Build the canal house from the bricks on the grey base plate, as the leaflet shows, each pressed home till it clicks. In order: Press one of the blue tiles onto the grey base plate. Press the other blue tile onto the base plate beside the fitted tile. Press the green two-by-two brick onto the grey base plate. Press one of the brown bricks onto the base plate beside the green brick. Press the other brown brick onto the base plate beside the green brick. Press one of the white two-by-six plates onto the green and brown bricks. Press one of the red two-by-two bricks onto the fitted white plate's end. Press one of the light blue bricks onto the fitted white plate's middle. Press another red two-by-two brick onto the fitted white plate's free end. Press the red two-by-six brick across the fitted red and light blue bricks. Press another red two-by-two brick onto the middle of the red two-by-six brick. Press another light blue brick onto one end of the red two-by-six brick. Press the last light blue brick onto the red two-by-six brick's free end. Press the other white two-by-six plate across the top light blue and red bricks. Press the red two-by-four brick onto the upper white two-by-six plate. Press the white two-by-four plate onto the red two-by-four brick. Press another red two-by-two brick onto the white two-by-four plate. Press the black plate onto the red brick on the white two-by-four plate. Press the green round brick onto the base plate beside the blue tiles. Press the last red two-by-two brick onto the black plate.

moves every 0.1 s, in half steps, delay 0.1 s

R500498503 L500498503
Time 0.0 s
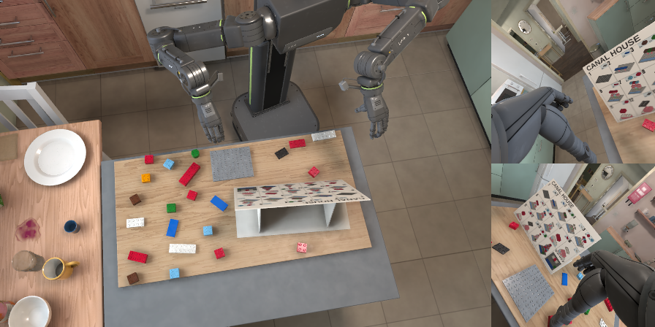C569 R470783391500600500541500409081t513490603i518589604m503590605r489590602l476588586e424772467 L589766384500600500459500591081t513510603i518411604m503410605r489410602l476412586e629712463

R500494503 L500494503
R500484503e500486500 L500484503e498486499
R500468503e500470500 L502470504e498470499
R502452504e500454500 L502452504e500454500
R502438504e501446496 L502438504e500446500
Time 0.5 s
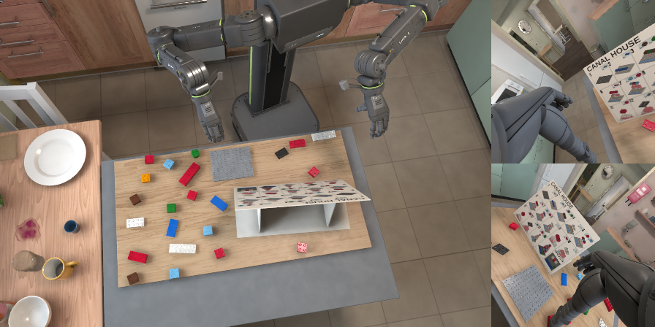C569 R470780390500600500541500409081t513490603i518589604m503590605r489590602l476588586e424770467 L589764384500600500459500591081t513510603i518411604m503410605r489410602l476412586e629710463

R502432504e499442494 L500432503e498444499
R500436503e501442496 L500436503e498444499
R500438503e500442497 L500440503e498444499
R500442503e501444498 L502444504e498444499
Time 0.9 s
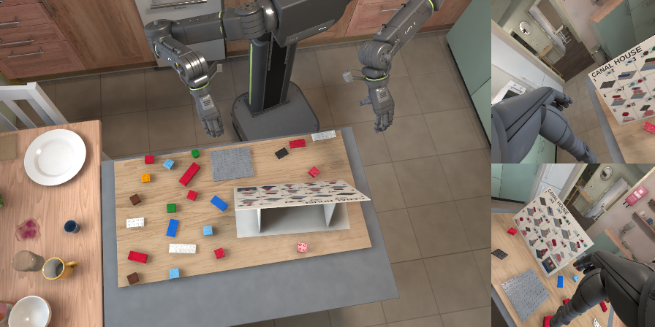C569 R470770391500600500541500409081t513490603i518589604m503590605r489590602l476588586e424761467 L589753384500600500459500591081t513510603i518411604m503410605r489410602l476412586e629700464

R500444503e500444500 L502444504e498446499
R502448504e500448500 L502448504e498448499
R502448504e500448500 L500446503e498450499
R502448504e501450498 L500448503e500450497
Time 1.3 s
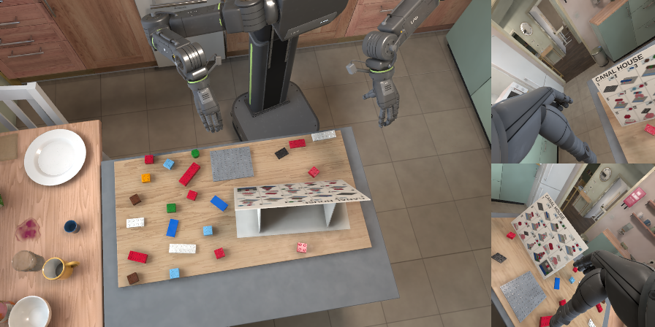C569 R470761390500600500541500409081t513490603i518589604m503590605r489590602l476588586e424752467 L589744384500600500459500591081t513510603i518411604m503410605r489410602l476412586e629691464

R500446503e501446498 L500446503e500448497
R500448503e500446500 L502450504e500446497
R500458503e501448506 L502460504e500450497
R502474504 L502474504
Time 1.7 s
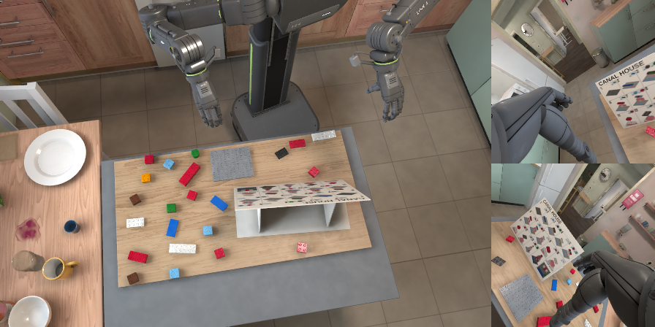C569 R470752390500600500541500409081t513490603i518589604m503590605r489590602l476588586e424743467 L589736384500600500459500591081t513510603i518411604m503410605r489410602l476412586e629682464

hold
L500496503
hold
hold
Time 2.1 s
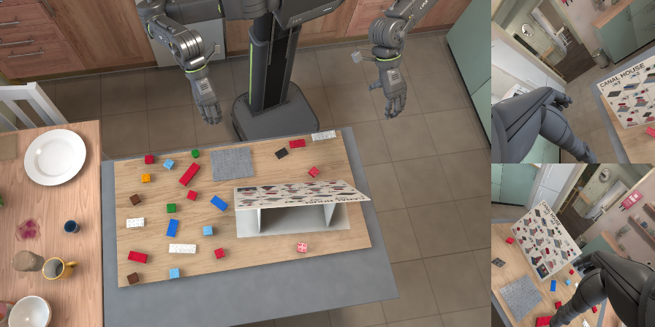C569 R470749391500600500541500409081t513490603i518589604m503590605r489590602l476588586e424739467 L589733384500600500459500591081t513510603i518411604m503410605r489410602l476412586e629678463

hold
hold
B501496501
B503489502
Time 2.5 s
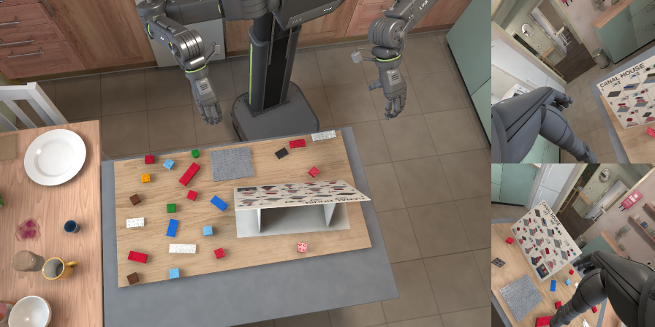C569 R470749391500600500541500409081t513490603i518589604m503590605r489590602l476588586e424739467 L589733384500600500459500591081t513510603i518411604m503410605r489410602l476412586e629678463

B506479503
B509469504
B512460505
B514453506
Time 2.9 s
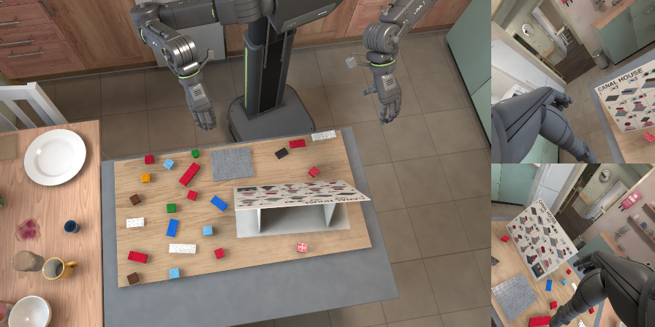C569 R464749384500600500542500409081t513490603i518589604m503590605r489590602l476588586e418739461 L583733379500600500458500591081t513510603i518411604m503410605r489410602l476412586e623678459

B515448507
B516445508
B517443508
B517443508
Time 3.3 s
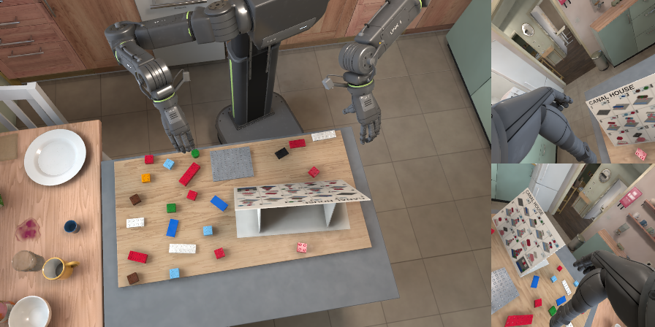C569 R448749366500600500544500410081t513490603i518589604m503590605r489590602l476588586e402739444 L567733364500600500456500590081t513510603i518411604m503410605r489410602l476412586e607678446

B516444507
B515447507
B514452506
B512459506
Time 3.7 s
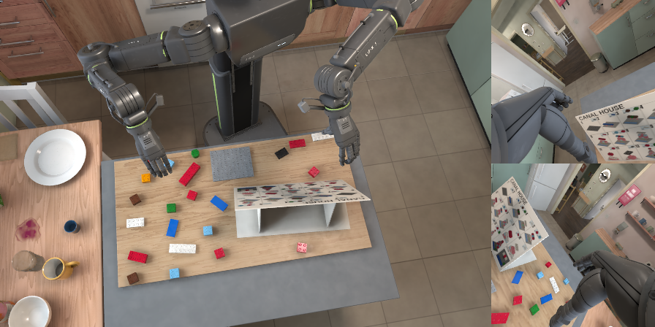C569 R433750348500600500546500411081t513490603i518589604m503590605r489590602l476588586e385739425 L552733348500600500454500589081t513510603i518411604m503410605r489410602l476412586e590678432

B509467505
B507476504
B504485502
hold
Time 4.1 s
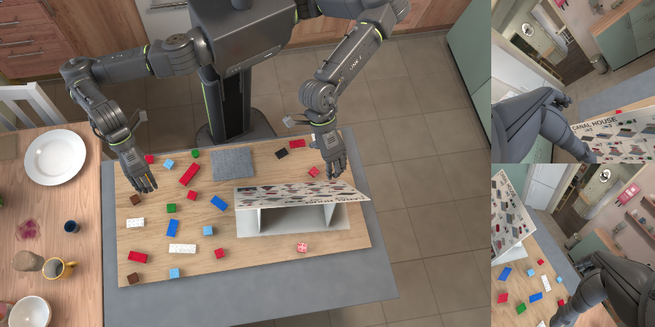C569 R425749338500600500547500412081t513490603i518589604m503590605r489590602l476588586e374739413 L544733340500600500453500588081t513510603i518411604m503410605r489410602l476412586e580678423

hold
hold
hold
hold
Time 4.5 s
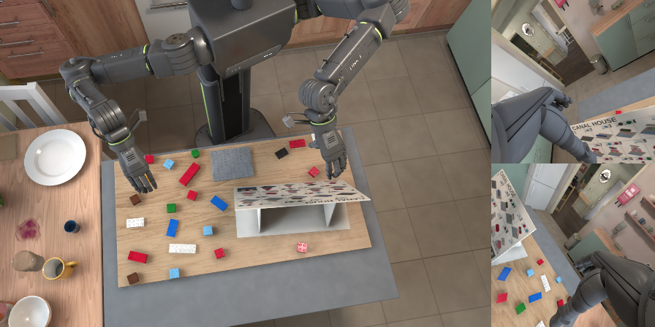C569 R425749339500600500547500412081t513490603i518589604m503590605r489590602l476588586e373739412 L544732341500600500453500588081t513510603i518411604m503410605r489410602l476412586e579678422

hold
hold
hold
hold
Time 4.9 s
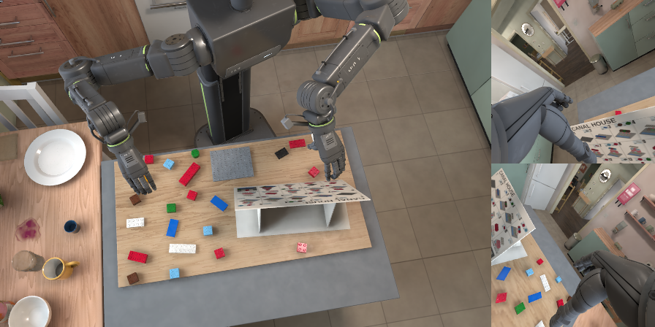C569 R424749338500600500547500412081t513490603i518589604m503590605r489590602l476588586e373739412 L543733340500600500453500588081t513510603i518411604m503410605r489410602l476412586e578678421

hold
Ri499500500m500492500r500497501
Ri497500500m500471494r500480500l501490505
Ri496500500m501454476r501451484l504464503
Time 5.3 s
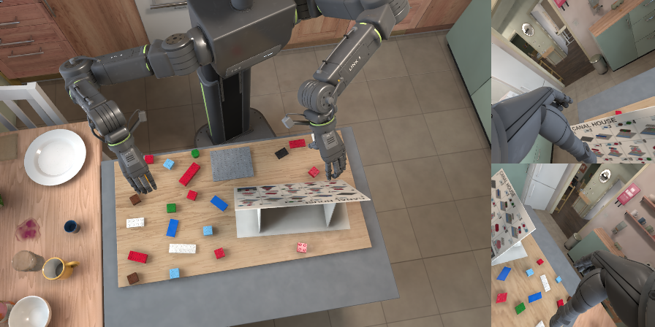C569 R425749338500600500547500412081t513490603i517589604m503585605r489588603l476588586e373739412 L544733340500600500453500588081t513510603i518411604m503410605r489410602l476412586e578678422

Ri496500500m502458464r502449462l506447484
Rm502477468r502468457l505458462
Rr501490472l502482463
Rm500498493l500498479
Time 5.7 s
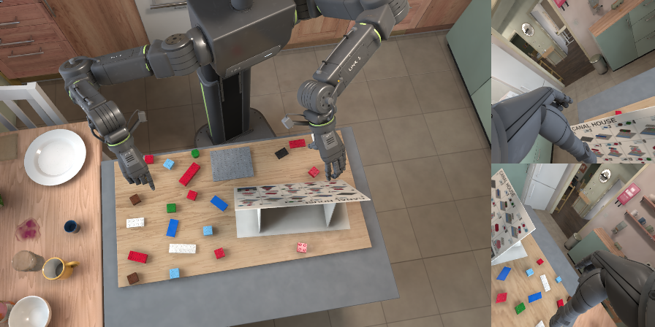C569 R424749338500600500547500412061t513490603i513588604m505537569r491533564l482532563e373739412 L543733340500600500453500588081t513510603i518411604m503410605r489410602l476412586e578678422

Rm500499495r500500498l500501493
R502506501500498500500t500503501i500496501m500500496r500501496
R501530496501492498500t500508501i500491498
R502560490501484496500t500511497i500488492e505526506
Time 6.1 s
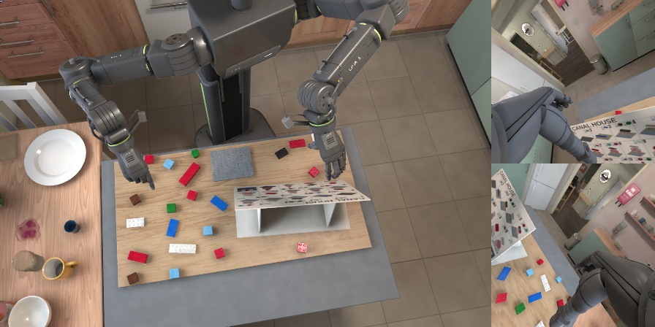C569 R425750338500600500548500412057t513491604i513584605m505536563r491533557l482533551e373739412 L543733340500600500453500588081t513510603i518411604m503410605r489410602l476412586e578678422

R503594482501474496500t500511492i500490489e508540510
R505616479502466494500t500511487i500491488e512552504
R504630476502462494500t500511489i500497494e516556499
R506634475500462493500t499505494i500497497e517550490 L500500503
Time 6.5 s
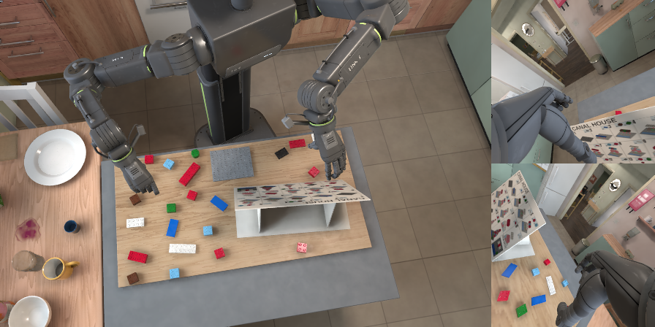C569 R425765335503600502560500420034t513506595i513569593m505537562r491534556l482533550e374744413 L543733340500600500453500588081t513510603i518411604m503410605r489410602l476412586e578678422

R507636473500462493500t500504497i500497499e510526482
R507638473500462493500t500501500i500497499e506508470
R506638475502462494500t500501499e507500456
R504638473502462494500t500501500e510502444
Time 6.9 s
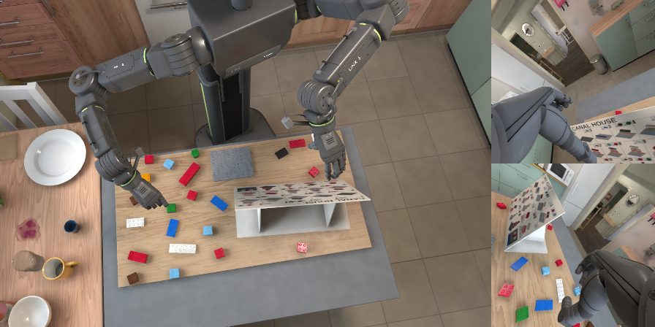C569 R426789330507600504576498435028t513511591i513566592m505537562r491534556l482533550e376750411 L543733340500600500453500588081t513510603i518411604m503410605r489410602l476412586e578678422

R504636473500462493500e517506431
R502636472500462493500e526514421
R502636472500462493500e539532420
R501634471499462494500e556560424
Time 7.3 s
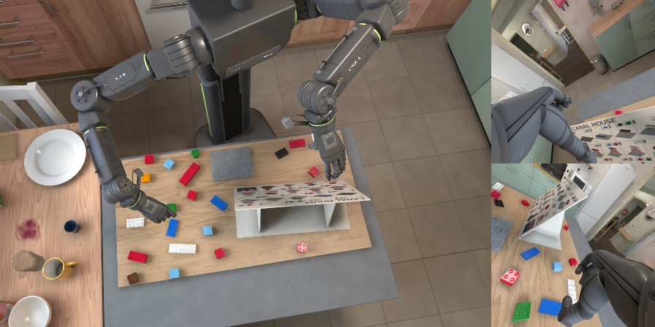C569 R427812325510599508589495454027t513512591i513566591m505537562r491534556l482533550e379751400 L543733340500600500453500588081t513510603i518411604m503410605r489410602l476412586e578678422

R501632471499464494500
R504624473501464496500
R508604479501470496500
R510576485500476497500
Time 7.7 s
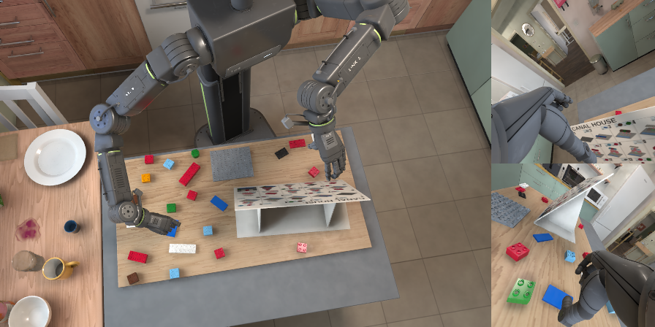C569 R427834320512599511596491473027t513512591i513566591m505537562r491534556l482533550e389764389 L543733340500600500453500588081t513510603i518411604m503410605r489410602l476412586e578678422

R509542491500486497500
R504518498
hold
R500498503499500502500
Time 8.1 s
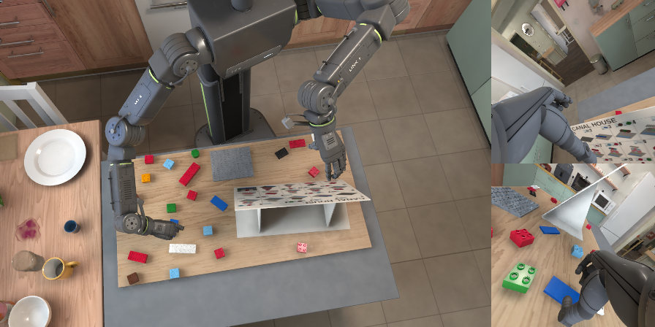C569 R428842318513598512598490481027t513512591i513566591m505537562r491534556l482533550e400771382 L544733340500600500453500588081t513510603i518411604m503410605r489410602l476412586e578678422

hold
hold
R498510503
R495522504
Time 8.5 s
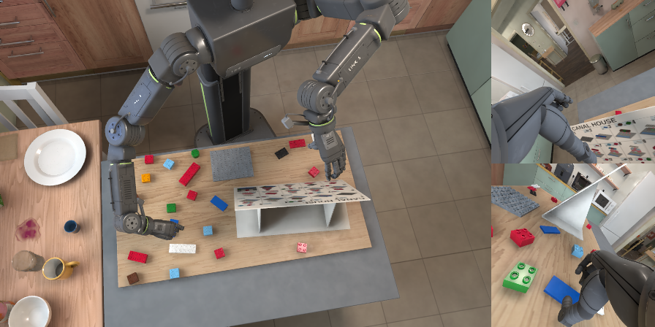C569 R428842318512599512598490481027t513512591i513566591m505537562r491534556l482533550e400771382 L543733340500600500453500588081t513510603i518411604m503410605r489410602l476412586e578678422

R495528504
R495526504
R498520503
R500516503
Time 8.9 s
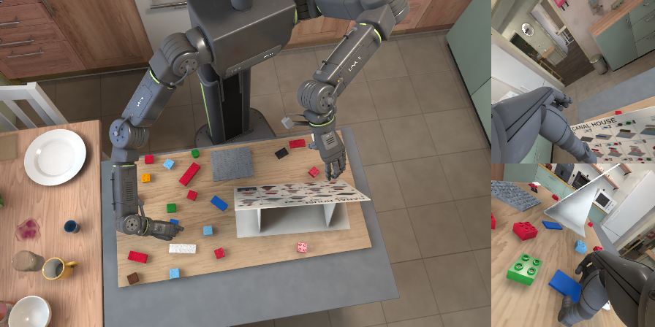C569 R427847318512599512598490481027t513512591i513566591m505537562r491534556l482533550e402773381 L543733340500600500453500588081t513510603i518411604m503410605r489410602l476412586e578678422

R500510503
R500506503
hold
hold
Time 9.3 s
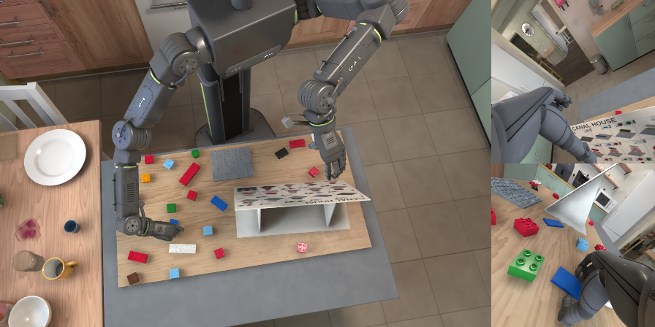C569 R427849318512599512598490481026t513513590i513566591m505537562r491534556l482533550e404774380 L543733340500600500453500588081t513510603i518411604m503410605r489410602l476412586e578678422

hold
Rt500502500i500497500
R500500503t501504500i501495500
hold
Rt500504500i500495500
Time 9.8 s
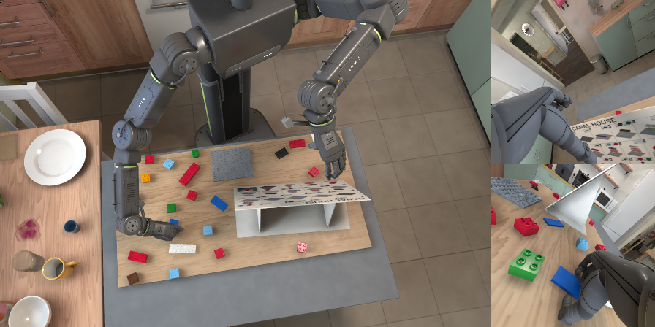C569 R426849318512599512598491481024t513513590i513564591m505537562r491534556l482533550e404774380 L543733340500600500453500588081t513510603i518411604m503410605r489410602l476412586e578678422

Ri500495500
Ri501495500
Rt500498500i501495500
R502498504t500499500i500499500
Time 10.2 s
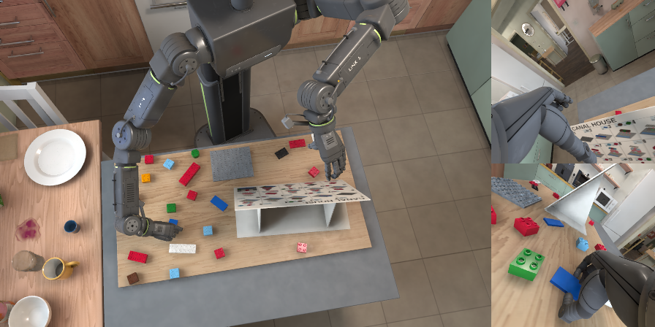C569 R426849318512599512598491481019t514516590i514558591m505537562r491534556l482533550e404774380 L543733340500600500453500588081t513510603i518411604m503410605r489410602l476412586e578678422

Rt500503500i500497499m500500499r500500499l500500499
Rm500500498r500500498l500500498
R500494503t500505499i500496498m500500497r500500497
R502486504t500504499i501495498l501500498
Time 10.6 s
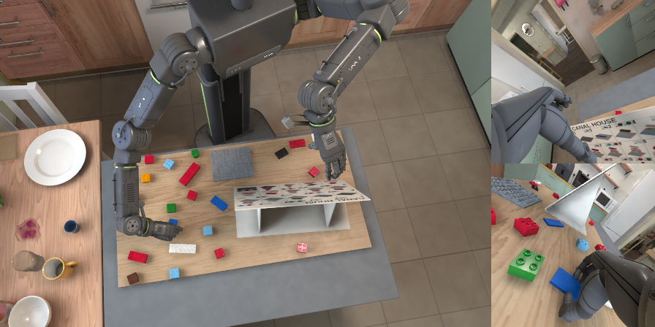C569 R427849318512599512598490481017t514517591i514557591m505537561r491534555l482533549e404774380 L543733340500600500453500588081t513510603i518411604m503410605r489410602l476412586e578678422

R508472503499500502500t500504499i501493498m500500497r500500498l501500498
R517458507497500505500t500505498i501492497r500500498
R541446512491502509500m500500497r500500498l500500498
R575438518490502510500t500506497i502491496r500500498e448466529
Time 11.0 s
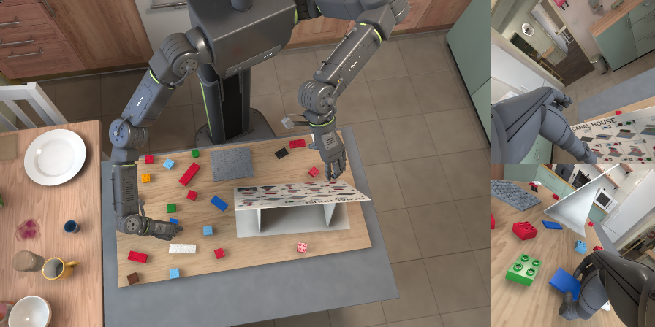C569 R427845318511599511598491481017t514518591i514557592m505537558r492534552l482533547e401772382 L543733340500600500453500588081t513510603i518411604m503410605r489410602l476412586e578678422

R603436524488502511500e453462521
R620436528488502511500t500507497i502490496m500500498r500501498l500501498
R615444527489504509500
R596452523490504508500
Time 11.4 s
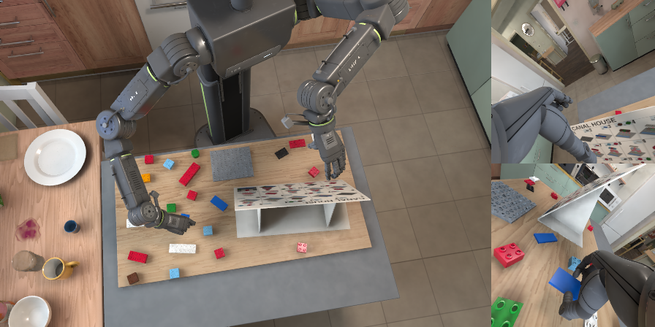C569 R441835321503600505598497481016t514518591i515557592m505537556r492534550l482533545e393766386 L543733340500600500453500588081t513510603i518411604m503410605r489410602l476412586e578678422

R567466516492502504500m500501498r500501498l500501499
R536480511
Rt500506497i501492497l500501499
Rr500501499
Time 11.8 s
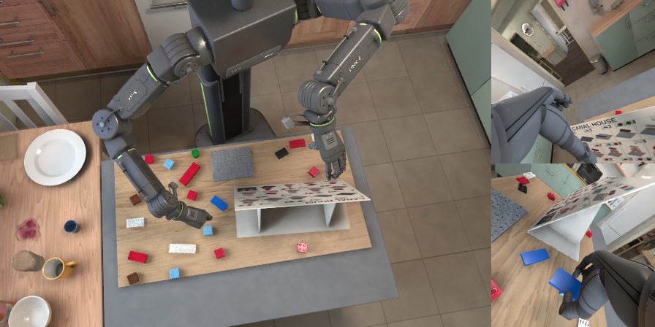C569 R454829324499600500598500479017t514518591i515557592m505538553r492535548l482535544e391763385 L543733340500600500453500588081t513510603i518411604m503410605r489410602l476412586e578678422

hold
Ri501491496
hold
hold
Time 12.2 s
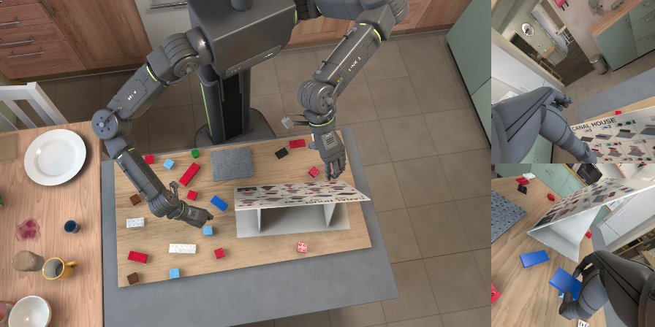C569 R455829324500600500598500479017t514518591i515558592m505538553r492536547l482535543e391763385 L543733340500600500453500588081t513510603i518411604m503410605r489410602l476412586e578678422

hold
R502498504
hold
hold
hold
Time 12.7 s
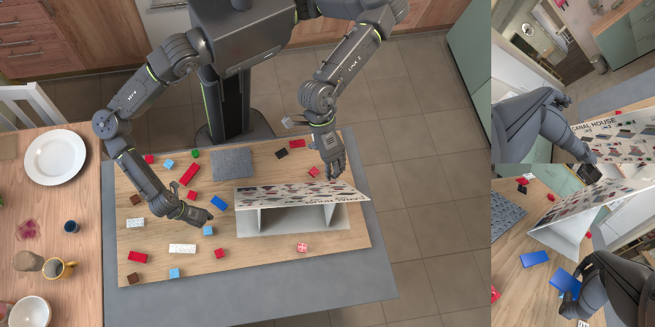C569 R455829324500600500598500479017t514518591i514558592m505538553r492536547l482535543e391763385 L543733340500600500453500588081t513510603i518411604m503410605r489410602l476412586e578678422

B499500499
B494501491
B484504475
B473507458
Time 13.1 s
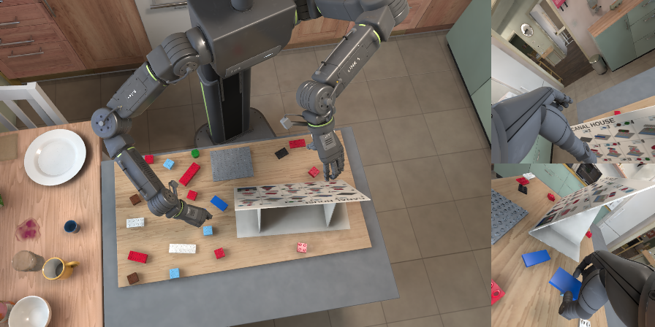C569 R452829325500600500597500478017t514518591i514558592m505538553r492536547l482535543e391763386 L541733339500600500454499589081t513510603i518411604m503410605r489410602l476412586e578678422

B465510444
B459511436
B457512432
Rt498506497i501491497 B459511435
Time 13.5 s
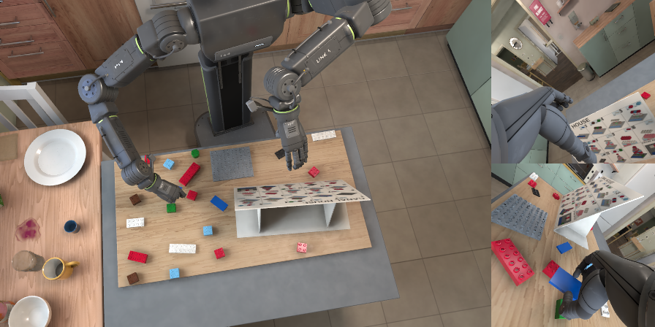C569 R427829350500600500592500462017t514518591i514558592m505538553r492536547l482535543e377763416 L517732349500600500470500595081t513510603i518411604m503410605r489410602l476412586e568678423

B464510443
B472507456
B483504472
hold
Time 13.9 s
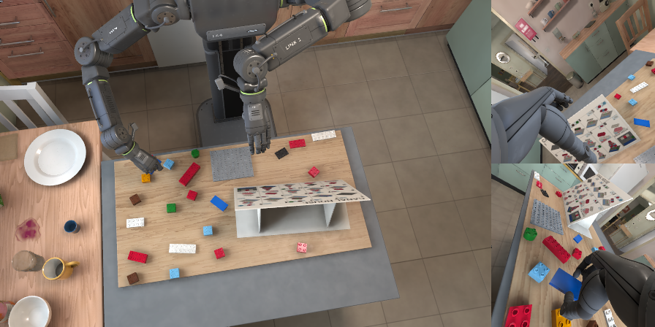C569 R408829374500600499586500448017t513519591i514558593m505538553r492536547l482535543e369764450 L497732360500600500485500599081t513510603i518411604m503410605r489410602l476412586e557679425

hold
hold
hold
hold
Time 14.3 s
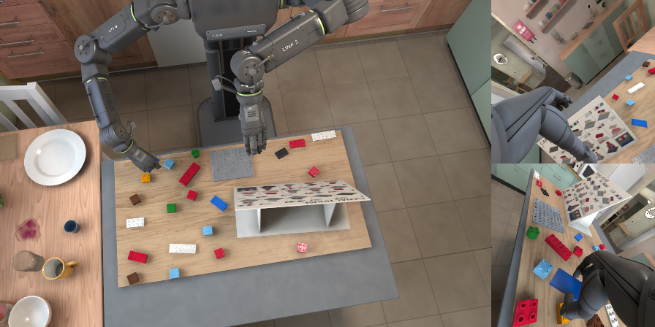C569 R407829374500600500585500447017t513519591i514558593m505538553r492536547l482535543e368764453 L496733359500600501486499599081t513510603i518411604m503410605r489410602l476412586e556679425

R500494510
hold
hold
hold
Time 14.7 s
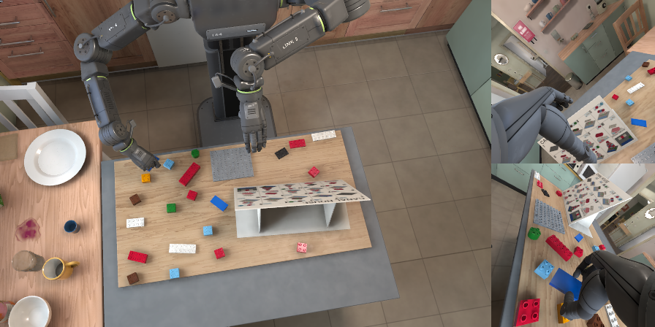C569 R407829375500600500585500447017t513519591i514558593m505538553r492536547l482535543e368763454 L496732360500600500486500599081t513510603i518411604m503410605r489410602l476412586e556678425

R525502506501508498500
R552502517500516497500
R585506525501524496500
R607508531500532493500
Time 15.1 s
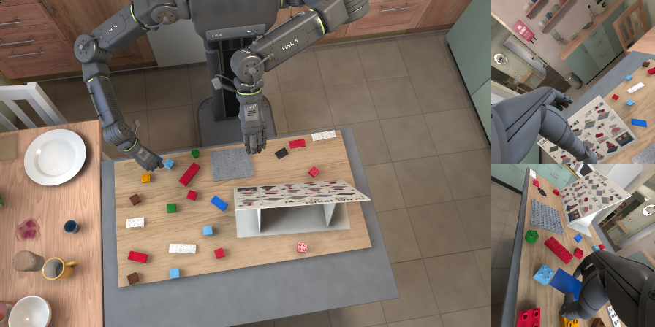C569 R411830376501600500582500443017t513519591i514558593m505538553r492536547l482535543e368764454 L496733360500600500486500599081t513510603i518411604m503410605r489410602l476412586e556678425

R622510532501536491500t501506497i502490496
R629510532501538491500t501507497
R632510532501538491500e567592533
R631510533500540490500
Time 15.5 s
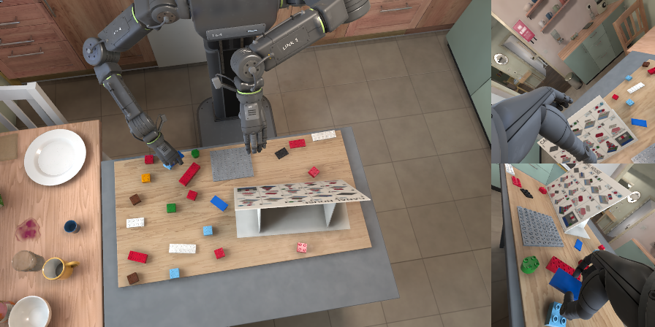C569 R431832381505600501569497428017t513519591i514558593m505538553r492536547l482535543e372770457 L496733360500600500486500599081t513510603i518411604m503410605r489410602l476412586e556678425

R631510533500540490500
R629508532500540490500
R629508532501540491500 L502498504
R629510532500540493500
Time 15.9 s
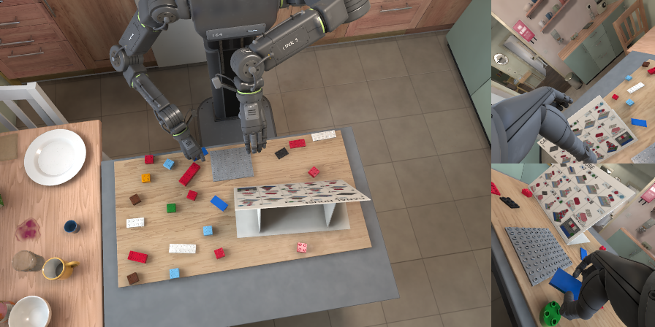C569 R453834386511599500551494414016t513519591i515558593m505538553r492536547l482535543e387787464 L496733360500600500486500599081t513510603i518411604m503410605r489410602l476412586e556678425

R629510532500540493500
R629512532500540493500
R622518532500538493500e625534534
R609526530500536493500e590520512
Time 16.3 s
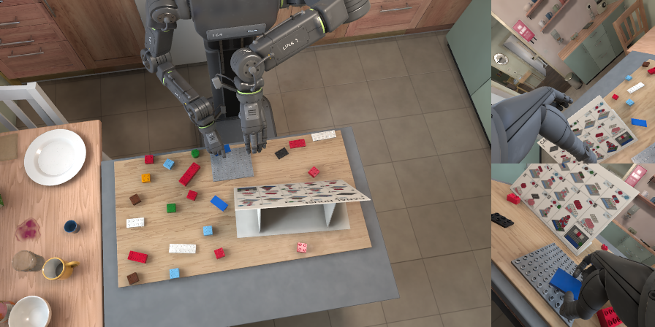C569 R475836391515599498529493405016t513519591i515558593m505538553r492536547l482535543e411799472 L496733360500600500486500599081t513510603i518411604m503410605r489410602l476412586e556678425

R575534521499528494500e543510491
R541538512501520496500e513504485
R514530505e498500486
Re496500492
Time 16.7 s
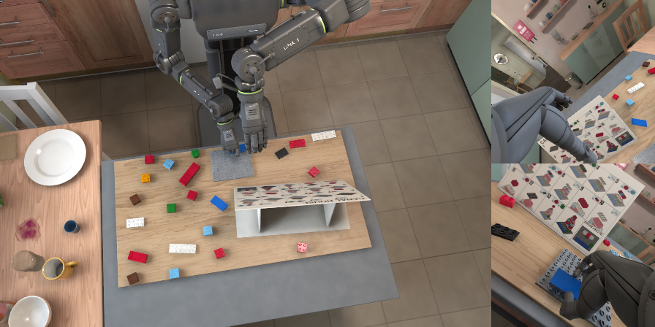C569 R487842394517598496514493401016t513519591i515558593m505538553r492536547l482535543e422802473 L496733360500600500486500599081t513510603i518411604m503410605r489410602l476412586e556678425

hold
hold
hold
hold
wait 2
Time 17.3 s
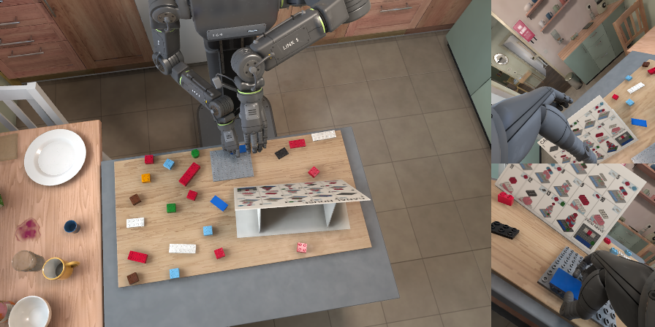C569 R487843394518598496513493401016t513519591i515558593m505538553r492536547l482535543e422802473 L496733360500600500486500599081t513510603i518411604m503410605r489410602l476412586e556678425

hold
R499498502
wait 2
R500504500501504498500e497500490
R500508500504506498500e495500487
R502510501505504496500e491498481
R502508501e490498483
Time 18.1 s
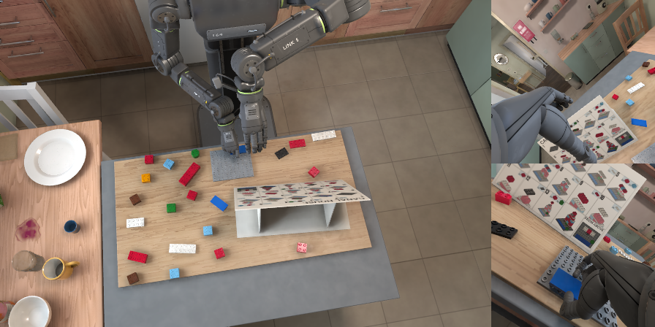C569 R487844394518598497511494401016t513519591i515558593m505538553r492536547l482535543e421802472 L496733360500600500486500599081t513510603i518411604m503410605r489410602l476412586e556678425

R502508501e492498487
Re496500492
R499504502
R499502502500502500500
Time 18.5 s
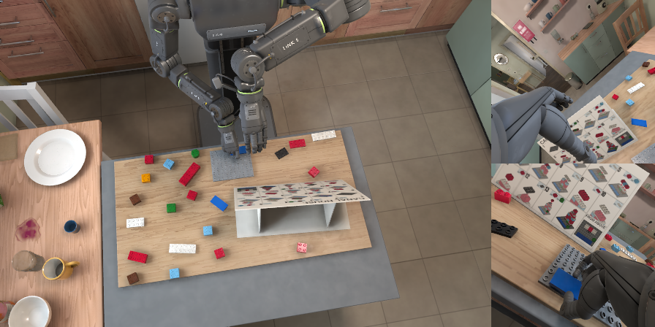C569 R487845394520598498511496401016t513519591i515558593m505538553r492536547l482535543e420802470 L496733360500600500486500599081t513510603i518411604m503410605r489410602l476412586e556678425

hold
hold
hold
R500496503
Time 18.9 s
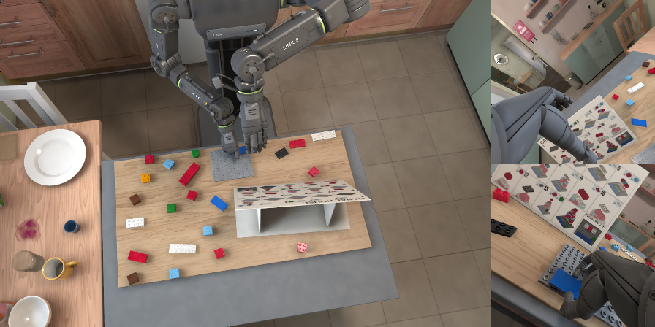C569 R487845394519598498510496401016t513519591i515558593m505538553r492536547l482535543e420802470 L496733360500600500486500599081t513510603i518411604m503410605r489410602l476412586e556678425

R502494501
hold
R502498501500498500500
R500502500
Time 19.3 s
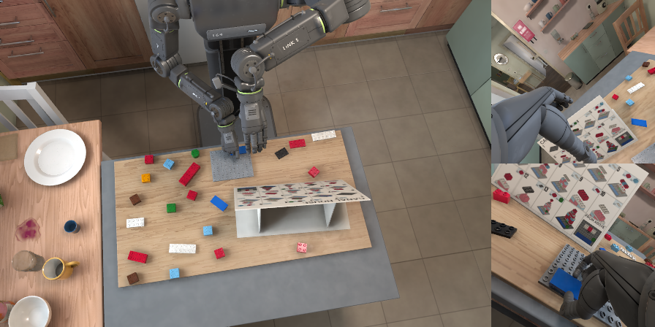C569 R487845394519598498510496401016t513519591i515558593m505538553r492536547l482535543e420802470 L496733360500600500486500599081t513510603i518411604m503410605r489410602l476412586e556678425

R500504500
R502504501
R502502504
R501502506
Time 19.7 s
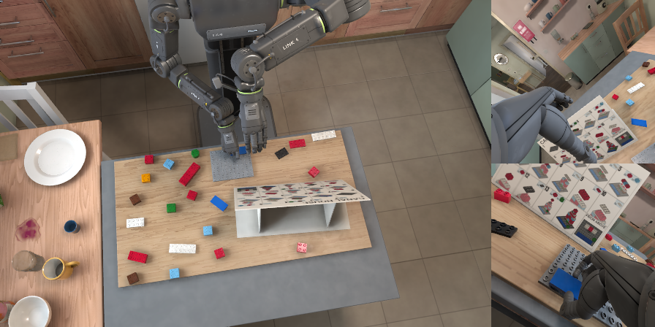C569 R487845394519598498511496401016t513519591i515558593m505538553r492536547l482535543e420802469 L496733360500600500486500599081t513510603i518411604m503410605r489410602l476412586e556678425

R498502506
R498502503
R497502500
hold
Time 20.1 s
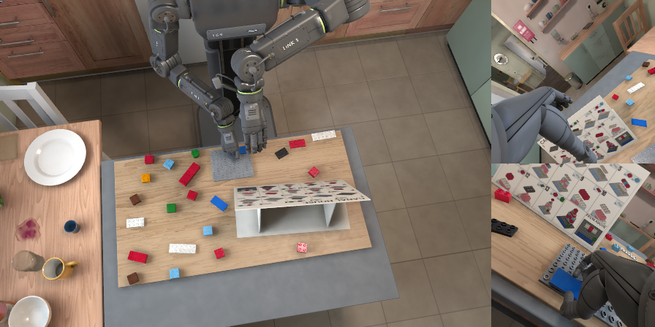C569 R487845394520598498511496401016t513519591i515558593m505538553r492536547l482535543e420802470 L496733360500600500486500599081t513510603i518411604m503410605r489410602l476412586e556678425

R500500500
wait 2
Rt501505498i501492496
Rt500502499i500497499
Rt500499500i500501500
R500500503t500498500
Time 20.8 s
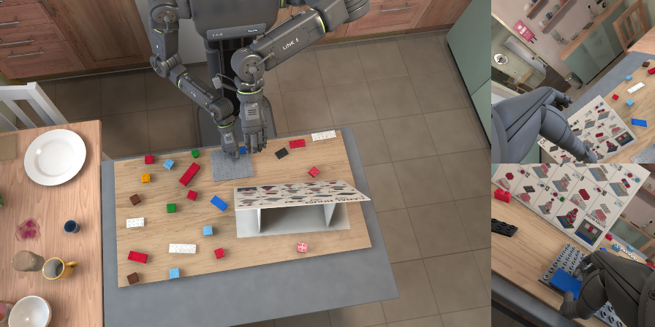C569 R487845394519598498511496401017t514519591i515558593m505538553r492536547l482535543e420802469 L496733360500600500486500599081t513510603i518411604m503410605r489410602l476412586e556678425

Rt500497500i500503500
Rt500497500i500503500
Rt499495500i499507500m500500501r500499501l500499501
Rt500497500i499505499m500499505r500498503l500500502
Rt500499500m500500505r500499505l500499503
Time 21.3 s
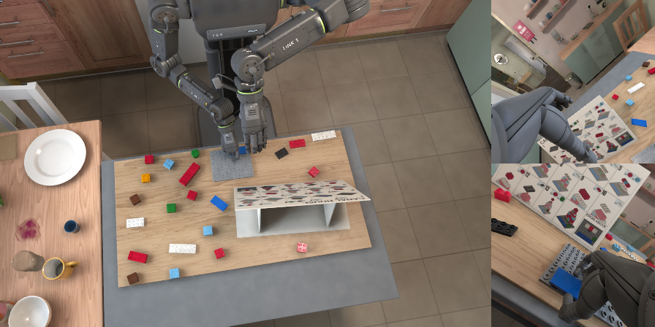C569 R487846394519598498511496401023t513515591i514562593m505538553r492536547l481535543e420802470 L496733360500600500486500599081t513510603i518411604m503410605r489410602l476412586e556678425

Rm500500505r500499504l501498503
Rm500500505l501498504
Rr500500502
Rr500500502l500500503
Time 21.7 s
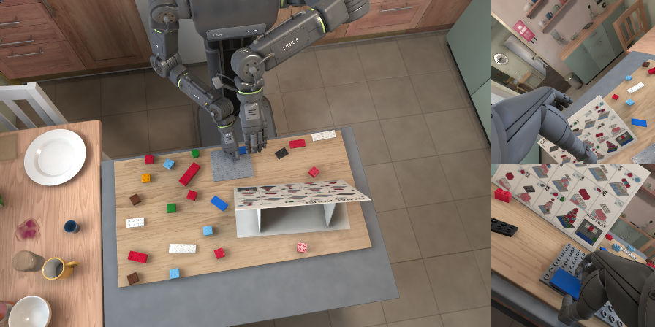C569 R487846394519598498511496401025t513514591i514565592m505537559r492534552l482533547e420802470 L496733360500600500486500599081t513510603i518411604m503410605r489410602l476412586e556678425

R499496502m500500501
R499494502r500500502
R499484502
R502476501
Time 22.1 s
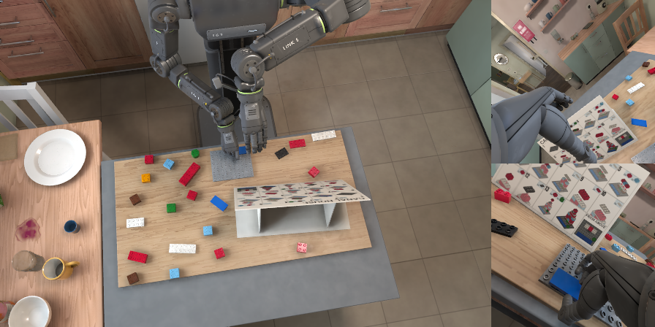C569 R487845394520598498511496401025t513514591i514565592m505537562r492534555l482533550e420802470 L496733360500600500486500599081t513510603i518411604m503410605r489410602l476412586e556678425

R502478501
hold
Ri500499500
hold
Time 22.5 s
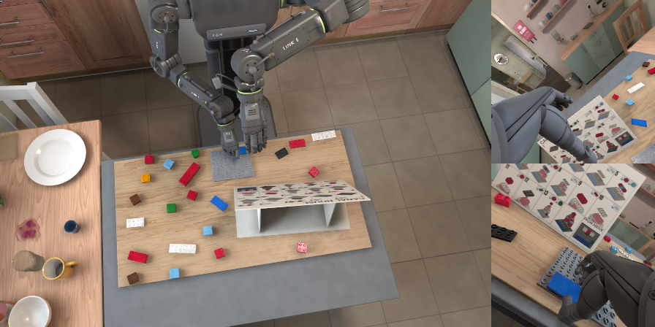C569 R487842394520598498511496401025t513514591i514565592m505537562r492534555l482533550e420802469 L496733360500600500486500599081t513510603i518411604m503410605r489410602l476412586e556678425

hold
R500506503499500512500t500505500i500495500
R502512504499502522500t501511500i501489500
R503512502500502524500t501511500i501488500
R503506502501502520500
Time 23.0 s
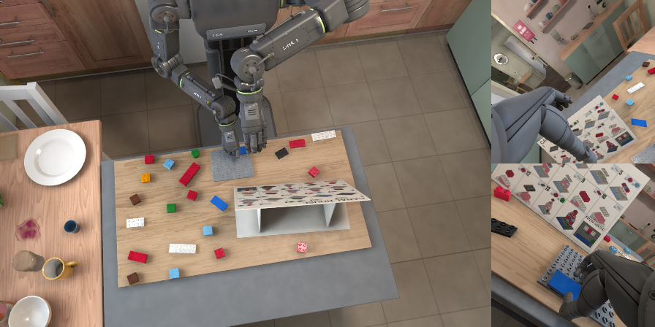C569 R487843394513599498511496401014t514520591i514557592m505537562r492534555l482533550e421802469 L496733360500600500486500599081t513510603i518411604m503410605r489410602l476412586e556678425

R503502502500500514500t501505500i501494500
R502500501499500509500t500504500
R500500503t500495499i501497499
R499502502t500499498i501495497m500500499r500500499l500500499
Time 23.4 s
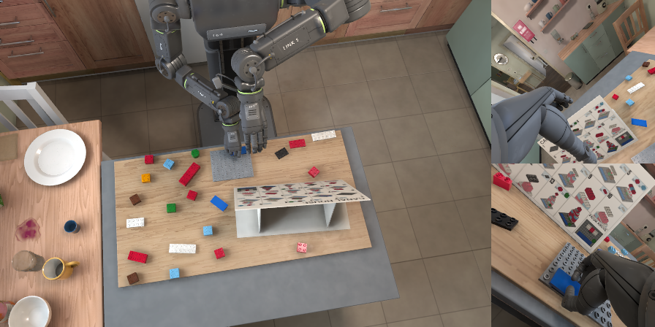C569 R487844394505600498510497401004t515527591i515550592m505537562r492534555l482533550e425803468 L496733360500600500486500599081t513510603i518411604m503410605r489410602l476412586e556678425

R500504503t500501500i499500500m500500501r500500501l501500500
R500506503t500503500i499501501m500500501
R500512503t500503500r500500501
R499516502t500501499i500498499
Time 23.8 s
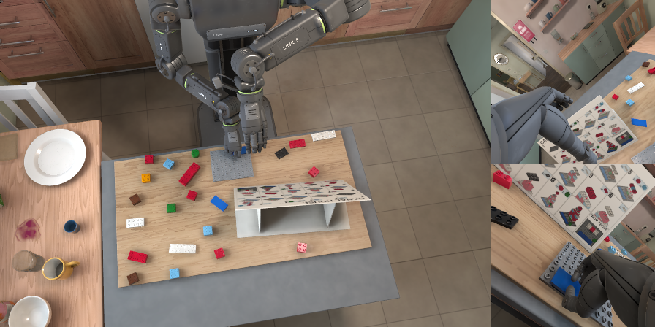C569 R487845394504600497510497401004t515527590i515549592m505537562r492534556l483533550e425803468 L496733360500600500486500599081t513510603i518411604m503410605r489410602l476412586e556678425

R499520502t500502500i500501500
R499524502
R499524502502500501500t500500501i500501501e494500488
Rt500502500i500498500m500500499r500500499l500500499e488498482
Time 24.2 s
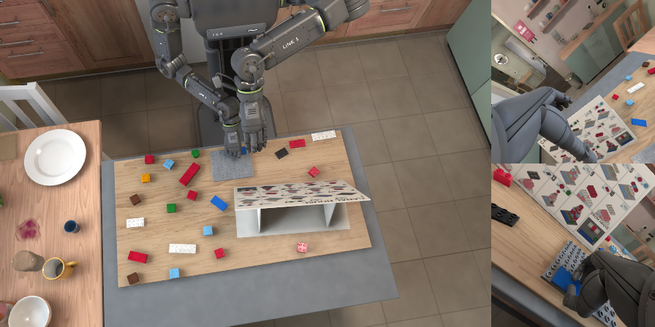C569 R487847394505600497510496401001t514529589i515549590m505537563r492534556l483533550e425803468 L496732360500600500486500599081t513510603i518411604m503410605r489410602l476412586e556678425

Rt501504500i501495499m500500497r500500497l500500498
R499516502t501506499i501493498e485498482
R499504504m500500497l500500498e488500486
R499486504i500498501m500500497r500500498l500500498
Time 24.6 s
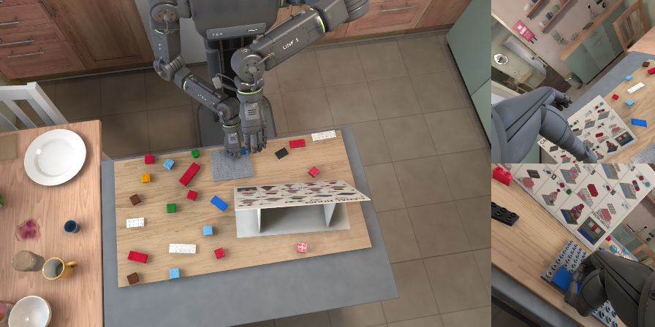C569 R487847394504600497510497401000t515534586i517544587m505537560r492534553l482533548e423802466 L496733360500600500486500599081t513510603i518411604m503410605r489410602l476412586e556679425

R499464504t500500502i499501502r500500498
R499446502i499502502m500500497r500500498l500500498
R500452503t500495503i499506503m500499504r500500502l500500503
R500472503m500498504l500500504
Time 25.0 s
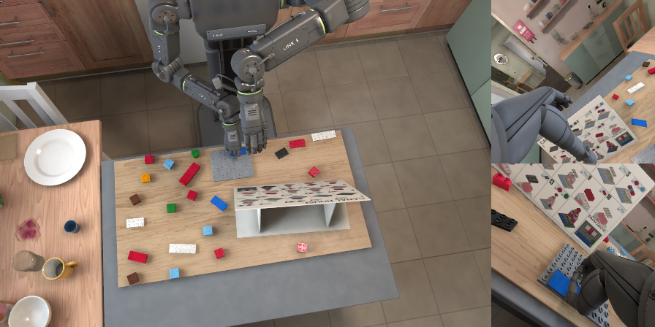C569 R487842394504600498510497401000t515533588i516545590m505537557r492534551l482533546e422802465 L496733360500600500486500599081t513510603i518411604m503410605r489410602l476412586e556679425

hold
Rm500500502r500500502
Rm500501501
R498494499500504500500t499496500i499504500
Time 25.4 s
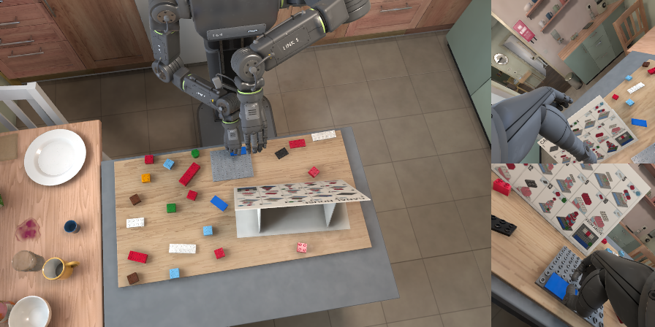C569 R487839394504600498511497401001t515529591i515550592m505535561r492534554l482533550e422802464 L496733360500600500486500599081t513510603i518411604m503410605r489410602l476412586e556679425

R498484496498510499500t499490500i499510500m500501501
R492478477497520498500t499486501i498514500
R482482449495528497500t499487500i499512500
R471492419495536497500
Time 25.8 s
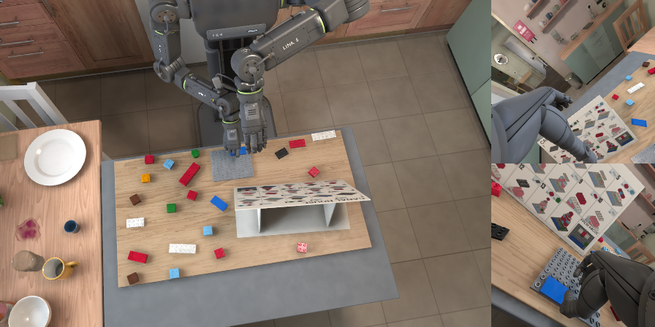C569 R486837392505600497504497400018t514518591i514561592m505536562r492533555l482533550e423802464 L496733360500600500486500599081t513510603i518411604m503410605r489410602l476412586e556678425

R465504397495542497500
R461510389493544495500
R460514386493546495500e542492437
R460514386493546495500
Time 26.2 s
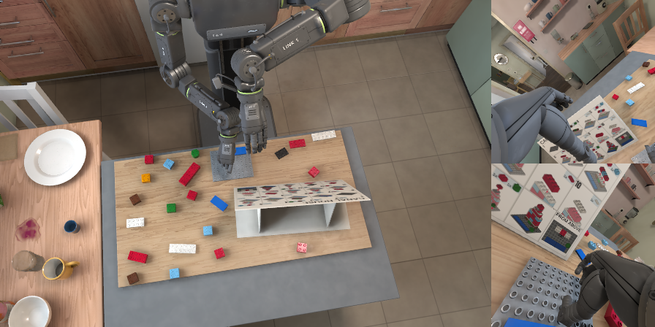C569 R481838375506600493480494402026t513512591i514566592m505536562r492533555l482533550e430803458 L496733360500600500486500599081t513510603i518411604m503410605r489410602l476412586e556679425

R460514386493544495500
R462514388492544497500
R462514390492544497500
R465512400492540497500
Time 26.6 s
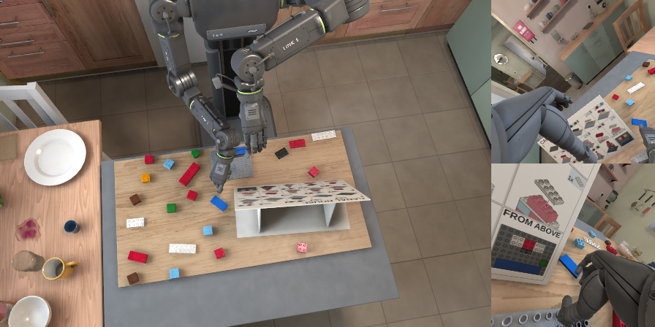C569 R474841356506599488456492411026t513512591i514566592m505536562r492533555l482533550e437800447 L496733360500600500486500599081t513510603i518411604m503410605r489410602l476412586e556678425

R471508416493534495500
R480506442495524497500
R489502468
hold
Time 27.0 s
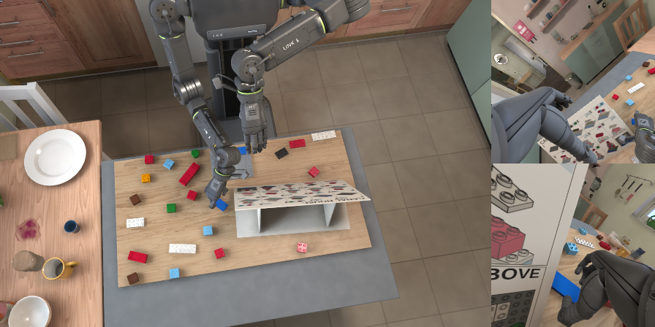C569 R470843342506599485440491421026t513512591i514566592m505536562r492533555l482533550e443795435 L496733360500600500486500599081t513510603i518411604m503410605r489410602l476412586e556678425

hold
hold
hold
R497512505
R491522509
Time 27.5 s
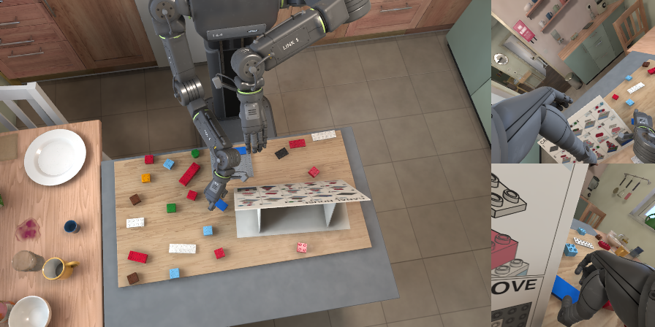C569 R469843341506599484439491421026t513512591i514566592m505536562r492533555l482533550e444794434 L496733360500600500486500599081t513510603i518411604m503410605r489410602l476412586e556678425

R490528510499502502500
R491526509
R497520505
R499514504500500500500
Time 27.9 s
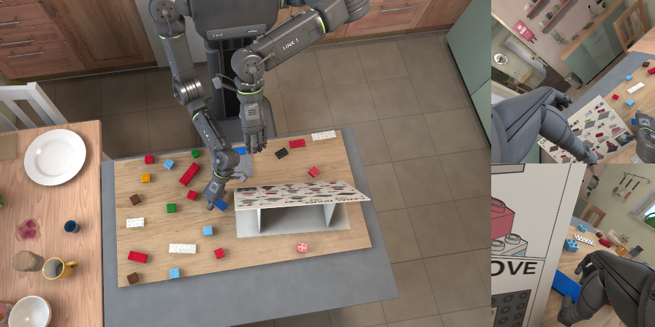C569 R468847342505599484438490422026t513512591i514566592m505536562r492533555l482533550e444795434 L496733360500600500486500599081t513510603i518411604m503410605r489410602l476412586e556678425

R500508503
R500504503
R499502502
hold
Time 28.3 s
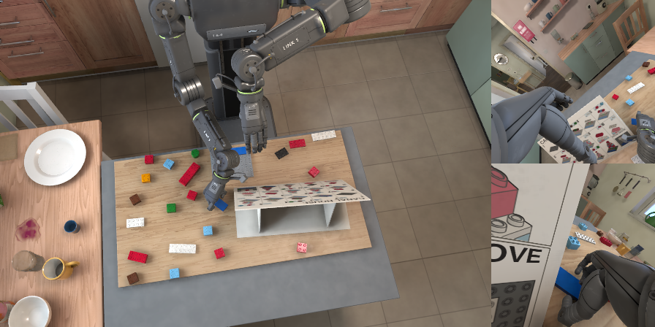C569 R468848342505599484438490422026t513513591i514566592m505536562r492533555l482533550e444795434 L496733360500600500486500599081t513510603i518411604m503410605r489410602l476412586e556678425

hold
Rt500503500i500497500
Rt500505500i500495500
Ri500495500
R499500502i501495500
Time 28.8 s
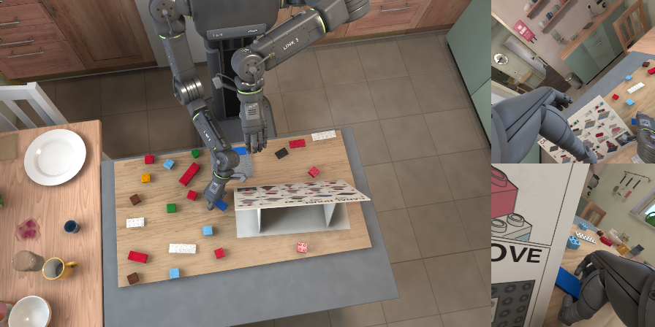C569 R468849342505599484438490422023t513514590i514562592m505536562r492533555l482533550e444795434 L496733360500600500486500599081t513510603i518411604m503410605r489410602l476412586e556678425

Ri501495500
Ri501495500
Rt500503500i500495500
Rt501502500i500499499
Rt500503499i500497498m500500499l500500499
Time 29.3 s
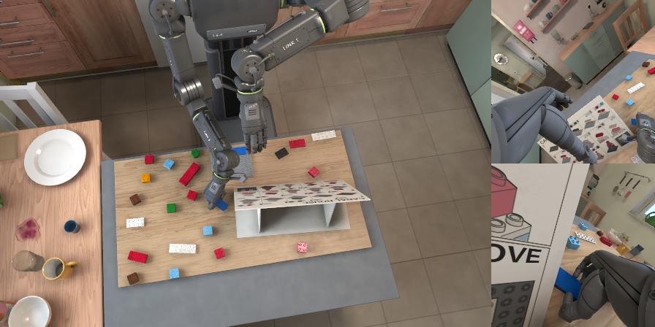C569 R468849342505599484438490422017t514517591i514557592m505536562r492533555l482533550e444795434 L496733360500600500486500599081t513510603i518411604m503410605r489410602l476412586e556678425

Rt501504499i501496498m500500498r500501498l500500498
Rt500504499i501494498m500500497r500500498
Rt500504499i501493498m500500497r500500497l500500498
Rt500505498m500500497l500500498
Rt500506498i501492497m500500497r500500498
Ri501491497r500500498l501501498
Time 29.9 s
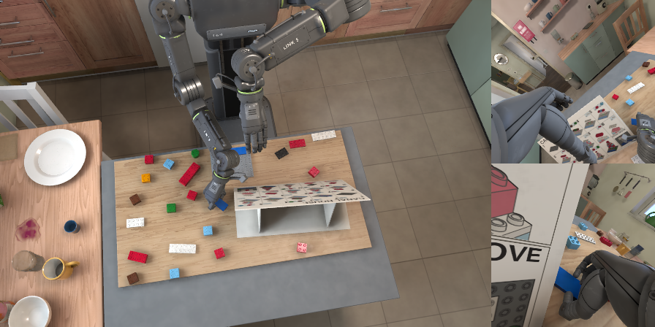C569 R468849343505599484438490422017t514518591i514558592m505537558r492534552l482533547e444795434 L496733360500600500486500599081t513510603i518411604m503410605r489410602l476412586e556678425

Rt500507497i502490496m500500497r500500498
hold
Rt500508497m500500498r499501498l500500498
hold
R500496500m500501498
R500488500
R499478504500496500500r500501499l500501499
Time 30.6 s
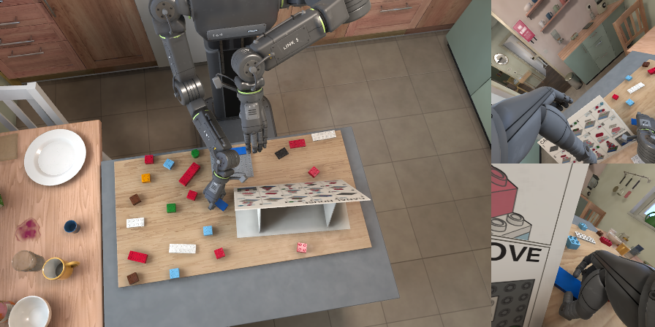C569 R468848343505599484438490422017t514518591i515558592m505537554r491534549l482534544e444795434 L496733360500600500486500599081t513510603i518411604m503410605r489410602l476412586e556678425

R500470510500488500500
R501466533501478498500e461518531
R503466566501466498500e441528556
R504470596501458498500e426532580
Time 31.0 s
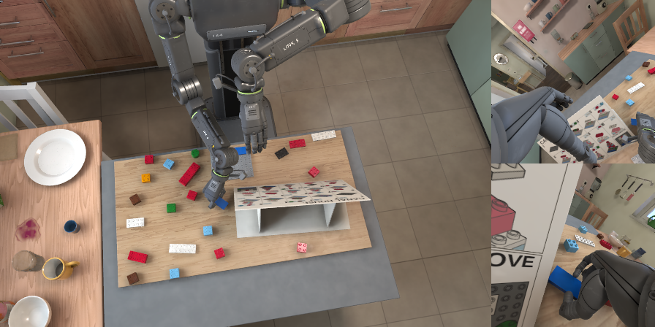C569 R468844344506599484443490419017t514518591i515558592m505538553r492535548l482535543e441796437 L496733360500600500486500599081t513510603i518411604m503410605r489410602l476412586e556678425

R506476614501454498500e420528593
R505480621500452497500e407518586
R507484625501450496500e400506579
R507484625502450497500e399498574
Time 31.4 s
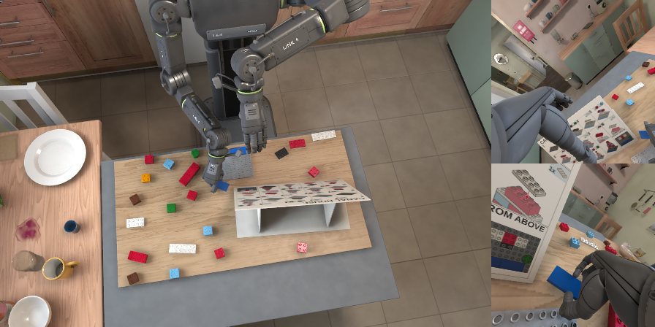C569 R469840360510599486464491407017t514518591i515558592m505538553r492535548l482535543e429801451 L496733360500600500486500599081t513510603i518411604m503410605r489410602l476412586e556678425

R508484628502450497500e406488571
R507490622502452497500e412482563
R508500613502452497500
R505514587502460497500
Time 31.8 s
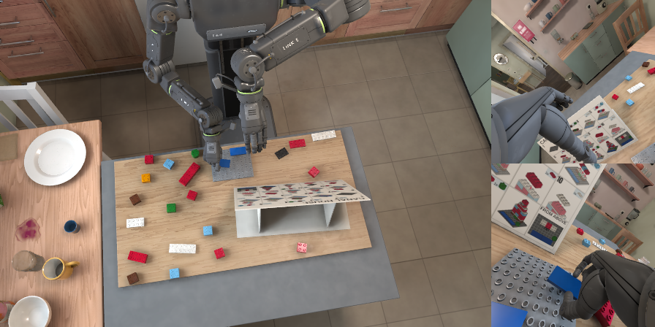C569 R470838381515598490491492401017t514518591i515558592m505538553r492535548l482535543e412800463 L496733360500600500486500599081t513510603i518411604m503410605r489410602l476412586e556678425

R503528556501470498500
R500530527501482498500
hold
R502510504
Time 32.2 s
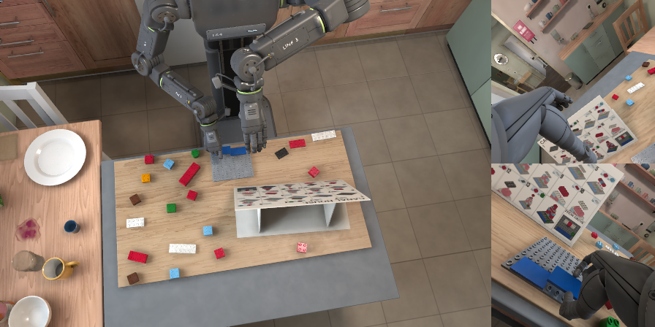C569 R471841392518598494511492401017t514518591i515558592m505538553r492535548l482535543e404797468 L496733360500600500486500599081t513510603i518411604m503410605r489410602l476412586e556679425

hold
hold
hold
hold
hold
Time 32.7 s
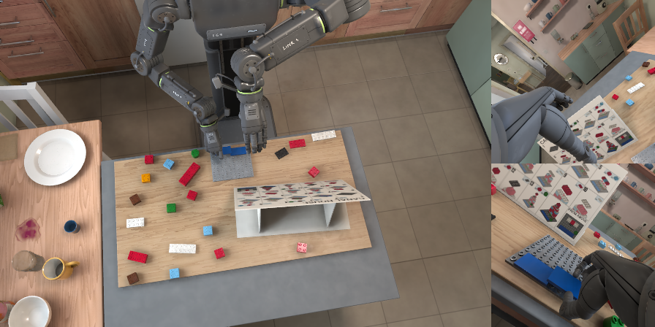C569 R471842392518598495512492401017t514518591i515558592m505538553r492535548l482535543e403797468 L496733360500600500486500599081t513510603i518411604m503410605r489410602l476412586e556678425

R502506501
R502512501
R502514501
R502514501
hold
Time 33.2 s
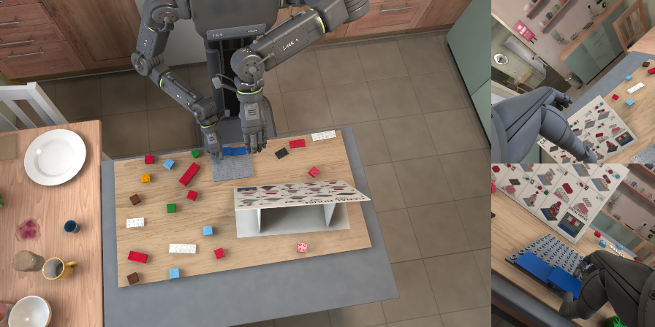C569 R471844392518598495512492401017t514518591i515558592m505538553r492535548l482535543e404797468 L496733360500600500486500599081t513510603i518411604m503410605r489410602l476412586e556679425

R500506503
R500504503
hold
hold
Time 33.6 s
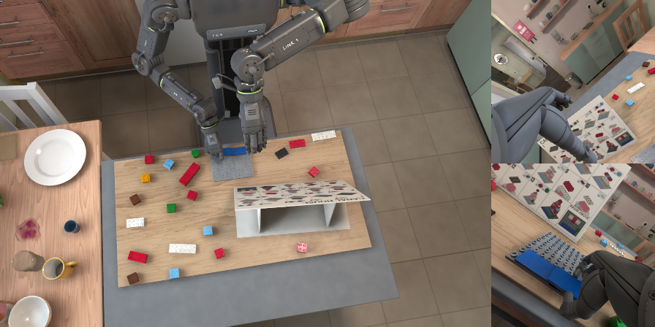C569 R471845392518598495512492401017t514518591i515558592m505538553r492535548l482535543e404797468 L496733360500600500486500599081t513510603i518411604m503410605r489410602l476412586e556679425

hold
hold
hold
R502500501
R503500502
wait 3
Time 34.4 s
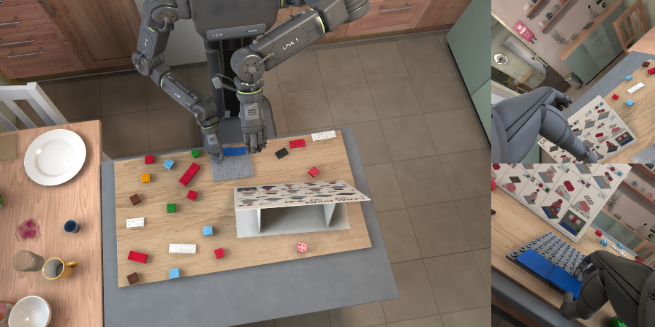C569 R472846392518598495512492401017t514518591i515558592m505538553r492535548l482535543e404797468 L496733360500600500486500599081t513510603i518411604m503410605r489410602l476412586e556679425

R500496503500498500500
R500494503
R502494501500496500500
hold
R501500498
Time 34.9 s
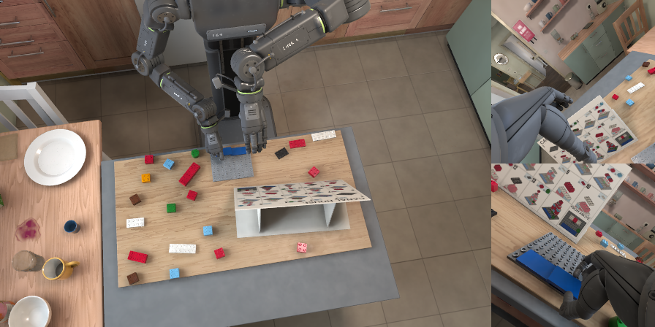C569 R472845393518598495513492401017t514518591i515558592m505538553r492535548l482535543e404797468 L496733360500600500486500599081t513510603i518411604m503410605r489410602l476412586e556679425

R501504498
R502504501
R502502504
R501500506
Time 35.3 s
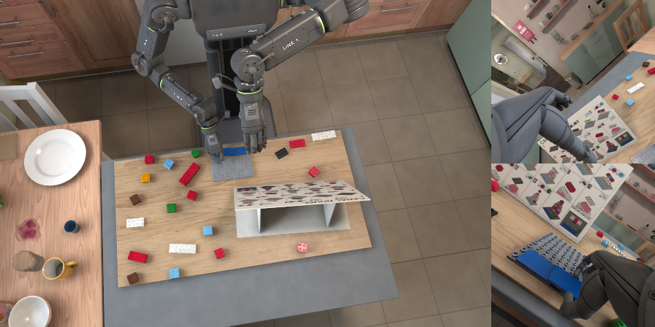C569 R472846392518598495514493401017t514518591i515558592m505538553r492535548l482535543e404797468 L496733360500600500486500599081t513510603i518411604m503410605r489410602l476412586e556679425

R498500506
R496500502
hold
R498500499
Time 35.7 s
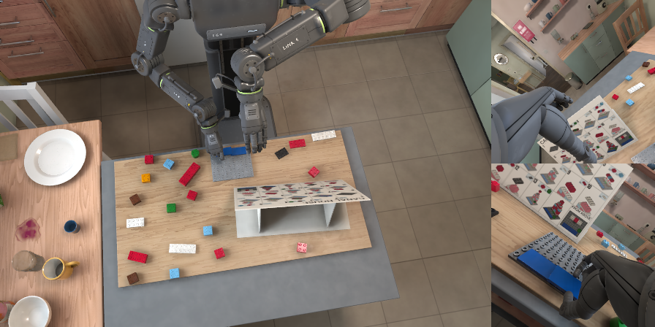C569 R472846393518598495514492401017t514518591i515558592m505538553r492535548l482535543e404797468 L496733360500600500486500599081t513510603i518411604m503410605r489410602l476412586e556679425

R502500501
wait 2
Rt500506498i501492498r500501499
Rt500502499i500497499
Rt500499500i500501500r500499500
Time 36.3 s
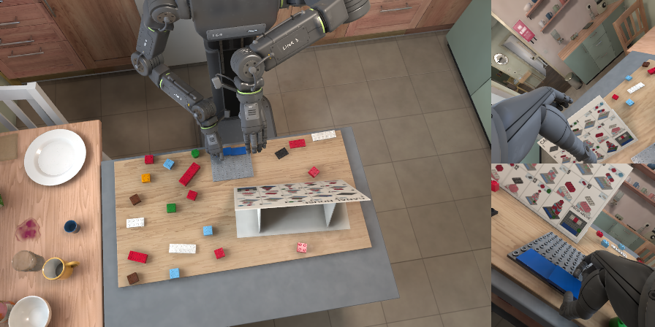C569 R472845392518598495514492401017t514518591i515558592m505538553r492536547l482535543e404797468 L496733360500600500486500599081t513510603i518411604m503410605r489410602l476412586e556679425

R502500501t500498500r500499501
Rt500497500i500502500
Rt500497500i500503500
Rt499495500i499507500m500500501r500500501l500500501
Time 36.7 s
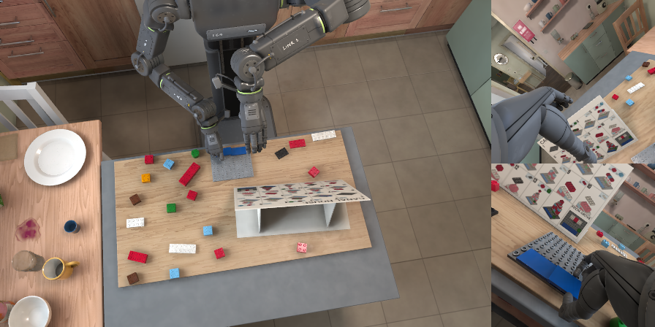C569 R472846392518598495514493401020t514516591i515559592m505538553r492535548l482535543e404797468 L496733360500600500486500599081t513510603i518411604m503410605r489410602l476412586e556679425

Rt500498500i499505500m500499505r500500503l500500502
Rm500500505r500499503l500499502
Rt500501499m500500505l501498505
Rm500500505r500498503
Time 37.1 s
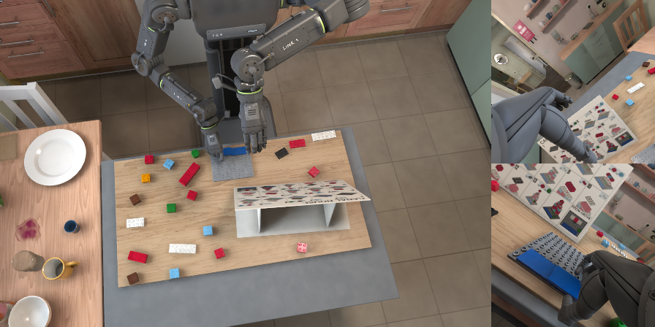C569 R472846392518598495514493401025t513513591i514565592m505537557r492534551l482534545e404797468 L496733360500600500486500599081t513510603i518411604m503410605r489410602l476412586e556679425

Rl500500503
R500498503r500500502l500500502
Rm500500501
R500494503r500500501
R500484503r500500501
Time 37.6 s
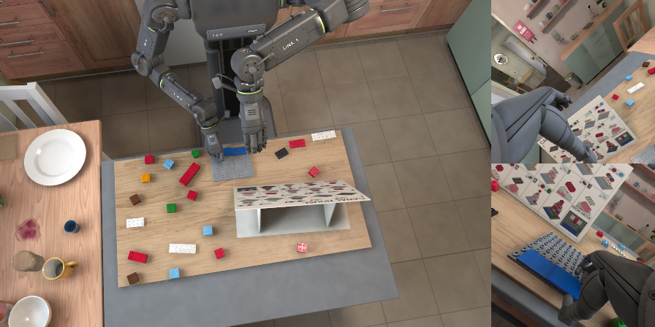C569 R472846392518598495514492401024t513514590i514565592m505537562r492533554l482533550e404797468 L496733360500600500486500599081t513510603i518411604m503410605r489410602l476412586e556679425

R502476501r500500501
R500478500
Rr500501501
hold
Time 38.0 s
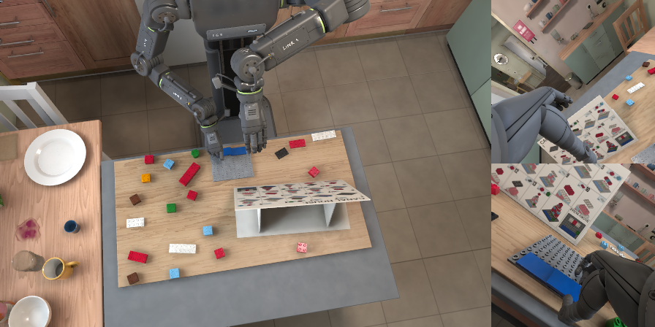C569 R472843392518598495514492401024t513514590i514565592m505537562r492533555l482533550e403797468 L496733360500600500486500599081t513510603i518411604m503410605r489410602l476412586e556679425

hold
R500498503
hold
R500502503501500506500t501505500i501494499
R503508502502500514500t501511500i501489500
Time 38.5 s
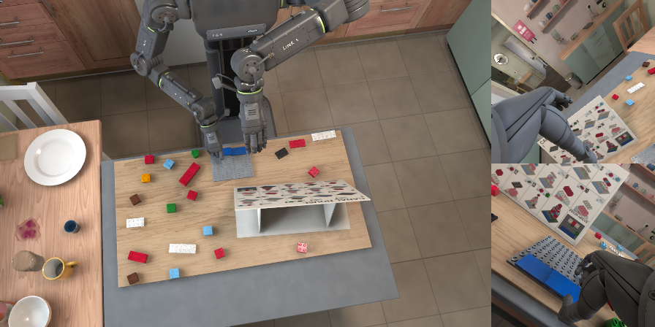C569 R472842392518598495514493401024t513514590i514565592m505537562r492534555l482533550e403797468 L496733360500600500486500599081t513510603i518411604m503410605r489410602l476412586e556679425

R503512502505500521500t501511500i501488500
R503508502504500522500
R503504502503500517500t500505500i500495500
R502500501502502511500t500504500i500497500
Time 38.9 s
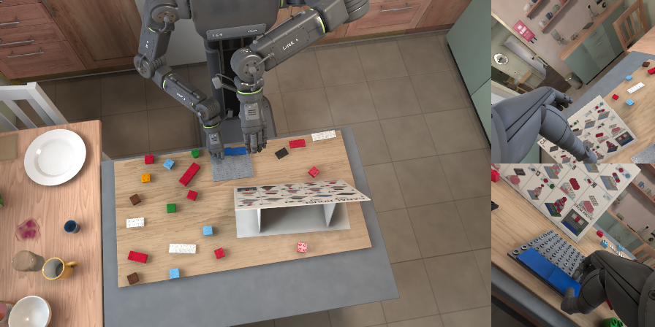C569 R472844393508600497514496401007t514525590i515552592m505537562r492534555l482533550e406798466 L496733360500600500486500599081t513510603i518411604m503410605r489410602l476412586e556679425

R500500503t500495500i501497499
R500502503500500503500t500499498i501494497m500500499r500500498l500500499
R500504503t500501500i500499500m500500501r500499500l501500500
R500506503m500500501r500500501
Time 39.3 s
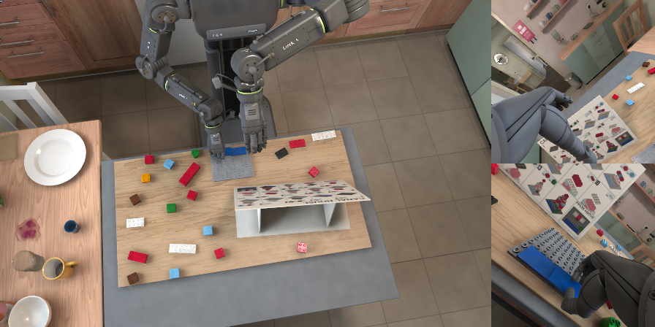C569 R471844393504600498514497401005t514525590i516548590m505537562r492534554l482533549e408799465 L496733360500600500486500599081t513510603i518411604m503410605r489410602l476412586e556678425

R500508503t500503501m500500501r500500501l500500501
R500514503t500501499i500498499m500500499l499500500
R500520503t501502500i500501500m499500500
R500526503m499500500
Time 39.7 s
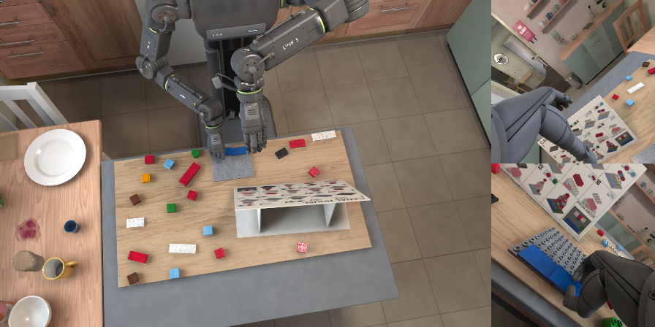C569 R472845393504600498514497401001t514528589i516548590m505537562r492534555l482533550e408799465 L496733360500600500486500599081t513510603i518411604m503410605r489410602l476412586e556678425

R500526503m500500501l501500500
R500526500t501500501i500500501
R500526500t501503501i500497501m501500498r500500498l501500499
Rt501505500i501494500l500500498
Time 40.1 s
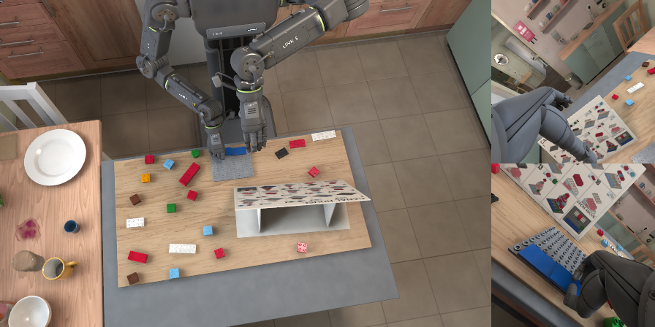C569 R471846392505600497514496401000t514530587i516548588m505537563r492534555l482533550e408799465 L496732361500600500486500599081t513510603i518411604m503410605r489410602l476412586e556679425

R500518503m500500497r500500497e498500496
R501504506m500500497l500500498
R500484507i500499502r500500498l501500498
R500462507t500500502i499500502m500500497r500500498
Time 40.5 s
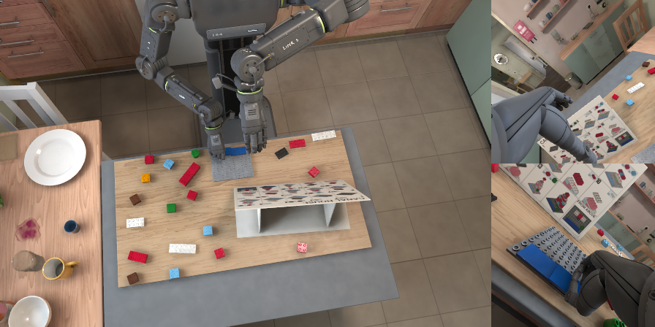C569 R472846392505600498514497401000t515534586i517544587m506537559r492534552l482533547e408799465 L496733360500600500486500599081t513510603i518411604m503410605r489410602l476412586e556679425

R501452506i499502502r500500498l500500498
R499462504t500495503i499506503m500500505r500500504l500500503
Rr499501504
Rt500496502l500501503
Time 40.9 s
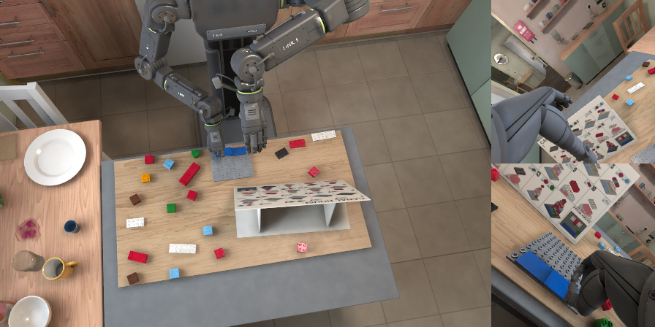C569 R471840393504600498514497401000t515532589i516548591m506536560r492533553l482533548e407798465 L496733360500600500486500599081t513510603i518411604m503410605r489410602l476412586e556679425

Rr500500502l500500501
Rt500499500l500500501
R502500501500500497500t500494500i499506500
R503502502497500493500t499488500i498511500
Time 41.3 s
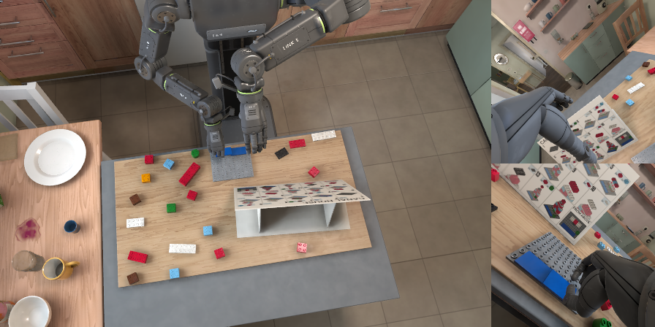C569 R471839393504600498514497401002t515529590i515550592m506537563r492534556l482533550e407798464 L496733360500600500486500599081t513510603i518411604m503410605r489410602l476412586e556679425

R505504503494498491500t499487501i498515500
R505506503494498488500t499489501
R505508503494498488500t499493500
R503510502495498489500
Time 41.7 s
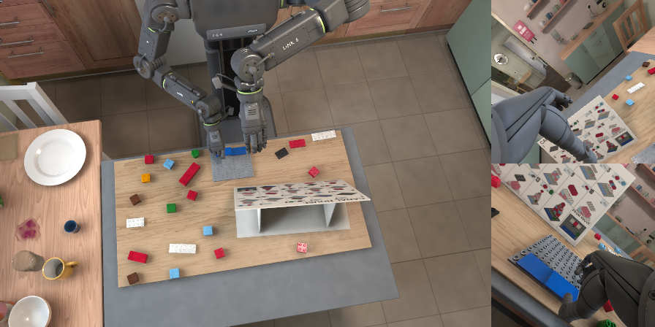C569 R472840393510599495515494401024t514515591i513565592m506537563r492534556l482533550e406798466 L496733360500600500486500599081t513510603i518411604m503410605r489410602l476412586e556678425

R503512502496500492500
R503512502496500492500
R503510502
R503510502
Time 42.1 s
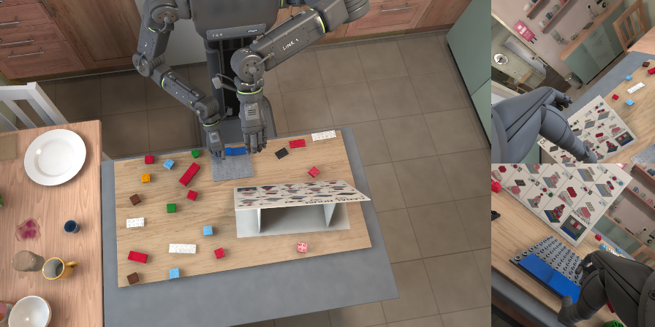C569 R473842393515599493515491402027t513512591i513566592m506537563r492534556l482533550e405798468 L496733360500600500486500599081t513510603i518411604m503410605r489410602l476412586e556679425

R502510501
R502512501
R502512501
R500512503
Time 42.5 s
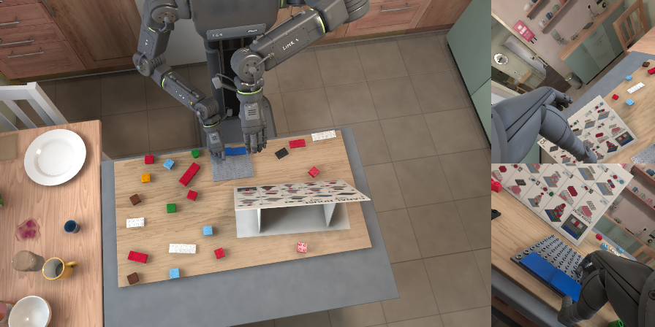C569 R473844393515599493515490402027t513512591i513566592m506537563r492534556l482533550e405798468 L496733360500600500486500599081t513510603i518411604m503410605r489410602l476412586e556679425

R500510503
hold
hold
hold
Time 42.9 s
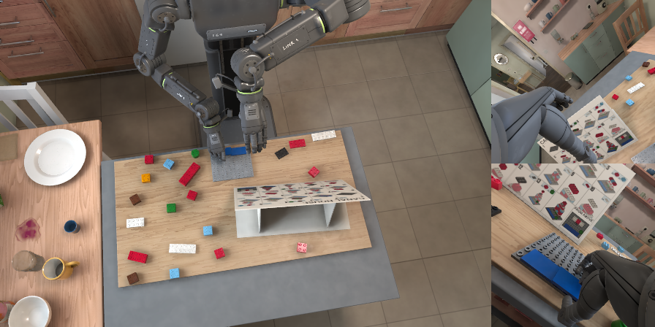C569 R473846393515599493515490402027t513512591i513566592m506537563r492534556l482533550e406798468 L496733360500600500486500599081t513510603i518411604m503410605r489410602l476412586e556679425

Rt500501500i500499500
Rt501505500i501495500
hold
Ri500495500
Ri500495500
Ri501495500
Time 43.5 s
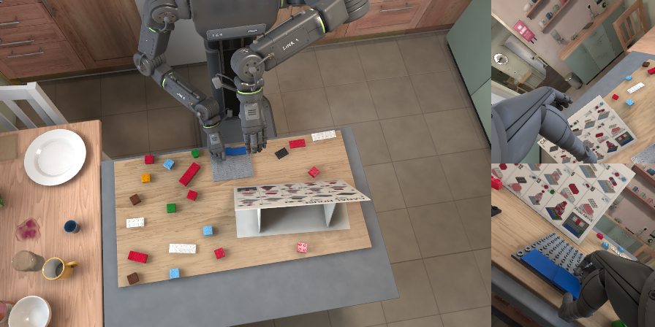C569 R473846393515599493515490402020t514517591i514561592m506537563r492534556l482533550e406798468 L496733360500600500486500599081t513510603i518411604m503410605r489410602l476412586e556679425

Rt500502500i501495500
Rt499500499i500498499
Rt500504499i500496498m500500498r500500498l500500499
Rt500507498i501493497m500500497l500500498
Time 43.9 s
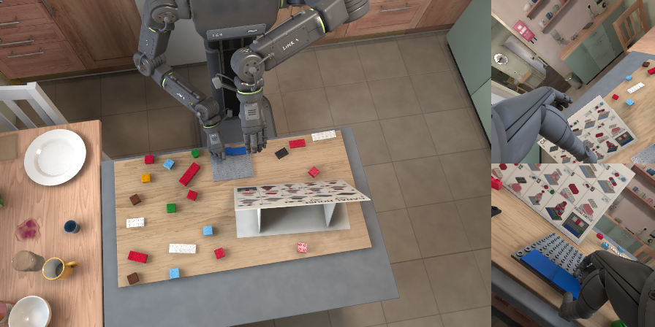C569 R473846393515599493515490402018t514517591i514557592m506537563r492534556l482533550e406798468 L496733360500600500486500599081t513510603i518411604m503410605r489410602l476412586e556679425

Rt500508498i501492497r500500497
Rt501509497i502490497m500500497l501500498
Rm500500497r500500498l501500498
Rr500500498
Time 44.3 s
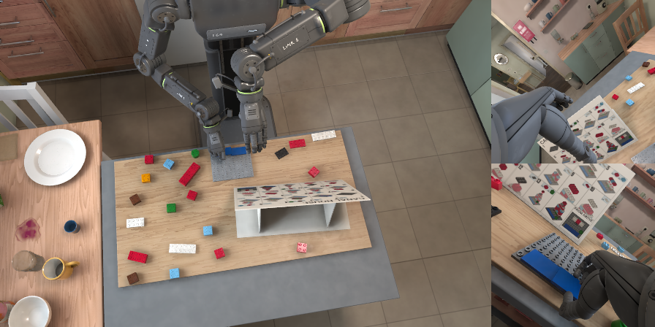C569 R473846393515599493515490402017t514518591i514558592m506537559r492534553l482533548e406798468 L496733360500600500486500599081t513510603i518411604m503410605r489410602l476412586e556679425

Ri501490496m500500497r500500498l500500498
hold
Rm500500497r500500498l500500498
hold
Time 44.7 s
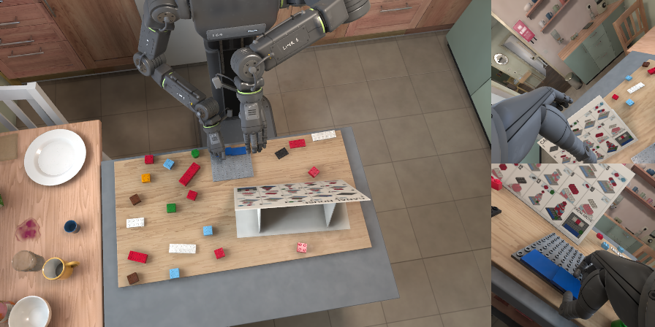C569 R473846393515599493515490402017t515518591i514558592m506537556r492533551l482533546e406798468 L496733360500600500486500599081t513510603i518411604m503410605r489410602l476412586e556679425

Rm500500498r500500498l500501498 L500498503
R499500502
R497494500502500501500
R494490501m500501499r500501499l500501499
R491490499503500502500
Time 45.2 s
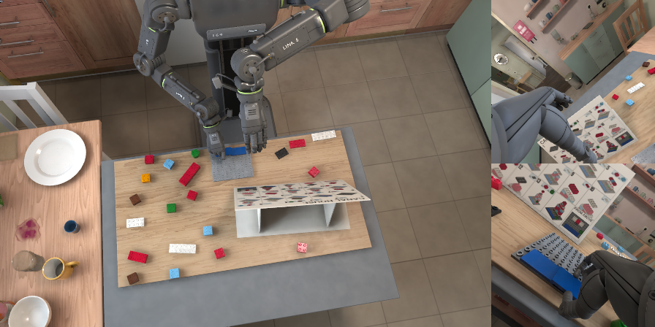C569 R473845393515599493515491402016t515518591i514558592m506537553r492533549l482534544e405798468 L496733360500600500486500599081t513510603i518411604m503410605r489410602l476412586e556679425

R491496499504502501500
hold
R497504500r499501499
R499504502
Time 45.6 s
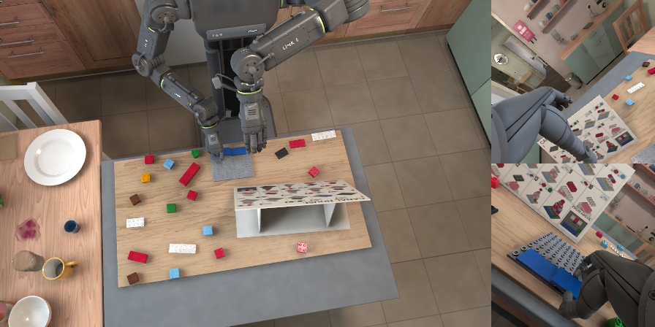C569 R472845392515599495514493401017t515518591i514558592m506538553r492534548l482535543e405797468 L496733360500600500486500599081t513510603i518411604m503410605r489410602l476412586e556678425

R500506503
hold
hold
R502500501
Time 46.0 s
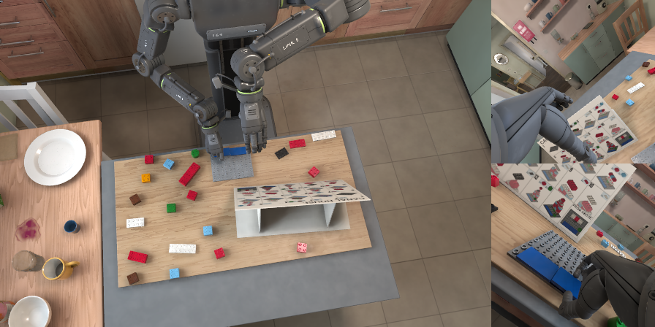C569 R471846392515599495514493401017t515518591i514558592m506538553r491535547l482535543e405798468 L496733360500600500486500599081t513510603i518411604m503410605r489410602l476412586e556678425

hold
hold
R502496501
R502494501500498500500
hold
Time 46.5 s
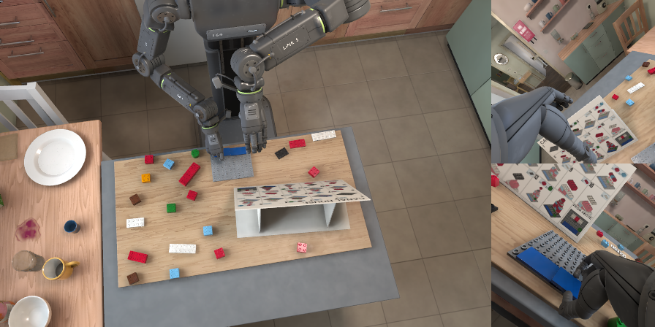C569 R472846392515599495514493401017t515518591i514558592m506538553r491535547l482535543e405798468 L496733360500600500486500599081t513510603i518411604m503410605r489410602l476412586e556678425

R500498500
R500502500
R500506500
R502504501
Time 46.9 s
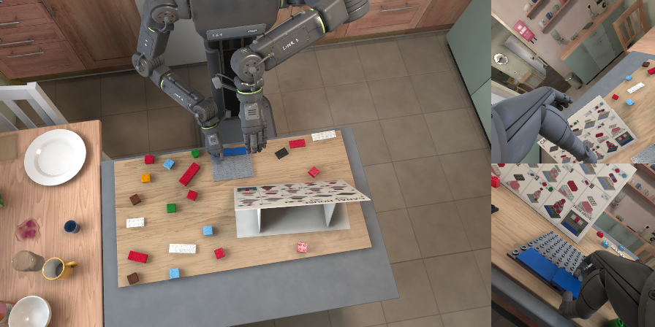C569 R472846392515599495515493401017t515518591i514558592m506538553r491535547l482535543e404797467 L496733360500600500486500599081t513510603i518411604m503410605r489410602l476412586e556678425

R502502504
R501500506
R498500506
R498500503
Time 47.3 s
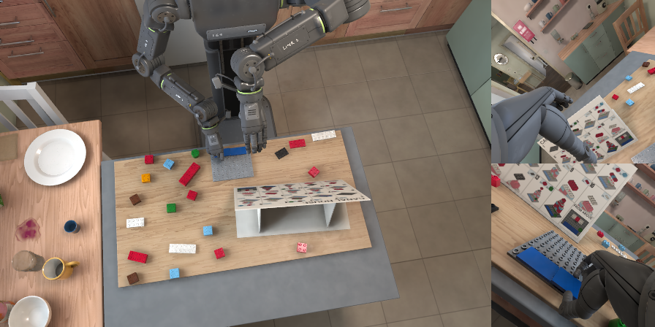C569 R472846392515599495515493401017t515518591i514558592m506538553r491535547l482535543e405798467 L496733360500600500486500599081t513510603i518411604m503410605r489410602l476412586e556678425

R497500500
R500500500
Rt499508497r500501500
hold
R502500501
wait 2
Rt499504498i501494498
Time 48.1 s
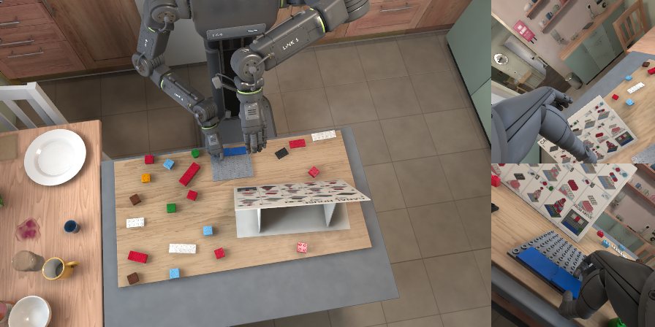C569 R471846392515599495515493401017t515518591i514558592m506538553r491536547l482535543e405797467 L496733360500600500486500599081t513510603i518411604m503410605r489410602l476412586e556679425

Rt501500500i500499500
Rt500499500i500501500
Rt500498500i500502500
Rt499497500i499503500
Rt499497500i499503500
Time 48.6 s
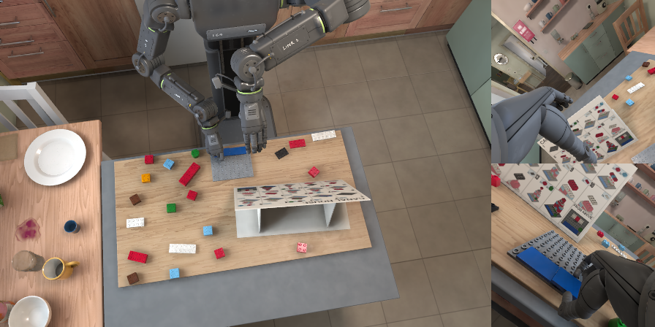C569 R472846392515599495515493401019t515517591i514559592m506538553r491536547l482535543e405798467 L496733360500600500486500599081t513510603i518411604m503410605r489410602l476412586e556679425

Rt499496500i499506500m500499504r500500501l500499502
Rt499498499m500500505r500498505l501498503
Ri500503499m500500505r500499504l500499503
Rm500500505
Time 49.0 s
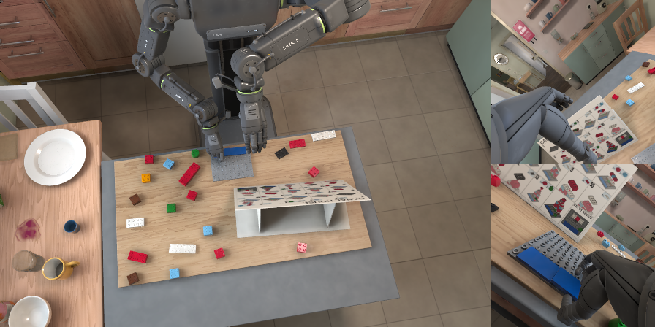C569 R472846392515599495515493401025t514513591i513565592m506537556r492534550l482534545e405798467 L496733360500600500486500599081t513510603i518411604m503410605r489410602l476412586e556678425

Rm500499504r500500502l500500501
Rm500499504l500500501
Rl500500501
R500496503r500500502l500500501
R500490503l500500501
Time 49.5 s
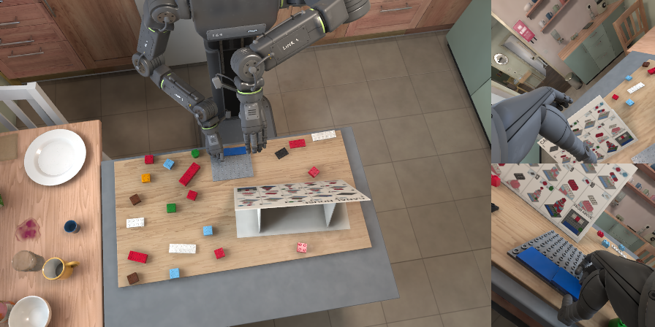C569 R472846392515599495515493401025t514513590i513565591m506536562r492534553l481534547e405798467 L496733360500600500486500599081t513510603i518411604m503410605r489410602l476412586e556678425

R500478503r500500502l500500501
R500476500l501500501
R500482500l501499502
Rl500500501
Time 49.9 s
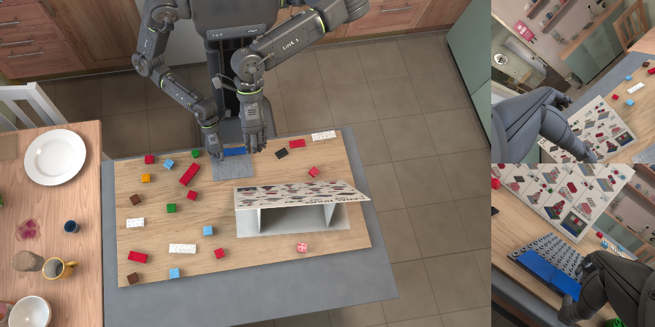C569 R472844392515599495515493401025t514513590i513565591m506536562r492534555l482533548e404797467 L496733360500600500486500599081t513510603i518411604m503410605r489410602l476412586e556678425

Rl500500501
R500498503
hold
R500500503499500502500t500502500i500497500
R500504503501500508500t501508500i501492500
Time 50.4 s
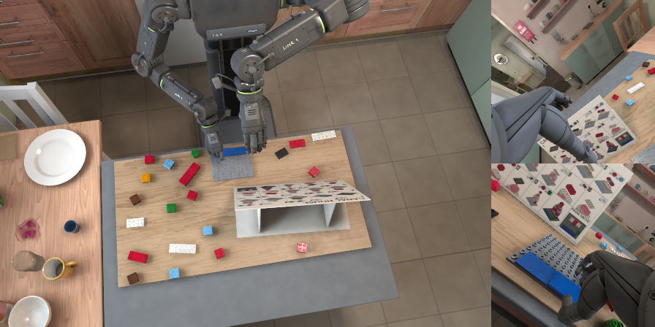C569 R471843392515599495515493401025t514513590i513565591m506536562r492534555l482533550e404797467 L496733360500600500486500599081t513510603i518411604m503410605r489410602l476412586e556678425

R500508503502500514500t501511500i501488500
R502508504504500515500t501510500i502488500
R502504504504500515500i500495500
Rt500505500i500496500
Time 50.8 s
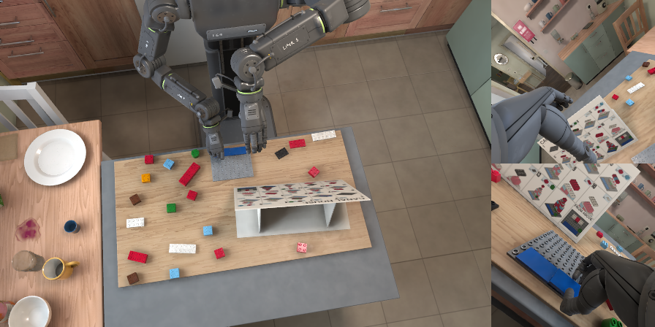C569 R471844393508600497515496401008t515524590i515552592m506536562r492534555l482533550e406798466 L496733360500600500486500599081t513510603i518411604m503410605r489410602l476412586e556678425

R500500503503502507500i500499500
Rt500496499i501496499m500500499
R500502503t500497500i500499500m499500500
R500504503t500501500
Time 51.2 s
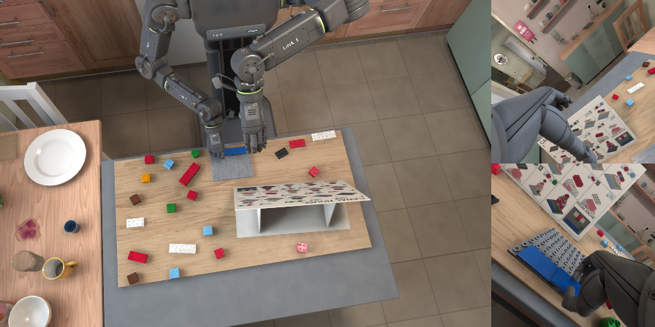C569 R471844393504600498515498401005t515525590i515550591m506536562r492534555l482533550e407799465 L496733360500600500486500599081t513510603i518411604m503410605r489410602l476412586e556678425

R502506501t500503499i500498499
R502512501t500501500i500500501
R500516503i500499500
R500520503t500503499i500497499m500500499
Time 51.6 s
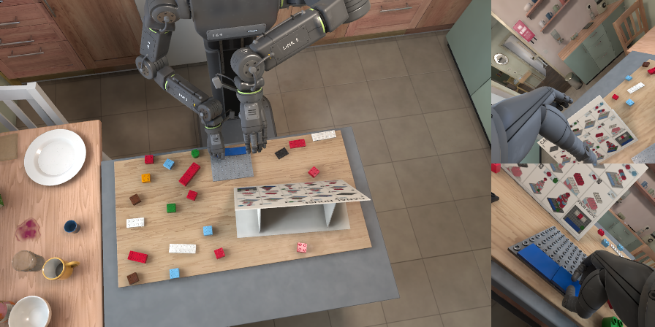C569 R471845393504600498515498401003t515527590i515549591m505536562r492534555l482533550e408799466 L496733360500600500486500599081t513510603i518411604m503410605r489410602l476412586e556678425

R500524503t501506498i501495498m501500497r500500497l501500498
Rt501507498i501494498
R499518502i501496499m500500497
Rt500501501i500500501m500500497r500500498l500500498e496500495
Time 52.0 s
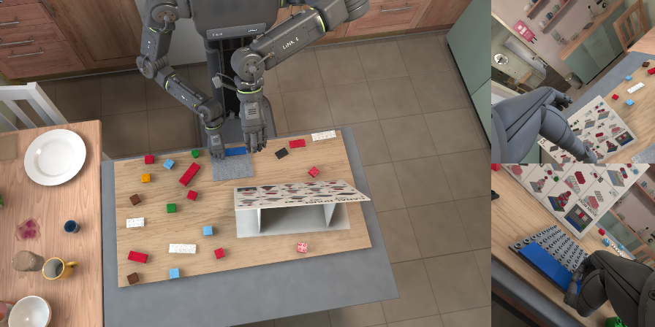C569 R471847393505600498514497401000t515533586i517544587m506536559r492534553l482533548e408799466 L496732360500600500486500599081t513510603i518411604m503410605r489410602l476412586e556679425

Rt500499503i499502503r500500498
R499500504t500498503i499503503m500500497r500500498l500500498
R498486503t500497503i499504503r500501498
R499464502i499504503m500501500l500501499
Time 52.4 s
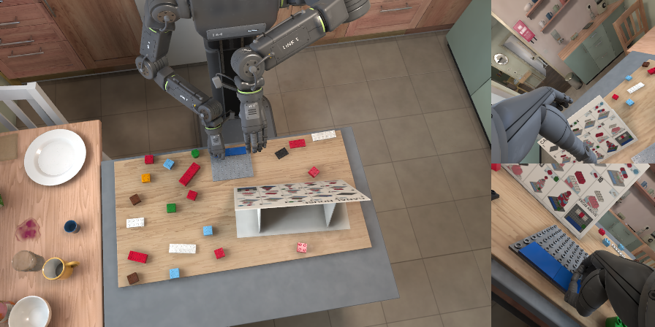C569 R471847393504600498515497401000t515533587i516544588m505536556r492534551l482533546e408799465 L496733360500600500486500599081t513510603i518411604m503410605r489410602l476412586e556679425

R499448502t500498502i499503502m500501502r500501500l500501500
R500452503t499498502i499503502m500500505r500499503l500499503
Rm500500503l500499503
Rt500499501
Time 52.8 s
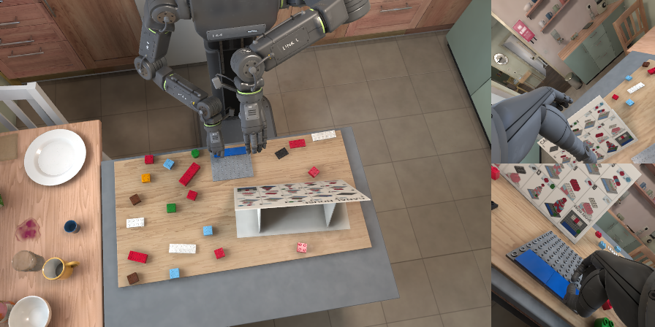C569 R471840393504600498515498401000t515530590i515549591m505536559r492534551l482533547e407798465 L496733360500600500486500599081t513510603i518411604m503410605r489410602l476412586e556679425

Rm500500502r500500502l500500501
Rm500500503l500500501
Rm500500502r500500502l500500501
Rt500499501i500501502
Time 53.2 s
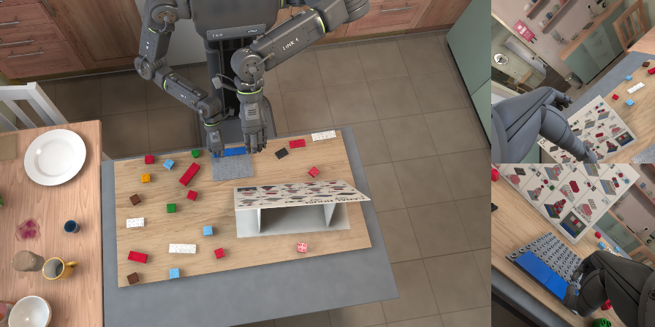C569 R471840393504600498515498401002t515529591i515550592m506536561r492534554l482533549e407798464 L496733360500600500486500599081t513510603i518411604m503410605r489410602l476412586e556679425

Rt500494506i499509509m499501510
Rt500479513i499522513m498507527l501500501
Rt501470513i502532510m497536541
Rt499471507i505528503m500549533r500500501
Rt498481500i505515499m500540515
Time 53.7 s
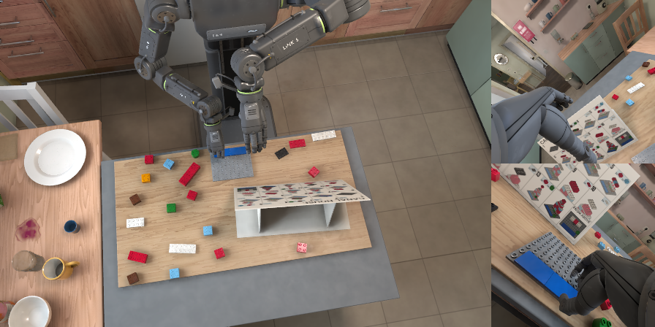C569 R471839393504600498515498401035t515510604i514572606m504544590r492534555l482533550e407798464 L496733360500600500486500599081t513510603i518411604m503410605r489410602l476412586e556679425

Rt498489498i504506499m503520502
Ri502503499m502510499
Rt499497499
hold
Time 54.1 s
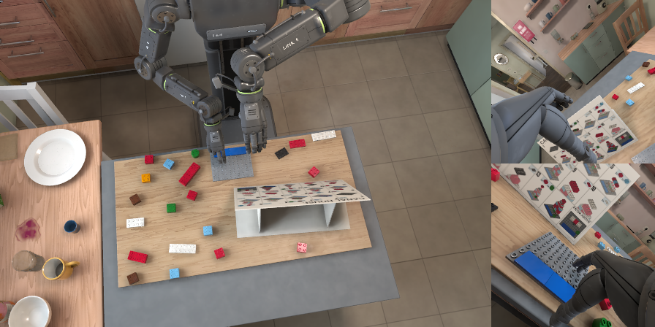C569 R471840393504600498515498401081t513490604i520588605m505586606r492534556l482533550e407798464 L496733360500600500486500599081t513510603i518411604m503410605r489410602l476412586e556679425

R497490498t500506501i500492501m500493500
R489476488499500502500t500511501i500486501m500488500
R473470466499502502500t500514501i500486501m500488500
R451476441i500497500
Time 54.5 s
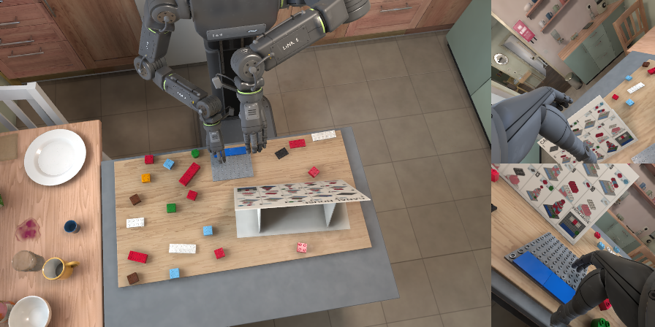C569 R471838392504600498515498401074t513495604i520581605m505582605r492534556l482533550e406798464 L496733360500600500486500599081t513510603i518411604m503410605r489410602l476412586e556679425

R433488418502504501500t500507500i500497500m500497500r500500499
R422496406t500502500m500498500r499500500
R420498402500504503500t500504500i500498500m500498500
R420498402500504503500t500513499i500495500m500493499r500500499l500500499
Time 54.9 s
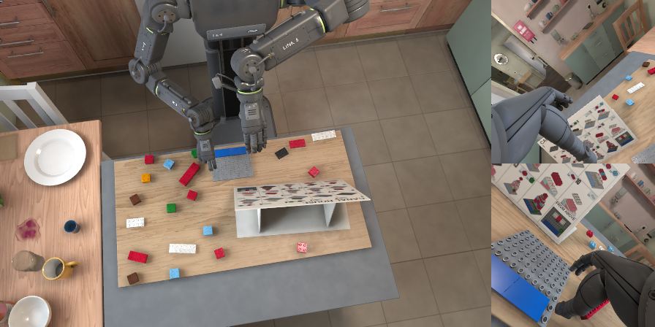C569 R461836380503600499513498401057t513506605i520574605m505576605r492534555l482533550e402796457 L496733360500600500486500599081t513510603i518411604m503410605r489410602l476412586e556679425

R420498402t500501500i500499500m500499500r501500500l500500501e475470438
R420500402500504503500t500507500i500494500m500495500r500500499l500500499
R417500403t500494500i500501500m500500501r500500501l500500501
R417500403500504503500i500501500
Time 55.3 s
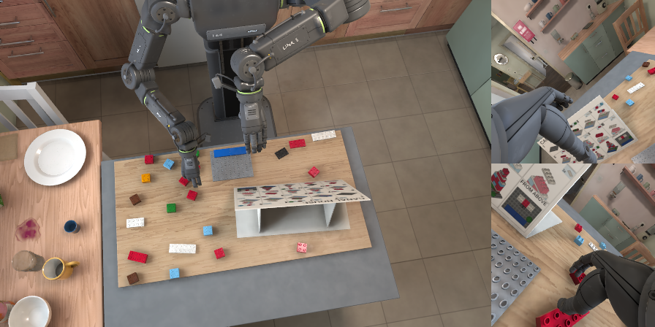C569 R448836363502600500511499401048t513511605i520571605m505572605r492534555l482533550e398791447 L496733360500600500486500599081t513510603i518411604m503410605r489410602l476412586e556678425

R419498404499504502500
R425498405499504502500m500501500
R432498416499504502500
R443498431
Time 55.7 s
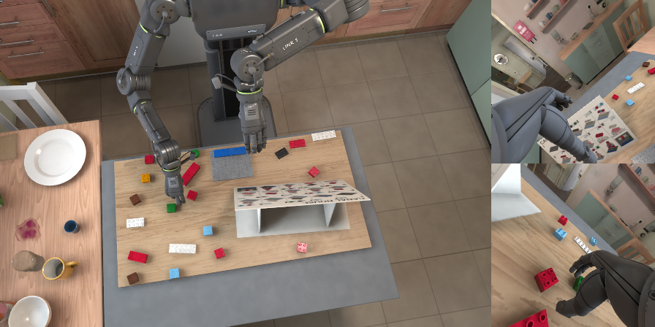C569 R434836347501600500509500400052t513507604i520572605m505571606r492534556l482533551e397786437 L496733360500600500486500599081t513510603i518411604m503410605r489410602l476412586e556678425

R461498455
R480498476
R493498493
hold
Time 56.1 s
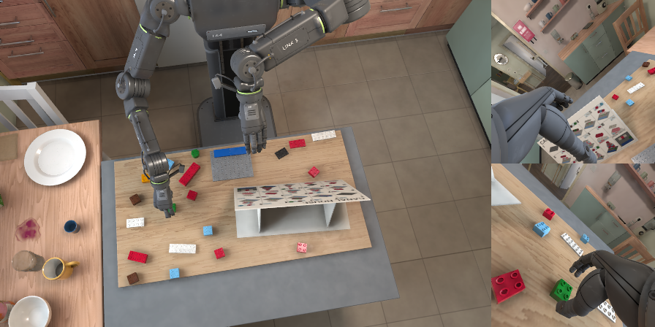C569 R426836337501600500508500400052t513507604i520572605m505572606r492534556l482533551e398783431 L496733360500600500486500599081t513510603i518411604m503410605r489410602l476412586e556678425

hold
hold
R500514503t500506500i500495500m500495500
R499530504
R499538504500502503500i500495500m500495500
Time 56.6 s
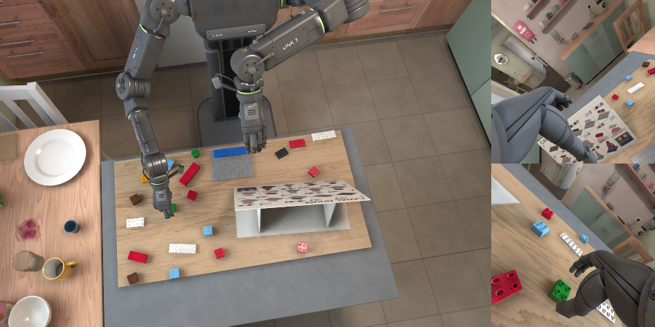C569 R426837337500600500508500400050t513508604i520571605m505571606r492534556l482533551e398783431 L496733360500600500486500599081t513510603i518411604m503410605r489410602l476412586e556678425

R499532504t500504500i500495500m500494500
R500522503t500504500i500495500m500494500
R500514503500500500500i500495500m500494500
Rt500504500i500495500m500494500
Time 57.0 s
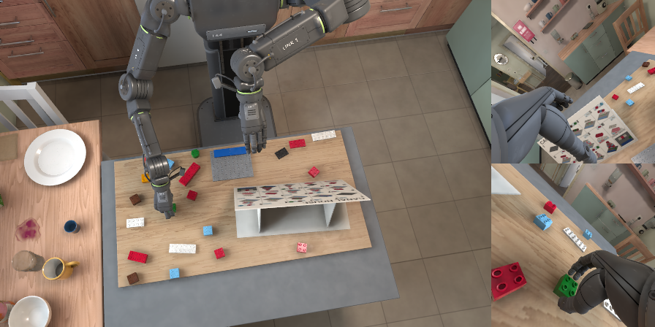C569 R425843337499600500507500400037t513514604i520564605m505563606r492534556l482533551e400785431 L496733360500600500486500599081t513510603i518411604m503410605r489410602l476412586e556678425

Rt500504500i500495500m500494500
Rt500504500i500495500m500494500
Rt500499500i500494500m500499499
Rt500508499i500496499m500495498r500500499l500500499
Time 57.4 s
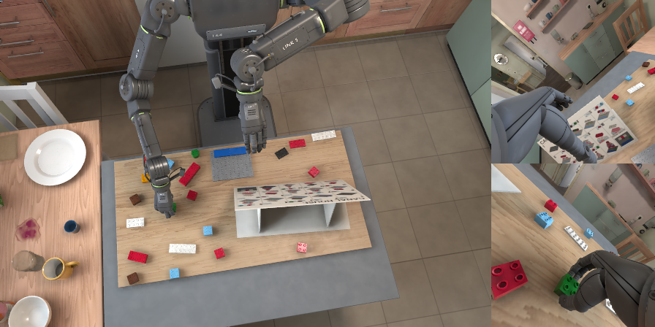C569 R425844337500600500508500400029t513517605i520559606m505558606r492534556l482533551e400785430 L496733360500600500486500599081t513510603i518411604m503410605r489410602l476412586e556678425

Rt501517496i499494498m499492497r500500497l500500498
Rt502525493i499491497m499489496l501500498
R502498501l501500498
Rt502523493i499489497m500488495r500500498l501500498
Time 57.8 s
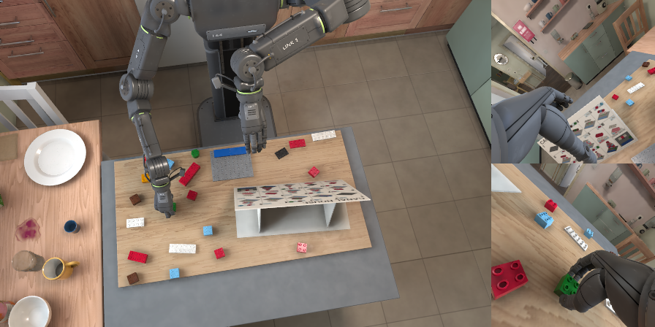C569 R425844337500600500507500400027t513518604i520557605m505557605r492534554l482533549e400785431 L496733360500600500486500599081t513510603i518411604m503410605r489410602l476412586e556678425

Rr500500498
Ri498489497r500500498l500500498
hold
R504486505m499488496r500500498l500500498
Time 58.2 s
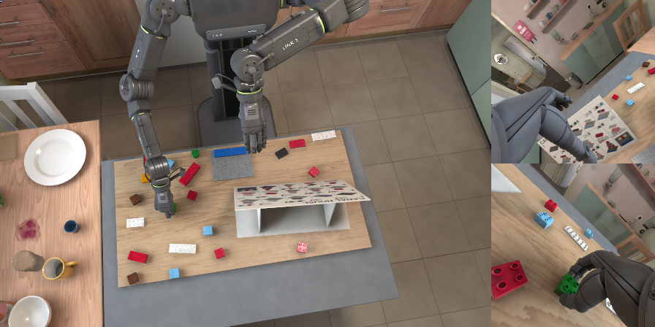C569 R425844337500600500507500400026t513518604i520557605m506557605r492534551l482533546e400785430 L496733360500600500486500599081t513510603i518411604m503410605r489410602l476412586e556678425

R509466509
R528448520500498500500
R557444537r500501498l500501498
R584452554
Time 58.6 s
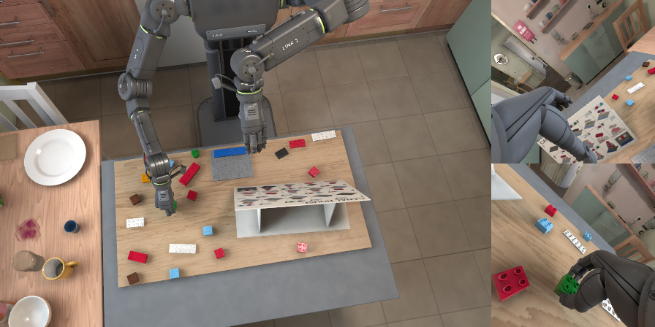C569 R427839339500600500508500400026t513518604i520557605m505557606r492533550l482533545e399784431 L496733360500600500486500599081t513510603i518411604m503410605r489410602l476412586e556678425

R602468567500498500500
R611482571
R615492573500496500500t501523493r499501499l500501499e536530523
R615498573e542530520
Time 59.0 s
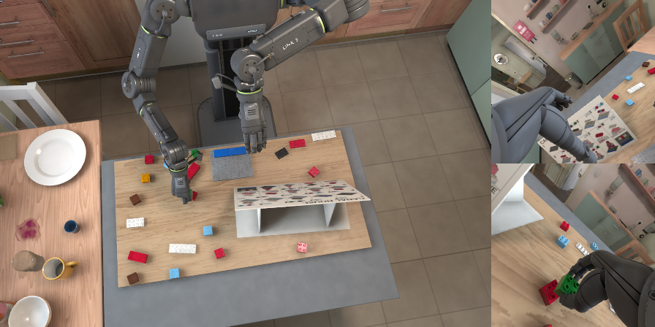C569 R444834349500600500509500400026t513518604i520557605m505557606r492534548l482534543e401788436 L496733360500600500486500599081t513510603i518411604m503410605r489410602l476412586e556678425

R615498573e548530519
R614500575500498500500e555530519
R615498573
R613502572500496500500
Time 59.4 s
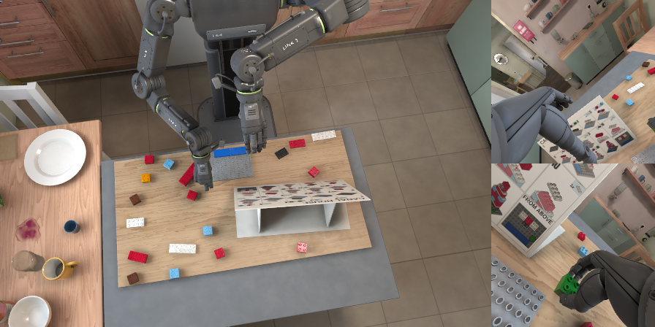C569 R463834361499600500510500401026t513518604i520557605m505557606r491535547l482535543e408793440 L496733360500600500486500599081t513510603i518411604m503410605r489410602l476412586e556678425

R610508570
R591518559
R559532541
R531534522
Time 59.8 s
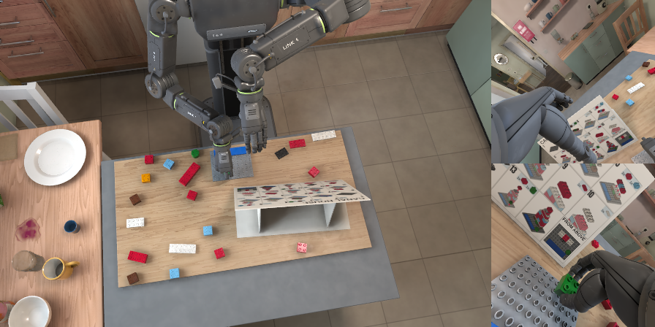C569 R480836372499600500512500401026t513518604i520557605m505557606r491535547l482535543e418798444 L496733360500600500486500599081t513510603i518411604m503410605r489410602l476412586e556678425

R510524510
hold
hold
hold
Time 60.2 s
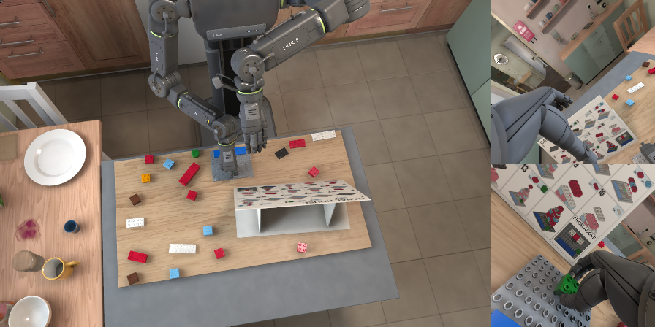C569 R482839373500600500512500401026t513518604i520557605m505557606r491535547l482535543e421799446 L496733360500600500486500599081t513510603i518411604m503410605r489410602l476412586e556678425

hold
R500502503500496500500
R500506503500494500500
R500510503
R502510501
hold
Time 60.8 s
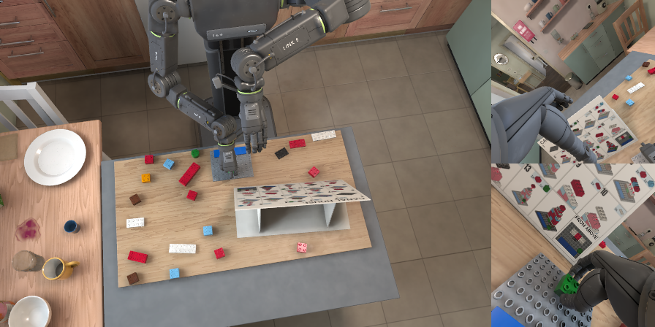C569 R482840373499600500514500401026t513518604i520557605m505557606r491535547l482535543e421799446 L496733360500600500486500599081t513510603i518411604m503410605r489410602l476412586e556678425

R502504501
hold
hold
hold
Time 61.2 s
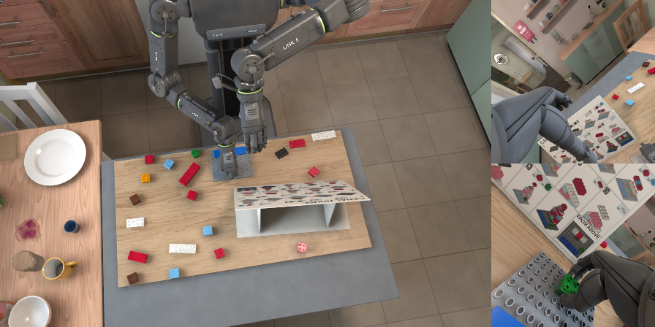C569 R482841373500600500514500401026t513518604i520557605m505557606r491535547l482535543e421799446 L496733360500600500486500599081t513510603i518411604m503410605r489410602l476412586e556678425

R500506503
R500512503
R500518503
R499522502
hold
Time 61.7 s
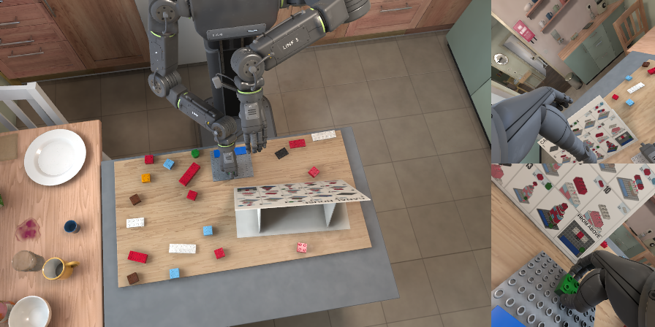C569 R482842373500600500514500401026t513519604i520557605m505557606r491535547l482535543e421799446 L496732360500600500486500599081t513510603i518411604m503410605r489410602l476412586e556678425

hold
R499512502502500501500
R499510502
R500508503
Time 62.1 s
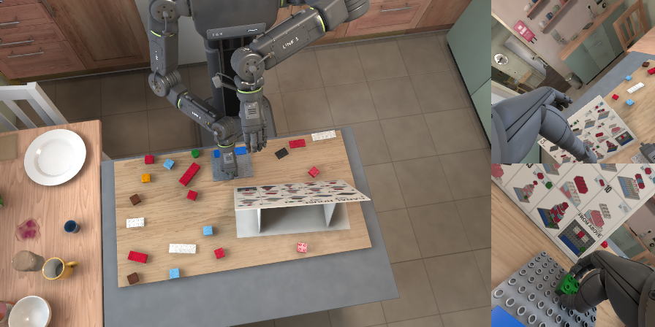C569 R482843373500600499514500401026t512518604i519557605m505556605r491535547l482535543e421799446 L496732360500600500486500599081t513510603i518411604m503410605r489410602l476412586e556679425

hold
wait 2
R499504502t501512498i500494499m500494498
R499500502t500499500i500499500m500499500
Ri500501500m500501500
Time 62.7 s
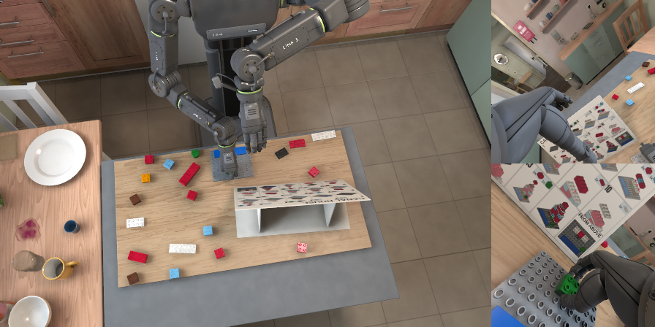C569 R482843373499600500514500401026t512518604i520557605m505557605r491535547l482535543e421799446 L496733360500600500486500599081t513510603i518411604m503410605r489410602l476412586e556679425

R500500503t500499500i500502500m500502500
Rt500499500i500503500m500502500
R499492504t500498500i500503500m500503500
R498474503500498500500t500493500i500508500m500509500r500499503l500499503
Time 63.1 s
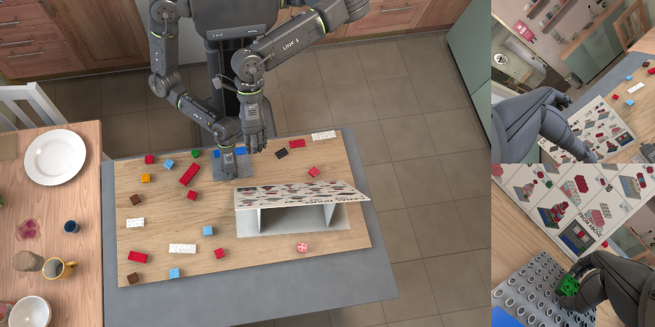C569 R482843373499600500514500401031t512515604i520559605m505559605r491535547l482535543e421799446 L496733360500600500486500599081t513510603i518411604m503410605r489410602l476412586e556678425

R488454499500496500500t500491500i500511500m500512500e482492485
R458452487500492500500t500493500r500499506l501498505e452484481
R421460476500488500500t500497500l500500503
R391478467500484500500i500502500l500500503
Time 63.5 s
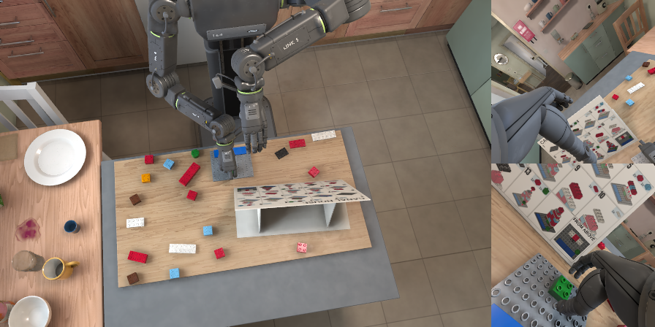C569 R480837373499600500516500401050t512508604i520570605m505570605r491534551l482534546e418798444 L496733360500600500486500599081t513510603i518411604m503410605r489410602l476412586e556678425

R376490464500484500500r500500502
R372498464500484500500
R370500462500484500500r500500502l501500501
R370500462500484500500
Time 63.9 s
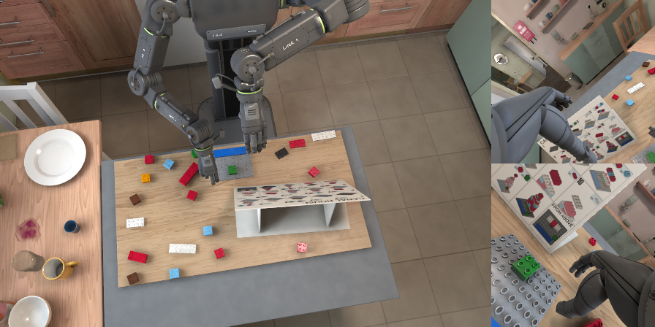C569 R461835367499600500525500403052t512507604i520571605m505571605r491534554l481534549e402792443 L496733360500600500486500599081t513510603i518411604m503410605r489410602l476412586e556678425

R372500464500484500500
R370502462498484499500l500499501
R372502464498486499500
R370500462498486499500
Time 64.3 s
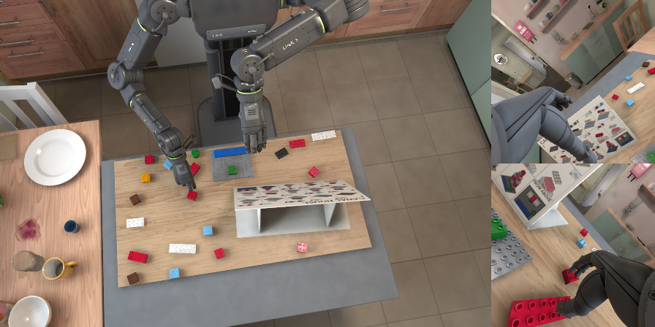C569 R440835361499600500535501406052t512507604i520571605m505571605r491534556l482533550e388783443 L496733360500600500486500599081t513510603i518411604m503410605r489410602l476412586e556678425

R372500464500486500500
R372500464500484500500
R372500464500484500500
R373500465500484500500
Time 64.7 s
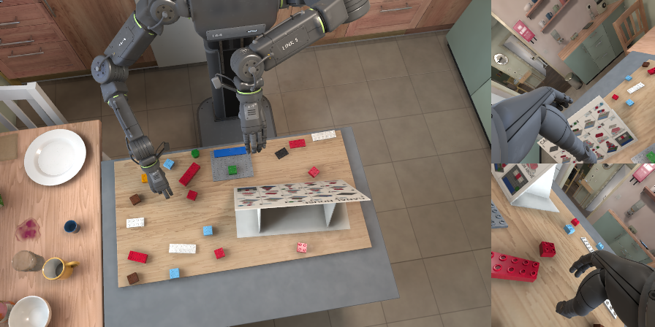C569 R418836354500600500543500410052t512507604i520571605m505571605r491534556l482533550e379773441 L496733360500600500486500599081t513510603i518411604m503410605r489410602l476412586e556678425

R379500467499486502500
R397498472499488502500
R422498479499490502500
R455498488
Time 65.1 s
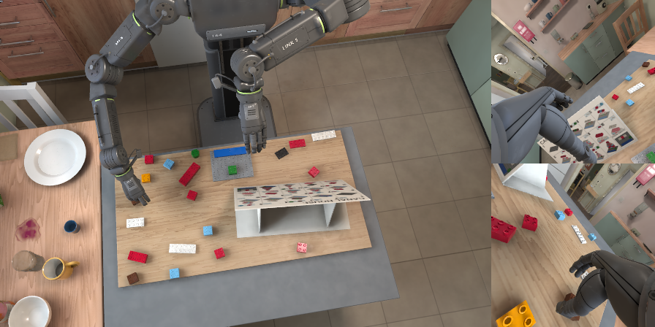C569 R397836348500600500550500414052t512507604i520571605m505571605r491534556l482533550e377769437 L496733360500600500486500599081t513510603i518411604m503410605r489410602l476412586e556678425

R479498495
hold
hold
hold
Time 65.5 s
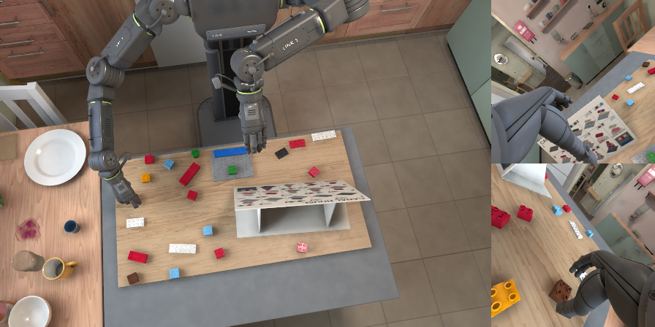C569 R391837346500600500553500415052t512507604i520571605m505571605r491534556l482533550e378769435 L496733360500600500486500599081t513510603i518411604m503410605r489410602l476412586e556678425

hold
hold
R503498502
R505496503
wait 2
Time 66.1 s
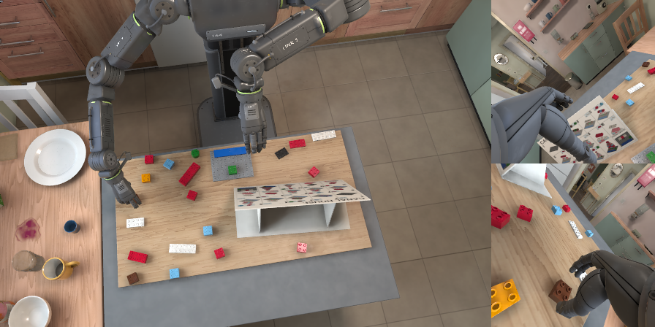C569 R391836346500600500553500415052t512507604i520571605m505571605r491534556l482533550e378769435 L496733360500600500486500599081t513510603i518411604m503410605r489410602l476412586e556678425

hold
R499514502t500503500i500498500m500497500
R496530499498502499500t500505500i500495500m500495500
R496538499t500505500m500495500
R497532500t500505500i500495500m500495500
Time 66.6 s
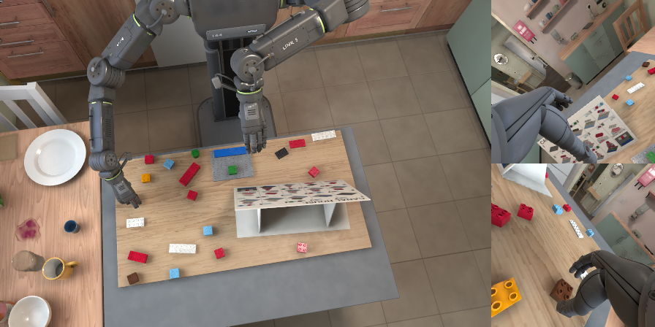C569 R391838346500600500552500415048t512509604i520569605m505569605r491534556l482533550e379770435 L496733360500600500486500599081t513510603i518411604m503410605r489410602l476412586e556678425

R499522502t500504500i500495500m500495500
R500514503t500504500i500495500m500495500
Rt500504500i500495500m500495500
R500502503t500504500i500495500m500495500
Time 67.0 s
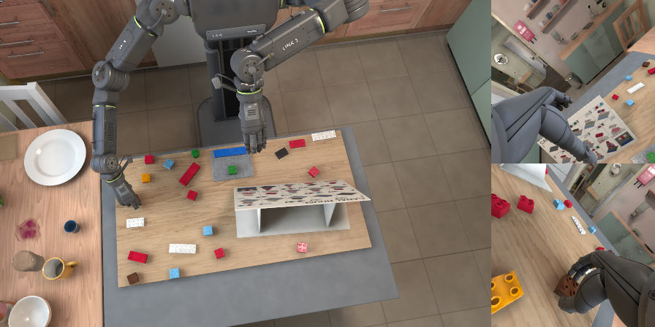C569 R391843346500600500552500414036t512514604i520563605m505563605r491534556l482533550e382772433 L496733360500600500486500599081t513510603i518411604m503410605r489410602l476412586e556678425

Rt500504500i500495500m500495500
Rt500504500i500495500m500495500
Ri500498499m500498499
Rt501512497i499495498m500495497r500500498l501501498
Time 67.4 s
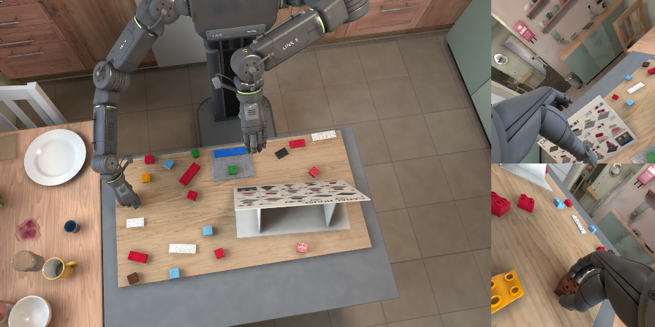C569 R391844346500600500552500414029t512517605i520558606m505558606r491534556l482533550e383772433 L496733360500600500486500599081t513510603i518411604m503410605r489410602l476412586e556678425

Rt502521494i499491497m500491496
Rt502523493i499490497m500490496r500500497
Ri499489497m500489496l501500498
Ri499488497r500500498
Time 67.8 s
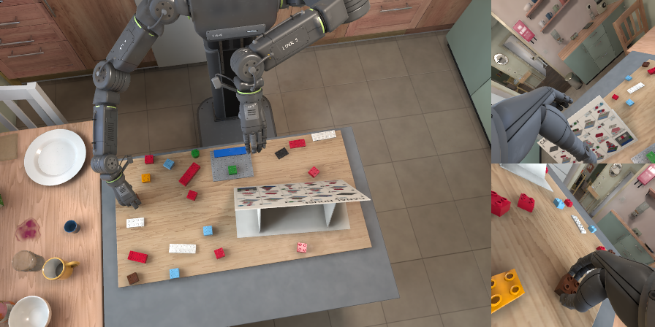C569 R390844346500600500552500414026t513519604i520558605m505558605r491534553l482533548e383772433 L496733360500600500486500599081t513510603i518411604m503410605r489410602l476412586e556678425

Rr500500498l500500498
Rr500500498l500500498
R507486505
R516468512i498489497r500500498l500500498
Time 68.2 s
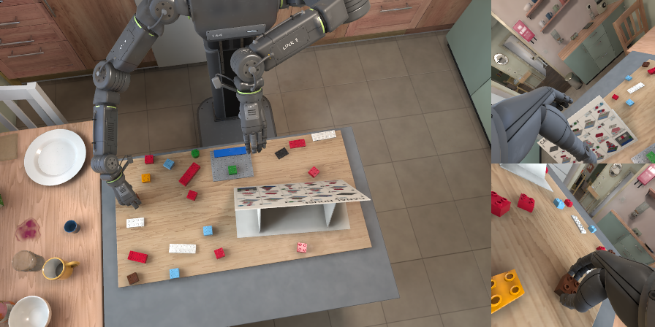C569 R390844346500600500552500414026t513519604i521558605m506558605r492534551l482533546e383772433 L496733360500600500486500599081t513510603i518411604m503410605r489410602l476412586e556678425

R539458528
R570462547
R599472565r500501498l500501499
R615480573
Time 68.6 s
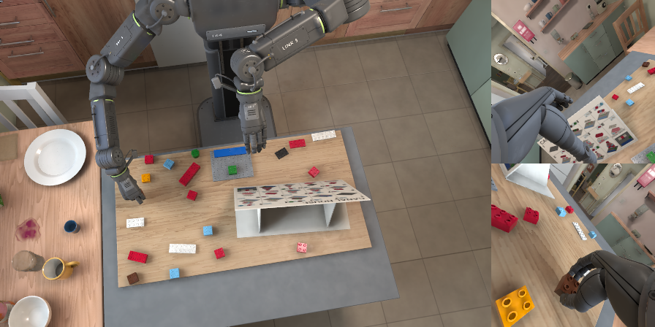C569 R397838350499600499552500414026t513519604i520558605m506558605r492534549l482533544e378769438 L496733360500600500486500599081t513510603i518411604m503410605r489410602l476412586e556678425

R621484575501500498500
R622484573
R624486570
R626486564
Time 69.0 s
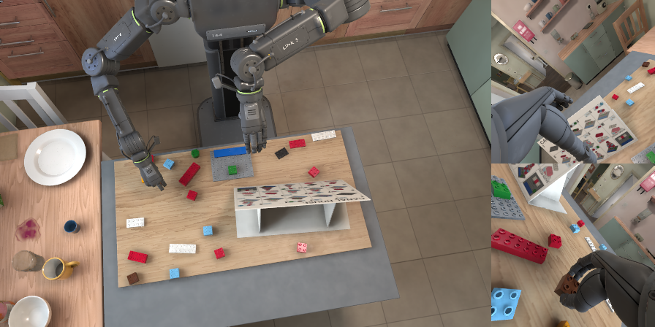C569 R417836362499600500552500414026t513519604i520558605m506558605r492534548l482534544e374768445 L496733360500600500486500599081t513510603i518411604m503410605r489410602l476412586e556679425

R632486556501502498500
R633484547500508500500
R634484538500516500500
R635484531498522499500
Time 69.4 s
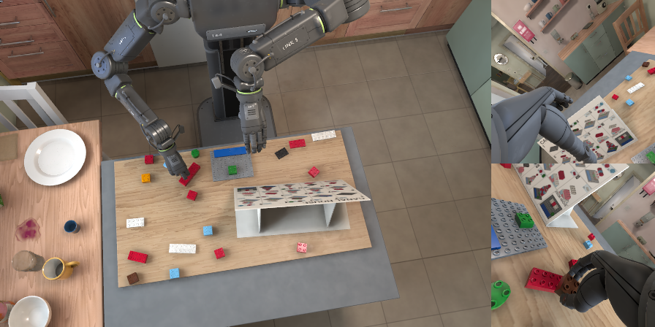C569 R438834371500600500550500413026t513519604i520558605m506558605r492534548l482534544e378776448 L496733360500600500486500599081t513510603i518411604m503410605r489410602l476412586e556679425

R638484523498526499500
R639484515498528499500
R641484508500528500500e627566476
R641484504500528500500e633554471
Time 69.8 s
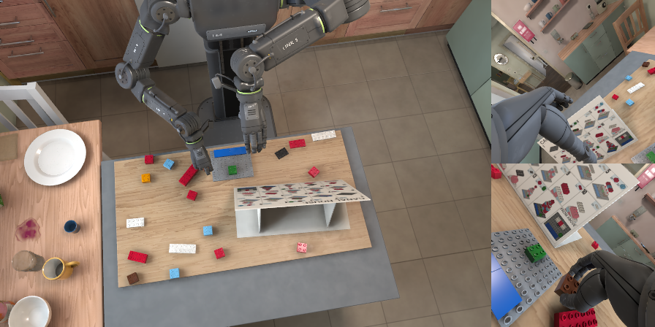C569 R461832374500600500536500407026t513519604i520558605m506558605r492534548l482534544e394789447 L496733360500600500486500599081t513510603i518411604m503410605r489410602l476412586e556679425

R638488502500528500500
R635494502498528499500
R613508503498524499500
R575524504500520500500
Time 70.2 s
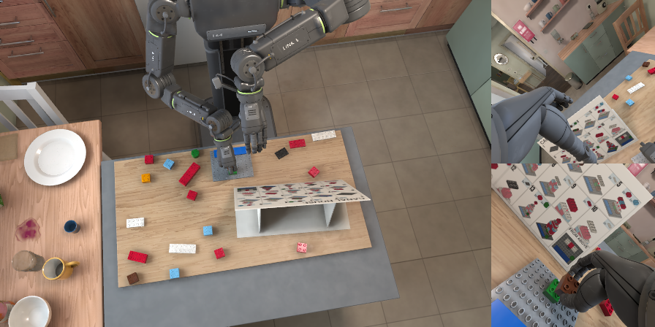C569 R484830374500600500520500402026t513519604i520558605m506558605r492534548l482534544e416797443 L496733360500600500486500599081t513510603i518411604m503410605r489410602l476412586e556679425

R539530503500512500500
R513522502
hold
hold
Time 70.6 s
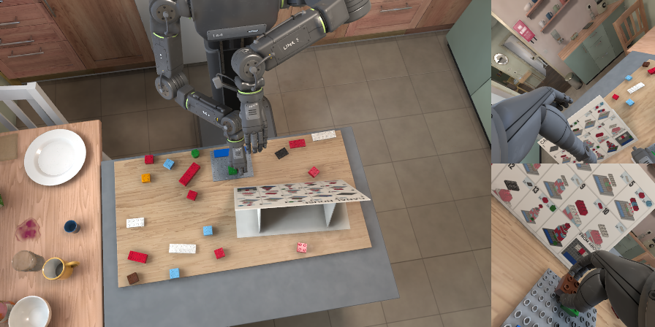C569 R491834375500600500513500401026t513519604i520558605m506558605r492534548l482534544e427799443 L496733360500600500486500599081t513510603i518411604m503410605r489410602l476412586e556678425

R500500503
R500500503499500502500
hold
hold
R499512502500502500500
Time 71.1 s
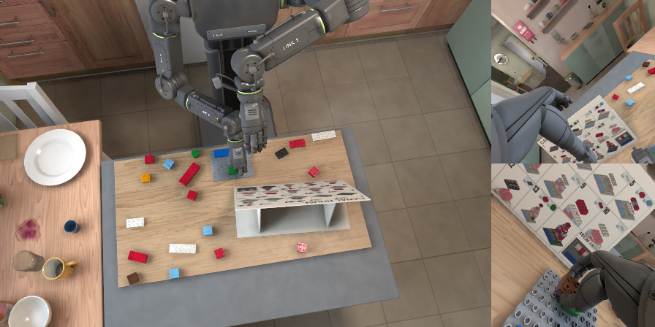C569 R491835375500600500513500401026t513519604i520558605m506558605r492534548l482534544e427799444 L496733360500600500486500599081t513510603i518411604m503410605r489410602l476412586e556679425

R499524502501502498500t503522493r500501499l500501499
R497532500
R494528501
R494522501
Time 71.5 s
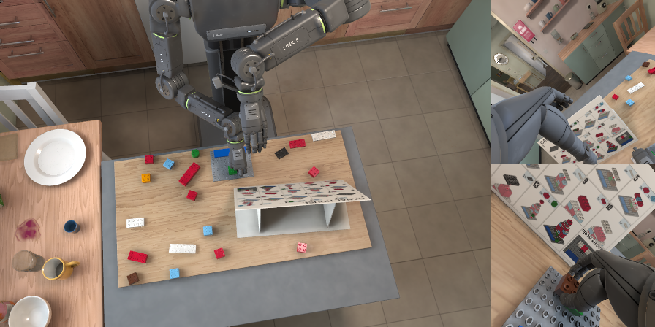C569 R491838375500600500513500401026t513519604i520558605m506558605r492535547l481535543e428799444 L496733360500600500486500599081t513510603i518411604m503410605r489410602l476412586e556679425

R496514502
R499510502
hold
hold
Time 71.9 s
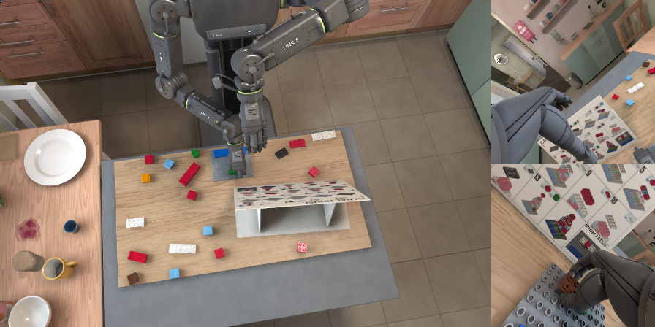C569 R490841374500600500513500401026t513519604i520558605m506558605r492535547l481535543e427800445 L496733360500600500486500599081t513510603i518411604m503410605r489410602l476412586e556679425

R500500503
hold
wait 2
R502506501
R502512501
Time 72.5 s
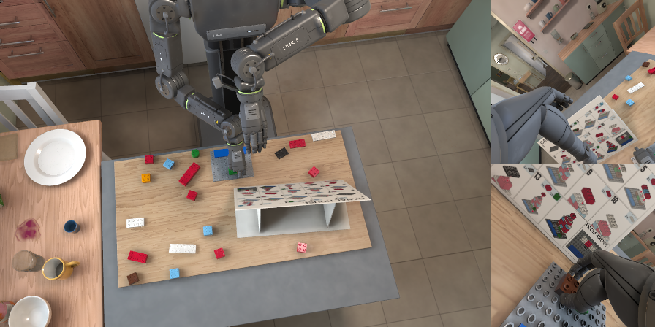C569 R490842374500600500513500401026t513519604i520558605m506558605r492535547l481535543e427800445 L496733360500600500486500599081t513510603i518411604m503410605r489410602l476412586e556679425

R500518503
R500520503
R499518502
Rm499490497r500501500
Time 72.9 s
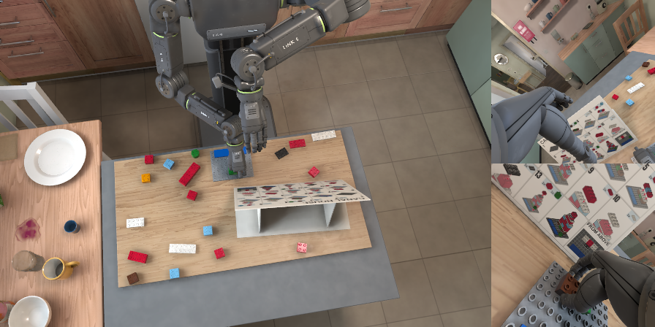C569 R490843374500600500513500401026t512519604i520557605m506557604r492535547l481535543e428800445 L496732360500600500486500599081t513510603i518411604m503410605r489410602l476412586e556679425

R500512503
R500508503
hold
hold
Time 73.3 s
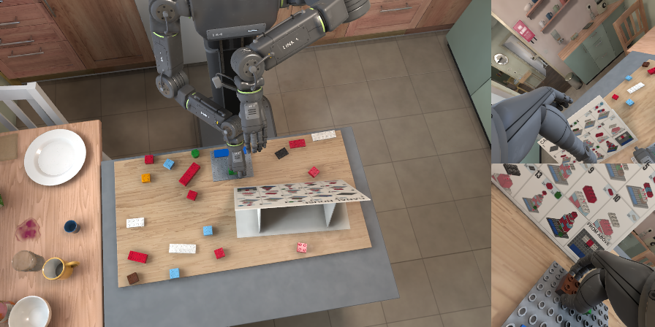C569 R491843374501600500513500401026t512519604i520557605m505557604r492536547l481535543e428800445 L496733360500600500486500599081t513510603i518411604m503410605r489410602l476412586e556679425

hold
R500504503t502517496i499492499m500493499
R500500503t501506499i500497500m500497500
R499500502t500499500i500501500m500500499
R499500502t500499500m500501499
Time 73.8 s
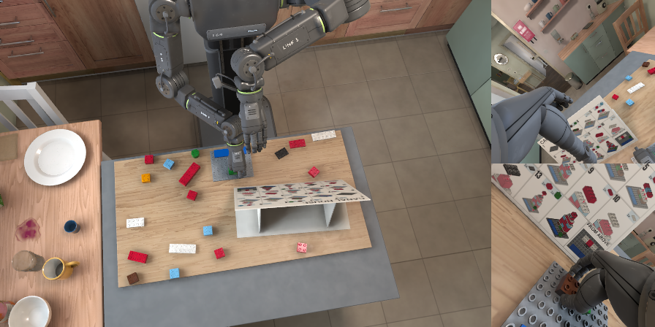C569 R491843374500600500513500401028t512518604i520558605m505558605r492536547l481535543e428800445 L496733360500600500486500599081t513510603i518411604m503410605r489410602l476412586e556679425

Rt500498500i500502500m500502500
R500494503t500498500i500502500m500502500
R500476503500498500500t500495500i500506500m500506500r500499501l500499501
R494458498498494499500t500491500i500511500m500511500r500500503l501498502e484492484
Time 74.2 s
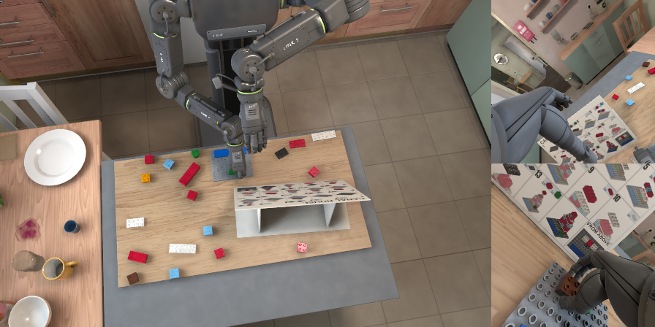C569 R490842374500600500513500401033t512515604i520560605m505560605r492536547l481535543e428800445 L496733360500600500486500599081t513510603i518411604m503410605r489410602l476412586e556679425

R469446488498484499500m500510501r500499503l501497503
R440448475500476500500r500497504l501499504
R411458460500468500500r500498505
R395466451500466500500i500501500m500501500l500500503
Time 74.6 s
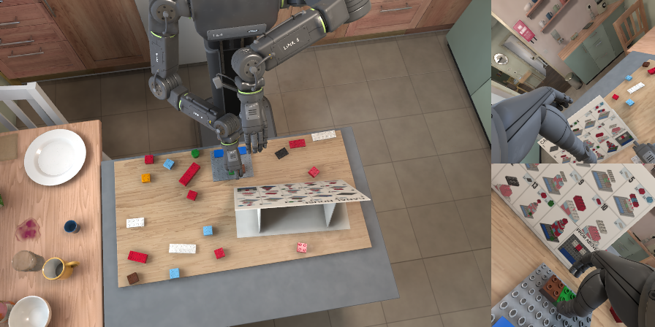C569 R485835372500600500522500402051t512507604i520571605m505571605r492534551l482533546e422798442 L496733360500600500486500599081t513510603i518411604m503410605r489410602l476412586e556678425

R389476449500466500500r500501503
R392478451500468500500r500500501
R408482460500472500500r500500501l500500502
R429484469500478500500
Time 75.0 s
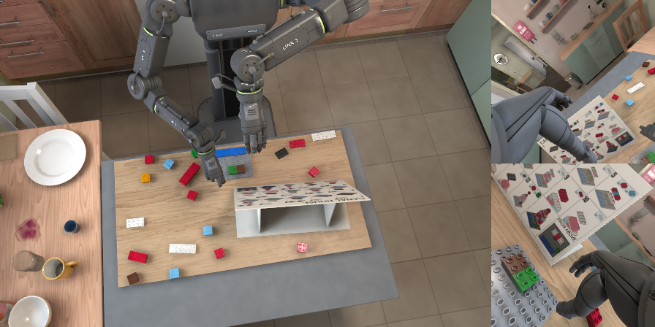C569 R467831363500600500540500409052t512507604i520571605m505572605r492534555l482533549e405791438 L496733360500600500486500599081t513510603i518411604m503410605r489410602l476412586e556678425

R458488480
hold
R496498499
hold
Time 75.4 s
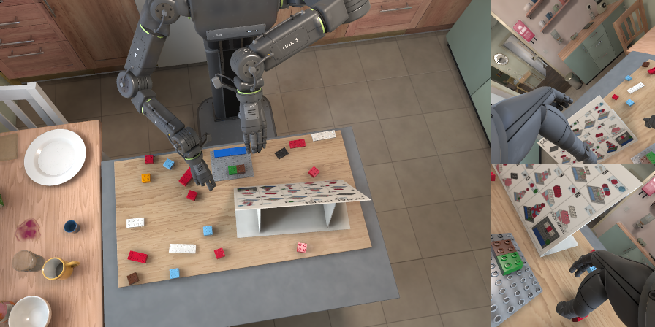C569 R460829360501600500547500412052t512507604i520571605m505572605r492533555l482533550e398786436 L496733360500600500486500599081t513510603i518411604m503410605r489410602l476412586e556678425

hold
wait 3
R500502503
hold
hold
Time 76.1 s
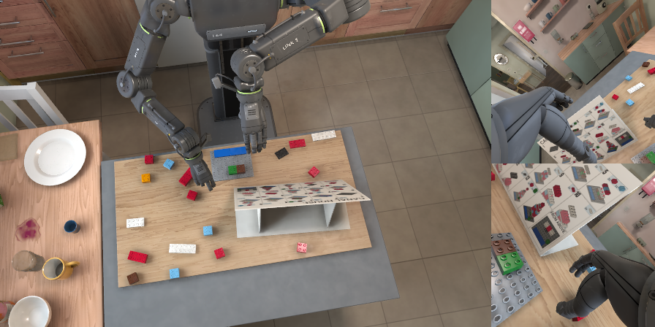C569 R459829360500600500547500412052t512507604i520571605m505572605r492534555l482533550e397786436 L496733360500600500486500599081t513510603i518411604m503410605r489410602l476412586e556678425

hold
hold
B502498500
B510492500
B521482501
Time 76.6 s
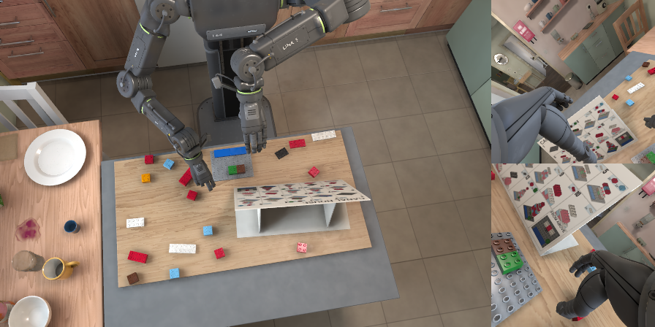C569 R459829360500600500547500412052t512507604i520571605m505572605r492534555l482533550e397786436 L496732360500600500486500599081t513510603i518411604m503410605r489410602l476412586e556678425

R498502496500500500500 B531473501
B539466501
B544462501
B547459501
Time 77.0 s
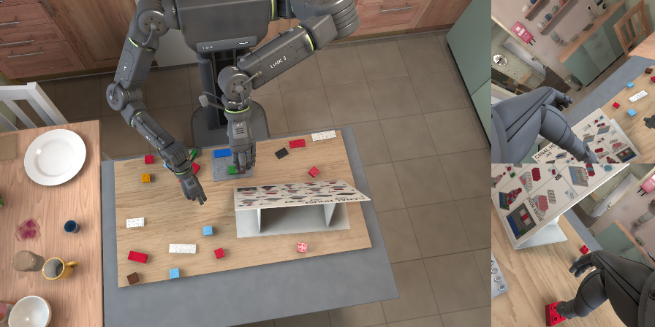C569 R450829344500600500547500412052t512507604i520571605m505572605r492534555l482533550e389786422 L486733344500600500485500599081t513510603i518411604m503410605r489410602l476412586e547679412

B547459501
B544462501
B538468501
B529475501
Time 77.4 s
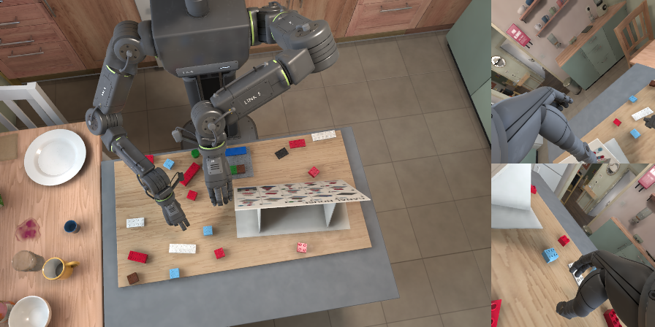C569 R436830322500600500548500412052t512507604i520571605m505572605r492534555l482533550e375786401 L472733322500600500485500599081t513510603i518411604m503410605r489410602l476412586e534678391

B519483500
B509492500
hold
hold
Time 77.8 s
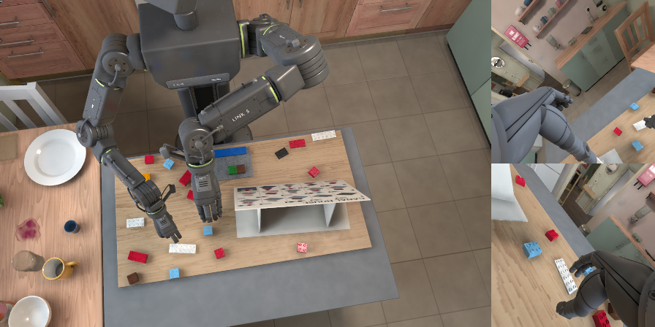C569 R431830314500600500548500412052t512507604i520571605m505572605r492534555l482533550e369786391 L467733314500600500485500599081t513510603i518411604m503410605r489410602l476412586e528678381

hold
hold
hold
hold
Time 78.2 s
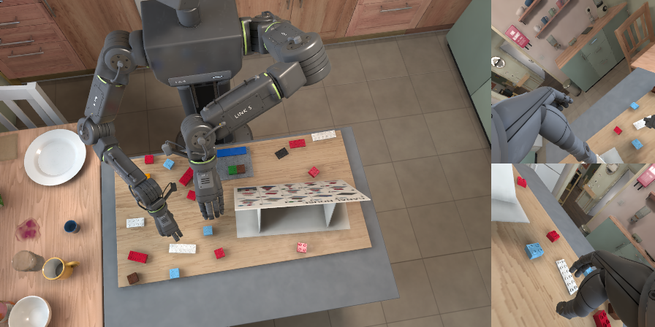C569 R432829315500600500548500412052t512507604i520571605m505572605r492534555l482533550e369786391 L468733315500600500485500599081t513510603i518411604m503410605r489410602l476412586e528678381

hold
hold
hold
hold
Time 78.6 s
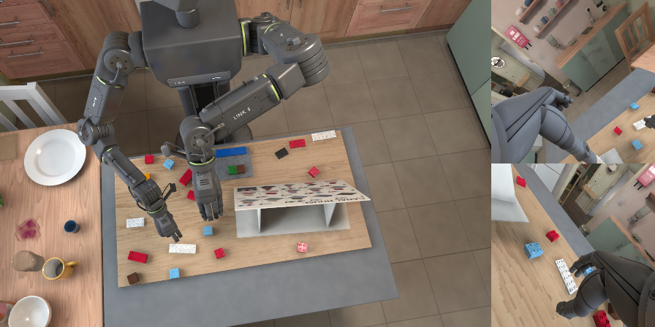C569 R432829315500600500548500412052t512507604i520571605m505572605r492534555l482533550e369786390 L468732315500600500485500599081t513510603i518411604m503410605r489410602l476412586e528678381

hold
R493500493498510499500
R486502485498520496500
R476504476499532494500
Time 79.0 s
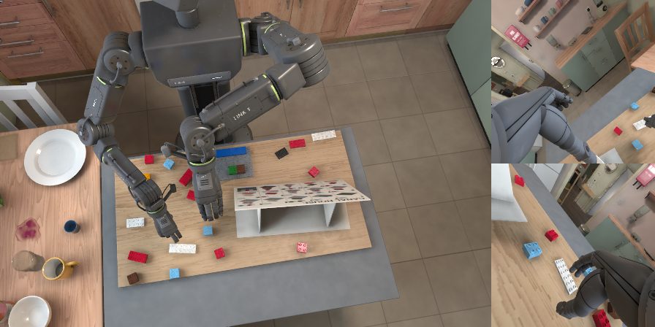C569 R431830314501600500545500411052t512507604i520571605m505572605r492534555l482533550e369786390 L468733315500600500485500599081t513510603i518411604m503410605r489410602l476412586e528678381

R470504469497538493500
R468504465497544493500
R465504463496546492500
R465506463496546492500
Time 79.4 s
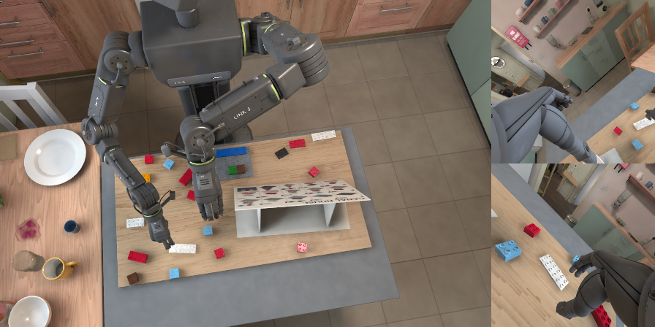C569 R426830309505600498525497403052t512507604i520571605m505572605r492534555l482533550e372788392 L468733315500600500485500599081t513510603i518411604m503410605r489410602l476412586e528678381

R464506465496546492500
R466506464497546493500
R465506463497546493500
R466506464497546493500
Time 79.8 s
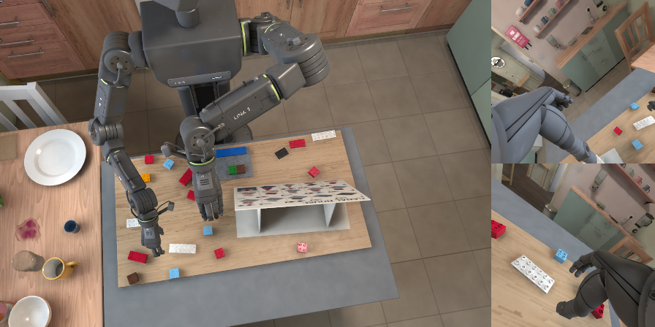C569 R420832302509600495498495400052t512507604i520571605m505572605r492534555l482533550e376791392 L468733315500600500485500599081t513510603i518411604m503410605r489410602l476412586e528678381

R465506463496546492500
R466504464496546492500
R466504464496546492500
R466504464496546492500
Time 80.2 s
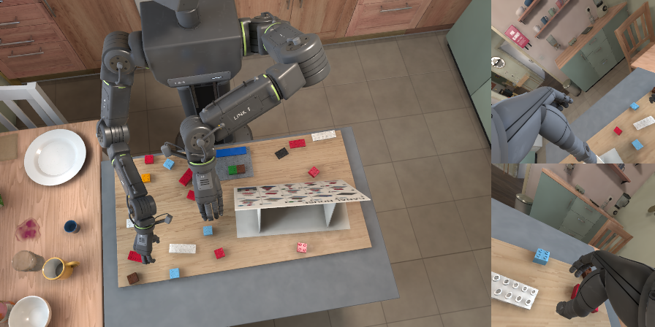C569 R414833295512599491472495404052t512507604i520571605m505572605r492534555l482533550e382792391 L468733315500600500485500599081t513510603i518411604m503410605r489410602l476412586e528678381

R465506463497546493500
R468506463497546493500
R466504461497546493500
R466506464496546492500
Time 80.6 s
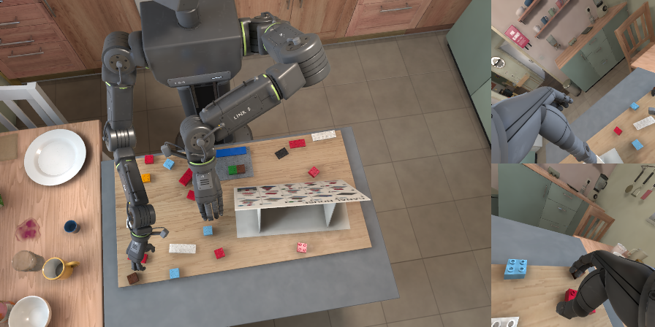C569 R409834289513598486447495415052t512507604i520571605m505572605r492534555l482533550e388792387 L468733315500600500485500599081t513510603i518411604m503410605r489410602l476412586e528678381

R466506464496546492500
R466504464495546494500
R466504464496546495500
R466504464497546493500
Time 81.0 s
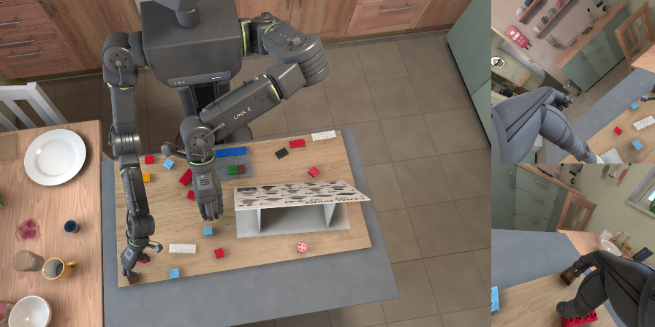C569 R403835282514597481426497432052t512507604i520571605m505572605r492534555l482533550e394791382 L468733315500600500485500599081t513510603i518411604m503410605r489410602l476412586e528678381

R468504465497544493500
R472504470497538493500
R477502477498530496500
R486500488500520497500
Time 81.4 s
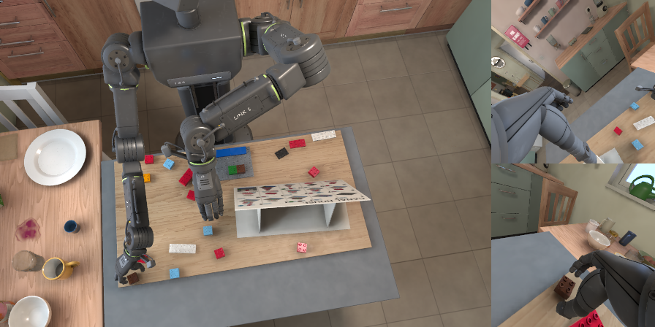C569 R397837276512596477412500452052t512507604i520571605m505572605r492534555l482533550e400785374 L468733315500600500485500599081t513510603i518411604m503410605r489410602l476412586e528678381

R493498495498510499500
hold
hold
hold
hold
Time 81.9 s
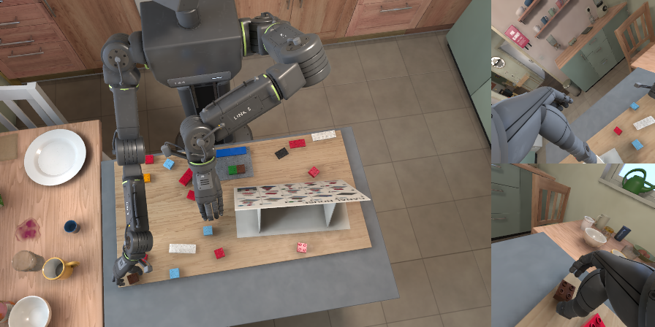C569 R396837274512596475409500458052t512507604i520571605m505572605r492534555l482533550e401783370 L468733315500600500485500599081t513510603i518411604m503410605r489410602l476412586e528678381

hold
hold
R500496503
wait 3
R498514503t501506500i500495500m500495500
R496528502
R496536502t500506500i500495500m500495500
R496530502t500505500i500495500m500495500
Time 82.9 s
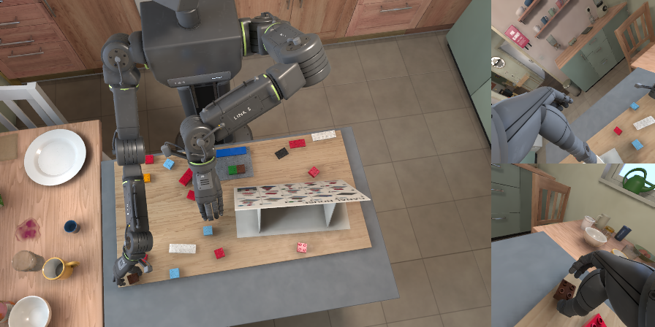C569 R396839274512596475409500458045t513511604i520568605m505568605r492534555l482533550e401782370 L468733315500600500485500599081t513510603i518411604m503410605r489410602l476412586e528678381

R498522503i500495500m500495500
R499514504t500504500i500495500m500495500
Rt500503500i500495500m500495500
Rt500503500i500495500m500495500
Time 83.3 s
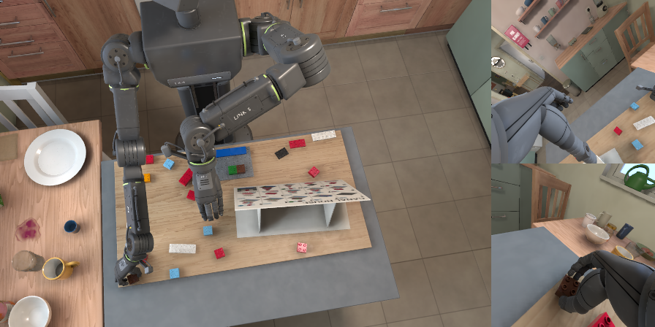C569 R395844274512596475409500458034t513515604i520562605m505562605r492534555l482533550e402781369 L468733315500600500485500599081t513510603i518411604m503410605r489410602l476412586e528678381

Rt500504500i500495500m500495500
R500498503t500499500i500499500m500495500
Rt501507499i499497499m500497499l500500499
Rt501516497i499493498m500494497r500500498l501500498
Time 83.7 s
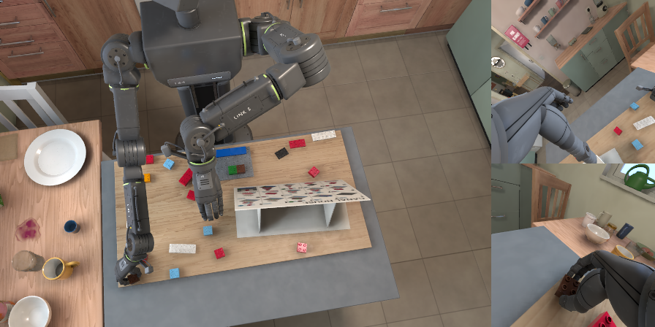C569 R395844274512596475409500458030t513516604i520558606m505558606r492534555l482533550e402781369 L468733315500600500485500599081t513510603i518411604m503410605r489410602l476412586e528678381

Rt502524494i499490497m500491496
Rt502522494r500500497l501500498
Rt502523493i499488497m499489496l500500498
Rr500500498l500500498
Rr500500498l500500498
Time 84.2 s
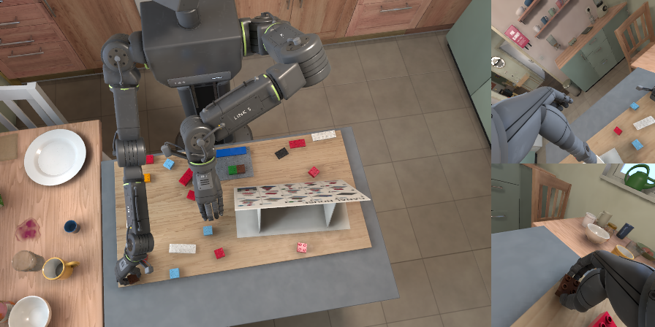C569 R395844274512596475409500458026t513519604i520557605m505558605r492533552l482533547e402781368 L468733315500600500485500599081t513510603i518411604m503410605r489410602l476412586e528678381

hold
Rr500500498l500501498 Lm500501500
Li498500500m500513500r500507501l500501501
Rr500500498l500501498 Li497500500m500540488r500532497l501517506
Li496500500m501546471r501553476l505544499
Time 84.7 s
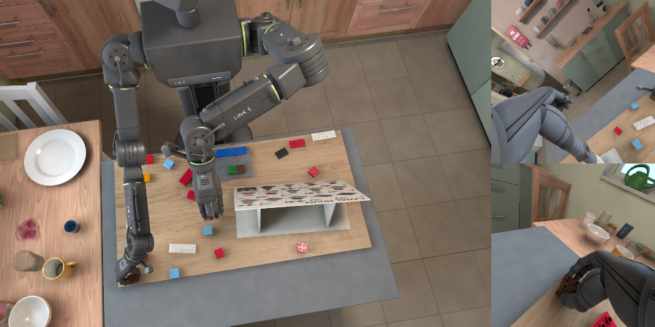C569 R395844274512596475409500458026t513519604i520557605m505558605r492533550l482534545e402781368 L468733315500600500485500599081t513510603i517411604m503419605r489415603l476413586e528678381

Li497500500m502535461r502546460l506553476
Rm500489496r499501499l500501499 Lm502515469r501523459l504535460
Li499500500l501512468
Lr500500493l500500485
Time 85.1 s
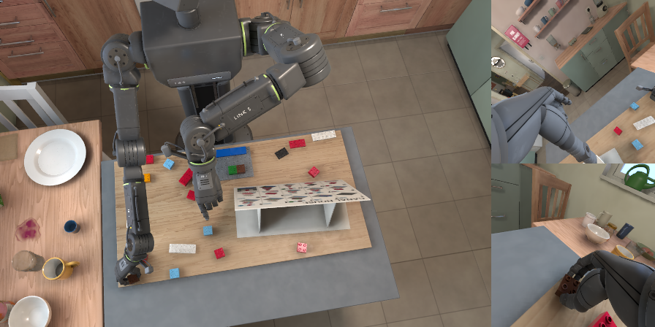C569 R395844274512596475409500458026t513519604i520557605m505558605r492534548l482535543e402781368 L468733315500600500485500599061t513510603i513411604m505462565r491467561l482469559e528678381

Lr501500498l501500498
Rt501522493r500501499 Lr501500498l501500498
L495504507502502501500
L486510512505506503500
L472520519508512506500e503524482
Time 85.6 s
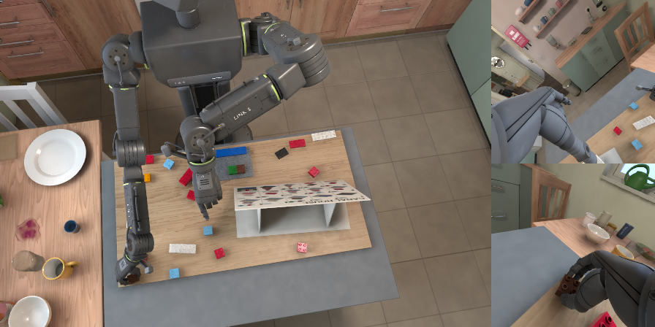C569 R395844274512596475409500458026t513519604i520557605m505558605r491535547l482535543e402781368 L468733315500600501485499599061t513511603i513411604m505463563r492467556l483468551e528678381

L459528527511520508500l500500499e504538473
L447536536515526510500e507550466
L439540545518530515500e509560462
L430542554521536519500l500499500e510572458
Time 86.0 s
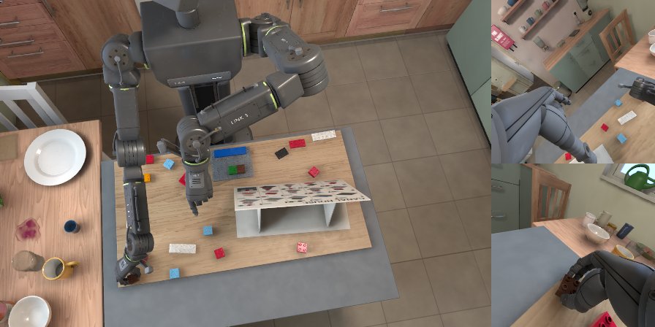C569 R395844274512596475409500458026t512519604i520557605m505558605r491535547l482535543e402781368 L460738320496600508497492600061t513511603i513411604m505463563r492467556l482468550e528683377

L424540564524540524500e511586456
L421534571524544529500e514600456
L423524575524546536500e514612459
L429510577523546543500e514626463
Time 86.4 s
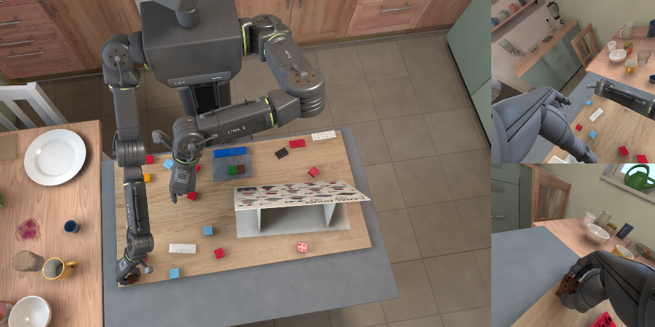C569 R395844274512596475409500458026t512519604i520557605m505558605r491535547l482535543e402781368 L447744330486596523521480596061t513511603i513411604m505463563r492467556l482467550e530696371

L439498577522546549500e520638472
L451484570518542554500e518648481
L469472559515538559500e519662494
L491464545513532565500e513670506
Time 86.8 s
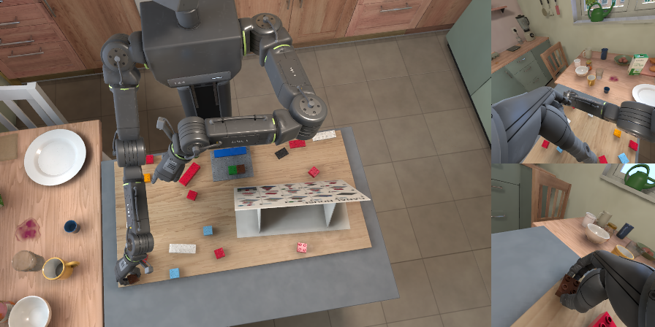C569 R395844274512596475409500458026t512519604i520557605m505558605r491535547l482535543e402781368 L436744343469587539551480584061t513511603i513411604m505463563r492467556l482467550e533716365

L515460528509526567500e517676524
L542462510505516569500e515678542
L569470492501504572500e512678562
L596486475498492569500e513676582
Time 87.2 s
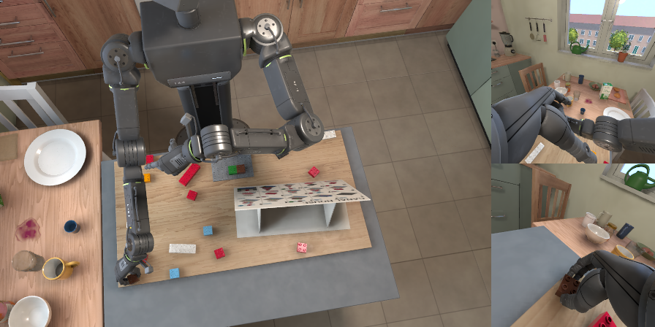C569 R395844274512596475409500458026t512519604i520557605m505558605r491535547l482535543e402781368 L438737347446568549566499575061t513511603i513411604m505463563r492467556l482467550e535744368

Rt503522493r500501500 L623508464496482565500e511670603
L647532461494470557500e509660623
L667558464494460547500e506646641
L682584474494450537500e503628659
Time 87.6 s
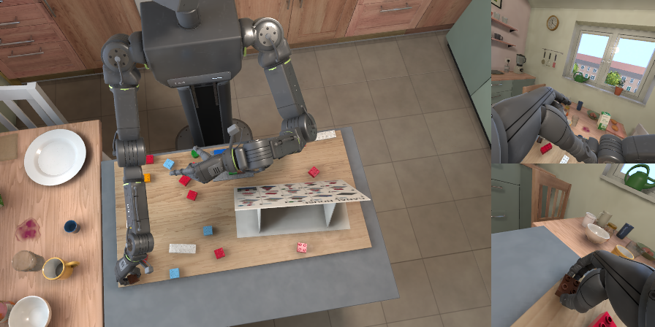C569 R395844274512596475409500458026t513519604i520557605m505558605r492536547l482535543e402781369 L457737341420545539553524581061t513511603i513411604m505463563r492467556l482467550e537772383

L695608490493444524500e503610673
L702626512495438511500e502590682
L706638537498436499500e501566689
R500498503 L703642562503436485500e500544691
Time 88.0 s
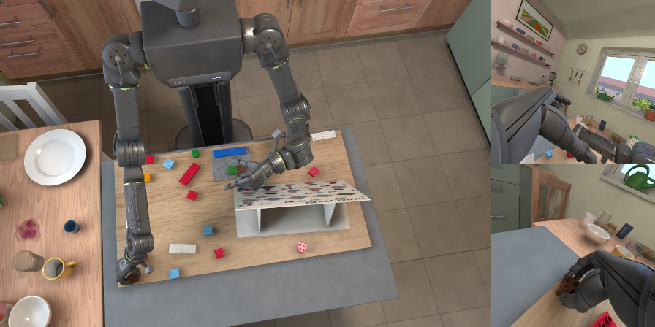C569 R395844274512596475409500458026t513519604i520557605m505558605r492536547l482535543e402781368 L489754338406533509520533592061t513511603i513411604m505463563r492467556l482467550e538792411

L698638588506440475500e500520691
L689628611509444462500e499498685
L679614628512450455500
L667596642517456448500
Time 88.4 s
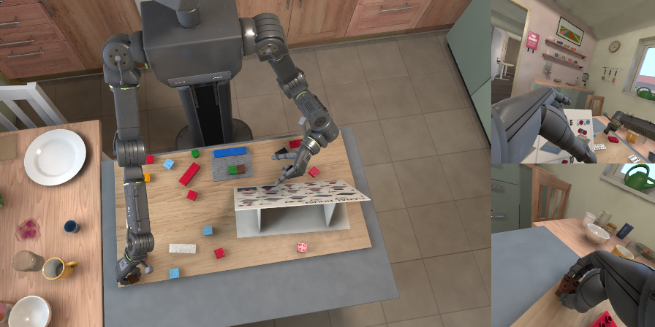C569 R395844274512596475409500458026t513519604i520557605m505558605r492536547l482535543e402781368 L522777351414546478491530595061t513511603i513411604m505463563r492467556l482467550e538798443

L652578649519462445500e503448659
L638556651523470443500e504436644
L623536648523478443500e504428630
L608518642525484444500e503422614
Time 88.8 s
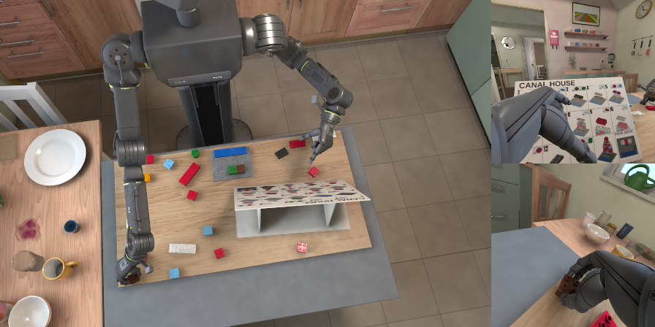C569 R395844274512596475409500458026t513519604i520557605m505558605r492536547l482535543e403781368 L548790375438572468478524595061t513511603i513411604m505463563r492467556l482467550e537790470

L593504629525488447500e503420600
L579492617526492450500e503422586
L566484600525496454500e505426572
L556480588522500459500e505432559
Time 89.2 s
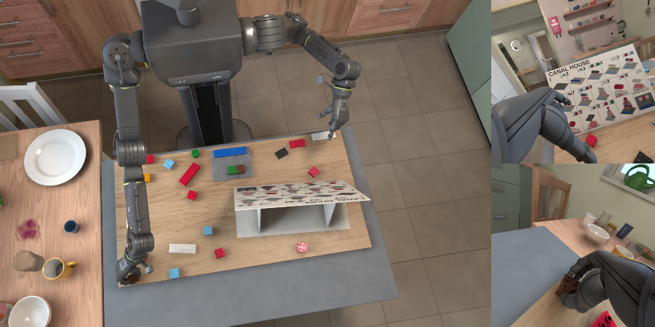C569 R395844274512596475409500458026t513519604i520557605m505558605r492536547l482535543e403780368 L564792396465590475478518596061t513511603i513411604m505463563r492467556l482467550e537778488

L545480571519502467500e504440547
L536480557515502472500e502450536
L524482542512502479500e502462526
L515486530509502484500e502472518
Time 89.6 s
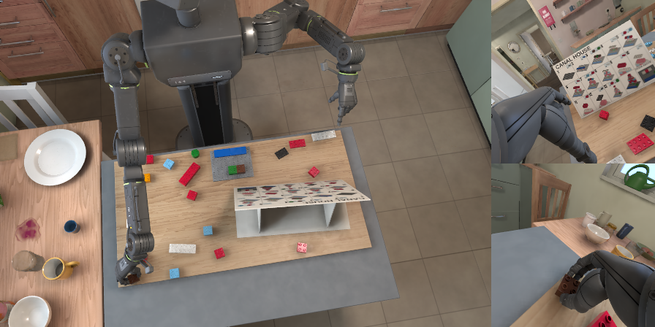C569 R395844274512596475409500458026t513519604i520557605m505558605r492536547l482535543e403780368 L573789408483597485481512597061t513511603i513411604m505463563r492467556l482467550e538767497

L507492517
L503496510502500497500
hold
hold
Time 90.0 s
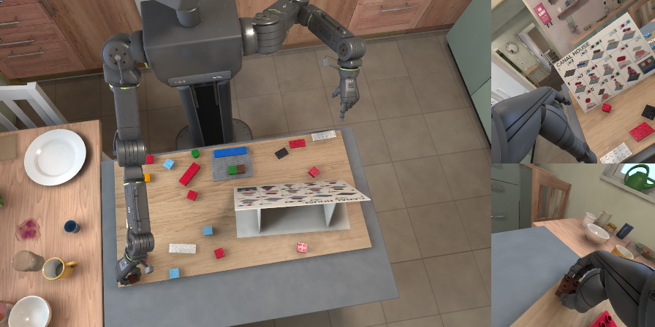C569 R395844274512596475409500458026t513519604i520557605m505558605r492536547l482535543e403781368 L575788411488599488482510598061t513511603i513411604m505463563r492467556l482467550e538764499

hold
hold
hold
L496498502
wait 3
R500478503500492500500 L498522503t500497501i500503501
R506456509500484500500 L498548503t500492501i500508501e476532488
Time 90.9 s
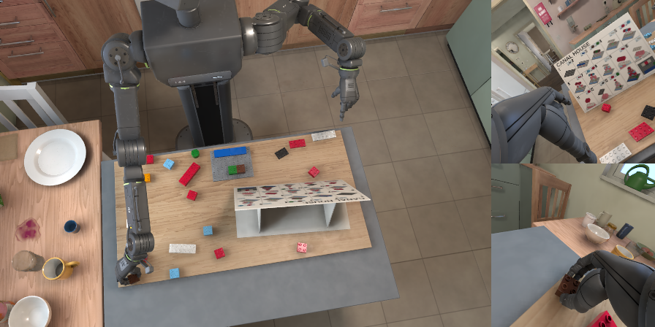C569 R395844274512596475409500458026t513519604i520557605m505558605r492536547l482535543e403781368 L574788411488599488482510598061t513511603i513411604m505463563r492467556l482467550e538764499

R518436527500472500500e459544554 L498580503t500490498i500511496e461554480
R535430551500464500500 L498602503t500489492i500511491e456558476
R556438576500458500500 L498620503t500489488i500511487
R573452595500458500500 L498628503501500498500t500490489i500510491
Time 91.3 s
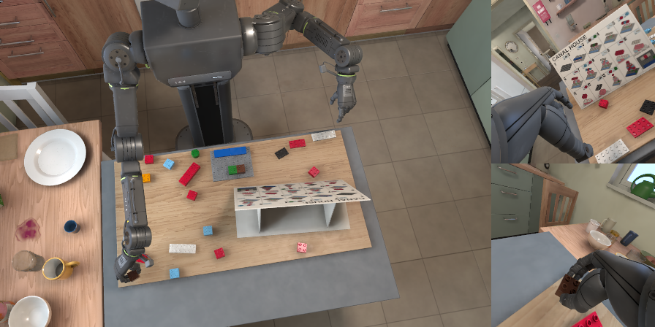C569 R398835277514596477415500447026t513519604i520557605m505558605r492536547l482535543e397787375 L574799411488598488482510598043t513499602i513424601m505463563r492467556l482467550e533771497

R583470607501462498500 L499630502t500497499i500502500
R585484611501466498500 L499630502t500491498i501507498m500500498r499500498l500500498
R587494613501466498500 L499628502t500497497i500502498m500501500r499500500l500501500
R587498613501466498500e485528580 L499622502t500499496i500501497
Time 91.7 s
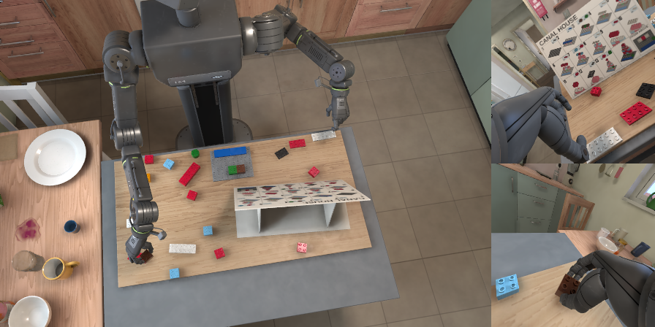C569 R411829294519596480429499429026t513519604i520557605m505558605r492536547l482535543e393795391 L574820411488599488482510598030t513490594i513432594m505463562r492467555l482467550e527777493

R588500611501464498500e484522575 L496606502t500501498i500499499m500500501l500500501
R587502613503464500500e487518571 L496584502i500499500
R588502611503464500500e491514569 L496552502
R587500613501464498500e492512567 L499524502
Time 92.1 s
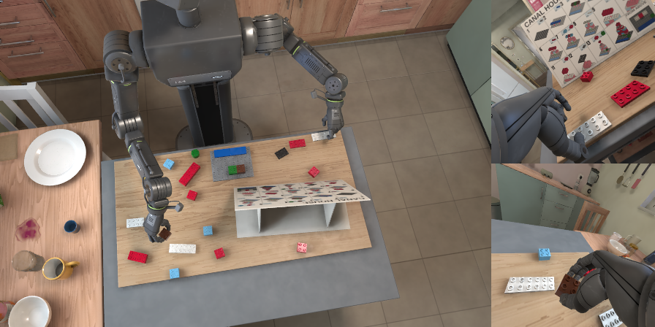C569 R425829312523596484444500417026t513519604i520557605m505558605r492536547l482535543e391800404 L574839411488599488482509598027t513488591i513434591m505464563r491467556l482467550e525783488

R589500614501464498500e494508564
R587502613501464498500e495506560
R588502611501464498500
R588502611500464500500
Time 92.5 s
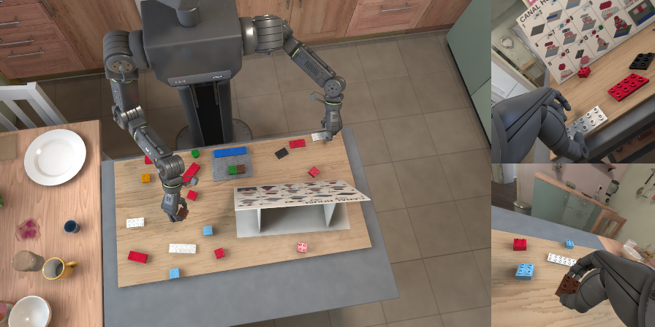C569 R440828331525596490462500407026t513519604i520557605m505558605r492536547l482535543e390801415 L574842411488599488482509598027t513488591i513434591m505463563r491467556l482467550e525784487

R588500611500462500500
R588500611501462498500
R587500610501464498500e518502551
R587502610501464498500
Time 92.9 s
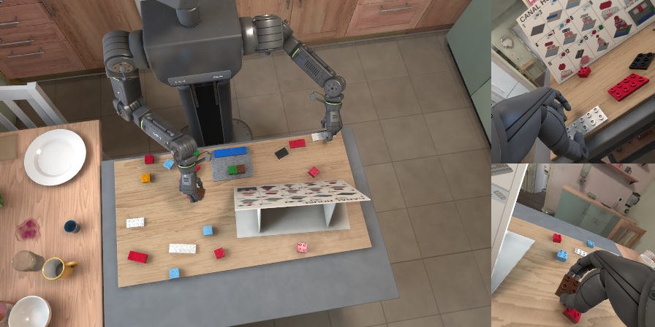C569 R455829349526596495483500402026t513519604i520557605m505558605r492536547l482535543e391802423 L574842411488599488482509598027t513488591i513434591m505463563r491467556l482467550e525784487

R585506606501464498500
R577514598501466498500
R555528571501472498500
R530538541502480501500 L498500499
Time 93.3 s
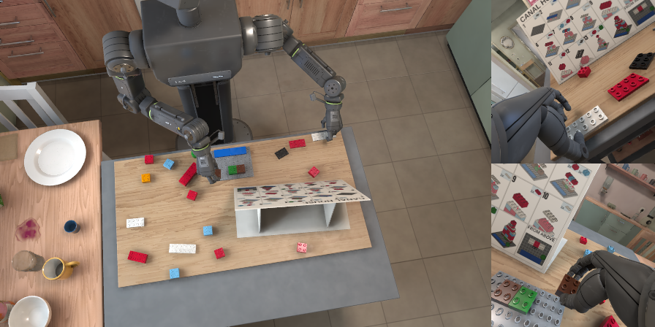C569 R469830367527596501503500400026t513519604i520557605m505558605r492536547l482535543e394802431 L574842411488599488482509598027t513488591i513434591m505463563r491467556l482467550e525784487

R512532518
R503518507501494498500
R499506502
hold
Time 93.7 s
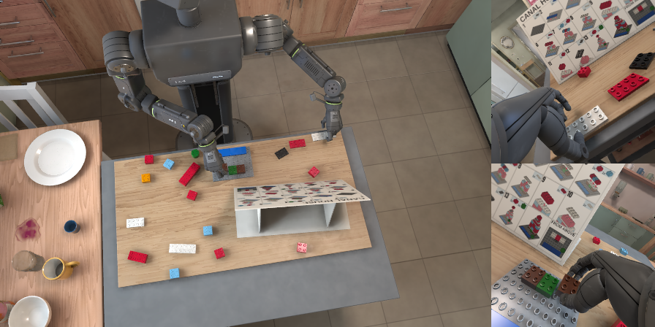C569 R473835373527596503512500401026t513519604i520557605m505558605r492536547l482535543e394802432 L574843411488599488482509598027t513488591i513434591m505463563r491467556l482467550e525784487

hold
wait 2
R497500498t501522494m500490497
R496500495 L500498497
hold
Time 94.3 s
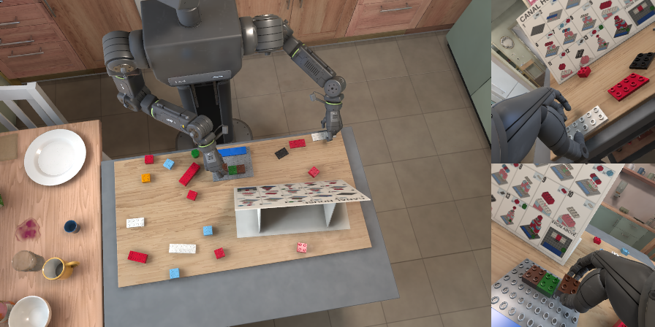C569 R473835373527596504512500401026t513519604i520557605m505558605r492536547l482535543e393802432 L574843411488599488482509598027t513488591i513434591m505463563r491467556l482467550e525784487

hold
hold
hold
R499514502500502500500 L499512502
R500526503500506500500 L502524501
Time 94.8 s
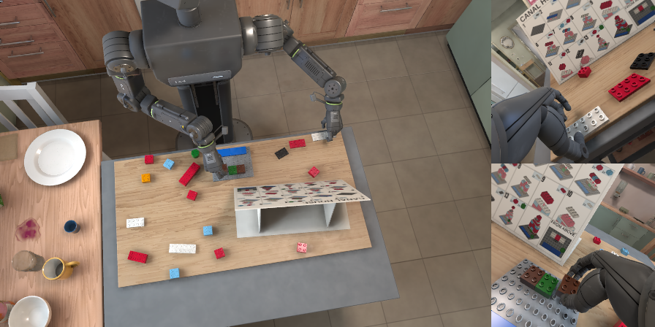C569 R473835372527596504512500401026t512519604i520557605m506558606r492536547l482535543e393802432 L575842411488599488482509598027t513488591i513434591m505463563r491467556l482467550e525784487

R502534501 L502530501
R504530501500504500500 L500526500
R503522500t503522493m499489496 L498520499
R500516500 L497514500
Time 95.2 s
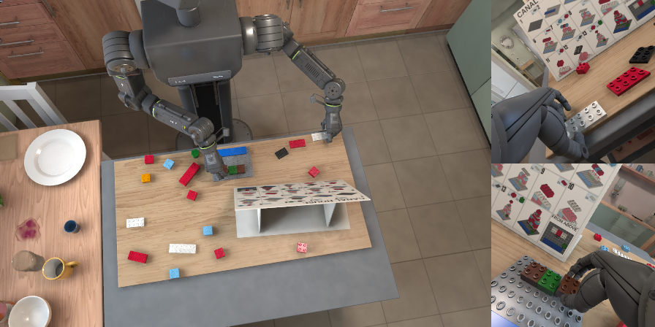C569 R474839372527596503510500400026t512519604i520557605m506558606r492536547l482535543e394802433 L575847411488599488482509598027t513488591i513434591m505463563r491467556l482467550e525785486

L498508499
R497506500 L499504502
L500502500
hold
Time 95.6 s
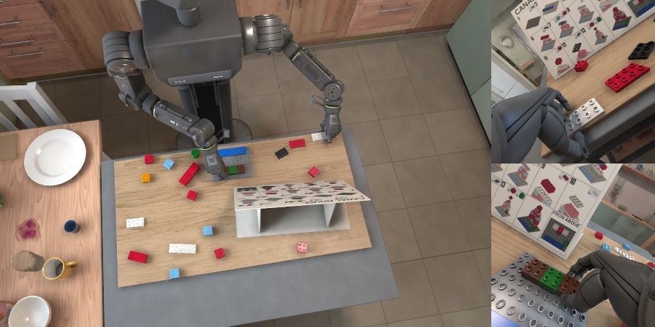C569 R474841372527596503509500400026t512519604i520557605m505558606r492536547l482535543e394802434 L575849411488599488482509598027t513488591i513434591m505463563r491467556l482467550e525786485

L498500499
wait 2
R498508499 L497500500
R498514499e497500493 L497502500
R498518499
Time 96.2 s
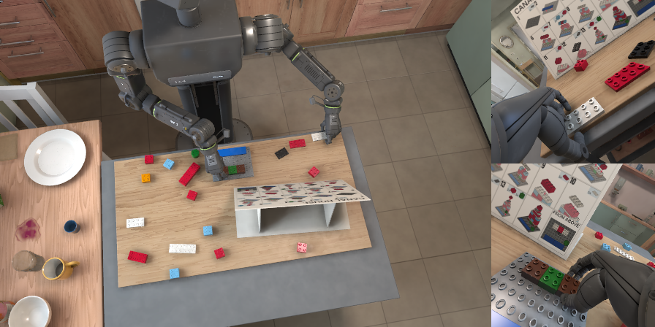C569 R474842372527596503509500400026t512519604i520557605m505558605r492536547l482535543e394802433 L575849411488599488482509598027t513488591i513434591m505463563r491467556l482467550e525786485

R497520500
R497518500 L500500497
hold
R497514500
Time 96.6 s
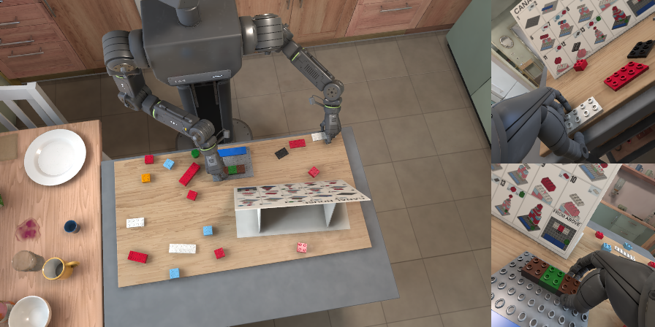C569 R474843372528596502509500400026t513518604i520557605m505557605r492536547l482535543e394802433 L575849411488599488482509598027t513488591i513434591m505463563r491467556l482467550e525786485

R497510500
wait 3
L498500499
L498502499
hold
hold
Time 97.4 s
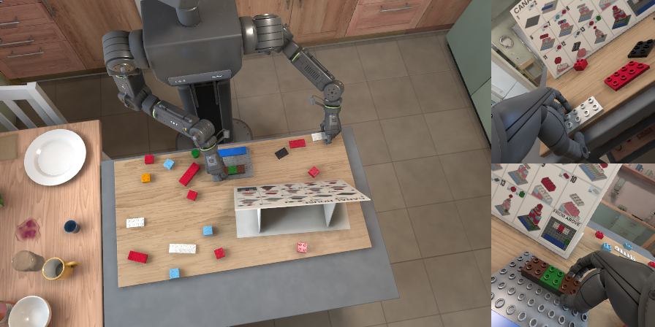C569 R474843372528596502509500400026t513518604i520557605m505557605r492536547l482535543e394802433 L575850411488599488482509598027t513488591i513434591m505463563r491467556l482467550e525786484

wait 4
L500502497
hold
hold
hold
L498502499
L498504499
hold
hold
hold
L498502499
L498500499i499499502
hold
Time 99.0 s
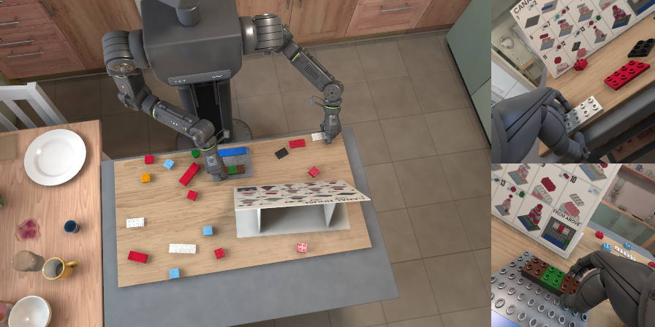C569 R474843372528596502509500400026t513518604i520557605m505557605r492536547l482535543e394802433 L575850411488599488482510598027t513488591i513434591m505463563r491467556l482467550e525786484

L498500499
L498498499
L498484499
L498470499
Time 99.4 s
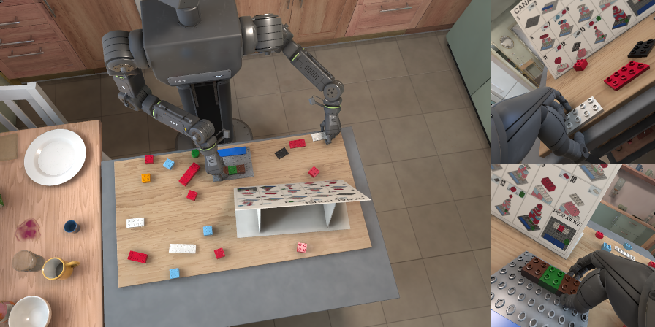C569 R474843372528596502509500400026t513518604i520557605m505557605r492536547l482535543e394802433 L575850411488599488482510598027t513488591i513434592m505463563r491467556l482467550e525786484

L500460497
L498462499i500500499
L498472499
hold
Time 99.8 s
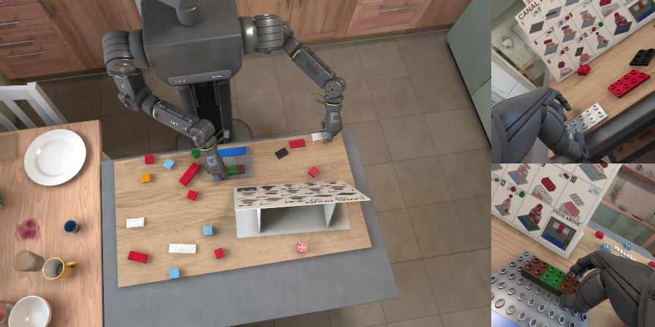C569 R474843372528596502509500400026t513518604i520557605m505557605r492536547l482535543e394802433 L575844411488599488482509598027t513488591i513433592m505463563r491467556l482467550e525784486

hold
hold
hold
L500512497
L500524497
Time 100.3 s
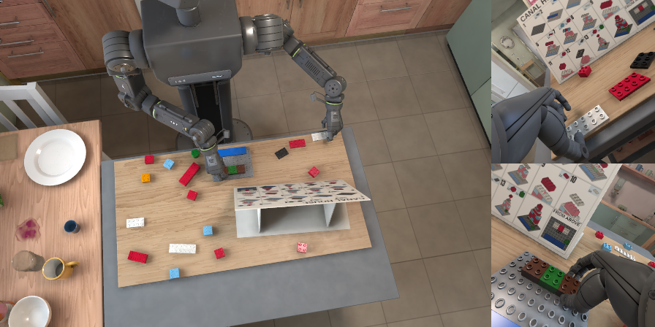C569 R474843372528596502509500400026t513518604i520557605m505557605r492536547l482535543e394802433 L575843411488599488482509598027t513488591i513433592m505463563r491467556l482467550e525784487

L500530497
L498526499
L497520498
L498516499
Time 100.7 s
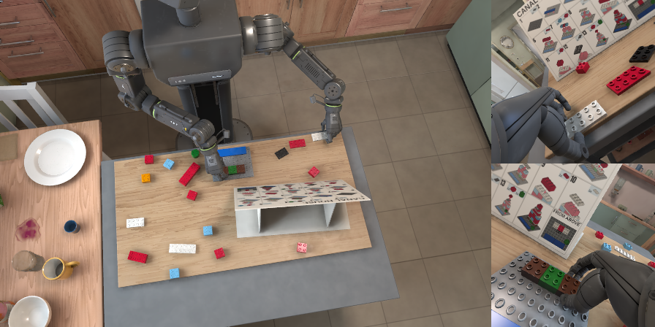C569 R474843372528596502509500400026t513518604i520557605m505557605r492536547l482535543e394802433 L575847411488599488482510598027t513488591i513433592m505463563r491467556l482467550e525785486

L498510499
L498506499
hold
hold
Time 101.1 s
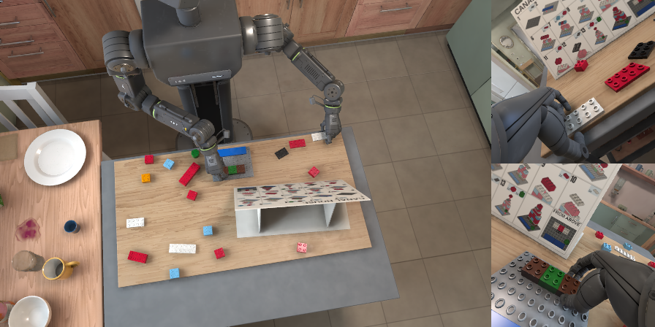C569 R474843372528596502509500400026t513518604i520557605m505557605r492536547l482535543e394802433 L575849411488599488482509598027t513488591i513433592m505463563r491467556l482467550e525785485

hold
L500502497
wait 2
L498502499
hold
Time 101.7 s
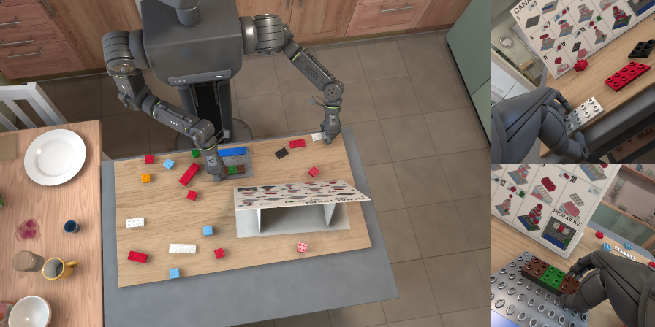C569 R474843372528596502509500400026t513518604i520557605m505557605r492536547l482535543e394802433 L575849411488599488482509598027t513488591i513433592m505463563r491467556l482467550e525786485

Rt502522494m499489496 L498500499
hold
hold
L498502499
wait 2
L498502499i500501500
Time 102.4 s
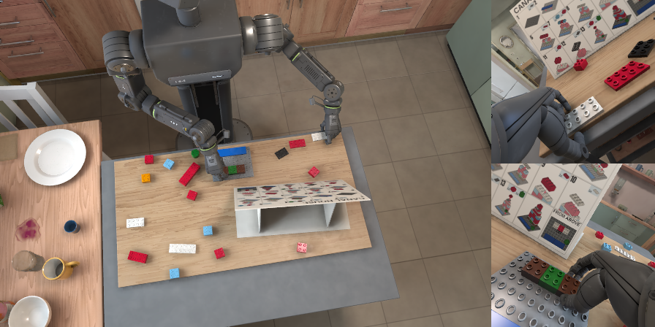C569 R474843372528596502510500400026t513518604i520557605m505557605r492536547l482535543e394802433 L575850411488599488482510598027t513488591i513433591m505463563r491467556l482467550e525786484

hold
hold
hold
L498500499
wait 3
L498496499
L498484499
L498470499
L498460499e498492510
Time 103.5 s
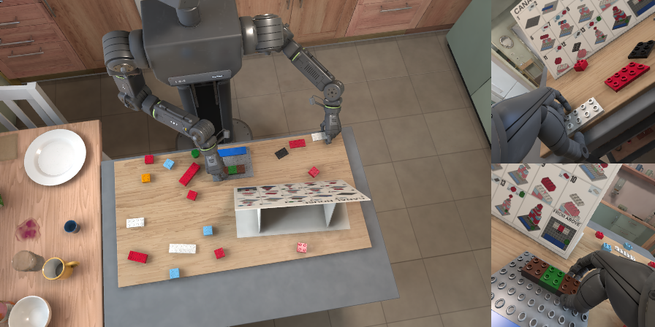C569 R474843372528596502510500400026t513518604i520557605m505557605r492536547l482535543e394802433 L575848411488599488482509598027t513488591i513434591m505463563r491467556l482467550e525786485

L500462500
L498472499
hold
hold
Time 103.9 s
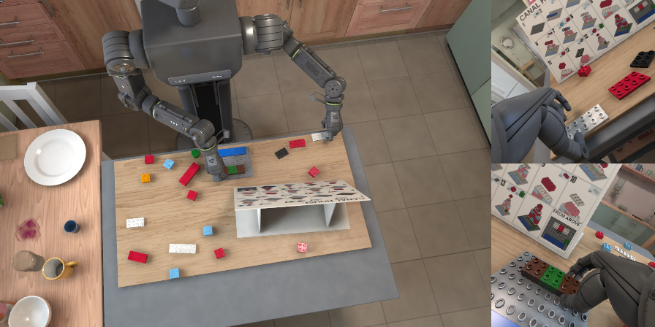C569 R474843372528596502510500400026t513518604i520557605m505557605r492536547l482535543e394802433 L575843411488599488482509598026t513488591i513434591m505463563r491467556l482467550e525784486

hold
hold
L500512497
L500524497
L500530497
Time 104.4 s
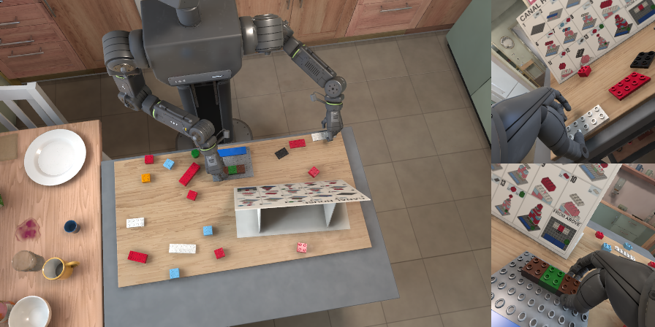C569 R474843372528596502510500400026t513518604i520557605m505557605r492536547l482535543e394802433 L575843411488599488482509598026t513488591i513434591m505463563r491467556l482467550e525784487

L498526499
L498520499500502500500
L498516499
L498510499
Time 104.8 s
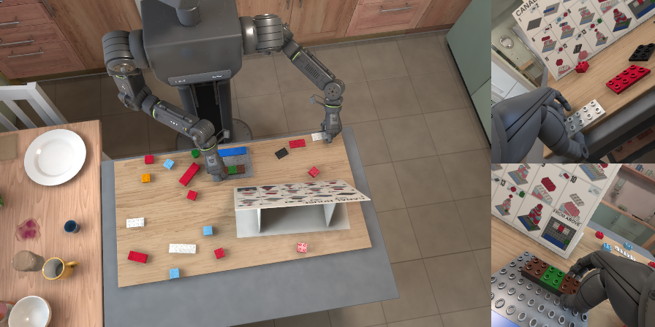C569 R474843372528596502510500400026t513518604i520557605m505557605r492536547l482535543e394802433 L575848411488599488482510598026t513488591i513434591m505463563r491467556l482467550e525785485

L498506499500500500500
hold
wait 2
L498502499
hold
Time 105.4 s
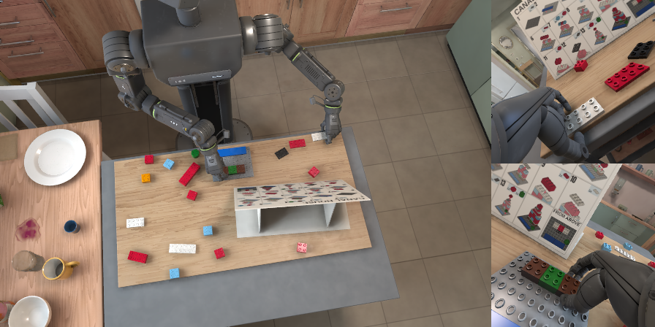C569 R474843372528596502510500400026t513518604i520557605m505557605r492536547l482535543e394802433 L575849411488599488483510598026t513488591i513434591m505463563r491467556l482467550e525786484

L498502499
hold
hold
L498502499
L498504499
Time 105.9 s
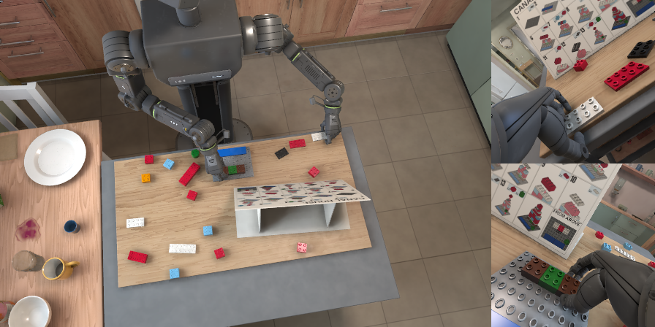C569 R474843372528596502510500400026t513518604i520557605m505557605r492536547l482535543e394802433 L575849411488599488483510598026t513488591i513434591m505463563r491467556l482467550e525786484

hold
hold
Li500499500
hold
hold
L498502499
L500504497
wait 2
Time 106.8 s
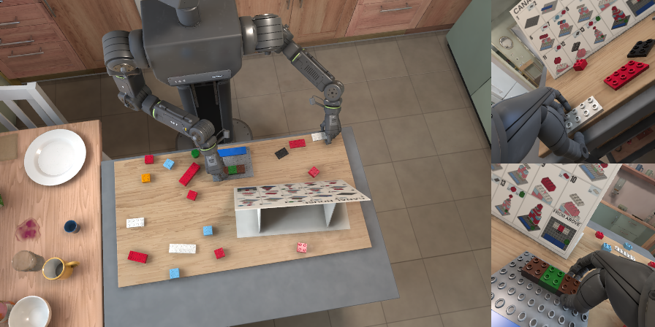C569 R474843372528596502510500400026t513518604i520557605m505557605r492536547l482535543e394802433 L575850411488599488483510598027t513488591i513434591m505463563r491467556l482467550e525786484

Li500499502
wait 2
L498498499i499498502
L498492499
L498490499
hold
L498494499i500501499
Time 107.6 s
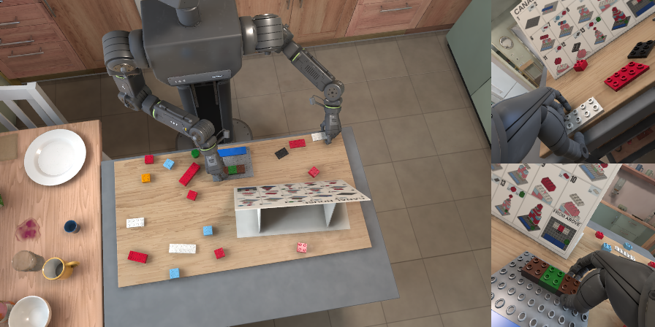C569 R474843372528596502510500400026t513518604i520557605m505557605r492536547l482535543e394802433 L575849411488599488483510598027t513488591i513433593m505463563r491467556l482467550e525786484

hold
hold
hold
Lt500497500i500503500
Lt501495500i501505500
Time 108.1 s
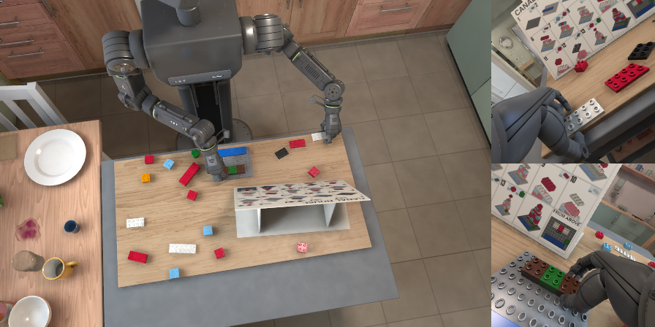C569 R474843372528596502510500400026t513518604i520557605m505557605r492536547l482535543e394802433 L575848411488599488483510598027t513488591i513434592m505463563r491467556l482467550e525786485

Li501505500
Li501505500
Li501505500
Lt500499500i501505500
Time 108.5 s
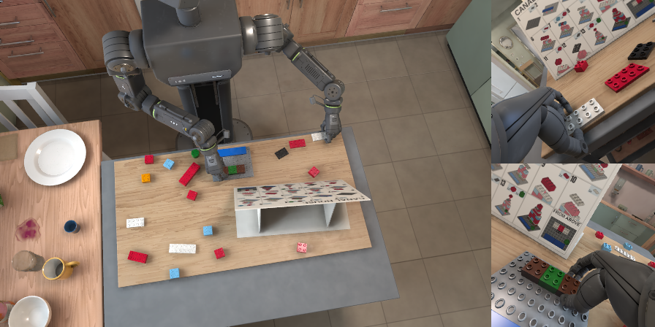C569 R474843372528596502510500400026t513518604i520557605m505557605r492536547l482535543e394802433 L575848411488599488483510598019t514483591i514440592m505463563r491467556l482467550e525786485

Lt500498500i500505500
Lt499500500i500501500
Lt500497499i500504498m500500499r500499499l500500499
Lt500496499m500500497r500500498l500500498
Lt501495499i501506498r500500497
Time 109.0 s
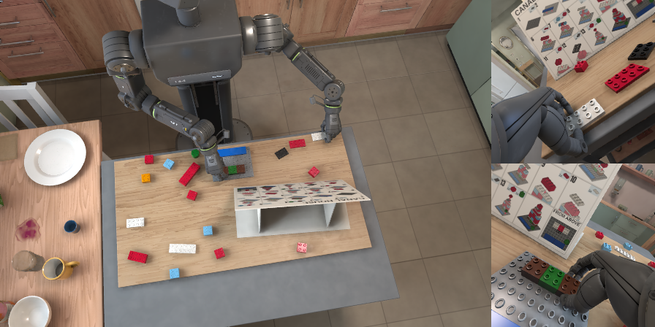C569 R474843372528596502510500400026t513518604i520557605m505557605r492536547l482535543e394802433 L575848411488599488483510598017t514483591i514443592m505463562r491466555l482467550e525786485

Lt500495498m500500497l501500498
Lt500494498i501508497m500500497r500500498l501499498
Lr500500498
Lt500493497i501509496m500500497r500500498l500500498
hold
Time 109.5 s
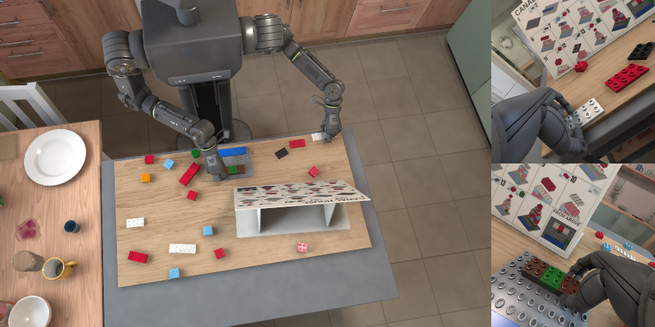C569 R474843372528596502510500400026t513518604i520557605m505557605r492536547l482535543e394802433 L575848411488599488483510598016t514482591i514442592m505463557r491466551l482466547e525786485

Lt501491497i502511496m500500497r500500498l500500498
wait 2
R497506500t500512498i499494499m500494499 L500492497m500499498r500499498l500499498
R497502500t500501500i500499500m500499500 L498482499
R497500500t500499500i500501500m500501500 L500462497
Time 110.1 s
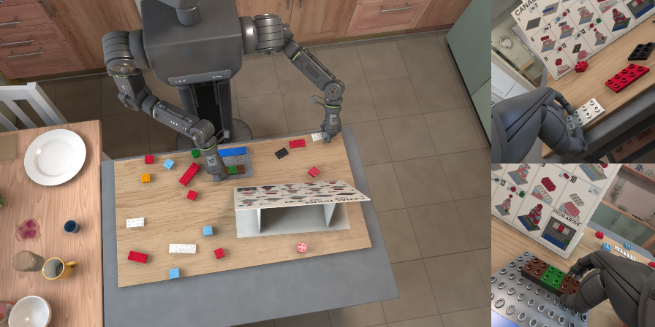C569 R474843372528596502509500400027t513518604i520557605m505557605r492536547l482535543e394802433 L575848411488599488483510598017t514482591i514442592m506463553r492466549l482466544e525786485

Rt500499500i500502500m500502500 L497444498
Rt500498500i500502500m500502500 L492416490
R497496500t500498500i500503500m500503500 L485394480500502500500r500499499
R498476496500498500500t500493500i500509500m500511500r500500502l500499502 L474384464
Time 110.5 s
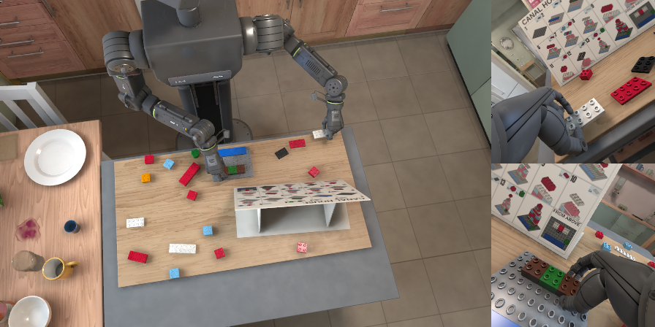C569 R474843372527596503509500400031t513515604i521559605m505559605r492536547l482535543e394802433 L575838410488599488483509598017t514482591i514442592m505462553r492466548l481465543e526783488

R499454484t500491500i500512500m500516500r500499503l501498503 L461388448500502503500e517490504
R498450447500494500500t500493500m500511500r500498506l500499503 L447402429500502503500e519506487
R497464407500490500500i499505500m500504500 L437422412
R495482374500488500500t500499500r500500503l500500501 L429448399499504502500
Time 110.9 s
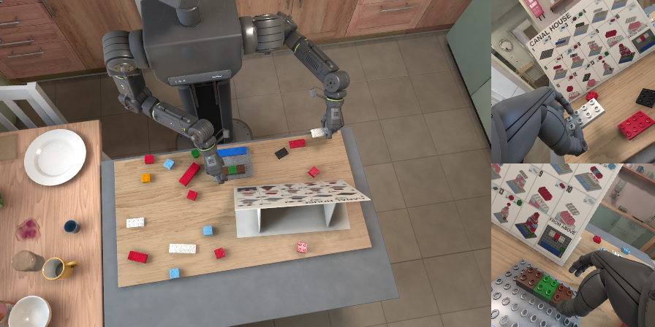C569 R474836368527596503511500401052t512507604i521571606m505573605r492534552l482534546e394802431 L568820401487599489484509598017t514482591i514442592m505462553r492465547l481465543e528781489

R493494361500486500500m500499500r500500502l500500501e504496383 L423468390
R491500357500486500500r500500502l500500501e504488380 L419484389
R491502357500486500500l500500501e505482381 L411492393500502503500
R491502357498488499500l500500501e512476386 L404496403e506542426
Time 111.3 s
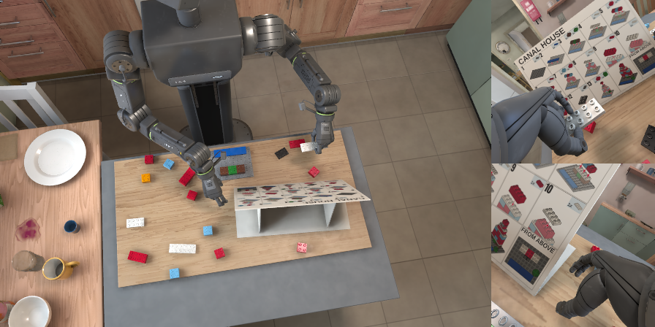C569 R473835345526596506519501402053t512507604i520572606m505572605r492534555l482534547e395802412 L556815383487599489485509599017t514482591i514442592m506462553r492465547l482465543e532787480

R492500355498488499500l500500501 L393496415e504534435
R494500356498488499500l500500501 L383498433500502500500e485530445
R492500358498488499500l501499502 L375498449
R493502361498488499500 L367498470499504502500
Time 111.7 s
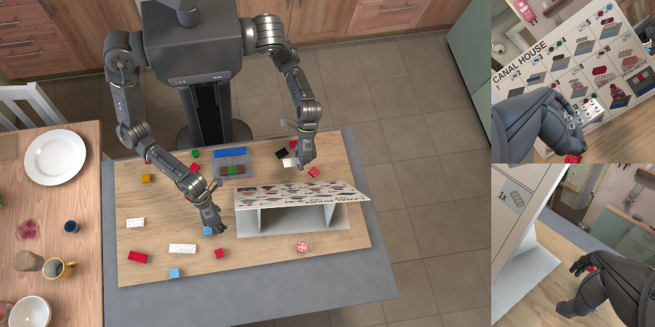C569 R472836321526596508527501404053t512507604i520572606m505572605r492534555l482533548e398797393 L538815369486599490486508599017t514482591i514442592m505462553r492465547l482465543e532793468

R491502367498488499500 L363496487e453518487
R493500385498490499500 L362498505e469506503
R494500411498492499500 L364500517500502503500e479500512
R496500446 L365508525e482498515
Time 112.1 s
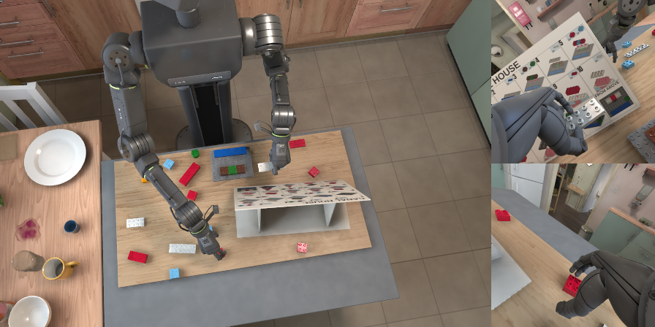C569 R471836300526596510533501406053t512507604i520572606m505572605r492534555l482533550e404788377 L516814367486599490487508599017t514482591i514442592m506462553r492465547l482465543e524797465

R498500474 L367518529500502503500e484498513
L373538528500504503500e478498514
L384558526e481498513
L406584522500504503500e492498511
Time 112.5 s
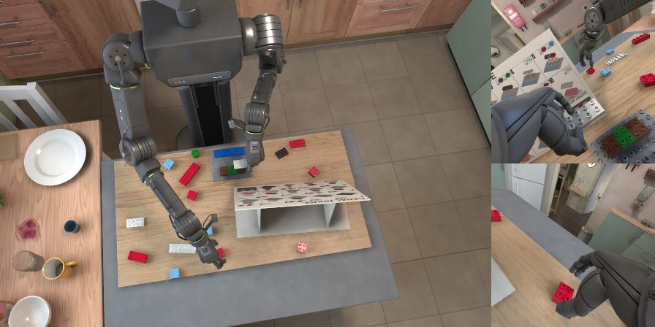C569 R471837294526596510535500406053t512507604i520572606m505572605r492534555l482533550e407784372 L494818371485598491488507599017t514482591i514442592m505462553r492465547l482465543e520797467

L432598516e496498509
L460594511
L483578507500502503500
L494548505t499491496r500499500
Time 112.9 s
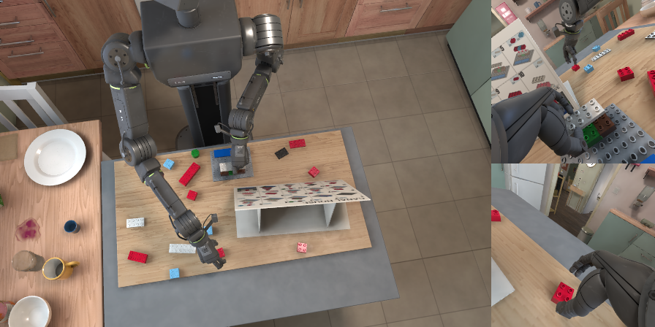C569 R471837294526596510534500406053t512507604i520572606m505572605r492534555l482533550e407784372 L483833373484598491489507599017t514482591i514442592m506462553r492465547l482465543e518796469

hold
hold
L502502501
hold
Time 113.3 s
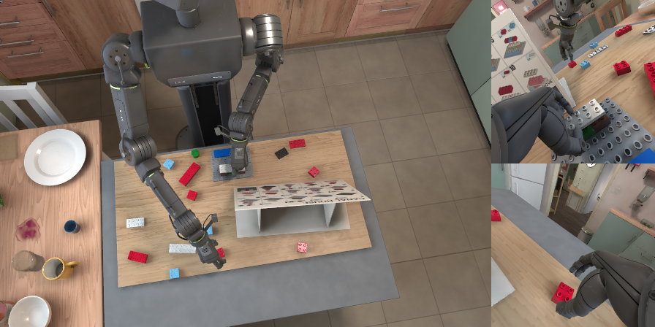C569 R471837294526596509534500406053t512507604i520572606m505572605r492534555l482533550e407784372 L482838373483598492490507599017t514481591i514442593m506462553r492464547l482465543e518796469

hold
hold
hold
R501498506 L499498504
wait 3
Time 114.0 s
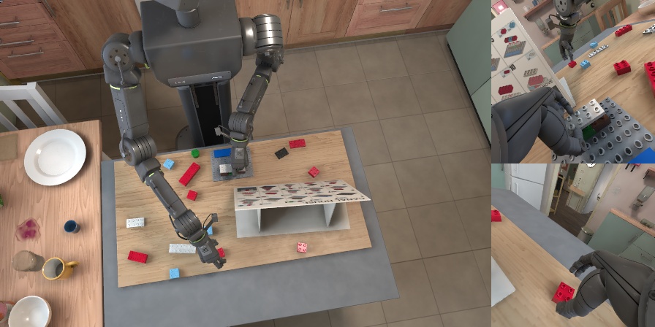C569 R471837295526596509534500406053t512507604i520572606m505572605r492534555l482533550e407784372 L483838373483598492490507599017t513481591i514442593m505462553r492464547l482465543e518796470

hold
R498516503t500503500i500498499m500497500 L500506503498498499500e500500500
R496532502t500506500i500496499m500495500 L499510502497494498500e500500500
R495540504i500495500 L499514502
R496534502t500505500i500495500m500495500 L499510502497496498500
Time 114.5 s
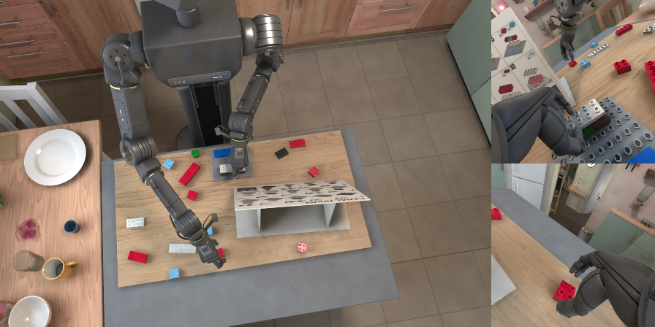C569 R471839295526596510535500406048t512509604i520570605m505570605r492534555l482533550e407785372 L483839374484598491489507599017t513481591i514442593m506462553r492464547l482465543e518796470

R498524503t500504500i500495500m500495500 L499508502
R499514502t500504500i500495500 L500506503
Rt500504500i500496500m500496500 L499504502
R499502502t500504500i500496500m500496500
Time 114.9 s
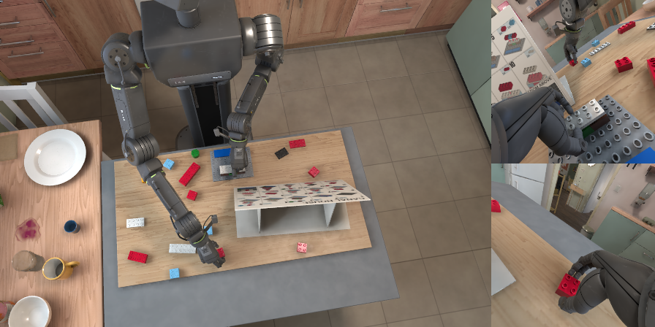C569 R470844295526596510535500406037t513515604i520563605m505564605r492534555l482533550e409785372 L483840374485598489487509599017t513481591i514442593m505462553r492464547l482465543e518796470

Rt500504500i500496500m500496500 L499502502
Rt500504500i500496500m500496500
R500500503t500499500i500501500m500498500
Rt501507498i500498499m500497499
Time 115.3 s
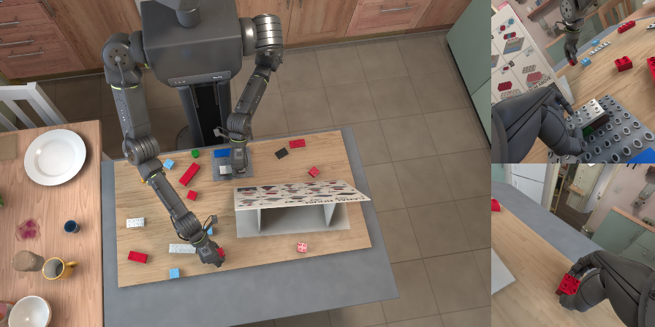C569 R470844295526596509534500406029t513518604i520560605m505560605r492534555l482533550e409785372 L483841374485598489487509599017t514481591i514442593m506462553r492464547l482465543e518796470

Rt501516496i499493499m500494498r500500498l500500498
Rt502522494i499490498m499490497
Ri499490498r500500497l501500498
Rt502521494i499489497m499489496l501501498
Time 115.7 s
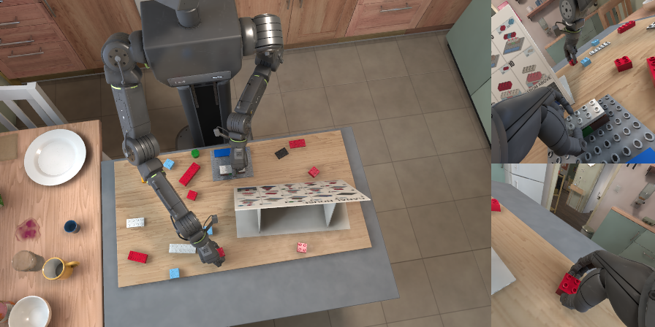C569 R471844295526596509534500406027t513520604i519559605m505559605r492534554l482533548e409785372 L483841374485598489487509599017t513481591i514442593m506462553r492464547l482465543e518796470

Rr500500498
Rr500500498l500500498
Rm500490497r500500498l500500498 Lt500496499i501506498
Lt500500501i500501500
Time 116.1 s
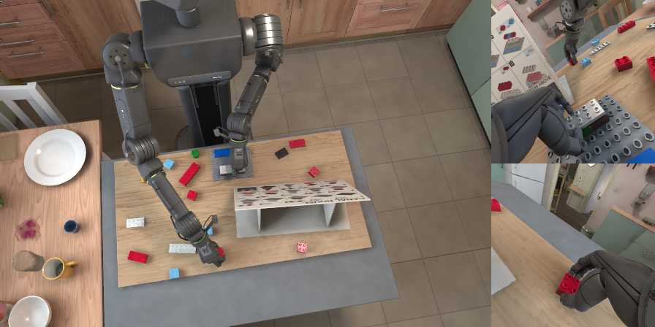C569 R471844295526596509535500406026t513520604i519559605m505559605r492534551l483533546e409785372 L483841374485598489487509599017t513481591i514442593m506462553r492464547l482465543e518796470

Rr500500498l500500498 Lt500501500i500499500
Lt500502500i500498500
Lt500503500i500497500
Rr500501499l500501499 Lt499503500i499496500
L500498500t499504499i499494499m500501504r500500501l500500501
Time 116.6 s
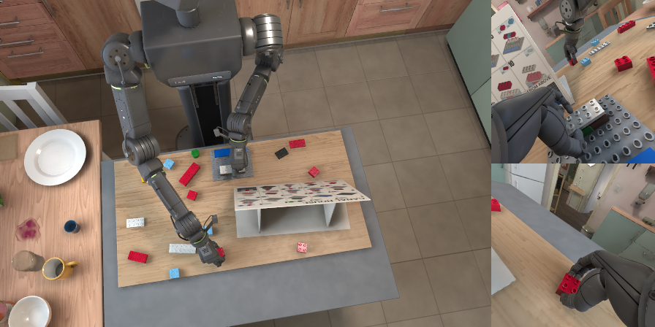C569 R471844295526596509534500406026t513520604i519559605m505559605r492534549l482533544e409785372 L483841374485598489487509599020t513484591i514440593m505462553r492464547l482465543e518796470

Lt500502499m500500505r500502505l501501505
Lm500500505r500501504l500501503
Rt501522494r499501499l500501500 Lm500500505
Li500501500m500501504r500500502l501501502
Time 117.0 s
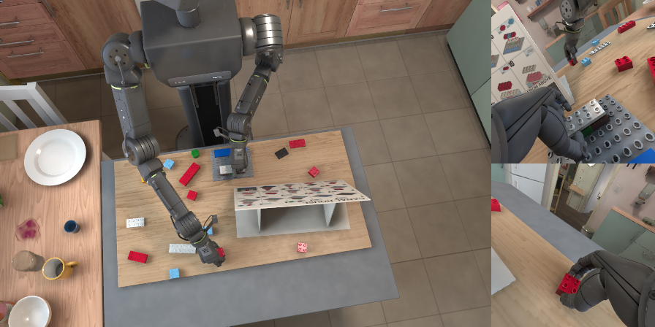C569 R471844295526596509534500406026t513520604i519559605m505559605r492534548l482534543e409785372 L483841373485598489487509599026t513487591i513435592m505463558r492465551l482466546e518796470

Lm500501504l501501503
L500498503
Lr500500502
L500492503l500500501
L499480502
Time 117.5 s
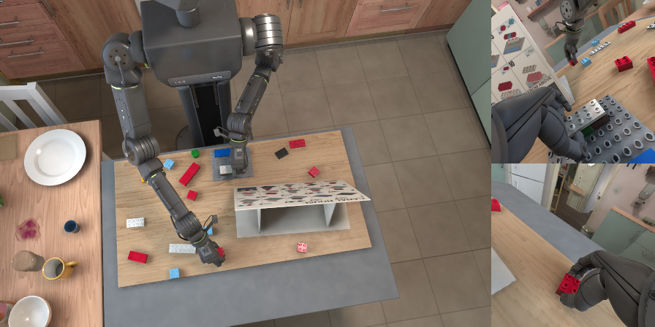C569 R471844295526596509534500406026t513520604i519559605m505559605r491535548l482535543e409785372 L483841374485598489487509599024t513487591i513436592m505464562r492466553l482467549e518796470

L498472503496500495500r500500501e502498501
L498470506493498485500e500498503
L497474508487496476500r500501501e494496508
L497476508484496471500e490496510
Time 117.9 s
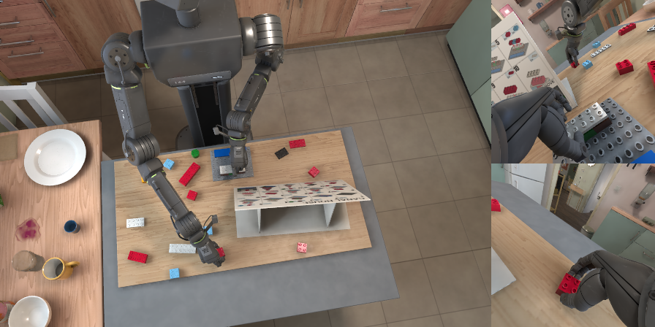C569 R471844295526596510534500406026t513520604i519559605m505559605r491535548l482535543e409785372 L483837374488598488487511599024t513487591i513436592m505464562r492466555l482467550e518796470

L497480508486496475500e493498507
L498488503490498483500
L499494502
hold
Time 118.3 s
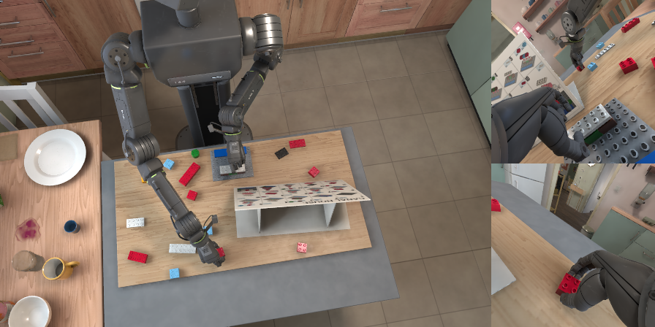C569 R471844295526596509534500406026t513520604i519559605m505559605r491535548l482535543e409785372 L483834375502598480487520597024t513487591i513436592m505464562r492466555l482467550e517795472

hold
hold
Lt503498501i500497501m500500501
Lt519488503i500485505m499501512r500500504l500500501
Lt537471498i502467504m498476538r498492529l500500512
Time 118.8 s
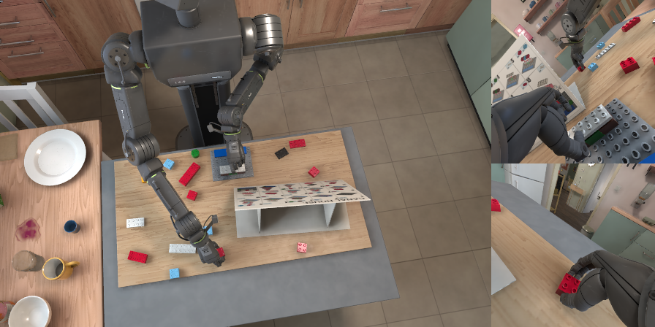C569 R471844295526596509534500406026t513520605i519559605m505559605r491535548l482535543e409785372 L483834374503598479487521597024t515486591i513434593m505464563r492466556l482467550e517795472

Lt540455486i506454492m498432537r495457545l494482534
Lt524446474i506461485m499414513r493420526l484446531
Lt500452472i507479487m500434489r494425501l483432508
Lt490469480i505492493r499456485l487449490
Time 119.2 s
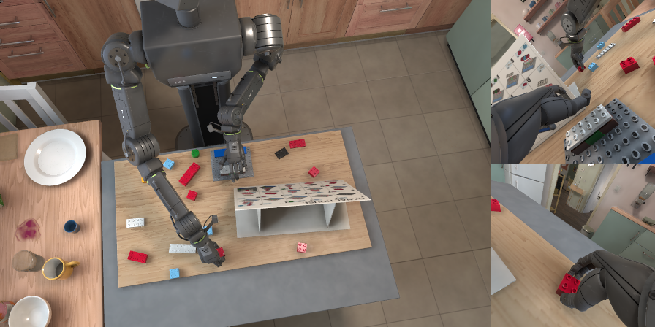C569 R471844295526596509534500406026t513520605i519559605m505559605r491535548l482535543e409785372 L483834374503598479487521597035t561435576i519384586m503391601r486409601l472435589e517795472

Lt491487491i502500501m500494495l496479488
Lt496504504i495518515m500518510r501504503l499497497
Lt494518511i491546525m500558512r502536514l502517510
Lt485530511i494567519m501580484r505572498l510551508
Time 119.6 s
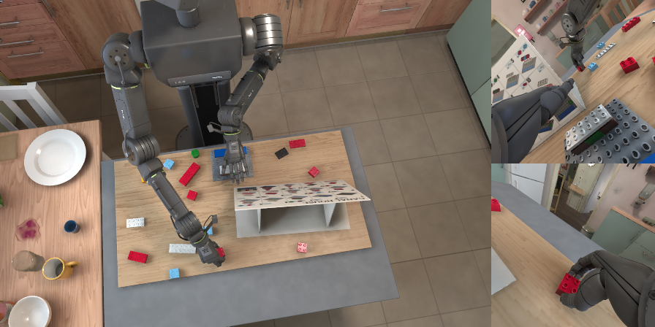C569 R471844295526596509534500406026t513520605i519559605m505559605r491535548l482535543e409785372 L483834374503598479487521597016t550417566i519391593m503388599r486388591l465401576e517795472

Lt474537502i498560507m502564462r506571467l515562485
Lt475531495m502530462r504544458l512547465
Lt483519495i500514497l509518468
Lt493509498i500506498m500501493
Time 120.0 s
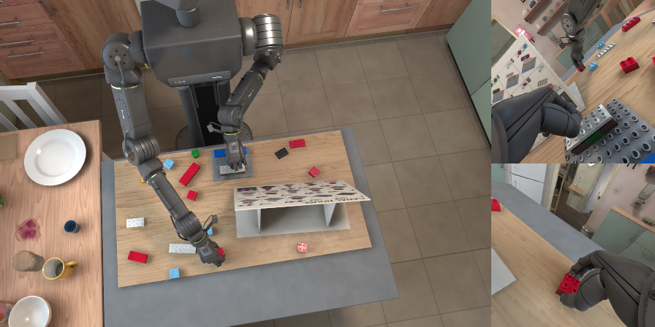C569 R471844295526596509534500406026t513520605i519559605m505559605r491535548l482535543e409785372 L483834374503598479487521597000t524456570i514456606m505463567r492466563l480467559e517795472

Lt498502499r500500495l501500495
L500504503t498503499
Rt500522493i499490498r500501499 L499512504i500500501
L499520504r500500499
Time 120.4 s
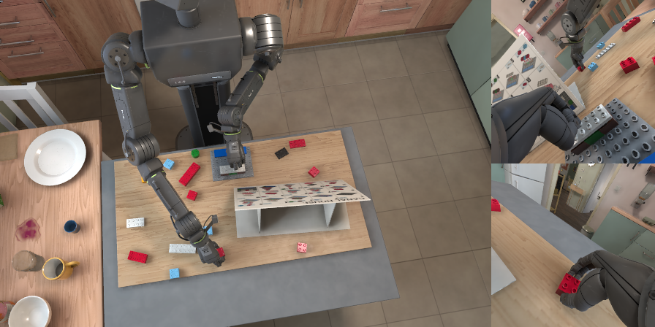C569 R471844295526596510534500406026t513520605i519559605m505559605r491535547l482535543e409785372 L483834374503598479487521597000t519462568i515460604m505464563r492466556l481467550e517795472

L499520504
L499520502
L500520503
L499526502
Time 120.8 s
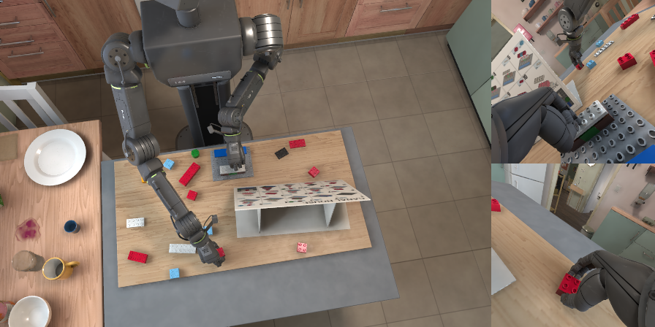C569 R471844295526596509534500406026t512520604i519559605m505559605r491536547l482535543e409785372 L483837375503598479487521597000t518463568i515461604m505464563r492466556l481467550e517795472

L499532504
L500536503
L500532503i500498501
Li500499500
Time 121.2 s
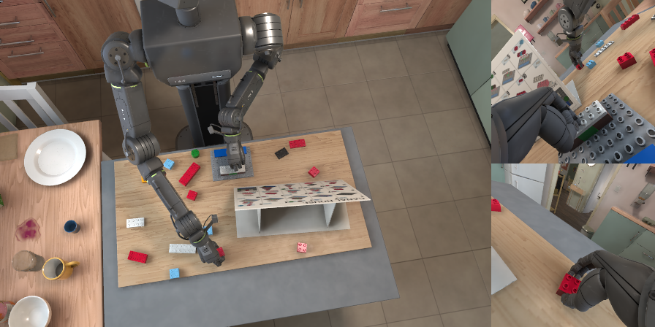C569 R470844295526596509534500406026t511520604i519559605m505559605r491536547l482535543e409784372 L483838375502597478487523597000t518463568i515461604m505464563r492466556l481467550e517795472

hold
Rt503521493m500489496 L499522502i500498501
L500506503i500499500
R500500497 L500484503
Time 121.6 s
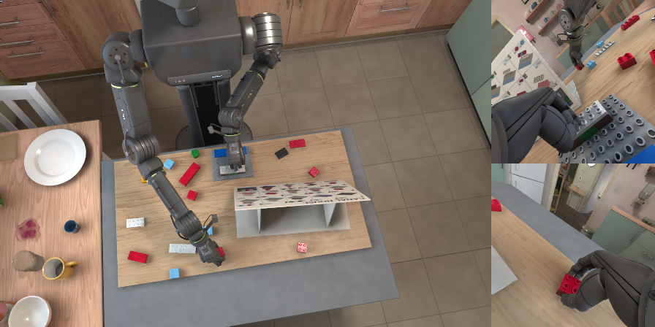C569 R471844295526596509534500406026t511520604i519559605m505559605r491536547l482535543e409785372 L483838375502597477487523597000t518463568i515460604m505464563r492466556l481467550e517795472

L500460500
L500450500
L500462503i500502500
hold
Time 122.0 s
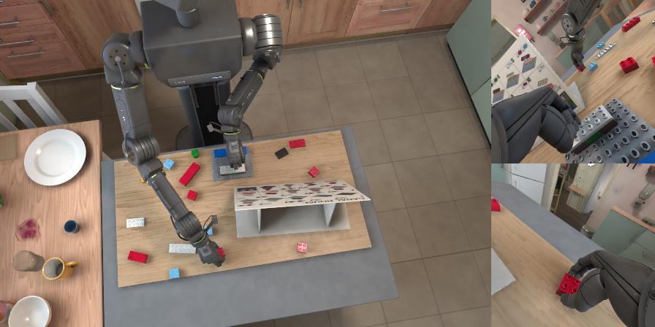C569 R471844295526596510535500406026t512520604i520558605m506559605r491536547l482535543e409785372 L483833375503598479487521597000t518463568i515459604m505464563r492466556l481467550e516795472

hold
L499498502i500499500
hold
R499496504 L502498501
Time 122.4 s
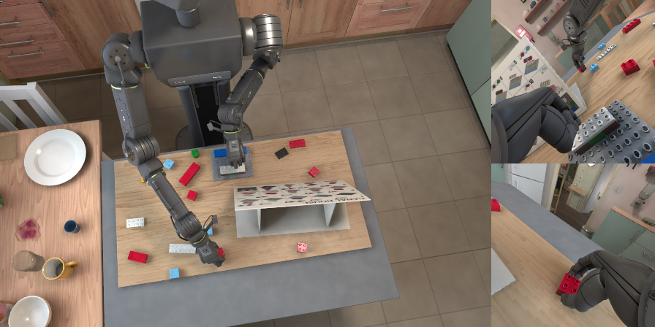C569 R471844295526596509535500406026t512520604i520559605m506559605r491536547l482535543e409785372 L483832375503598479487521597000t518463568i515461604m505464563r492466556l481467550e516795473

R499480512 L513484502504500501500i500499501
R502464526500504500500 L532472500507500500500
R503458558500506500500 L563472500509500501500e557496489
R504462591500508500500 L594484502510500502500e586488489
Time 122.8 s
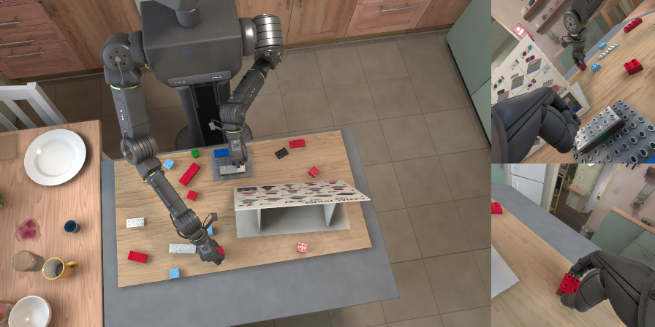C569 R471841297526596509534500406026t512520604i520559605m506559605r491536547l482535543e407786374 L486829375503598482487518597000t518463568i515461604m505464563r492466556l481467550e518795472

R506470617500508500500 L617494504513500502500
R507474629500510500500 L627500504513500502500
R507478632500510500500 L631502502514500500500
R504480633500510500500 L629504500514500500500
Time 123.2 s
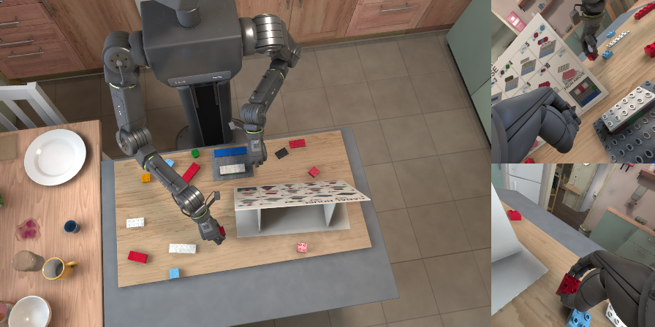C569 R471836315526596507529500404026t512520604i520559605m506559605r491536547l482535543e400794385 L505828375501599489487511599000t518463568i515460604m505464563r492466556l481467550e533792471

R504482633500510500500 L628504499514500500500
R506482634501510498500 L622504500512500501500e600436490
R506480634503510500500e484522592 L604502502510500500500
R506480634503510500500e487516591 L579500502507500500500
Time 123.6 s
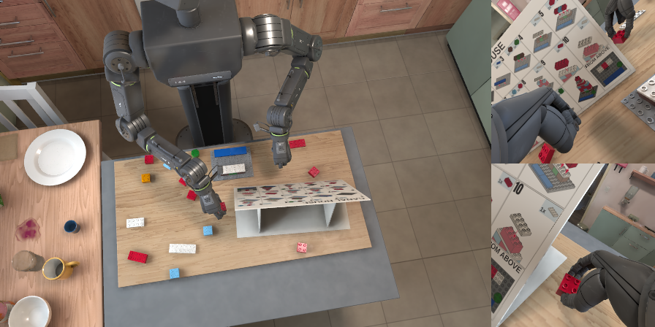C569 R472833337527596505523499403026t512520604i520559605m506559605r491536547l482535543e396800401 L526829375500600497487503599000t518463568i515460604m505464563r492466556l481467550e551783470

R504480633502510501500t503521494e490512591 L548498502
R504482633500510500500 L522498501503498500500
R504488630500510500500
R504496620500508500500
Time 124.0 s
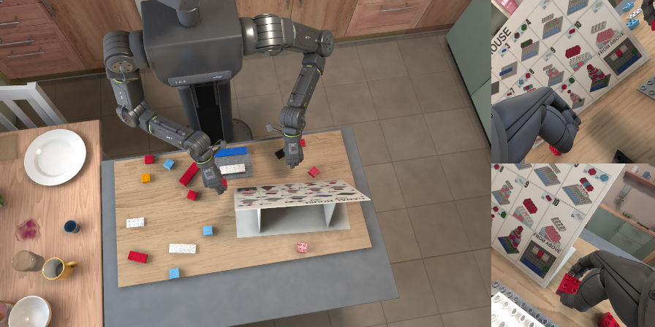C569 R473830359527596504517499401026t513520604i520559605m506559605r491536547l482535543e394802417 L534829376500600500487500599000t518463568i515460604m505464563r492466556l481467550e559776469

R504514588500508500500
R502528553
R500530524
hold
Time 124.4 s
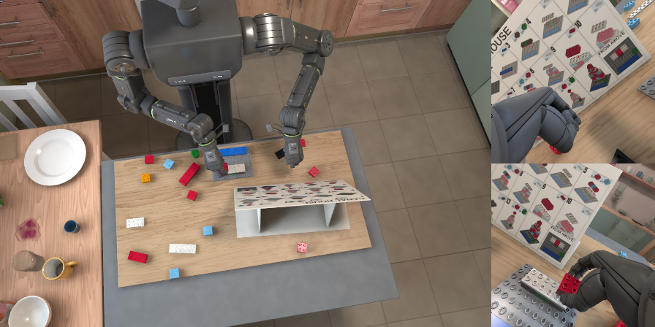C569 R474832373527596503512499401026t513520604i520559605m506559605r491536547l482535543e393802430 L534829376500600500487500599000t518463568i515460604m505464563r492466556l481467550e559777468

hold
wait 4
R498500499 L497500500
hold
R498500499
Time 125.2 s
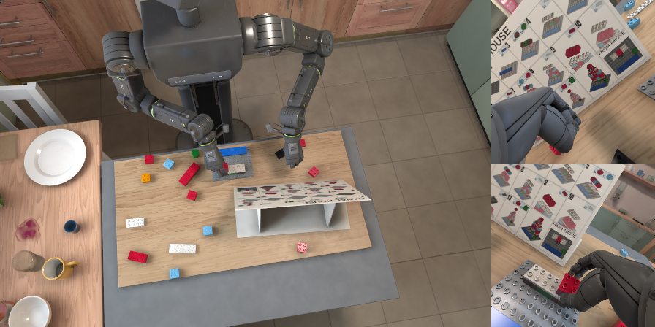C569 R474834373527596503512499401026t513520604i520559605m506559605r491536547l482535543e393802431 L534829376500600500487500599000t518463568i515460604m505464563r492466556l481467550e559777469

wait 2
R497502500501502498500
R497506500501504498500
R497510500
R497510500500504500500
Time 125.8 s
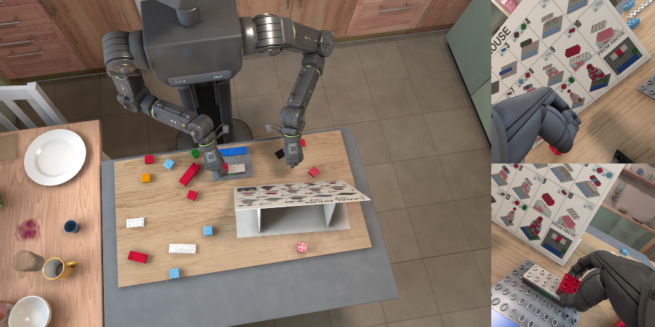C569 R474834373527596503511500401026t513520604i520559605m506559605r491536547l482535543e393802432 L534829376500600500487500599000t518463568i515460604m505464563r492466556l481467550e559777469

R497508500
hold
hold
hold
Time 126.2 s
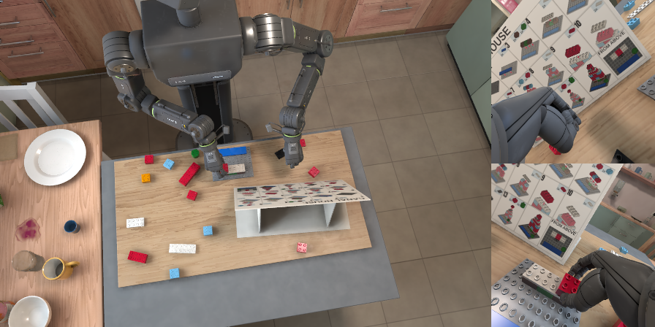C569 R474835373527596503510500400026t513520604i520559605m506559605r491536547l482535543e393802432 L534829376500600500487500599000t518463568i515460604m505464563r492466556l481467550e559777469

R497506500 L497500500
R497512500
R497518500
R497520500
R497518500
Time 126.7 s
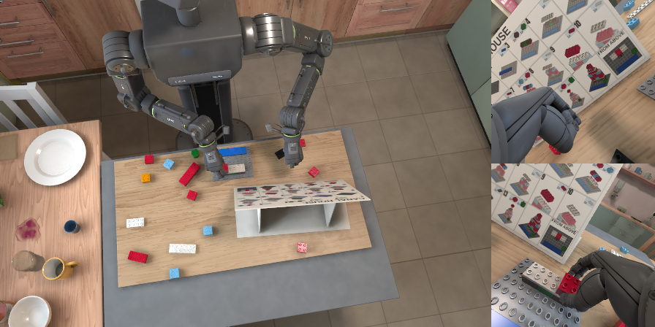C569 R474837373528596502510500401026t513520604i520559605m506559605r491536547l482535543e393802432 L534829376500600500487500599000t518463568i515460604m505464563r492466556l481467550e559777469

hold
R497512500
R497508500e497502493
hold
hold
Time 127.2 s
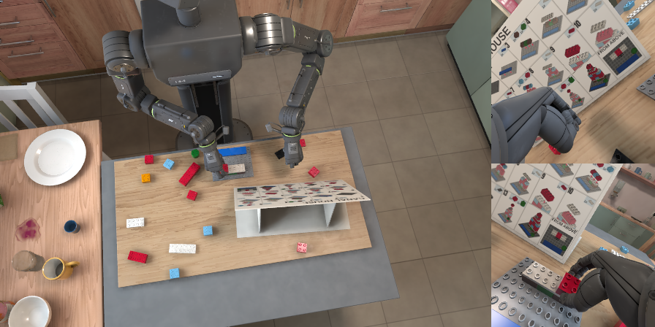C569 R474837373528596502510499401026t513520604i520558605m506559605r491536547l482535543e393802432 L534829376500600500487500599000t518463568i515460604m505464563r492466556l481467550e559777469

hold
R497504500t500516496i499492498m499492498
R497500500t500506499i500497499m500497499
Rt500499500i500501500m500501500
Rt500499500i500501500m500501500
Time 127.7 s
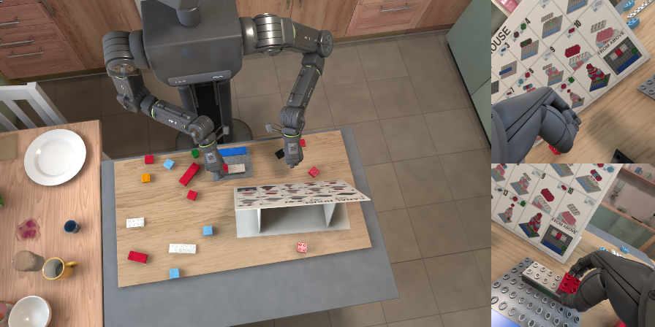C569 R474837373527596502510500401028t513519604i520559605m506559605r491536547l482535543e393802431 L534829376500600500487500599000t518463568i515460604m505464563r492466556l481467550e559777469

R499500502t500498500i500502500m500502500
R499494502t500498500i500502500m500502500
R496474499t500494500i500505500m500505500r500499501l500500501
R485456497t500490500i500510500m500510500l500500502
R450462492r500498505l500498504
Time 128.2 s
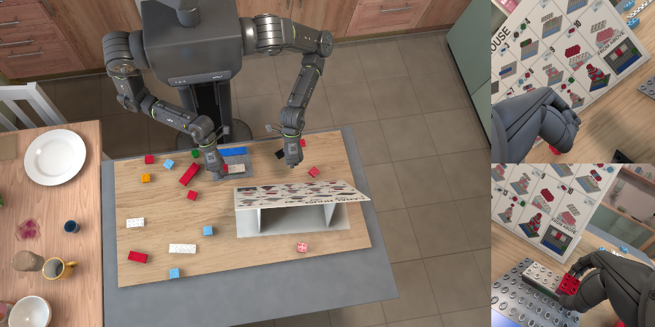C569 R474836373527596503510500400034t513516604i520562605m506563605r491536547l482535543e393802432 L534829376500600500487500599000t518463568i515460604m505464563r492466556l481467550e559777468

R415482482500498500500t499495500i500506500r500499504l500499503
R399502453l501498504e407478472
R404510421r500500502l501499503
R422512392500498500500
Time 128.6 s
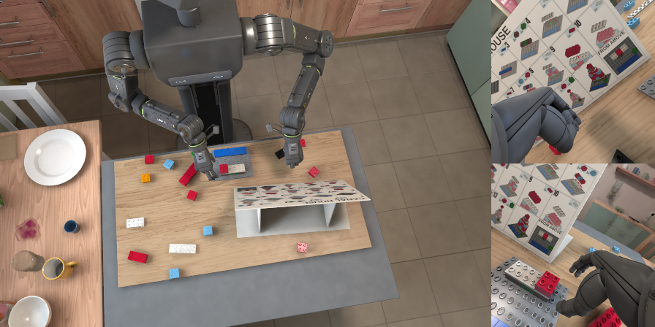C569 R463831370527596503511500401051t513507604i520571605m506571605r491534551l481534547e383800431 L534829376500600500487500599000t518463568i515460604m505464563r492466556l481467550e559777468

R438510376r500500502
R450508369r500500502l500500501
R457506367500500500500
R459504366r500500502
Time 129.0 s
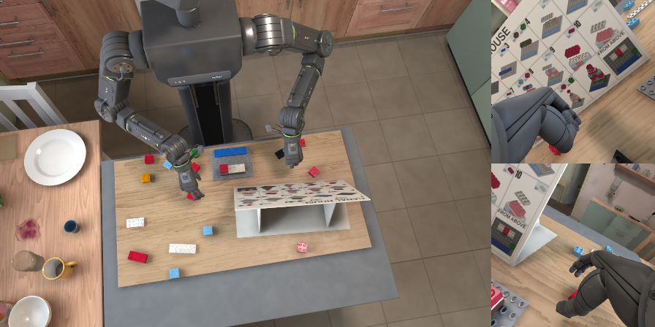C569 R452834351527596503512500401052t512507604i520571605m506571605r491534554l482533549e376797418 L534829376500600500487500599000t518463568i515460604m505464563r492466556l481467550e559777469

R461502365
R462504366500498500500e502476406
R462504366e507472407
R462504366
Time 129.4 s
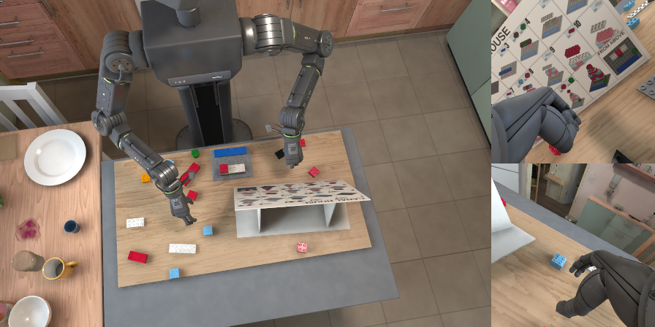C569 R445835328527596504512501401052t512507604i520571605m506571605r491534556l482533550e376795402 L534829376500600500487500599000t518463568i515460604m505464563r492466556l481467550e559777469

R462502366
R462502366
R461504368497500500500
R463504369
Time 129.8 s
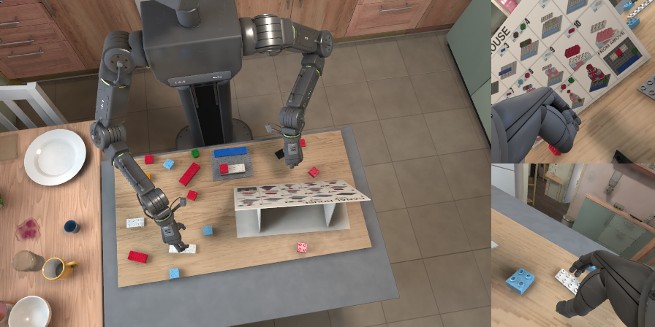C569 R439835305527596505513501401052t512507604i520571605m506571605r491534556l482533550e379789387 L534829376500600500487500599000t518463568i515460604m505464563r492466556l481467550e559777469

R465504375497498500500
R470504393
R477502418
R486502451
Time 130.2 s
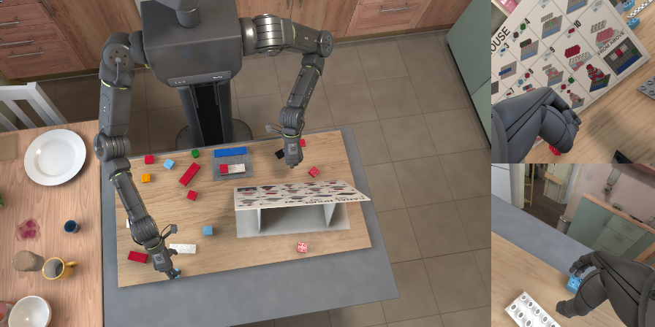C569 R433836284528596505514501401052t512507604i520571605m506571605r491534556l482533550e387782372 L534829375500600500487500599000t518463568i515460604m505464563r492466556l481467550e559777469

hold
hold
hold
R500500503500500500500
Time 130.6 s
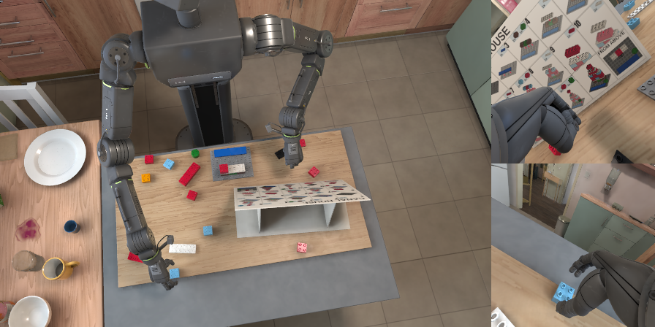C569 R431837277527596504514500401052t512507604i520571605m506571605r491534556l482533550e391778368 L534829376500600500487500599000t518463568i515460604m505464563r492466556l481467550e559777469

hold
hold
R498516503t500505500i500495500m500495500
R497532505500498500500
R497538505t500505500i500495500
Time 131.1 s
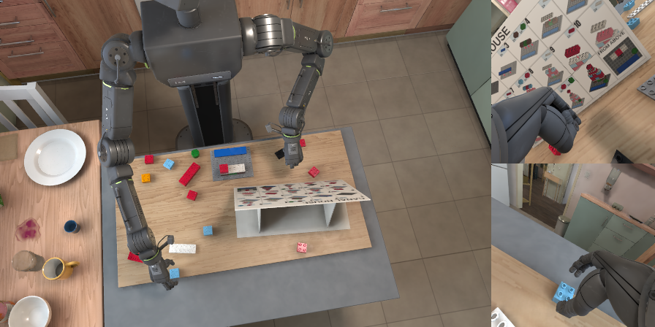C569 R432837277527596504514500401050t512508604i520571605m506570605r491534556l482533550e391778367 L534829376500600500487500599000t518463568i515460604m505464563r492466556l481467550e559777469

R498534503t500504500i500495500m500495500
R498522503t500504500i500495500
R499514502t500504500i500495500m500495500
Rt500504500i500495500m500496500
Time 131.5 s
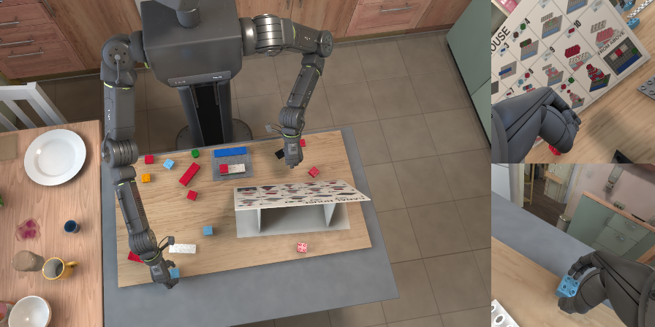C569 R431843278527596505515500401037t513514604i520564605m506564605r491534556l482533550e394778367 L534829376500600500487500599000t518463568i515460604m505464563r492466556l481467550e559777469

R499504502t500504500i500495500m500496500
Rt500504500i500495500m500496500
Rt500499500i500499500m500496500
Rt500504499i499497499m499499499
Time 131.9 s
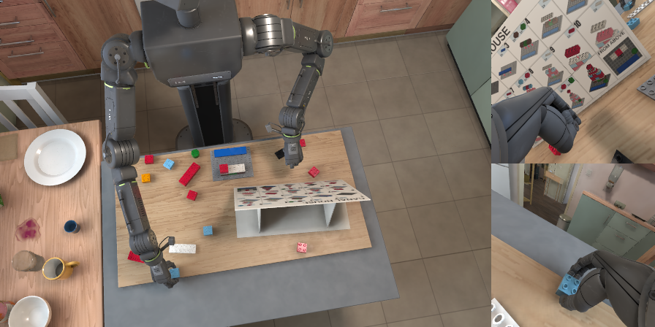C569 R431844278527596504515500401029t513517605i520559606m506559605r491534556l482533550e395778366 L534829376500600500487500599000t518463568i515460604m505464563r492466556l481467550e559777469

Rt501513497i499493498m499495498r500500498l501500498
Rt502522494i499490497m499492497
Rt502522494i499489497m500491497r500500497
Rt502522494i499488497m500490497l501500498
Rr500500498
Rr500500498l500500498
Rr500500498l500500498
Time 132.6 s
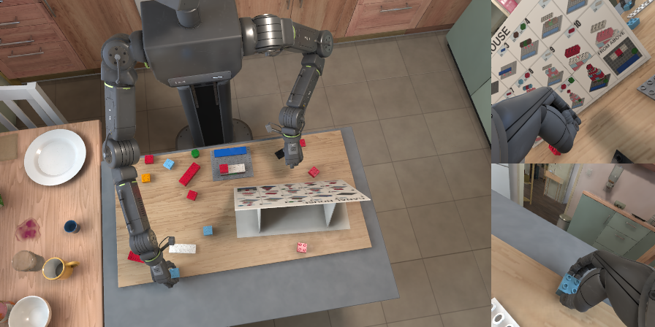C569 R431844278527596504515500401026t513519604i521558605m506558605r492534552l483533546e395778366 L534829376500600500487500599000t518463568i515460604m505464563r492466556l481467550e559777469

hold
Rr500500498l500501498
R499498504
hold
R499498504r500501498l500501499
hold
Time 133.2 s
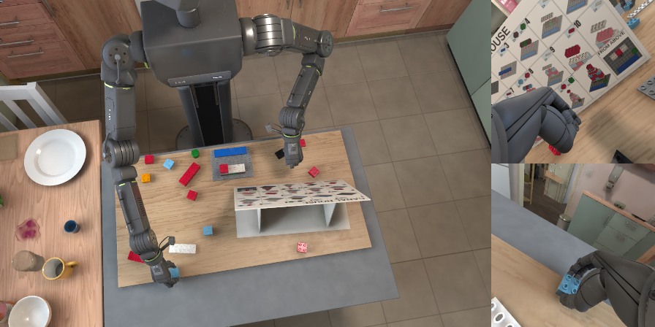C569 R431844278527596504515500401026t513519604i521558605m506558605r492534549l482534544e395778367 L534829376500600500487500599000t518463568i515460604m505464563r492466556l481467550e559777469

hold
R499478502
R499454502
R499426502
R500410503
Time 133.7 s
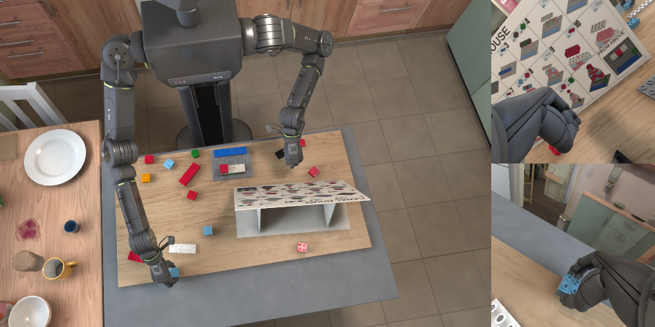C569 R431842278527596505515500401026t513519604i521558605m506558605r492535548l482534543e393779367 L534829375500600500487500599000t518463568i515460604m505464563r492466556l481467550e559777469

R499414504
R498428503
R499456502
hold
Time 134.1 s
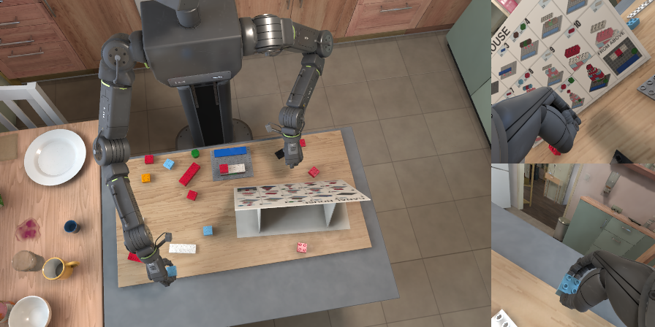C569 R431828278527596504515500401026t513519604i521558605m506558605r492535548l482534543e387778368 L534829376500600500487500599000t518463568i515460604m505464563r492466556l481467550e559777469

hold
hold
hold
B496500500
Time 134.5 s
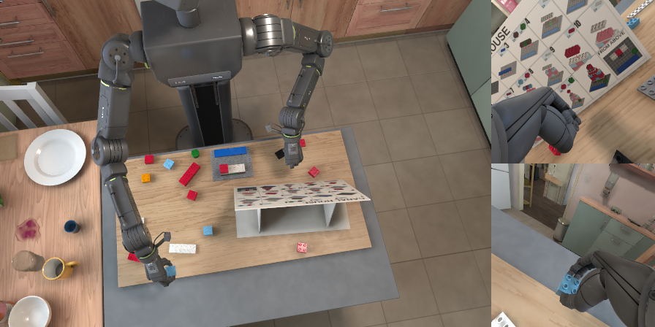C569 R431826278527596504515500401026t513519604i521558605m506558605r492535548l482534543e386777368 L534829375500600500487500599000t518463568i515460604m505464563r492466556l481467550e559777469

B484499500
B467499499
B454498499
B449498499
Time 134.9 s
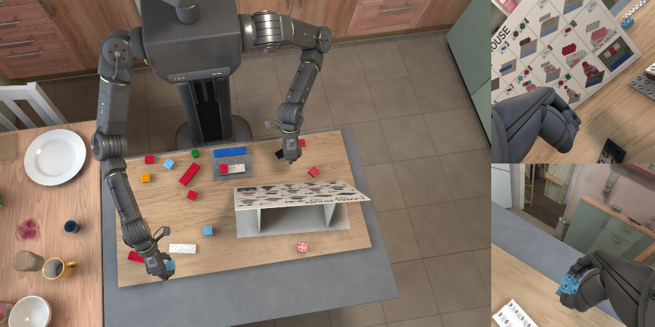C569 R430827286527596505515501401026t513519604i521558605m506558605r492535548l482534543e385778375 L532830383500600501487499599000t518463568i515460604m505464563r492466556l481467550e557777475

B452498500
R500502497 B462499499
L502504490 B479499499
hold
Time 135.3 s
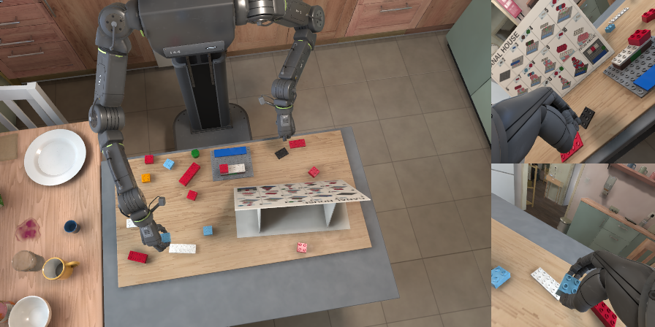C569 R425825307528596504514500401026t513519604i521558605m506558605r492535548l482534543e381777394 L528829404500600499487501599000t518463568i515460604m505464563r492466556l481467550e554777494

hold
hold
hold
hold
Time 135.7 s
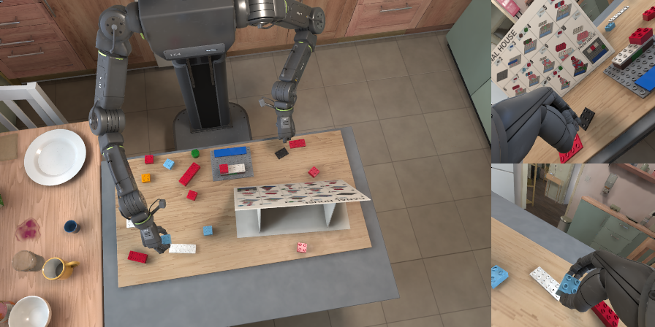C569 R426826304527596505514501401026t513519604i521558605m506558605r492535548l482534543e381777395 L529830401500600500487500599000t518463568i515460604m505464563r492466556l481467550e554777495

hold
hold
hold
hold
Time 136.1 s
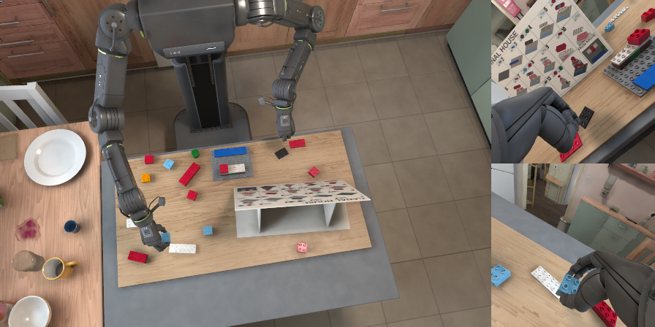C569 R425825305527596504514500401026t513519604i521558605m506558605r492535548l482534543e381777396 L528829403500600500487500599000t518463568i515460604m505464563r492466556l481467550e554777495

hold
hold
Li500499501
Lt499500507i499491502m500500504
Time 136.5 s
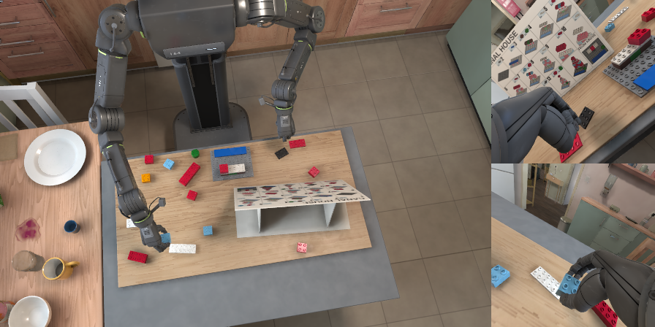C569 R425826305527596504514500401026t513519604i521558605m506558605r492535548l482534543e381777396 L528829402500600500487500599000t518463568i515460604m505464563r492466556l481467550e554777495

Lt498508526i500477504m499497519
Lt496530536i502461502m499479537
Lt496545527i504463500m501452537l501500500
Lt497536511i503476497m501450522
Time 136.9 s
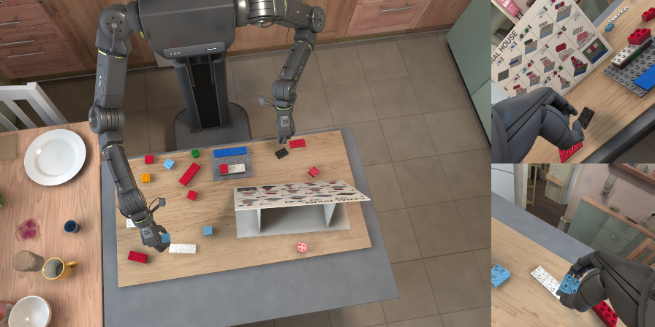C569 R425826305527596504514500401026t513519604i521558605m506558605r492535548l482534543e381777396 L528829402500600500487500599024t515479600i515431608m504454592r492466556l481467550e554777495

Lt499521499i504486496m501467505
Lt499509498m500487499
hold
hold
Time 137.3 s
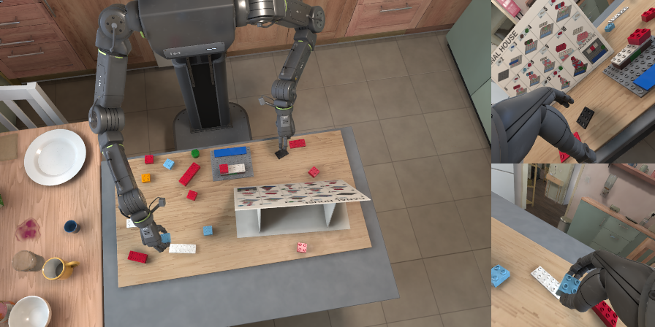C569 R425826305527596504514500401026t513519604i521558605m506558605r492535548l482534543e381777396 L528829402500600500487500599081t513509603i520412604m505411605r492466556l482467550e554777495

Li500499500
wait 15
R517498521 L510502492500508500500t500490501i500509501m500506500
R535496544 L521504481500518500500t500484501i500515501m500511500
R559496573 L536506466500530500500t500485501i500515501m500512500
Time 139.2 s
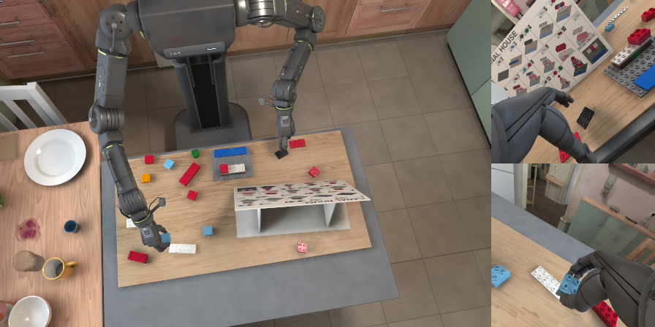C569 R426826306527596504514500401026t513519604i521558605m506558605r492535548l482534543e381778396 L529829402500600500488500599081t512508604i520413605m505412605r492466556l482467550e554777495

R575494592500502500500 L546508459500538500500t500495500i500505500m500512500
R584494603 L552510454500542500500t500496500i500504500m500505500
R588494608 L554510450500544500500i499500500m500501500
R589494609501502498500 L556508449499544502500t500492500i500503500m501500500r500500499
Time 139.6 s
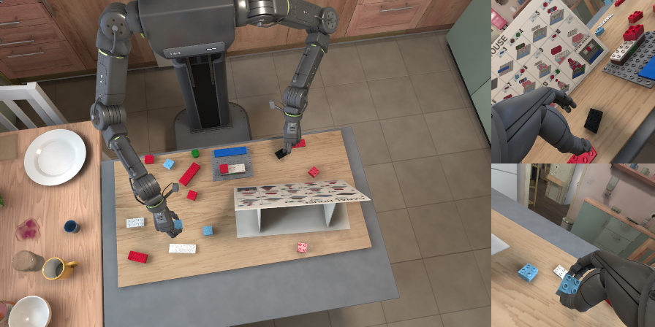C569 R437825319527596504514500401026t513519604i521558605m506558605r492535548l482534543e379784403 L535831396500600501508499600057t512495604i520426605m505426605r492466556l482467550e564769487

R591494610 L557508450499544502500t500499500i500501500m500502500
R589494609 L559508451497542500500t500496500i500503500m500503500
R589494609500502500500 L559508451498542499500t500503500i500501500
R588494611 L557508450498542499500t500502500m500501500
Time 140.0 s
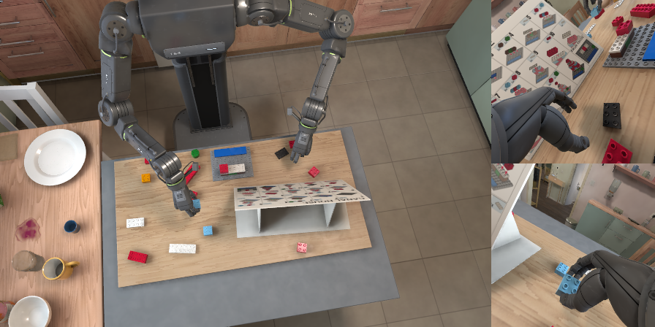C569 R452824337527596504513500401026t513519604i521558605m506558605r492535548l482534543e383791412 L545833387500600501533500594051t512491604i520428605m505427605r492467555l482467550e573760474

R588494611500502500500 L556508449500544500500i500499500
R588494611e551526543 L552508451500544500500
R588494608e553524542 L546506452499544502500
R586500607501502498500e556520542 L539504459497538500500
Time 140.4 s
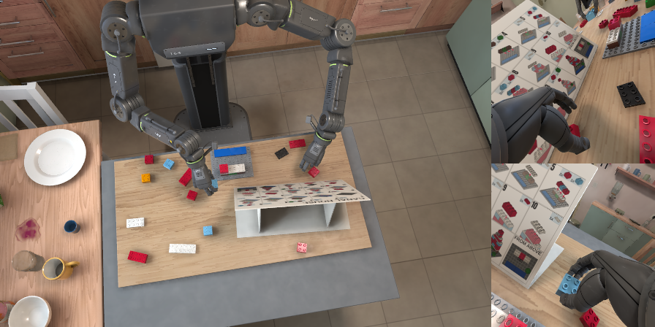C569 R467824355527596503511500401026t513519604i521558605m506558605r492535548l482534543e391797420 L555835379500600501555499584052t512493604i520429605m505428605r492467555l482467550e572762464

R580506598 L529504466497530500500
R559522576 L517502480498520499500
R535534547
R514530522
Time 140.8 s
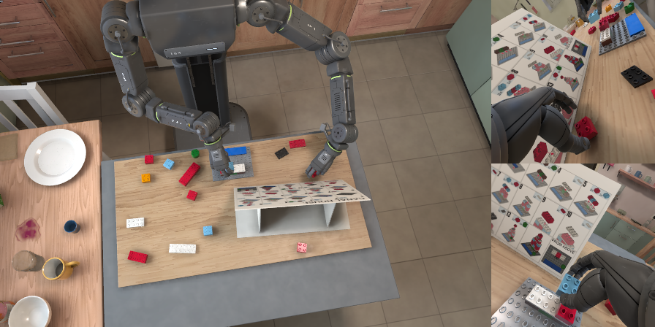C569 R481825371527596503510500401026t513519604i521558605m506558605r492535548l482534543e400800427 L561836372499600500570501572052t512493604i520428605m505428605r492467555l482467550e569767456

R503518510
hold
hold
hold
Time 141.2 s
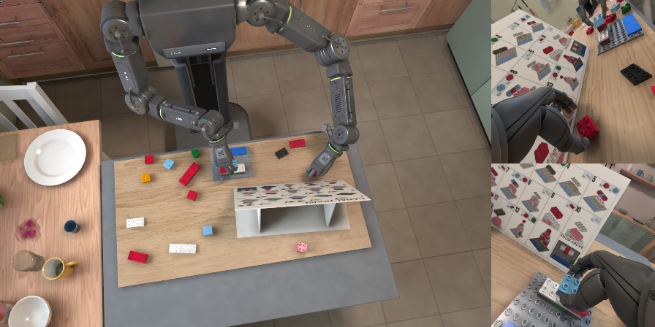C569 R483829374527596503510501401026t513519604i521558605m506558605r492535548l482534543e401800429 L561836372500600500571500571052t512493604i520428605m505428605r492467555l482467550e569767455

hold
hold
R496498499 L498496503
hold
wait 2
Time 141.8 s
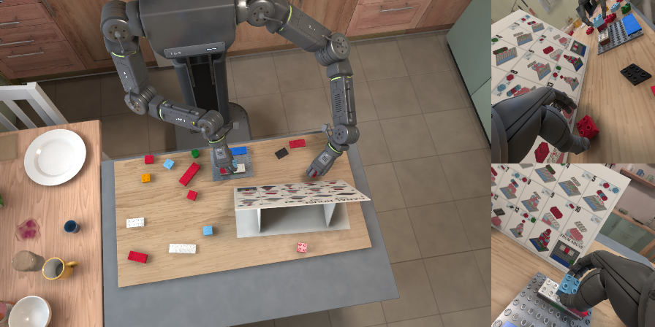C569 R483829374527596503510501401026t513519604i521558605m506558605r492535548l482534543e400800429 L561836372500600500571500571052t512493604i520428605m505428605r492467555l482467550e569767455

L499514502t500497500i500503500m500503500
L499532502500502500500t500495500i500505500m500505500
L500538500m500505500
L500534500t500495500i500505500m500505500
L499522502t500496500i500505500m500505500
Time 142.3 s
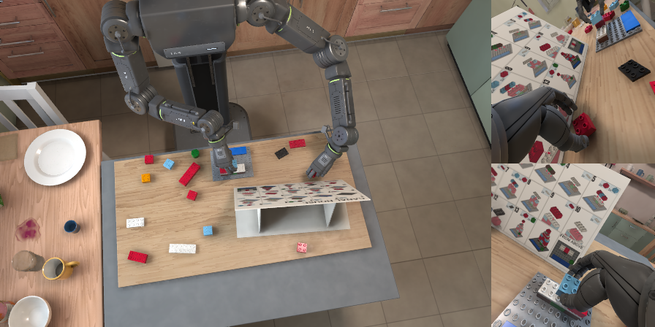C569 R483829374527596503510501401026t513519604i521558605m506558605r492535548l482534543e400800429 L561840372500600500571500570044t512489605i520432605m505432605r492467555l482467550e567769454

L499514502t500496500i500505500m500505500
L499506502t500496500i500505500m500505500
L499502502t500496500i500505500m500505500
Lt500496500i500505500m500505500
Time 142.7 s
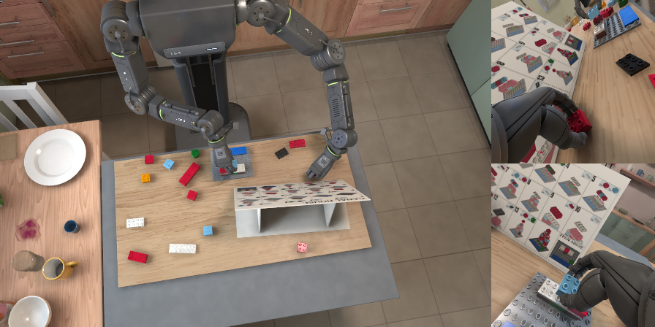C569 R483829374527596503510501401026t513519604i521558605m506558605r492535548l482534543e400800429 L562844372500600500571500570033t512484605i520438605m505438605r492467555l482467550e566771453

Lt500496500i500505500m500505500
Lt500496499i500502499m500502499
Lt501487497i499505498m500505498r500499498l500499499
Lt502479494i499509497m500509496r500500497l501500498
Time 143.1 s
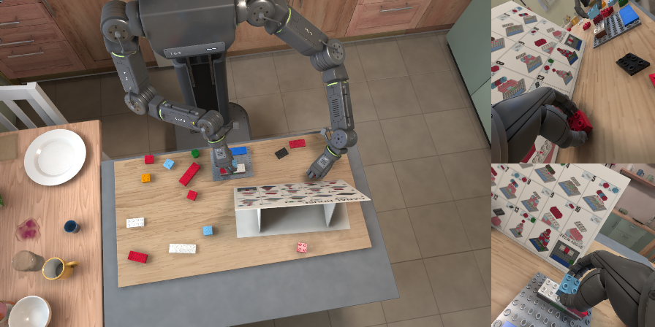C569 R483829374527596503510501401026t513519604i521558605m506558605r492535548l482534543e400800429 L561844372500600500571500570029t512483605i520442605m505442605r492466555l482467550e565771453

Lt502477493i499510497m500510496l501500498
Li499511497m499511496r500500498l501500498
Lm499511496r500500498l500500498
Lr500500498l500500498
Rt503522493i497488497m500491497r500501499l500501499 Lr500500498l500500498
R497506500
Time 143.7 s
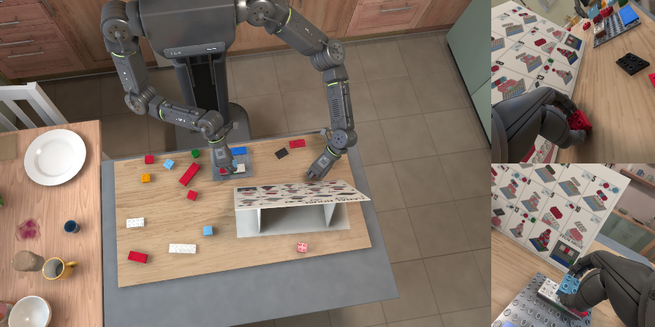C569 R483829374527596503510501401026t513519604i521558605m506558605r492535548l482535543e400800429 L561844372500600500571500570026t513481604i520442605m505442605r492466551l482467546e565771453

R497520500500502500500 Lr500500498l500500498
R496530502
R494532501
R493526503498502499500 Lr500499499l500499499
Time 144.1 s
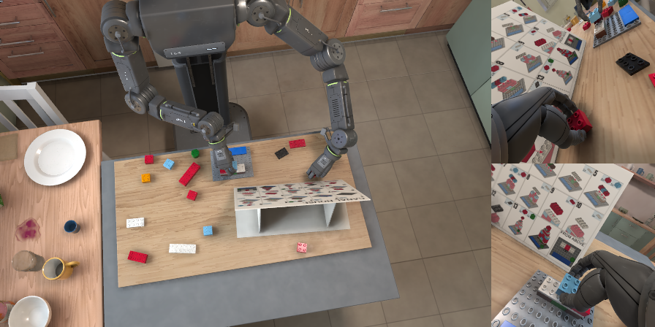C569 R483832374527596503510501400026t514519604i519558605m506558605r492535547l482535542e400801430 L561844372500600500571500570026t513481604i520442605m505442605r492467549l482467544e565771453

R494518501
R496512502
hold
R497504500 Lr499499499l500499499
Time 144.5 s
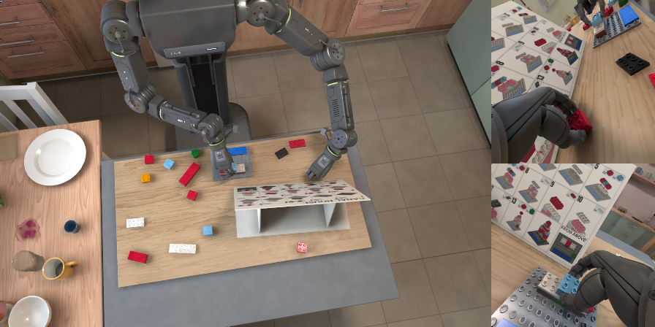C569 R482835374528596502509500400026t514520604i519558605m506558605r492535547l482535542e400801431 L561844372500600500571500570026t513481604i520442605m505442605r492466548l482466543e565771453

Rt501521493r499501500
hold
hold
R499498502500498500500
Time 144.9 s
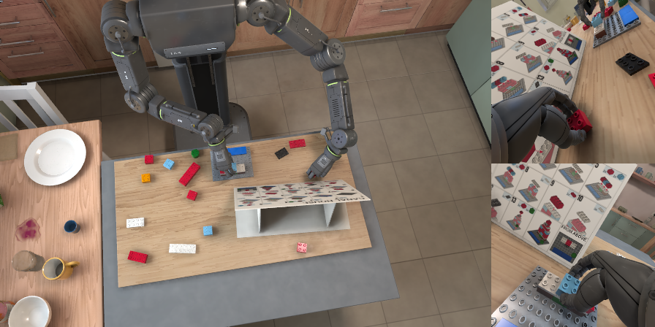C569 R482836374528596502509500400026t513519604i519558605m506558605r491536547l482535542e400801431 L562844372500600500571500570026t513481604i520442605m505442605r491465547l482465543e565771453

R496496502500496500500
R497498500
hold
R500500503
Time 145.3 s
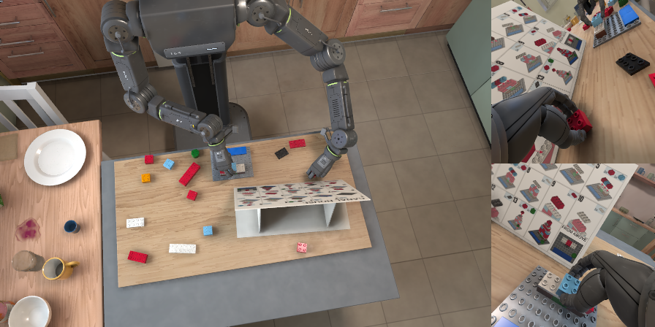C569 R482835373528596503511500401026t513519604i519558605m506558605r491536547l482535542e399801431 L561844372500600500571500570026t513481604i520442605m505442605r491465547l482465543e565771453

hold
R498500506
R497500505
R494500501
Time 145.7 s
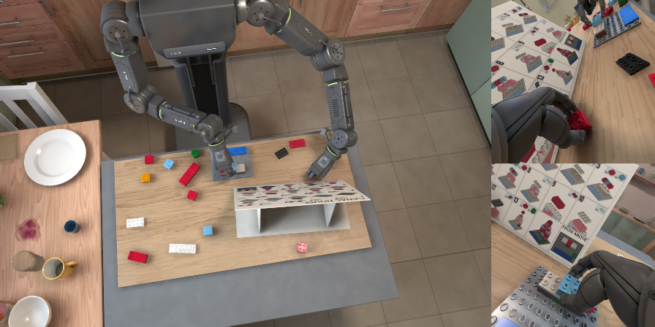C569 R482836374528596503511500401026t513519604i519558605m506558605r491536547l482535542e399801431 L561844372500600500571500570026t513481604i520442605m505442605r491465547l482465543e565771453

R496502499
R496506499t501521494i500488497m499491497
R497512500
R499516502
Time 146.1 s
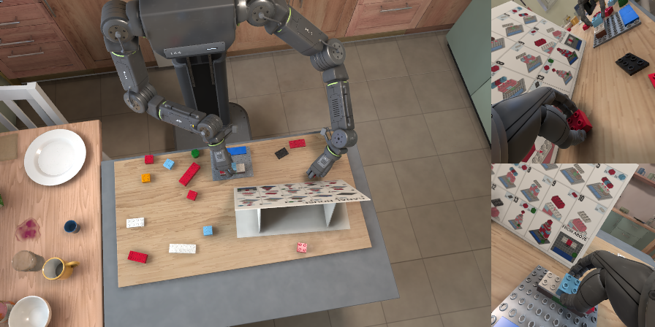C569 R482836374528596503511500401026t513519604i520558605m506558605r491536547l482535542e399801431 L562844372500600500571500570026t513481604i520442605m505442605r491465547l482465543e565771453

R499520502
R499518502
hold
R499512502
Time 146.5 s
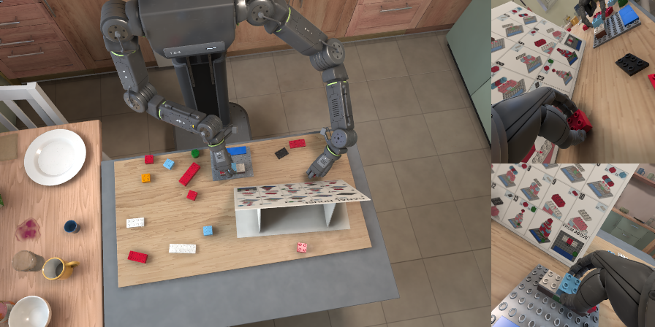C569 R482837374528596503511500401026t513519604i520558605m506558604r491536547l482535542e399801431 L561844372500600500571500570026t513481604i520442605m505442605r491465547l482465543e565771453

R499508502
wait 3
R499504502t501517496i499492498m499493498
R499500502t500506499i500497499m500498499 L497494500
R499498502t500499500i500501500m500501500 L497474500500494500500
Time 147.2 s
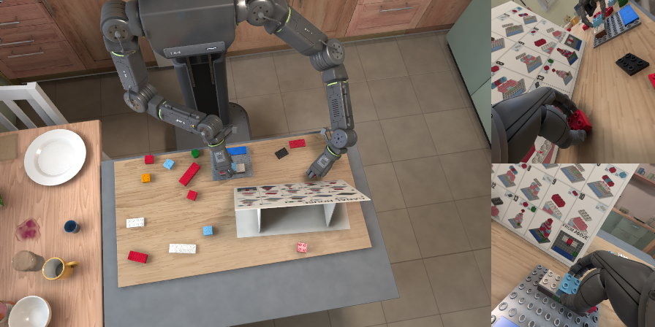C569 R482837374528596503511500401026t513519604i520558605m506558604r491536547l482535542e399801431 L561844372500600500571500570026t513481604i520442605m505442605r491465547l482465543e565771453

Rt500499500i500501500 L494446498500488500500
R499498502t500499500i500502500m500502500 L480414493500476500500
R499494502t500498500i500503500m500503500 L459396488500466500500
R497478500500498500500t500495500i500507500m500506500r500499501l500499501e496496488 L427402478500458500500
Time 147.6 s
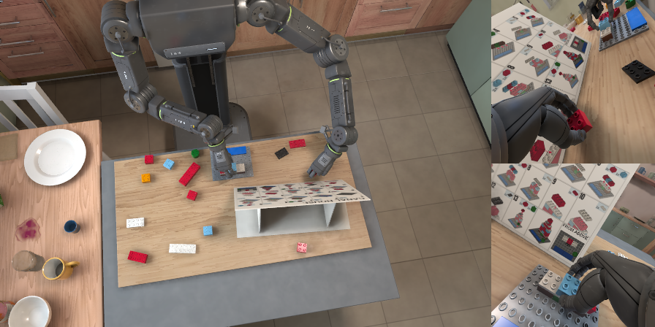C569 R482837374528596503511500401031t513516604i521559605m506560604r491536547l482535542e399801431 L561837371500600500567500574026t513481604i520442605m505442605r491465547l482465543e569768456

R494460501500494500500t500490500i500512500m500511501r500500503l501497502e491496481 L400422469499454502500
R480454498500482500500t500492500r500499504l500499503 L378452461499456502500
R461460497500470500500i499506500l501499505 L368474461499458502500
R434472493500460500500r501498504 L361490471499460502500
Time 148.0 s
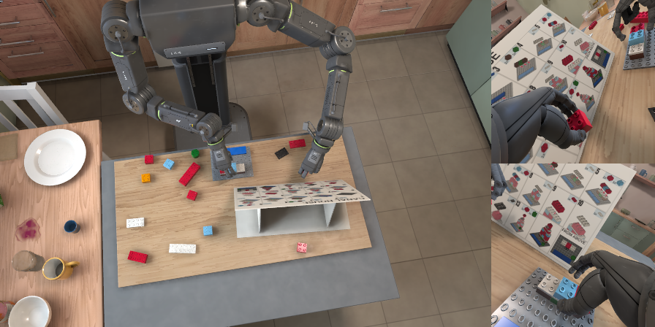C569 R481832374527596504514500401049t513508604i521570605m506570605r491536550l482533544e398800429 L547823367501600500547499588026t513481604i520442605m505442605r491465547l482465543e572763457

R414484493500456500500r500499504l500500503 L358494483499460502500
R403490493500456500500r500499503 L357496502499460502500
R400496493498456499500l500500501 L360496519499460502500
R396500491501456498500r500500501 L364498537498462499500
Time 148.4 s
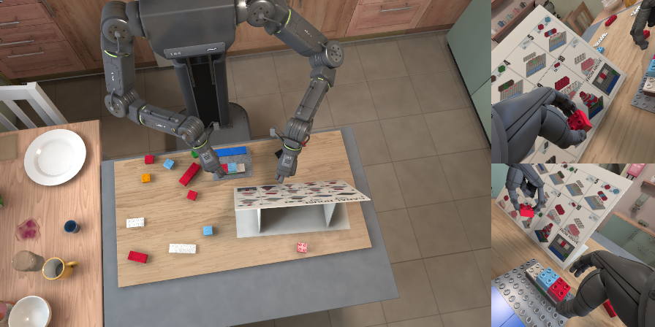C569 R469829372525596510537500407052t513507604i520572605m506571605r491534554l482533548e382797424 L524822363500600501526499597026t513481604i520442605m505442605r491465547l482465543e563774452

R394504491501454498500l501500501 L369500550498462499500
R398508492500454500500 L373504555498462499500
R408516492500456500500l500500501 L384512553499464502500
R427526493500456500500 L415524541500472500500
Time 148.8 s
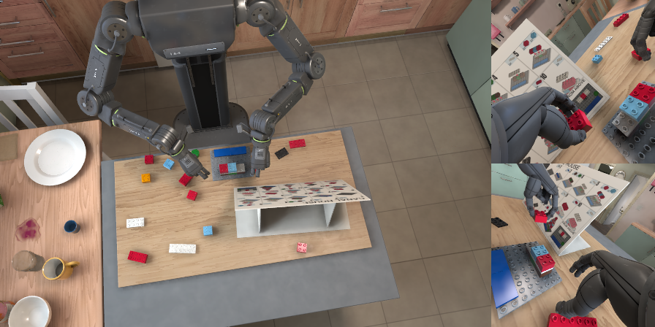C569 R452829371522596516560500420052t513507604i520572605m506571605r491534555l482533549e363787420 L502823370500600500504500600026t513481604i520442605m505442605r491465547l482465543e550787452

R446532494501460498500 L453534525500480500500
R468532497500464500500e482468473 L482530512
R484528498500472500500e496480475
R494518501 L500506503500498500500
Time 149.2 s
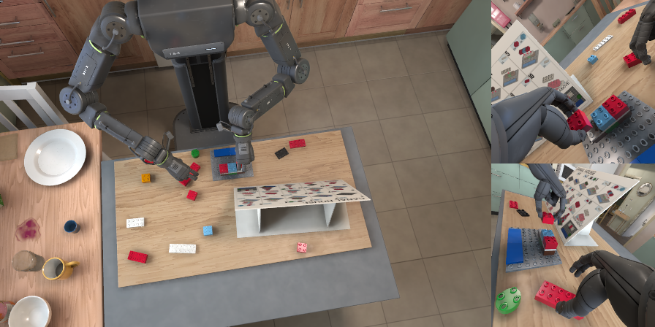C569 R441834370518596521577499436052t513507604i520572605m506571605r491534555l482533550e355779416 L490827375500600500490500600026t513481604i520442605m505442605r491465547l482465543e539794454

hold
hold
hold
hold
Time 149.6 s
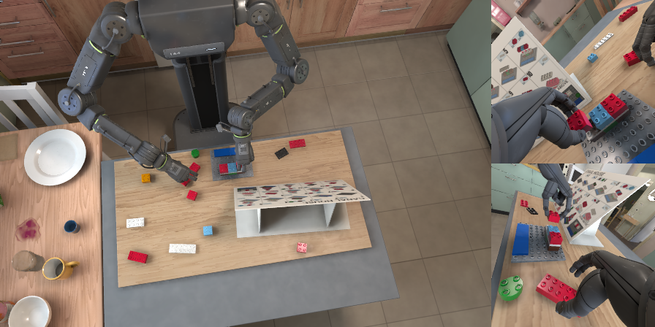C569 R440836370516596522582499442052t513507604i520572605m506571605r491534555l482533550e354777414 L490828375500600500490500599026t513481604i520442605m505442605r491465547l482465543e539794454

hold
R502500501
R503500502 L503500500
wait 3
R501516506t500504500i500498500m500497500 L500514503
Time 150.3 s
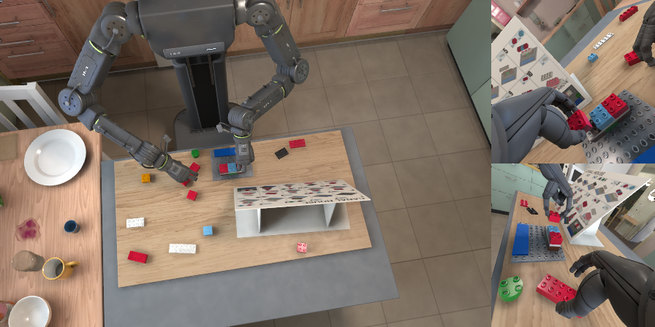C569 R441836370516596522581499442052t513507604i520572605m506571605r491534555l482533550e355778414 L491828375500600500490500599026t513481604i520442605m505442605r491465547l482465543e539794454

R499534504t500506500i500495500m500495500 L500526503
R499540504500502500500 L498534503
R498536503t500505500i500495500m500495500 L496530502
R499524504t500504500i500495500m500495500 L496522502
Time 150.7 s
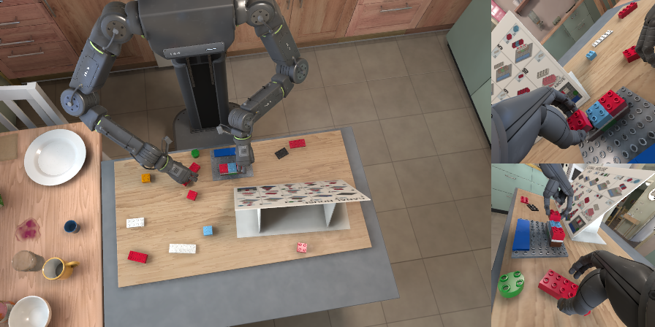C569 R441841370517596522581499442043t513512604i520568605m506567605r491534555l482533550e356779415 L491832375500600500490500599026t513481604i520442605m505442605r491465547l482465543e538795455

R500516503t500504500i500495500m500495500 L498516503
R500508503t500504500i500495500m500495500
Ri500495500m500495500 L500506503
Rt500504500i500495500m500495500
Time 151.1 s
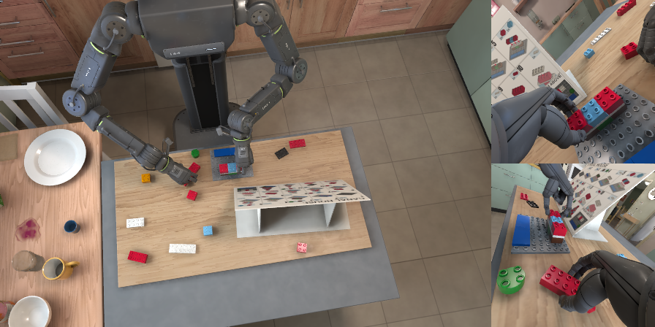C569 R441844371517596522581499441032t513516604i520561605m506561605r491534555l482533550e357780416 L490835375500600500490500599026t513481604i520442605m505442605r491465547l482465543e537795456

Ri500495500m500499500
Rt499499500
Rt500508499i500496499m499495499l501500499
Rt501516496i499492498m499491497r500500498l501500498
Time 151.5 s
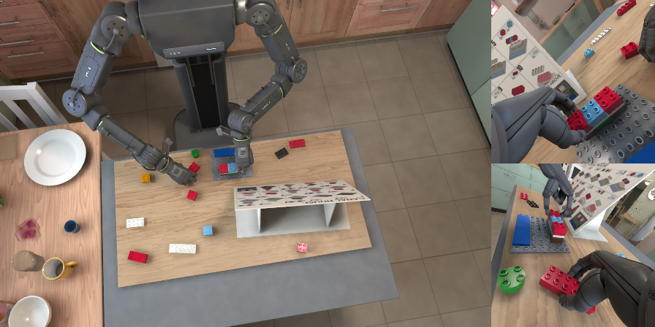C569 R441844371517596522581499441030t513516605i520558606m506559606r491534555l482533550e357780416 L490835375500600500490500599026t513481604i520442605m505442605r491465547l482465543e537795456

Rt502524494i499490497m499489496
Ri499490497r500500498l500500498
Rt502523493i499488497m500488496r500500498l500500498
Rr500500498
Rr500500498l501500498
L500500500
Rr500500498l500500498 L500498500500502500500
L501498498
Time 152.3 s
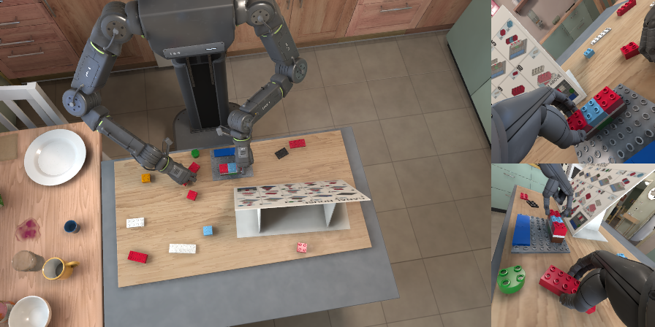C569 R441844371517596522581499441026t513519604i520557606m506558605r492534551l483533546e357780416 L490835375500600500490500599026t513481604i520442605m505442605r491465547l482465543e537795456

L503498500
Rr500501498l500501498 L503500500
L502500504
L501500506
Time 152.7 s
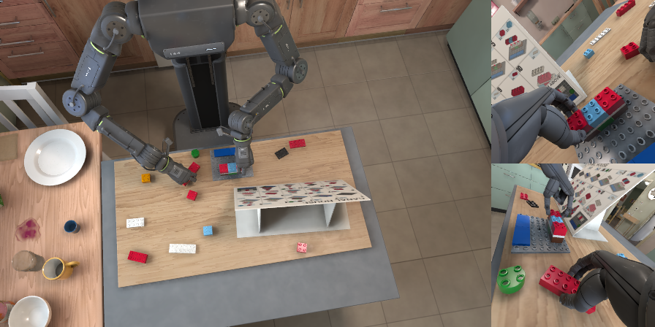C569 R441844371517596522581499441026t513519604i520557606m506558605r492534549l482534544e357780416 L490835374500600500490500600026t513481604i520442605m505442605r491465547l482465543e538795456

L498502506
Rr500501499l500501500 Lt501478494m500511496r500499500
L497502500
L498504499
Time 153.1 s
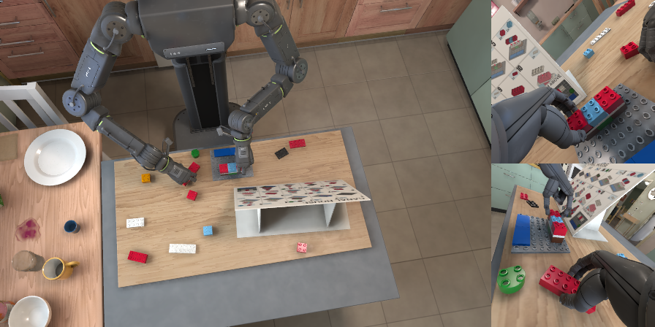C569 R441844371517596522581499441026t513519604i520557606m506558605r492535548l482535543e357780416 L490835375500600500490500600026t512481604i520442605m505442605r491465547l482465543e538795456

L500510500
L502514501
L503518502
L502518501
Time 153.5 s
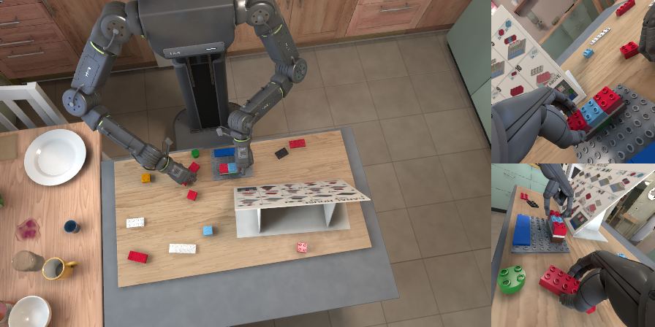C569 R441844371517596522581499441026t513519604i520557606m506558605r492535547l482535543e357780416 L490836375500600500490500600026t512481604i520442605m505442605r491464547l482465543e537795456

L500516503
L500512503
L500508503
hold
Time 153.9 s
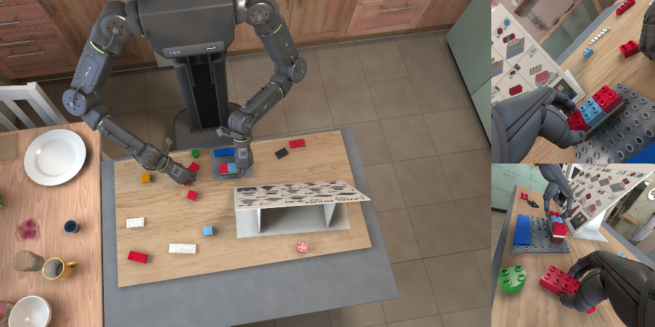C569 R440844371517596522581499441026t513519604i520557606m506558605r492535547l482535543e357780416 L490836375500600500490500600026t512481604i520442605m505443604r491464547l482465543e537795456

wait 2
L500504503t501488498i499505499m500505499
R502496501 L500500503t500501500i500501500m500501500
R503486502500506500500 Li500499500m500499500
R509472509500512500500 L500500503t500501500i500498500m500499500
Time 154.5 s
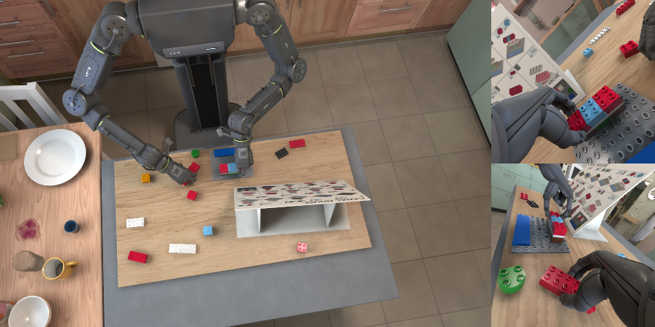C569 R441844371517596522581499441026t513519604i520557606m506558605r492535547l482535543e357780415 L490836375500600500490500600028t512482605i519442605m505442605r491464547l482465543e537795456

R526460526500524500500 L502498504t500501500i500498500m500498500
R547452545500532500500 L502492504t500502500i500497500m500497500
R566452559500538500500 L505472503t500508500i500492500m500490500r500500501l500501503
R580456561499542502500 L515452503t500510500i500490500m500489500r500502505
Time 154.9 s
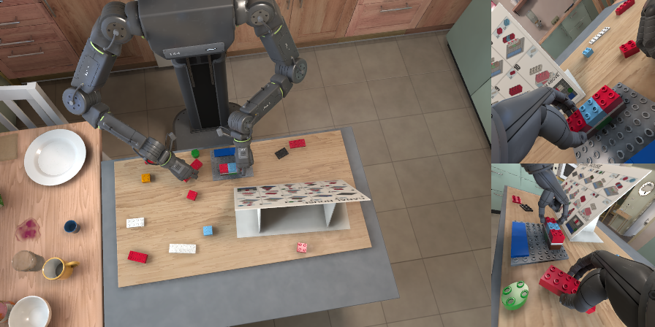C569 R444839374519596521574500433026t513519604i520557606m506558605r492535547l482535543e356782419 L490836375500600500490500600032t512484605i520439605m505440605r491464547l482465543e537795456

R584460551499544502500 L551450507t501507500r500501504l501501505
R587462537498546499500 L591464513l500501503
R587462515498546499500 L624484519i500498501r500502503e596440541
R590464497498546499500 L637494521r500502503l500500501
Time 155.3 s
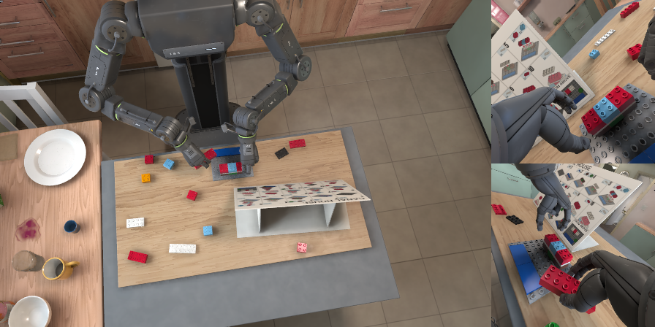C569 R457832382523596515556500417026t513519604i520557606m506558605r492535547l482535543e366792428 L497829376500600500490500600051t513493605i520430605m505429605r491465551l482467547e543792457

R593464475500544500500 L639500522i500499500l501500501
R591468461500544500500 L633502520l501500501
R582478457499542502500t503523493i498488496r500501499 L615502517r500499501l500500501
R568494462497538500500 L588500513l500500502
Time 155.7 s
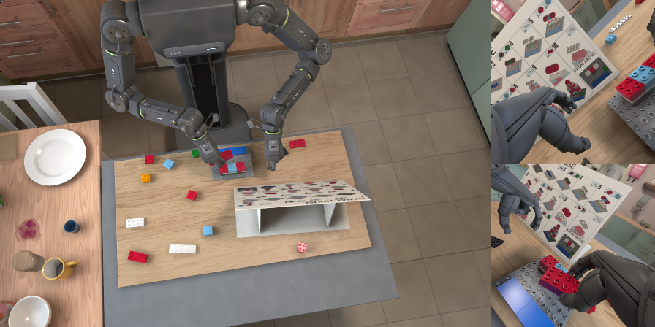C569 R473826379526596509533500405026t513519604i520557606m506558605r492535547l482535543e386799430 L520829379500600500491500600052t513493605i520428605m505429605r492467554l482467548e559780466

R544512475497530500500 L555500509r500499501
R522524489498520499500
R505522496
hold
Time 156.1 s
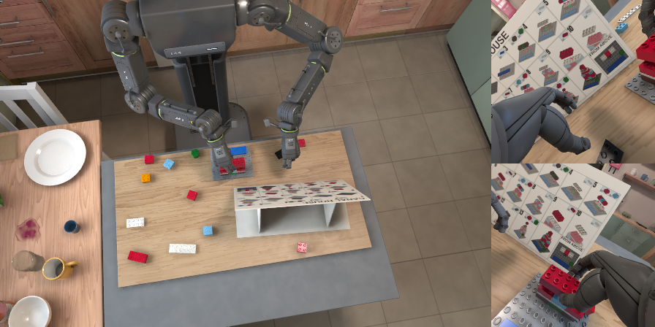C569 R483827374527596504514500401026t514519604i520557605m506557605r492536547l482535543e401801430 L532829380500600500491500600052t513493605i520428605m505429605r492466555l482467550e565773469

L497498500
hold
hold
hold
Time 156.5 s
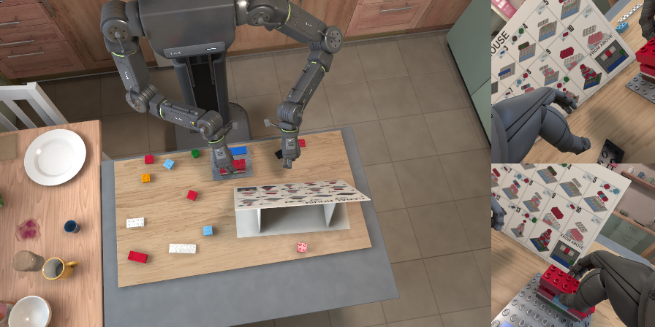C569 R483829374527596503512500401026t514519604i520557605m506557605r492536547l482535543e401801431 L532829380500600500490500600052t513493605i520428605m505429605r492466555l482467550e566773469

hold
R494498501 L495498504
hold
hold
hold
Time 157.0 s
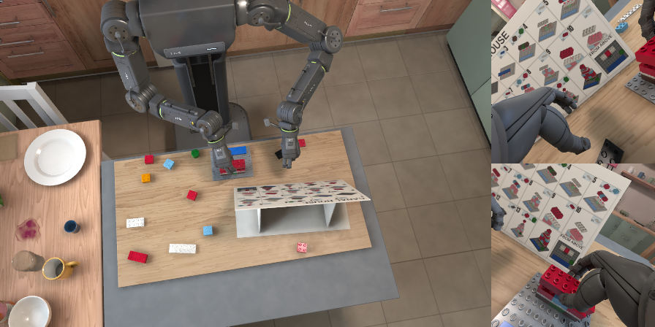C569 R482829374527596503512500401026t514519604i520557605m506557605r492536547l482535543e401801431 L532829381500600500490500600052t513493605i520428605m505429605r492466555l482467550e565773469

hold
R498500503499498502500t501523493m499489496 L497498500
R498504503
R498506503
R496508502
R496508502500498500500
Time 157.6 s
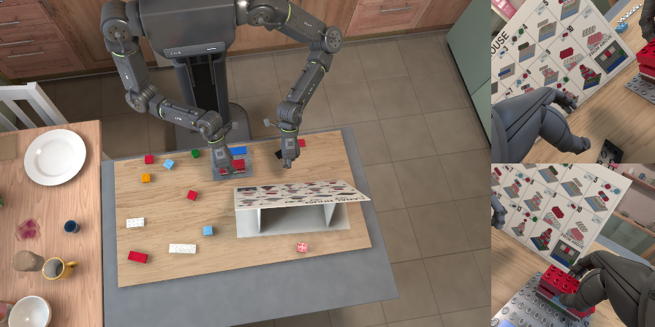C569 R482829374527596503513499401026t514519604i520557605m505557605r492536547l482535543e401801431 L531829381500600500490500600052t513493605i520428605m505429605r492466555l482467550e565773469

hold
R499504502
hold
hold
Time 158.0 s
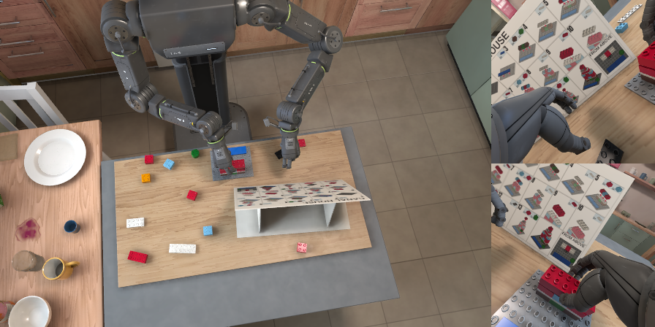C569 R482831374527596503514499401026t514519604i520557605m505557605r492536547l482535543e400801431 L531829381500600500490500600052t513493605i520428605m505429605r492466555l482467550e565773469

hold
R499498502
R497496500
R497496500500502500500
hold
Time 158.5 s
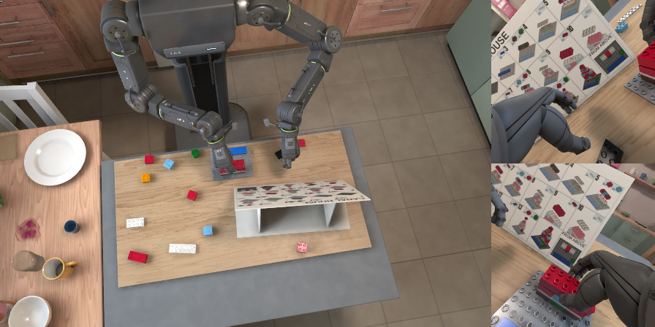C569 R482830374526596503514499401026t514519604i520557605m505557605r492536547l482535543e400801431 L531829381500600500490500600052t513493605i520428605m505429605r492466555l482467550e565773469

R500500500
R500502500
R502502501t500523493m500489496
R500502503
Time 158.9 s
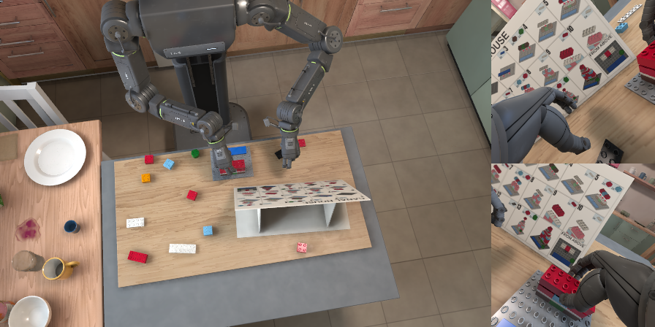C569 R482831374526596503513499401026t514519604i520557605m505557605r492536547l482535543e401801431 L531829381500600500490500600052t513493605i520428605m505429605r492466555l482467550e565773469

R498502503
R497502505
R495500504
R494500501
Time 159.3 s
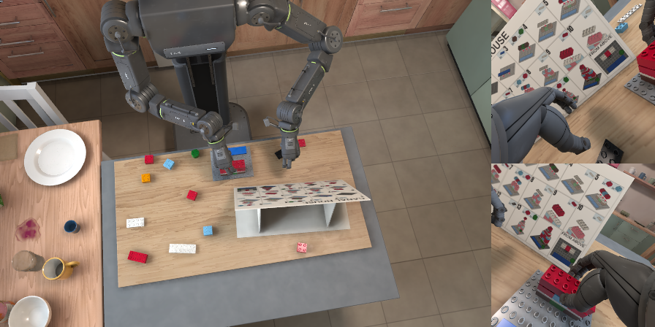C569 R482831374527596503513499401026t513519604i520557605m506557605r492536547l482535543e401801431 L532829380500600500490500600052t513493605i520428605m505429605r492466555l482467550e565773469

hold
R497500500
hold
R499500502
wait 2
Rt500512497i499494498m500494498
Rt500499500i500499500m500499500
Ri500501500m500501500
Rt500499500i500502500m500502500
Rt500499500i500502500m500502500
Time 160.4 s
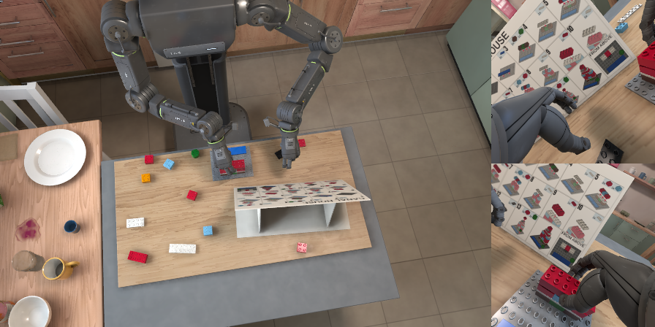C569 R482831374526596503513499401030t513516604i520559605m506559606r492536547l482535543e401801431 L531829380500600500490500600052t513493605i520428605m505429605r492466555l482467550e565773469

Rt500498500i500503500m500503500
Rt500495500i500505500m500506500r500499503l500499502
Rt500497500
Ri500503500r500498506l501498505
Rr500499503l500499502
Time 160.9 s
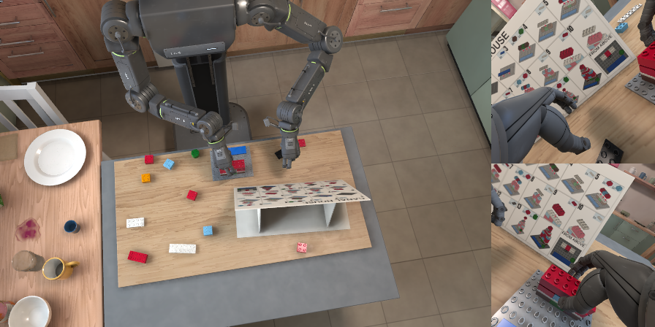C569 R482831374526596503513499401039t513513604i520564605m506564606r492535549l481534544e401801432 L532829381500600500490500600052t513493605i520428605m505429605r492466555l482467550e565773469

Rl501498503
Rt500501500r500500502l501499502
Rl501500503
R499496502l500500501
R499488502r500500502l500500501e499498492
R499472502l500500501
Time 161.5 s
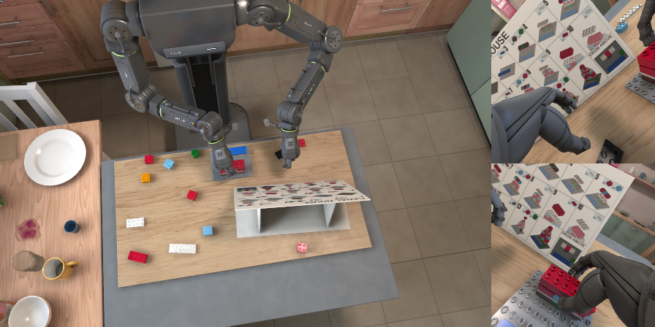C569 R482831374526596503513499401039t513513604i520565605m506566606r492534554l482533549e401801432 L531829381500600500490500600052t513493605i520428605m505429605r492466555l482467550e565773469

R498466503495500504500
R498472506486502512500
R500480507478502521500
R499488509474504526500
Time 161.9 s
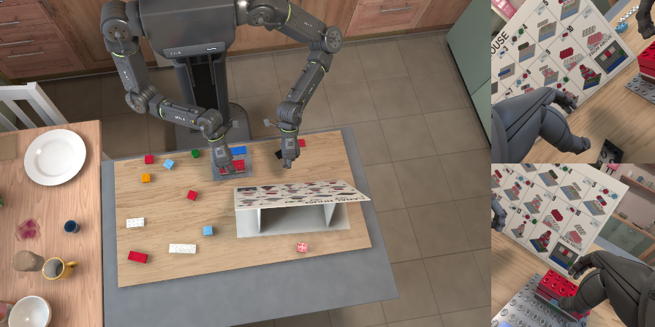C569 R482826374524597500513497401039t513513604i520565605m506566606r492534555l482532550e401801430 L531829380500600500490500600052t513493605i520428605m505429605r492466555l482467550e565773469

R499490509473504528500e528502512
R499492509473504528500e536506533
R500492507478502524500e535506537
R498494506487502515500
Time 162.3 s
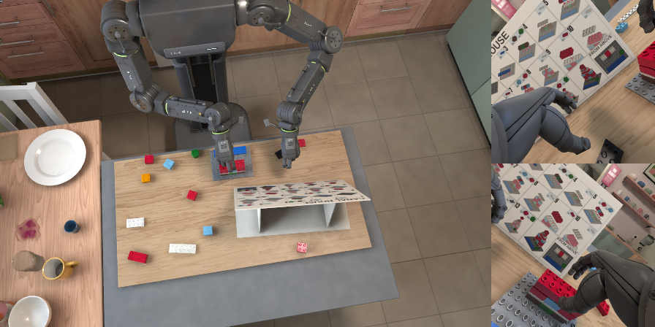C569 R482825374509598485512484402039t513513604i520565605m506566606r492534555l482532550e405801432 L532829380500600500490500600052t513493605i520428605m505429605r492466555l482467550e565773469

hold
hold
hold
hold
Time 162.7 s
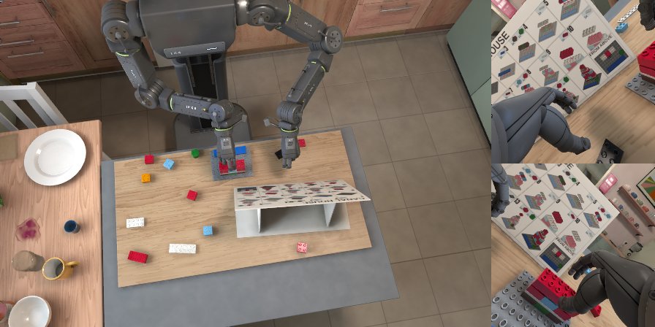C569 R481824375502598480513480403039t513513604i520565605m506566606r492534555l482532550e408802436 L531829381500600500490500600052t513493605i520428605m505429605r492466555l482467550e565773469

Ri500501500
Rt513505501i501509500m500504501r500500501
Rt534523494i502528496m499515501r500498512l500499503
Rt543542481i502545484m499544494r497519539l497506524
Rt531555467i501540480m498549487r493562541l488536537
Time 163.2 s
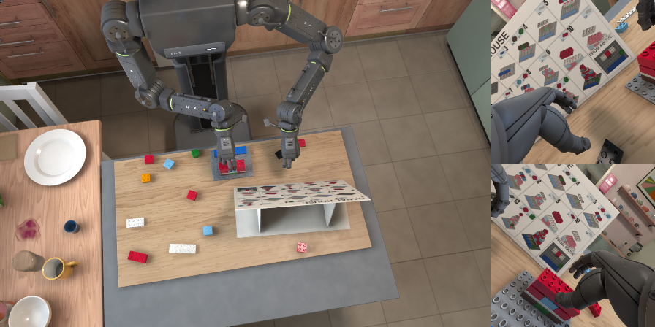C569 R482824375502598480513480403042t528519605i521576605m506571607r492533558l482532551e408802436 L532829381500600500490500600052t513493605i520428605m505429605r492466555l482467550e565773469

Rt504553462i500524484m498540483r493588511l482564521
Rt488537473i500509493r496569488l486563497
Rt490515490i500505495r500524488l496534488
Rt496501501i498496505m500497503r501502498l500510493
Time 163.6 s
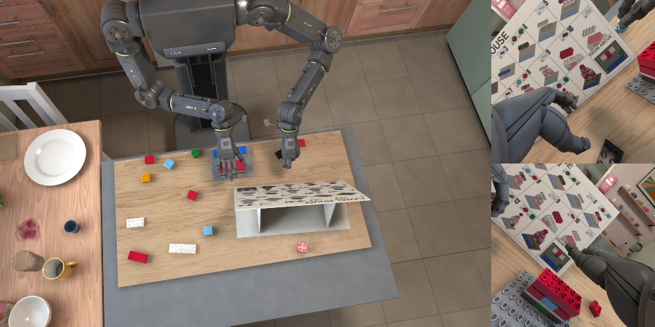C569 R482824375502598480513480403025t555581566i522616586m503622592r485613590l466589583e408802436 L531829380500600500490500600052t513493605i520428605m505429605r492466555l482467550e565773469

Rt496488509i493470519m500466515r501483510l501494504
Rt489477511i492441523m500427503r503443509l506466511
Rt480467506i495434513m501423472r505422480l513439495
Rt473465496m502450457r505439461l513444472
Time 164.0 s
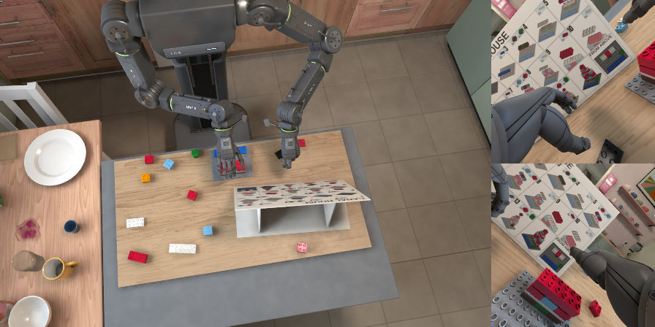C569 R482824375502598480513480403001t546575573i515589604m503587606r486594599l468587583e408802436 L531829381500600500490500600052t513493605i520428605m505429605r492466555l482467550e565773469

Rt480474493i501480498r503475461l506469467
Rt489486495i500495499r501496481l505493477
Rt494494498i500497499r500500493
R499500502t498498499r500500497l501500496
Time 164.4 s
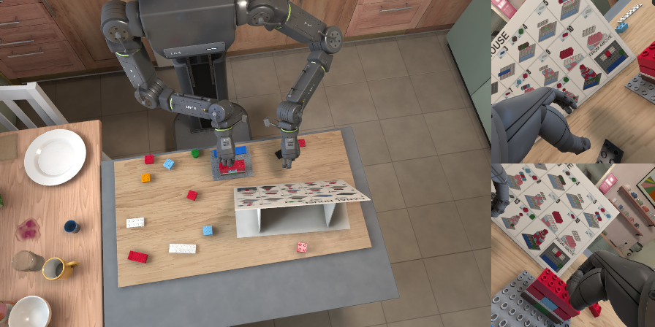C569 R482824375502598480513480403000t521540569i514546606m505537563r492534558l480532554e408802436 L531829381500600500490500600052t513493605i520428605m505429605r492466555l482467550e565773469

R499508502t498498499i501496499
R499516502e504502515
R498518503e506502523
R498518503e509504526
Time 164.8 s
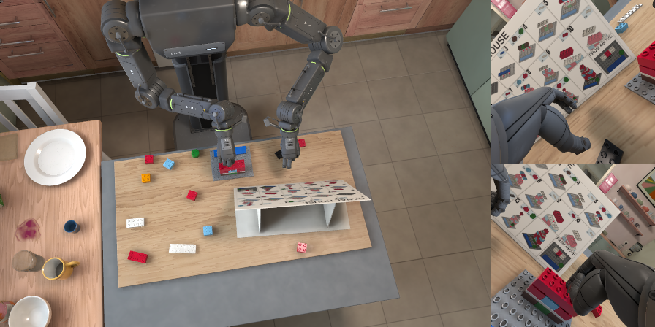C569 R482825375502598480513480403000t518538568i514542605m505537563r492534556l481532550e408802436 L531829380500600500490500600052t513493605i520428605m505429605r492466555l482467550e565773469

R498522503e505502518
R497526500
R498534503
R498542503
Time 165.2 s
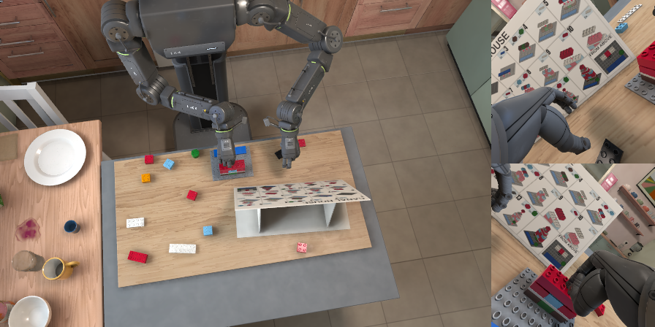C569 R482828375503598479513479403000t518537567i515541605m505537563r492534555l481532550e409802439 L531829381500600500490500600052t513493605i520428605m505429605r492466555l482467550e565773469

R496542502i500499500
R497540500
Ri500499500
R497536498
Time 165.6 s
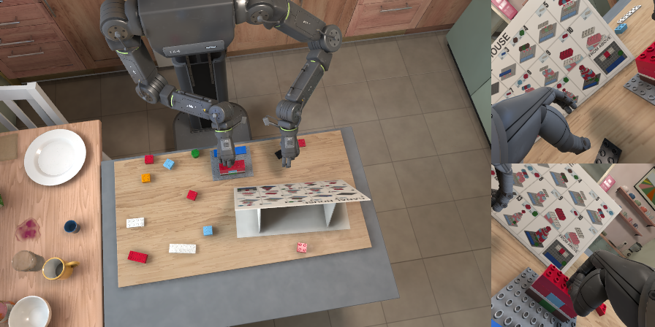C569 R482829375504597477512477403000t518537567i514541605m505537563r492534555l481532550e409802440 L531829381500600500491500600052t513493605i520428605m505429605r492466555l482467550e565773469

R497518498505500503500
R497494498
R497472498
R498452499e504496483
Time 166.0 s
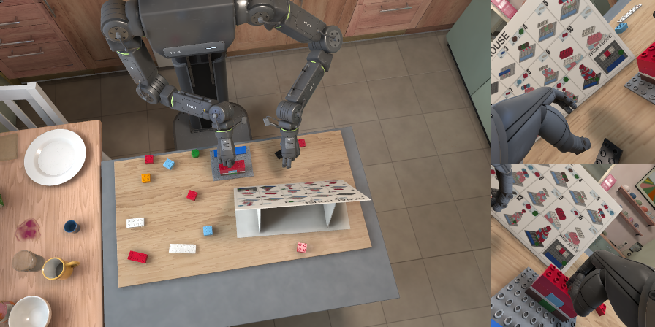C569 R482828375503598479513479403000t518537567i514541605m505537563r492534555l481532550e409802440 L532829381500600500490500600052t513493605i520428605m505429605r492466555l482467550e565773469

R496452502i500499500
R497470505
hold
Ri500501500
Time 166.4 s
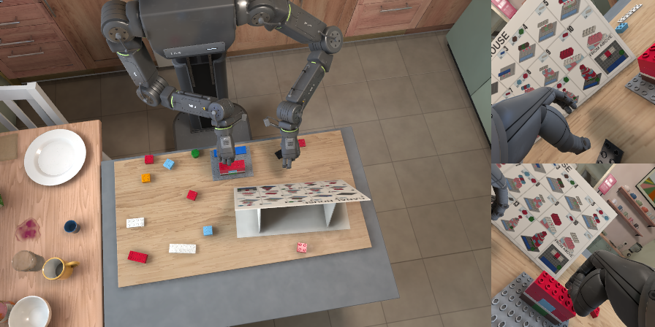C569 R482822375503598479513479403000t518537567i515539604m505537563r492534555l481532550e410802438 L531829381500600500490500600052t513493605i520428605m505429605r492466555l482467550e565773469

hold
hold
R484486498502494501500i500499500e494502505
R466476496504490501500i500498500e488504516 L496496502
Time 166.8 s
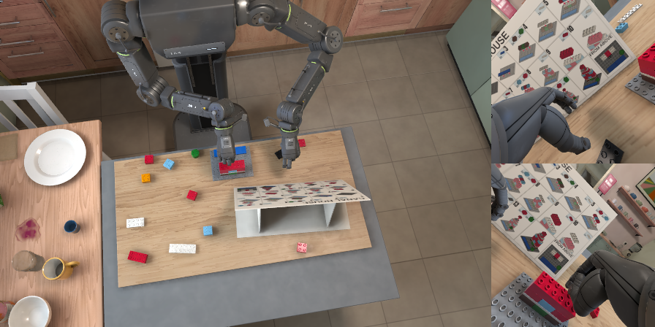C569 R482822375503598480513479403000t518537567i515540604m505537563r492534555l481532550e410802438 L532829380500600500490500600052t513493605i520428605m505429605r492466555l482467550e565773469

R435482488508484503500i500499500e473508532 L487480498500506503500
R408498484510484502500i500501500e443508529 L470462491501510506500
R386512481509482504500 L439456479501514508500
R377518477509480504500 L407462469501514508500
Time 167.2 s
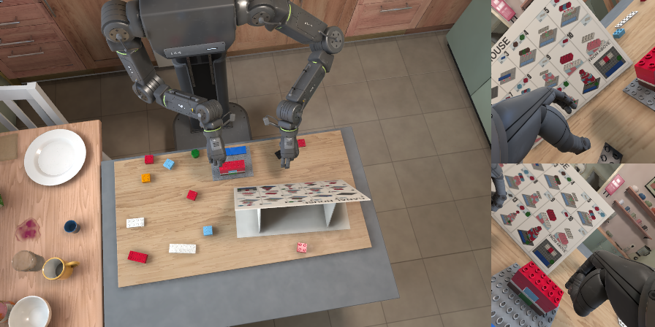C569 R471820373503599484521484404000t518537567i515539604m505537563r492534555l481532550e405803442 L529826380498600500494499600052t513493605i520428605m505429605r492466555l482467550e566772468

R374522477511480505500 L384476460500516510500
R374524477512480504500i500501501 L373486457500516510500
R376524479512480504500e377472484 L371494454500516510500
R376524479512480504500e370460477 L370496455500516510500
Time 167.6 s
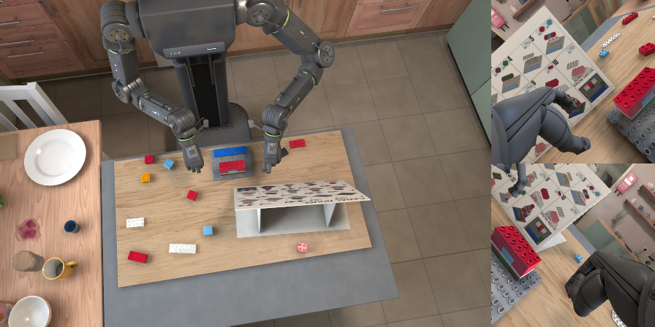C569 R450824369502600491533491406000t518537567i515539604m505537563r492534555l481532550e387802441 L510822373493600502503499600052t513493605i520428605m505429605r492466555l482467550e559780459

R380522479510480502500e374450477 L370498455500516510500
R385520480510482502500 L370498455500516510500
R402518483508484503500 L370498455500516510500
R423512488508488503500 L370498455500516510500
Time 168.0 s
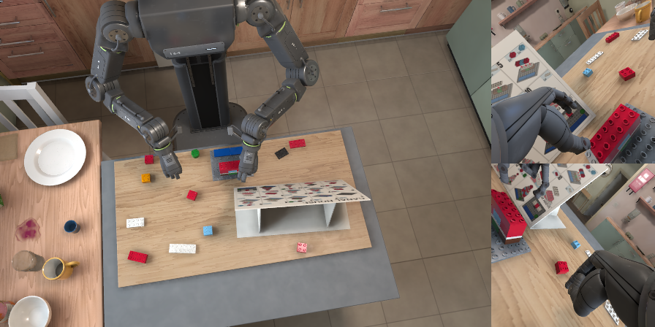C569 R431828366501600497544497410000t518537567i515540604m505537563r492534555l481532550e366794438 L489822365487599503512498599052t513493605i520428605m505429605r492466555l482467550e546788447

R454508492 L372500456500514510500
L373504455500514510500
R494500501 L375512456500514510500e411504435
L376522457500516510500e413498439
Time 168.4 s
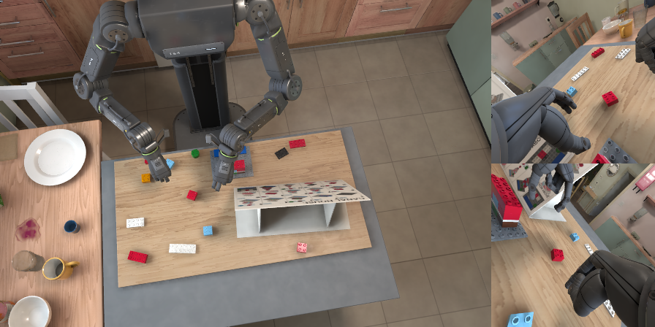C569 R423829364500600500547500412000t518537567i515540604m505537563r492534555l481532550e358789437 L467822357483598506520498598052t513493605i520428605m505429605r492466555l482467550e531792435

L387540459499518512500
L402558465501520513500
L433566477501518513500
L462562488500514510500
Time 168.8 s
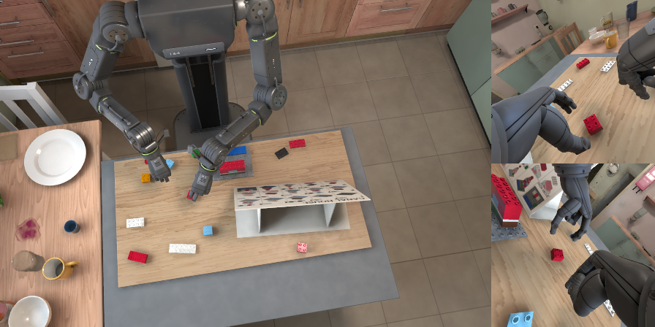C569 R423829364500600500547500412000t518537567i515540604m505537563r492534555l481532550e358789437 L448829350478597509531499595052t513493605i520428605m505429605r492466555l482467550e517791426

L488544496
hold
hold
L503502502499500502500
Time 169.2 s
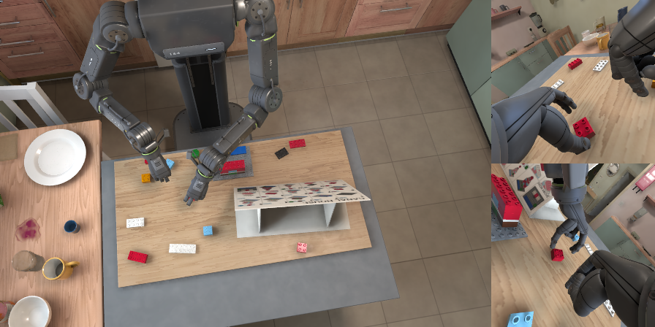C569 R423829364500600500547500412000t518537567i515540604m505537563r492534555l481532550e358789437 L444836349475596510536500593052t513493605i520428605m505429605r492466555l482467550e513791424

hold
hold
hold
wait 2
R503500502 L503498502
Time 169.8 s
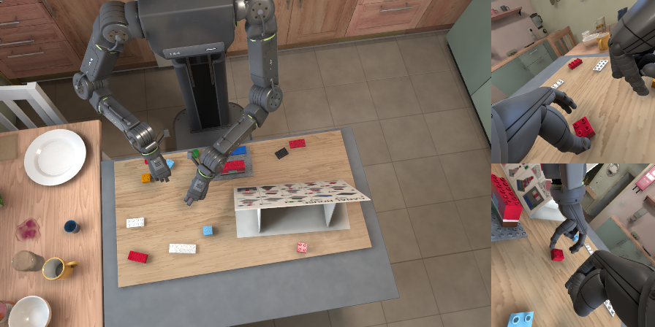C569 R423829364500600500547500412000t518537567i515540604m505537563r492534555l481532550e358789437 L445836349474596510536500593052t513493605i520428605m505429605r492466555l482467550e513791424

R505500503
hold
R503498502
hold
hold
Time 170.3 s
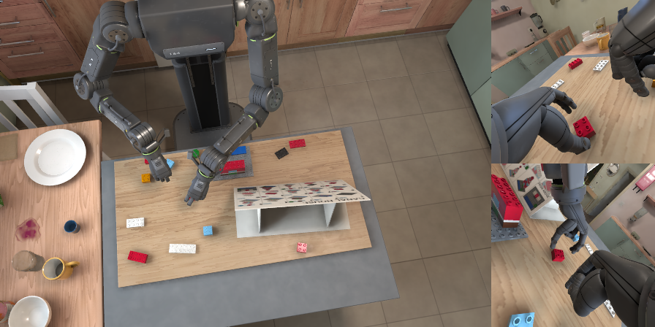C569 R423829365500600500547500412000t518537567i515540604m505537563r492534555l481532550e358790437 L445836349474596510536500593052t513493605i520428605m505429605r492466555l482467550e513791424

L500516503t500495500i500505500m500505500
L499534502500498500500
L499540502t500495500i500505500
L499536502500496500500t500496500i500505500m500504500
L499524502t500496500i500505500m500504500
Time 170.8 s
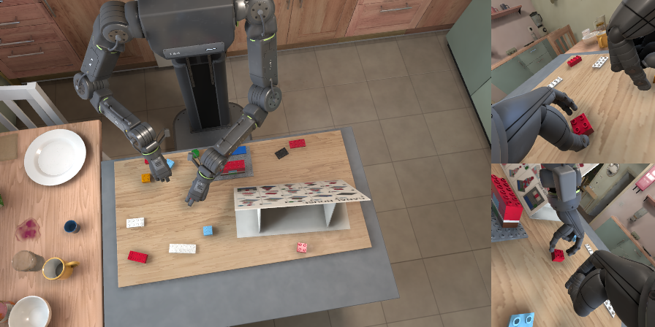C569 R423829364500600500547500412000t518537567i515540604m505537563r492534555l481532550e358790437 L445841349474596510535500594043t513489605i520433605m505433605r492466555l482467550e512792425

L499514502t500496500i500505500m500504500
Lt500496500i500505500m500504500
L502502501t499496500i500504500m500504500
Lt499496500i500504500m500504500
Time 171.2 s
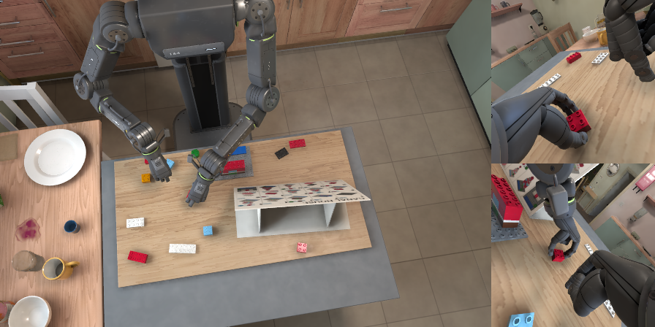C569 R423829364500600500547500412000t518537567i515540604m505537563r492534555l481532550e358790437 L444844349474596509534500594033t513484605i520439605m505438605r492466555l482467550e510792425

Lt500495500i500504500m500504500
Lt500499500i500501500m500499500
Lt501491498i500504499m500503499r500500499l500500499
Lt501482495i499508498m500507498r500500497l501500498
Lt502477493i499511497m499510497
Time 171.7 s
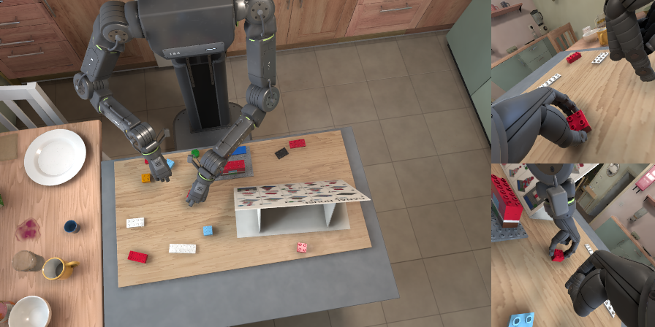C569 R423829365500600500547500412000t518537567i515540604m505537563r492534555l481532550e358790437 L444844349474596509534500594029t513482605i520441605m505440605r492466555l482467550e510792425

Ll501500498
Lt502478493i498512497m499511496r500500498l500500498
Lr500500498
Lr500500498l500500498
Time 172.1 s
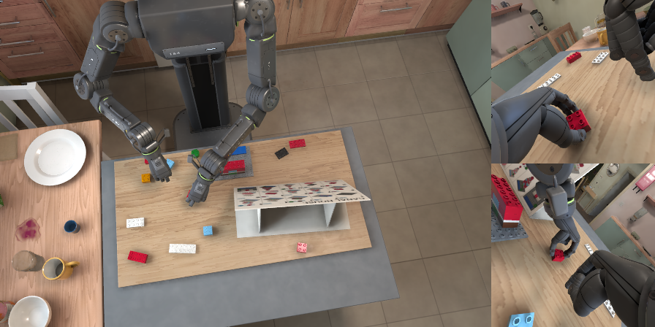C569 R423829365500600500547500412000t518537567i515540604m505537563r492534555l481532550e358790437 L444844349474596509534500594026t513480604i520441605m505441605r492466552l482467547e510792425

Rt500500502i499503501
Rt499498515i499515503m500501509 Lr500500498l501499498
Rt497484532i501530504m499508526
Rt496464534i502541500m499531539l501500500
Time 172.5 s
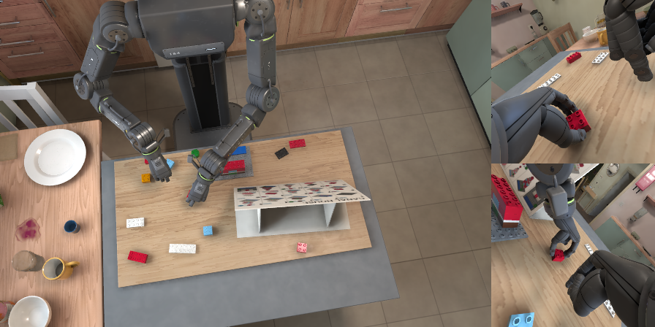C569 R423829365500600500547500412000t517537571i514544606m505536565r492534555l481532550e358790437 L444844349474596509534500594026t513480604i519441605m505441605r492466550l482467545e510792425

Rt496456521i504534497m500550532 Lt501479493r500499498l500500498
Rt498468506i505521496m501539516
Rt499484499m502523502
Rt500494498m501510499
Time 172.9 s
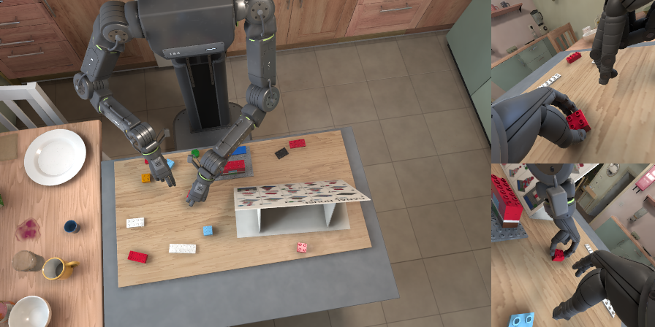C569 R423829364500600500547500412075t513496605i518586605m504579606r492534555l482532550e358790437 L444844349474596509534500594026t513480604i519441605m505441605r492466548l482466543e510792425

hold
Lr500499499l500499500
hold
hold
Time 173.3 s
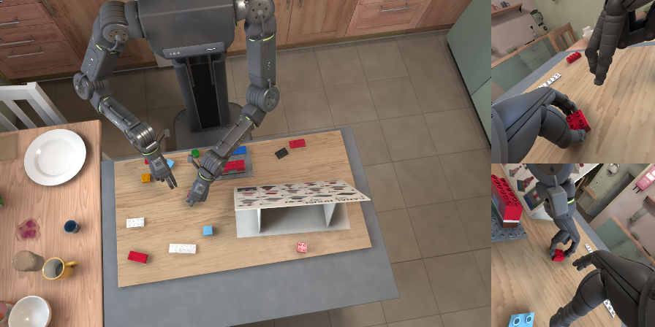C569 R423829364500600500547500412081t513490603i520589604m505589605r492534555l482532550e358790437 L444844349474596509534500594026t513480604i519441605m505441605r492465547l482465543e510792425

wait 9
L502496504
L502474504500498500500
L504448505500492500500
L512416511500484500500
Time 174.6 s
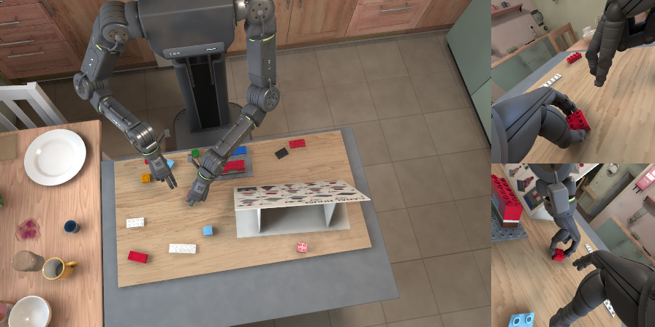C569 R423829364500600500547500412081t513490603i520589604m505589605r492534555l482532550e358790437 L444842349474596509533500594026t512480604i519441605m505441605r492465547l482465543e511792425

L526394518500478500500
L546390532500472500500e553502518
L568400546500468500500e574498523
L588426559500468500500e584500540
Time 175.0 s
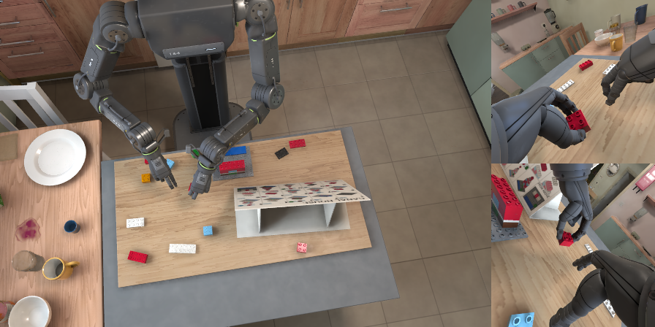C569 R423829365500600500547500412081t513490603i520589604m505589605r492534555l482532550e358790437 L449826352473596506521500598026t512480604i519441605m505441605r492465547l482465543e515793428

L601452571500468500500e586504563
L610474577500472500500
L613490579500474500500
L612502577500476500500
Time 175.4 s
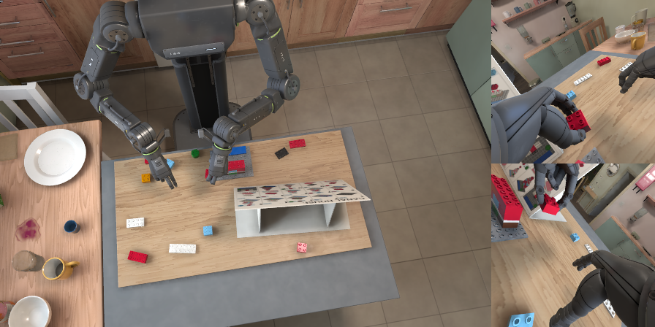C569 R423829364500600500547500412081t513490603i520589604m505589605r492534555l482532550e358790437 L465818363472596500503501600026t512480604i519441605m505441605r492465547l482465543e529793437

L604514571501476498500
L577528554501480498500
L547538533501486498500
L520534517
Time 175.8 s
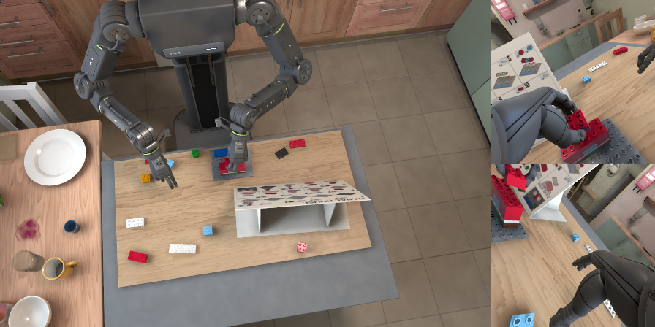C569 R423829365500600500547500412081t513490603i520589604m505589605r492534555l482532550e358790437 L481820373472596496490501599026t512480604i519441605m505441605r492465547l482465543e541793452

L507520507500496500500
hold
hold
hold
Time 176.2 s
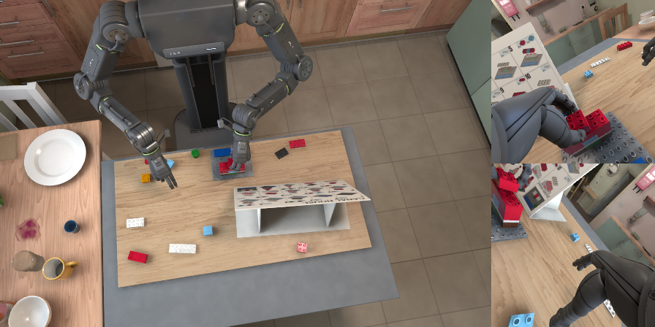C569 R423829364500600500547500412081t513490603i520589604m505589605r492534555l482532550e358790437 L483824374473596496487501599026t512480604i519441605m505441605r492465547l482465543e542793456

hold
hold
hold
Lt501479494i499513496m500511496r499499500
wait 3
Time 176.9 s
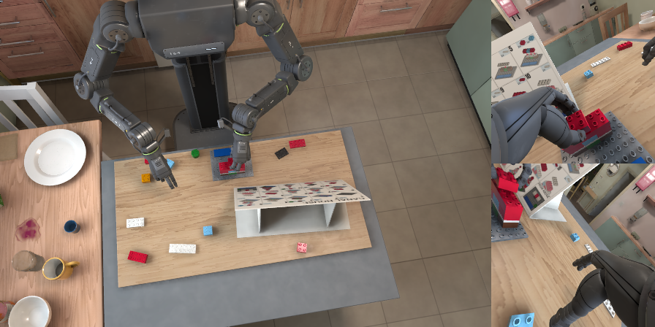C569 R423829365500600500547500412081t513490603i520589604m505589605r492534555l482532550e358790437 L483824374473596496488501599026t512481604i519442605m505441605r491464547l482465543e542793456

L500502500502498501500
L498506499
L498508499
L497508500499498502500
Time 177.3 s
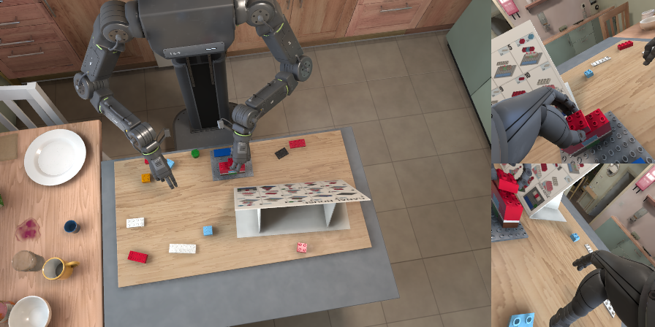C569 R423829365500600500547500412081t513490603i520589604m505589605r492534555l482532550e358790437 L483825374472596496487500599026t511481604i519442605m505441605r491464547l482465543e542793456

L499508502
hold
hold
hold
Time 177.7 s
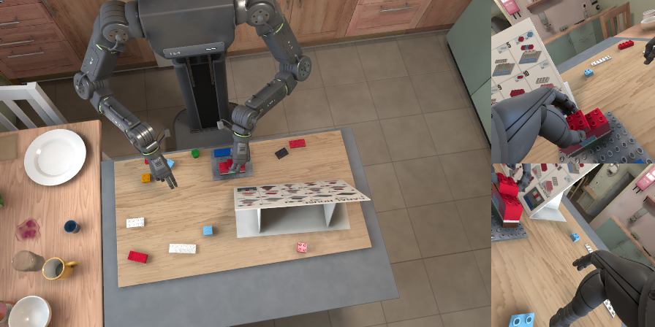C569 R423829365500600500547500412081t513490603i520589604m505589605r492534555l482532550e358790437 L482826374472596496486500599026t511481604i519442605m505441605r491464547l482465543e541793456

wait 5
Lt503478493i499511497
hold
L500504503
L500510503
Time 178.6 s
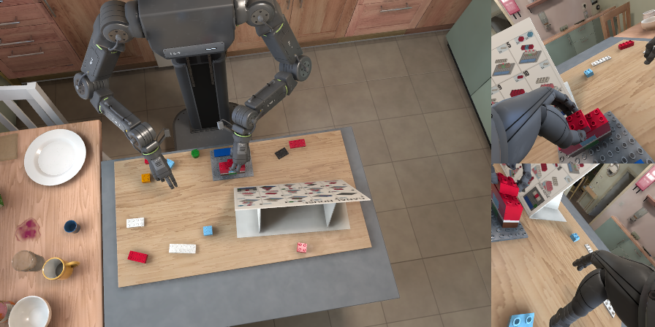C569 R423829365500600500547500412081t513490603i520589604m505589605r492534555l482532550e358790437 L482826374472596496486500599026t512481604i520442605m505442604r491464547l482465543e541793456

L500516503
L500520503
L500518503
L500514503
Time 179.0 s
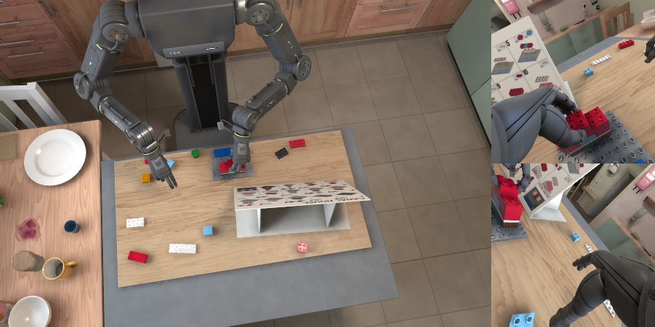C569 R423829365500600500547500412081t513490603i520589604m505589605r492534555l482532550e358790437 L482827374471596495486501599026t513481604i520442605m505442604r491464547l482465543e541793457

L499512502
L499508502
hold
hold
hold
hold
hold
L500508503
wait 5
Lt500478494m500510497
hold
hold
hold
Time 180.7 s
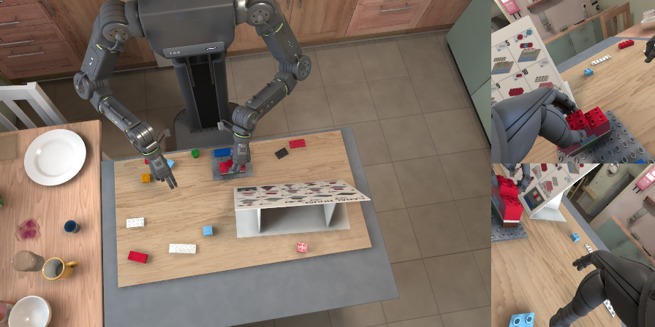C569 R423829365500600500547500412081t513490603i520589604m505589605r492534555l482532550e358790437 L483827374471596495486501599026t513481604i520442605m506442604r491464547l482465543e541793457

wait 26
R514502483500504497500t500507501i500498500m500497500 L499504502t500482495i499509498m499508498
R528504464502508494500t500513501i500493501m500492500 L499500502t500493499i500504500m500503500
R546508437502514490500t500516501i500488501m500487500 Lt500501500i500499500m500499500
R559510419504518488500t500507500i500486500m500488500 L500500503t500501500i500499500
R569512409505520486500t500503500i500493500m500498500 Lt500502500i500498500m500498500
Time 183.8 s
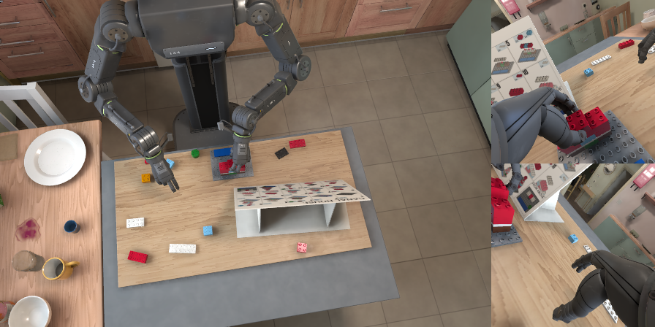C569 R427830360503600501544499410068t513501604i520582605m505582605r492534555l482532550e363792434 L483827374472596496486500599028t513482604i520441605m506441605r491464547l482465543e541793457

R572512404503520485500t500509500m500497500l500501499 L500494503t500502500i500498500m500498500
R573512402503522485500t500503500i500498500m500497500 L500474503500502497500t500505500i500495500m500495500r500500501l500500501
R573512402503522485500t500505500i500497500m500497500 L508452503501506496500t500510500i500490500m500489500r500502503l500500502
R573514402504522483500t500511500i500491500m500494500r500500498l501500499 L540442506500512490500i500490500l500501502
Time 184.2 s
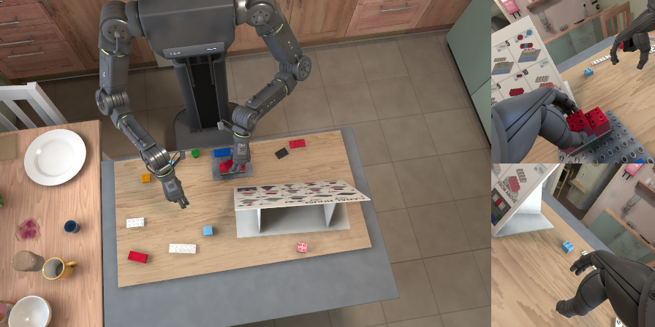C569 R439832344511599503533499406053t513509604i520574605m505575605r492534555l482533550e379795423 L483826374472596496486500599034t513485604i520438605m506438605r491464547l482465543e541793457

R575514404504522483500t500498500i500499500m500498500r500500501l501500501e590476424 L578446511499518484500r500502504l501502504e579446495
R574512405503522485500r500500501e582464418 L609456515499522480500t500502500m499498501r500501505l500501503
R569510409502522487500r500500501l500500501e581456423 L624466519499526480500l500500503
R557508423501518488500 L630472520501526478500r500499503l500500502
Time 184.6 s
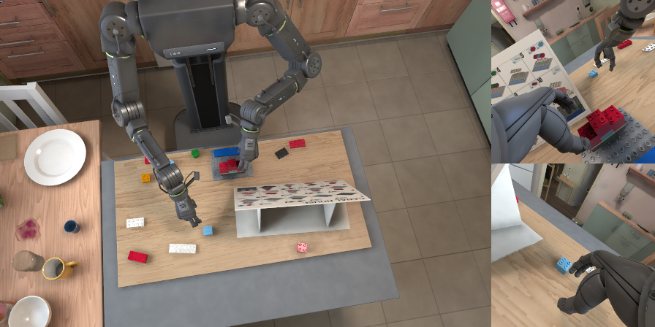C569 R451835327521598505521500402048t513510604i520570605m505572605r492534556l482533550e394792410 L493817375479598497495501600052t513493604i520429605m506428605r491467552l482467547e552786456

R543506442500514490500 L631474519501526478500r500500502
R526504467500510493500 L628476519501524478500
L622476517499524480500l501500501
L603480516500520483500
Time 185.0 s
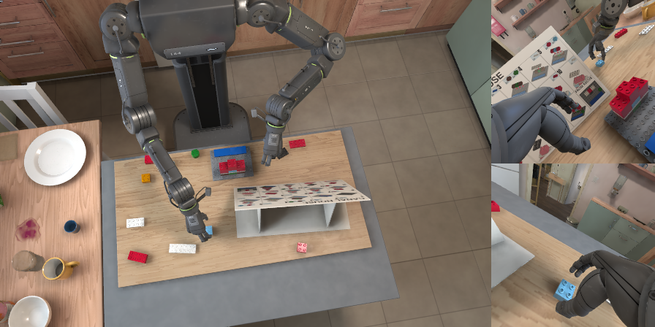C569 R460836316527596504512500401052t513507604i520571605m505572605r492534556l482533550e405786401 L515813378491600500510501600052t513493604i520429605m505428606r491467555l482467549e568769461

L581482513499514487500
L550490508501508491500
L524494504501504496500
hold
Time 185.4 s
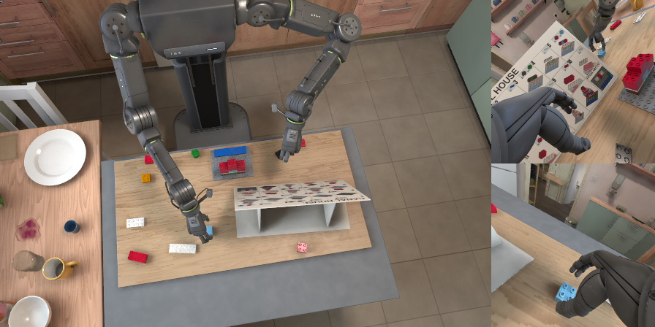C569 R461837316527596503511500401052t513507604i520571605m505572605r492534556l482533550e406786401 L531810380499600500519500598052t513493604i520429605m505428606r491467556l482467550e576754466

hold
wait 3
R494498501 L494500501
R493498500 L493500503
hold
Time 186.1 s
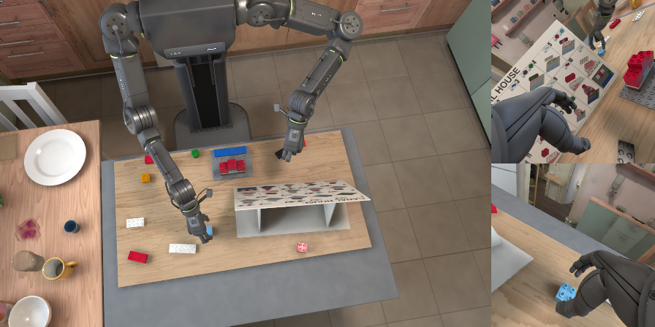C569 R461837315527596503511500401052t513507604i520571605m505572605r492534556l482533550e406786401 L532810380500600500520500598052t513493604i520429605m505428606r491467556l482467550e576753466

hold
hold
hold
R496516502t500506500i500495500m500495500
R494532501498498499500
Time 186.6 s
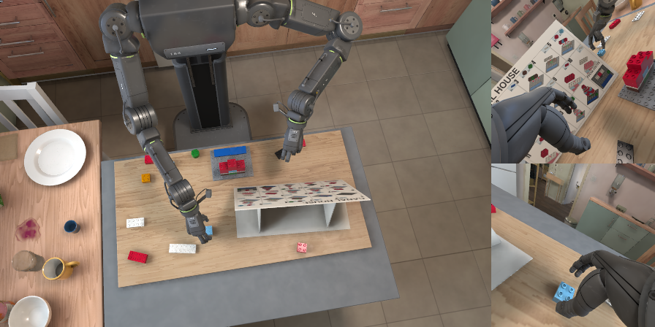C569 R460837315527596503511500401052t513507604i520571605m505572605r492534556l482533550e405786401 L531810381500600500520500598052t513493604i520429605m505428606r491467556l482467550e576753466

R495540504t500506500i500495500m500495500
R495534504t500505500i500495500m500495500
R498524503i500495500m500495500
R498514503t500504500i500495500m500495500
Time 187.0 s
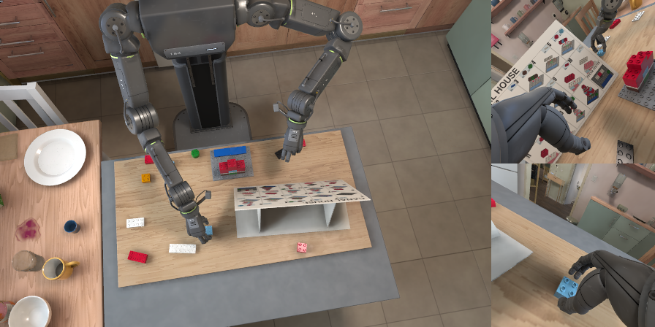C569 R459842315528596503512500401040t513513604i520566605m505566605r492534556l482533550e406786401 L531810381500600500520500598052t513493604i520429605m505428606r491467556l482467550e576753466

R499506502t500504500i500495500m500495500
R497502500i500495500m500495500
R497500500t500504500i500495500m500495500
Rt500501500i500499500m500499500
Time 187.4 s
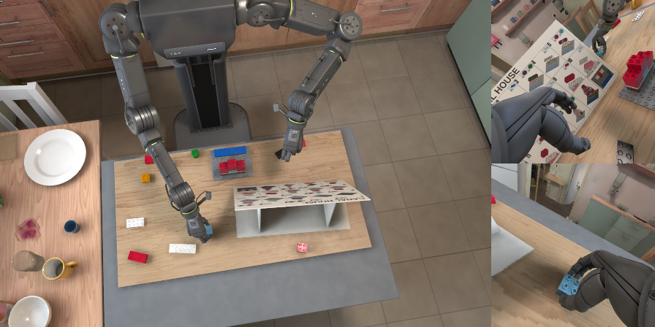C569 R460844315528596503512500401030t513517604i520559605m505559605r492534556l482533550e407785401 L531810381500600500520500598052t513493604i520429605m505428606r491467556l482467550e576753466

Rt500509498i500497499m500497499r500500499l500500499
Rt501518496i499493498m500493497r500500497l500500498
Rt502523493i499490497m500490496
Rt502521494i499490497l501500498
Rt502522493i499488497m499489496r500500498l501501498
Rr500500498
Rr500500498l500500498
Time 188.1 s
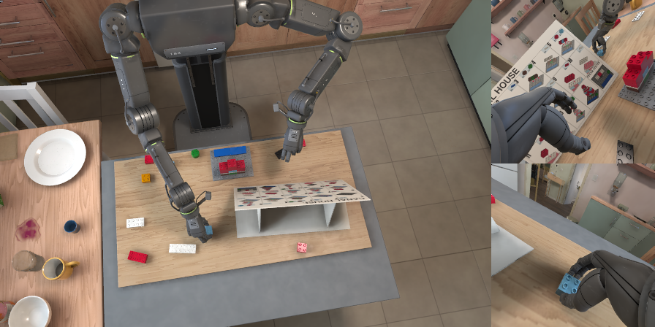C569 R459844315528596503512500401026t513520604i520558605m505559605r492534552l482534547e407785401 L531810381500600500520500598052t513493604i520429605m505428606r491467556l482467550e576753466

hold
R500486507r500500498l500500498
R502466518
R507446542
R515436576r500501498l500501498e448530539
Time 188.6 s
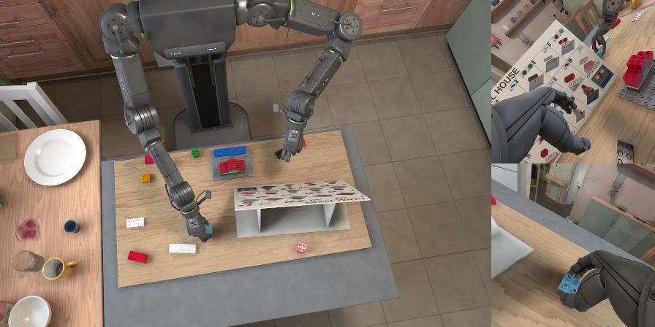C569 R460842316528596503512499401026t513520604i520558605m505559605r492534550l482534545e406786402 L531811380500600500520500598052t513493604i520429605m505428606r491467556l482467550e576753466

R521434605e432528541
R527438624e436528546
R530442631e454530551
R532444632r500501499e473530556
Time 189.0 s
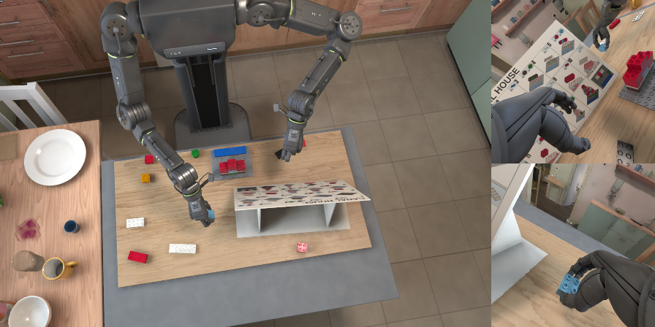C569 R463832330527596502512499401026t513520604i520558605m505559605r492534548l482535543e397791409 L531810381500600500520500598052t513493604i520429605m505428606r491467556l482467550e576753466

R532442632
R529442633
R527446622
R524456605
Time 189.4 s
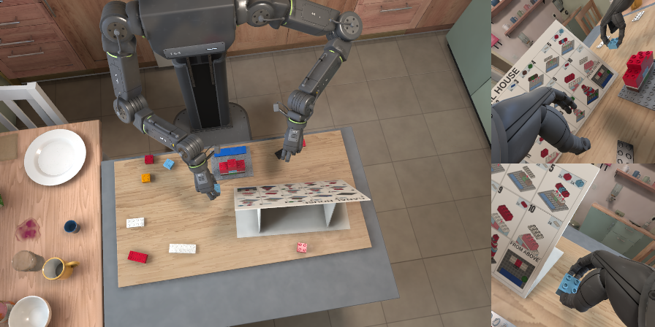C569 R468822352528596502512499401026t513520604i520558605m505559605r492535547l482535543e393796419 L532811381500600500520500598052t513493604i520429605m505428606r491467556l482467550e576753466

R524464590501498498500e531524561
R520476575e590534629
R512500560e593530639
R503522541
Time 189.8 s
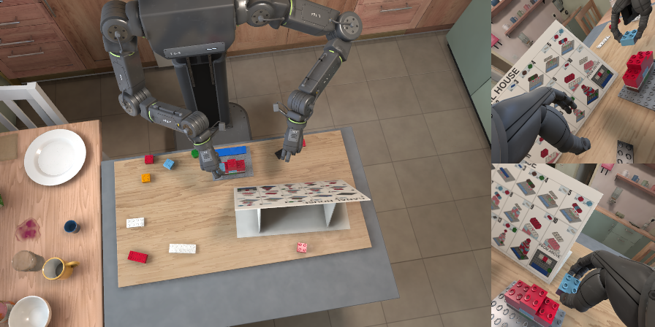C569 R473816368528596502513499401026t513520604i520558605m505559605r492535547l482535543e398801430 L531811380500600500520500598052t513493604i520429605m505428606r491467556l482467550e576754466

R498526523500502503500
hold
R498506503
R499502502
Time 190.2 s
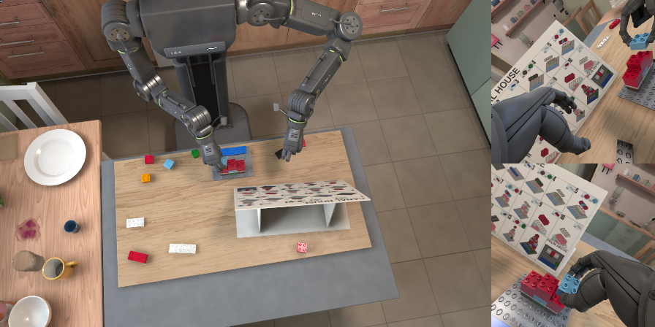C569 R473819373528596503512499401026t513520604i520558605m505559605r492535547l482535543e406803444 L532810381500600500520500598052t513493604i520429605m505428606r491467556l482467550e576754466

hold
hold
hold
R496512502 L497498500
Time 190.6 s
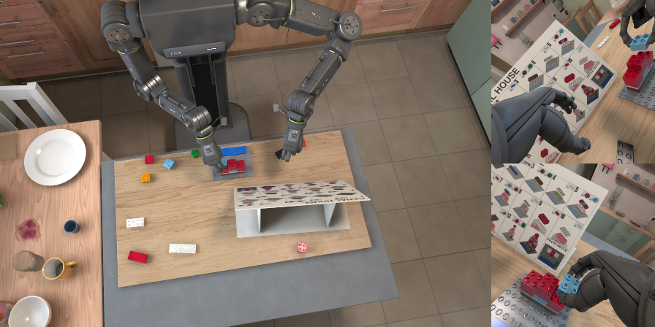C569 R473819373528596503512500401026t513520604i520558605m505559605r492535547l482535543e406803444 L532810381500600500520500598052t513493604i520429605m505428606r491467556l482467550e576754466

R498526503500500497500
R499532504
R502530504
R502522504
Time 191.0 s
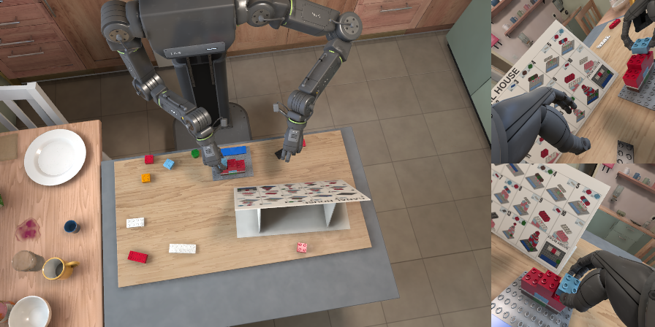C569 R473822373528596503512499401026t513520604i520558605m505559605r492535547l482535543e405803445 L531810380500600500520500598052t513493604i520429605m505428606r491467556l482467550e576754466

R500516503
R499508502
R497504500
hold
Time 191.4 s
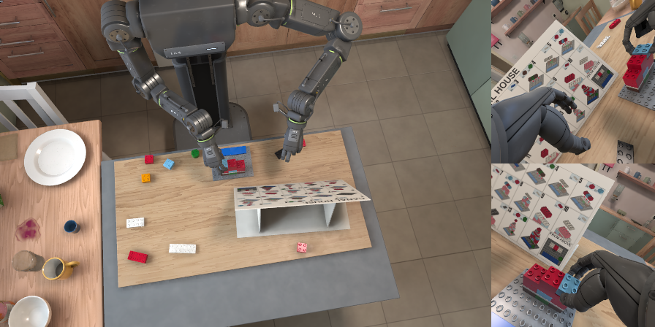C569 R474826373529596503512499401026t513520604i520558605m505558605r492535547l482535543e405803446 L531810380500600500520500598052t513493604i520429605m505428606r491467556l482467550e576754466

R499502502
hold
hold
R499506502
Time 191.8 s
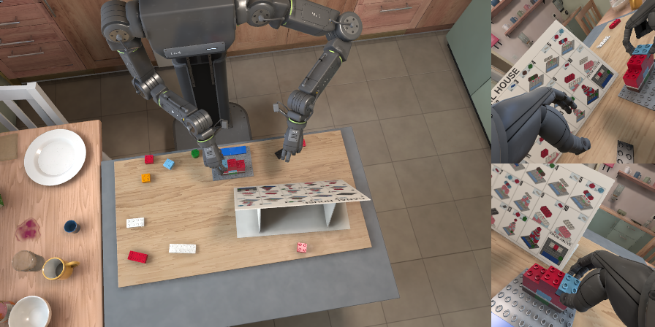C569 R474826373529596503512499401026t513520604i520558605m505558605r492535547l482535543e405803446 L531810380500600500520500598052t513493604i520429605m505428606r491467556l482467550e576754466

R497512500
R497518500
R497520500
R499518502e492500497
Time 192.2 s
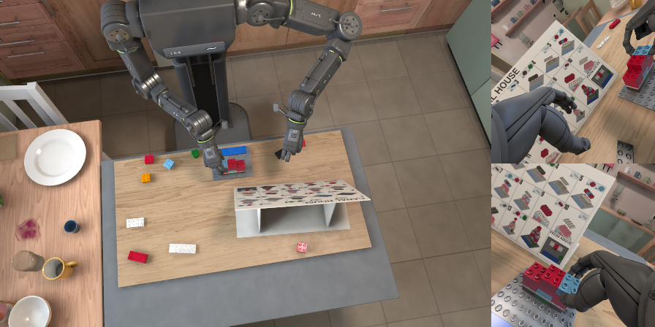C569 R474827373529596502512499401026t514519604i520558605m505558605r492535547l482535543e404803446 L531810381500600500520500598052t513493604i520429605m505428606r491467556l482467550e576754466

Re487500491
R499512502e483500486
R499508502e484500484
Re488500489
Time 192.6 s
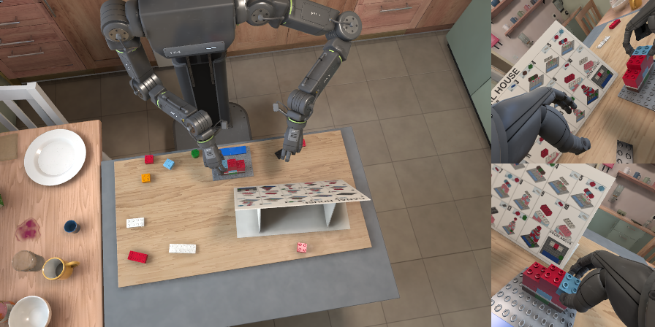C569 R474827373529596502512499401026t514519604i520558605m505558604r492535547l482535543e403803444 L531810381500600500520500598052t513493604i520429605m505428606r491467556l482467550e576754466

hold
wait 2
R499504502t500511498i499494499m500495499
R499500502t500499500i500499500m500499500
Ri500501500m500501500
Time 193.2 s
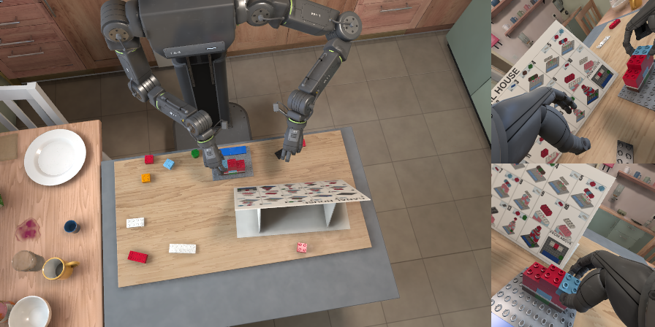C569 R474827373529596502512499401026t514519604i520558605m505558604r492535547l482535543e401803443 L531810381500600500520500598052t513493604i520429605m505428606r491467556l482467550e576754466

R499500502t500499500i500502500m500502500 L494500501
R498498503t500499500i500502500m500502500 L472502502500502500500
R498492503t500498500i500503500m500503500 L443506504500504503500
R494472501499498502500t500492500i500509500m500508500r500499503l500500502 L409510504501508506500
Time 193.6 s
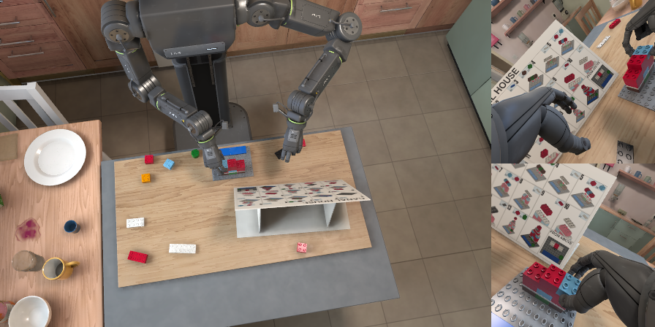C569 R474827373529596503512499401031t514517604i520560605m505560605r492535547l482535543e402803443 L531811380500600500520500598052t513493604i520429605m505428606r491467556l482467550e576755465

R484450498498496503500t499490500i500510500m500510500l500499503 L386514503503510507500
R450444492497490508500i500508500r500498504l500498505e465498473 L371514502501510508500
R412450487498486510500t499496500r500499505e415490455 L364516505503510510500
R381464482496482512500l500500503e381482453 L362516505503510510500
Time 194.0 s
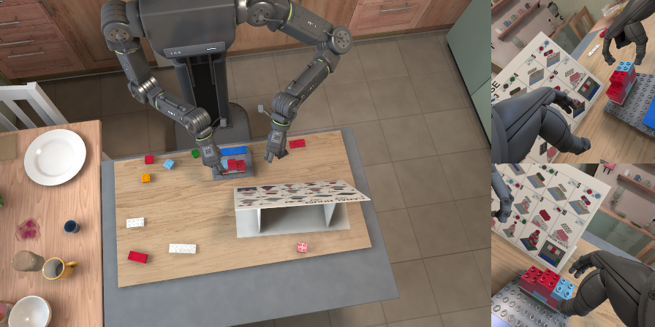C569 R472821373527596502514499401049t513508604i520570605m505570605r492534550l482534546e400803441 L514813381496600502525499597052t513493604i520429605m505428606r491467556l482467550e569767461

R365474481495482514500l501500501 L360518504503510510500
R360482480497480515500r500501502l501500502 L361518503503510510500
R360482480497480515500 L363518504503510510500
R360482480497480515500l500500501 L364516505503512510500
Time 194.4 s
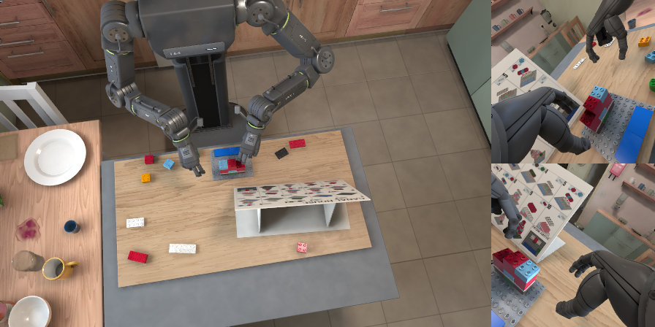C569 R451816369519598502524498403052t512506604i520571605m505571605r492534554l482533549e380799435 L491816381491600504530499595052t513493604i520429605m505428606r491467556l482467550e557781453

R360484480497482515500m500501500 L363518507503512510500
R361484478497482515500 L363518504503510510500
R361484478495482514500 L363520504501510508500
R363484479495480514500 L366524503501510508500
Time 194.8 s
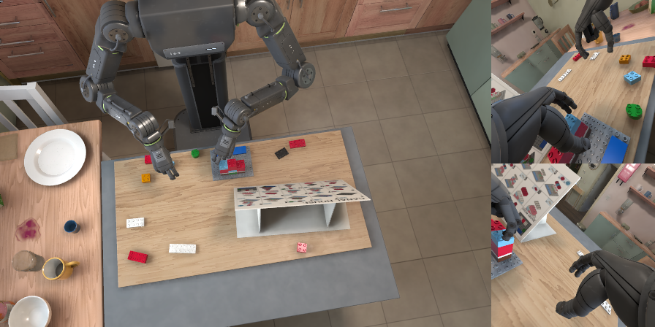C569 R427814366511599502535498406052t512506604i520571605m505571605r492534555l482533550e360790435 L468820382486599507536498593052t513493604i520429605m505428606r491467556l482467550e541791446

R369484481495482514500 L367530504501510508500e405526468
R389484483496484512500 L370536501503510510500
R414486486498488510500 L374542499502510511500
R449492493 L379550498502510511500
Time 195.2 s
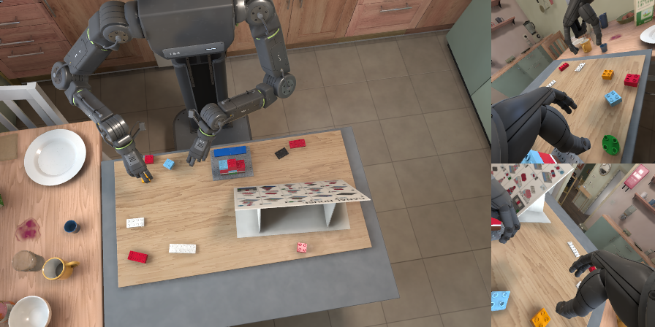C569 R405811362503600500545499411052t512506604i520571605m505572605r492534555l482533550e343776438 L445824382483598509542499591052t513493604i520429605m505428606r491467556l482467550e524797441

R475496497m500500501 L388554499502510511500
L407550500503510510500
L430542499
R503498502 L458528500501504506500
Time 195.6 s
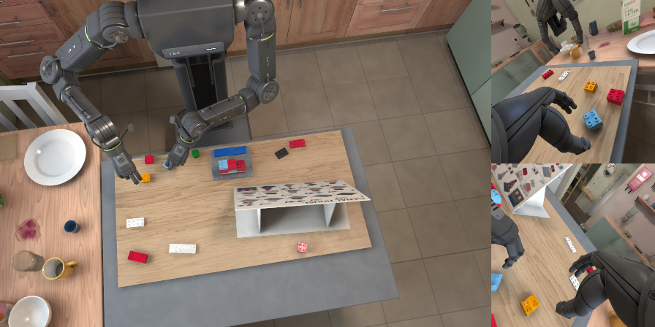C569 R398811361500600500548500412053t512506604i520571605m505572605r492534555l482533550e338771438 L426833381478597513547499588052t513493604i520429605m505428606r491467556l482467550e510798438

hold
hold
hold
hold
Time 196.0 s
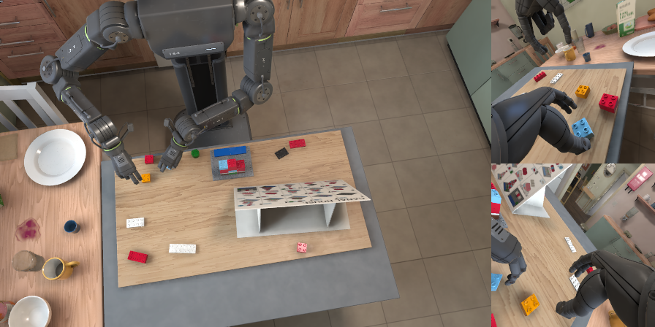C569 R398810361500600500548500412052t512506604i520571605m505572606r492534555l482533550e339771438 L420836381476596514549500587052t513493604i520429605m505428606r491467556l482467550e505798437

hold
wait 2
R505500503 L504498501
L507498500
hold
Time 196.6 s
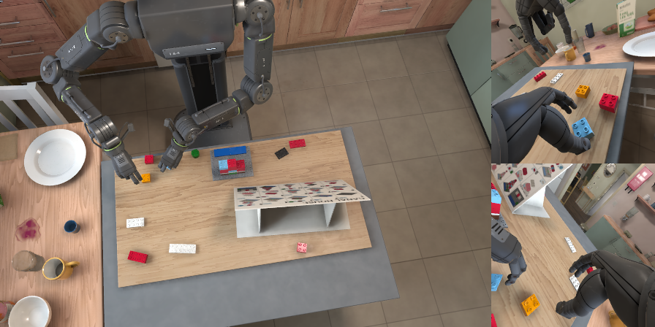C569 R398811361500600500548500412052t512506604i520571605m505572606r492534555l482533550e339771438 L420836381476596513549500587052t513493604i520429605m505428606r491467556l482467550e505798437

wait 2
R500498503
hold
L500506503t500495500i500505500m500505500
L499524502
L499536502t500495500i500505500m500505500
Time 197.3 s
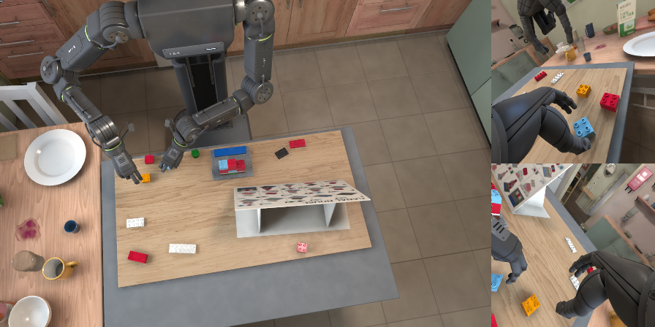C569 R398811361500600500548500412052t512506604i520571605m505572606r492534555l482533550e339771438 L421837381476596513549500587051t513493604i520429605m505429606r491467556l482467550e506798437

L500538500t500496500i500505500m500506500
L502530501t500496500i500505500m500506500
L503520502t500496500i500505500m500506500
L502512504t500496500i500505500m500506500
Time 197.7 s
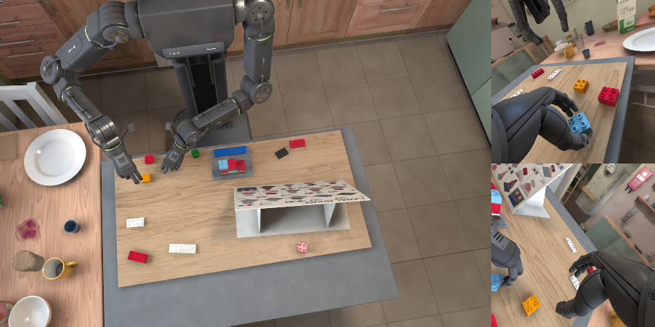C569 R398811361500600500548500412052t512506604i520571605m505572606r492534555l482533550e339771438 L420842381476596514549500587038t513487604i520436605m505437606r491467556l482467550e505798438

L500506503t500496500i500505500m500506500
Lt500496500i500505500m500506500
L502500501t500501500i500505500m500501499
Lt500493499i499503499m500504498r500500499
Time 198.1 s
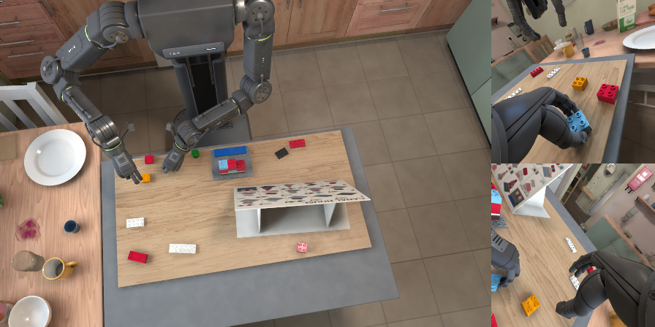C569 R398811361500600500548500412052t512506604i520571605m505572606r492534555l482533550e339771438 L420844381476596513549500587029t513484605i520442605m505443606r491467556l482467550e505799438

Lt501483496i499506498m500508497r500500498l500500498
Lt502476493i499509497m500511496r500500497
hold
Lt502477494i499510498m500512496r500500498l501500498
Li498511497r500500498
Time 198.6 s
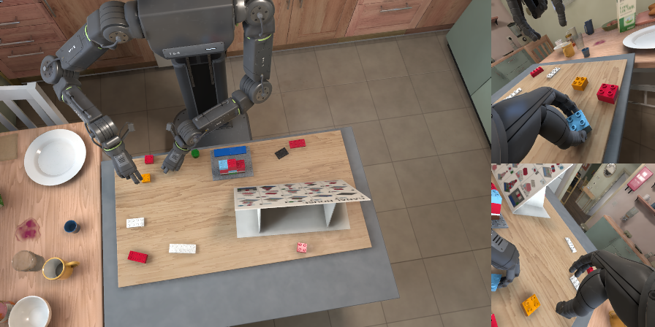C569 R398811361500600500548500412052t512506604i520571605m505572606r492534555l482533550e339771438 L421844381476596514549500587026t513482604i520443605m506443605r491467553l482467548e505799438

Lr500500498l500500498
hold
L500498503i499510497r500500498l500500498
L500480503
L500458503r500499498l500499498
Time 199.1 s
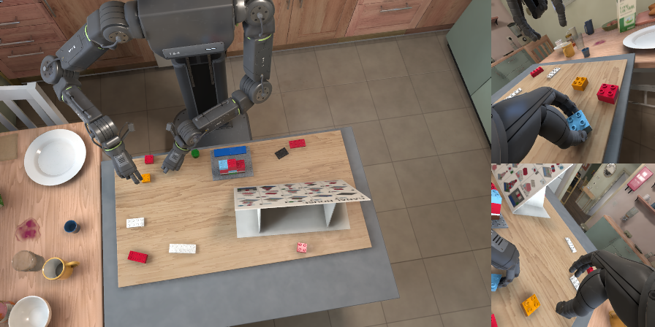C569 R398811361500600500548500412052t512506604i520571605m505572606r492534555l482533550e339771438 L421844381476596513549500587026t513482604i520443605m506443605r492467550l482467545e505799438

L502432501
L502414501e508492479
L502414501r500499499l500499499
L503428502
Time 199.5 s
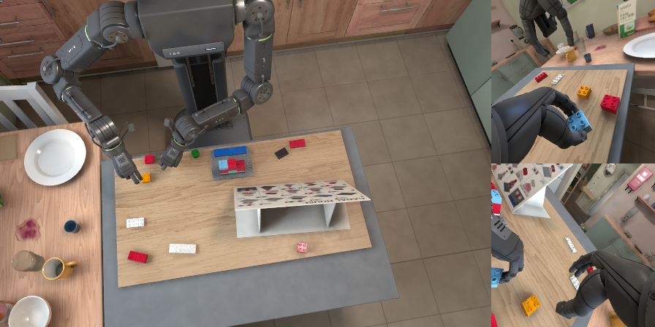C569 R398811361500600500548500412052t512506604i520571605m505572606r492534555l482533550e339771438 L420833381476596513549500587026t513482604i520443605m506443606r492466549l482466543e506798437

L502452501
hold
L500490503t502477493r500499499
hold
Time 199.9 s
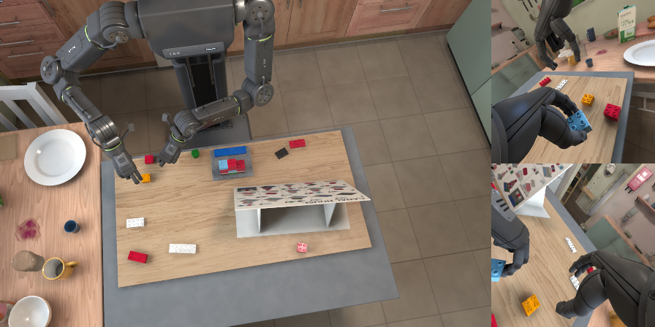C569 R398811361500600500548500412052t512506604i520571605m505572606r492534555l482533550e339771438 L420826381476596513549500587026t513482604i520443605m506443606r492465548l482465543e506797434

hold
hold
B501497500
B505488500
B511475500
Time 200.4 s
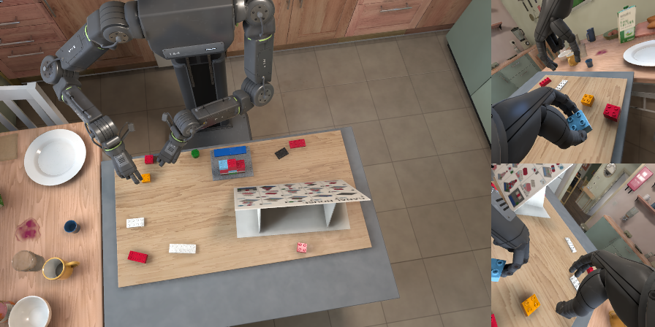C569 R398811361500600500548500412052t512506604i520571605m505572606r492534555l482533550e338771438 L420825381476596513549500587026t513482604i520443605m506443606r492464547l482465543e506797434

B516462499
B519453499
B521450499
B521451499
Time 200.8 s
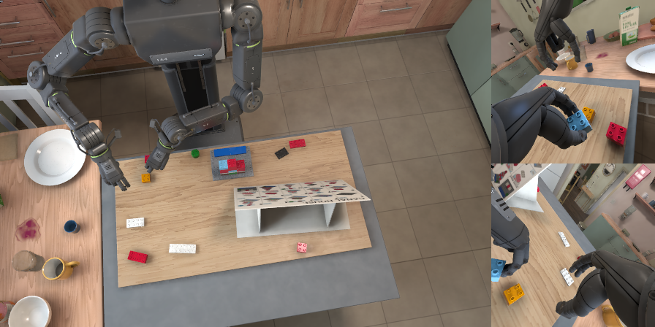C569 R385810353500600500547500412052t512506604i520571605m505572606r492534555l482533550e325771431 L407825373476596513549500587026t513482604i520443605m506443606r492464547l482465543e492797426

B518457499
B513468500
B508482500
hold
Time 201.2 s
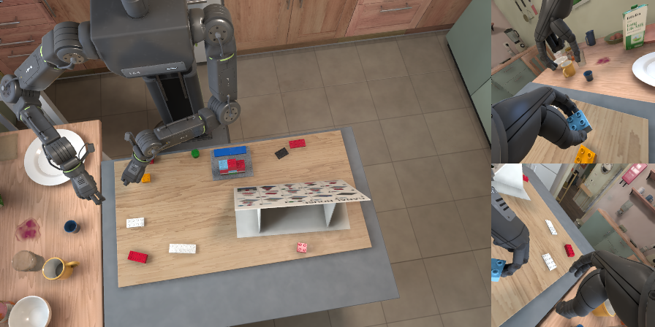C569 R367811342501600500547500412052t512506604i520571605m505572606r492534555l482533550e308772421 L389826362476596514549500587026t513482604i520443605m506443606r492464547l482465543e476797416

hold
hold
hold
hold
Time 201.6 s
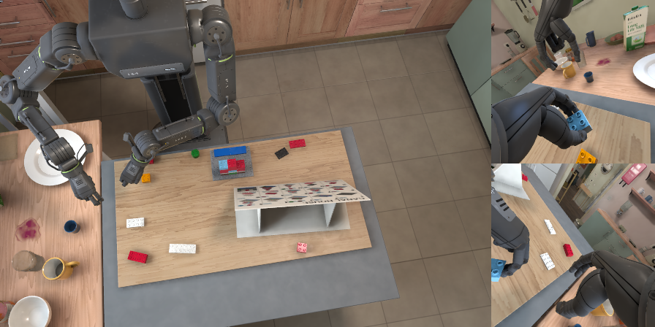C569 R367810343500600500547500412052t512506604i520571605m505572606r492534555l482533550e307772420 L389825362476596513549500587026t513482604i520443605m506443606r492464547l482465543e475797415

hold
hold
hold
L527494507500496500500
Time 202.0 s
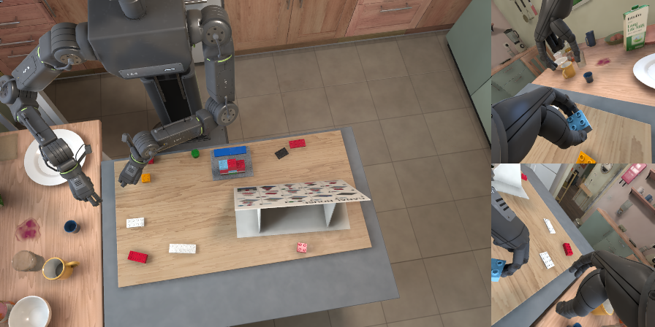C569 R366811342500600500547500412052t512506604i520571605m505572606r492534555l482533550e307771420 L388826362476596514549500587026t513482604i520443605m506443606r492464547l482465543e474797415

L552492510500492500500
L584490513500486500500e572500519
L606488516500482500500e598494520
L622486517500480500500e610488528
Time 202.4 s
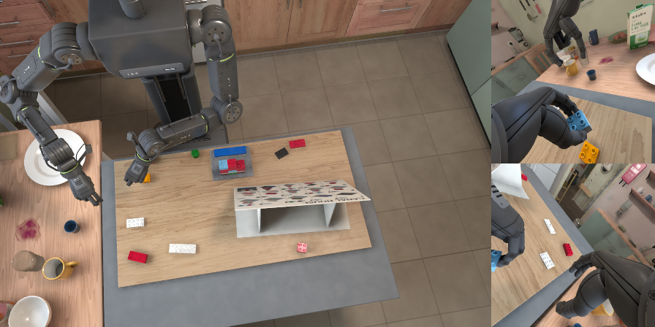C569 R366811342500600500547500412052t512506604i520571605m505572606r492534555l482533550e307771420 L395825363475596513546500589026t513482604i520443605m506443606r492464547l482465543e480798417

L629484518500480500500
L631484519500480500500
L631484519500478500500
L630484520500478500500
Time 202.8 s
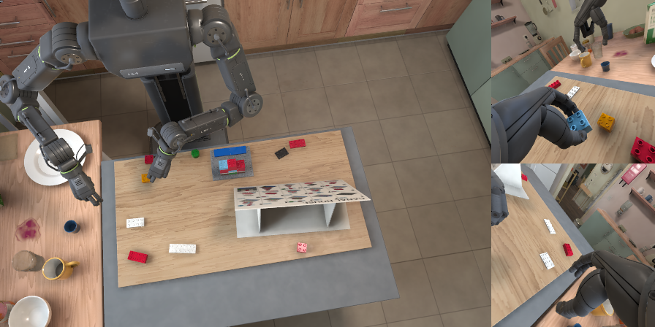C569 R366811342500600500547500412052t512506604i520571605m505572606r492534555l482533550e307771420 L416822365474596509535500594026t513482604i520443605m506443606r492464547l482465543e498796423

L633484520500478500500
L633484520500478500500
L633484520501478498500
L631484519501478498500
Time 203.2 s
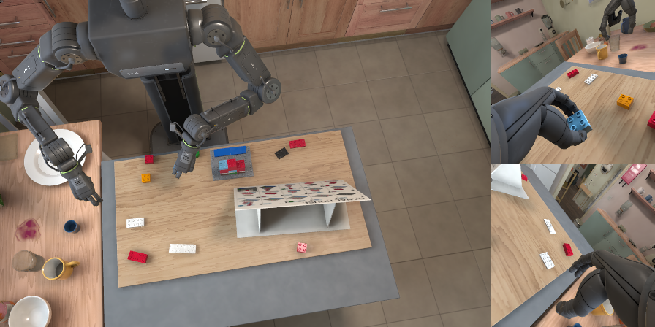C569 R366811342500600500547500412052t512506604i520571605m505572606r492534555l482533550e307771420 L437820368472596506523501597026t513482604i520443605m506443606r492464547l482465543e514790434

L631484519501480498500
L631484519500480500500
L630484520498480499500
L628484519498478499500
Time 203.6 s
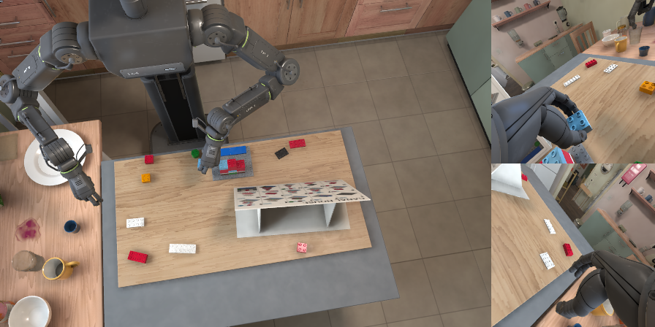C569 R366811342500600500547500412052t512506604i520571605m505572606r492534555l482533550e307771420 L459817371472596503511500599026t513482604i520443605m506443606r492464547l482465543e529778445

L628484519500478500500
L624490519500478500500
L615498517500480500500
L584516513501484498500
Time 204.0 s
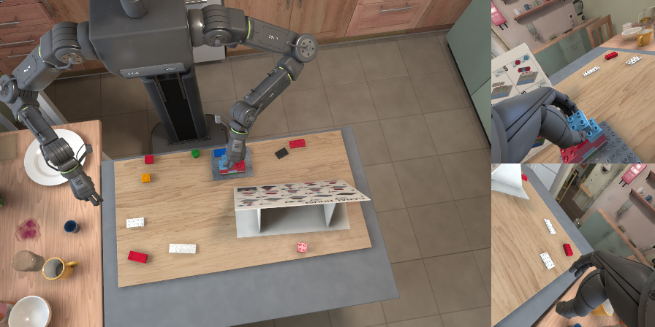C569 R366811342500600500547500412052t512506604i520571605m505572606r492534555l482533550e307771420 L481815374472596499498501600026t513482604i520443605m506443606r492464547l482465543e542759454

L550530508501488498500
L521528505
hold
L500506503
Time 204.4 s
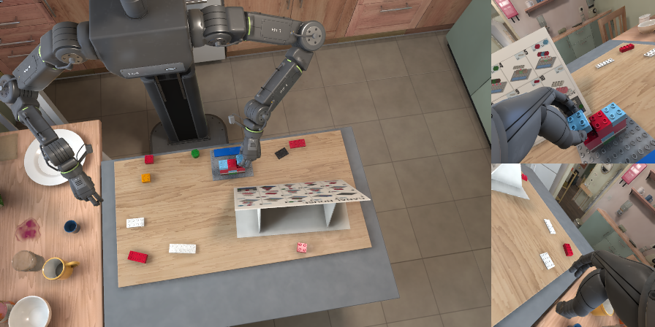C569 R366811342500600500547500412052t512506604i520571605m505572606r492534555l482533550e307771420 L492818375472596497490500600026t513482604i520443605m506443606r492464547l482465543e545751456

hold
hold
hold
hold
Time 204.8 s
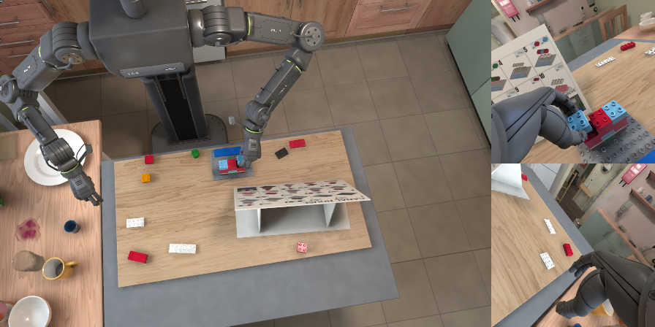C569 R366811342500600500547500412052t512506604i520571605m505572606r492534555l482533550e307771420 L492819375472596497490500599026t513482604i520443605m506443606r492464547l482465543e545751456

hold
L497498500
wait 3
L498512503498500499500
L498526503t503477493m498512495r500499500
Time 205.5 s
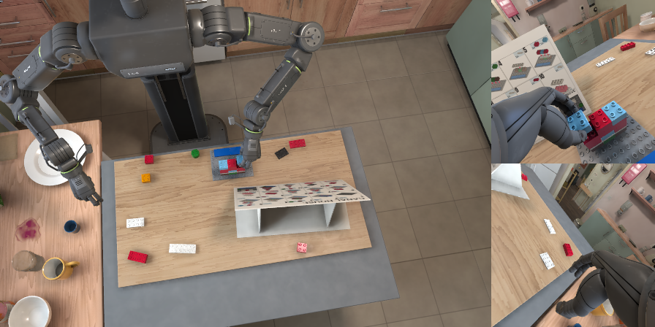C569 R366811342500600500547500412052t512506604i520571605m505572606r492534555l482533550e307771420 L492819375472596497490500599026t513482604i520443605m506443606r492464547l482465543e544752456

L495532504
L493530503
L494522501
L497516500
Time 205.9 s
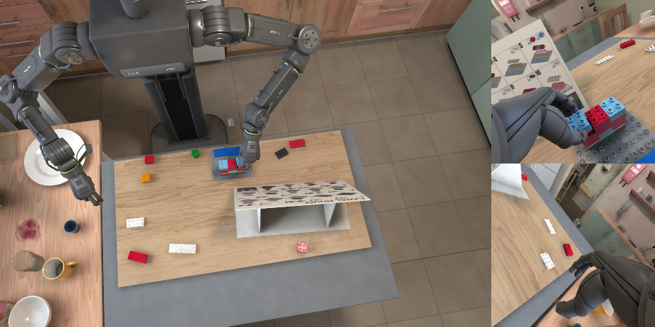C569 R366811342500600500547500412052t512506604i520571605m505572606r492534555l482533550e307771420 L491823375473596496490501599026t514482604i520443605m504444605r492464547l482465543e543756457

L499508502
L500506503
hold
Lt500478493m500511496
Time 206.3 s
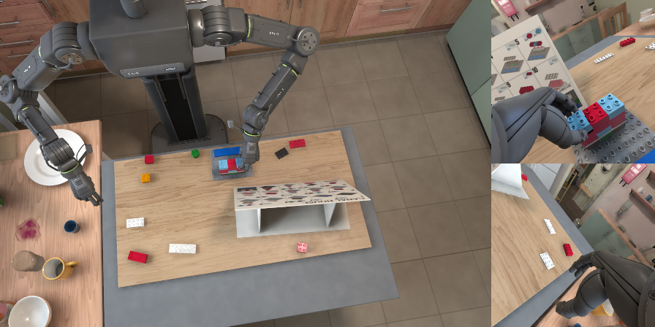C569 R366811342500600500547500412052t512506604i520571605m505572606r492534555l482533550e307771420 L491826375473596496490501599026t515482604i520442605m504444605r492464547l482465543e542758458

hold
hold
L499500502500506500500
L499498502500512500500
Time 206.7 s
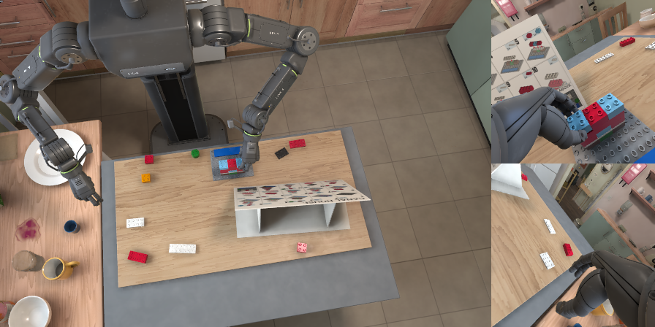C569 R366811342500600500547500412052t512506604i520571605m505572606r492534555l482533550e307771420 L491826375473596496490501599026t514482604i520443605m504443605r492464547l482465543e542758458

L500498500500512500500
hold
L500500503
L501500506
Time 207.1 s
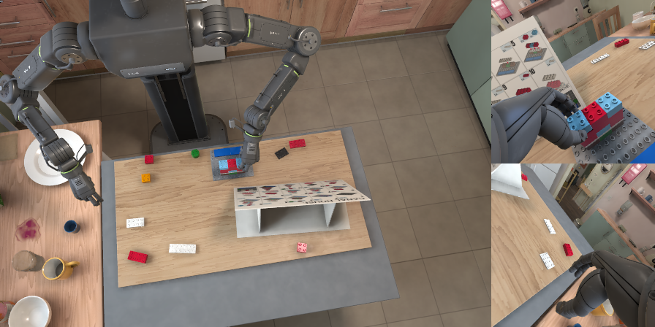C569 R366811342500600500547500412052t512506604i520571605m505572606r492534555l482533550e307771420 L491826375473596498495501600026t514482604i520442605m504443605r492464547l482465543e542757456

L498500506
hold
L496500502
L497502500t499478493
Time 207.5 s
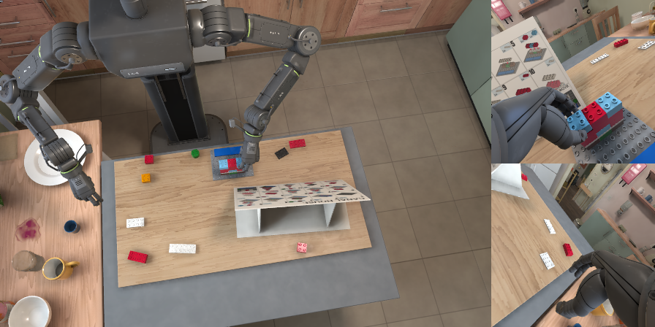C569 R366811342500600500547500412052t512506604i520571605m505572606r492534555l482533550e307771420 L491826375473596498496501600026t514482604i520442605m504443605r492464547l482465543e543756457

L497506500
L500512500
L502516501
L500518503
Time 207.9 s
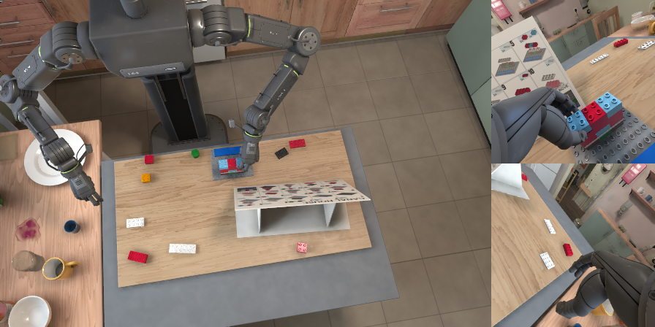C569 R366811342500600500547500412052t512506604i520571605m505572606r492534555l482533550e307771420 L490826375473596498496501600026t513482604i520443605m504444605r492464547l482465543e542757457

L500516503
hold
R500500500 L500510503
L500508503
L500506503
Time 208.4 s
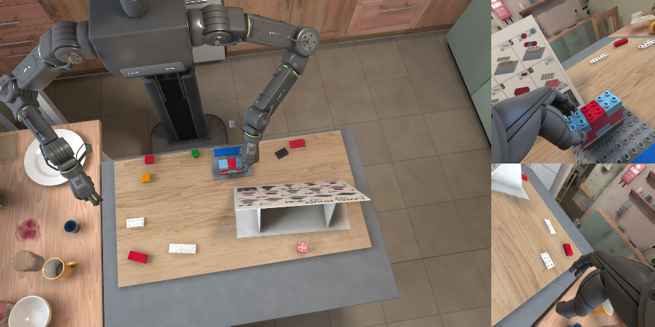C569 R366811342500600500547500412052t512506604i520571605m505572606r492534555l482533550e307771420 L491827375473596498496501600026t513482604i520443605m504444605r492464547l482465543e542758457

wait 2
L500504503t499483496i500507498m500507498
L500500503t499494499i500502499m500503499
Lt500501500i500499500m500499500
L499498502t500501500m500499500
Lt500502500i500498500m500499500
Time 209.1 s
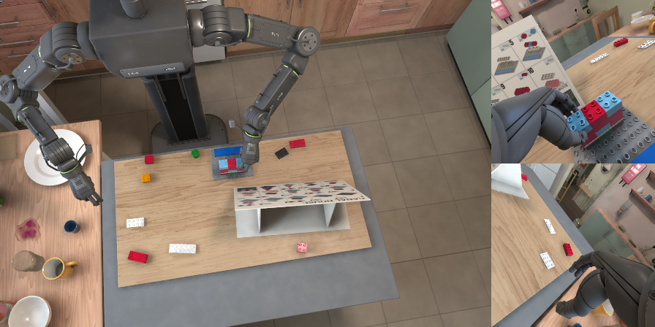C569 R366811342500600500547500412052t512506604i520571605m505572606r492534555l482533550e307771420 L491827375473596498496501600028t513483604i520442605m504443605r492464547l482465543e542757457

L500494503t500502500i500498500m500498500
L504474501500504497500t500505500i500494500m500493500r500501501l500501501
L512452496499506494500t499510500i500489500m500487500r500500503
L546448486498512489500t499507500m501489500r500502505l501502504
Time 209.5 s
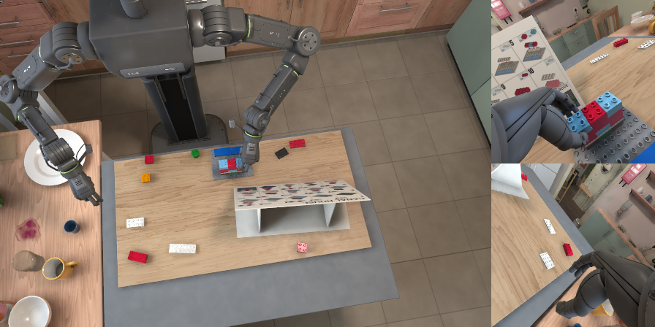C569 R366811342500600500547500412052t512506604i520571605m505572606r492534555l482533550e307771420 L491826375473596498496501600034t514486604i520439605m504440605r492464547l482465543e543756456

L583460475498514482500i500493500r500501503l500501503
L613478464498518479500r500502503l500501502
L627496462499518477500r500501503l500500504
L625516461499520477500
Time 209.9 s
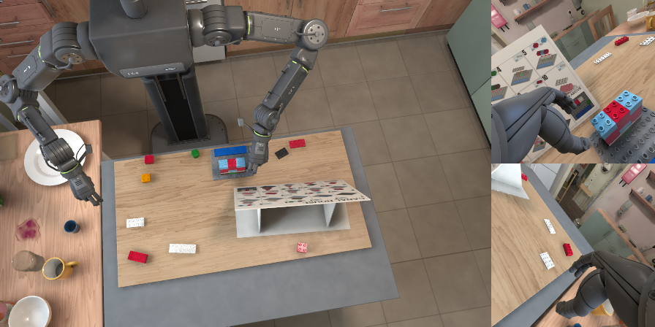C569 R366811342500600500547500412052t512506604i520571605m505572606r492534555l482533550e307771420 L502819372481598499504501600052t513493604i520429605m505429605r492466552l482467546e547744453

L615536466497520476500r500500503
L580550476497520476500
L548556487498516479500
L521542495499512487500
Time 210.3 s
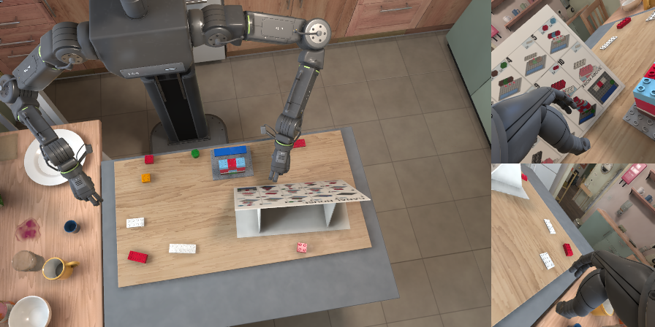C569 R366811342500600500547500412052t512506604i520571605m505572606r492534555l482533550e307771420 L522824366494600500516501599052t512493604i520428605m505429605r492466555l482467550e548743450

hold
L500506500500502497500
hold
hold
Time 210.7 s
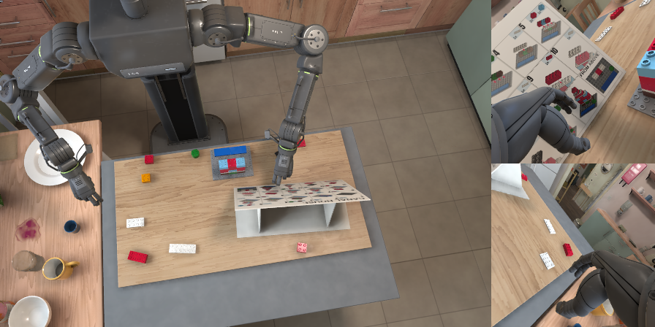C569 R366811342500600500547500412052t512506604i520571605m505572606r492534555l482533550e307771420 L524829365499600500521500598052t512493604i520428605m505429605r492466556l482467550e546748449

hold
Li499499501
Lt500504501i498495501m500509498
Lt500510501i496489501m499525484
Lt500515499i495487499m500531469
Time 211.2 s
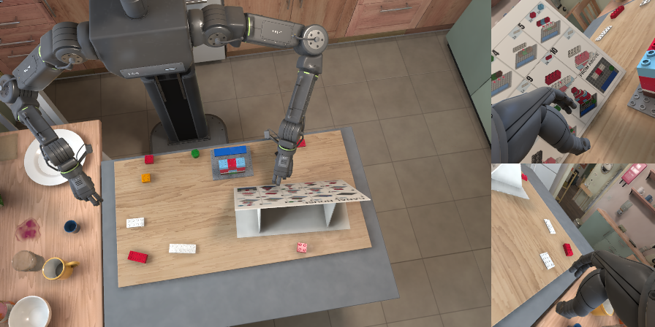C569 R366811342500600500547500412052t512506604i520571605m505572606r492534555l482533550e307771420 L524829365500600500521500598053t512494604i519426606m505431605r492466556l482467550e546748449

Lt501513498i495489497m500523466
Lt500508498m501510476
hold
Lm500501494
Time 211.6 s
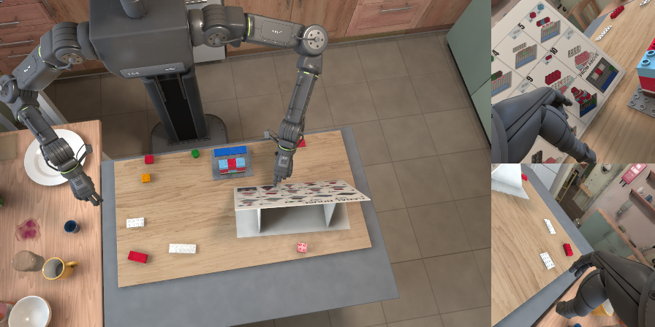C569 R366811342500600500547500412052t512506604i520571605m505572606r492534555l482533550e307771420 L524829365500600500521500598058t513509603i514414605m505462569r492466556l482467550e546748449

Lm500500496
hold
hold
hold
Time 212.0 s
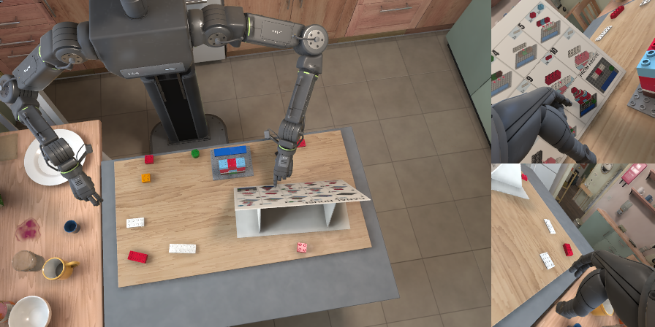C569 R366811342500600500547500412052t512506604i520571605m505572606r492534555l482533550e307771420 L524829365500600500521500598059t512510603i513414605m505463562r492466556l482467550e546748449

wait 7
L496474499499498502500t500493501i499503500
L488448496t500489498i499508496
L462422488498496503500t501486493i500511491
L436416477498496503500t500486487i500509488
L407426466497496505500t500489489i500509489
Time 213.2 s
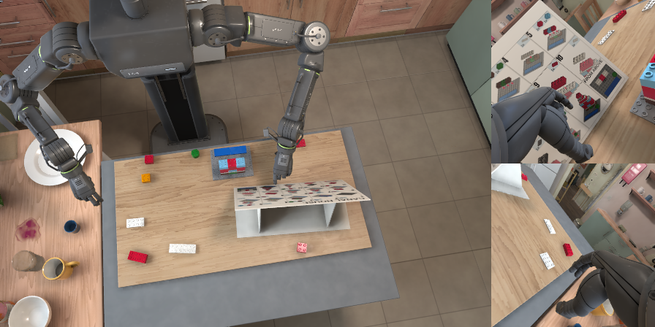C569 R366811342500600500547500412052t512506604i520571605m505572606r492534555l482533550e307771420 L522823364499600499519501598043t513499601i512424603m505463562r492466556l482467550e547744450

L388446458497496505500t499498499i500501500
L377466453497496505500t500496499i501504499m500500498r500500498l501500499
L372482449498496503500t500497498i500502497m500501500r499500500l501500500
L371492446498496503500t500499497i500502496
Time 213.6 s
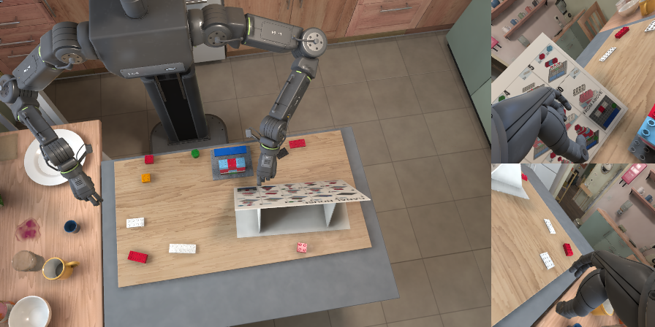C569 R366811342500600500547500412052t512506604i520571605m505572606r492534555l482533550e307771420 L506813357497600498517503599032t513491594i513430596m505463562r492466555l482467550e545753446

L372496442498496503500t500499498i500501498m500500501r500500501
L375496434497496505500
L380496428497496505500
L384498421497496505500
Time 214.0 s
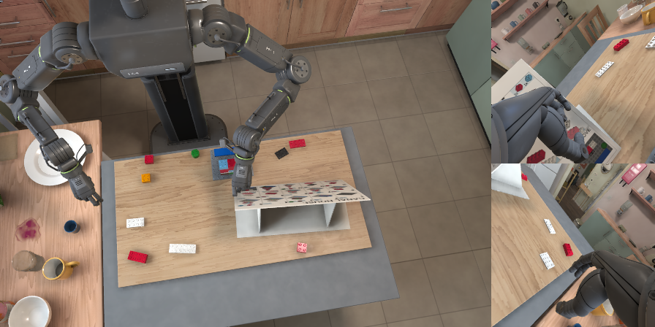C569 R366811342500600500547500412052t512506604i520571605m505572606r492534555l482533550e307771420 L484812347495600497514504599027t513488591i513433592m505463562r492466556l482467550e533772434

L391498416498496503500
L395498409498496503500
L401498404498496503500
L408500398497496505500
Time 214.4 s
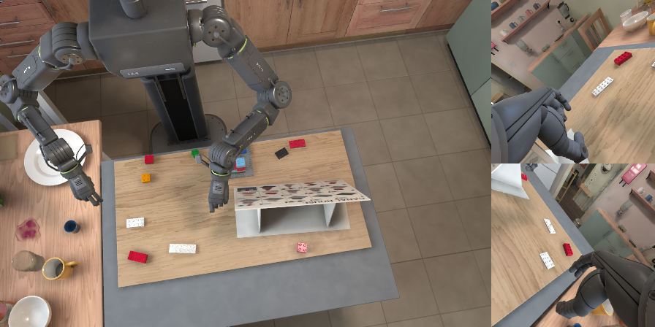C569 R366811342500600500547500412052t512506604i520571605m505572606r492534555l482533550e307771420 L466812333493600496512505599026t513487591i513434592m505463562r492466556l482467550e517782417

L412506396497496505500
L417520395497494505500
L424538400495494504500
L433566411494494505500
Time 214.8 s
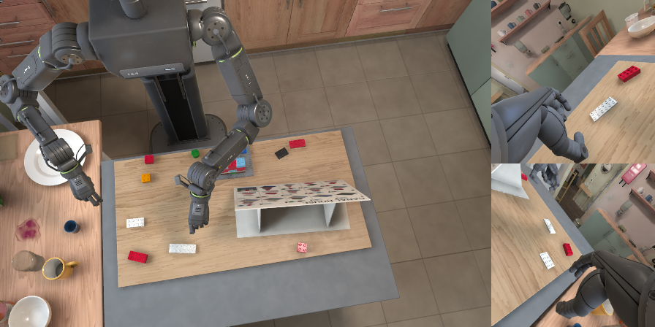C569 R366811342500600500547500412052t512506604i520571605m505572606r492534555l482533550e307771420 L450813315490599495509506599026t513487591i513434592m505463562r492466556l482467550e500783402

L444590426494494505500
L460610445495494507500
L475620466497494505500
L488610482
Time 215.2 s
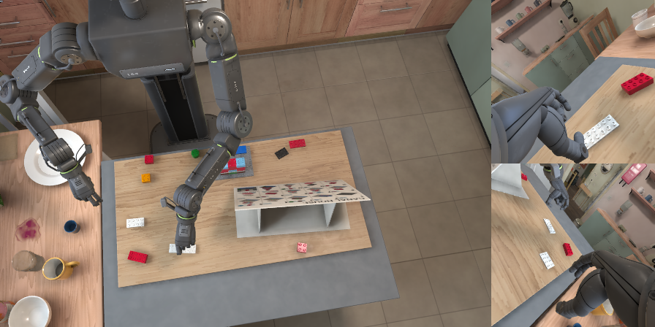C569 R366811342500600500547500412052t512506604i520571605m505572606r492534555l482533550e307771420 L439825301488599493506508600026t513487591i513434592m505463562r492466556l482467550e484782393

L497590493496496502500
L504556501
hold
L505510503
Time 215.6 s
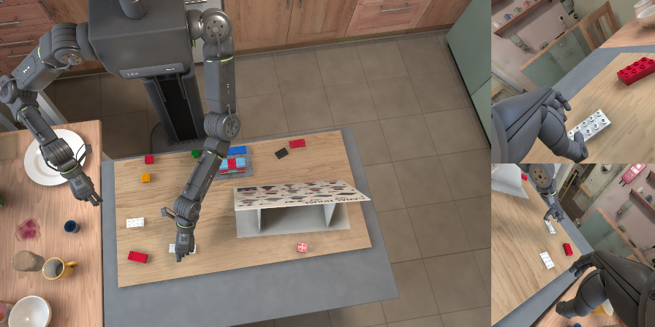C569 R366811342500600500547500412052t512506604i520571605m505572606r492534555l482533550e307771420 L437841299486599491504509600026t513487591i513434592m505463562r492466556l482467550e475781392

hold
hold
hold
L502510504
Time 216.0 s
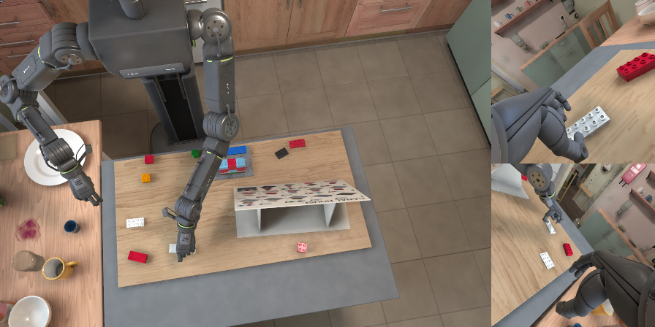C569 R366811342500600500547500412052t512506604i520571605m505572606r492534555l482533550e307771420 L437843299486599491503510599026t513487591i513434592m505463562r492466556l482467550e475781392

L503522507
L503528507
L503524507
L502518504e494492491
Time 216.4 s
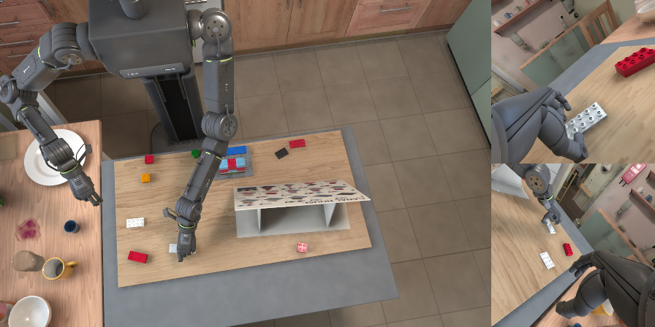C569 R366811342500600500547500412052t512506604i520571605m505572606r492534555l482533550e307771420 L437846299486599491503510599026t513487591i513434592m505463562r492466556l482467550e474781392

L502514504e498490489
Le500490490
L503504502
hold
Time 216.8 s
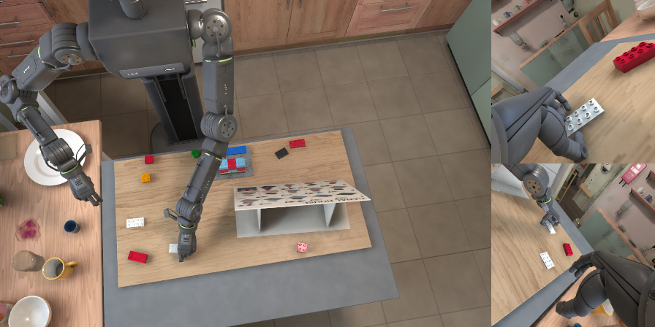C569 R366811342500600500547500412052t512506604i520571605m505572606r492534555l482533550e307771420 L437848299486599491503510599027t513487590i513434592m505463562r492466556l482467550e473780391

hold
hold
Lt500498500i500503500
Lt501496500i501505500
Li501505500
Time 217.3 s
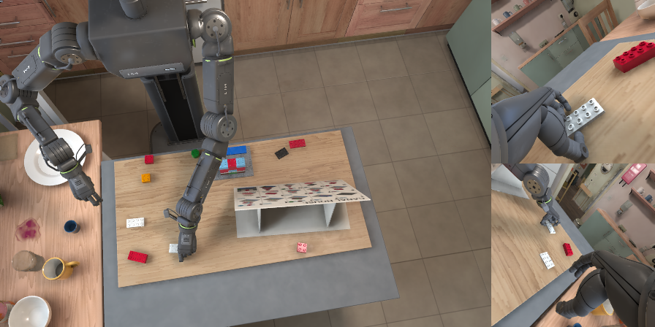C569 R366811342500600500547500412052t512506604i520571605m505572606r492534555l482533550e307771420 L437849299486599491503510599025t513487590i513435592m505463562r492466556l482467550e473780390

Lt500496500i500505500
Li500505500
Lt500497500i501505500
Lt500502500i501505500
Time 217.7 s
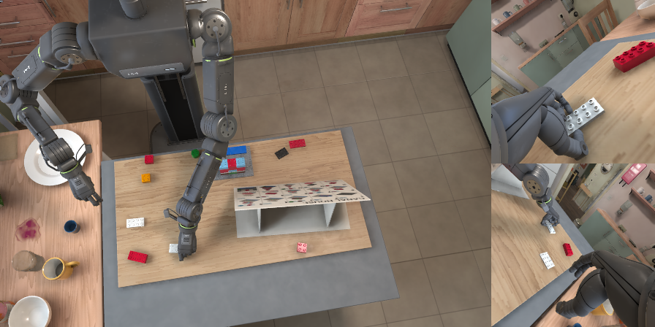C569 R366811342500600500547500412052t512506604i520571605m505572606r492534555l482533550e307771420 L437849299486599491503510599020t514484590i514441592m505463562r492466556l482467550e473780390

Li500503500
Lt500497500i500503499r500500499
Lt500495499i500503498m500500498r500500498l500500498
Lt500494499m500500497r500500497
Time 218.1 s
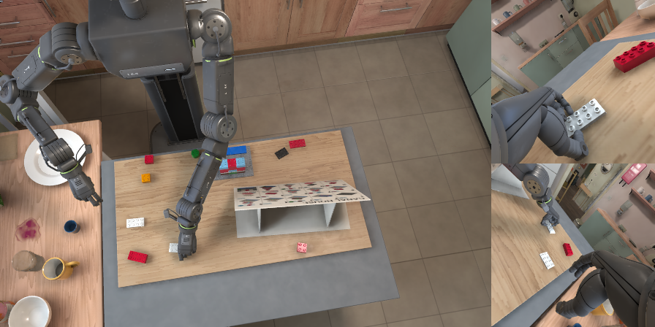C569 R366811342500600500547500412052t512506604i520571605m505572606r492534555l482533550e307771420 L437849299486599491503510599018t514484590i514444592m505463562r492466555l482467550e473780390

Lt500495499i501505498l500500498
Li501507498m500500497r500500498l500500498
Lt500495499r500500498
Lt500495498i502509497m500500497r500500498l500500498
hold
Lt500493498i502510496m500500497r500500498l500499498
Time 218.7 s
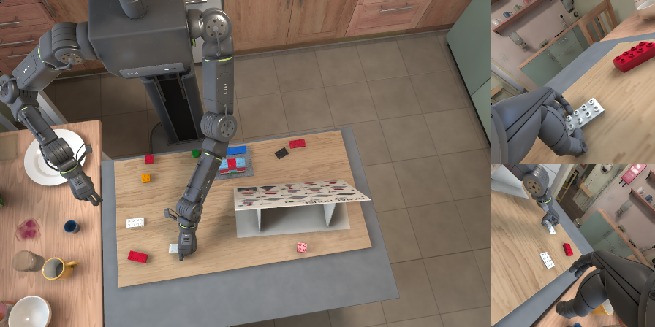C569 R366811342500600500547500412052t512506604i520571605m505572606r492534555l482533550e307771420 L438849299486599491503510599017t514482591i515443592m505463557r492467551l482467546e473780390

hold
hold
R512508484500508497500 L500492503t499493497m500499498r500499498l500499498
R524518463502516494500 L502482504
R540532436502526490500 L506470509499498502500
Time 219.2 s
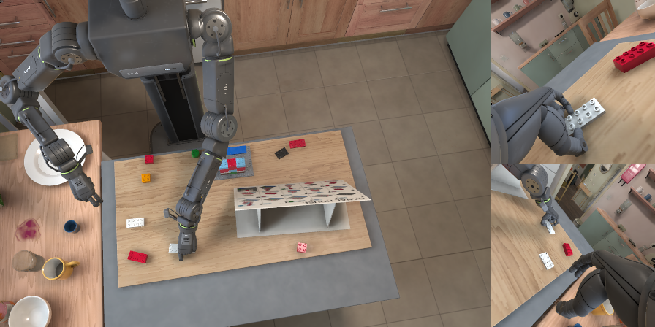C569 R367811341501600500545500411052t512506604i520571605m505572606r492534555l482533550e307772420 L437848299486599491503510599017t514482591i515442592m505463554r492466549l482465544e473780391

R554540420502532487500 L514460522500496503500
R562546409500538486500 L530454548t500493497r499499499e578530542
R564548406500540486500 L546452577502496501500e600534563
R565550404500540486500 L559454597502496501500
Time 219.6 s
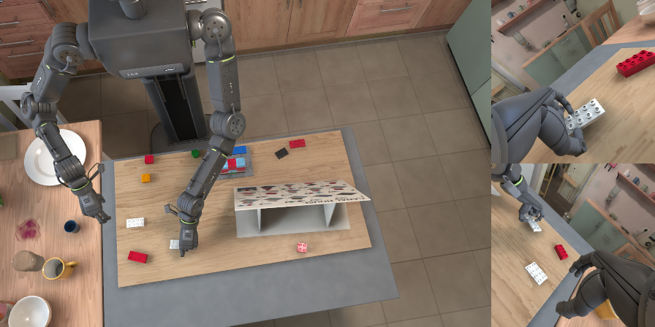C569 R375818327509600501528499404052t512506604i520571605m505572606r492534555l482533550e320783412 L440842303486599491501510600017t514482591i515442592m505462553r492465547l482465543e480783394

R565550404500540486500 L565456609502496501500
R565550404500542483500 L567458613502496501500
R563550403500542483500 L567462613502496501500
R562550404500540486500 L567462613502494501500
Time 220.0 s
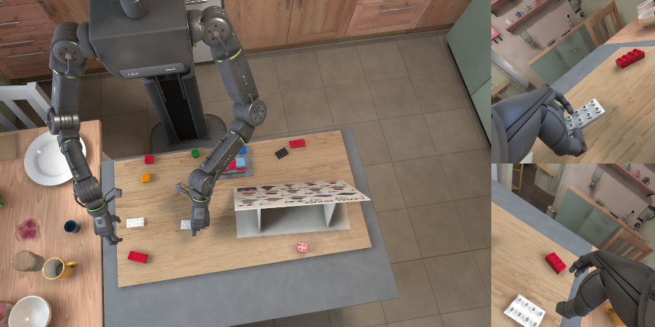C569 R386827311518598499505499400052t512507604i520571605m505572606r492534555l482533550e338791402 L451835321485598490499509600017t514482591i515442592m505462553r491465547l482465543e498789409

R560548408500538486500 L567462613
R551540424501532488500 L567460613503494502500e590478588
R539530442500526490500e566482451 L565460612
R523518467499518494500e536486466 L564462614503496502500
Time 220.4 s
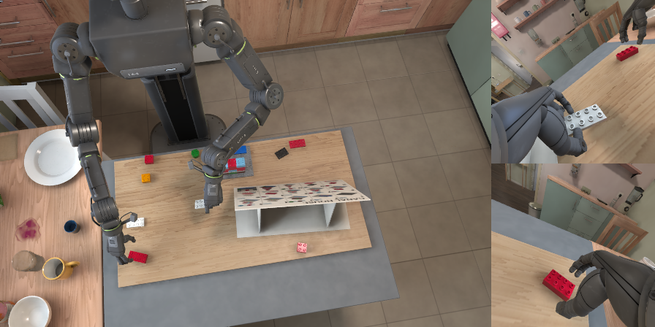C569 R395835296526597497485501401052t512507604i520571605m505572606r492534555l482533550e356791391 L462828339485598490495509599017t514482591i515442592m505462553r491465547l482465543e513788424

R509508484 L564462614502496501500
L564462614502494501500
L565462612502494501500
L565468609
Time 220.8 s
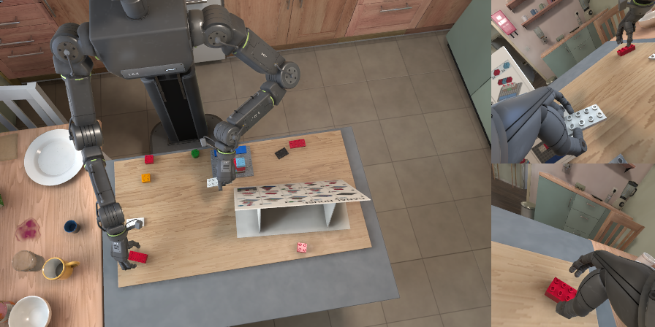C569 R398836292527596495479500402052t512507604i520571605m505572606r492534555l482533550e361790387 L473822358484598490492508599017t514482591i515442592m505462553r491465547l482465543e527780440

L560478603502496501500
L544500577503496500500
L525520547
L511524522
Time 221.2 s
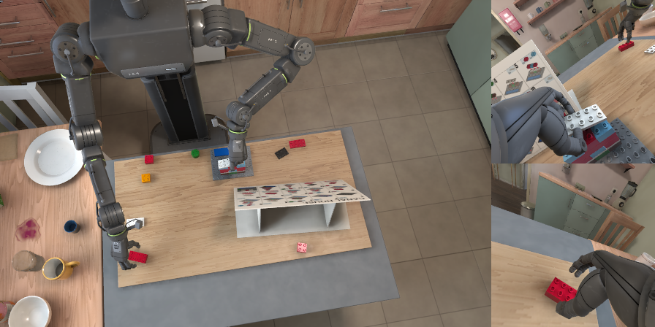C569 R398836292527596494479500402052t512507604i520571605m505572606r492534555l482533550e361790387 L482819373484598491489508599017t514482591i515442592m505462553r491465547l482465543e539765453

hold
hold
hold
hold
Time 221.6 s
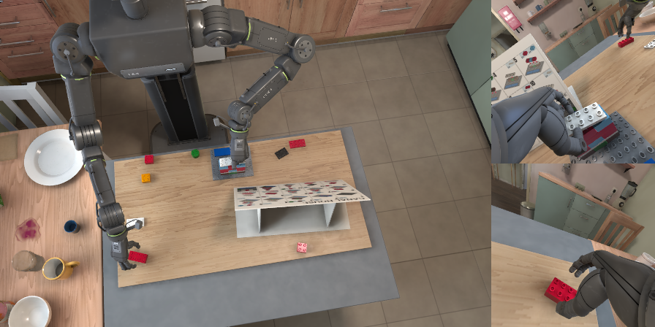C569 R398836292527596494479500402052t512507604i520571605m505572606r492534555l482533550e361790387 L483822375484598491489507599017t514482591i515442592m505462553r491465547l482465543e539764455

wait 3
R497498500
hold
hold
R498516503t500506500i500495500m500495500 L499496502501498508500
R497534505500502500500e501498498 L499492502503498517500
R497540505i500495500m500495500e501496496 L500490500505496528500
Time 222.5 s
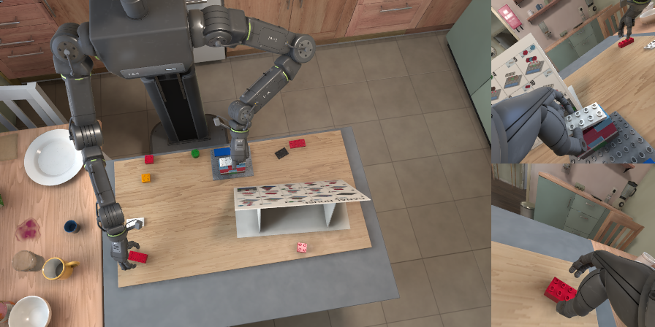C569 R397838292527596494479500402047t512509604i520569605m505569606r492534555l482533550e361790387 L483822375482598492489506599017t514482591i515442592m505462553r491465547l482465543e539764455

R498534503t500504500i500495500m500494500e497494493 L498490499505496531500
R499524502t500504500i500495500m500494500e499496494 L498496499505496528500t501493497i501510496r500499500
R499516502498502499500t500504500i500495500m500494500e501498496 L497506500503498520500
Rt500504500i500495500m500494500 L499508502
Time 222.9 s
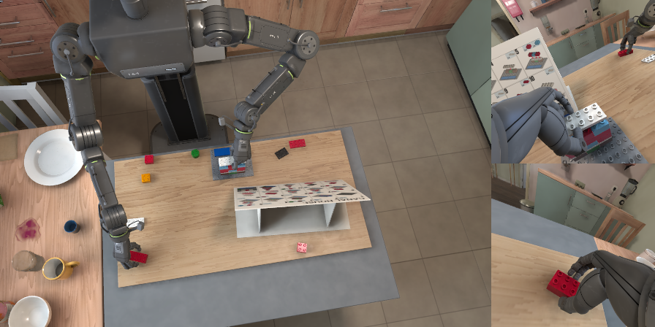C569 R397843292527596494478500402036t513514604i520563605m505562606r492534555l482533550e361789387 L483821374467594494486501599017t514482591i515442592m505462553r491464547l482465543e541759455

Rt500504500i500495500m500494500
Rt500504500i500495500m500494499
Rt500499500i499494500m500499499
Rt501508499i499497499m500496498r500500499
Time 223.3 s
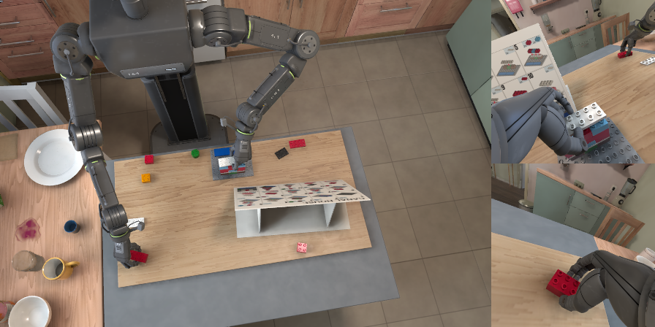C569 R397844292527596493477500403029t513516605i521558606m505557606r492534555l482533550e361789387 L483822374464593494486500599017t515482591i515442592m505462553r491464547l482465543e542759455

Rt501517496i499494498m500492497r500500497l500500498
Rt502525493i499491497m500489496
Ri499490497l501500498
Ri498489497m499488496r499500498l501501498
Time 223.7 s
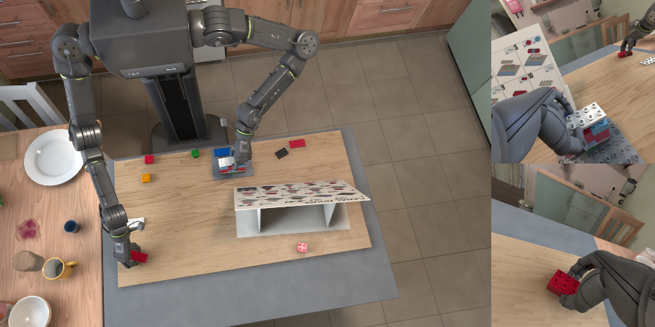C569 R397844292527596494477500403026t513518604i520557605m506557605r492534553l482533548e361789387 L483822374464593494486500599017t515482591i515442592m505462553r491464547l482465543e542759455

Rr499500498
Rr500500498l500500498
hold
Rr500500498l500500498 L499502502499502502500
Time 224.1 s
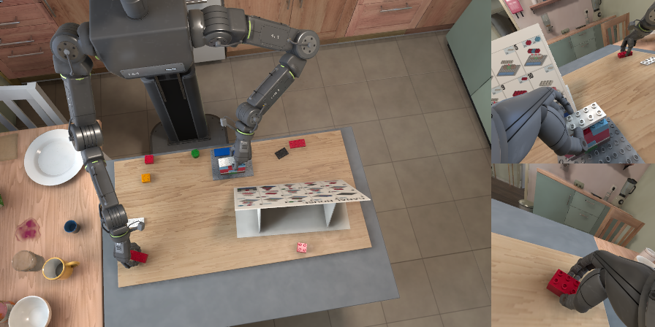C569 R397844292527596493477500403026t513518604i519557605m505557605r492534551l482533546e361789387 L483822374464593494486500599017t515482591i515442592m505462553r491464547l482465543e542759455

L500508503497506505500
L500512503497508508500
Rr500501498l500501498 L499512504
L498510503498504503500
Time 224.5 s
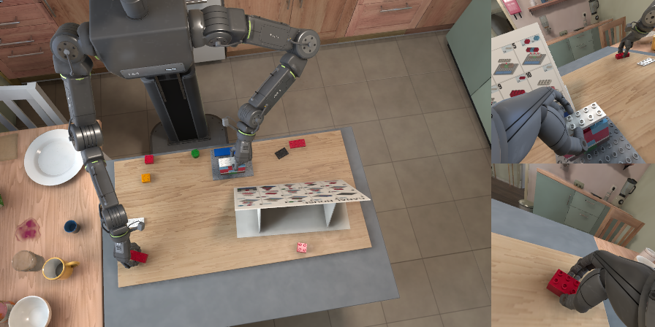C569 R397844292527596493477500403026t513518604i519557605m505557605r492534549l482534544e361789387 L483823374461592494489501599017t515482591i515442592m505462553r491464547l482465543e542759456

L499508502
hold
L499502502
Rt501522494r500501499l500501500
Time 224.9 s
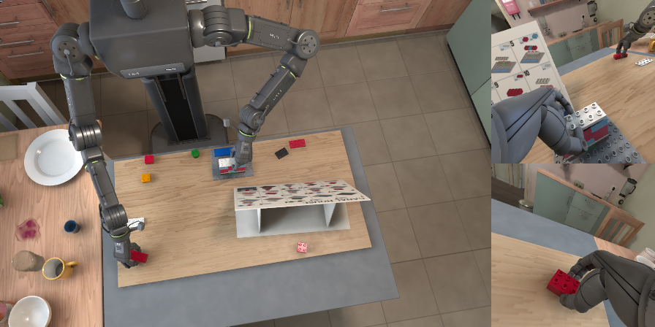C569 R397844292527596493477500403026t513518604i519557605m505557605r492535548l482535543e361789387 L483824374460592494490502599017t515482591i515442592m505462553r491464547l482465543e542759456

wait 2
L499496502
L499494502
L497494500
L497498500500502500500
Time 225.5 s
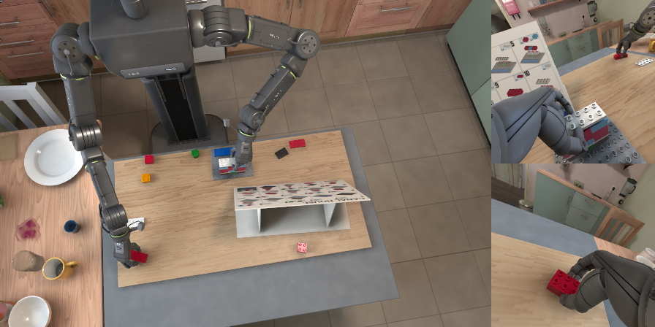C569 R397844292527596493477500403026t513518604i519557605m505557605r492536547l482535543e361789387 L483824374461592494490502599017t515482591i515442592m505462553r491464547l482465543e542759456

hold
L500504500
hold
L499502504
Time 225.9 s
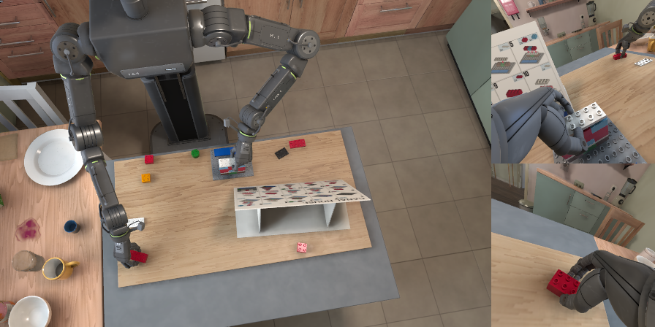C569 R397844292527596493477500403026t512518604i519557605m505557605r492536547l482535543e361789387 L483824374460592495491502600017t515482591i515442592m505462553r491464547l482465543e542759455

L498500506t499493496
L495500507
L496500502
L496500499
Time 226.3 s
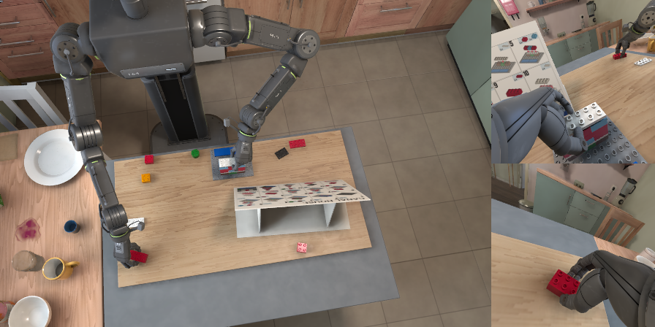C569 R397844292527596493477500403026t512518604i519557605m505557605r492536547l482535543e361789387 L483825375460592495491502600017t515481591i515442592m505462553r491464547l482465543e542759456

hold
Rt500523493i500489497 L497500500
L499500502
hold
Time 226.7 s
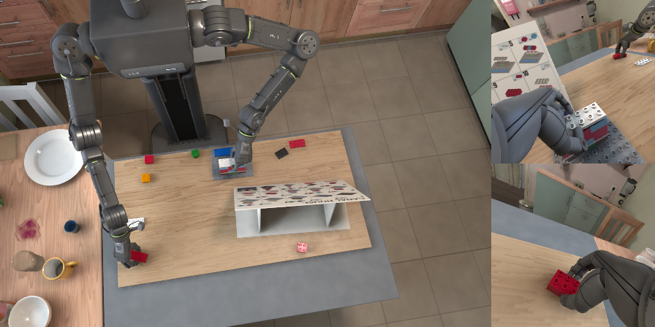C569 R397844292527596493477500403026t512518604i520557605m505557605r492536547l482535543e361789387 L482825374460592495491502600017t515481591i514442592m505462553r491464547l482465543e542759456

hold
Lt499497498i500505498
Lt499500500i500501500
R499500502 Lt500501500i500499500
Rt503523493i498490497 Lt500502500i500498500
Lt500503500i500497500
L499498502t500504500i500496500
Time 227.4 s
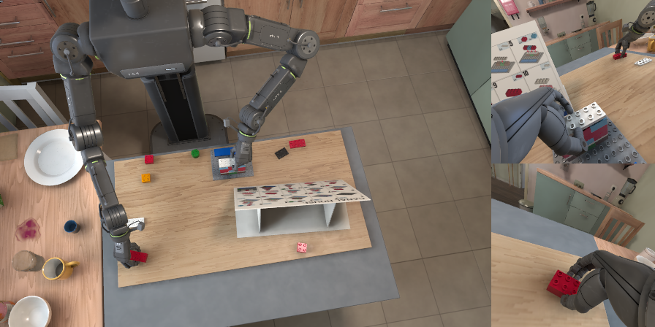C569 R397844292527596493477500403026t511518604i521557605m505557605r492536547l482535543e361789387 L483825374460592495491502600018t515482591i514441592m505462553r491464547l482465543e542759456

Lt499504500i499494500m500501504r500501503l500500501
Lt499502500i499496499m500501506l501502504
Lm500501506r500502504l500501503
Lm500500505r500501504l501501505
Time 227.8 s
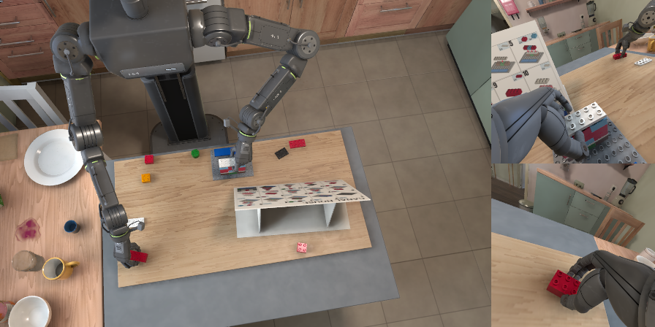C569 R397844292527596493477500403026t511518604i520557605m505557605r492536547l482535543e361789387 L483825374460592495491502600025t514486591i514435592m505463556r491465549l482466544e542759456

Lr500501504l500501503
Lm500500502r500500504l501501503
Lr500500502
Rt504523493 Lm500500501l500500501
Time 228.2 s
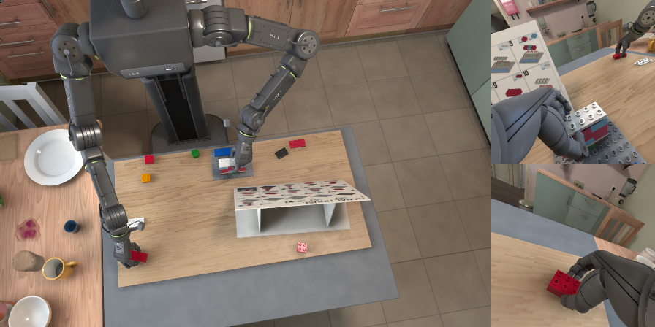C569 R397844292527596493477500403026t511518604i520557605m505557605r492536547l482535543e361789387 L483825374460592495491502600025t514486591i513435591m505463561r491466555l482467549e542759456

L499490502
L499478502
L498472503497500493500
L495476504493498483500
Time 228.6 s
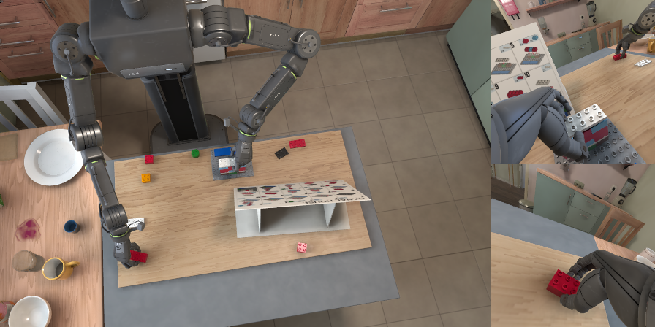C569 R397844292527596493477500403026t512518604i520557605m505557605r492536547l482535543e361789387 L483823374460592495491502600025t514486591i513435591m505463562r491466555l482467550e542758455

L494482505491496471500
L494486505487496466500e485528507
L495488507486496464500
L497488505486496464500
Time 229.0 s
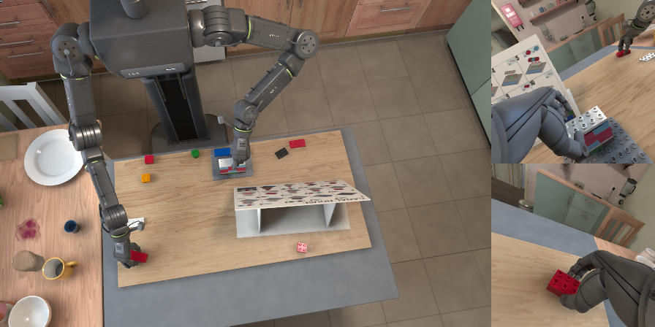C569 R397844292527596493477500403026t512518604i520557605m505557605r492536547l482535543e361789387 L482820375475596489490509599025t514486591i513435591m505463562r491466555l482467550e541760457

L497488505486496464500
L497488505486496464500
L495490504490496469500
hold
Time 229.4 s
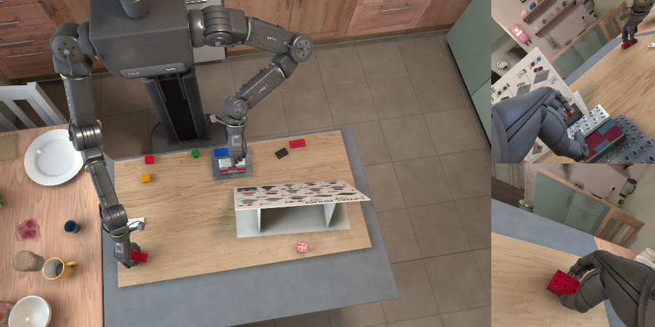C569 R397844292527596493477500403026t512518604i520557605m505557605r492536547l482535543e361789387 L483818375496598481491519598025t514486591i513435591m505463562r491466555l482467550e538766458

hold
hold
hold
hold
Lt510494502i500494502m500500505r500500501
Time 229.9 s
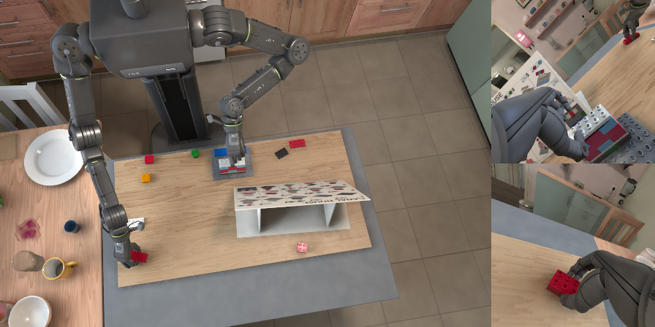C569 R397844292527596493477500403026t512518604i520557605m505557605r492536547l482535543e361789387 L483818375502598480491520597025t514486591i513435591m505463562r491466555l482467550e535769458

Lt531478501i501476505m499491527r500500516l501502504
Lt542460492i503456497m498455543r498481539l498494524
Lt533448478i506455489m499418524r494438540l490464537
Lt507447470i507472488m500418495r494415511l481436521
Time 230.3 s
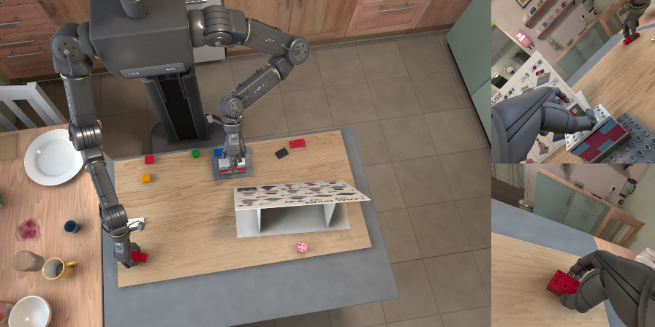C569 R397844292527596493477500403026t512518604i520557605m505557605r492536547l482535543e361789387 L483818375502598480491520597027t551460590i515401595m503440602r490460585l484466565e535769458

Lt492462475i507487490r496432488l486439500
Li504497497m500490493r500475489l495466489
Lt493495498i499508508m500505504r500497497l500488491
Lt497511508i492533522m499539517r501517510l501502501
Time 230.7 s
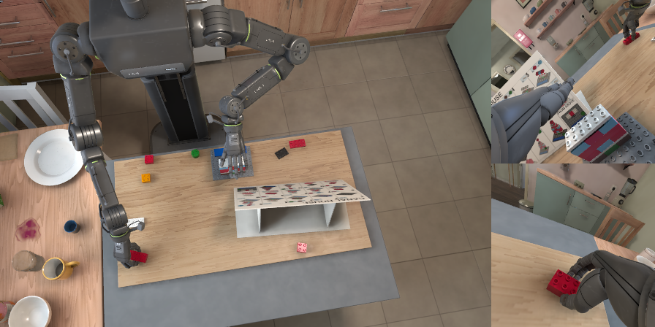C569 R397844292527596493477500403026t512518604i520557605m505557605r492536547l482535543e361789387 L483818375502598480491520597023t551414562i522381583m504376591r486384588l466403577e535769458

Lt491524512i492559523m500574500r503558508l505532511
Lt481535508i496566512m501575472r505577480l512561496
Lt474537498i500549500m502548460r505560459l513558473
Lt479526494i501524497r503525461l505533464
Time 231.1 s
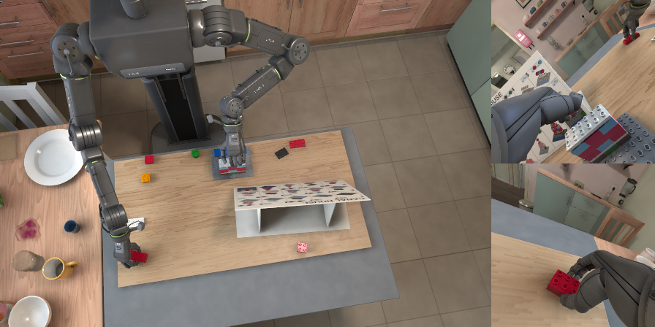C569 R397844292527596493477500403026t512518604i520557605m505557605r492536547l482535543e361789387 L483818375502598480491520597000t535441574i514445608m504457583r490455586l477449582e535769458

Lt488514496m501503490l504507478
Rt504523493m499489496 Lt495504497i500503499m501501495r500500494l503500492
L499500502t498502499i500501500m500500496l501500497
L499508504i500501500
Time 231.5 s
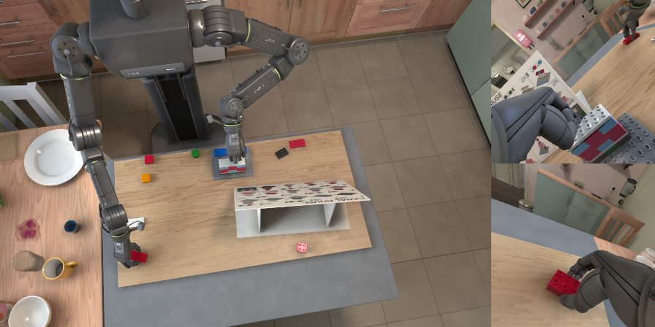C569 R397844292527596493477500403026t513518604i520557605m505557605r492536547l482535543e361789387 L483818375502598480491520597000t519461568i515459605m505464564r492466556l481467552e535769458

L499516504i500501500
L498518503t499501500i500501500
L499518502
L499520502498500499500
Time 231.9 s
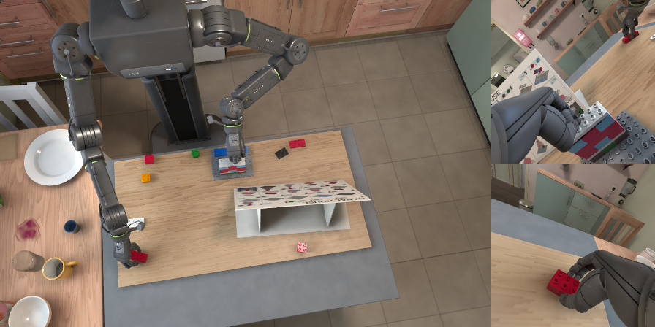C569 R397844292527596493477500403026t513518604i520557605m505557605r492536547l482535543e361789387 L483820375501598480491520597000t518462568i514460605m505464562r491466556l481467550e535770459

L498522503
L498528503
L498536503
L499536502i500499500
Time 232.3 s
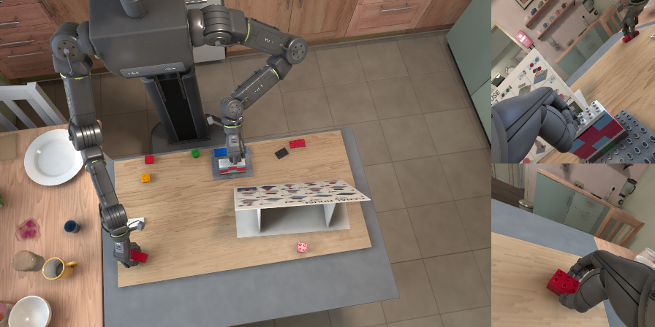C569 R397844293527596493477500403026t514518604i520557605m505557605r492536547l482535543e361789387 L483822375502597478491522597000t518463568i515460604m505464562r491466556l481467550e534771459

Li500498501
Rt501522494i499488497 Li500499500
L499530502
L499514502
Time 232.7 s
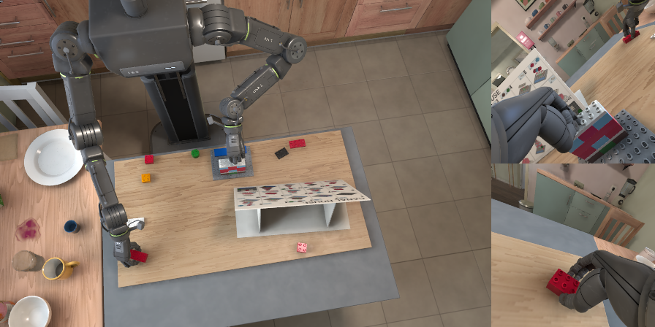C569 R397844293527596493477500403026t514518604i520557605m505557605r492536547l482535543e361789386 L483822375502597477491523597000t518463568i515461604m505464562r491466556l481467550e533771460

L499494502
L499472502
L499452502
Rt501524493i499491497m500491497 L498452503i500499500
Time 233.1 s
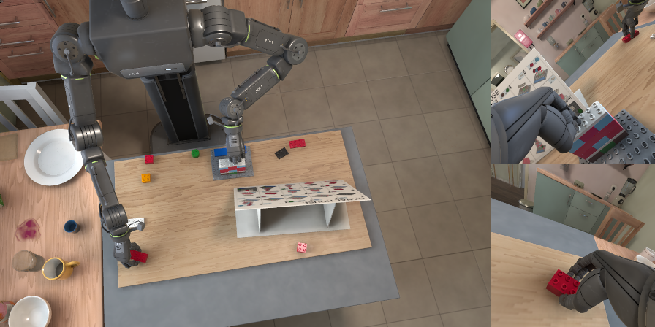C569 R397844292527596494477500403026t513517605i520556605m504556605r492536547l482535543e361789386 L483820375502598479491521597000t518463568i515461604m505464562r491466556l481467550e534771459

Li500499500
Li500499500
Li499500500
Li499500500
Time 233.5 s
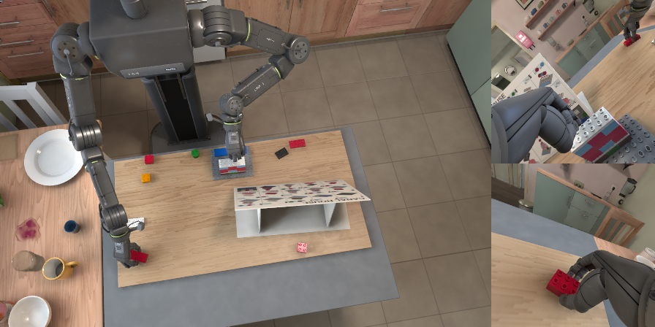C569 R397844292527596493477500403026t513518604i521557605m505556605r492536547l482535543e361789387 L483816375502598479491521597000t518463568i515462604m505464562r491466556l481467550e536769459

Li500499501
R499492502 L504492498503500500500i500498501
R499478502 L507478493509500501500
R499466502 L525472478513500502500
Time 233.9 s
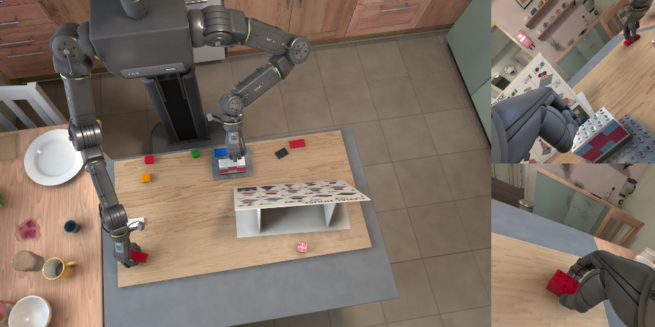C569 R397844292527596494477500403026t513518604i521557605m505556606r492536547l482535543e361789387 L483815375502598480491520598000t518463568i515460604m505464562r491466556l481467550e536769458

R499462502 L545474461519500501500
R498468503 L562480446520500502500e530456450
R499480502 L571486437522500501500
R499490502 L566490441520500502500
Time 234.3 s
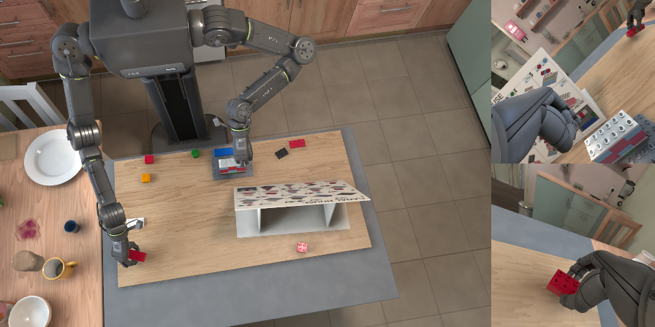C569 R397838292527596493477500403026t512518604i521557605m505557606r492536547l482535543e359789387 L490811369501600490491510599000t518463568i515460605m505464562r491466556l481467550e540764452

L554492450516500502500
L537494468510500502500
hold
hold
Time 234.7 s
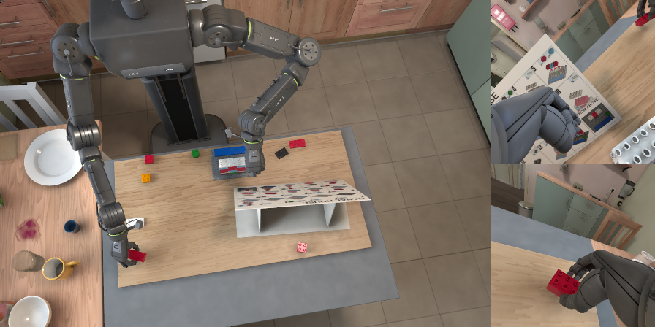C569 R397837292527596493477500403026t512518604i521557605m505557606r492536547l482535543e359789387 L499810361500600500491500600000t518463568i515460605m505464562r491466556l481467550e542760446

hold
L499500502
hold
B500501500
B497506500
B491516500
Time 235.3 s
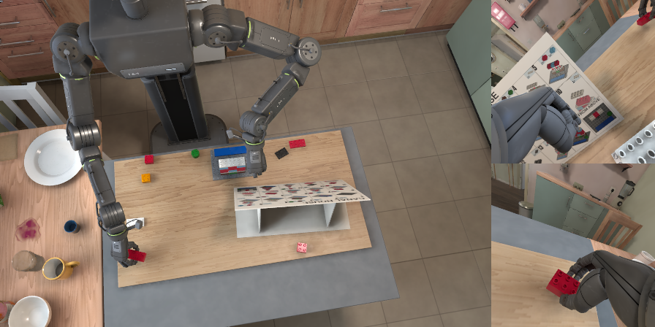C569 R397838292527596493477500403026t512518604i521557605m505557606r492536547l482535543e359789387 L500810361499600500491500600000t518463568i515460605m505464562r491466556l481467550e542759446

B484529500
R506494509499500502500 B479540499
B475548499
B472553499
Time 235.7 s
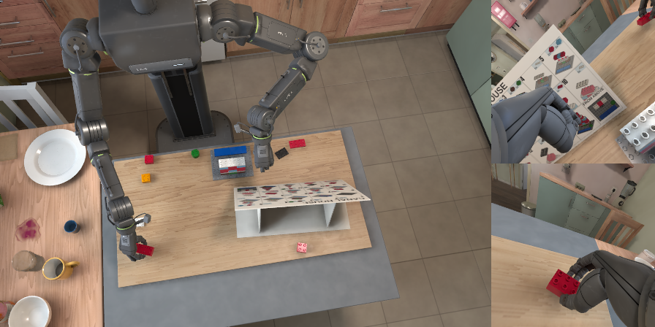C569 R406838299528596494477500403026t512518604i521557605m505557606r492536547l482535543e368789395 L509810367500600500491500600000t518463568i515460605m505464562r491466556l481467550e552759453

B470556500
B470557500
B472554500
B475548499
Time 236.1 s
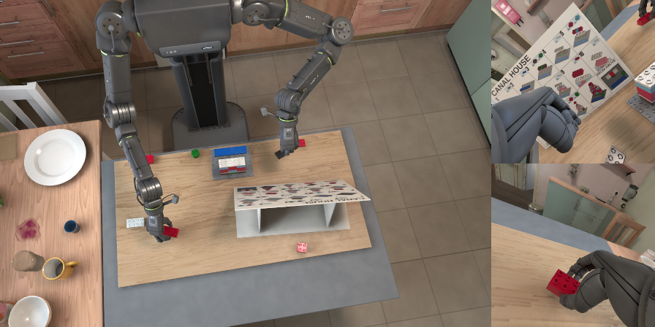C569 R428838315527596493477500403026t512518604i521557605m505557606r492536547l482535543e390789410 L531811383499600500491500600000t518463568i515460605m505464562r491466556l481467550e573759468

B479539499
B484530500
B490518500
hold
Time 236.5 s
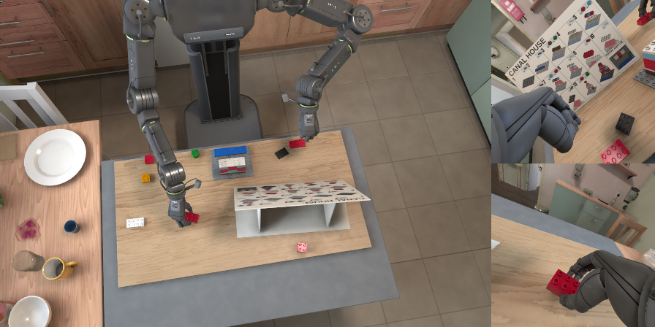C569 R444837327527596493477499403026t512518604i521557605m505557606r492536547l482535543e405789421 L547811395499600500491500600000t518463568i515460605m505464562r491466556l481467550e589760479

hold
hold
hold
Ri498489497
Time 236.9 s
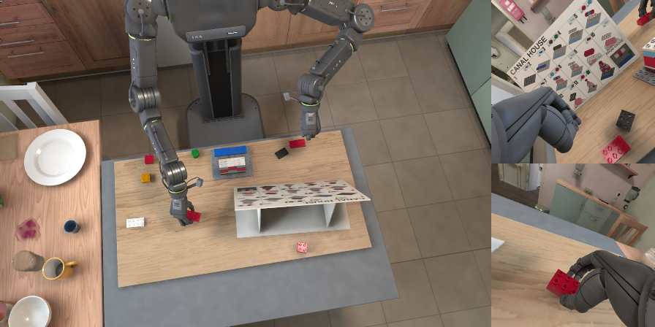C569 R444838327527596493477500403026t512518604i521557605m505557606r492536547l482535543e407789422 L547810395500600500491500600000t518463568i515460605m505464562r491466556l481467550e590760480

hold
hold
hold
hold
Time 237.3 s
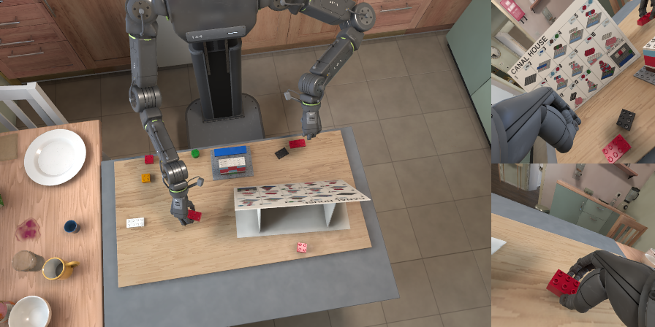C569 R445837328527596493477500403026t512518604i520557605m505557606r492536547l482535543e407789423 L548811396499600500491500600000t518463568i515460605m505464562r491466556l481467550e591759480

hold
R499498502
hold
hold
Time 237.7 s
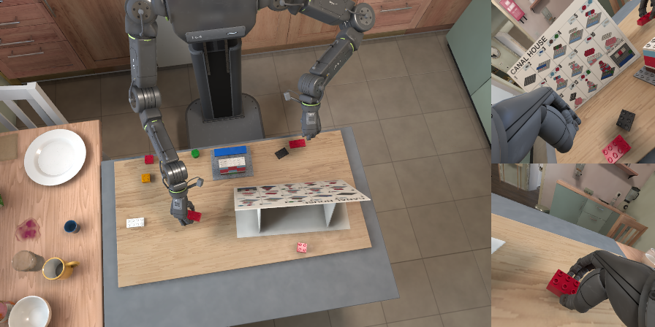C569 R445838328527596493477500403026t512518604i520557605m505557606r492536547l482535543e407789422 L548811395499600500491500600000t518463568i515460605m505464562r491466556l481467550e591759480

R519482508500496500500
R541464514500492500500
R567442530500486500500
R582432548500482500500
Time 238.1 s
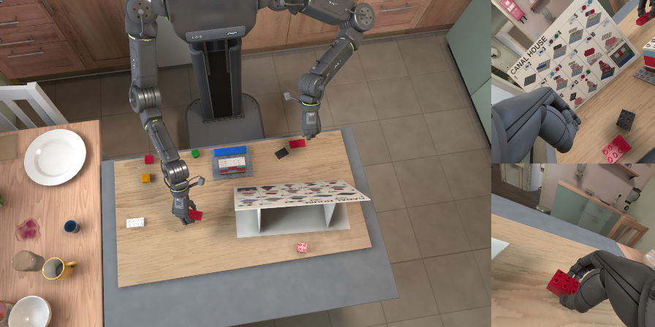C569 R448835329527596494478500402026t512518604i520557605m505557606r492536547l482535543e407789423 L548811395499600500491500600000t518463568i515460605m505464562r491466556l481467550e591759480

R588430569500478500500
R587434585500478500500
R579440600500478497500
R574448611501478498500
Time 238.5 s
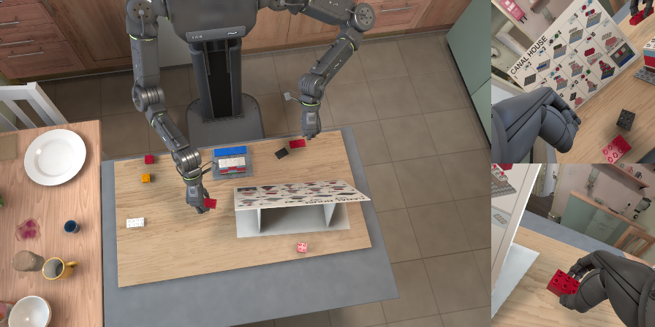C569 R462824338527596496489499401026t512518604i520557605m505557606r492536547l482535543e409791425 L548811395499600500491500600000t518463568i515460605m505464562r491466556l481467550e591759480

R565454619501480498500e496522541
R563460623501480498500
R559466622500480500500
R555476617501480498500e487510525
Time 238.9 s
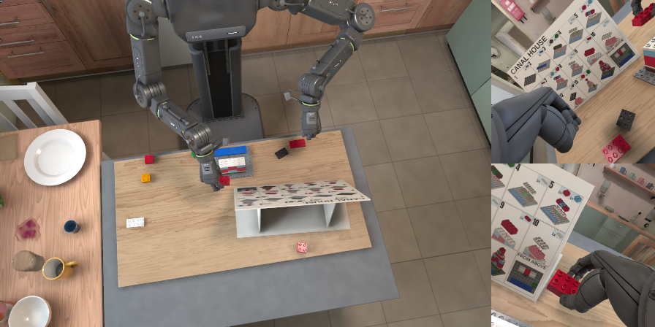C569 R473816357528596499501499400026t512518604i520557605m505557606r492536547l482535543e409795433 L548811396499600500491500600000t518463568i515460605m505464562r491466556l481467550e591759480

R542500590501482498500e480504515
R525524559501486498500
R509528529
hold
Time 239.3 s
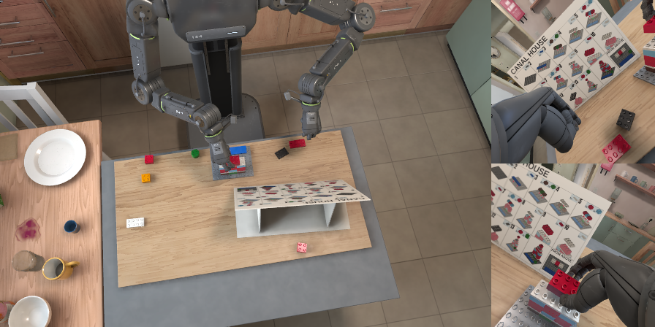C569 R481815373528596502511499401026t512518604i520557605m505557606r492536547l482535543e407797437 L548811396499600500491500600000t518463568i515460605m505464562r491466556l481467550e591759480

hold
hold
hold
R499502502502498501500
R499506502500498503500
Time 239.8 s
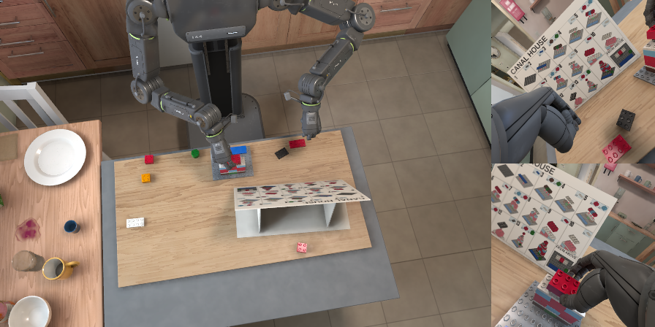C569 R482817374528596503512499401026t512518604i520557605m505557606r492536547l482535543e406797438 L548811395499600500491500600000t518463568i515460605m505464562r491466556l481467550e591759480

R500508503
R500508503
R499508502
hold
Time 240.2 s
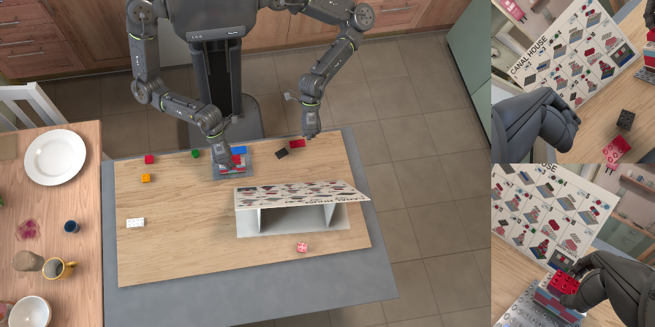C569 R482819374527596503513500401026t512518604i520557605m505557606r492536547l482535543e406797437 L548811395499600500491500600000t518463568i515460605m505464562r491466556l481467550e591759480

hold
hold
R496498502
R496496502
hold
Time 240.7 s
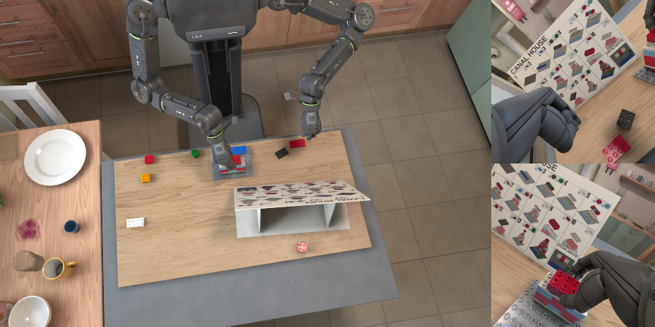C569 R482819374527596503513500401026t512518604i520557605m505557606r492536547l482535543e406797438 L548811396499600500491500600000t518463568i515460605m505464562r491466556l481467550e590759480

hold
R497500500
R498502499
R499504502
R499502504
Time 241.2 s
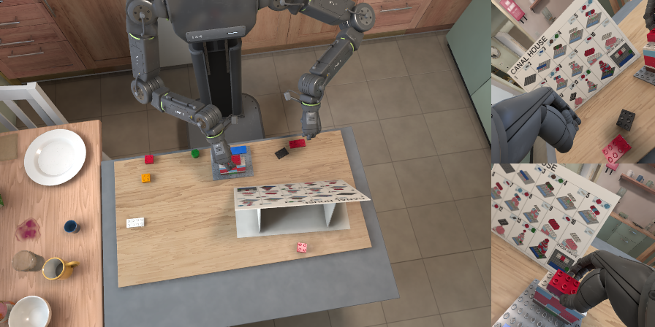C569 R482819374527596503513500401026t512518604i520557605m505557606r492536547l482535543e406797438 L548811396499600500491500600000t518463568i515460605m505464562r491466556l481467550e591759480

hold
R497502505
R495502504
R494502501
R497500500
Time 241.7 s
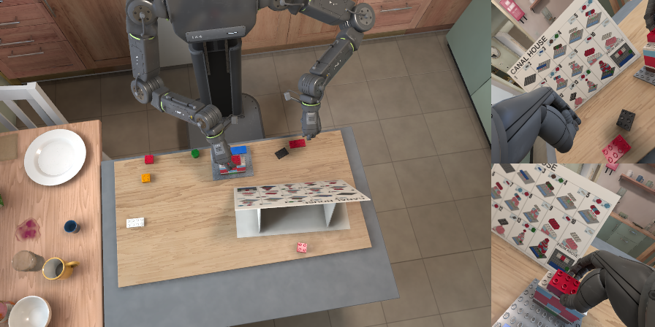C569 R482819374527596503513500401026t512518604i520557605m505557606r492536547l482535543e406797438 L548811395499600500491500600000t518463568i515460605m505464562r491466556l481467550e591759480

hold
R499500502
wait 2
R499508502t502531488i498485495m500485494
R499516502t503533487i498484495
R499524502m500484494
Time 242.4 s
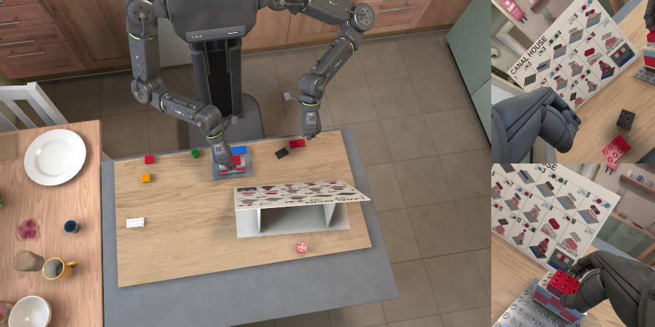C569 R482819374527596503513500401026t512518604i520557605m505557606r492536547l482535543e406797438 L548811396499600500491500600000t518463568i515460605m505464562r491466556l481467550e590759480

R499530502
R499530502
R499524502t503533487i497484494m498483492
R499520502
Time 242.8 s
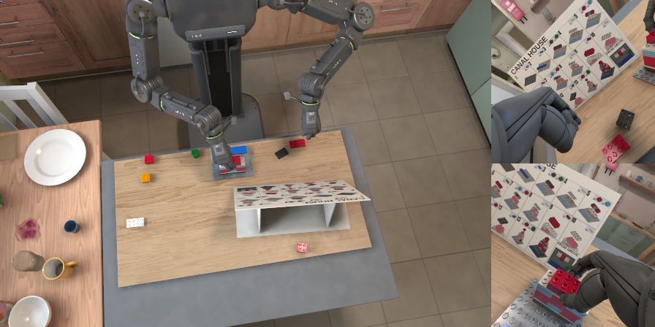C569 R482821374528596502513499401025t513519604i521557605m507556605r492536547l482535543e406797438 L548810396499600500491500600000t518463568i515460605m505464562r491466556l481467550e590760480

R499518502
R499516502
hold
hold
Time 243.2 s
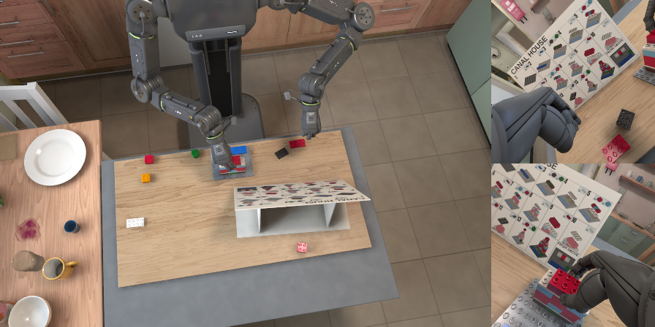C569 R482821374528596503513499401025t513518604i520556605m506556605r492536547l482535543e406797438 L548811396499600500491500600000t518463568i515460605m505464562r491466556l481467550e590760480

R499508502t502526492i499488497m499487496
R499502502t501509498i500496499m500495499
R499500502t500499500i500501500m500501500
R499500502t500499500
Rt500499500i499502500m500502500
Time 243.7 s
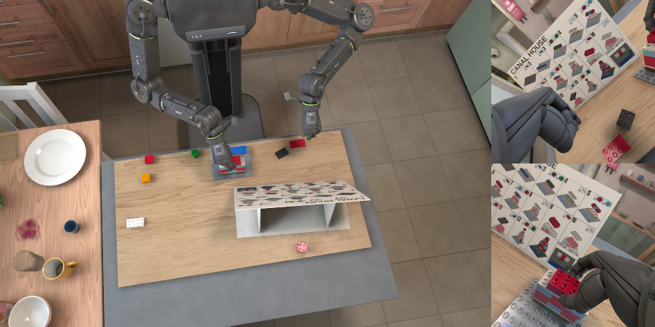C569 R482821374527596503513500401028t513517604i520557605m506557605r492536547l482535543e406797438 L548811396499600500491500600000t518463568i515460605m505464562r491466556l481467550e590760480

R498494503t500499500i500502500m500502500
R496472502499498502500t500496500i500506500m500506500r500499501l500499501
R487452498498494503500t500491500i500511500m500511500r500498503l500500502
R453448484497488508500i500511500m500511500r500499505l500499503
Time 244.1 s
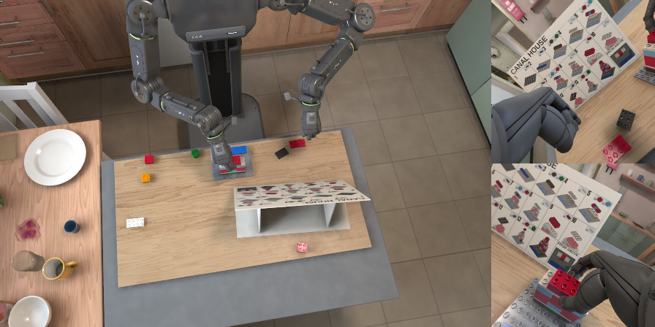C569 R482820374527596503513500401033t513515604i520561605m506560605r492536547l482535543e406797438 L548810395499600500491500600000t518463568i515460605m505464562r491466556l481467550e591759480

R417460469496482512500l501498505e433470467
R386478457496480517500r500500502e409462470
R372492452496478517500m499501500r500500502l500500502
R370506452495476518500l500500501
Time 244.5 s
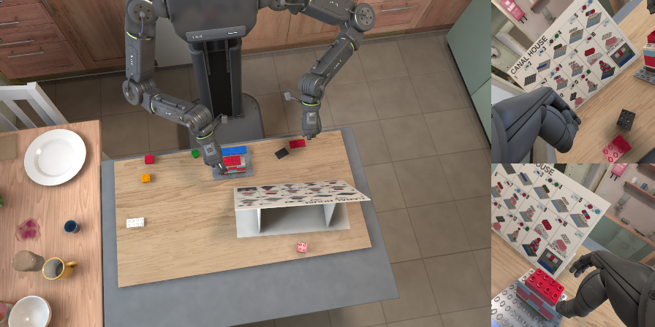C569 R471813370520598503522499402052t513507604i520571605m506571605r492534552l482533548e398793433 L548811395499600500491500600000t518463568i515460605m505464562r491466556l481467550e591759480

R375520456495476518500r500500502l500500501
R389548459493474520500t500501500
R410572468493474520500r500500502l500500501
R439580479495476518500
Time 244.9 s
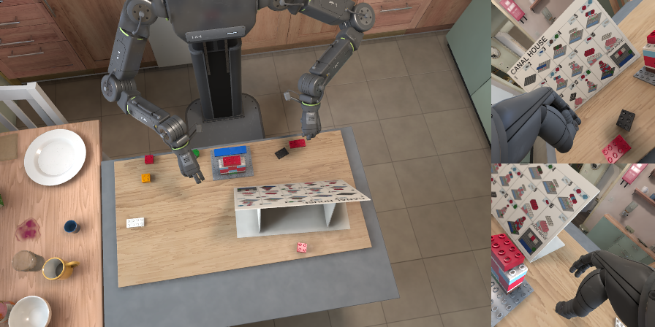C569 R450816362510599502535499406052t513506604i520571605m505571605r492534554l482533549e382786432 L548810395499600500491500600000t518463568i515460605m505464562r491466556l481467550e591759480

R465574490495482514500
R487548498496488509500
R494524501
hold
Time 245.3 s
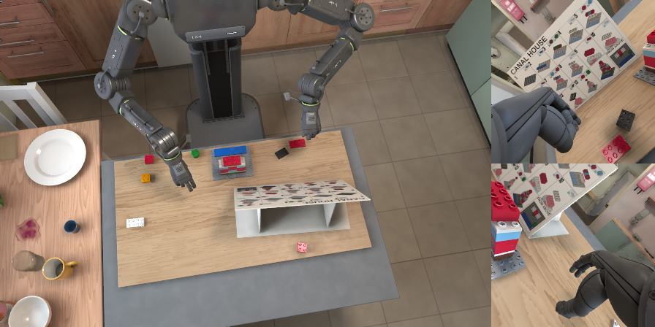C569 R442828359501600500546500411052t513507604i520571605m505571605r492534555l482533550e379785434 L548810395499600500491500600000t518463568i515460605m505464562r491466556l481467550e591759480

hold
R499500502
hold
Rt500499501i500501501
Rt499496501i498506501m500491498
Rt500490501i496511501m499475485
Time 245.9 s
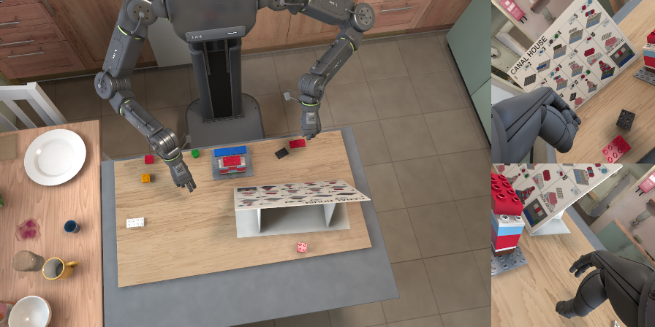C569 R442829359500600500547500412052t513507604i520572605m505571605r492534555l482533550e379785434 L548811395499600500491500600000t518463568i515460605m505464562r491466556l481467550e591759480

Rt500486499i495514499m500470469
Rt500487498i495511498m500477466
Rm501489476
Rm501497489
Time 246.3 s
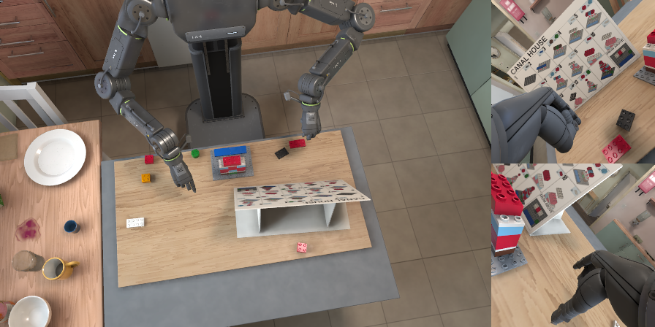C569 R442829359500600500547500412058t513493604i515587605m505540576r492534555l482533550e379785434 L548810395499600500491500600000t518463568i515460605m505464562r491466556l481467550e591759480

Rm500498494
Rm500500496
R489502495501502498500t500505501i499494501
R471506482500506497500t500509500i499489495
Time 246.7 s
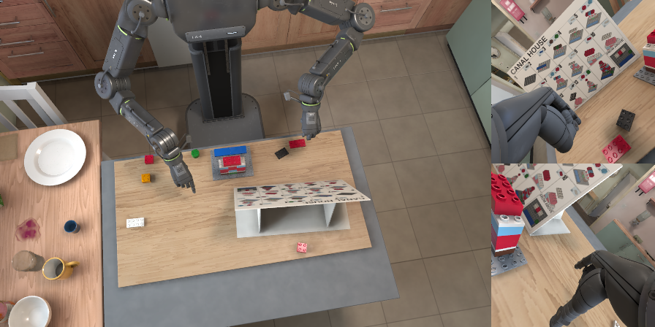C569 R442829359500600500547500412060t512490603i513587604m505536564r492534555l482533550e379785434 L548811395499600500491500600000t518463568i515460605m505464562r491466556l481467550e591759480

R448512466499512494500t500511495i500488491
R425518450497516493500t500513488i500492488
R409522438497520493500t500511487i501492489
R401524433497522490500t500508492i500497494
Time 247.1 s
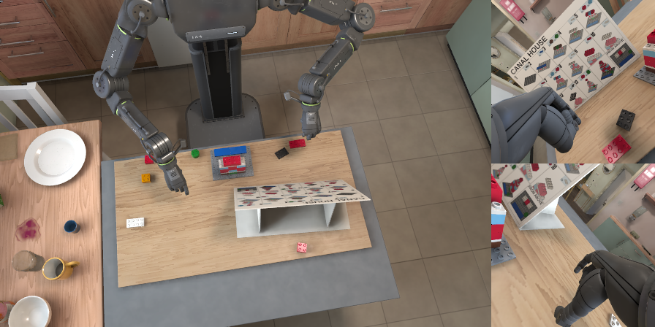C569 R435831354502600500542499409039t513503599i513573597m505537563r492534555l482533550e377784434 L548811395499600500491500600000t518463568i515460605m505464562r491466556l481467550e591759480

R397524430497524490500t500504496i500496497
R397526430495524489500t500502499i500500499
R399524429496524492500t500504499i500495499m500500499
R397526430496524492500t500502499i500498500m501500500
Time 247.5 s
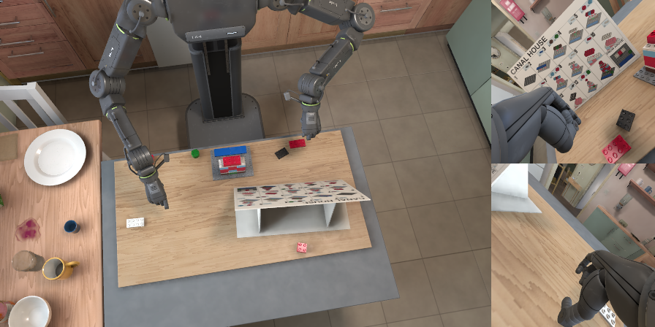C569 R419835342508600498530496405029t513511591i513568591m505537563r492534555l482533550e375781432 L548810395499600500491500600000t518463568i515460605m505464562r491466556l481467550e591759480

R400524430496522492500t500503499i500498500m500500499
R401524433496522492500t500499500i500501501m500500501
R410522440496520492500t500499500
R427518451496518495500
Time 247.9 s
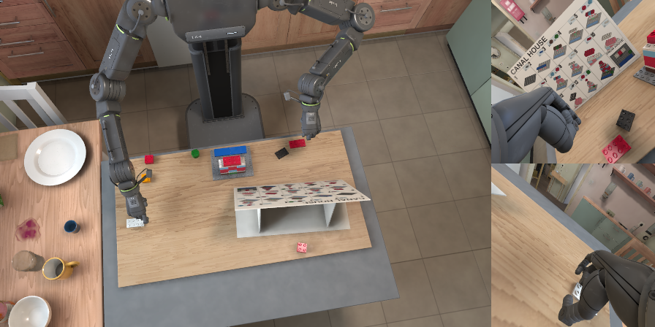C569 R402840330513599495517493402025t513514590i513566591m505537562r492534555l482533550e378779426 L548810395499600500491500600000t518463568i515460605m505464562r491466556l481467550e591759480

R451512468
R474504484498506499500m500500499
hold
R498498499
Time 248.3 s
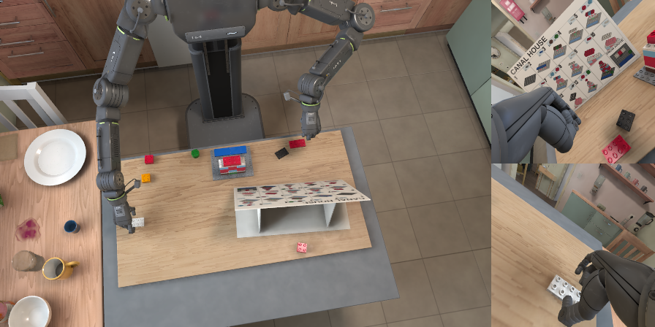C569 R392843323515599493509491401026t513512590i513566592m505537563r492534555l482533550e382777420 L548811395499600500491500600000t518463568i515460605m505464562r491466556l481467550e591759480

hold
hold
R500512503
R499522504
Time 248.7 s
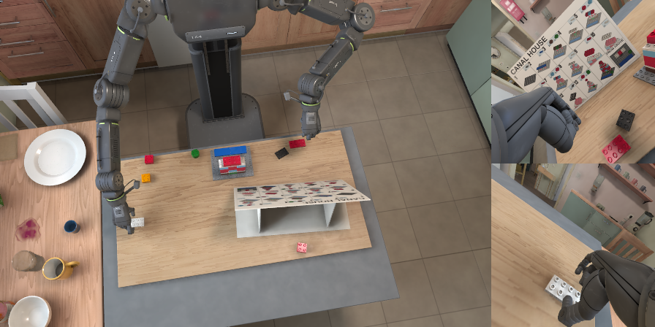C569 R392843323515599492509491401026t513512590i513566592m505537562r492534555l482533550e382777419 L548810395499600500491500600000t518463568i515460605m505464562r491466556l481467550e591759480

R498528506
R498526506499502502500
R499520504
R500514503
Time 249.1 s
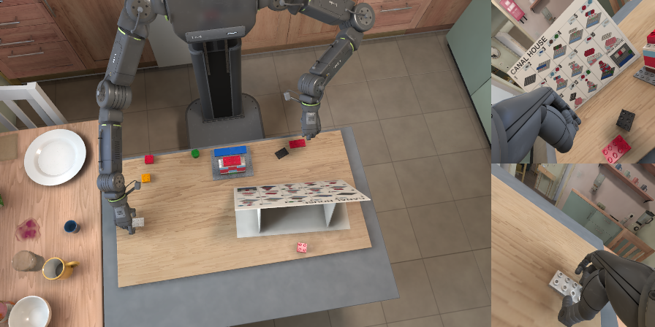C569 R392847323515599492509491401026t513512590i513566592m505537562r492534555l482533550e385777418 L548810395499600500491500600000t518463568i515460605m505464562r491466556l481467550e591759480

R500508503
R500504503
Rt502500501
hold
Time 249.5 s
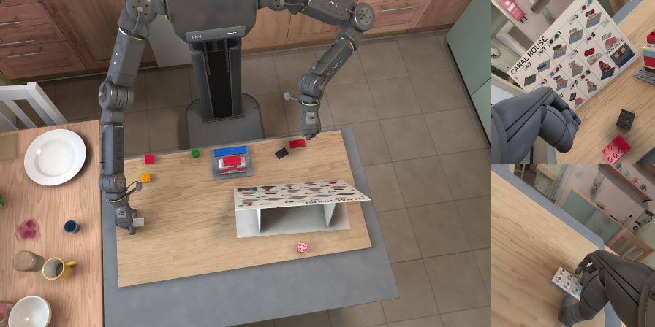C569 R392849323514599492508491401026t513513590i513566592m505537562r492534555l482533550e386778418 L548810396499600500491500600000t518463568i515460605m505464562r491466556l481467550e591759480

hold
Rt500504500i500495500
Rt500505500
Ri501495500
Ri501495500
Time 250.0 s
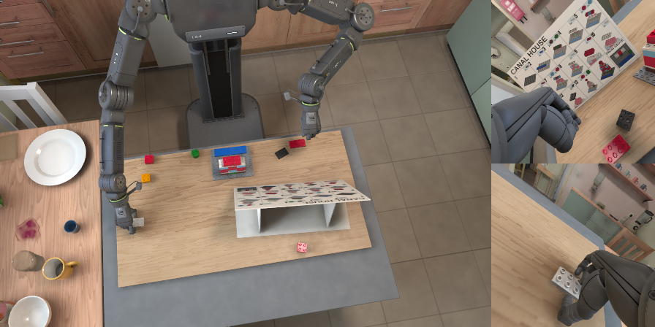C569 R392849324514599492508491401024t514513590i513563592m505537562r492534555l482533550e386778418 L548810396499600500491500600000t518463568i515460605m505464562r491466556l481467550e591759480

R500500500i501495500
Ri500495500
Rt500504500i500495500
Rt500501500i500499499
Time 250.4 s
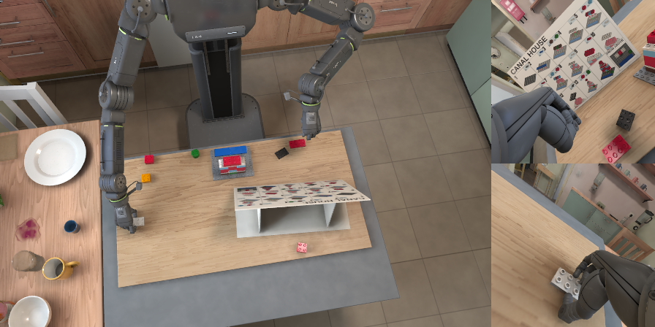C569 R392849323514599492508491401018t514516590i514557592m505537562r492534555l482533550e386778417 L548811396499600500491500600000t518463568i515460605m505464562r491466556l481467550e591759480

Rt500503499i501496498
Rt500504499m500500498r500500498l501500498
Ri501495498m500500497
Rt500505499i501494498r500500498
Ri501492497m500500497r500500498l500500498
Rt500505498r500500498
hold
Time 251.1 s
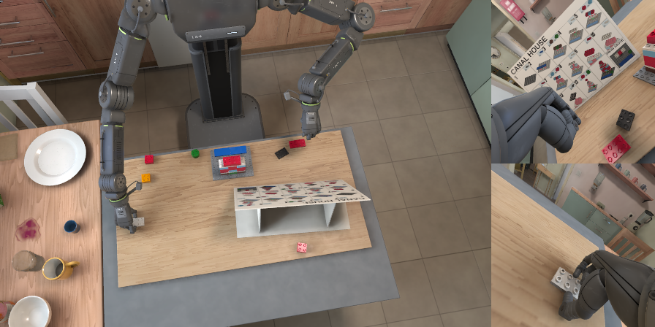C569 R392849324514599492508491401017t514518591i514557592m505537558r492534552l482533547e386778418 L548810396499600500491500600000t518463568i515460605m505464562r491466556l481467550e591759480

Rt500507497i502490496m500500497r500500498l500500498
hold
hold
R500492503m500500498r499500498l500501498
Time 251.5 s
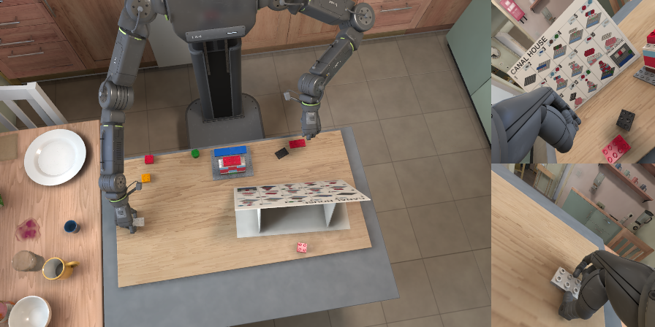C569 R392849323514599492508491401017t514518591i515557592m505537555r492534550l482533545e386778418 L548810396499600500491500600000t518463568i515460605m505464562r491466556l481467550e591759480

R503482502
R512466504
R529454511m500501499r500501499l500501499
R562450519501498498500
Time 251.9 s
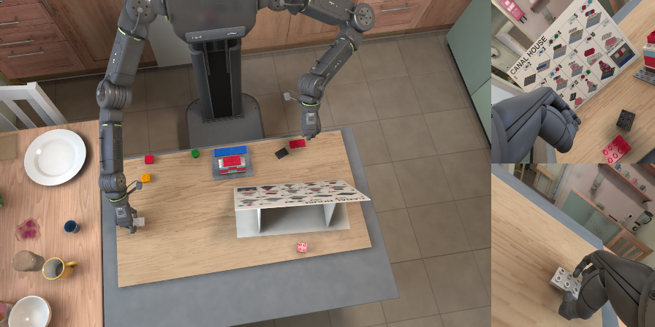C569 R393846323514599492508491401016t515518591i515558592m505537554r491534548l482534543e384778419 L548811395499600500491500600000t518463568i515460605m505464562r491466556l481467550e591759480

R594450527
R617452531e498518523
R628456534r500501499e512522518
R632456534
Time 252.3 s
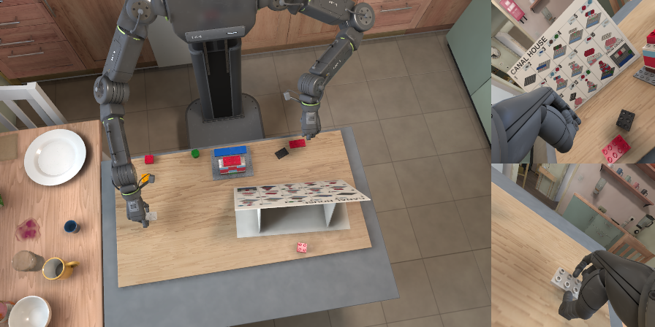C569 R408837327514599492509491401017t515518591i515558592m505538553r492535548l482535543e381780424 L548810396499600500491500600000t518463568i515460605m505464562r491466556l481467550e591759480

R631456536500500497500
R629456542
R626456550502498497500
R623456557
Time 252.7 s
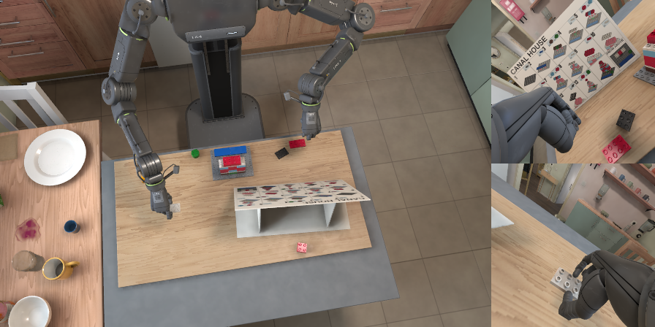C569 R430830333515599492509491401017t515518591i515558592m505538553r492536547l482535543e385784426 L548811395499600500491500600000t518463568i515460605m505464562r491466556l481467550e591759480

R619456564
R613456572
R608456579501500498500
R603456587e540524516
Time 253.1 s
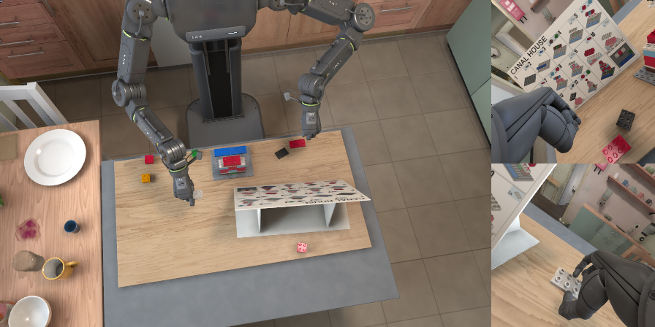C569 R450823344516599493510492401017t515518591i515558592m505538553r492536547l482535543e392789429 L548811395499600500491500600000t518463568i515460605m505464562r491466556l481467550e591759480

R599456592
R596458597501498498500
R593460594
R582462582501498498500e534506497
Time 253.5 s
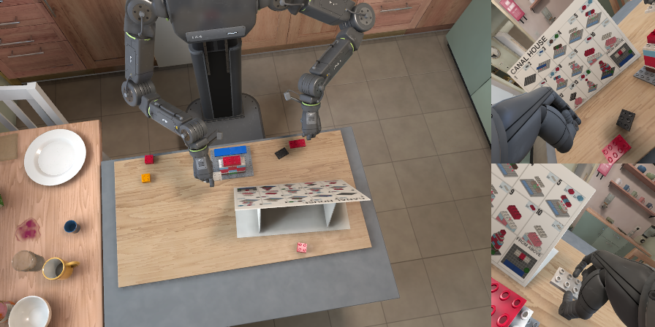C569 R467816359516598493510492401017t515518591i515558592m505538553r492536547l482535543e399793432 L548811395499600500491500600000t518463568i515460605m505464562r491466556l481467550e591759480

R574468569502496497500e477444418
R557478557e438374349
R535496547503500500500e439342333
R511522532e468376382
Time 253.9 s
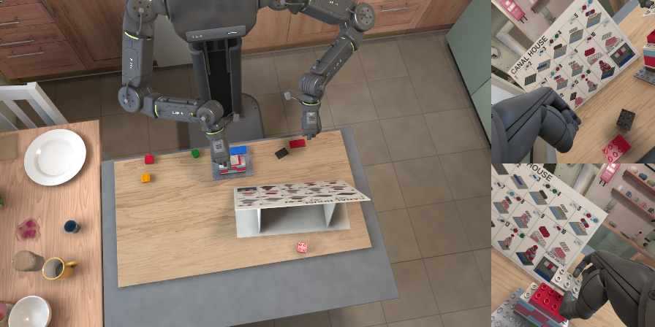C569 R481811371518598493512491401017t515518591i515558592m505538553r492536547l482535543e399788423 L548811396499600500491500600000t518463568i515460605m505464562r491466556l481467550e591759480

R502534521e493436444
R501528513
hold
hold
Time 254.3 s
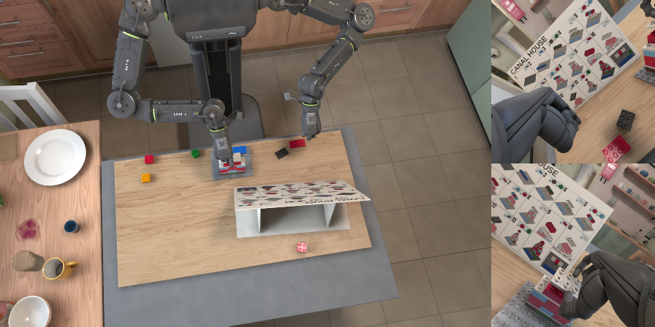C569 R482815375517598494510492401017t515518591i515558592m505538553r492536547l482535543e396773408 L548811395499600500491500600000t518463568i515460605m505464562r491466556l481467550e591759480

hold
R497500500
hold
R498504503499502502500
R499510502499504502500
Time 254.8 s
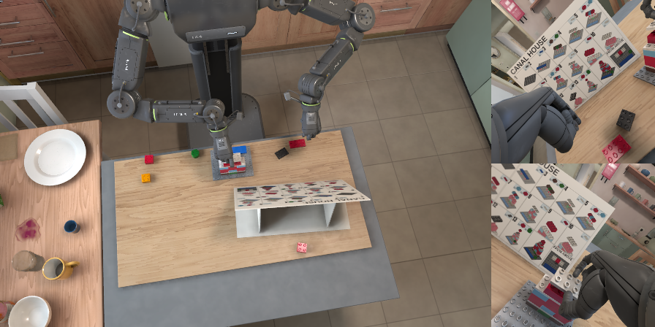C569 R482816375517598495510493401017t515518591i515558592m505538553r492536547l482535543e396773408 L548811395499600500491500600000t518463568i515460605m505464562r491466556l481467550e591759480

R497512500498504503500
R497512500
R497510500499502502500
hold
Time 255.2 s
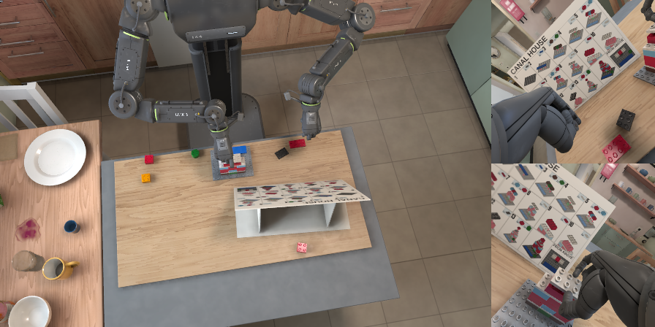C569 R482817374516599494509492401017t515518591i515558592m505538553r492536547l482535543e397774409 L548811396499600500491500600000t518463568i515460605m505464562r491466556l481467550e591759480

R499504502
hold
R498502503
hold
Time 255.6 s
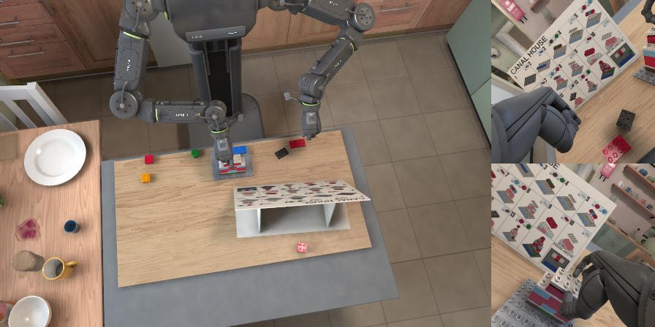C569 R482819374516599493508492401017t515518591i515558592m505538553r492536547l482535543e397774409 L548811395499600500491500600000t518463568i515460605m505464562r491466556l481467550e591759480

hold
R497498500
R497494500
hold
R497496500500498500500
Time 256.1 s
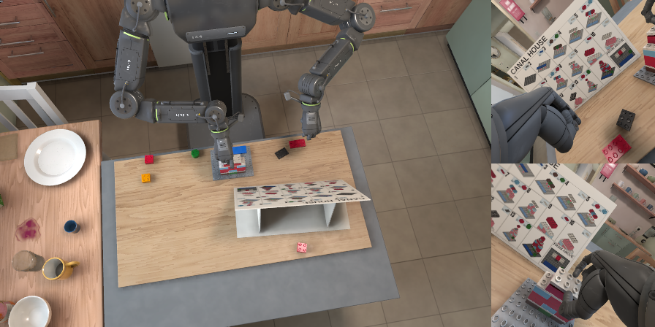C569 R482819374515599493508492401017t515518591i515558592m505538553r492536547l482535543e397774409 L548811395499600500491500600000t518463568i515460605m505464562r491466556l481467550e591759480

R497500500
R498504499
R499504502
R499502504
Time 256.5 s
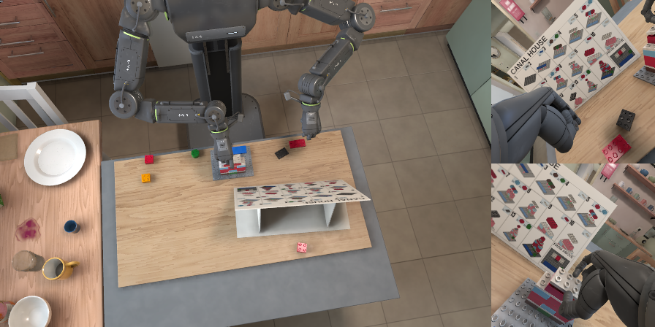C569 R482818374515599494509492401017t515518591i515558592m505538553r492536547l482535543e397774409 L548811395499600500491500600000t518463568i515460605m505464562r491466556l481467550e591759480

hold
R497500505
R495500504
R494500501
hold
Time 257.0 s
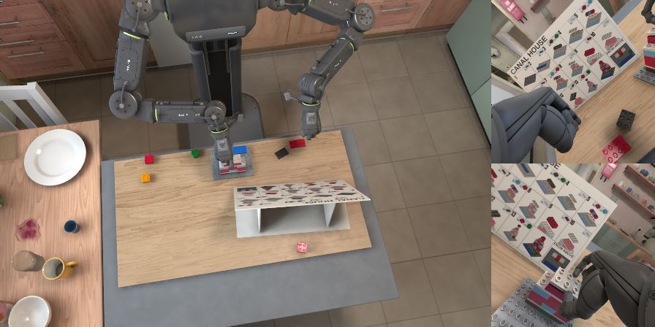C569 R482819375515599494509492401017t515519591i515558592m505538553r492536547l482535543e397774409 L548811395499600500491500600000t518463568i515460605m505464562r491466556l481467550e591759480

R497500500
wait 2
Rt499504498i500495498
R499498502t501500500i500499500
Rt500499500i500501500
Rt500498500i500502500
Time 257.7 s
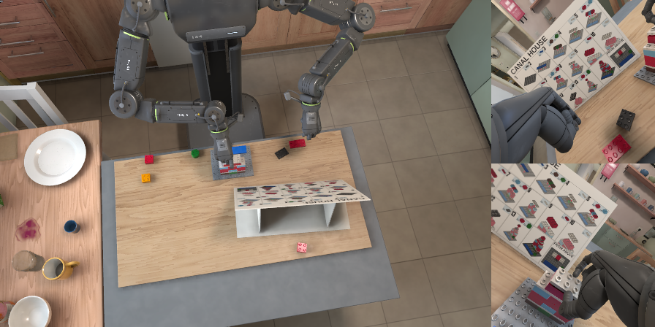C569 R482819374515599494509492401017t515518591i515558592m505538553r492536547l482535543e397774409 L548811396499600500491500600000t518463568i515460605m505464562r491466556l481467550e591759480

Rt499497500i500503500
Rt500496500i500503500
Rt499496500i499506500m500499503r500500502l500499503
Rt499498499i499504499m500499506r500499503
Ri499503499m500499506r500498506l501498505
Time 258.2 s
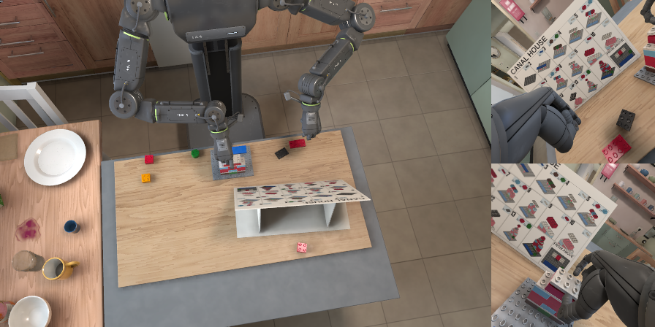C569 R482819374515599494509492401023t514514591i515562592m505537554r492536547l482535543e397774409 L548811395499600500491500600000t518463568i515460605m505464562r491466556l481467550e591759480

Rm500500505l500500503
Ri499500500m500500504r500500503l500500502
Rr500500502l500500501
Rr500500502l500500501
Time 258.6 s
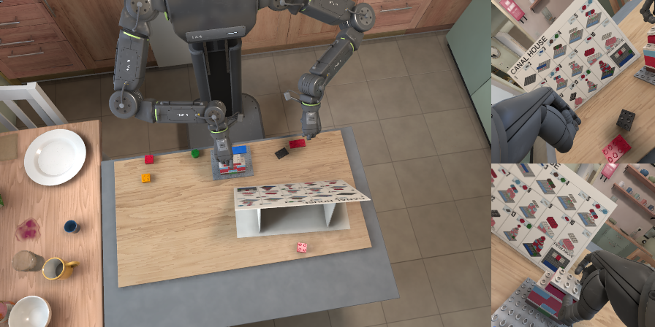C569 R482819374515599494509492401025t513513590i514565591m505536561r492534553l482534548e397774409 L548811395499600500491500600000t518463568i515460605m505464562r491466556l481467550e591759480

hold
R497492500l500500501
R497480500l501499501
R508468506496498502500l501499501e511440454
R509470511490500508500e538362404
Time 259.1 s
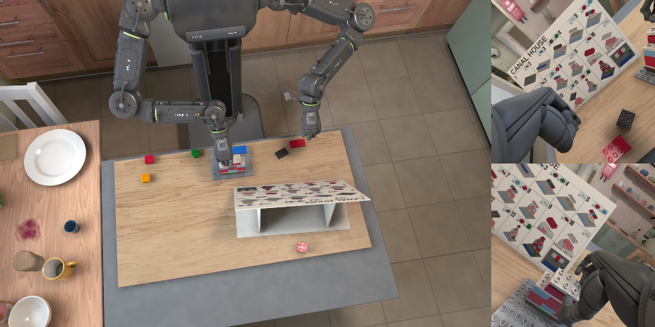C569 R482818374515599494509492401025t513513590i513565592m505536562r492534555l482533549e397774409 L548811395499600500491500600000t518463568i515460605m505464562r491466556l481467550e591759480

R505476511485502514500e574298381
R493480507481506521500e614272397
R486480500478506524500e634290435
R483482496483506520500e604358470
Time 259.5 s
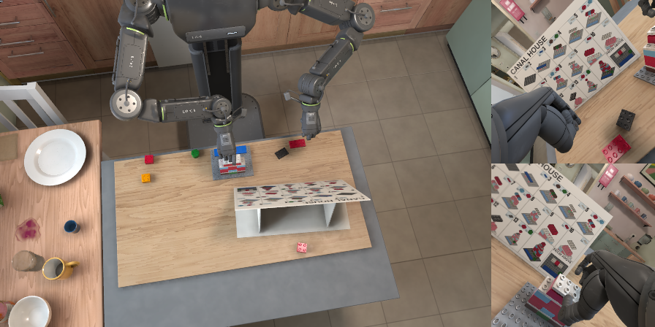C569 R484814376511599487510486402025t513513590i513565592m505536562r492534555l482533550e406748393 L548811395499600500491500600000t518463568i515460605m505464562r491466556l481467550e591760480

Re560424491
hold
hold
hold
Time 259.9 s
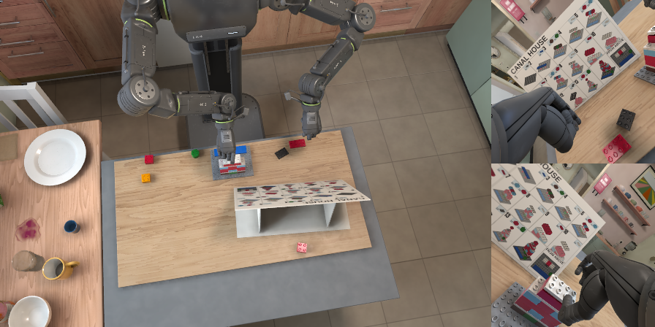C569 R482811375502598479509479403025t513513590i513565592m505536562r492534555l482533550e419730389 L548811396499600500491500600000t518463568i515460605m505464562r491466556l481467550e591759480

hold
Rt504503502i500503502m500500502
Rt522514503i500517505m499501515r500498505l500500502
Rt538531497i502534503m498528540r498508530l499500514
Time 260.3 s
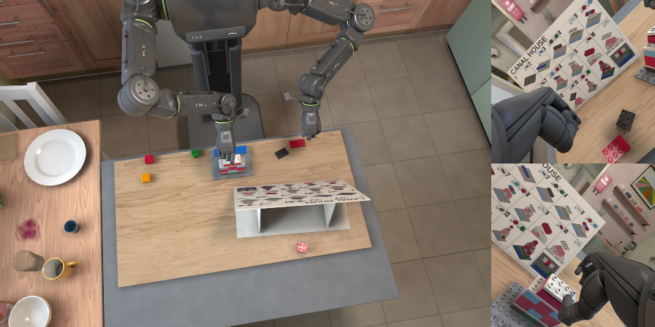C569 R482811375501598479509479403025t514514590i513565592m505536562r492534555l482533550e420730389 L548811395499600500491500600000t518463568i515460605m505464562r491466556l481467550e591759480

Rt539546485i507546491m498572534r495544545l492521535
Rt521554473i507537486m499588507r493581525l485557529
Rt498547471i507517491m500565484r494579497l483569505
Rt490529481i504506494m501520489r500540488l490543493
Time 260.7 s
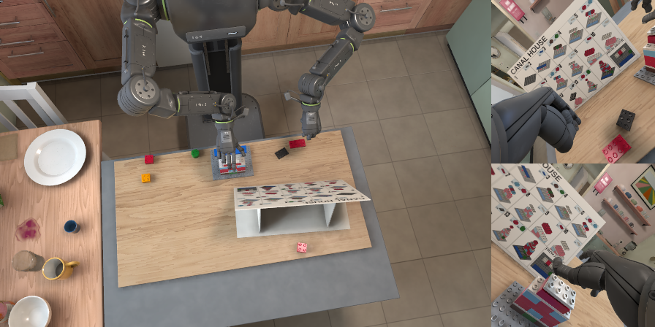C569 R482812375501598480509479403036t560558580i518613588m503600604r486573602l476553586e420730389 L548811395499600500491500600000t518463568i515460605m505464562r491466556l481467550e591759480

Rt491511493i501499501m501502498r501509494l499512493
Rt496495505i495481515m500481511r501492505l501501499
Rt493480512i492452524m499440509r502457512l503481508
Rt484469511i494431517m501419481r505426491l509449502
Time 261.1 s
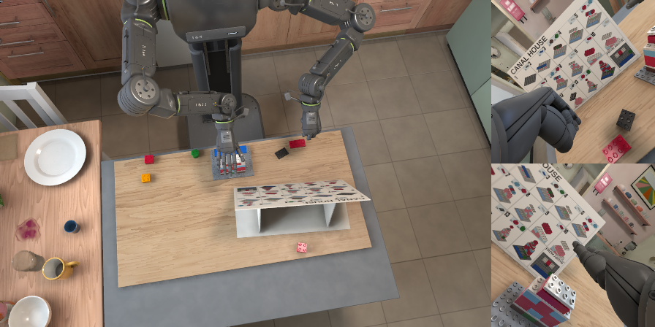C569 R482811375501598480509479403019t550584563i520614589m504619595r486612590l467595579e420730389 L548811395499600500491500600000t518463568i515460605m505464562r491466556l481467550e591759480

Rt473463501m502438463r505433464l513440479
Rt476470495i500470498m502473463r502463458l510458466
Ri500490498r501491473
Rt493492498i500496499m500499494l503498489
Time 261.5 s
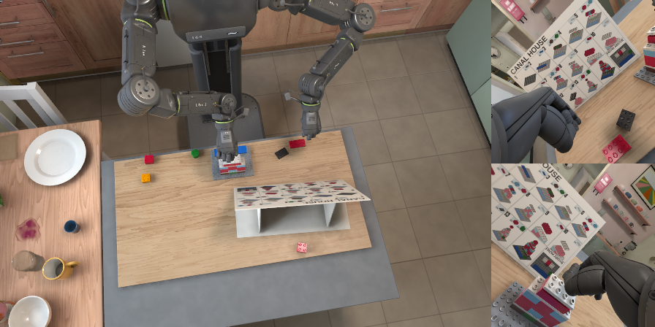C569 R482812375501598480509479403000t526547571i514547606m505538569r491535566l479534564e420730389 L548811395499600500491500600000t518463568i515460605m505464562r491466556l481467550e591759480

Rt496496499i500496499m500500498r501500496l501500495
R498504503t498498499i501496499
R498512503
R498518503
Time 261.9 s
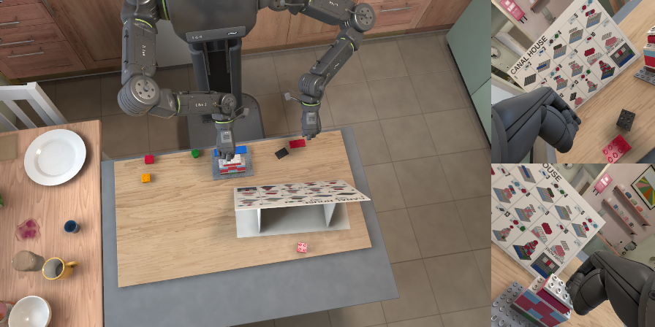C569 R482812375501598480509479403000t518538568i514542605m505537563r492534556l481532551e420730389 L548811395499600500491500600000t518463568i515460605m505464562r491466556l481467550e591759480

R499518502
R499520502
R499522502
R498528503
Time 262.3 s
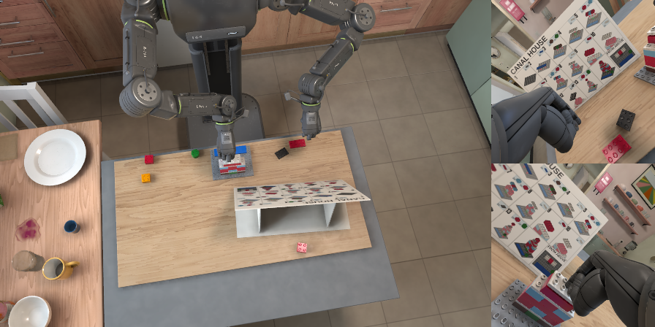C569 R482815375501598480509479403000t518537568i515540605m505537563r492534556l481532551e420733390 L548811395499600500491500600000t518463568i515460605m505464562r491466556l481467550e591759480

R498538503
R496538502e508522503
R497538500i499501500
R501502496500500500500
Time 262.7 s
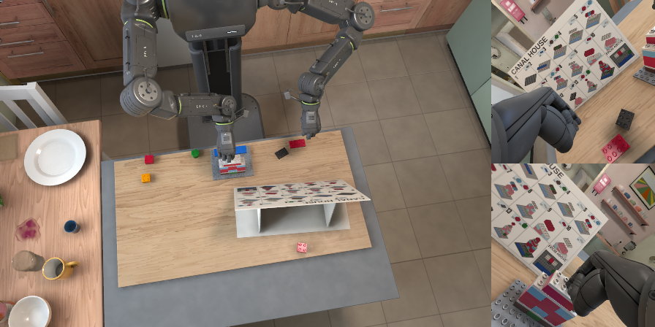C569 R482816376502597478509478403000t518537568i515540605m505537563r492534556l481532551e421734390 L548810396499600500491500600000t518463568i515460605m505464562r491466556l481467550e590759480

R499500494502500501500i499501501
hold
Ri499502501
Ri499502501
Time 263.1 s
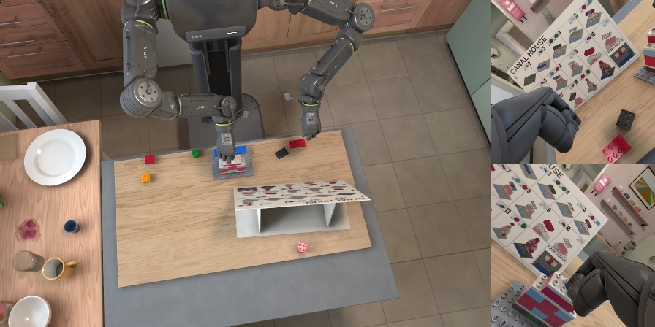C569 R482816375502597478508478403000t518537568i515537604m505537563r492534556l481532551e420734390 L548811395499600500491500600000t518463568i515460605m505464562r491466556l481467550e590760480

R499502504
Ri499504501
R498494503
R497484508503500500500
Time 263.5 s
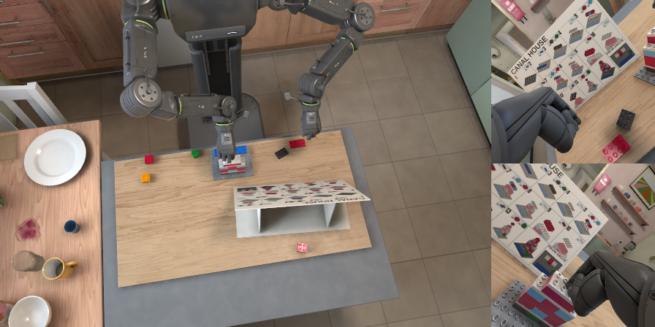C569 R482816375502598478509478403000t518537568i515539604m505537563r492534556l481532551e420734390 L548810396499600500491500600000t518463568i515460605m505464562r491466556l481467550e591759480

R497470508i499504501
R497462508502500501500i499503501e495464497
R497466505i500502501e501468498
Ri500501500e501476498
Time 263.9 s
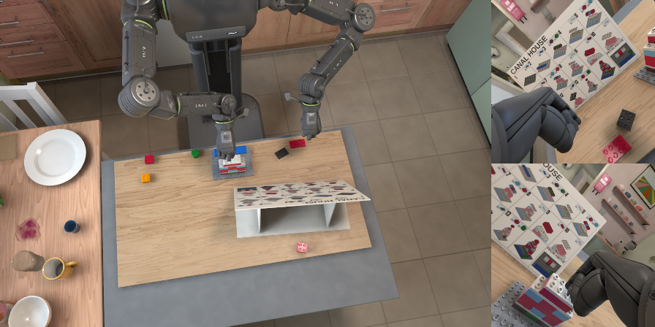C569 R482812376502598479509479403000t518537568i514540604m505537563r492534556l481532551e419731389 L548811395499600500491500600000t518463568i515460605m505464562r491466556l481467550e591759480

Ri500499500
hold
hold
hold
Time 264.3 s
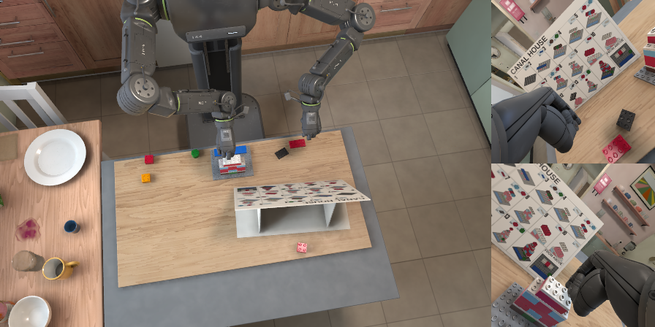C569 R482810376502598479509479403000t518537568i514540605m505537563r492534556l481532551e420728389 L548811395499600500491500600000t518463568i515460605m505464562r491466556l481467550e591759480

Rt500500503i500504501m500499501
Rt499497519i500518504m500501513
Rt497480534i501531504m499516533
Rt496459532i502541499m500537539l501501499
Rt496456517i504529497m501545527
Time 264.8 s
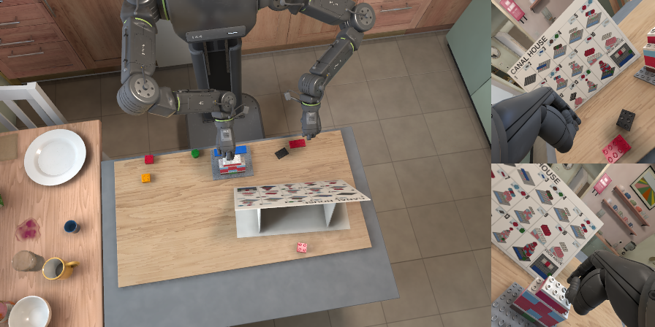C569 R482810376502598479509479403001t517534587i514557608m505538578r492534556l481532551e420728389 L548811396499600500491500600000t518463568i515460605m505464562r491466556l481467550e591759480

Rt498473503i505519496m501534511
Rt499487498m501522501
hold
hold
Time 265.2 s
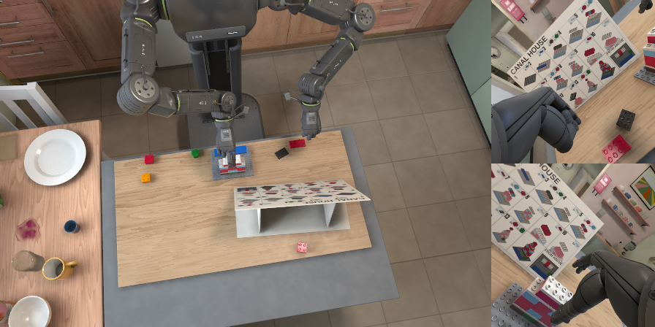C569 R482810376502598479509479403081t513493604i519588605m505584606r492534556l482533550e420728389 L548811395499600500491500600000t518463568i515460605m505464562r491466556l481467550e591759480

hold
Rt500499500
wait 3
R490490500505500493500t500504501i500494501m500496500
R475486497512500486500t500509501i500488501m500490500
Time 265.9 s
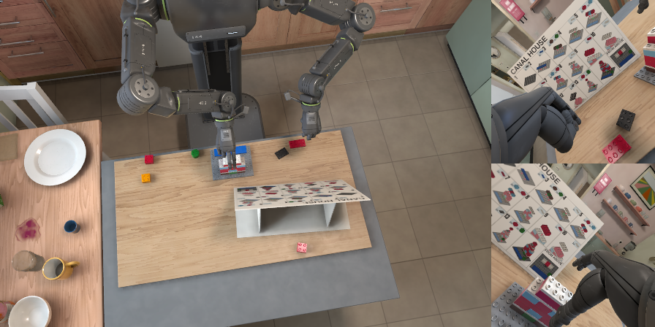C569 R482810376502598479509479403081t513489603i520589604m505590605r492534556l482533550e420728389 L548811395499600500491500600000t518463568i515460605m505464562r491466556l481467550e591759480

R441504490518500478500t500513501i500486501m500488500e409492504
R410530486524500473500i500489500m500488500e370506514
R387552487527500468500i500496500m500495500e335538533
R379560491529500466500t500503499i500498500m500495500e318566558
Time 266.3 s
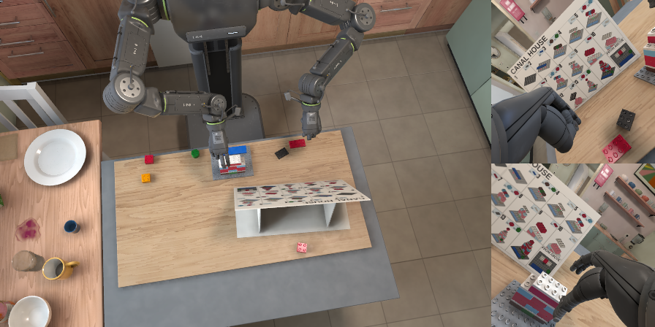C569 R475810375511599488507487401062t513501606i520574606m505578605r492534556l482533550e407727390 L548811396499600500491500600000t518463568i515460605m505464562r491466556l481467550e591759480

R374560499523502474500t500503498i500499500m500496500e323578578
R369554508t500499500i500496500m500495500e347560586
R365550518505500493500t500500499i500499500m500498500e370546592
R366546523t500503500m500499500
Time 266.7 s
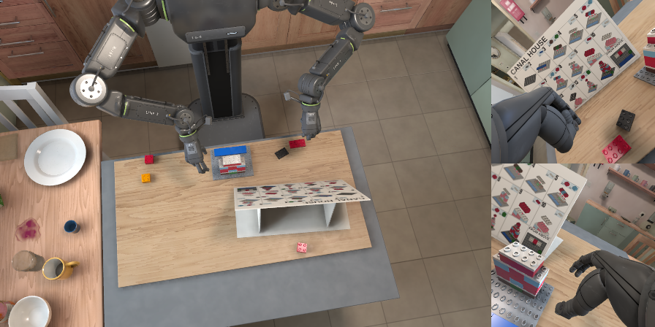C569 R455820374526596501506500400054t513505605i520571606m505572605r492534556l482533550e378738401 L548810395499600500491500600000t518463568i515460605m505464562r491466556l481467550e591759480

R367542529t500512500i500497500m500496500r500500498l500500499
R367540533t500502500i500500499m500500499r499500500l500500501e408510599
R365538535i500501500m500502500l500500501
R365538535m500503500r500500501
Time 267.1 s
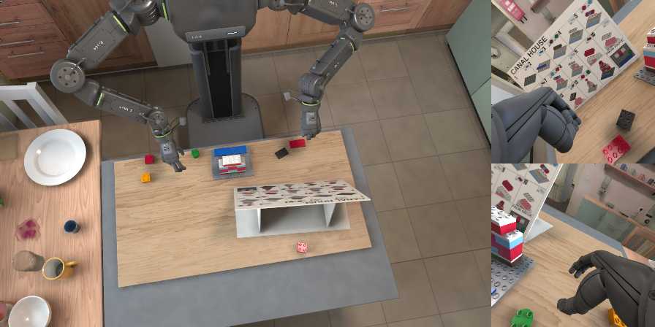C569 R433827378528596502506500400045t513511605i520569605m505569605r492534555l482533549e360741416 L548810395499600500491500600000t518463568i515460605m505464562r491466556l481467550e591759480

R368536534
R374536536
R392530532
R416522526
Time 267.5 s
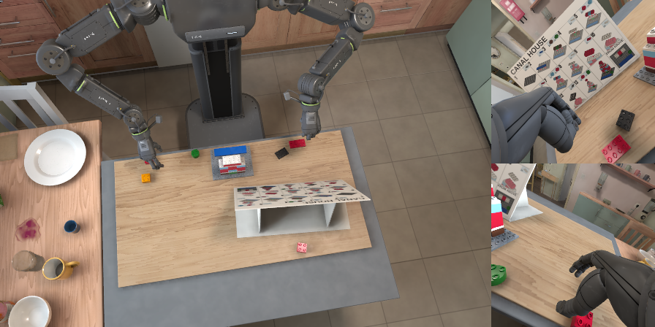C569 R411834384528596502506500400052t513507604i520571606m505572605r492534556l482533550e349741432 L548810396499600500491500600000t518463568i515460605m505464562r491466556l481467550e591759480

R450512516
R474506509
hold
hold
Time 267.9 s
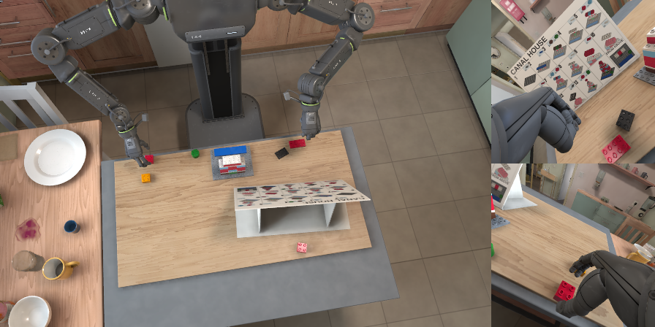C569 R400837387528596502506500400052t513507604i520571606m505572605r492534556l482533550e346739439 L548810396499600500491500600000t518463568i515460605m505464562r491466556l481467550e591760480

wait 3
R502500501
R503500500
hold
hold
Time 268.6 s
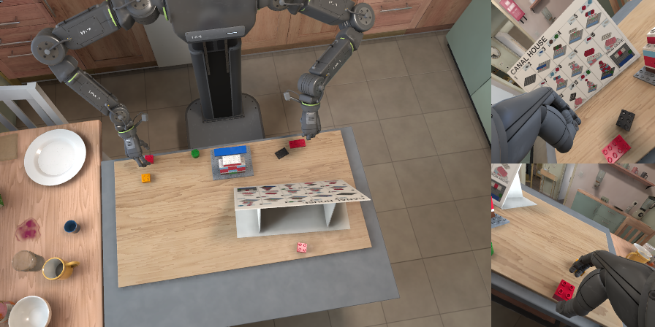C569 R400837387528596502506500400052t513507604i520571606m505572605r492534556l482533550e346740439 L548810395499600500491500600000t518463568i515460605m505464562r491466556l481467550e591760480

R502498501
hold
hold
R499514502t500504500i500498500m500497500
R499530502t500506500i500496500m500495500
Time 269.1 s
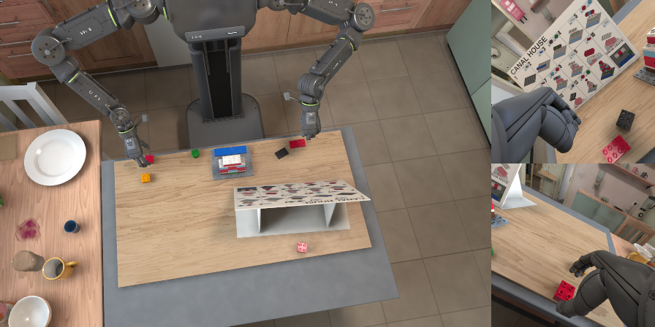C569 R400837386528596502506500400052t513507604i520571606m505572605r492534556l482533550e346740439 L548810395499600500491500600000t518463568i515460605m505464562r491466556l481467550e591760480

R497538500m500495500
R500534500500498500500t500505500i500496500m500495500
R500524500t500504500i500495500m500495500
R500516503t500504500i500495500m500495500
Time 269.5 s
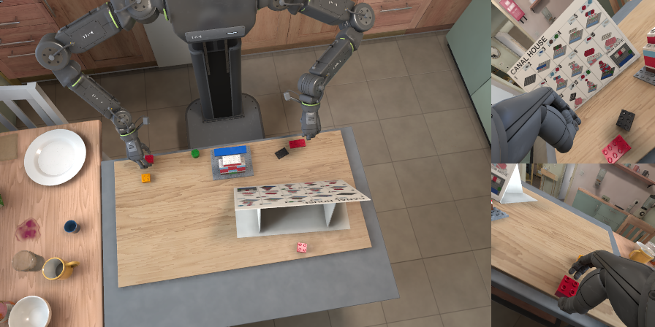C569 R400843386527596502506500400040t513514604i520567606m505566605r492534556l482533550e348743437 L548810395499600500491500600000t518463568i515460605m505464562r491466556l481467550e591760480

R500508503t500504500i500494500m500495500
Rt500504500i500494500m500495500e503498492
Rt500504500i500494500m500495500
Rt500501500i500494500m500499500
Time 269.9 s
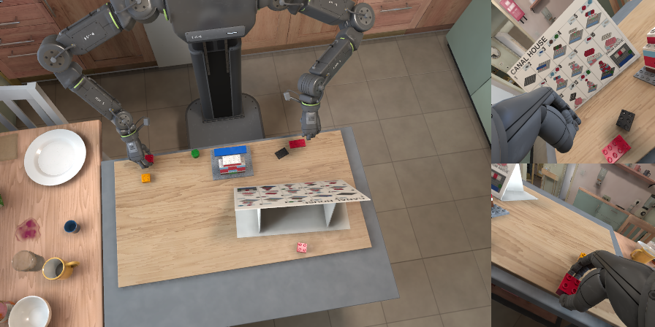C569 R400844386528596502507500400030t513518605i520560606m505560605r492534556l482533550e348744436 L548810396499600500491500600000t518463568i515460605m505464562r491466556l481467550e591759480

Rt500507499i500496499m500497499r500500499l500500499
Rt501516496i499493498m500493497r500500498l500500498
Rt502524493i498490497m500490496r500500497l501500498
Rl501500498
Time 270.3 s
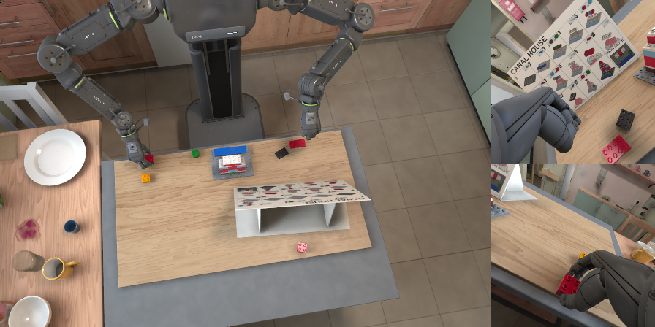C569 R400844386527596502507500400027t513519604i520558606m505559605r492534554l482533549e348744435 L548810395499600500491500600000t518463568i515460605m505464562r491466556l481467550e591759480

Rt502523493i499488496m499489496r500500498l501500498
Rr500500498
Rr500500498l500500498
hold
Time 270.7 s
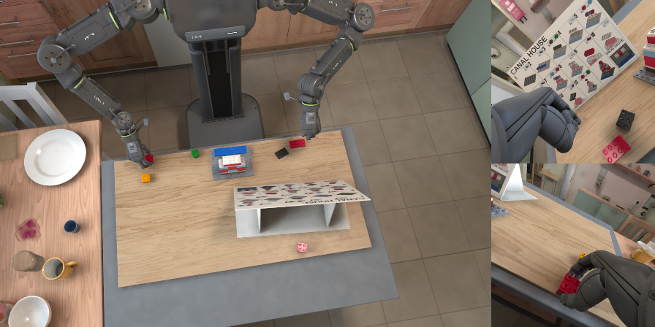C569 R400844386527596502507500400026t513519604i520558605m505558605r492533552l483533547e348744435 L548810395499600500491500600000t518463568i515460605m505464562r491466556l481467550e591759480

Ri498488497r500500498l500500498 Lt500500502i499497501
Lt499502514i498485503
Rr500500498l500501498 Lt497516532i497468503
Lt496536534i499461500
Lt496544521i500464496l501500500
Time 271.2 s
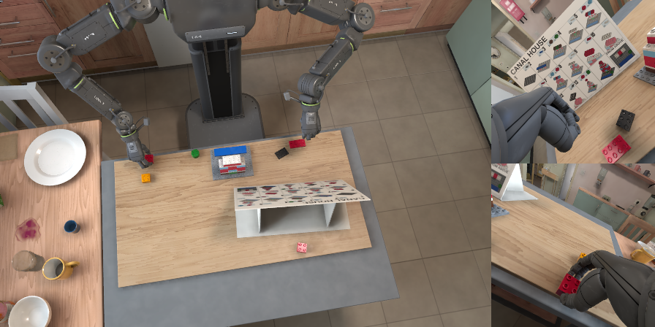C569 R400844386527596502507500400026t513519604i520558605m505558605r492533549l482533545e348744435 L548810395499600500491500600000t517465583i513447608m505464562r491466556l481467550e591759480

Rr499501499l500501499
Lt499516498
Lt500506498
Lt500503499
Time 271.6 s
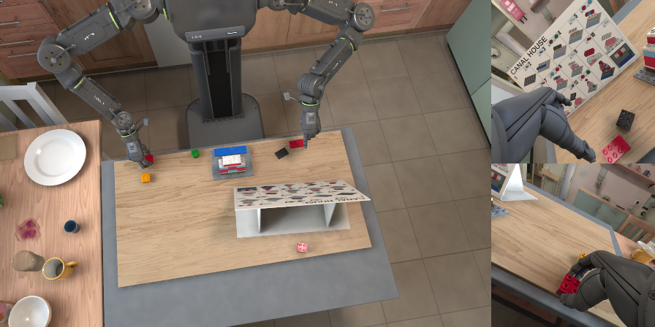C569 R400844386527596502507500400026t513519604i520558605m505558605r491534548l482535543e348744435 L548810395499600500491500600057t513507604i513413605m505464562r491466556l482467550e591759480

Rm500490497r500501499
hold
hold
hold
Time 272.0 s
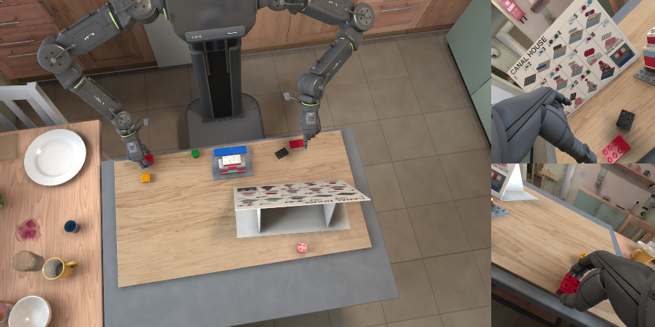C569 R400844386527596502507500400026t513519604i520558605m505558605r491535547l482535543e348744435 L548810395499600500491500600060t513510603i513412604m505464562r491466556l482467550e591759480

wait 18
R507480500 L492516501499494502500t500496501i500501500
R520460499 L481536499495486504500t500491500i500507501
R551444494 L470562498492476504500t500487495i500512493
R580440490500498500500 L461578497490470508500t500486488i500510490
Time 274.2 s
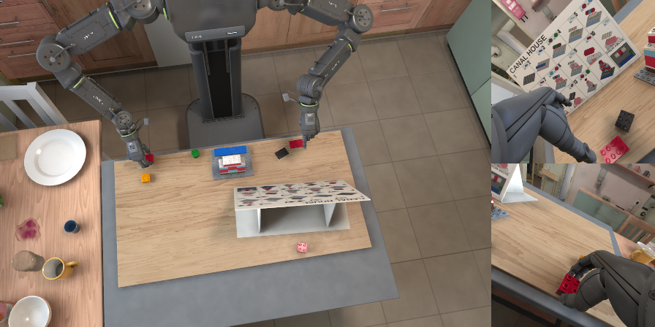C569 R401842386527596502507500400026t513519604i520558605m505558605r491535547l482535543e348742435 L547813395499600499488501599054t513507604i513417606m505464562r491466556l482467550e589762480

R604444488 L455590495489466509500t500488488i500507488
R615446486e534500438 L452596495489464509500i500507490
R621448485500498500500e543502428 L450596494487464508500t500496496i500503494
R621448485e552502422 L452590495488464506500t500497498i500503497
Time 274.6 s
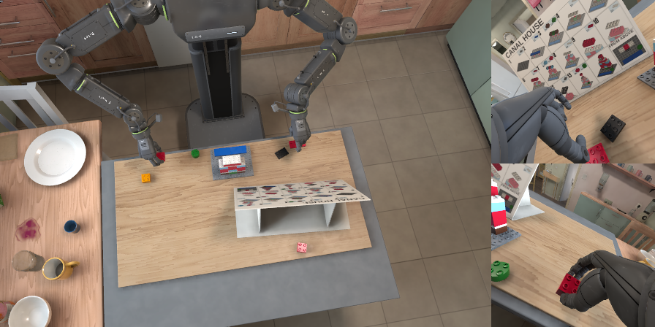C569 R416833384527596502507500400026t513519604i520558605m505558605r491535547l482535543e351741430 L540827394495600493470505595031t513490592i513430594m505464562r491466556l482467550e579777482

R620450486500498500500e558502421 L461576497491470506500t500498499i500503499
R620450486e564504423 L470558498492476504500i500502500
R620450486500496500500e571502423 L482536502
R621450485e580500424 L492516501
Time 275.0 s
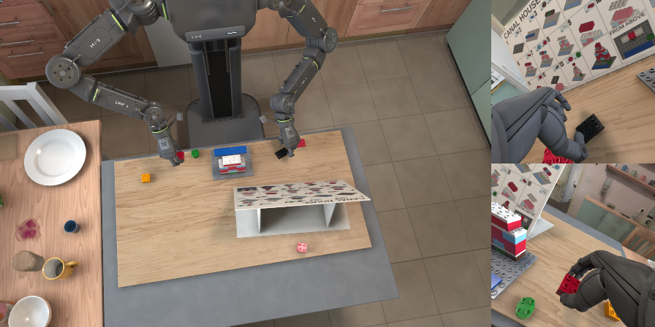C569 R436824381527596503508500400026t513519604i520558605m505558605r491535547l482535543e360742417 L533840393493599486453509588026t513488590i513434591m505464562r491466556l482467550e565789483

R622450486e586498426
R622448486e594494429
R620448486498498499500e596492436
R620450486e597488441
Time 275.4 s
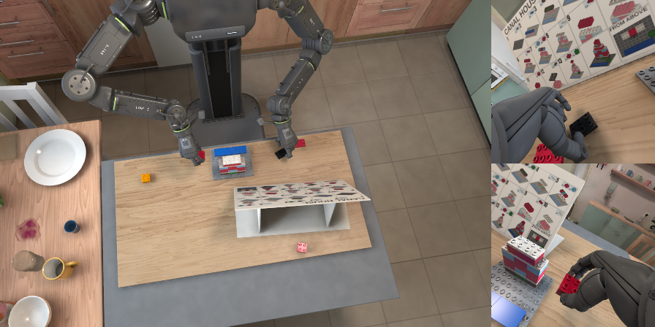C569 R456816378527596503510501400026t513519604i520558605m505558605r491535547l482535543e374742404 L532843393493599485451510587026t513487590i513434591m505464562r491466556l482467550e563791484

R617454487e602490449
R610466487500498500500e598494459
R582492491e577506474
R549516496
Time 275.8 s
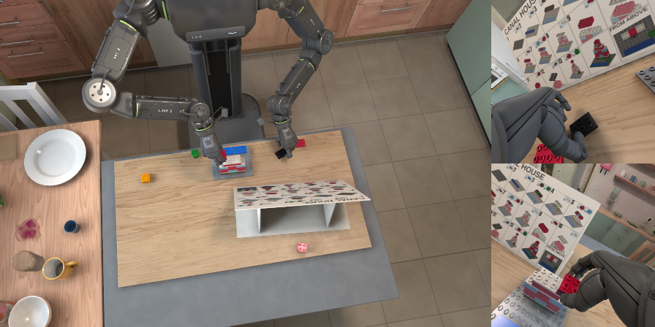C569 R476809376527596503510500401026t513519604i520558605m505558605r491535547l482535543e391740395 L532843393493599485451510587026t513487590i513434591m505464562r491466556l482467550e563791484

R520522499
hold
R499504502
hold
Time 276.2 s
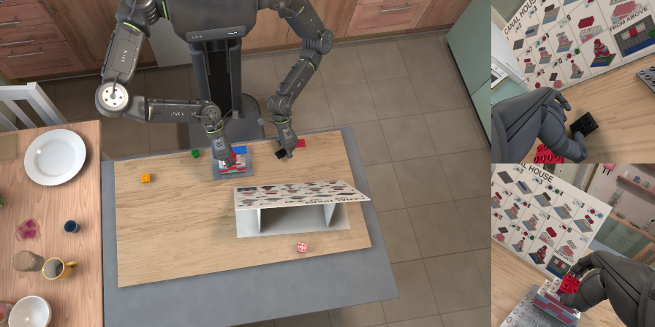C569 R482811375527596503511500401026t513519604i520558605m505558605r491535547l482535543e397742393 L532843393493599485451510587026t513487590i513434591m505464562r491466556l482467550e563791484

hold
hold
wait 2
R496498502
hold
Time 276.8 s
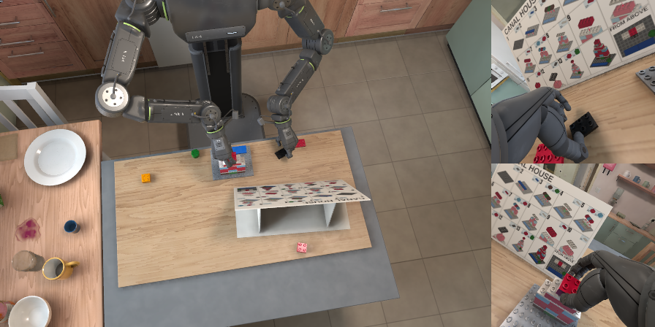C569 R482811375527596503511500401026t513519604i520558605m505558605r491535547l482535543e397742394 L532843393493599485451510587026t513487590i513434591m505464562r491466556l482467550e563791484

hold
hold
R499504502 L499512502500496500500
R499506502500498500500 L498524499
R499510502 L498530499499494502500
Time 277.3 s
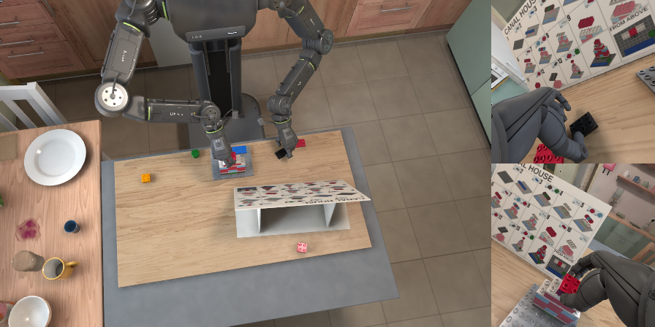C569 R482811375527596503511500401026t513519604i520558605m505558605r491535547l482535543e397742394 L532843393493599485451510586026t513487590i513434591m505464562r491466556l482467550e563791484

R499508502 L498526499
R499506502 L499520502
R499504502 L499514502
hold
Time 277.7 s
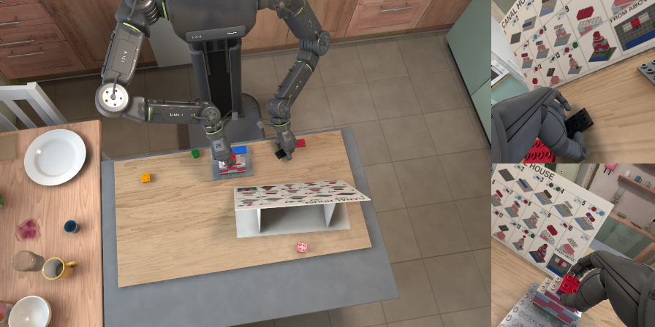C569 R482813375527596504512500401026t513519604i520558605m505558605r491535547l482535543e397743394 L532848392493599484448510585026t513487590i513434591m505464562r491466556l482467550e560792484

L500504503
hold
hold
R499506502 Lt500498500i500503500
R498512503 Lt500496500i500505500
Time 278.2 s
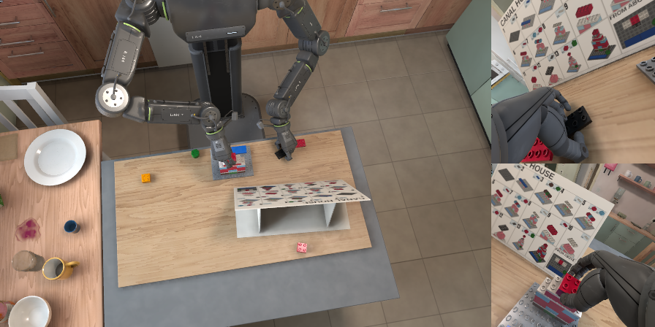C569 R482813375527596504512500401026t513520604i520558605m505558605r491535547l482535543e397743394 L532849392493598484448510585026t513487590i513434591m505464562r491466556l482467550e560793484

R498518503
R499522502 Lt500496500i500505500
R500520503 Li500505500
hold
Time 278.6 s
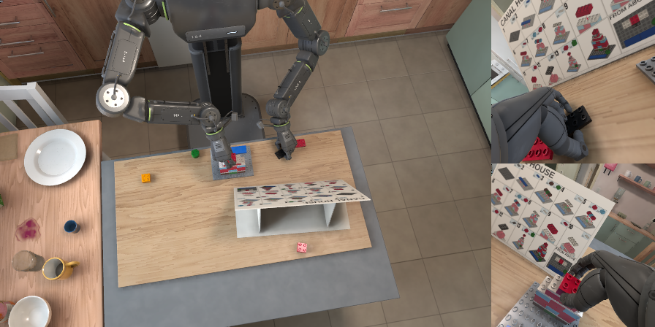C569 R482814375527596503512500401026t513520604i520558605m505558605r491535547l482535543e397745394 L532849393493599484448510585021t514485590i514439591m505464562r491466556l482467550e560793484

R499512502 Lt500497500i500505500
R499510502 Lt501496500i500499500
Lt500498500i500502499r500500499
Lt500497499i501504498m500500498r500500498l500499498
Lr500500497l501500498
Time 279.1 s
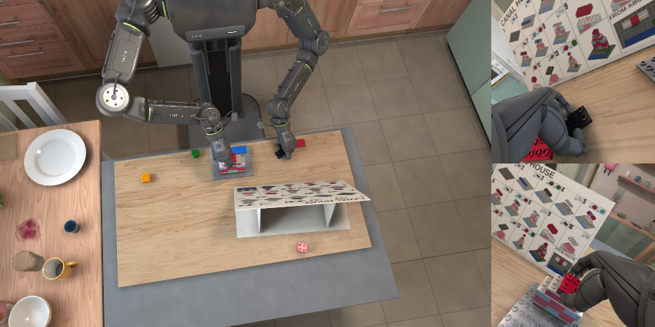C569 R482814375527596503512500401026t513520604i520558605m505558605r491535547l482535543e397745394 L532849392493598484448510585017t514482590i514442591m505464562r491466556l482467550e560793484

Lt500497499i501506499m501500497l501500498
Lt500496499i501507498m501500497r500500498l500500498
Lt500495499r500500498l500500498
R500508503t501511498i499494499m500494499 L498496499t500494498i501508497m500500497r500500498
R500502503t500501500i500499500m500499500 L498488499i501509497r500500498l501499498
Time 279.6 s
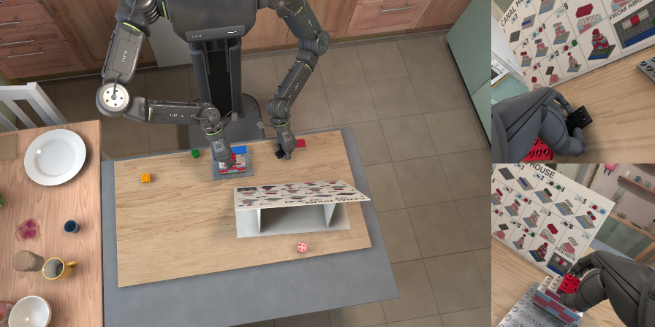C569 R482814375527596503512500401026t513520604i520558605m505558605r491535547l482535543e397745394 L532849392493598484448510585016t514482591i514442592m506464558r492466552l482467547e560793484

R500500503t500499500i500501500m500501500 L498480499500504500500
Rt500499500i500502500m500502500 L499476502500512500500t500492497i502510496m500500498r500500498l500499498
R499498504t500499500i500502500m500502500 L492472504500522500500
Rt500498500i500503500m500503500 L483466507500532500500e544470489
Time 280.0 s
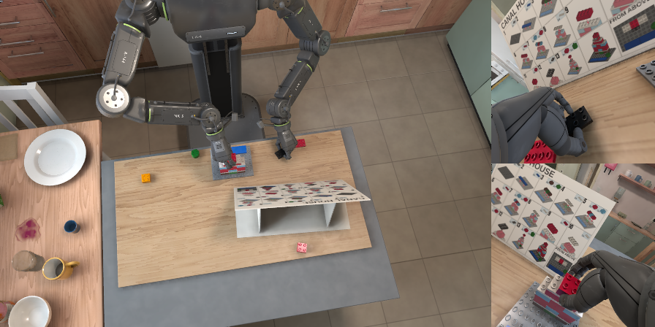C569 R482815375527596504512500401030t513517604i520560605m505560605r491535547l482535543e397745394 L532846392492599485450509586016t514482591i514442592m506463556r492466550l482466545e561792484

R498484503t500492500i500508500m500508500r500499503l500500501e500484497 L471460509502540501500m500499498r500499498l500499499e546466486
R498462503500498500500t500490500i500510500m500510500l500498504e495470494 L459456510502546501500e546466483
R484438508500494500500r500499506l500499503e475454497 L450456512502548501500e538470480
R461420517500488500500e444440507 L446458514502548501500
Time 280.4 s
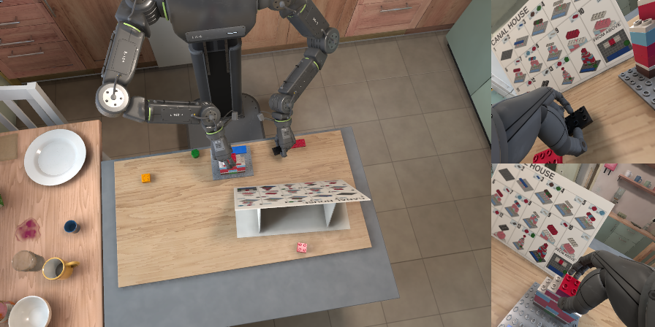C569 R482812375527596504512500401044t513511605i520567606m505567605r492534549l482534544e397743394 L528840393489599487469509595017t514482591i515442592m506463553r492465548l482465543e568787482

R432424531500484500500m500502500l501499503e416440522 L446460514502548501500
R406442544500482500500i500501500r500500502 L445462513502548501500r500499499
R389470554500480500500r500500502l500499503 L445464513502548501500
R382496556501480498500 L447464509500548503500
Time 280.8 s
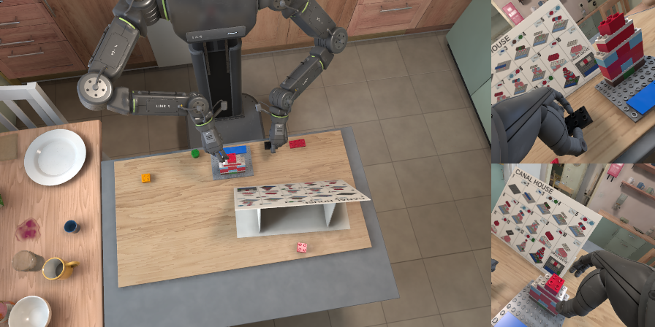C569 R473801379527596505520500402052t513507604i520571606m505571605r492534554l482533548e385734397 L519834395486599491496508600017t514482591i515442592m506462553r492465547l482465543e574782479

R387528553501478498500l500500501 L448462505500548503500
R401562547500478500500e407514577 L451462500500548503500
R421592540500478500500 L452464495502548501500
R440612529502480501500 L454464492502548501500
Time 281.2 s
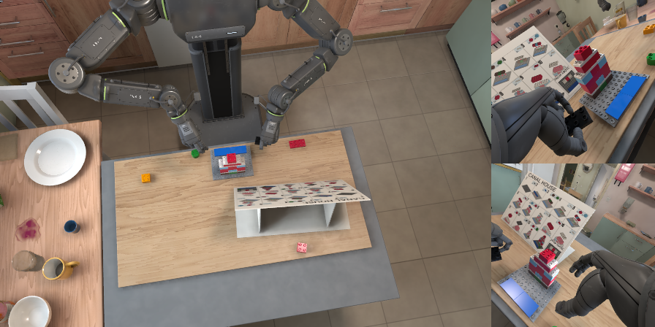C569 R455803387527596508531500405053t513507604i520572606m505572605r492534555l482532550e365734410 L510828396484599496523508597017t514481591i515442592m506462553r492464547l482465543e577779473

R459622520502482501500 L455464488502548501500
R472626515500484500500 L456462486500548503500
R485616511500486500500e516558502 L457464482500548503500
R491598509500490500500e520550497 L457462477502546501500
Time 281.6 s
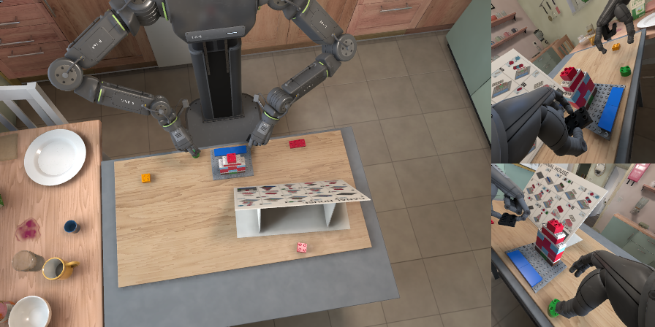C569 R446823391525596512542500409053t513506604i520572606m505572605r492534555l482532550e361742415 L502822395483599501549507587017t514481591i515442592m506462553r492464547l482465543e578775463

R497568505500492500500 L460464474502546501500
L460462470502548501500
L461462468500548503500
R500502503 L462462464500548503500
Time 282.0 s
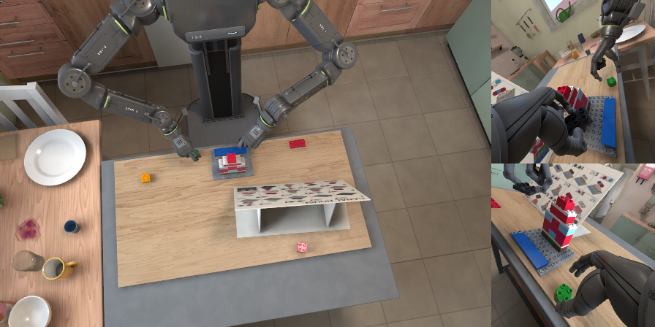C569 R445836392525596513546500411053t513506604i520572606m505572605r492534555l482532550e364749415 L495816390484598507570507571017t514481591i515442592m506462553r492464547l482465543e576772452

L460462462502546501500
L462462461500548500500
L462464461500548500500
L462466461499548502500
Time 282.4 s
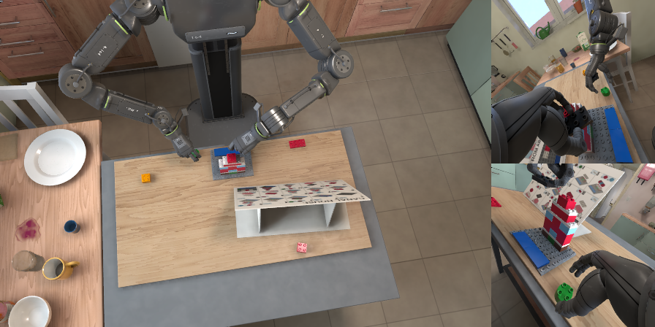C569 R445837392525596513547500411053t513506604i520572606m505572605r492534555l482532550e364749415 L489810384486598512587507549017t514481591i515442592m506462553r492464547l482465543e570769439

L465476466500546503500
L472490473500546503500
L480506483502540501500
L490518493500530500500
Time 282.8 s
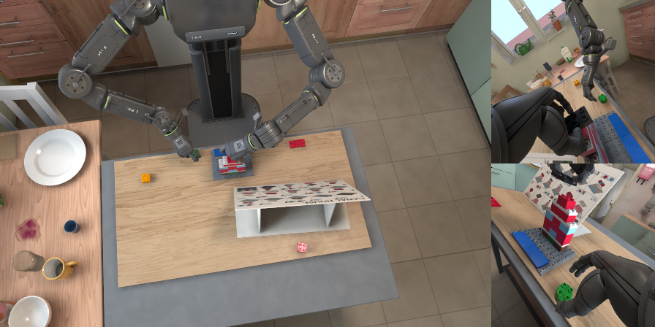C569 R445837392525596513546500411053t513506604i520572606m505572605r492534555l482532550e364749415 L483806378489598516597507524017t514481591i515442592m506462553r492464547l482465543e561767429

L496520499500518500500
L502514501
hold
hold
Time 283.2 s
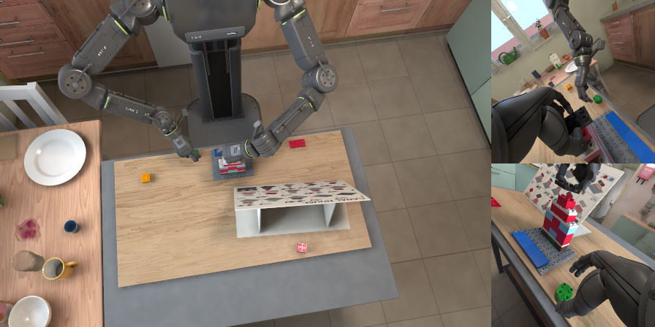C569 R445837392525596513546500411053t513506604i520572606m505572605r492534555l482532550e364749415 L481809377491598517599508510017t514481591i515442592m506462553r492464547l482465543e556767426

L500500503
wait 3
R502498501
hold
R503498500
hold
hold
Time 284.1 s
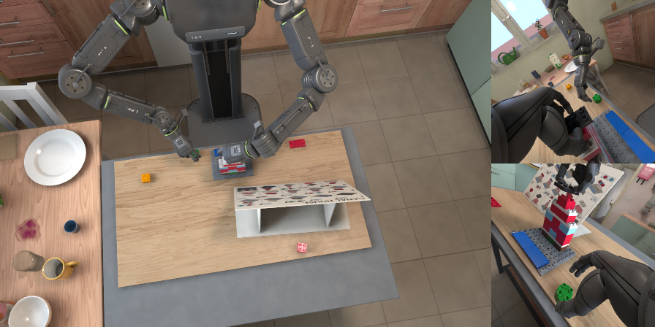C569 R445837392525596513546500411053t513506604i520572606m505572605r492534555l482532550e364749415 L482809377491598517599508510017t514481591i515442592m506462553r492464547l482465543e556768426

hold
R499504504500514500500t500503500i500498500m500497500 L502504501500498503500
R499510504500526500500t500505500i500496500m500495500 L503508500502496504500
R498514506500536500500t499505500i500496500m500495500 L504512498502494504500
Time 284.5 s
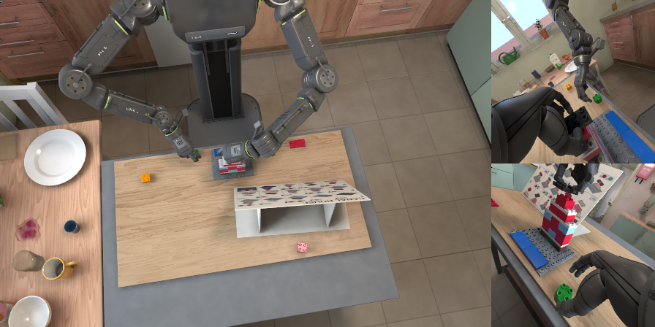C569 R445837392525596512543500410050t513508604i520571606m505570605r492534555l482532550e364750415 L482810376490598518599508510017t514481591i515442592m506462553r492464547l482465543e556768426

R501514506499538502500t499505500i500495500m500495500 L503510500
R501516506499538502500t500504500i500495500m500495500 L502508501
R501516506499538502500t500504500i500495500m500495500 L502506501
R499520504498538499500t500504500i500494500m500495500e518534503
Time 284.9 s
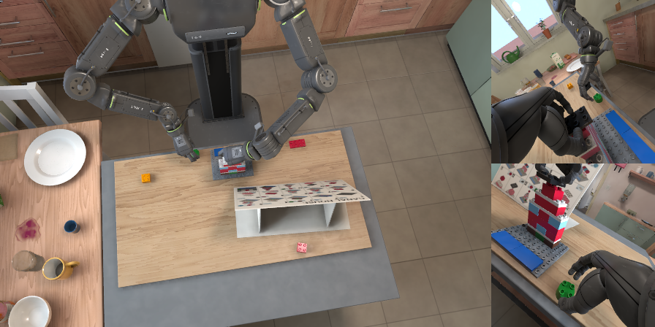C569 R445840392527596507523500403038t513513604i520565606m505564605r492534555l482532550e365755417 L482812376488598518599509513017t514481591i515442592m506462553r492464547l482465543e556769427

R498522506498538499500t500504500i500494500m500495500 L500502503e500496497
R499520504500526500500t500504500i500494500m500495500 L500502503e500494497
R500514503t500504500i500494500m500495500
R500508503t500504500i500499500m500501500
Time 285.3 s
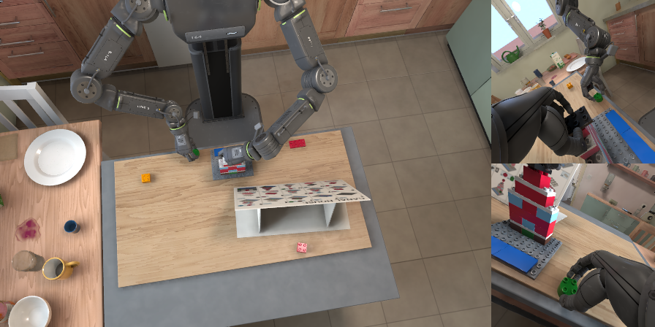C569 R445843392528596501504500400028t513517605i520558606m505558605r492534555l482532550e368761418 L482812376488598518599509513017t514481591i515442592m506462553r492464547l482465543e556769427

R500506503500502500500t500507499i499496499m500497499
Rt501516496i499492497m500493497r500500498l501501498
Rt502522493i498488496m499489496
Rr500500497
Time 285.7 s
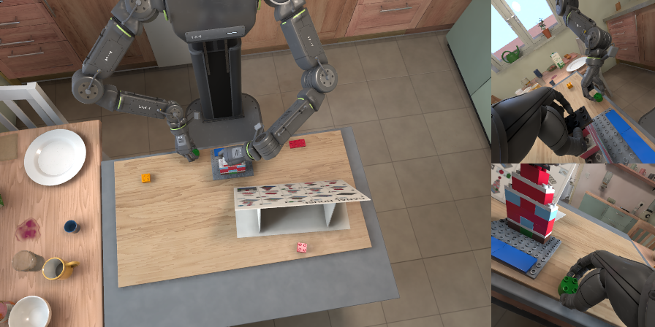C569 R445844392528596501503500400026t513519604i520557605m506558605r492534554l482533549e368761418 L482812376488598518599509513017t514481591i515442592m506462553r492464547l482465543e556768427

Rt502522494i498488497m499489497l500500498
Rr500500498
Rr500500498l500500498
hold
Rt502522493r500500498l500500498
hold
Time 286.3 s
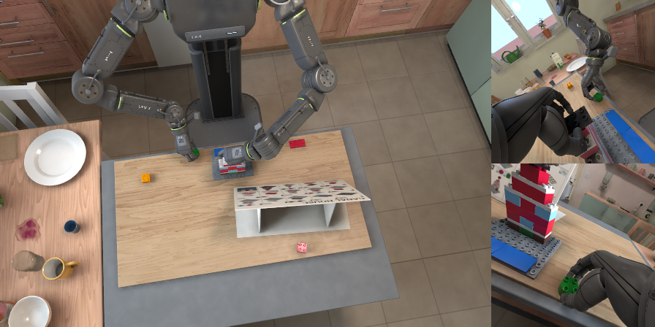C569 R445844392528596501503500400025t513519604i520557605m504557605r492533551l482533545e368761418 L482812376488598518599509513017t514481591i515442592m506462553r492464547l482465543e556768427

Rr500500498l500501498
Lt500496498i500505498
Lt500501500i500501500
Rr500501499l500501499 Li500499500
Lt499502500i500498500
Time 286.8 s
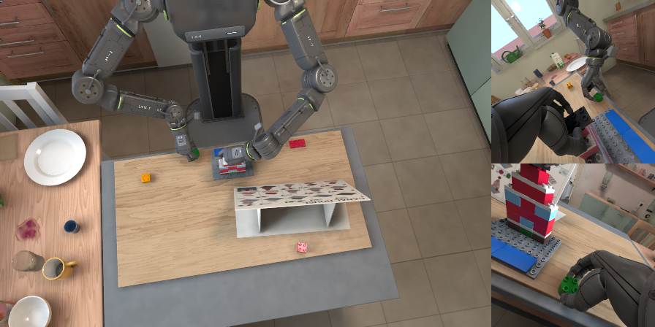C569 R445844392528596501503500400025t513519604i520557605m504557605r492533549l482534543e368761418 L482812376488598518599509513017t514482591i514442592m506462553r492464547l482465543e556768427

Lt500503500i500497500
Lt500503500i500497500
Rr500501499 Lt500503500i500495500m500501504r500502502l500501503
Li499496500m500500505r500502505
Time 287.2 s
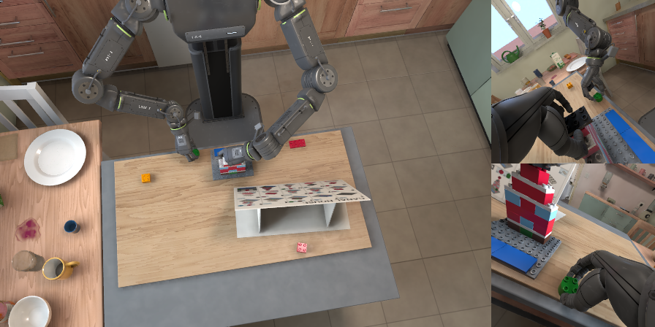C569 R445844392528596501503500400025t513519604i520557605m504557605r492534548l482535543e368761418 L482812376488598518599509513022t514485591i514438592m506463553r492464547l482465543e556768427

Lm500500505r500501504
Lm500500505r500500503l500500502
Lm500501504r500500502l501502503
Li500500499m500500503l501501503
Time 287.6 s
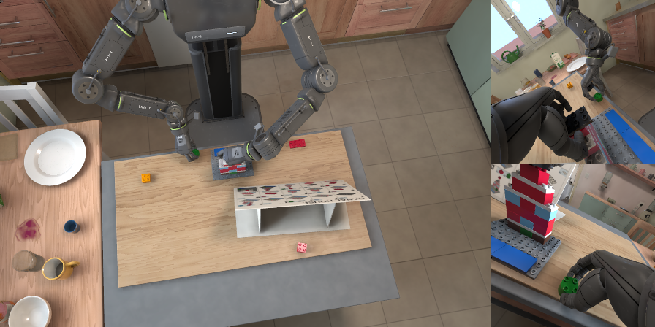C569 R445844392528596501503500400025t513519604i520557605m504557605r492535547l482535543e368761418 L482812376488598518599509513025t514486591i513435592m506463560r492466552l481466547e556768427

L499496502r500500502
Lr500500502
L500490503l500500501
L502480501r500500502
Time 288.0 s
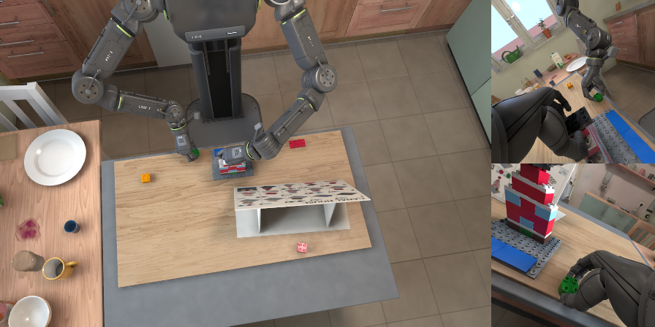C569 R445844392528596501503500400025t513519604i520557605m504557605r492535547l482535543e368761418 L482812376488598518599509513025t514486591i513435591m506463562r492466554l482467549e556768426

L503472500493500503500
L504470498483498507500
Rt501522493r499501500 L506472499472496512500
L507476497467494516500
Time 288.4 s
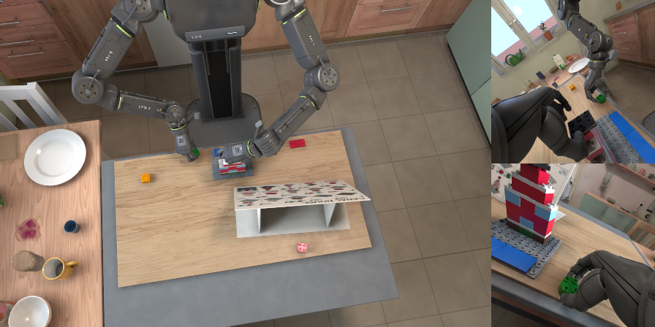C569 R445844392528596501503500400025t513519604i520557605m504557605r492535547l482535543e368761418 L482808375486598513598512513025t513486591i513435591m506463562r492466556l482467550e558767427

L507480497471496514500
hold
hold
hold
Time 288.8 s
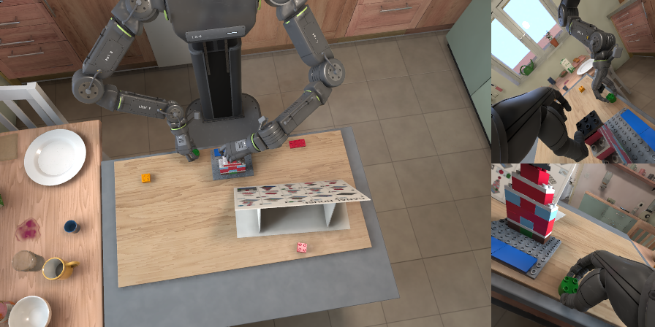C569 R445844392528596501503500400025t512520604i520557605m504557605r491536547l482535543e368761418 L483805374480598498597521512025t513486591i513435591m506463562r492466556l482467550e563769432

hold
hold
Lt510494502i500493503m499500506r500500501
Lt531478501i501475506m498491527r500502512l500501505
Lt542461492i503456497m497455543r497480539l497493525
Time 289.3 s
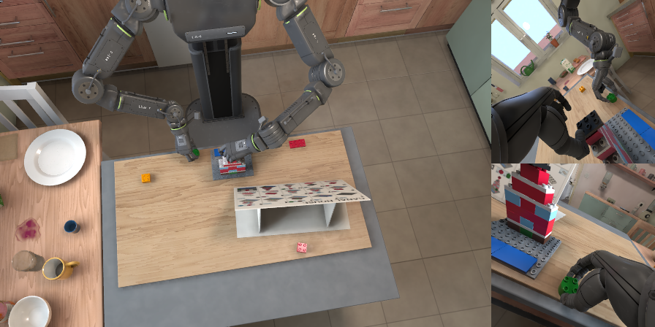C569 R445844392528596501503500400025t512520604i520557605m504557605r491536547l482535543e368761418 L483805374479598498597521512024t519484592i513431593m505464566r492467556l482467550e563769432

Lt533448478i508456488m498419524r494437540l489465537
Lt508446470i507473488m500418495r494412511l482439522
Lt492461475i506487490l486441499
Li503497498m501490493r500476488l495466489
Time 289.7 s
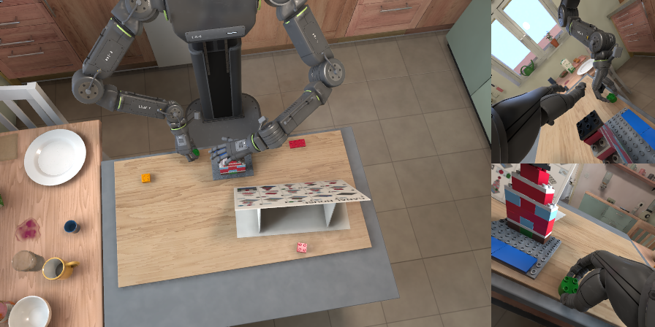C569 R445844392528596501503500400025t512520604i520557605m504557605r491536547l482535543e368761418 L483805374479598498597521512030t560425568i520383585m503381595r486395596l468423588e563769432

Lt492497500i498508508m500506505r500498497l499486490
Lt496511509i493533522m499538517r501521512l501501501
Lt492524512i492559523m500573500r503556509l505532511
Lt483534508i496567512m502576469r505577481l513561496
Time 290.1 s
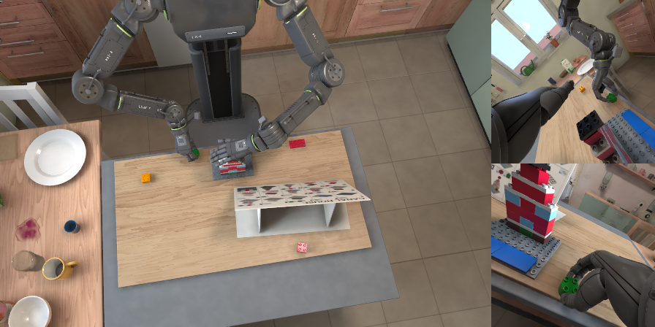C569 R445844392528596501503500400025t512520604i520557605m504557605r491536547l482535543e368761418 L483805374479598498597521512008t547420568i517401599m503399603r486396595l466404578e563769432

Lt473538497i499545502m503548461r505559460l513558473
Lt479526495i500521497r503526460l505534467
Li500508498l504508477
Lt495505498i500502500m500501495r500500493l503500491
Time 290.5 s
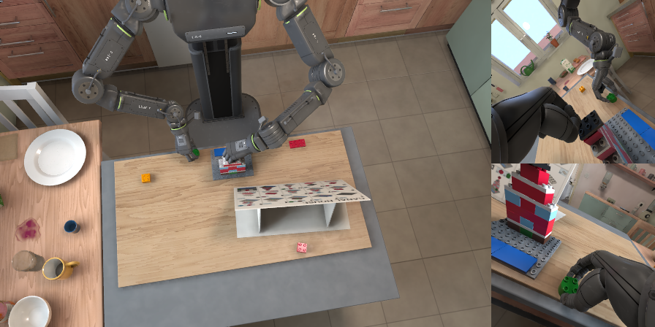C569 R445844392528596501503500400025t512520604i520557605m504557605r491536547l482535543e368761418 L483805374479598498597521512000t522458569i514456606m505463568r492466560l479468557e563769432

L500500503i500502500m500500495l501499495
L500508503t499502499i500503499l501500498
L502516501
L502520501t498501499
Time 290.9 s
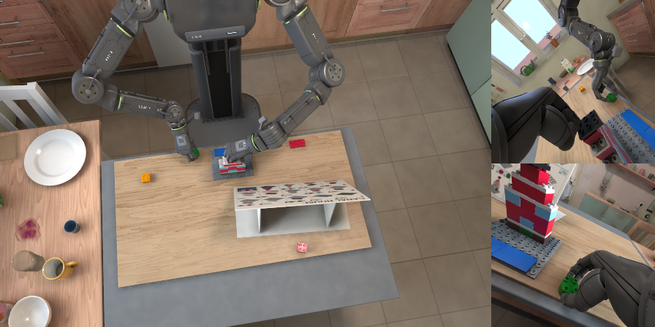C569 R445844392528596501503500400025t512520604i520557605m504557605r491536547l482535543e368761418 L483806374479598498597521512000t519462568i514459605m505463562r492466556l481467550e563769432

L502518501
L502516501
L500516503
L500518503
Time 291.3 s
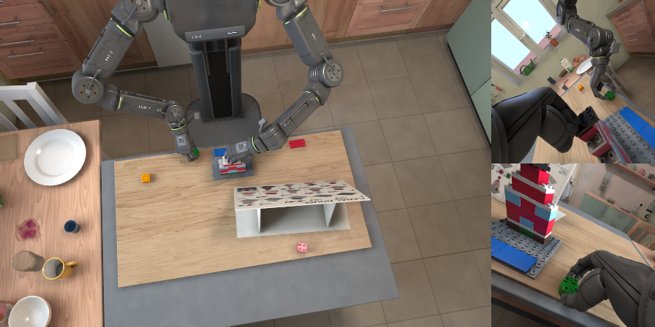C569 R445844392528596501503500400025t512520604i520557605m504557605r491536547l482535543e368761418 L483809374479598498597521512000t518462567i514460605m505463562r492466556l481468550e562770432

L500522503i500501500
hold
L500520503
Rt500521493i499487496 Li500499500
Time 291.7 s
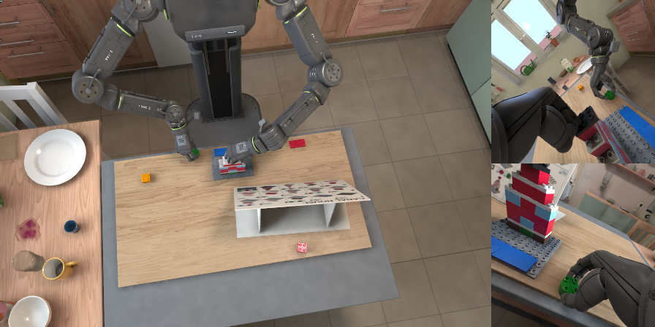C569 R445844392528596501503500400025t512520604i520557605m504557605r491536547l482535543e369761418 L483809374479598497597521512000t517462567i515460604m505463562r492466556l481468550e562770433

L500518503
L500506503
L502492504
L500470503
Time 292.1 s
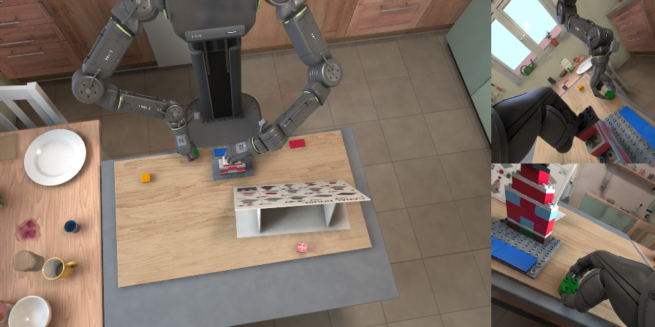C569 R445844392528596501503500400025t512519604i521556605m504557605r491536547l482535543e369762418 L483809374479598497597521512000t517463567i515461604m505463562r492466556l481468550e562771433

L500452503i500498501
L500454503i500498501
Rt502523494i498489497m501490496
hold
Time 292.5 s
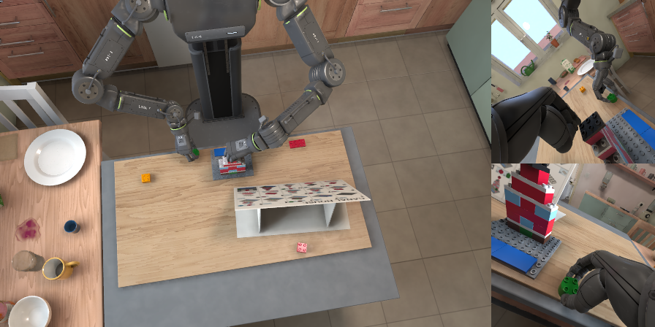C569 R445844392528596501503500400025t511519604i521556605m505556605r491536547l482535543e368762418 L483803374479598498597521512000t517463567i515460605m505463562r492466556l481468550e563769432

hold
Li500501500
L500498503
R504490501499502502500 L503492502500496500500
R511474498500508500500 L504482501501490498500
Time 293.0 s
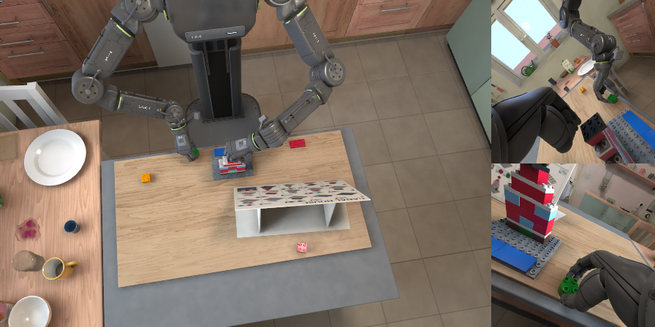C569 R445844392528596501503500400025t512519604i520556605m506557605r491536547l482535543e368761418 L483803374479598498597521512000t517463567i515460605m505463562r492466556l481468550e563768432

R532458489500514500500 L520472499502480494500
R561452477500520500500 L541466497503472492500e538472509
R585458467500524500500t503523493 L567466496504464491500
R598472461500526500500e593530451 L583472493505460489500
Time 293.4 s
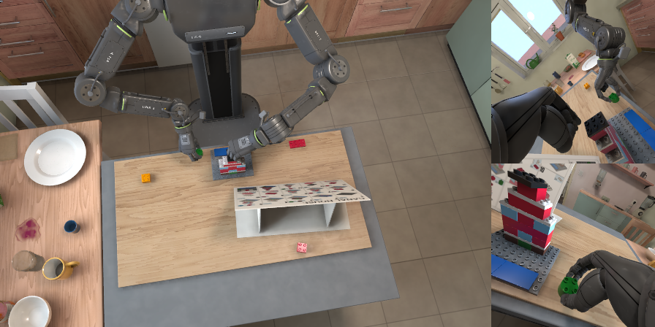C569 R451838389528596499494500400025t511519604i520556605m506557605r491536547l482535543e371762415 L487798374483598497596517524000t517463567i515460605m505463562r492466556l481468550e566766433

R586492468500526500500e591532461 L593476492505458489500
R558514480498520499500e570530481 L595480491505458489500
R527524492498512499500e541524494 L593482492505460489500
R507518500498506499500t504523493 L591482493505460489500
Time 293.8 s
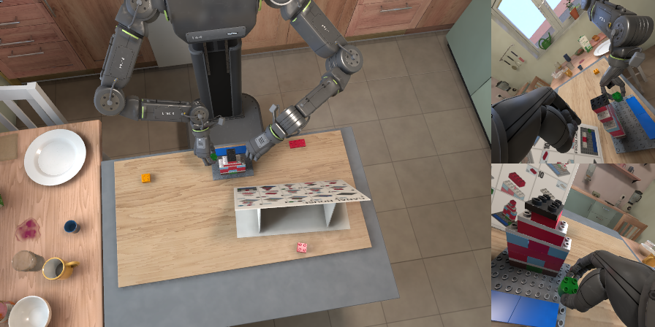C569 R464837384527596495481501402025t511519604i520556605m506557605r491536547l482535543e385767409 L503795372490599496588511546000t517463567i515460605m505463562r492466556l481468550e575760438

L591482493506460487500
L589482492506460487500
L582484491505464489500
L566486493503470492500
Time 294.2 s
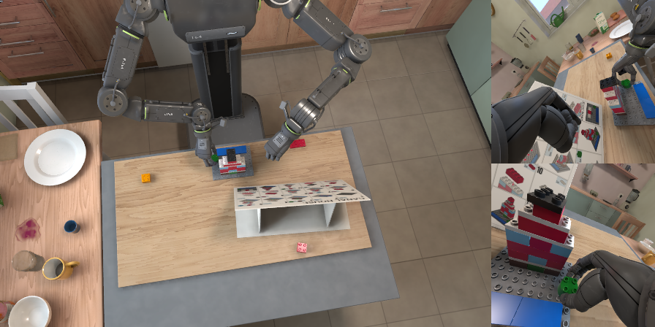C569 R464839384528596494479500402025t513519604i520556605m506557605r491536547l482535543e387769409 L518792370497600498575503566000t517463567i515460605m505463562r492466556l481468550e582756444

L547490496502478494500
R499500502
L509496501501496498500
hold
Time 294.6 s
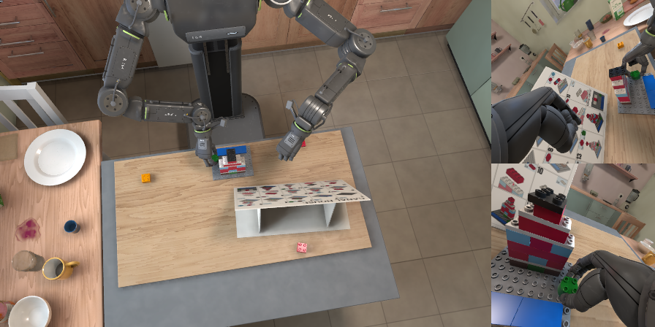C569 R465839384528596494479500402025t513519604i520556605m506557605r491536547l482535543e387769409 L526791370500600500567500574000t517463567i515460605m505463562r492466556l481468550e585753447

hold
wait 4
R496498502 L496500502
hold
hold
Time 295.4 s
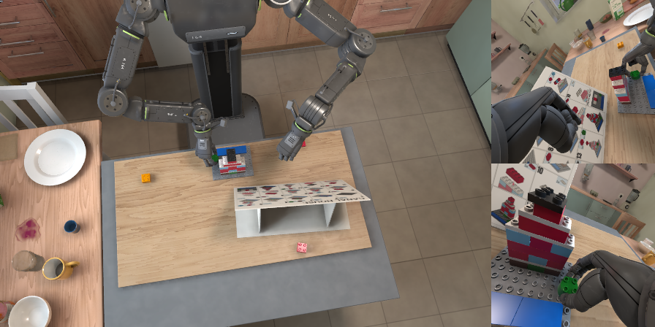C569 R465839384528596494479500402025t513519604i520556605m506557605r491536547l482535543e387769409 L526790370500600500567500574000t517463567i515460605m505463562r492466556l481468550e585753447

R499500502
hold
Rt504523493i497488496
hold
R499504504500502500500
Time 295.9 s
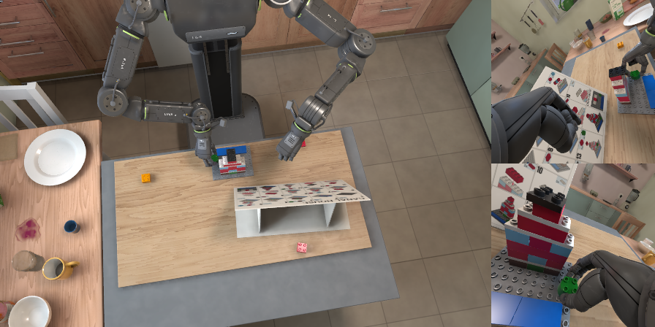C569 R464839384528596494479500402025t513519604i520556605m506557605r491536547l482535543e387769409 L526791370500600500567500574000t517463567i515460605m505463562r492466556l481468550e585753447

R500510507500504500500
R500512507
R501512506
R500508503
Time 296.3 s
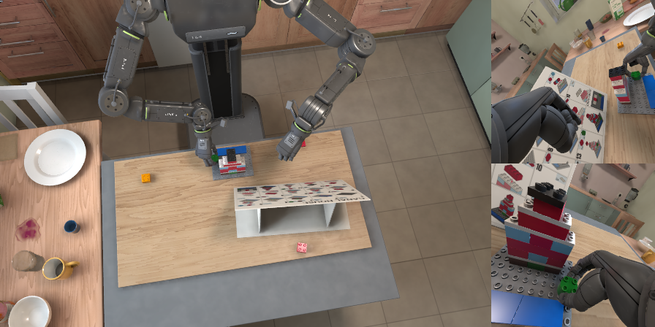C569 R464840385527596494478500403025t515519605i519556605m506556605r491536547l482535543e388770410 L526791370500600500567500574000t517463567i515460605m505463562r492466556l481468550e585753447

Rt500523493m499491497
R499502502
hold
hold
R497500500500492500500
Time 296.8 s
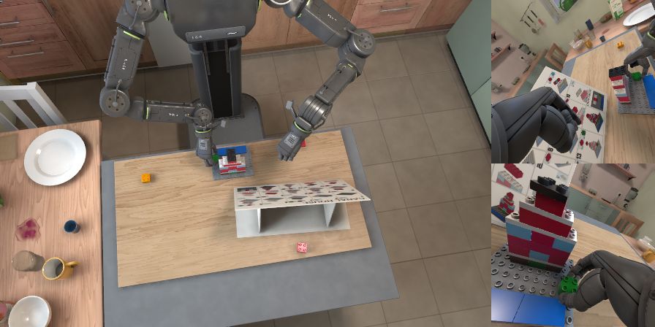C569 R465841385527596494477500403025t515519605i519556605m505556605r491536547l482535543e388770410 L526791370500600500567500574000t517463567i515460605m505463562r492466556l481468550e585753447

R497498500500484500500
R497500500500484500500
R498500499t499523493i499488497
R500502500
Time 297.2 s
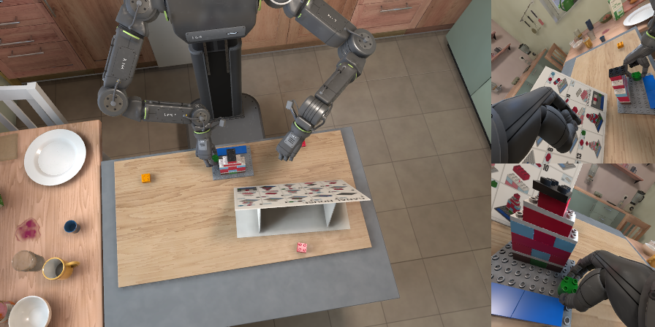C569 R465841385528596496484500401025t514519605i519556605m505556605r491536547l482535543e387769410 L526791370500600500567500574000t517463567i515460605m505463562r492466556l481468550e585753447

R500502503
R499502504 L499498502
R497502505
R496502502
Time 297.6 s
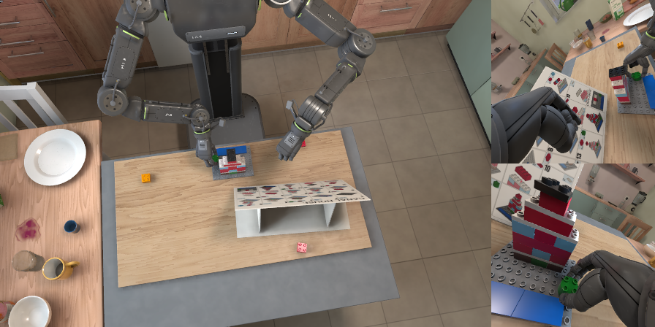C569 R465841385528596496485500401025t514519604i519556606m505556605r491536547l482535543e386769410 L526791370500600500567500574000t517463567i515460605m505463562r492466556l481468550e585753447

hold
R497506500
R499512502
R499518502
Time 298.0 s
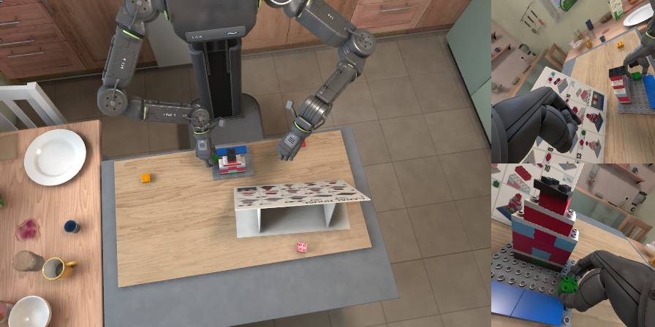C569 R465842385528596496485500401025t514519604i519556606m505556605r491536547l482535543e386769410 L526790370500600500567500574000t517463567i515460605m505463562r492466556l481468550e585753447

R499522502t498523493i499488496
hold
Rt501523493
R499514502
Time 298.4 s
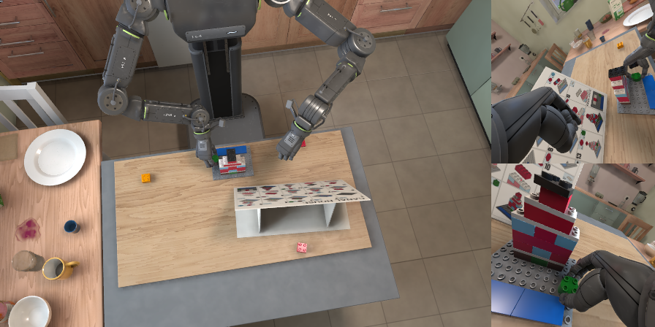C569 R465842385528596496485500401025t514519604i520556605m505556605r491536547l482535543e387770410 L526790370500600500567500574000t517463567i515460605m505463562r492466556l481468550e585753447

R499510502
hold
hold
hold
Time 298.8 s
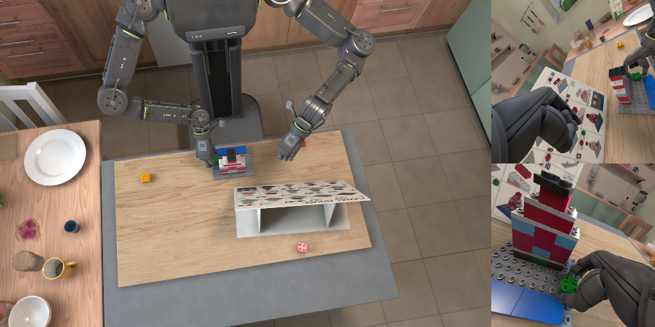C569 R465842385528596496485500401025t514519604i520556605m505556605r491536547l482535543e386770410 L526791370500600500567500574000t517463567i515460605m505463562r492466556l481468550e585753446

R499506502t500517496i499491498m500493498e505498496
R499500502t500506499i500497499m500497499
Rt500499500i500501500m500501500
Rt500499500
R499498504t500499500i500502500m500502500
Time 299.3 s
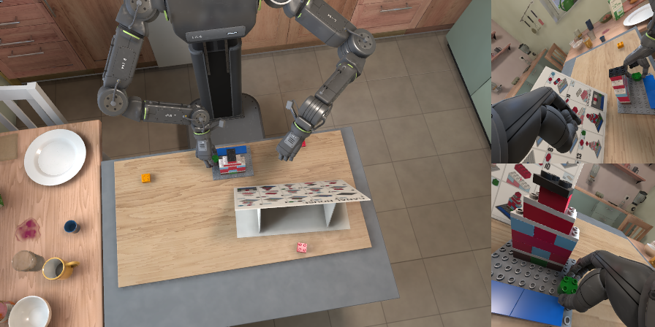C569 R464842384528596496485500401028t514517605i520557605m505557605r491536547l482535543e387769410 L526791369500600500567500574000t517463567i515460605m505463562r492466556l481468550e585753447

R499496504t500499500i500503500m500503500
R499482504t499495500i500507500m500507500r500499501l500500501
R499468502500500503500t499496500m500507500r500499504
R502466501501500516500t499498500i500505500r500499503l501498504
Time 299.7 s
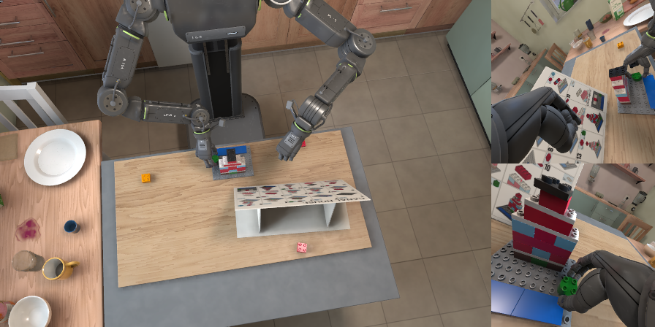C569 R465841385528596496485500401036t514514605i520562605m505562605r491535548l481535543e386769410 L526790369500600500567500574000t517463567i515460605m505463562r492466556l481468550e585753447

R509474504505500531500t499500500r500499505l501497504e548474460
R517484507507498542500t499501500l501499504e608420412
R513490506508500545500r500499504l500500503e644378396
R501490498502500536500r500500502e620390420
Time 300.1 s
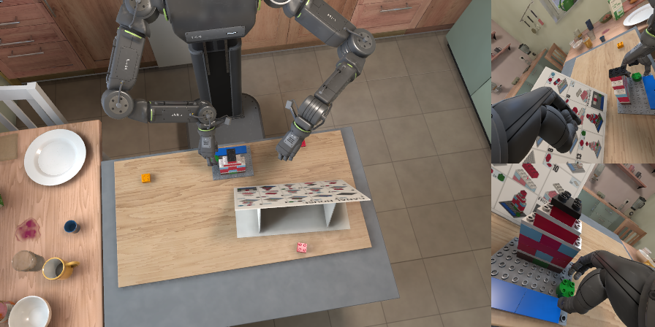C569 R466837386513599499486501401040t513513605i520565605m505565605r491534553l482533548e393765404 L526790370500600500567500574000t517463567i515460605m505463562r492466556l481468550e585753447

R492492494499502522500r500500502e569434461
Rl500500501
hold
hold
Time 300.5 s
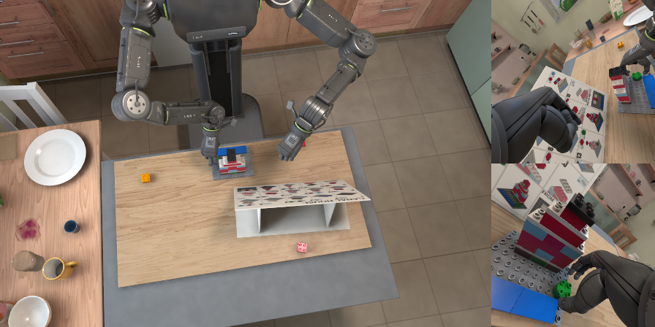C569 R465836385500600499485499401040t513513605i520565605m505565605r491534555l482533549e408751394 L526791370500600500567500574000t517463567i515460605m505463562r492466556l481468550e585753447

hold
Rt500506500i500494500m500495501
Rt500511500i500489500m500489501
Rt500512500i500488500m500488500
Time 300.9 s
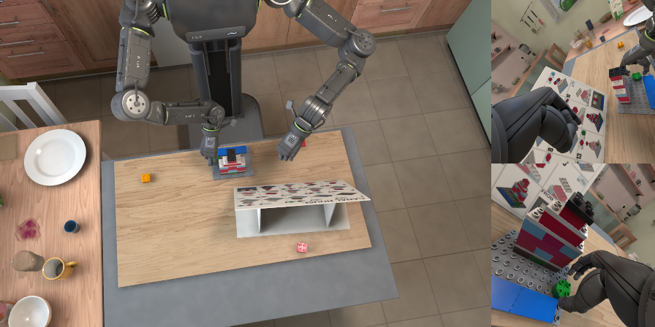C569 R465836385500600500485500401034t513516605i520562605m505563605r491534556l482533550e408751394 L526791369500600500567500574000t517463567i515460605m505463562r492466556l481468550e585753447

Rt500511500i500491500m500489500
Rt500505498i499497499m500497498
Rt500501500i500498500m500498500
Rt500501500i500499500m500499500
Rt500509498i499495499m500494499r500500499l501500499
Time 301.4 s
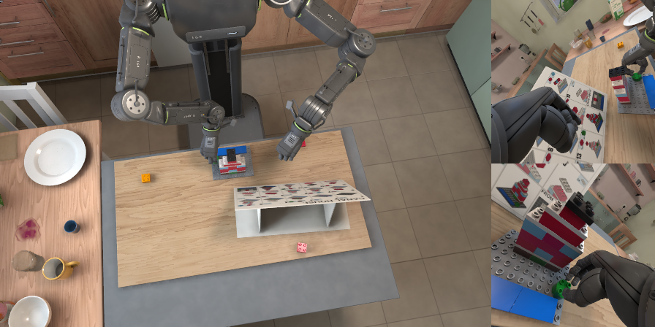C569 R465836385500600500485500401012t513527604i520552605m505552605r491534556l482533550e408751394 L526791370500600500567500574000t517463567i515460605m505463562r492466556l481468550e585753447

Rt500501500i500498500m500498500r501500500l501500500
Rt500503499i500498499m500498499
R499500502t501508498i500496499m500497499r500500498l500500499
Rt500499500i500499500m500499500r499500500l500500501
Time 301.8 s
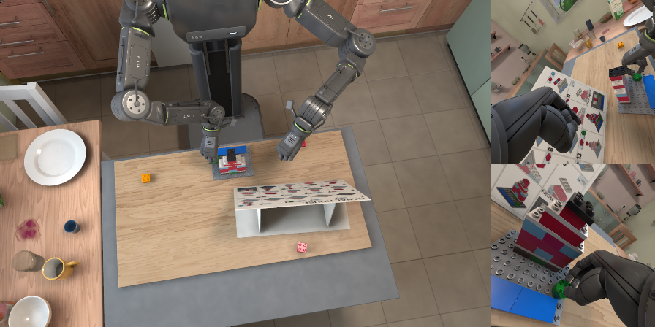C569 R465836385500600500485500401006t513531604i520549605m505548605r492534555l482533549e408751394 L526791370500600500567500574000t517463567i515460605m505463562r492466556l481468550e585753447

Rt500503499i500498500m500498500r500500499l500500499
R499500502t499494502i500503501m500503501r500500501l500500501
hold
R499502502
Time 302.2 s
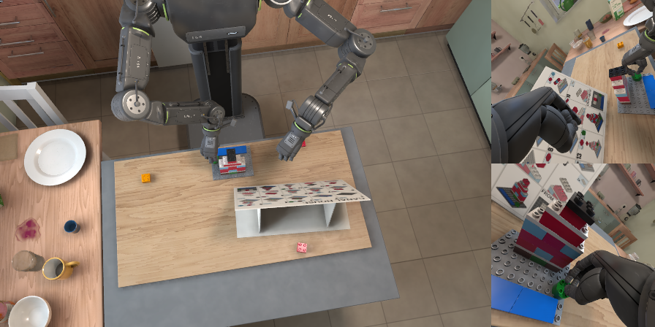C569 R465837385500600500485500401001t513533603i520547605m505547604r492534555l482533549e408751394 L526791370500600500567500574000t517463567i515460605m505463562r492466556l481468550e585753447

R499504502
R499506502
R499508502
R499512502
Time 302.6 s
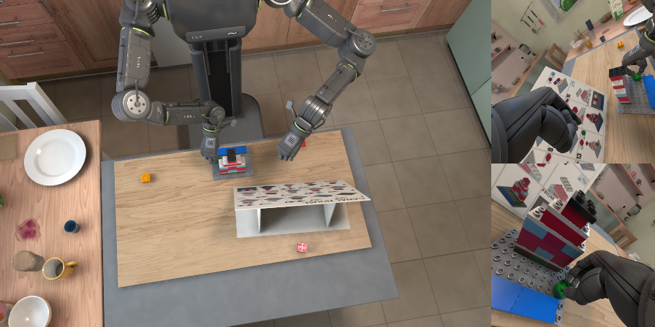C569 R465837385500600500485500401007t512530604i520550605m505549605r492534555l482533550e408751394 L526791370500600500567500574000t517463567i515460605m505463562r492466556l481468550e585753447

R497516500
R497516500
R498518503
R498518503i501501501m500501501
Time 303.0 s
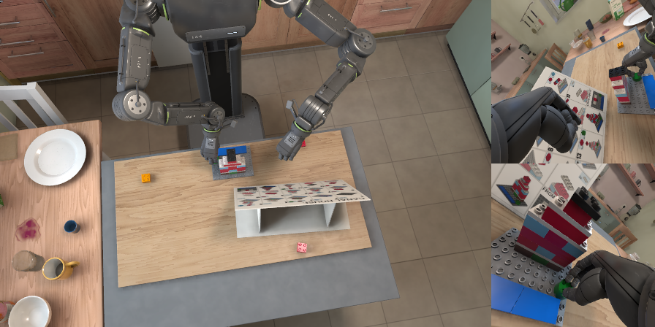C569 R466838385500600499485499401008t512528605i519549605m505549604r492534555l482533550e408752394 L526790370500600500567500574000t517463567i515460605m505463562r492466556l481468550e585753447

hold
Ri501502501m500502501
R497514505
R497502505t501503499i501503502m501503502
R497484505i501503502e502484494
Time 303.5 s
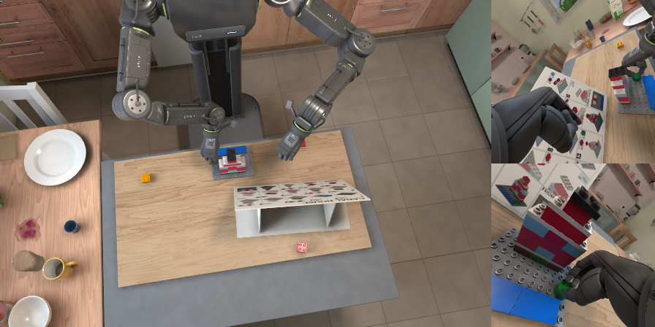C569 R465838385500600499485499401008t512528605i520548604m505548604r492534555l482533550e408752394 L526791370500600500567500574000t517463567i515460605m505463562r492466556l481468550e585753447

R498462503i501503502e505460486
R499452502502500501500e509450484
Rt500499500i500499499m499499499
hold
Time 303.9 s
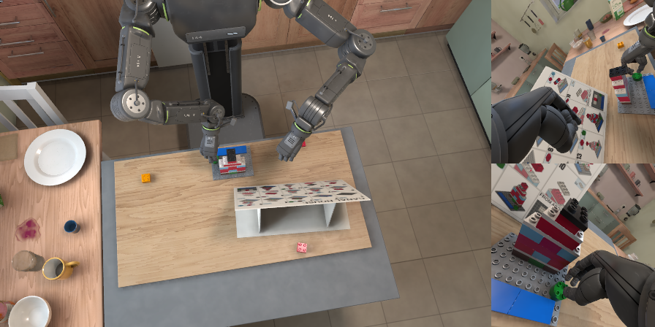C569 R465833385500600500485500401008t513530604i521551607m506551606r492534555l482533550e408748393 L526791369500600500567500574000t517463567i515460605m505463562r492466556l481468550e585753447

Ri499499499
hold
R498498499
R497496500t500496500i500503500m500504500
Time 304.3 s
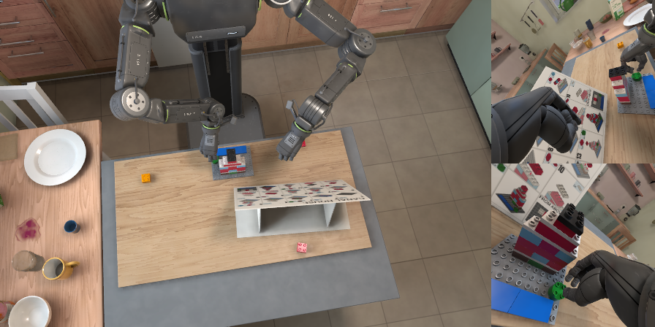C569 R465832385500600500485500401008t513529604i520550605m505550605r492534555l482533550e409746392 L526791370500600500567500574000t517463567i515460605m505463562r492466556l481468550e585753447

R496488502500492500500t500491500i500509500m500509500
R490480508500484500500t500486500i500514500m500514500
R473476518500474500500t500483500i500517500m500517500
R453480528500466500500t500486500i500514500m500514500
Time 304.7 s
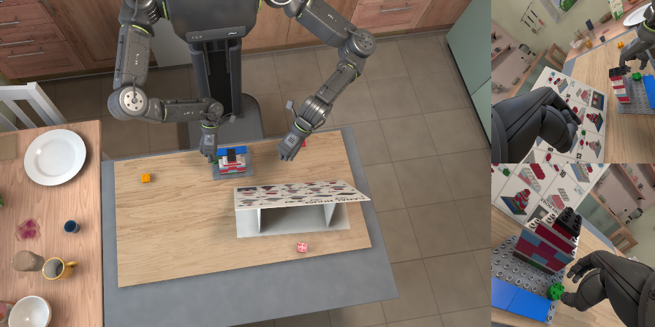C569 R465830386500600500490500400029t513519604i520561605m505561605r492534555l482533550e408744392 L526791370500600500567500574000t517463567i515460605m505463562r492466556l481468550e585753447

R435488537500460500500e429464507
R423496546500456500500e411478518
R418500550500456500500e391494533
R417504552501456498500e374506551
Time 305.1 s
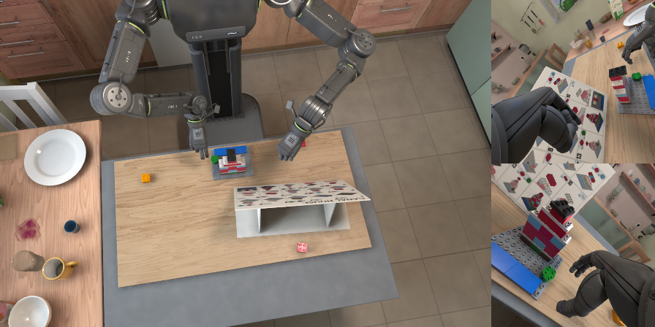C569 R454828392499600500513500401052t513508604i520572605m505572605r492534555l482533550e397739393 L526791370500600500567500574000t517463567i515460605m505463562r492466556l481468550e585753447

R418504550501456498500e370512567
R422504548500458500500e373510577
R434504542500464500500e391506575
R450502533500472500500e416506568
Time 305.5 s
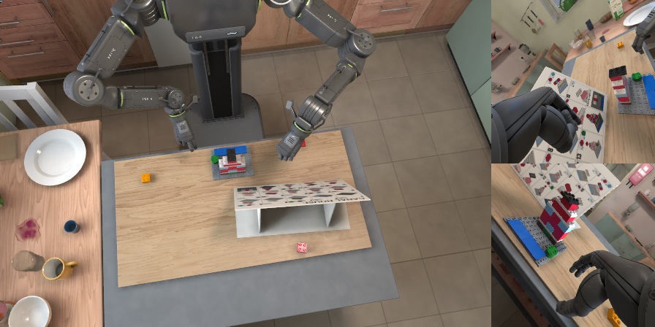C569 R441829399500600500537500407052t513507604i520572605m505572605r492534555l482533550e376741403 L526791370500600500567500574000t517463567i515460605m505463562r492466556l481468550e585753447

R471502521500482500500
R486500510
hold
hold
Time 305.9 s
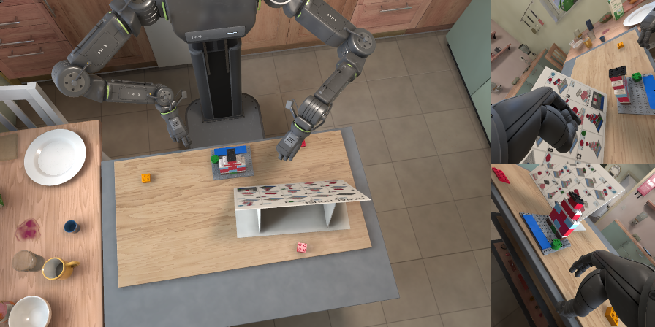C569 R436829403500600500547500412052t513507604i520572605m505572605r492534555l482533550e365741411 L526790370500600500567500574000t517463567i515460605m505463562r492466556l481468550e585753447

hold
hold
B500501499
B498506496
B496512492
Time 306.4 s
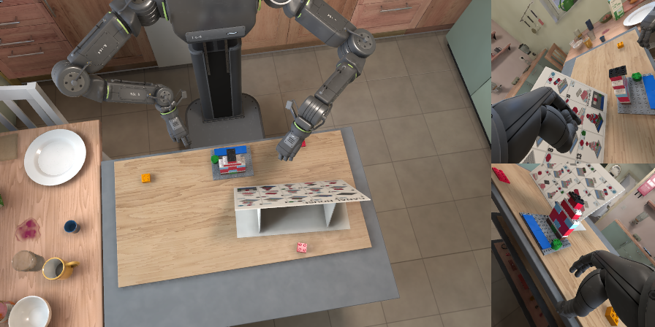C569 R436829403500600500547500412052t513507604i520572605m505572605r492534555l482533550e365741412 L526790369500600500567500574000t517463567i515460605m505463562r492466556l481468550e585753447

B494519487
B493526483
B491532478
B490538474
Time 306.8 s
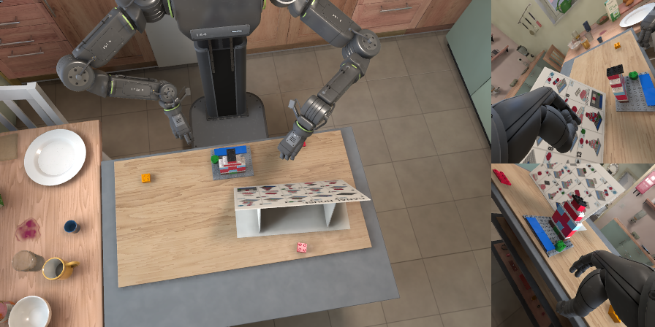C569 R439829407500600500544500410052t513507604i520572605m505572605r492534555l482533550e369741418 L528790371500600500570500572000t517463567i515460605m505463562r492466556l481468550e590753446

B488543471
B487548467
B486553464
B485558461
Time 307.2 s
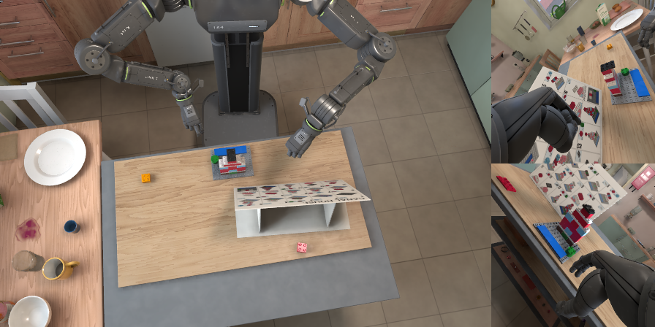C569 R450829416500600500536500407052t513507604i520572605m505572605r492534555l482533550e380741434 L535791373500600500575500566000t517463567i515460605m505463562r492466556l481468550e603753442

B483562458
B483565456
B483567454
B482569453
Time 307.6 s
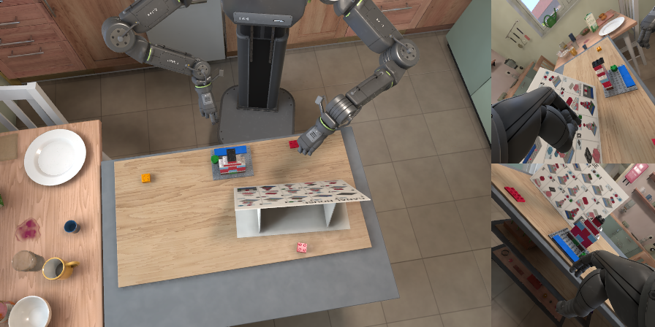C569 R466829429500600500524500403052t513507604i520572605m505572605r492534555l482533550e399741454 L545790375500600500583500556000t517463567i515460605m505463562r492466556l481468550e621753436

B481571452
B481572451
B482573451
B482572451
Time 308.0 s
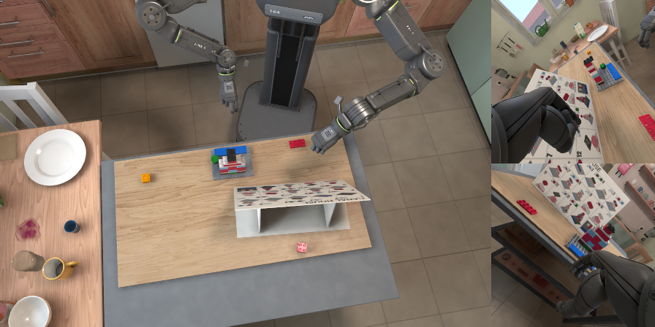C569 R486829440500600500510500401052t513507604i520572605m505572605r492534555l482533550e423741475 L556790376500600500590500544000t517463567i515460605m505463562r492466556l481468550e640753426

B482571452
B482569453
B483568454
B483565456
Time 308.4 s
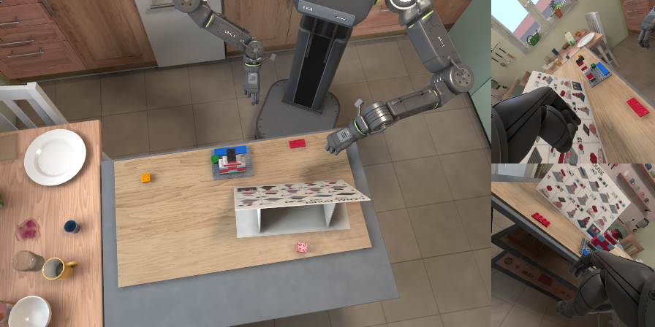C569 R507829449500600500496500400052t513507604i520572605m505572605r492534555l482533550e450741492 L569791375500600500595500531000t517463567i515460605m505463562r492466556l481468550e658753412

B484561458
B485557461
B486553464
B487548468
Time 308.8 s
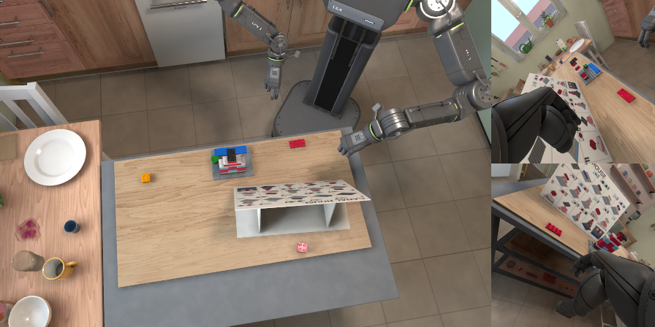C569 R527829454499600500484500401052t513507604i520572605m505572605r492534555l482533550e475741504 L579790373500600500598500519000t517463567i515460605m505463562r492466556l481468550e672753399

B488542471
B490536475
B491531479
B493525483
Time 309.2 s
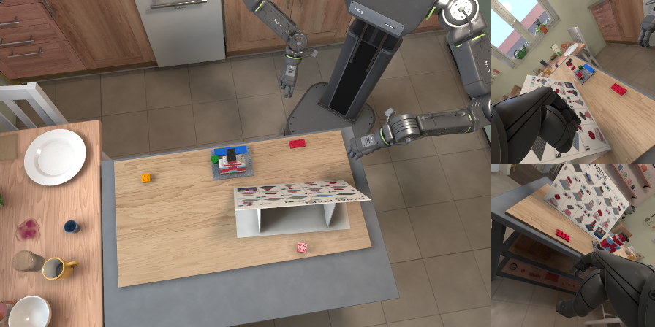C569 R542829456499600500475500403052t513507604i520572605m505572605r492534555l482533550e494741510 L586791371500600500600500510000t517463567i515460605m505463562r492466556l481468550e681753389

B495518487
B497511492
B498505496
B499505495
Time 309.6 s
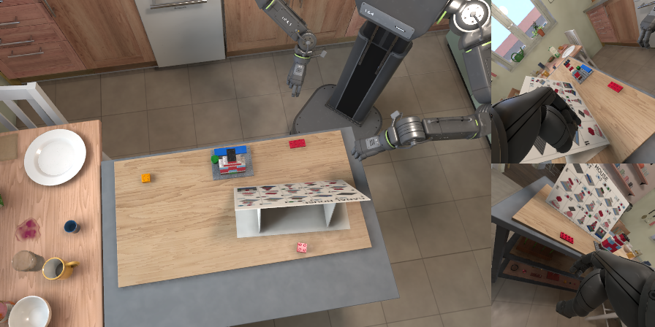C569 R548829456499600500471500404052t513507604i520572605m505572605r492534555l482533550e503741513 L589791370500600500600500506000t517463567i515460605m505463562r492466556l481468550e684753384

B500511489
B501520479
B501529469
B502538461
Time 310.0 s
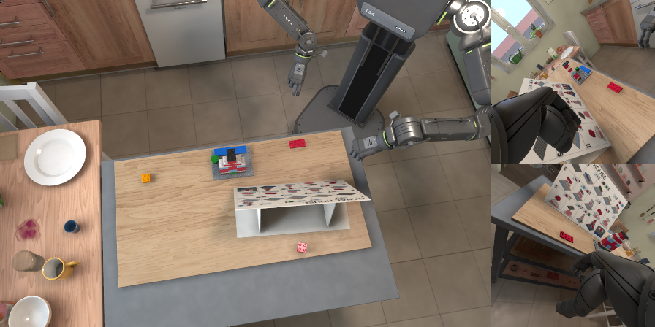C569 R549829457500600500468500405052t513507604i520572605m505572605r492534555l482533550e507741514 L587790370500600500600500503000t517463567i515460605m505463562r492466556l481468550e684753379

B502545453
B503551446
B504557440
B504561435
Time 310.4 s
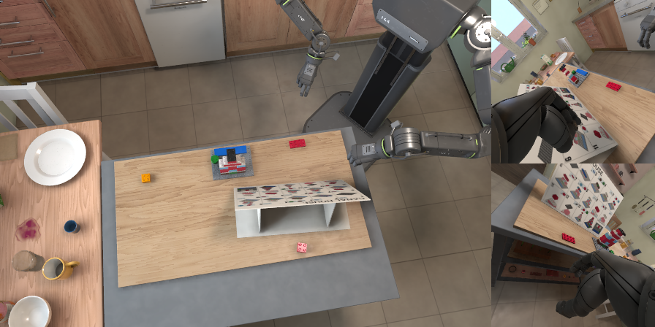C569 R559829456500600500456500410052t513507604i520572605m505572605r492534555l482533550e524741519 L585790364500600500599500489000t517463567i515460605m505463562r492466556l481468550e682753362

B504564431
B505567429
B506568428
B505568428
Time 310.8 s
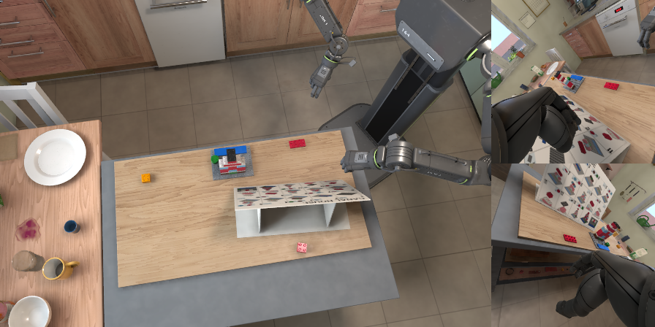C569 R572829453500600500439500421052t513507604i520572605m505572605r492534555l482533550e550741521 L579790358500600500595500470000t517463567i515460605m505463562r492466556l481468550e674753336

B505566430
B505564433
B504560437
B503555441
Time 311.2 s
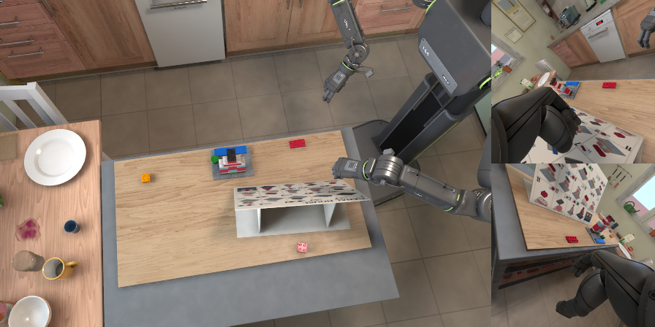C569 R584829447500600500424500435052t513507604i520572605m505572605r492534555l482533550e577741518 L572790352500600500587500451000t517463567i515460605m505463562r492466556l481468550e660753312

B503548448
B503542455
B502535463
B501526472
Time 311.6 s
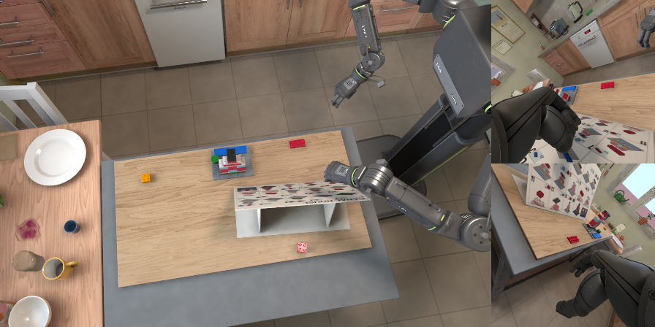C569 R592829440500600500415500447052t513507604i520572605m505572605r492534555l482533550e596741513 L565791349500600500579500438000t517463567i515460605m505463562r492466556l481468550e646753295

B500517482
B500509491
hold
hold
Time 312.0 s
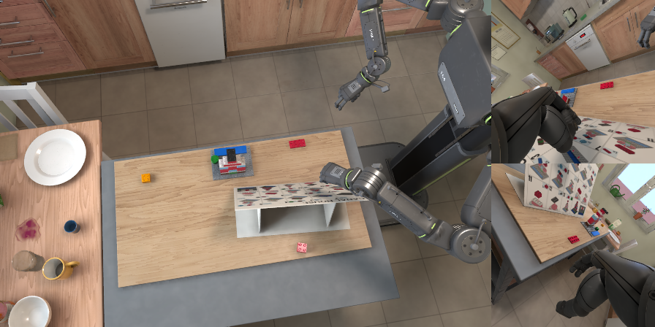C569 R595829438500600501412500453052t513507604i520572605m505572605r492534555l482533550e604741510 L563791348500600500575500433000t517463567i515460605m505463562r492466556l481468550e640753290

hold
hold
hold
hold
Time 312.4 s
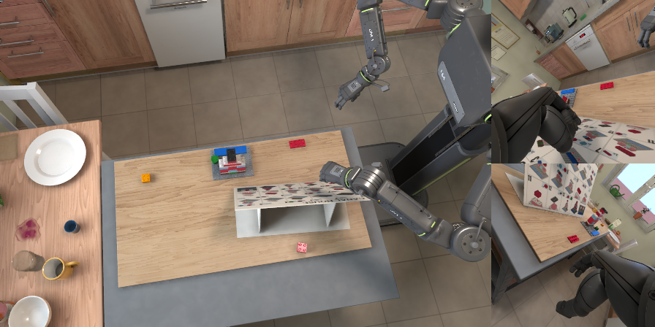C569 R595829438500600500412500453052t513507604i520572605m505572605r492534555l482533550e604741509 L563791348500600500575500433000t517463567i515460605m505463562r492466556l481468550e640753290

Lt500500504i499495502m500500502
Lt499504519i499482504m499499513
Lt497521534i501470503m499487531
Lt496541532i502463500m499460539
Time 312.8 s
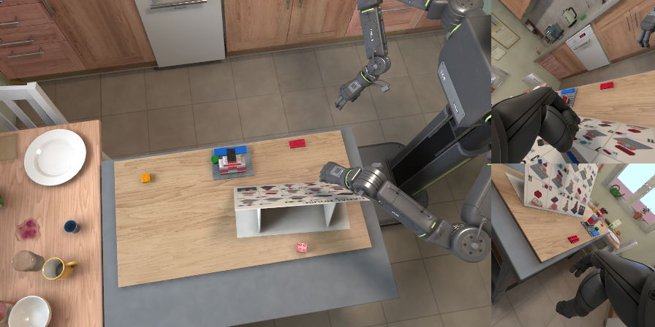C569 R595829438500600500412500453052t513507604i520572605m505572605r492534555l482533550e604741509 L563791348500600500575500433000t517463573i514455606m505464566r492466556l481468550e640753290

Lt496543517i504470497m501450528l501500500
Lt499526504i503482497m501465511
Lt499513498i504486497m501480501
Lt500506499
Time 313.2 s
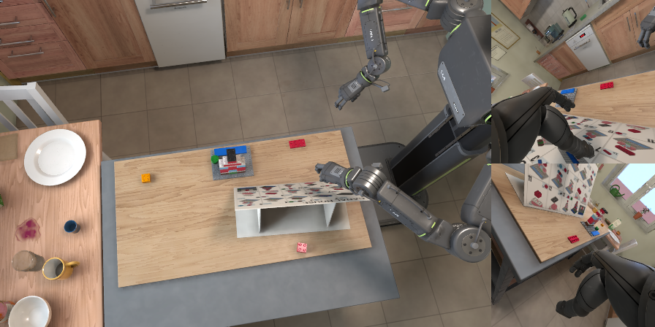C569 R595829438500600500412500453052t513507604i520572605m505572605r492534555l482533550e604741509 L563791348500600500575500433073t513505605i517420607m505418606r492466556l482468550e640753290

hold
hold
L503474500500498500500t500496501i500501500m500501500
L502446497500494500500t500489501i500507500m500507499
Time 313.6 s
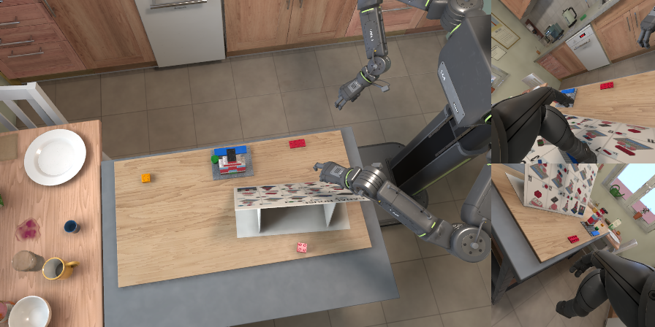C569 R595829438500600500412500453052t513507604i520572605m505572605r492534555l482533550e604741509 L563791348500600500575500433081t513510603i520413605m505410606r492466556l482468550e640753290

L498410489500490500500t500484501i500511500m500512500
L494390481500488500500t500487500m500512500
L489380463500486500500t500496500i500508499m500511500
L484384447500484500500t500497500i500505500m500505500e492440487
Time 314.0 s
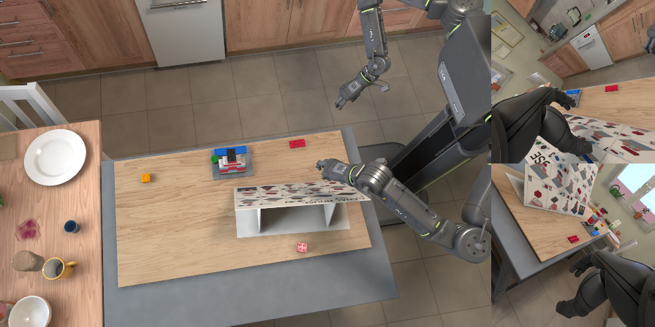C569 R595829438500600500412500453052t513507604i520572605m505572605r492534555l482533550e604741509 L562779347500600500578500437061t513496605i520424605m505421605r492466556l482468550e639749289

L476402422500482500500t500498500i500501500m501500500e502440484
L469422402500482500500t500492500i500501500m500501500r500500499l500500499e507438483
L463450386500480500500t499499500m500502500r500500499l500499500e509454487
L460478379500480500500r500501500e512470489
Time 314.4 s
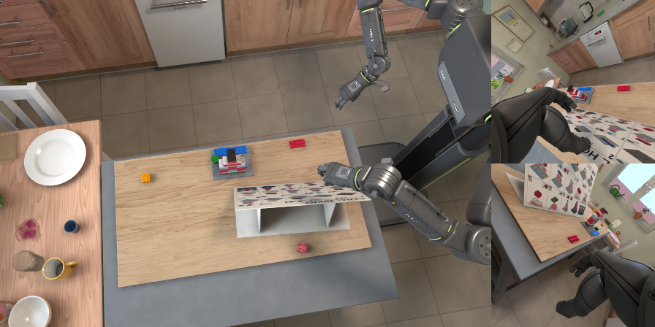C569 R595829438500600500412500453052t513507604i520572605m505572605r492534555l482533550e604741509 L558762335500600500583500445053t513492605i520427605m506425605r492466555l482468550e639739286

L461516382500476500500t500503500r500500501
L464550391499476502500m500501500
L471580409499476502500
L477604425497476500500l500501500
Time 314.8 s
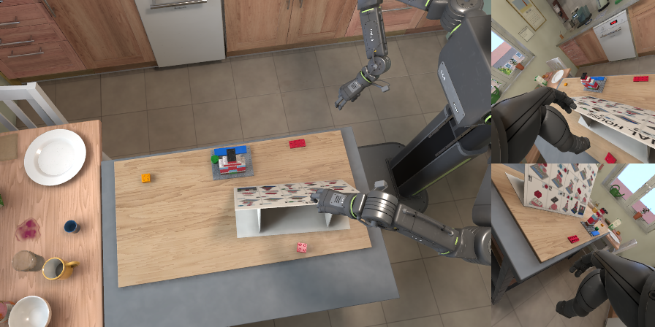C569 R595829438500600500412500453052t513507604i520572605m505572605r492534555l482533550e604741509 L551762316500600501590500455052t513493605i520428605m505428605r492466556l482467550e641736285

L484618442497478500500
L488628458497482500500
L491632467499484502500
L493636475499486502500
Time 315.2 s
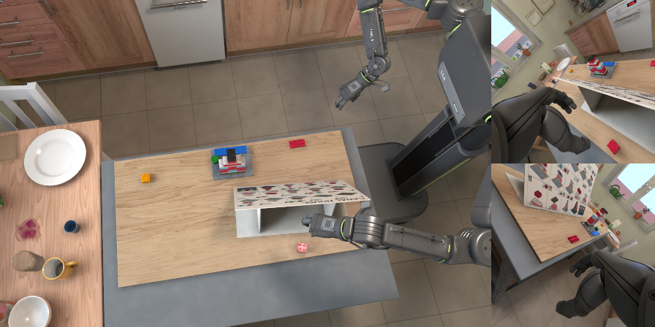C569 R595829438500600500412500453052t513507604i520572605m505572605r492534555l482533550e604741509 L548780305500600501594500467052t513493605i520428605m505428605r492466556l482468550e642742285

L495636482499486502500
L498636486499488502500
L500636490499488502500
L502638494499488502500
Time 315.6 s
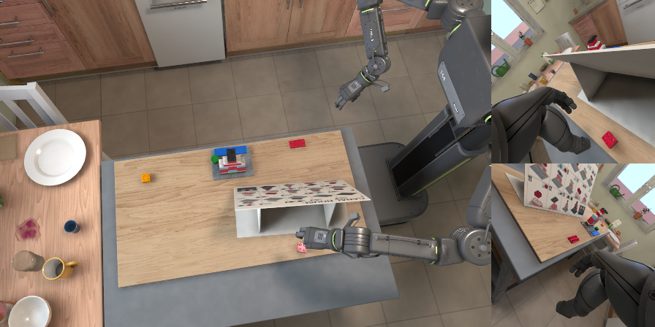C569 R595829438500600500412500453052t513507604i520572605m505572605r492534555l482533550e604741509 L546802300500600501597500475052t513493605i520428605m505428605r492466556l482468550e642750287

L501636498500490500500
L503632500498490499500
L502612501497492500500
L503590502497494500500
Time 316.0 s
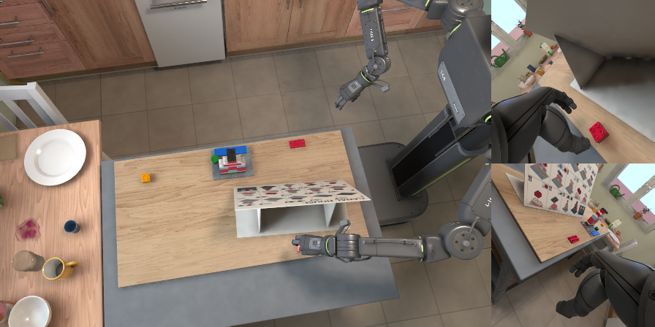C569 R595829438500600500412500453052t513507604i520572605m505572605r492534555l482533550e604741509 L546824299500600501598500481052t513493605i520428605m505428605r492466556l482468550e639759293

L503554502499496502500
hold
hold
hold
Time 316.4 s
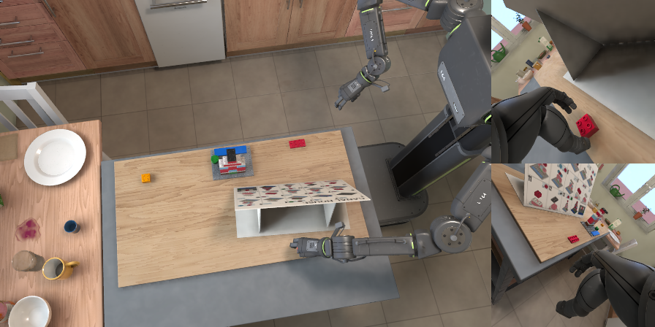C569 R595829438500600500412500453052t513507604i520572605m505572605r492534555l482533550e604741509 L546836299500600500599500484052t513493605i520428605m505428605r492466556l482468550e638764297

L502500501
hold
hold
hold
L500514503t500495500i500505500m500505500
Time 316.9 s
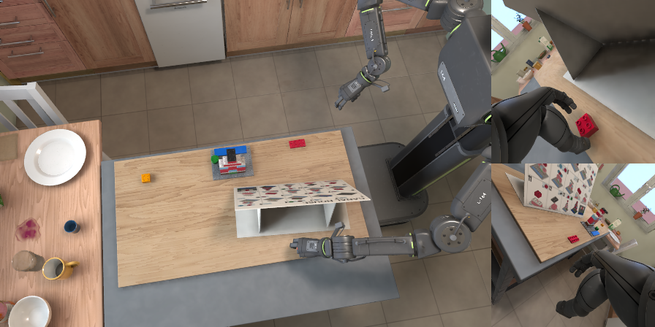C569 R595829438500600500412500453052t513507604i520572605m505572605r492534555l482533550e604741509 L546836299500600500599500484052t513493605i520428605m505428605r492466556l482468550e637765297

L498530503
L498538503500498500500i500505500m500505500
L499534502t500496500i500505500m500505500
L500524503t500496500i500505500m500505500
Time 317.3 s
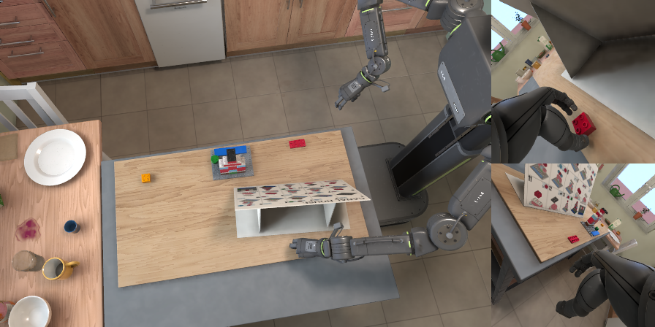C569 R595829438500600500412500453052t513507604i520572605m505572605r492534555l482533550e604741509 L545840299500600500599500484043t513489605i520433605m505433605r492466556l482468550e636767300

L502516501t500496500i500505500m500505500
Lt500496500i500504500m500505500
Lt500496500i500504500m500505500
Lt500496500i500504500m500505500
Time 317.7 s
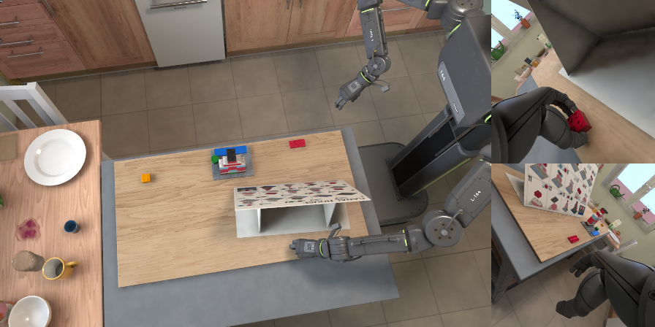C569 R595829438500600500412500453052t513507604i520572605m505572605r492534555l482533550e604741509 L545844299500600500599500485033t513484605i520439605m505439605r492466556l482468550e634768302

Lt500498500i500504500m500501500
Lt500496499i500501500m500502499
L503498500t500487497i500504499m500506498r500500498l501499498
Lt501479494i499508497m500510496
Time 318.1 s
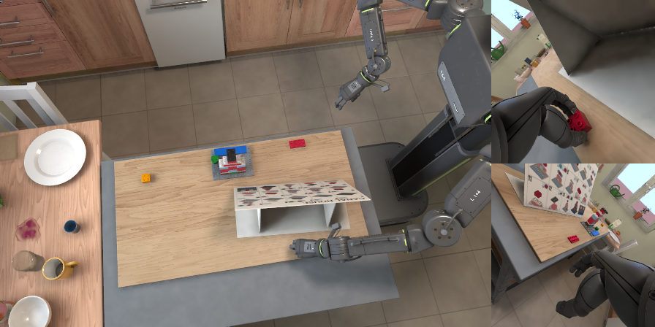C569 R595829438500600500412500453052t513507604i520572605m505572605r492534555l482533550e604741509 L545844299500600500599500485029t513483605i520441605m505441605r492466556l482468550e634768302

Lt502477493i499510497m499511496r500500497
Li499511497m499512495l501500498
Lm499512496r500500498
Lr500500498l500500498
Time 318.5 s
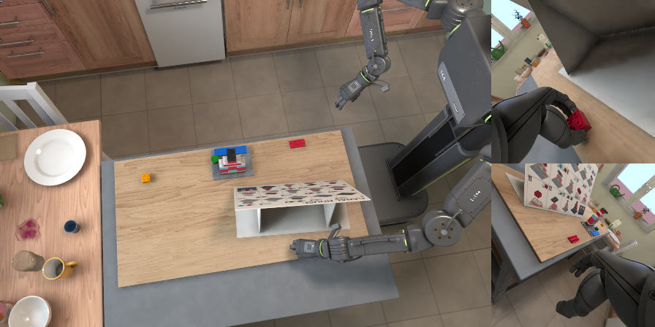C569 R595829438500600500412500453052t513507604i520572605m505572605r492534555l482533550e604741509 L545844299500600500599500485026t513481604i520442605m505442605r492466553l483467548e634768302

Lr500500498l500500498
L502484501
L502458501r500500498l500500498
L502424501e516460460
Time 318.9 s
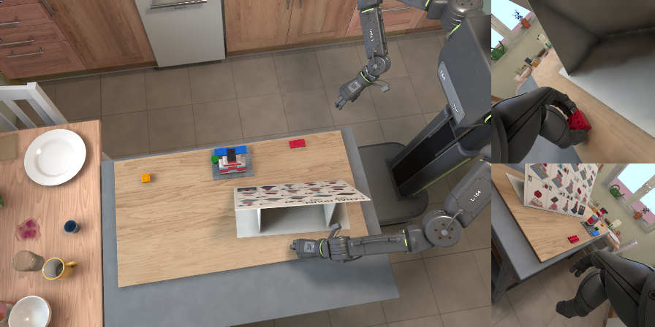C569 R595829438500600500412500453052t513507604i520572605m505572605r492534555l482533550e604741509 L545843299500600500599500485026t513481604i520442605m505442605r492466551l482467546e635768302

L503394502
L506372502r500499498l500499499
L506362502
L507356500
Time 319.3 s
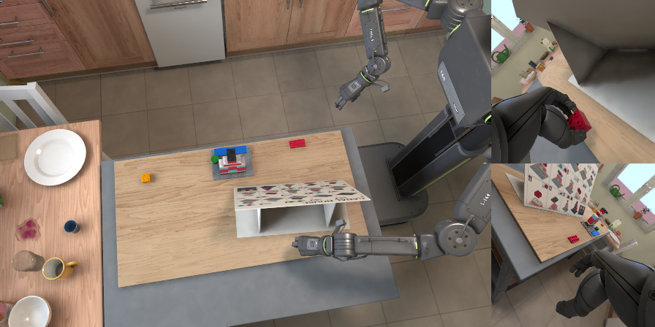C569 R595829438500600500412500453052t513507604i520572605m505572605r492534555l482533550e604741510 L545826299500600500599500485026t513481604i520442605m505442605r492466549l482466544e638761294

L506356502
L509356501
L510356502r500499499l500499499
L513354502
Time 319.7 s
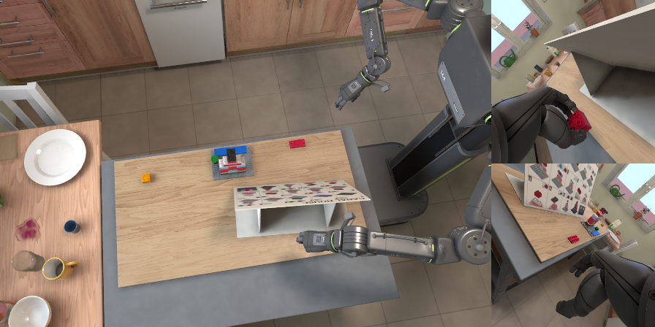C569 R595829438500600500412500453052t513507604i520572605m505572605r492534555l482533550e604741509 L546802299500600500599500485026t513481604i520442605m505442605r492466548l482466544e642751288

L516354502e508446481
L522356501e510446482
L530358502e514448483
L550378508e531458480
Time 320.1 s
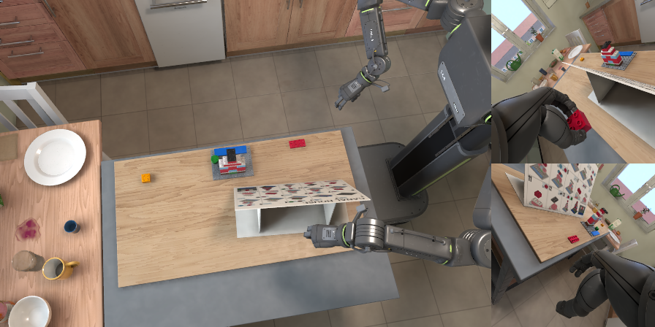C569 R595829438500600500412500453052t513507604i520572605m505572605r492534555l482533550e604741509 L548779299500600500599500485026t513481604i520442605m505442605r492465547l482465543e645743284

L577410520e554462475
L584448547
L570474581
L544490602
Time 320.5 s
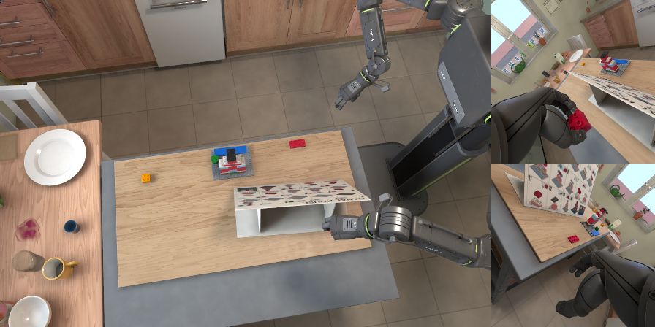C569 R595829438500600500412500453052t513507604i520572605m505572605r492534555l482533550e604741509 L560765304499600500599501485026t513481604i520442605m505442605r492465547l482465543e652736280

L518498600
L503500576
L501500544
hold
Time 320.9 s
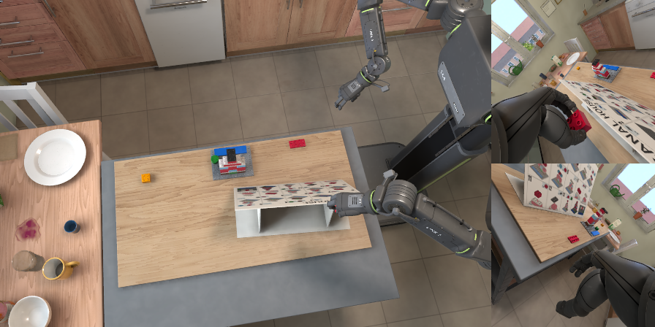C569 R595829438500600500412500453052t513507604i520572605m505572605r492534555l482533550e604741509 L563764318500600500599500485026t513481604i520442605m505442605r492465547l482465543e652736280

hold
hold
hold
hold
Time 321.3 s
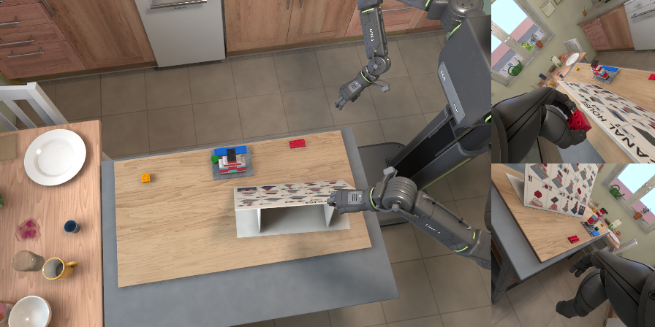C569 R595829438500600500412500453052t513507604i520572605m505572605r492534555l482533550e604741510 L563764319500600500599500485026t513481604i520442605m505442605r492465547l482465543e651736281

B500495504
B500486510
B501475517
B502466524
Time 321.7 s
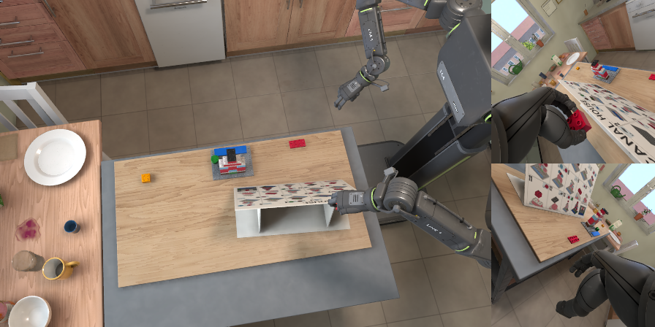C569 R594829439500600501413500451052t513507604i520572605m505572605r492534555l482533550e602741511 L564764320500600501599500487026t513481604i520442605m505442605r492465547l482465543e652736283

B502457530
B502450536
B503443541
B504438545
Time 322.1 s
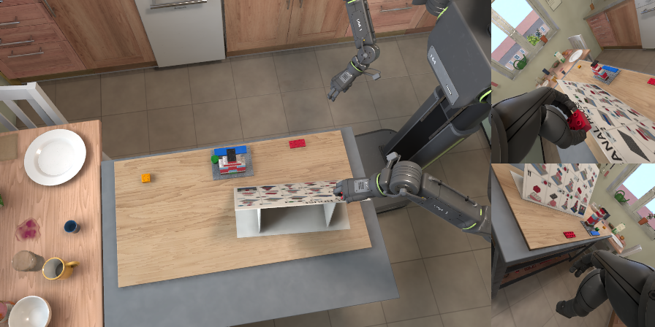C569 R588829450500600500418500443052t513507604i520572605m505572605r492534555l482533550e591741521 L569764329500600500600500496026t513481604i520442605m505442605r492465547l482465543e659736297

B505435547
B505433548
B504432548
B504433548
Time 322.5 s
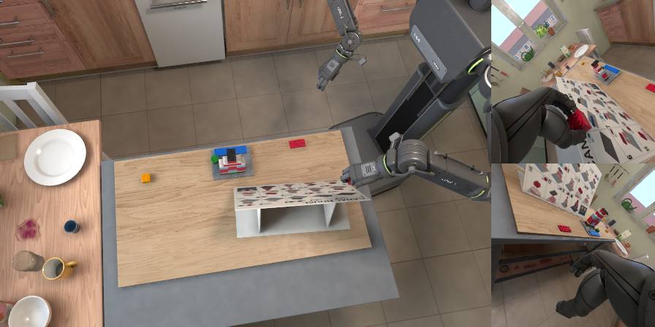C569 R576829463500600500426500432052t513507604i520572605m505572605r492534555l482533550e570741533 L574764340500600500600500510026t513481604i520442605m505442605r492465547l482465543e668736321

B504437546
B504441543
B503446539
B503453534
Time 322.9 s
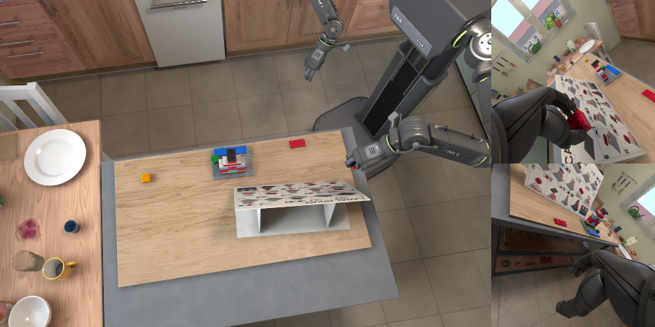C569 R564829474500600500436500423052t513507604i520572605m505572605r492534555l482533550e548741543 L578764353500600500597500523026t513481604i520442605m505442605r492465547l482465543e674736346

B502461528
B501470521
B501480514
B500490507
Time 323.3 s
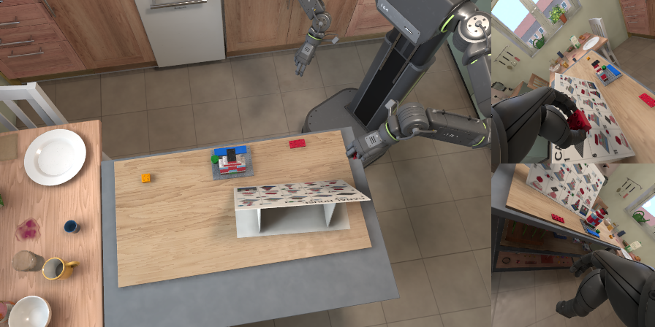C569 R556829480500600500442500419052t513507604i520572605m505572605r492534555l482533550e533741547 L579764360500600500595500530026t513481604i520442605m505442605r492465547l482465543e676736362

B502495505
B508493508
B517485515
B525477522
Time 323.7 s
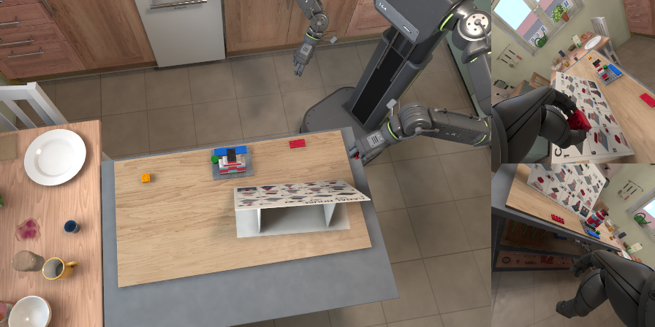C569 R554829479499600500444500417052t513507604i520572605m505572605r492534555l482533550e529741547 L580764359499600500595501532026t513481604i520442605m505442605r492465547l482465543e675736365

B532470529
B539464535
B544460540
B548457544
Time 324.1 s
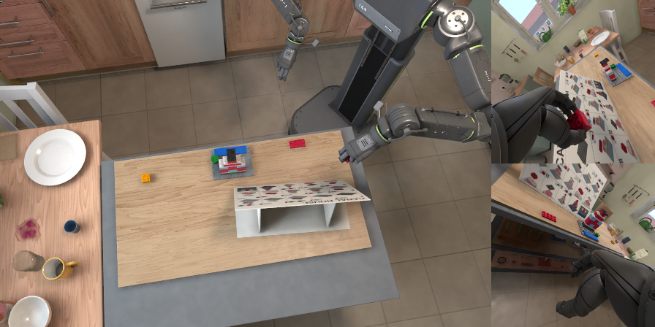C569 R535829473500600500451500413052t513507604i520572605m505572605r492534555l482533550e507741540 L572764356500600500591500540026t513481604i520442605m505442605r492465547l482465543e667737370

B550455546
B551454547
B551454547
B550455545
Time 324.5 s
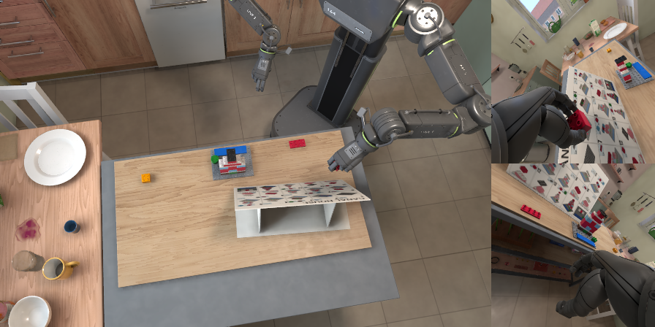C569 R511829461500600500464500407052t513507604i520572605m505572605r492534555l482533550e475741523 L563764350500600500585500552026t513481604i520442605m505442605r492465547l482465543e656736376

B547457542
B542461539
B537467534
B530472528
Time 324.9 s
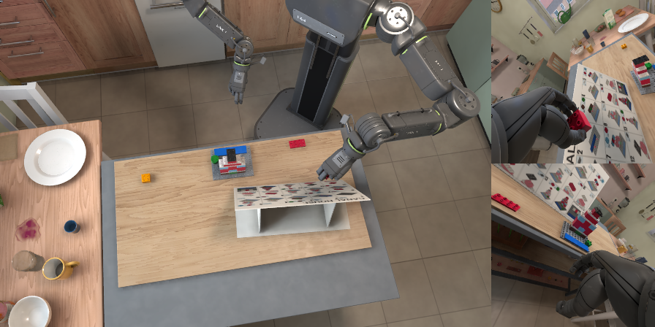C569 R489829447500600500475500403052t513507604i520572605m505572605r492534555l482533550e446741504 L554764343500600500578500562026t513481604i520442605m505442605r492465547l482465543e644736381

B523479521
B515486514
B507493507
hold
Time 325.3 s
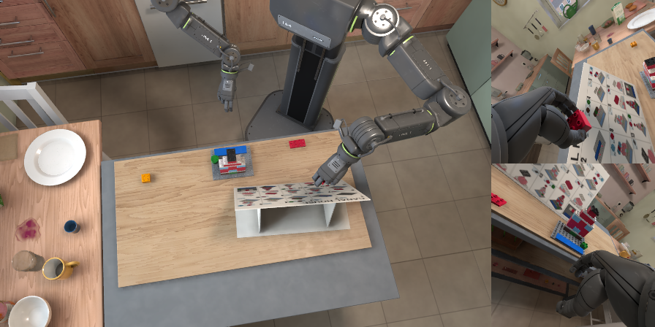C569 R480829440500600500481500402052t513507604i520572605m505572605r492534555l482533550e431741492 L551764340500600500575500567026t513481604i520442605m505442605r492465547l482465543e638736383

hold
hold
hold
hold
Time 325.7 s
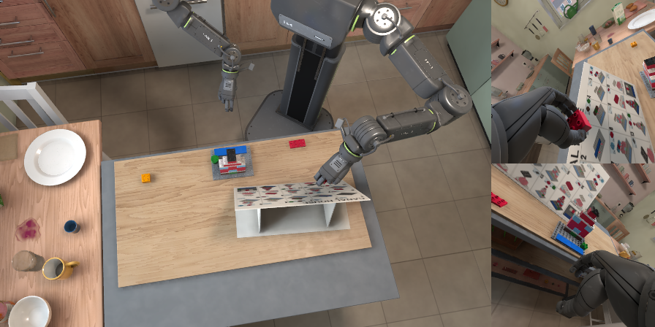C569 R481829440499600500481500402052t513507604i520572605m505572605r492534555l482533550e431741492 L553764340500600500574500567026t513481604i520442605m505442605r492465547l482465543e638736383

hold
hold
Li498512497m500512496r499499500
hold
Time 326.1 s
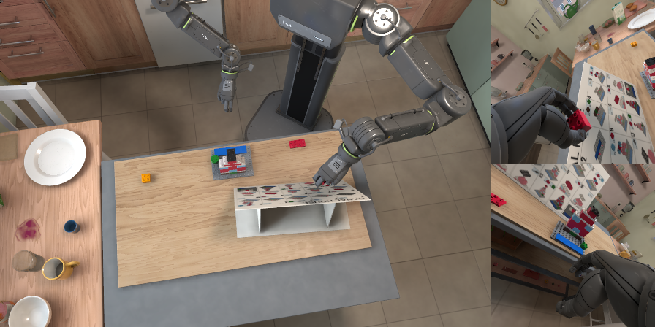C569 R481829440500600500481500402052t513507604i520572605m505572605r492534555l482533550e431741492 L552764340500600500574500567026t513481604i520442605m505442605r492465547l482465543e638736383

hold
hold
L479508512500506500500
L457520526500510500500
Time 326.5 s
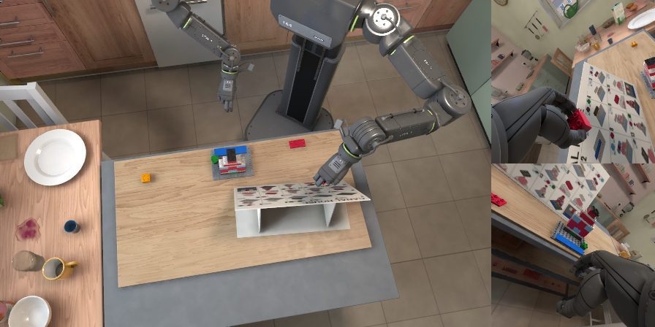C569 R481829440500600500481500402052t513507604i520572605m505572605r492534555l482533550e431741492 L552764340500600500574500567026t513481604i519442605m505442605r491464547l482465543e638736383

L428534540500518500500
L408544550500522500500
L395550556500526500500
L390552559499528502500
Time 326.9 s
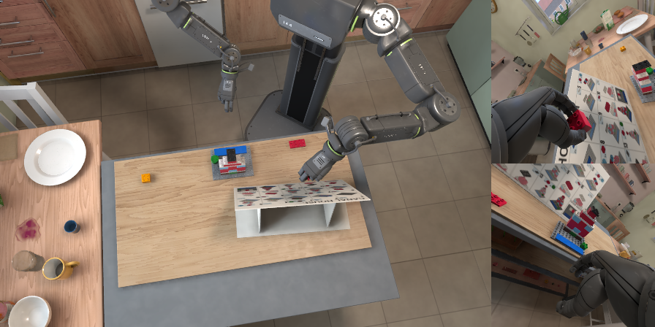C569 R481829440500600500481500402052t513507604i520572605m505572605r492534555l482533550e431741492 L540770346500600500581500559026t513481604i519442605m505442605r491464547l482465543e631740380

L389554561499528502500
L389554561499528502500
L390554559500528500500e407532483
L390552559500528500500
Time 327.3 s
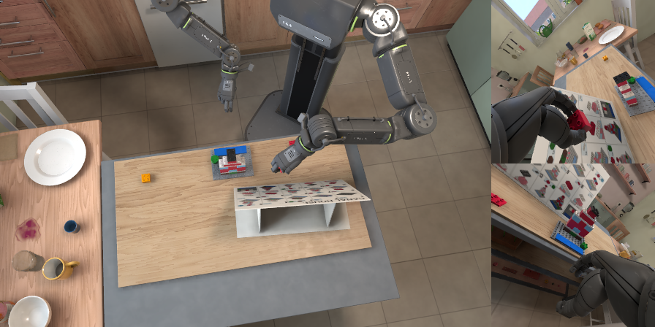C569 R481829440500600500481500402052t513507604i520572605m505572605r492534555l482533550e431741492 L521779355500600500589500545026t513481604i519442605m505442605r491464547l482465543e618747376

L390552559500528500500
L390552559499526502500
L390554559499526502500
L391554558499526502500
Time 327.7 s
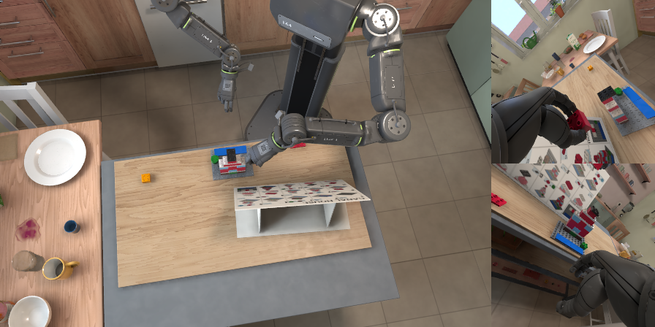C569 R481829440500600500481500402052t513507604i520572605m505572605r492534555l482533550e431741492 L503788365501600500595499530026t513481604i519442605m505442605r491464547l482465543e601752375

L397558557500526503500
L406560551500526503500
L433560536499522502500
L462554520499516502500
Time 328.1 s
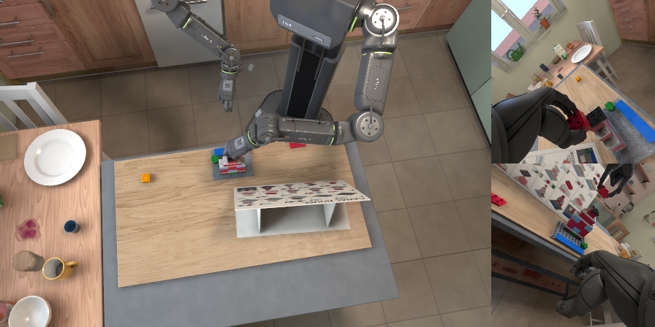C569 R481829440500600500481500402052t513507604i520572605m505572605r492534555l482533550e431741492 L485798374500600500599500516026t513481604i519442605m505442605r491464547l482465543e585758378

L486538510
hold
hold
hold
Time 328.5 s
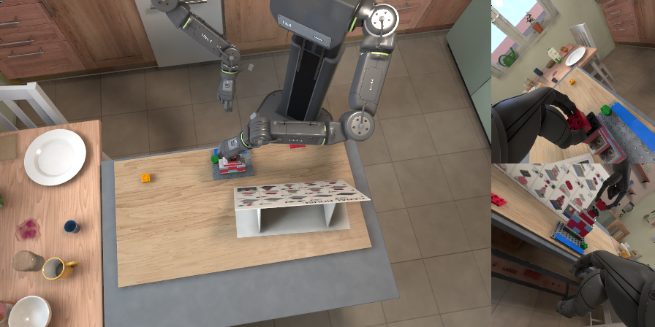C569 R481829440500600500481500402052t513507604i520572605m505572605r492534555l482533550e431741492 L482804376500600500599500510026t513481604i519442605m505442605r491464547l482465543e580761380

hold
hold
L503498500
L507498497
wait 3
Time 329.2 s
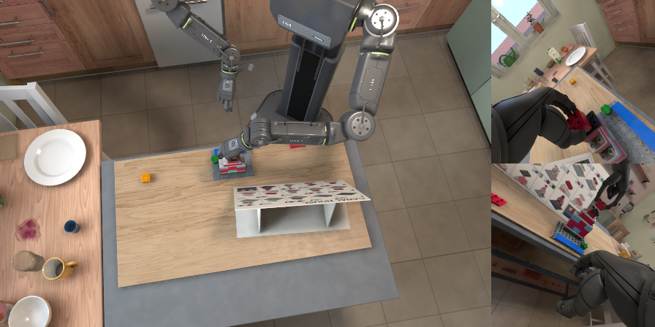C569 R481829440500600500481500402052t513507604i520572605m505572605r492534555l482533550e431741492 L482804375500600500599500511026t513481604i519442605m505442605r491464547l482465543e580761380

L502498501
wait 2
L503502500
L501506498500502500500
L501508498
L501508498
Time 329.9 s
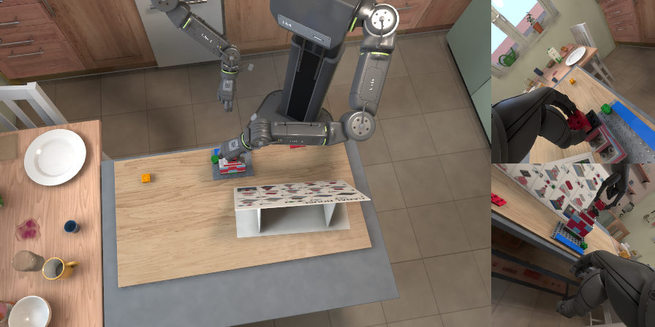C569 R481829440500600500481500402052t513507604i520572605m505572605r492534555l482533550e431741492 L482805375500600500599500510026t513481604i519442605m505442605r491464547l482465543e580761380

L502506501
L503506502
hold
hold
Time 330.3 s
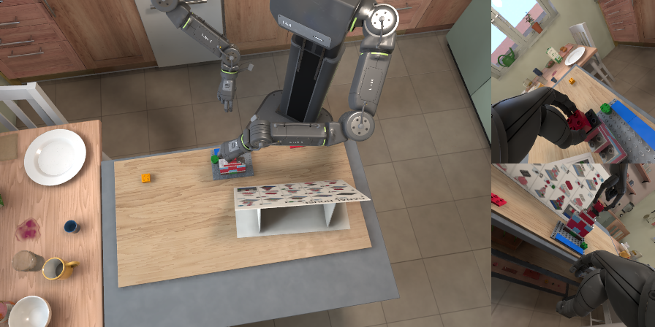C569 R481829440500600500481500402052t513507604i520572605m505572605r492534555l482533550e431741492 L482806375500600500600500510026t513481604i519442605m505442605r491464547l482465543e580761381

Lt501478494i499511497
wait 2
L503506500
L503512500
L502518501
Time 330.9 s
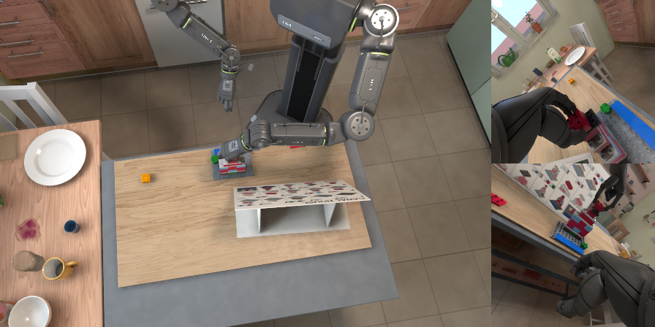C569 R481829440500600500481500402052t513507604i520572605m505572605r492534555l482533550e431741492 L482807375500600500600500510026t513481604i519442605m505442605r491464547l482465543e580762381

L502522501
L503520500
hold
L503514500
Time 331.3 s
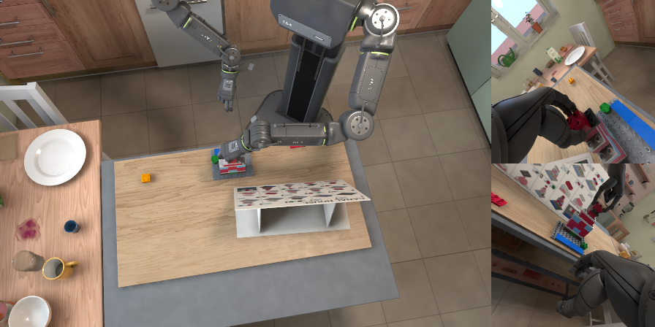C569 R481829440500600500481500402052t513507604i520572605m505572605r492534555l482533550e431741492 L482808375499600500600501510026t513481604i519442605m505443605r491464547l482465543e580762381

L503510500
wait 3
L503504500t500488498i500505499m500506498
L503500500t500501500i500501500m500501500
Li500499500m500499500
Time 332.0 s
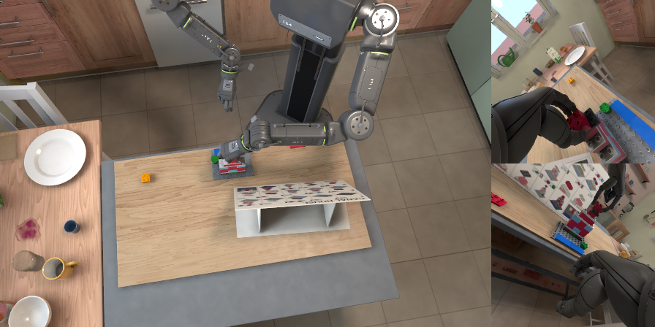C569 R481829440500600500481500402052t513507604i520572605m505572605r492534555l482533550e431741492 L482808375500600500600500510026t513481605i519442605m505443605r491464547l482465543e579762381

L504498501t500501500i500498500m500498500
Lt500501500i500498500m500498500
L503494502t500502500i500497500m500497500
L503480502t500504500i500495500m500495500r500502502l500501503e497486493
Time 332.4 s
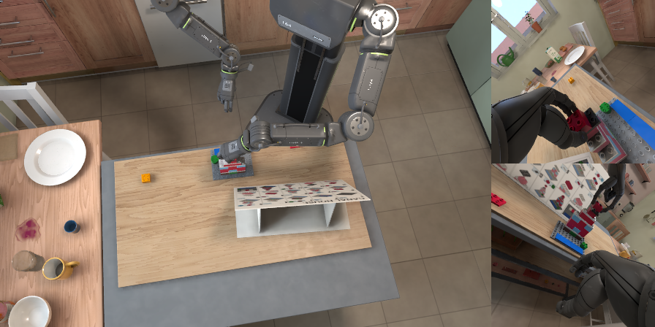C569 R481829440500600500481500402052t513507604i520572605m505572605r492534555l482533550e431741492 L482808375500600500600500510031t513484605i519440605m506440605r491464547l482465543e580762381

L502466501t500503500m500495500r500502503l500501502
L504462501r500501506l501502505
L506466499r500501505l500500503
Ll500500503
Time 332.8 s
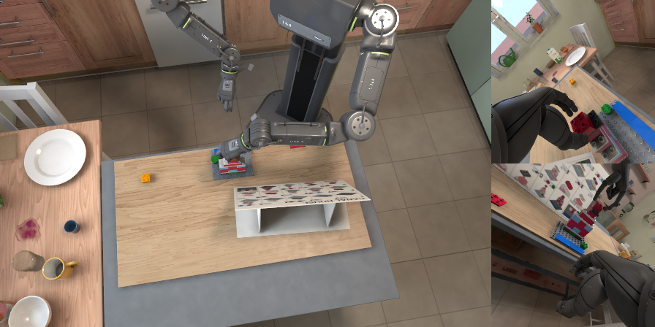C569 R481829440500600500481500402052t513507604i520572605m505572605r492534555l482533550e431741492 L482804375500600500600500510039t513487605i519435605m506435605r491466551l482466545e580760380

L504488501r500500502
Lr500500502
Lt500499500l501500501
hold
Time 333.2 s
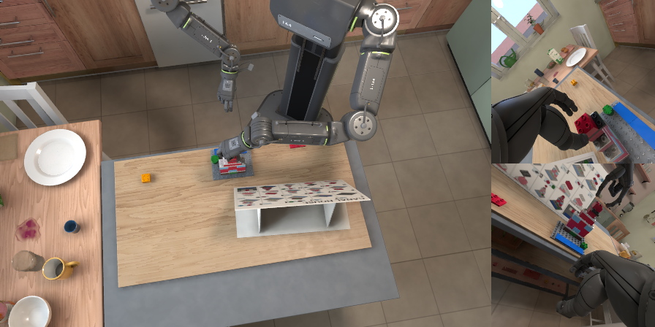C569 R481829440500600500481500402052t513507604i520572605m505572605r492534555l482533550e431741492 L482801375500600500600500510040t513487605i519435605m506435605r491466555l481466548e580759379

hold
Lt500494500i500505500m500506500l500501501
Lt500489500i500510500m500511500
Lt500488500i500511500m500512500
Lt500489500i500511500m500510500
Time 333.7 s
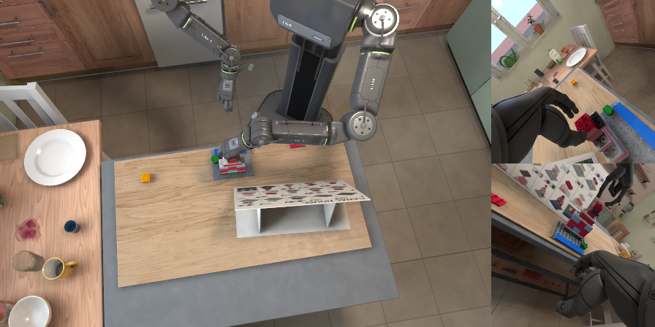C569 R481829440500600500481500402052t513507604i520572605m505572605r492534555l482533550e431741492 L482801375500600500600500510025t513480605i520442605m506442605r491466556l482467550e580759379

Lt500495499i500502500m499503499r500500499
Lt500499500i500501500m500502500r501500500
Lt500498499i500501500m500501500
Lt500490497i500506499m500505498r500500499l501500499
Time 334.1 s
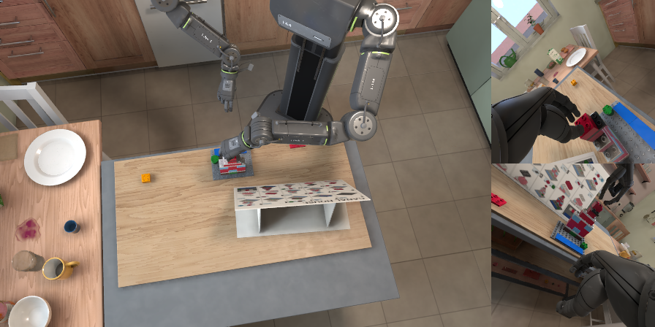C569 R481829440500600500481500402052t513507604i520572605m505572605r492534555l482533550e431741492 L482801375500600500600500510013t513473604i520447605m505448605r492466555l482467550e580759379

Lt500499500i500501500m500502500r499500500l501500500
Lt500498500i500501500m500502500
Lt501493498i499503499m500504499r500499498l500500499
Lt500499500i500501500m500501500r500499500l500500501
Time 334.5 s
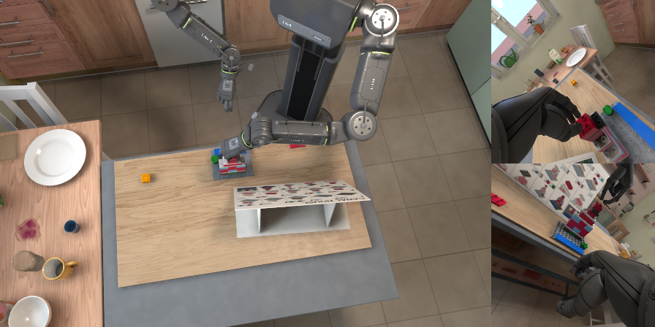C569 R481829440500600500481500402052t513507604i520572605m505572605r492534555l482533550e431741492 L482801375500600500600500510005t513469604i520450605m505451605r491467555l482467550e580759379

Lt499504501m500498501r500500501
L502500501i501498501l500500501
hold
hold
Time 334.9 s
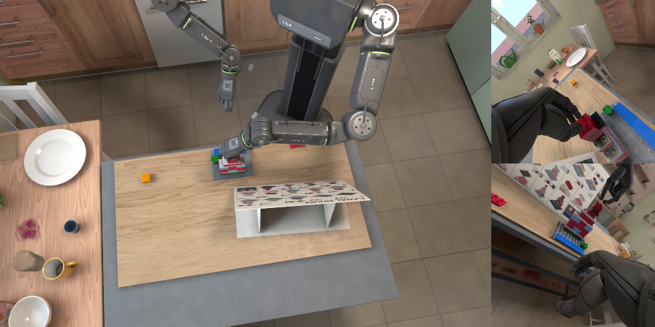C569 R481829440500600500481500402052t513507604i520572605m505572605r492534555l482533550e431741492 L482801375500600500600500510007t512470604i520451605m505451605r491466556l482467550e580759379

hold
L503502502
hold
L504506501
L503508500
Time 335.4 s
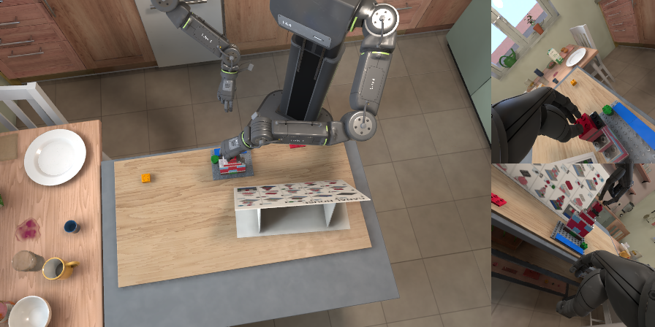C569 R481829440500600500481500402052t513507604i520572605m505572605r492534555l482533550e431741492 L482802375500600500600500510008t512471604i520450605m505450605r491466556l482467550e580759379

L503514500
L502518501
L503520502
L503522502
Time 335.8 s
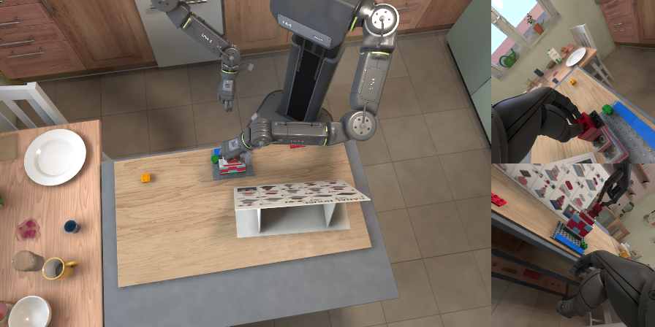C569 R481829440500600500481500402052t513507604i520572605m505572605r492534555l482533550e431741492 L482803375499600500600501510007t512471604i520451605m505451605r491466556l482467550e580760380

hold
Lm500498501
L506522499i500498501
L506514499t501498500
L506502499i501497502m500497502
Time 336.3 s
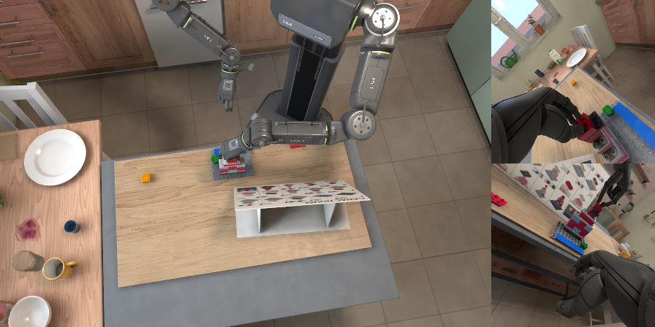C569 R481829440500600500481500402052t513507604i520572605m505572605r492534555l482533550e431741492 L482803375498600500600502510008t512473605i519452604m505452604r491466556l482467550e580760380

L506484499t501497500m500496502
L506460499i501496502
L504452501t499500500
L505460503i500500499m500501500
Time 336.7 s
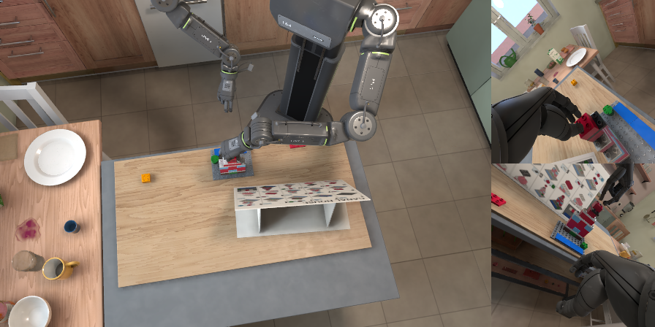C569 R480829440500600500481500402052t513507604i520572605m505572605r492534555l482533550e431741492 L482800374500600500600500510009t513470605i520449606m505449606r491466556l482467550e580759379

Li499502499m500502499
Lt500501500
hold
hold
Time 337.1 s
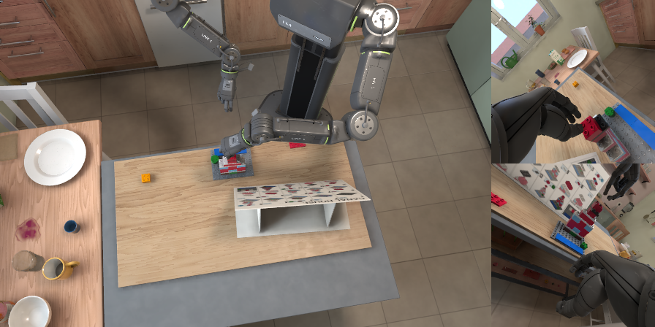C569 R481829440500600500481500402052t513507604i520572605m505572605r492534555l482533550e431741492 L483797375500600500600500510008t512471605i520450606m505450605r491466556l482467550e580757378

L508486499500494500500t500505500i500495500m500495500
L521474495500486500500t500511500i500489500m500489500
L553468484500474500500t500515500i500484500m500485500
L587474471500468500500t500518500i500483500m500483500
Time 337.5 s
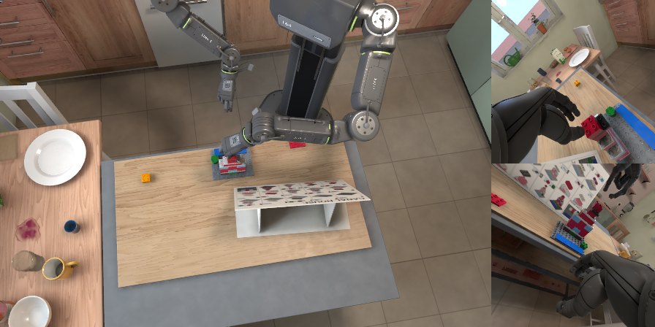C569 R481829440500600500481500402052t513507604i520572605m505572605r492534555l482533550e431741492 L484794374500600500599500514022t512478605i520443606m505443605r491466556l482467550e581757378

L612482462500462500500e602490486
L626490456500460500500m500493500
L629494456500460500500
L629494456501460498500
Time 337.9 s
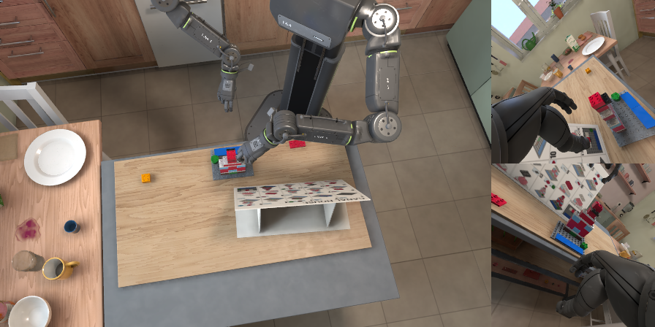C569 R481829440500600500481500402052t513507604i520572605m505572605r492534555l482533550e431741492 L502791368499600500594501535051t512493605i520429606m505429605r491466556l482467550e596755376

L625494458501460498500
L621496460501460498500
L602496466501466498500
L580496473498474499500
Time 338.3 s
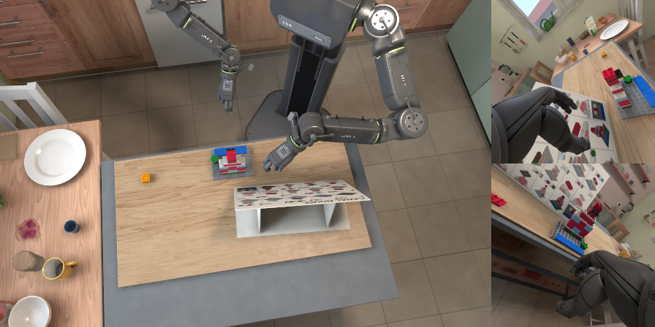C569 R481829440500600500481500402052t513507604i520572605m505572605r492534555l482533550e431741492 L522791361499600500583500555052t512493605i520429606m505428605r491466556l482467550e615754378

L550498484498484499500
hold
hold
hold
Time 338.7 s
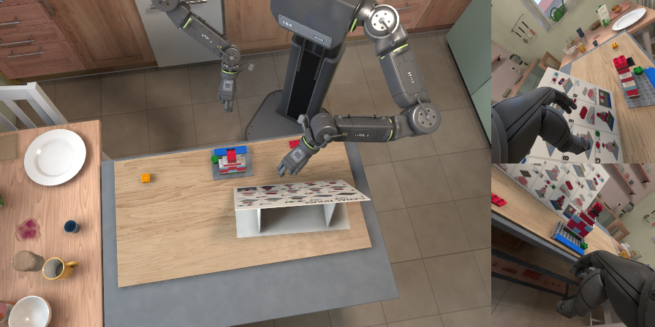C569 R481829440500600500481500402052t513507604i520572605m505572605r492534555l482533550e431741492 L530790358500600500578500563052t512493605i520429606m505428605r491466556l482467550e624752380

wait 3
L500498503
hold
L499500504
hold
L500500503
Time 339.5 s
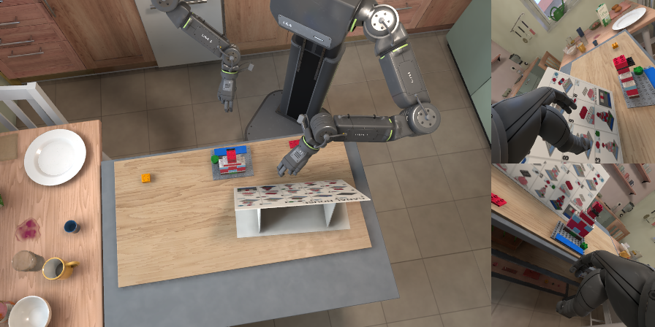C569 R481829440500600500481500402052t513507604i520572605m505572605r492534555l482533550e431741492 L530790358500600500578500563052t512493605i520429606m505428605r491466556l482467550e624752380

hold
hold
hold
hold
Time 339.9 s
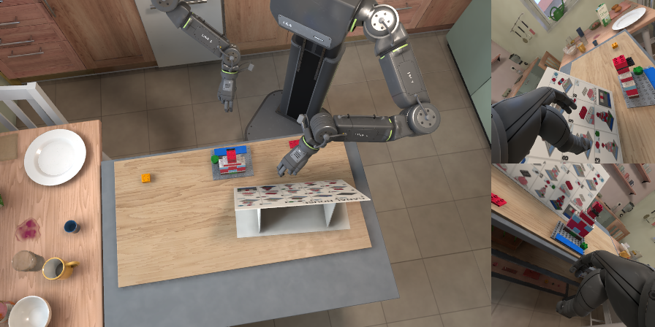C569 R481829440500600500481500402052t513507604i520572605m505572605r492534555l482533550e431741492 L530790358500600500578500563052t512493605i520429606m505428605r491466556l482467550e623752380

hold
hold
hold
hold
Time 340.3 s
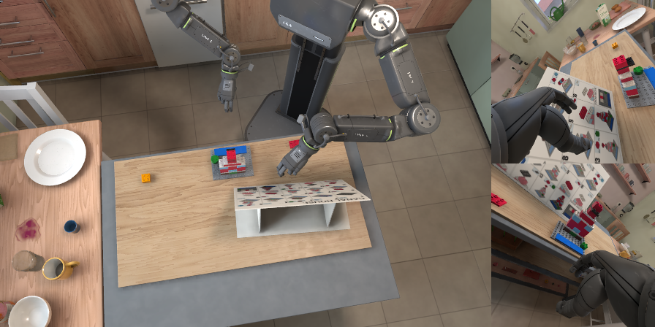C569 R481829440500600500481500402052t513507604i520572605m505572605r492534555l482533550e431741492 L530790358500600500578500563052t512493605i520429606m505428605r491466556l482467550e623752380

done
